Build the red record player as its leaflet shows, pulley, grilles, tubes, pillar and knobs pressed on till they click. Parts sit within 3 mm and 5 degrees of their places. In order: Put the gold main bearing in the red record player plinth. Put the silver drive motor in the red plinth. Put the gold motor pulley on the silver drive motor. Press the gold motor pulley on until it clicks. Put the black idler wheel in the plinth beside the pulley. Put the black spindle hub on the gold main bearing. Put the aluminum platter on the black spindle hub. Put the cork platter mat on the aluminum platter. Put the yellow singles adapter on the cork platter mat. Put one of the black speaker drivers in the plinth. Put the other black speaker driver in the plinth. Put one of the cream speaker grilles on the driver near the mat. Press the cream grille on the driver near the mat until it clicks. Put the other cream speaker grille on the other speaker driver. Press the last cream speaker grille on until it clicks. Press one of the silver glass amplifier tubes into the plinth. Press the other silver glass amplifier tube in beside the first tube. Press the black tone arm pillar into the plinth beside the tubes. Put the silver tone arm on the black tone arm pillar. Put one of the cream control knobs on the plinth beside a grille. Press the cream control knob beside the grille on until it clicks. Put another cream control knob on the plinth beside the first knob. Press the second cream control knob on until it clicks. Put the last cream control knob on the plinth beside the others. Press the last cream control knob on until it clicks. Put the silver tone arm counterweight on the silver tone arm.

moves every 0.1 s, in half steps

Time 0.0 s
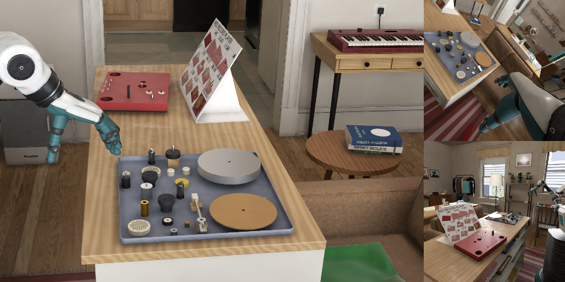C525 R442623503500600500587500550096t515488623i521606624m504606625r487607622l472604602e363629484

R494502501
hold
Ri501500500r500489501l500498501
Ri502500500m501500500r500458494l502476507
Ri502500500m502500500r502437467l506446496
Rm502500500r503450448l507440468
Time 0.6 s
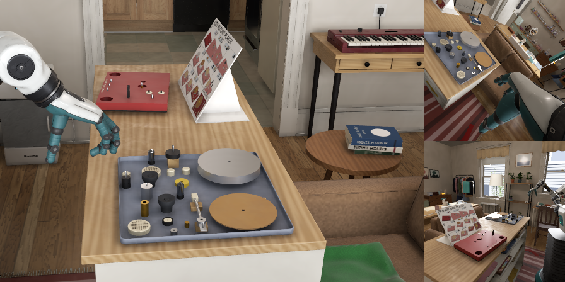C525 R442623503500600500587500550096t515488623i523605624m505606625r489549602l476561605e363629484

Rl505463455
Rl501490465
Rl500500486
Rr500501495l500501494
R494500501
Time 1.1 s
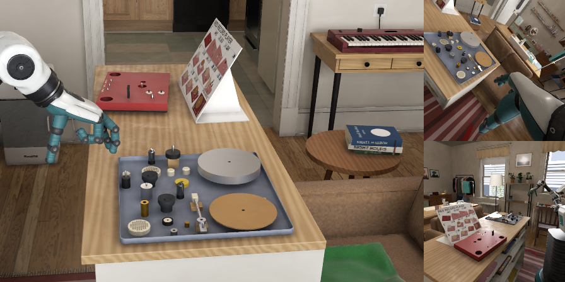C525 R442623503500600500587500550096t515488623i523606624m506606625r490540568l479539561e363629484

R494492501e496484499
R493482500e494474498
R494474498501500498500e492464497
R494470501e489454498
R494462501e484440499
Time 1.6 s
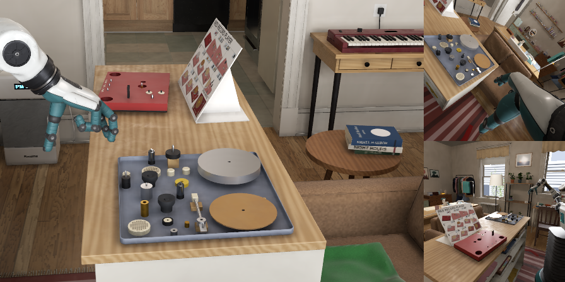C525 R441615503500600501587499550096t515488623i523606624m506606625r490540566l479539560e361622483

R494454501e480426501
R494450501e479418503
R496452502e483426503
R497460501e491442499
R499460502e491442499
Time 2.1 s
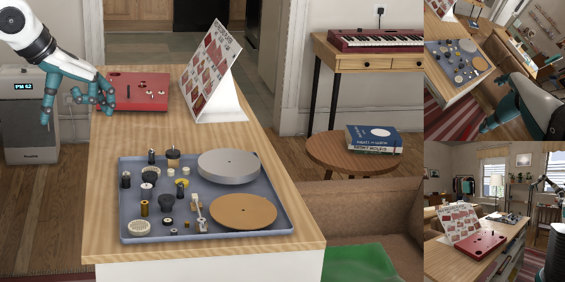C525 R441602502500600501587499550096t515488623i523606624m506606625r490540566l479539560e357604483

R499462502e491442499
R498460503e490442501
R498460503e492440502
R498458503e491438503
R498458503e491438503
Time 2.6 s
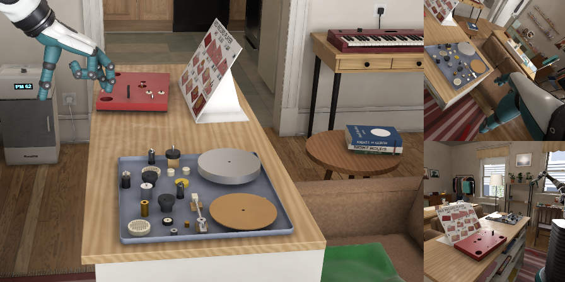C525 R441590502500600501587499550096t515488623i523606624m506606625r490540566l479539560e355589483

R498460503e493444503
R498460503e494444501
R499460502e495442504
R499462502e495444504
R498462503e495444504
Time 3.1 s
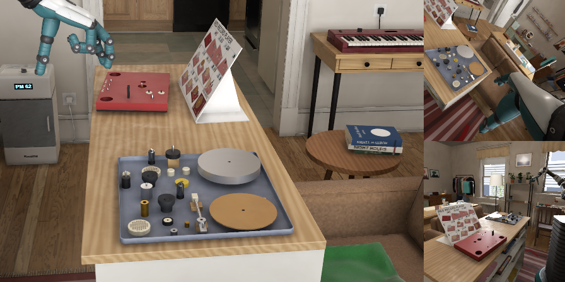C525 R441579502500600501587499550096t515488623i523606624m506606625r490540566l479539560e353574483

R499464504e496446502
R499462504e498446503
R499462504e498446503
R498462503e498448503
R498464503e498450503
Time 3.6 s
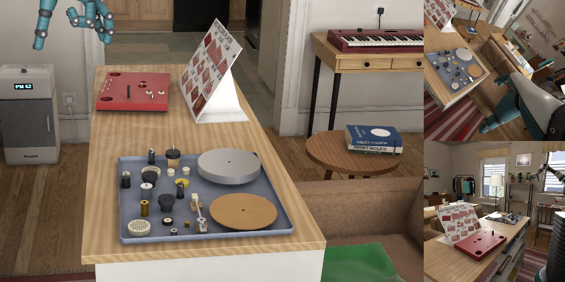C525 R441567503500600501587499550096t515488623i523606624m506606625r490540566l479539560e352561483

R499466504e499452504
R499468504e501454503
R499466504e499452504
R499468504e501454503
R498468503e501454503
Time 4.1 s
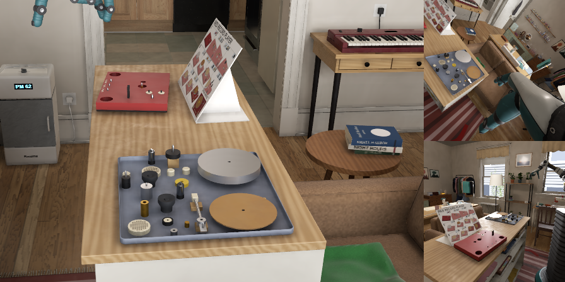C525 R442558503500600501587499550096t515488623i523606624m506606625r490540566l479539560e351549483

R498470503499500502500e501458503
R498470503e503460499
R501474503e506470494
R499482504e504478498
R499492504e501486503
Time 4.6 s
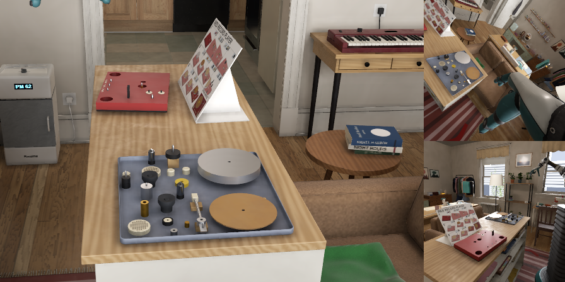C525 R442550503500600500587500550096t515488623i523606624m506606625r490540566l479539560e352541482

hold
hold
hold
hold
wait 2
R499504502
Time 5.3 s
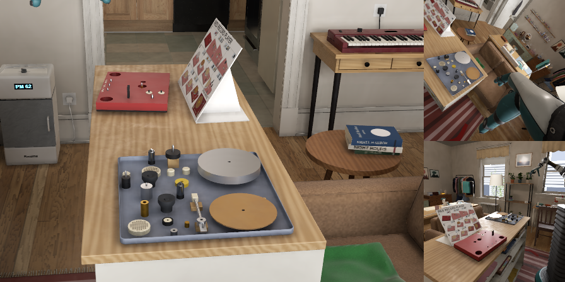C525 R442550503500600500587500550096t515488623i523606624m506606625r490540566l479539560e352541482

R502510504502502501500
R507518504502504504500
R509526504504506505500
R511534505506506506500
R514542507506508509500
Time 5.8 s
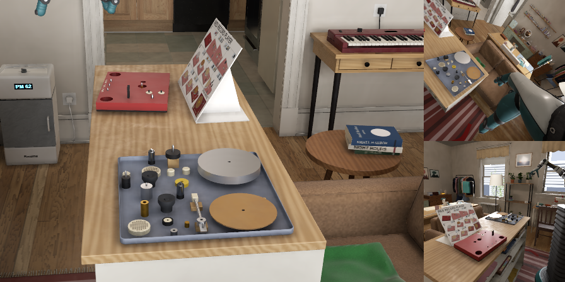C525 R444555503496600504588501547096t515488623i523606624m506606625r490540566l479539560e355545481

R517550506506510509500
R522558507506512509500
R523564508507512512500
R524570511508514513500
R525576514508516513500
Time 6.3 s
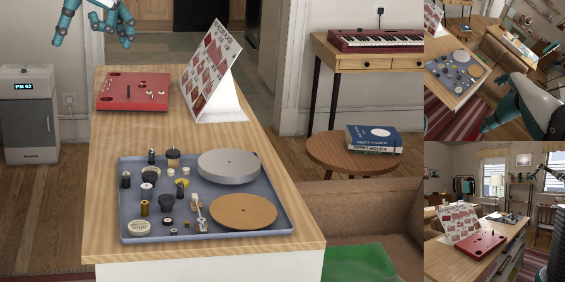C525 R450571505487598512593508537096t515488623i523606624m506606625r490540566l479539560e362557480

R527584517508516513500
R527590520507516514500
R525596524507518514500e531560508
R524600530507520514500e533582512
R523604539509520515500e532588516
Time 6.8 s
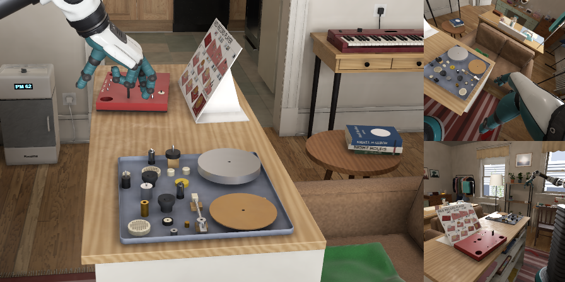C525 R458595511477595523596518522096t515488623i523606624m506606625r490540566l479539560e371575482

R520604542509522515500e527582520
R516608549509522515500
R512608555507522514500
R510608561507524514500
R510604561506524513500
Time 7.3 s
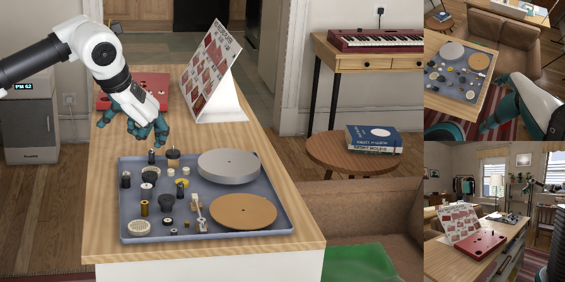C525 R463623524470588536595531504096t515488623i523606624m506606625r490540566l479539560e378598490

R510606561503522509500
R514600555498520503500
R515594546492518497500
R515582539487514494500
R514576533484512492500
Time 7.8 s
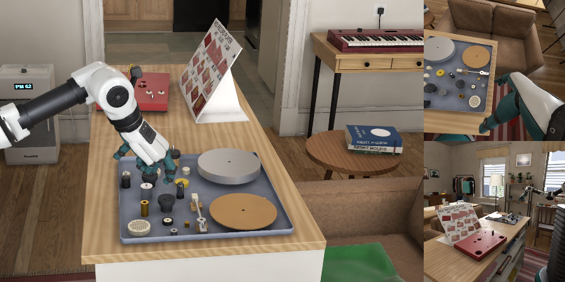C525 R468649538474588539593533486096t515488623i523606624m506606625r490540566l479539560e380621505

R513566532482510491500
R507560533483510489500
R504556538482508488500
R500550540482508491500
R497544541482508491500
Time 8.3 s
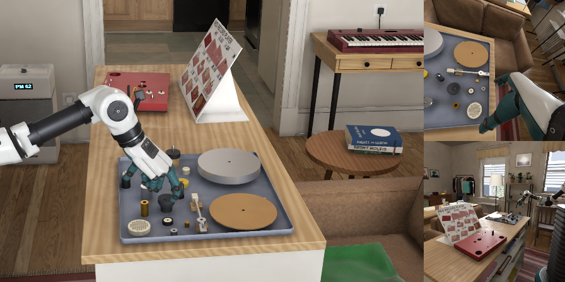C525 R470666547485595526594522473096t515488623i523606624m506606625r490540566l479539560e378636523

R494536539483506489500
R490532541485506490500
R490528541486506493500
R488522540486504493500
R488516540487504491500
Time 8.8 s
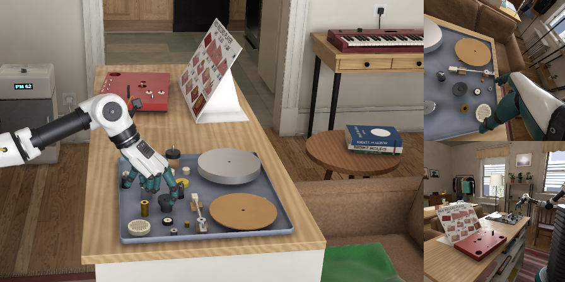C525 R469674557494599513593511466096t515488623i523606624m506606625r490540566l479539560e373645539

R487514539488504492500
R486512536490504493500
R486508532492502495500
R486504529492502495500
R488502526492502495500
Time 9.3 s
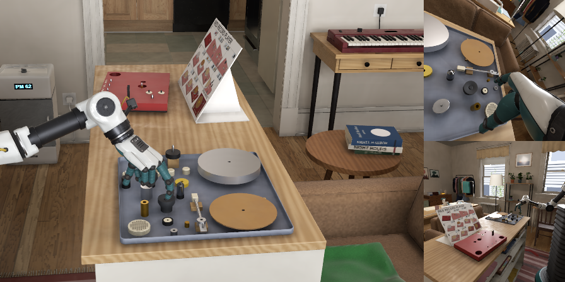C525 R466676566500600504593502463096t515488623i523606624m506606625r490540566l479539560e368649550

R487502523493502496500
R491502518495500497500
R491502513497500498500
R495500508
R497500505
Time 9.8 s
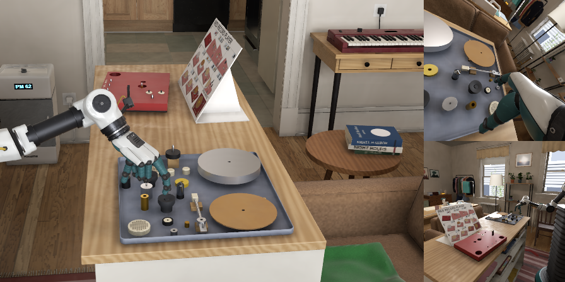C525 R464676570502600500592498462096t515488623i523606624m506606625r490540566l479539560e366651555

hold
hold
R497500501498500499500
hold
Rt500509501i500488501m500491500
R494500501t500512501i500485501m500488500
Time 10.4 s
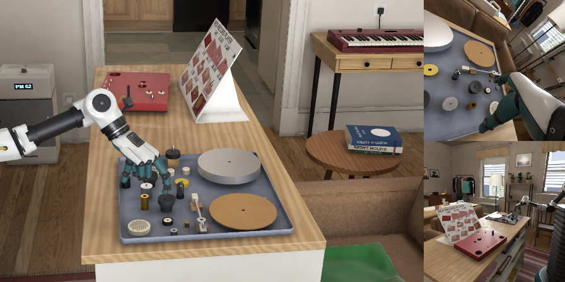C525 R465676570503600499592497462096t515490624i523602625m506604625r490540566l479539560e366651556

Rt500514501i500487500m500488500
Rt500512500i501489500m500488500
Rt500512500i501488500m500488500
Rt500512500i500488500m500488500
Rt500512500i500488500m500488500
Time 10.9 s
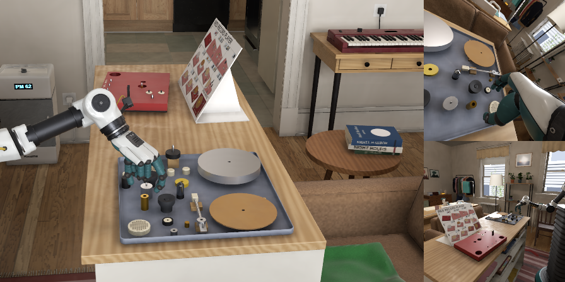C525 R464676570503600499592497462056t515511624i524580625m506583625r490540566l479539560e366651556

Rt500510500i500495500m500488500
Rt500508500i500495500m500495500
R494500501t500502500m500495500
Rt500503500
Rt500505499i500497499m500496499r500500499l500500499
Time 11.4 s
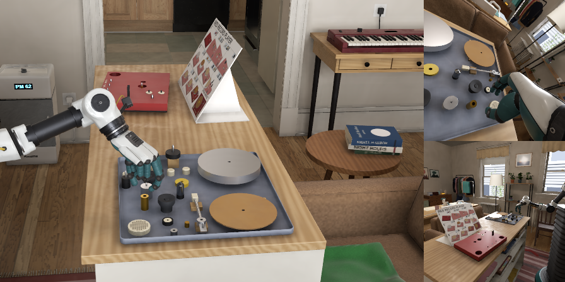C525 R464676570503600499592497462035t515521625i524571625m506571625r490540566l479539560e365651556

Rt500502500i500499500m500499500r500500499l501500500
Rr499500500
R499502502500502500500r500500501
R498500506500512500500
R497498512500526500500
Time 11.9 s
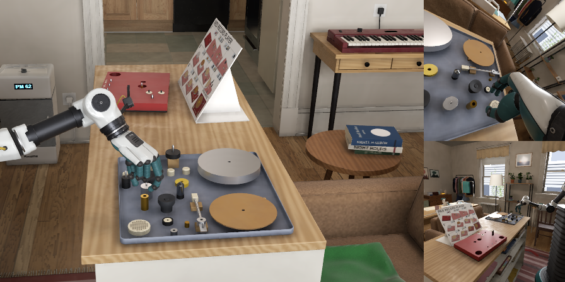C525 R464676570502600499591497458032t515523624i524570625m506571625r490540566l479539560e366651557

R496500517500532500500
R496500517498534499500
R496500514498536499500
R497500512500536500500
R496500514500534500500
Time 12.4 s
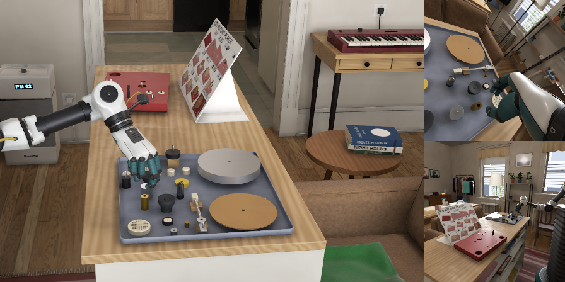C525 R463676574502600498573497432032t515523624i524570625m506571625r490540567l479539560e369647567

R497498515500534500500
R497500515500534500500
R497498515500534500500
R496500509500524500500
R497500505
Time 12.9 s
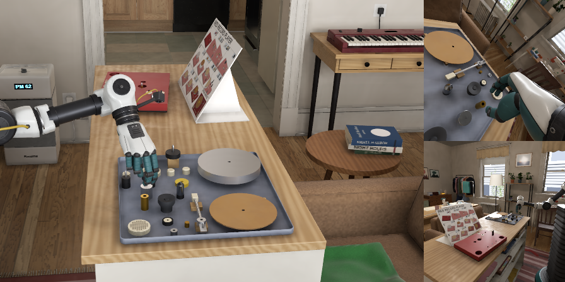C525 R463676578502600498550497414032t515523624i524570625m506571625r490540567l479539560e374641575

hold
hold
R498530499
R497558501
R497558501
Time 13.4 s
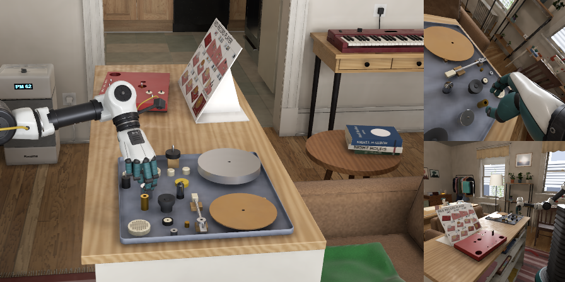C525 R463682578501600497550497413032t515523624i524570625m506571625r490540567l479539560e374642575

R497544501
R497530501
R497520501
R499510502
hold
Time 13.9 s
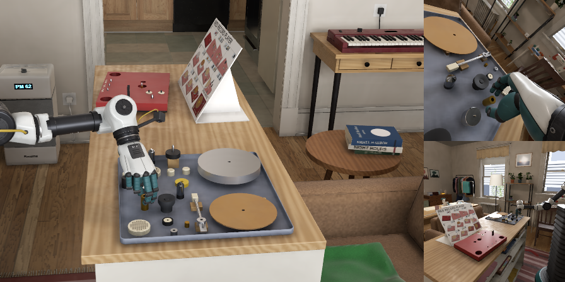C525 R463690578501600497550497413032t515523624i524570625m506571625r490540567l479539560e373642575

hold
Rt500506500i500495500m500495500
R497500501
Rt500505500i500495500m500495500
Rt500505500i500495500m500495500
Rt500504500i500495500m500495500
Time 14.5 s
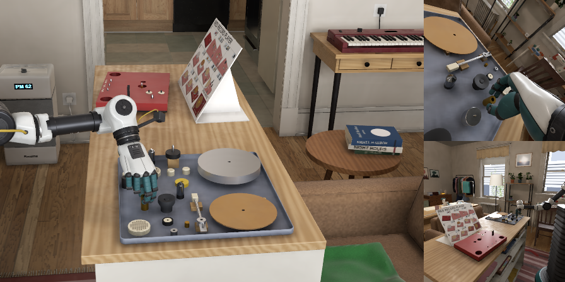C525 R463690578501600498550497413020t515530625i524564626m506564626r490540567l479539560e373642575

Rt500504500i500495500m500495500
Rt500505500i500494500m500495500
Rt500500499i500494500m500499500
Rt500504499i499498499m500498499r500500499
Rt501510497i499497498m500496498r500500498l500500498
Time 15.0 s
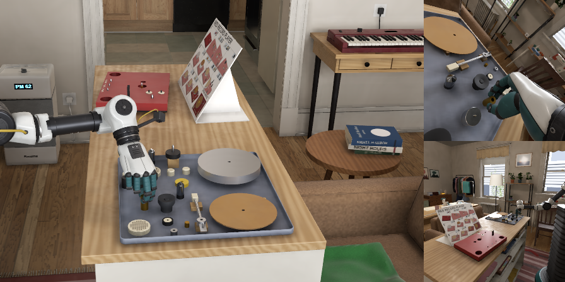C525 R463690578501600498550497413014t515530625i524558626m506560626r490540566l479539560e373642575

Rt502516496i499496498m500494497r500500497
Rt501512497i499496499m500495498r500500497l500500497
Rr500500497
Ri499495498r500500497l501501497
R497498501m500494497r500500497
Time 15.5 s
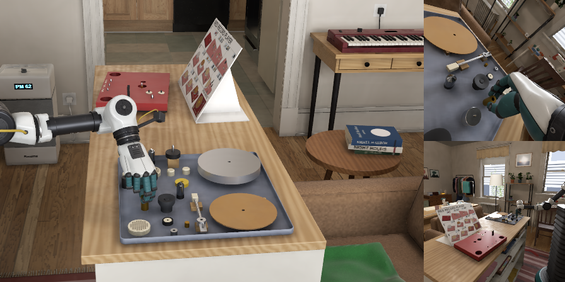C525 R463690578501600498550497413012t515533624i524559626m506560626r490540562l479540556e373642575

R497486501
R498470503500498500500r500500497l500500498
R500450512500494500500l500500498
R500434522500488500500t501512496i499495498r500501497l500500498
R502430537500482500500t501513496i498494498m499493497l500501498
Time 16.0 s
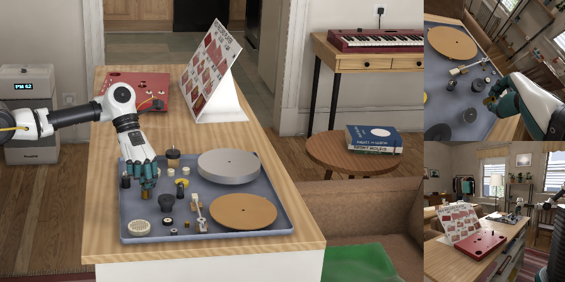C525 R463679580502600498554497416011t515533624i524559625m506560625r491540558l479540553e373642576

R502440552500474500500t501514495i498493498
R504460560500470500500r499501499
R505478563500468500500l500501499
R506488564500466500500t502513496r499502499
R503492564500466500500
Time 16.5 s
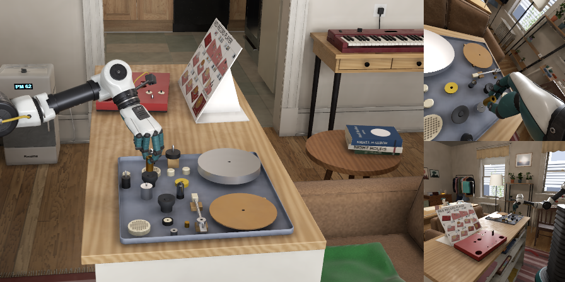C525 R465670595502600498575498434011t515534624i524559626m505560625r490542556l478542551e372639583

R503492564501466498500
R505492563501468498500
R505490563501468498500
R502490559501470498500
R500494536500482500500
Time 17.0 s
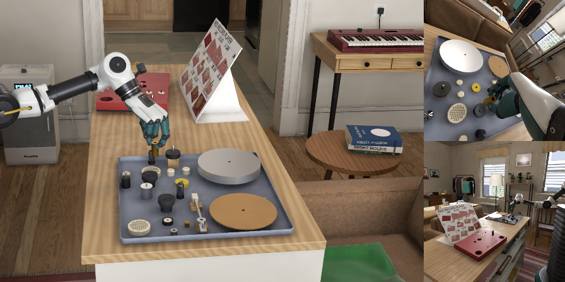C525 R467667612503600499591497459011t515534624i524559626m505560625r490543556l478542551e371636589

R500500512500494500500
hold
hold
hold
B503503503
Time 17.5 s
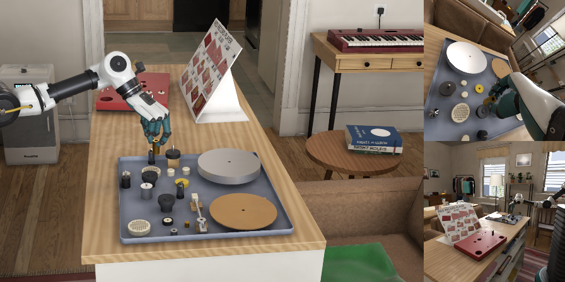C525 R467667613502600499592497462011t515534624i524559626m505560625r490543556l478542551e371636590

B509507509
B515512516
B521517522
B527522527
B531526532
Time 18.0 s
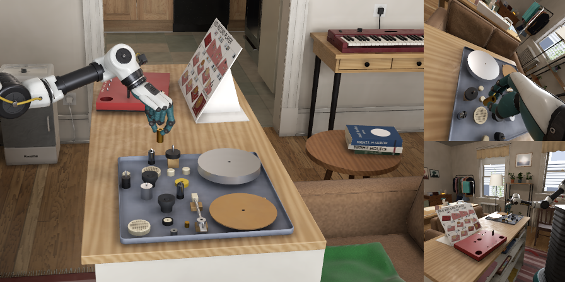C525 R469667635503600499595497468011t515534624i524559626m505560625r490543556l478542551e375635606

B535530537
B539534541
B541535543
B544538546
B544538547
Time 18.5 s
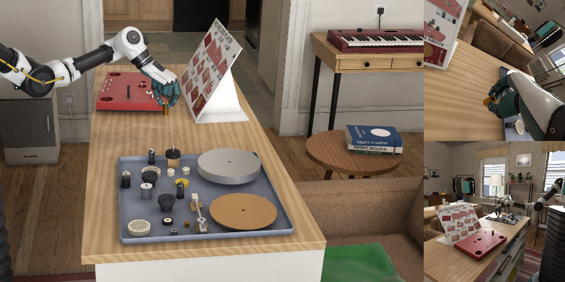C525 R468667689503600500599497483011t515534624i524559626m505560625r490543556l478542551e380635644

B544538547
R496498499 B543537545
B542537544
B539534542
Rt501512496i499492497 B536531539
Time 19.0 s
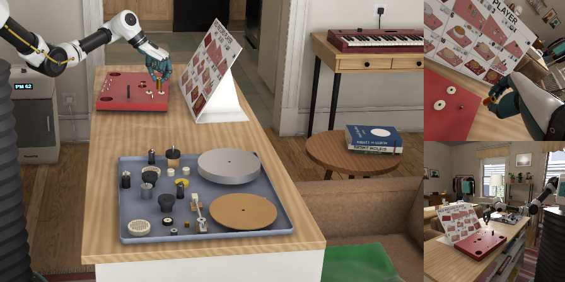C525 R457667746503600500600497500011t515534624i524559626m505560625r490543556l478542551e378636687

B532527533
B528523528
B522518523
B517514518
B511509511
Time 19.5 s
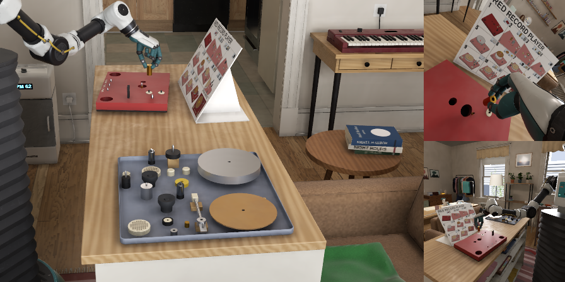C525 R446667778503600500599497510010t515534624i524559625m505559625r490543556l478542551e373636711

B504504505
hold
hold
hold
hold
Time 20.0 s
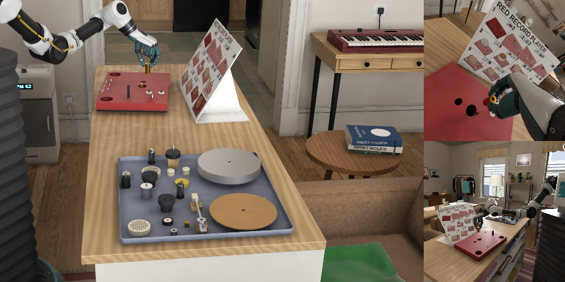C525 R445667780503600501599497511010t515534624i524559625m505559625r490543556l478542551e373636713

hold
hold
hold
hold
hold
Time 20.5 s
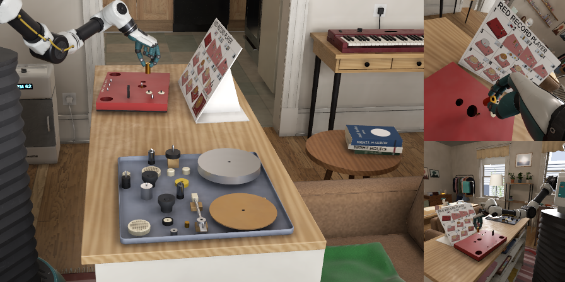C525 R445667781503600500599497511010t515534624i524559625m505559625r490543556l478542551e373636713

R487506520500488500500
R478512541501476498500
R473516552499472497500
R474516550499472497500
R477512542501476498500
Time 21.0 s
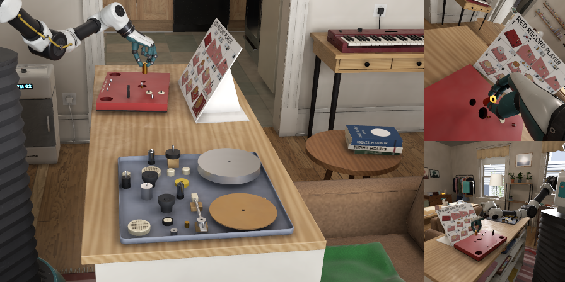C525 R440670791504600500595496530010t515533624i524559625m505559625r490543556l478542551e371633716

R483514530501482498500
R490536515
R495556504
R498544499
R498514499
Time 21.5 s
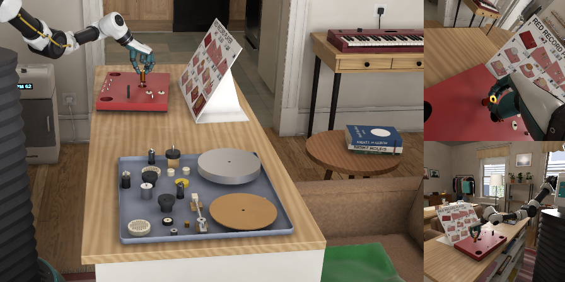C525 R439679795504600501593496538010t515533624i524559625m505559625r490543556l478542551e371633717

hold
R497500498500498500500
hold
R498500499t503513496i498492497m501494498
hold
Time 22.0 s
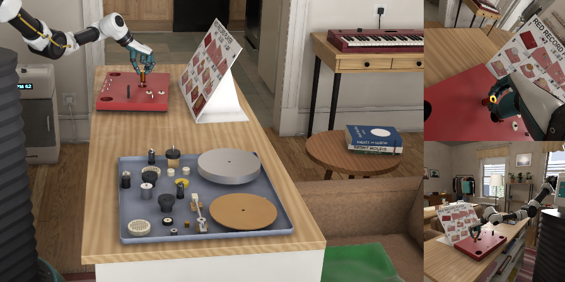C525 R439679795504600501592496539010t515533624i524559625m506559625r490543556l478542551e371633717

R497502501
hold
R497504501
R497504501
R498504499
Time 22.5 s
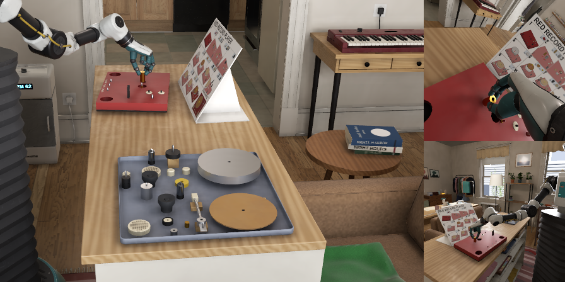C525 R438680795504600501592496538011t515533624i524559625m507559625r490543556l478542551e371633717

R498504499
R497506501
R497506501
R497506501
R498508499
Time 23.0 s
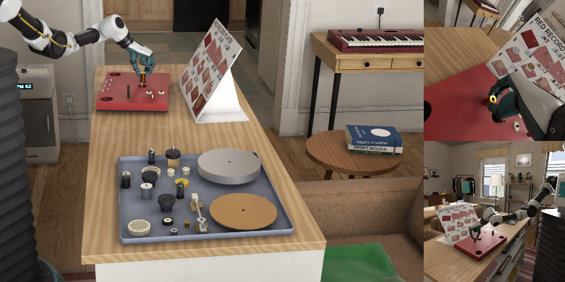C525 R439681795504600501592496538011t515533624i524559625m507559625r490543556l478542551e371633717

R497500501
hold
hold
hold
hold
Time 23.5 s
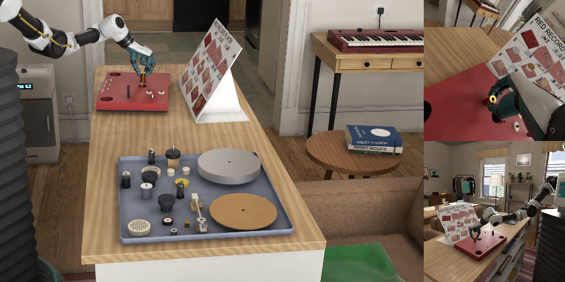C525 R439681795504600501592496538011t515533624i524559625m507559625r490543556l478542551e371632717

hold
hold
R498500499
R499498497502500501500
R499500497
R498504499
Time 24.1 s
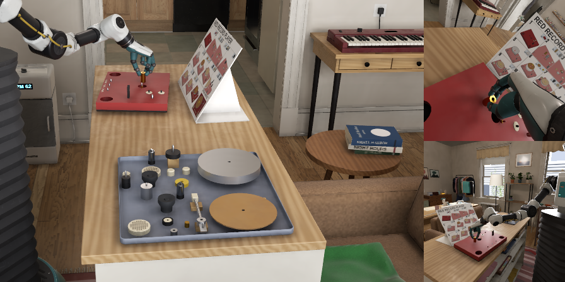C525 R439681795503600502592496538011t515533624i524559625m507559625r490543556l478542551e371633717

R497506501
R496508499
R497500501
hold
hold
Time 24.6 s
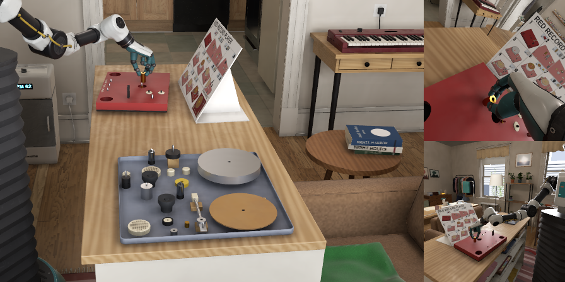C525 R439681795503600502592496538011t515533624i524559625m507559625r490543556l478542551e371633717

hold
hold
hold
hold
R496502499
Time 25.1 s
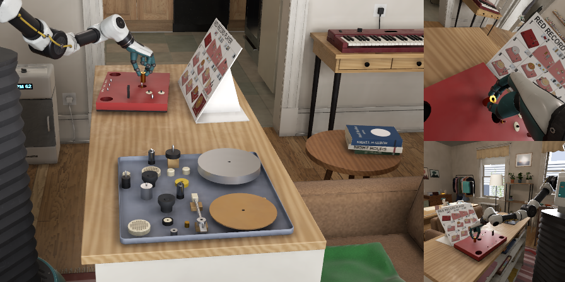C525 R439681795503600502592496538011t515533624i524559625m507559625r490543556l478542551e371633717

R496504499
hold
R498506499
hold
R496504499
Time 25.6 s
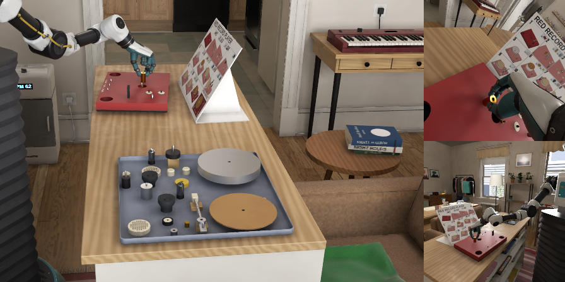C525 R439681795504600502592496538011t515533624i524559625m507559625r490543556l478542551e371633717

R494502501
hold
R496500499
R497498501
R500500500
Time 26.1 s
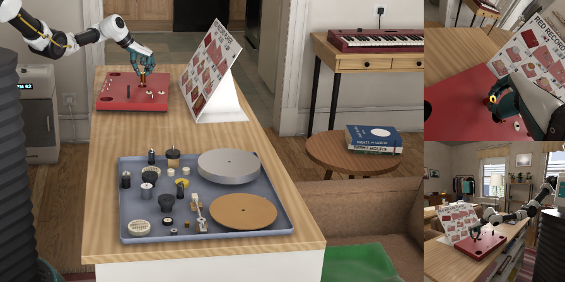C525 R439681795503600502592496538011t515533624i524559625m507559625r490543556l478542551e371633717

R501498498
R499496497
R499498497
R498502499
R498504499
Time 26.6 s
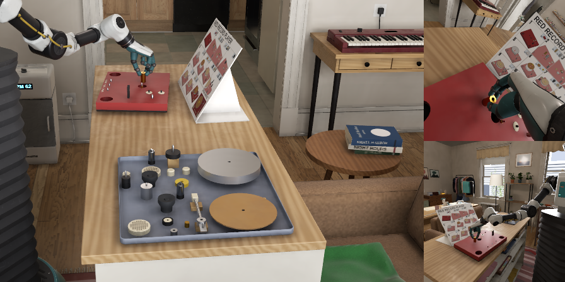C525 R439681795503600502592496538011t515533624i524559625m507559625r490543556l478542551e371633716

R497504501
R497506501
R498506499t503513496m499493496
hold
R497504498
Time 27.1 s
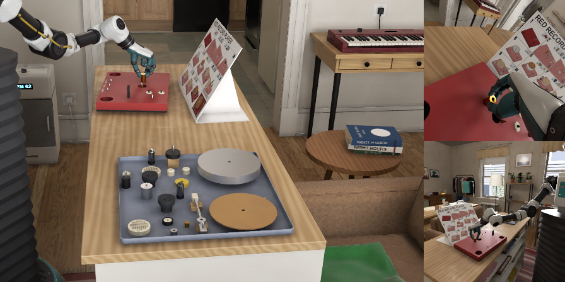C525 R439682795503600502592496538010t516533624i524559625m506559625r490543556l478542551e371633716

R497506498
R497506498m500495498
R498506499
R497506501
R497504501
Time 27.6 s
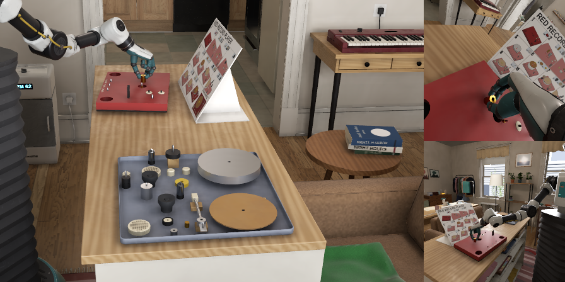C525 R439684794503600502592496538010t516533624i524559625m506559625r490543556l478542551e371633716

R497504501
R498504499
R498504499
R498506499
R498506499t501513496
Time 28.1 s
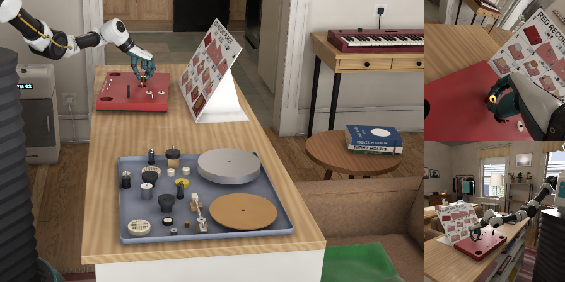C525 R439685794503600502592496538010t516533624i524559625m506559625r490543556l478542551e372633716

R498504499
R497504501
R498506499
R498506499
R498506499
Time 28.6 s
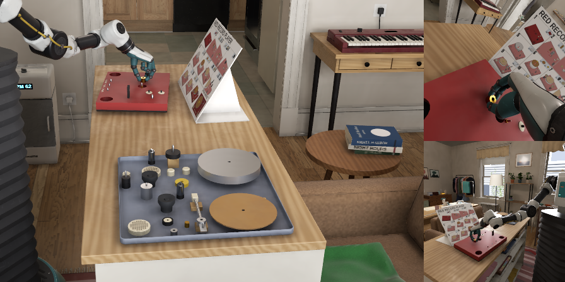C525 R439686795503600502592496538010t516533624i524559625m506559625r490543556l478542551e372633716

R497506501
R497504501
R498504499t500513496
R498506499
hold
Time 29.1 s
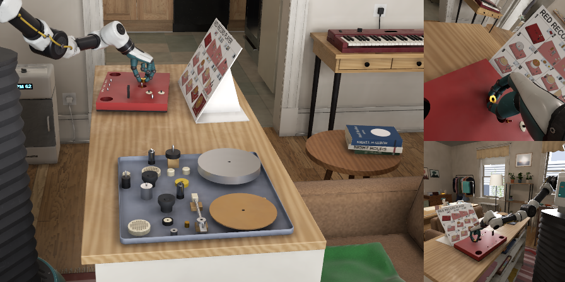C525 R439687795503600502592496538010t516533624i524559625m506559625r490543556l478542551e372633716

R498508499
R498508499499500502500
hold
R497508498499500502500
R497506498499502504500
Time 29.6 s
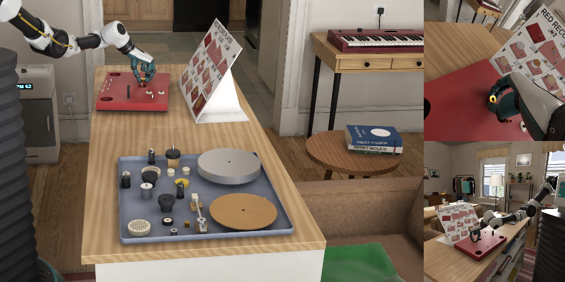C525 R439687795502600502592497538010t515533624i524559625m506559625r490543556l478542551e373632717

hold
R497500501499498497500
R497500501501498496500
hold
hold
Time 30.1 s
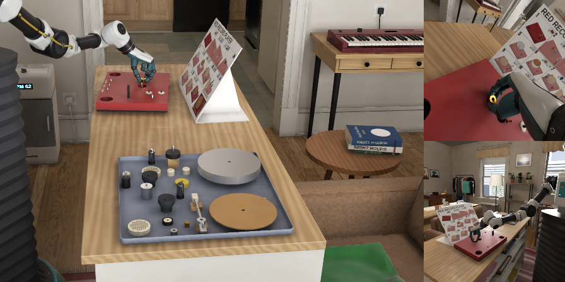C525 R439687795502600502592497538010t515533624i524559625m506559625r490543556l478542551e372632717

hold
Rt501508498i499495498m500497499
Rt500501500i500499500m500499500
Rt500498500i500502500m500502500
Rt500496500i500504500m500504500
Rt500492500i500508500m500508500r500499501l500499501
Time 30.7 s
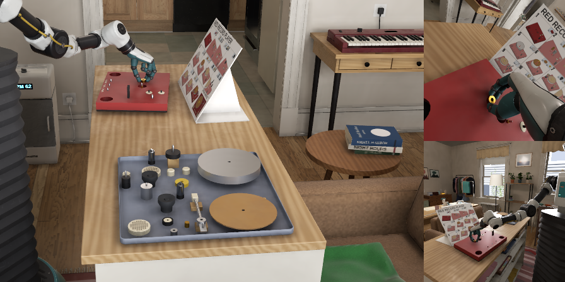C525 R439687795502600502592497538017t515531624i524562625m506562625r490542556l478542551e372632717

Rt500482500i500517500m500516500r500497503
Rt500481499i500514500r500498506l500499504
Rt500484499i499508500l501497505
Rt500493499l501498506
Rt500503501m501500500r500500502
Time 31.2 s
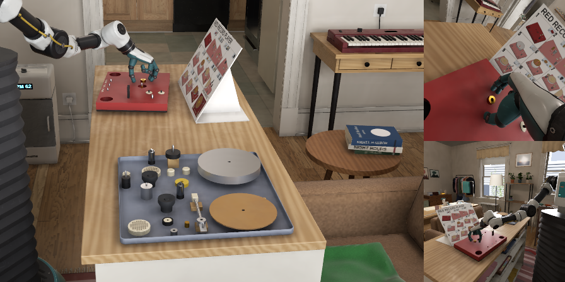C525 R439687795502600502592497538052t515510623i524577625m506577625r490540562l479539557e372632717

Rt500506501r500500502l500501503
Rt500506501r500500502l500500502
R498498499t500505500r500500502
R498494499r500500502
R497488501
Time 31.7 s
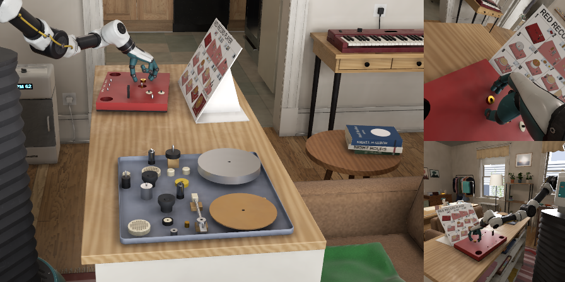C525 R439686795502600502592497538045t515517624i523577625m507577625r490540565l478539560e372633717

R497482501t501500500
R502476489500502500500t500499500
R513464465500508500500
R524462437500514500500
R534474415500520500500
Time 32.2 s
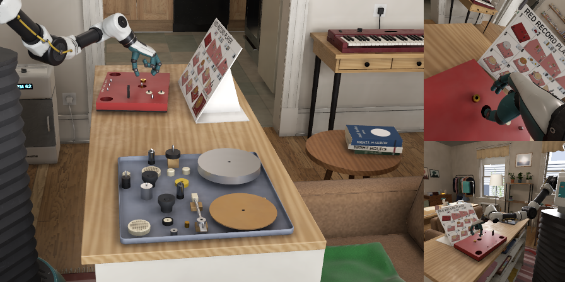C525 R443678785502600502595497531045t515517624i523577625m507577625r490540566l478539560e372637712

R540486402498522499500
R542494399497522501500
R542498399497524501500
R542498399500524500500
R542498399500524500500
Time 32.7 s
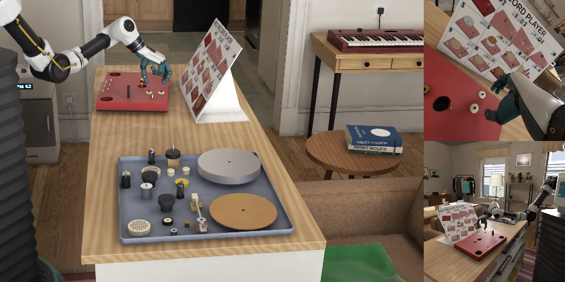C525 R455676758502600502599498510045t515517624i523577625m507577625r490540566l478539560e377647697

R542498399498524499500
R542498399498524499500
R541498400500522500500
R542498399499522502500
R542498399497524501500
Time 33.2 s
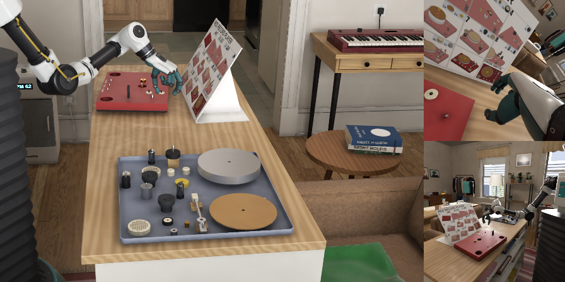C525 R467675731502600501599498488045t515517624i523577625m507577625r490540566l478539560e387651678

R541498400498524499500
R541498400500524500500
R542498399500524500500
R541496400498522499500
R542498399498522499500
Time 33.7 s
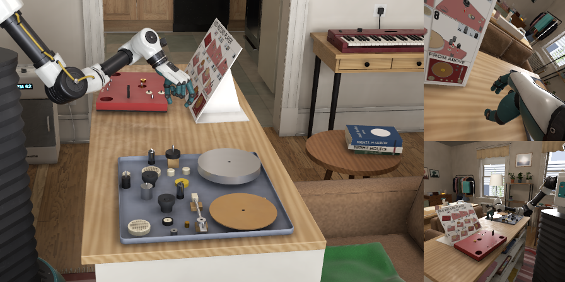C525 R479675703503600500594497467045t515517624i523577625m507577625r490540566l478539560e398647657

R542498399500524500500
R542498399500524500500
R541496400498524499500
R541498400497524501500
R543498401499524502500
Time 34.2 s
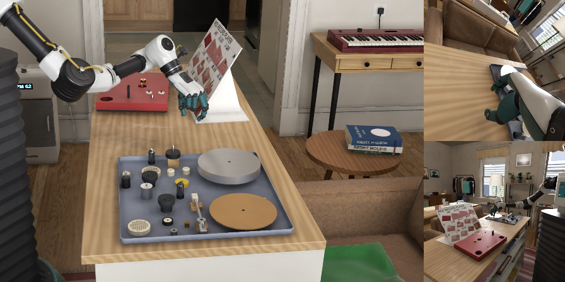C525 R491674676502600499585498447045t515517624i523577625m507577625r490540566l478539560e408635635

R542498403500522500500
R537498410500520500500
R530498429498516499500
R515498467
R501500491500502500500
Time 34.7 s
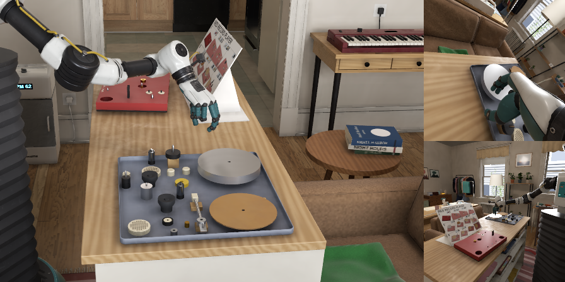C525 R499674658502600499577498436045t515517624i523577625m507577625r490540566l478539560e414623625

hold
hold
R499500502 B499501497
B496503487
R497500501 B492506471
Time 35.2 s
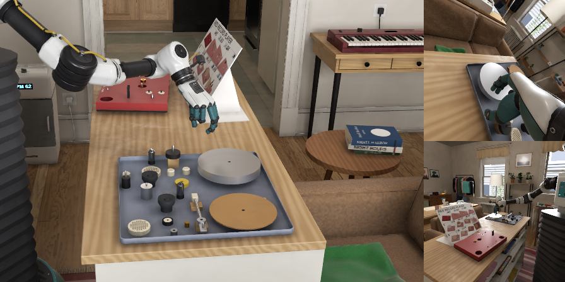C525 R498674653501600498575498434045t515517624i523577625m507577625r490540566l478539560e412622622

B488510455
B484513443
B482515436
B482516434
B483515438
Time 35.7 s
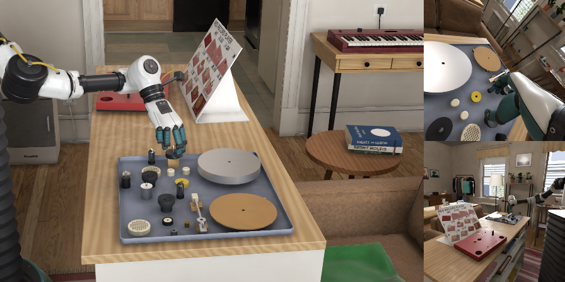C525 R475673608501600498558498419045t515517624i523577625m507577625r490540566l478539560e388622599

B485512447
B489509460
B494505478
hold
hold
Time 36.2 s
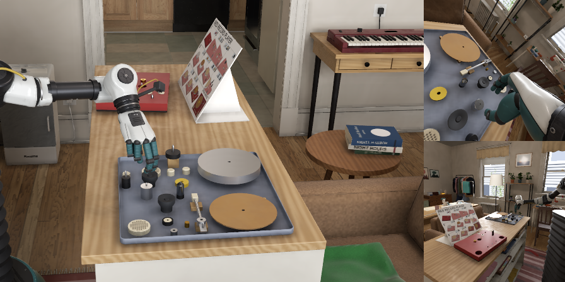C525 R462674591501600498550498413045t515517624i523577625m507577625r490540566l478539560e371622589

hold
hold
hold
hold
hold
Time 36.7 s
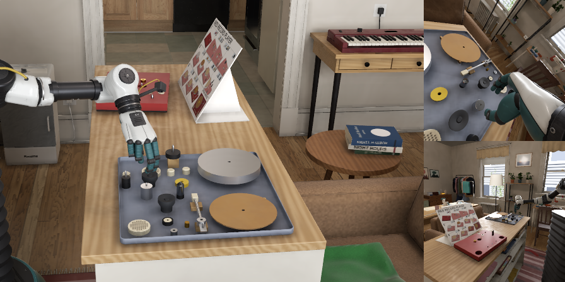C525 R463674591501600498550498413045t515517624i523577625m507577625r490540566l478539560e371622588

hold
hold
R499526504
R498552506
R497560505
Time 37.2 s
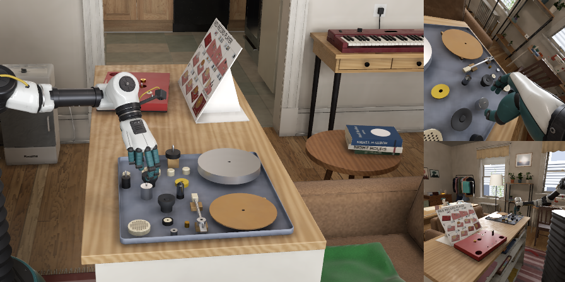C525 R463681591501600498550498413045t515517624i523577625m507577625r490540566l478539560e371627592

R498550503
R498540503
R498530503
R499522502
R500514500
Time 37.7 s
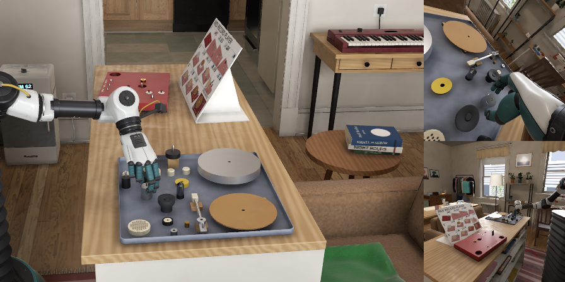C525 R463689591501600498550498413045t515517624i523577625m507577625r490540566l478539560e369633598

R499508502
hold
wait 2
Rt500505500i500495500m500495500
hold
Ri500495500m500495500
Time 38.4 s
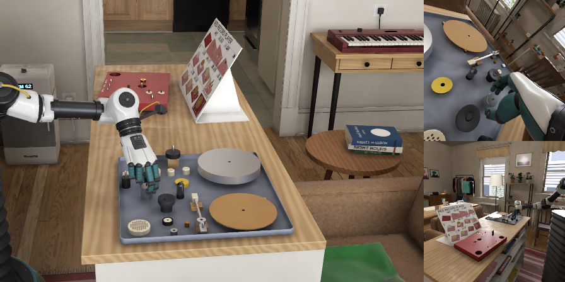C525 R463690592501600498550498413038t515520624i523573625m507573625r490540566l478539560e369634598

Rt500504500i500495500m500495500
Rt500504500i500495500m500495500
Rt500504500i500495500m500495500
Rt500504500i500495500m500495500
Rt500499500i501500500m500495500
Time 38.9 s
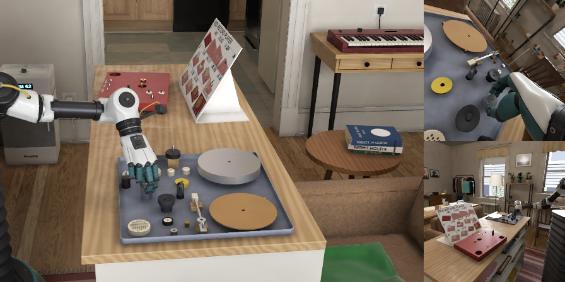C525 R463690591501600498550498413028t515523625i524567626m507566626r490540566l478539560e369634598

Rt500504499i500498499m500499499
Rt501510498i499496499m499497498r500500498l501501498
Rt501512497r500500497
Rt501510498i499496499l501501497
Rt500510498i499494499m500496499r500500497
Rr500500497l501500498
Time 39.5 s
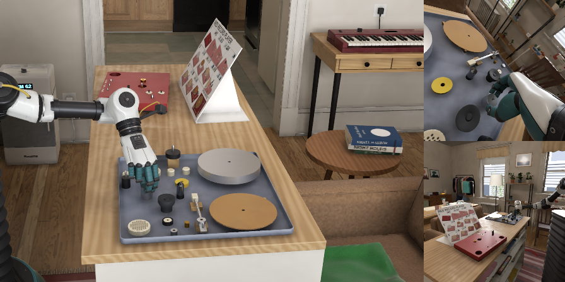C525 R463690592501600498550498413026t515526624i523567625m506566625r490540562l479540557e369634598

R499492502t500510498m500495498l500500498
R499478502i500493498r500500497l500500498
R500454507l500500498
R500430519500496500500t501512498r500501497l500501498
R499426542500490500500t501513497m500495499l500501498
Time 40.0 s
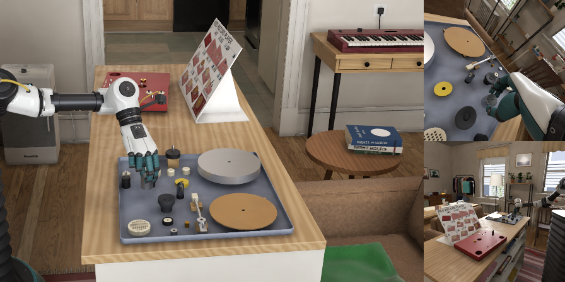C525 R463681593501600498551497414025t515525624i524566625m506565625r490540558l479540553e370629593

R498442568500484500500t501515496i498493498l500501498
R501464589500480500500m500494498r500501499
R504482600499478502500t502514497l500501499
R503494605499476502500t502513497i499492498r500501499
R502498606500474500500
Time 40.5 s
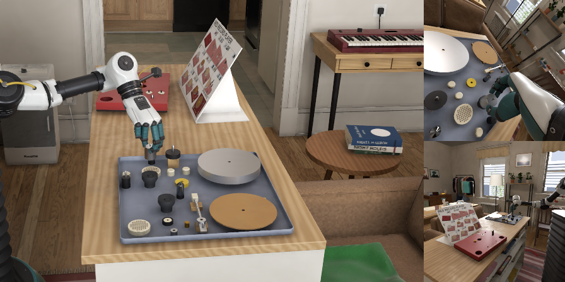C525 R463671616501600498566497425025t515526624i524566625m506565625r490542557l478542551e372636604

R502500604500476500500
R502498606501476498500
R502498606501476498500
R502500604500476500500
R502500604500476500500
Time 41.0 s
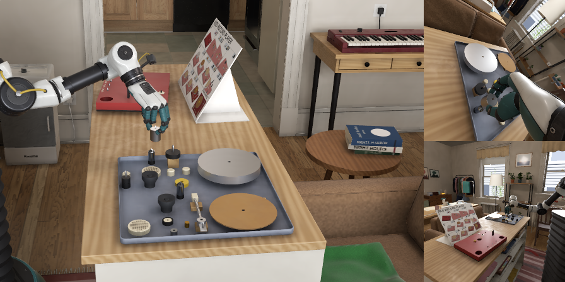C525 R464671645502600498581497442025t515526624i524566625m506565625r490542556l478542551e372645627

R500500603500476500500
R502500604500476500500
R502500604501476498500
R501500605501476498500
R500500603500476500500
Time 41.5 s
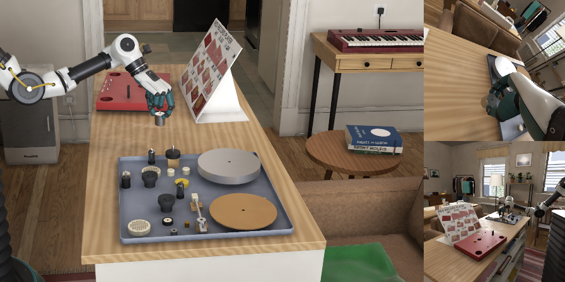C525 R465671673502600498592497462025t515526624i524566625m506565625r490542556l478542551e371647650

R500498603502476501500
R502498604503476499500
R500498603501476498500
R500500603501476498500
R500500603501476498500
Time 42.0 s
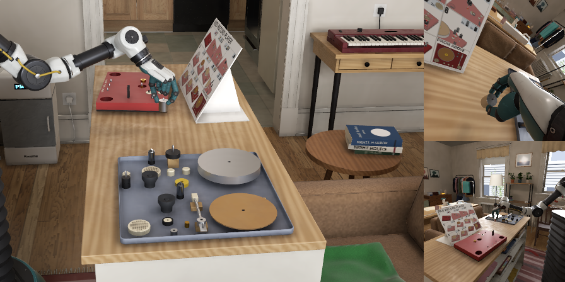C525 R466671701502600499599498483025t515526624i524566625m506565625r490542556l478542551e371641669

R501500605500474500500
R500498598500476500500
R500498588501480498500
R499498564501486498500t500514497r499501499
R498498529
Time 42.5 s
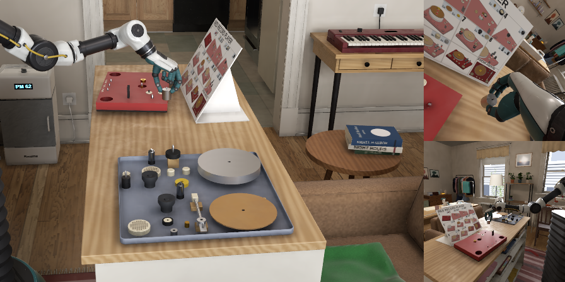C525 R467671725502600499600498503025t515526624i524566625m506565625r490542556l478542551e372631683

hold
hold
hold
hold
B500500504
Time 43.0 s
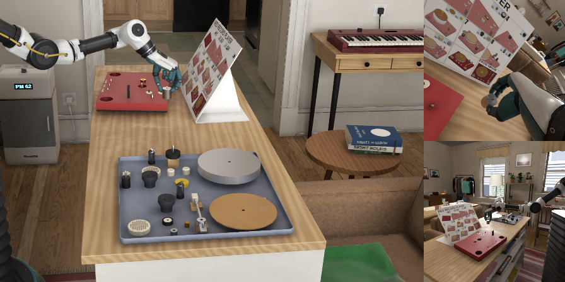C525 R467670726502600500600498504025t514526624i524566625m506565625r489543556l478542551e372630684

B500500516
B501500533
B501500548
B501500559
B501499563
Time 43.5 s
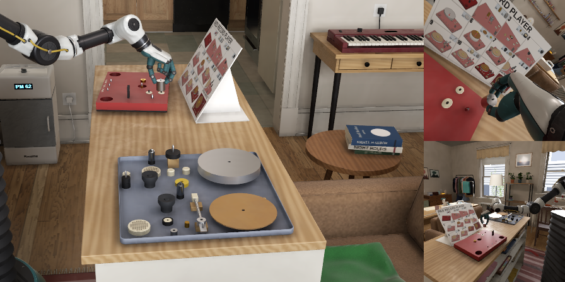C525 R459671750502600500598498517025t514526624i524566625m506565625r489543556l478542551e371630695

B501499565
Rt502514496m500495498 B501500560
B501500548
B500500534
B500500518
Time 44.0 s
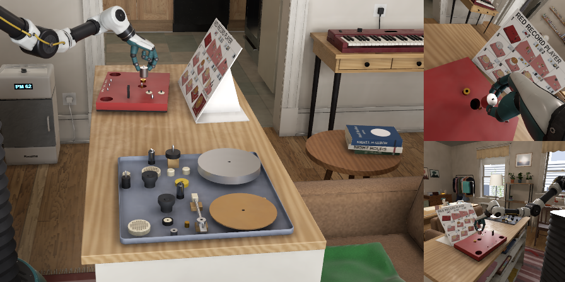C525 R441671781502600500593498537025t515526624i524566625m506565625r489543556l478542551e366630710

hold
hold
hold
hold
hold
hold
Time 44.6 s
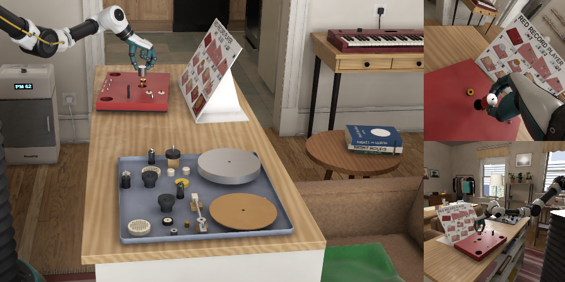C525 R440671782502600500593498537025t515526624i524566625m506565625r489543556l478542551e365630710

R497516501i498491498m500495499
R496532502501498498500
R494534501
R494528501501500498500
R497522501501500498500
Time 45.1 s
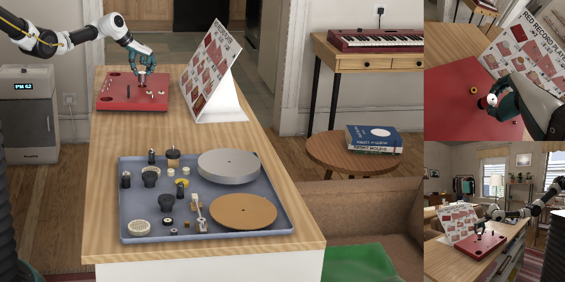C525 R440677783503600501592497538025t515526624i523567626m506565626r489543556l478542551e365631710

R497518501
R498510499
R498504499
hold
hold
hold
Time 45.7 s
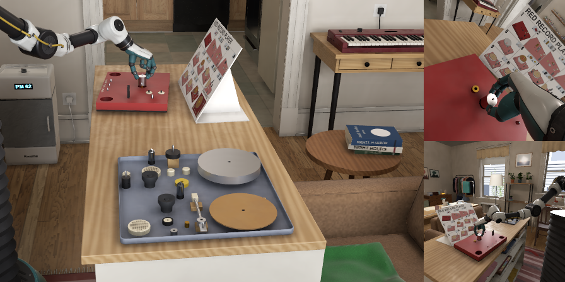C525 R440680783503600501592497538025t515526624i523567626m506565626r489543556l478542551e365631710

R496500499501500498500
R496502499501500496500
R496504499
R496506499
R498506499
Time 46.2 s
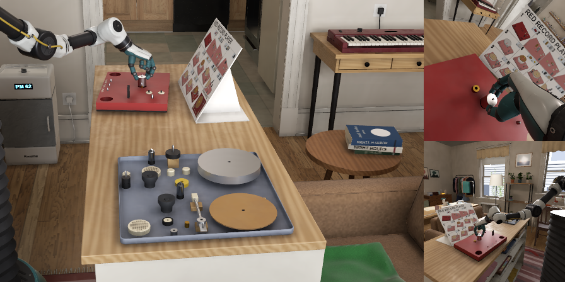C525 R439681783505600501592495538025t515526624i523567626m506565626r489543556l478542551e364632709

R498506499
R498504499
R497504501
R497504501
R497504501
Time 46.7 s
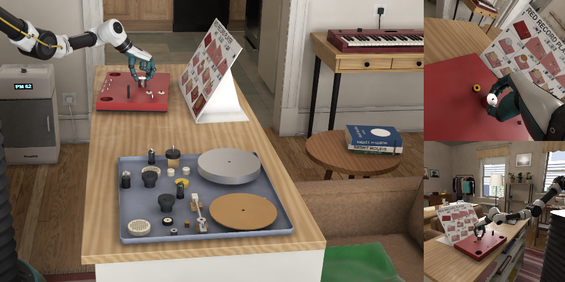C525 R440682783505600501592495538025t515526624i523567626m506565626r489543556l478542551e364632709

R497508498
R497510498
R498512499
R497512501
R497512501
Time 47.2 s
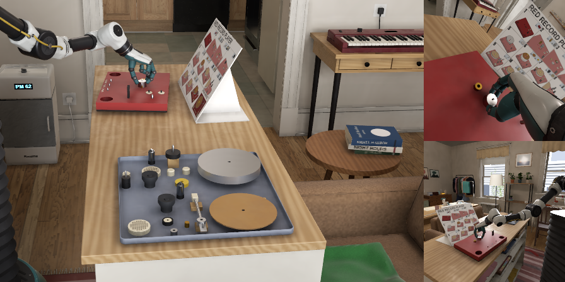C525 R439685783505600501592495538025t515526624i523567626m506565626r489543556l478542551e365632709

R497510501
R498510499
R498508499
hold
R497502501
hold
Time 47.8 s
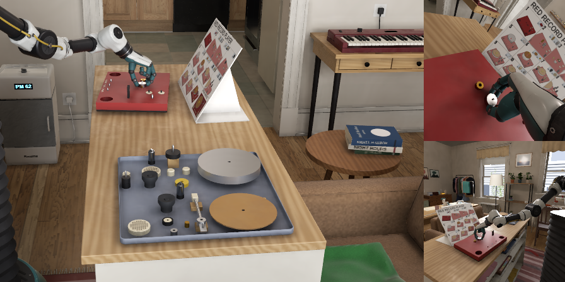C525 R440687783505600501592495538025t515526624i523566626m506565626r489543556l478542551e365631710

hold
Rt500506499i499495499m500497499
Rt500499500i500499500m500499500
Rt500498500i500502500m500502500
Rt500496500i500504500m500504500
Rt500492500i500509499m500510499r500499502l500499501
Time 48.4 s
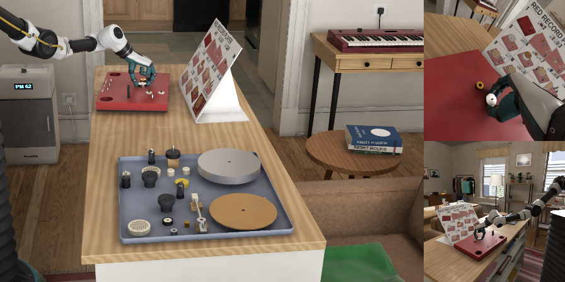C525 R440687783505600501592495538029t514525624i524569626m506568626r489543556l478542551e365631710

Rt501490500r500498506l501498505
Rt501491500i500504500m500505500r500499504l500499503
Rt501493500l501499505
Rr500499505l501499504
hold
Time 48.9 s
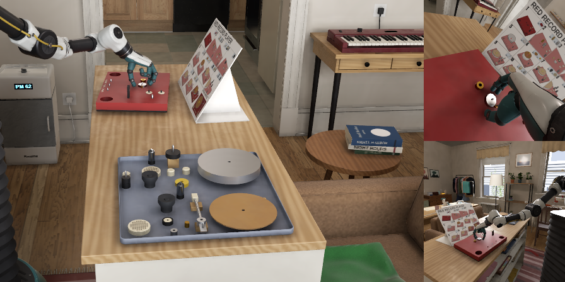C525 R439687783505600501592495538046t515515624i524576626m506576625r490541561l478540557e365631710

R497498501t500498501r500499504l501499502
R497494501l500500501
R497486501t500501501
R497480501t500505500
R497478501
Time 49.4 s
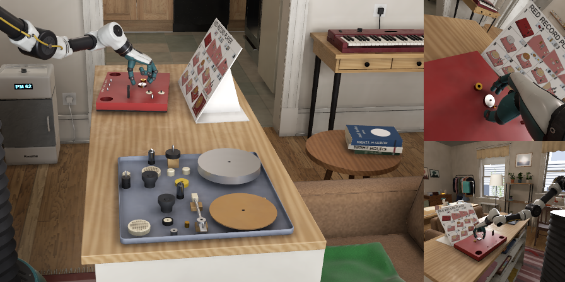C525 R439684783505600501592495538046t515515625i524576626m506576625r490540565l478539559e364632710

R498482499
R498490499r500500501
R498496499
hold
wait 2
Rt500497501i500504501m500495498
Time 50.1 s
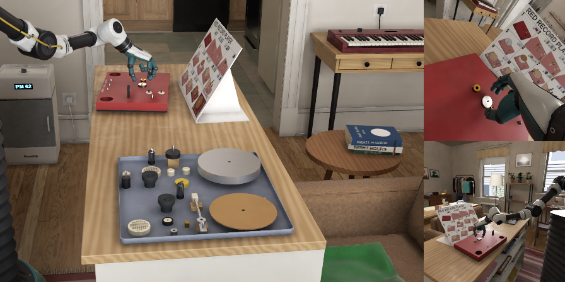C525 R439681783505600501592495538043t515518625i524576626m506576625r490540566l478539559e364632709

Rt499488501i497514501m499482488
Rt500478500i495524500m499470468
Rt500475498i493523497m500476459
Rt500482497i494515496m501488465
Rt500491498
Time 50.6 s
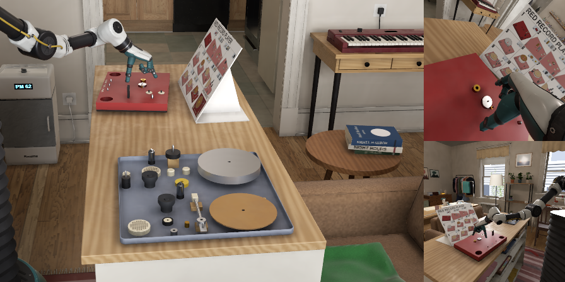C525 R439681783505600501592495538068t515490624i516601625m506544579r490540566l478539559e364632709

Rm501500492
hold
Rm500500499
R499496497t500505501i500494500
R505474477501506498500t500511501i500488500
R512452453501514498500t500515501i500488500
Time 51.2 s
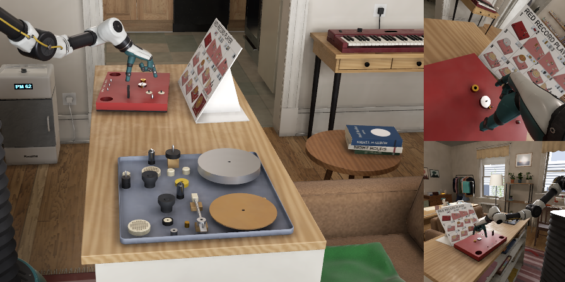C525 R440679781506600501593494536061t515493624i515595625m506544574r490540566l478539559e364633708

R521450428501520498500t500513500i500488500
R527460410502524497500t500512500i500487500
R532474399502528497500t500513500i500487500
R532482396502528497500t500512500i500488500
R532492396502528497500t500511500i500488500
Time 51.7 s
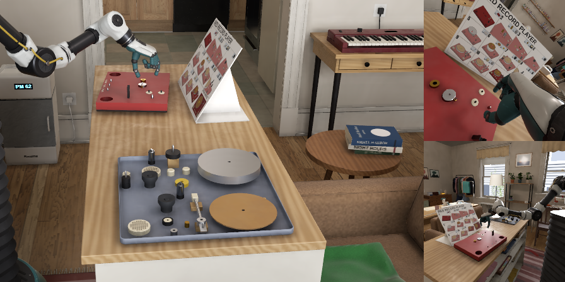C525 R448669757509600503599491515030t515514624i515576625m506544574r490540566l478539559e367643694

R533500395501530498500t500509500i500488500
R533502395501530498500t500509500i500495500
R533502395502530497500t500509500i500496500
R532504396502528497500t500503499i500495499r500501499
R532504396501528496500t500503500i500498500r500501500
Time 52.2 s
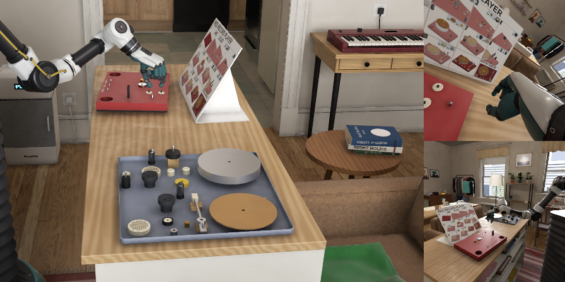C525 R458670729512599502599489487011t515527624i515564625m506543574r490540566l478539559e373649675

R532504396502528497500t500503499i500497499
R532504396502530497500t501509498i501493498m500500497r500500498l501500498
R533502395502530497500t500501500i500499500m500501500r501500500l501500500
R533502398502528497500t500504499i500496499m500500499r500500499l500500499
R533502398501528498500t500498501i500502501m500500502r500500501l500500501
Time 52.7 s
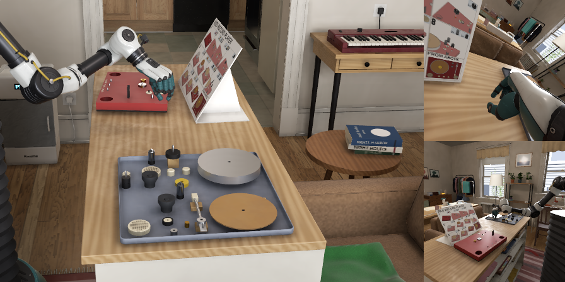C525 R468670700515599501591486461005t515532623i516560624m506544573r490540565l479539559e382647653

R531504398501528498500t499498501i499504501l500500501
R532504396501530496500
R533502395501530496500
R532502396502530497500
R533504398502528497500
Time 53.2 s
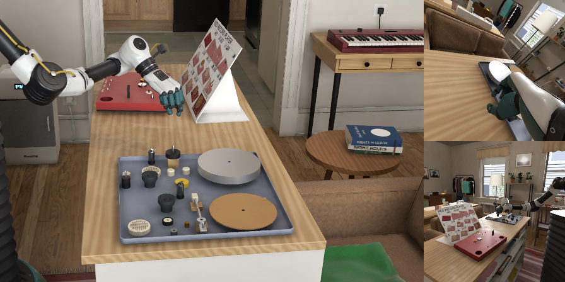C525 R477671672518598498576485437009t515530624i515563625m506544575r490540566l479539559e390637632

R533504398502528497500
R533502398502528497500
R530502407502526497500
R526502419501524498500
R513500454500514500500
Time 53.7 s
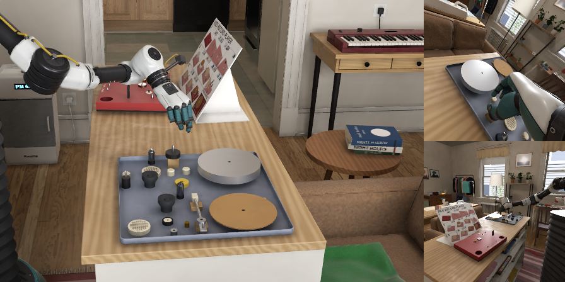C525 R486672646520598496558485420009t515530624i515563625m506544575r490540566l479539559e396623619

R503500485
hold
hold
hold
R499502502
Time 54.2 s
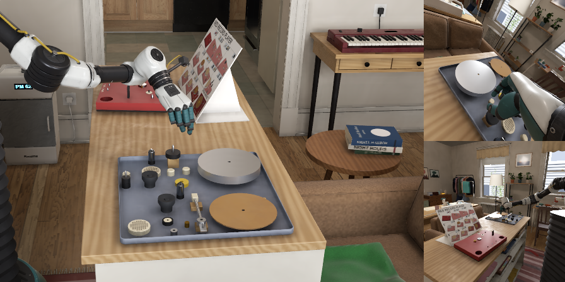C525 R487672644520598496557485419009t515530624i515563625m506544575r490540566l479539559e396622619

hold
R499502504
hold
hold
hold
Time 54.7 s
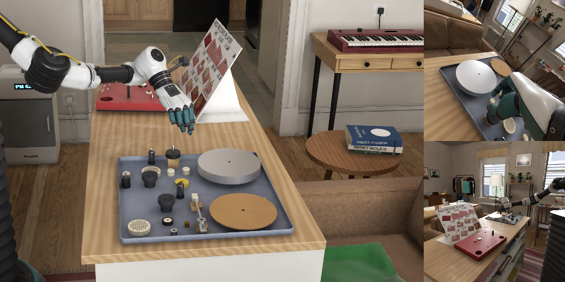C525 R487672644520598496557485419009t515530624i515563625m506544575r490540566l479539559e396623620

B500498496
B500491484
B499482467
B498473451
B497467442
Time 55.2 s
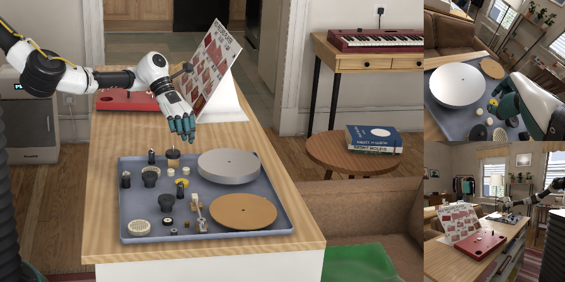C525 R489672623519598493549484414009t515530624i515563625m506544575r490540566l479539559e396623607

B497464436
B497464435
R492496505 B497468440
B498473450
B499481466
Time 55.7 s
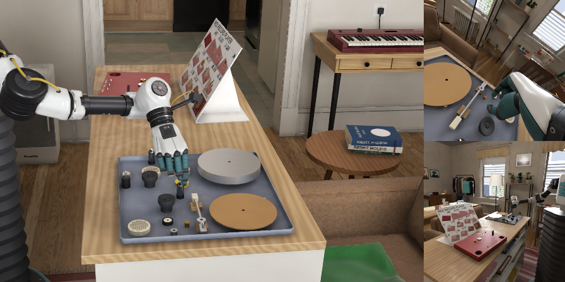C525 R486673568517598490529485405009t515530624i515563625m506544575r490540566l479539559e392622573

B499490482
hold
R498498506498502499500
hold
R501504498500500500500
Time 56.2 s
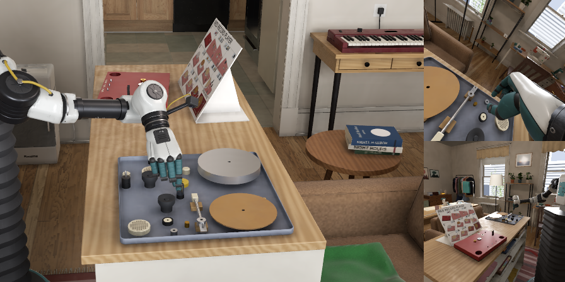C525 R484672562518598488525484404009t515530624i515563625m506544575r490540566l479539559e391623569

hold
hold
hold
hold
R511528498
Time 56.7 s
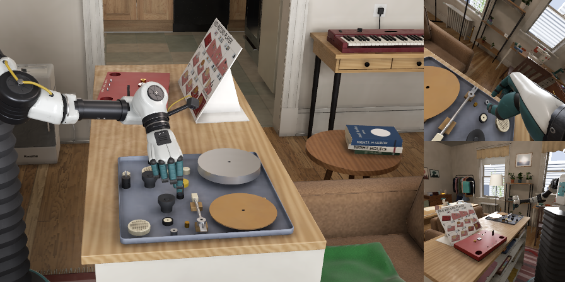C525 R485672561518598489525485404009t515530624i515563625m506544575r490540566l479539559e391623569

R523556491
R527574491
R526572493
R514560497
R503542502
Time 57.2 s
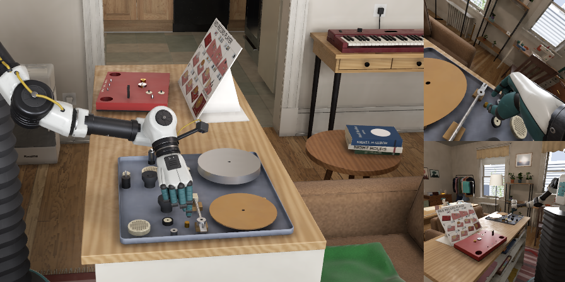C525 R491688558517598489525485404009t515530624i515563625m506544575r490540566l479539559e395634586

R498524503
hold
hold
hold
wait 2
R497500501
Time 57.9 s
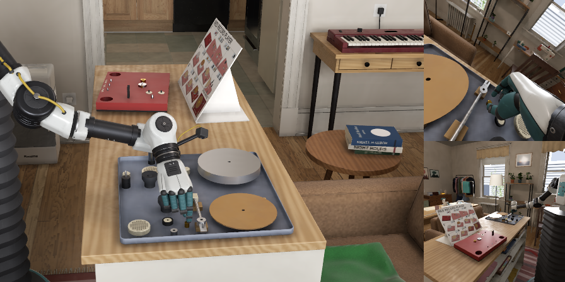C525 R491691559518598489525485404009t515530624i515563625m506544575r490540566l479539559e395635588

R497500498
hold
hold
hold
R499496502
R496496502
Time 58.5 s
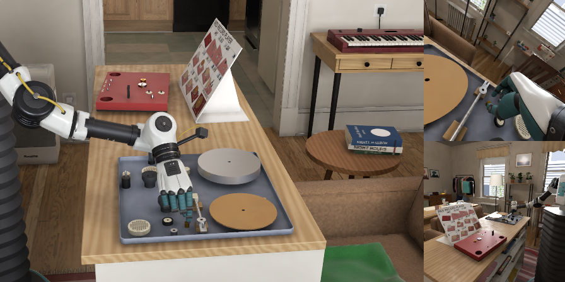C525 R491691558518598489525485404009t515530624i515563625m506544575r490540566l479539559e395635587

R496510502
R497524501
R499524502
R499516502
R499508502
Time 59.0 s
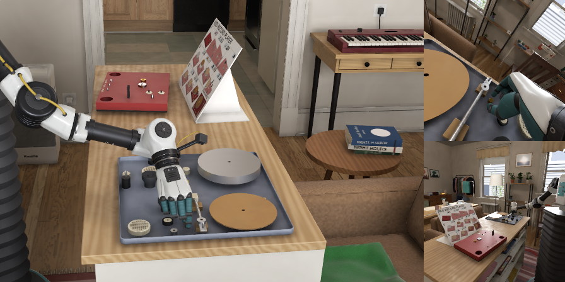C525 R491695558517598489525485404009t515530624i515563625m506544575r490540566l479539559e395636590

hold
Rt501500500
hold
Rt501505500i501496500
Rt500505500
Ri501495500
Rt500504500i500495500
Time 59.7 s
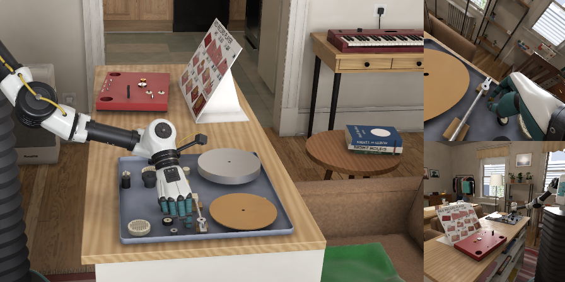C525 R491695558517598489525485404003t515534624i516560626m506544575r490540566l479539559e396636590

Rt500501500i500499500
Rt500505498i500495498m500500499r500500499l500500499
Rt501509497i501491497m500500497r500500497l500500497
Rt501511496i502490496l501500497
Rm500500497r500500497
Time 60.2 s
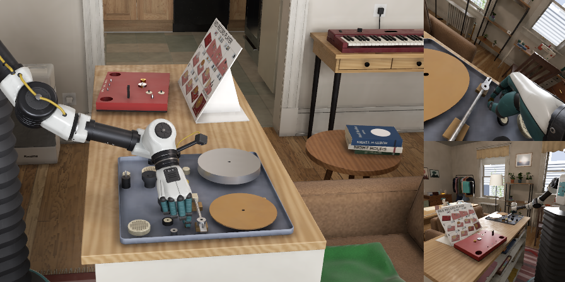C525 R491695558518598489525485404000t515536624i516558625m506544572r490540563l479539557e396636590

Rt501511497i502490497m500500497r500500497l501501498
Ri501490497m500500497l501501498
Rm500500497r500500497l500500498
Rm500500497l500500498
R499494502m500500497r500501497l500500498
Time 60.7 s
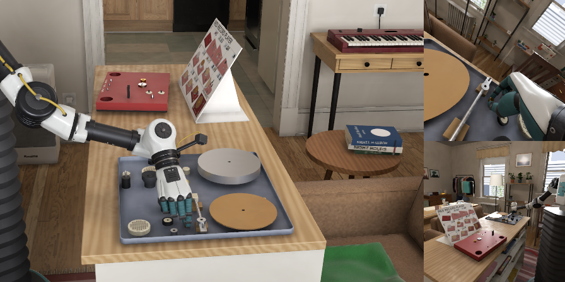C525 R491695558518598489525485404000t515536624i516558625m506544568r490540560l479540554e396636590

R499466502
R499438509500496500500m500500497r500501498l500501498
R495432540500490500500
R492442574499482502500
R493458595499478502500m500501498r499501499l500501499
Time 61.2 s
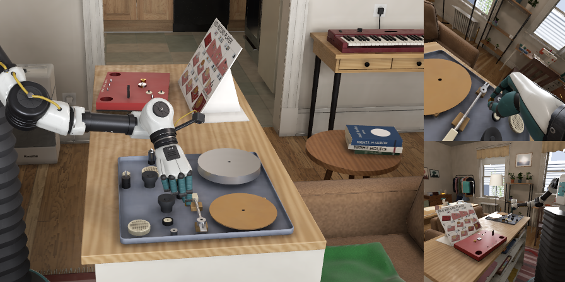C525 R490682566518598490532484407000t515536624i516558625m507544564r490541557l478541551e392633582

R493470605500476500500
R492482607500474500500
R492486607500474500500
R492492607502474501500
R491496609502474501500
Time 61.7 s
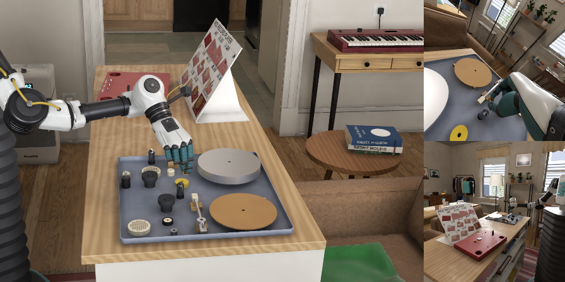C525 R488676595520598494553484417001t515536624i516558625m507545563r490542556l478542551e389640589

R493498610500474500500
R492500607500474500500
R492500607500474500500
R493500605501474498500
R493500605501474498500
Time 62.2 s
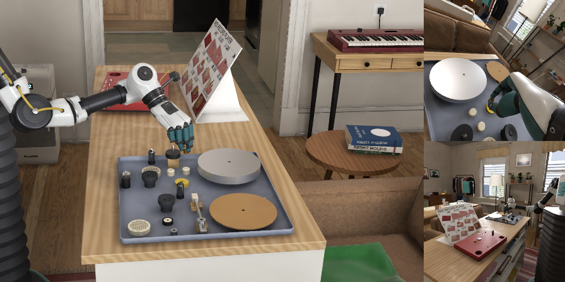C525 R487676624521598499571484432001t515536624i516558625m507545563r490542556l478542551e386649608

R492500607500474500500
R491500609500474500500
R491502609502474501500
R491504606502474501500
R492502604501476498500
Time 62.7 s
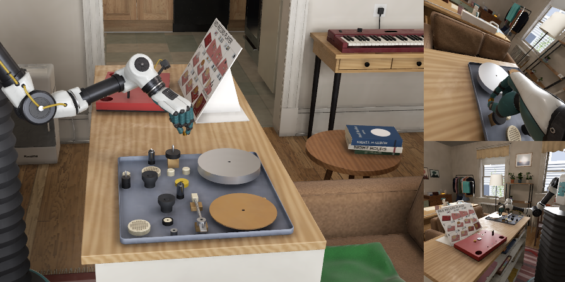C525 R485676653519598504586485451001t515536624i516558625m507545563r490542556l478542551e383652628

R492502604501476498500
R491502609501474498500
R491502606500474500500
R491502606500474500500
R492502607501474498500
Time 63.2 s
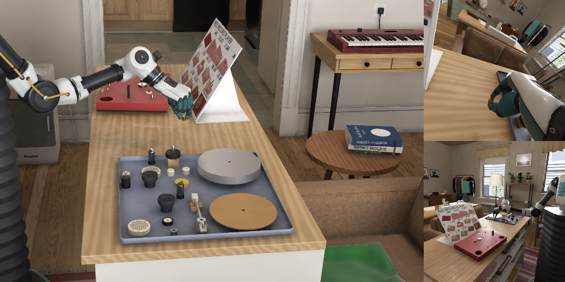C525 R483676682518598508595485473001t515536624i516558625m507545563r490542556l478542551e381649647

R491502606501474498500
R492500597502476501500
R491500583502480501500
R494500549501488498500
hold
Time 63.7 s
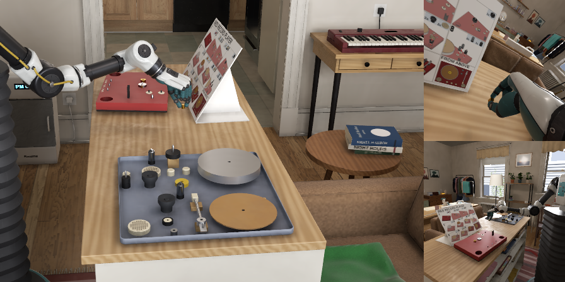C525 R481676706516598512598485491001t515536624i516558625m507545563r490542556l478542551e381643659

hold
hold
Rt503511496r500501500
hold
B500502504
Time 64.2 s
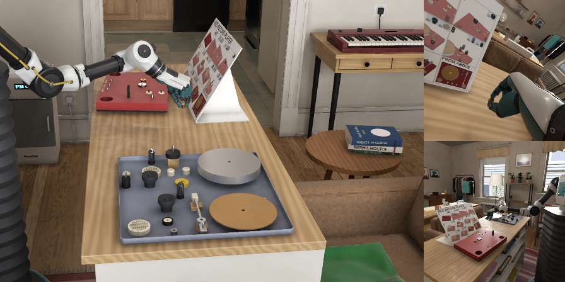C525 R481676705517598512598484492000t516536624i516558625m507545563r490543556l478542551e381643659

B500509517
B500519533
Rt501510497 B500528548
B500534559
B499536565
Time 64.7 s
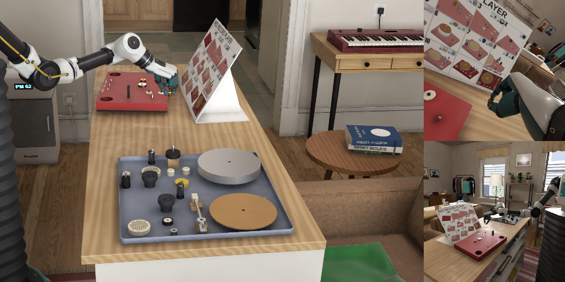C525 R465676737515598515599484506001t516536624i516558625m507545563r490543556l478542551e372643678

B499536565
B499533558
B500526547
B500518533
B500509517
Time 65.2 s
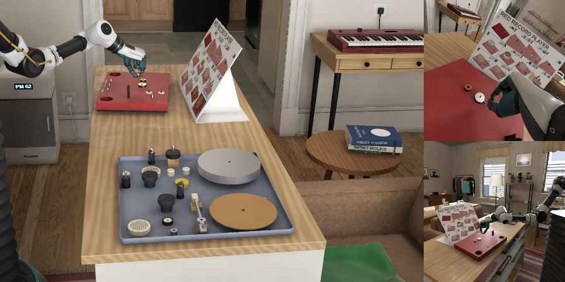C525 R435676777512598517596484525001t516536624i516558625m507545563r490543556l478542551e357644700

hold
hold
hold
hold
hold
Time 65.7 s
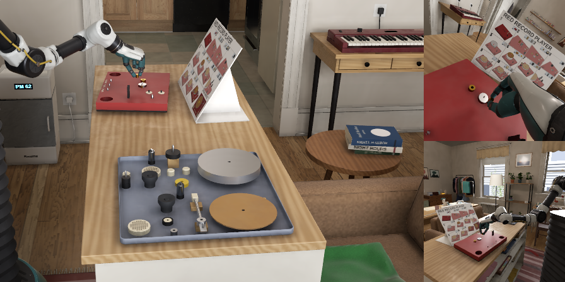C525 R435676778511598517595484525001t516536624i516558625m507545563r490543556l478542551e356643701

R507502512498500499500t500510497i502489496
R521504519496500499500
R526504519
R519506515
R507516507498500499500
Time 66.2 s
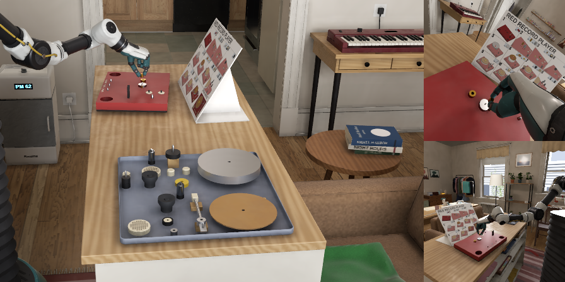C525 R440677782511598515595485526001t515536624i516557625m507545563r490543556l478542551e361638705

R499526502
R496520499
R498508499
hold
R498500499
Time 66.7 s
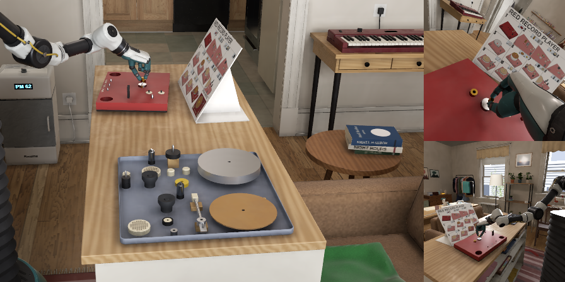C525 R440681782512598514595485526001t515536624i516557625m507545563r490543556l478542551e361637705

hold
hold
R497502501
R496504502
R497504501
R496504499
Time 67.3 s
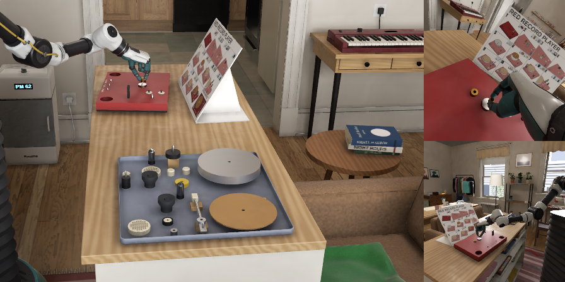C525 R440681783512598514595485526001t515536624i516557625m507545563r490543556l478542551e361637706

R497506498
R497506501
R498506499
R498504499
R498506499
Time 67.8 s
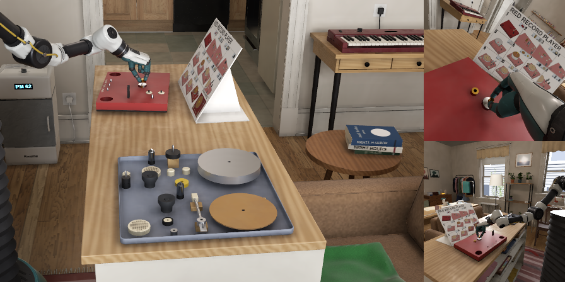C525 R440683783512598514595485526001t515536624i516557625m507545563r490543556l478542551e361638705

R497506501
R497508501t502511497i501490497
R497508501
hold
R498502499
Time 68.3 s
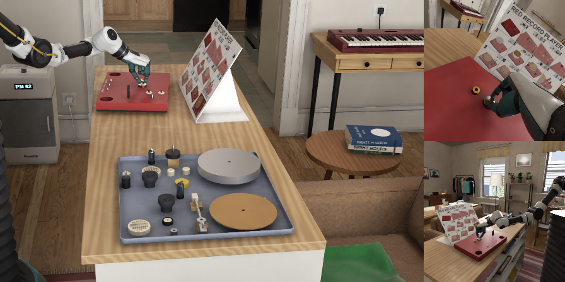C525 R440684783512598514595485526001t515536624i516558625m507545562r490543556l478542551e361637706

hold
hold
hold
R498502499497500501500t501508497i501492497
Rt500503499i500497499
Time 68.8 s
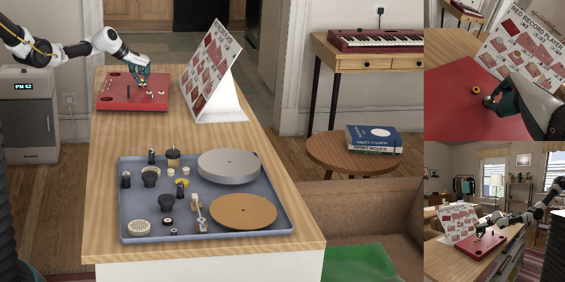C525 R440684782512598514595485526001t515536624i516558625m507545562r490543556l478542551e361637706

R497502501500500500500t500499500i500501500
Rt500497500i500503500
Rt500495500i499505500
Rt500493500i499507500m500499505r500499502l500498504
Rt500493500i499505500m500499504r500498506l500499503
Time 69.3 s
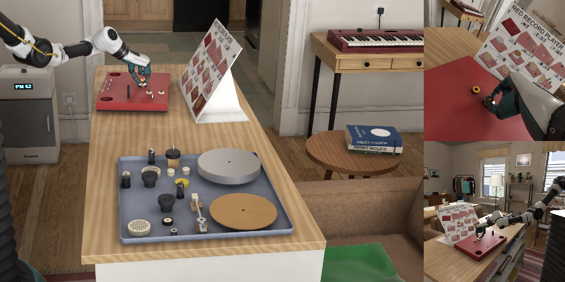C525 R440685783511598514595485526008t515531624i515563625m507545564r490542557l478541551e361637706

Ri500502500m500499507r500499504l501498506
Rt500499500m500500504l501500503
Rt500501500m500501504r500500502l500500503
R498498499m500500502l500500502
R498494499t500501500m499500502r500500502
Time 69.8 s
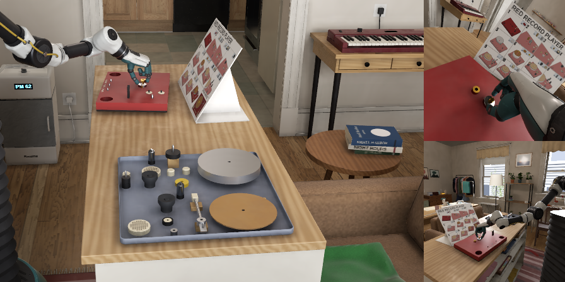C525 R440684783511598514595485526013t515527624i515566626m507544571r490541562l478540557e361637706

R498490499m499500502r500500502l501500501
R499488502492500505500m500500502r500500502l501500501
R498488503486502510500m500500502r500500502
R499486504482502512500l500499501
R499488502483500511500r500499501
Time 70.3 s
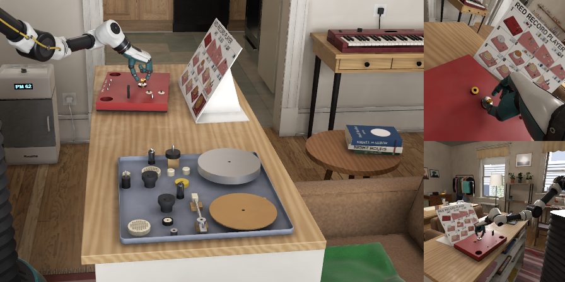C525 R440681783505600505596493526012t515528624i515566626m506544573r490541565l479539559e364632710

R500492500491500506500r500499501
R498498499496500502500
hold
R497498501
Rt500504500i500495500
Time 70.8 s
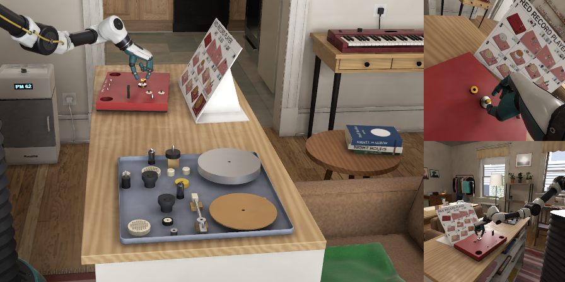C525 R440680783502600501596497527012t515528624i515566626m506544574r490540566l478539560e365628712

hold
R499502502t500504500i500494500
Rt500503500i501494500
R497502501t500503500i501494500
Rt500503500i501494500
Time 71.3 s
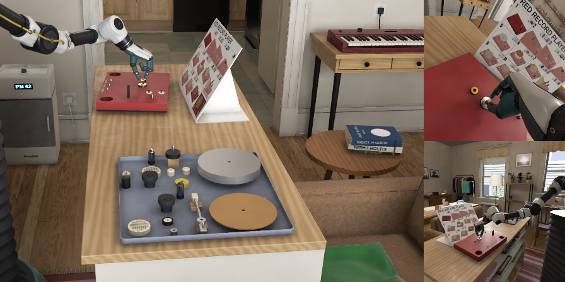C525 R440680783503600501596497527002t515533624i516557626m506544574r490540566l478539560e365628712

Rt500504500i501494499
R498504499t500504500
R498506499t500504500
R498510499t500504500i500499500
R497512501t500504500
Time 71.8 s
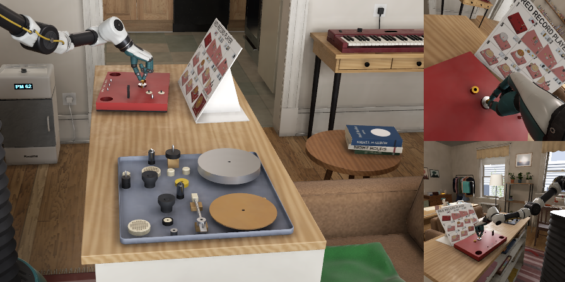C525 R440682783502600501596497527000t515538624i517552625m506544574r490540566l478539560e366628712

R497516501t500505500
R497520498t500505499i500496499
R497526498t501513495i502488495m500500498r500500498l501501498
R498530496t503520492i504480492m500500497r500500497
R498530496t503521491i504480491m500500497r500500497l501500497
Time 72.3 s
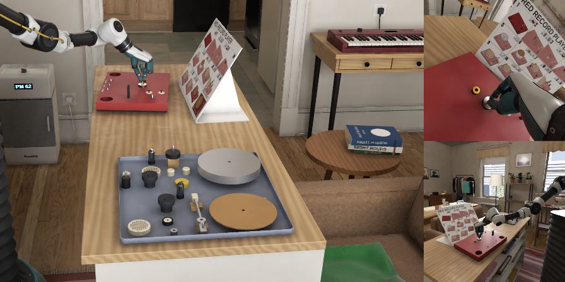C525 R440682783503600502596496527000t514540624i517550625m506544572r490540564l479540558e366626713

R498528496m500500497r500500497l501500497
R498518496t503519493i503483493m500500497r500500497
R498506496t503521492i504481491m500500497r500500497l500500498
R497492498m500500497r500500497l500500498
R497480498t501511497i501492497m500500497r500501498l500501498
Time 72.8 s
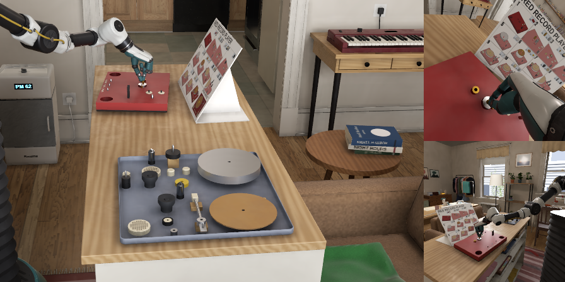C525 R440682783502600501596498527000t514540624i517549625m506544567r490540560l479539554e366627713

R496480499t504522491i504481491m500500497r500501498
R494490498t504522491l500501499
Ri504481492m500501498r500501498l500501499
Ri504481491l500501499
Rt503515495i502487495r500501499l500501499
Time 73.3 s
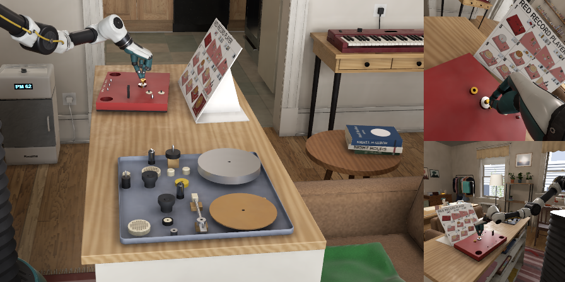C525 R440679783502600501596497527000t513541624i517550625m506545563r490541557l478541552e365628712

Rt502508498i501494498m500499502r500501501l500499501
Rt503513496i502490496m500499501r499501500l500500501
Rt502506498i501497499m500500499r499501499l500500499
Rt502504498i501498499m500500502r500500501l501500501
Rt502504498i501497499m500500503r500499503l501499502
Rr500500502l500500501
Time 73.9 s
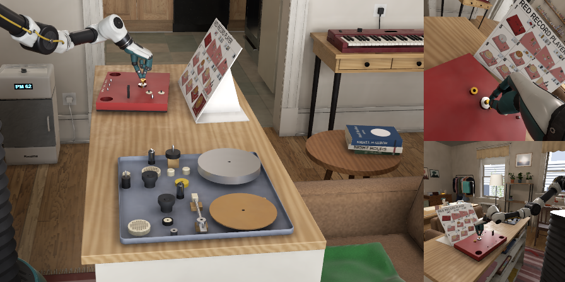C525 R440679783503600501596497527000t514541624i517552626m506544566r490542559l479541553e365628712

Rt501502499i500499500m500499503r500500502l501500501
Rt500489503i499514503m500499515l500500501
Rt500473503i500536502m499511539r500499503
Rt501459501i505547499m499541552r500498503l500500502
Rt502463498i505539495m501562539r500499504
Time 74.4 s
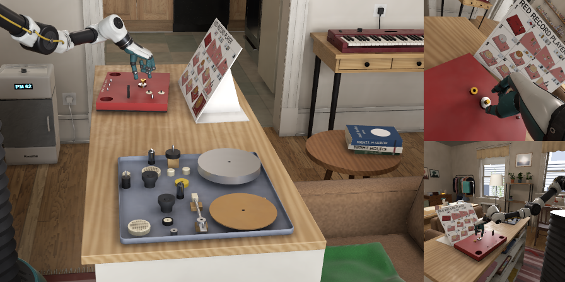C525 R440679783502600501596497527038t514516627i518583629m505555608r490541562l478541555e365628712

Rt501474496i506523495r500499503l501498503
Rt500484496m501523502r500500502l501498503
Rm500508500r500500502l500499503
Rt500496499m500503500
hold
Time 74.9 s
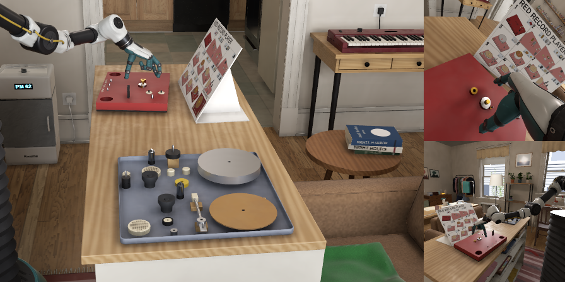C525 R440679783503600501596497527096t515487623i524604625m506606625r490540566l478539559e365628712

Ri500502499
hold
hold
hold
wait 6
R512490467500502500500t500517502i500491500m500488500
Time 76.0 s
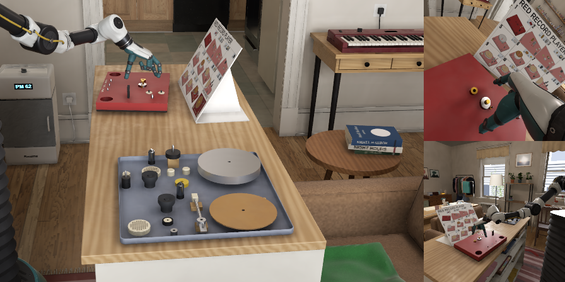C525 R440679783502600501596497527096t515487623i523601626m506606625r490540566l478539559e365628712

R527482434
R535478413500504500500t500514500i500492499m500488500
R536478409t500509499i500492499m500488500
R536484409500504500500t500512500i500490500m500488500
R536490409t500513500i500488500m500488500
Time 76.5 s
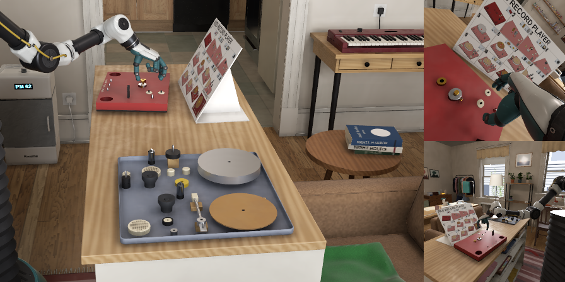C525 R449674761503600501597497524061t515510624i523586625m506586625r490540566l478539559e369640697

R537496407500504500500t500505500i500488500m500489500
R538498405t500503500i500495500m500495500
R538500405500504500500t500502500i500496500m500496500
R538500405m500498500
R537500407499504502500t500501500i500498500
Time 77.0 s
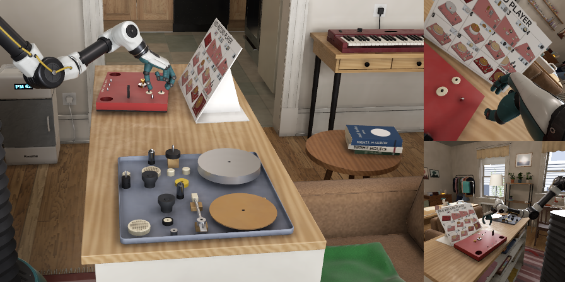C525 R460674736503600501598497521042t515518624i523575626m506575625r490540566l478539559e378646676

R537500407t500508499i500495499m500495499r500500498l501500499
R537500407500504500500t500503500i500498500m500498500r500500499l501500500
R538500405t499500500i500501500m500501500
R538500405498504499500t500497500r500500501l500500501
R537500407t500498500
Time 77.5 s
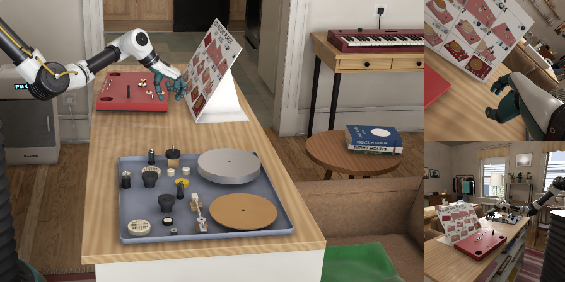C525 R471674710502600500598498517039t515520624i523574625m506574625r490540566l479539559e387643651

R537500407500504500500
R538500405
R538500405500504500500
R538500408500504500500
R540500406500504500500
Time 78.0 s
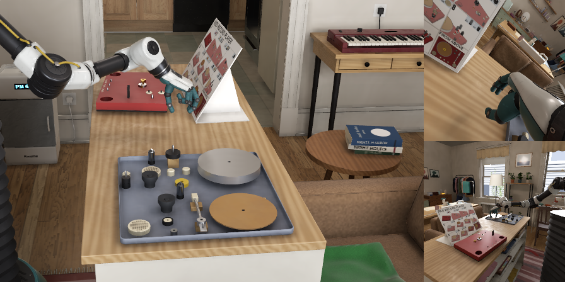C525 R482674685502600500599498514040t515520624i523574625m506575625r490540566l479539560e395629627

R537500410
R534500415500502500500
R528500428500504500500
R516500458
R503500488
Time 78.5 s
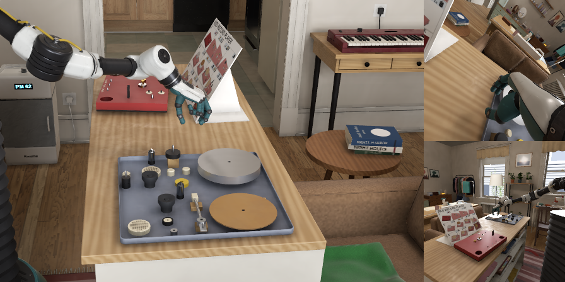C525 R490674665502600501599498512040t515520624i523574625m506575625r490540566l479539560e399613615

hold
hold
hold
hold
B500499497
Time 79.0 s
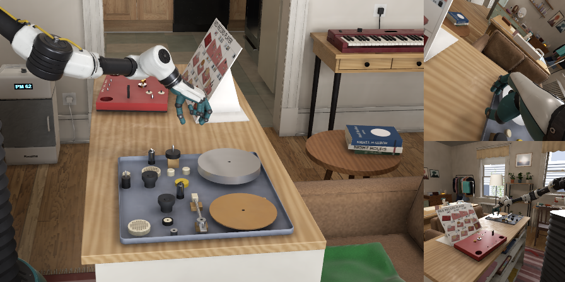C525 R490674665502600500599498512040t515520624i523574625m506575625r490540566l479539560e399612614

B501496487
B503493472
B505489457
B506486447
B506484437
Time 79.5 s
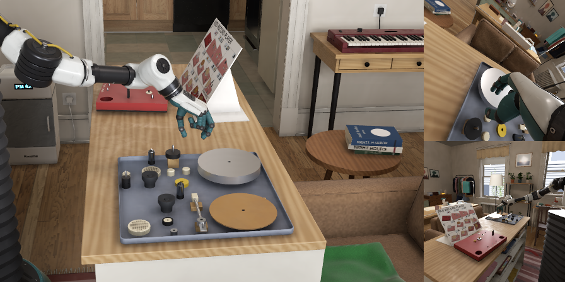C525 R493674635502600500600498497040t515520624i523574625m506575625r490540566l479539560e396613601

B506482430
B507482429
B507482429
B506483432
B506484439
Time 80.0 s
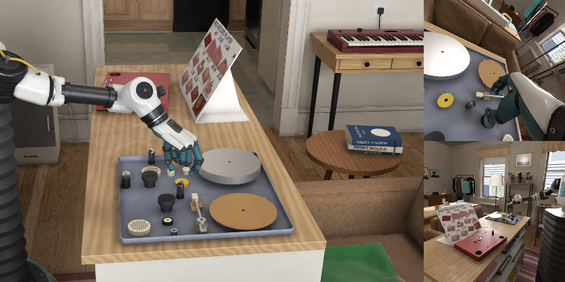C525 R485674581502600500596498471040t515520624i523574625m506575625r490540566l479539560e383612574

B505487451
B504491463
B502495477
B501498491
hold
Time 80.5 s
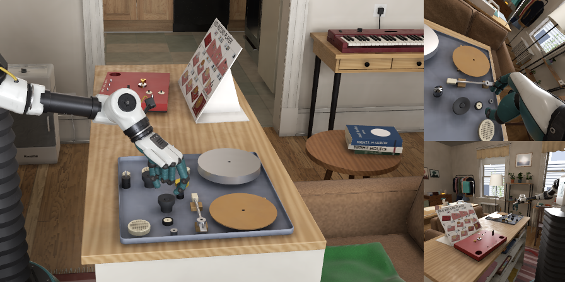C525 R479674563502600500592498462040t515520624i523574625m506575625r490540566l479539560e375612563

hold
hold
hold
hold
hold
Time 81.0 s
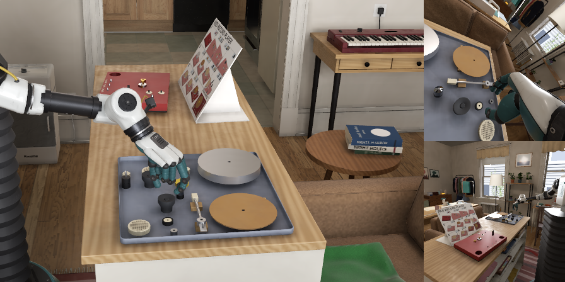C525 R479674563502600499592498462040t515520624i523574625m506575625r490540566l479539560e375612564

hold
R498532496
R499564490
R500582493
R501578498
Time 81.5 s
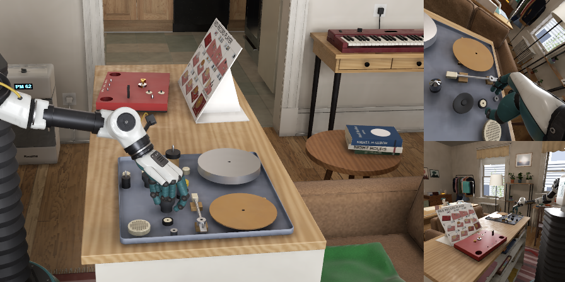C525 R479687561502600500592498462040t515520624i523574625m506575625r490540566l479539560e375623570

R498564503
R498544503
R498528503
R499520502
hold
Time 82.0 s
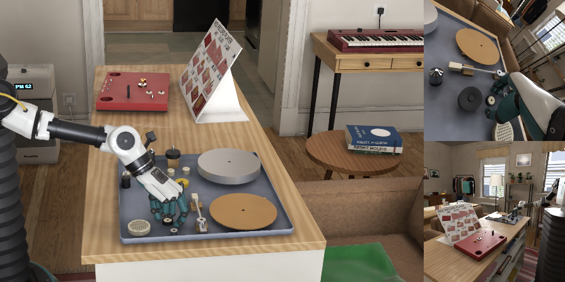C525 R479696561502600500593498462040t515519624i523574625m506575625r490540566l479539560e376631578

hold
R496502502
hold
hold
R499502502t500504500i500495500m500495500
hold
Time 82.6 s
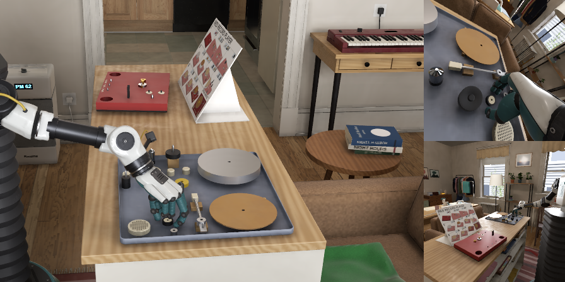C525 R479696561502600499592498462038t515520624i523573625m506574625r490540566l479539560e376631578

Ri500495500m500495500
Rt500504500i500495500m500495500
Ri500495500m500495500
Rt500504500i500495500m500495500
Rt500504500i500495500m500495500
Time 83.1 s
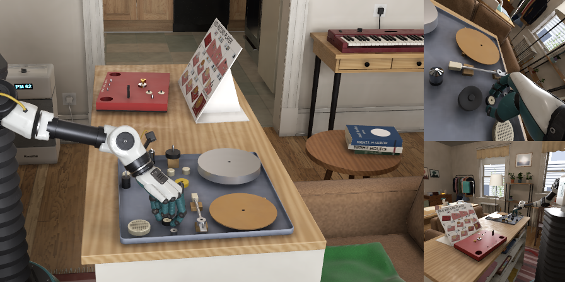C525 R479696561502600500592498462025t515525624i523565625m506565625r490540566l479539560e376631578

Rt500505500i500495500m500495500
Rt499500500i500500499m500495500
Rt500503499i500498499m500499499
Rt500508498i500496499m500498498r500500498l500500499
Rt501511498i499495499m500497498r500500497l501500497
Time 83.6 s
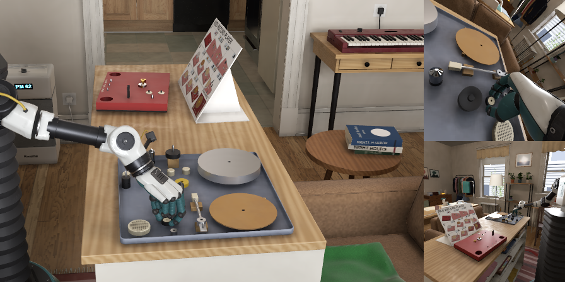C525 R479696561502600500592498462022t515525624i524562625m506562625r490540566l479539560e376631578

Rr500500497
Rr500500497l501500497
R499500502r500500497
R499486502r500500497l500500498
R501468503i500495499r500500497l500500498
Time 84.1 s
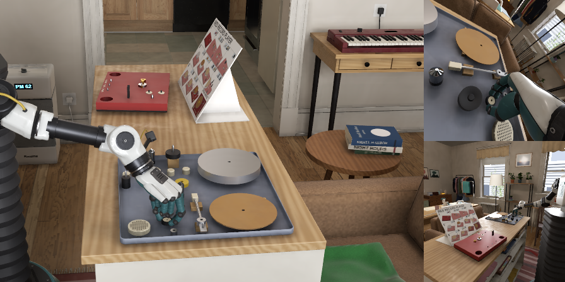C525 R479695561502600500592498462021t515526624i523563625m506562625r490540561l479539555e376631577

R500442512
R499426528500502500500t500509498r500501497l500501498
R498432554500504500500
R497450577500506500500
R498472594500508500500r499501499l500501498
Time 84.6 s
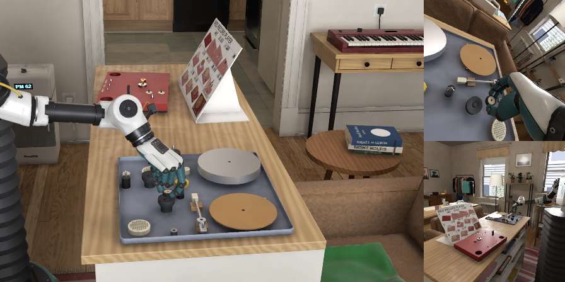C525 R479679572502600499591497459021t515527624i524562626m506562625r490541558l479540553e374624571

R501486601500508500500
R502492604500508500500
R500494603499508502500r500501499l500501499
R499496604499508502500
R499494604500508500500
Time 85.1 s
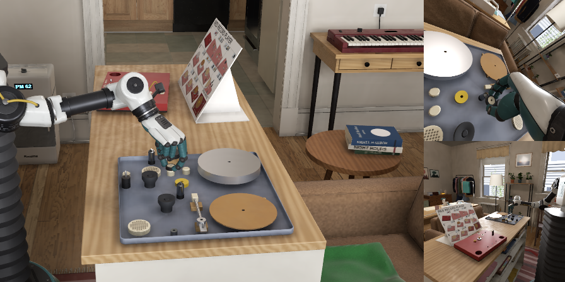C525 R479676599502600499588498452021t515527624i524562626m506562625r490542556l478542551e378640591

R498494602500508500500
R498494602500508500500
R499494604500508500500
R499494604500508500500
R498498602500508500500
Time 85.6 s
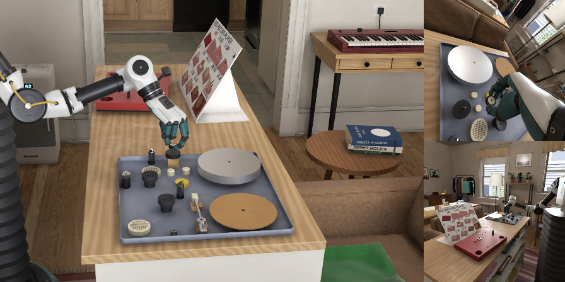C525 R479674627502600499584498445021t515527624i524562626m506562625r490542556l478542551e382648620

R498500602500508500500
R497502603500508500500
R495506602500508500500
R497508600500508500500
R498508602500508500500
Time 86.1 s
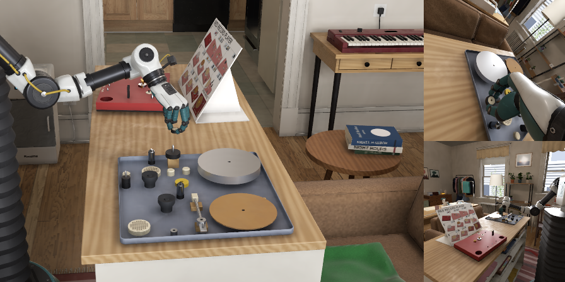C525 R479675655501600498579498439021t515527624i524562626m506562625r490542556l478542551e383646647

R498506602501508498500
R497506600501508498500t502509498i498494498r500501500
R497506596500508500500
R498506580500506500500
R497504548
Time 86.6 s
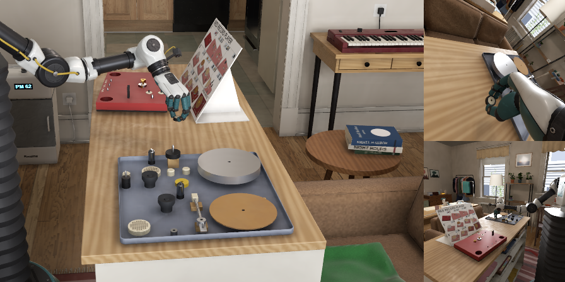C525 R479676680501600498575498434021t516526624i523562625m506562625r490543556l478542550e385636665

hold
hold
hold
hold
Rt499509498
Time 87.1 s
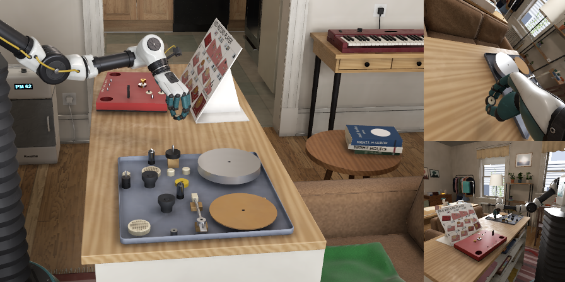C525 R479676682501600499575498434021t516526624i523562625m506562625r490543556l478542550e385635666

B501503503
B502514514
B503528528
B505541541
B506551551
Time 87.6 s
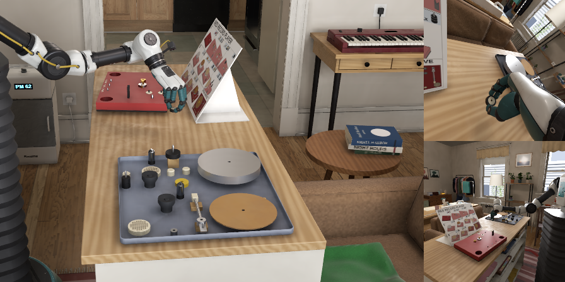C525 R473677704501600499580499440021t515526624i523562625m506562625r490543556l478542550e381635683

B507557557
B507559559
R501500491 B506556556
B505548549
B504539540
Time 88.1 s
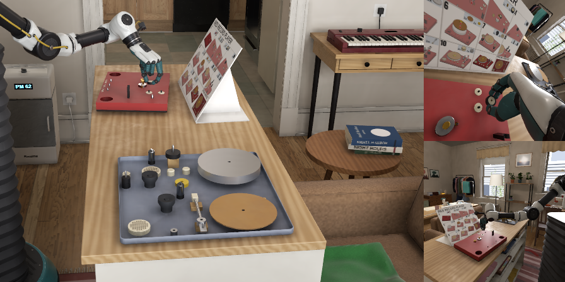C525 R448676766502600499590498457021t515526624i523562625m506562625r490543556l478542550e363635723

B503526526
B502512512
hold
hold
hold
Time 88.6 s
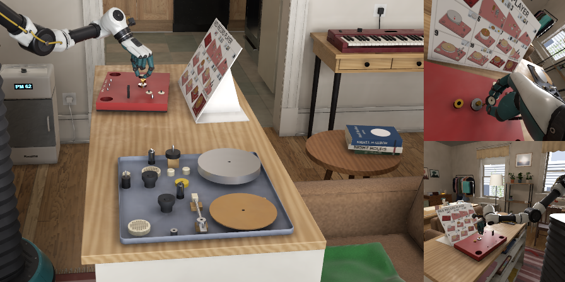C525 R441677777502600499592498462021t515526624i523562625m506562625r490543556l478542550e358635732

hold
hold
R491506503504500498500
R491514499505500496500
R495520497504500498500
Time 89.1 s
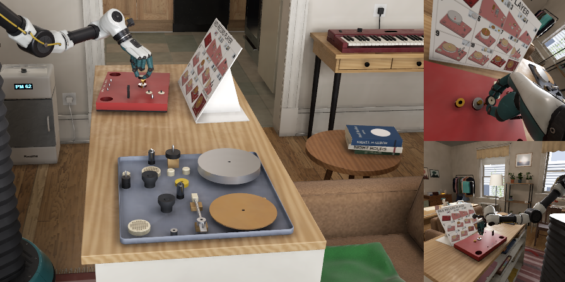C525 R440678778503600501592497462021t515526624i523562625m506562625r490543556l478542550e357637731

R498518499
R498514499
hold
hold
hold
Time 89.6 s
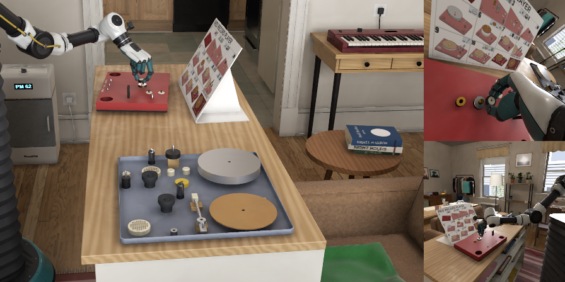C525 R440680778503600502592498462021t515526624i523562625m506562625r490543556l478542550e357637731

hold
R497502501501500498500
R496504499502500497500
R496504499
R497504501
R499504502
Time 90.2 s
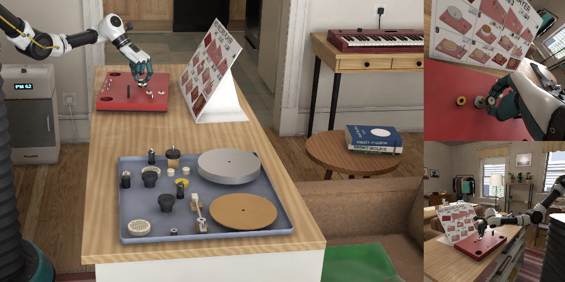C525 R440681778505600503592497462021t515526624i523562625m506562625r490543556l478542550e356638730

R498506499
R498506499
R498506499
R497508501
R497510501
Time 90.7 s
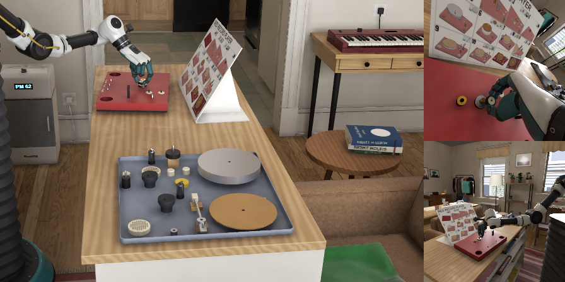C525 R440683778505600503592497462021t515526624i523562625m506562625r490543556l478542550e356638730

R497512501
R497510501
R497506501
hold
Rt501509498i500495499
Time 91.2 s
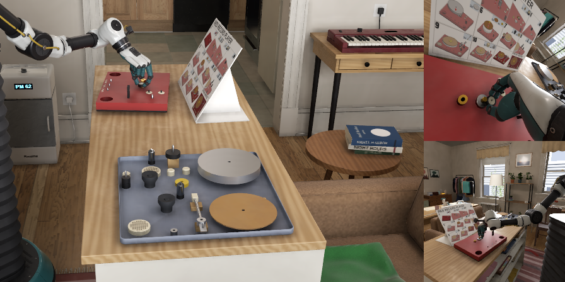C525 R440685778505600503592497462021t515526624i523562625m506562625r490543556l478542550e356638730

hold
Rt501507498i500496499m500498499
Rt500502500i499499500m500499500
Rt500499500i499501500m500501500
Rt500497500i499503500m500503500
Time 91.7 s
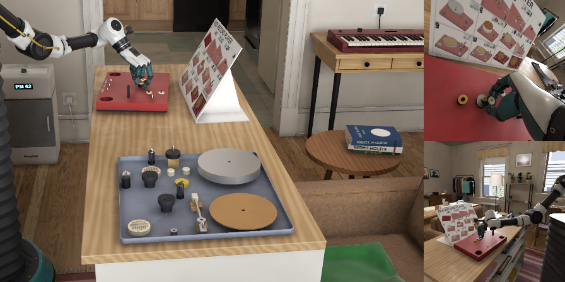C525 R440685778505600503592497462022t515526625i524563626m506563625r490543556l478542550e356638730

Rt500495500i500505500m500505500
Rt500484500i500519499m500518500r500499502l500498504
Rt500487500m500517500r500498506l500499503
Rt500492500r500499504l501498505
Ri500503500l501499502
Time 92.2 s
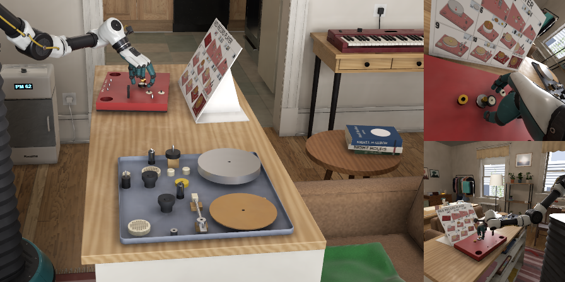C525 R440685778505600503592497462055t515511625i523582625m506581625r490541561l478540554e356638730

Rr500500502l500500502
Rl500500502
Rr500500502
R496498499r500500502
R496494499r500500502l500500502
R497490501r500500502
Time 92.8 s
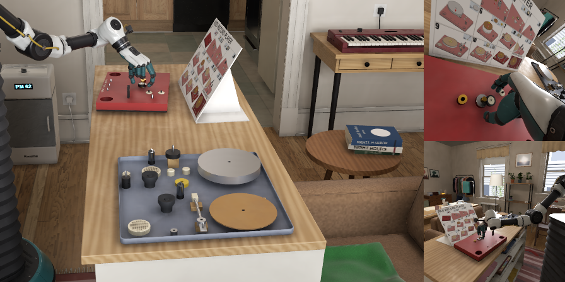C525 R440684778505600503592497462056t515511625i523582625m506582625r490541564l478539558e356638730

R497484501
R498478496r500499501l501500501
R505470474500504500500r500499501
R513466447500508500500
R520474418500508500500
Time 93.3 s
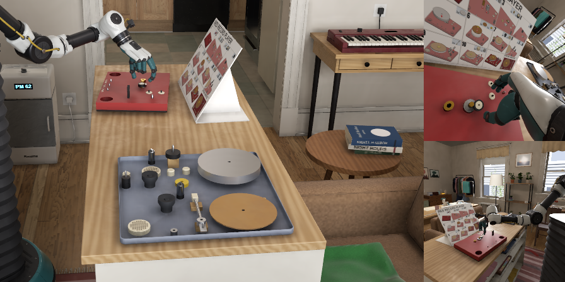C525 R442677770505600503591497458056t515511625i523582625m506582625r490540566l479539559e356640727

R524488401499510502500
R526496395499512502500
R524500397499512502500
R524500397499512502500
R526498398497512501500
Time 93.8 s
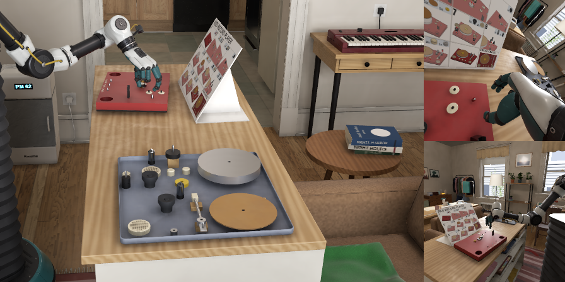C525 R449675742504600502586498449056t515511625i523582625m506582625r490540566l479539559e362648709

R526500398498510499500
R524500397500510500500
R524498397499512502500
R524498397497512501500
R526498398498512499500
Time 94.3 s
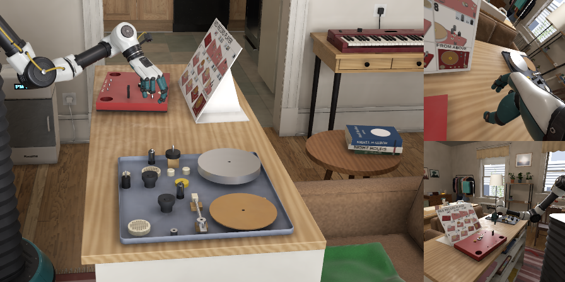C525 R457675713504600501580498441056t515511625i523582625m506582625r490540566l479539559e369649686

R526500395500512500500
R524498397499512502500
R526498398497510501500
R525498399498510499500
R524500397500512500500
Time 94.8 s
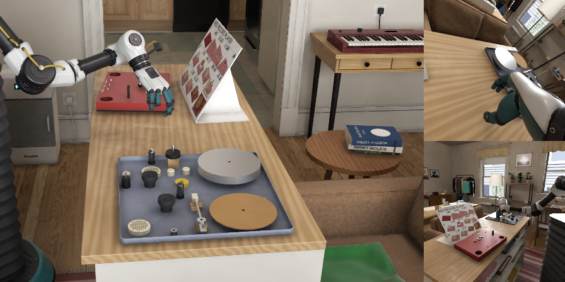C525 R464675685503600500574498433056t515511625i523582625m506582625r490540566l479539559e375641661

R526498395499512502500
R526498398499512502500
R526498398498512499500
R526500398498512499500
R526498398499512502500
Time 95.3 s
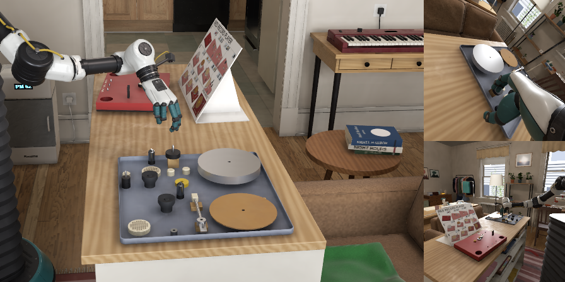C525 R472675656502600499566498425056t515511625i523582625m506582625r490540566l479539559e380626641

R526498402499510502500
R522498414498508499500
R517500430498508499500
R508500462
R500498488
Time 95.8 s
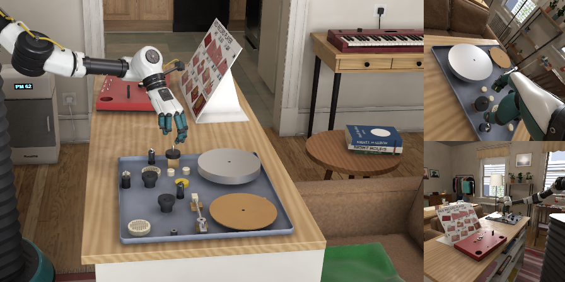C525 R477675639501600499561498421056t515511625i523582625m506582625r490540566l479539559e382617636

hold
hold
hold
hold
R499530502
R501556503
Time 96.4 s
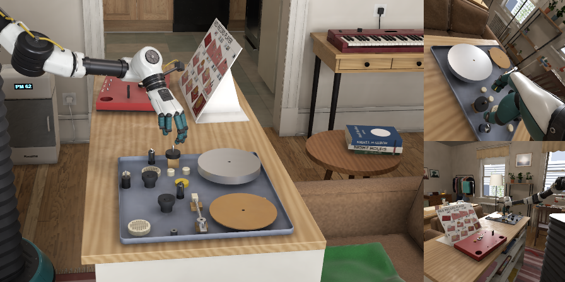C525 R477676638502600498561497421056t515511625i523582625m506582625r490540566l479539559e382619637

R499560504
R499546504
R498530503
R496520502
R497510501
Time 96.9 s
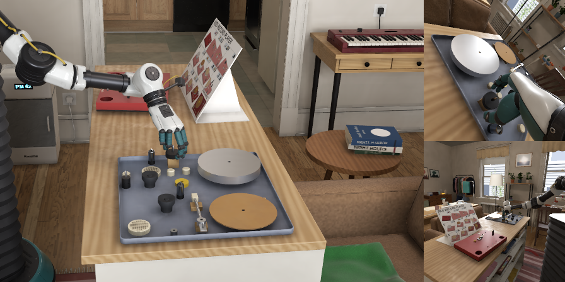C525 R477687639502600498561498421056t515511625i523582625m506582625r490540566l479539559e381627645

hold
hold
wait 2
Rt500505500i500495500m500495500
hold
Rt500505500i500495500m500495500
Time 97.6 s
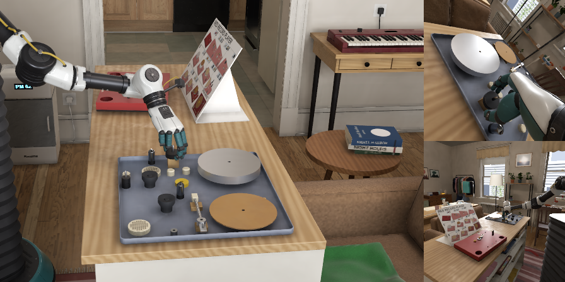C525 R477688639502600498561498421048t515515625i523578625m506578625r490540566l479539559e381628645

Rt500504500i500495500m500495500
Rt500504500i500495500m500495500
Rt500504500i500495500m500495500
Rt500505500i500495500m500495500
Rt500501500i500499500m500499500
Rt500507499i500498499m500498499r500500499l500500499
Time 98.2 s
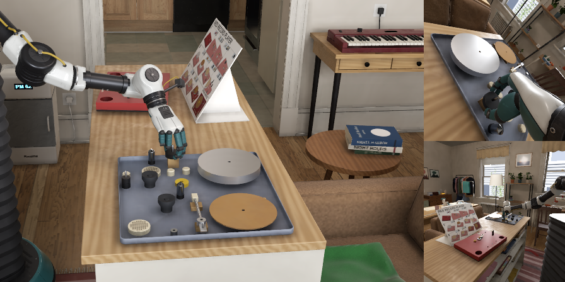C525 R477688639502600498561497421040t515518625i524573626m506572626r490540566l479539559e381628645

Rt501513497i499495498m500496498r500500497l500500497
Rt501516497i499493499m500494498
Rt501514497m500493498r500500497l501500497
Rt501514497i499491499m500492498r500500497l501501498
Rl501501498
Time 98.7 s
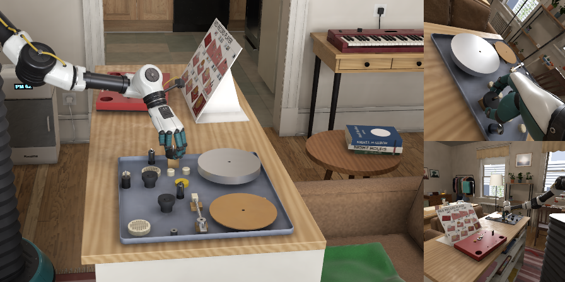C525 R477688639502600498561498421037t515520624i524572626m506572625r490540561l479540555e381628645

R497492501r500500497l500500498
R497476501
R497452505r500501497l500500498
R495430516500498500500
R488430540500494500500
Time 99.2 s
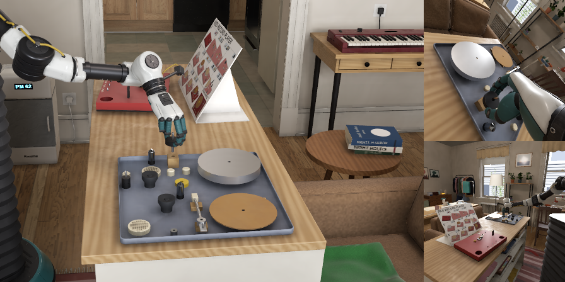C525 R477676641502600498562497421037t515520624i524572626m506572625r490541558l479540553e382621639

R478452574499490502500r499501498l500501499
R474476598501486503500
R473492607502484501500
R473498607500486500500r500502499l500501499
R474500605500486500500
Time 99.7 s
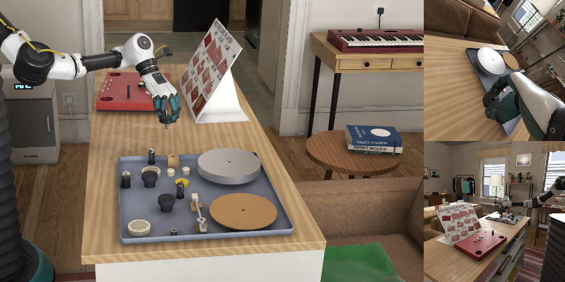C525 R470671667502600498571497430037t515520624i524572626m506572625r490543556l478542551e380627643

R473500607500484500500
R473502604500484500500
R474502602500486500500
R476500603500486500500
R473500607500484500500
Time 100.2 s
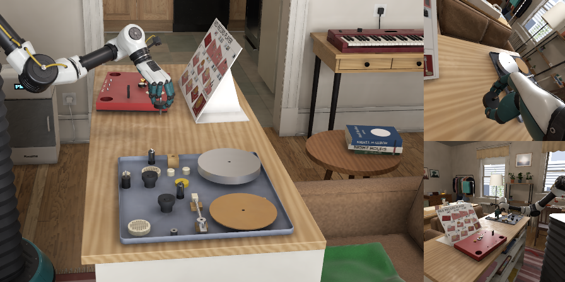C525 R464671695502600498580497441037t515520624i524572626m506572625r490543556l478542551e376642665

R473500604500484500500
R472502601502486501500
R473502604502486501500
R473500604500484500500
R473500604500484500500
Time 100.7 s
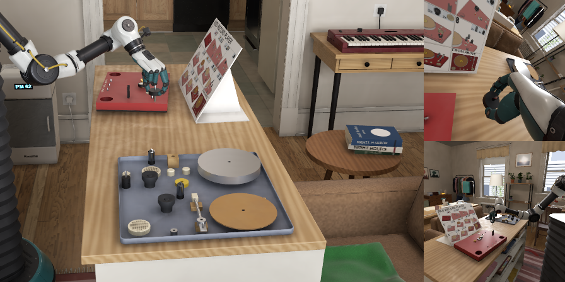C525 R457671724502600499588498453037t515520624i524572626m506572625r490543556l478542551e370647690

R472500601500484500500
R471500603501484498500
R471500603501486498500
R472500601500486500500
R473498604500484500500
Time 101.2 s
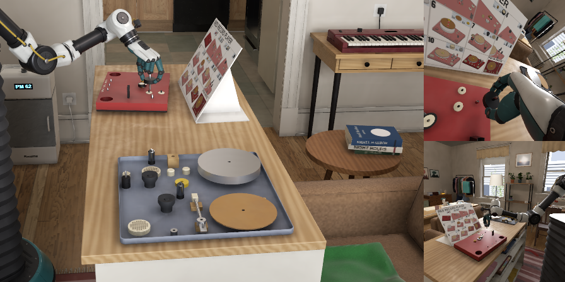C525 R450671752502600498594498466037t515520624i524572626m506572625r490543556l478542551e363645712

R474500602501486498500
R473500604503486499500
R471500603502484501500
R471500603500484500500
R471502603501486498500
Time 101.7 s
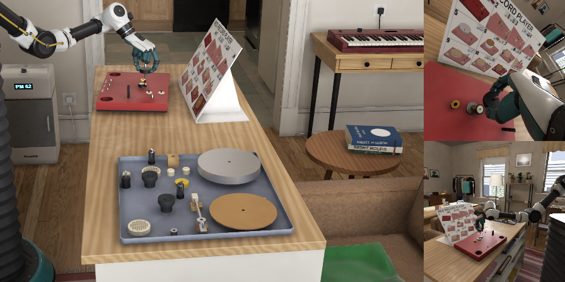C525 R443671780502600499598498479037t515520624i524572626m506572625r490543556l478542551e359637730

R474506595501486498500
R478512581500488500500
R484512554502492501500
R492504523503496499500
hold
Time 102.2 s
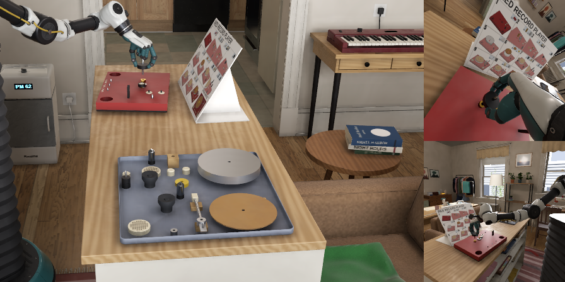C525 R439673795502600500599498487037t515520624i524572626m506572625r490543556l478542551e358627739

hold
R497502498
hold
hold
R498506499501500498500
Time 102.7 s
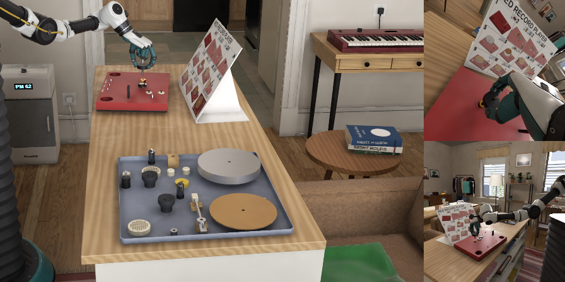C525 R439673795502600500599498487037t515520624i524572626m506572625r490543556l478542551e358628739

R497512498504500498500
R497516498504500498500
R498514499
R497510501
R497504501
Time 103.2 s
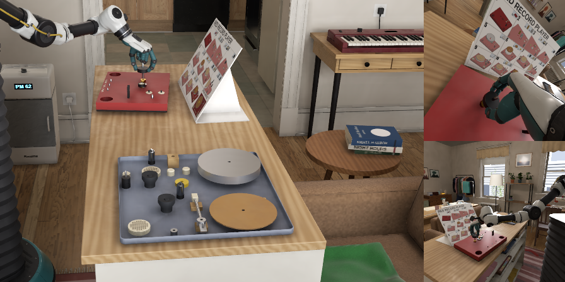C525 R439676795503600502599497487037t515520624i524572626m506572625r490543556l478542551e357629738

hold
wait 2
R497502501
R497504501
R497506501
R497506501
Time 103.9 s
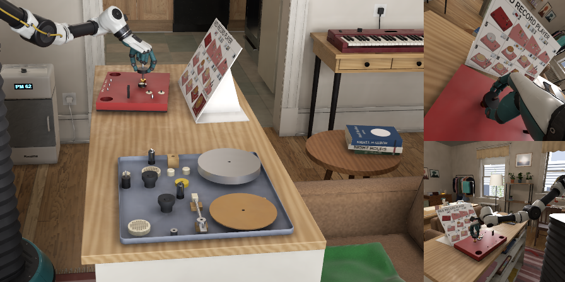C525 R439677795503600502599497487037t515520624i524572626m506572625r490543556l478542551e358629738

R498506499
R498504499
R497504501
R497506501
R497510501
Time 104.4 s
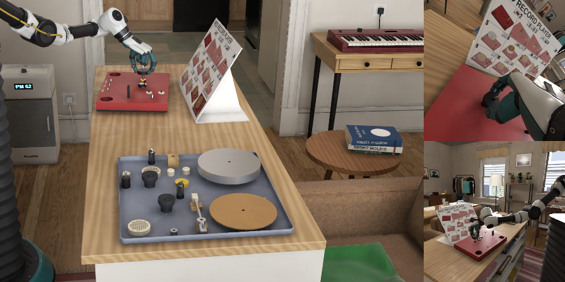C525 R439679795503600502599497487037t515520624i524572626m506572625r490543556l478542551e358629738

R496512499
R497512501
R497512501
R498510499
R498512499
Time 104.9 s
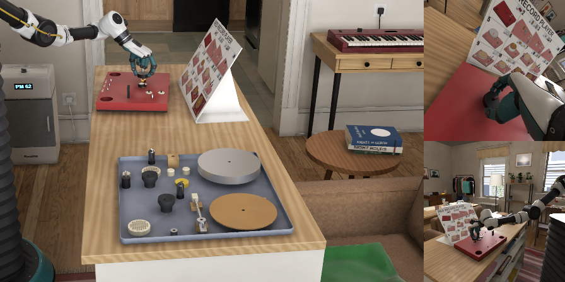C525 R439682795503600502599497487037t515520624i524572626m506572625r490543556l478542551e358629738

R498512499
R497510501
R497512501
R497510501
hold
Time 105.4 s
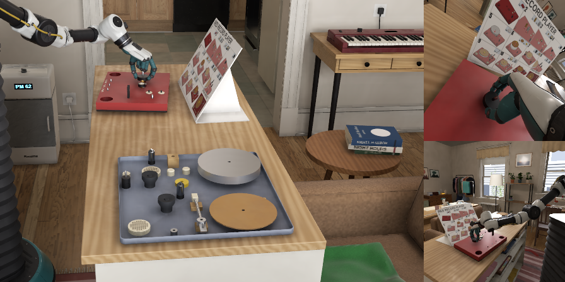C525 R439684795504600502599497487037t515520624i524572626m506572625r490543556l478542551e358629738

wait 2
Rt500507499i500496499m500497499
Rt500499500i500499500m500499500
Rt500498500i500502500m500502500
Rt500496500i500504500m500504500
Rt500494500i500509500m500509500r500499502l500499501
Rr500496504l501497503
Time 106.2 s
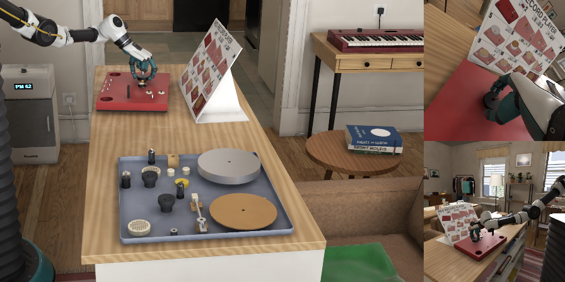C525 R439684795503600502599497487047t515515624i524577626m506577625r490543556l478542551e358629738

Rt500497500i500504500r500499505l500499504
Rm500501500r500499503l500499503
Rt500501500r500501504l500501504
Rl501499504
R497496501r500501503l501499504
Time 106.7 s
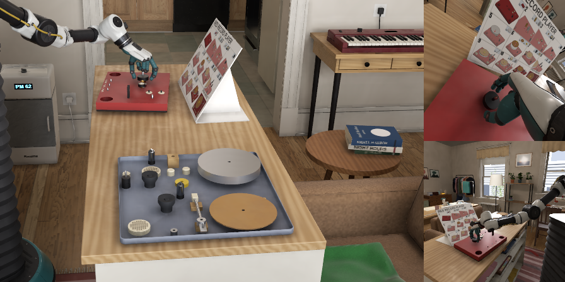C525 R439684795503600502599497487053t515513624i524581626m506581625r490541563l478540557e358629738

R497492501r500500502
R497486501
R498482499r500499501
R498484499r500499501
hold
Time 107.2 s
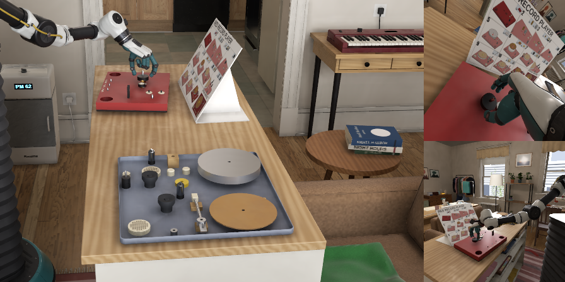C525 R439681795503600502599497487053t515513624i524581626m506581625r490541565l479539560e358629738

hold
R497500501
hold
R500488493502506501500t500496500i500503500m500503500
R505466477505512503500
R512460460508520505500
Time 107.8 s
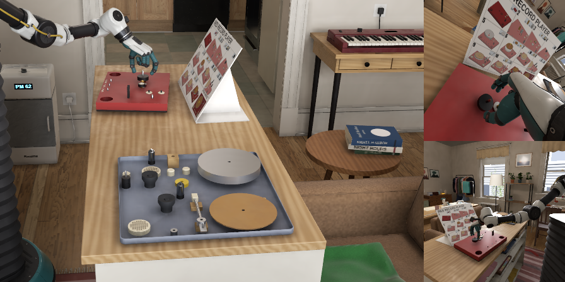C525 R440677793502600504598498483058t515510624i524583626m507583625r490540566l479539560e358630737

R515476448511528509500
R519490441511532512500
R519498438511532512500
R519500438511532509500
R519500438511534509500
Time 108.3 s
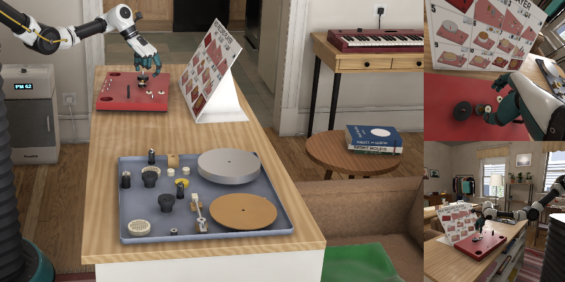C525 R445674778496599515589510456060t515509624i524584626m507584625r490540566l479539560e363634730

R518502435511534509500
R518502435512532508500
R517502437512532508500
R518502435509534508500
R520502437509534508500
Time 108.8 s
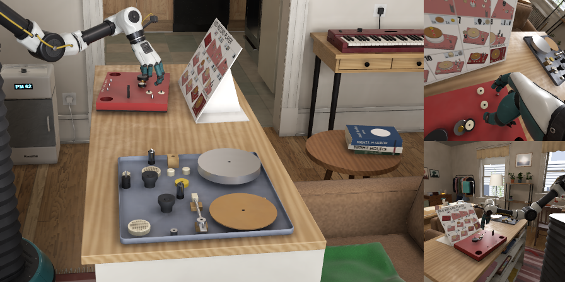C525 R451674761495596527570523432060t515509624i524584626m507584625r490540566l479539560e369637720

R518502435512532508500
R518502433510532507500
R519502431510532507500
R520502432510534507500
R520504429510534507500
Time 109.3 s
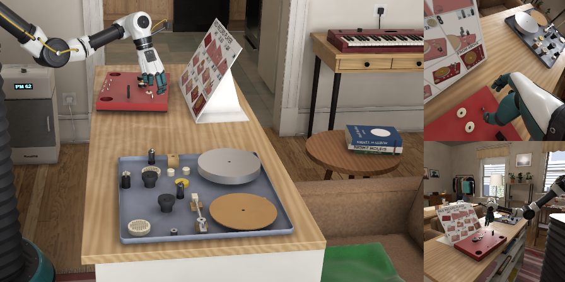C525 R457675743499593538544534417060t515509624i524584626m507584625r490540566l479539560e376638707

R519502431510534507500
R519502427510534507500
R521502428511534505500
R520502425511534505500
R520502425510534507500
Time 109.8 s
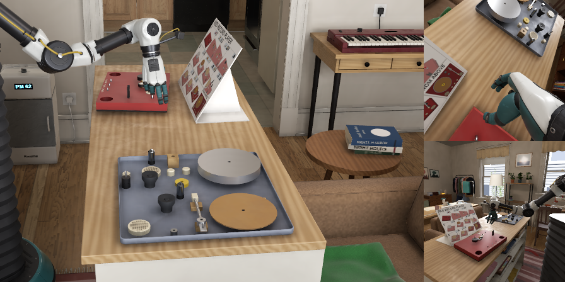C525 R463675724507588546514545412060t515509624i524584626m507584625r490540566l479539560e382637691

R522502422510534507500
R522504419510534507500
R521502420508532505500
R523502417508532505500
R525502414510534507500
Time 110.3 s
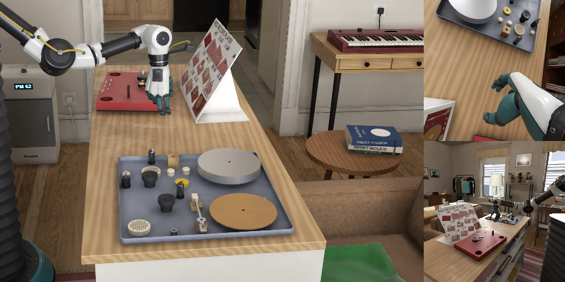C525 R470676702518585550484553416060t515509624i524584626m507584625r490540566l479539560e388631675

R524502415509534508500
R522502419507530507500
R515500440505522503500
R506500473502512501500
R499500494
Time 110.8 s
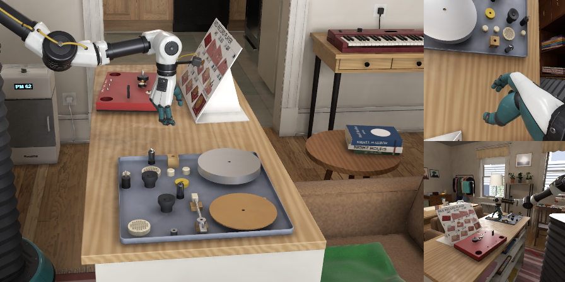C525 R476676685525583550463556426060t515509624i524584626m507584625r490540566l479539560e392625667

hold
hold
B500498499
B500493497
B500485494
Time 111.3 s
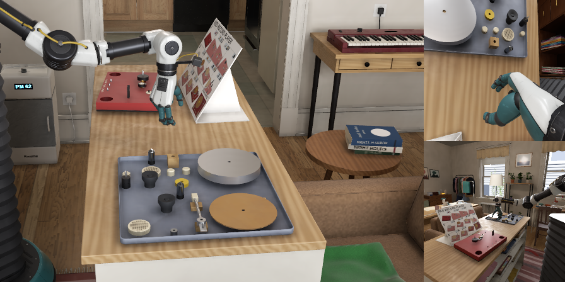C525 R477676684525583550462556426060t515509624i524584626m507584625r490540566l479539560e393624667

B500478491
B499471488
B499465485
B499461483
B499458481
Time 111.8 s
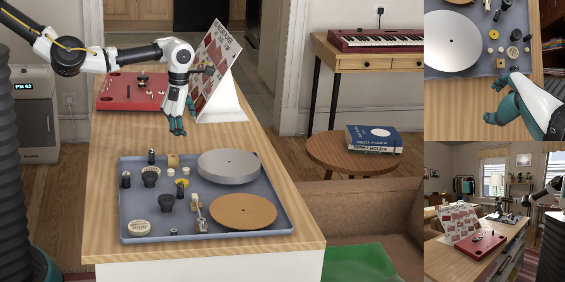C525 R488676663528583549459556428060t515509624i524584626m507584625r490540566l479539560e403624651

B499456480
B499456480
B499456481
B499459482
B499462484
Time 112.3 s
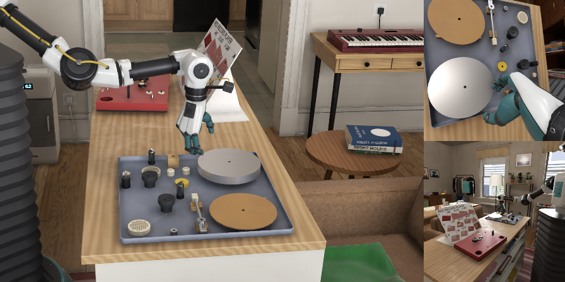C525 R501676632531583546453556431060t515509624i524584626m507584625r490540566l479539560e415624625

R493498503 B499467486
B500473488
B500479490
B500487494
B500494498
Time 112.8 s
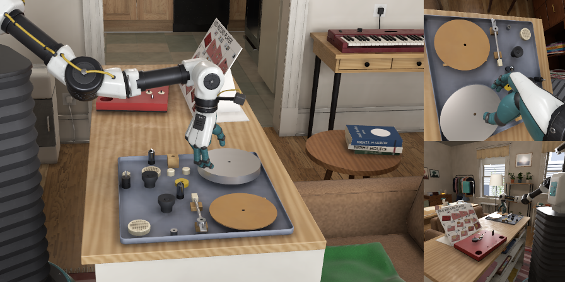C525 R508676614533583545451556433060t515509624i524584626m507584625r490540566l479539560e421625611

hold
hold
hold
hold
hold
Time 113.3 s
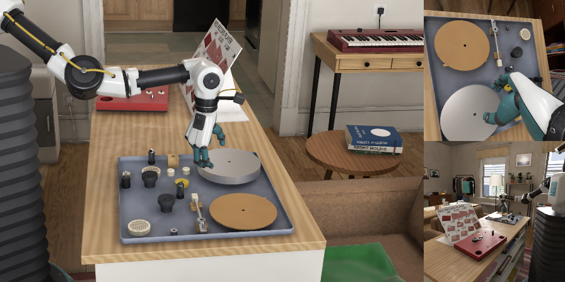C525 R507676614533583545451556433060t515509624i524584626m507584625r490540566l479539560e422625611

hold
hold
hold
R496530502497500501500
R496558502496498502500
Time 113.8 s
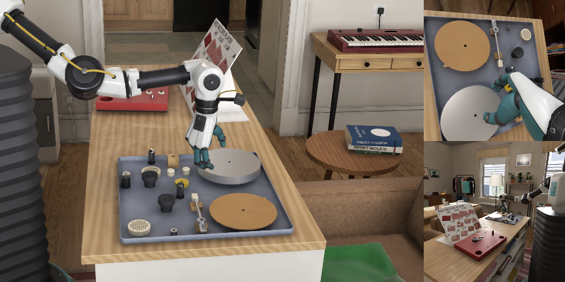C525 R508678614533583544451555433060t515509624i524584626m507584625r490540566l479539560e422625612

R497562505
R499548502501500498500
R497536501
R497524501502502497500
R500510507505500496500
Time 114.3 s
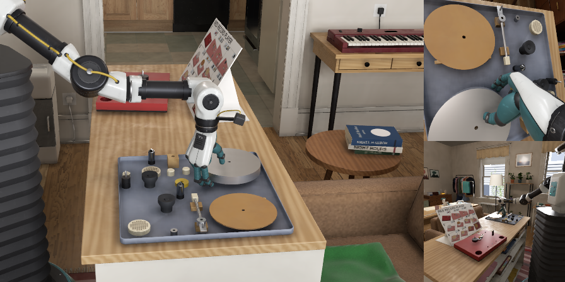C525 R508691614533583545451556433060t515509624i524584626m507584625r490540566l479539560e423626618

R502504511506500494500
R506498513507500493500
R505498510508500495500
R503490507508500495500
R499482504506500494500
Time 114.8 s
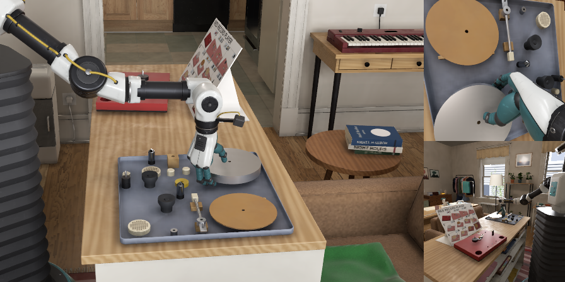C525 R510690617536578551454562437061t515509624i524585626m507585625r490540566l479539560e422627616

R497476501506500494500
R496472499508500495500
R496472499508500495500i499498500
R496474499506500494500
R497476501506500494500
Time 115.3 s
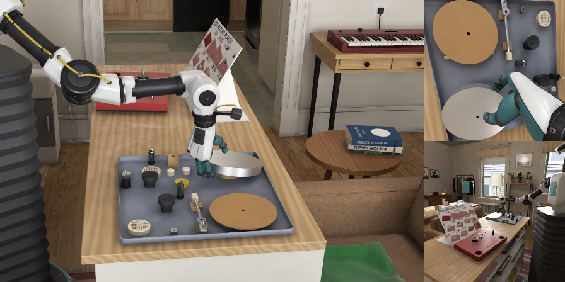C525 R510683617540573555457568441060t515509624i523584626m507585625r490540566l479539560e419627607

R497478501506500494500
R501484506
R504494512
R506498516m499499500
R507500514m499498500
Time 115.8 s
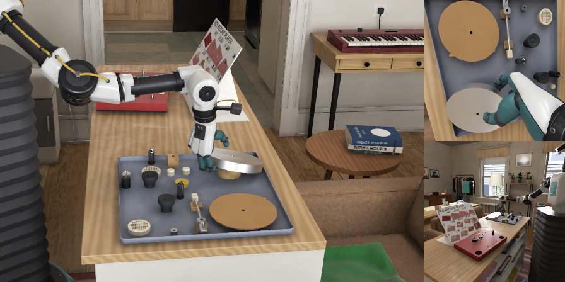C525 R511680619542571557458571443061t515509624i523585626m506585625r490540566l479539560e419626606

R507500514i501498499
R506496513
R502488511503500499500
R502478508i500497500
R505470508502500497500m501498499
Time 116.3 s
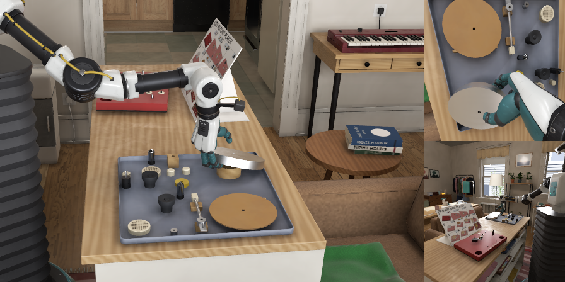C525 R513678622542570558458571444061t515509624i524585625m506585626r490540566l479539560e421625609

R503468509505500496500
R502472508505500496500i500498501
R503476507
R499486504i499498501
Rm500499500
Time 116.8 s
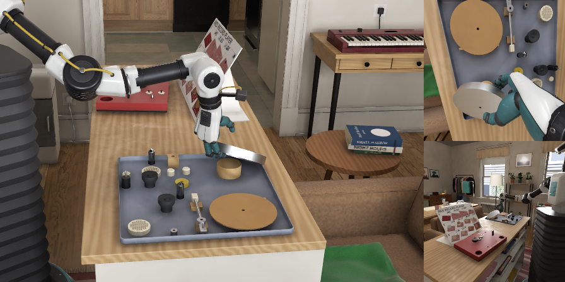C525 R515671624544567560460574446060t515509624i524584626m507584625r490540566l479539560e421624608

hold
hold
Rm500499500
Rt500503500i500500499
Rt500505500i500501499m499500500
Rt500505500i500501500
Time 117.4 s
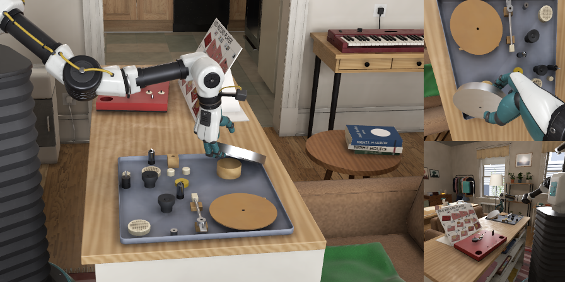C525 R515671624544567560460574446058t515512624i523585625m506585625r490540566l479539560e421624608

Rt500505500i500501500
Rt500504500
Rt500504500m501500500
Rt500503500
Rt500503500
Rt500503500
Rt500503500
Rt500503500
hold
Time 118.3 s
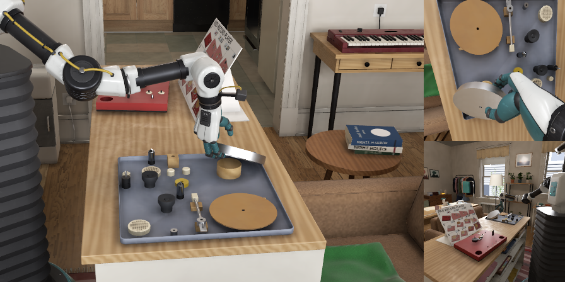C525 R515671624544567560460574446050t515522624i524587625m507587626r490540566l479539560e421624608

Rt500502500
Rt500502500
Rt500503500
hold
Rt500502500
Rt500503500
hold
Rt499502500
Rt499503500
hold
Rt500503500
Rt500503500
hold
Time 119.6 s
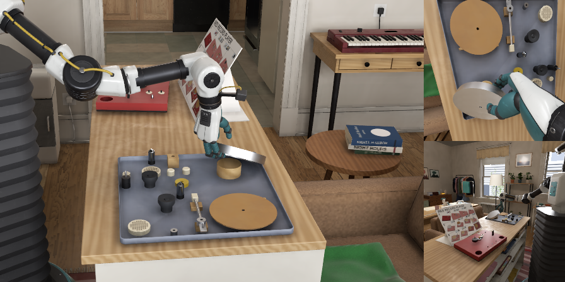C525 R515671624544567560460574446041t515531624i524587625m507587626r490540566l479539560e421624608

Rt500502500
Rt500502500
Rt500502500
Rt500503500
hold
Rt500503500
hold
Rt500503500
Rt500503500
Rt500503500
Rt500503500
Rt500503500
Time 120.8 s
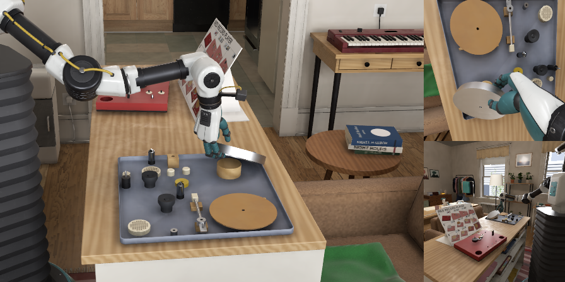C525 R515671624544567560460574446031t515540625i524587625m507587626r490540566l479539560e421624608

Rt500503500
Rt500505498i500495500m500496499
Rt501516493i499489500m499489499r500500498l500500498
Rt503527485i499482498m499483496r500500497l501500497
Rt504529482i499481497m499482495r500500497
Rt504526484m500485496r500500497l501501497
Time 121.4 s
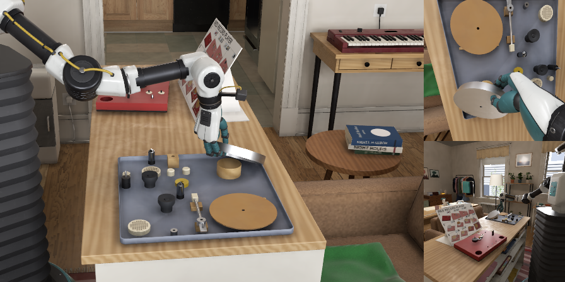C525 R515671624544567560460574446013t515551620i524581625m506579624r490540563l479539557e421624608

R496498499500500500500t505525485i499481497m500485496r500500497
Rr500500497l500500498
R499492504i498481497m499487497r500500497l500500498
R505482510
R510474518t505524486r500501498l500501498
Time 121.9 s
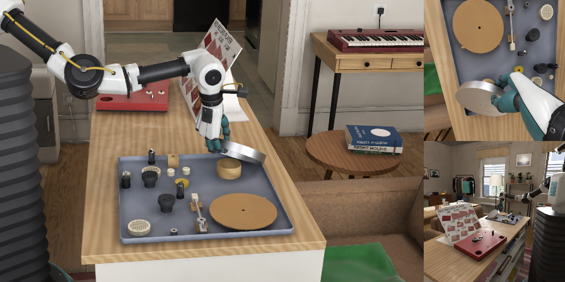C525 R516669625544566560461575447011t515552620i523580625m506576624r490540558l479540553e422623609

R511468524
R514468526
R514468526t505524486i499480496m500489497r499501498l500501499
R512464522t505526486
R506458513497500501500
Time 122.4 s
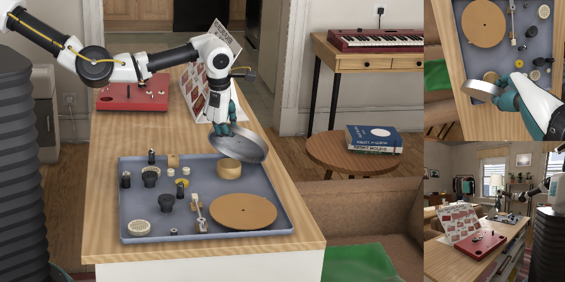C525 R521660632544567560460574446004t514553621i524574624m507571623r490542556l478541551e427619618

R500454507t507529484r500502499l500501499
R496452502t507530483i498485498m499491498
R490458501499490497500
R482466505502478494500i499487498m499487497
R475478505502470494500
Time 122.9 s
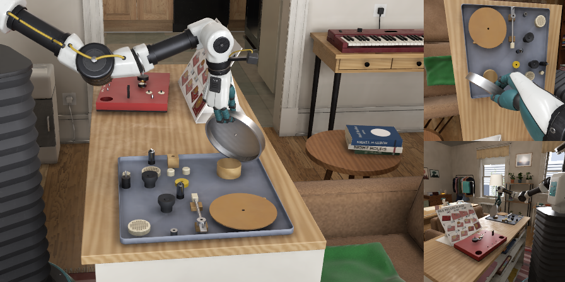C525 R519650633538566564468575442003t515555622i523573624m507573623r490543555l478542551e428617616

R472482506503464492500
R468486508503462492500
R464488508500462493500
R461488508499462494500
R460490510499460494500
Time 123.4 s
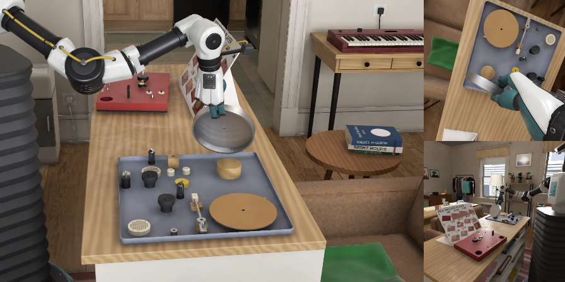C525 R510647636518565574494576435003t515555622i524573624m507573624r490543555l478542551e424618605

R459490512499462494500
R457490510501462496500
R455490511499462497500
R452492512499462497500
R448492514498460499500
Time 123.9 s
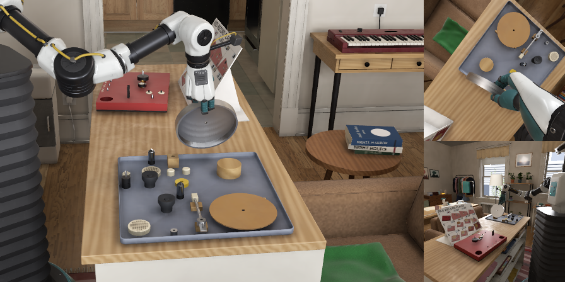C525 R498645639493566575520575437003t515555622i524573624m507573624r490543555l478542551e420615595

R446490513497460498500t506529481m499488497
R446490513497462498500
R444492513497462501500
R441492517499462502500
R440492518497462501500
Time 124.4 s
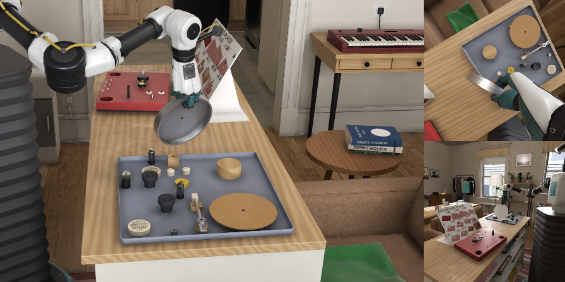C525 R482643643467568566542573446003t516555622i524573624m507573623r490543555l478542551e416609586

R439492517496462502500
R439492517497462505500
R436494518497462505500
R432496520498462503500
R429496521497462505500
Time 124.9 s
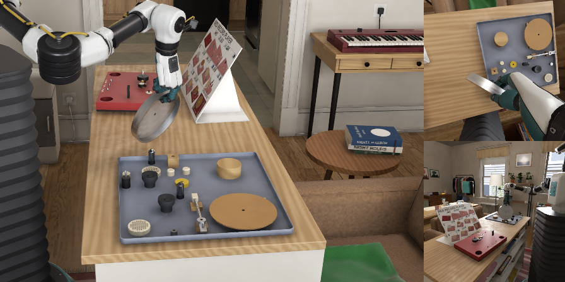C525 R464642647445569547556573461003t515555622i524573624m507573624r490543555l478542551e415602580

R429496521496462507500
R428498522496462507500
R431498522496464507500
R451498516497474505500
hold
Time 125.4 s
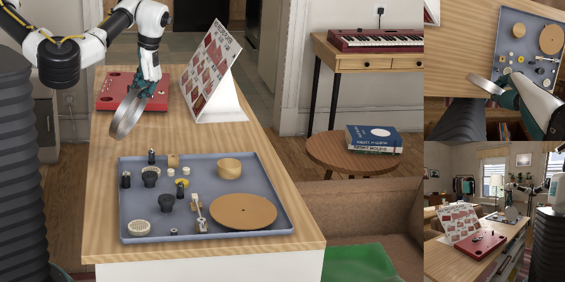C525 R447641651431567526562574475003t515555622i524573624m507573624r490543555l478542551e414605581

R496500502
R500500500
R500498500502500501500t507530481i498485497
hold
hold
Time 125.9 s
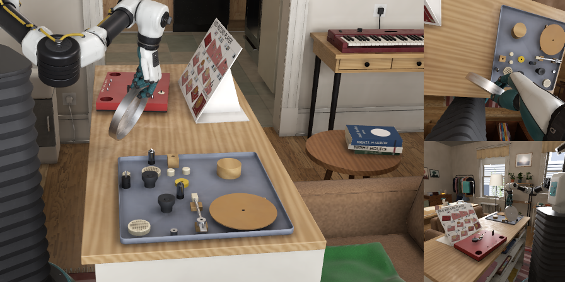C525 R447641650430567527562575476003t516555622i523573624m507573624r490543555l478542551e414604580

R498500503
hold
hold
R499502504
R498502506
hold
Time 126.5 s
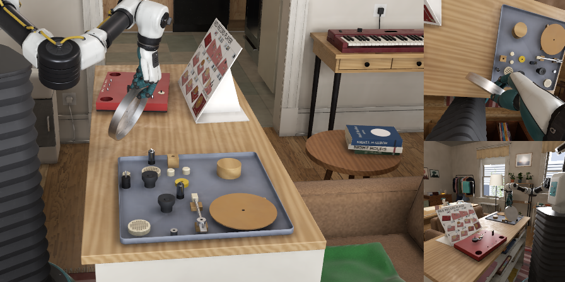C525 R447642651430566527562575476003t516555622i523573624m507573624r490543555l478542551e414606581

hold
hold
B500500503
B499499510
B497498520
B496497529
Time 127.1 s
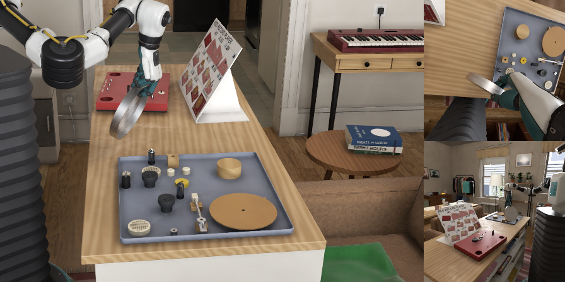C525 R448642654430567524563575478003t516555622i523573624m507573624r490543555l478542551e417606583

B495497537
B494496546
B493495554
B492494561
B491494567
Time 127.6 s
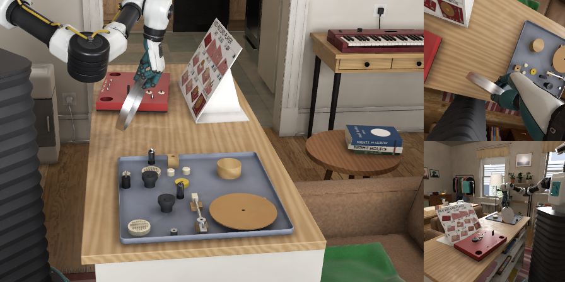C525 R447642672426567511566575489003t516555622i523573624m507573624r490543555l478542551e430606597

B490493572
B490493575
B490493578
B490492580
B490492580
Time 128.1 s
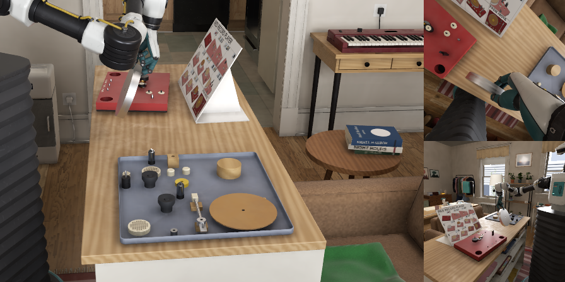C525 R440642700426567490566575509003t516555622i523573624m507573624r490543555l478542551e445606623

B490492581
B490493579
B490493577
B490493573
B491494568
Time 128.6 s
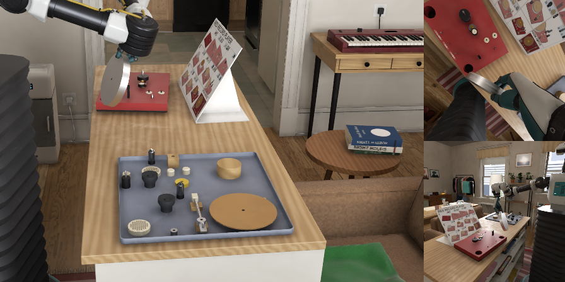C525 R425642725432567468561575528003t516555622i523573624m507573624r490543555l478542551e452606653

B492495561
B493495556
B493495548
B495496538
R498500499502500501500 B496497531
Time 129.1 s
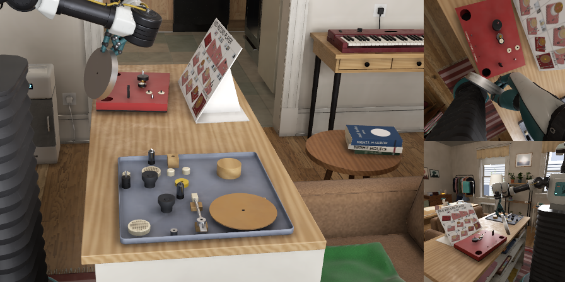C525 R411642739440567456554575539003t516555622i523573624m507573624r490543555l478542551e451606673

B497498522
R497498501 B498499512
hold
Rt506531480
hold
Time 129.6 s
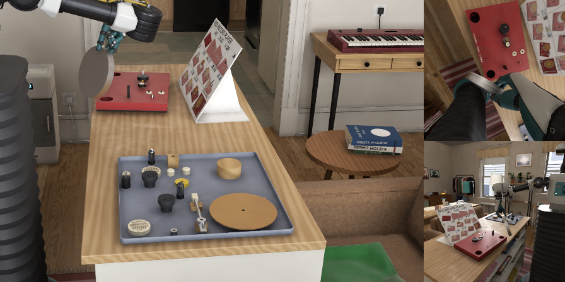C525 R407642741442567454552574542003t516555622i523573624m507573624r490543555l478542551e452604677

hold
R508492524504512501500
R519486548510526499500
R524484559513532499500
R522486557512532500500
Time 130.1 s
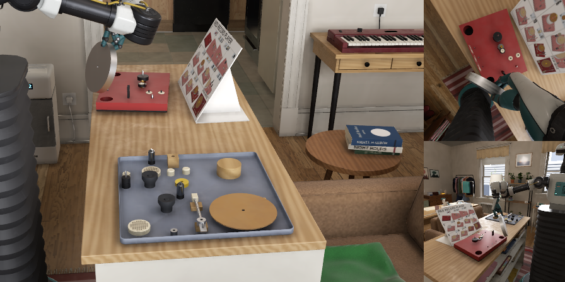C525 R411639750436569467558572538003t515555622i523573624m507573624r490543555l478542551e450607679

R523486556510534499500
R525486552509536501500
R527488551509536501500
R528490549508536503500
R525492545508534503500
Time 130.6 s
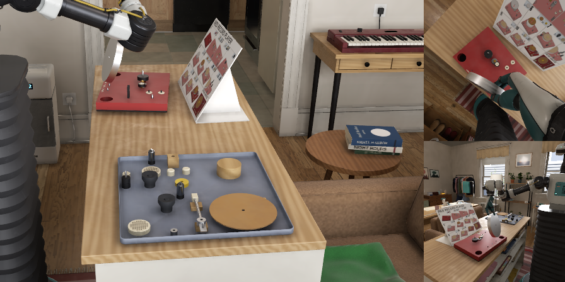C525 R418636766429570495567570523003t515555622i523573624m507573624r490543555l478542551e445613685

R526492541505534503500
R526494541505536503500
R524496540504536505500m498489498
R524496540504536505500
R524498537502536504500
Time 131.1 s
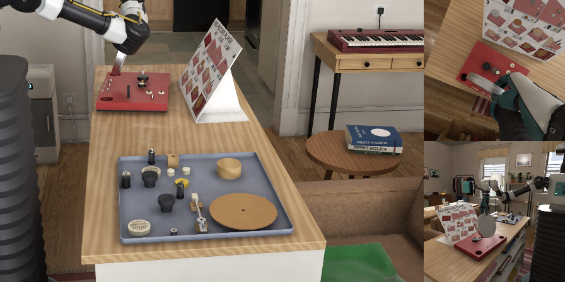C525 R426635778429567521569572502003t515555622i523573624m505573624r490543555l478542551e440617691

R523500534501536506500
R520502532499534504500
R518502531499534504500
R515504529498536506500
R514506526498536506500
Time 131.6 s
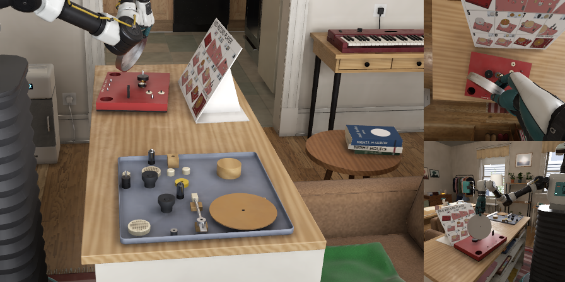C525 R432636789436564543562576479003t515555622i523573624m505573624r490543555l478542551e433620699

R512508525497534505500
R510510525494534506500
R505512525494536506500
R503514521494534506500
R500516519492534505500
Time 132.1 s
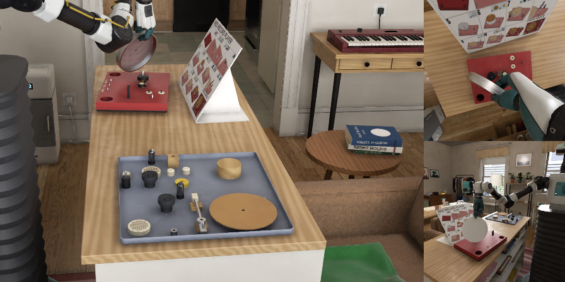C525 R435640797449564558548577457003t515555622i523573624m505574624r490543555l478542551e424622708

R495518516491534503500
R494520513491532503500
R496512507494520501500
hold
R498496496500500500500
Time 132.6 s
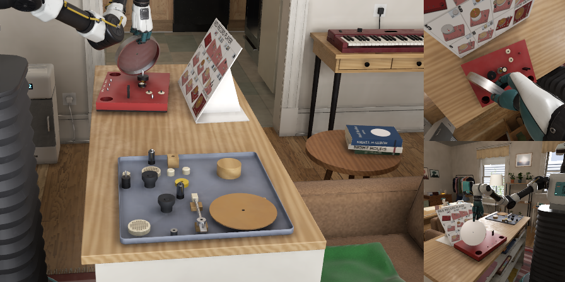C525 R435644801461567563535574443003t515555622i523573624m505574624r490543555l478542551e417622713

hold
hold
hold
hold
R498496496
R499496494
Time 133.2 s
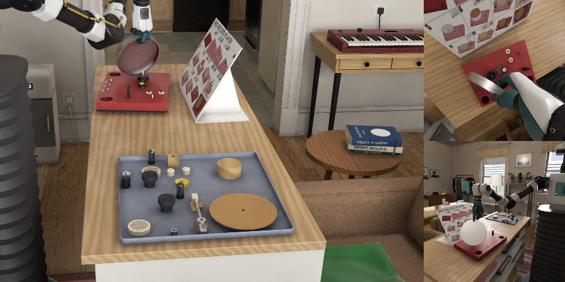C525 R435644801460567563535574443003t515555622i523573624m505574624r490543555l478542551e417622713

hold
R499496494
hold
Rt505531480m500488497
R494502501
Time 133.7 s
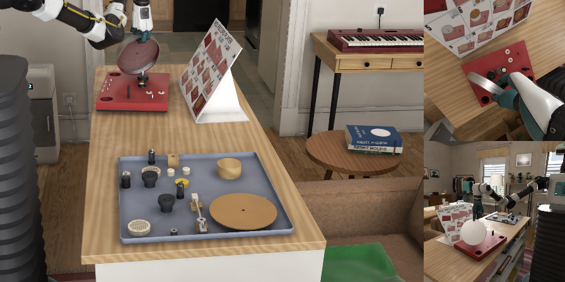C525 R435644800461567563535574443003t515555622i523573624m505574624r490543555l478542551e418622713

R492510509
R490514512
R491512511
R494506506
hold
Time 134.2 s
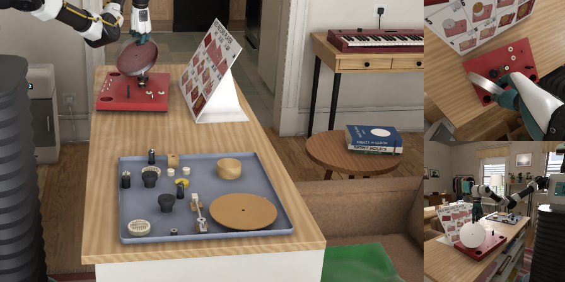C525 R433647804460567563535574443003t515555622i523573624m505574624r490543555l478542551e414621716

hold
hold
hold
R504502486502500501500t504524486i500489499m500491498
R512506474503500502500t503520489i500492499m500493499
R518512464504500501500t503517491i500493499m500495499
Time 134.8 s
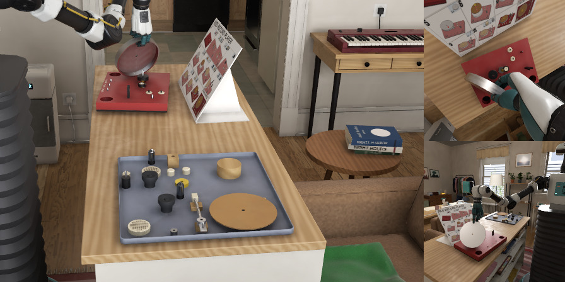C525 R435647801460566563535575444004t515555622i524575625m505574624r490543555l478542551e417623712

R520514463504500501500t503514493i500493500m500497500
R518518464503500502500t503512494i500493500m500498500
R517520466503500502500t502511494i499493499m500499500
R516522468t502510495i499491499
R516522468502500501500m501500500
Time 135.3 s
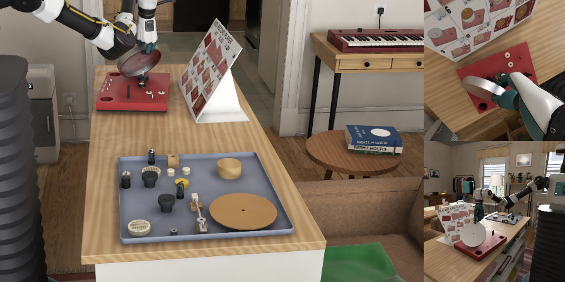C525 R440652793459563566533578446006t515555622i524577625m506573625r490543555l478542551e428625700

R516524468502500501500t502509496i499492499
R515526469502500501500
R515528469502500501500t503509496m499500500
R514530471503500502500
R512530474
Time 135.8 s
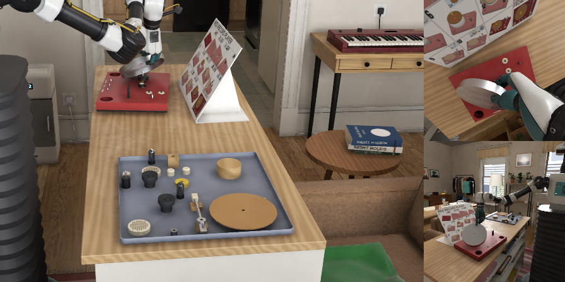C525 R444659786458560568531580449009t514553622i524578625m506575625r490543555l478542551e438623687

R511530476503500499500m500499500
R509526482
R506520487500500500500
R503512492t504512495i499492500
hold
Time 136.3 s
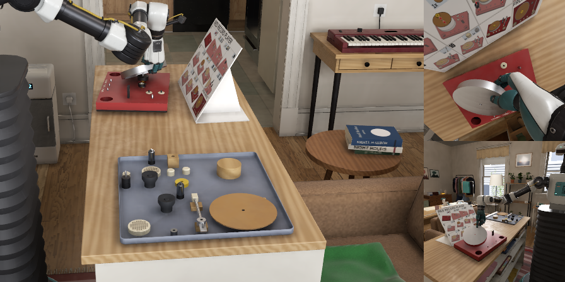C525 R447665782457558569530582451011t515551623i524579625m506576625r490543555l478542551e442622681

R497502498497500498500
hold
R497500498498500496500
R498500499
hold
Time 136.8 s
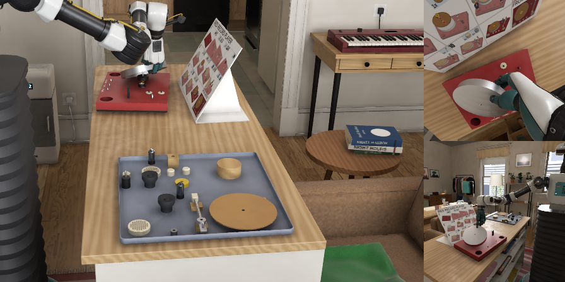C525 R447665782457559569531581450012t516551623i524581625m506576625r490543555l478542551e442622681

R498502499
R497506498
R496512499
R496516499
R494514501
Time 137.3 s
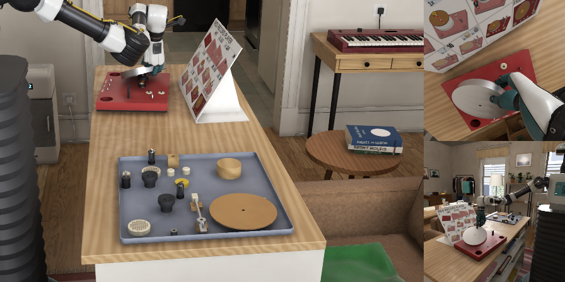C525 R447667782458559569531581450013t516550623i524581626m506576625r490543555l478542551e441623681

hold
R497506501
R497504501
hold
hold
R496504502
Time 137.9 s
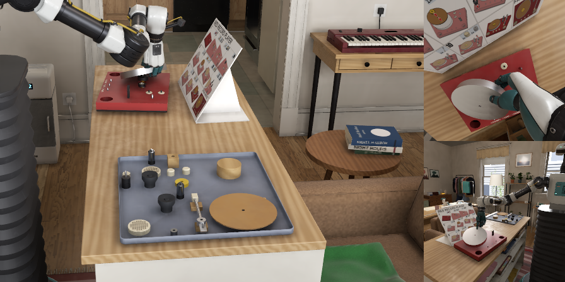C525 R447668782457559569531581450014t516550623i524582626m506576625r490543555l478542551e440624682

Ri498489499m501499500
R496504502
hold
hold
hold
R498508499
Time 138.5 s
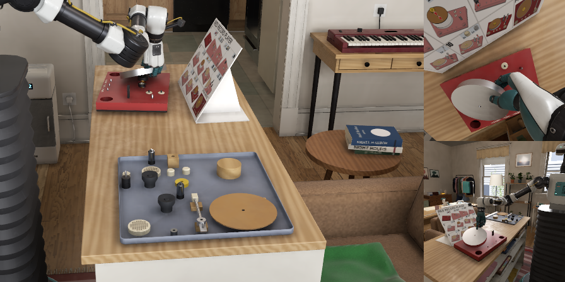C525 R446669782457559569531581450014t516550623i523582625m507576626r490543555l478542551e440624682

R498512499
R499516497
R499516497
R499516497
R498514499
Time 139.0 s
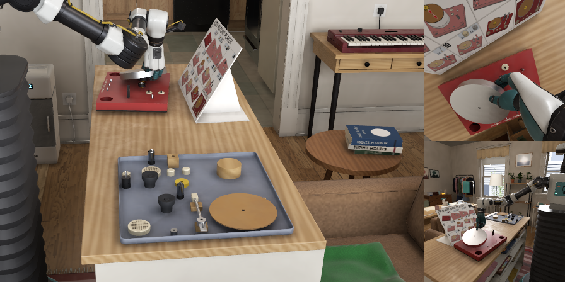C525 R447672782457558569531581450016t516550624i523583625m507577626r490543555l478542551e439625682

R497510498
hold
hold
R497502501
R497504501498498499500t501511495i499490499
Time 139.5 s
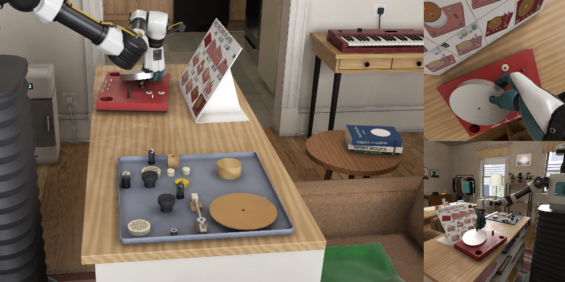C525 R447673781457558569531581451016t516549624i523584625m507578626r490543555l478542551e439626681

R498508499497498498500t500504499i500497500m500499500
R499514497495500497500t500499500i500501500m500501500
R497516501492500495500t500497499i500503500m500503500
R496512502492500495500t500496498i500504500m500505499
R494512501492500495500t501480498i500511500m500512499r500498504l500498503
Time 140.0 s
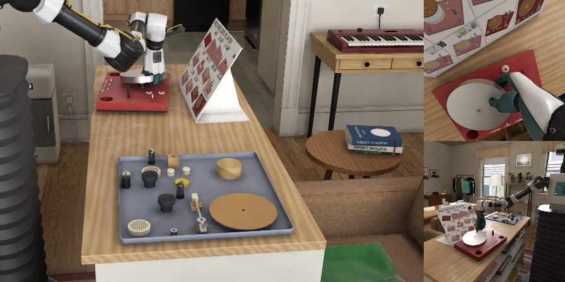C525 R447676781458562566533578447028t516544623i524590625m507583626r490543556l478542551e436628684

R494512501493500493500t500468498i500511500m499511499l501497505
R494512501492500495500t499474501i500508500m499508499r500498507l500499503
R494510501493500496500t499488501i500503500r500499504l501499505
R497512501490500493500i500502500
R497516501487500491500t500501501m500498500r500500502l501499504
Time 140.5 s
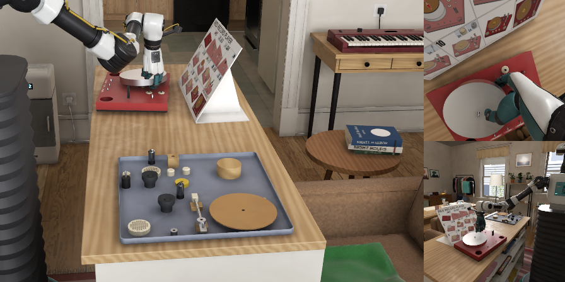C525 R447679782462570561537572441063t515517624i523596626m506594625r490541563l479539558e430632689

R496520502485502490500m500497500r500500502
R494520501484502492500i501506498m500496500r500500502
R499520494486500493500i502508498m500496500r500500502
R505518484486500493500i501511497m500495500
R511512476487500494500i502514497
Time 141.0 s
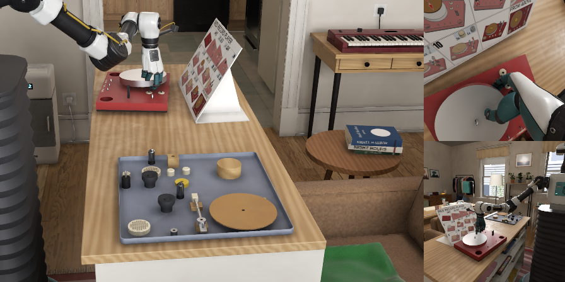C525 R447681780468580551543560432056t515517624i523588626m506588625r490541566l479539559e423633697

R512506474489500495500i502517497m500496500
R509496479i502517497m500495500
R503484488i501516496m500493500
R502474494i501511497m500492500
R501470496i499497500
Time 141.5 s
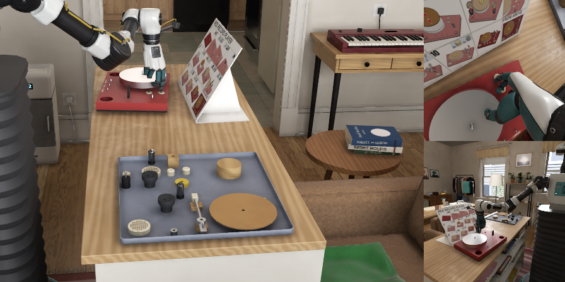C525 R450677777470583548544556430061t515517624i525607622m506578625r490541566l479539559e425632696

R498482496500500500500i499487503
R498494496i499484503
Ri500486501
Ri500488500
Ri500490500
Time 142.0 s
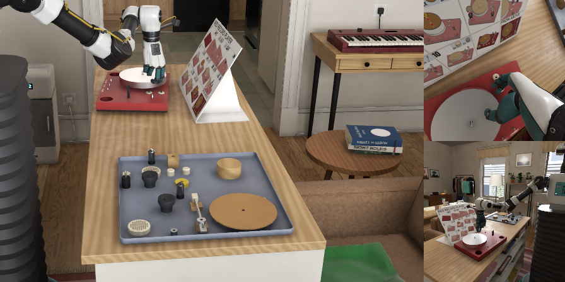C525 R449675777470583547544556430049t515517624i524585625m506577625r490541566l479539559e426632695

Ri500491500
R500500500i500493500
hold
R498502499
hold
hold
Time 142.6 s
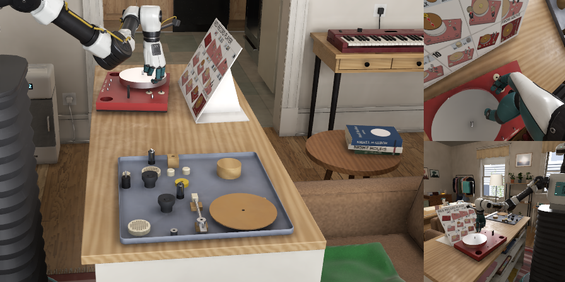C525 R450675777470583547544556430044t515517624i524577625m506577625r490541566l479539559e425632696

hold
R494480494500492500500t500492500i500507500m500508500
R490464489500484500500
R487470484500476500500i500506500
R484486480497472501500
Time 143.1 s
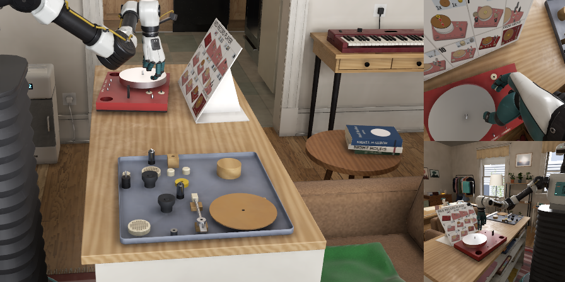C525 R448670775464583543553556436059t515510624i524584625m506584625r490541566l479539559e429630693

R484494480497468501500
R481498481498468503500
R481500481498468503500
R481502481499468502500
R482502484499468502500
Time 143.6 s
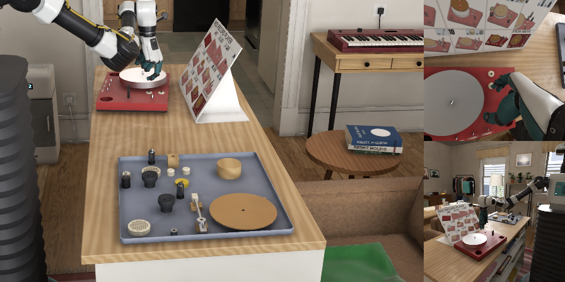C525 R443670769452583528569556453060t515510624i524584625m506585625r490541566l479539559e432630688

R483502482499468502500
R481502481499468502500
R482502484499470502500
R488500490499482502500
R495500497500494500500
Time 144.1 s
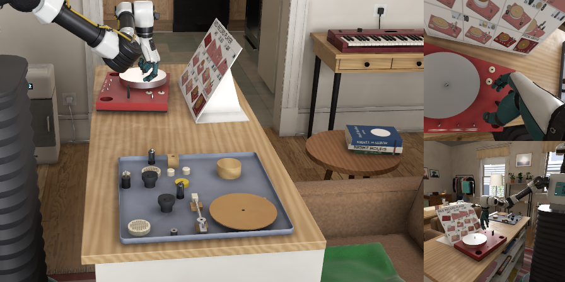C525 R439670765445582515577557470060t515510624i524584625m506585625r490541566l479539559e434629685

R498500499
hold
hold
B496499493
B488497480
R499500494500500500500 B479495465
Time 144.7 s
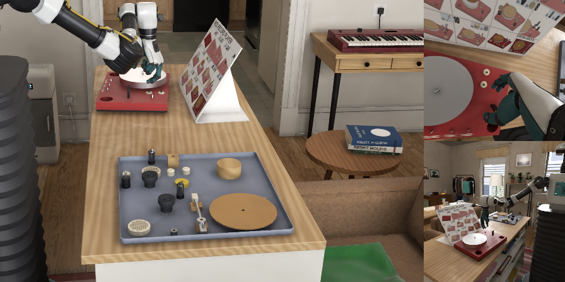C525 R445670759446583517576556467060t515510624i524584625m506585625r490541566l479539559e437629679

R503498488 B472494452
B466493442
B461493434
B458492429
B457492426
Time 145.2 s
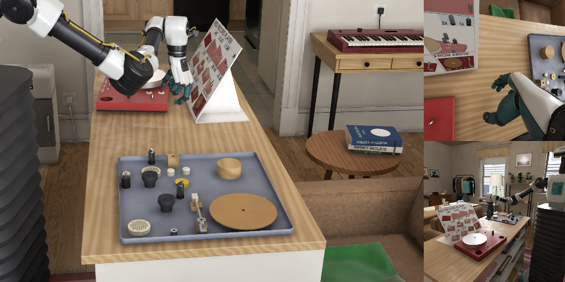C525 R474670707452582530566556450060t515510624i524584625m506585625r490541566l479539559e447629636

B459492429
B461493433
B466494441
B472494451
B480495464
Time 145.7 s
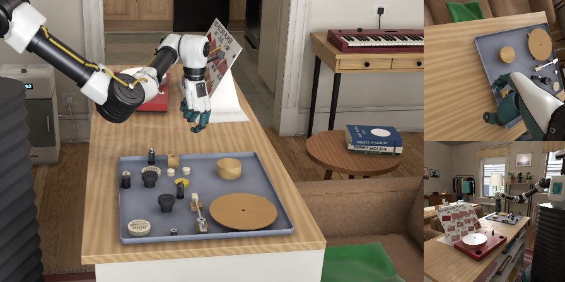C525 R489669655460582540553557437060t515510624i524584625m506585625r490541566l479539559e447630591

B488497479
hold
hold
hold
hold
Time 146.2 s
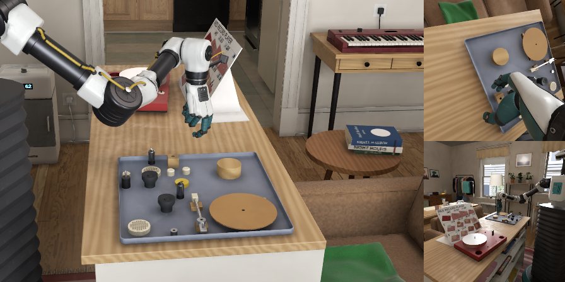C525 R490670651461583540551556435060t515510624i524584625m506585625r490541566l479539559e446630584

hold
hold
hold
hold
hold
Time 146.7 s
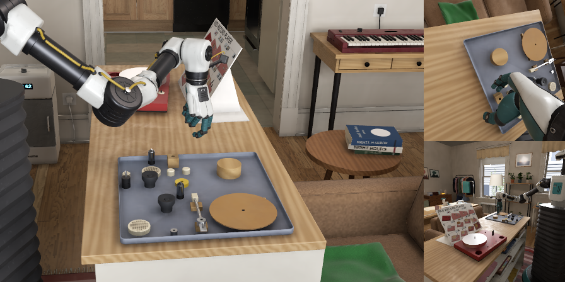C525 R490670651461582541552556435060t515510624i524584625m506585625r490541566l479539559e446629583

R505504492499484502500
R513506480499468502500
R516506472501462503500
R516506472499464504500
R515504474498464503500
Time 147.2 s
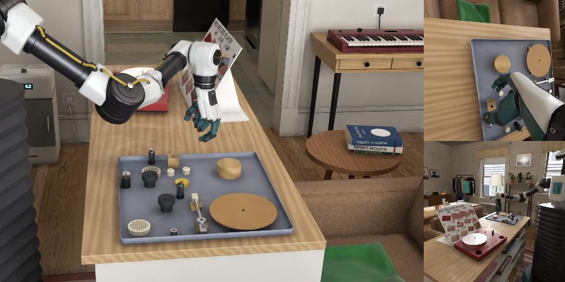C525 R494671644448581527566558452060t515510624i524584625m506585625r490541566l479539559e448627581

R514506475501462503500
R513506477501462503500
R514506475499462502500
R514506475499464502500
R515506474501464503500
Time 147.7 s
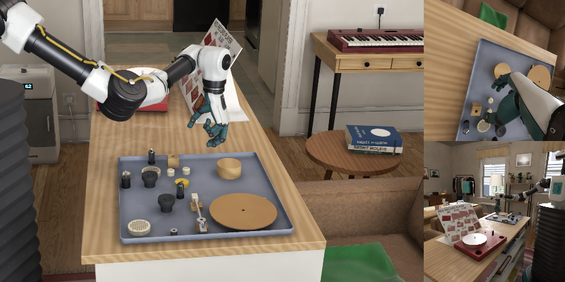C525 R498672637440580507577560478060t515510624i524584625m506585625r490541566l479539559e449624581

R514506475501462503500
R514506475499462502500
R512506474499462502500
R511506476499464504500
R512506474499464504500
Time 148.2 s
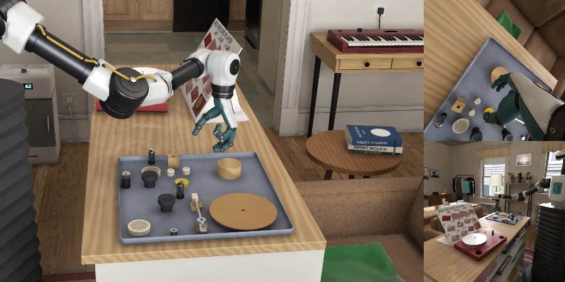C525 R502674629438577485578563505060t515510624i524584625m506585625r490541566l479539559e450623582

R512506474501462503500
R512504474501462503500
R511504476499462502500
R511506476499464502500
R510508473501462503500
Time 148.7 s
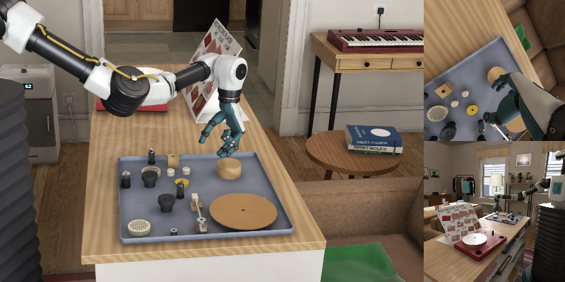C525 R506675622445576464569565531060t515510624i524584625m506585625r490541566l479539559e451622583

R510506473501462503500
R509504472499462502500
R510504473499464502500
R510506473501464503500
R509506475501462503500
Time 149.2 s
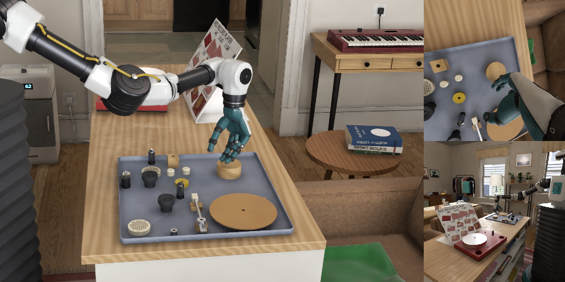C525 R510676614459574447552567553060t515510624i524584625m506585625r490541566l479539559e451621582

R507506474501462503500
R509506472499462502500
R510506471499462502500
R509506472499462502500
R509506472501464503500
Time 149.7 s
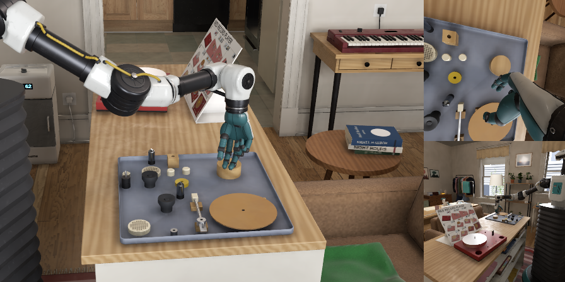C525 R514678606479573436529568568060t515510624i524584625m506585625r490541566l479539559e452620579

R509506472501464503500
R509504472499462502500
R507504474499462502500
R507504471499464502500
R508506469499464502500
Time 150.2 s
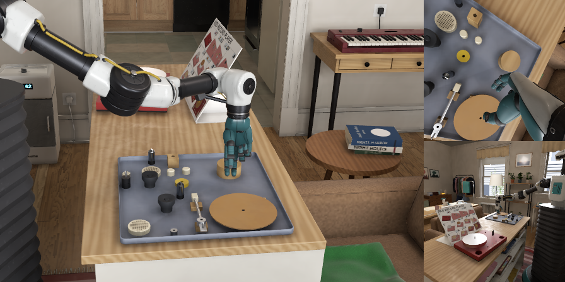C525 R518679598500573431502569573060t515510624i524584625m506585625r490541566l479539559e452618574

R508506469499462502500
R507506471498462503500
R507504474497466501500
R504504483499478502500
hold
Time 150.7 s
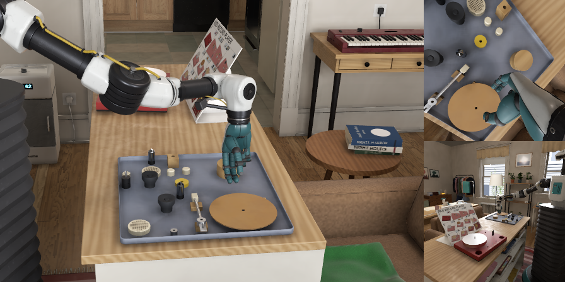C525 R521680592518572433481569569060t515510624i524584625m506585625r490541566l479539559e453615569

hold
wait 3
R496500499
hold
hold
hold
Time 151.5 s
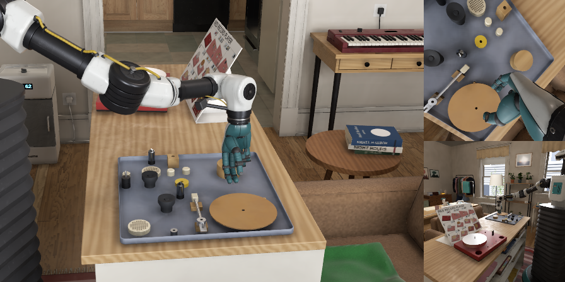C525 R521680592518572433481569569060t515510624i524584625m506585625r490541566l479539559e453615569

R497514498506500499500
R496528495509500501500
R498536496504500501500
R496538502497500498500
R495530504494500498500
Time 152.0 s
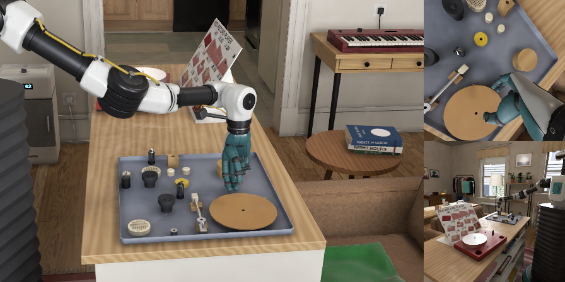C525 R521687591518574435481568571060t515510624i524584625m506585625r490541566l479539559e451619571

R496522502494500498500
R499510494
R500504488
R501500484
R500500486
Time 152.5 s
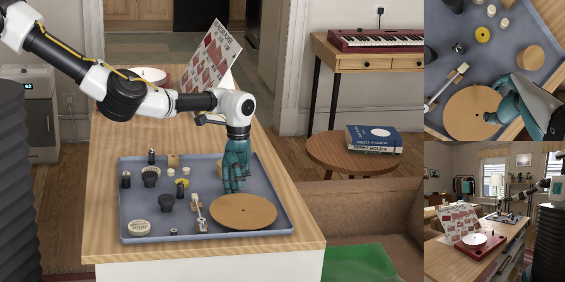C525 R522690589518572433482570570060t515510624i524584625m506585625r490541566l479539559e450621573

R500494493492500497500
R498490499483500496500
R496488502474500493500
R496488502468500491500
R496488499468500491500
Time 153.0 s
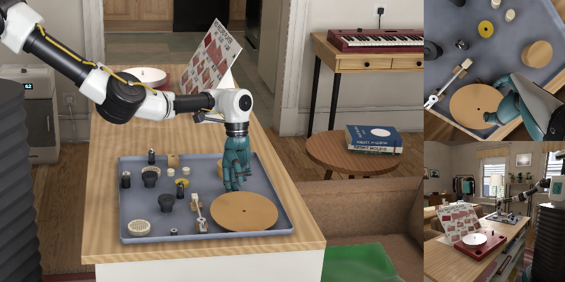C525 R522687588521558422485581556060t515510624i524584625m506585625r490541566l479539559e448625579

R499488494469500492500
R500492488477500495500
R500496486486500496500
R499498490492500497500
hold
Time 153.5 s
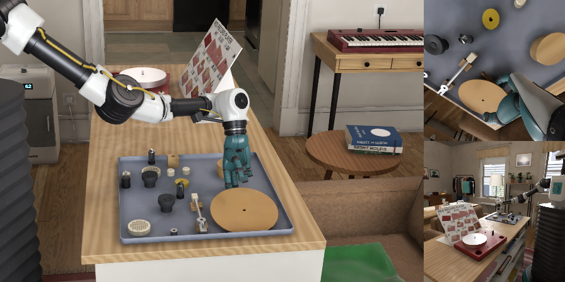C525 R523685585523542412489591541060t515510624i524584625m506585625r490541566l479539559e447629586

hold
hold
Rt500506500i500495500m500495500
hold
Rt500506500i500495500m500495500
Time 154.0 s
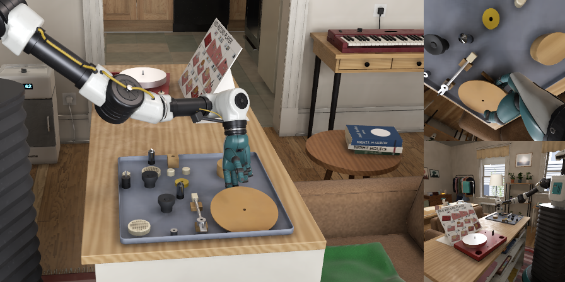C525 R523685585523542412489591541051t515514625i524580625m506580625r490541566l479539559e447629586

Rt500504500i500495500m500495500
Rt500504500i500495500m500495500
Rt500504500i500495500m500495500
Rt500504500i500495500m500495500
Rt499504500i500495500m500496500
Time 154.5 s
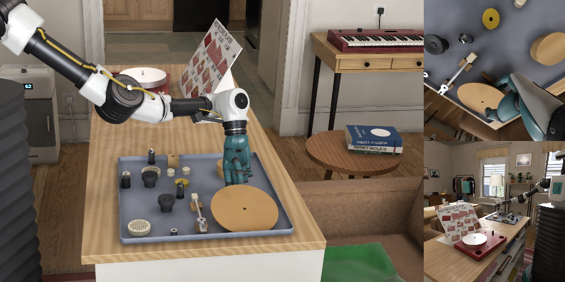C525 R523685585523542412489591541037t516520625i524572625m506573625r490541566l479539559e447629586

Rt499504500i500495500m500496500
Rt500504500i500495500m500496500
Rt500505500i500495500m501496500
Rt500505500i500495500m501496500
Rt500505500i500495500m500496500
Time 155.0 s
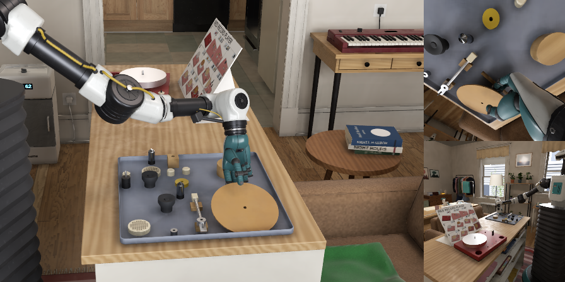C525 R523685585523542412489591541024t515527625i524565625m507567625r490541566l479539559e447629586

Rt500505500i500495500m500495500
Rt500505500i500495500m500495500
Rt500505500i500494500m500495500
Rt500505500i500494500m500495500
Rt500505500i500494500m500495500
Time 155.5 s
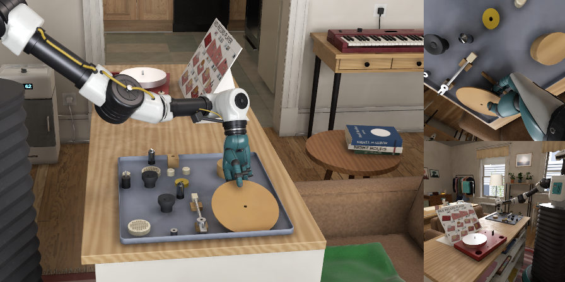C525 R523685585523542412489591541008t515535625i524557626m506559625r490541566l479539559e447629586

Rt500505500i500494500m500495500
Rt500505500i499495500m500495500
Rt500505500m500495500
Rt500502499i499497499m500499500
Rt501509496i499493497m499497498r500500499l500500499
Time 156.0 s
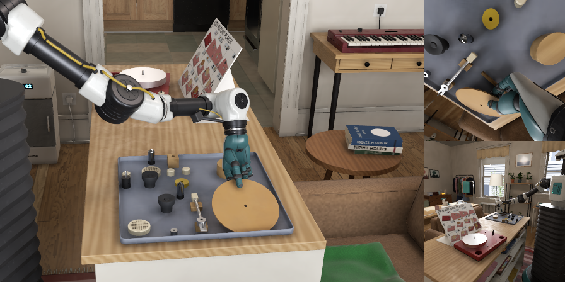C525 R523685585523542412489591541000t515538625i524552626m507554626r490541566l479539559e447629586

R497500498t502517493i498490496m499494496r500500497l500500497
Rt502521491i497489495m499492495l501500497
Ri497490496r500500497
Rr500500497l501501497
Rt503519492
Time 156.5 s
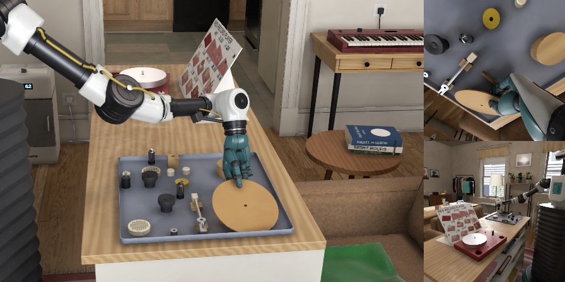C525 R523685585523542412489591541000t515540624i525551626m506554624r490541561l479540555e447629586

Rr500500497l500500498
Rr500501497l500500498
R497492501
R497480505
R497466505r499501498l500501499
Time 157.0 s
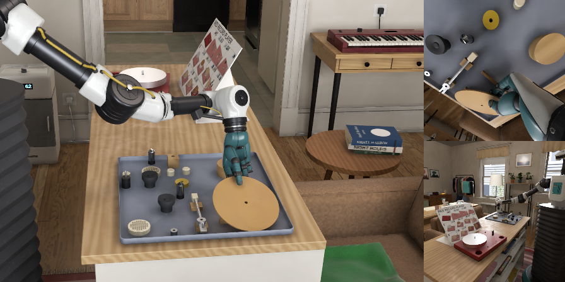C525 R523682586523542412489591541000t515540624i525551626m506554624r490541558l479540553e447628585

R496456502
R485462516500494500500
R468476546500484500500i496489495r500501499l500501499
R453486572498476499500
R445488588498472499500
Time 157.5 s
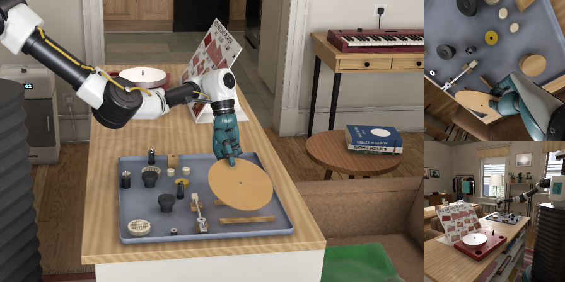C525 R516674597535542416485591539000t515540624i524551626m506553624r490543556l478541551e446628579

R442488593500470500500
R442488596500470500500
R444488593498470499500
R443488594498470499500
R443488592498470499500
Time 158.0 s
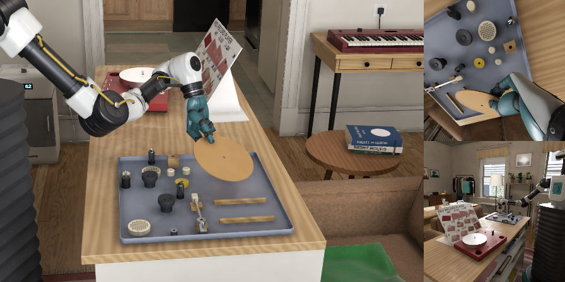C525 R502670623558541430475591533000t515540624i523551626m506553624r490543556l478542551e437640589

R442488593498468499500
R443488592498468499500
R444488593498468499500
R445488591498470499500
R443488592498470499500
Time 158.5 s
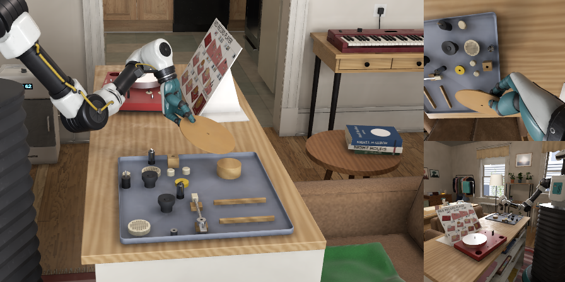C525 R488667649576540449467591523000t515540624i523551626m506553624r490543556l478542551e421649609

R443488592498470499500
R444488590498468499500
R444486590501468498500
R445488588501470498500
R447488589498470499500
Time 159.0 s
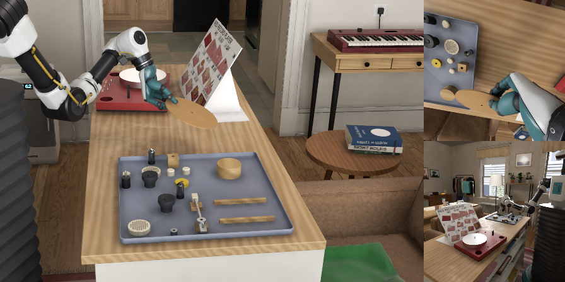C525 R474663675588540473462592512000t515540624i523551626m506553624r490543556l478542551e403649626

R447488589498468499500
R446488587500470500500
R451488578501472498500
R463490557501480498500
R482496524500490500500
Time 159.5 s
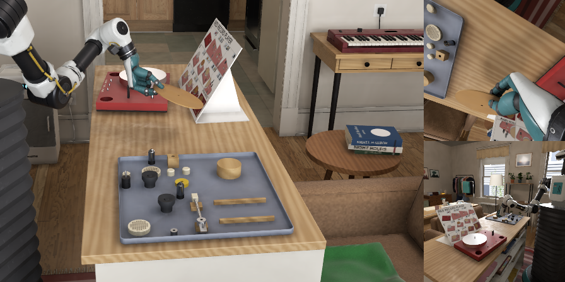C525 R462660695592539494461592503000t515540624i523551626m506553624r490543556l478542551e391644638

hold
R499502497
hold
hold
hold
B505502506
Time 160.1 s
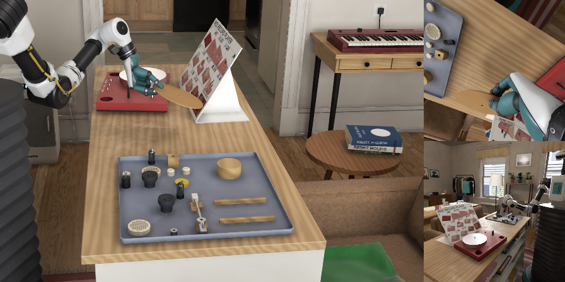C525 R462660695592539495461592502000t515540624i523551626m506553624r490543556l478542551e391644638

B513505516
B521508526
B529511535
B535514543
B540516549
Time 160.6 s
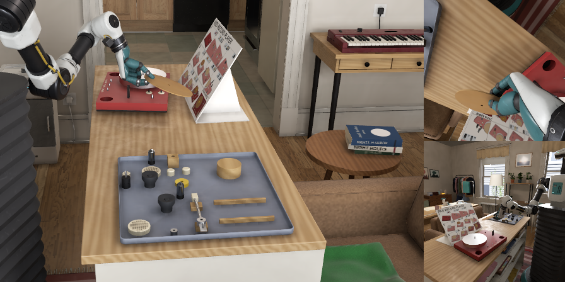C525 R451660721592539505461592498000t515540624i523551626m506553624r490543556l478542551e386644658

B542517552
B541518552
B539517549
B536515545
B531512539
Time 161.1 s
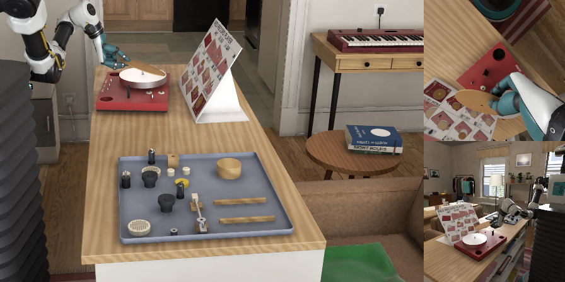C525 R425660765589539522462592491000t515540624i523551626m506553624r490543556l478542551e373644689

B524509530
B516506519
B507503509
hold
hold
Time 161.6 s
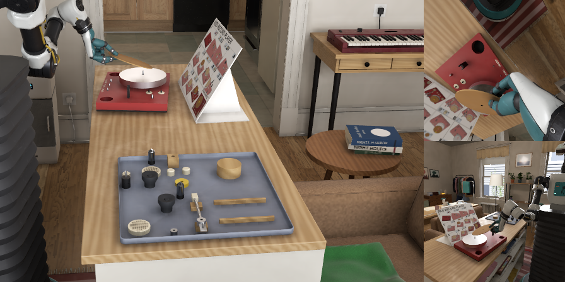C525 R415660778588539527463592488000t515540624i523551626m506553624r490543556l478542551e368645699

hold
hold
hold
hold
hold
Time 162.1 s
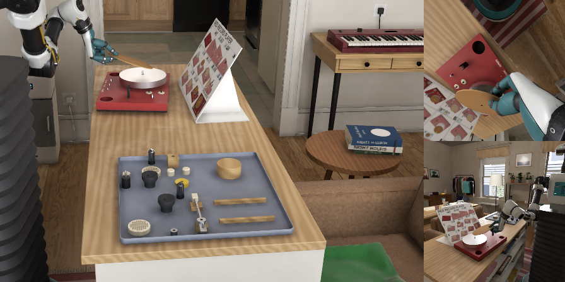C525 R415660778588539527463592488000t515540624i523551626m506553624r490543556l478542551e368644699

hold
hold
R518510524
R538520551t502516494i498491496m500494497
R546520558t502513496i498492497m500495498
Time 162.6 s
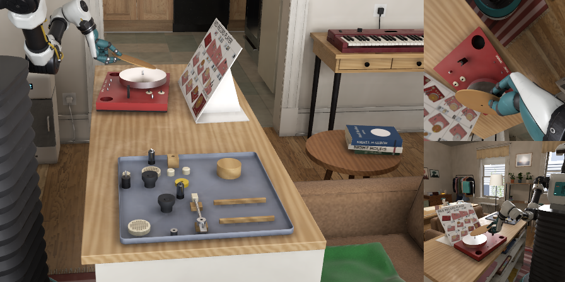C525 R419662783588539527463592488000t514540624i524551625m506554624r490543556l478542551e372641703

R540520552t502512496m500496498
R524520530503500502500t501511496i498493497
R506520506506500502500t501510497i499493498
R496520495506500502500i499494498m500496499
R496520495506498502500t502509497m500497499
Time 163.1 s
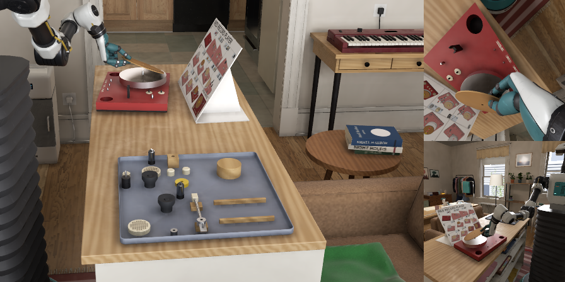C525 R425668790588539527462592491000t514539624i524551626m506554625r490543556l478542551e376637707

R497522498503498507500i498495498
R499522497500500512500
R498520499498500513500
R497518498497498512500
R497510498497500508500
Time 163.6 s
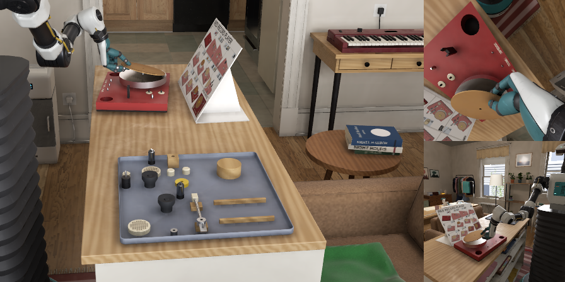C525 R424673790583547528453588490000t515539624i524551626m507554625r490543556l478542551e378638707

Rt501508498
hold
hold
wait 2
R501502498
hold
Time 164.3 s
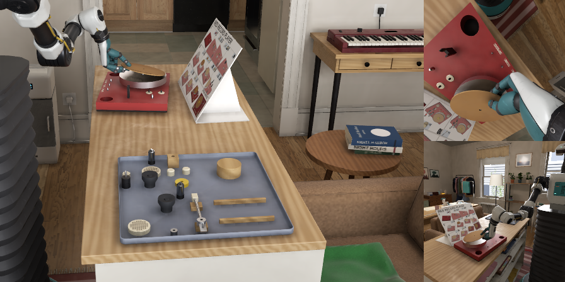C525 R424674790583548528452587490000t514539624i524551626m507555625r490543556l478542551e378638707

hold
hold
R496502499
R497502501
R497502501t502508497m499496498
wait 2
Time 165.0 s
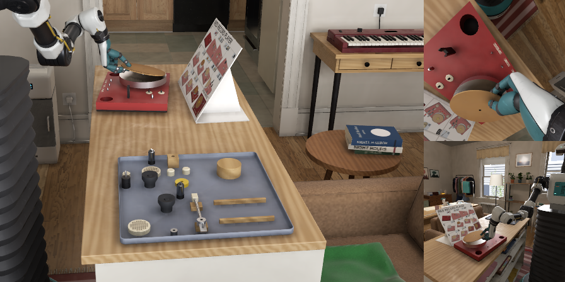C525 R424674790583548528452587490000t515539624i524551626m506554625r490543556l478542551e378637707

hold
R498504499499498502500
R497510498498498506500
R497512498497500508500
R497512498498500506500
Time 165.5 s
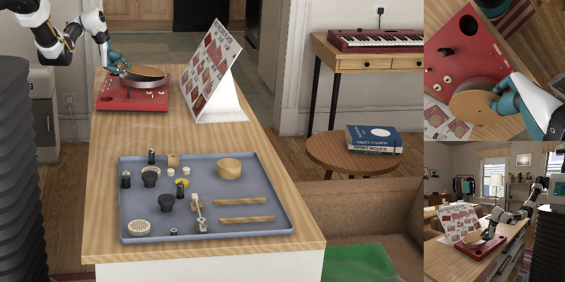C525 R424676790581552528449586489000t515538624i524552626m506554625r490543556l478542551e379637708

R498508499
R497504498499500502500
R497502498
hold
hold
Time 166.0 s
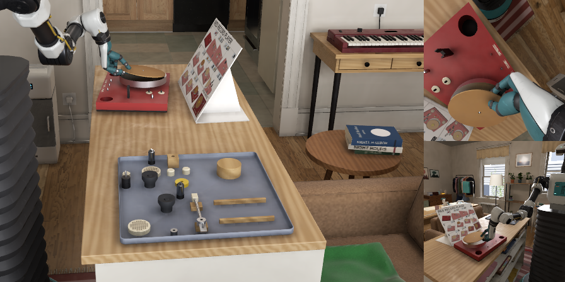C525 R424677790581553527448585489000t514538624i524552626m506554625r490543556l478542551e379637708

hold
R501500498495500511500t501505499i499497499m500498499
R503498499489500521500t500501500i500499500m500501500
R506496502485498526500t500498500i500502500m500502500
R506498502484498525500t500497499i500505500m500505500
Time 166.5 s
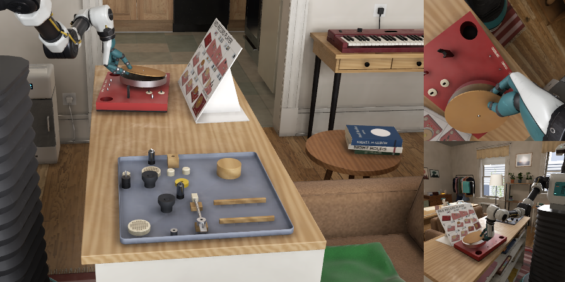C525 R424677790572566523437575482007t514533625i525556627m506554625r490543556l478542551e383632712

R504498501489500521500t501492499i500512499m500512500r500499502l500499501
R501498498494500517500t502488499i499516498m500519501r500499504l501497503
R498498496496500514500t501488499i499516495m500513500l501498505
R493498496496500514500t500496500i499506498r500499506
R487500494496500514500t500501500m501501500r500499505
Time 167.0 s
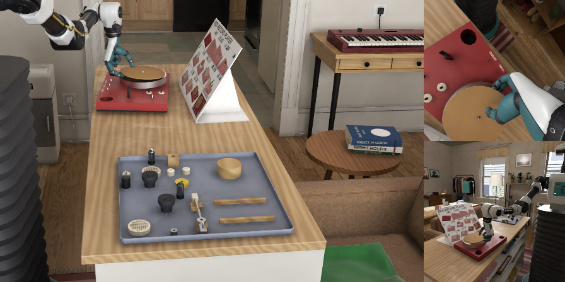C525 R424677790561577519426564477035t515522624i523572624m506571625r490541562l479539556e387626716

R484502495496500514500t500503501i500497502r500499505l500500502
R480502494496500514500m501500501r500500502
R479500491497500512500r500500501l500500502
R486488493m500499500r500500501
R493474496l501500502
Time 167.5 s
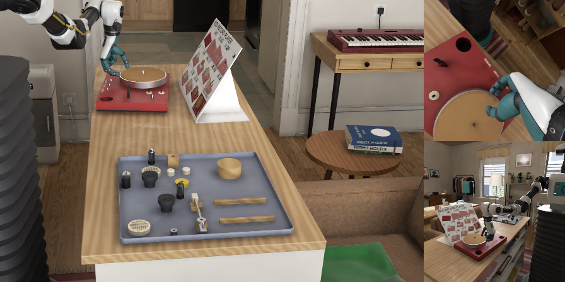C525 R419675789553583517421556475031t515524625i523569626m507571625r490540566l478539558e388626716

R497468498m499499500
R497470498
R497482498m500499500
R497494498
hold
hold
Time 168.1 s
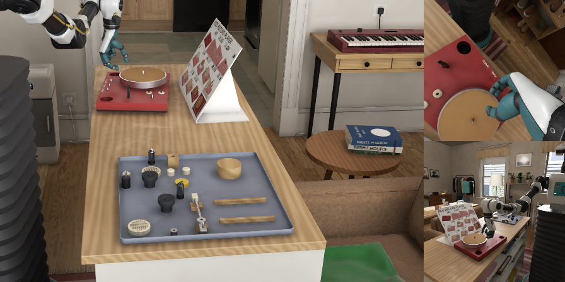C525 R419670788553583517421556476030t515524625i523569626m506569625r490540566l479539560e388625716

R514500490503514502500t500495500i500505500m500505500
R528500483506530506500t500490500i500510500m500510500
R535502480507534507500
R534500481509534508500
R532500480509534508500
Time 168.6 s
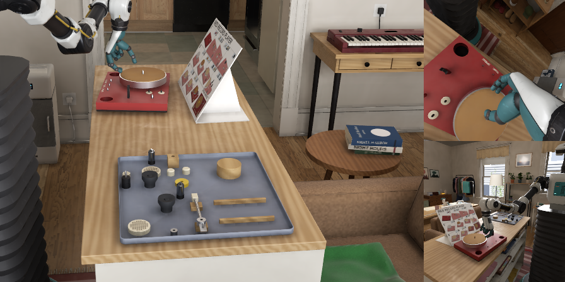C525 R426670785552585509415553498049t515515625i523579626m507579625r490540566l479539560e395629712

R532500480510534507500
R535500480508534505500
R535500480507534507500
R535500480509534508500
R535502480510534507500
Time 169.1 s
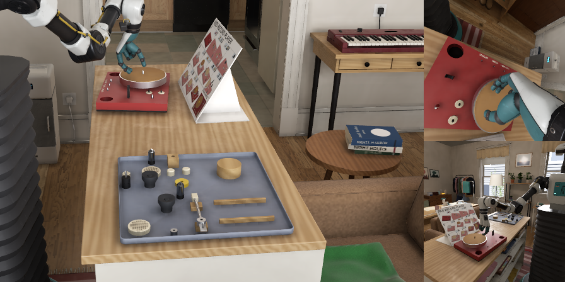C525 R435670779548588499416546529050t515514625i523579626m507579625r490540566l479539560e405633704

R535502480508534505500
R534500481507534507500
R534498481509534508500
R535500480508534505500
R535500480508532505500
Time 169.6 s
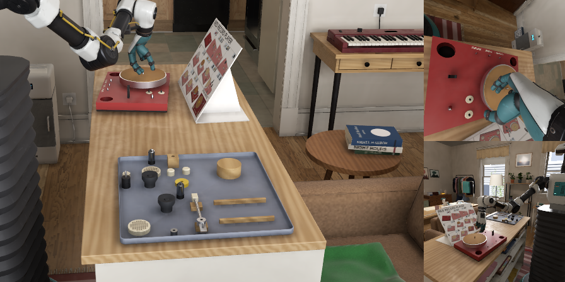C525 R445671774540591492428537558050t515514625i523579626m507579625r490540566l479539560e416634695

R535500480510532507500
R535500480510534507500
R535500480507534507500
R535500480507534507500
R535500480508534505500
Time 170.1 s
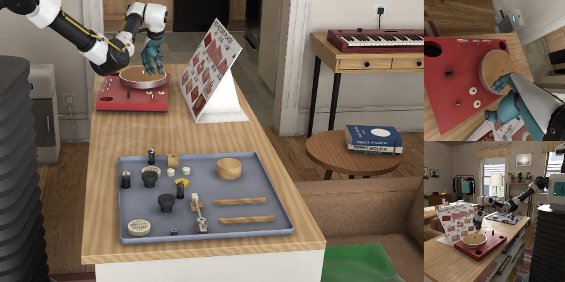C525 R455671769531594487448528580050t515514625i523579626m507579625r490540566l479539560e426634685

R536502478510534507500
R532500480510530507500
R520500487505518503500
R505500496502506501500
R498500499500502500500
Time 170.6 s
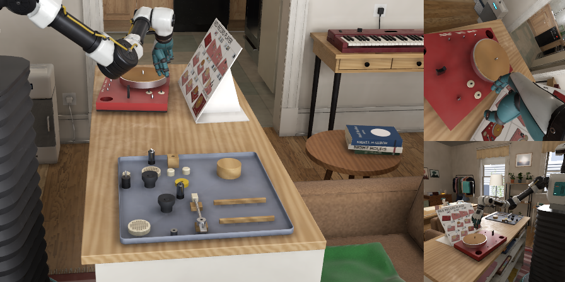C525 R461671766524596487465521591050t515514625i523579626m507579625r490540566l479539560e432633678

hold
hold
R498502499
B501501495
B502504487
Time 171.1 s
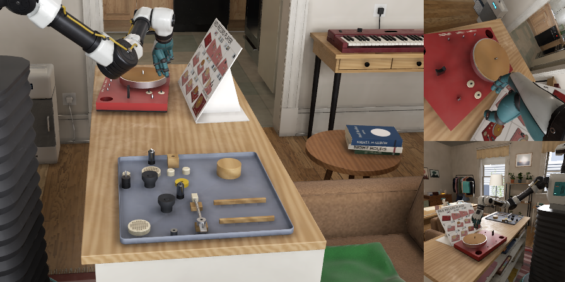C525 R462671765524596487466521592050t515514625i523579626m507579625r490540566l479539560e432633677

B504506478
B506509469
B507511460
B508513452
B510515445
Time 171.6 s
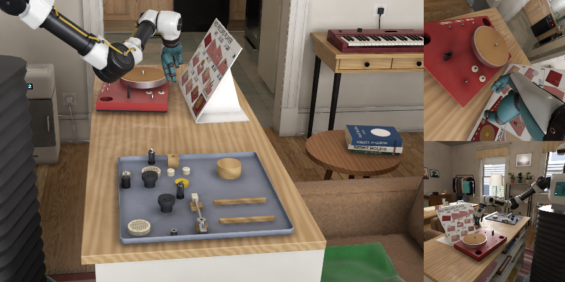C525 R471671751522596484478521595050t515514625i523579626m507579625r490540566l479539560e430633667

B511516439
B512518433
B514520427
B515520425
B515521421
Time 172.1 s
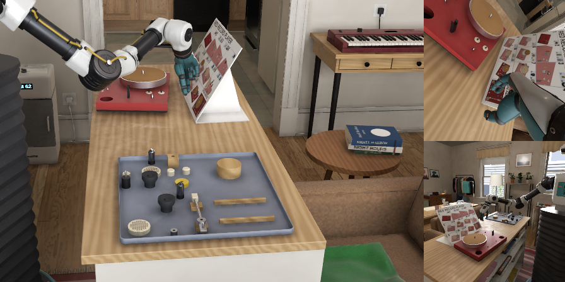C525 R484671718517596479503521598050t515514625i523579626m507579625r490540566l479539560e423633649

B514521421
B515521420
B515521419
B515521420
B514520424
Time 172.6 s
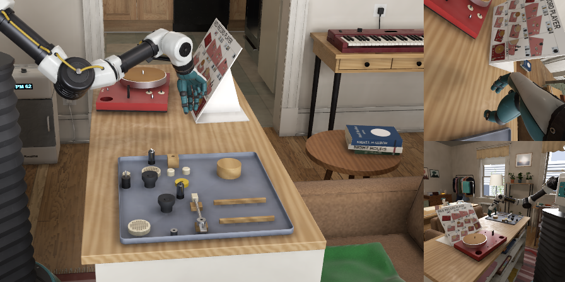C525 R487671678510596474533521592050t515514625i523579626m507579625r490540566l479539560e408633630

B513519428
B513518433
B511517440
B510515445
B509513453
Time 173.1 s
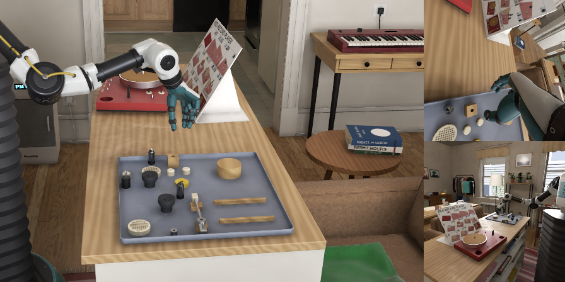C525 R481671646503596473554521581050t515514625i523579626m507579625r490540566l479539560e393633618

R497500501 B507511460
B505508468
B504506478
B502504487
hold
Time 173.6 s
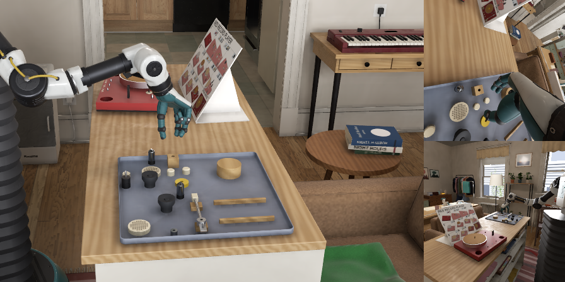C525 R476671633500596473563521575050t515514625i523579626m507579625r490540566l479539560e385633615

hold
hold
R505508484507512497500
R512516467512522496500
R514522457515526495500
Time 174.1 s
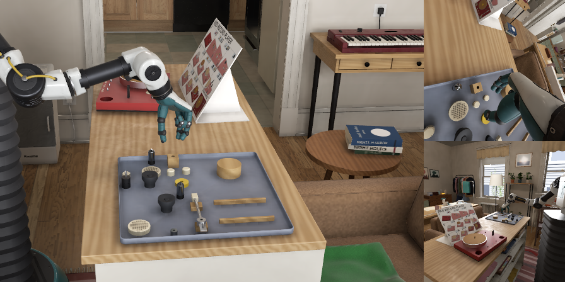C525 R478672629499597477569517571050t515514625i523579626m507579625r490540566l479539560e384632612

R514522457515526495500
R514522457515526495500
R516522458516528494500
R515522459516528494500
R513520458515526495500
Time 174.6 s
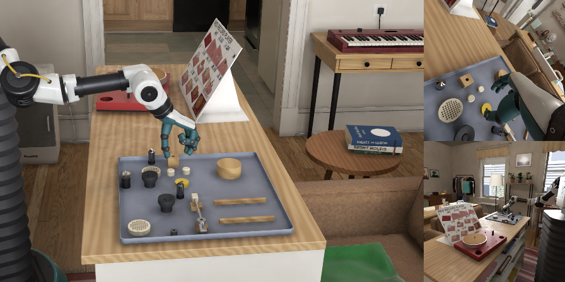C525 R482678618500600492585505553050t515514625i523579626m507579625r490540566l479539560e383629606

R515520459515526495500
R514520464513524494500
R507512478507514497500
R500504493
hold
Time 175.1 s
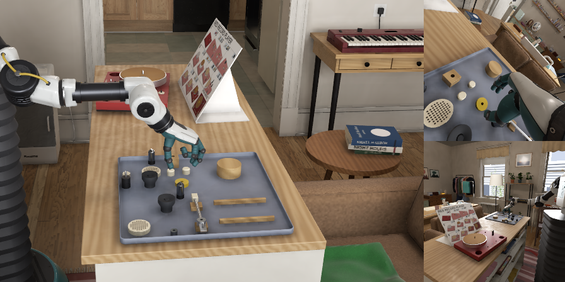C525 R486682610501600501592498539050t515514625i523579626m507579625r490540566l479539560e383628606

hold
hold
hold
R496530502501502498500
R498558503
R498560503
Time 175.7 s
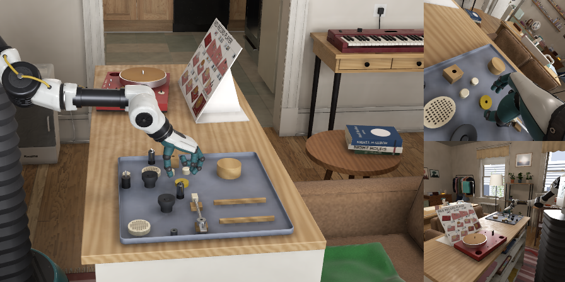C525 R485690610502600501593498538050t515514625i523579626m507579625r490540566l479539560e384630608

R498544503
R498530503
R499518502
R497510501
hold
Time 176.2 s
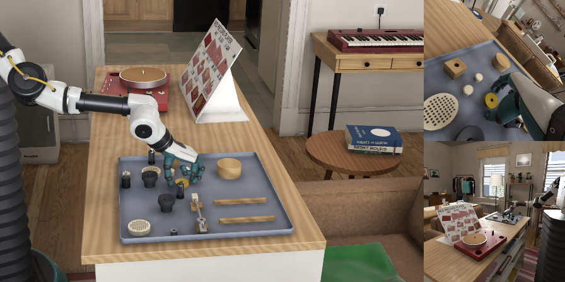C525 R485696611502600501593498538050t515514625i523579626m507579625r490540566l479539560e386631613

hold
Rt500507500i500495500m500495500
hold
Ri500494500m500495500
Rt500506500i500493500m500495500
Ri500493500m500495500
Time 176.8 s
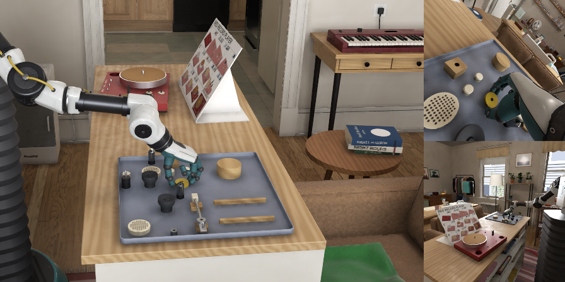C525 R485696610502600501593498538038t515520625i523572626m506573625r490540566l479539560e386631613

Rt500505499i500493499m500495500
Rt500506499i500493499m500495500
Rt500501499i500498499m500495500
Rt500501500m500498500
Rt500506499i500497499m500499499r500500499
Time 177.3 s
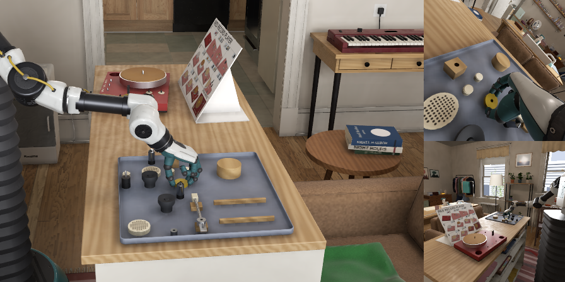C525 R485696611502600501593498538032t515520625i524567625m506567626r490540566l479539560e386631613

Rt501511498i499495499m500498498r500500497l500500498
Rm500497499
Rr500500497l501500497
Rr500500497
R498492503r500500497l501501497
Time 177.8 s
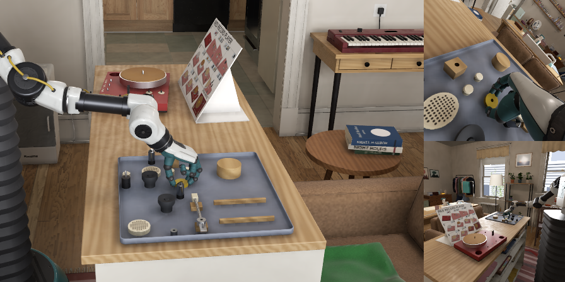C525 R485696611502600501593498538030t515522624i524567625m507568625r490540562l479539556e386631613

R498478503r500500497
R495460516500496500500
R489446543500488500500r500501497l500500498
R482444567500482500500
R479452584500478500500
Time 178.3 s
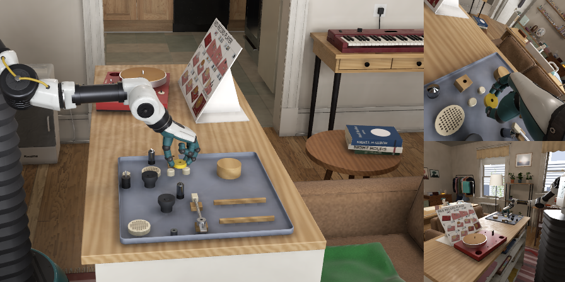C525 R483684621502600501588498547030t515522624i524567625m507568625r490541558l479540553e382631608

R478466593500476500500r499501498l500501498
R476480599500474500500
R477488602500472500500
R477490605502472501500m500496499r500501499l500501499
R477492602502474501500
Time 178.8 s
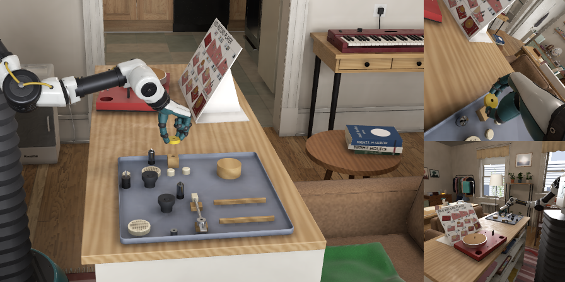C525 R477679648502600502574498567030t515522624i524567625m507568625r490542556l478541551e381637614

R477492602500474500500
R476492603500472500500
R477490602500472500500
R477490602500472500500
R475492601500474500500
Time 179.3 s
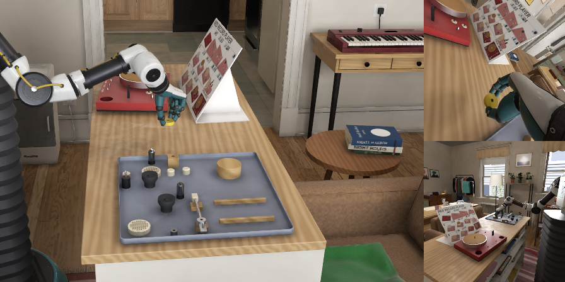C525 R471676675502600502555498584030t515522624i524567625m507568625r490542556l478542551e383643632

R475492601502474501500
R476490599502474501500
R475490601500474500500
R475492601500474500500
R475492601500474500500
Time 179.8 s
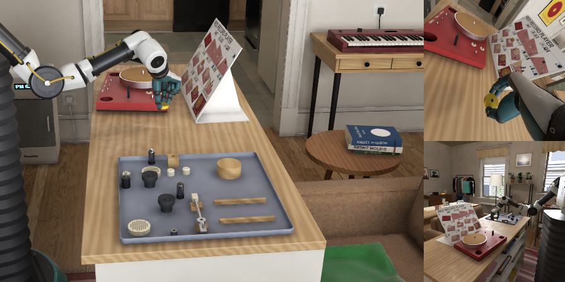C525 R465674702500600503533497594030t515522624i524567625m507568625r490542556l478542551e384643654

R477490602500472500500
R476490603500472500500
R475490601500474500500
R475492601500474500500
R476492599500474500500
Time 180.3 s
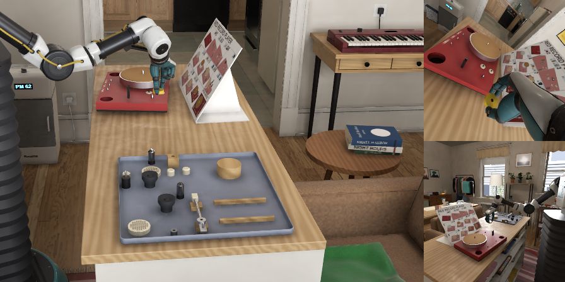C525 R459671730499600502508498600030t515522624i524567625m507568625r490542556l478542551e386636676

R475490596501474498500
R478490588501476498500
R483494566500484500500
R490496529500492500500
R497500505
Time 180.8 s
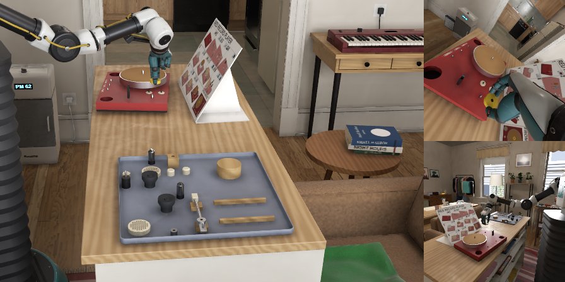C525 R455669746499600502492498600030t515522624i524567625m507568625r490542556l478542551e388625689

Rm499495498r500501500
hold
B502504505
B507515519
B513529536
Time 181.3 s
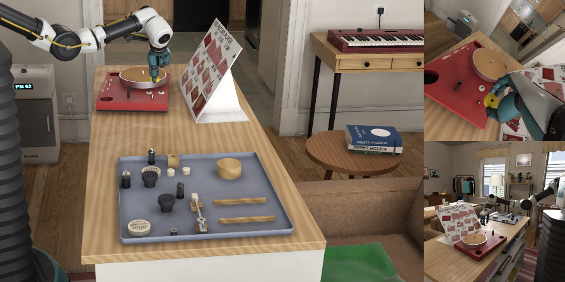C525 R453669755499600503489497599030t515522624i523567625m506567625r490543556l478542551e388625694

B518539548
B519542552
B516536544
B511523529
hold
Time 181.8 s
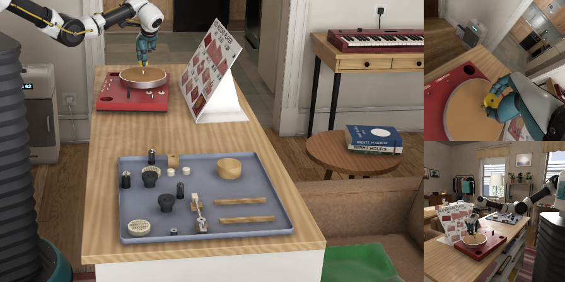C525 R438670799499600501474499597030t515522624i523567625m506567625r490543556l478542551e384626727

hold
hold
hold
hold
hold
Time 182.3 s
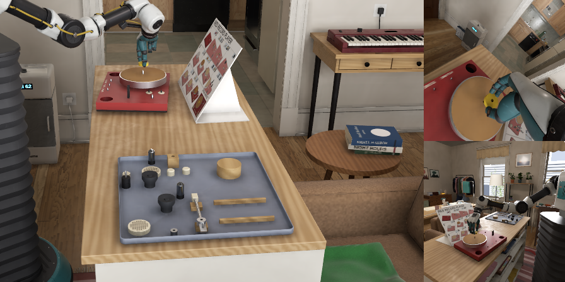C525 R439670795499600502474497597030t515522624i523567625m506567625r490543556l478542551e384625727

Rt500509499i500495499
hold
hold
hold
R496510499
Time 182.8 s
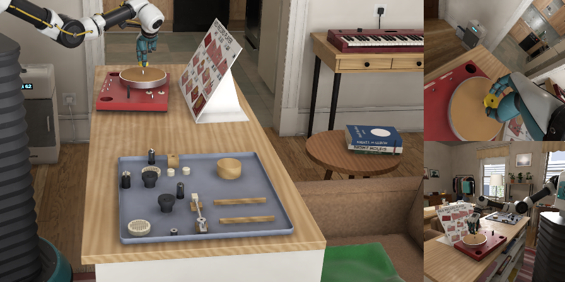C525 R439670795499600502474497597030t515522625i524567625m506567625r490543556l478542551e384626727

R494518501
R494522501
R497518501
R498510499
hold
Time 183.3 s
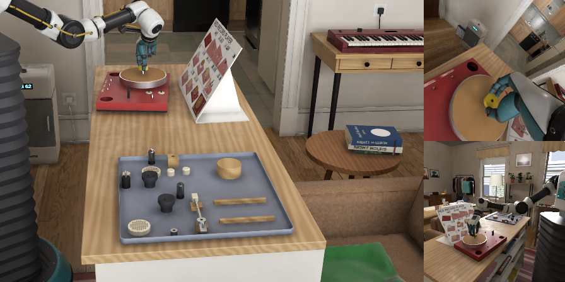C525 R439674795499600502474498597030t515522625i524567625m506567625r490543556l478542551e384626726

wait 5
R496500502
hold
hold
hold
hold
R497502501
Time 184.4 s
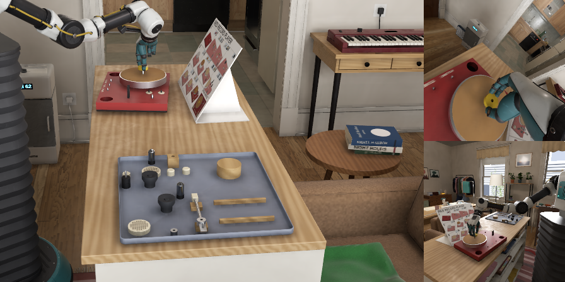C525 R439674795499600502474498597030t515522625i524567625m506567625r490543556l478542551e384626727

R497504501
R497506501
R497506501
R497506501
R497506501
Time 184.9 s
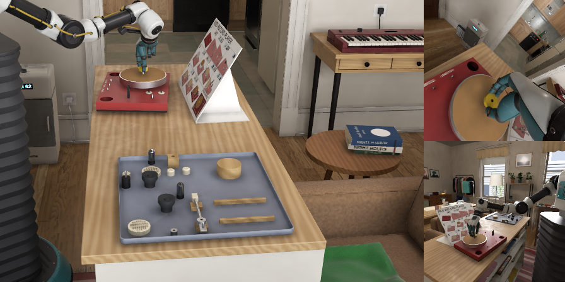C525 R439675795499600502474497597030t515522625i524567625m506567625r490543556l478542551e384626727

R497506501
R497506501
R497510501
R497512501
R498512499
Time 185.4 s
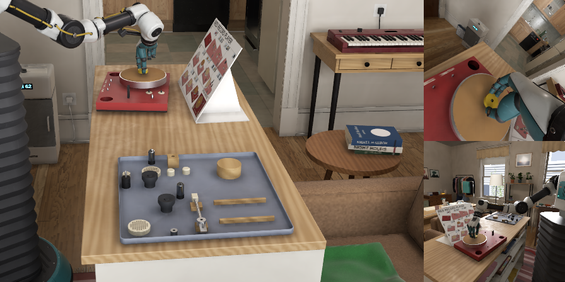C525 R439677795499600502474498597030t515522625i524567625m506567625r490543556l478542551e384626727

R498510499501500498500
R497508501
R496506499
hold
R497502501
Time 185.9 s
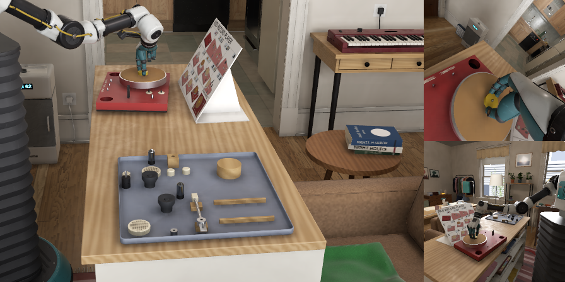C525 R439679795499600503474497597030t515522625i524567625m506567625r490543556l478542551e384627726

Ri499495499m501496499
hold
hold
Rt500505499i499498499m500498499
Rt500499500i500500499m499500500
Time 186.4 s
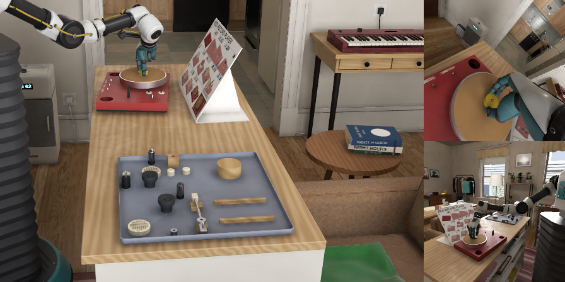C525 R439679795499600503474497597030t515522625i524567625m507568625r490543556l478542551e384626726

Rt500498500i500502500m499502500
Rt500496500i500504500m500504500
Rt500490500i500512501m500511500r500499502l500499501
Rt500486500i500514500m500513500r500500504l501498505
Rt501487499i500510500r500499504l500499504
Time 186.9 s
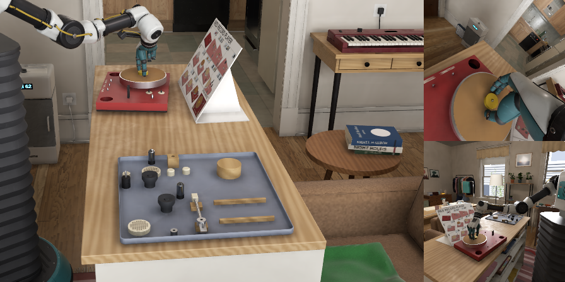C525 R439679795499600503474497597051t515513625i524578626m506578625r490542558l478541552e384626726

Rt501491499m500504500l501498504
Rt501497500r500497504l500499504
Rt500504500r500498504l501499504
Rt500506501r500499505
R500500500t499506500r500500502
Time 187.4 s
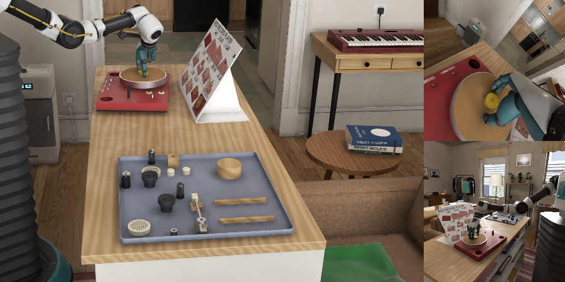C525 R439679795499600503474497597059t515508624i524582625m506582625r490540564l479539559e384626726

R500496500t499505500r500500502l500500501
R498492499
R497488501t500501500
R497482501t500499500
R500472493498504503500
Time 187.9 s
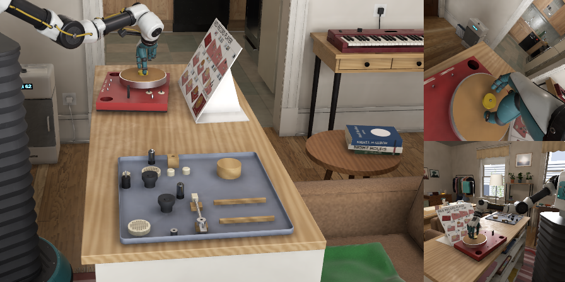C525 R439676795499600503474497597055t515512624i524582625m506582625r490540566l479539560e384626726

R507462478495512508500
R515464462490520512500
R521478449487526516500
R521490442486530517500
R522498440485530516500
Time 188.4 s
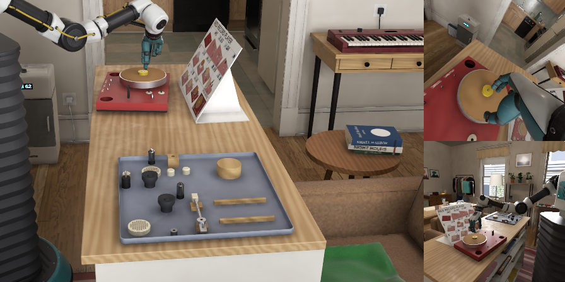C525 R443669784487599495493504600056t515512624i524582625m506582625r490540566l479539560e387628721

R522502440485530516500
R522504440485532516500
R519504441485532516500
R518502440485530516500
R518504440486532515500
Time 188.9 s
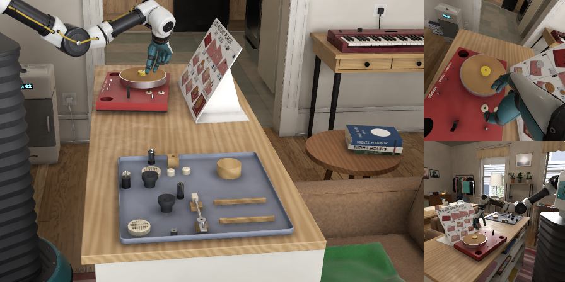C525 R449669767469594488521519596056t515512624i524582625m506582625r490540566l479539560e391630713

R518506440486532515500
R518506440484532513500
R518504440484532513500
R518504440485532512500
R517504437485532512500
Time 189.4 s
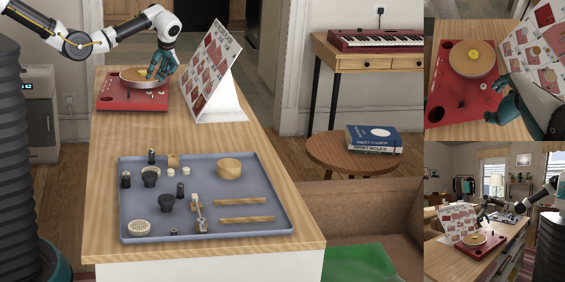C525 R454670751454588487545536582056t515512624i524582625m506582625r490540566l479539560e395631705

R515504436485532512500
R514504438485532512500
R514504438485534509500
R513504437485534509500
R511504436485532509500
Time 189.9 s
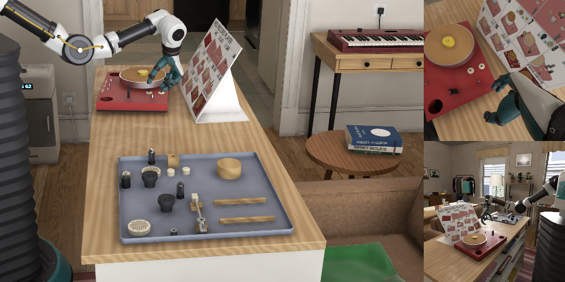C525 R458671734441581492563551559056t515512624i524582625m506582625r490540566l479539560e398632695

R511504436483532508500
R513504437484534506500
R511504436484534506500
R508504436484534506500
R508504436484534506500
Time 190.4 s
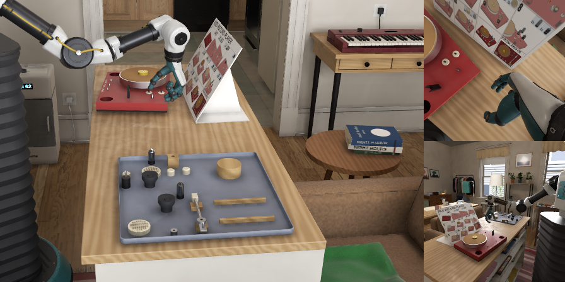C525 R462671716435576500573563528056t515512624i524582625m506582625r490540566l479539560e400632685

R508504433483534503500
R507504435483532503500
R507502435483532503500
R505502434484534502500
R503504433483534501500
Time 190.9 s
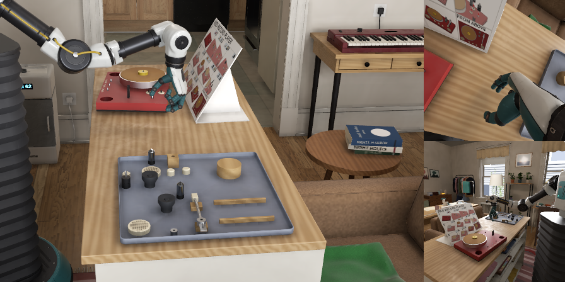C525 R464672699434574510574567495056t515512624i524582625m506582625r490540566l479539560e400632675

R503504433483534501500
R503502433483534501500
R502502435482534498500
R502502435482534498500
R500502433483532496500
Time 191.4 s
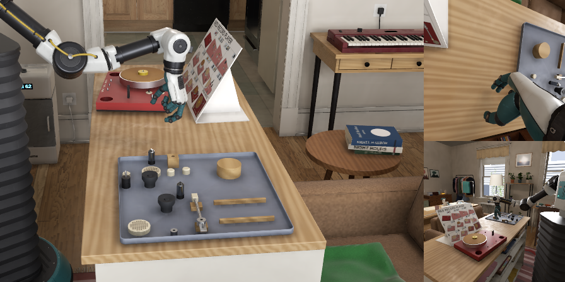C525 R466673681439577519567563461056t515512624i524582625m506582625r490540566l479539560e400631665

R499502432482534495500
R498502434482534495500
R498502434482532495500
R496502433483532494500
R496502433483532494500
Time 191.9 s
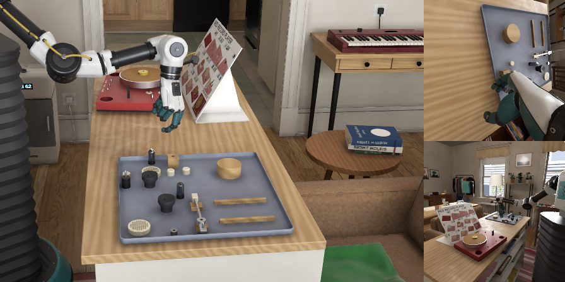C525 R467674663449583523553551432056t515512624i524582625m506582625r490540566l479539560e397630654

R496502433482532491500
R495502435480532490500
R493502434480532490500
R492502435482530491500
R492502435482530488500
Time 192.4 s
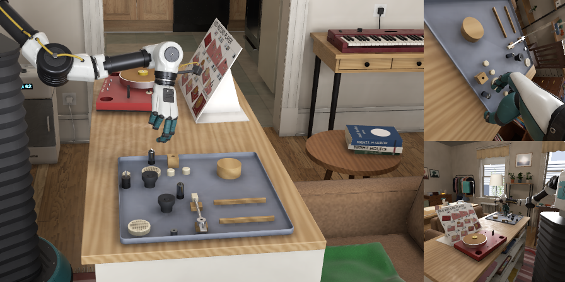C525 R467675644464591522533534412056t515512624i524582625m506582625r490540566l479539560e394627644

R492502432481530485500
R490502434481530485500
R490502434481530485500
R489502433481528485500
R488502435479528484500
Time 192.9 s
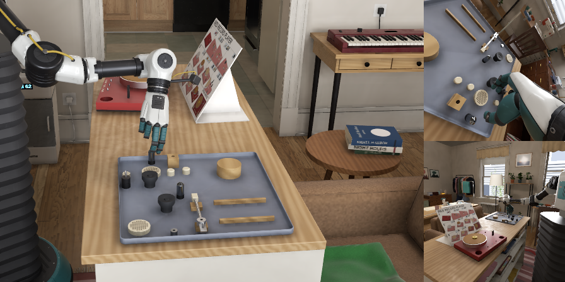C525 R465675625482598513510515402056t515512624i524582625m506582625r490540566l479539560e390623632

R488504435480528482500
R491504449485522486500
R494500477493510493500
hold
hold
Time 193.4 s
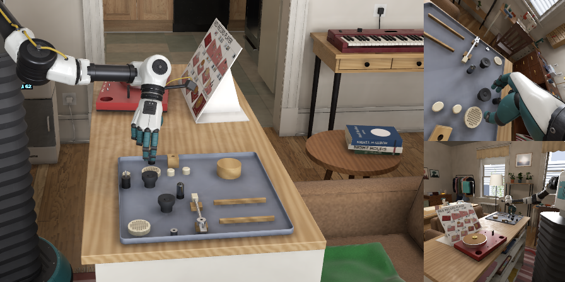C525 R464676615493600504495504400056t515512624i524582625m506582625r490540566l479539560e387620627

hold
R495502475491510492500
R490502453485518486500
R491502466489512491500
R495500490
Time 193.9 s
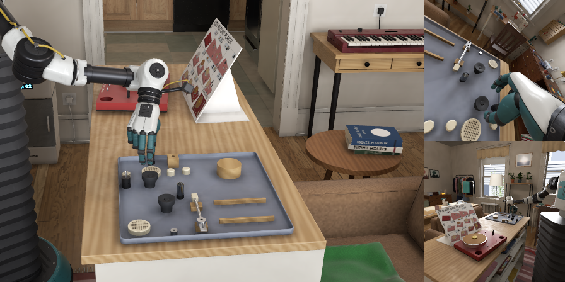C525 R463676608499600498487497401056t515512624i524582625m506582625r490540566l479539560e386618624

hold
hold
hold
R499502502
R500518500
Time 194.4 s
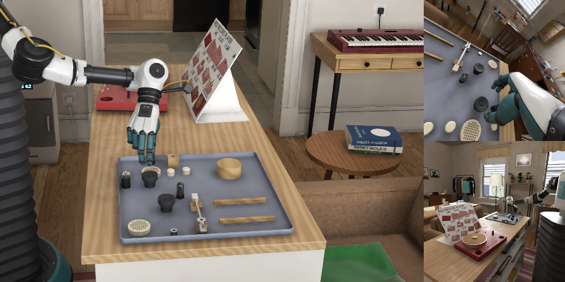C525 R463676608499600497487497401056t515512624i524582625m506582625r490540566l479539560e386618624

R499544502
R498558503
R498552503
R498540503
R498526503499500497500
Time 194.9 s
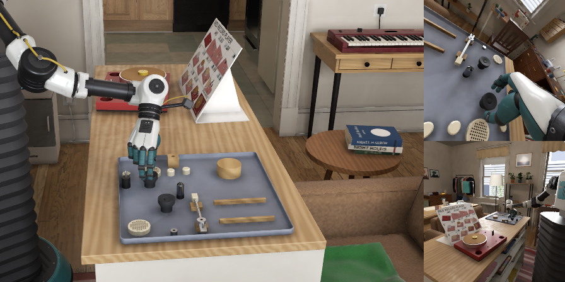C525 R463688608499600497487497401056t515512624i524582625m506582625r490540566l479539560e386628633

R499514502
R497506501
hold
hold
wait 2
Rt500505500i500495500m500495500
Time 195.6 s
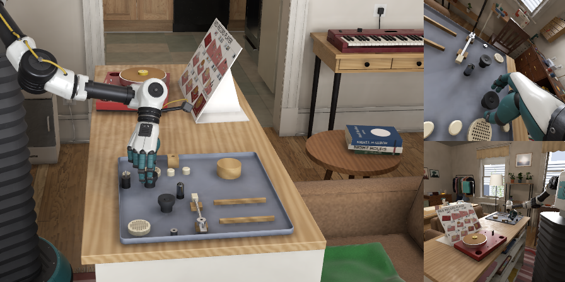C525 R463690608500600497487497401056t515512624i524582625m506582625r490540566l479539560e385629633

hold
Rt500505500i500495500m500495500
Rt500504500i500495500m500495500
Rt500504500i500495500m500495500
Rt500504500i500495500m500495500
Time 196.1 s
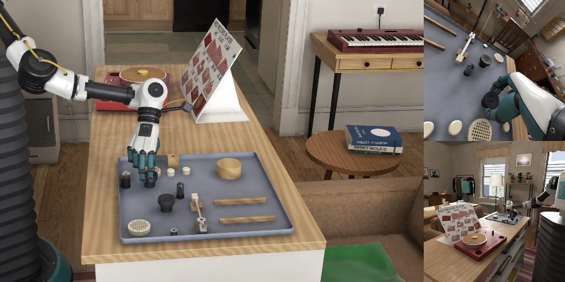C525 R463690608500600497487497401040t515518624i524574626m506574626r490540566l479539560e385629633

Rt500504500i500495500m500495500
Rt500502500i500499500m500499500
Rt501508499i499497499m500497499r500500498l500501499
Rt501514498i499495499m500495498r500500497l501500497
Rt501515497i499493498m500494497r500500497l501500497
Rt501515497i499492499m500492498r500500497l501501497
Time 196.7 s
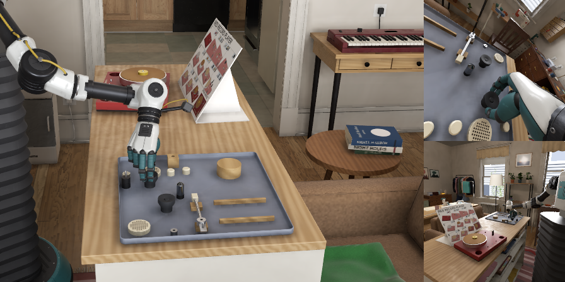C525 R463690608500600497487497401037t515520624i524572625m506572625r490540564l479539557e385629633

R499498502r500500497l501500497
R499484502r500500497l500500498
R498468506500498500500i499491498r500500497l500500498
R499450531500492500500
R497442560500484500500t501515497i499492498r500501497l500501498
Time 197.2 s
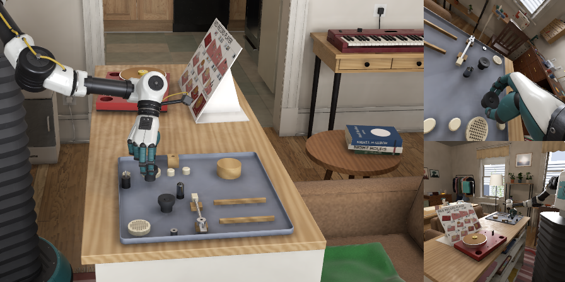C525 R464684610500600497489497401037t515520624i524572625m506572626r490540559l479540554e385625629

R498446584500476500500
R499456597499472502500
R500464603499470502500r499501499l500501499
R502472604502470501500
R502482606502470501500
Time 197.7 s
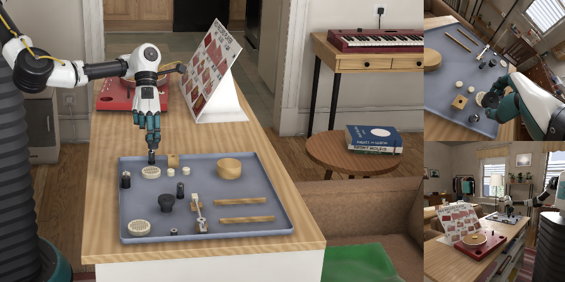C525 R464672635501600497515497401037t515520624i524572625m506572626r490541557l478541552e384628631

R501492608500470500500r500501499l500501499
R499496607500468500500
R499496607500468500500
R500494610501468498500
R501494608501470498500
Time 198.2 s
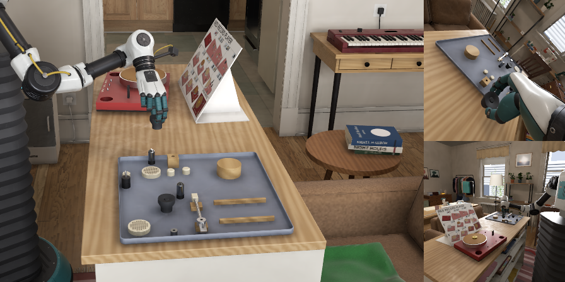C525 R464670664501600498543497410037t515520624i524572625m506572626r490542556l478542551e382644653

R499496607500470500500
R499496607500468500500
R499496607500468500500
R499496604500470500500
R498496606501470498500
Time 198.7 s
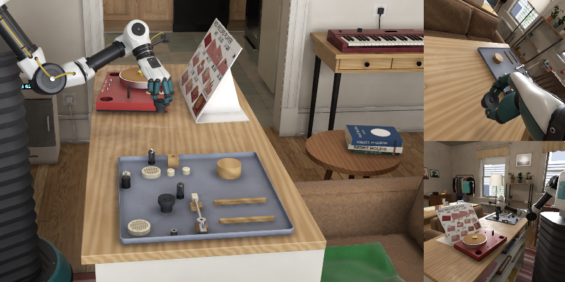C525 R464668693501600497567497426037t515520624i524572625m506572626r490542556l478542551e379650678

R498494609501468498500
R499494607500468500500
R499494607500468500500
R498494606503470499500
R498494606503468499500
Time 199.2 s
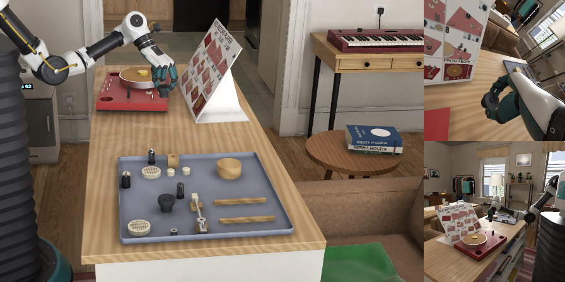C525 R465666723502600498586498449037t515520624i524572625m506572626r490542556l478542551e376648700

R499494604501468498500
R498494606501470498500
R498494609500470500500
R499494604500470500500
R499494597503470499500
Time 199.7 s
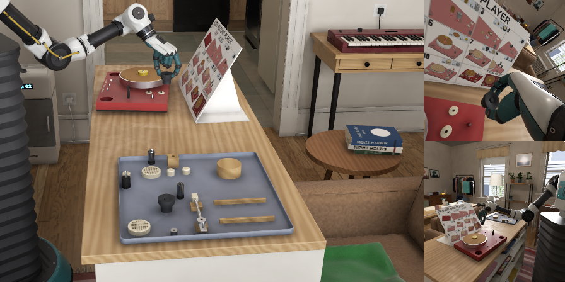C525 R465665752502600499597498476037t515520624i524572625m506572626r490542556l478542551e374641718

R497494582503476499500
R497496548501486498500
R497498515
hold
hold
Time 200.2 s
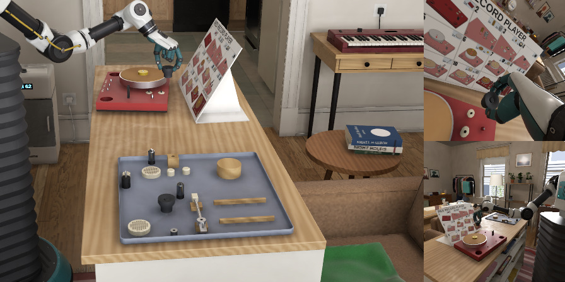C525 R465664763503600499599497488037t515520624i524572625m506572626r490542556l478542551e374637723

hold
hold
B499500504
B495500514
B489499527
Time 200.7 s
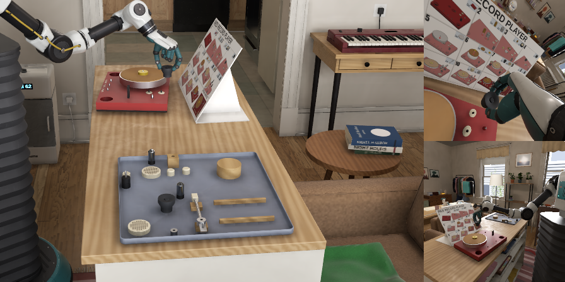C525 R464664765503600500599497489037t515520624i524572625m506572626r490542556l478542551e373637723

B484497541
B480496554
B476496562
B473496569
B473495571
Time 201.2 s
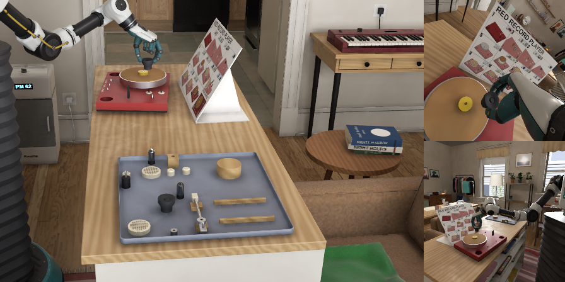C525 R442664787503600500599497510037t515520624i524572625m506572626r490542556l478542551e362637728

B473495571
B474495569
B476496563
B480497553
B485498540
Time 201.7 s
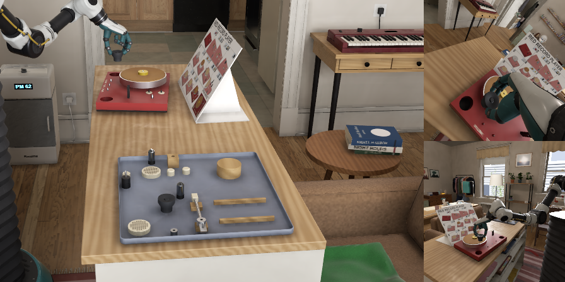C525 R411664807503600501594497534037t515520624i524572625m506572626r490542556l478542551e348637731

B490498528
B495499513
hold
hold
hold
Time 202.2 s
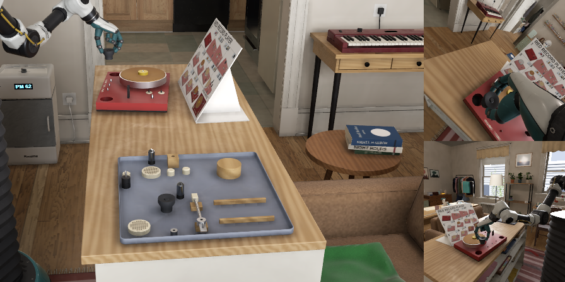C525 R404664811503600501592497539037t515520624i524572625m506572626r490542556l478542551e345637731

hold
hold
R505518503
R512536510
R516544513497500501500
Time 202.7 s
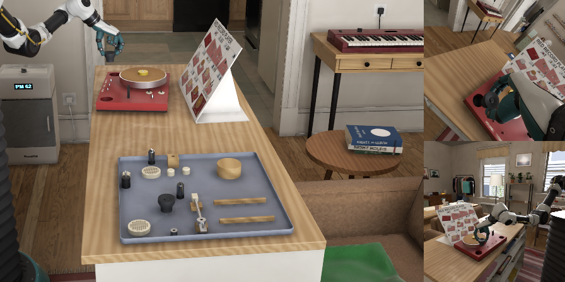C525 R406668812502600501592497539037t515520624i524572625m506572626r490542556l478542551e347637731

R516540513
R512532510
R507528507
R501528503
R497530501
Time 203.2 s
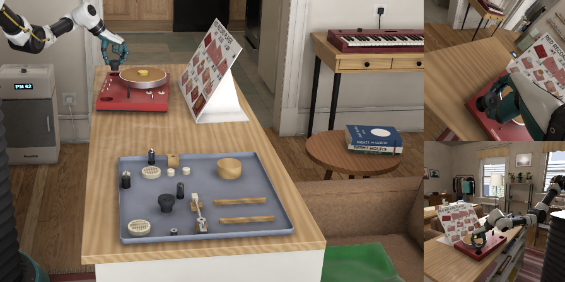C525 R409677814502600500592498538037t515520624i524572625m506572626r490542556l478542551e350634732

R498522499
hold
R498500499
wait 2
R497502498
R497504498500502500500
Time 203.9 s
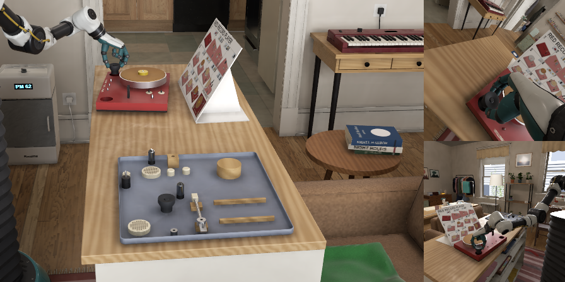C525 R409680814502600500592498539037t515520624i524572625m506572626r490542556l478542551e350635732

R498504499
R498504499
R498504499
R498506499
R498504499
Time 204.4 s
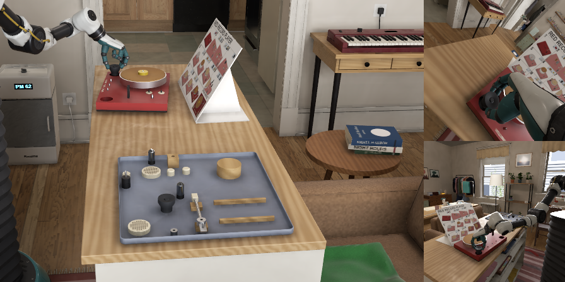C525 R409681814502600500593498538037t515520624i524572625m506572626r490542556l478542551e350635732

R498504499
R497504501
R497506501
R496508499
R497510498
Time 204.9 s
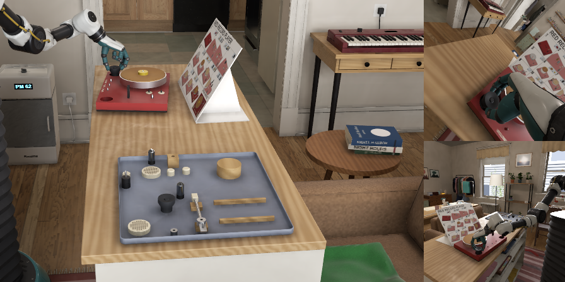C525 R409683814502600500593498538037t515520624i524572625m506572626r490542556l478542551e350635732

R497512498
R498512499
R498512499
R498510499
R498510499
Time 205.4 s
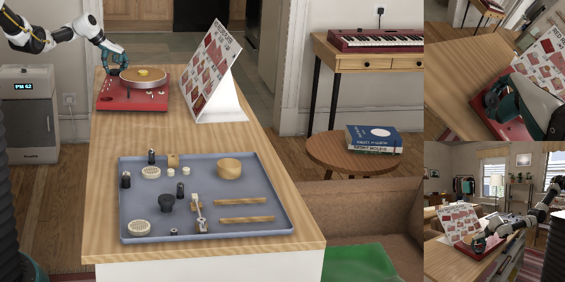C525 R409686814502600500593498538037t515520624i524572625m506572626r490542556l478542551e350635732

R498508499
hold
hold
R497502501t502512498i499495499m500494498r500501500
Rt501504500i500498500m500498500
Rt500499500i500501500m500501500r500499500
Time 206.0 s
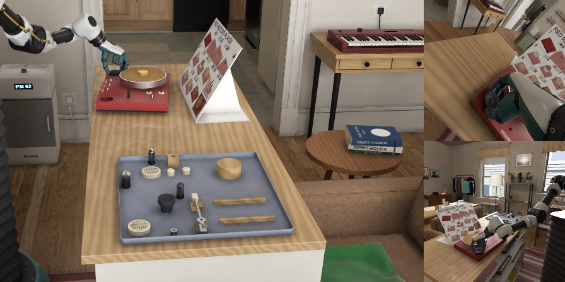C525 R409687814502600500593498538038t515519624i524572625m506572626r490543556l478542551e350634732

R497500498t500497500i500503500m500503500r500499500
Rt500495500i500505500m500505500
Rt500491500i500509500m500510500r500499504l500498503
Rt500494500m500508500l500499503
Rt500497500r500499507l501498506
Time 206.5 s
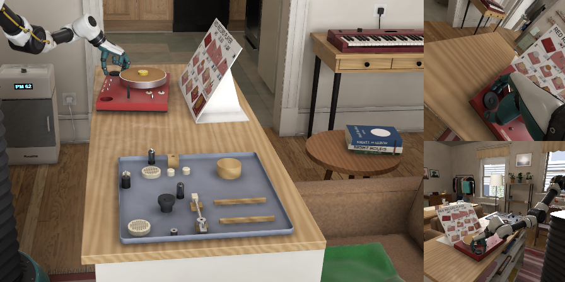C525 R409687814502600500593498538055t515511625i524581626m506582626r490541559l478541553e350635732

Rl501500503
Rr500500504l500500503
Rm500499500r500500502l500500502
Rr500500502
hold
R497494501l500500501
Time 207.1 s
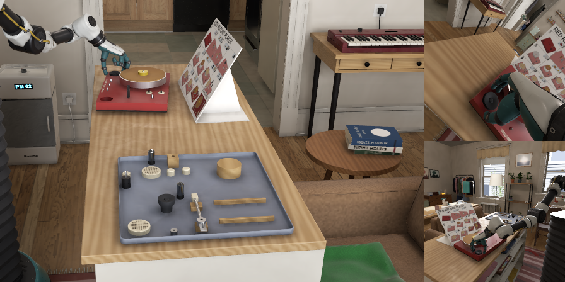C525 R409687814502600500593498538057t515511625i524582625m506582626r490540566l478540558e350635732

R497488501
R498482499
R499476497l501499501
R506456487
R516436475500502500500
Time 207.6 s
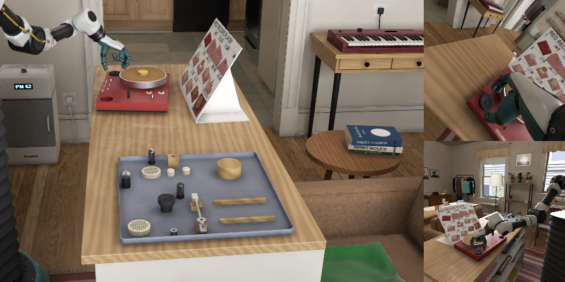C525 R410680813502600500593498538057t515511625i524582625m506582626r490540566l479539560e350635732

R536446449500506500500
R551466426500508500500
R557480416500508500500
R560484415500508500500
R562494416500508500500
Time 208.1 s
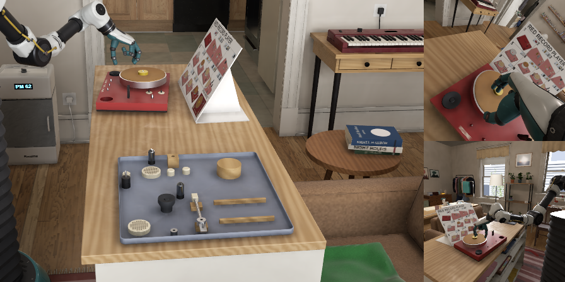C525 R423670795502600501595498532057t515511625i524583625m506582626r490540566l479539560e358643720

R562502416500508500500
R560506415498508499500
R561506413498508499500
R561506413500508500500
R560506415500510500500
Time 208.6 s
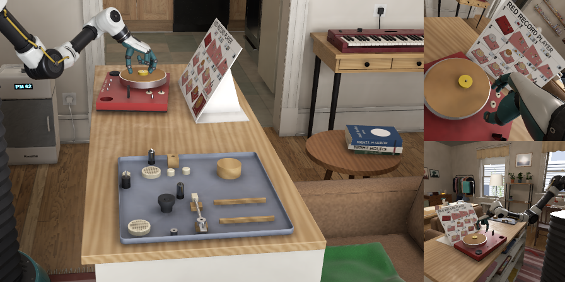C525 R441671772502600500597498524057t515511625i524583625m506582626r490540566l479539560e372647702

R560506415500510500500
R560506415500508500500
R561506413500508500500
R560506415500508500500
R560506415500508500500
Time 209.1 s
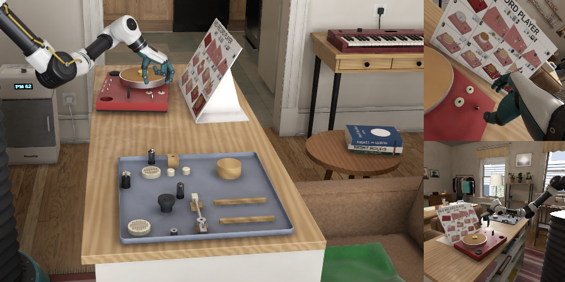C525 R458673749502600500599498516057t515511625i524583625m506582626r490540566l479539560e386644680

R560504415501508498500
R561504413501510498500
R561506413498510499500
R559506417498508499500
R561506418500508500500
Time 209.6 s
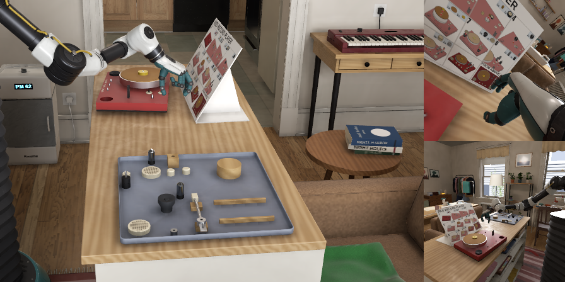C525 R475675726502600500600498508057t515511625i524583625m506582626r490540566l479539560e398631659

R563506414500508500500
R560506415501508498500
R555506423501508498500
R548504433500508500500
R528502461
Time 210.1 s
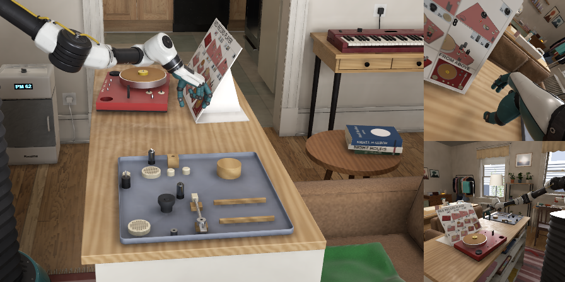C525 R491676704502600501600498501057t515511625i524583625m506582626r490540566l479539560e404618649

hold
hold
hold
hold
hold
hold
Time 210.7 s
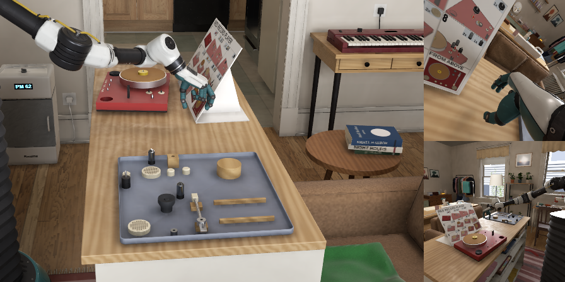C525 R492676703502600500600498500057t515511625i524583625m506582626r490540566l479539560e405617649

R499502502
hold
hold
hold
B499499497
B497497487
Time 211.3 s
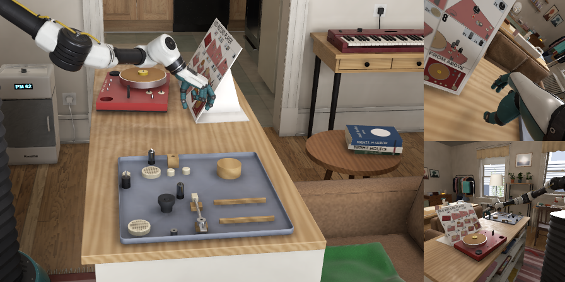C525 R493676702502600500600498500057t515511625i524583625m506582626r490540566l479539560e404618649

B494495473
B491492459
B488489446
B487487438
B485486431
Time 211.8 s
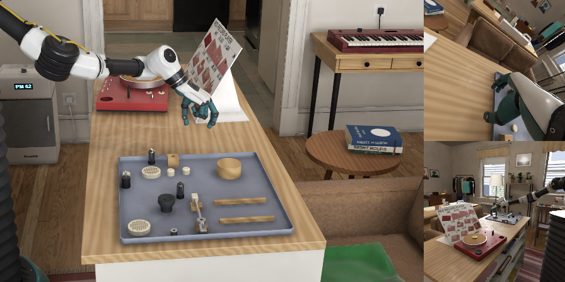C525 R495676661502600500599498483057t515511625i524583625m506582626r490540566l479539560e399618624

B484486429
B484486428
B484487431
B485488436
R496500502 B488489445
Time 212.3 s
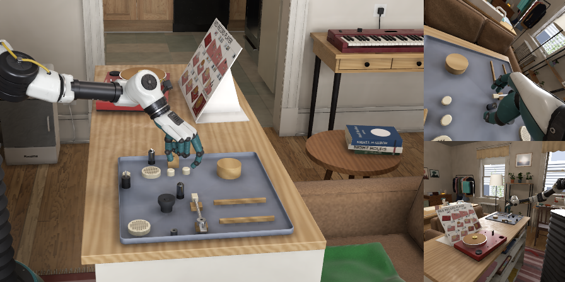C525 R484676598502600499591498458057t515511625i524583625m506582626r490540566l479539560e382617587

B491491456
B494494470
B497497485
hold
hold
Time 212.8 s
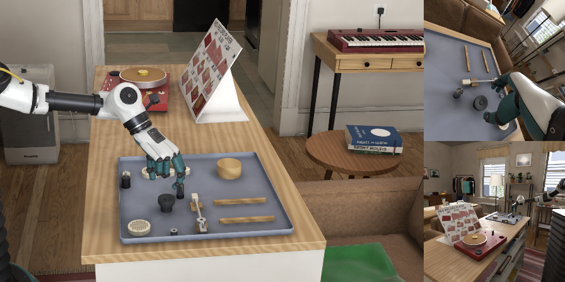C525 R476676576502600499586498450057t515511625i524583625m506582626r490540566l479539560e374617575

hold
hold
R498506499
R501530503
R503554507
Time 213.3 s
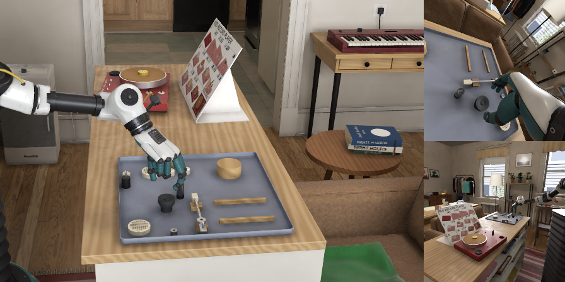C525 R477679576502600499586498450057t515511625i524583625m506582626r490540566l479539560e374620577

R503558509
R500546507
R498532503
R497520501498500499500
R497510501
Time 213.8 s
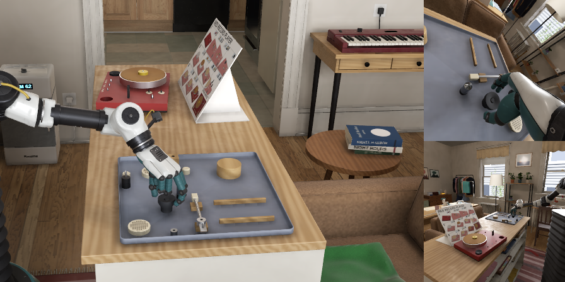C525 R477690578502600499586498450057t515511625i524583625m506582626r490540566l479539560e374629586

R497504501
hold
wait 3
R497500501
R498498499
hold
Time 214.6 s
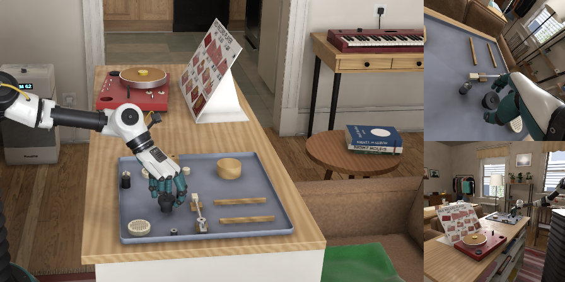C525 R477690577502600499586497450057t515511625i524583625m506582626r490540566l479539560e374629586

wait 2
R497500501t500505500i500495500m500494500
hold
R497500501i500495500m500494500
R497500501t500504500i500495500m500494500
Rt500504500i500495500m500494500
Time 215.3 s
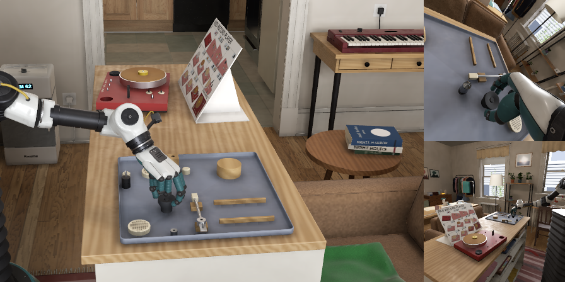C525 R477690577502600499586497450045t515516625i524576626m506575626r490540566l479539560e374629585

R499496502t500504500i500494500m500494500
R498484503t500501500i500494500m500498499
R495468508499498502500t500500499i500494500
R487454535499490509500t500505499i499499499m500497498
R477450564500484514500t501512498i499497499m500494499r500500498l500500498
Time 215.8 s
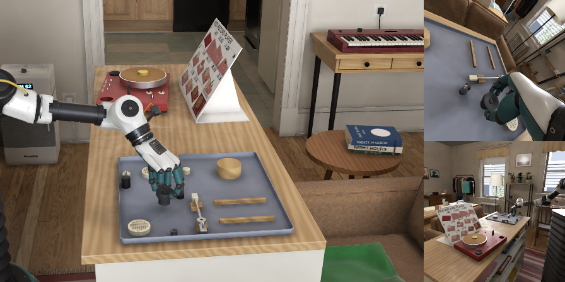C525 R476684580500600498588499452039t515516624i524570626m506571625r490540566l479539560e374625581

R469456585501478520500t502517497i499495498m500492498r500500497
R465470594501474524500i499493499l501500497
R466484600501470524500t501516498m500492498r500500497
R466494600502468523500r500500497l501501497
R465498597503468521500r500500497
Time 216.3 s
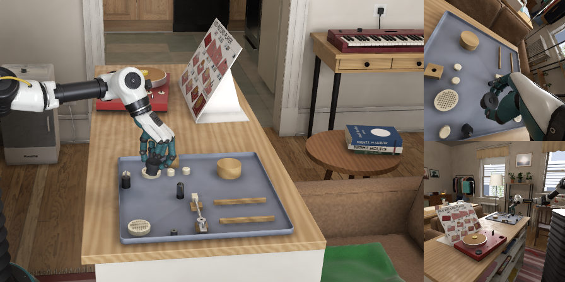C525 R467677604481598496595518475037t515519624i524571626m506570626r490540562l479539556e375626584

R467496595504468519500m500491497r500500497l500500498
R466496592505466518500t500515497r500500497l500500498
R467498591505466518500
R467498588506466516500
R468498586506466513500r499501498l500501498
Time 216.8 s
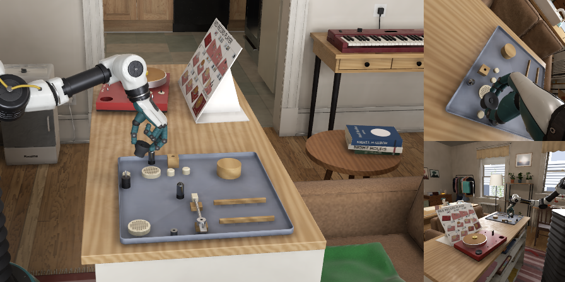C525 R457676628467594492594534506037t515519625i524571626m506570626r491540558l479540553e377635598

R469498585507464512500
R469498585507464512500
R468500582507464512500r500502499l500501499
R469502580508466510500
R469502580509466508500
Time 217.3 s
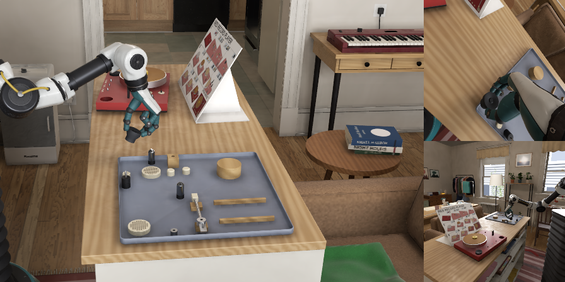C525 R449675650461591486583542538037t515519625i524571626m506570625r490542556l478542551e378641614

R469500577510464507500
R468500575508464505500
R468502575509464504500
R469502573509464504500
R471500574511464505500
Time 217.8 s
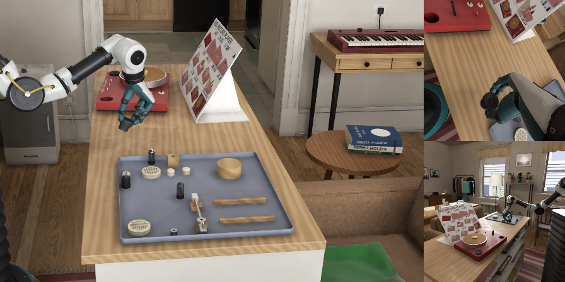C525 R441675670462590480562541567037t515519625i524571626m506570625r490542556l478542551e376644630

R469500573512466503500
R469500570512466500500
R469500570512464500500
R470500571512464500500
R469502570513466499500
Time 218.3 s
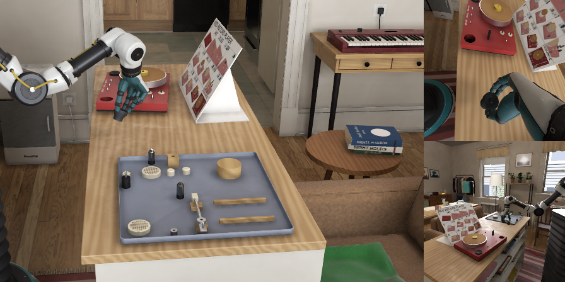C525 R434676690468592478535533587037t515519625i524571626m506570625r490542556l478542551e374645645

R470500569514466497500
R469500566512466496500
R471500567512464496500
R471500567514464497500
R472500565514466497500
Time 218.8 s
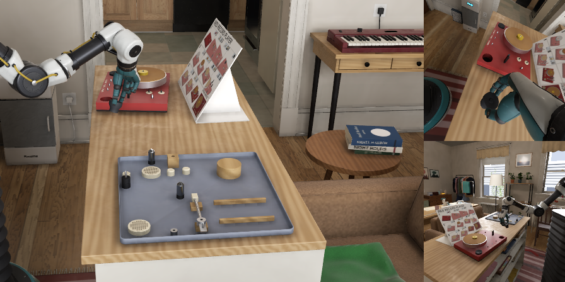C525 R427676708478595480505522597037t515519625i524571626m506570625r490542556l478542551e371643658

R470500564515466495500
R470500564513466494500
R471500562513466494500
R472500561514466493500
R471500560516468494500
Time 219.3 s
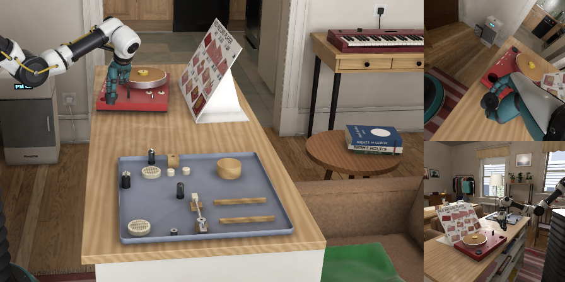C525 R420676725488598487474510596037t515519625i524571626m506570625r490542556l478542551e368639669

R471500560516468494500
R472500561514466493500
R472502561514466493500
R473500559517468492500
R476500551514472493500
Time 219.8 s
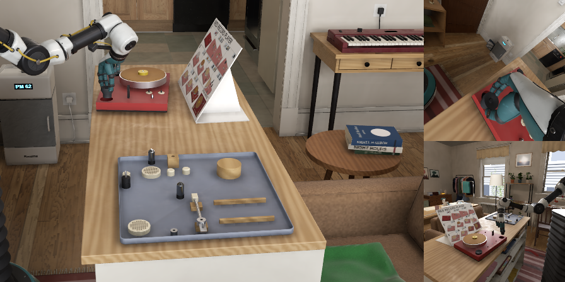C525 R413676742497600499445499584037t515519625i524571626m506570625r490542556l478542551e367632679

R485500531508484495500
R492500512504494498500
hold
hold
hold
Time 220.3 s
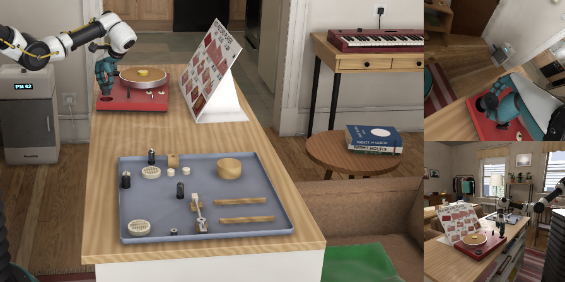C525 R411676746499600503439497579037t515519625i524571626m506570625r490542556l478542551e367630681

hold
R497506501503500502500
R499512502505500503500
R499518502
R499516502503500499500
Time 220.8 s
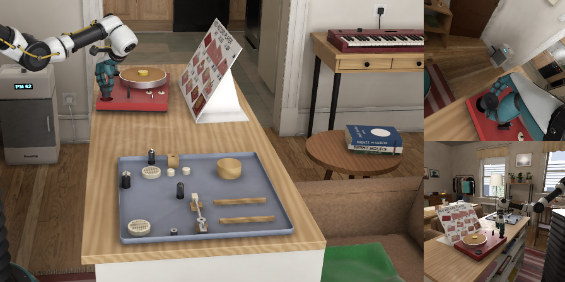C525 R412678747497600505439494579037t515519625i524571626m506570625r490542556l478542551e367630680

R497510501
hold
hold
hold
R497502501
R496504502
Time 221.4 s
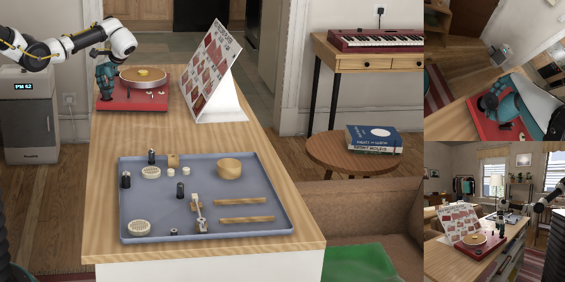C525 R412679747497600506439494579037t515519625i524571626m506570625r490542556l478542551e367631680

R496506502
R497506501
hold
R497504501
R497506501
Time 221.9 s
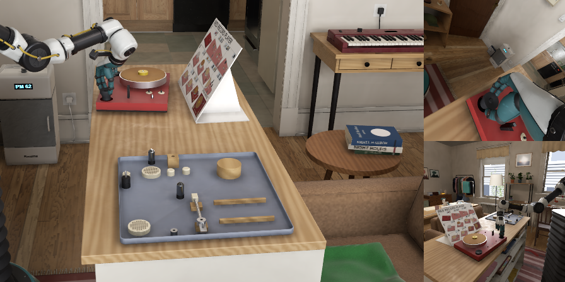C525 R411681747497600506439494579037t515519625i524571626m506570625r490542556l478542551e367631680

R497506501
R497506501
R497506501
R498508499
R498510499
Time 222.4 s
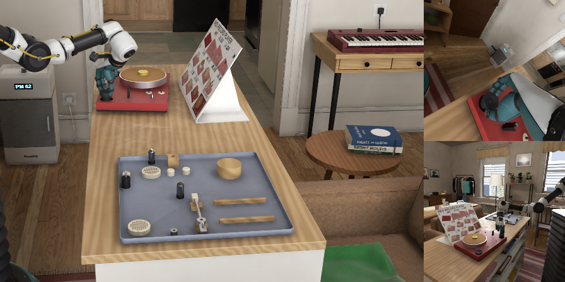C525 R411683747497600506439494579037t515519625i524571626m506570625r490542556l478542551e367631680

R497512501
R497512501
R497512501
R497512501
R499512502
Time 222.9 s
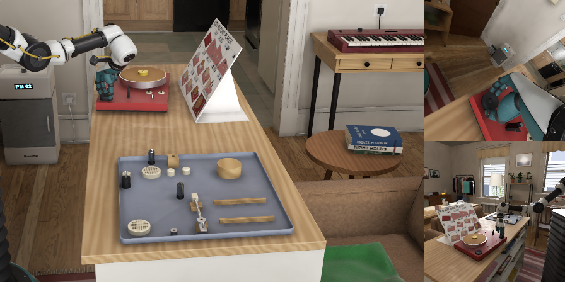C525 R411686747497600506439494579037t515519625i524571626m506570625r490542556l478542551e368631680

R499510502
R497506501
R497500501m500490496r500501500
hold
hold
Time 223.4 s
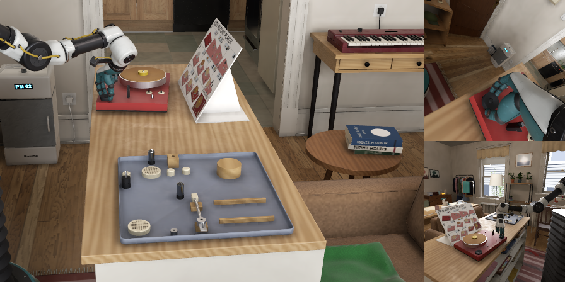C525 R411686747497600506439494579037t515518624i524570626m506570625r490543556l478542551e368630680

hold
hold
hold
R498502499
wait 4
R497504501
hold
hold
Rt501509499i500496499m500494498
Rt500502500i500499500m500499500
Rt500498500i500502500m500502500
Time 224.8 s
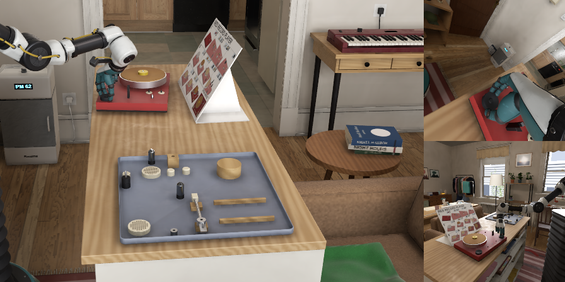C525 R411686747498600506439494579038t515518625i524571626m506571625r490543556l478542551e368630680

R498504499t500496500i500504500m500503500
Rt500492500i499509500m500509500r500499501l500499501
Rt500491500i500509500m500510500r500500503
Rt500492500i500506500m500507500r500499504l500499504
Rt500494500i500501500m500502500r500497504l500499504
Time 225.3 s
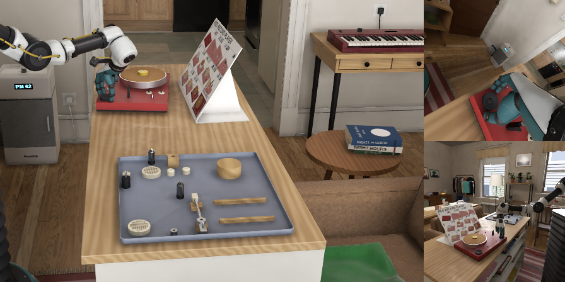C525 R411686747498600506439494579055t515511624i524581626m506581625r490542559l478540553e368630680

Rr500498506l501499506
R499504497t501496500r500500504
R499500497r500501503l501499504
R499496497t501498500r500500502l500500502
R497488501t500502500l500500501
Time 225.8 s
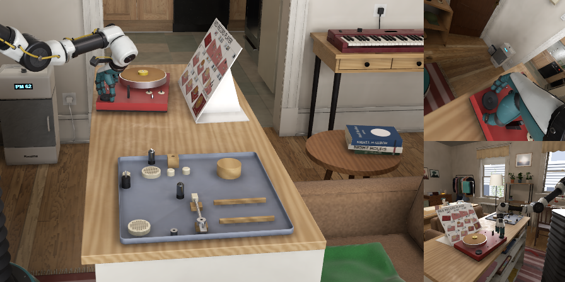C525 R412686746497600506439494579058t516507624i524581626m506581625r490541565l479539559e368630680

R497482501t500505500
R497482501
hold
hold
hold
R497500501
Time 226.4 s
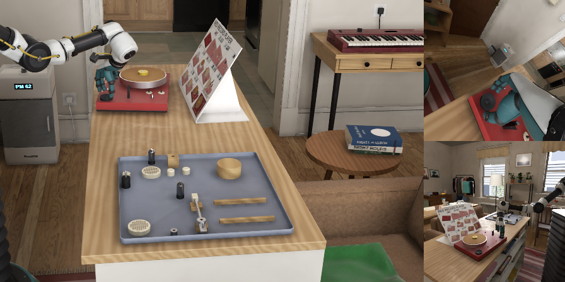C525 R412683746497600506439494579054t516512624i524581626m506581625r490541565l479539559e368631679

hold
hold
R496502502496500499500t499509500i500491500m500490500
R496502502492500497500t499512500i500488500m500488500
R498502503494500498500t500511500i500487500m500488500
R498502503t500511500i500491500m500488500
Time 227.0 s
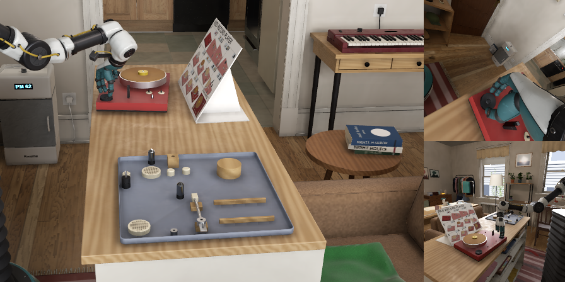C525 R412683746498600502439497579032t515522625i524569626m506570625r490541565l479539559e368630681

Rt500510500i500493500m500495500
R496502502t500504500i500495500m500495500
Rt500501500i500498500m500499500
Rt500504499i500496499m500495499
R496502502t500501500i500499500m500499500
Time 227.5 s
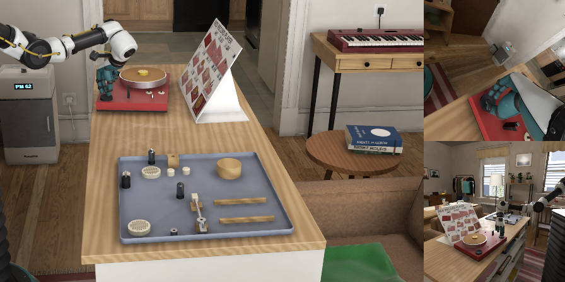C525 R412683747498600502439497579016t515531624i524561626m506562625r490541565l479539559e368629681

Rt500502500
R497506501i500501500
R497510501
R497514501
R497512501
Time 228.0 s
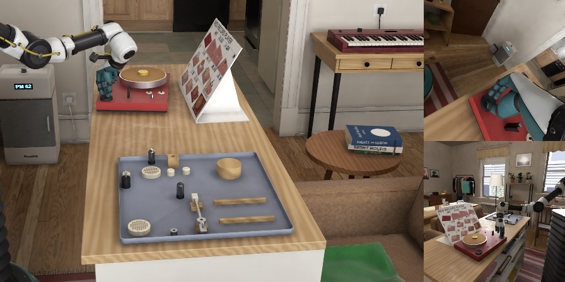C525 R411685747498600502439497579014t515532624i524561625m506561626r490541565l479539559e368629681

R498512499
R497518501
R497518501
hold
R496512499t498498501
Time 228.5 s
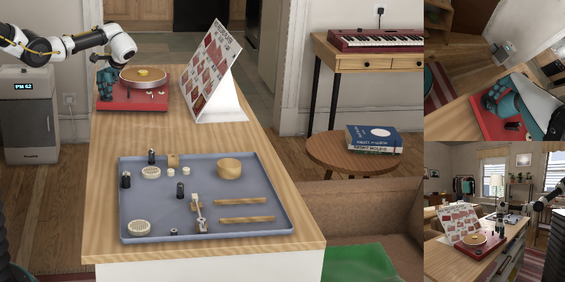C525 R412685747499600502439498579013t516533624i524561625m506561626r490541565l479539559e368628682

R496504499
R496492499
R497482501
R497476501
R496476499
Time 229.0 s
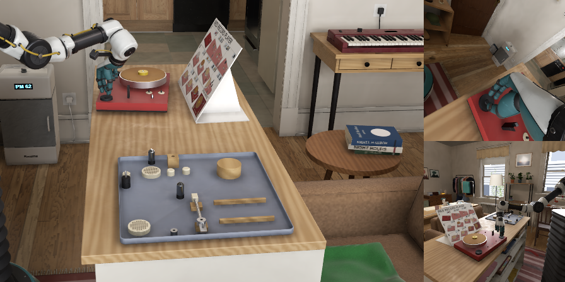C525 R412682747498600502439497579015t514532625i524561625m506561626r490541565l479539559e367629681

R496486499t501501500
hold
hold
hold
hold
hold
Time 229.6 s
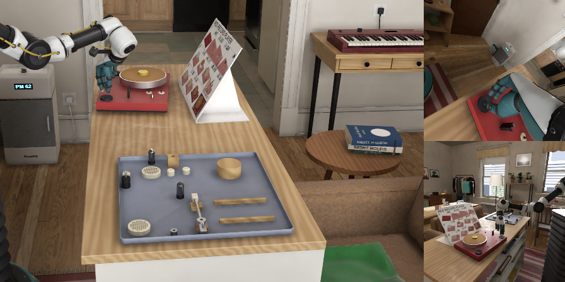C525 R411680747498600502439497579014t515532625i524561625m506561626r490541565l479539559e367630681

R513502465500508500500t500489500i500511500m500511500
R527502429500518500500t500477500i500523500m500523500
R536502409500522500500t500476500i500524500m500524500
R539502404498522499500t500484499
R540504402498524499500
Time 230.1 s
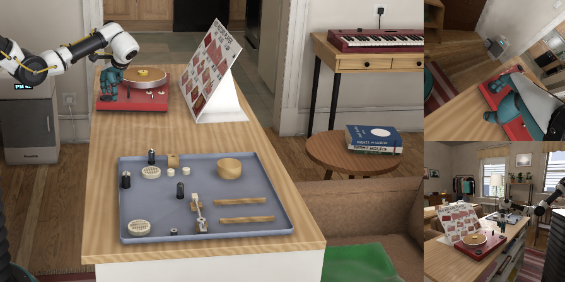C525 R419680729499600502452498587062t515509625i524586626m506586626r490541565l479539559e367640668

R537504403500524500500
R536502404500524500500
R539502404500524500500
R539502404500524500500
R539502404500524500500
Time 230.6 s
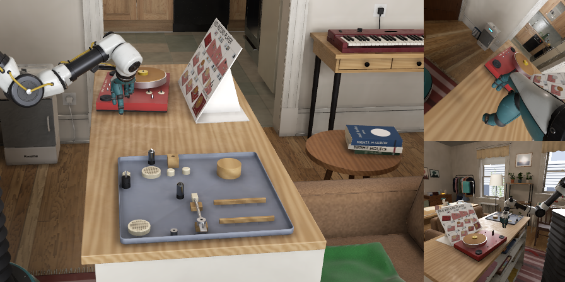C525 R430680702499600502473498596066t515506624i524587626m506588626r490541565l479539559e371647643

R539502404500524500500
R538502401500524500500
R537502403500524500500
R539502404498524499500
R540502402498524499500
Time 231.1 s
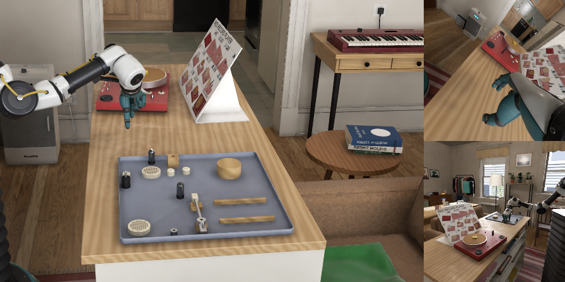C525 R441680676500600502495498600066t515506624i524587626m506588626r490541565l479539559e375644616

R539502404500524500500
R539502404500524500500
R540502402500524500500
R538502401500524500500
R540502402498524499500
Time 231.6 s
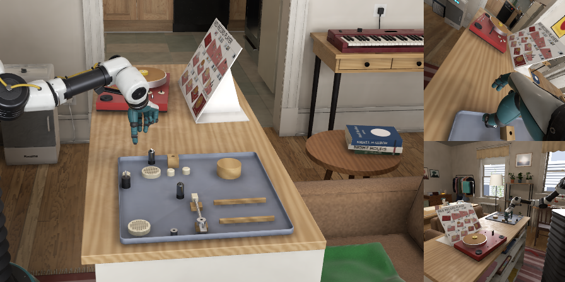C525 R453681649500600502518498598066t515506624i524587626m506588626r490541565l479539559e377632593

R538502405498524499500
R538504405500524500500
R533506416500522500500
R525506435498516499500
R513504465498508499500
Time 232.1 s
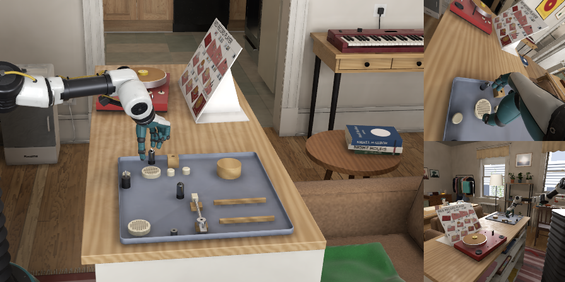C525 R462682626500600502537498593066t515506624i524587626m506588626r490541565l479539559e379622584

R505502489
R499500502
hold
R497506501
R499530502
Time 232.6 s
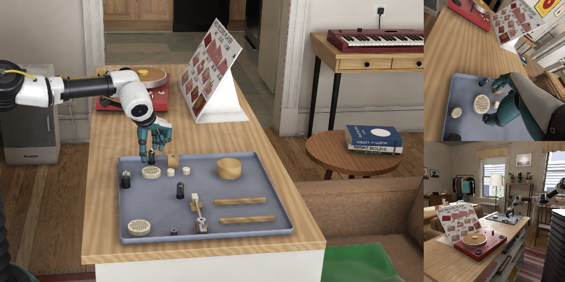C525 R463682624501600501538499593066t515506624i524587626m506588626r490541565l479539559e379622584

R499554502
R499558502
R499546502
R497532501
R496520502
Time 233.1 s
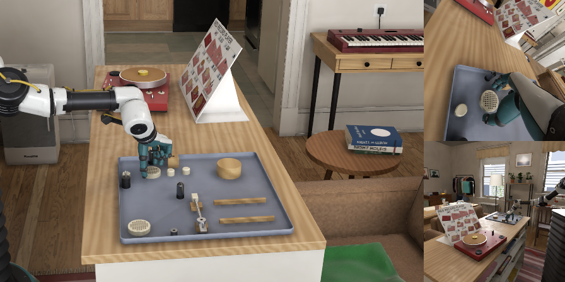C525 R463694624500600501538499593066t515506624i524587626m506588626r490541565l479539559e379628591

R497510501
hold
hold
hold
Rt500506500i500496500m500495500
hold
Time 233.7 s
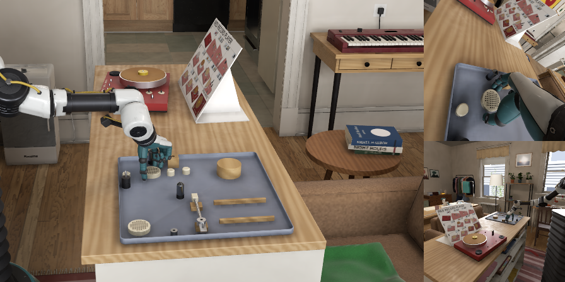C525 R463696624501600501538499593061t515509624i524585626m506585626r490541565l479539559e379629592

Rt500506500i500496500m500495500
Rt500505500i500495500m500495500
Ri500495500m500495500
Rt500504500i500495500m500494500
Rt500499500i500495500m500498500
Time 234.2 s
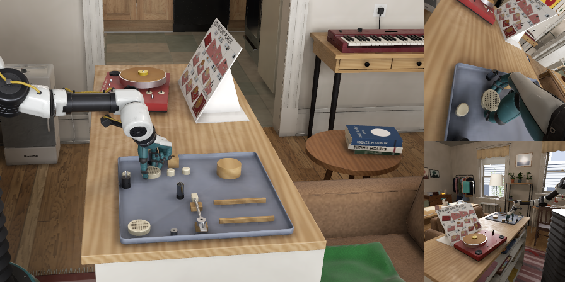C525 R463696624501600501538499593050t515514624i524579626m506578626r490541565l479539559e379629592

Rt500502500i500499500m500499499
Rt500508500i499498500m500497499r500500499l500500499
Rt501514498i499496499m500495498r500500497l501500497
Rt501514498i499495499m500494499
Rt501514498i500492499m500492499r500500497l501501497
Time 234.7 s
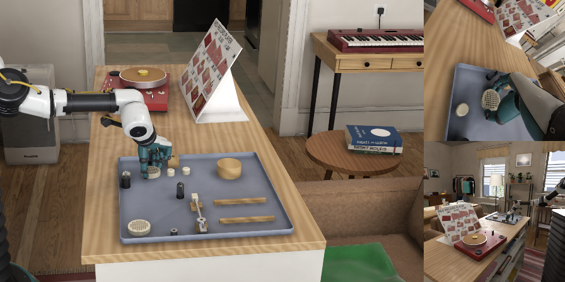C525 R463696624501600501538499593048t516516624i523579625m506578625r490540563l479539557e379629592

R499492502t500513498r500500497l500500498
R499478502l500500498
R496454502r500500497l500500498
R496430502
R493422522i499493499m500493498r500501497l500501498
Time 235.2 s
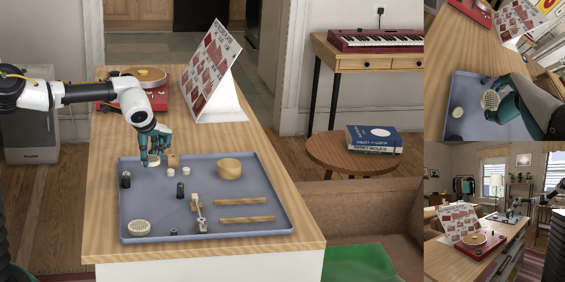C525 R463684625501600501538499593047t515515624i524578625m506577626r491540559l479540554e379624586

R487432553
R481452581502500501500
R481472595r499501499l500501499
R479488601
R479494601
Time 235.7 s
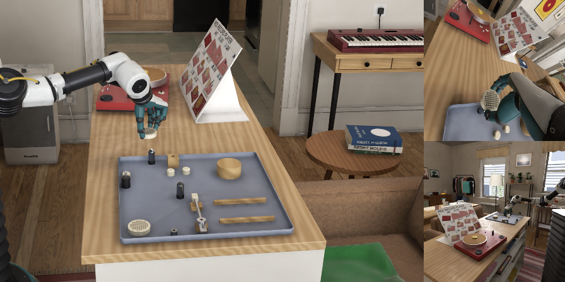C525 R458674648500600502538498593047t515515624i524578625m506577625r490542557l478541552e378628589

R479496601500498500500t501514498r500501499l500501499
R479496601
R478496600
R477494602
R478494600
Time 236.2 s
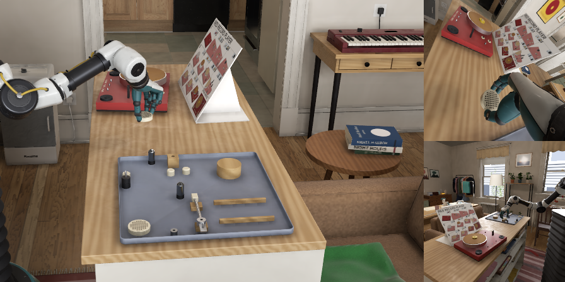C525 R453673675500600502537498593047t515515624i524578625m506577625r490543556l478542551e377642613

R478496600
R478496600498498499500
R478496600
R478494600501498498500
R476494599
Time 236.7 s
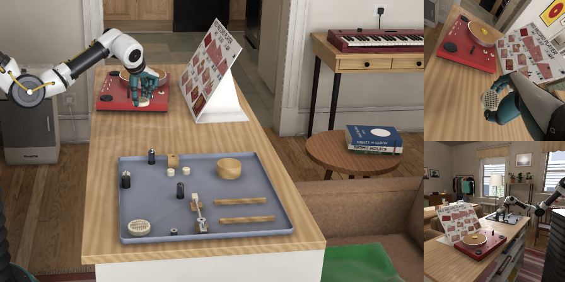C525 R447671702501600502536498593047t515515624i524578625m506577625r490543556l478542551e373646641

R476494599
R478496600
R477496597500498500500
R479494587
R486496562
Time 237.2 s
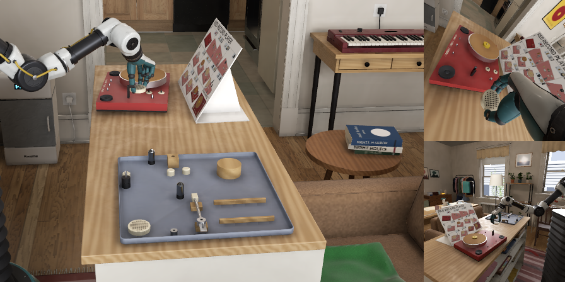C525 R442670727500600502535498594047t515515624i524578625m506577625r490543556l478542551e369641664

R490498529
hold
hold
hold
hold
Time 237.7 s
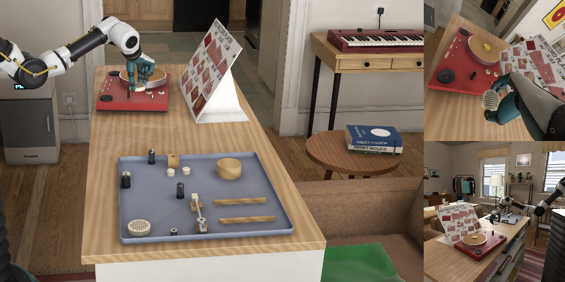C525 R442670729500600502535498594047t515515624i524578625m506577625r490543556l478542551e368640667

B500501501
B504505509
B511512524
B518521540
R500504512 B523529554
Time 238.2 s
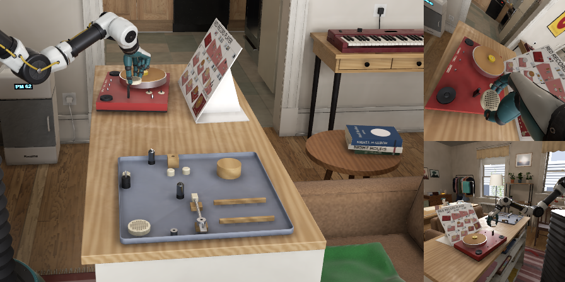C525 R435669749500600502527498596047t515515624i524578625m506577625r490543556l478542551e368640679

B526534563
R498504506498500499500 B528536566
B526534562
B523530556
B518522543
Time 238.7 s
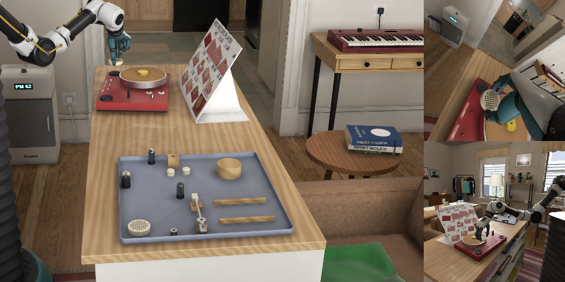C525 R410670803500600501504499600047t515515624i524578625m506577625r490543556l478542551e361640717

R499496490 B512514528
B504505511
hold
hold
hold
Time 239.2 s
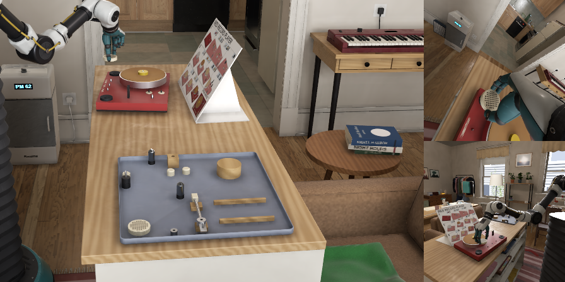C525 R406669808500600502501498600047t515515624i524578625m506577625r490543556l478542551e358640725

hold
hold
hold
hold
hold
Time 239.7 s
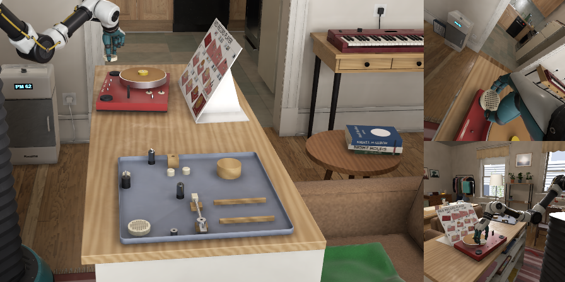C525 R406670809500600502501498600047t515515624i524578625m506577625r490543556l478542551e358640725

hold
R505524510
R511546524
R512546525500498500500
R511538519
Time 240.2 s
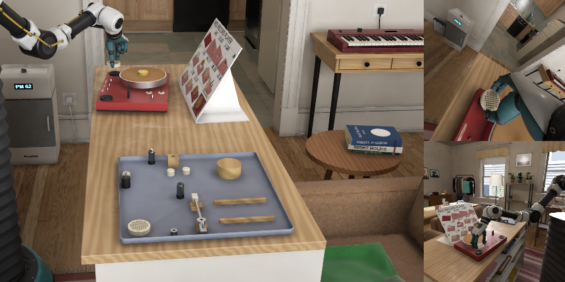C525 R409678813500600501500499600047t515515624i524578625m506577625r490543556l478542551e360637728

R503536509
R499534502
R497522498
hold
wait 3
R497502501
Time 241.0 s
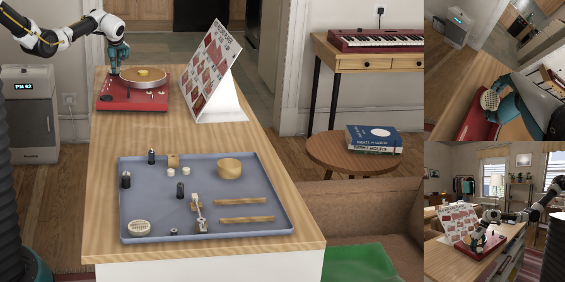C525 R409683814500600502500498600047t515515624i524578625m506577625r490543556l478542551e361636728

R497504501498500499500
R497504501
R497504501
R497506501
R497506501
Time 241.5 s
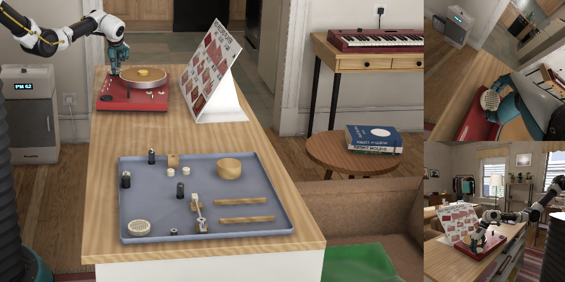C525 R409684814500600501500499600047t515515624i524578625m506577625r490543556l478542551e361636729

R498506499
R498506499
R498506499
R497506501
R497506501
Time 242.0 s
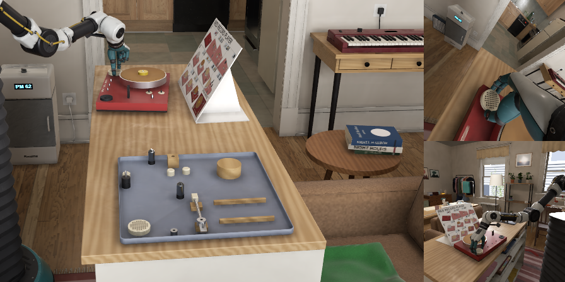C525 R410686814500600501500499600047t515515624i524578625m506577625r490543556l478542551e361636729

R497506501
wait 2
Rt501511499i499495500m500496500
Rt500504500i500498500m500499500
Rt500499500i500501500m500501500
Rt500497500i500503500m500503500
Rt500495500i500505500m500505500
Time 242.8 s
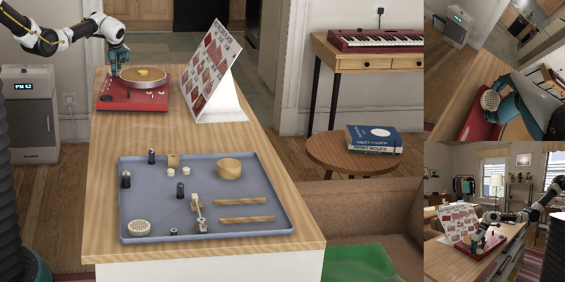C525 R409686814500600501500499600051t515513624i524579625m506579626r490543556l478542551e361635729

Rt500493500i500507500m500508500r500500503l501498502
Rt500496500i500505500m500506500r500499504l500499503
Rr500498507l500499504
Rr500499504l500499503
R497500498r500501503l501497504
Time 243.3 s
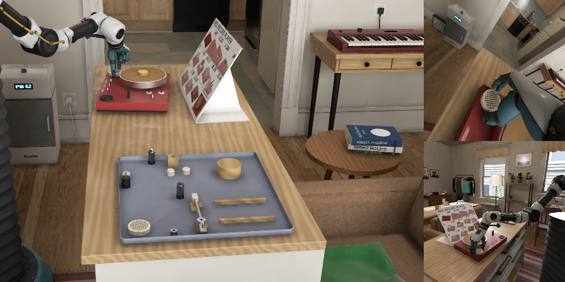C525 R409687814500600501500499600063t515508624i524586626m506586626r490541562l478540555e361636729

R496498499r500500502l501498503
R496494499r500500502
R496488499l500500501
R497484498503500499500r500500502l500500501
R498482499r500499501
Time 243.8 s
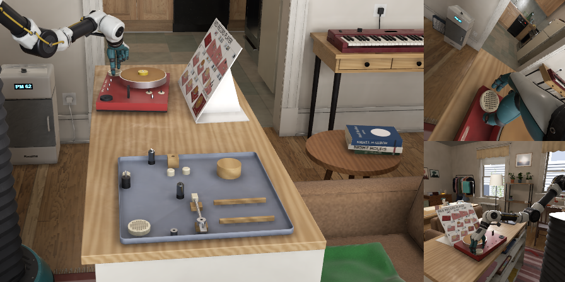C525 R409684814500600502500498600063t515508624i524586626m506586626r490541565l479538558e360636728

R498488499502500501500r500499501l500501501
hold
hold
hold
Rt500512500i500488500m500488500
hold
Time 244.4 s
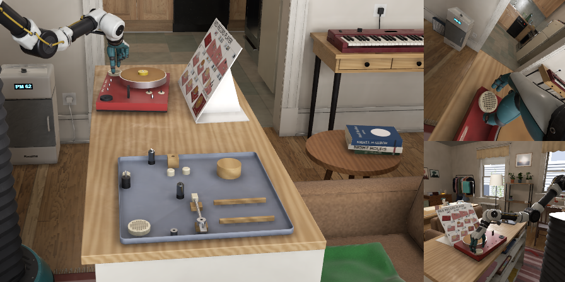C525 R409683814500600502500498600058t515510625i524583626m506583626r490540566l478539559e361637728

Rt500511500i500488500m500488500
R498502499t500510500
Ri500494500m500494500
Rt500503500i500495500m500495500
Rt500501499i500498499m500498499
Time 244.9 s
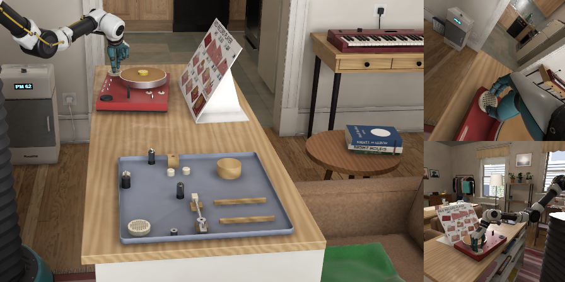C525 R409683814500600502500498600029t515525625i524569626m506569626r490540566l478539559e361637728

R497502501t500508498i499495499m500496498r500500499l501500499
Rt500501500i500499500m500499500r500500501l501500500
Rr500500501
R497504501
R498506499i500501500
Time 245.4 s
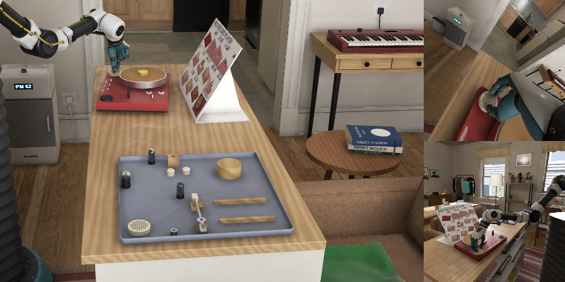C525 R409683814500600502500498600025t515527624i524566625m506567625r490540566l479539559e361636728

R498510499
R498514499
R497520498
R497526498
R497532498t499501500
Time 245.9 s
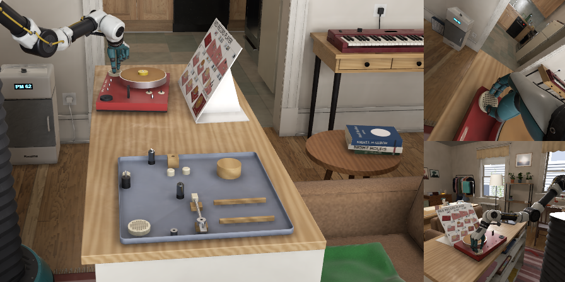C525 R409684814500600503500497600026t516525624i524567625m506567625r490540567l479539559e361636729

R497536498m500501500
R497538498
R497536498500500500500
R495526497
R495514497t497502500
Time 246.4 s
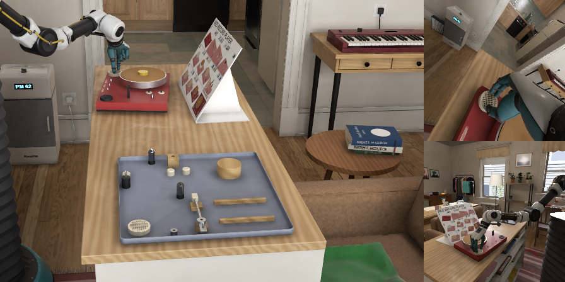C525 R409684814501600502500498600026t516526624i524567625m506568625r490540567l479539559e361635729

R496498499t498501501
R497486501t498501501
R498484499
Rt501500500
R495498497
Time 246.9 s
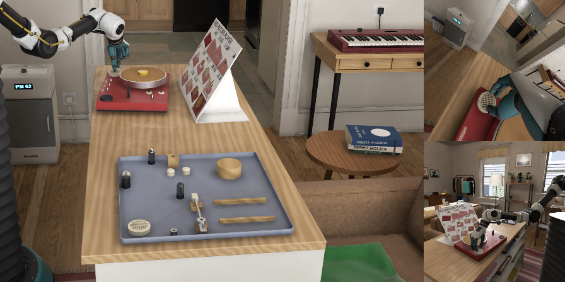C525 R409682814500600503500497600025t514527625i524567625m506568625r490540567l479539559e360637728

Rt501499499
R499498497t501494499i500505500m500505500
R511476479t500482500i500517500m500517500
R525456454500498500500t500481500i500519500m500519500
R535464432500496500500t500486500
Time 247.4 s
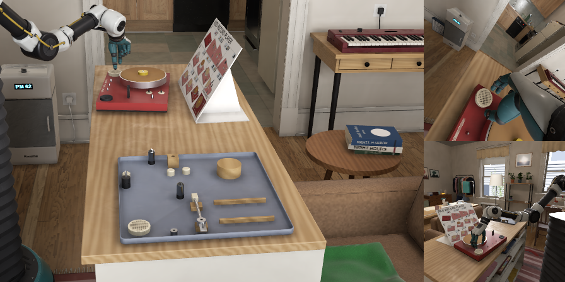C525 R412677809500600503500497600054t515513625i524582625m506582625r490540567l479539559e362639725

R543482416500494500500
R548494407499494502500
R550498409499494502500
R549498410
R549498410500496500500
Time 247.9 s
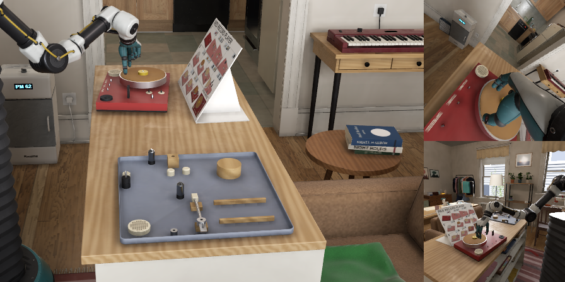C525 R426674786500600503495497600066t515506624i524587625m506587625r490540567l479539559e374643705

R549502410500494500500
R549506410499494502500
R549508410499496502500
R550510409500496500500
R549510410500494500500
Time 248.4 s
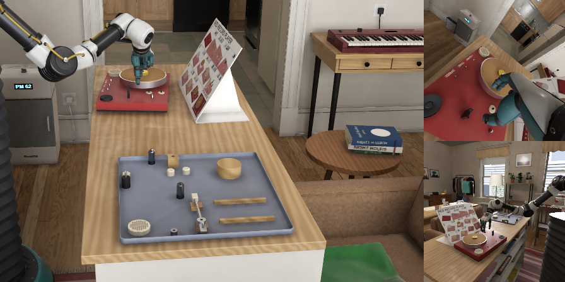C525 R440675761500600503490497599066t515506624i524587625m506588625r490540567l479539559e387640683

R548510407
R549510410500496500500
R549510410498494499500
R550510409
R548508412500496500500
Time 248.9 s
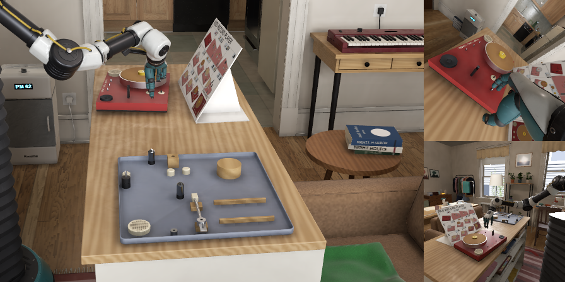C525 R454678736500600502486498599066t515506624i524587625m506588625r490540567l479539559e395630665

R545508417500496500500
R537508429500496500500
R520504458
R506500487
hold
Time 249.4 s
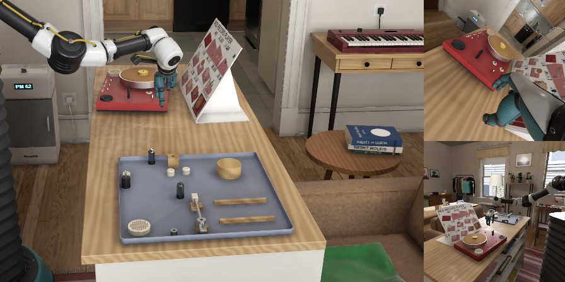C525 R462679722500600502483498599066t515506624i524587625m506588625r490540567l479539559e399623660

R496502502
hold
hold
hold
R497502501
hold
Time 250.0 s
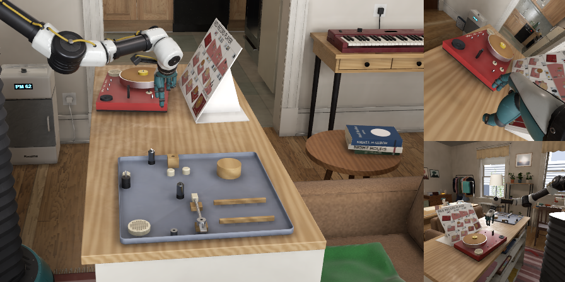C525 R462679722500600502483498599066t515506624i524587625m506588625r490540567l479539559e399623661

hold
hold
B500499498
B499495491
B497489481
B495483470
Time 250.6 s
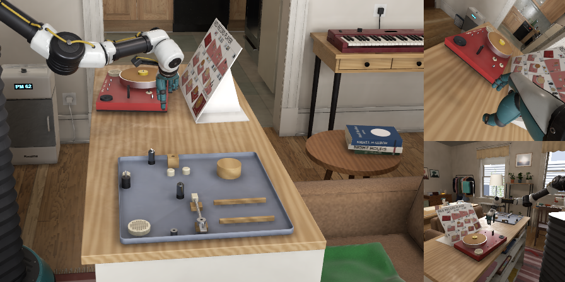C525 R465679713500600502487498599066t515506624i524587625m506588625r490540567l479539559e400624656

B493477461
B492473453
B491468445
B490465440
B488463435
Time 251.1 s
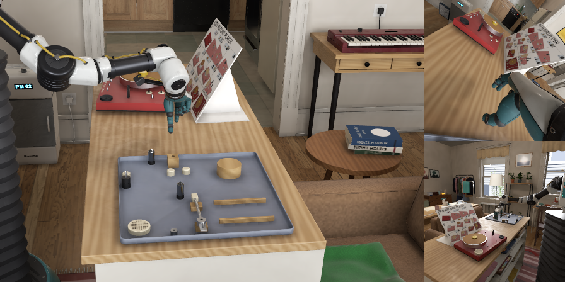C525 R476679664500600502507498600066t515506624i524587625m506588625r490540567l479539559e400623624

B487462432
B487460430
B487460430
B488462432
B488463435
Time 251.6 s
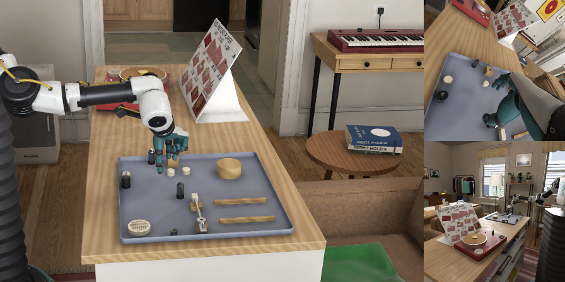C525 R474679599500600502533498594066t515506624i524587625m506588625r490540567l479539559e390623580

B489466440
B491470448
B493475455
B494480464
B495484473
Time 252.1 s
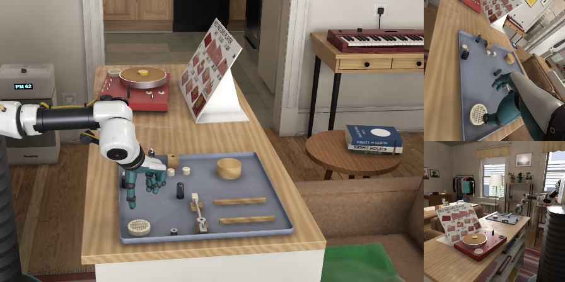C525 R463679558501600502549498587066t515506624i524587625m506588625r490540567l479539559e376624551

B497490483
hold
hold
hold
hold
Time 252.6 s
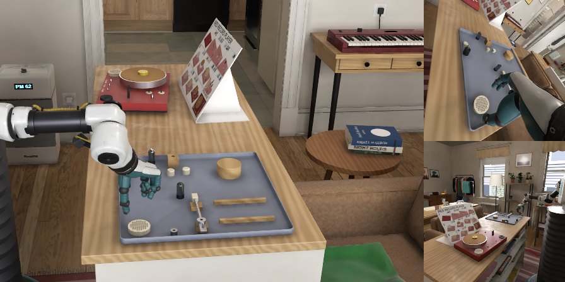C525 R462679554501600502551498586066t515506624i524587625m506588625r490540567l479539559e374624546

hold
hold
hold
hold
hold
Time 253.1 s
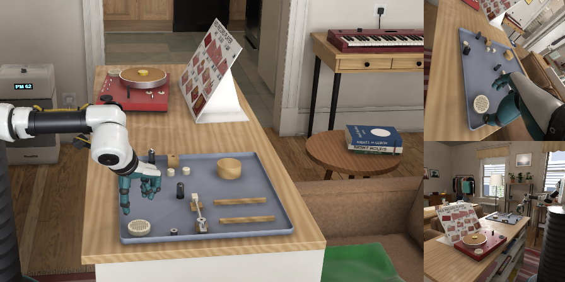C525 R462679553501600502551498586066t515506624i524587625m506588625r490540567l479539559e374624547

R499526504
R502552504
R502560504
R502552501
R499542502
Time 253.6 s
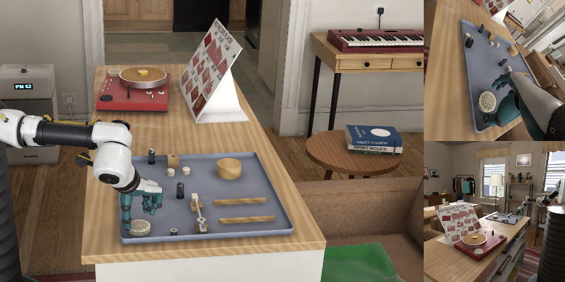C525 R462692553501600502551498586066t515506624i524587625m506588625r490540567l479539559e378627553

R498530503
R499520502
R498514503
R496508502
hold
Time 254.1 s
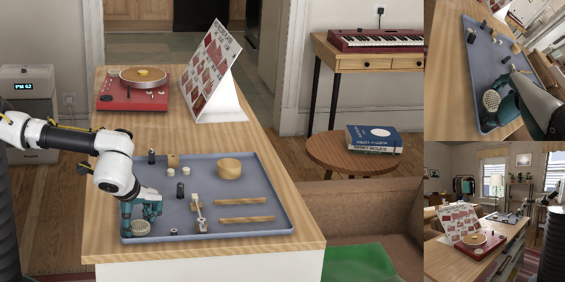C525 R462696554501600502550498586066t515506624i524587625m506588625r490540567l479539559e380628556

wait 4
R497498501
hold
hold
hold
Rt500506500i500494500m500495500
hold
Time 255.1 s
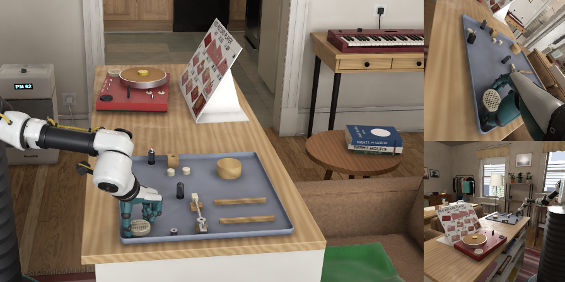C525 R462696553501600502551498586064t515508624i524586625m506587625r490540567l479539559e380628556

Rt500506500i500495500m500495500
Rt500505500i500495500m500495500
R499500502t500504500i500495500m500495500
Rt500504500i500495500m500495500
Rt500499500i500501500m500495500
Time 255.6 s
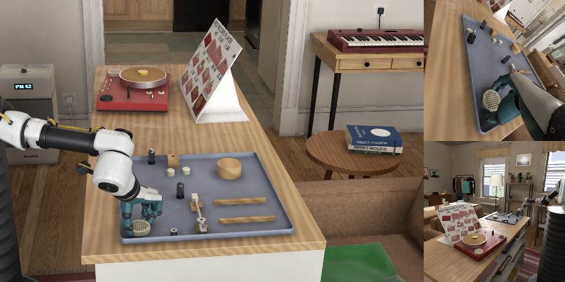C525 R462696553501600502551498586050t515514624i524578625m506578625r490540567l479539559e380628556

Rt500501500i500499500m501500500
Rt500506500i499497500m500499500r500500499
Rt501512499i499494500m500497499r500500497l500500497
Rt501514498i499493499m500494498
Rr500500497
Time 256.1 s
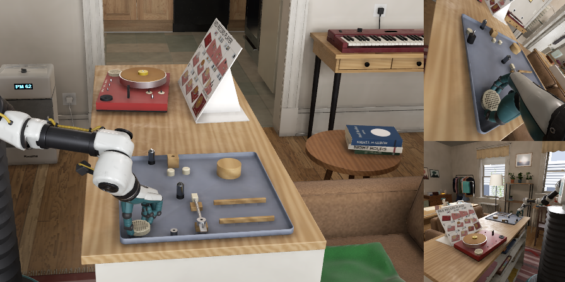C525 R462696553501600502551498586048t515515624i524578625m506577625r490540564l479539557e380628556

Rt501514498i500492499m500493499r500500497l501501498
Rr500500497l501501498
R496492502r500500497l500501498
R496478502r500500497l500500498
R497460512500496500500
R494444532500494500500r500501497l500501498
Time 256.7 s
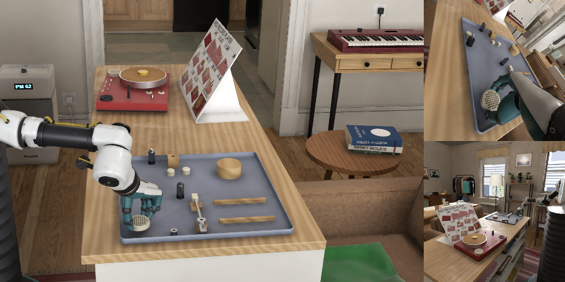C525 R462691554501600502550498587047t515515624i524578625m506577625r491540559l479540553e378628553

R487444556500492500500
R481458581500486500500
R478472596500484500500r499501499l500501499
R479480601500484500500
R482484601502484501500
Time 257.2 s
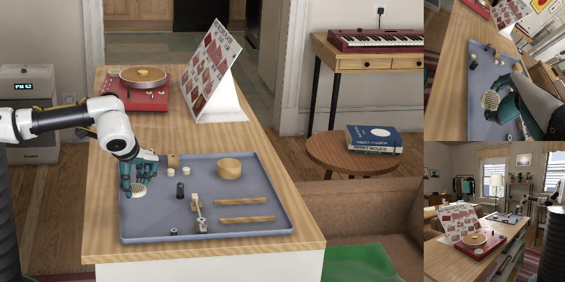C525 R458680575501600501539499592047t515515624i524578625m506577625r490542557l478542551e371631551

R482486601502482501500r500502499
R480486599500482500500
R479488601500484500500
R480488604502484501500
R479492601500482500500
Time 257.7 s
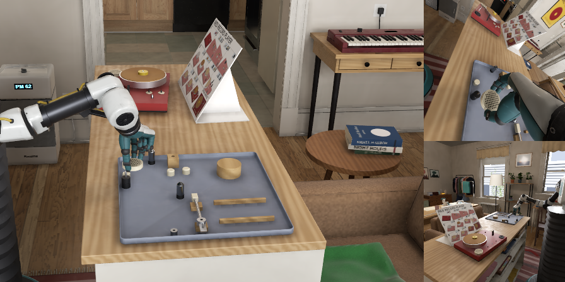C525 R453676602500600502524498597047t515515624i524578625m506577625r490543556l478542551e372641566

R480496599500482500500
R479496601500484500500
R479494601500484500500
R479494601500482500500
R479496601500482500500
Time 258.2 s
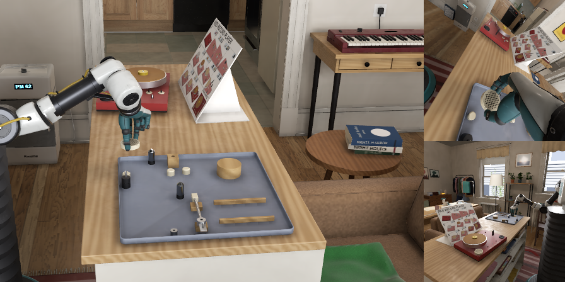C525 R448675629500600502508498600047t515515624i524578625m506577625r490543556l478542551e374649591

R479496601500484500500
R479494601500484500500
R478494603500482500500
R480494597500484500500
R481494588500486500500
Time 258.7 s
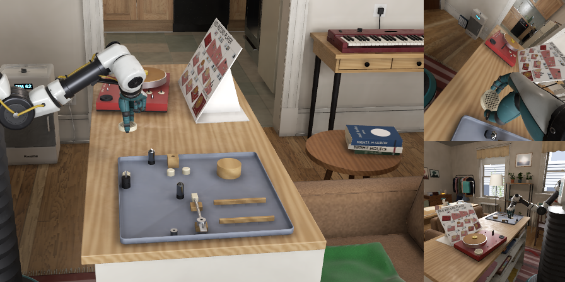C525 R443673656499600502492498600047t515515624i524578625m506577625r490543556l478542551e374649618

R486496562500488500500
R492498531
hold
hold
hold
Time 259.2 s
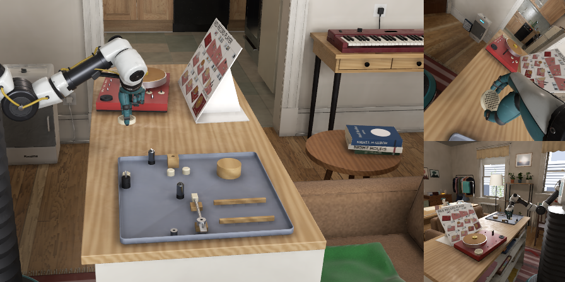C525 R441672664499600502487498599047t515515624i524578625m506577625r490543556l478542551e374647625

hold
R498504503
hold
hold
hold
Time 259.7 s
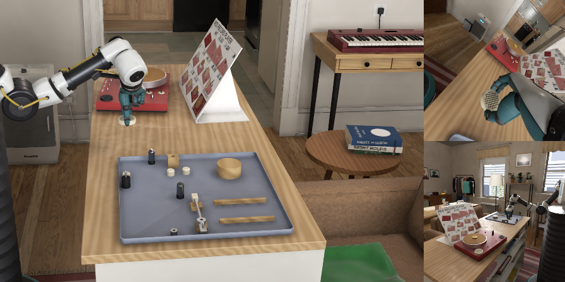C525 R441673665499600502487498599047t515515624i524578625m506577625r490543556l478542551e374647625

B500501503
B502504513
B503507528
B505511541
Rt502514498 B506514553
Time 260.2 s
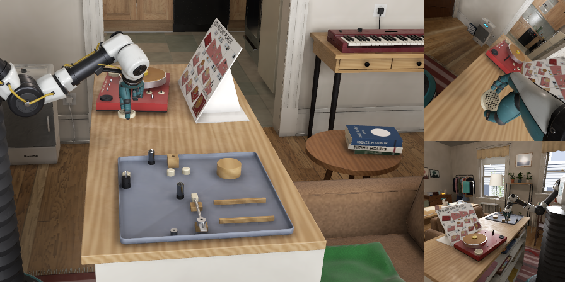C525 R439673681499600502477498597047t515515624i524578625m506577625r490543556l478542551e375647633

B507517563
B507519568
B508520572
B508519571
B507518568
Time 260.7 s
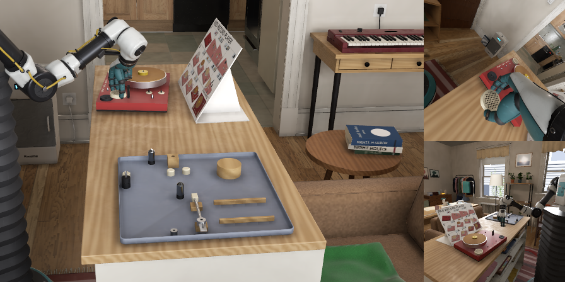C525 R425673723499600501453498588047t516515624i524578625m506577625r490543556l478542551e376647660

B507517563
B506514554
B504511541
B503507527
B502503513
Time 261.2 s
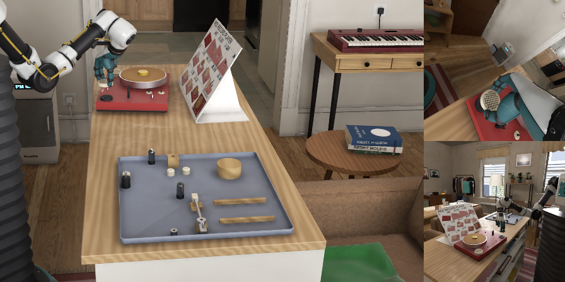C525 R411673746499600501439498579047t516515624i524578625m506577625r490543556l478542551e373647678

hold
hold
hold
hold
hold
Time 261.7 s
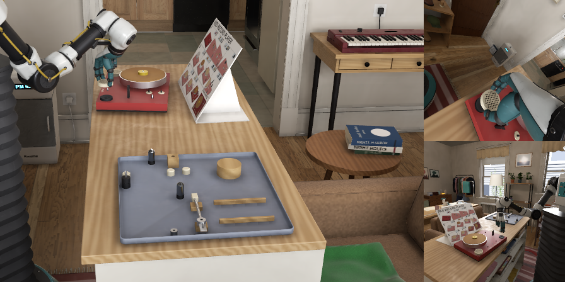C525 R411673746498600501439498579047t516515624i524578625m506577625r490543556l478542551e373647678

hold
hold
hold
R500522500
R499540502
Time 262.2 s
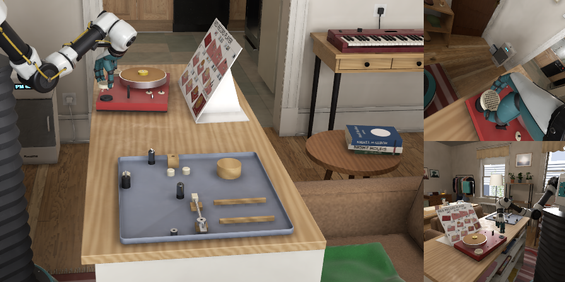C525 R411676746498600501439498579047t516515624i524578625m506577625r490543556l478542551e373647678

R499542502
R499534502
R500528500t500514498
R498522499
R497512501
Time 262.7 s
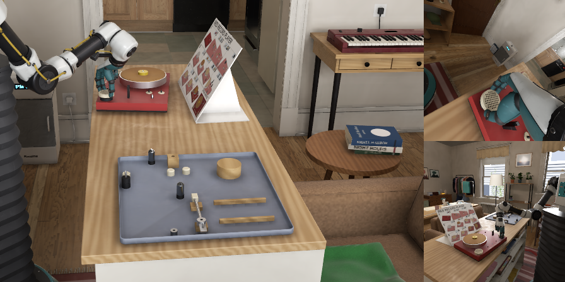C525 R412683746498600501439498579047t516515624i524578625m506577625r490543556l478542551e372648677

R497504501
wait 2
R497502501
R497504501502500501500
hold
R498506499
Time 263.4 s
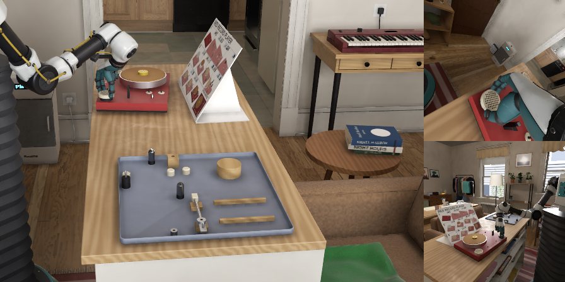C525 R412684747498600502439497579047t515515624i524578625m506577625r490543556l478542551e372648677

R498506499
R498506499
R497506501
R497506501
R497508501
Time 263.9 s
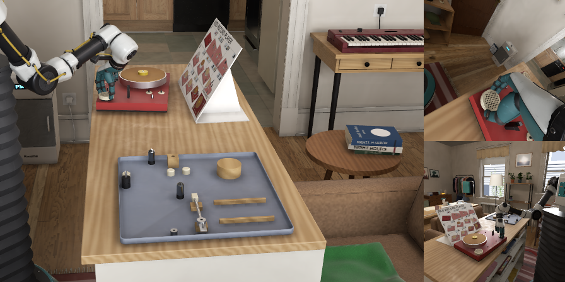C525 R412685747498600502439497579047t515515624i524578625m506577625r490543556l478542551e372648676

R497510501
R498508499
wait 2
Rt500510499i499494499m500495499
Rt500503500i500498500m500498500
Rt500499500i500501500m500501500
Rt500497500i500503500m500503500
Rt500495500i500505500m500505500
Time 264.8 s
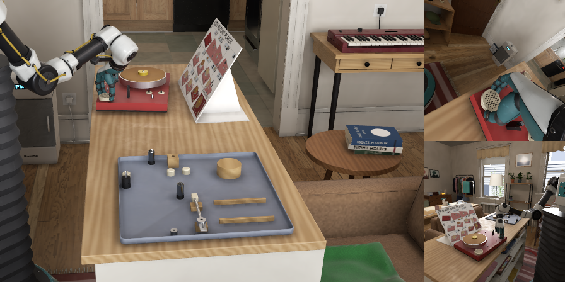C525 R412687747498600502439497579052t515513624i524580625m507579626r490543556l478542551e372648676

Rt500493500i500507500m500509500r500498503l501498503
Rt500496500i499505500m500506500r500499503l500499503
Rr500498506l500498505
Rr500499504l500499503
R496500499
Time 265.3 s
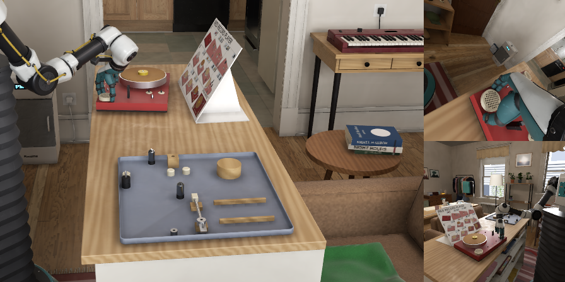C525 R412687746498600502439497579063t515508624i524586626m507586626r490541562l478540556e372648676

Rr500500502l500500502
R496496499r500500502
R496490499r500500502
R498484499501500498500r500500502l501500501
R498482499
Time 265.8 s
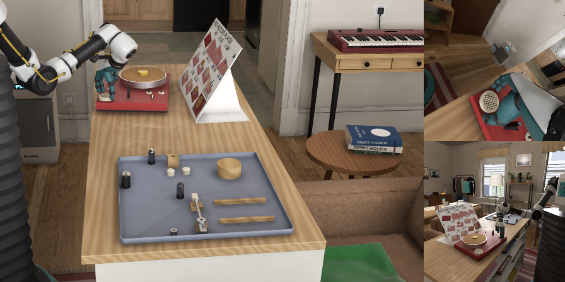C525 R412684746498600502439497579063t515508624i524586626m507586626r490541565l479540558e372648676

R497488501r500500502
R497496501l500499501
hold
hold
Rt500512500i500489500m500488500
R497502501i500488500
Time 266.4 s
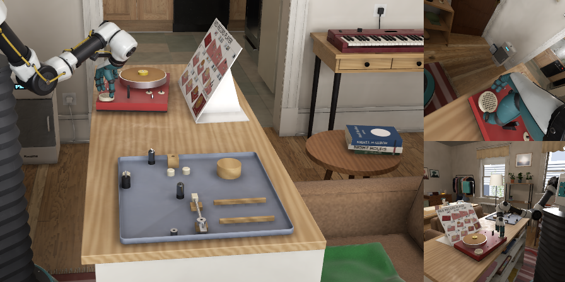C525 R412683746498600502439497579051t515513625i524580626m507580626r490541566l478539560e372648676

Rt500511500i500488500m500488500
Rt500510500
Ri500494500m500494500
Rt500503500i500495500m500495500
R497502501i500498499m500498499
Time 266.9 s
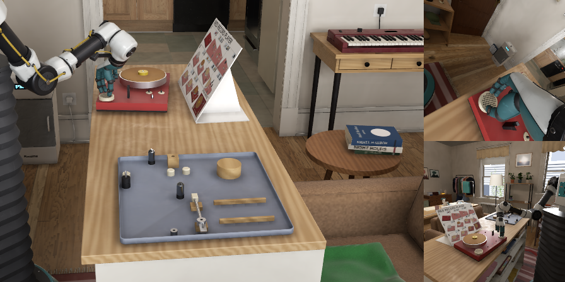C525 R412683746498600502439497579028t515525625i524568626m507568626r490541566l478539560e372648676

Rt500507498i500495499m500495498r500500498l500501499
Rt500503499i500498499m500498499r500500499l501500500
Rt500508498i500496499m500496499r500500498l501500499
R497504501t500497501i500502501m500502501r500500501l500500501
R497508501
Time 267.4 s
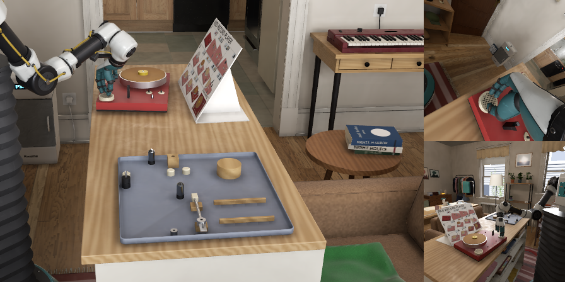C525 R412683746498600502439497579022t515529624i524566625m507566625r490541565l479539559e372648676

R497512501
R498514499
R498520499
R498526499t499498501
R498532499
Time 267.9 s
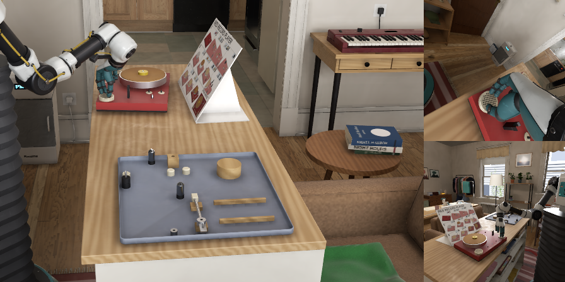C525 R412684747499600503439497579024t516528624i524567626m507567625r490541566l478539560e372648677

R498536499i500501500
Rt498496501
Rt497496501
R497526498
R497512498t496495501
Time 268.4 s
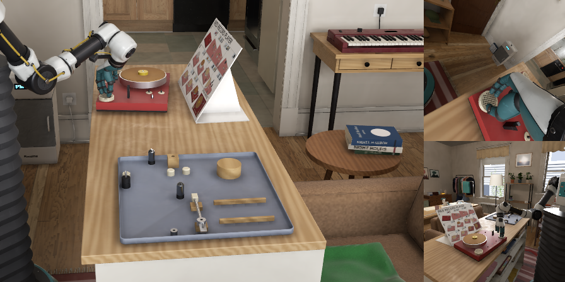C525 R412684746500600502439498579024t516528624i524567625m507567625r490541566l478539560e372648677

R497498498
R498486499
R497486501t499497501
R496492499t501501500
R496498499t502503500
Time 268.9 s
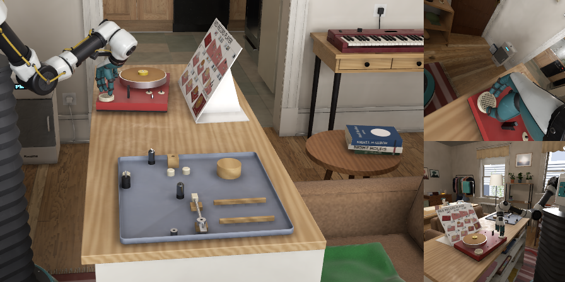C525 R412682746498600502439497579028t514524625i524568625m507567625r490541566l478539560e372648677

hold
R501500496t501498500i500503500m500503500
R512494470
R527490441m500503500
R535492420
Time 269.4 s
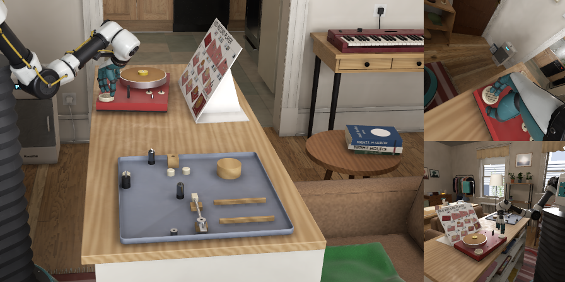C525 R416680738499600502439497579033t515523625i524571625m507571625r490541566l478539560e375650671

R539496411
R542498406
R541498407
R541500407
R540500409
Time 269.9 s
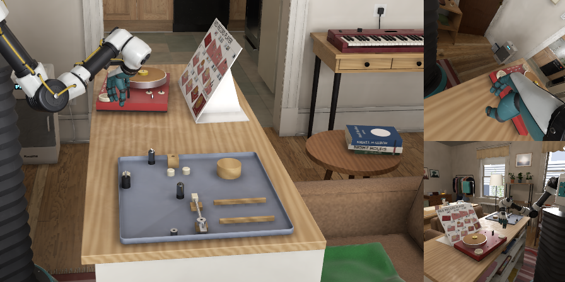C525 R428679713499600503439497579033t515523625i524571625m507571625r490541566l478539560e387652646

R541498407
R541498407
R541500407
R541500407
R543500409
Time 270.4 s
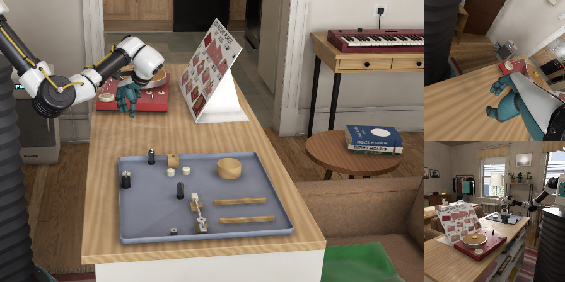C525 R439678688499600503439497579033t515523625i524571625m507571625r490541566l478539560e399641618

R544500407
R542498410
R541498407
R541500407
R542500410
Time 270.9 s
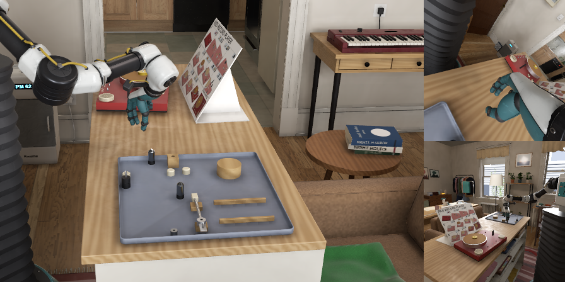C525 R451678662499600503439497579033t515523625i524571625m507571625r490541566l478539560e406622598

R543498409
R542498410
R536500423
R528500439
R515500467
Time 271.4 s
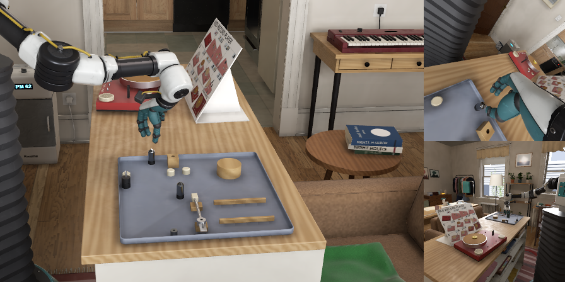C525 R461677642498600503439497579033t515523625i524571625m507571625r490541566l478539560e409611592

hold
hold
hold
hold
R497530501498500499500
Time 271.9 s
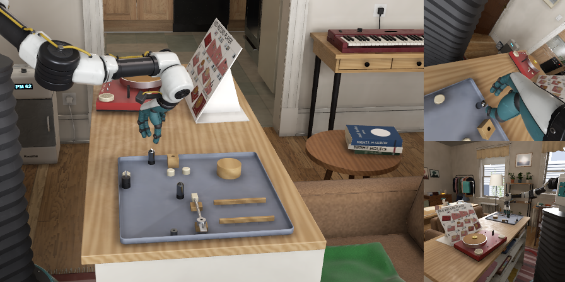C525 R462678641499600502439497579033t515523625i524571625m507571625r490541566l478539560e409611593

R497558501
R496562502
R498546503
R499532502
R499522502
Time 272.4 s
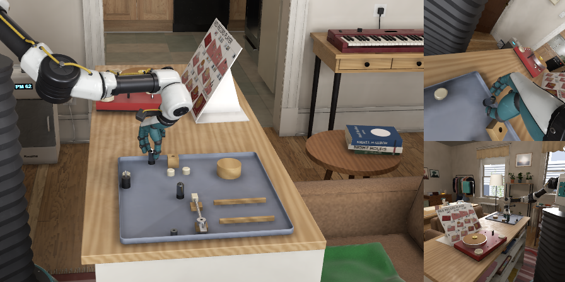C525 R461690641499600502439497579033t515523625i524571625m507571625r490541566l478539560e407621599

hold
hold
hold
hold
Rt500507500i500495500m500495500
hold
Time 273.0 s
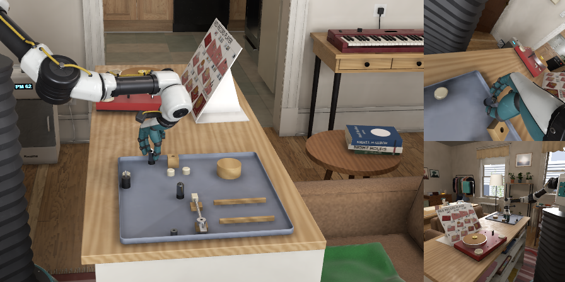C525 R461691641499600502439498579027t515526625i524568625m507569625r490541566l478539560e407622600

Rt500507500i500495500m500495500
Rt500506500i500495500m500495500
Rt500506500i500495500m500495500
Rt500506500i500495500m500495500
Rt500501500i500494500m500499500
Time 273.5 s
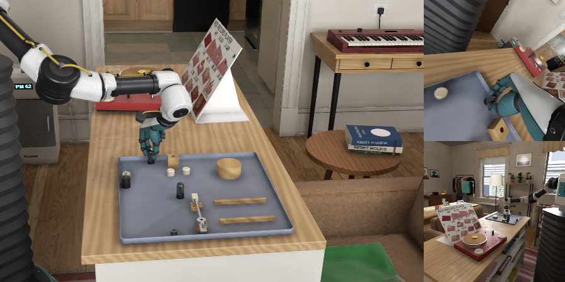C525 R461691642499600502439498579014t515533625i524561626m507562626r490541566l478539560e407622600

Rt500505498i500498499m500498499
Rt501511496i499497498m499496498r500500498l501500498
Rt502516495i499496498m499494497r500500497
Rt501511497m500495498l501500497
Rr500500497
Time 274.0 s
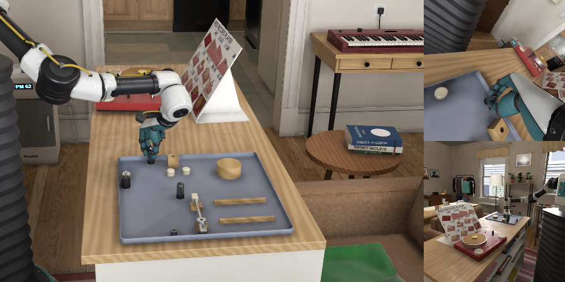C525 R461691641499600502439498579012t515535624i524561625m506562625r490541563l479539557e407622600

R499498502i499494498m500494498r500500497l501500497
R497486501t501511497r500500497
R498468503500502500500r500500497l500500498
R499450521500508500500r500500497l500500498
R497444546500514500500t501512496l500500498
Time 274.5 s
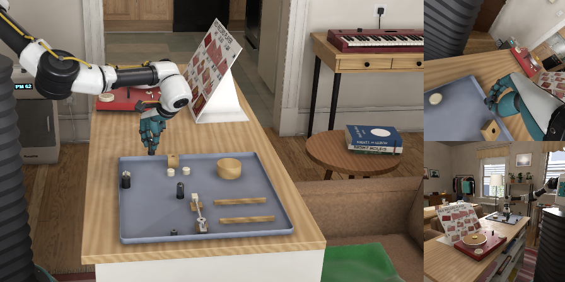C525 R462683645499600502442498582012t515535625i524561625m506562625r490540559l479539554e408618596

R495456573500522500500r500501498l500501498
R495476595500528500500t501513496
R496490605500530500500i498494498m500493497r499501498l500501499
R498496606500532500500r499501499l500501499
R498498606500532500500t501514495i499493498
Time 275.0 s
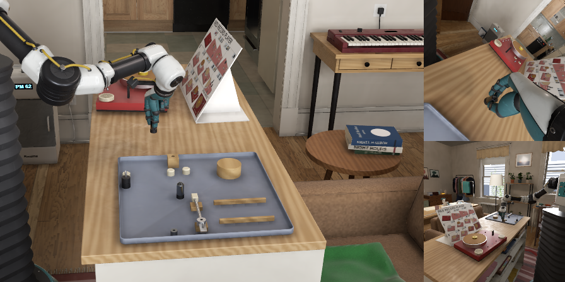C525 R461678670499600502466498594012t515535624i523561625m506562625r490542557l478541551e407624602

R498498606500532500500i499493498r500501499l500501499
R496498605501532498500r500501499
R496498605501532498500r500501499
R495496607501532498500
R496498605501532498500
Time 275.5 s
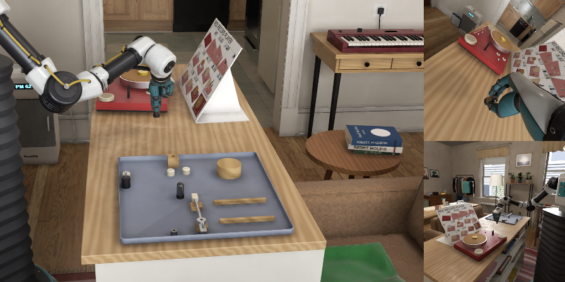C525 R460677699499600502496498600011t515535624i524561625m506562625r490543556l478542551e402640624

R496498605499532497500
R496498605498532499500
R495498607500532500500
R496498605501532498500
R497498603499532497500
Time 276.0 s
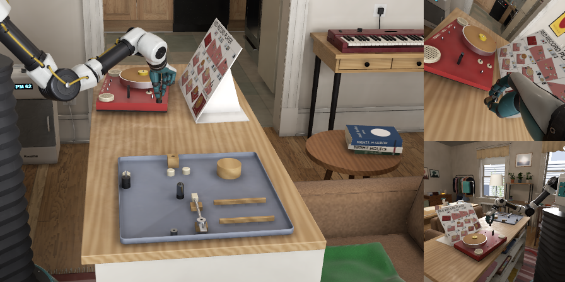C525 R460676728500600503526498597011t515535624i524561625m506562625r490543556l478542551e394646655

R495498602499532497500
R495500602499532497500
R494500604499532497500
R497500600499530497500
R495500595499528497500
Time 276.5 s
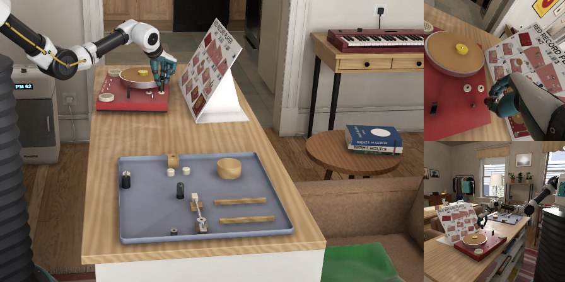C525 R460675756501600502553498585011t515535624i524561625m506562625r490543556l478542551e387638681

R496502576498524499500
R497504553500518500500
R498504525
hold
R499502497499500497500
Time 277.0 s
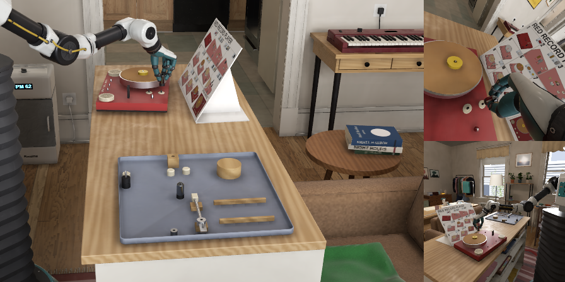C525 R459675766501600502561498579011t515535624i524561625m506562625r490543556l478542551e386629691

hold
hold
hold
R496502499497500501500
R494504498496500499500
R494506498496500499500
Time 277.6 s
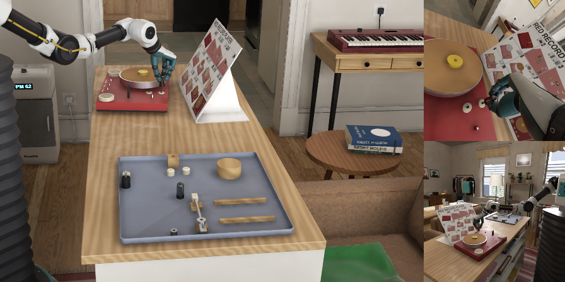C525 R459675765502600500561499579011t515535624i524561625m506562625r490543556l478542551e386629692

R496510499
R497510501
R497512501
R498512499
R498512499
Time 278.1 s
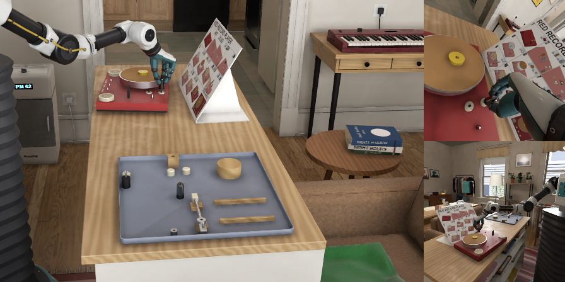C525 R459678765502600499561500579011t515535624i524561625m506562625r490543556l478542551e386629692

R497512501
R497512501
R497510501
R498512499
R498510499
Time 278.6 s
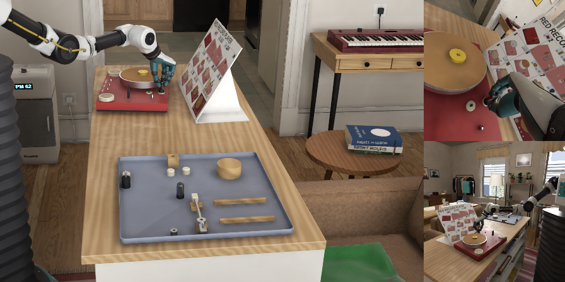C525 R459681765501600499561500579011t515535624i524561625m506562625r490543556l478542551e386629692

R497500501
hold
hold
hold
hold
hold
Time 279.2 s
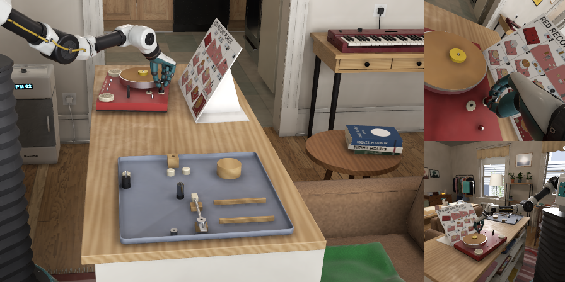C525 R459681765502600499561500579011t515535624i524561625m506562625r490543556l478542551e386629692

R498502499
Rt503522492i498488496m499489495r500500501l500500501
Rt504532485i497483493m499484492
R498506499t504533484m499483492
R498512499i497483493r500501499
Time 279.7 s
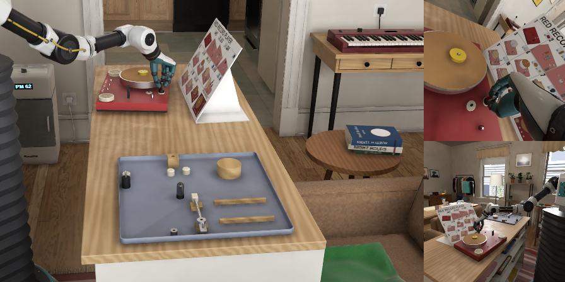C525 R459681765502600499561500579010t515536624i524560625m506561625r490543557l478542552e386629692

R498518499l501500499
R498524499
R498530499
R498534499
Rt504534483i497485494m500485493
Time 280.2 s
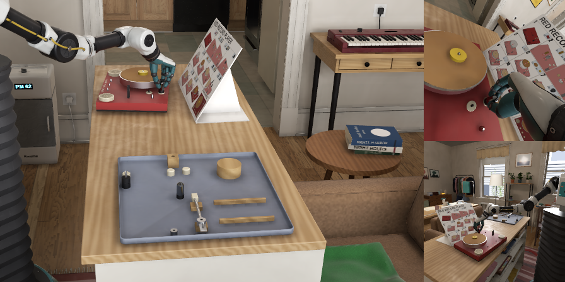C525 R459682765503600500561498579009t515535624i524559624m506560624r490543556l478542551e386628693

hold
R498522499
R497510498
R498504499
R498498499
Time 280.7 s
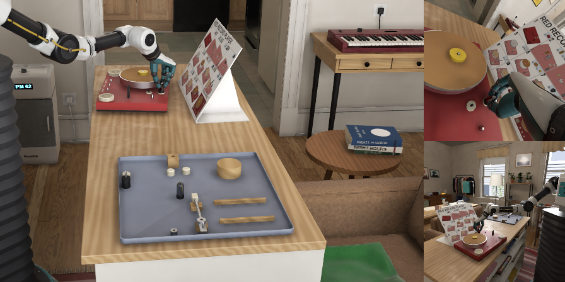C525 R459682765502600499561500579010t516535624i524559625m507560625r490543556l478542551e386628692

hold
R498498499
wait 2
Rt502518493i498492497m499492496
Rt500499500i500499500m500499500
R497498501t500498500i500502500m500502500
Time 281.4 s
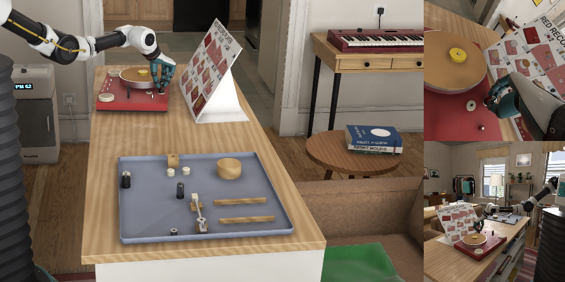C525 R459681765502600499561500579013t516533624i525560625m507561625r490543556l478542551e386629692

Rt500497500i500504500m500504500
Rt499490500i500510500m500511500r500499502l500499501
Rt499489500i499512500r500496504l500498505
R497500501t499493500i499506500m499505500r500499505l500499504
Rt500498500r500499503l501498504
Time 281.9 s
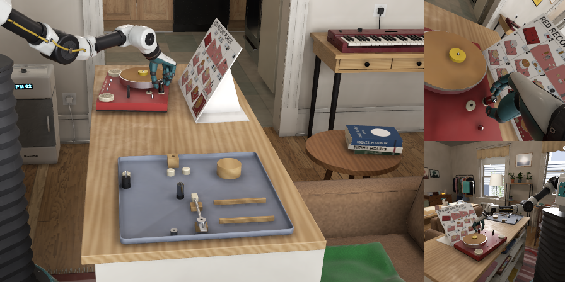C525 R459681765502600499561500579034t515522624i524572625m507572625r490541560l478540555e386629692

Rr500501504l501499504
R499500502l501499504
R499498502r500501503
R497492501r500500502
R497486501
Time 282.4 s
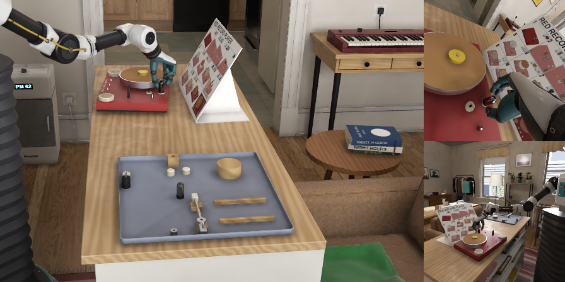C525 R459680765502600499561500579034t515522624i524571625m506571625r490541565l479539559e386628692

R497482501
R499466494500502500500r500499501
R499442487501504503500
R504440469499512509500
R507460445497524515500
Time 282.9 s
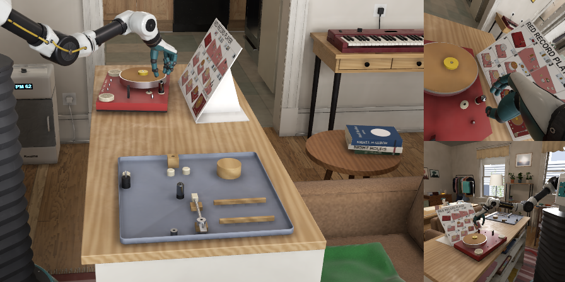C525 R460668761497600499567503575033t515522624i524571625m506571625r490540566l479539559e386630691

R511484428496530517500
R511496424496532517500
R513502425496534517500
R511506424496534517500
R511506424497532515500
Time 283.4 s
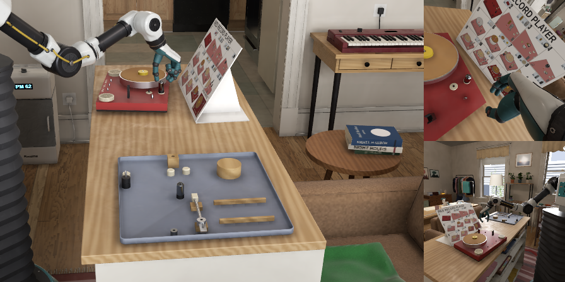C525 R463667740481598499585516550033t515522624i524571625m506571625r490540566l479539559e390636681

R511506421496532514500
R511506421496534514500
R511506421495534511500
R511506421495534511500
R510508418495536511500
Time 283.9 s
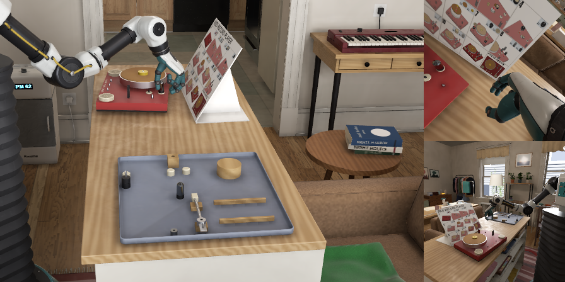C525 R466669718471595504594528521033t515522624i524571625m506571625r490540566l479539559e394641669

R510506418495534511500
R511506417495534508500
R512506415493536507500
R511508414493536507500
R511506414494536506500
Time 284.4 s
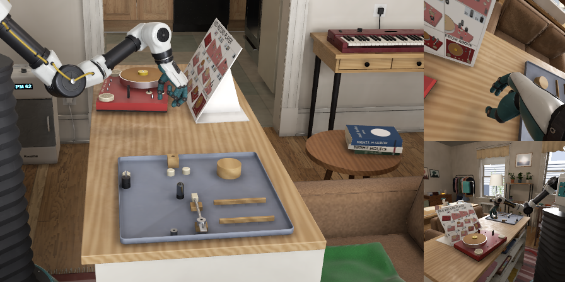C525 R470671696466593510593535487033t515522624i524571625m506571625r490540566l479539559e398643654

R510506411492536505500
R510506411492536505500
R510506411493536503500
R510506411492536502500
R510506411490536501500
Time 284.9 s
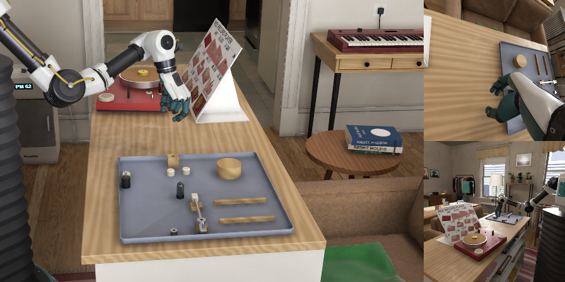C525 R473672672468593515582536455033t515522624i524571625m506571625r490540566l479539559e402642635

R510506411491534499500
R511506407489534498500
R510506404489536498500
R511508407489536495500
R510508408489534495500
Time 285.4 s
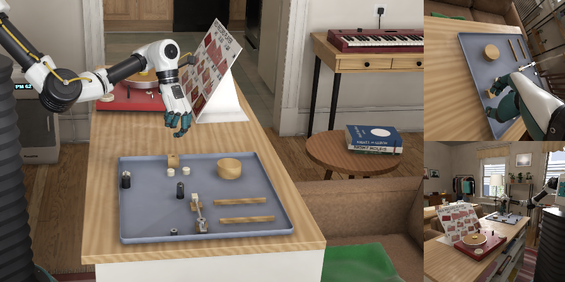C525 R477674646476596516563528427033t515522624i524571625m506571625r490540566l479539559e404636617

R510506404487534494500
R510506404488534492500
R510506404487534491500
R512506405485532490500
R512506401485532490500
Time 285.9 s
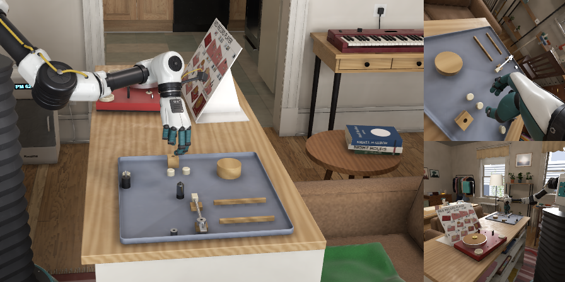C525 R481676619487599510538514409033t515522624i524571625m506571625r490540566l479539559e405627601

R511508402486530488500
R511508402484530487500
R510506408484528487500
R507506419484524487500
R505504448489516491500
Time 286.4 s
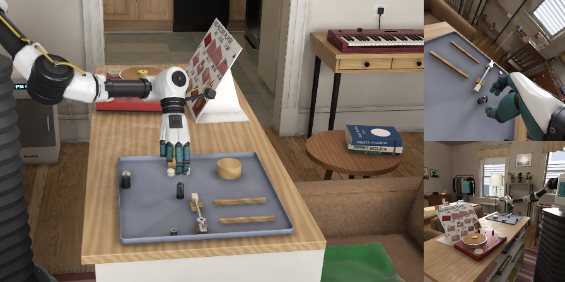C525 R485678595499600499514499401033t515522624i524571625m506571625r490540566l479539559e404620593

R501502479
R499500497
hold
hold
hold
R497530501
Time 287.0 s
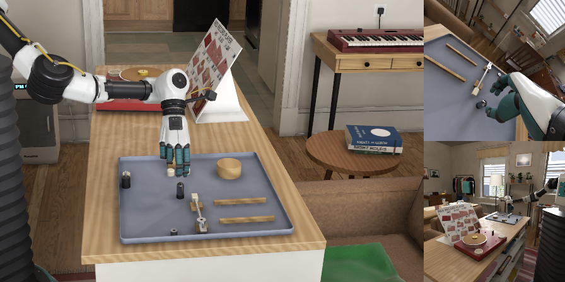C525 R485678593501600498513498401033t515522624i524571625m506571625r490540566l479539559e404620593

R496556502
R495560504
R498546503
R499532502498500499500
R499522502
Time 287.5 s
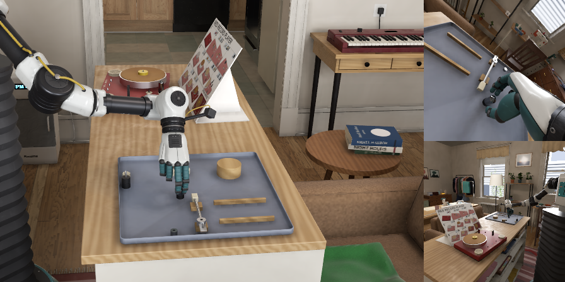C525 R485690593500600497513497401033t515522624i524571625m506571625r490540566l479539559e402629601

R499510502
hold
hold
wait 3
R499498502
hold
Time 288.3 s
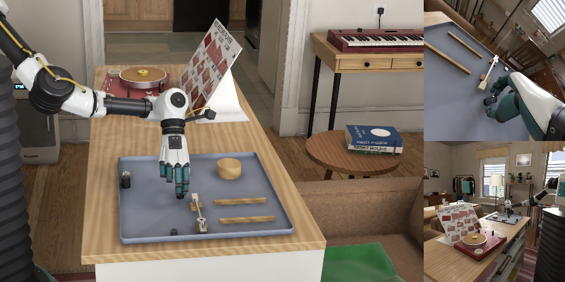C525 R485691593500600497513497401033t515522624i524571625m506571625r490540566l479539559e402630602

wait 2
Rt500505500i500496500m500495500
hold
Rt500505500i500496500m500495500
Rt500504500i500496500m500495500
Rt500504500i500496500m500495500
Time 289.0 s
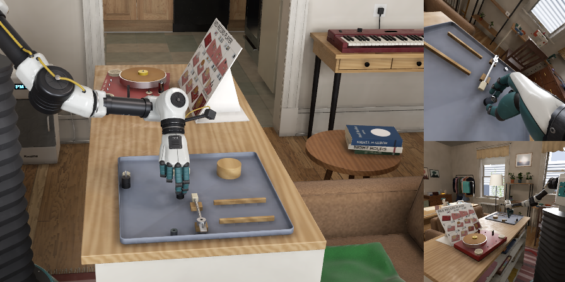C525 R485691593500600497513497401022t515528624i524566625m506565625r490540566l479539559e402630602

Rt500504500i500496500m500495500
Rt500504500i500496500m500495500
Rt500504500i500496500m500495500
Rt500499500i500496500m500501500
Ri500495500m500501499
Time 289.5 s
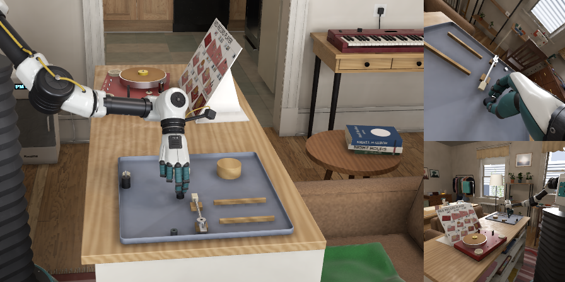C525 R485691593500600497513497401014t515531625i524560625m507560626r490540566l479539559e402630602

Rt500507498i499499499m500496498
Rt501513497i499498499m499493498r500500497l500501498
Rt501510498i499500499m500496499l500500497
Rt500509498i499497499m500496499r500500497
R497492501t500510497i499496498m500495498r500500497l501500498
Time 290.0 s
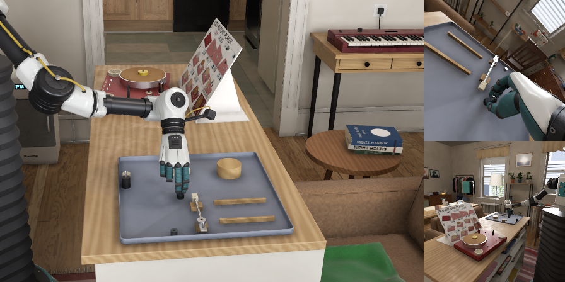C525 R485691593500600497513497401013t516532625i523560625m507560625r490540563l479539557e402630602

R499476502i499495499m499494498l501501498
R495464518502492504500r500500497l501501498
R490460548507482512500l500500498
R486464569512474515500r499500497l500500498
R486472577513470516500t500512496i500495498m500493497l500500498
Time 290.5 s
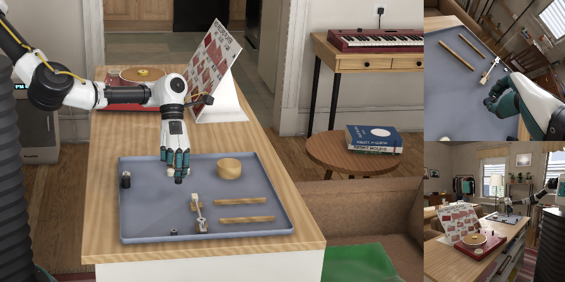C525 R483682602494600502524503403012t516533624i523560626m506559625r490540559l479540553e403625597

R485480578513468516500t500513496i500494498r500501498l500501498
R485484581513468516500t500511497i499495498
R485486581513466513500t499510497i499496498m500494497l500501499
R484486580513466513500r499501499l500501499
R484486580513466513500i499496499
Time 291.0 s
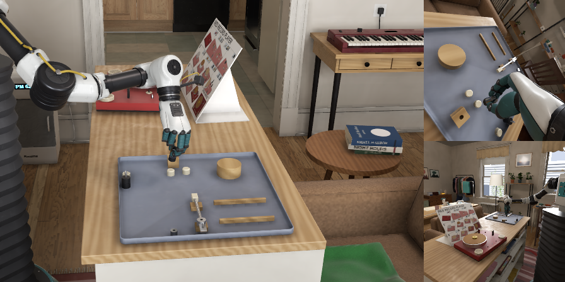C525 R479677624479597509551519416012t515533624i524560625m506559625r490541557l478541551e404627600

R485488581512466510500m500494498r499501499
R484492580512466508500
R483494582512466508500
R484496580512466508500
R485496581512464508500
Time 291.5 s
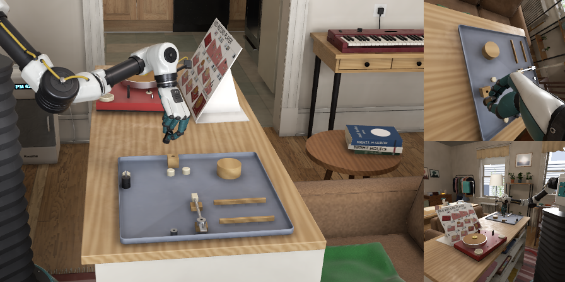C525 R474675645467594511573532439012t515533624i523560625m506559626r490542556l478541551e404634611

R484494580511464505500
R483494582511464502500
R483494582511464502500
R483494582511464502500
R482494579510464499500
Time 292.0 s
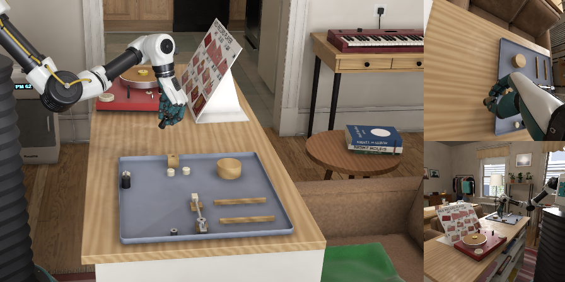C525 R470673667461592507587540471012t515533624i523560625m506559626r490542556l478541551e402640626

R482494579511464498500
R482494579511464498500
R481494581509464497500
R481494581509464497500
R480494582510464495500
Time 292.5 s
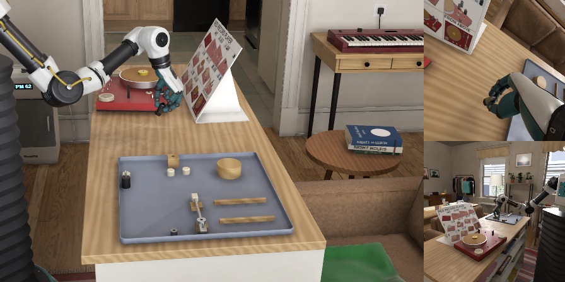C525 R465671689461592502592539506012t515533624i523560625m506559626r490542556l478541551e399644642

R479494580510466492500
R480494578508466491500
R480492578508464491500t499509498i500496499m500493497r500501500
R479492580509464489500
R479492580509466489500
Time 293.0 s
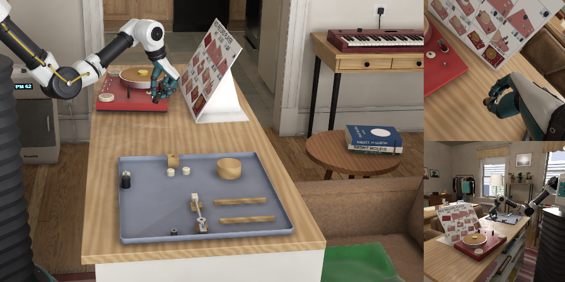C525 R461669710468595498587530539012t515532625i524559625m506559625r490543556l478541551e394645657

R478494578509466489500
R479492577509466487500
R478494578510466485500
R479492577508468484500
R479494577508468484500
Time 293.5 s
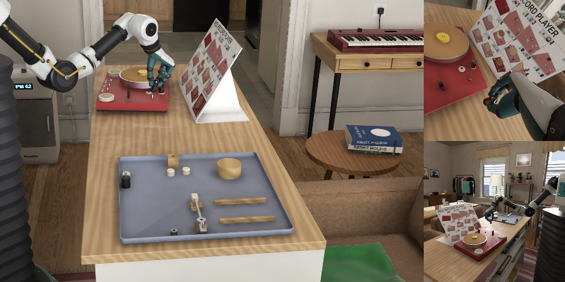C525 R456667731481598497573516567012t515532625i524559625m506559625r490543556l478541551e388643671

R479492577509468482500
R479494577509468482500t500511497i499497499
R479494577508468481500t500513496m499492496
R479494572508470481500i499496499
R481494555507478486500t500515495i499495498m500491495
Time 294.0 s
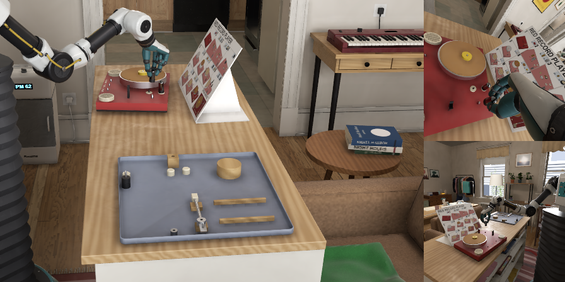C525 R452665752498600501551500586012t515533625i524559625m506559625r490543556l478541551e383639682

R488498526m500491496
R497500505501498498500
R498500499
hold
hold
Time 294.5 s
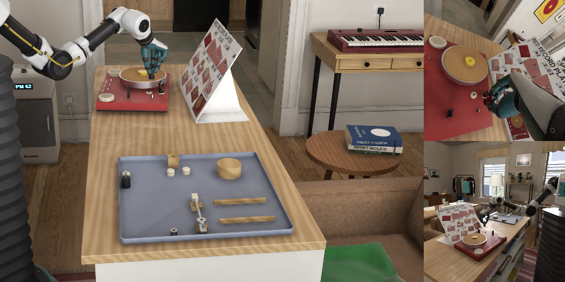C525 R451665756501600502547498588011t515533624i524559625m506559625r490543556l478541551e382639684

hold
R496502499
R496502499
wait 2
B501504498
B502515491
B505529481
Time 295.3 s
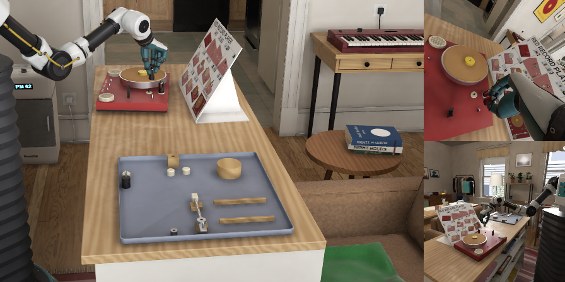C525 R451665755501600503548497588011t515533624i524559625m506559625r490543556l478541551e380639685

B507543472
B509551467
B510554465
B510551467
B508544472
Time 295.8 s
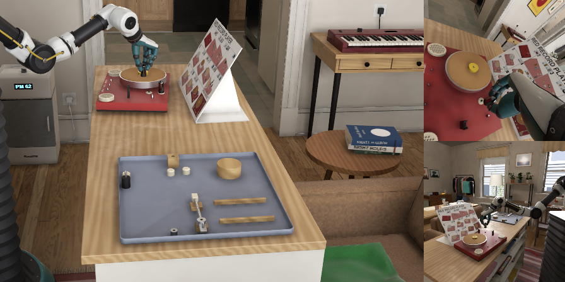C525 R443665762502600502558498582011t515533624i524559625m506559625r490543556l478541551e366639699

B505532479
B502516489
hold
Rt501514496
hold
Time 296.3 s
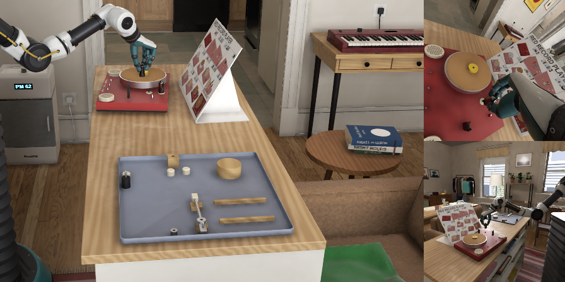C525 R442665761501600502561497579011t515533624i524559625m506559625r490543556l478541551e362639702

hold
hold
hold
hold
hold
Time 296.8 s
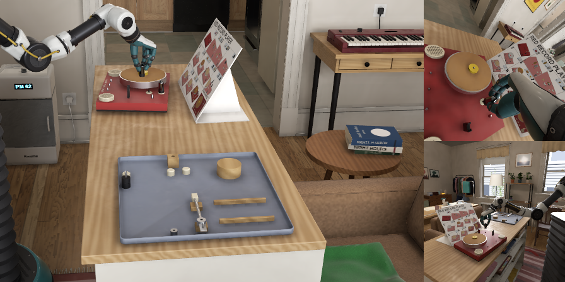C525 R442665763501600502561498579011t515533625i524559625m506559625r490543556l478541551e362639703

hold
R500504500
R509518508499500497500
R520532513498500496500
R523534515498500496500
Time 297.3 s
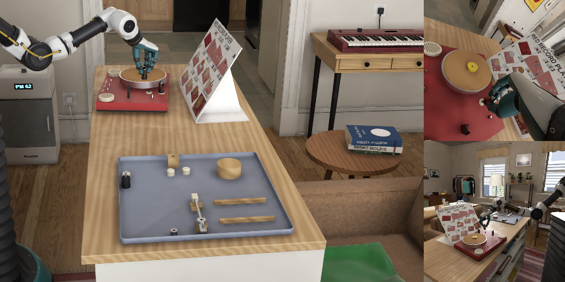C525 R444669763502600501561498579011t515533625i524559625m506559625r490543556l478541551e363638703

R520530510499500494500
R510532507
R502534501
R498522499
R496508499
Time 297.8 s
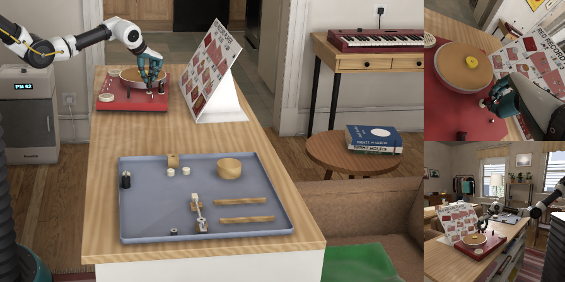C525 R448677765504600501561497579011t515533625i524559625m506559625r490543556l478541551e364636704

hold
hold
hold
R497502501
R496504502
R496508502
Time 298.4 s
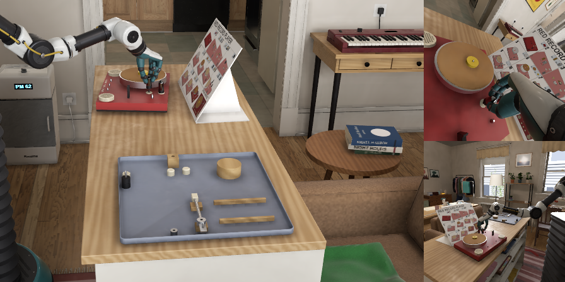C525 R447677765505600501561497579011t515533625i524559625m506559625r490543556l478541551e364637704

R497510501
R497512501
R497512501
R497512501
R497510501
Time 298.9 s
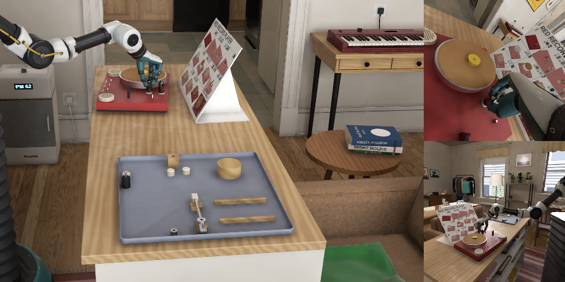C525 R447680765504600501561497579011t515533625i524559625m506559625r490543556l478541551e364637704

R498510499
Rt499514496i499496499
R497504501
hold
hold
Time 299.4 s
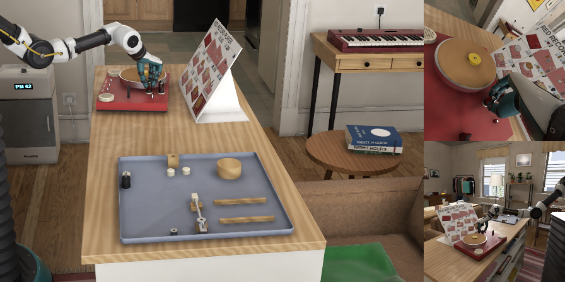C525 R447681765505600501561496579011t515533625i524559625m506559625r490543556l478541551e364637704

hold
Rt501522492i498491497m499486493l500500501
Rt503532485i497486494m499481489
R496508499t503533484i498486494
R496514499t503533485i498485494m500481490
R497520501t502531485i497483493l501500500
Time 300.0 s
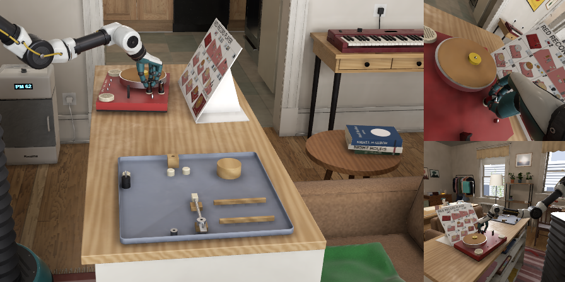C525 R447681765505600501561496579007t517536624i525561625m503555623r490543556l478542551e364637704

R496526502t500530486i496481493m502485492
R492530505
R492534505t501533484i497482493m500488494
R498532503
R498530503
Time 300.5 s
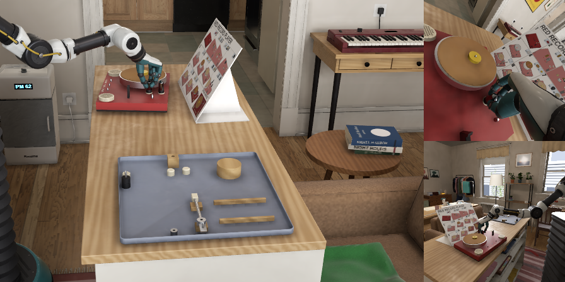C525 R448682764506600501561495579004t518537623i525562626m504550622r490543556l478542551e364637704

R496520507
R496510507
R495502508
R495496508
R495496508
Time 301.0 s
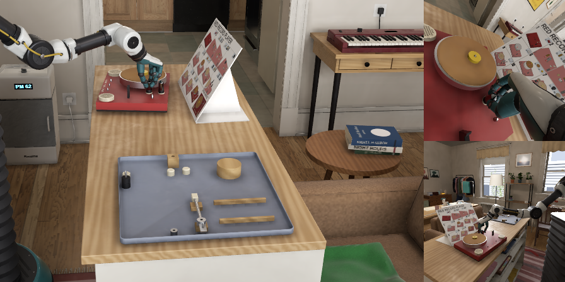C525 R448682764504600500561497579005t519537623i526562626m505550622r490543556l478542551e364637704

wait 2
R497500501500500500500
hold
R496500502
hold
R497500501
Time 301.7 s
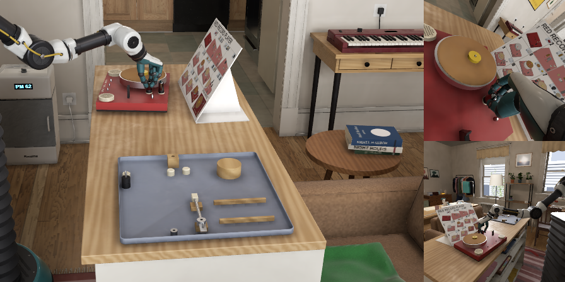C525 R448682764504600500561497579004t519537623i526563626m505551622r490543556l478542551e364637703

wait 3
Rt500521491i496485495m500493496
R497498505t500506498i499496499m500498499
R495496508501500498500t500499500i500501500m500501500
Rt500497500i500503500m500503500
R495498508t500496499i500505499m500507500
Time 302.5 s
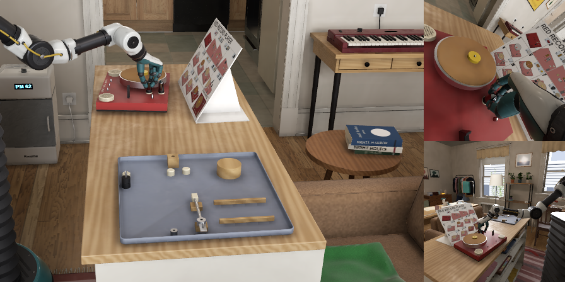C525 R448682764505600501561497579009t519535623i526565626m504552623r490543556l478542551e364637703

Rt498486500i499512499m501520502r500498504l500498504
Rt497487501i498508500m501524503r500499503l500499503
Rt497491501i498503500m502519501r500498507l501497504
Rm501505501l501499505
Rm501497500r500499505
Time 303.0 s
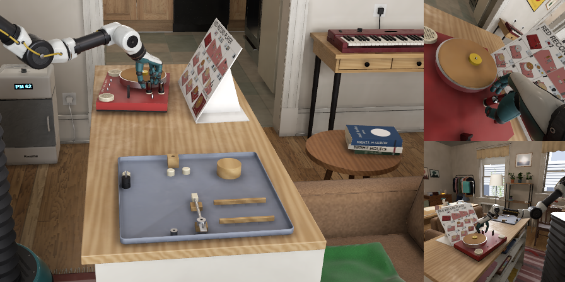C525 R447681765505600501561496579039t516521624i524573626m506577625r490540563l479538557e363637704

hold
R500500500m500497500r500500502l500500501
R500498500
R500494500
R497488501
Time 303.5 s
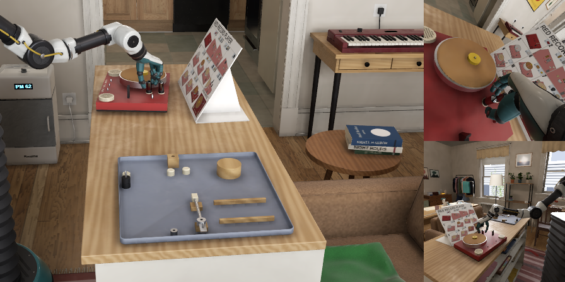C525 R448681765505600501561496579037t516521624i524573625m506572625r490540566l478539559e364637704

R497482501
R497474498
R498452492501504503500
R499438480500510507500
R500450457500520512500
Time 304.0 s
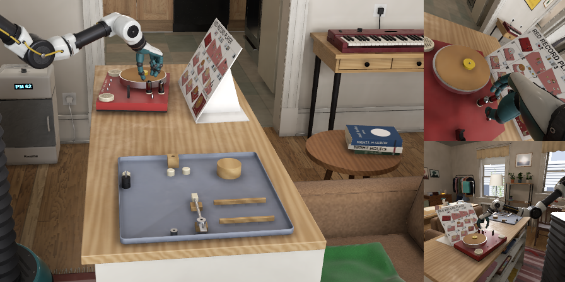C525 R448670763503600501564498577037t516521624i524573625m506572625r490540566l478539559e365637703

R501474436498528518500
R499492428497530519500
R499500428498532518500
R499506428498532518500
R499506428498532518500
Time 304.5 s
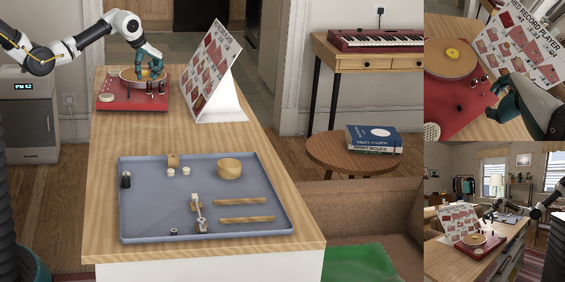C525 R448667744486599501582510556037t516521624i524573625m506572625r490540566l478539559e367640694

R499506428496532517500
R500508426495534516500
R500506426496534514500
R500506423497534512500
R498508422495534511500
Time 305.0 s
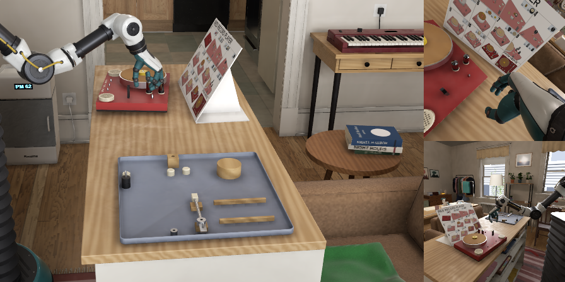C525 R448669724474596505593524528037t516521624i524573625m506572625r490540566l478539559e369643681

R498508422495536511500
R498506422495536511500
R497508424493534510500
R498508422493534507500
R498506422493534507500
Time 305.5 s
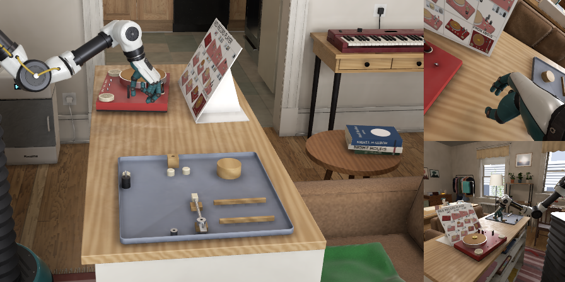C525 R448671703468594510594533495037t516521624i524573625m506572625r490540566l478539559e371645667

R498506420493536507500
R499506418494536506500
R498508420493536503500
R496508418492536502500
R496506418492536502500
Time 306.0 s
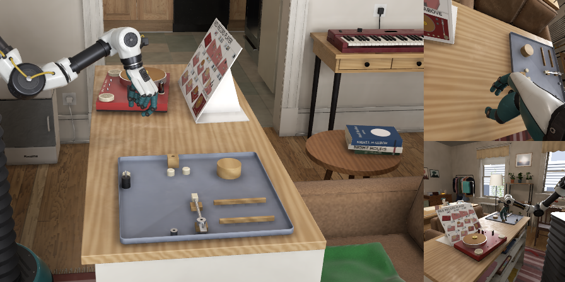C525 R448673681468593515585535461037t516521624i524573625m506572625r490540566l478539559e371643650

R496506418492534502500
R497508417490534501500
R496508414488536500500
R497506417488536497500
R495506416488534497500
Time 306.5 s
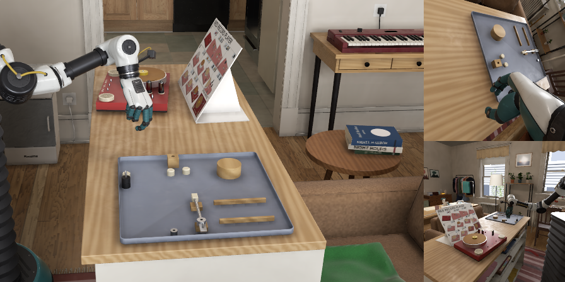C525 R448674658474595517567530432037t516521624i524573625m506572625r490540566l478539559e370638633

R495508416489534495500
R496506414487534494500
R497506412486534493500
R496508414485534490500
R496508414485532490500
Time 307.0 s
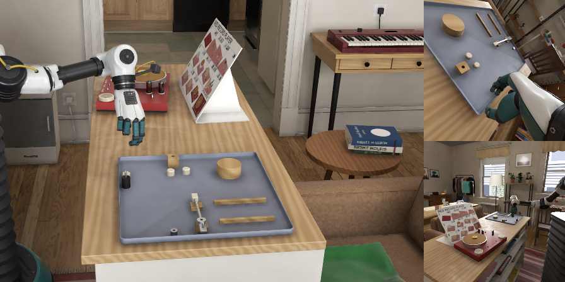C525 R447676634485598512543518412037t516521624i524573625m506572625r490540566l478539559e368629618

R495506413485530490500
R496508411484530487500
R496508414484530487500
R495506423484526487500
R497506438488520490500
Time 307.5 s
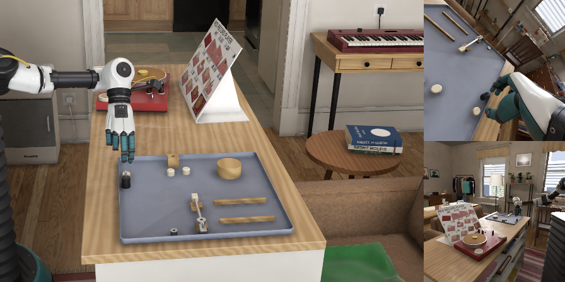C525 R447678610498600501518501402037t516521624i524573625m506572625r490540566l478539559e366621608

R497504465493512493500
R499500490497504498500
hold
hold
hold
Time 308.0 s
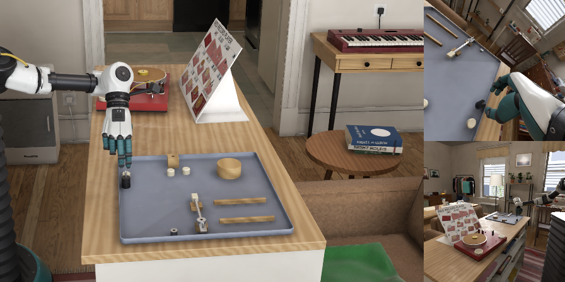C525 R447678605500600497513497401037t516521624i524573625m506572625r490540566l478539559e366620607

hold
R501502503
R501502506
R499502504
hold
hold
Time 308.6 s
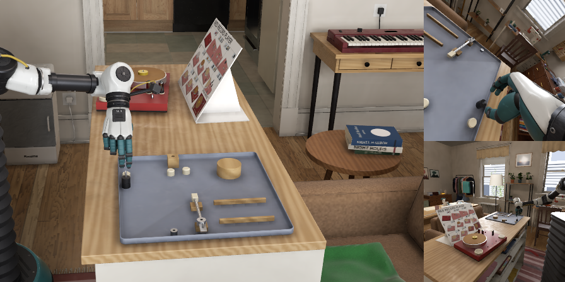C525 R447678605500600497513497401037t516521624i524573625m506572625r490540566l478539559e366621608

R499506502
R500530500
R500554500
R498558503
R498546503
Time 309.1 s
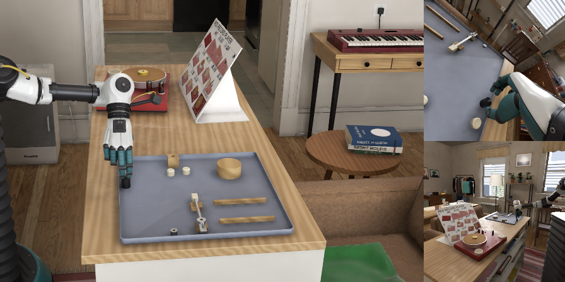C525 R447687605500600498513498401037t516521624i524573625m506572625r490540566l478539559e365629614

R499532502
R499522502
hold
hold
hold
R499502502
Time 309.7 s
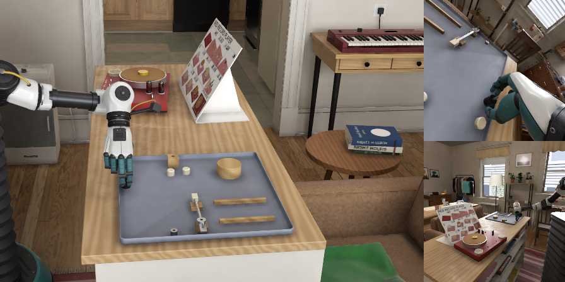C525 R447692605500600498513498401037t516521624i524573625m506572625r490540566l478539559e364632617

Rt499504500i500495500m500495500
hold
Rt500504500i500494500m500495500
Rt500503500i500494500m500495500
R499500502t500503500i500494500m500495500
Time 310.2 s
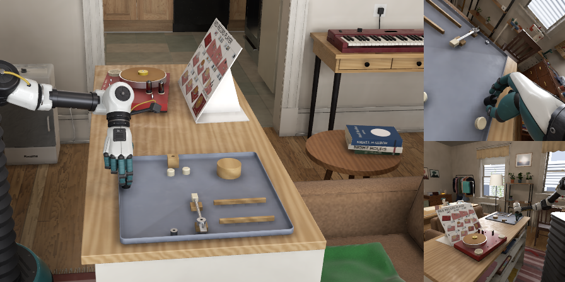C525 R447692605500600498513498401025t515525624i524566626m506566625r490540566l478539559e364632617

Rt500503500i500494500m500495500
Rt500504500i500494500m500495500
Rt500504500i500494500m500495500
Rt500502499i499498499m500499499
Rt501508498i499496498m500498498r500500499l501501499
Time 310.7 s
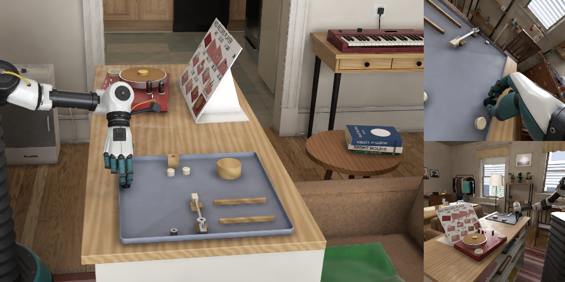C525 R447692605500600497513497401018t515527625i524560626m506560626r490540566l478539559e364632617

Rt501514496i498494497m500496497r500500497l501500497
Rt501515496i499493498m500494498l501500497
Rr500500497l501500497
Ri499492498r500500497l501500498
R499498502l500500498
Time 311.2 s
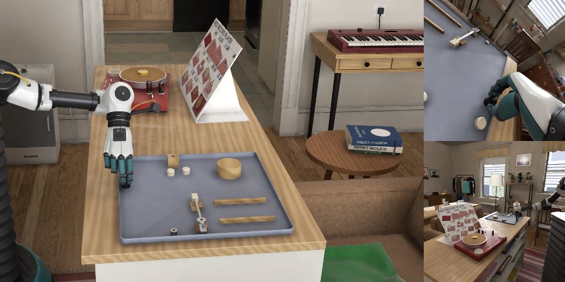C525 R447692605500600497513497401017t515529624i524560626m507561625r490540562l479539555e364632617

R499484502r500500497l500500498
R499468504
R499450523503494502500t502514496m499494497r500501497l500501498
R501442546506486506500
R503454569511478509500
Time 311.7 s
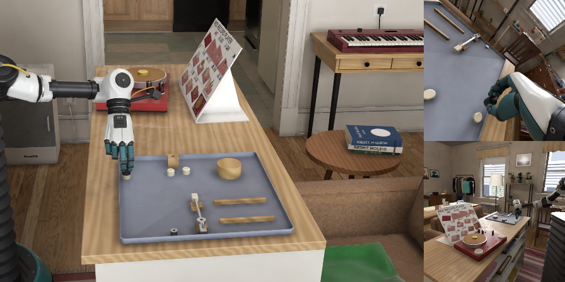C525 R448683610499600499518500402016t515529624i525560626m506560625r490541558l479540552e365626612

R504472589514470512500m500494498r500501498l500501499
R504486596512466510500
R505494599512466510500
R505496599512466510500r500502499l500501499
R504496596512466508500
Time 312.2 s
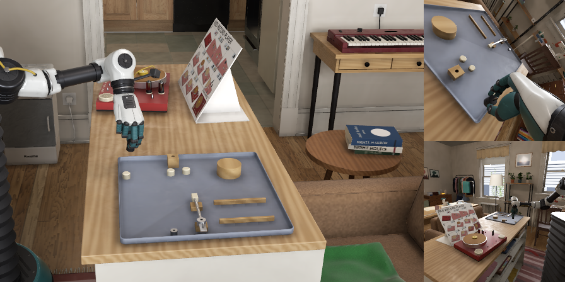C525 R448678635487599509546514412016t515529624i525560626m506560625r490542556l478541551e367633621

R504498596511466505500
R504498593509466504500
R503496595509464504500
R503496595509464501500
R503496595509464501500
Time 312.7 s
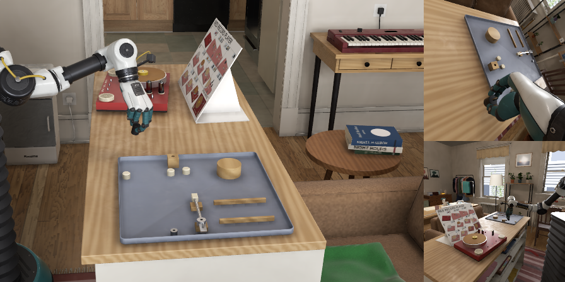C525 R449677661480597512571523433016t515529624i525560626m506560625r490543556l478542551e369642638

R504496593507464500500
R504496593508464498500
R501496594507464497500
R500496591505464496500
R500496591505464496500t503514497i498492497
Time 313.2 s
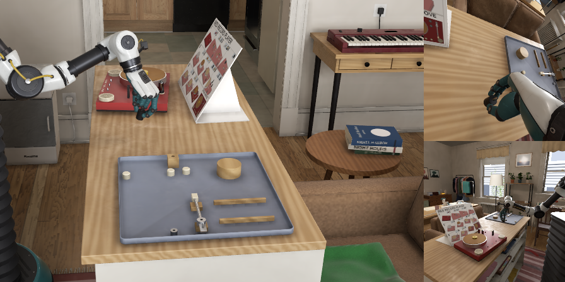C525 R450675686477597510589526463016t515529624i525560626m506560625r490543556l478542551e369646657

R500496591506464494500
R500496591504464493500
R500496591504464491500
R499494590504466491500
R500494588502466489500
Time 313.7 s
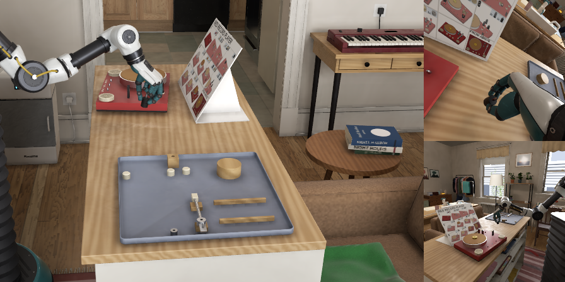C525 R451674710480598507598521495016t516528624i524560626m506560625r490543556l478542551e367646675

R499496590502464487500
R497496589502466487500
R498496587502466487500
R498496587503466485500
R498496587501466484500
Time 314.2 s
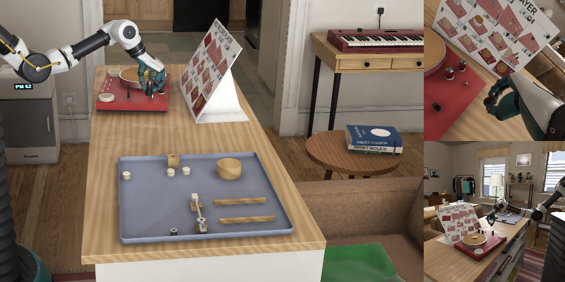C525 R452673734490599502596509528016t516528624i524560626m506560625r490543556l478542551e365644690

R496500586499468483500
R497506582499470483500
R498518558502478487500
R497528534501488491500t501514496
R497520512
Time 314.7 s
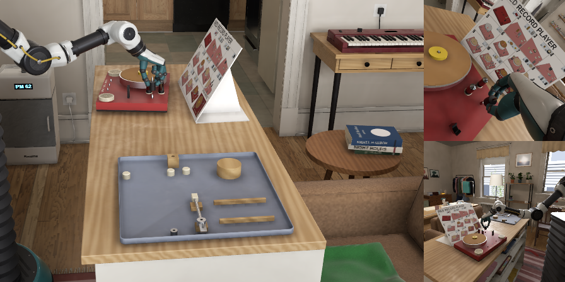C525 R453676752502600501587498549016t516528624i524560626m506560625r490543556l478542551e362641700

hold
R498502499
R497502501
hold
R497500501501498503500
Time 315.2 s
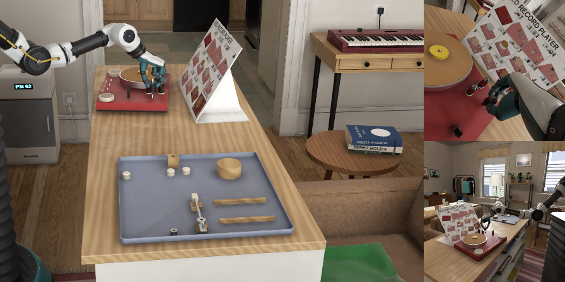C525 R453677752503600501587497549016t516528624i524560626m506560625r490543556l478542551e362641700

R497502501501498506500
R499506502
R499510502
R497512501
R496512499
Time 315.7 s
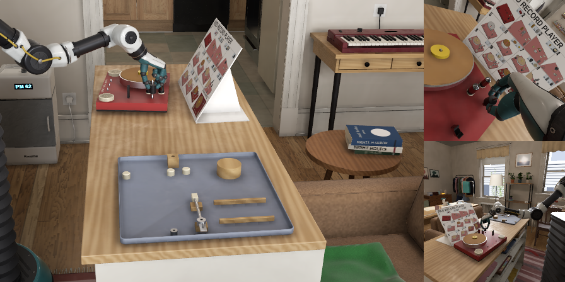C525 R453679753500600502587499550016t516528624i524560626m506560625r490543556l478542551e363640700

R496512499
R497512501
R499512502t500514496m500495498
R497512501
R498512499
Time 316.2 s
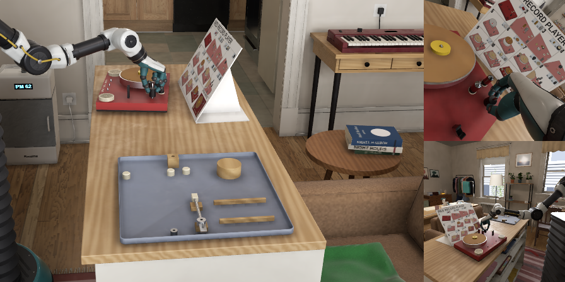C525 R452682753500600501587499550016t515529624i524560626m507560625r490543556l478542551e363640699

R497510501
R497506501
R497502501
hold
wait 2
Rt502518495i498491497m499493497
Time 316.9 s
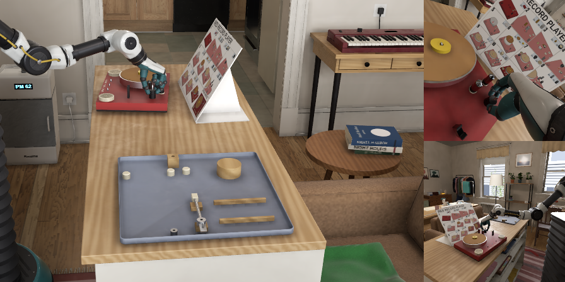C525 R452683753500600502587499550016t515529624i524560626m507560625r490543556l478542551e363640699

Rt503528489i497486494m499488494r499500501l501500501
R497508501t504534486i497483493m499485493
R497514501t504535485i496481493m499484493
R497518501i496482493r500500499
R497526501l500500499
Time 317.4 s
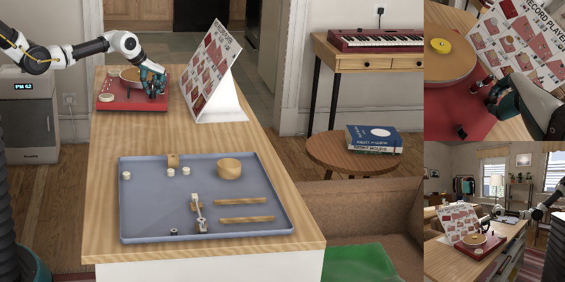C525 R452683753501600502587498550015t514529624i523559626m505559625r490543557l478542552e363640699

R498532499
R498534499
R498534499
R498532499
R498522499
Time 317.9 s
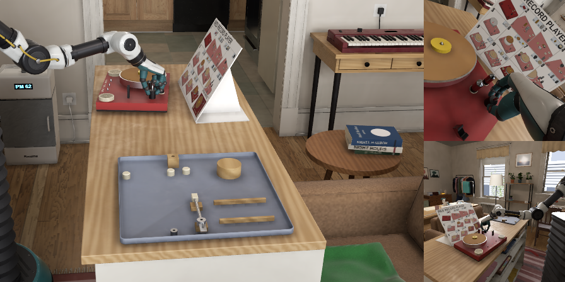C525 R452684753501600502587498550014t514529624i524558625m505559625r490543556l478542551e363640699

R498512499
R498504499
R498500499
R498498499m500484492
hold
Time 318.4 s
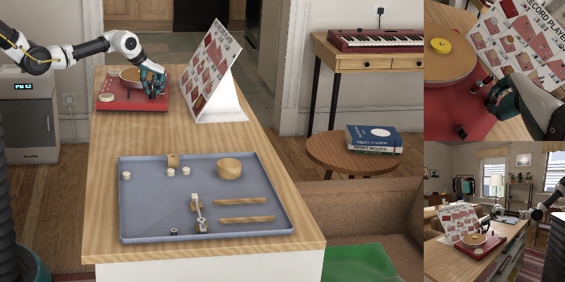C525 R452683753500600502587499550015t514529624i524559626m505559625r490543556l478542551e363641699

hold
Rt502519495i498491497m500492497
Rt499500500i500499500m499500500
Rt500498500i500502500m500502500
Rt500496500i500504500m500504500
Rt500492499i500512499m500511499r500499502l500499501
Rt500492500i500513499m501511500r500497503l501497503
Rt501497500i500508500r500498506l500499504
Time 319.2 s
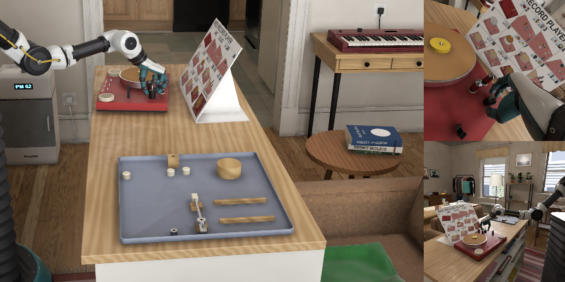C525 R452683752500600501587499550034t514520624i524570625m505569625r490541557l478540552e363641699

Rt501501500i500502500r500499504l500499503
Rl501500505
Rr500500502
R496498499r500500502l501500504
R496492499r500500502l500500502
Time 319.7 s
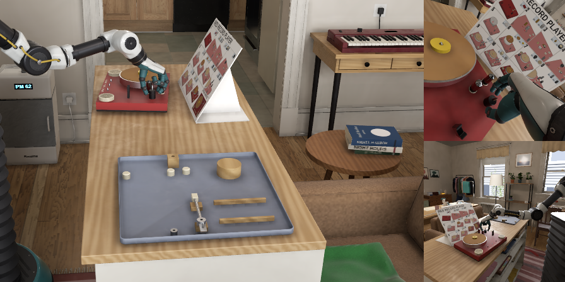C525 R452683752500600501587499550036t515521624i524572625m506572625r490540563l479539558e362641699

R497486501r500500502
R497482501r500500502
R496464499r500500502
R497438498
R492432476494494506500
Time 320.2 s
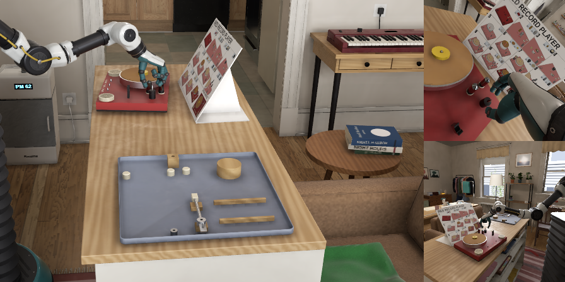C525 R452674752500600502587499550036t515521624i524572625m506572625r490540566l479539559e363640700

R484452444485484512500
R478476424480476516500
R475496414481472519500
R476506413484472518500
R475512414485470519500
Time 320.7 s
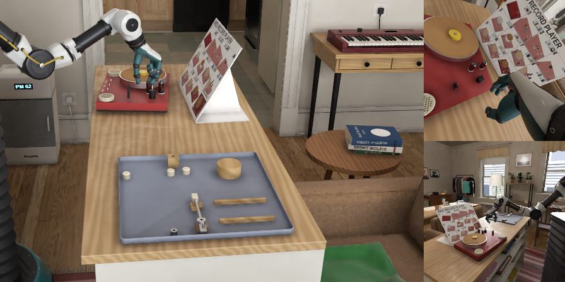C525 R447667732489598486574518565036t515521624i524572625m506572625r490540566l479539559e368642689

R474512416486468517500
R474512416489468517500
R474512416492468516500
R475512414495466516500
R474512416496466514500
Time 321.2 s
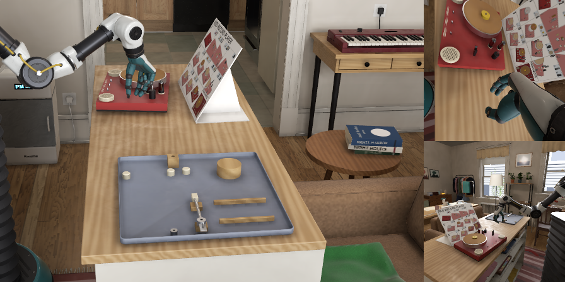C525 R440670709481594472547533582036t515521624i524572625m506572625r490540566l479539559e372643669

R474510419497466512500
R475510421498466513500
R475510421501466513500
R476510423504466512500
R475508424504466512500
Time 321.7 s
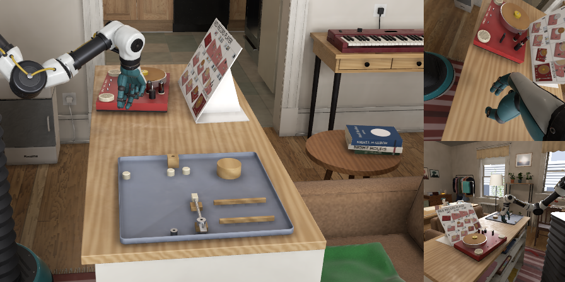C525 R434673687481592466515537592036t515521624i524572625m506572625r490540566l479539559e374640646

R475510424505466510500
R476510427508466510500
R477508425508466510500
R479508426508466510500
R478508428511468509500
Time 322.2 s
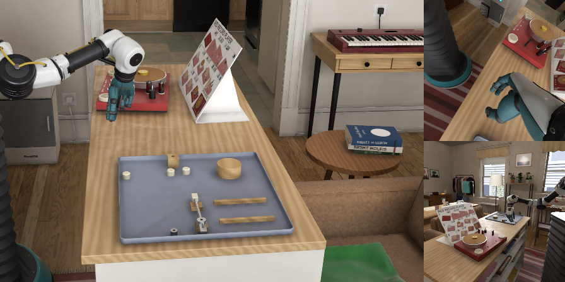C525 R428675666484593466481531593036t515521624i524572625m506572625r490540566l479539559e373630625

R478508431512468510500
R479508429511468509500
R480510432513468509500
R479508434513468509500
R480508432514468507500
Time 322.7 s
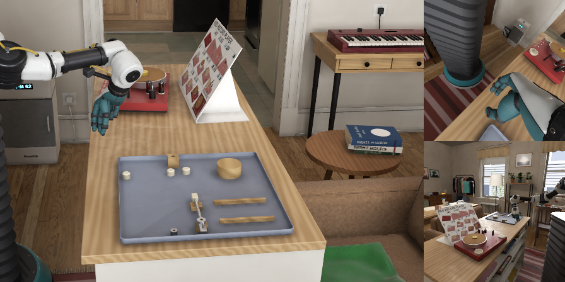C525 R423677648486595473451517586036t515521624i524572625m506572625r490540566l479539559e372617611

R480508432516468508500
R480508432516468508500
R480508435516470508500
R480508435518470509500
R484506451513478509500
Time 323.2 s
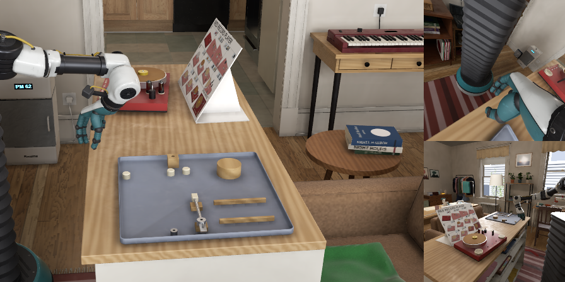C525 R418679629485598484428500569036t515521624i524572625m506572625r490540566l479539559e372609606

R493502478505490503500
hold
R498500503
hold
hold
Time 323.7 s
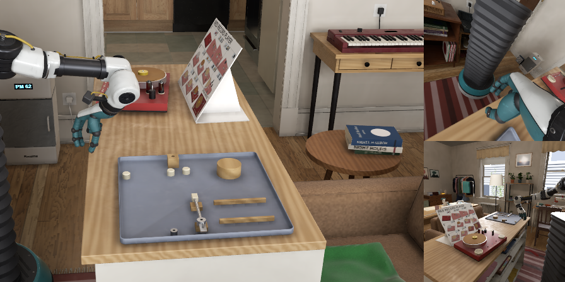C525 R417679627485598486425497566036t515521624i524572625m506572625r490540566l479539559e372609606

B499499501
B497497503
B496495504
B495494504
B493493505
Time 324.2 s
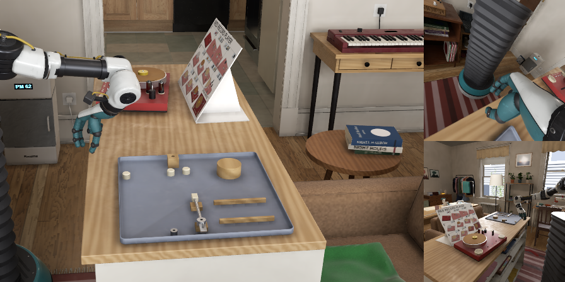C525 R418679625485598486424497565036t515521624i524572625m506572625r490540566l479539559e373609604

B492491507
B491490508
B490489509
B488487510
B487485511
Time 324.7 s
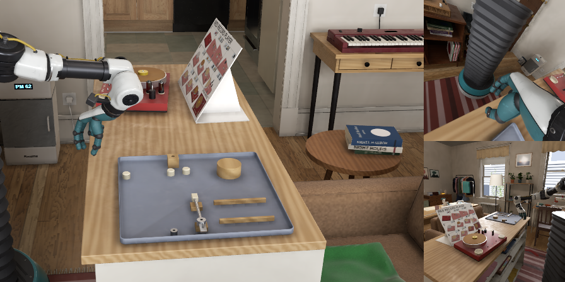C525 R419679622485598485422498563036t515521624i524572625m506572625r490540566l479539559e375609599

B486484513
B485483514
B484482514
B482481515
B481480516
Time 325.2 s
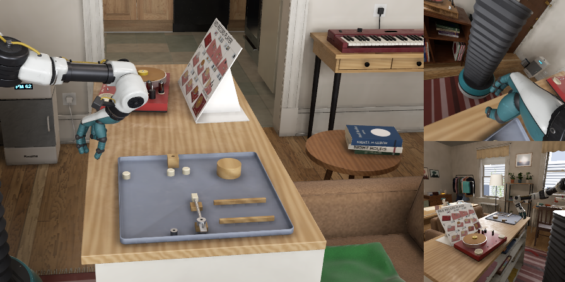C525 R423679616486598485419498558036t515521624i524572625m506572625r490540566l479539559e380609591

B481478517
B479476518
B478476518
B478475520
B478475520
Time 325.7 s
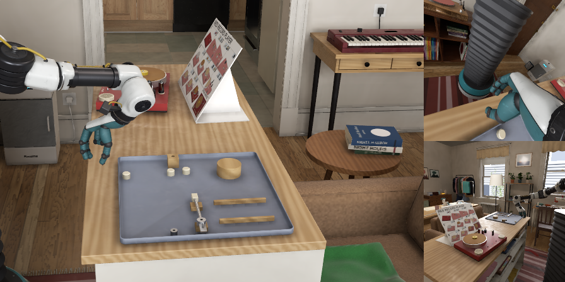C525 R427679608487598484415497553036t515521624i524572625m506572625r490540566l479539559e386609580

B476473521
B475472522
B475472522
B474471522
B474470523
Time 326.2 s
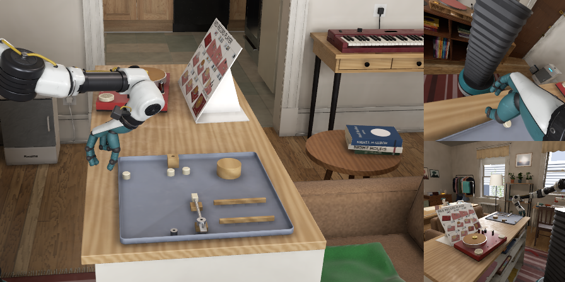C525 R434679599488598483411497546036t515521624i524572625m506572625r490540566l479539559e395609568

B473469524
B472469524
B472468525
B472467525
B472468524
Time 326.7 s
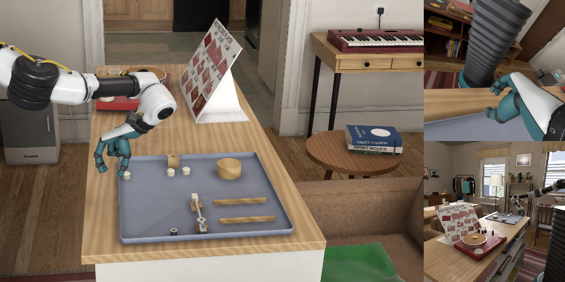C525 R442679590490598482407498537036t515521624i524572625m506572625r490540566l479539559e406609556

B471467526
B471467526
B470467526
B471467525
B471467526
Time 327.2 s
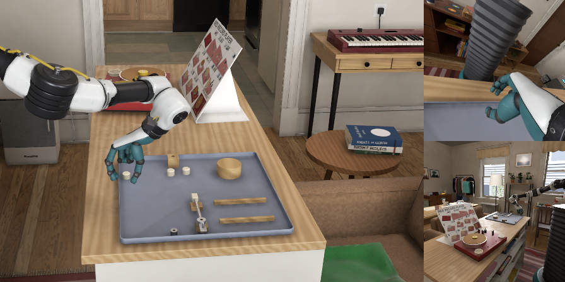C525 R451679581492598481404498528036t515521624i524572625m506572625r490540566l479539559e419609544

B470467526
B470467526
B471467525
B472467525
B472467525
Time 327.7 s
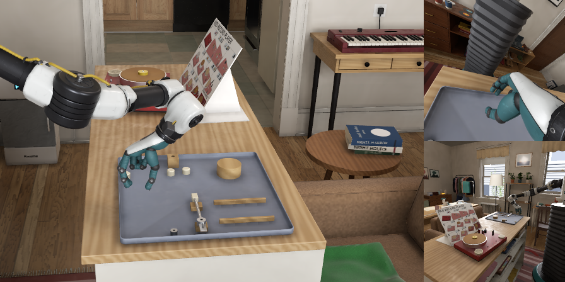C525 R461679573494598480402498518036t515521624i524572625m506572625r490540566l479539559e433609533

B472468525
B472469524
B473470524
B474470523
B474471522
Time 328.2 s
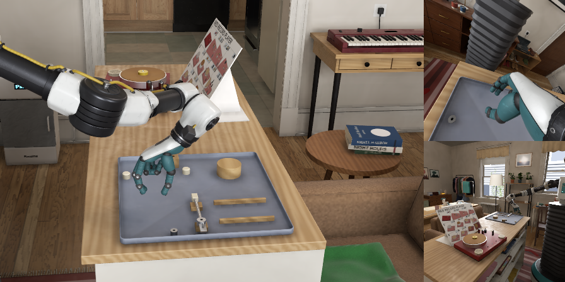C525 R471679567496598480400498509036t515521624i524572625m506572625r490540566l479539559e447609524

B474471523
B475472522
B476472521
B477473520
B478475520
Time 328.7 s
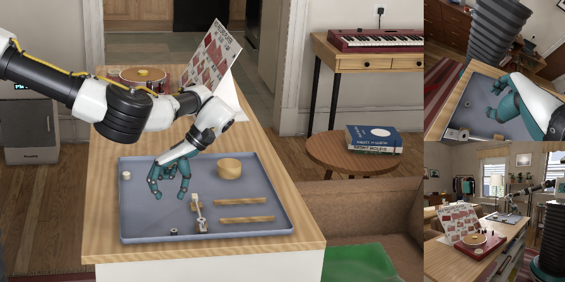C525 R481679562497598479400497501036t515521624i524572625m506572625r490540566l479539559e460609517

B478476519
B479477518
B481478517
B481479517
B482481515
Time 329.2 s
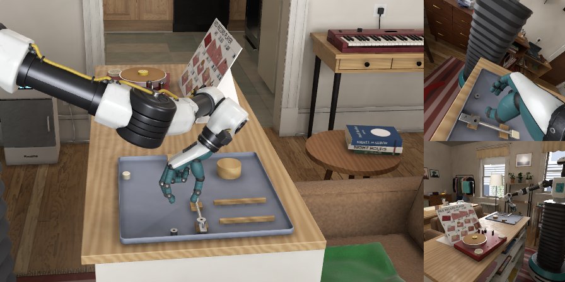C525 R489679559499598479400498494036t515521624i524572625m506572625r490540566l479539559e472609512

B484482514
B485482513
B485484513
B487486512
B488487511
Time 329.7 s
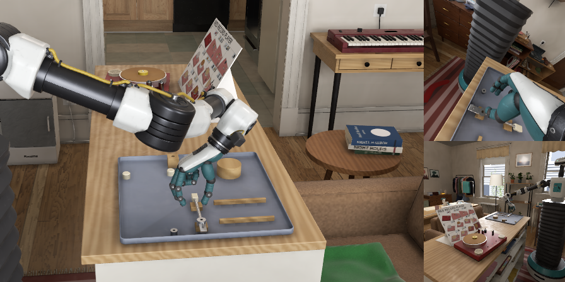C525 R495679557500598479401497489036t515521624i524572625m506572625r490540566l479539559e480609509

B489488509
B490489508
B492491507
B493492506
B495494505
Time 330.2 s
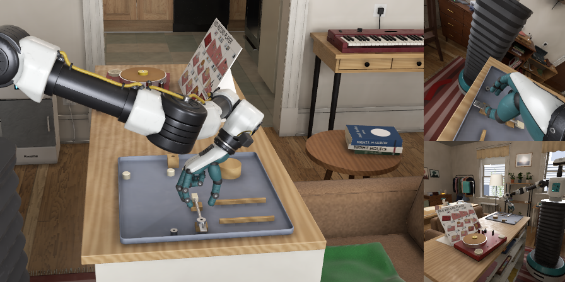C525 R499679555500598479401497486036t515521624i524572625m506572625r490540566l479539559e485609508

B496496504
B497497502
hold
hold
hold
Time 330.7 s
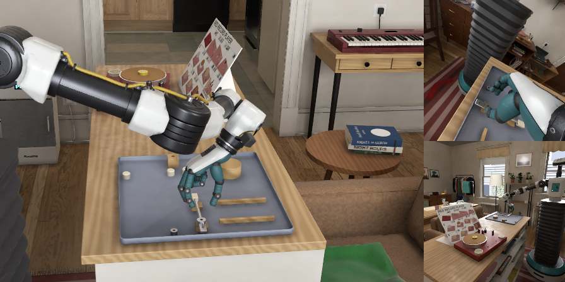C525 R500679555501598479401498485036t515521624i524572625m506572625r490540566l479539559e487609507

R498530506
R498556511500498500500
R495562511
R497548505
R497534501
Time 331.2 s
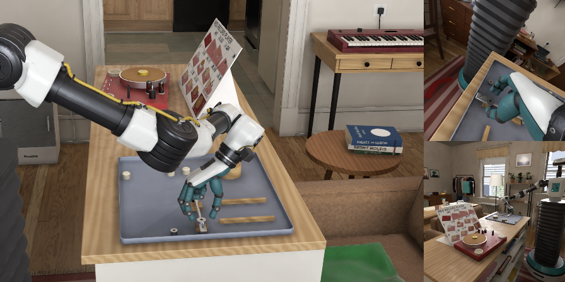C525 R500690557500598479401497485036t515521624i524572625m506572625r490540566l479539559e480622513

R497522498
R496512499
hold
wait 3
R498500499
R499500497
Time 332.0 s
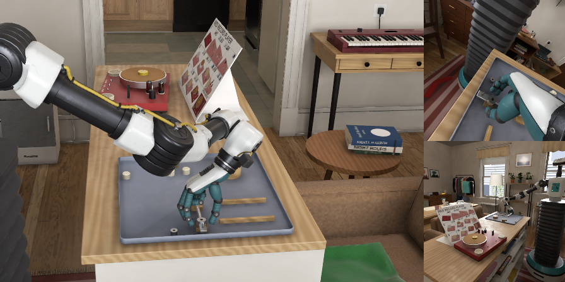C525 R500693557501598479401497484036t515521624i524572625m506572625r490540566l479539559e478624514

hold
R498500499
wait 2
Rt500504500i500495500m500495500
hold
Rt500504500i500495500m500495500
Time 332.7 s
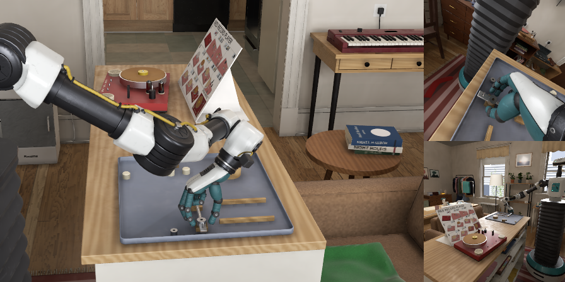C525 R500693556501598479401497484029t515524624i524568625m506569625r490540566l479539559e479624514

Rt500504500i500495500m500495500
Ri500495500m500495500
Rt500504500i500495500m500495500
Rt500504500i500495500m500499500
Rt500504500i500495500
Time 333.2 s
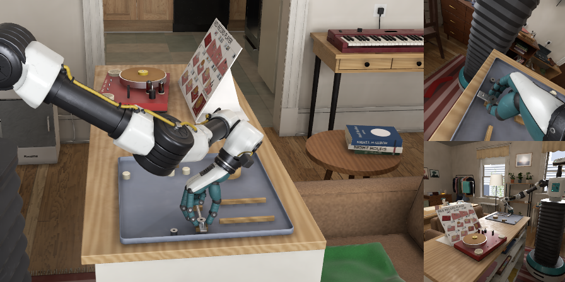C525 R500693557501598479401497484018t515529624i524561625m506564626r490540566l479539559e479624514

Rt500499500i500497500m500500499
Rt500505498i499498499m500495498r500500499
Rt501512496i499496498m500492497r500500497l500500497
Rt501517495i498494497m500489496l501500497
R500500500t501514496i499493497r500500497
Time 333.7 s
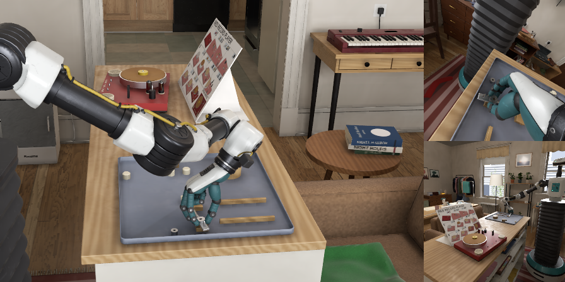C525 R500693557501598479401497484013t515533623i524559625m507563625r490540563l479539557e479624514

Rr500500497l501501498
Ri499493498l500500498
Rr500500497l500500498
Rl500500498
Rt502513496r500501497l500501498
R498492499
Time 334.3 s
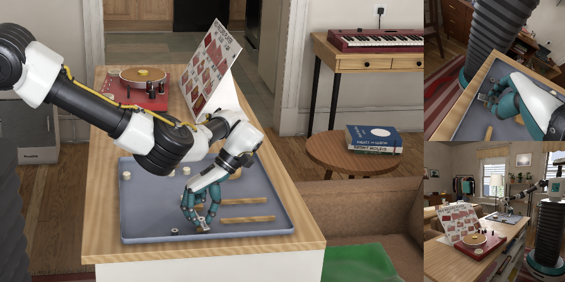C525 R500693557501598479401497484013t515533623i524559625m507563625r490540559l479540553e479624514

R497476501r500501498l500501498
R497458515499504497500
R494448542499514490500
R493450565498524484500r500501499l500501499
R493458577496530481500
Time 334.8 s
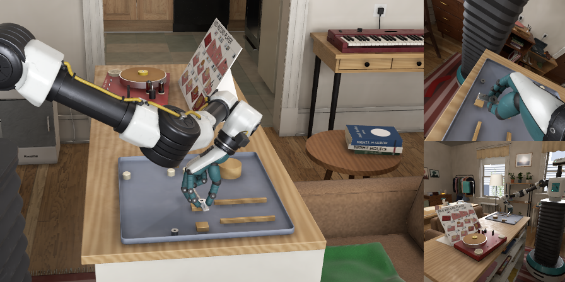C525 R500682564505597478400504494013t516533623i524559625m507562625r490541557l478541551e481619514

R492472571493530481500
R490480560491532480500r499501499
R488484552490532482500
R487486549492532483500
R486488551492532483500
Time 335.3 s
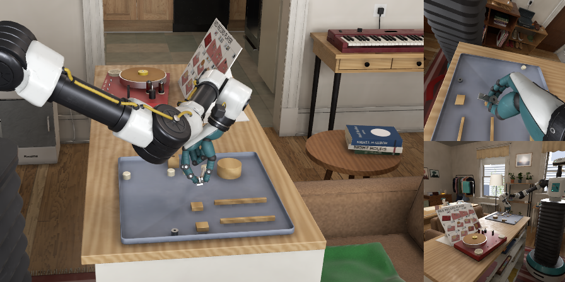C525 R498676581514593467405522523013t516533623i524559625m507562625r490543556l478542551e476624526

R486490551492532483500
R483490548494534484500
R482490546494534484500
R483490541493534486500
R483492534491534485500
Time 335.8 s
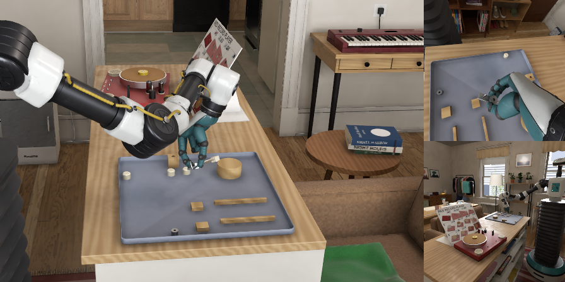C525 R494673593514588456421537548013t516533623i524559625m507562625r490543556l478542551e469627537

R480494530491534485500
R480496530493532486500
R479496532493534486500
R478494534493534486500
R476494532494534487500
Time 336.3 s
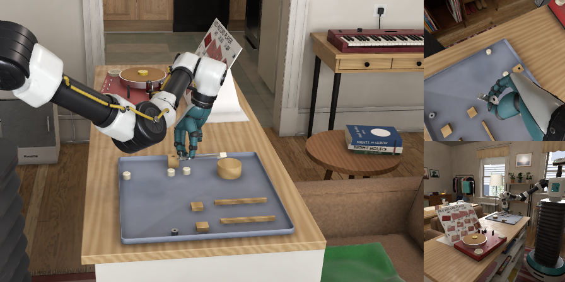C525 R489671602509583444445551567013t516533623i524559625m507562625r490543556l478542551e462629545

R478494531494534487500
R478494531495536485500
R476494530495536485500
R476496530497534486500
R476496530497534486500
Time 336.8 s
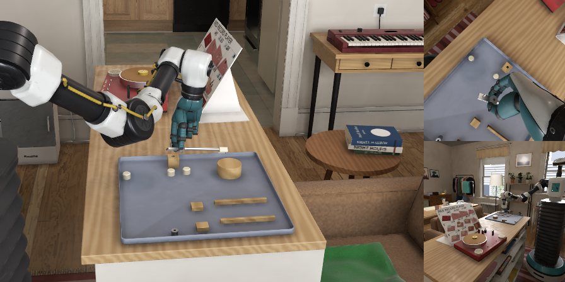C525 R483669610500579439476559577013t516533623i524559625m507562625r490543556l478542551e455630552

R477494528497536486500
R475494527497534486500
R475494527499534487500
R475496524499534487500
R475496524500536486500
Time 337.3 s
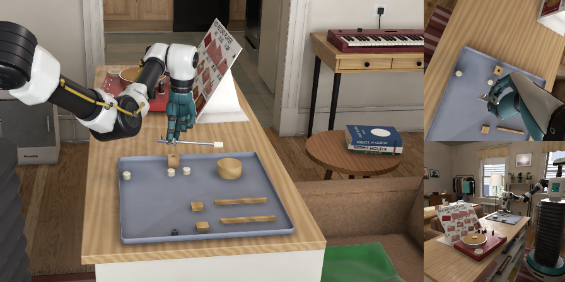C525 R477668618489578439510562578013t516533623i524559625m507562625r490543556l478542551e448630558

R474496526500536486500
R475496524502534487500
R476496522503534485500
R476496522503534485500
R476496522503534485500
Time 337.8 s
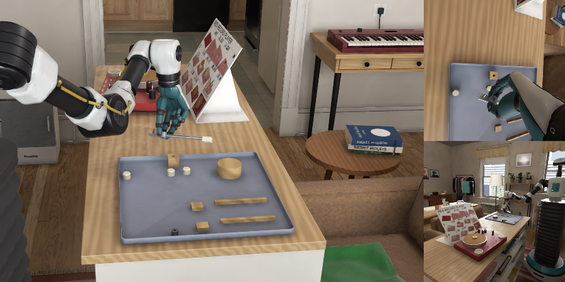C525 R470667626480581445543557570013t516533623i524559625m507562625r490543556l478542551e440630563

R474496521504534486500
R474496521506534487500
R476496522507534486500
R477496521505534484500
R475498520507536486500
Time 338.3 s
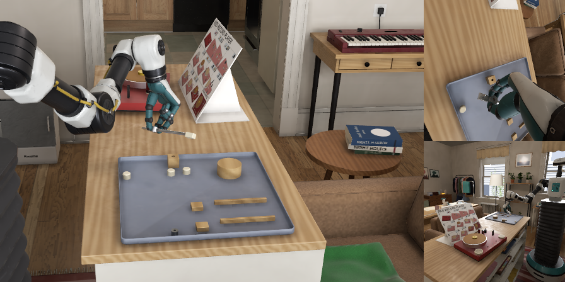C525 R464666633475587457570547553013t516533623i524559625m507562625r490543556l478542551e432630566

R475500517507534486500
R475500512508532484500
R475500512508534484500
R475502510510534485500
R473502511511532483500
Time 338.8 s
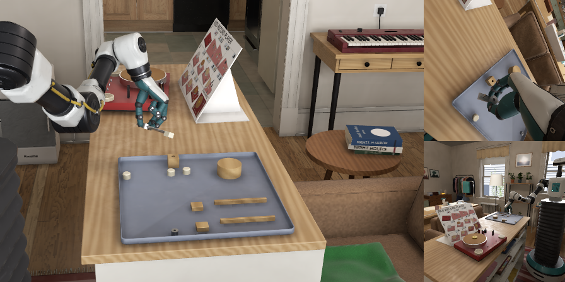C525 R458666638476593473590532530013t516533623i524559625m507562625r490543556l478542551e424632568

R475502510511532483500
R476500508513532484500
R474502507513530484500
R474502507514530483500
R474504507515530484500
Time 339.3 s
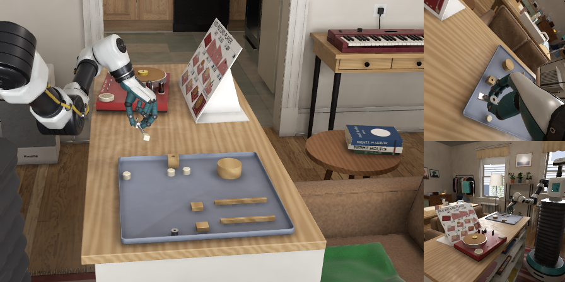C525 R452667641485598490599515505013t516533623i524559625m507562625r490543556l478542551e415633568

R473506504516530482500
R478504500512524486500
R488502497506512494500
hold
R499502497
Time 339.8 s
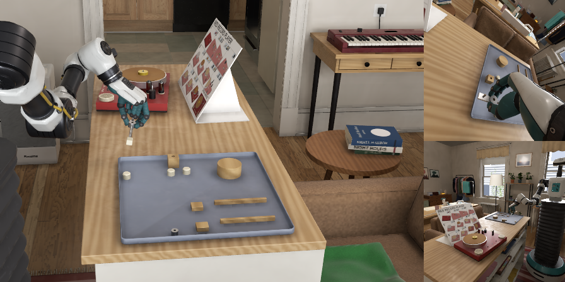C525 R448667642493600501599507489013t516533623i524559625m507562625r490543556l478542551e410635567

hold
R491502499503506495500
R481504497510518488500
R473508494515524484500
R468510494519526481500
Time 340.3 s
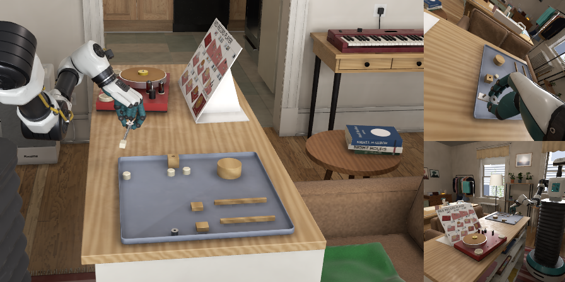C525 R445668642501600508598501479013t516533623i524559625m507562625r490543556l478542551e406636566

R476508494514522485500
R488504497507510493500
hold
R498500499
hold
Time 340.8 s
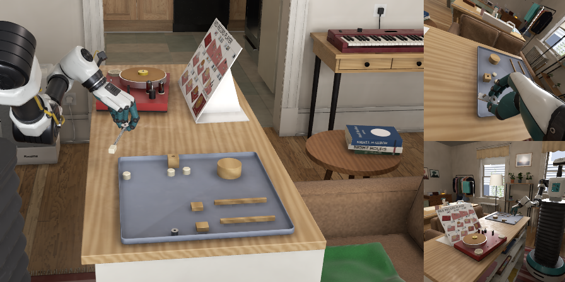C525 R443669642509599514595496469013t516533623i524559625m507562625r490543556l478542551e403637564

hold
hold
R495500497
hold
hold
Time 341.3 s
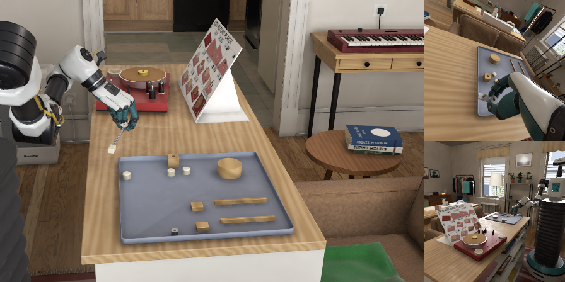C525 R442669642509599514595496470013t516533623i524559625m507562625r490543556l478542551e402637564

hold
hold
Rt500513496i499494498m499491497 B502503498
B505506495
B508509493
B510512491
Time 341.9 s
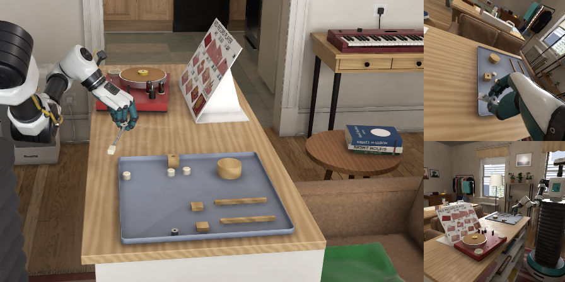C525 R442669643509599514595496468013t515533623i524559625m506562626r490543556l478542551e401637566

B513516488
B516519486
B518521484
B521524481
B523527479
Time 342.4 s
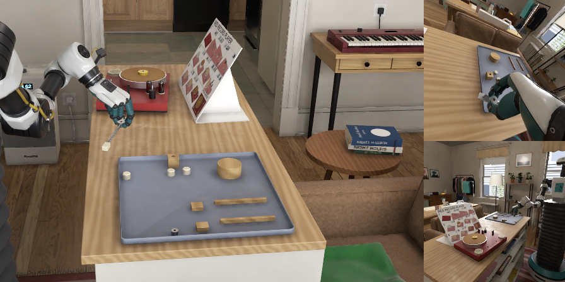C525 R439669648510599513593496462013t515533623i524559625m506562626r490543556l478542551e394637573

B525530477
B527533475
B530535473
B532537471
B534540470
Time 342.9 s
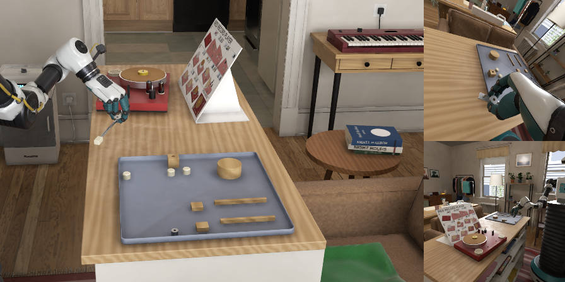C525 R435669657511599512588496453013t515533623i524559625m506562626r490543556l478542551e383637586

B536542468
B539544466
B540545464
B542548463
B543549462
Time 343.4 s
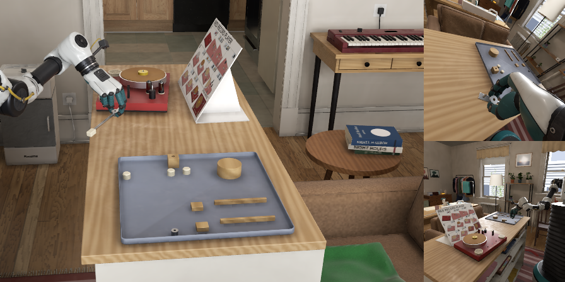C525 R432669669513599511581496442013t515533623i524559625m506562626r490543556l478542551e371637605

B545551461
B546552460
B547553458
B547553458
B548554457
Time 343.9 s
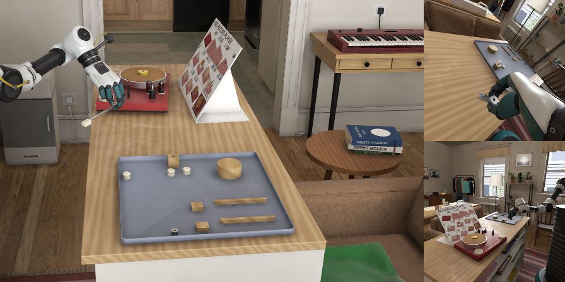C525 R430669684514599509571496430013t515533623i524559625m506562626r490543556l478542551e360637630

B549556456
B549555457
B549556457
B549556457
B551557455
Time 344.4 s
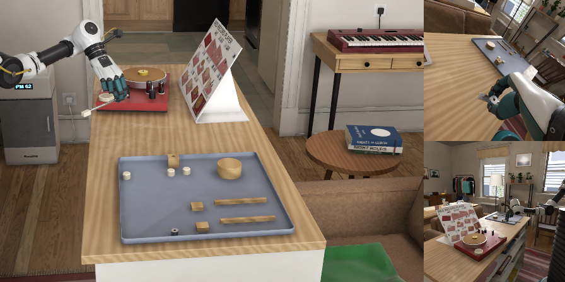C525 R430669699515599506558496419013t515533623i524559625m506562626r490543556l478542551e352637658

B550556456
B550557456
B549555457
B549555457
B547553458
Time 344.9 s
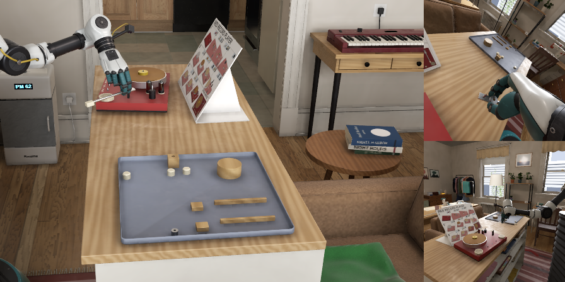C525 R433669715516599503544496410013t515533623i524559625m506562626r490543556l478542551e350637687

B547553458
B546551460
B546551461
B544549462
B541547463
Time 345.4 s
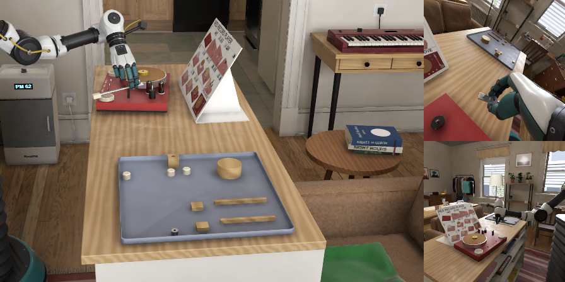C525 R438669729516599501530496405013t515533623i524558625m506562626r490543556l478542551e352637714

Rt502513496i499495498m499491495 B540547463
B538544466
B537543467
B534541469
B532538470
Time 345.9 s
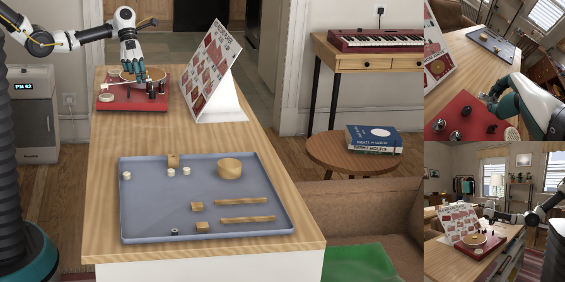C525 R444669742517599498518495402012t516532624i524559625m506561625r490543556l478542551e355639734

R497500467503502499500 B531535472
B529532474
Rt499513496m500493497 B526530476
B524529479
B522526481
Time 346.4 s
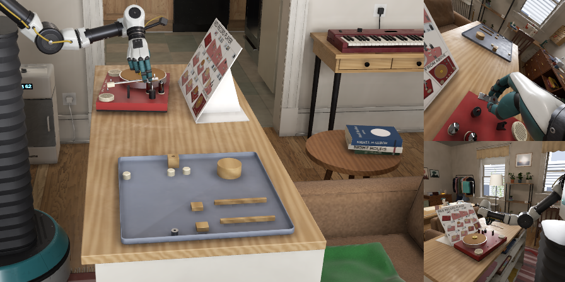C525 R449669747517599497508495400013t515532624i524559625m506562625r490543556l478542551e360639749

B519523483
R498502489 B516520485
B513516487
B511513490
B509510492
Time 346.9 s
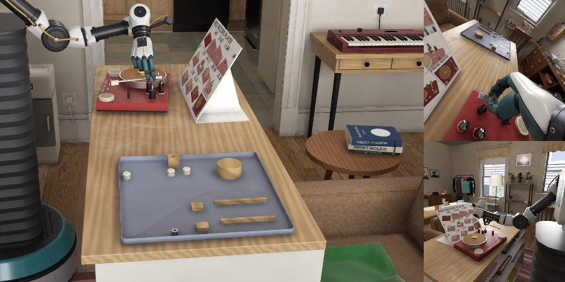C525 R452669750516599496503496400013t515532624i524559625m506562625r490543556l478542551e364639757

B506507495
B503504497
hold
hold
hold
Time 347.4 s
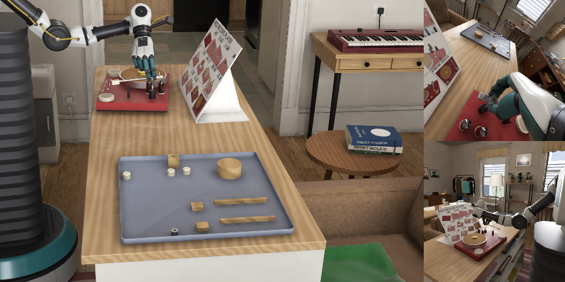C525 R452669750516599496502496400013t515532624i524559625m506562625r490543556l478542551e364639759

hold
hold
hold
hold
hold
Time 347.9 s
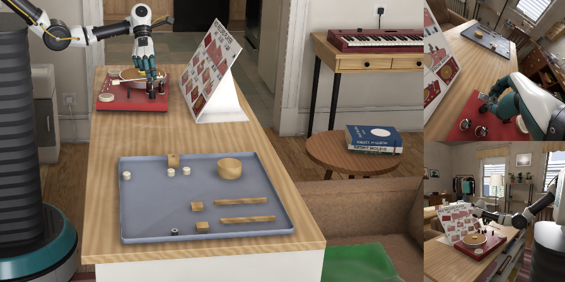C525 R452669751516599496502495400013t515532624i524559625m506562625r490543556l478542551e365639759

R497504501499492509500
R497506505496484517500
R497508508497482519500
R498512506497482519500
R497518501
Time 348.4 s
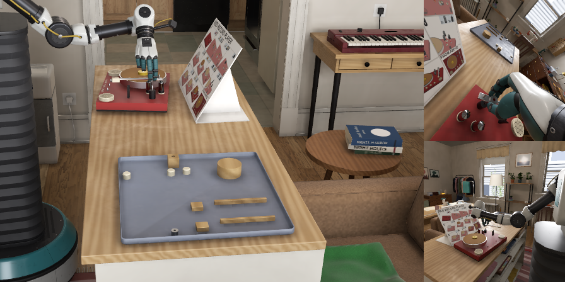C525 R452671753502600494517494402013t515532624i524559625m506562625r490543556l478542551e367637760

R495520497
R496514495500500500500
hold
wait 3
R496502495
R495502492
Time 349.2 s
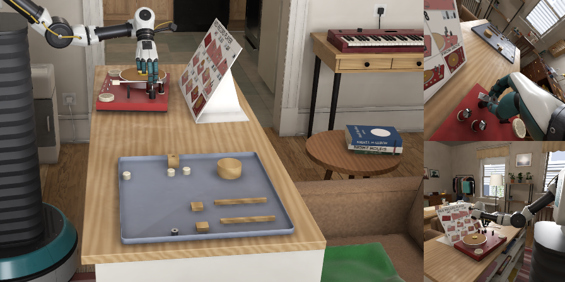C525 R452673753502600494517494402013t515532624i524559625m506562625r490543556l478542551e366637760

R497502491
hold
hold
hold
R496502495501498503500
R497504493501496506500
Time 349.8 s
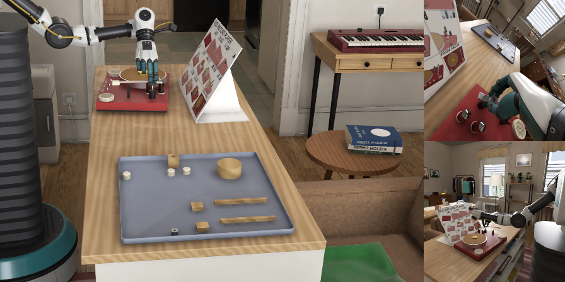C525 R452673752502600494518494402013t515532624i524559625m506562625r490543556l478542551e366637760

R497506493501498506500
R498506496
R498506496502500501500
R497506498
R495506497
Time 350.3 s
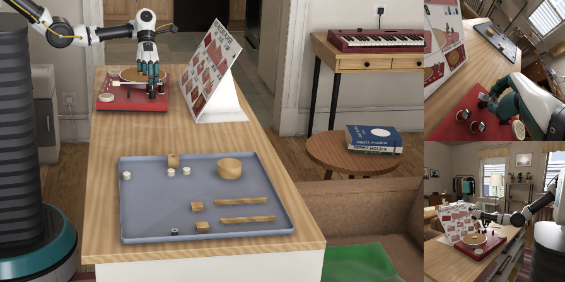C525 R452674752499600495519495402013t515532624i524559625m506562625r490543556l478542551e367637760

R495506497
R496506495
R496508495
R496512495
R498500496
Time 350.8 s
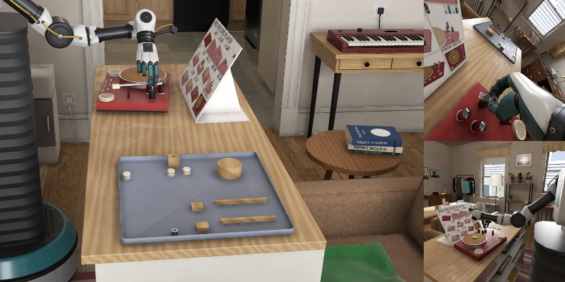C525 R452675752500600495519495402012t515533623i524558624m506562625r490543556l478542551e367637760

hold
hold
hold
hold
hold
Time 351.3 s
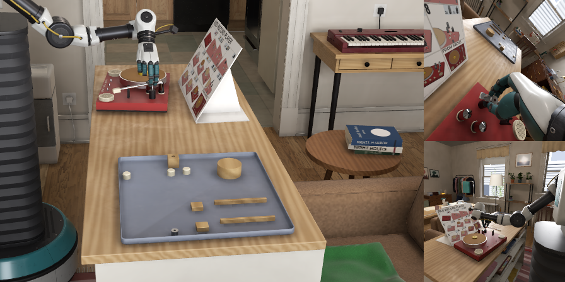C525 R452675752499600495519495402013t515532624i524558624m506562625r490543556l478542551e367637760

R494480487499508502500
R496464476498516503500
R500470464497524505500
R497490457497530508500
R497498467498522506500
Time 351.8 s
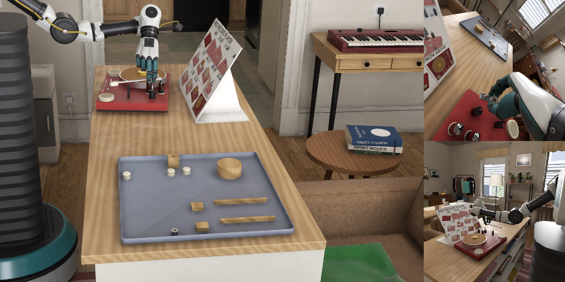C525 R452669746495600493503493400013t515532624i524558624m506562625r490543556l478542551e373631757

hold
hold
hold
hold
B500501499
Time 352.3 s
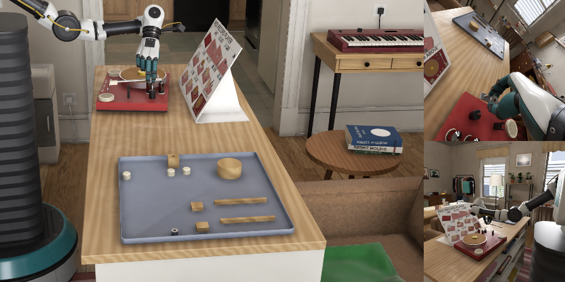C525 R452669745493600493500493400013t515532624i524558624m506562625r490543556l478542551e374630757

B504508494
B511520486
B518533477
B523543470
B525547467
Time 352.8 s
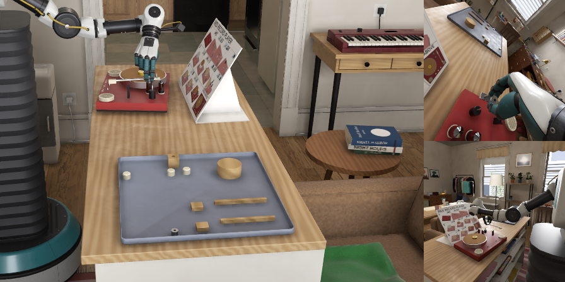C525 R449668748494600494493493400013t515532624i524558624m506562625r490543556l478542551e377628768

R518508505499500502500 B524545468
B522540472
B517530478
R512512489 B509515488
hold
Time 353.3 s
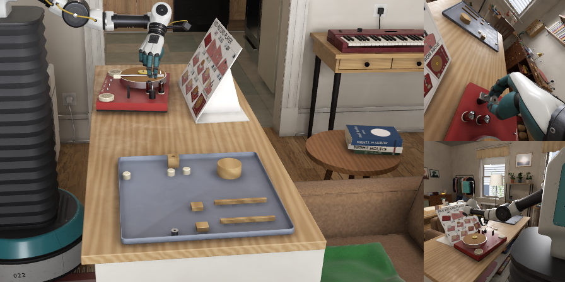C525 R453669756492599494484492402013t515532624i524558624m506562625r490543556l478542551e382625780

hold
hold
hold
Rt502513496i500496499
R514506507
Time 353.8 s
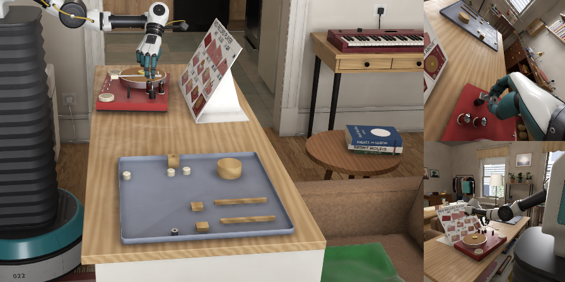C525 R451669755493600494484493402013t515532624i524559625m506562625r490543556l478542551e382624780

hold
Rt501514496i499495499m499491497
R506504494
R507504497
R505508492500498500500
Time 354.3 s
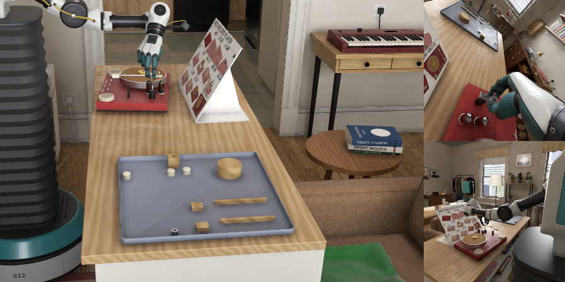C525 R452669755493600494484493402012t516533624i525559625m505561626r490543556l478542551e382624780

R506516480498494499500i499494498
R507524478498494499500
R508530488
R508526495
hold
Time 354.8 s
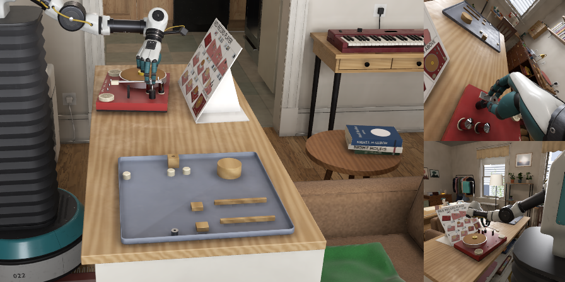C525 R452673752493600493487492401012t516533624i525559625m505561626r490543556l478542551e381627778

hold
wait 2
R510506499
R513508499
R514508500t500514495i498494498
R514506500
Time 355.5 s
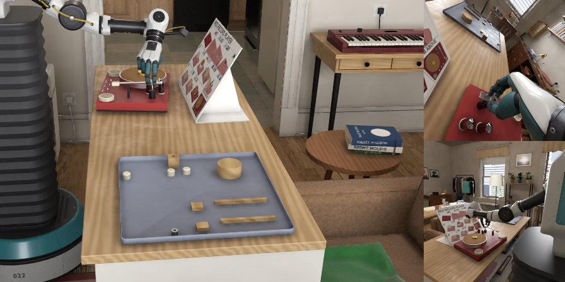C525 R452674752494600493487492401012t516533624i525559625m505561626r490543556l478542551e381626779

hold
hold
hold
R507506500501498503500
R509508501499496504500
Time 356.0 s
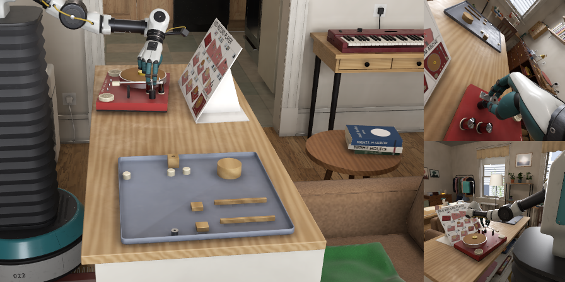C525 R453674752493600493488492401012t515533624i524559625m505561626r490543556l478542551e382625779

R510510499
R510510499
R510510499
R510510499
R508510498
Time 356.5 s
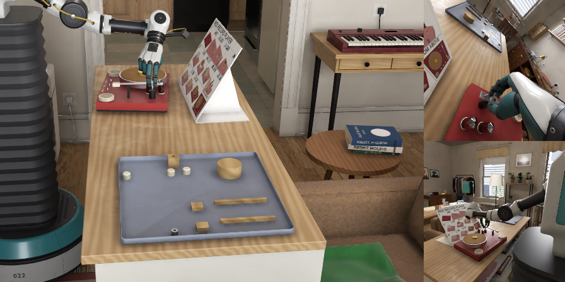C525 R453675752492599493488492401012t515533624i524559625m505561626r490543556l478542551e382625779

R508510498t499514496i499493498m501491496
R508510498
R510510499
R510512499
R510516499
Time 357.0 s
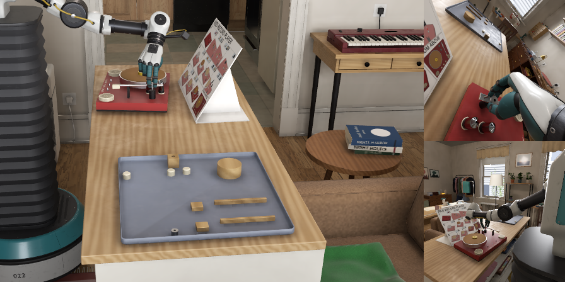C525 R453677752492599493488492401012t514532624i524557625m506561626r490543556l478542551e383624779

R510518499
R510518499
R508518498t502515495i499495498
R510520499
R510518499
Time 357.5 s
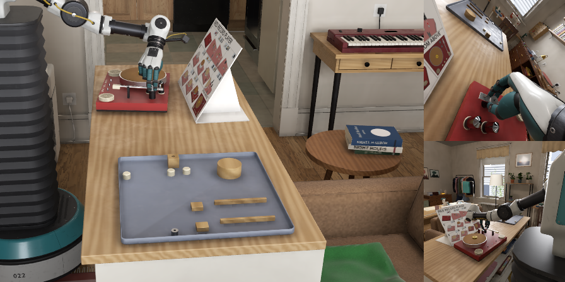C525 R453680752492599493488492401012t515532624i524558625m506561625r490543556l478542551e383623779

R511512498
hold
R510506499
hold
R511508498
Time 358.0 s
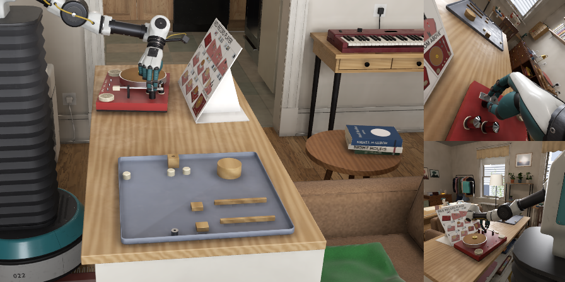C525 R453680752492599493488492401012t515532624i524558625m506561625r490543556l478542551e383623779

hold
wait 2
Rt500513496i499495498m499493497
Rt500505499i499498499m500497499
Rt500499500i500501500m500501500
Rt500497500i500503500m500503500
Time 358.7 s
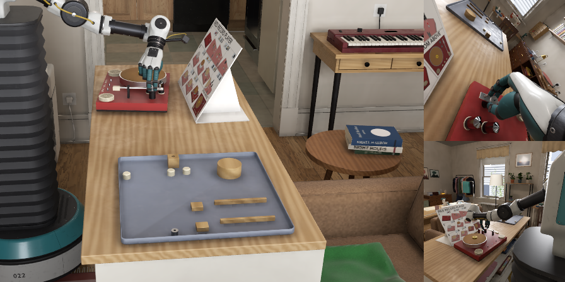C525 R453680752492599493488492401014t515531624i524559625m506562626r490543556l478542551e383623779

Rt500496500i500505500m500505500
Rt500492500i500511500m500508500r500500503l501498502
Rt500494500r500499503l500499503
Rr500498507l501498506
Rr500499504l500499504
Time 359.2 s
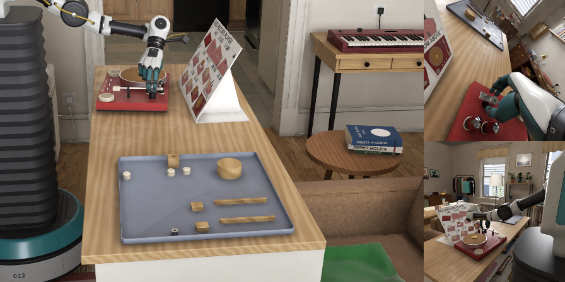C525 R453680752492599493488492401032t515523624i524570625m506570626r490541560l478540554e383623779

R509506501i499500500
R506506502r500500502l500500502
R506502502
R507496500r500500502
R508488498r500500502l501500501
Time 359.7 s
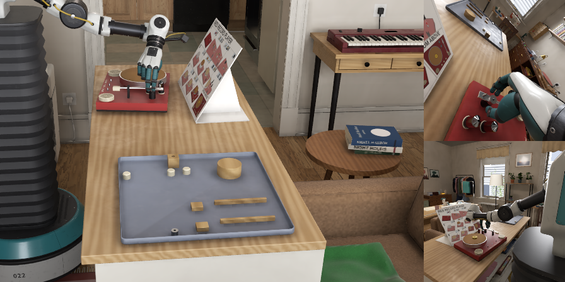C525 R452679752492599493488492401032t515523624i523570625m506571626r490541564l478540558e382625779

R508486498
R508492498l501500501
R507500500l500499501
Rr500499501
hold
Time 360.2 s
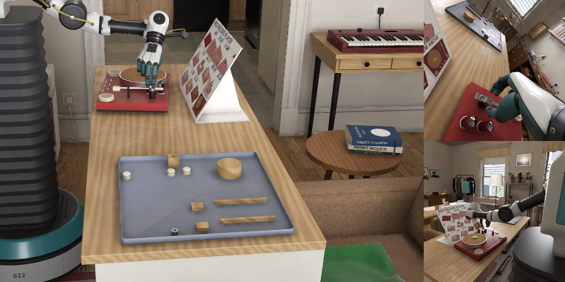C525 R452676753492599493488492401032t515523624i523570625m506571626r490540566l478539560e382626779

R508504498i500501501m500501500
R506482487499498502500
R499454473500496500500t500499500i500501500
R489456443503490499500
R479480415503486499500
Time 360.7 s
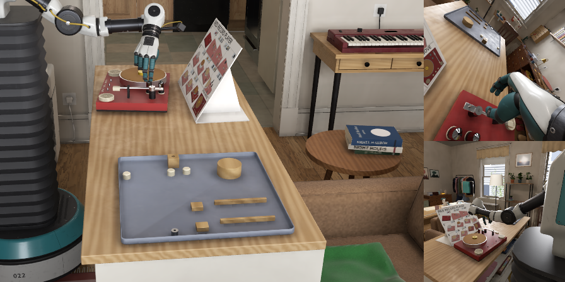C525 R449668744493600493493493400034t515522624i523571625m506572626r490540566l478539560e379630775

R475504400502486501500
R474514397500484500500
R476518398501484498500
R475520400501484498500
R475520400501484498500
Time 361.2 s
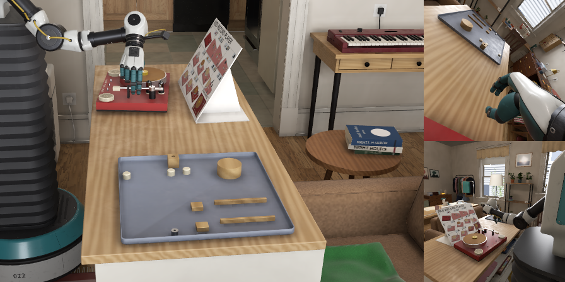C525 R441670717495600494508495400034t515522624i523571625m506572626r490540566l478539560e367641755

R473520399501484498500
R474520397501484498500
R476520398501484498500
R476520401501484498500
R476520398501484498500
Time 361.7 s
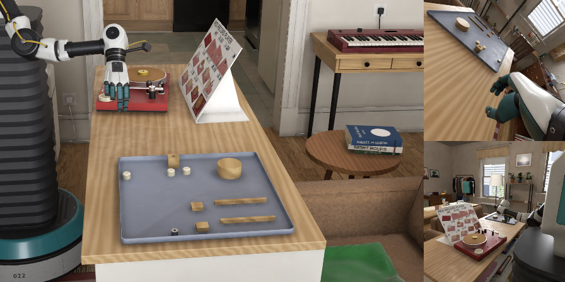C525 R432675690497600495522496403034t515522624i523571625m506572626r490540566l478539560e354642732

R476518401503484499500
R476518398503484499500
R478520398501484498500
R479520393501486496500
R478520390501486496500
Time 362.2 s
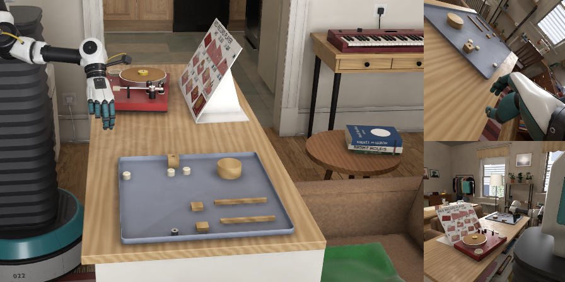C525 R424679663500600496537497407034t515522624i523571625m506572626r490540566l478539560e342634713

R478518390501486498500
R480518396501486498500
R483516405499488497500
R492510432
R502506463
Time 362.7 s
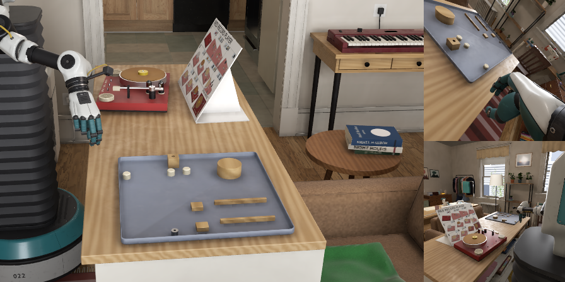C525 R418682644501600498546498411034t515522624i523571625m506572626r490540566l478539560e341626706

hold
hold
hold
B499499501
B498497503
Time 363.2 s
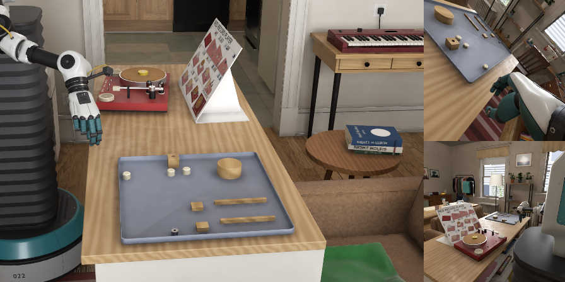C525 R418681644501600497546497411034t515522624i523571625m506572626r490540566l478539560e341626706

B496494505
B494491508
B492489510
B491486512
B489484515
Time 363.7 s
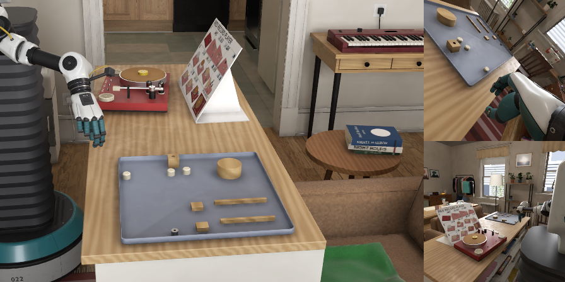C525 R421682641501600497549497413034t515522624i523571625m506572626r490540566l478539560e342626702

B488481518
B486479519
B485477521
B483474523
B482473524
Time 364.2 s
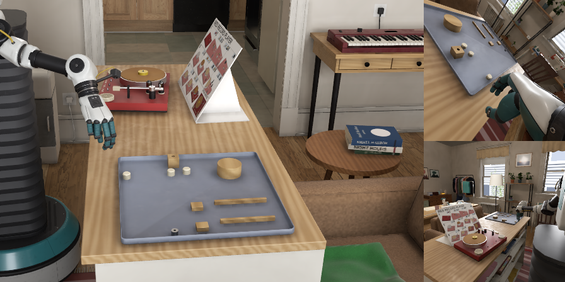C525 R429682637501600497556497417034t515522624i523571625m506572626r490540566l478539560e344626692

B481471526
B480469528
B480464533
R485502479 B479464532
R477500480 B477465530
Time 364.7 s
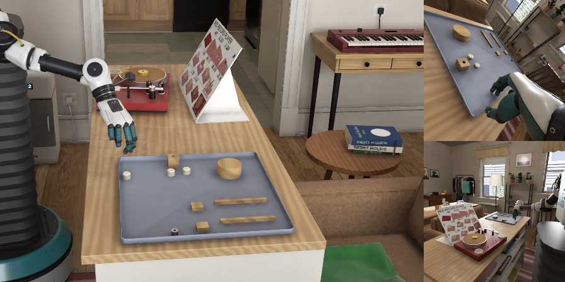C525 R443682632502600497565497424034t515522624i523571625m506572626r490540566l478539560e346624674

R483500494503498499500 B476466530
R494504506 B476466532
R502506508 B477465532
R503508507 B477464533
B477464533
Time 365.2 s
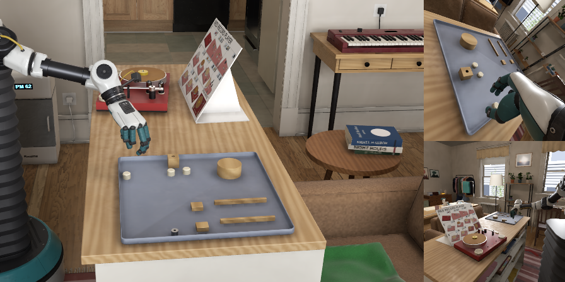C525 R453682630502600498574497433034t515522624i523571625m506572626r490540566l478539560e352624656

B476463533
B476463533
B477463533
B478465532
B477466531
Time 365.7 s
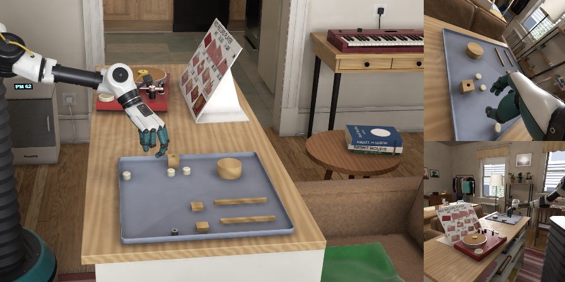C525 R465682627502600499582497443034t515522624i523571625m506572626r490540566l478539560e362623641

B478467530
B478464529
B479466528
B481471526
B483474525
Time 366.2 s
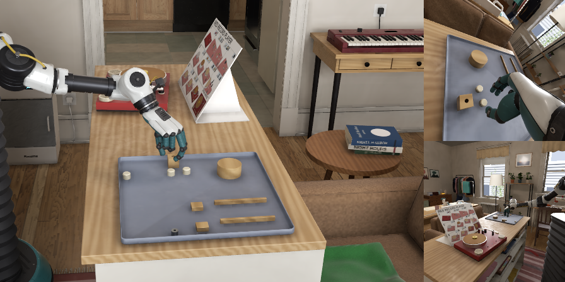C525 R477682626502600499588498452034t515522624i523571625m506572626r490540566l478539560e372624629

B484476523
R497500501 B485478521
B486480519
B488482517
B489483515
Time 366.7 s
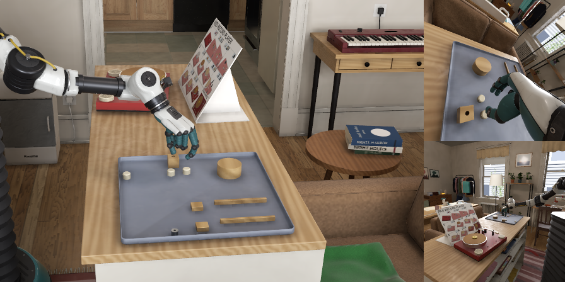C525 R485682627502600499591498459034t515522624i523571625m506572626r490540566l478539560e381624621

B491486513
B493489510
B494491508
B495494506
B497497504
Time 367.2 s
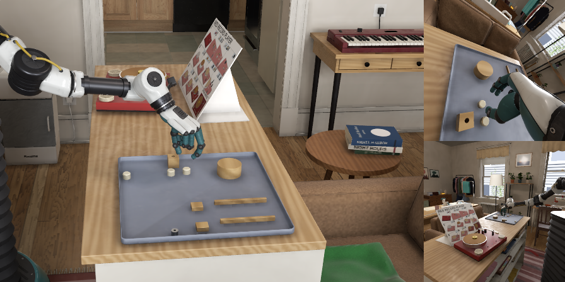C525 R488682627502600499592498462034t515522624i523571625m506572626r490540566l478539560e385624618

hold
hold
hold
hold
hold
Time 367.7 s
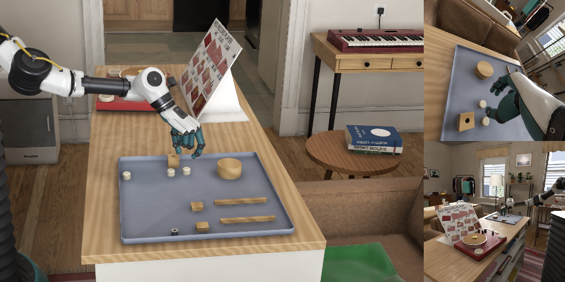C525 R488682628502600499592498462034t515522624i523571625m506572626r490540566l478539560e385624618

R502530501
R502556504
R500560507
R497546505
R496532502
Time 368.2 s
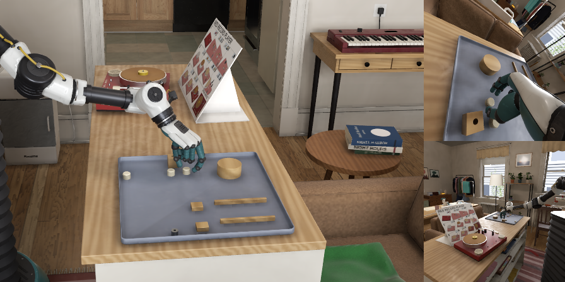C525 R489694628502600499592498462034t515522624i523571625m506572626r490540566l478539560e385630627

R497522501
hold
hold
hold
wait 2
R494500501
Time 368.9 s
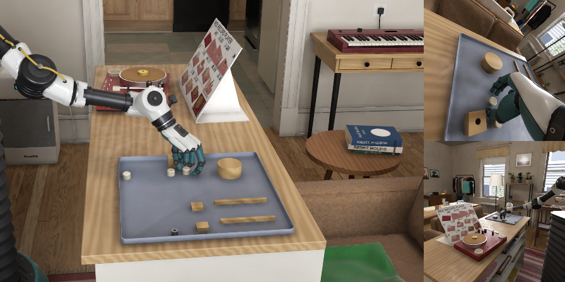C525 R489696628502600499592498462034t515522624i523571625m506572626r490540566l478539560e385631629

R491498499
hold
R496498499
hold
hold
Rt500504500i500496500m500495500
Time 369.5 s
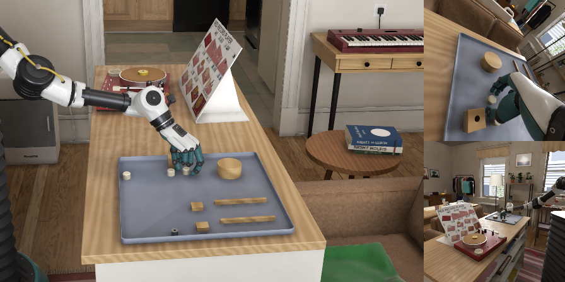C525 R488695628502600499592498462034t515522624i523571625m506572626r490540566l478539560e384631627

Ri500495500
Ri500495500m500494499
Rt500503500i500495500m500494499
Rt500503500i500495500m500495500
Rt500503500i500495500m500496500
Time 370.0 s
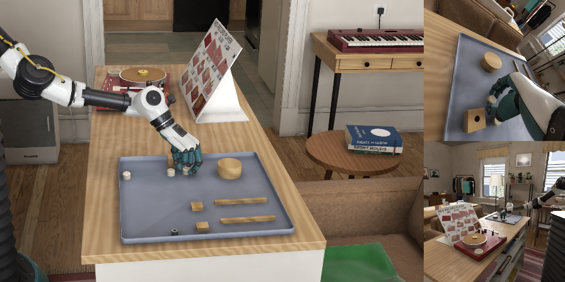C525 R488695628502600499592498462021t515527624i523564625m506563625r490540566l478539560e384631627

Rt500503500i500495500m500496500
Rt500503500i500495500m500495500
Rt500499500i500499500
Rt500504499i500498499m500500499
Rt501510497i499497498m500499498r500501498l501501498
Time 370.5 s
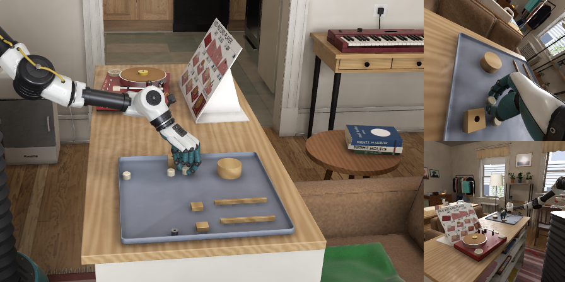C525 R488695628502600499592498462017t515527624i524560626m506559625r490540566l478539560e384631627

Ri499496499r500500497
Rm500497499r500500497l501501497
Rt500507499i499495499m500496499r500500497
R499498502i499494498r500500497l501500498
R499484502r500500497l500500498
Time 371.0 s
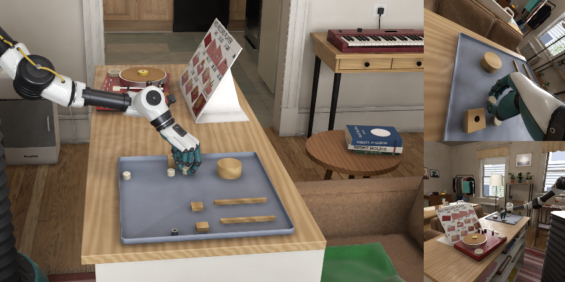C525 R488695628502600499592498462015t515530624i523560626m506559625r490540562l479540556e384631627

R496466502t501509498r500500497l500500498
R492442509499498502500l500500498
R486426522499494504500r500501497l500501498
R472436551501484510500t501511497m500496498l500501498
R457460577499474516500i499494498m500495498r500501498l500501498
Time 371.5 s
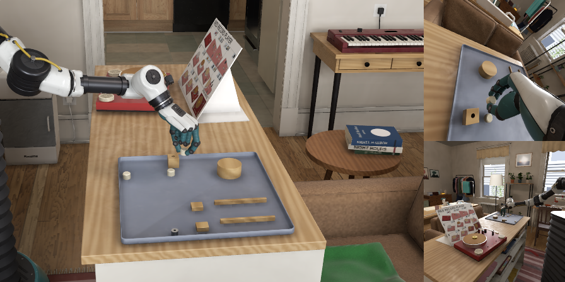C525 R485681633499600499594500467014t515530624i523559625m506559625r490541558l478541553e384623616

R449476593500468519500r500501498
R448486598501466517500t501511497l500501499
R448494598501466517500r500501499
R447494599502464516500
R449494596501464513500
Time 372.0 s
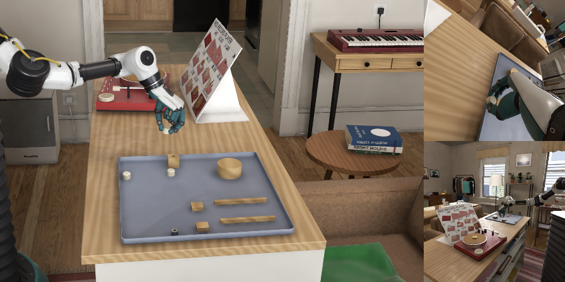C525 R471677658485599496599515497014t515530624i524559625m506559625r490542556l478542551e384625618

R448494595502464511500
R449494593502464511500
R448494595503462509500
R449494593505464508500
R449494593505464508500
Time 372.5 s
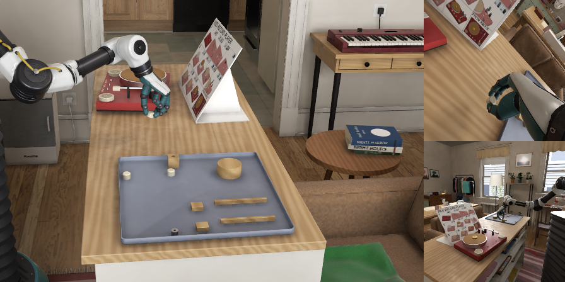C525 R457675683479597492592523531014t515530624i524559625m506559625r490542556l478542551e381636630

R450494591504464505500
R450494591505462503500
R449494589505462503500
R448494590508464503500
R449494589507464500500
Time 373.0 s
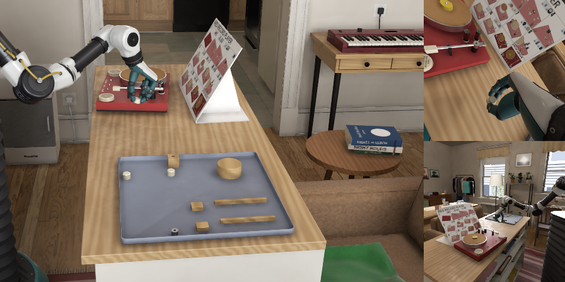C525 R443673708479597489575524562014t515530624i524559625m506559625r490542556l478542551e377645649

R449494586507464500500
R448494588508462498500
R449494586509464497500
R449494586509464497500
R450494584509464497500
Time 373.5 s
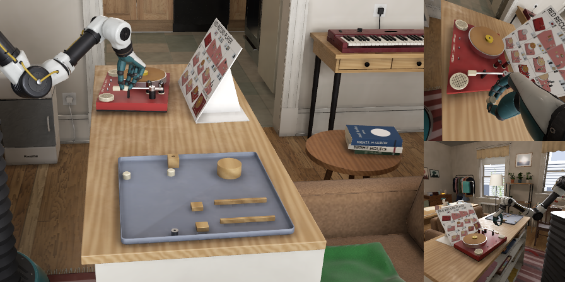C525 R430671731484598490549517585014t515530624i524559625m506559625r490542556l478542551e369649669

R449498582509464494500
R448502583510466492500
R448506583513466492500
R449510582513466492500
R451524578513466492500
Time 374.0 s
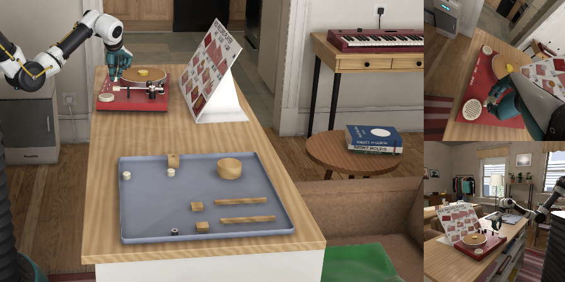C525 R417672754494600495520506598014t515530624i524559625m506559625r490542556l478542551e360650686

R455536573511470490500
R464540555510478492500
R475534539509484494500
R485522519
R494508506501498498500
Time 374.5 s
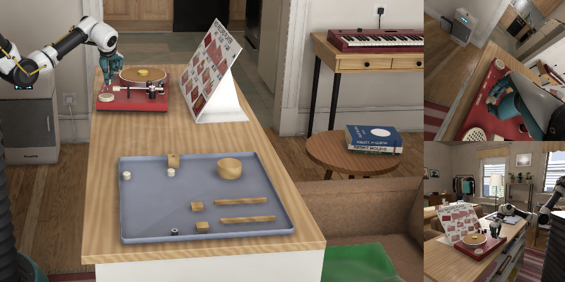C525 R410680768500600503501497600014t515530624i524559625m506559625r490542556l478542551e353649693

hold
hold
hold
R497502501503500499500
R496504499
R496506499
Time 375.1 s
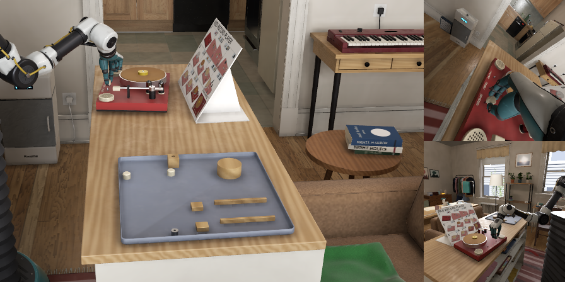C525 R410680768500600503500497600014t515530624i524559625m506559625r490542556l478542551e353650692

R497510501
R497512501
R497512501
R498510499
R498508499
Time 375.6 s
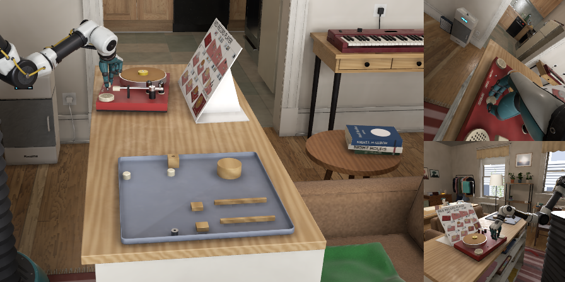C525 R410683768500600504500496600014t515530624i524559625m506559625r490542556l478542551e352650692

R497506501
R497506501
R497506501
R497506501
R498508499
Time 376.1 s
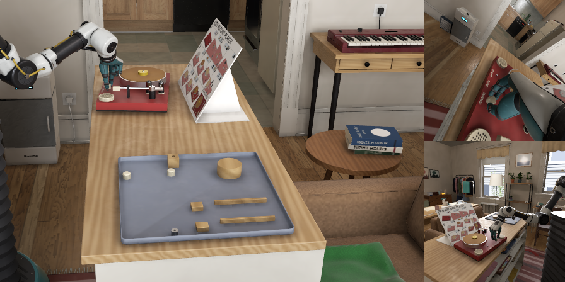C525 R410684768500600504501496600014t515530624i524559625m506559625r490542556l478542551e352650692

R498510499
R498510499
R498508499
R498506499
hold
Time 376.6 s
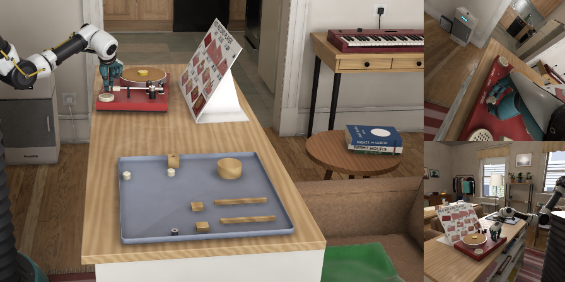C525 R410686768500600504501496600014t515531624i524559625m506559625r490542556l478542551e352650691

hold
Rt501506498i499497499m500497499
Rt500501500i500499500m500499500
Rt500498500i500502500m500502500
Rt500496500i500504500m500504500
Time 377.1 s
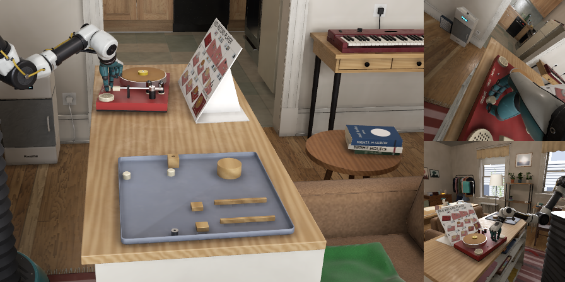C525 R410686768500600504501496600016t516529624i524561626m506560625r490542556l478542551e352650691

R497502501t500493500i500509500m500510500r500499502l500499501
Ri500510499m500510500r500499504l501498503
Rt499498500i500506500m500506500r500497504l501498506
Ri500501500r500499506
hold
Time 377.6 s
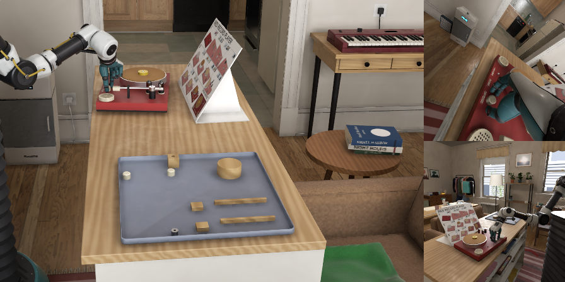C525 R410687768500600503501497600032t515524624i524571625m506570625r490539561l479540556e352650691

R496500499r500501503l500500502
R497498498r500500502l500500502
R497494498r500500502
R497486501
R497476501
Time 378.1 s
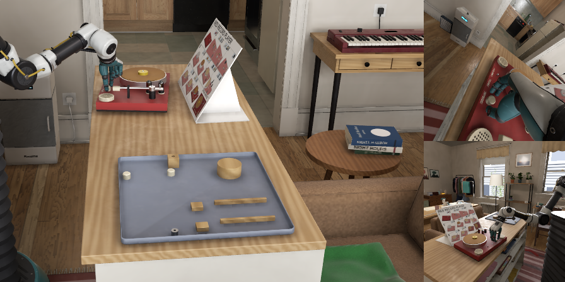C525 R409685768500600504501496600031t515524624i524570625m506570625r490540565l479540559e352650691

R497476501497498501500
R497488501
R497498501500500500500
hold
hold
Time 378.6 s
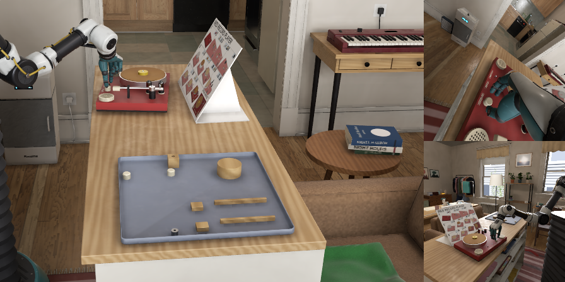C525 R409682768500600503500497600031t515524624i524570625m506570625r490540566l479540559e353650692

Rt500504500i500495500m500496500
hold
Rt500504500i500495500m500496500
Rt500503500i500495500m500495500
R500500500t500503500i500495500
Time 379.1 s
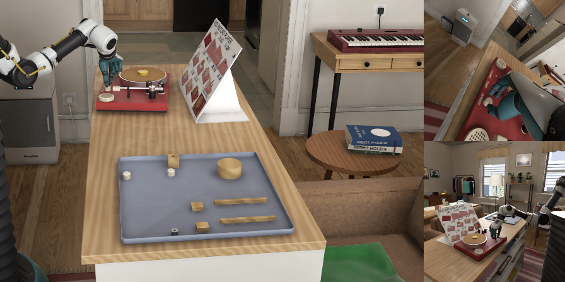C525 R409682768500600503500497600019t515529624i524562625m506564625r490540566l479540559e353650692

Rt500503500i500495500m500495500
Rt500503500i500495500m500495500
Rt500503500i500495500m500495500
Rt500504500i500495500m500495500
Rt500504500i500494500m500495500
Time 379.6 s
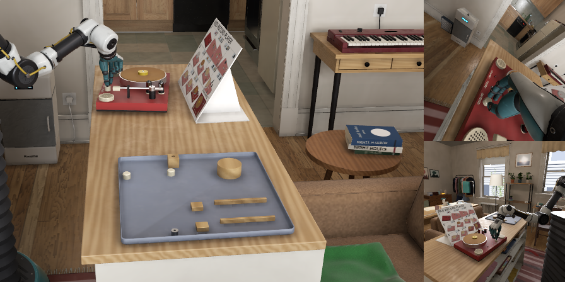C525 R410682768500600503500497600007t515534624i524555626m506556625r490540566l479540559e353649692

Rt500504500i500495500m500495500
Rt500504500m500495500
Rt500504500
Rt500504500
Rt500504500
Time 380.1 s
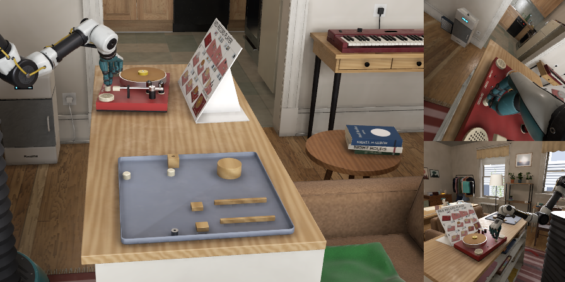C525 R410682768500600503500497600000t515540624i524551626m506551625r490540566l479540559e353649692

Rt500502500i500499500
R497502501t500505498i499497498m500497498
Rt501512496i498493497m499494497r500500498l500500498
Rt501514495i498493497m499493497r500500497l501500497
Rt500504498i499498499m500498499
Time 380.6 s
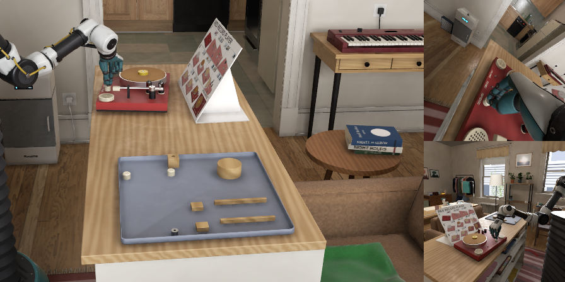C525 R410682768500600503500497600000t515543624i524550625m506549625r490540563l479540557e353649692

R496502499t500501500i499499500m500499500r500500497l501501498
R496506499t500502499r500500497l500500498
R497510501r500501498l500500498
R498512499i500498499l500500499
R498514499i500496499m500498499r499501500
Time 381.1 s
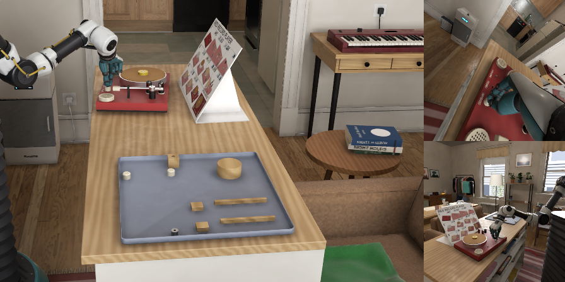C525 R410683768500600503500497600000t515541624i524550625m506550625r491541560l479540554e353650692

R498520499t501506498i499495498m500496498l500500501
R497526498
R497532498m500498499r500500501
R498534499m500498499
hold
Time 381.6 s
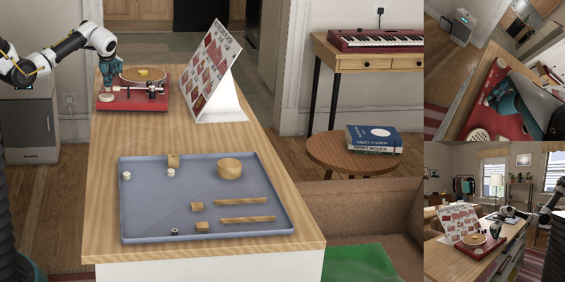C525 R409683768501600504500496600000t515541624i524549625m506548625r490541561l479540555e353650692

R498530499
R498518499
R498506499
R498490499
R497482498
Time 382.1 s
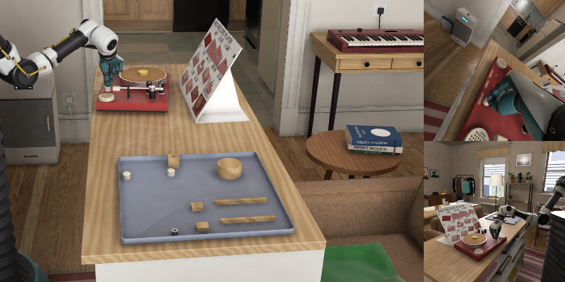C525 R410682768500600503500497600000t515541624i524549625m506549625r490541561l479540555e353650692

R496486499t501507498i499497499
Rt501508497m500497498r500501499
Rt501509497i499496498l500500499
Rt501510497i498495498m499496498r500501499
R504490491497506501500t501508497i499497498m499498498
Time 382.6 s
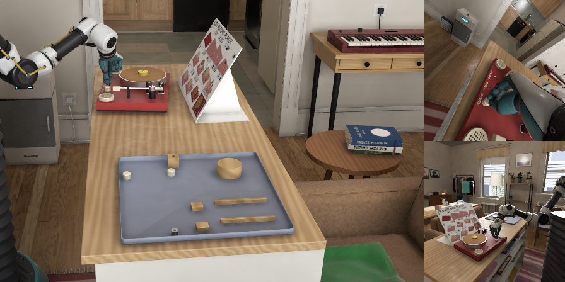C525 R410680767500600503501497600000t515542624i524550625m506549625r490542560l478540555e353649692

R515466469493516507500t500498499i500505500m500507500r500499502l501500502
R524456449491524511500t500485501i501516501m501516501r500499505l500500502
R529464438488530511500t500480501i501517501m500520501
R530480431485532512500i500516500m500515501r500499503l500500502
R533486431485532512500r500500502
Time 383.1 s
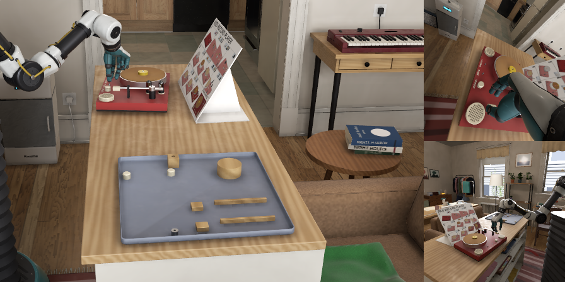C525 R417672752490599493525509596030t515524624i524569625m506570625r490540565l478540557e359650686

R534492429485534512500r500500501l500500502
R533496431488534511500
R534500429487536508500
R534504426488536507500l501499501
R533506428488536507500
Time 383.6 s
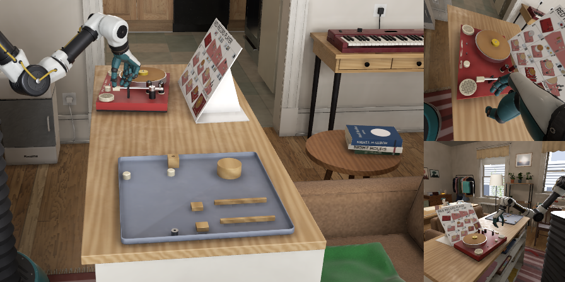C525 R426671732478597488554522581034t515522624i524571625m506571626r490540566l479539559e367650673

R534508426488536507500
R534508426488536504500
R534508426489536502500
R535508425489536502500
R534510422490536501500
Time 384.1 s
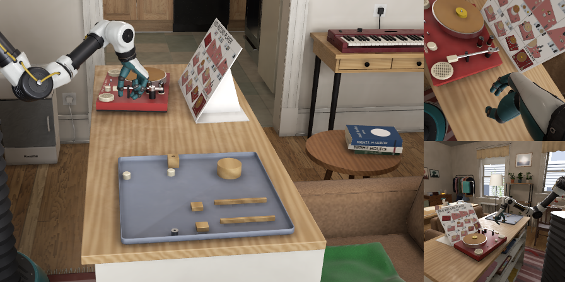C525 R436673712470594487576532556034t515522624i524571625m506571626r490540566l479539560e374648657

R534510422490536501500
R534508422491536499500
R534508422492536497500
R534508422491536496500
R535508420492538495500
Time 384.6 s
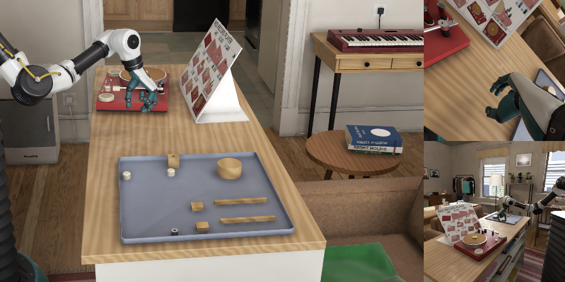C525 R446675690467594491591534524034t515522624i524571625m506571626r490540566l479539560e378642640

R535508420493536493500
R537508417493536493500
R536508416492536490500
R535508418493536488500
R536508416493536488500
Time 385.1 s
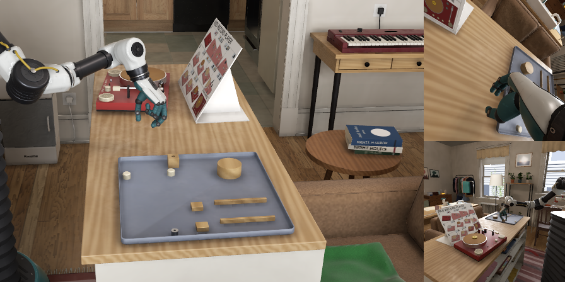C525 R457677668473596495596527490034t515522624i524571625m506571626r490540566l479539560e381633624

R537508414494536487500
R537508414495534485500
R538510413495534482500
R538510413496534481500
R537508414496532481500
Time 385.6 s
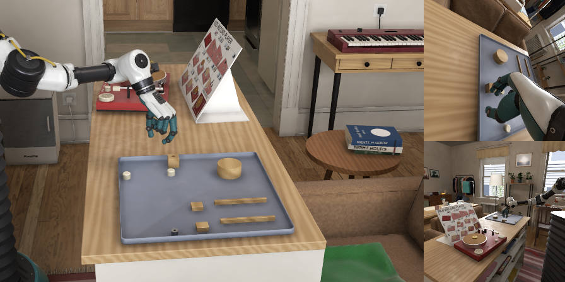C525 R468680644486599498590512459034t515522624i524571625m506571626r490540566l479539560e382623613

R536508411497532479500
R537508414497530479500
R533508424499524480500
R522506445500518486500
R507504474
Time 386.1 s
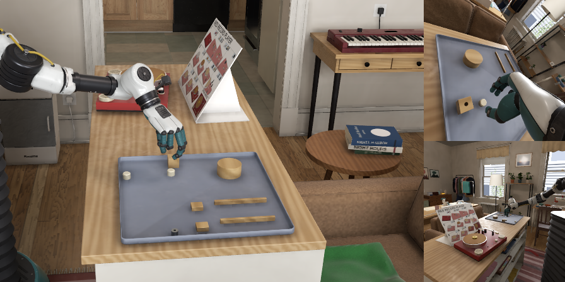C525 R477681625502600499579498439034t515522624i524571625m506571626r490540566l479539560e382618608

hold
R498500503498500499500
hold
R499502502
R500514500
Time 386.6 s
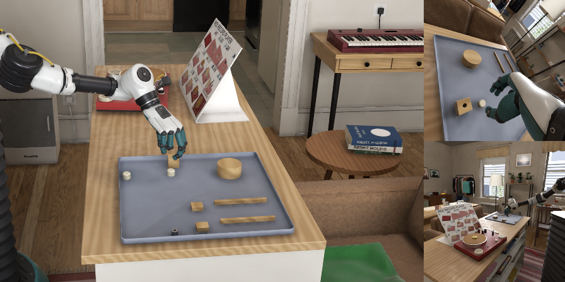C525 R477682624502600498579497439034t515522624i524571625m506571626r490540566l479539560e381619608

R500542500
R499560502
R499554504
R498540503
R496528502
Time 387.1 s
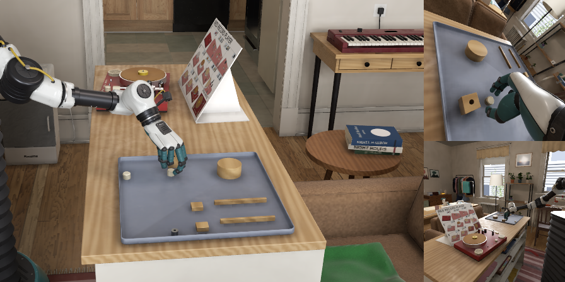C525 R477694625502600499579498439034t515522624i524571625m506571626r490540566l479539560e379630616

R497518501
R499508502
hold
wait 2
Rt500504500i500495500m500494500
hold
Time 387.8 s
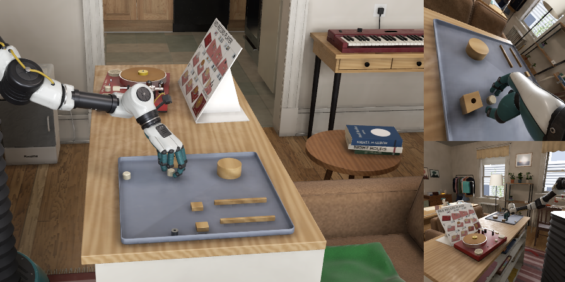C525 R477696625502600498579497439032t515523624i524570625m506570626r490540566l479539560e379631618

Rt500504500i500495500m500494500
Rt499503500i500495500m500494499
Rt499503500i500495500m500494500
Rt500503500i500495500m500495500
Rt500504500i500495500m500495500
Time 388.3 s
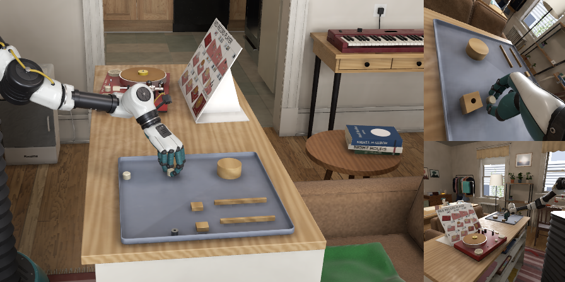C525 R477695625502600498579497439018t515528624i524562625m506560626r490540566l479539560e379631618

Rt500499500i500495500m500499500
Rt500501500i499499500m500499500
Rt501507498i499498499m500497498r500500499l500500499
Rt501512498i499498499m500496498r500500497l500500497
Rt501509498l501500497
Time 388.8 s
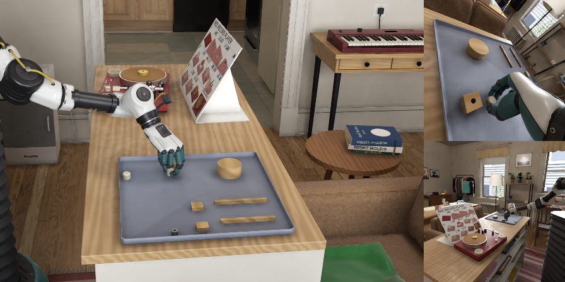C525 R477695625502600498579497439015t515530624i524560626m506558625r490540565l479539558e379631618

Ri499496498m500496498r500500497
Rr500500497l501501498
R497492501t500508498l500500498
R497478501r500500497l500500498
R497456508499498502500r500500497l500500498
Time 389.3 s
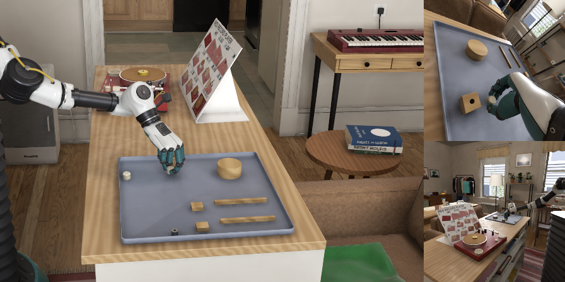C525 R477693624502600498579497439014t515530624i524560625m507558625r490540561l479539555e379629616

R491434521501496506500
R483428541500488512500r500501497l500501498
R472446565500480519500t500510497i499495499m499495498
R468466582501474524500t500512497
R467482588502472525500r499501499l500501499
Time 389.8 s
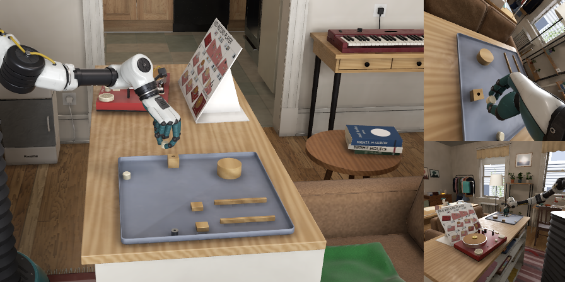C525 R471678637490599498587507451014t515530624i524560625m506558625r491541557l479540552e383620611

R467492588502470523500i499494498
R466494585503470521500m500494498r499501499l500501499
R467494584503470521500r500502499
R468494582504468519500t501507498i499496499m500496499
R468494579505466518500
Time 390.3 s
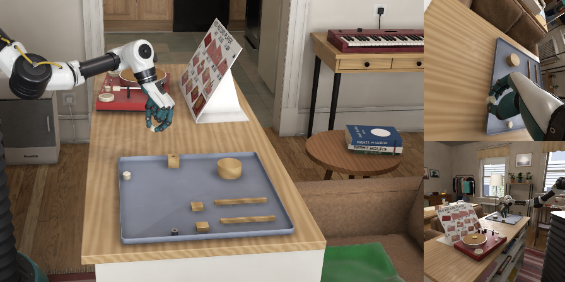C525 R462676660472596495594527477014t515530624i524560625m506558625r490543556l478542551e384630624

R466494578505466518500m500496498
R467496576505468515500t500508498
R469496577506468513500
R468494575508466513500
R468494575508464513500
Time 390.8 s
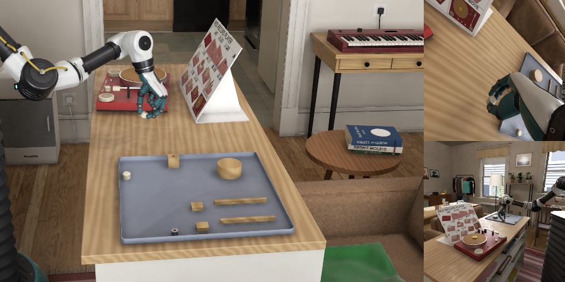C525 R453674680461591489591540509014t515530624i523560625m506558625r490543556l478542551e384637638

R469496573508466510500
R469496573508466510500
R469494570509466508500
R467494569510466507500
R467494569510464507500
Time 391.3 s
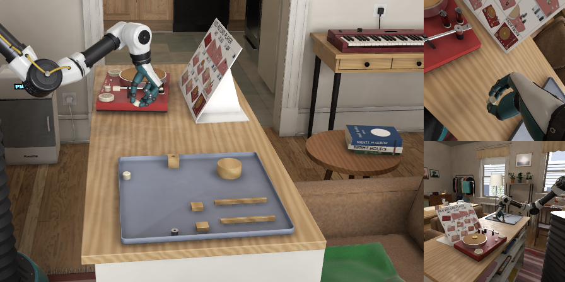C525 R445672699458589483580545540014t515530624i523560625m506558625r490543556l478542551e382641653

R467494569510464507500
R470494569511466505500
R471494567512466503500
R469494566512464500500
R467496565512464500500
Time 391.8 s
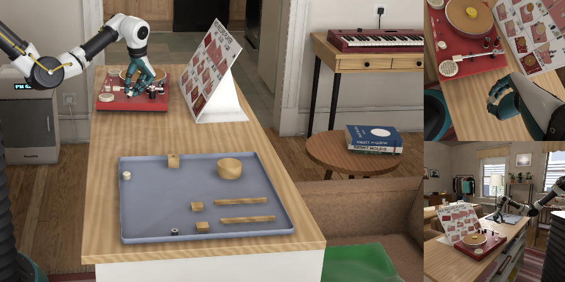C525 R437671718461589478559543568014t515530624i523560625m506558625r490543556l478542551e380642668

R467494565512466500500
R468494563512466500500
R470494561513466499500
R470494561514466497500
R468496560514466497500
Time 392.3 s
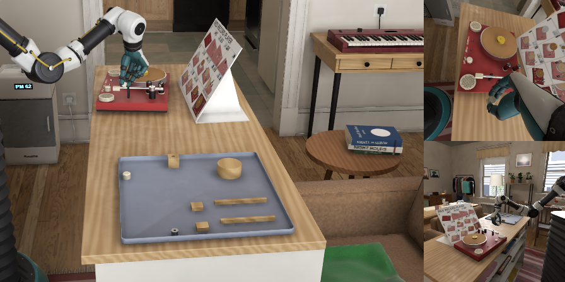C525 R429669735469592477533533588014t515530624i523560625m506558625r490543556l478542551e376641680

R468498560514466497500
R470500561514466497500
R471506560515466495500
R470510557515466495500
R469514559516466494500
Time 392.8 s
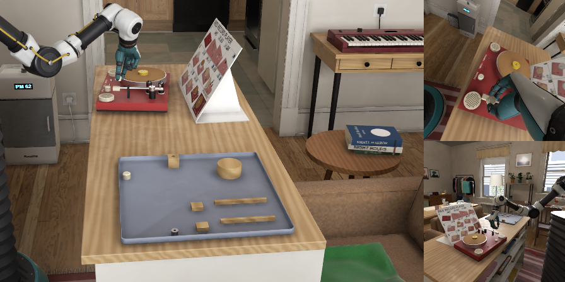C525 R422670751479596480504521598014t515530624i523560625m506558625r490543556l478542551e372640691

R469514559516468494500t499509497
R471516555516468494500t499510497i500495498
R471518555517468492500t500512497i499494498m500495498
R471518555515468491500
R468520556515468491500t501511497
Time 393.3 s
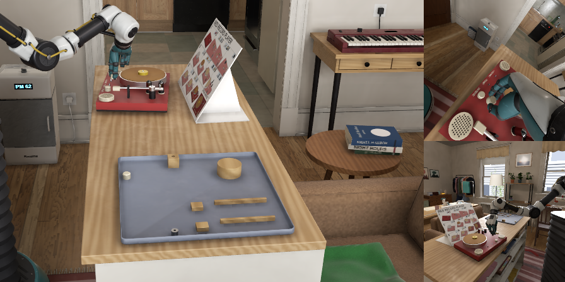C525 R415675767490599490474507596013t514531624i524560625m506559625r490543556l478542551e368637700

R471520555517468492500
R473522549517470492500
R477522542514474493500
R483518530510482492500
R490508515505492496500t501509498i500495499
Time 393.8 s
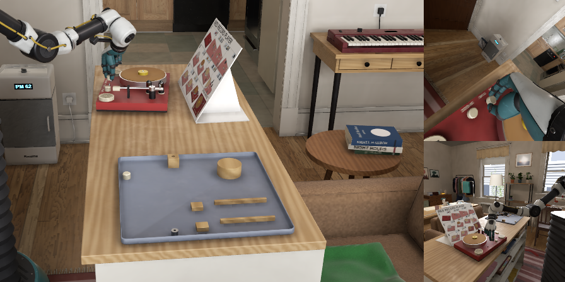C525 R410680780499600502451498587013t514531624i524560625m506559625r490543556l478542551e366632706

Rt501507498i500496499m500496498
hold
Ri499497499
Rm500496499
hold
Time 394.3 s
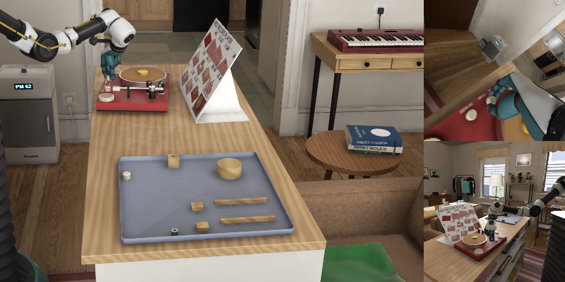C525 R409680780499600502450497587014t514530624i524560625m506559625r490543556l478542551e366632707

R497502501502500501500
R496502499504500505500
R496506499
R497512501
R496512502
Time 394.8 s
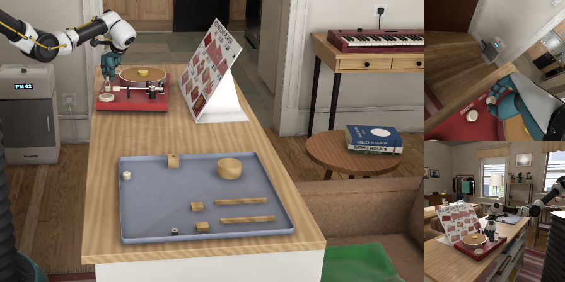C525 R409681780496600504450495587014t514530624i524560625m506559626r490543556l478542551e367632706

R497510501
R496510499
R497508501t502507498
R497506501
R498504499
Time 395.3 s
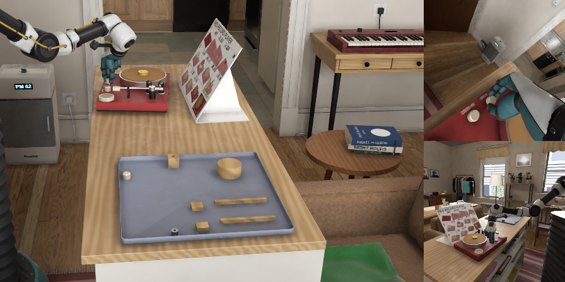C525 R409684780496600504450495587014t515530624i524560625m506559626r490543556l478542551e367632706

R498506499
R497506501
R497508501
R497512501
R497512501
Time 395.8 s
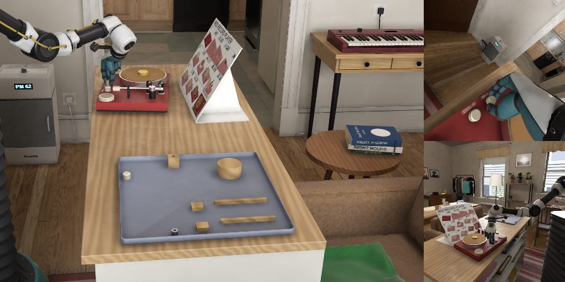C525 R409686780496600504450495587014t515530624i524560625m506558626r490543556l478542551e367632706

R498508499
R497506498
hold
hold
R497502501t500504499i499498499m500498499
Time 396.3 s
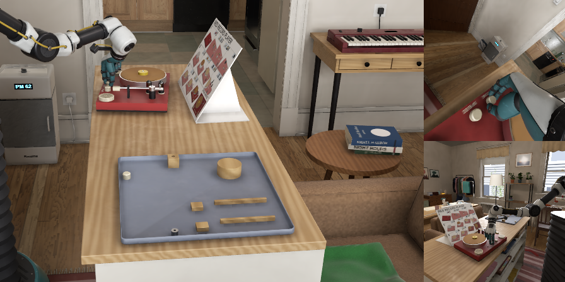C525 R409686780496600504450495587014t515530624i524560625m506558626r490543556l478542551e367632706

Rt500501500i500499500m500499500
Rt500498500i500502500m500502500
Rt500496500i500504500m500504500
Rt500492500i500510500m500512500r500499502l500499501
Rm500512500r500498504l500499504
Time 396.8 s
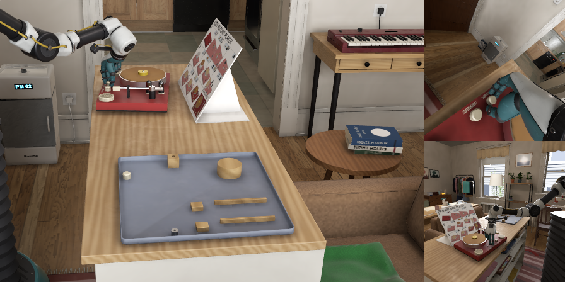C525 R409687780496600504450495587028t515524624i524567625m506567626r490542557l478541551e367632706

Rt500498500i500505500m500507500r500497505l500499503
Rm500501500r500499506l501499505
Rl500500503
R498500499r500501503l500500503
R498498499r500500502
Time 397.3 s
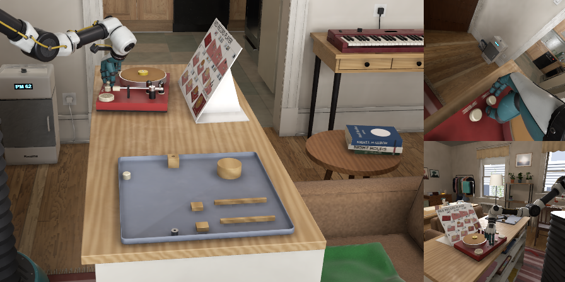C525 R409686780496600504450495587032t515523624i524570625m506570626r490541564l478540557e367632706

R498494499r500500502
R498486499l501500501
R497476501498500496500r500499501
R497474501496500495500
Rl500499501
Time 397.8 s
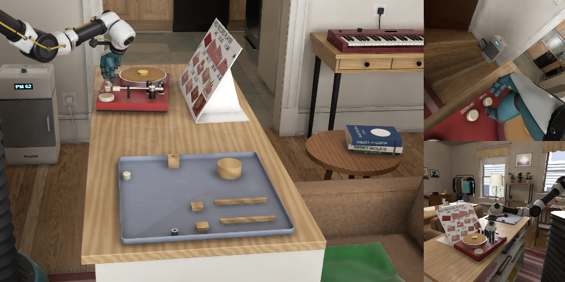C525 R409682780499600502450497587032t515523624i524570625m506570626r490540566l479540558e366633707

hold
hold
hold
Rt500504501i500495500m500494500
hold
Rt500504500i500495500m500494500
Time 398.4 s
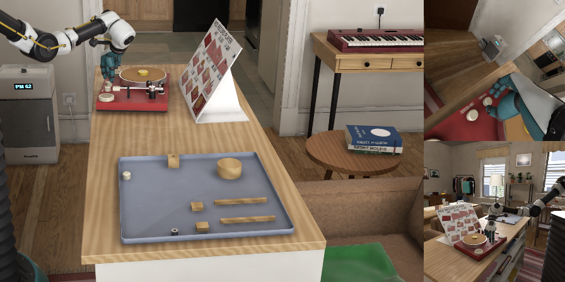C525 R409682780498600502450497587024t515527625i524566625m506565626r490540566l478539559e366632707

Rt500506500i500494500m500494500
R496502499i500495500m500494500
Rt500505500i500494500m500494500
Rt500505500i500494500m500494500
R498502499t500505500i500494500m500494500
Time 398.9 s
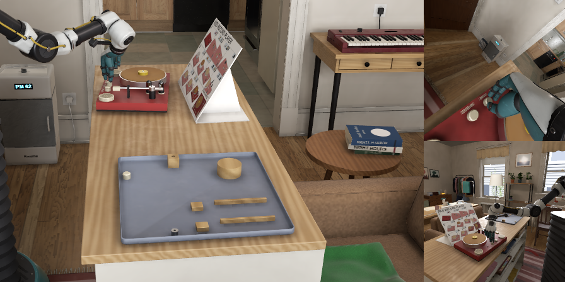C525 R409682780498600502450497587007t515534625i524557626m506556626r490540566l478539559e366633707

R498504499t500505500i499494500m500494500
R497508501t500506500i499494500
R497510501t500506499m500497499
R497514501t500503499
R498518499t500507498i499495498m500495498r500500499
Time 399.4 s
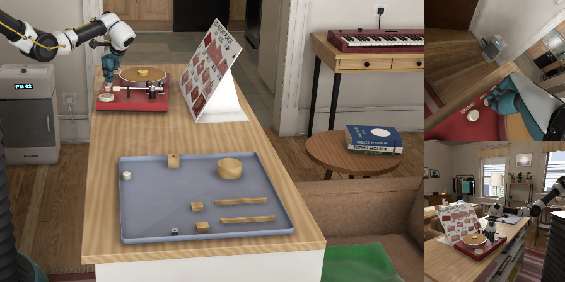C525 R409683780499600503450497587000t515539625i523551626m506550625r490540566l478539559e366632707

R498524499t500508497i499495498r500501498l501500498
R498528499r500500497
R497532498r500500497l500501498
R497534498m499497499r500501498l500501498
R497532498
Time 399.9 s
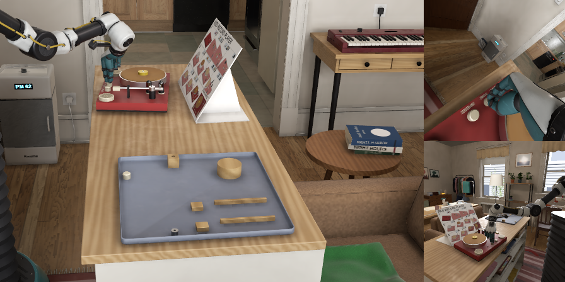C525 R409683780499600503450497587000t516539624i524551626m506547625r490541562l479540556e367632707

R498522499
R497510498
R498496499
R498484499
R498482499i499497499m500499499
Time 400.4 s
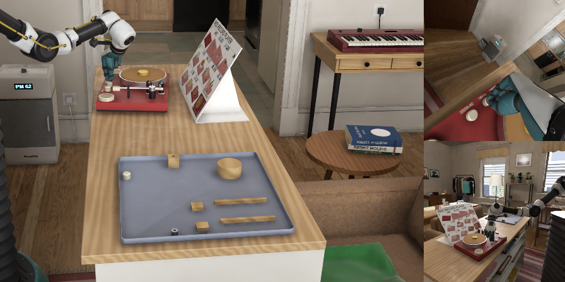C525 R409681780498600502450497587000t515540624i523549625m506548625r490541562l479540556e366632707

Rt501508498i499497499r500500499
Rt501510497i499496498m500498498l500500499
Rt501510497m500497498r500500498
R501498496l500500499
R510484473t500503498i500501499m500503499r499500500l501500500
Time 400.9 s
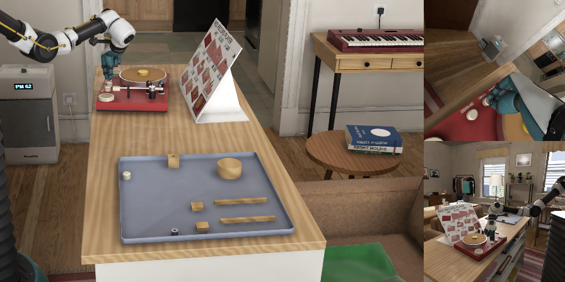C525 R409680779498600502450497587000t516542624i524550625m507549625r490541560l478540555e366633706

R523470446500502500500t500490500i501512501m501514501r500500502l500500502
R534464422500504500500t499481501i500518501m501521501l500500503
R539468411500506500500t499481501i500518500m500518501r500500502
R541480405500506500500r500500502l500500502
R540492406500504500500m499503500r500500502
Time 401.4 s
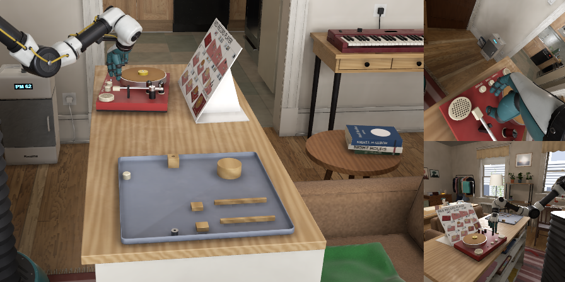C525 R420672757499600503454497589033t515523624i524570625m507571625r490541564l478540558e372640691

R542498406499504502500r500500502
R542498406499504502500r500500502l500499501
R543504404500506500500
R542510406500506500500r500499501l501499501
R542514406500504500500
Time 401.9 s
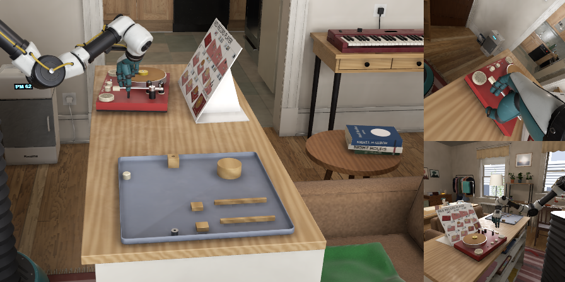C525 R432673731499600503458497591034t515522624i524571625m506571625r490540566l479539560e381641667

R541516407500504500500
R541518405498506499500
R542518406498506499500
R541518407500504500500
R542518406500504500500
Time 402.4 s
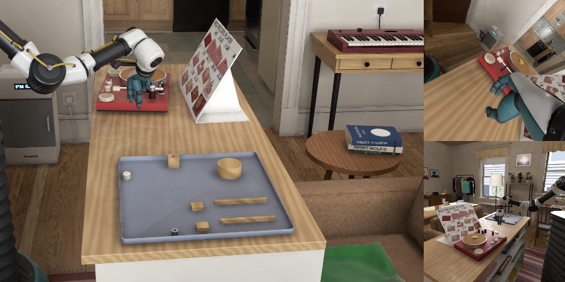C525 R444678706499600502462497593034t515522624i524571625m506571625r490540566l479539560e387635646

R542516406500506500500
R540516409500506500500
R537514414500504500500
R531512427
R517508459498502499500
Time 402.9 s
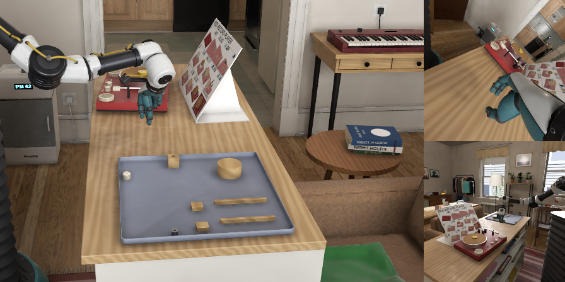C525 R454681683499600503466497594034t515522624i524571625m506571625r490540566l479539560e391627635

R503504488
hold
R497500501500500500500
hold
hold
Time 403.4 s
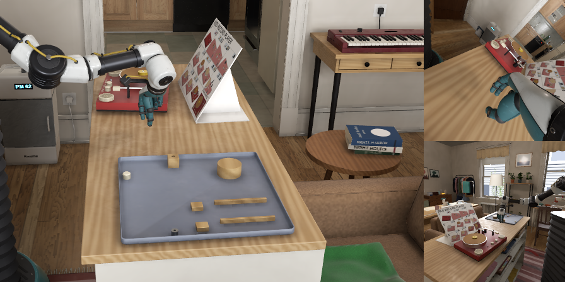C525 R455682683499600503466497594034t515522624i524571625m506571625r490540566l479539560e392626635

B500500499
B499498491
B497496476
B496493459
B495491446
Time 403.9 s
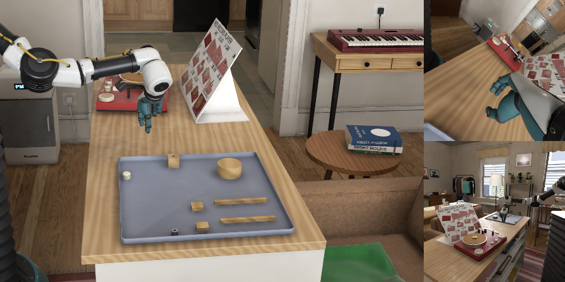C525 R455681666499600502475498597034t515522624i524571625m506571625r490540566l479539560e388626626

B493489438
R497500501 B493489435
B493490438
B494491446
B496492457
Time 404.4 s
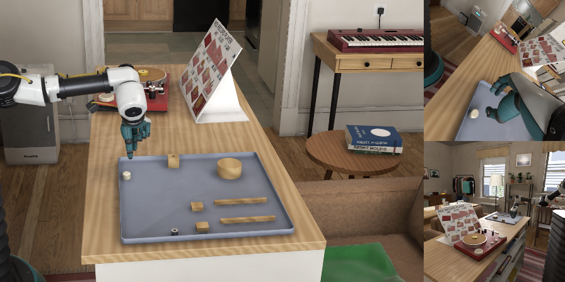C525 R448681623500600503497497600034t515522624i524571625m506571625r490540566l479539560e374626599

B498495474
hold
hold
hold
hold
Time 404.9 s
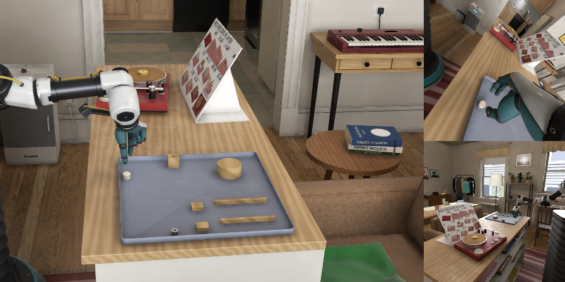C525 R446681618500600503500497600034t515522624i524571625m506571625r490540566l479539560e370626594

hold
R497530501
R497558501
R498560503
R498544503
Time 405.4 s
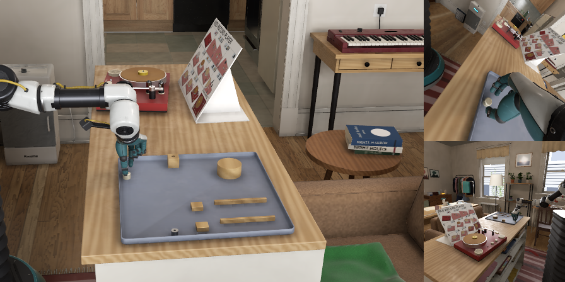C525 R446692618500600503500497600034t515522624i524571625m506571625r490540566l479539560e372629599

R496530502
R497520501
R497510501
R497504501
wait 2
Rt500504500i499496500m500495500
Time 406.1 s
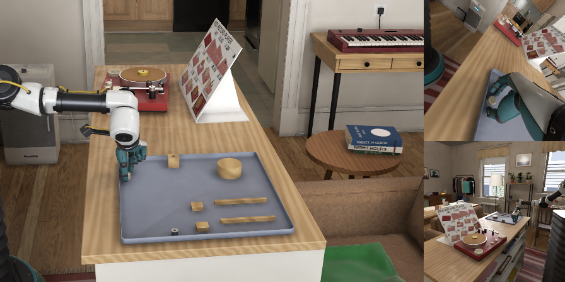C525 R446695618500600503500497600034t515522624i524571625m506571625r490540566l479539560e373630602

R498500499
Rt500504500i500496500m500495500
Rt500504500i500496500m500495500
Ri500496500m500495500
R497498501t500503500i500496500m500495500
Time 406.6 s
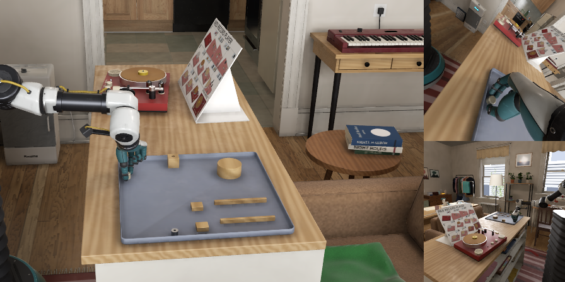C525 R446695618500600503500497600021t515528624i524565625m506563626r490540566l479539560e373630602

R497484501t500504500i500496500m500495500
R497468505i500496500m500494499
R496450524t500499500i500496500m500499499
R494440546t500503499i500499500m500498499
R491448573t501510497i499499499m500497498r500501498l500500498
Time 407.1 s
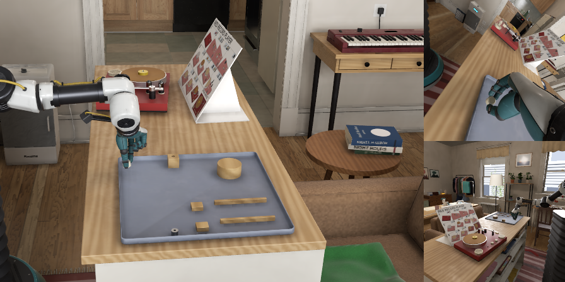C525 R446685623500600502500498600017t515528624i524561625m506559625r490540566l479539560e370629597

R488468595t501515496i499497498m500495498r500500497
R489482608502498501500i499495498m500494498r500500497l501500497
R489486608t501511497i499494498r500500497
R491488606r500500497l501501497
R489488605500498500500t500509498i499495499r500500497
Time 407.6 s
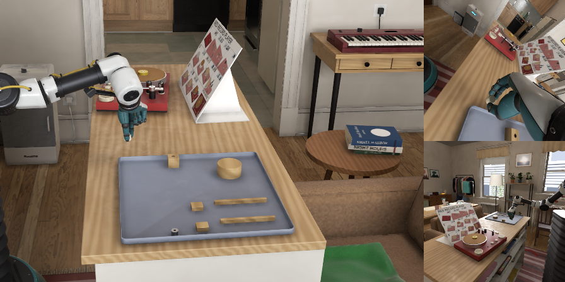C525 R444679650500600503499497600014t515531624i524562625m507559625r490540562l479539556e369637608

R489488605t500507498i499496499m499495498r500500497l500500498
R488486607m499496498r500500497l500500498
R489488605l500500498
R489488605i500496499r499501498l500501498
R489488605500498500500
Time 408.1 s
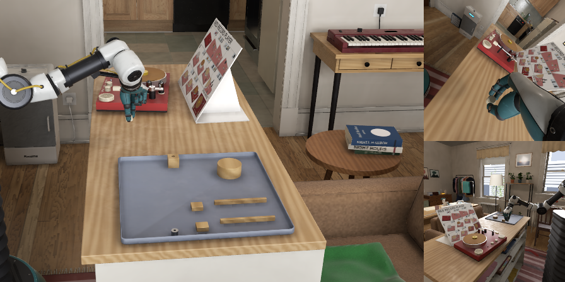C525 R441676678500600503498497600014t515531624i523561625m506559625r490540558l479540552e370643632

R489486605
R488486607r500501499l500501499
R487488604501498498500
R487488604
R489488605r500502499
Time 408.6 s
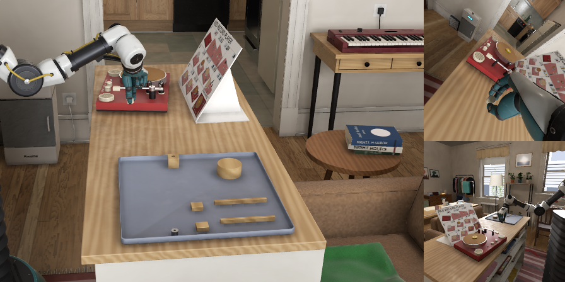C525 R438672707499600503496497600014t515531624i524561625m506559625r490541556l478541551e369641656

R489488598
R489490583498498499500
R493494548
R496496517
Rm500497499
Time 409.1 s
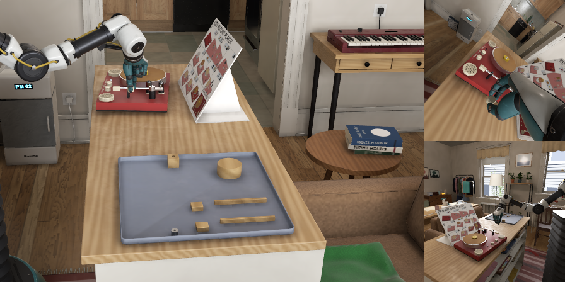C525 R437670724500600502495498600014t515531624i524561625m506559625r490543556l478541551e369635670

hold
hold
hold
B501502504
B504506516
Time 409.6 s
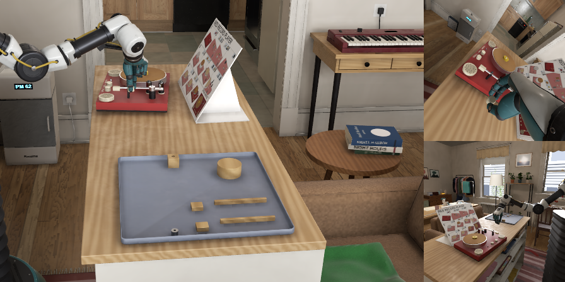C525 R437670724500600503495497600014t515531624i524561625m506559625r490543556l478541551e369635670

B508513533
B511519549
B513524559
B514527565
B514526564
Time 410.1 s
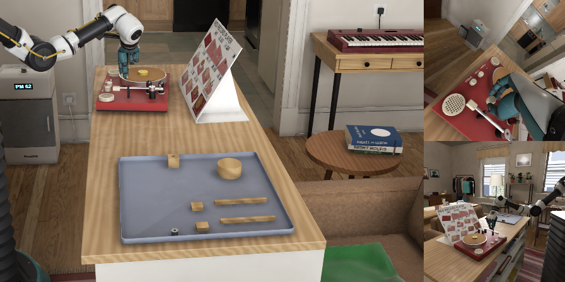C525 R425670763499600502477498597014t515531624i524561625m506559625r490543556l478541551e368635697

B513524560
B510519549
B507514535
B504507517
hold
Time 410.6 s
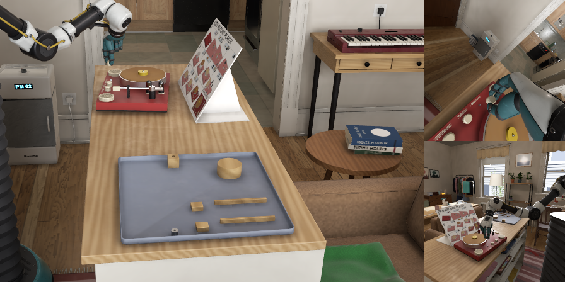C525 R408670793499600502462498592014t515531624i524561625m506559625r490543556l478541551e363635718

hold
hold
hold
hold
hold
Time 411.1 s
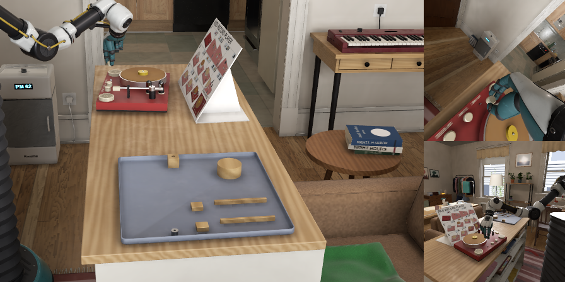C525 R409670792499600502462497592014t515531624i524561625m506559625r490543556l478541551e363635718

hold
hold
hold
R497524501
R496548502498500499500
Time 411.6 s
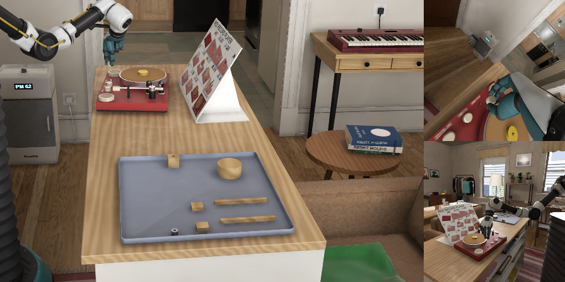C525 R409671792499600502462497592014t515531624i524561625m506559625r490543556l478541551e363635718

R495552504498500496500
R496540502
R497530501
R498522499t499507498i499495498
R497510501
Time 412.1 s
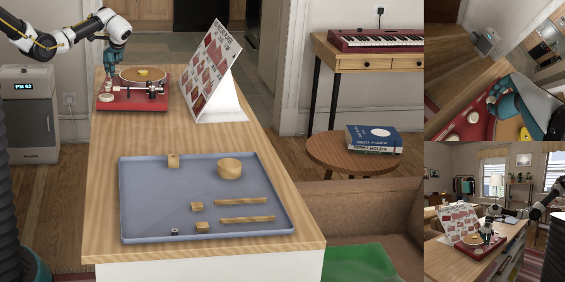C525 R409681793500600501462499592014t515531624i524561625m506559625r490543556l478541551e362636718

hold
hold
R497502501498500499500
hold
R497504501497500501500
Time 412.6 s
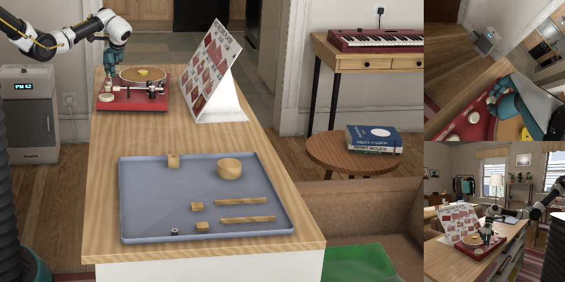C525 R409682793501600501462500592014t514531624i524561625m506559625r490543556l478541551e362636718

R496506499t502508498
hold
R497504501
R497506501
R497506501
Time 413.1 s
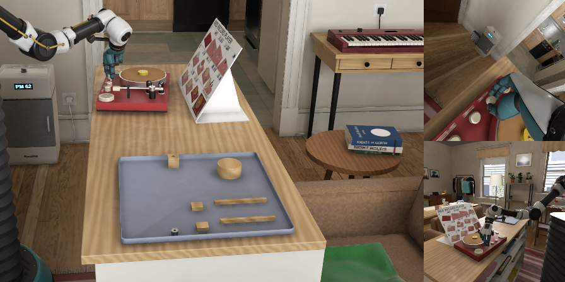C525 R408683793500600500462500592014t515531624i524561625m506559625r490543556l478541551e362635719

R497506501
R497506501
R497508501
R497510501
R498510499
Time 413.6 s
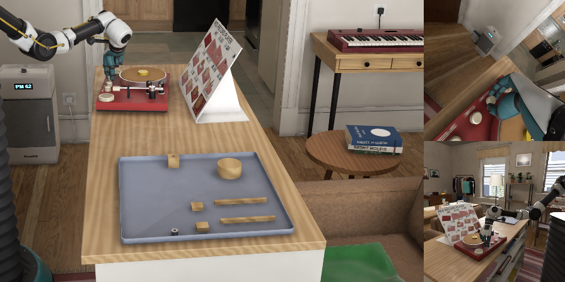C525 R408685793500600500462500592014t515531624i524561625m506559625r490543556l478541551e362635719

R498510499
R498508499
hold
hold
Rt501504499i499498499m500498499
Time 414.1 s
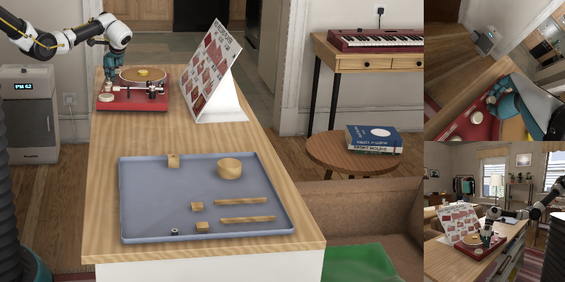C525 R408686793500600500462500592014t515531624i524561624m506559625r490543556l478541551e362635719

Rt500499500i500499500m500499500
Rt500498500i500502500m500502500
Rt500496500i500504500m500505500
Rt500494500i500508500m500511500r500499502l500499501
Rt500495500i500507501m500510500r500497503l501497503
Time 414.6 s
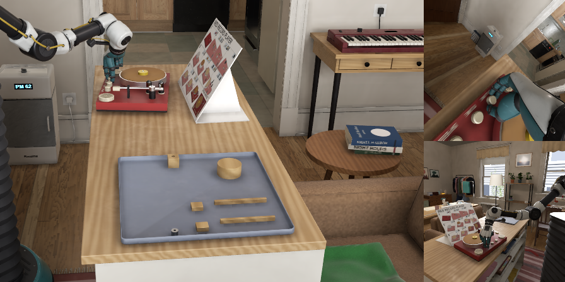C525 R408687793500600500462500592024t514526624i524565624m506564625r490543556l478541551e362635719

Rt500498500m500506500r500499505l500498505
Rr500499504l500499503
Rl500500502
Rr500500502l501500502
R498498499r500500502
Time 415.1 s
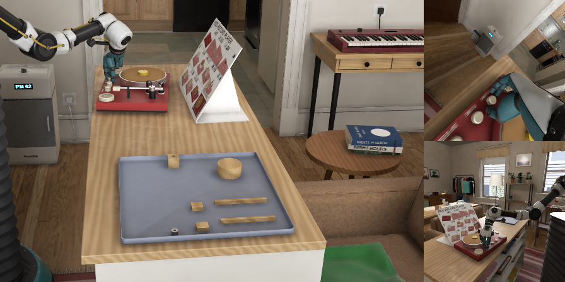C525 R408686793500600500462500592031t514524624i524570625m506570625r490541562l479539557e362635719

R498492499r500500502
R497484498502500501500r500500502l500500502
R496474499503500502500r500500502
R498478499505500503500r500500502l500500502
R498488499
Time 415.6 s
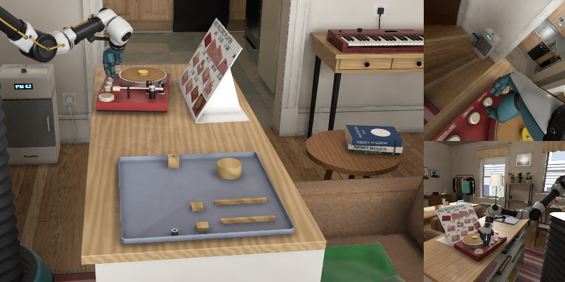C525 R408682793499600502462497592031t514524624i524570625m506570625r490541565l479539559e363636718

hold
hold
hold
Rt501504500i500495500m500495500
R499502502
R499502502499500497500i500495500m500495500
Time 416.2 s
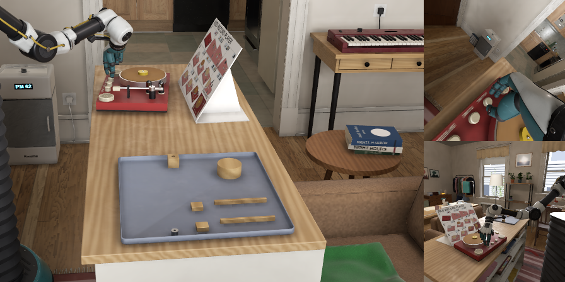C525 R408682793499600502462497592023t515527624i524565625m506566625r490541566l479539560e363636717

R497502501t500503500i500495500m500495500
Ri500495500m500495500
Rt500503501i500495500m500495500
R498502499t500503500i500495500m500495500
R498504499t500504500i500495500m500495500
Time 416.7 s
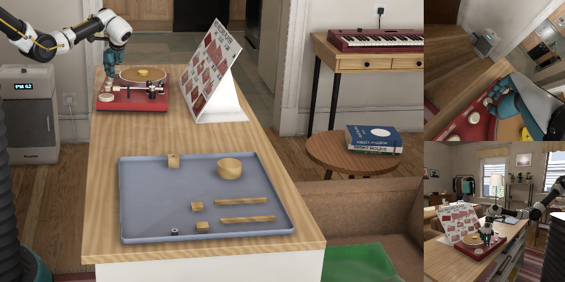C525 R408682793500600502462498592012t515531624i524558626m506558625r490541566l479539560e362636717

R497506501t500505500i500494500m500495500
R497508501i500494500m500495500
R497510501t500504500i500495500m500495500
R498512499t500505500m500496500
R498518499t500505500
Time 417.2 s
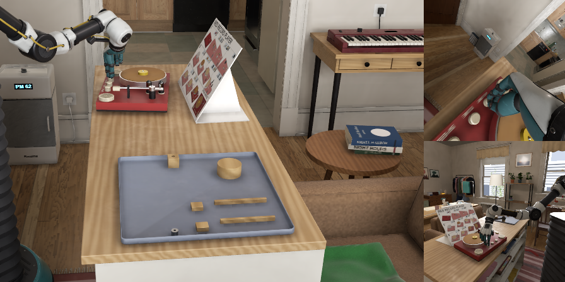C525 R408683793500600503462497592000t515537625i524551626m506551625r490541566l479539560e362636718

R498526496t500503500
R498530496t500507497i499495498m500499499l500500499
R498534496t500507497m500499499r500500498l500501498
Rr500500497
R498532496l501501498
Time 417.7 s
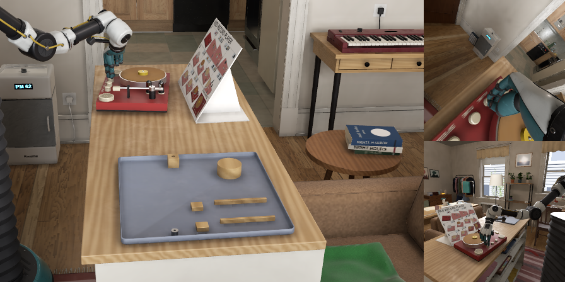C525 R409683793500600503462497592000t516537624i525551626m506549624r490541563l478540558e363635718

R498522496r500500498
R498510496
R498496496
R497484498l500500499
R497484498500500500500
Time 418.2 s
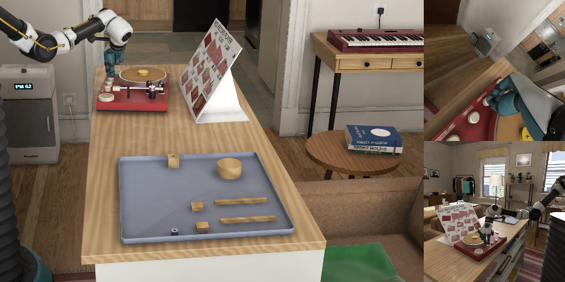C525 R409681793499600502462498592000t515540623i524549625m506550624r490541562l479540556e362636718

Rt501505499i499498499m500499500
Rt501506498i499497499m500498499r500500499l500500499
R497500501t501507498r499501498
R499496497500502500500t501507497i498496498l500500499
R513478477500506500500t500502499i500502500m500503500r500500501l500500501
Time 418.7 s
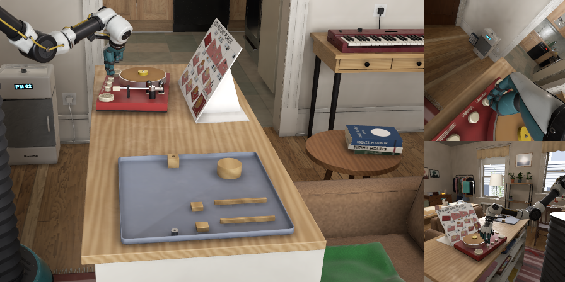C525 R409680792499600502463498593000t515541623i524549625m506550624r490541560l478540555e362636717

R528462454500512500500t500491501i501513502m500512502l501499502
R540464431500518500500t500484501i501517501m500517501r500500502l501498503
R547480416500522500500t500484501i500517500m500515501r500500502l500499503
R553488411500524500500i499509499r500500502l500500502
R553490411500524500500r500500502
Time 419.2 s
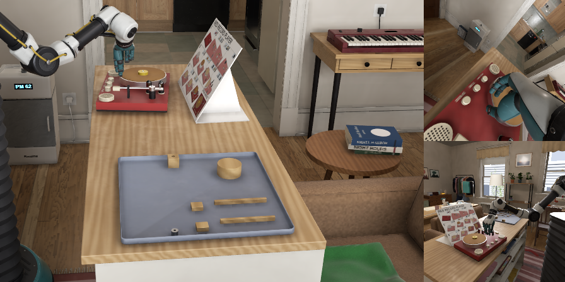C525 R422673771500600503481497598028t515525624i524569626m506568625r490541564l479539559e368643702

R553492411500524500500r500500502l500500501
R553494411500524500500
R553498411500524500500r500499501
R553502411500524500500
R553506411500524500500
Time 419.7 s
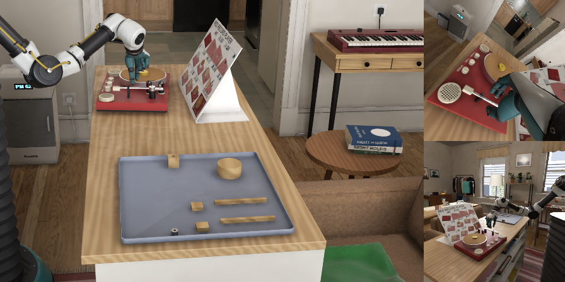C525 R437672747500600503504497600029t515524624i524569626m506569625r490540566l478539560e376645678

R553510411500524500500
R553512411500524500500
R552514412500524500500
R552516412500524500500
R552516412500524500500
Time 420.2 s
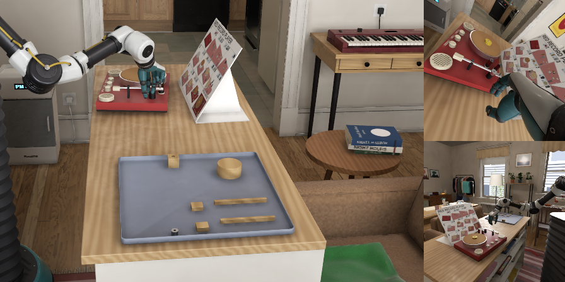C525 R452675723500600503526497597029t515524624i524569626m506569625r490540566l478539560e382638655

R556514410498524499500
R555514412498524499500
R553516411500524500500
R553516411500526500500
R552514412501524498500
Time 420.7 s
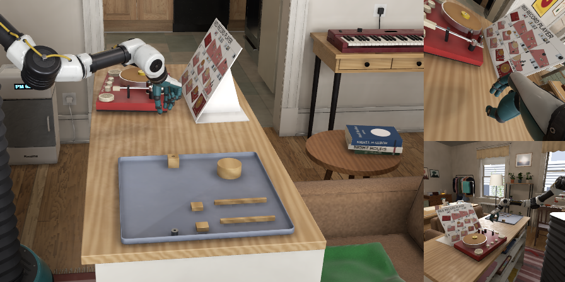C525 R468679699501600502548497588029t515524624i524569626m506569625r490540566l478539560e386629641

R552514412499524497500
R549514417498522499500
R542512432500520500500
R524506463
R506502487
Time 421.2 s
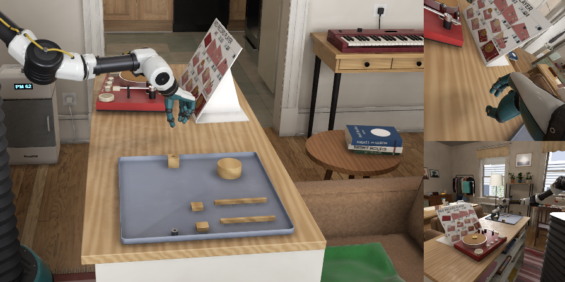C525 R479682682501600503561497579029t515524624i524569626m506569625r490540566l478539560e388624638

R497500501498500499500
hold
hold
hold
hold
R497500501 B500498497
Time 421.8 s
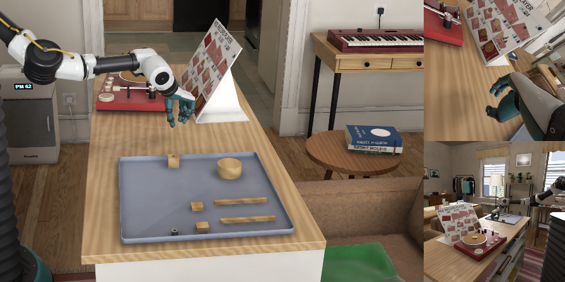C525 R478682681502600502561497579029t515524624i524569626m506569625r490540566l478539560e388624638

B502492489
B503483477
B504474465
B505466454
B506459445
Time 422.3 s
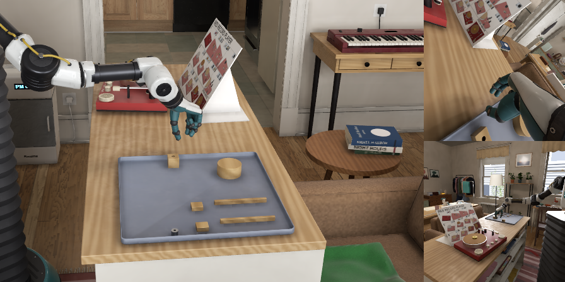C525 R486682651502600502570497571029t515524624i524569626m506569625r490540566l478539560e391624623

B506455439
B506452435
B506451433
B505452434
B505454438
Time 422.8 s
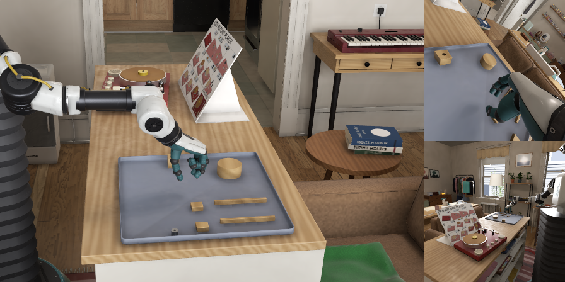C525 R490682588502600501585497552029t515524624i524569626m506569625r490540566l478539560e390623584

B505459444
B505464450
B504472461
B503480472
B502489485
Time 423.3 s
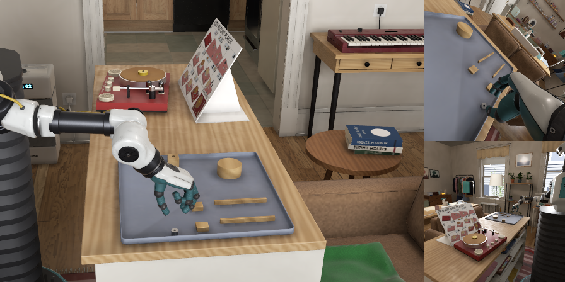C525 R484682550502600501592497539029t515524624i524569626m506569625r490540566l478539560e383623558

hold
hold
hold
hold
hold
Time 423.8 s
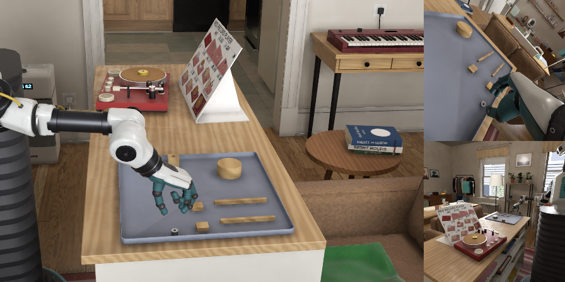C525 R483682550502600501592497538029t515524624i524569626m506569625r490540566l478539560e383624557

hold
hold
hold
hold
hold
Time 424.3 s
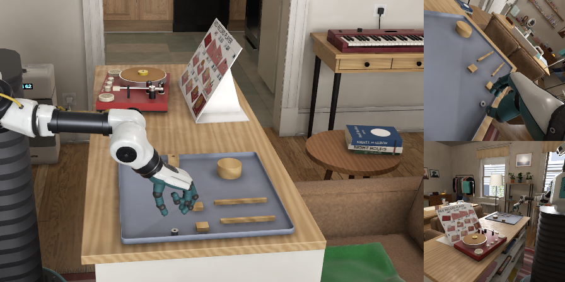C525 R484682550502600501592497538029t515524624i524569626m506569625r490540566l478539560e383624557

R500530500
R503558499
R502562501
R501544503
R498530503
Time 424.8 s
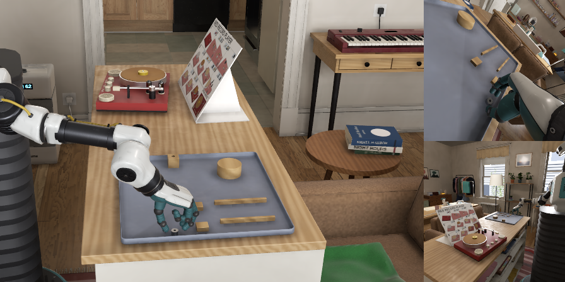C525 R484694550502600501592497538029t515524624i524569626m506569625r490540566l478539560e388628564

R498520503
R497510501
hold
hold
Rt500504500i500495500m500495500
hold
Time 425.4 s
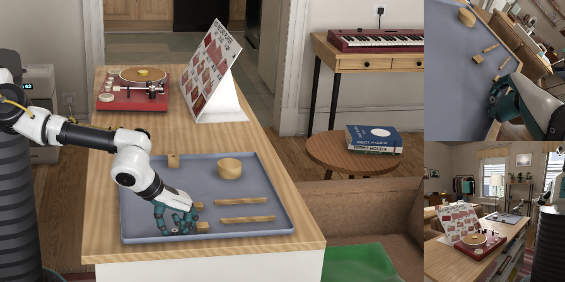C525 R484696549502600501592497538028t515525624i524568626m506568625r490540566l478539560e389629565

Rt500504500i500494500m500495500
Rt500503500i500494500m500495500
Rt500503500i500494500m500495500
Rt500503501i500494500m500495500
Rt500504501i500494500m500495500
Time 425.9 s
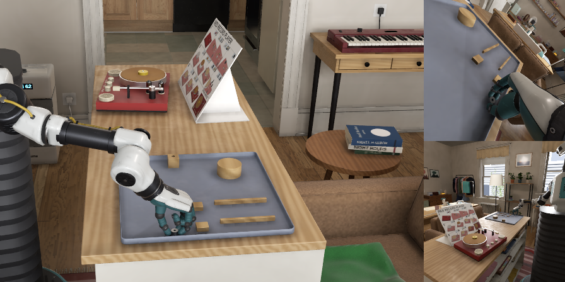C525 R484696549502600501592497538013t515530624i524558626m506559625r490540566l478539560e389629565

Rt500504500i500494500m500495500
Rt500501500i500496500m500494500
Rt500506498i499497498m500498498
Rt500512497i499496498m500497498r500500498l501501498
Rt501516495i499495497m500496497r500500497
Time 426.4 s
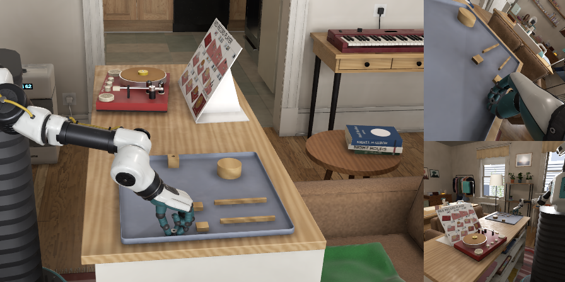C525 R484696549502600501592497538009t515532625i524555626m506556625r490540565l479539559e389629565

Rt501514496r500500497l501501497
Ri498494498r500500497
R499496502t501512497m499494497r500500497l500500498
R498484503r500500497l500500498
R498468506
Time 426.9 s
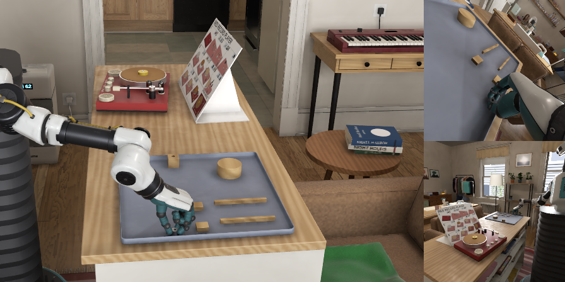C525 R484694550503600501592497538007t515533625i524555626m506556625r490540560l479540555e388628564

R499452523500498500500r500501497l500501498
R501442546500496500500
R502452573500494500500r500501498l500501498
R504468593500492500500
R505482606502490501500r499501498l500501498
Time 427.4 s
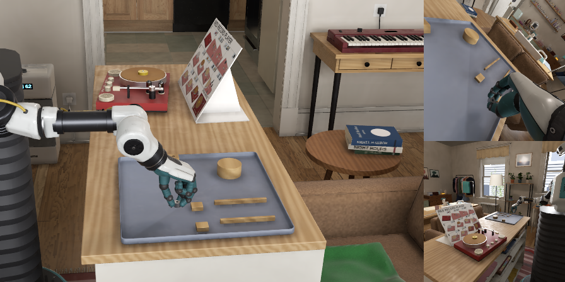C525 R485682564503600501591497542007t515533625i524555626m506556625r490541557l478541552e383629561

R507486607502488501500
R508488605500490500500
R507488607500490500500r500502499
R507488607500490500500
R505488606500488500500
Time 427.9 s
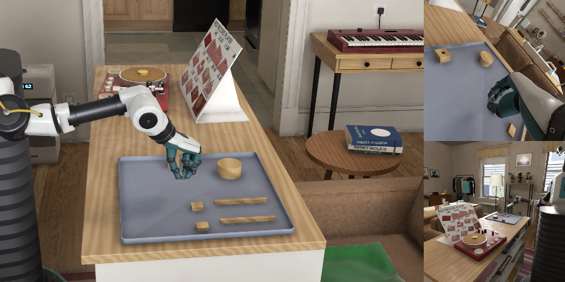C525 R487679593502600501586498551007t515533625i524555626m506556625r490543555l478542551e387639576

R506490604500490500500
R506488604500490500500
R505488606500490500500
R506488604500490500500
R506488604500490500500
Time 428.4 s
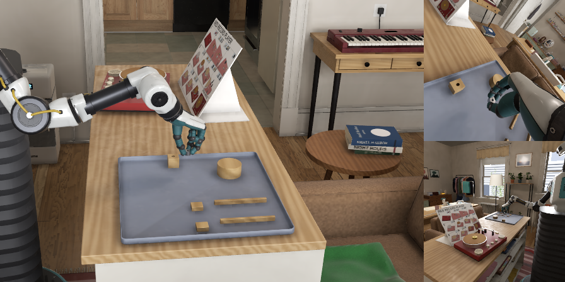C525 R489675621502600501581498559007t515533625i524555626m506556625r490543555l478542551e392645598

R505488606500490500500
R504488603500490500500
R504488603501490498500
R503488605501490498500
R505488606500490500500
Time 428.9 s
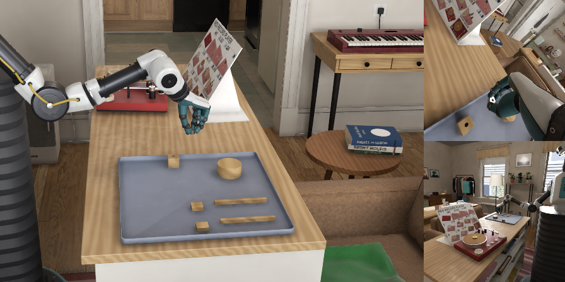C525 R491672649502600502575497566007t515533625i524555626m506556625r490543555l478542551e397644621

R506488604498490499500
R505488601498490499500
R504488596501490498500
R503490583501492498500
R499494549
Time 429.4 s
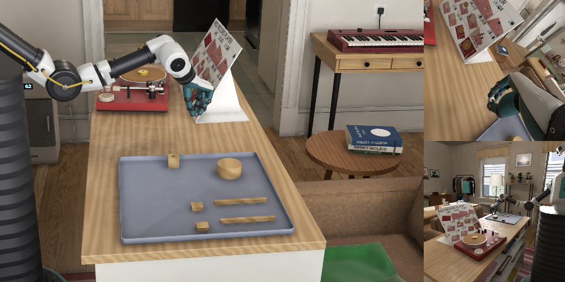C525 R493669675502600502568497573007t515533625i524555626m506556625r490543555l478542551e401636640

R497498515500498500500
hold
hold
hold
hold
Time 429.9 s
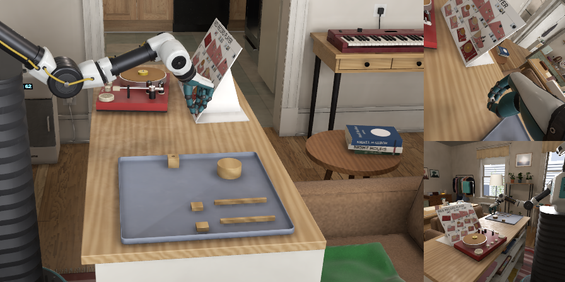C525 R493669677502600502568497574007t515533625i524555626m506556625r490543555l478542551e401636641

B500502504
B498509516
B496517533
R493498510 B494525548
B492531559
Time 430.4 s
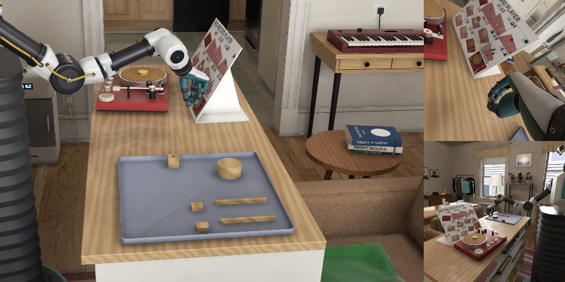C525 R487669697501600503561497579007t515533625i524555626m506556625r490543555l478542551e398636654

B491534565
B491533564
Rt502512496i498492497 B491531560
B493525550
B496517535
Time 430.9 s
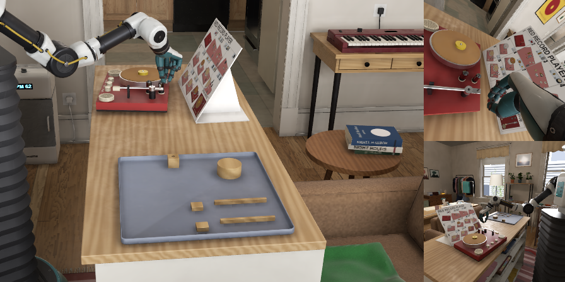C525 R462668747501600502541498591007t516533625i524555626m506556625r490543555l478542551e387636683

B498509517
hold
hold
hold
hold
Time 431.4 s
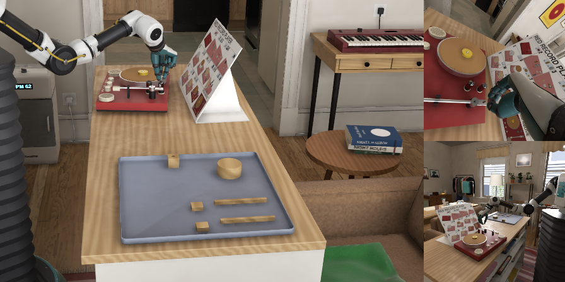C525 R460669752501600503539497592007t516533625i523555626m506556625r490543555l478542551e385635687

hold
hold
hold
hold
R496506499
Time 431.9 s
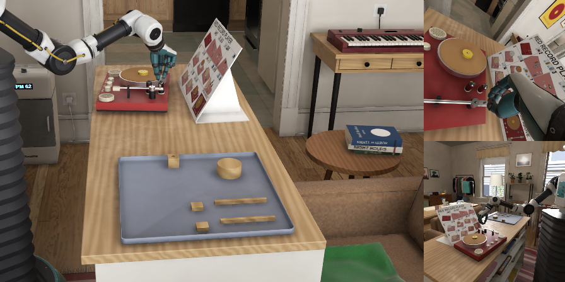C525 R459669752501600502539497592007t516533625i523555626m506556625r490543555l478542551e385636687

R493512503503500499500
R493516503t500512496m500495498
R494516501
R497512501
hold
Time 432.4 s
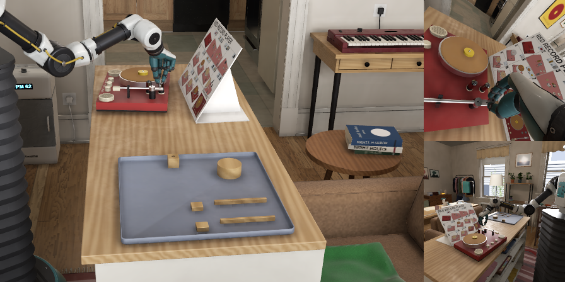C525 R458672753501600504539496592007t515533624i523555626m506557625r490543555l478542551e384637687

hold
hold
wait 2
R497504501
R497506501
R497506501
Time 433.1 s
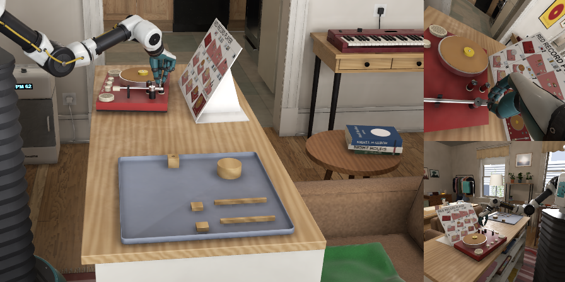C525 R459673753501600504539496592007t515533624i523555626m506557625r490543555l478542551e384637687

R497506501
hold
R496506499
R497506501t502511497
R497506501
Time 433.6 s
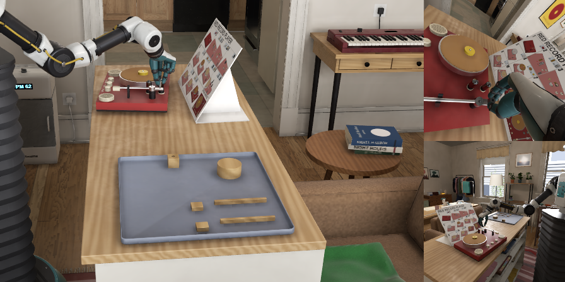C525 R458674753501600504539496592007t515533624i523555626m506557625r490543555l478542551e384637687

R497506501
R498508499
R498510499
R497512501
R497512501
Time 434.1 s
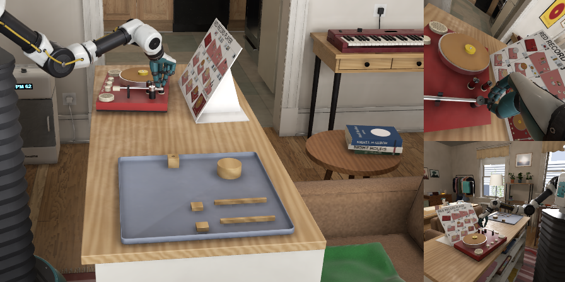C525 R459676752501600504539496592008t515533624i523555626m506556625r490543555l478542551e384637686

hold
hold
R497500501501500498500
hold
hold
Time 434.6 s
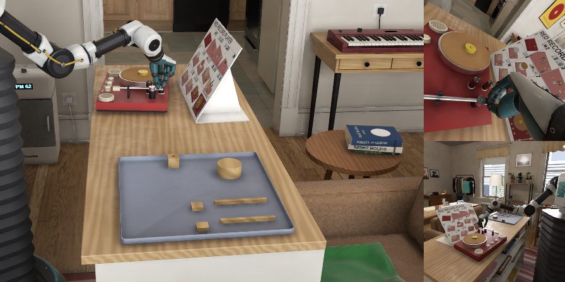C525 R459677752502600504538496592008t515533624i523555626m506556625r490543555l478542551e383638686

Rt501509498i499494498m500496498
Rt500503499i500498499m500499499
Rt500499500i500501500m500501500
Rt500497500i500504500m500503500
Rt500495500i500505500m500505500
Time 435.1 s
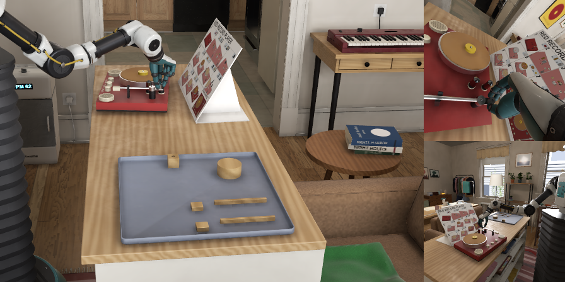C525 R459677752502600504538496592011t515531625i524557626m506558625r490543555l478542551e383638686

Rt500491500i500513500m500511500r500498504l501498502
Rt500496500i500510500m500508500r500499503l500499503
Ri500506500r500498506l501498506
Rt500502500r500499503l500499504
hold
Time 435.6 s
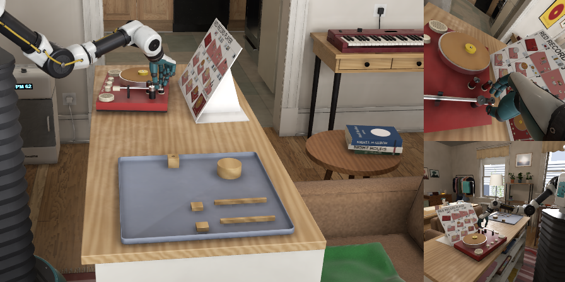C525 R459677753502600504538496592027t515525625i524568626m506567625r490541561l479540556e383638686

Ri500499500r500500502l500500502
hold
R498500499r500500502
R498496499r500500502l501500501
R498490499r500500502l501500501
R497482501r500500502
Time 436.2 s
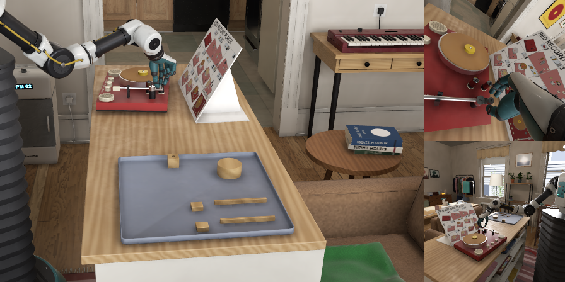C525 R459675752502600504538496592026t515526625i524567626m506567625r490541565l479539559e384638686

R497474501l500500501
R491458499r500499501
R484442495
R463436483
R444442473
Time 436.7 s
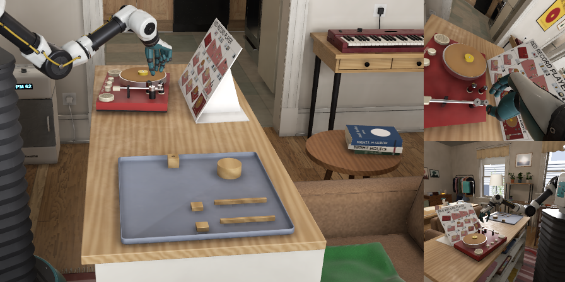C525 R454662750502600504539495592026t515526625i524567626m506568625r490540566l479539560e382639686

R440454471
R449466476
R470484488
hold
hold
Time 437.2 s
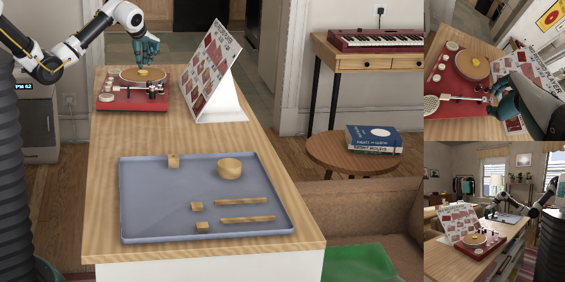C525 R445656746502600504539495592026t515526625i524567626m506568625r490540566l479539560e375643686

hold
hold
R496500499
hold
hold
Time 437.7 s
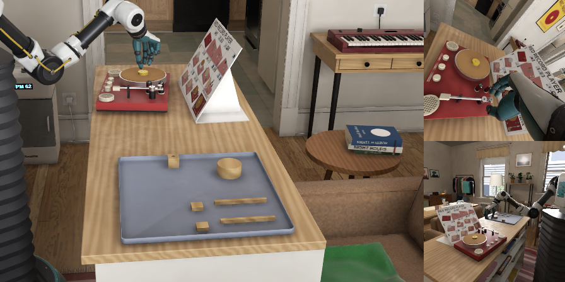C525 R445656745502600504538496592026t515526625i524567626m506568625r490540566l479539560e375643686

hold
hold
hold
hold
hold
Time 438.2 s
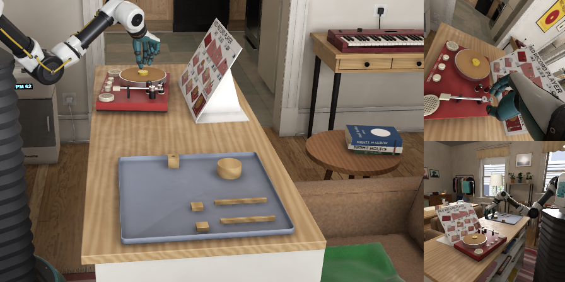C525 R445656746502600504538496592026t515526625i524567626m506568625r490540566l479539560e375643686

hold
hold
hold
hold
hold
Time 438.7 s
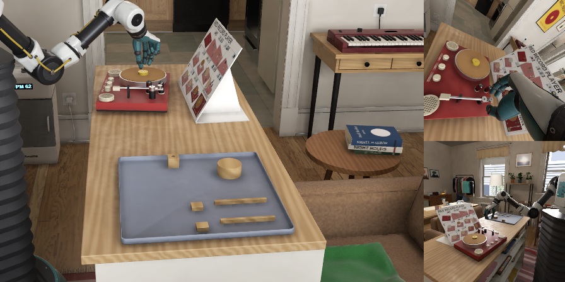C525 R445656745502600504538496592026t515526625i524567626m506568625r490540566l479539560e375643686

done
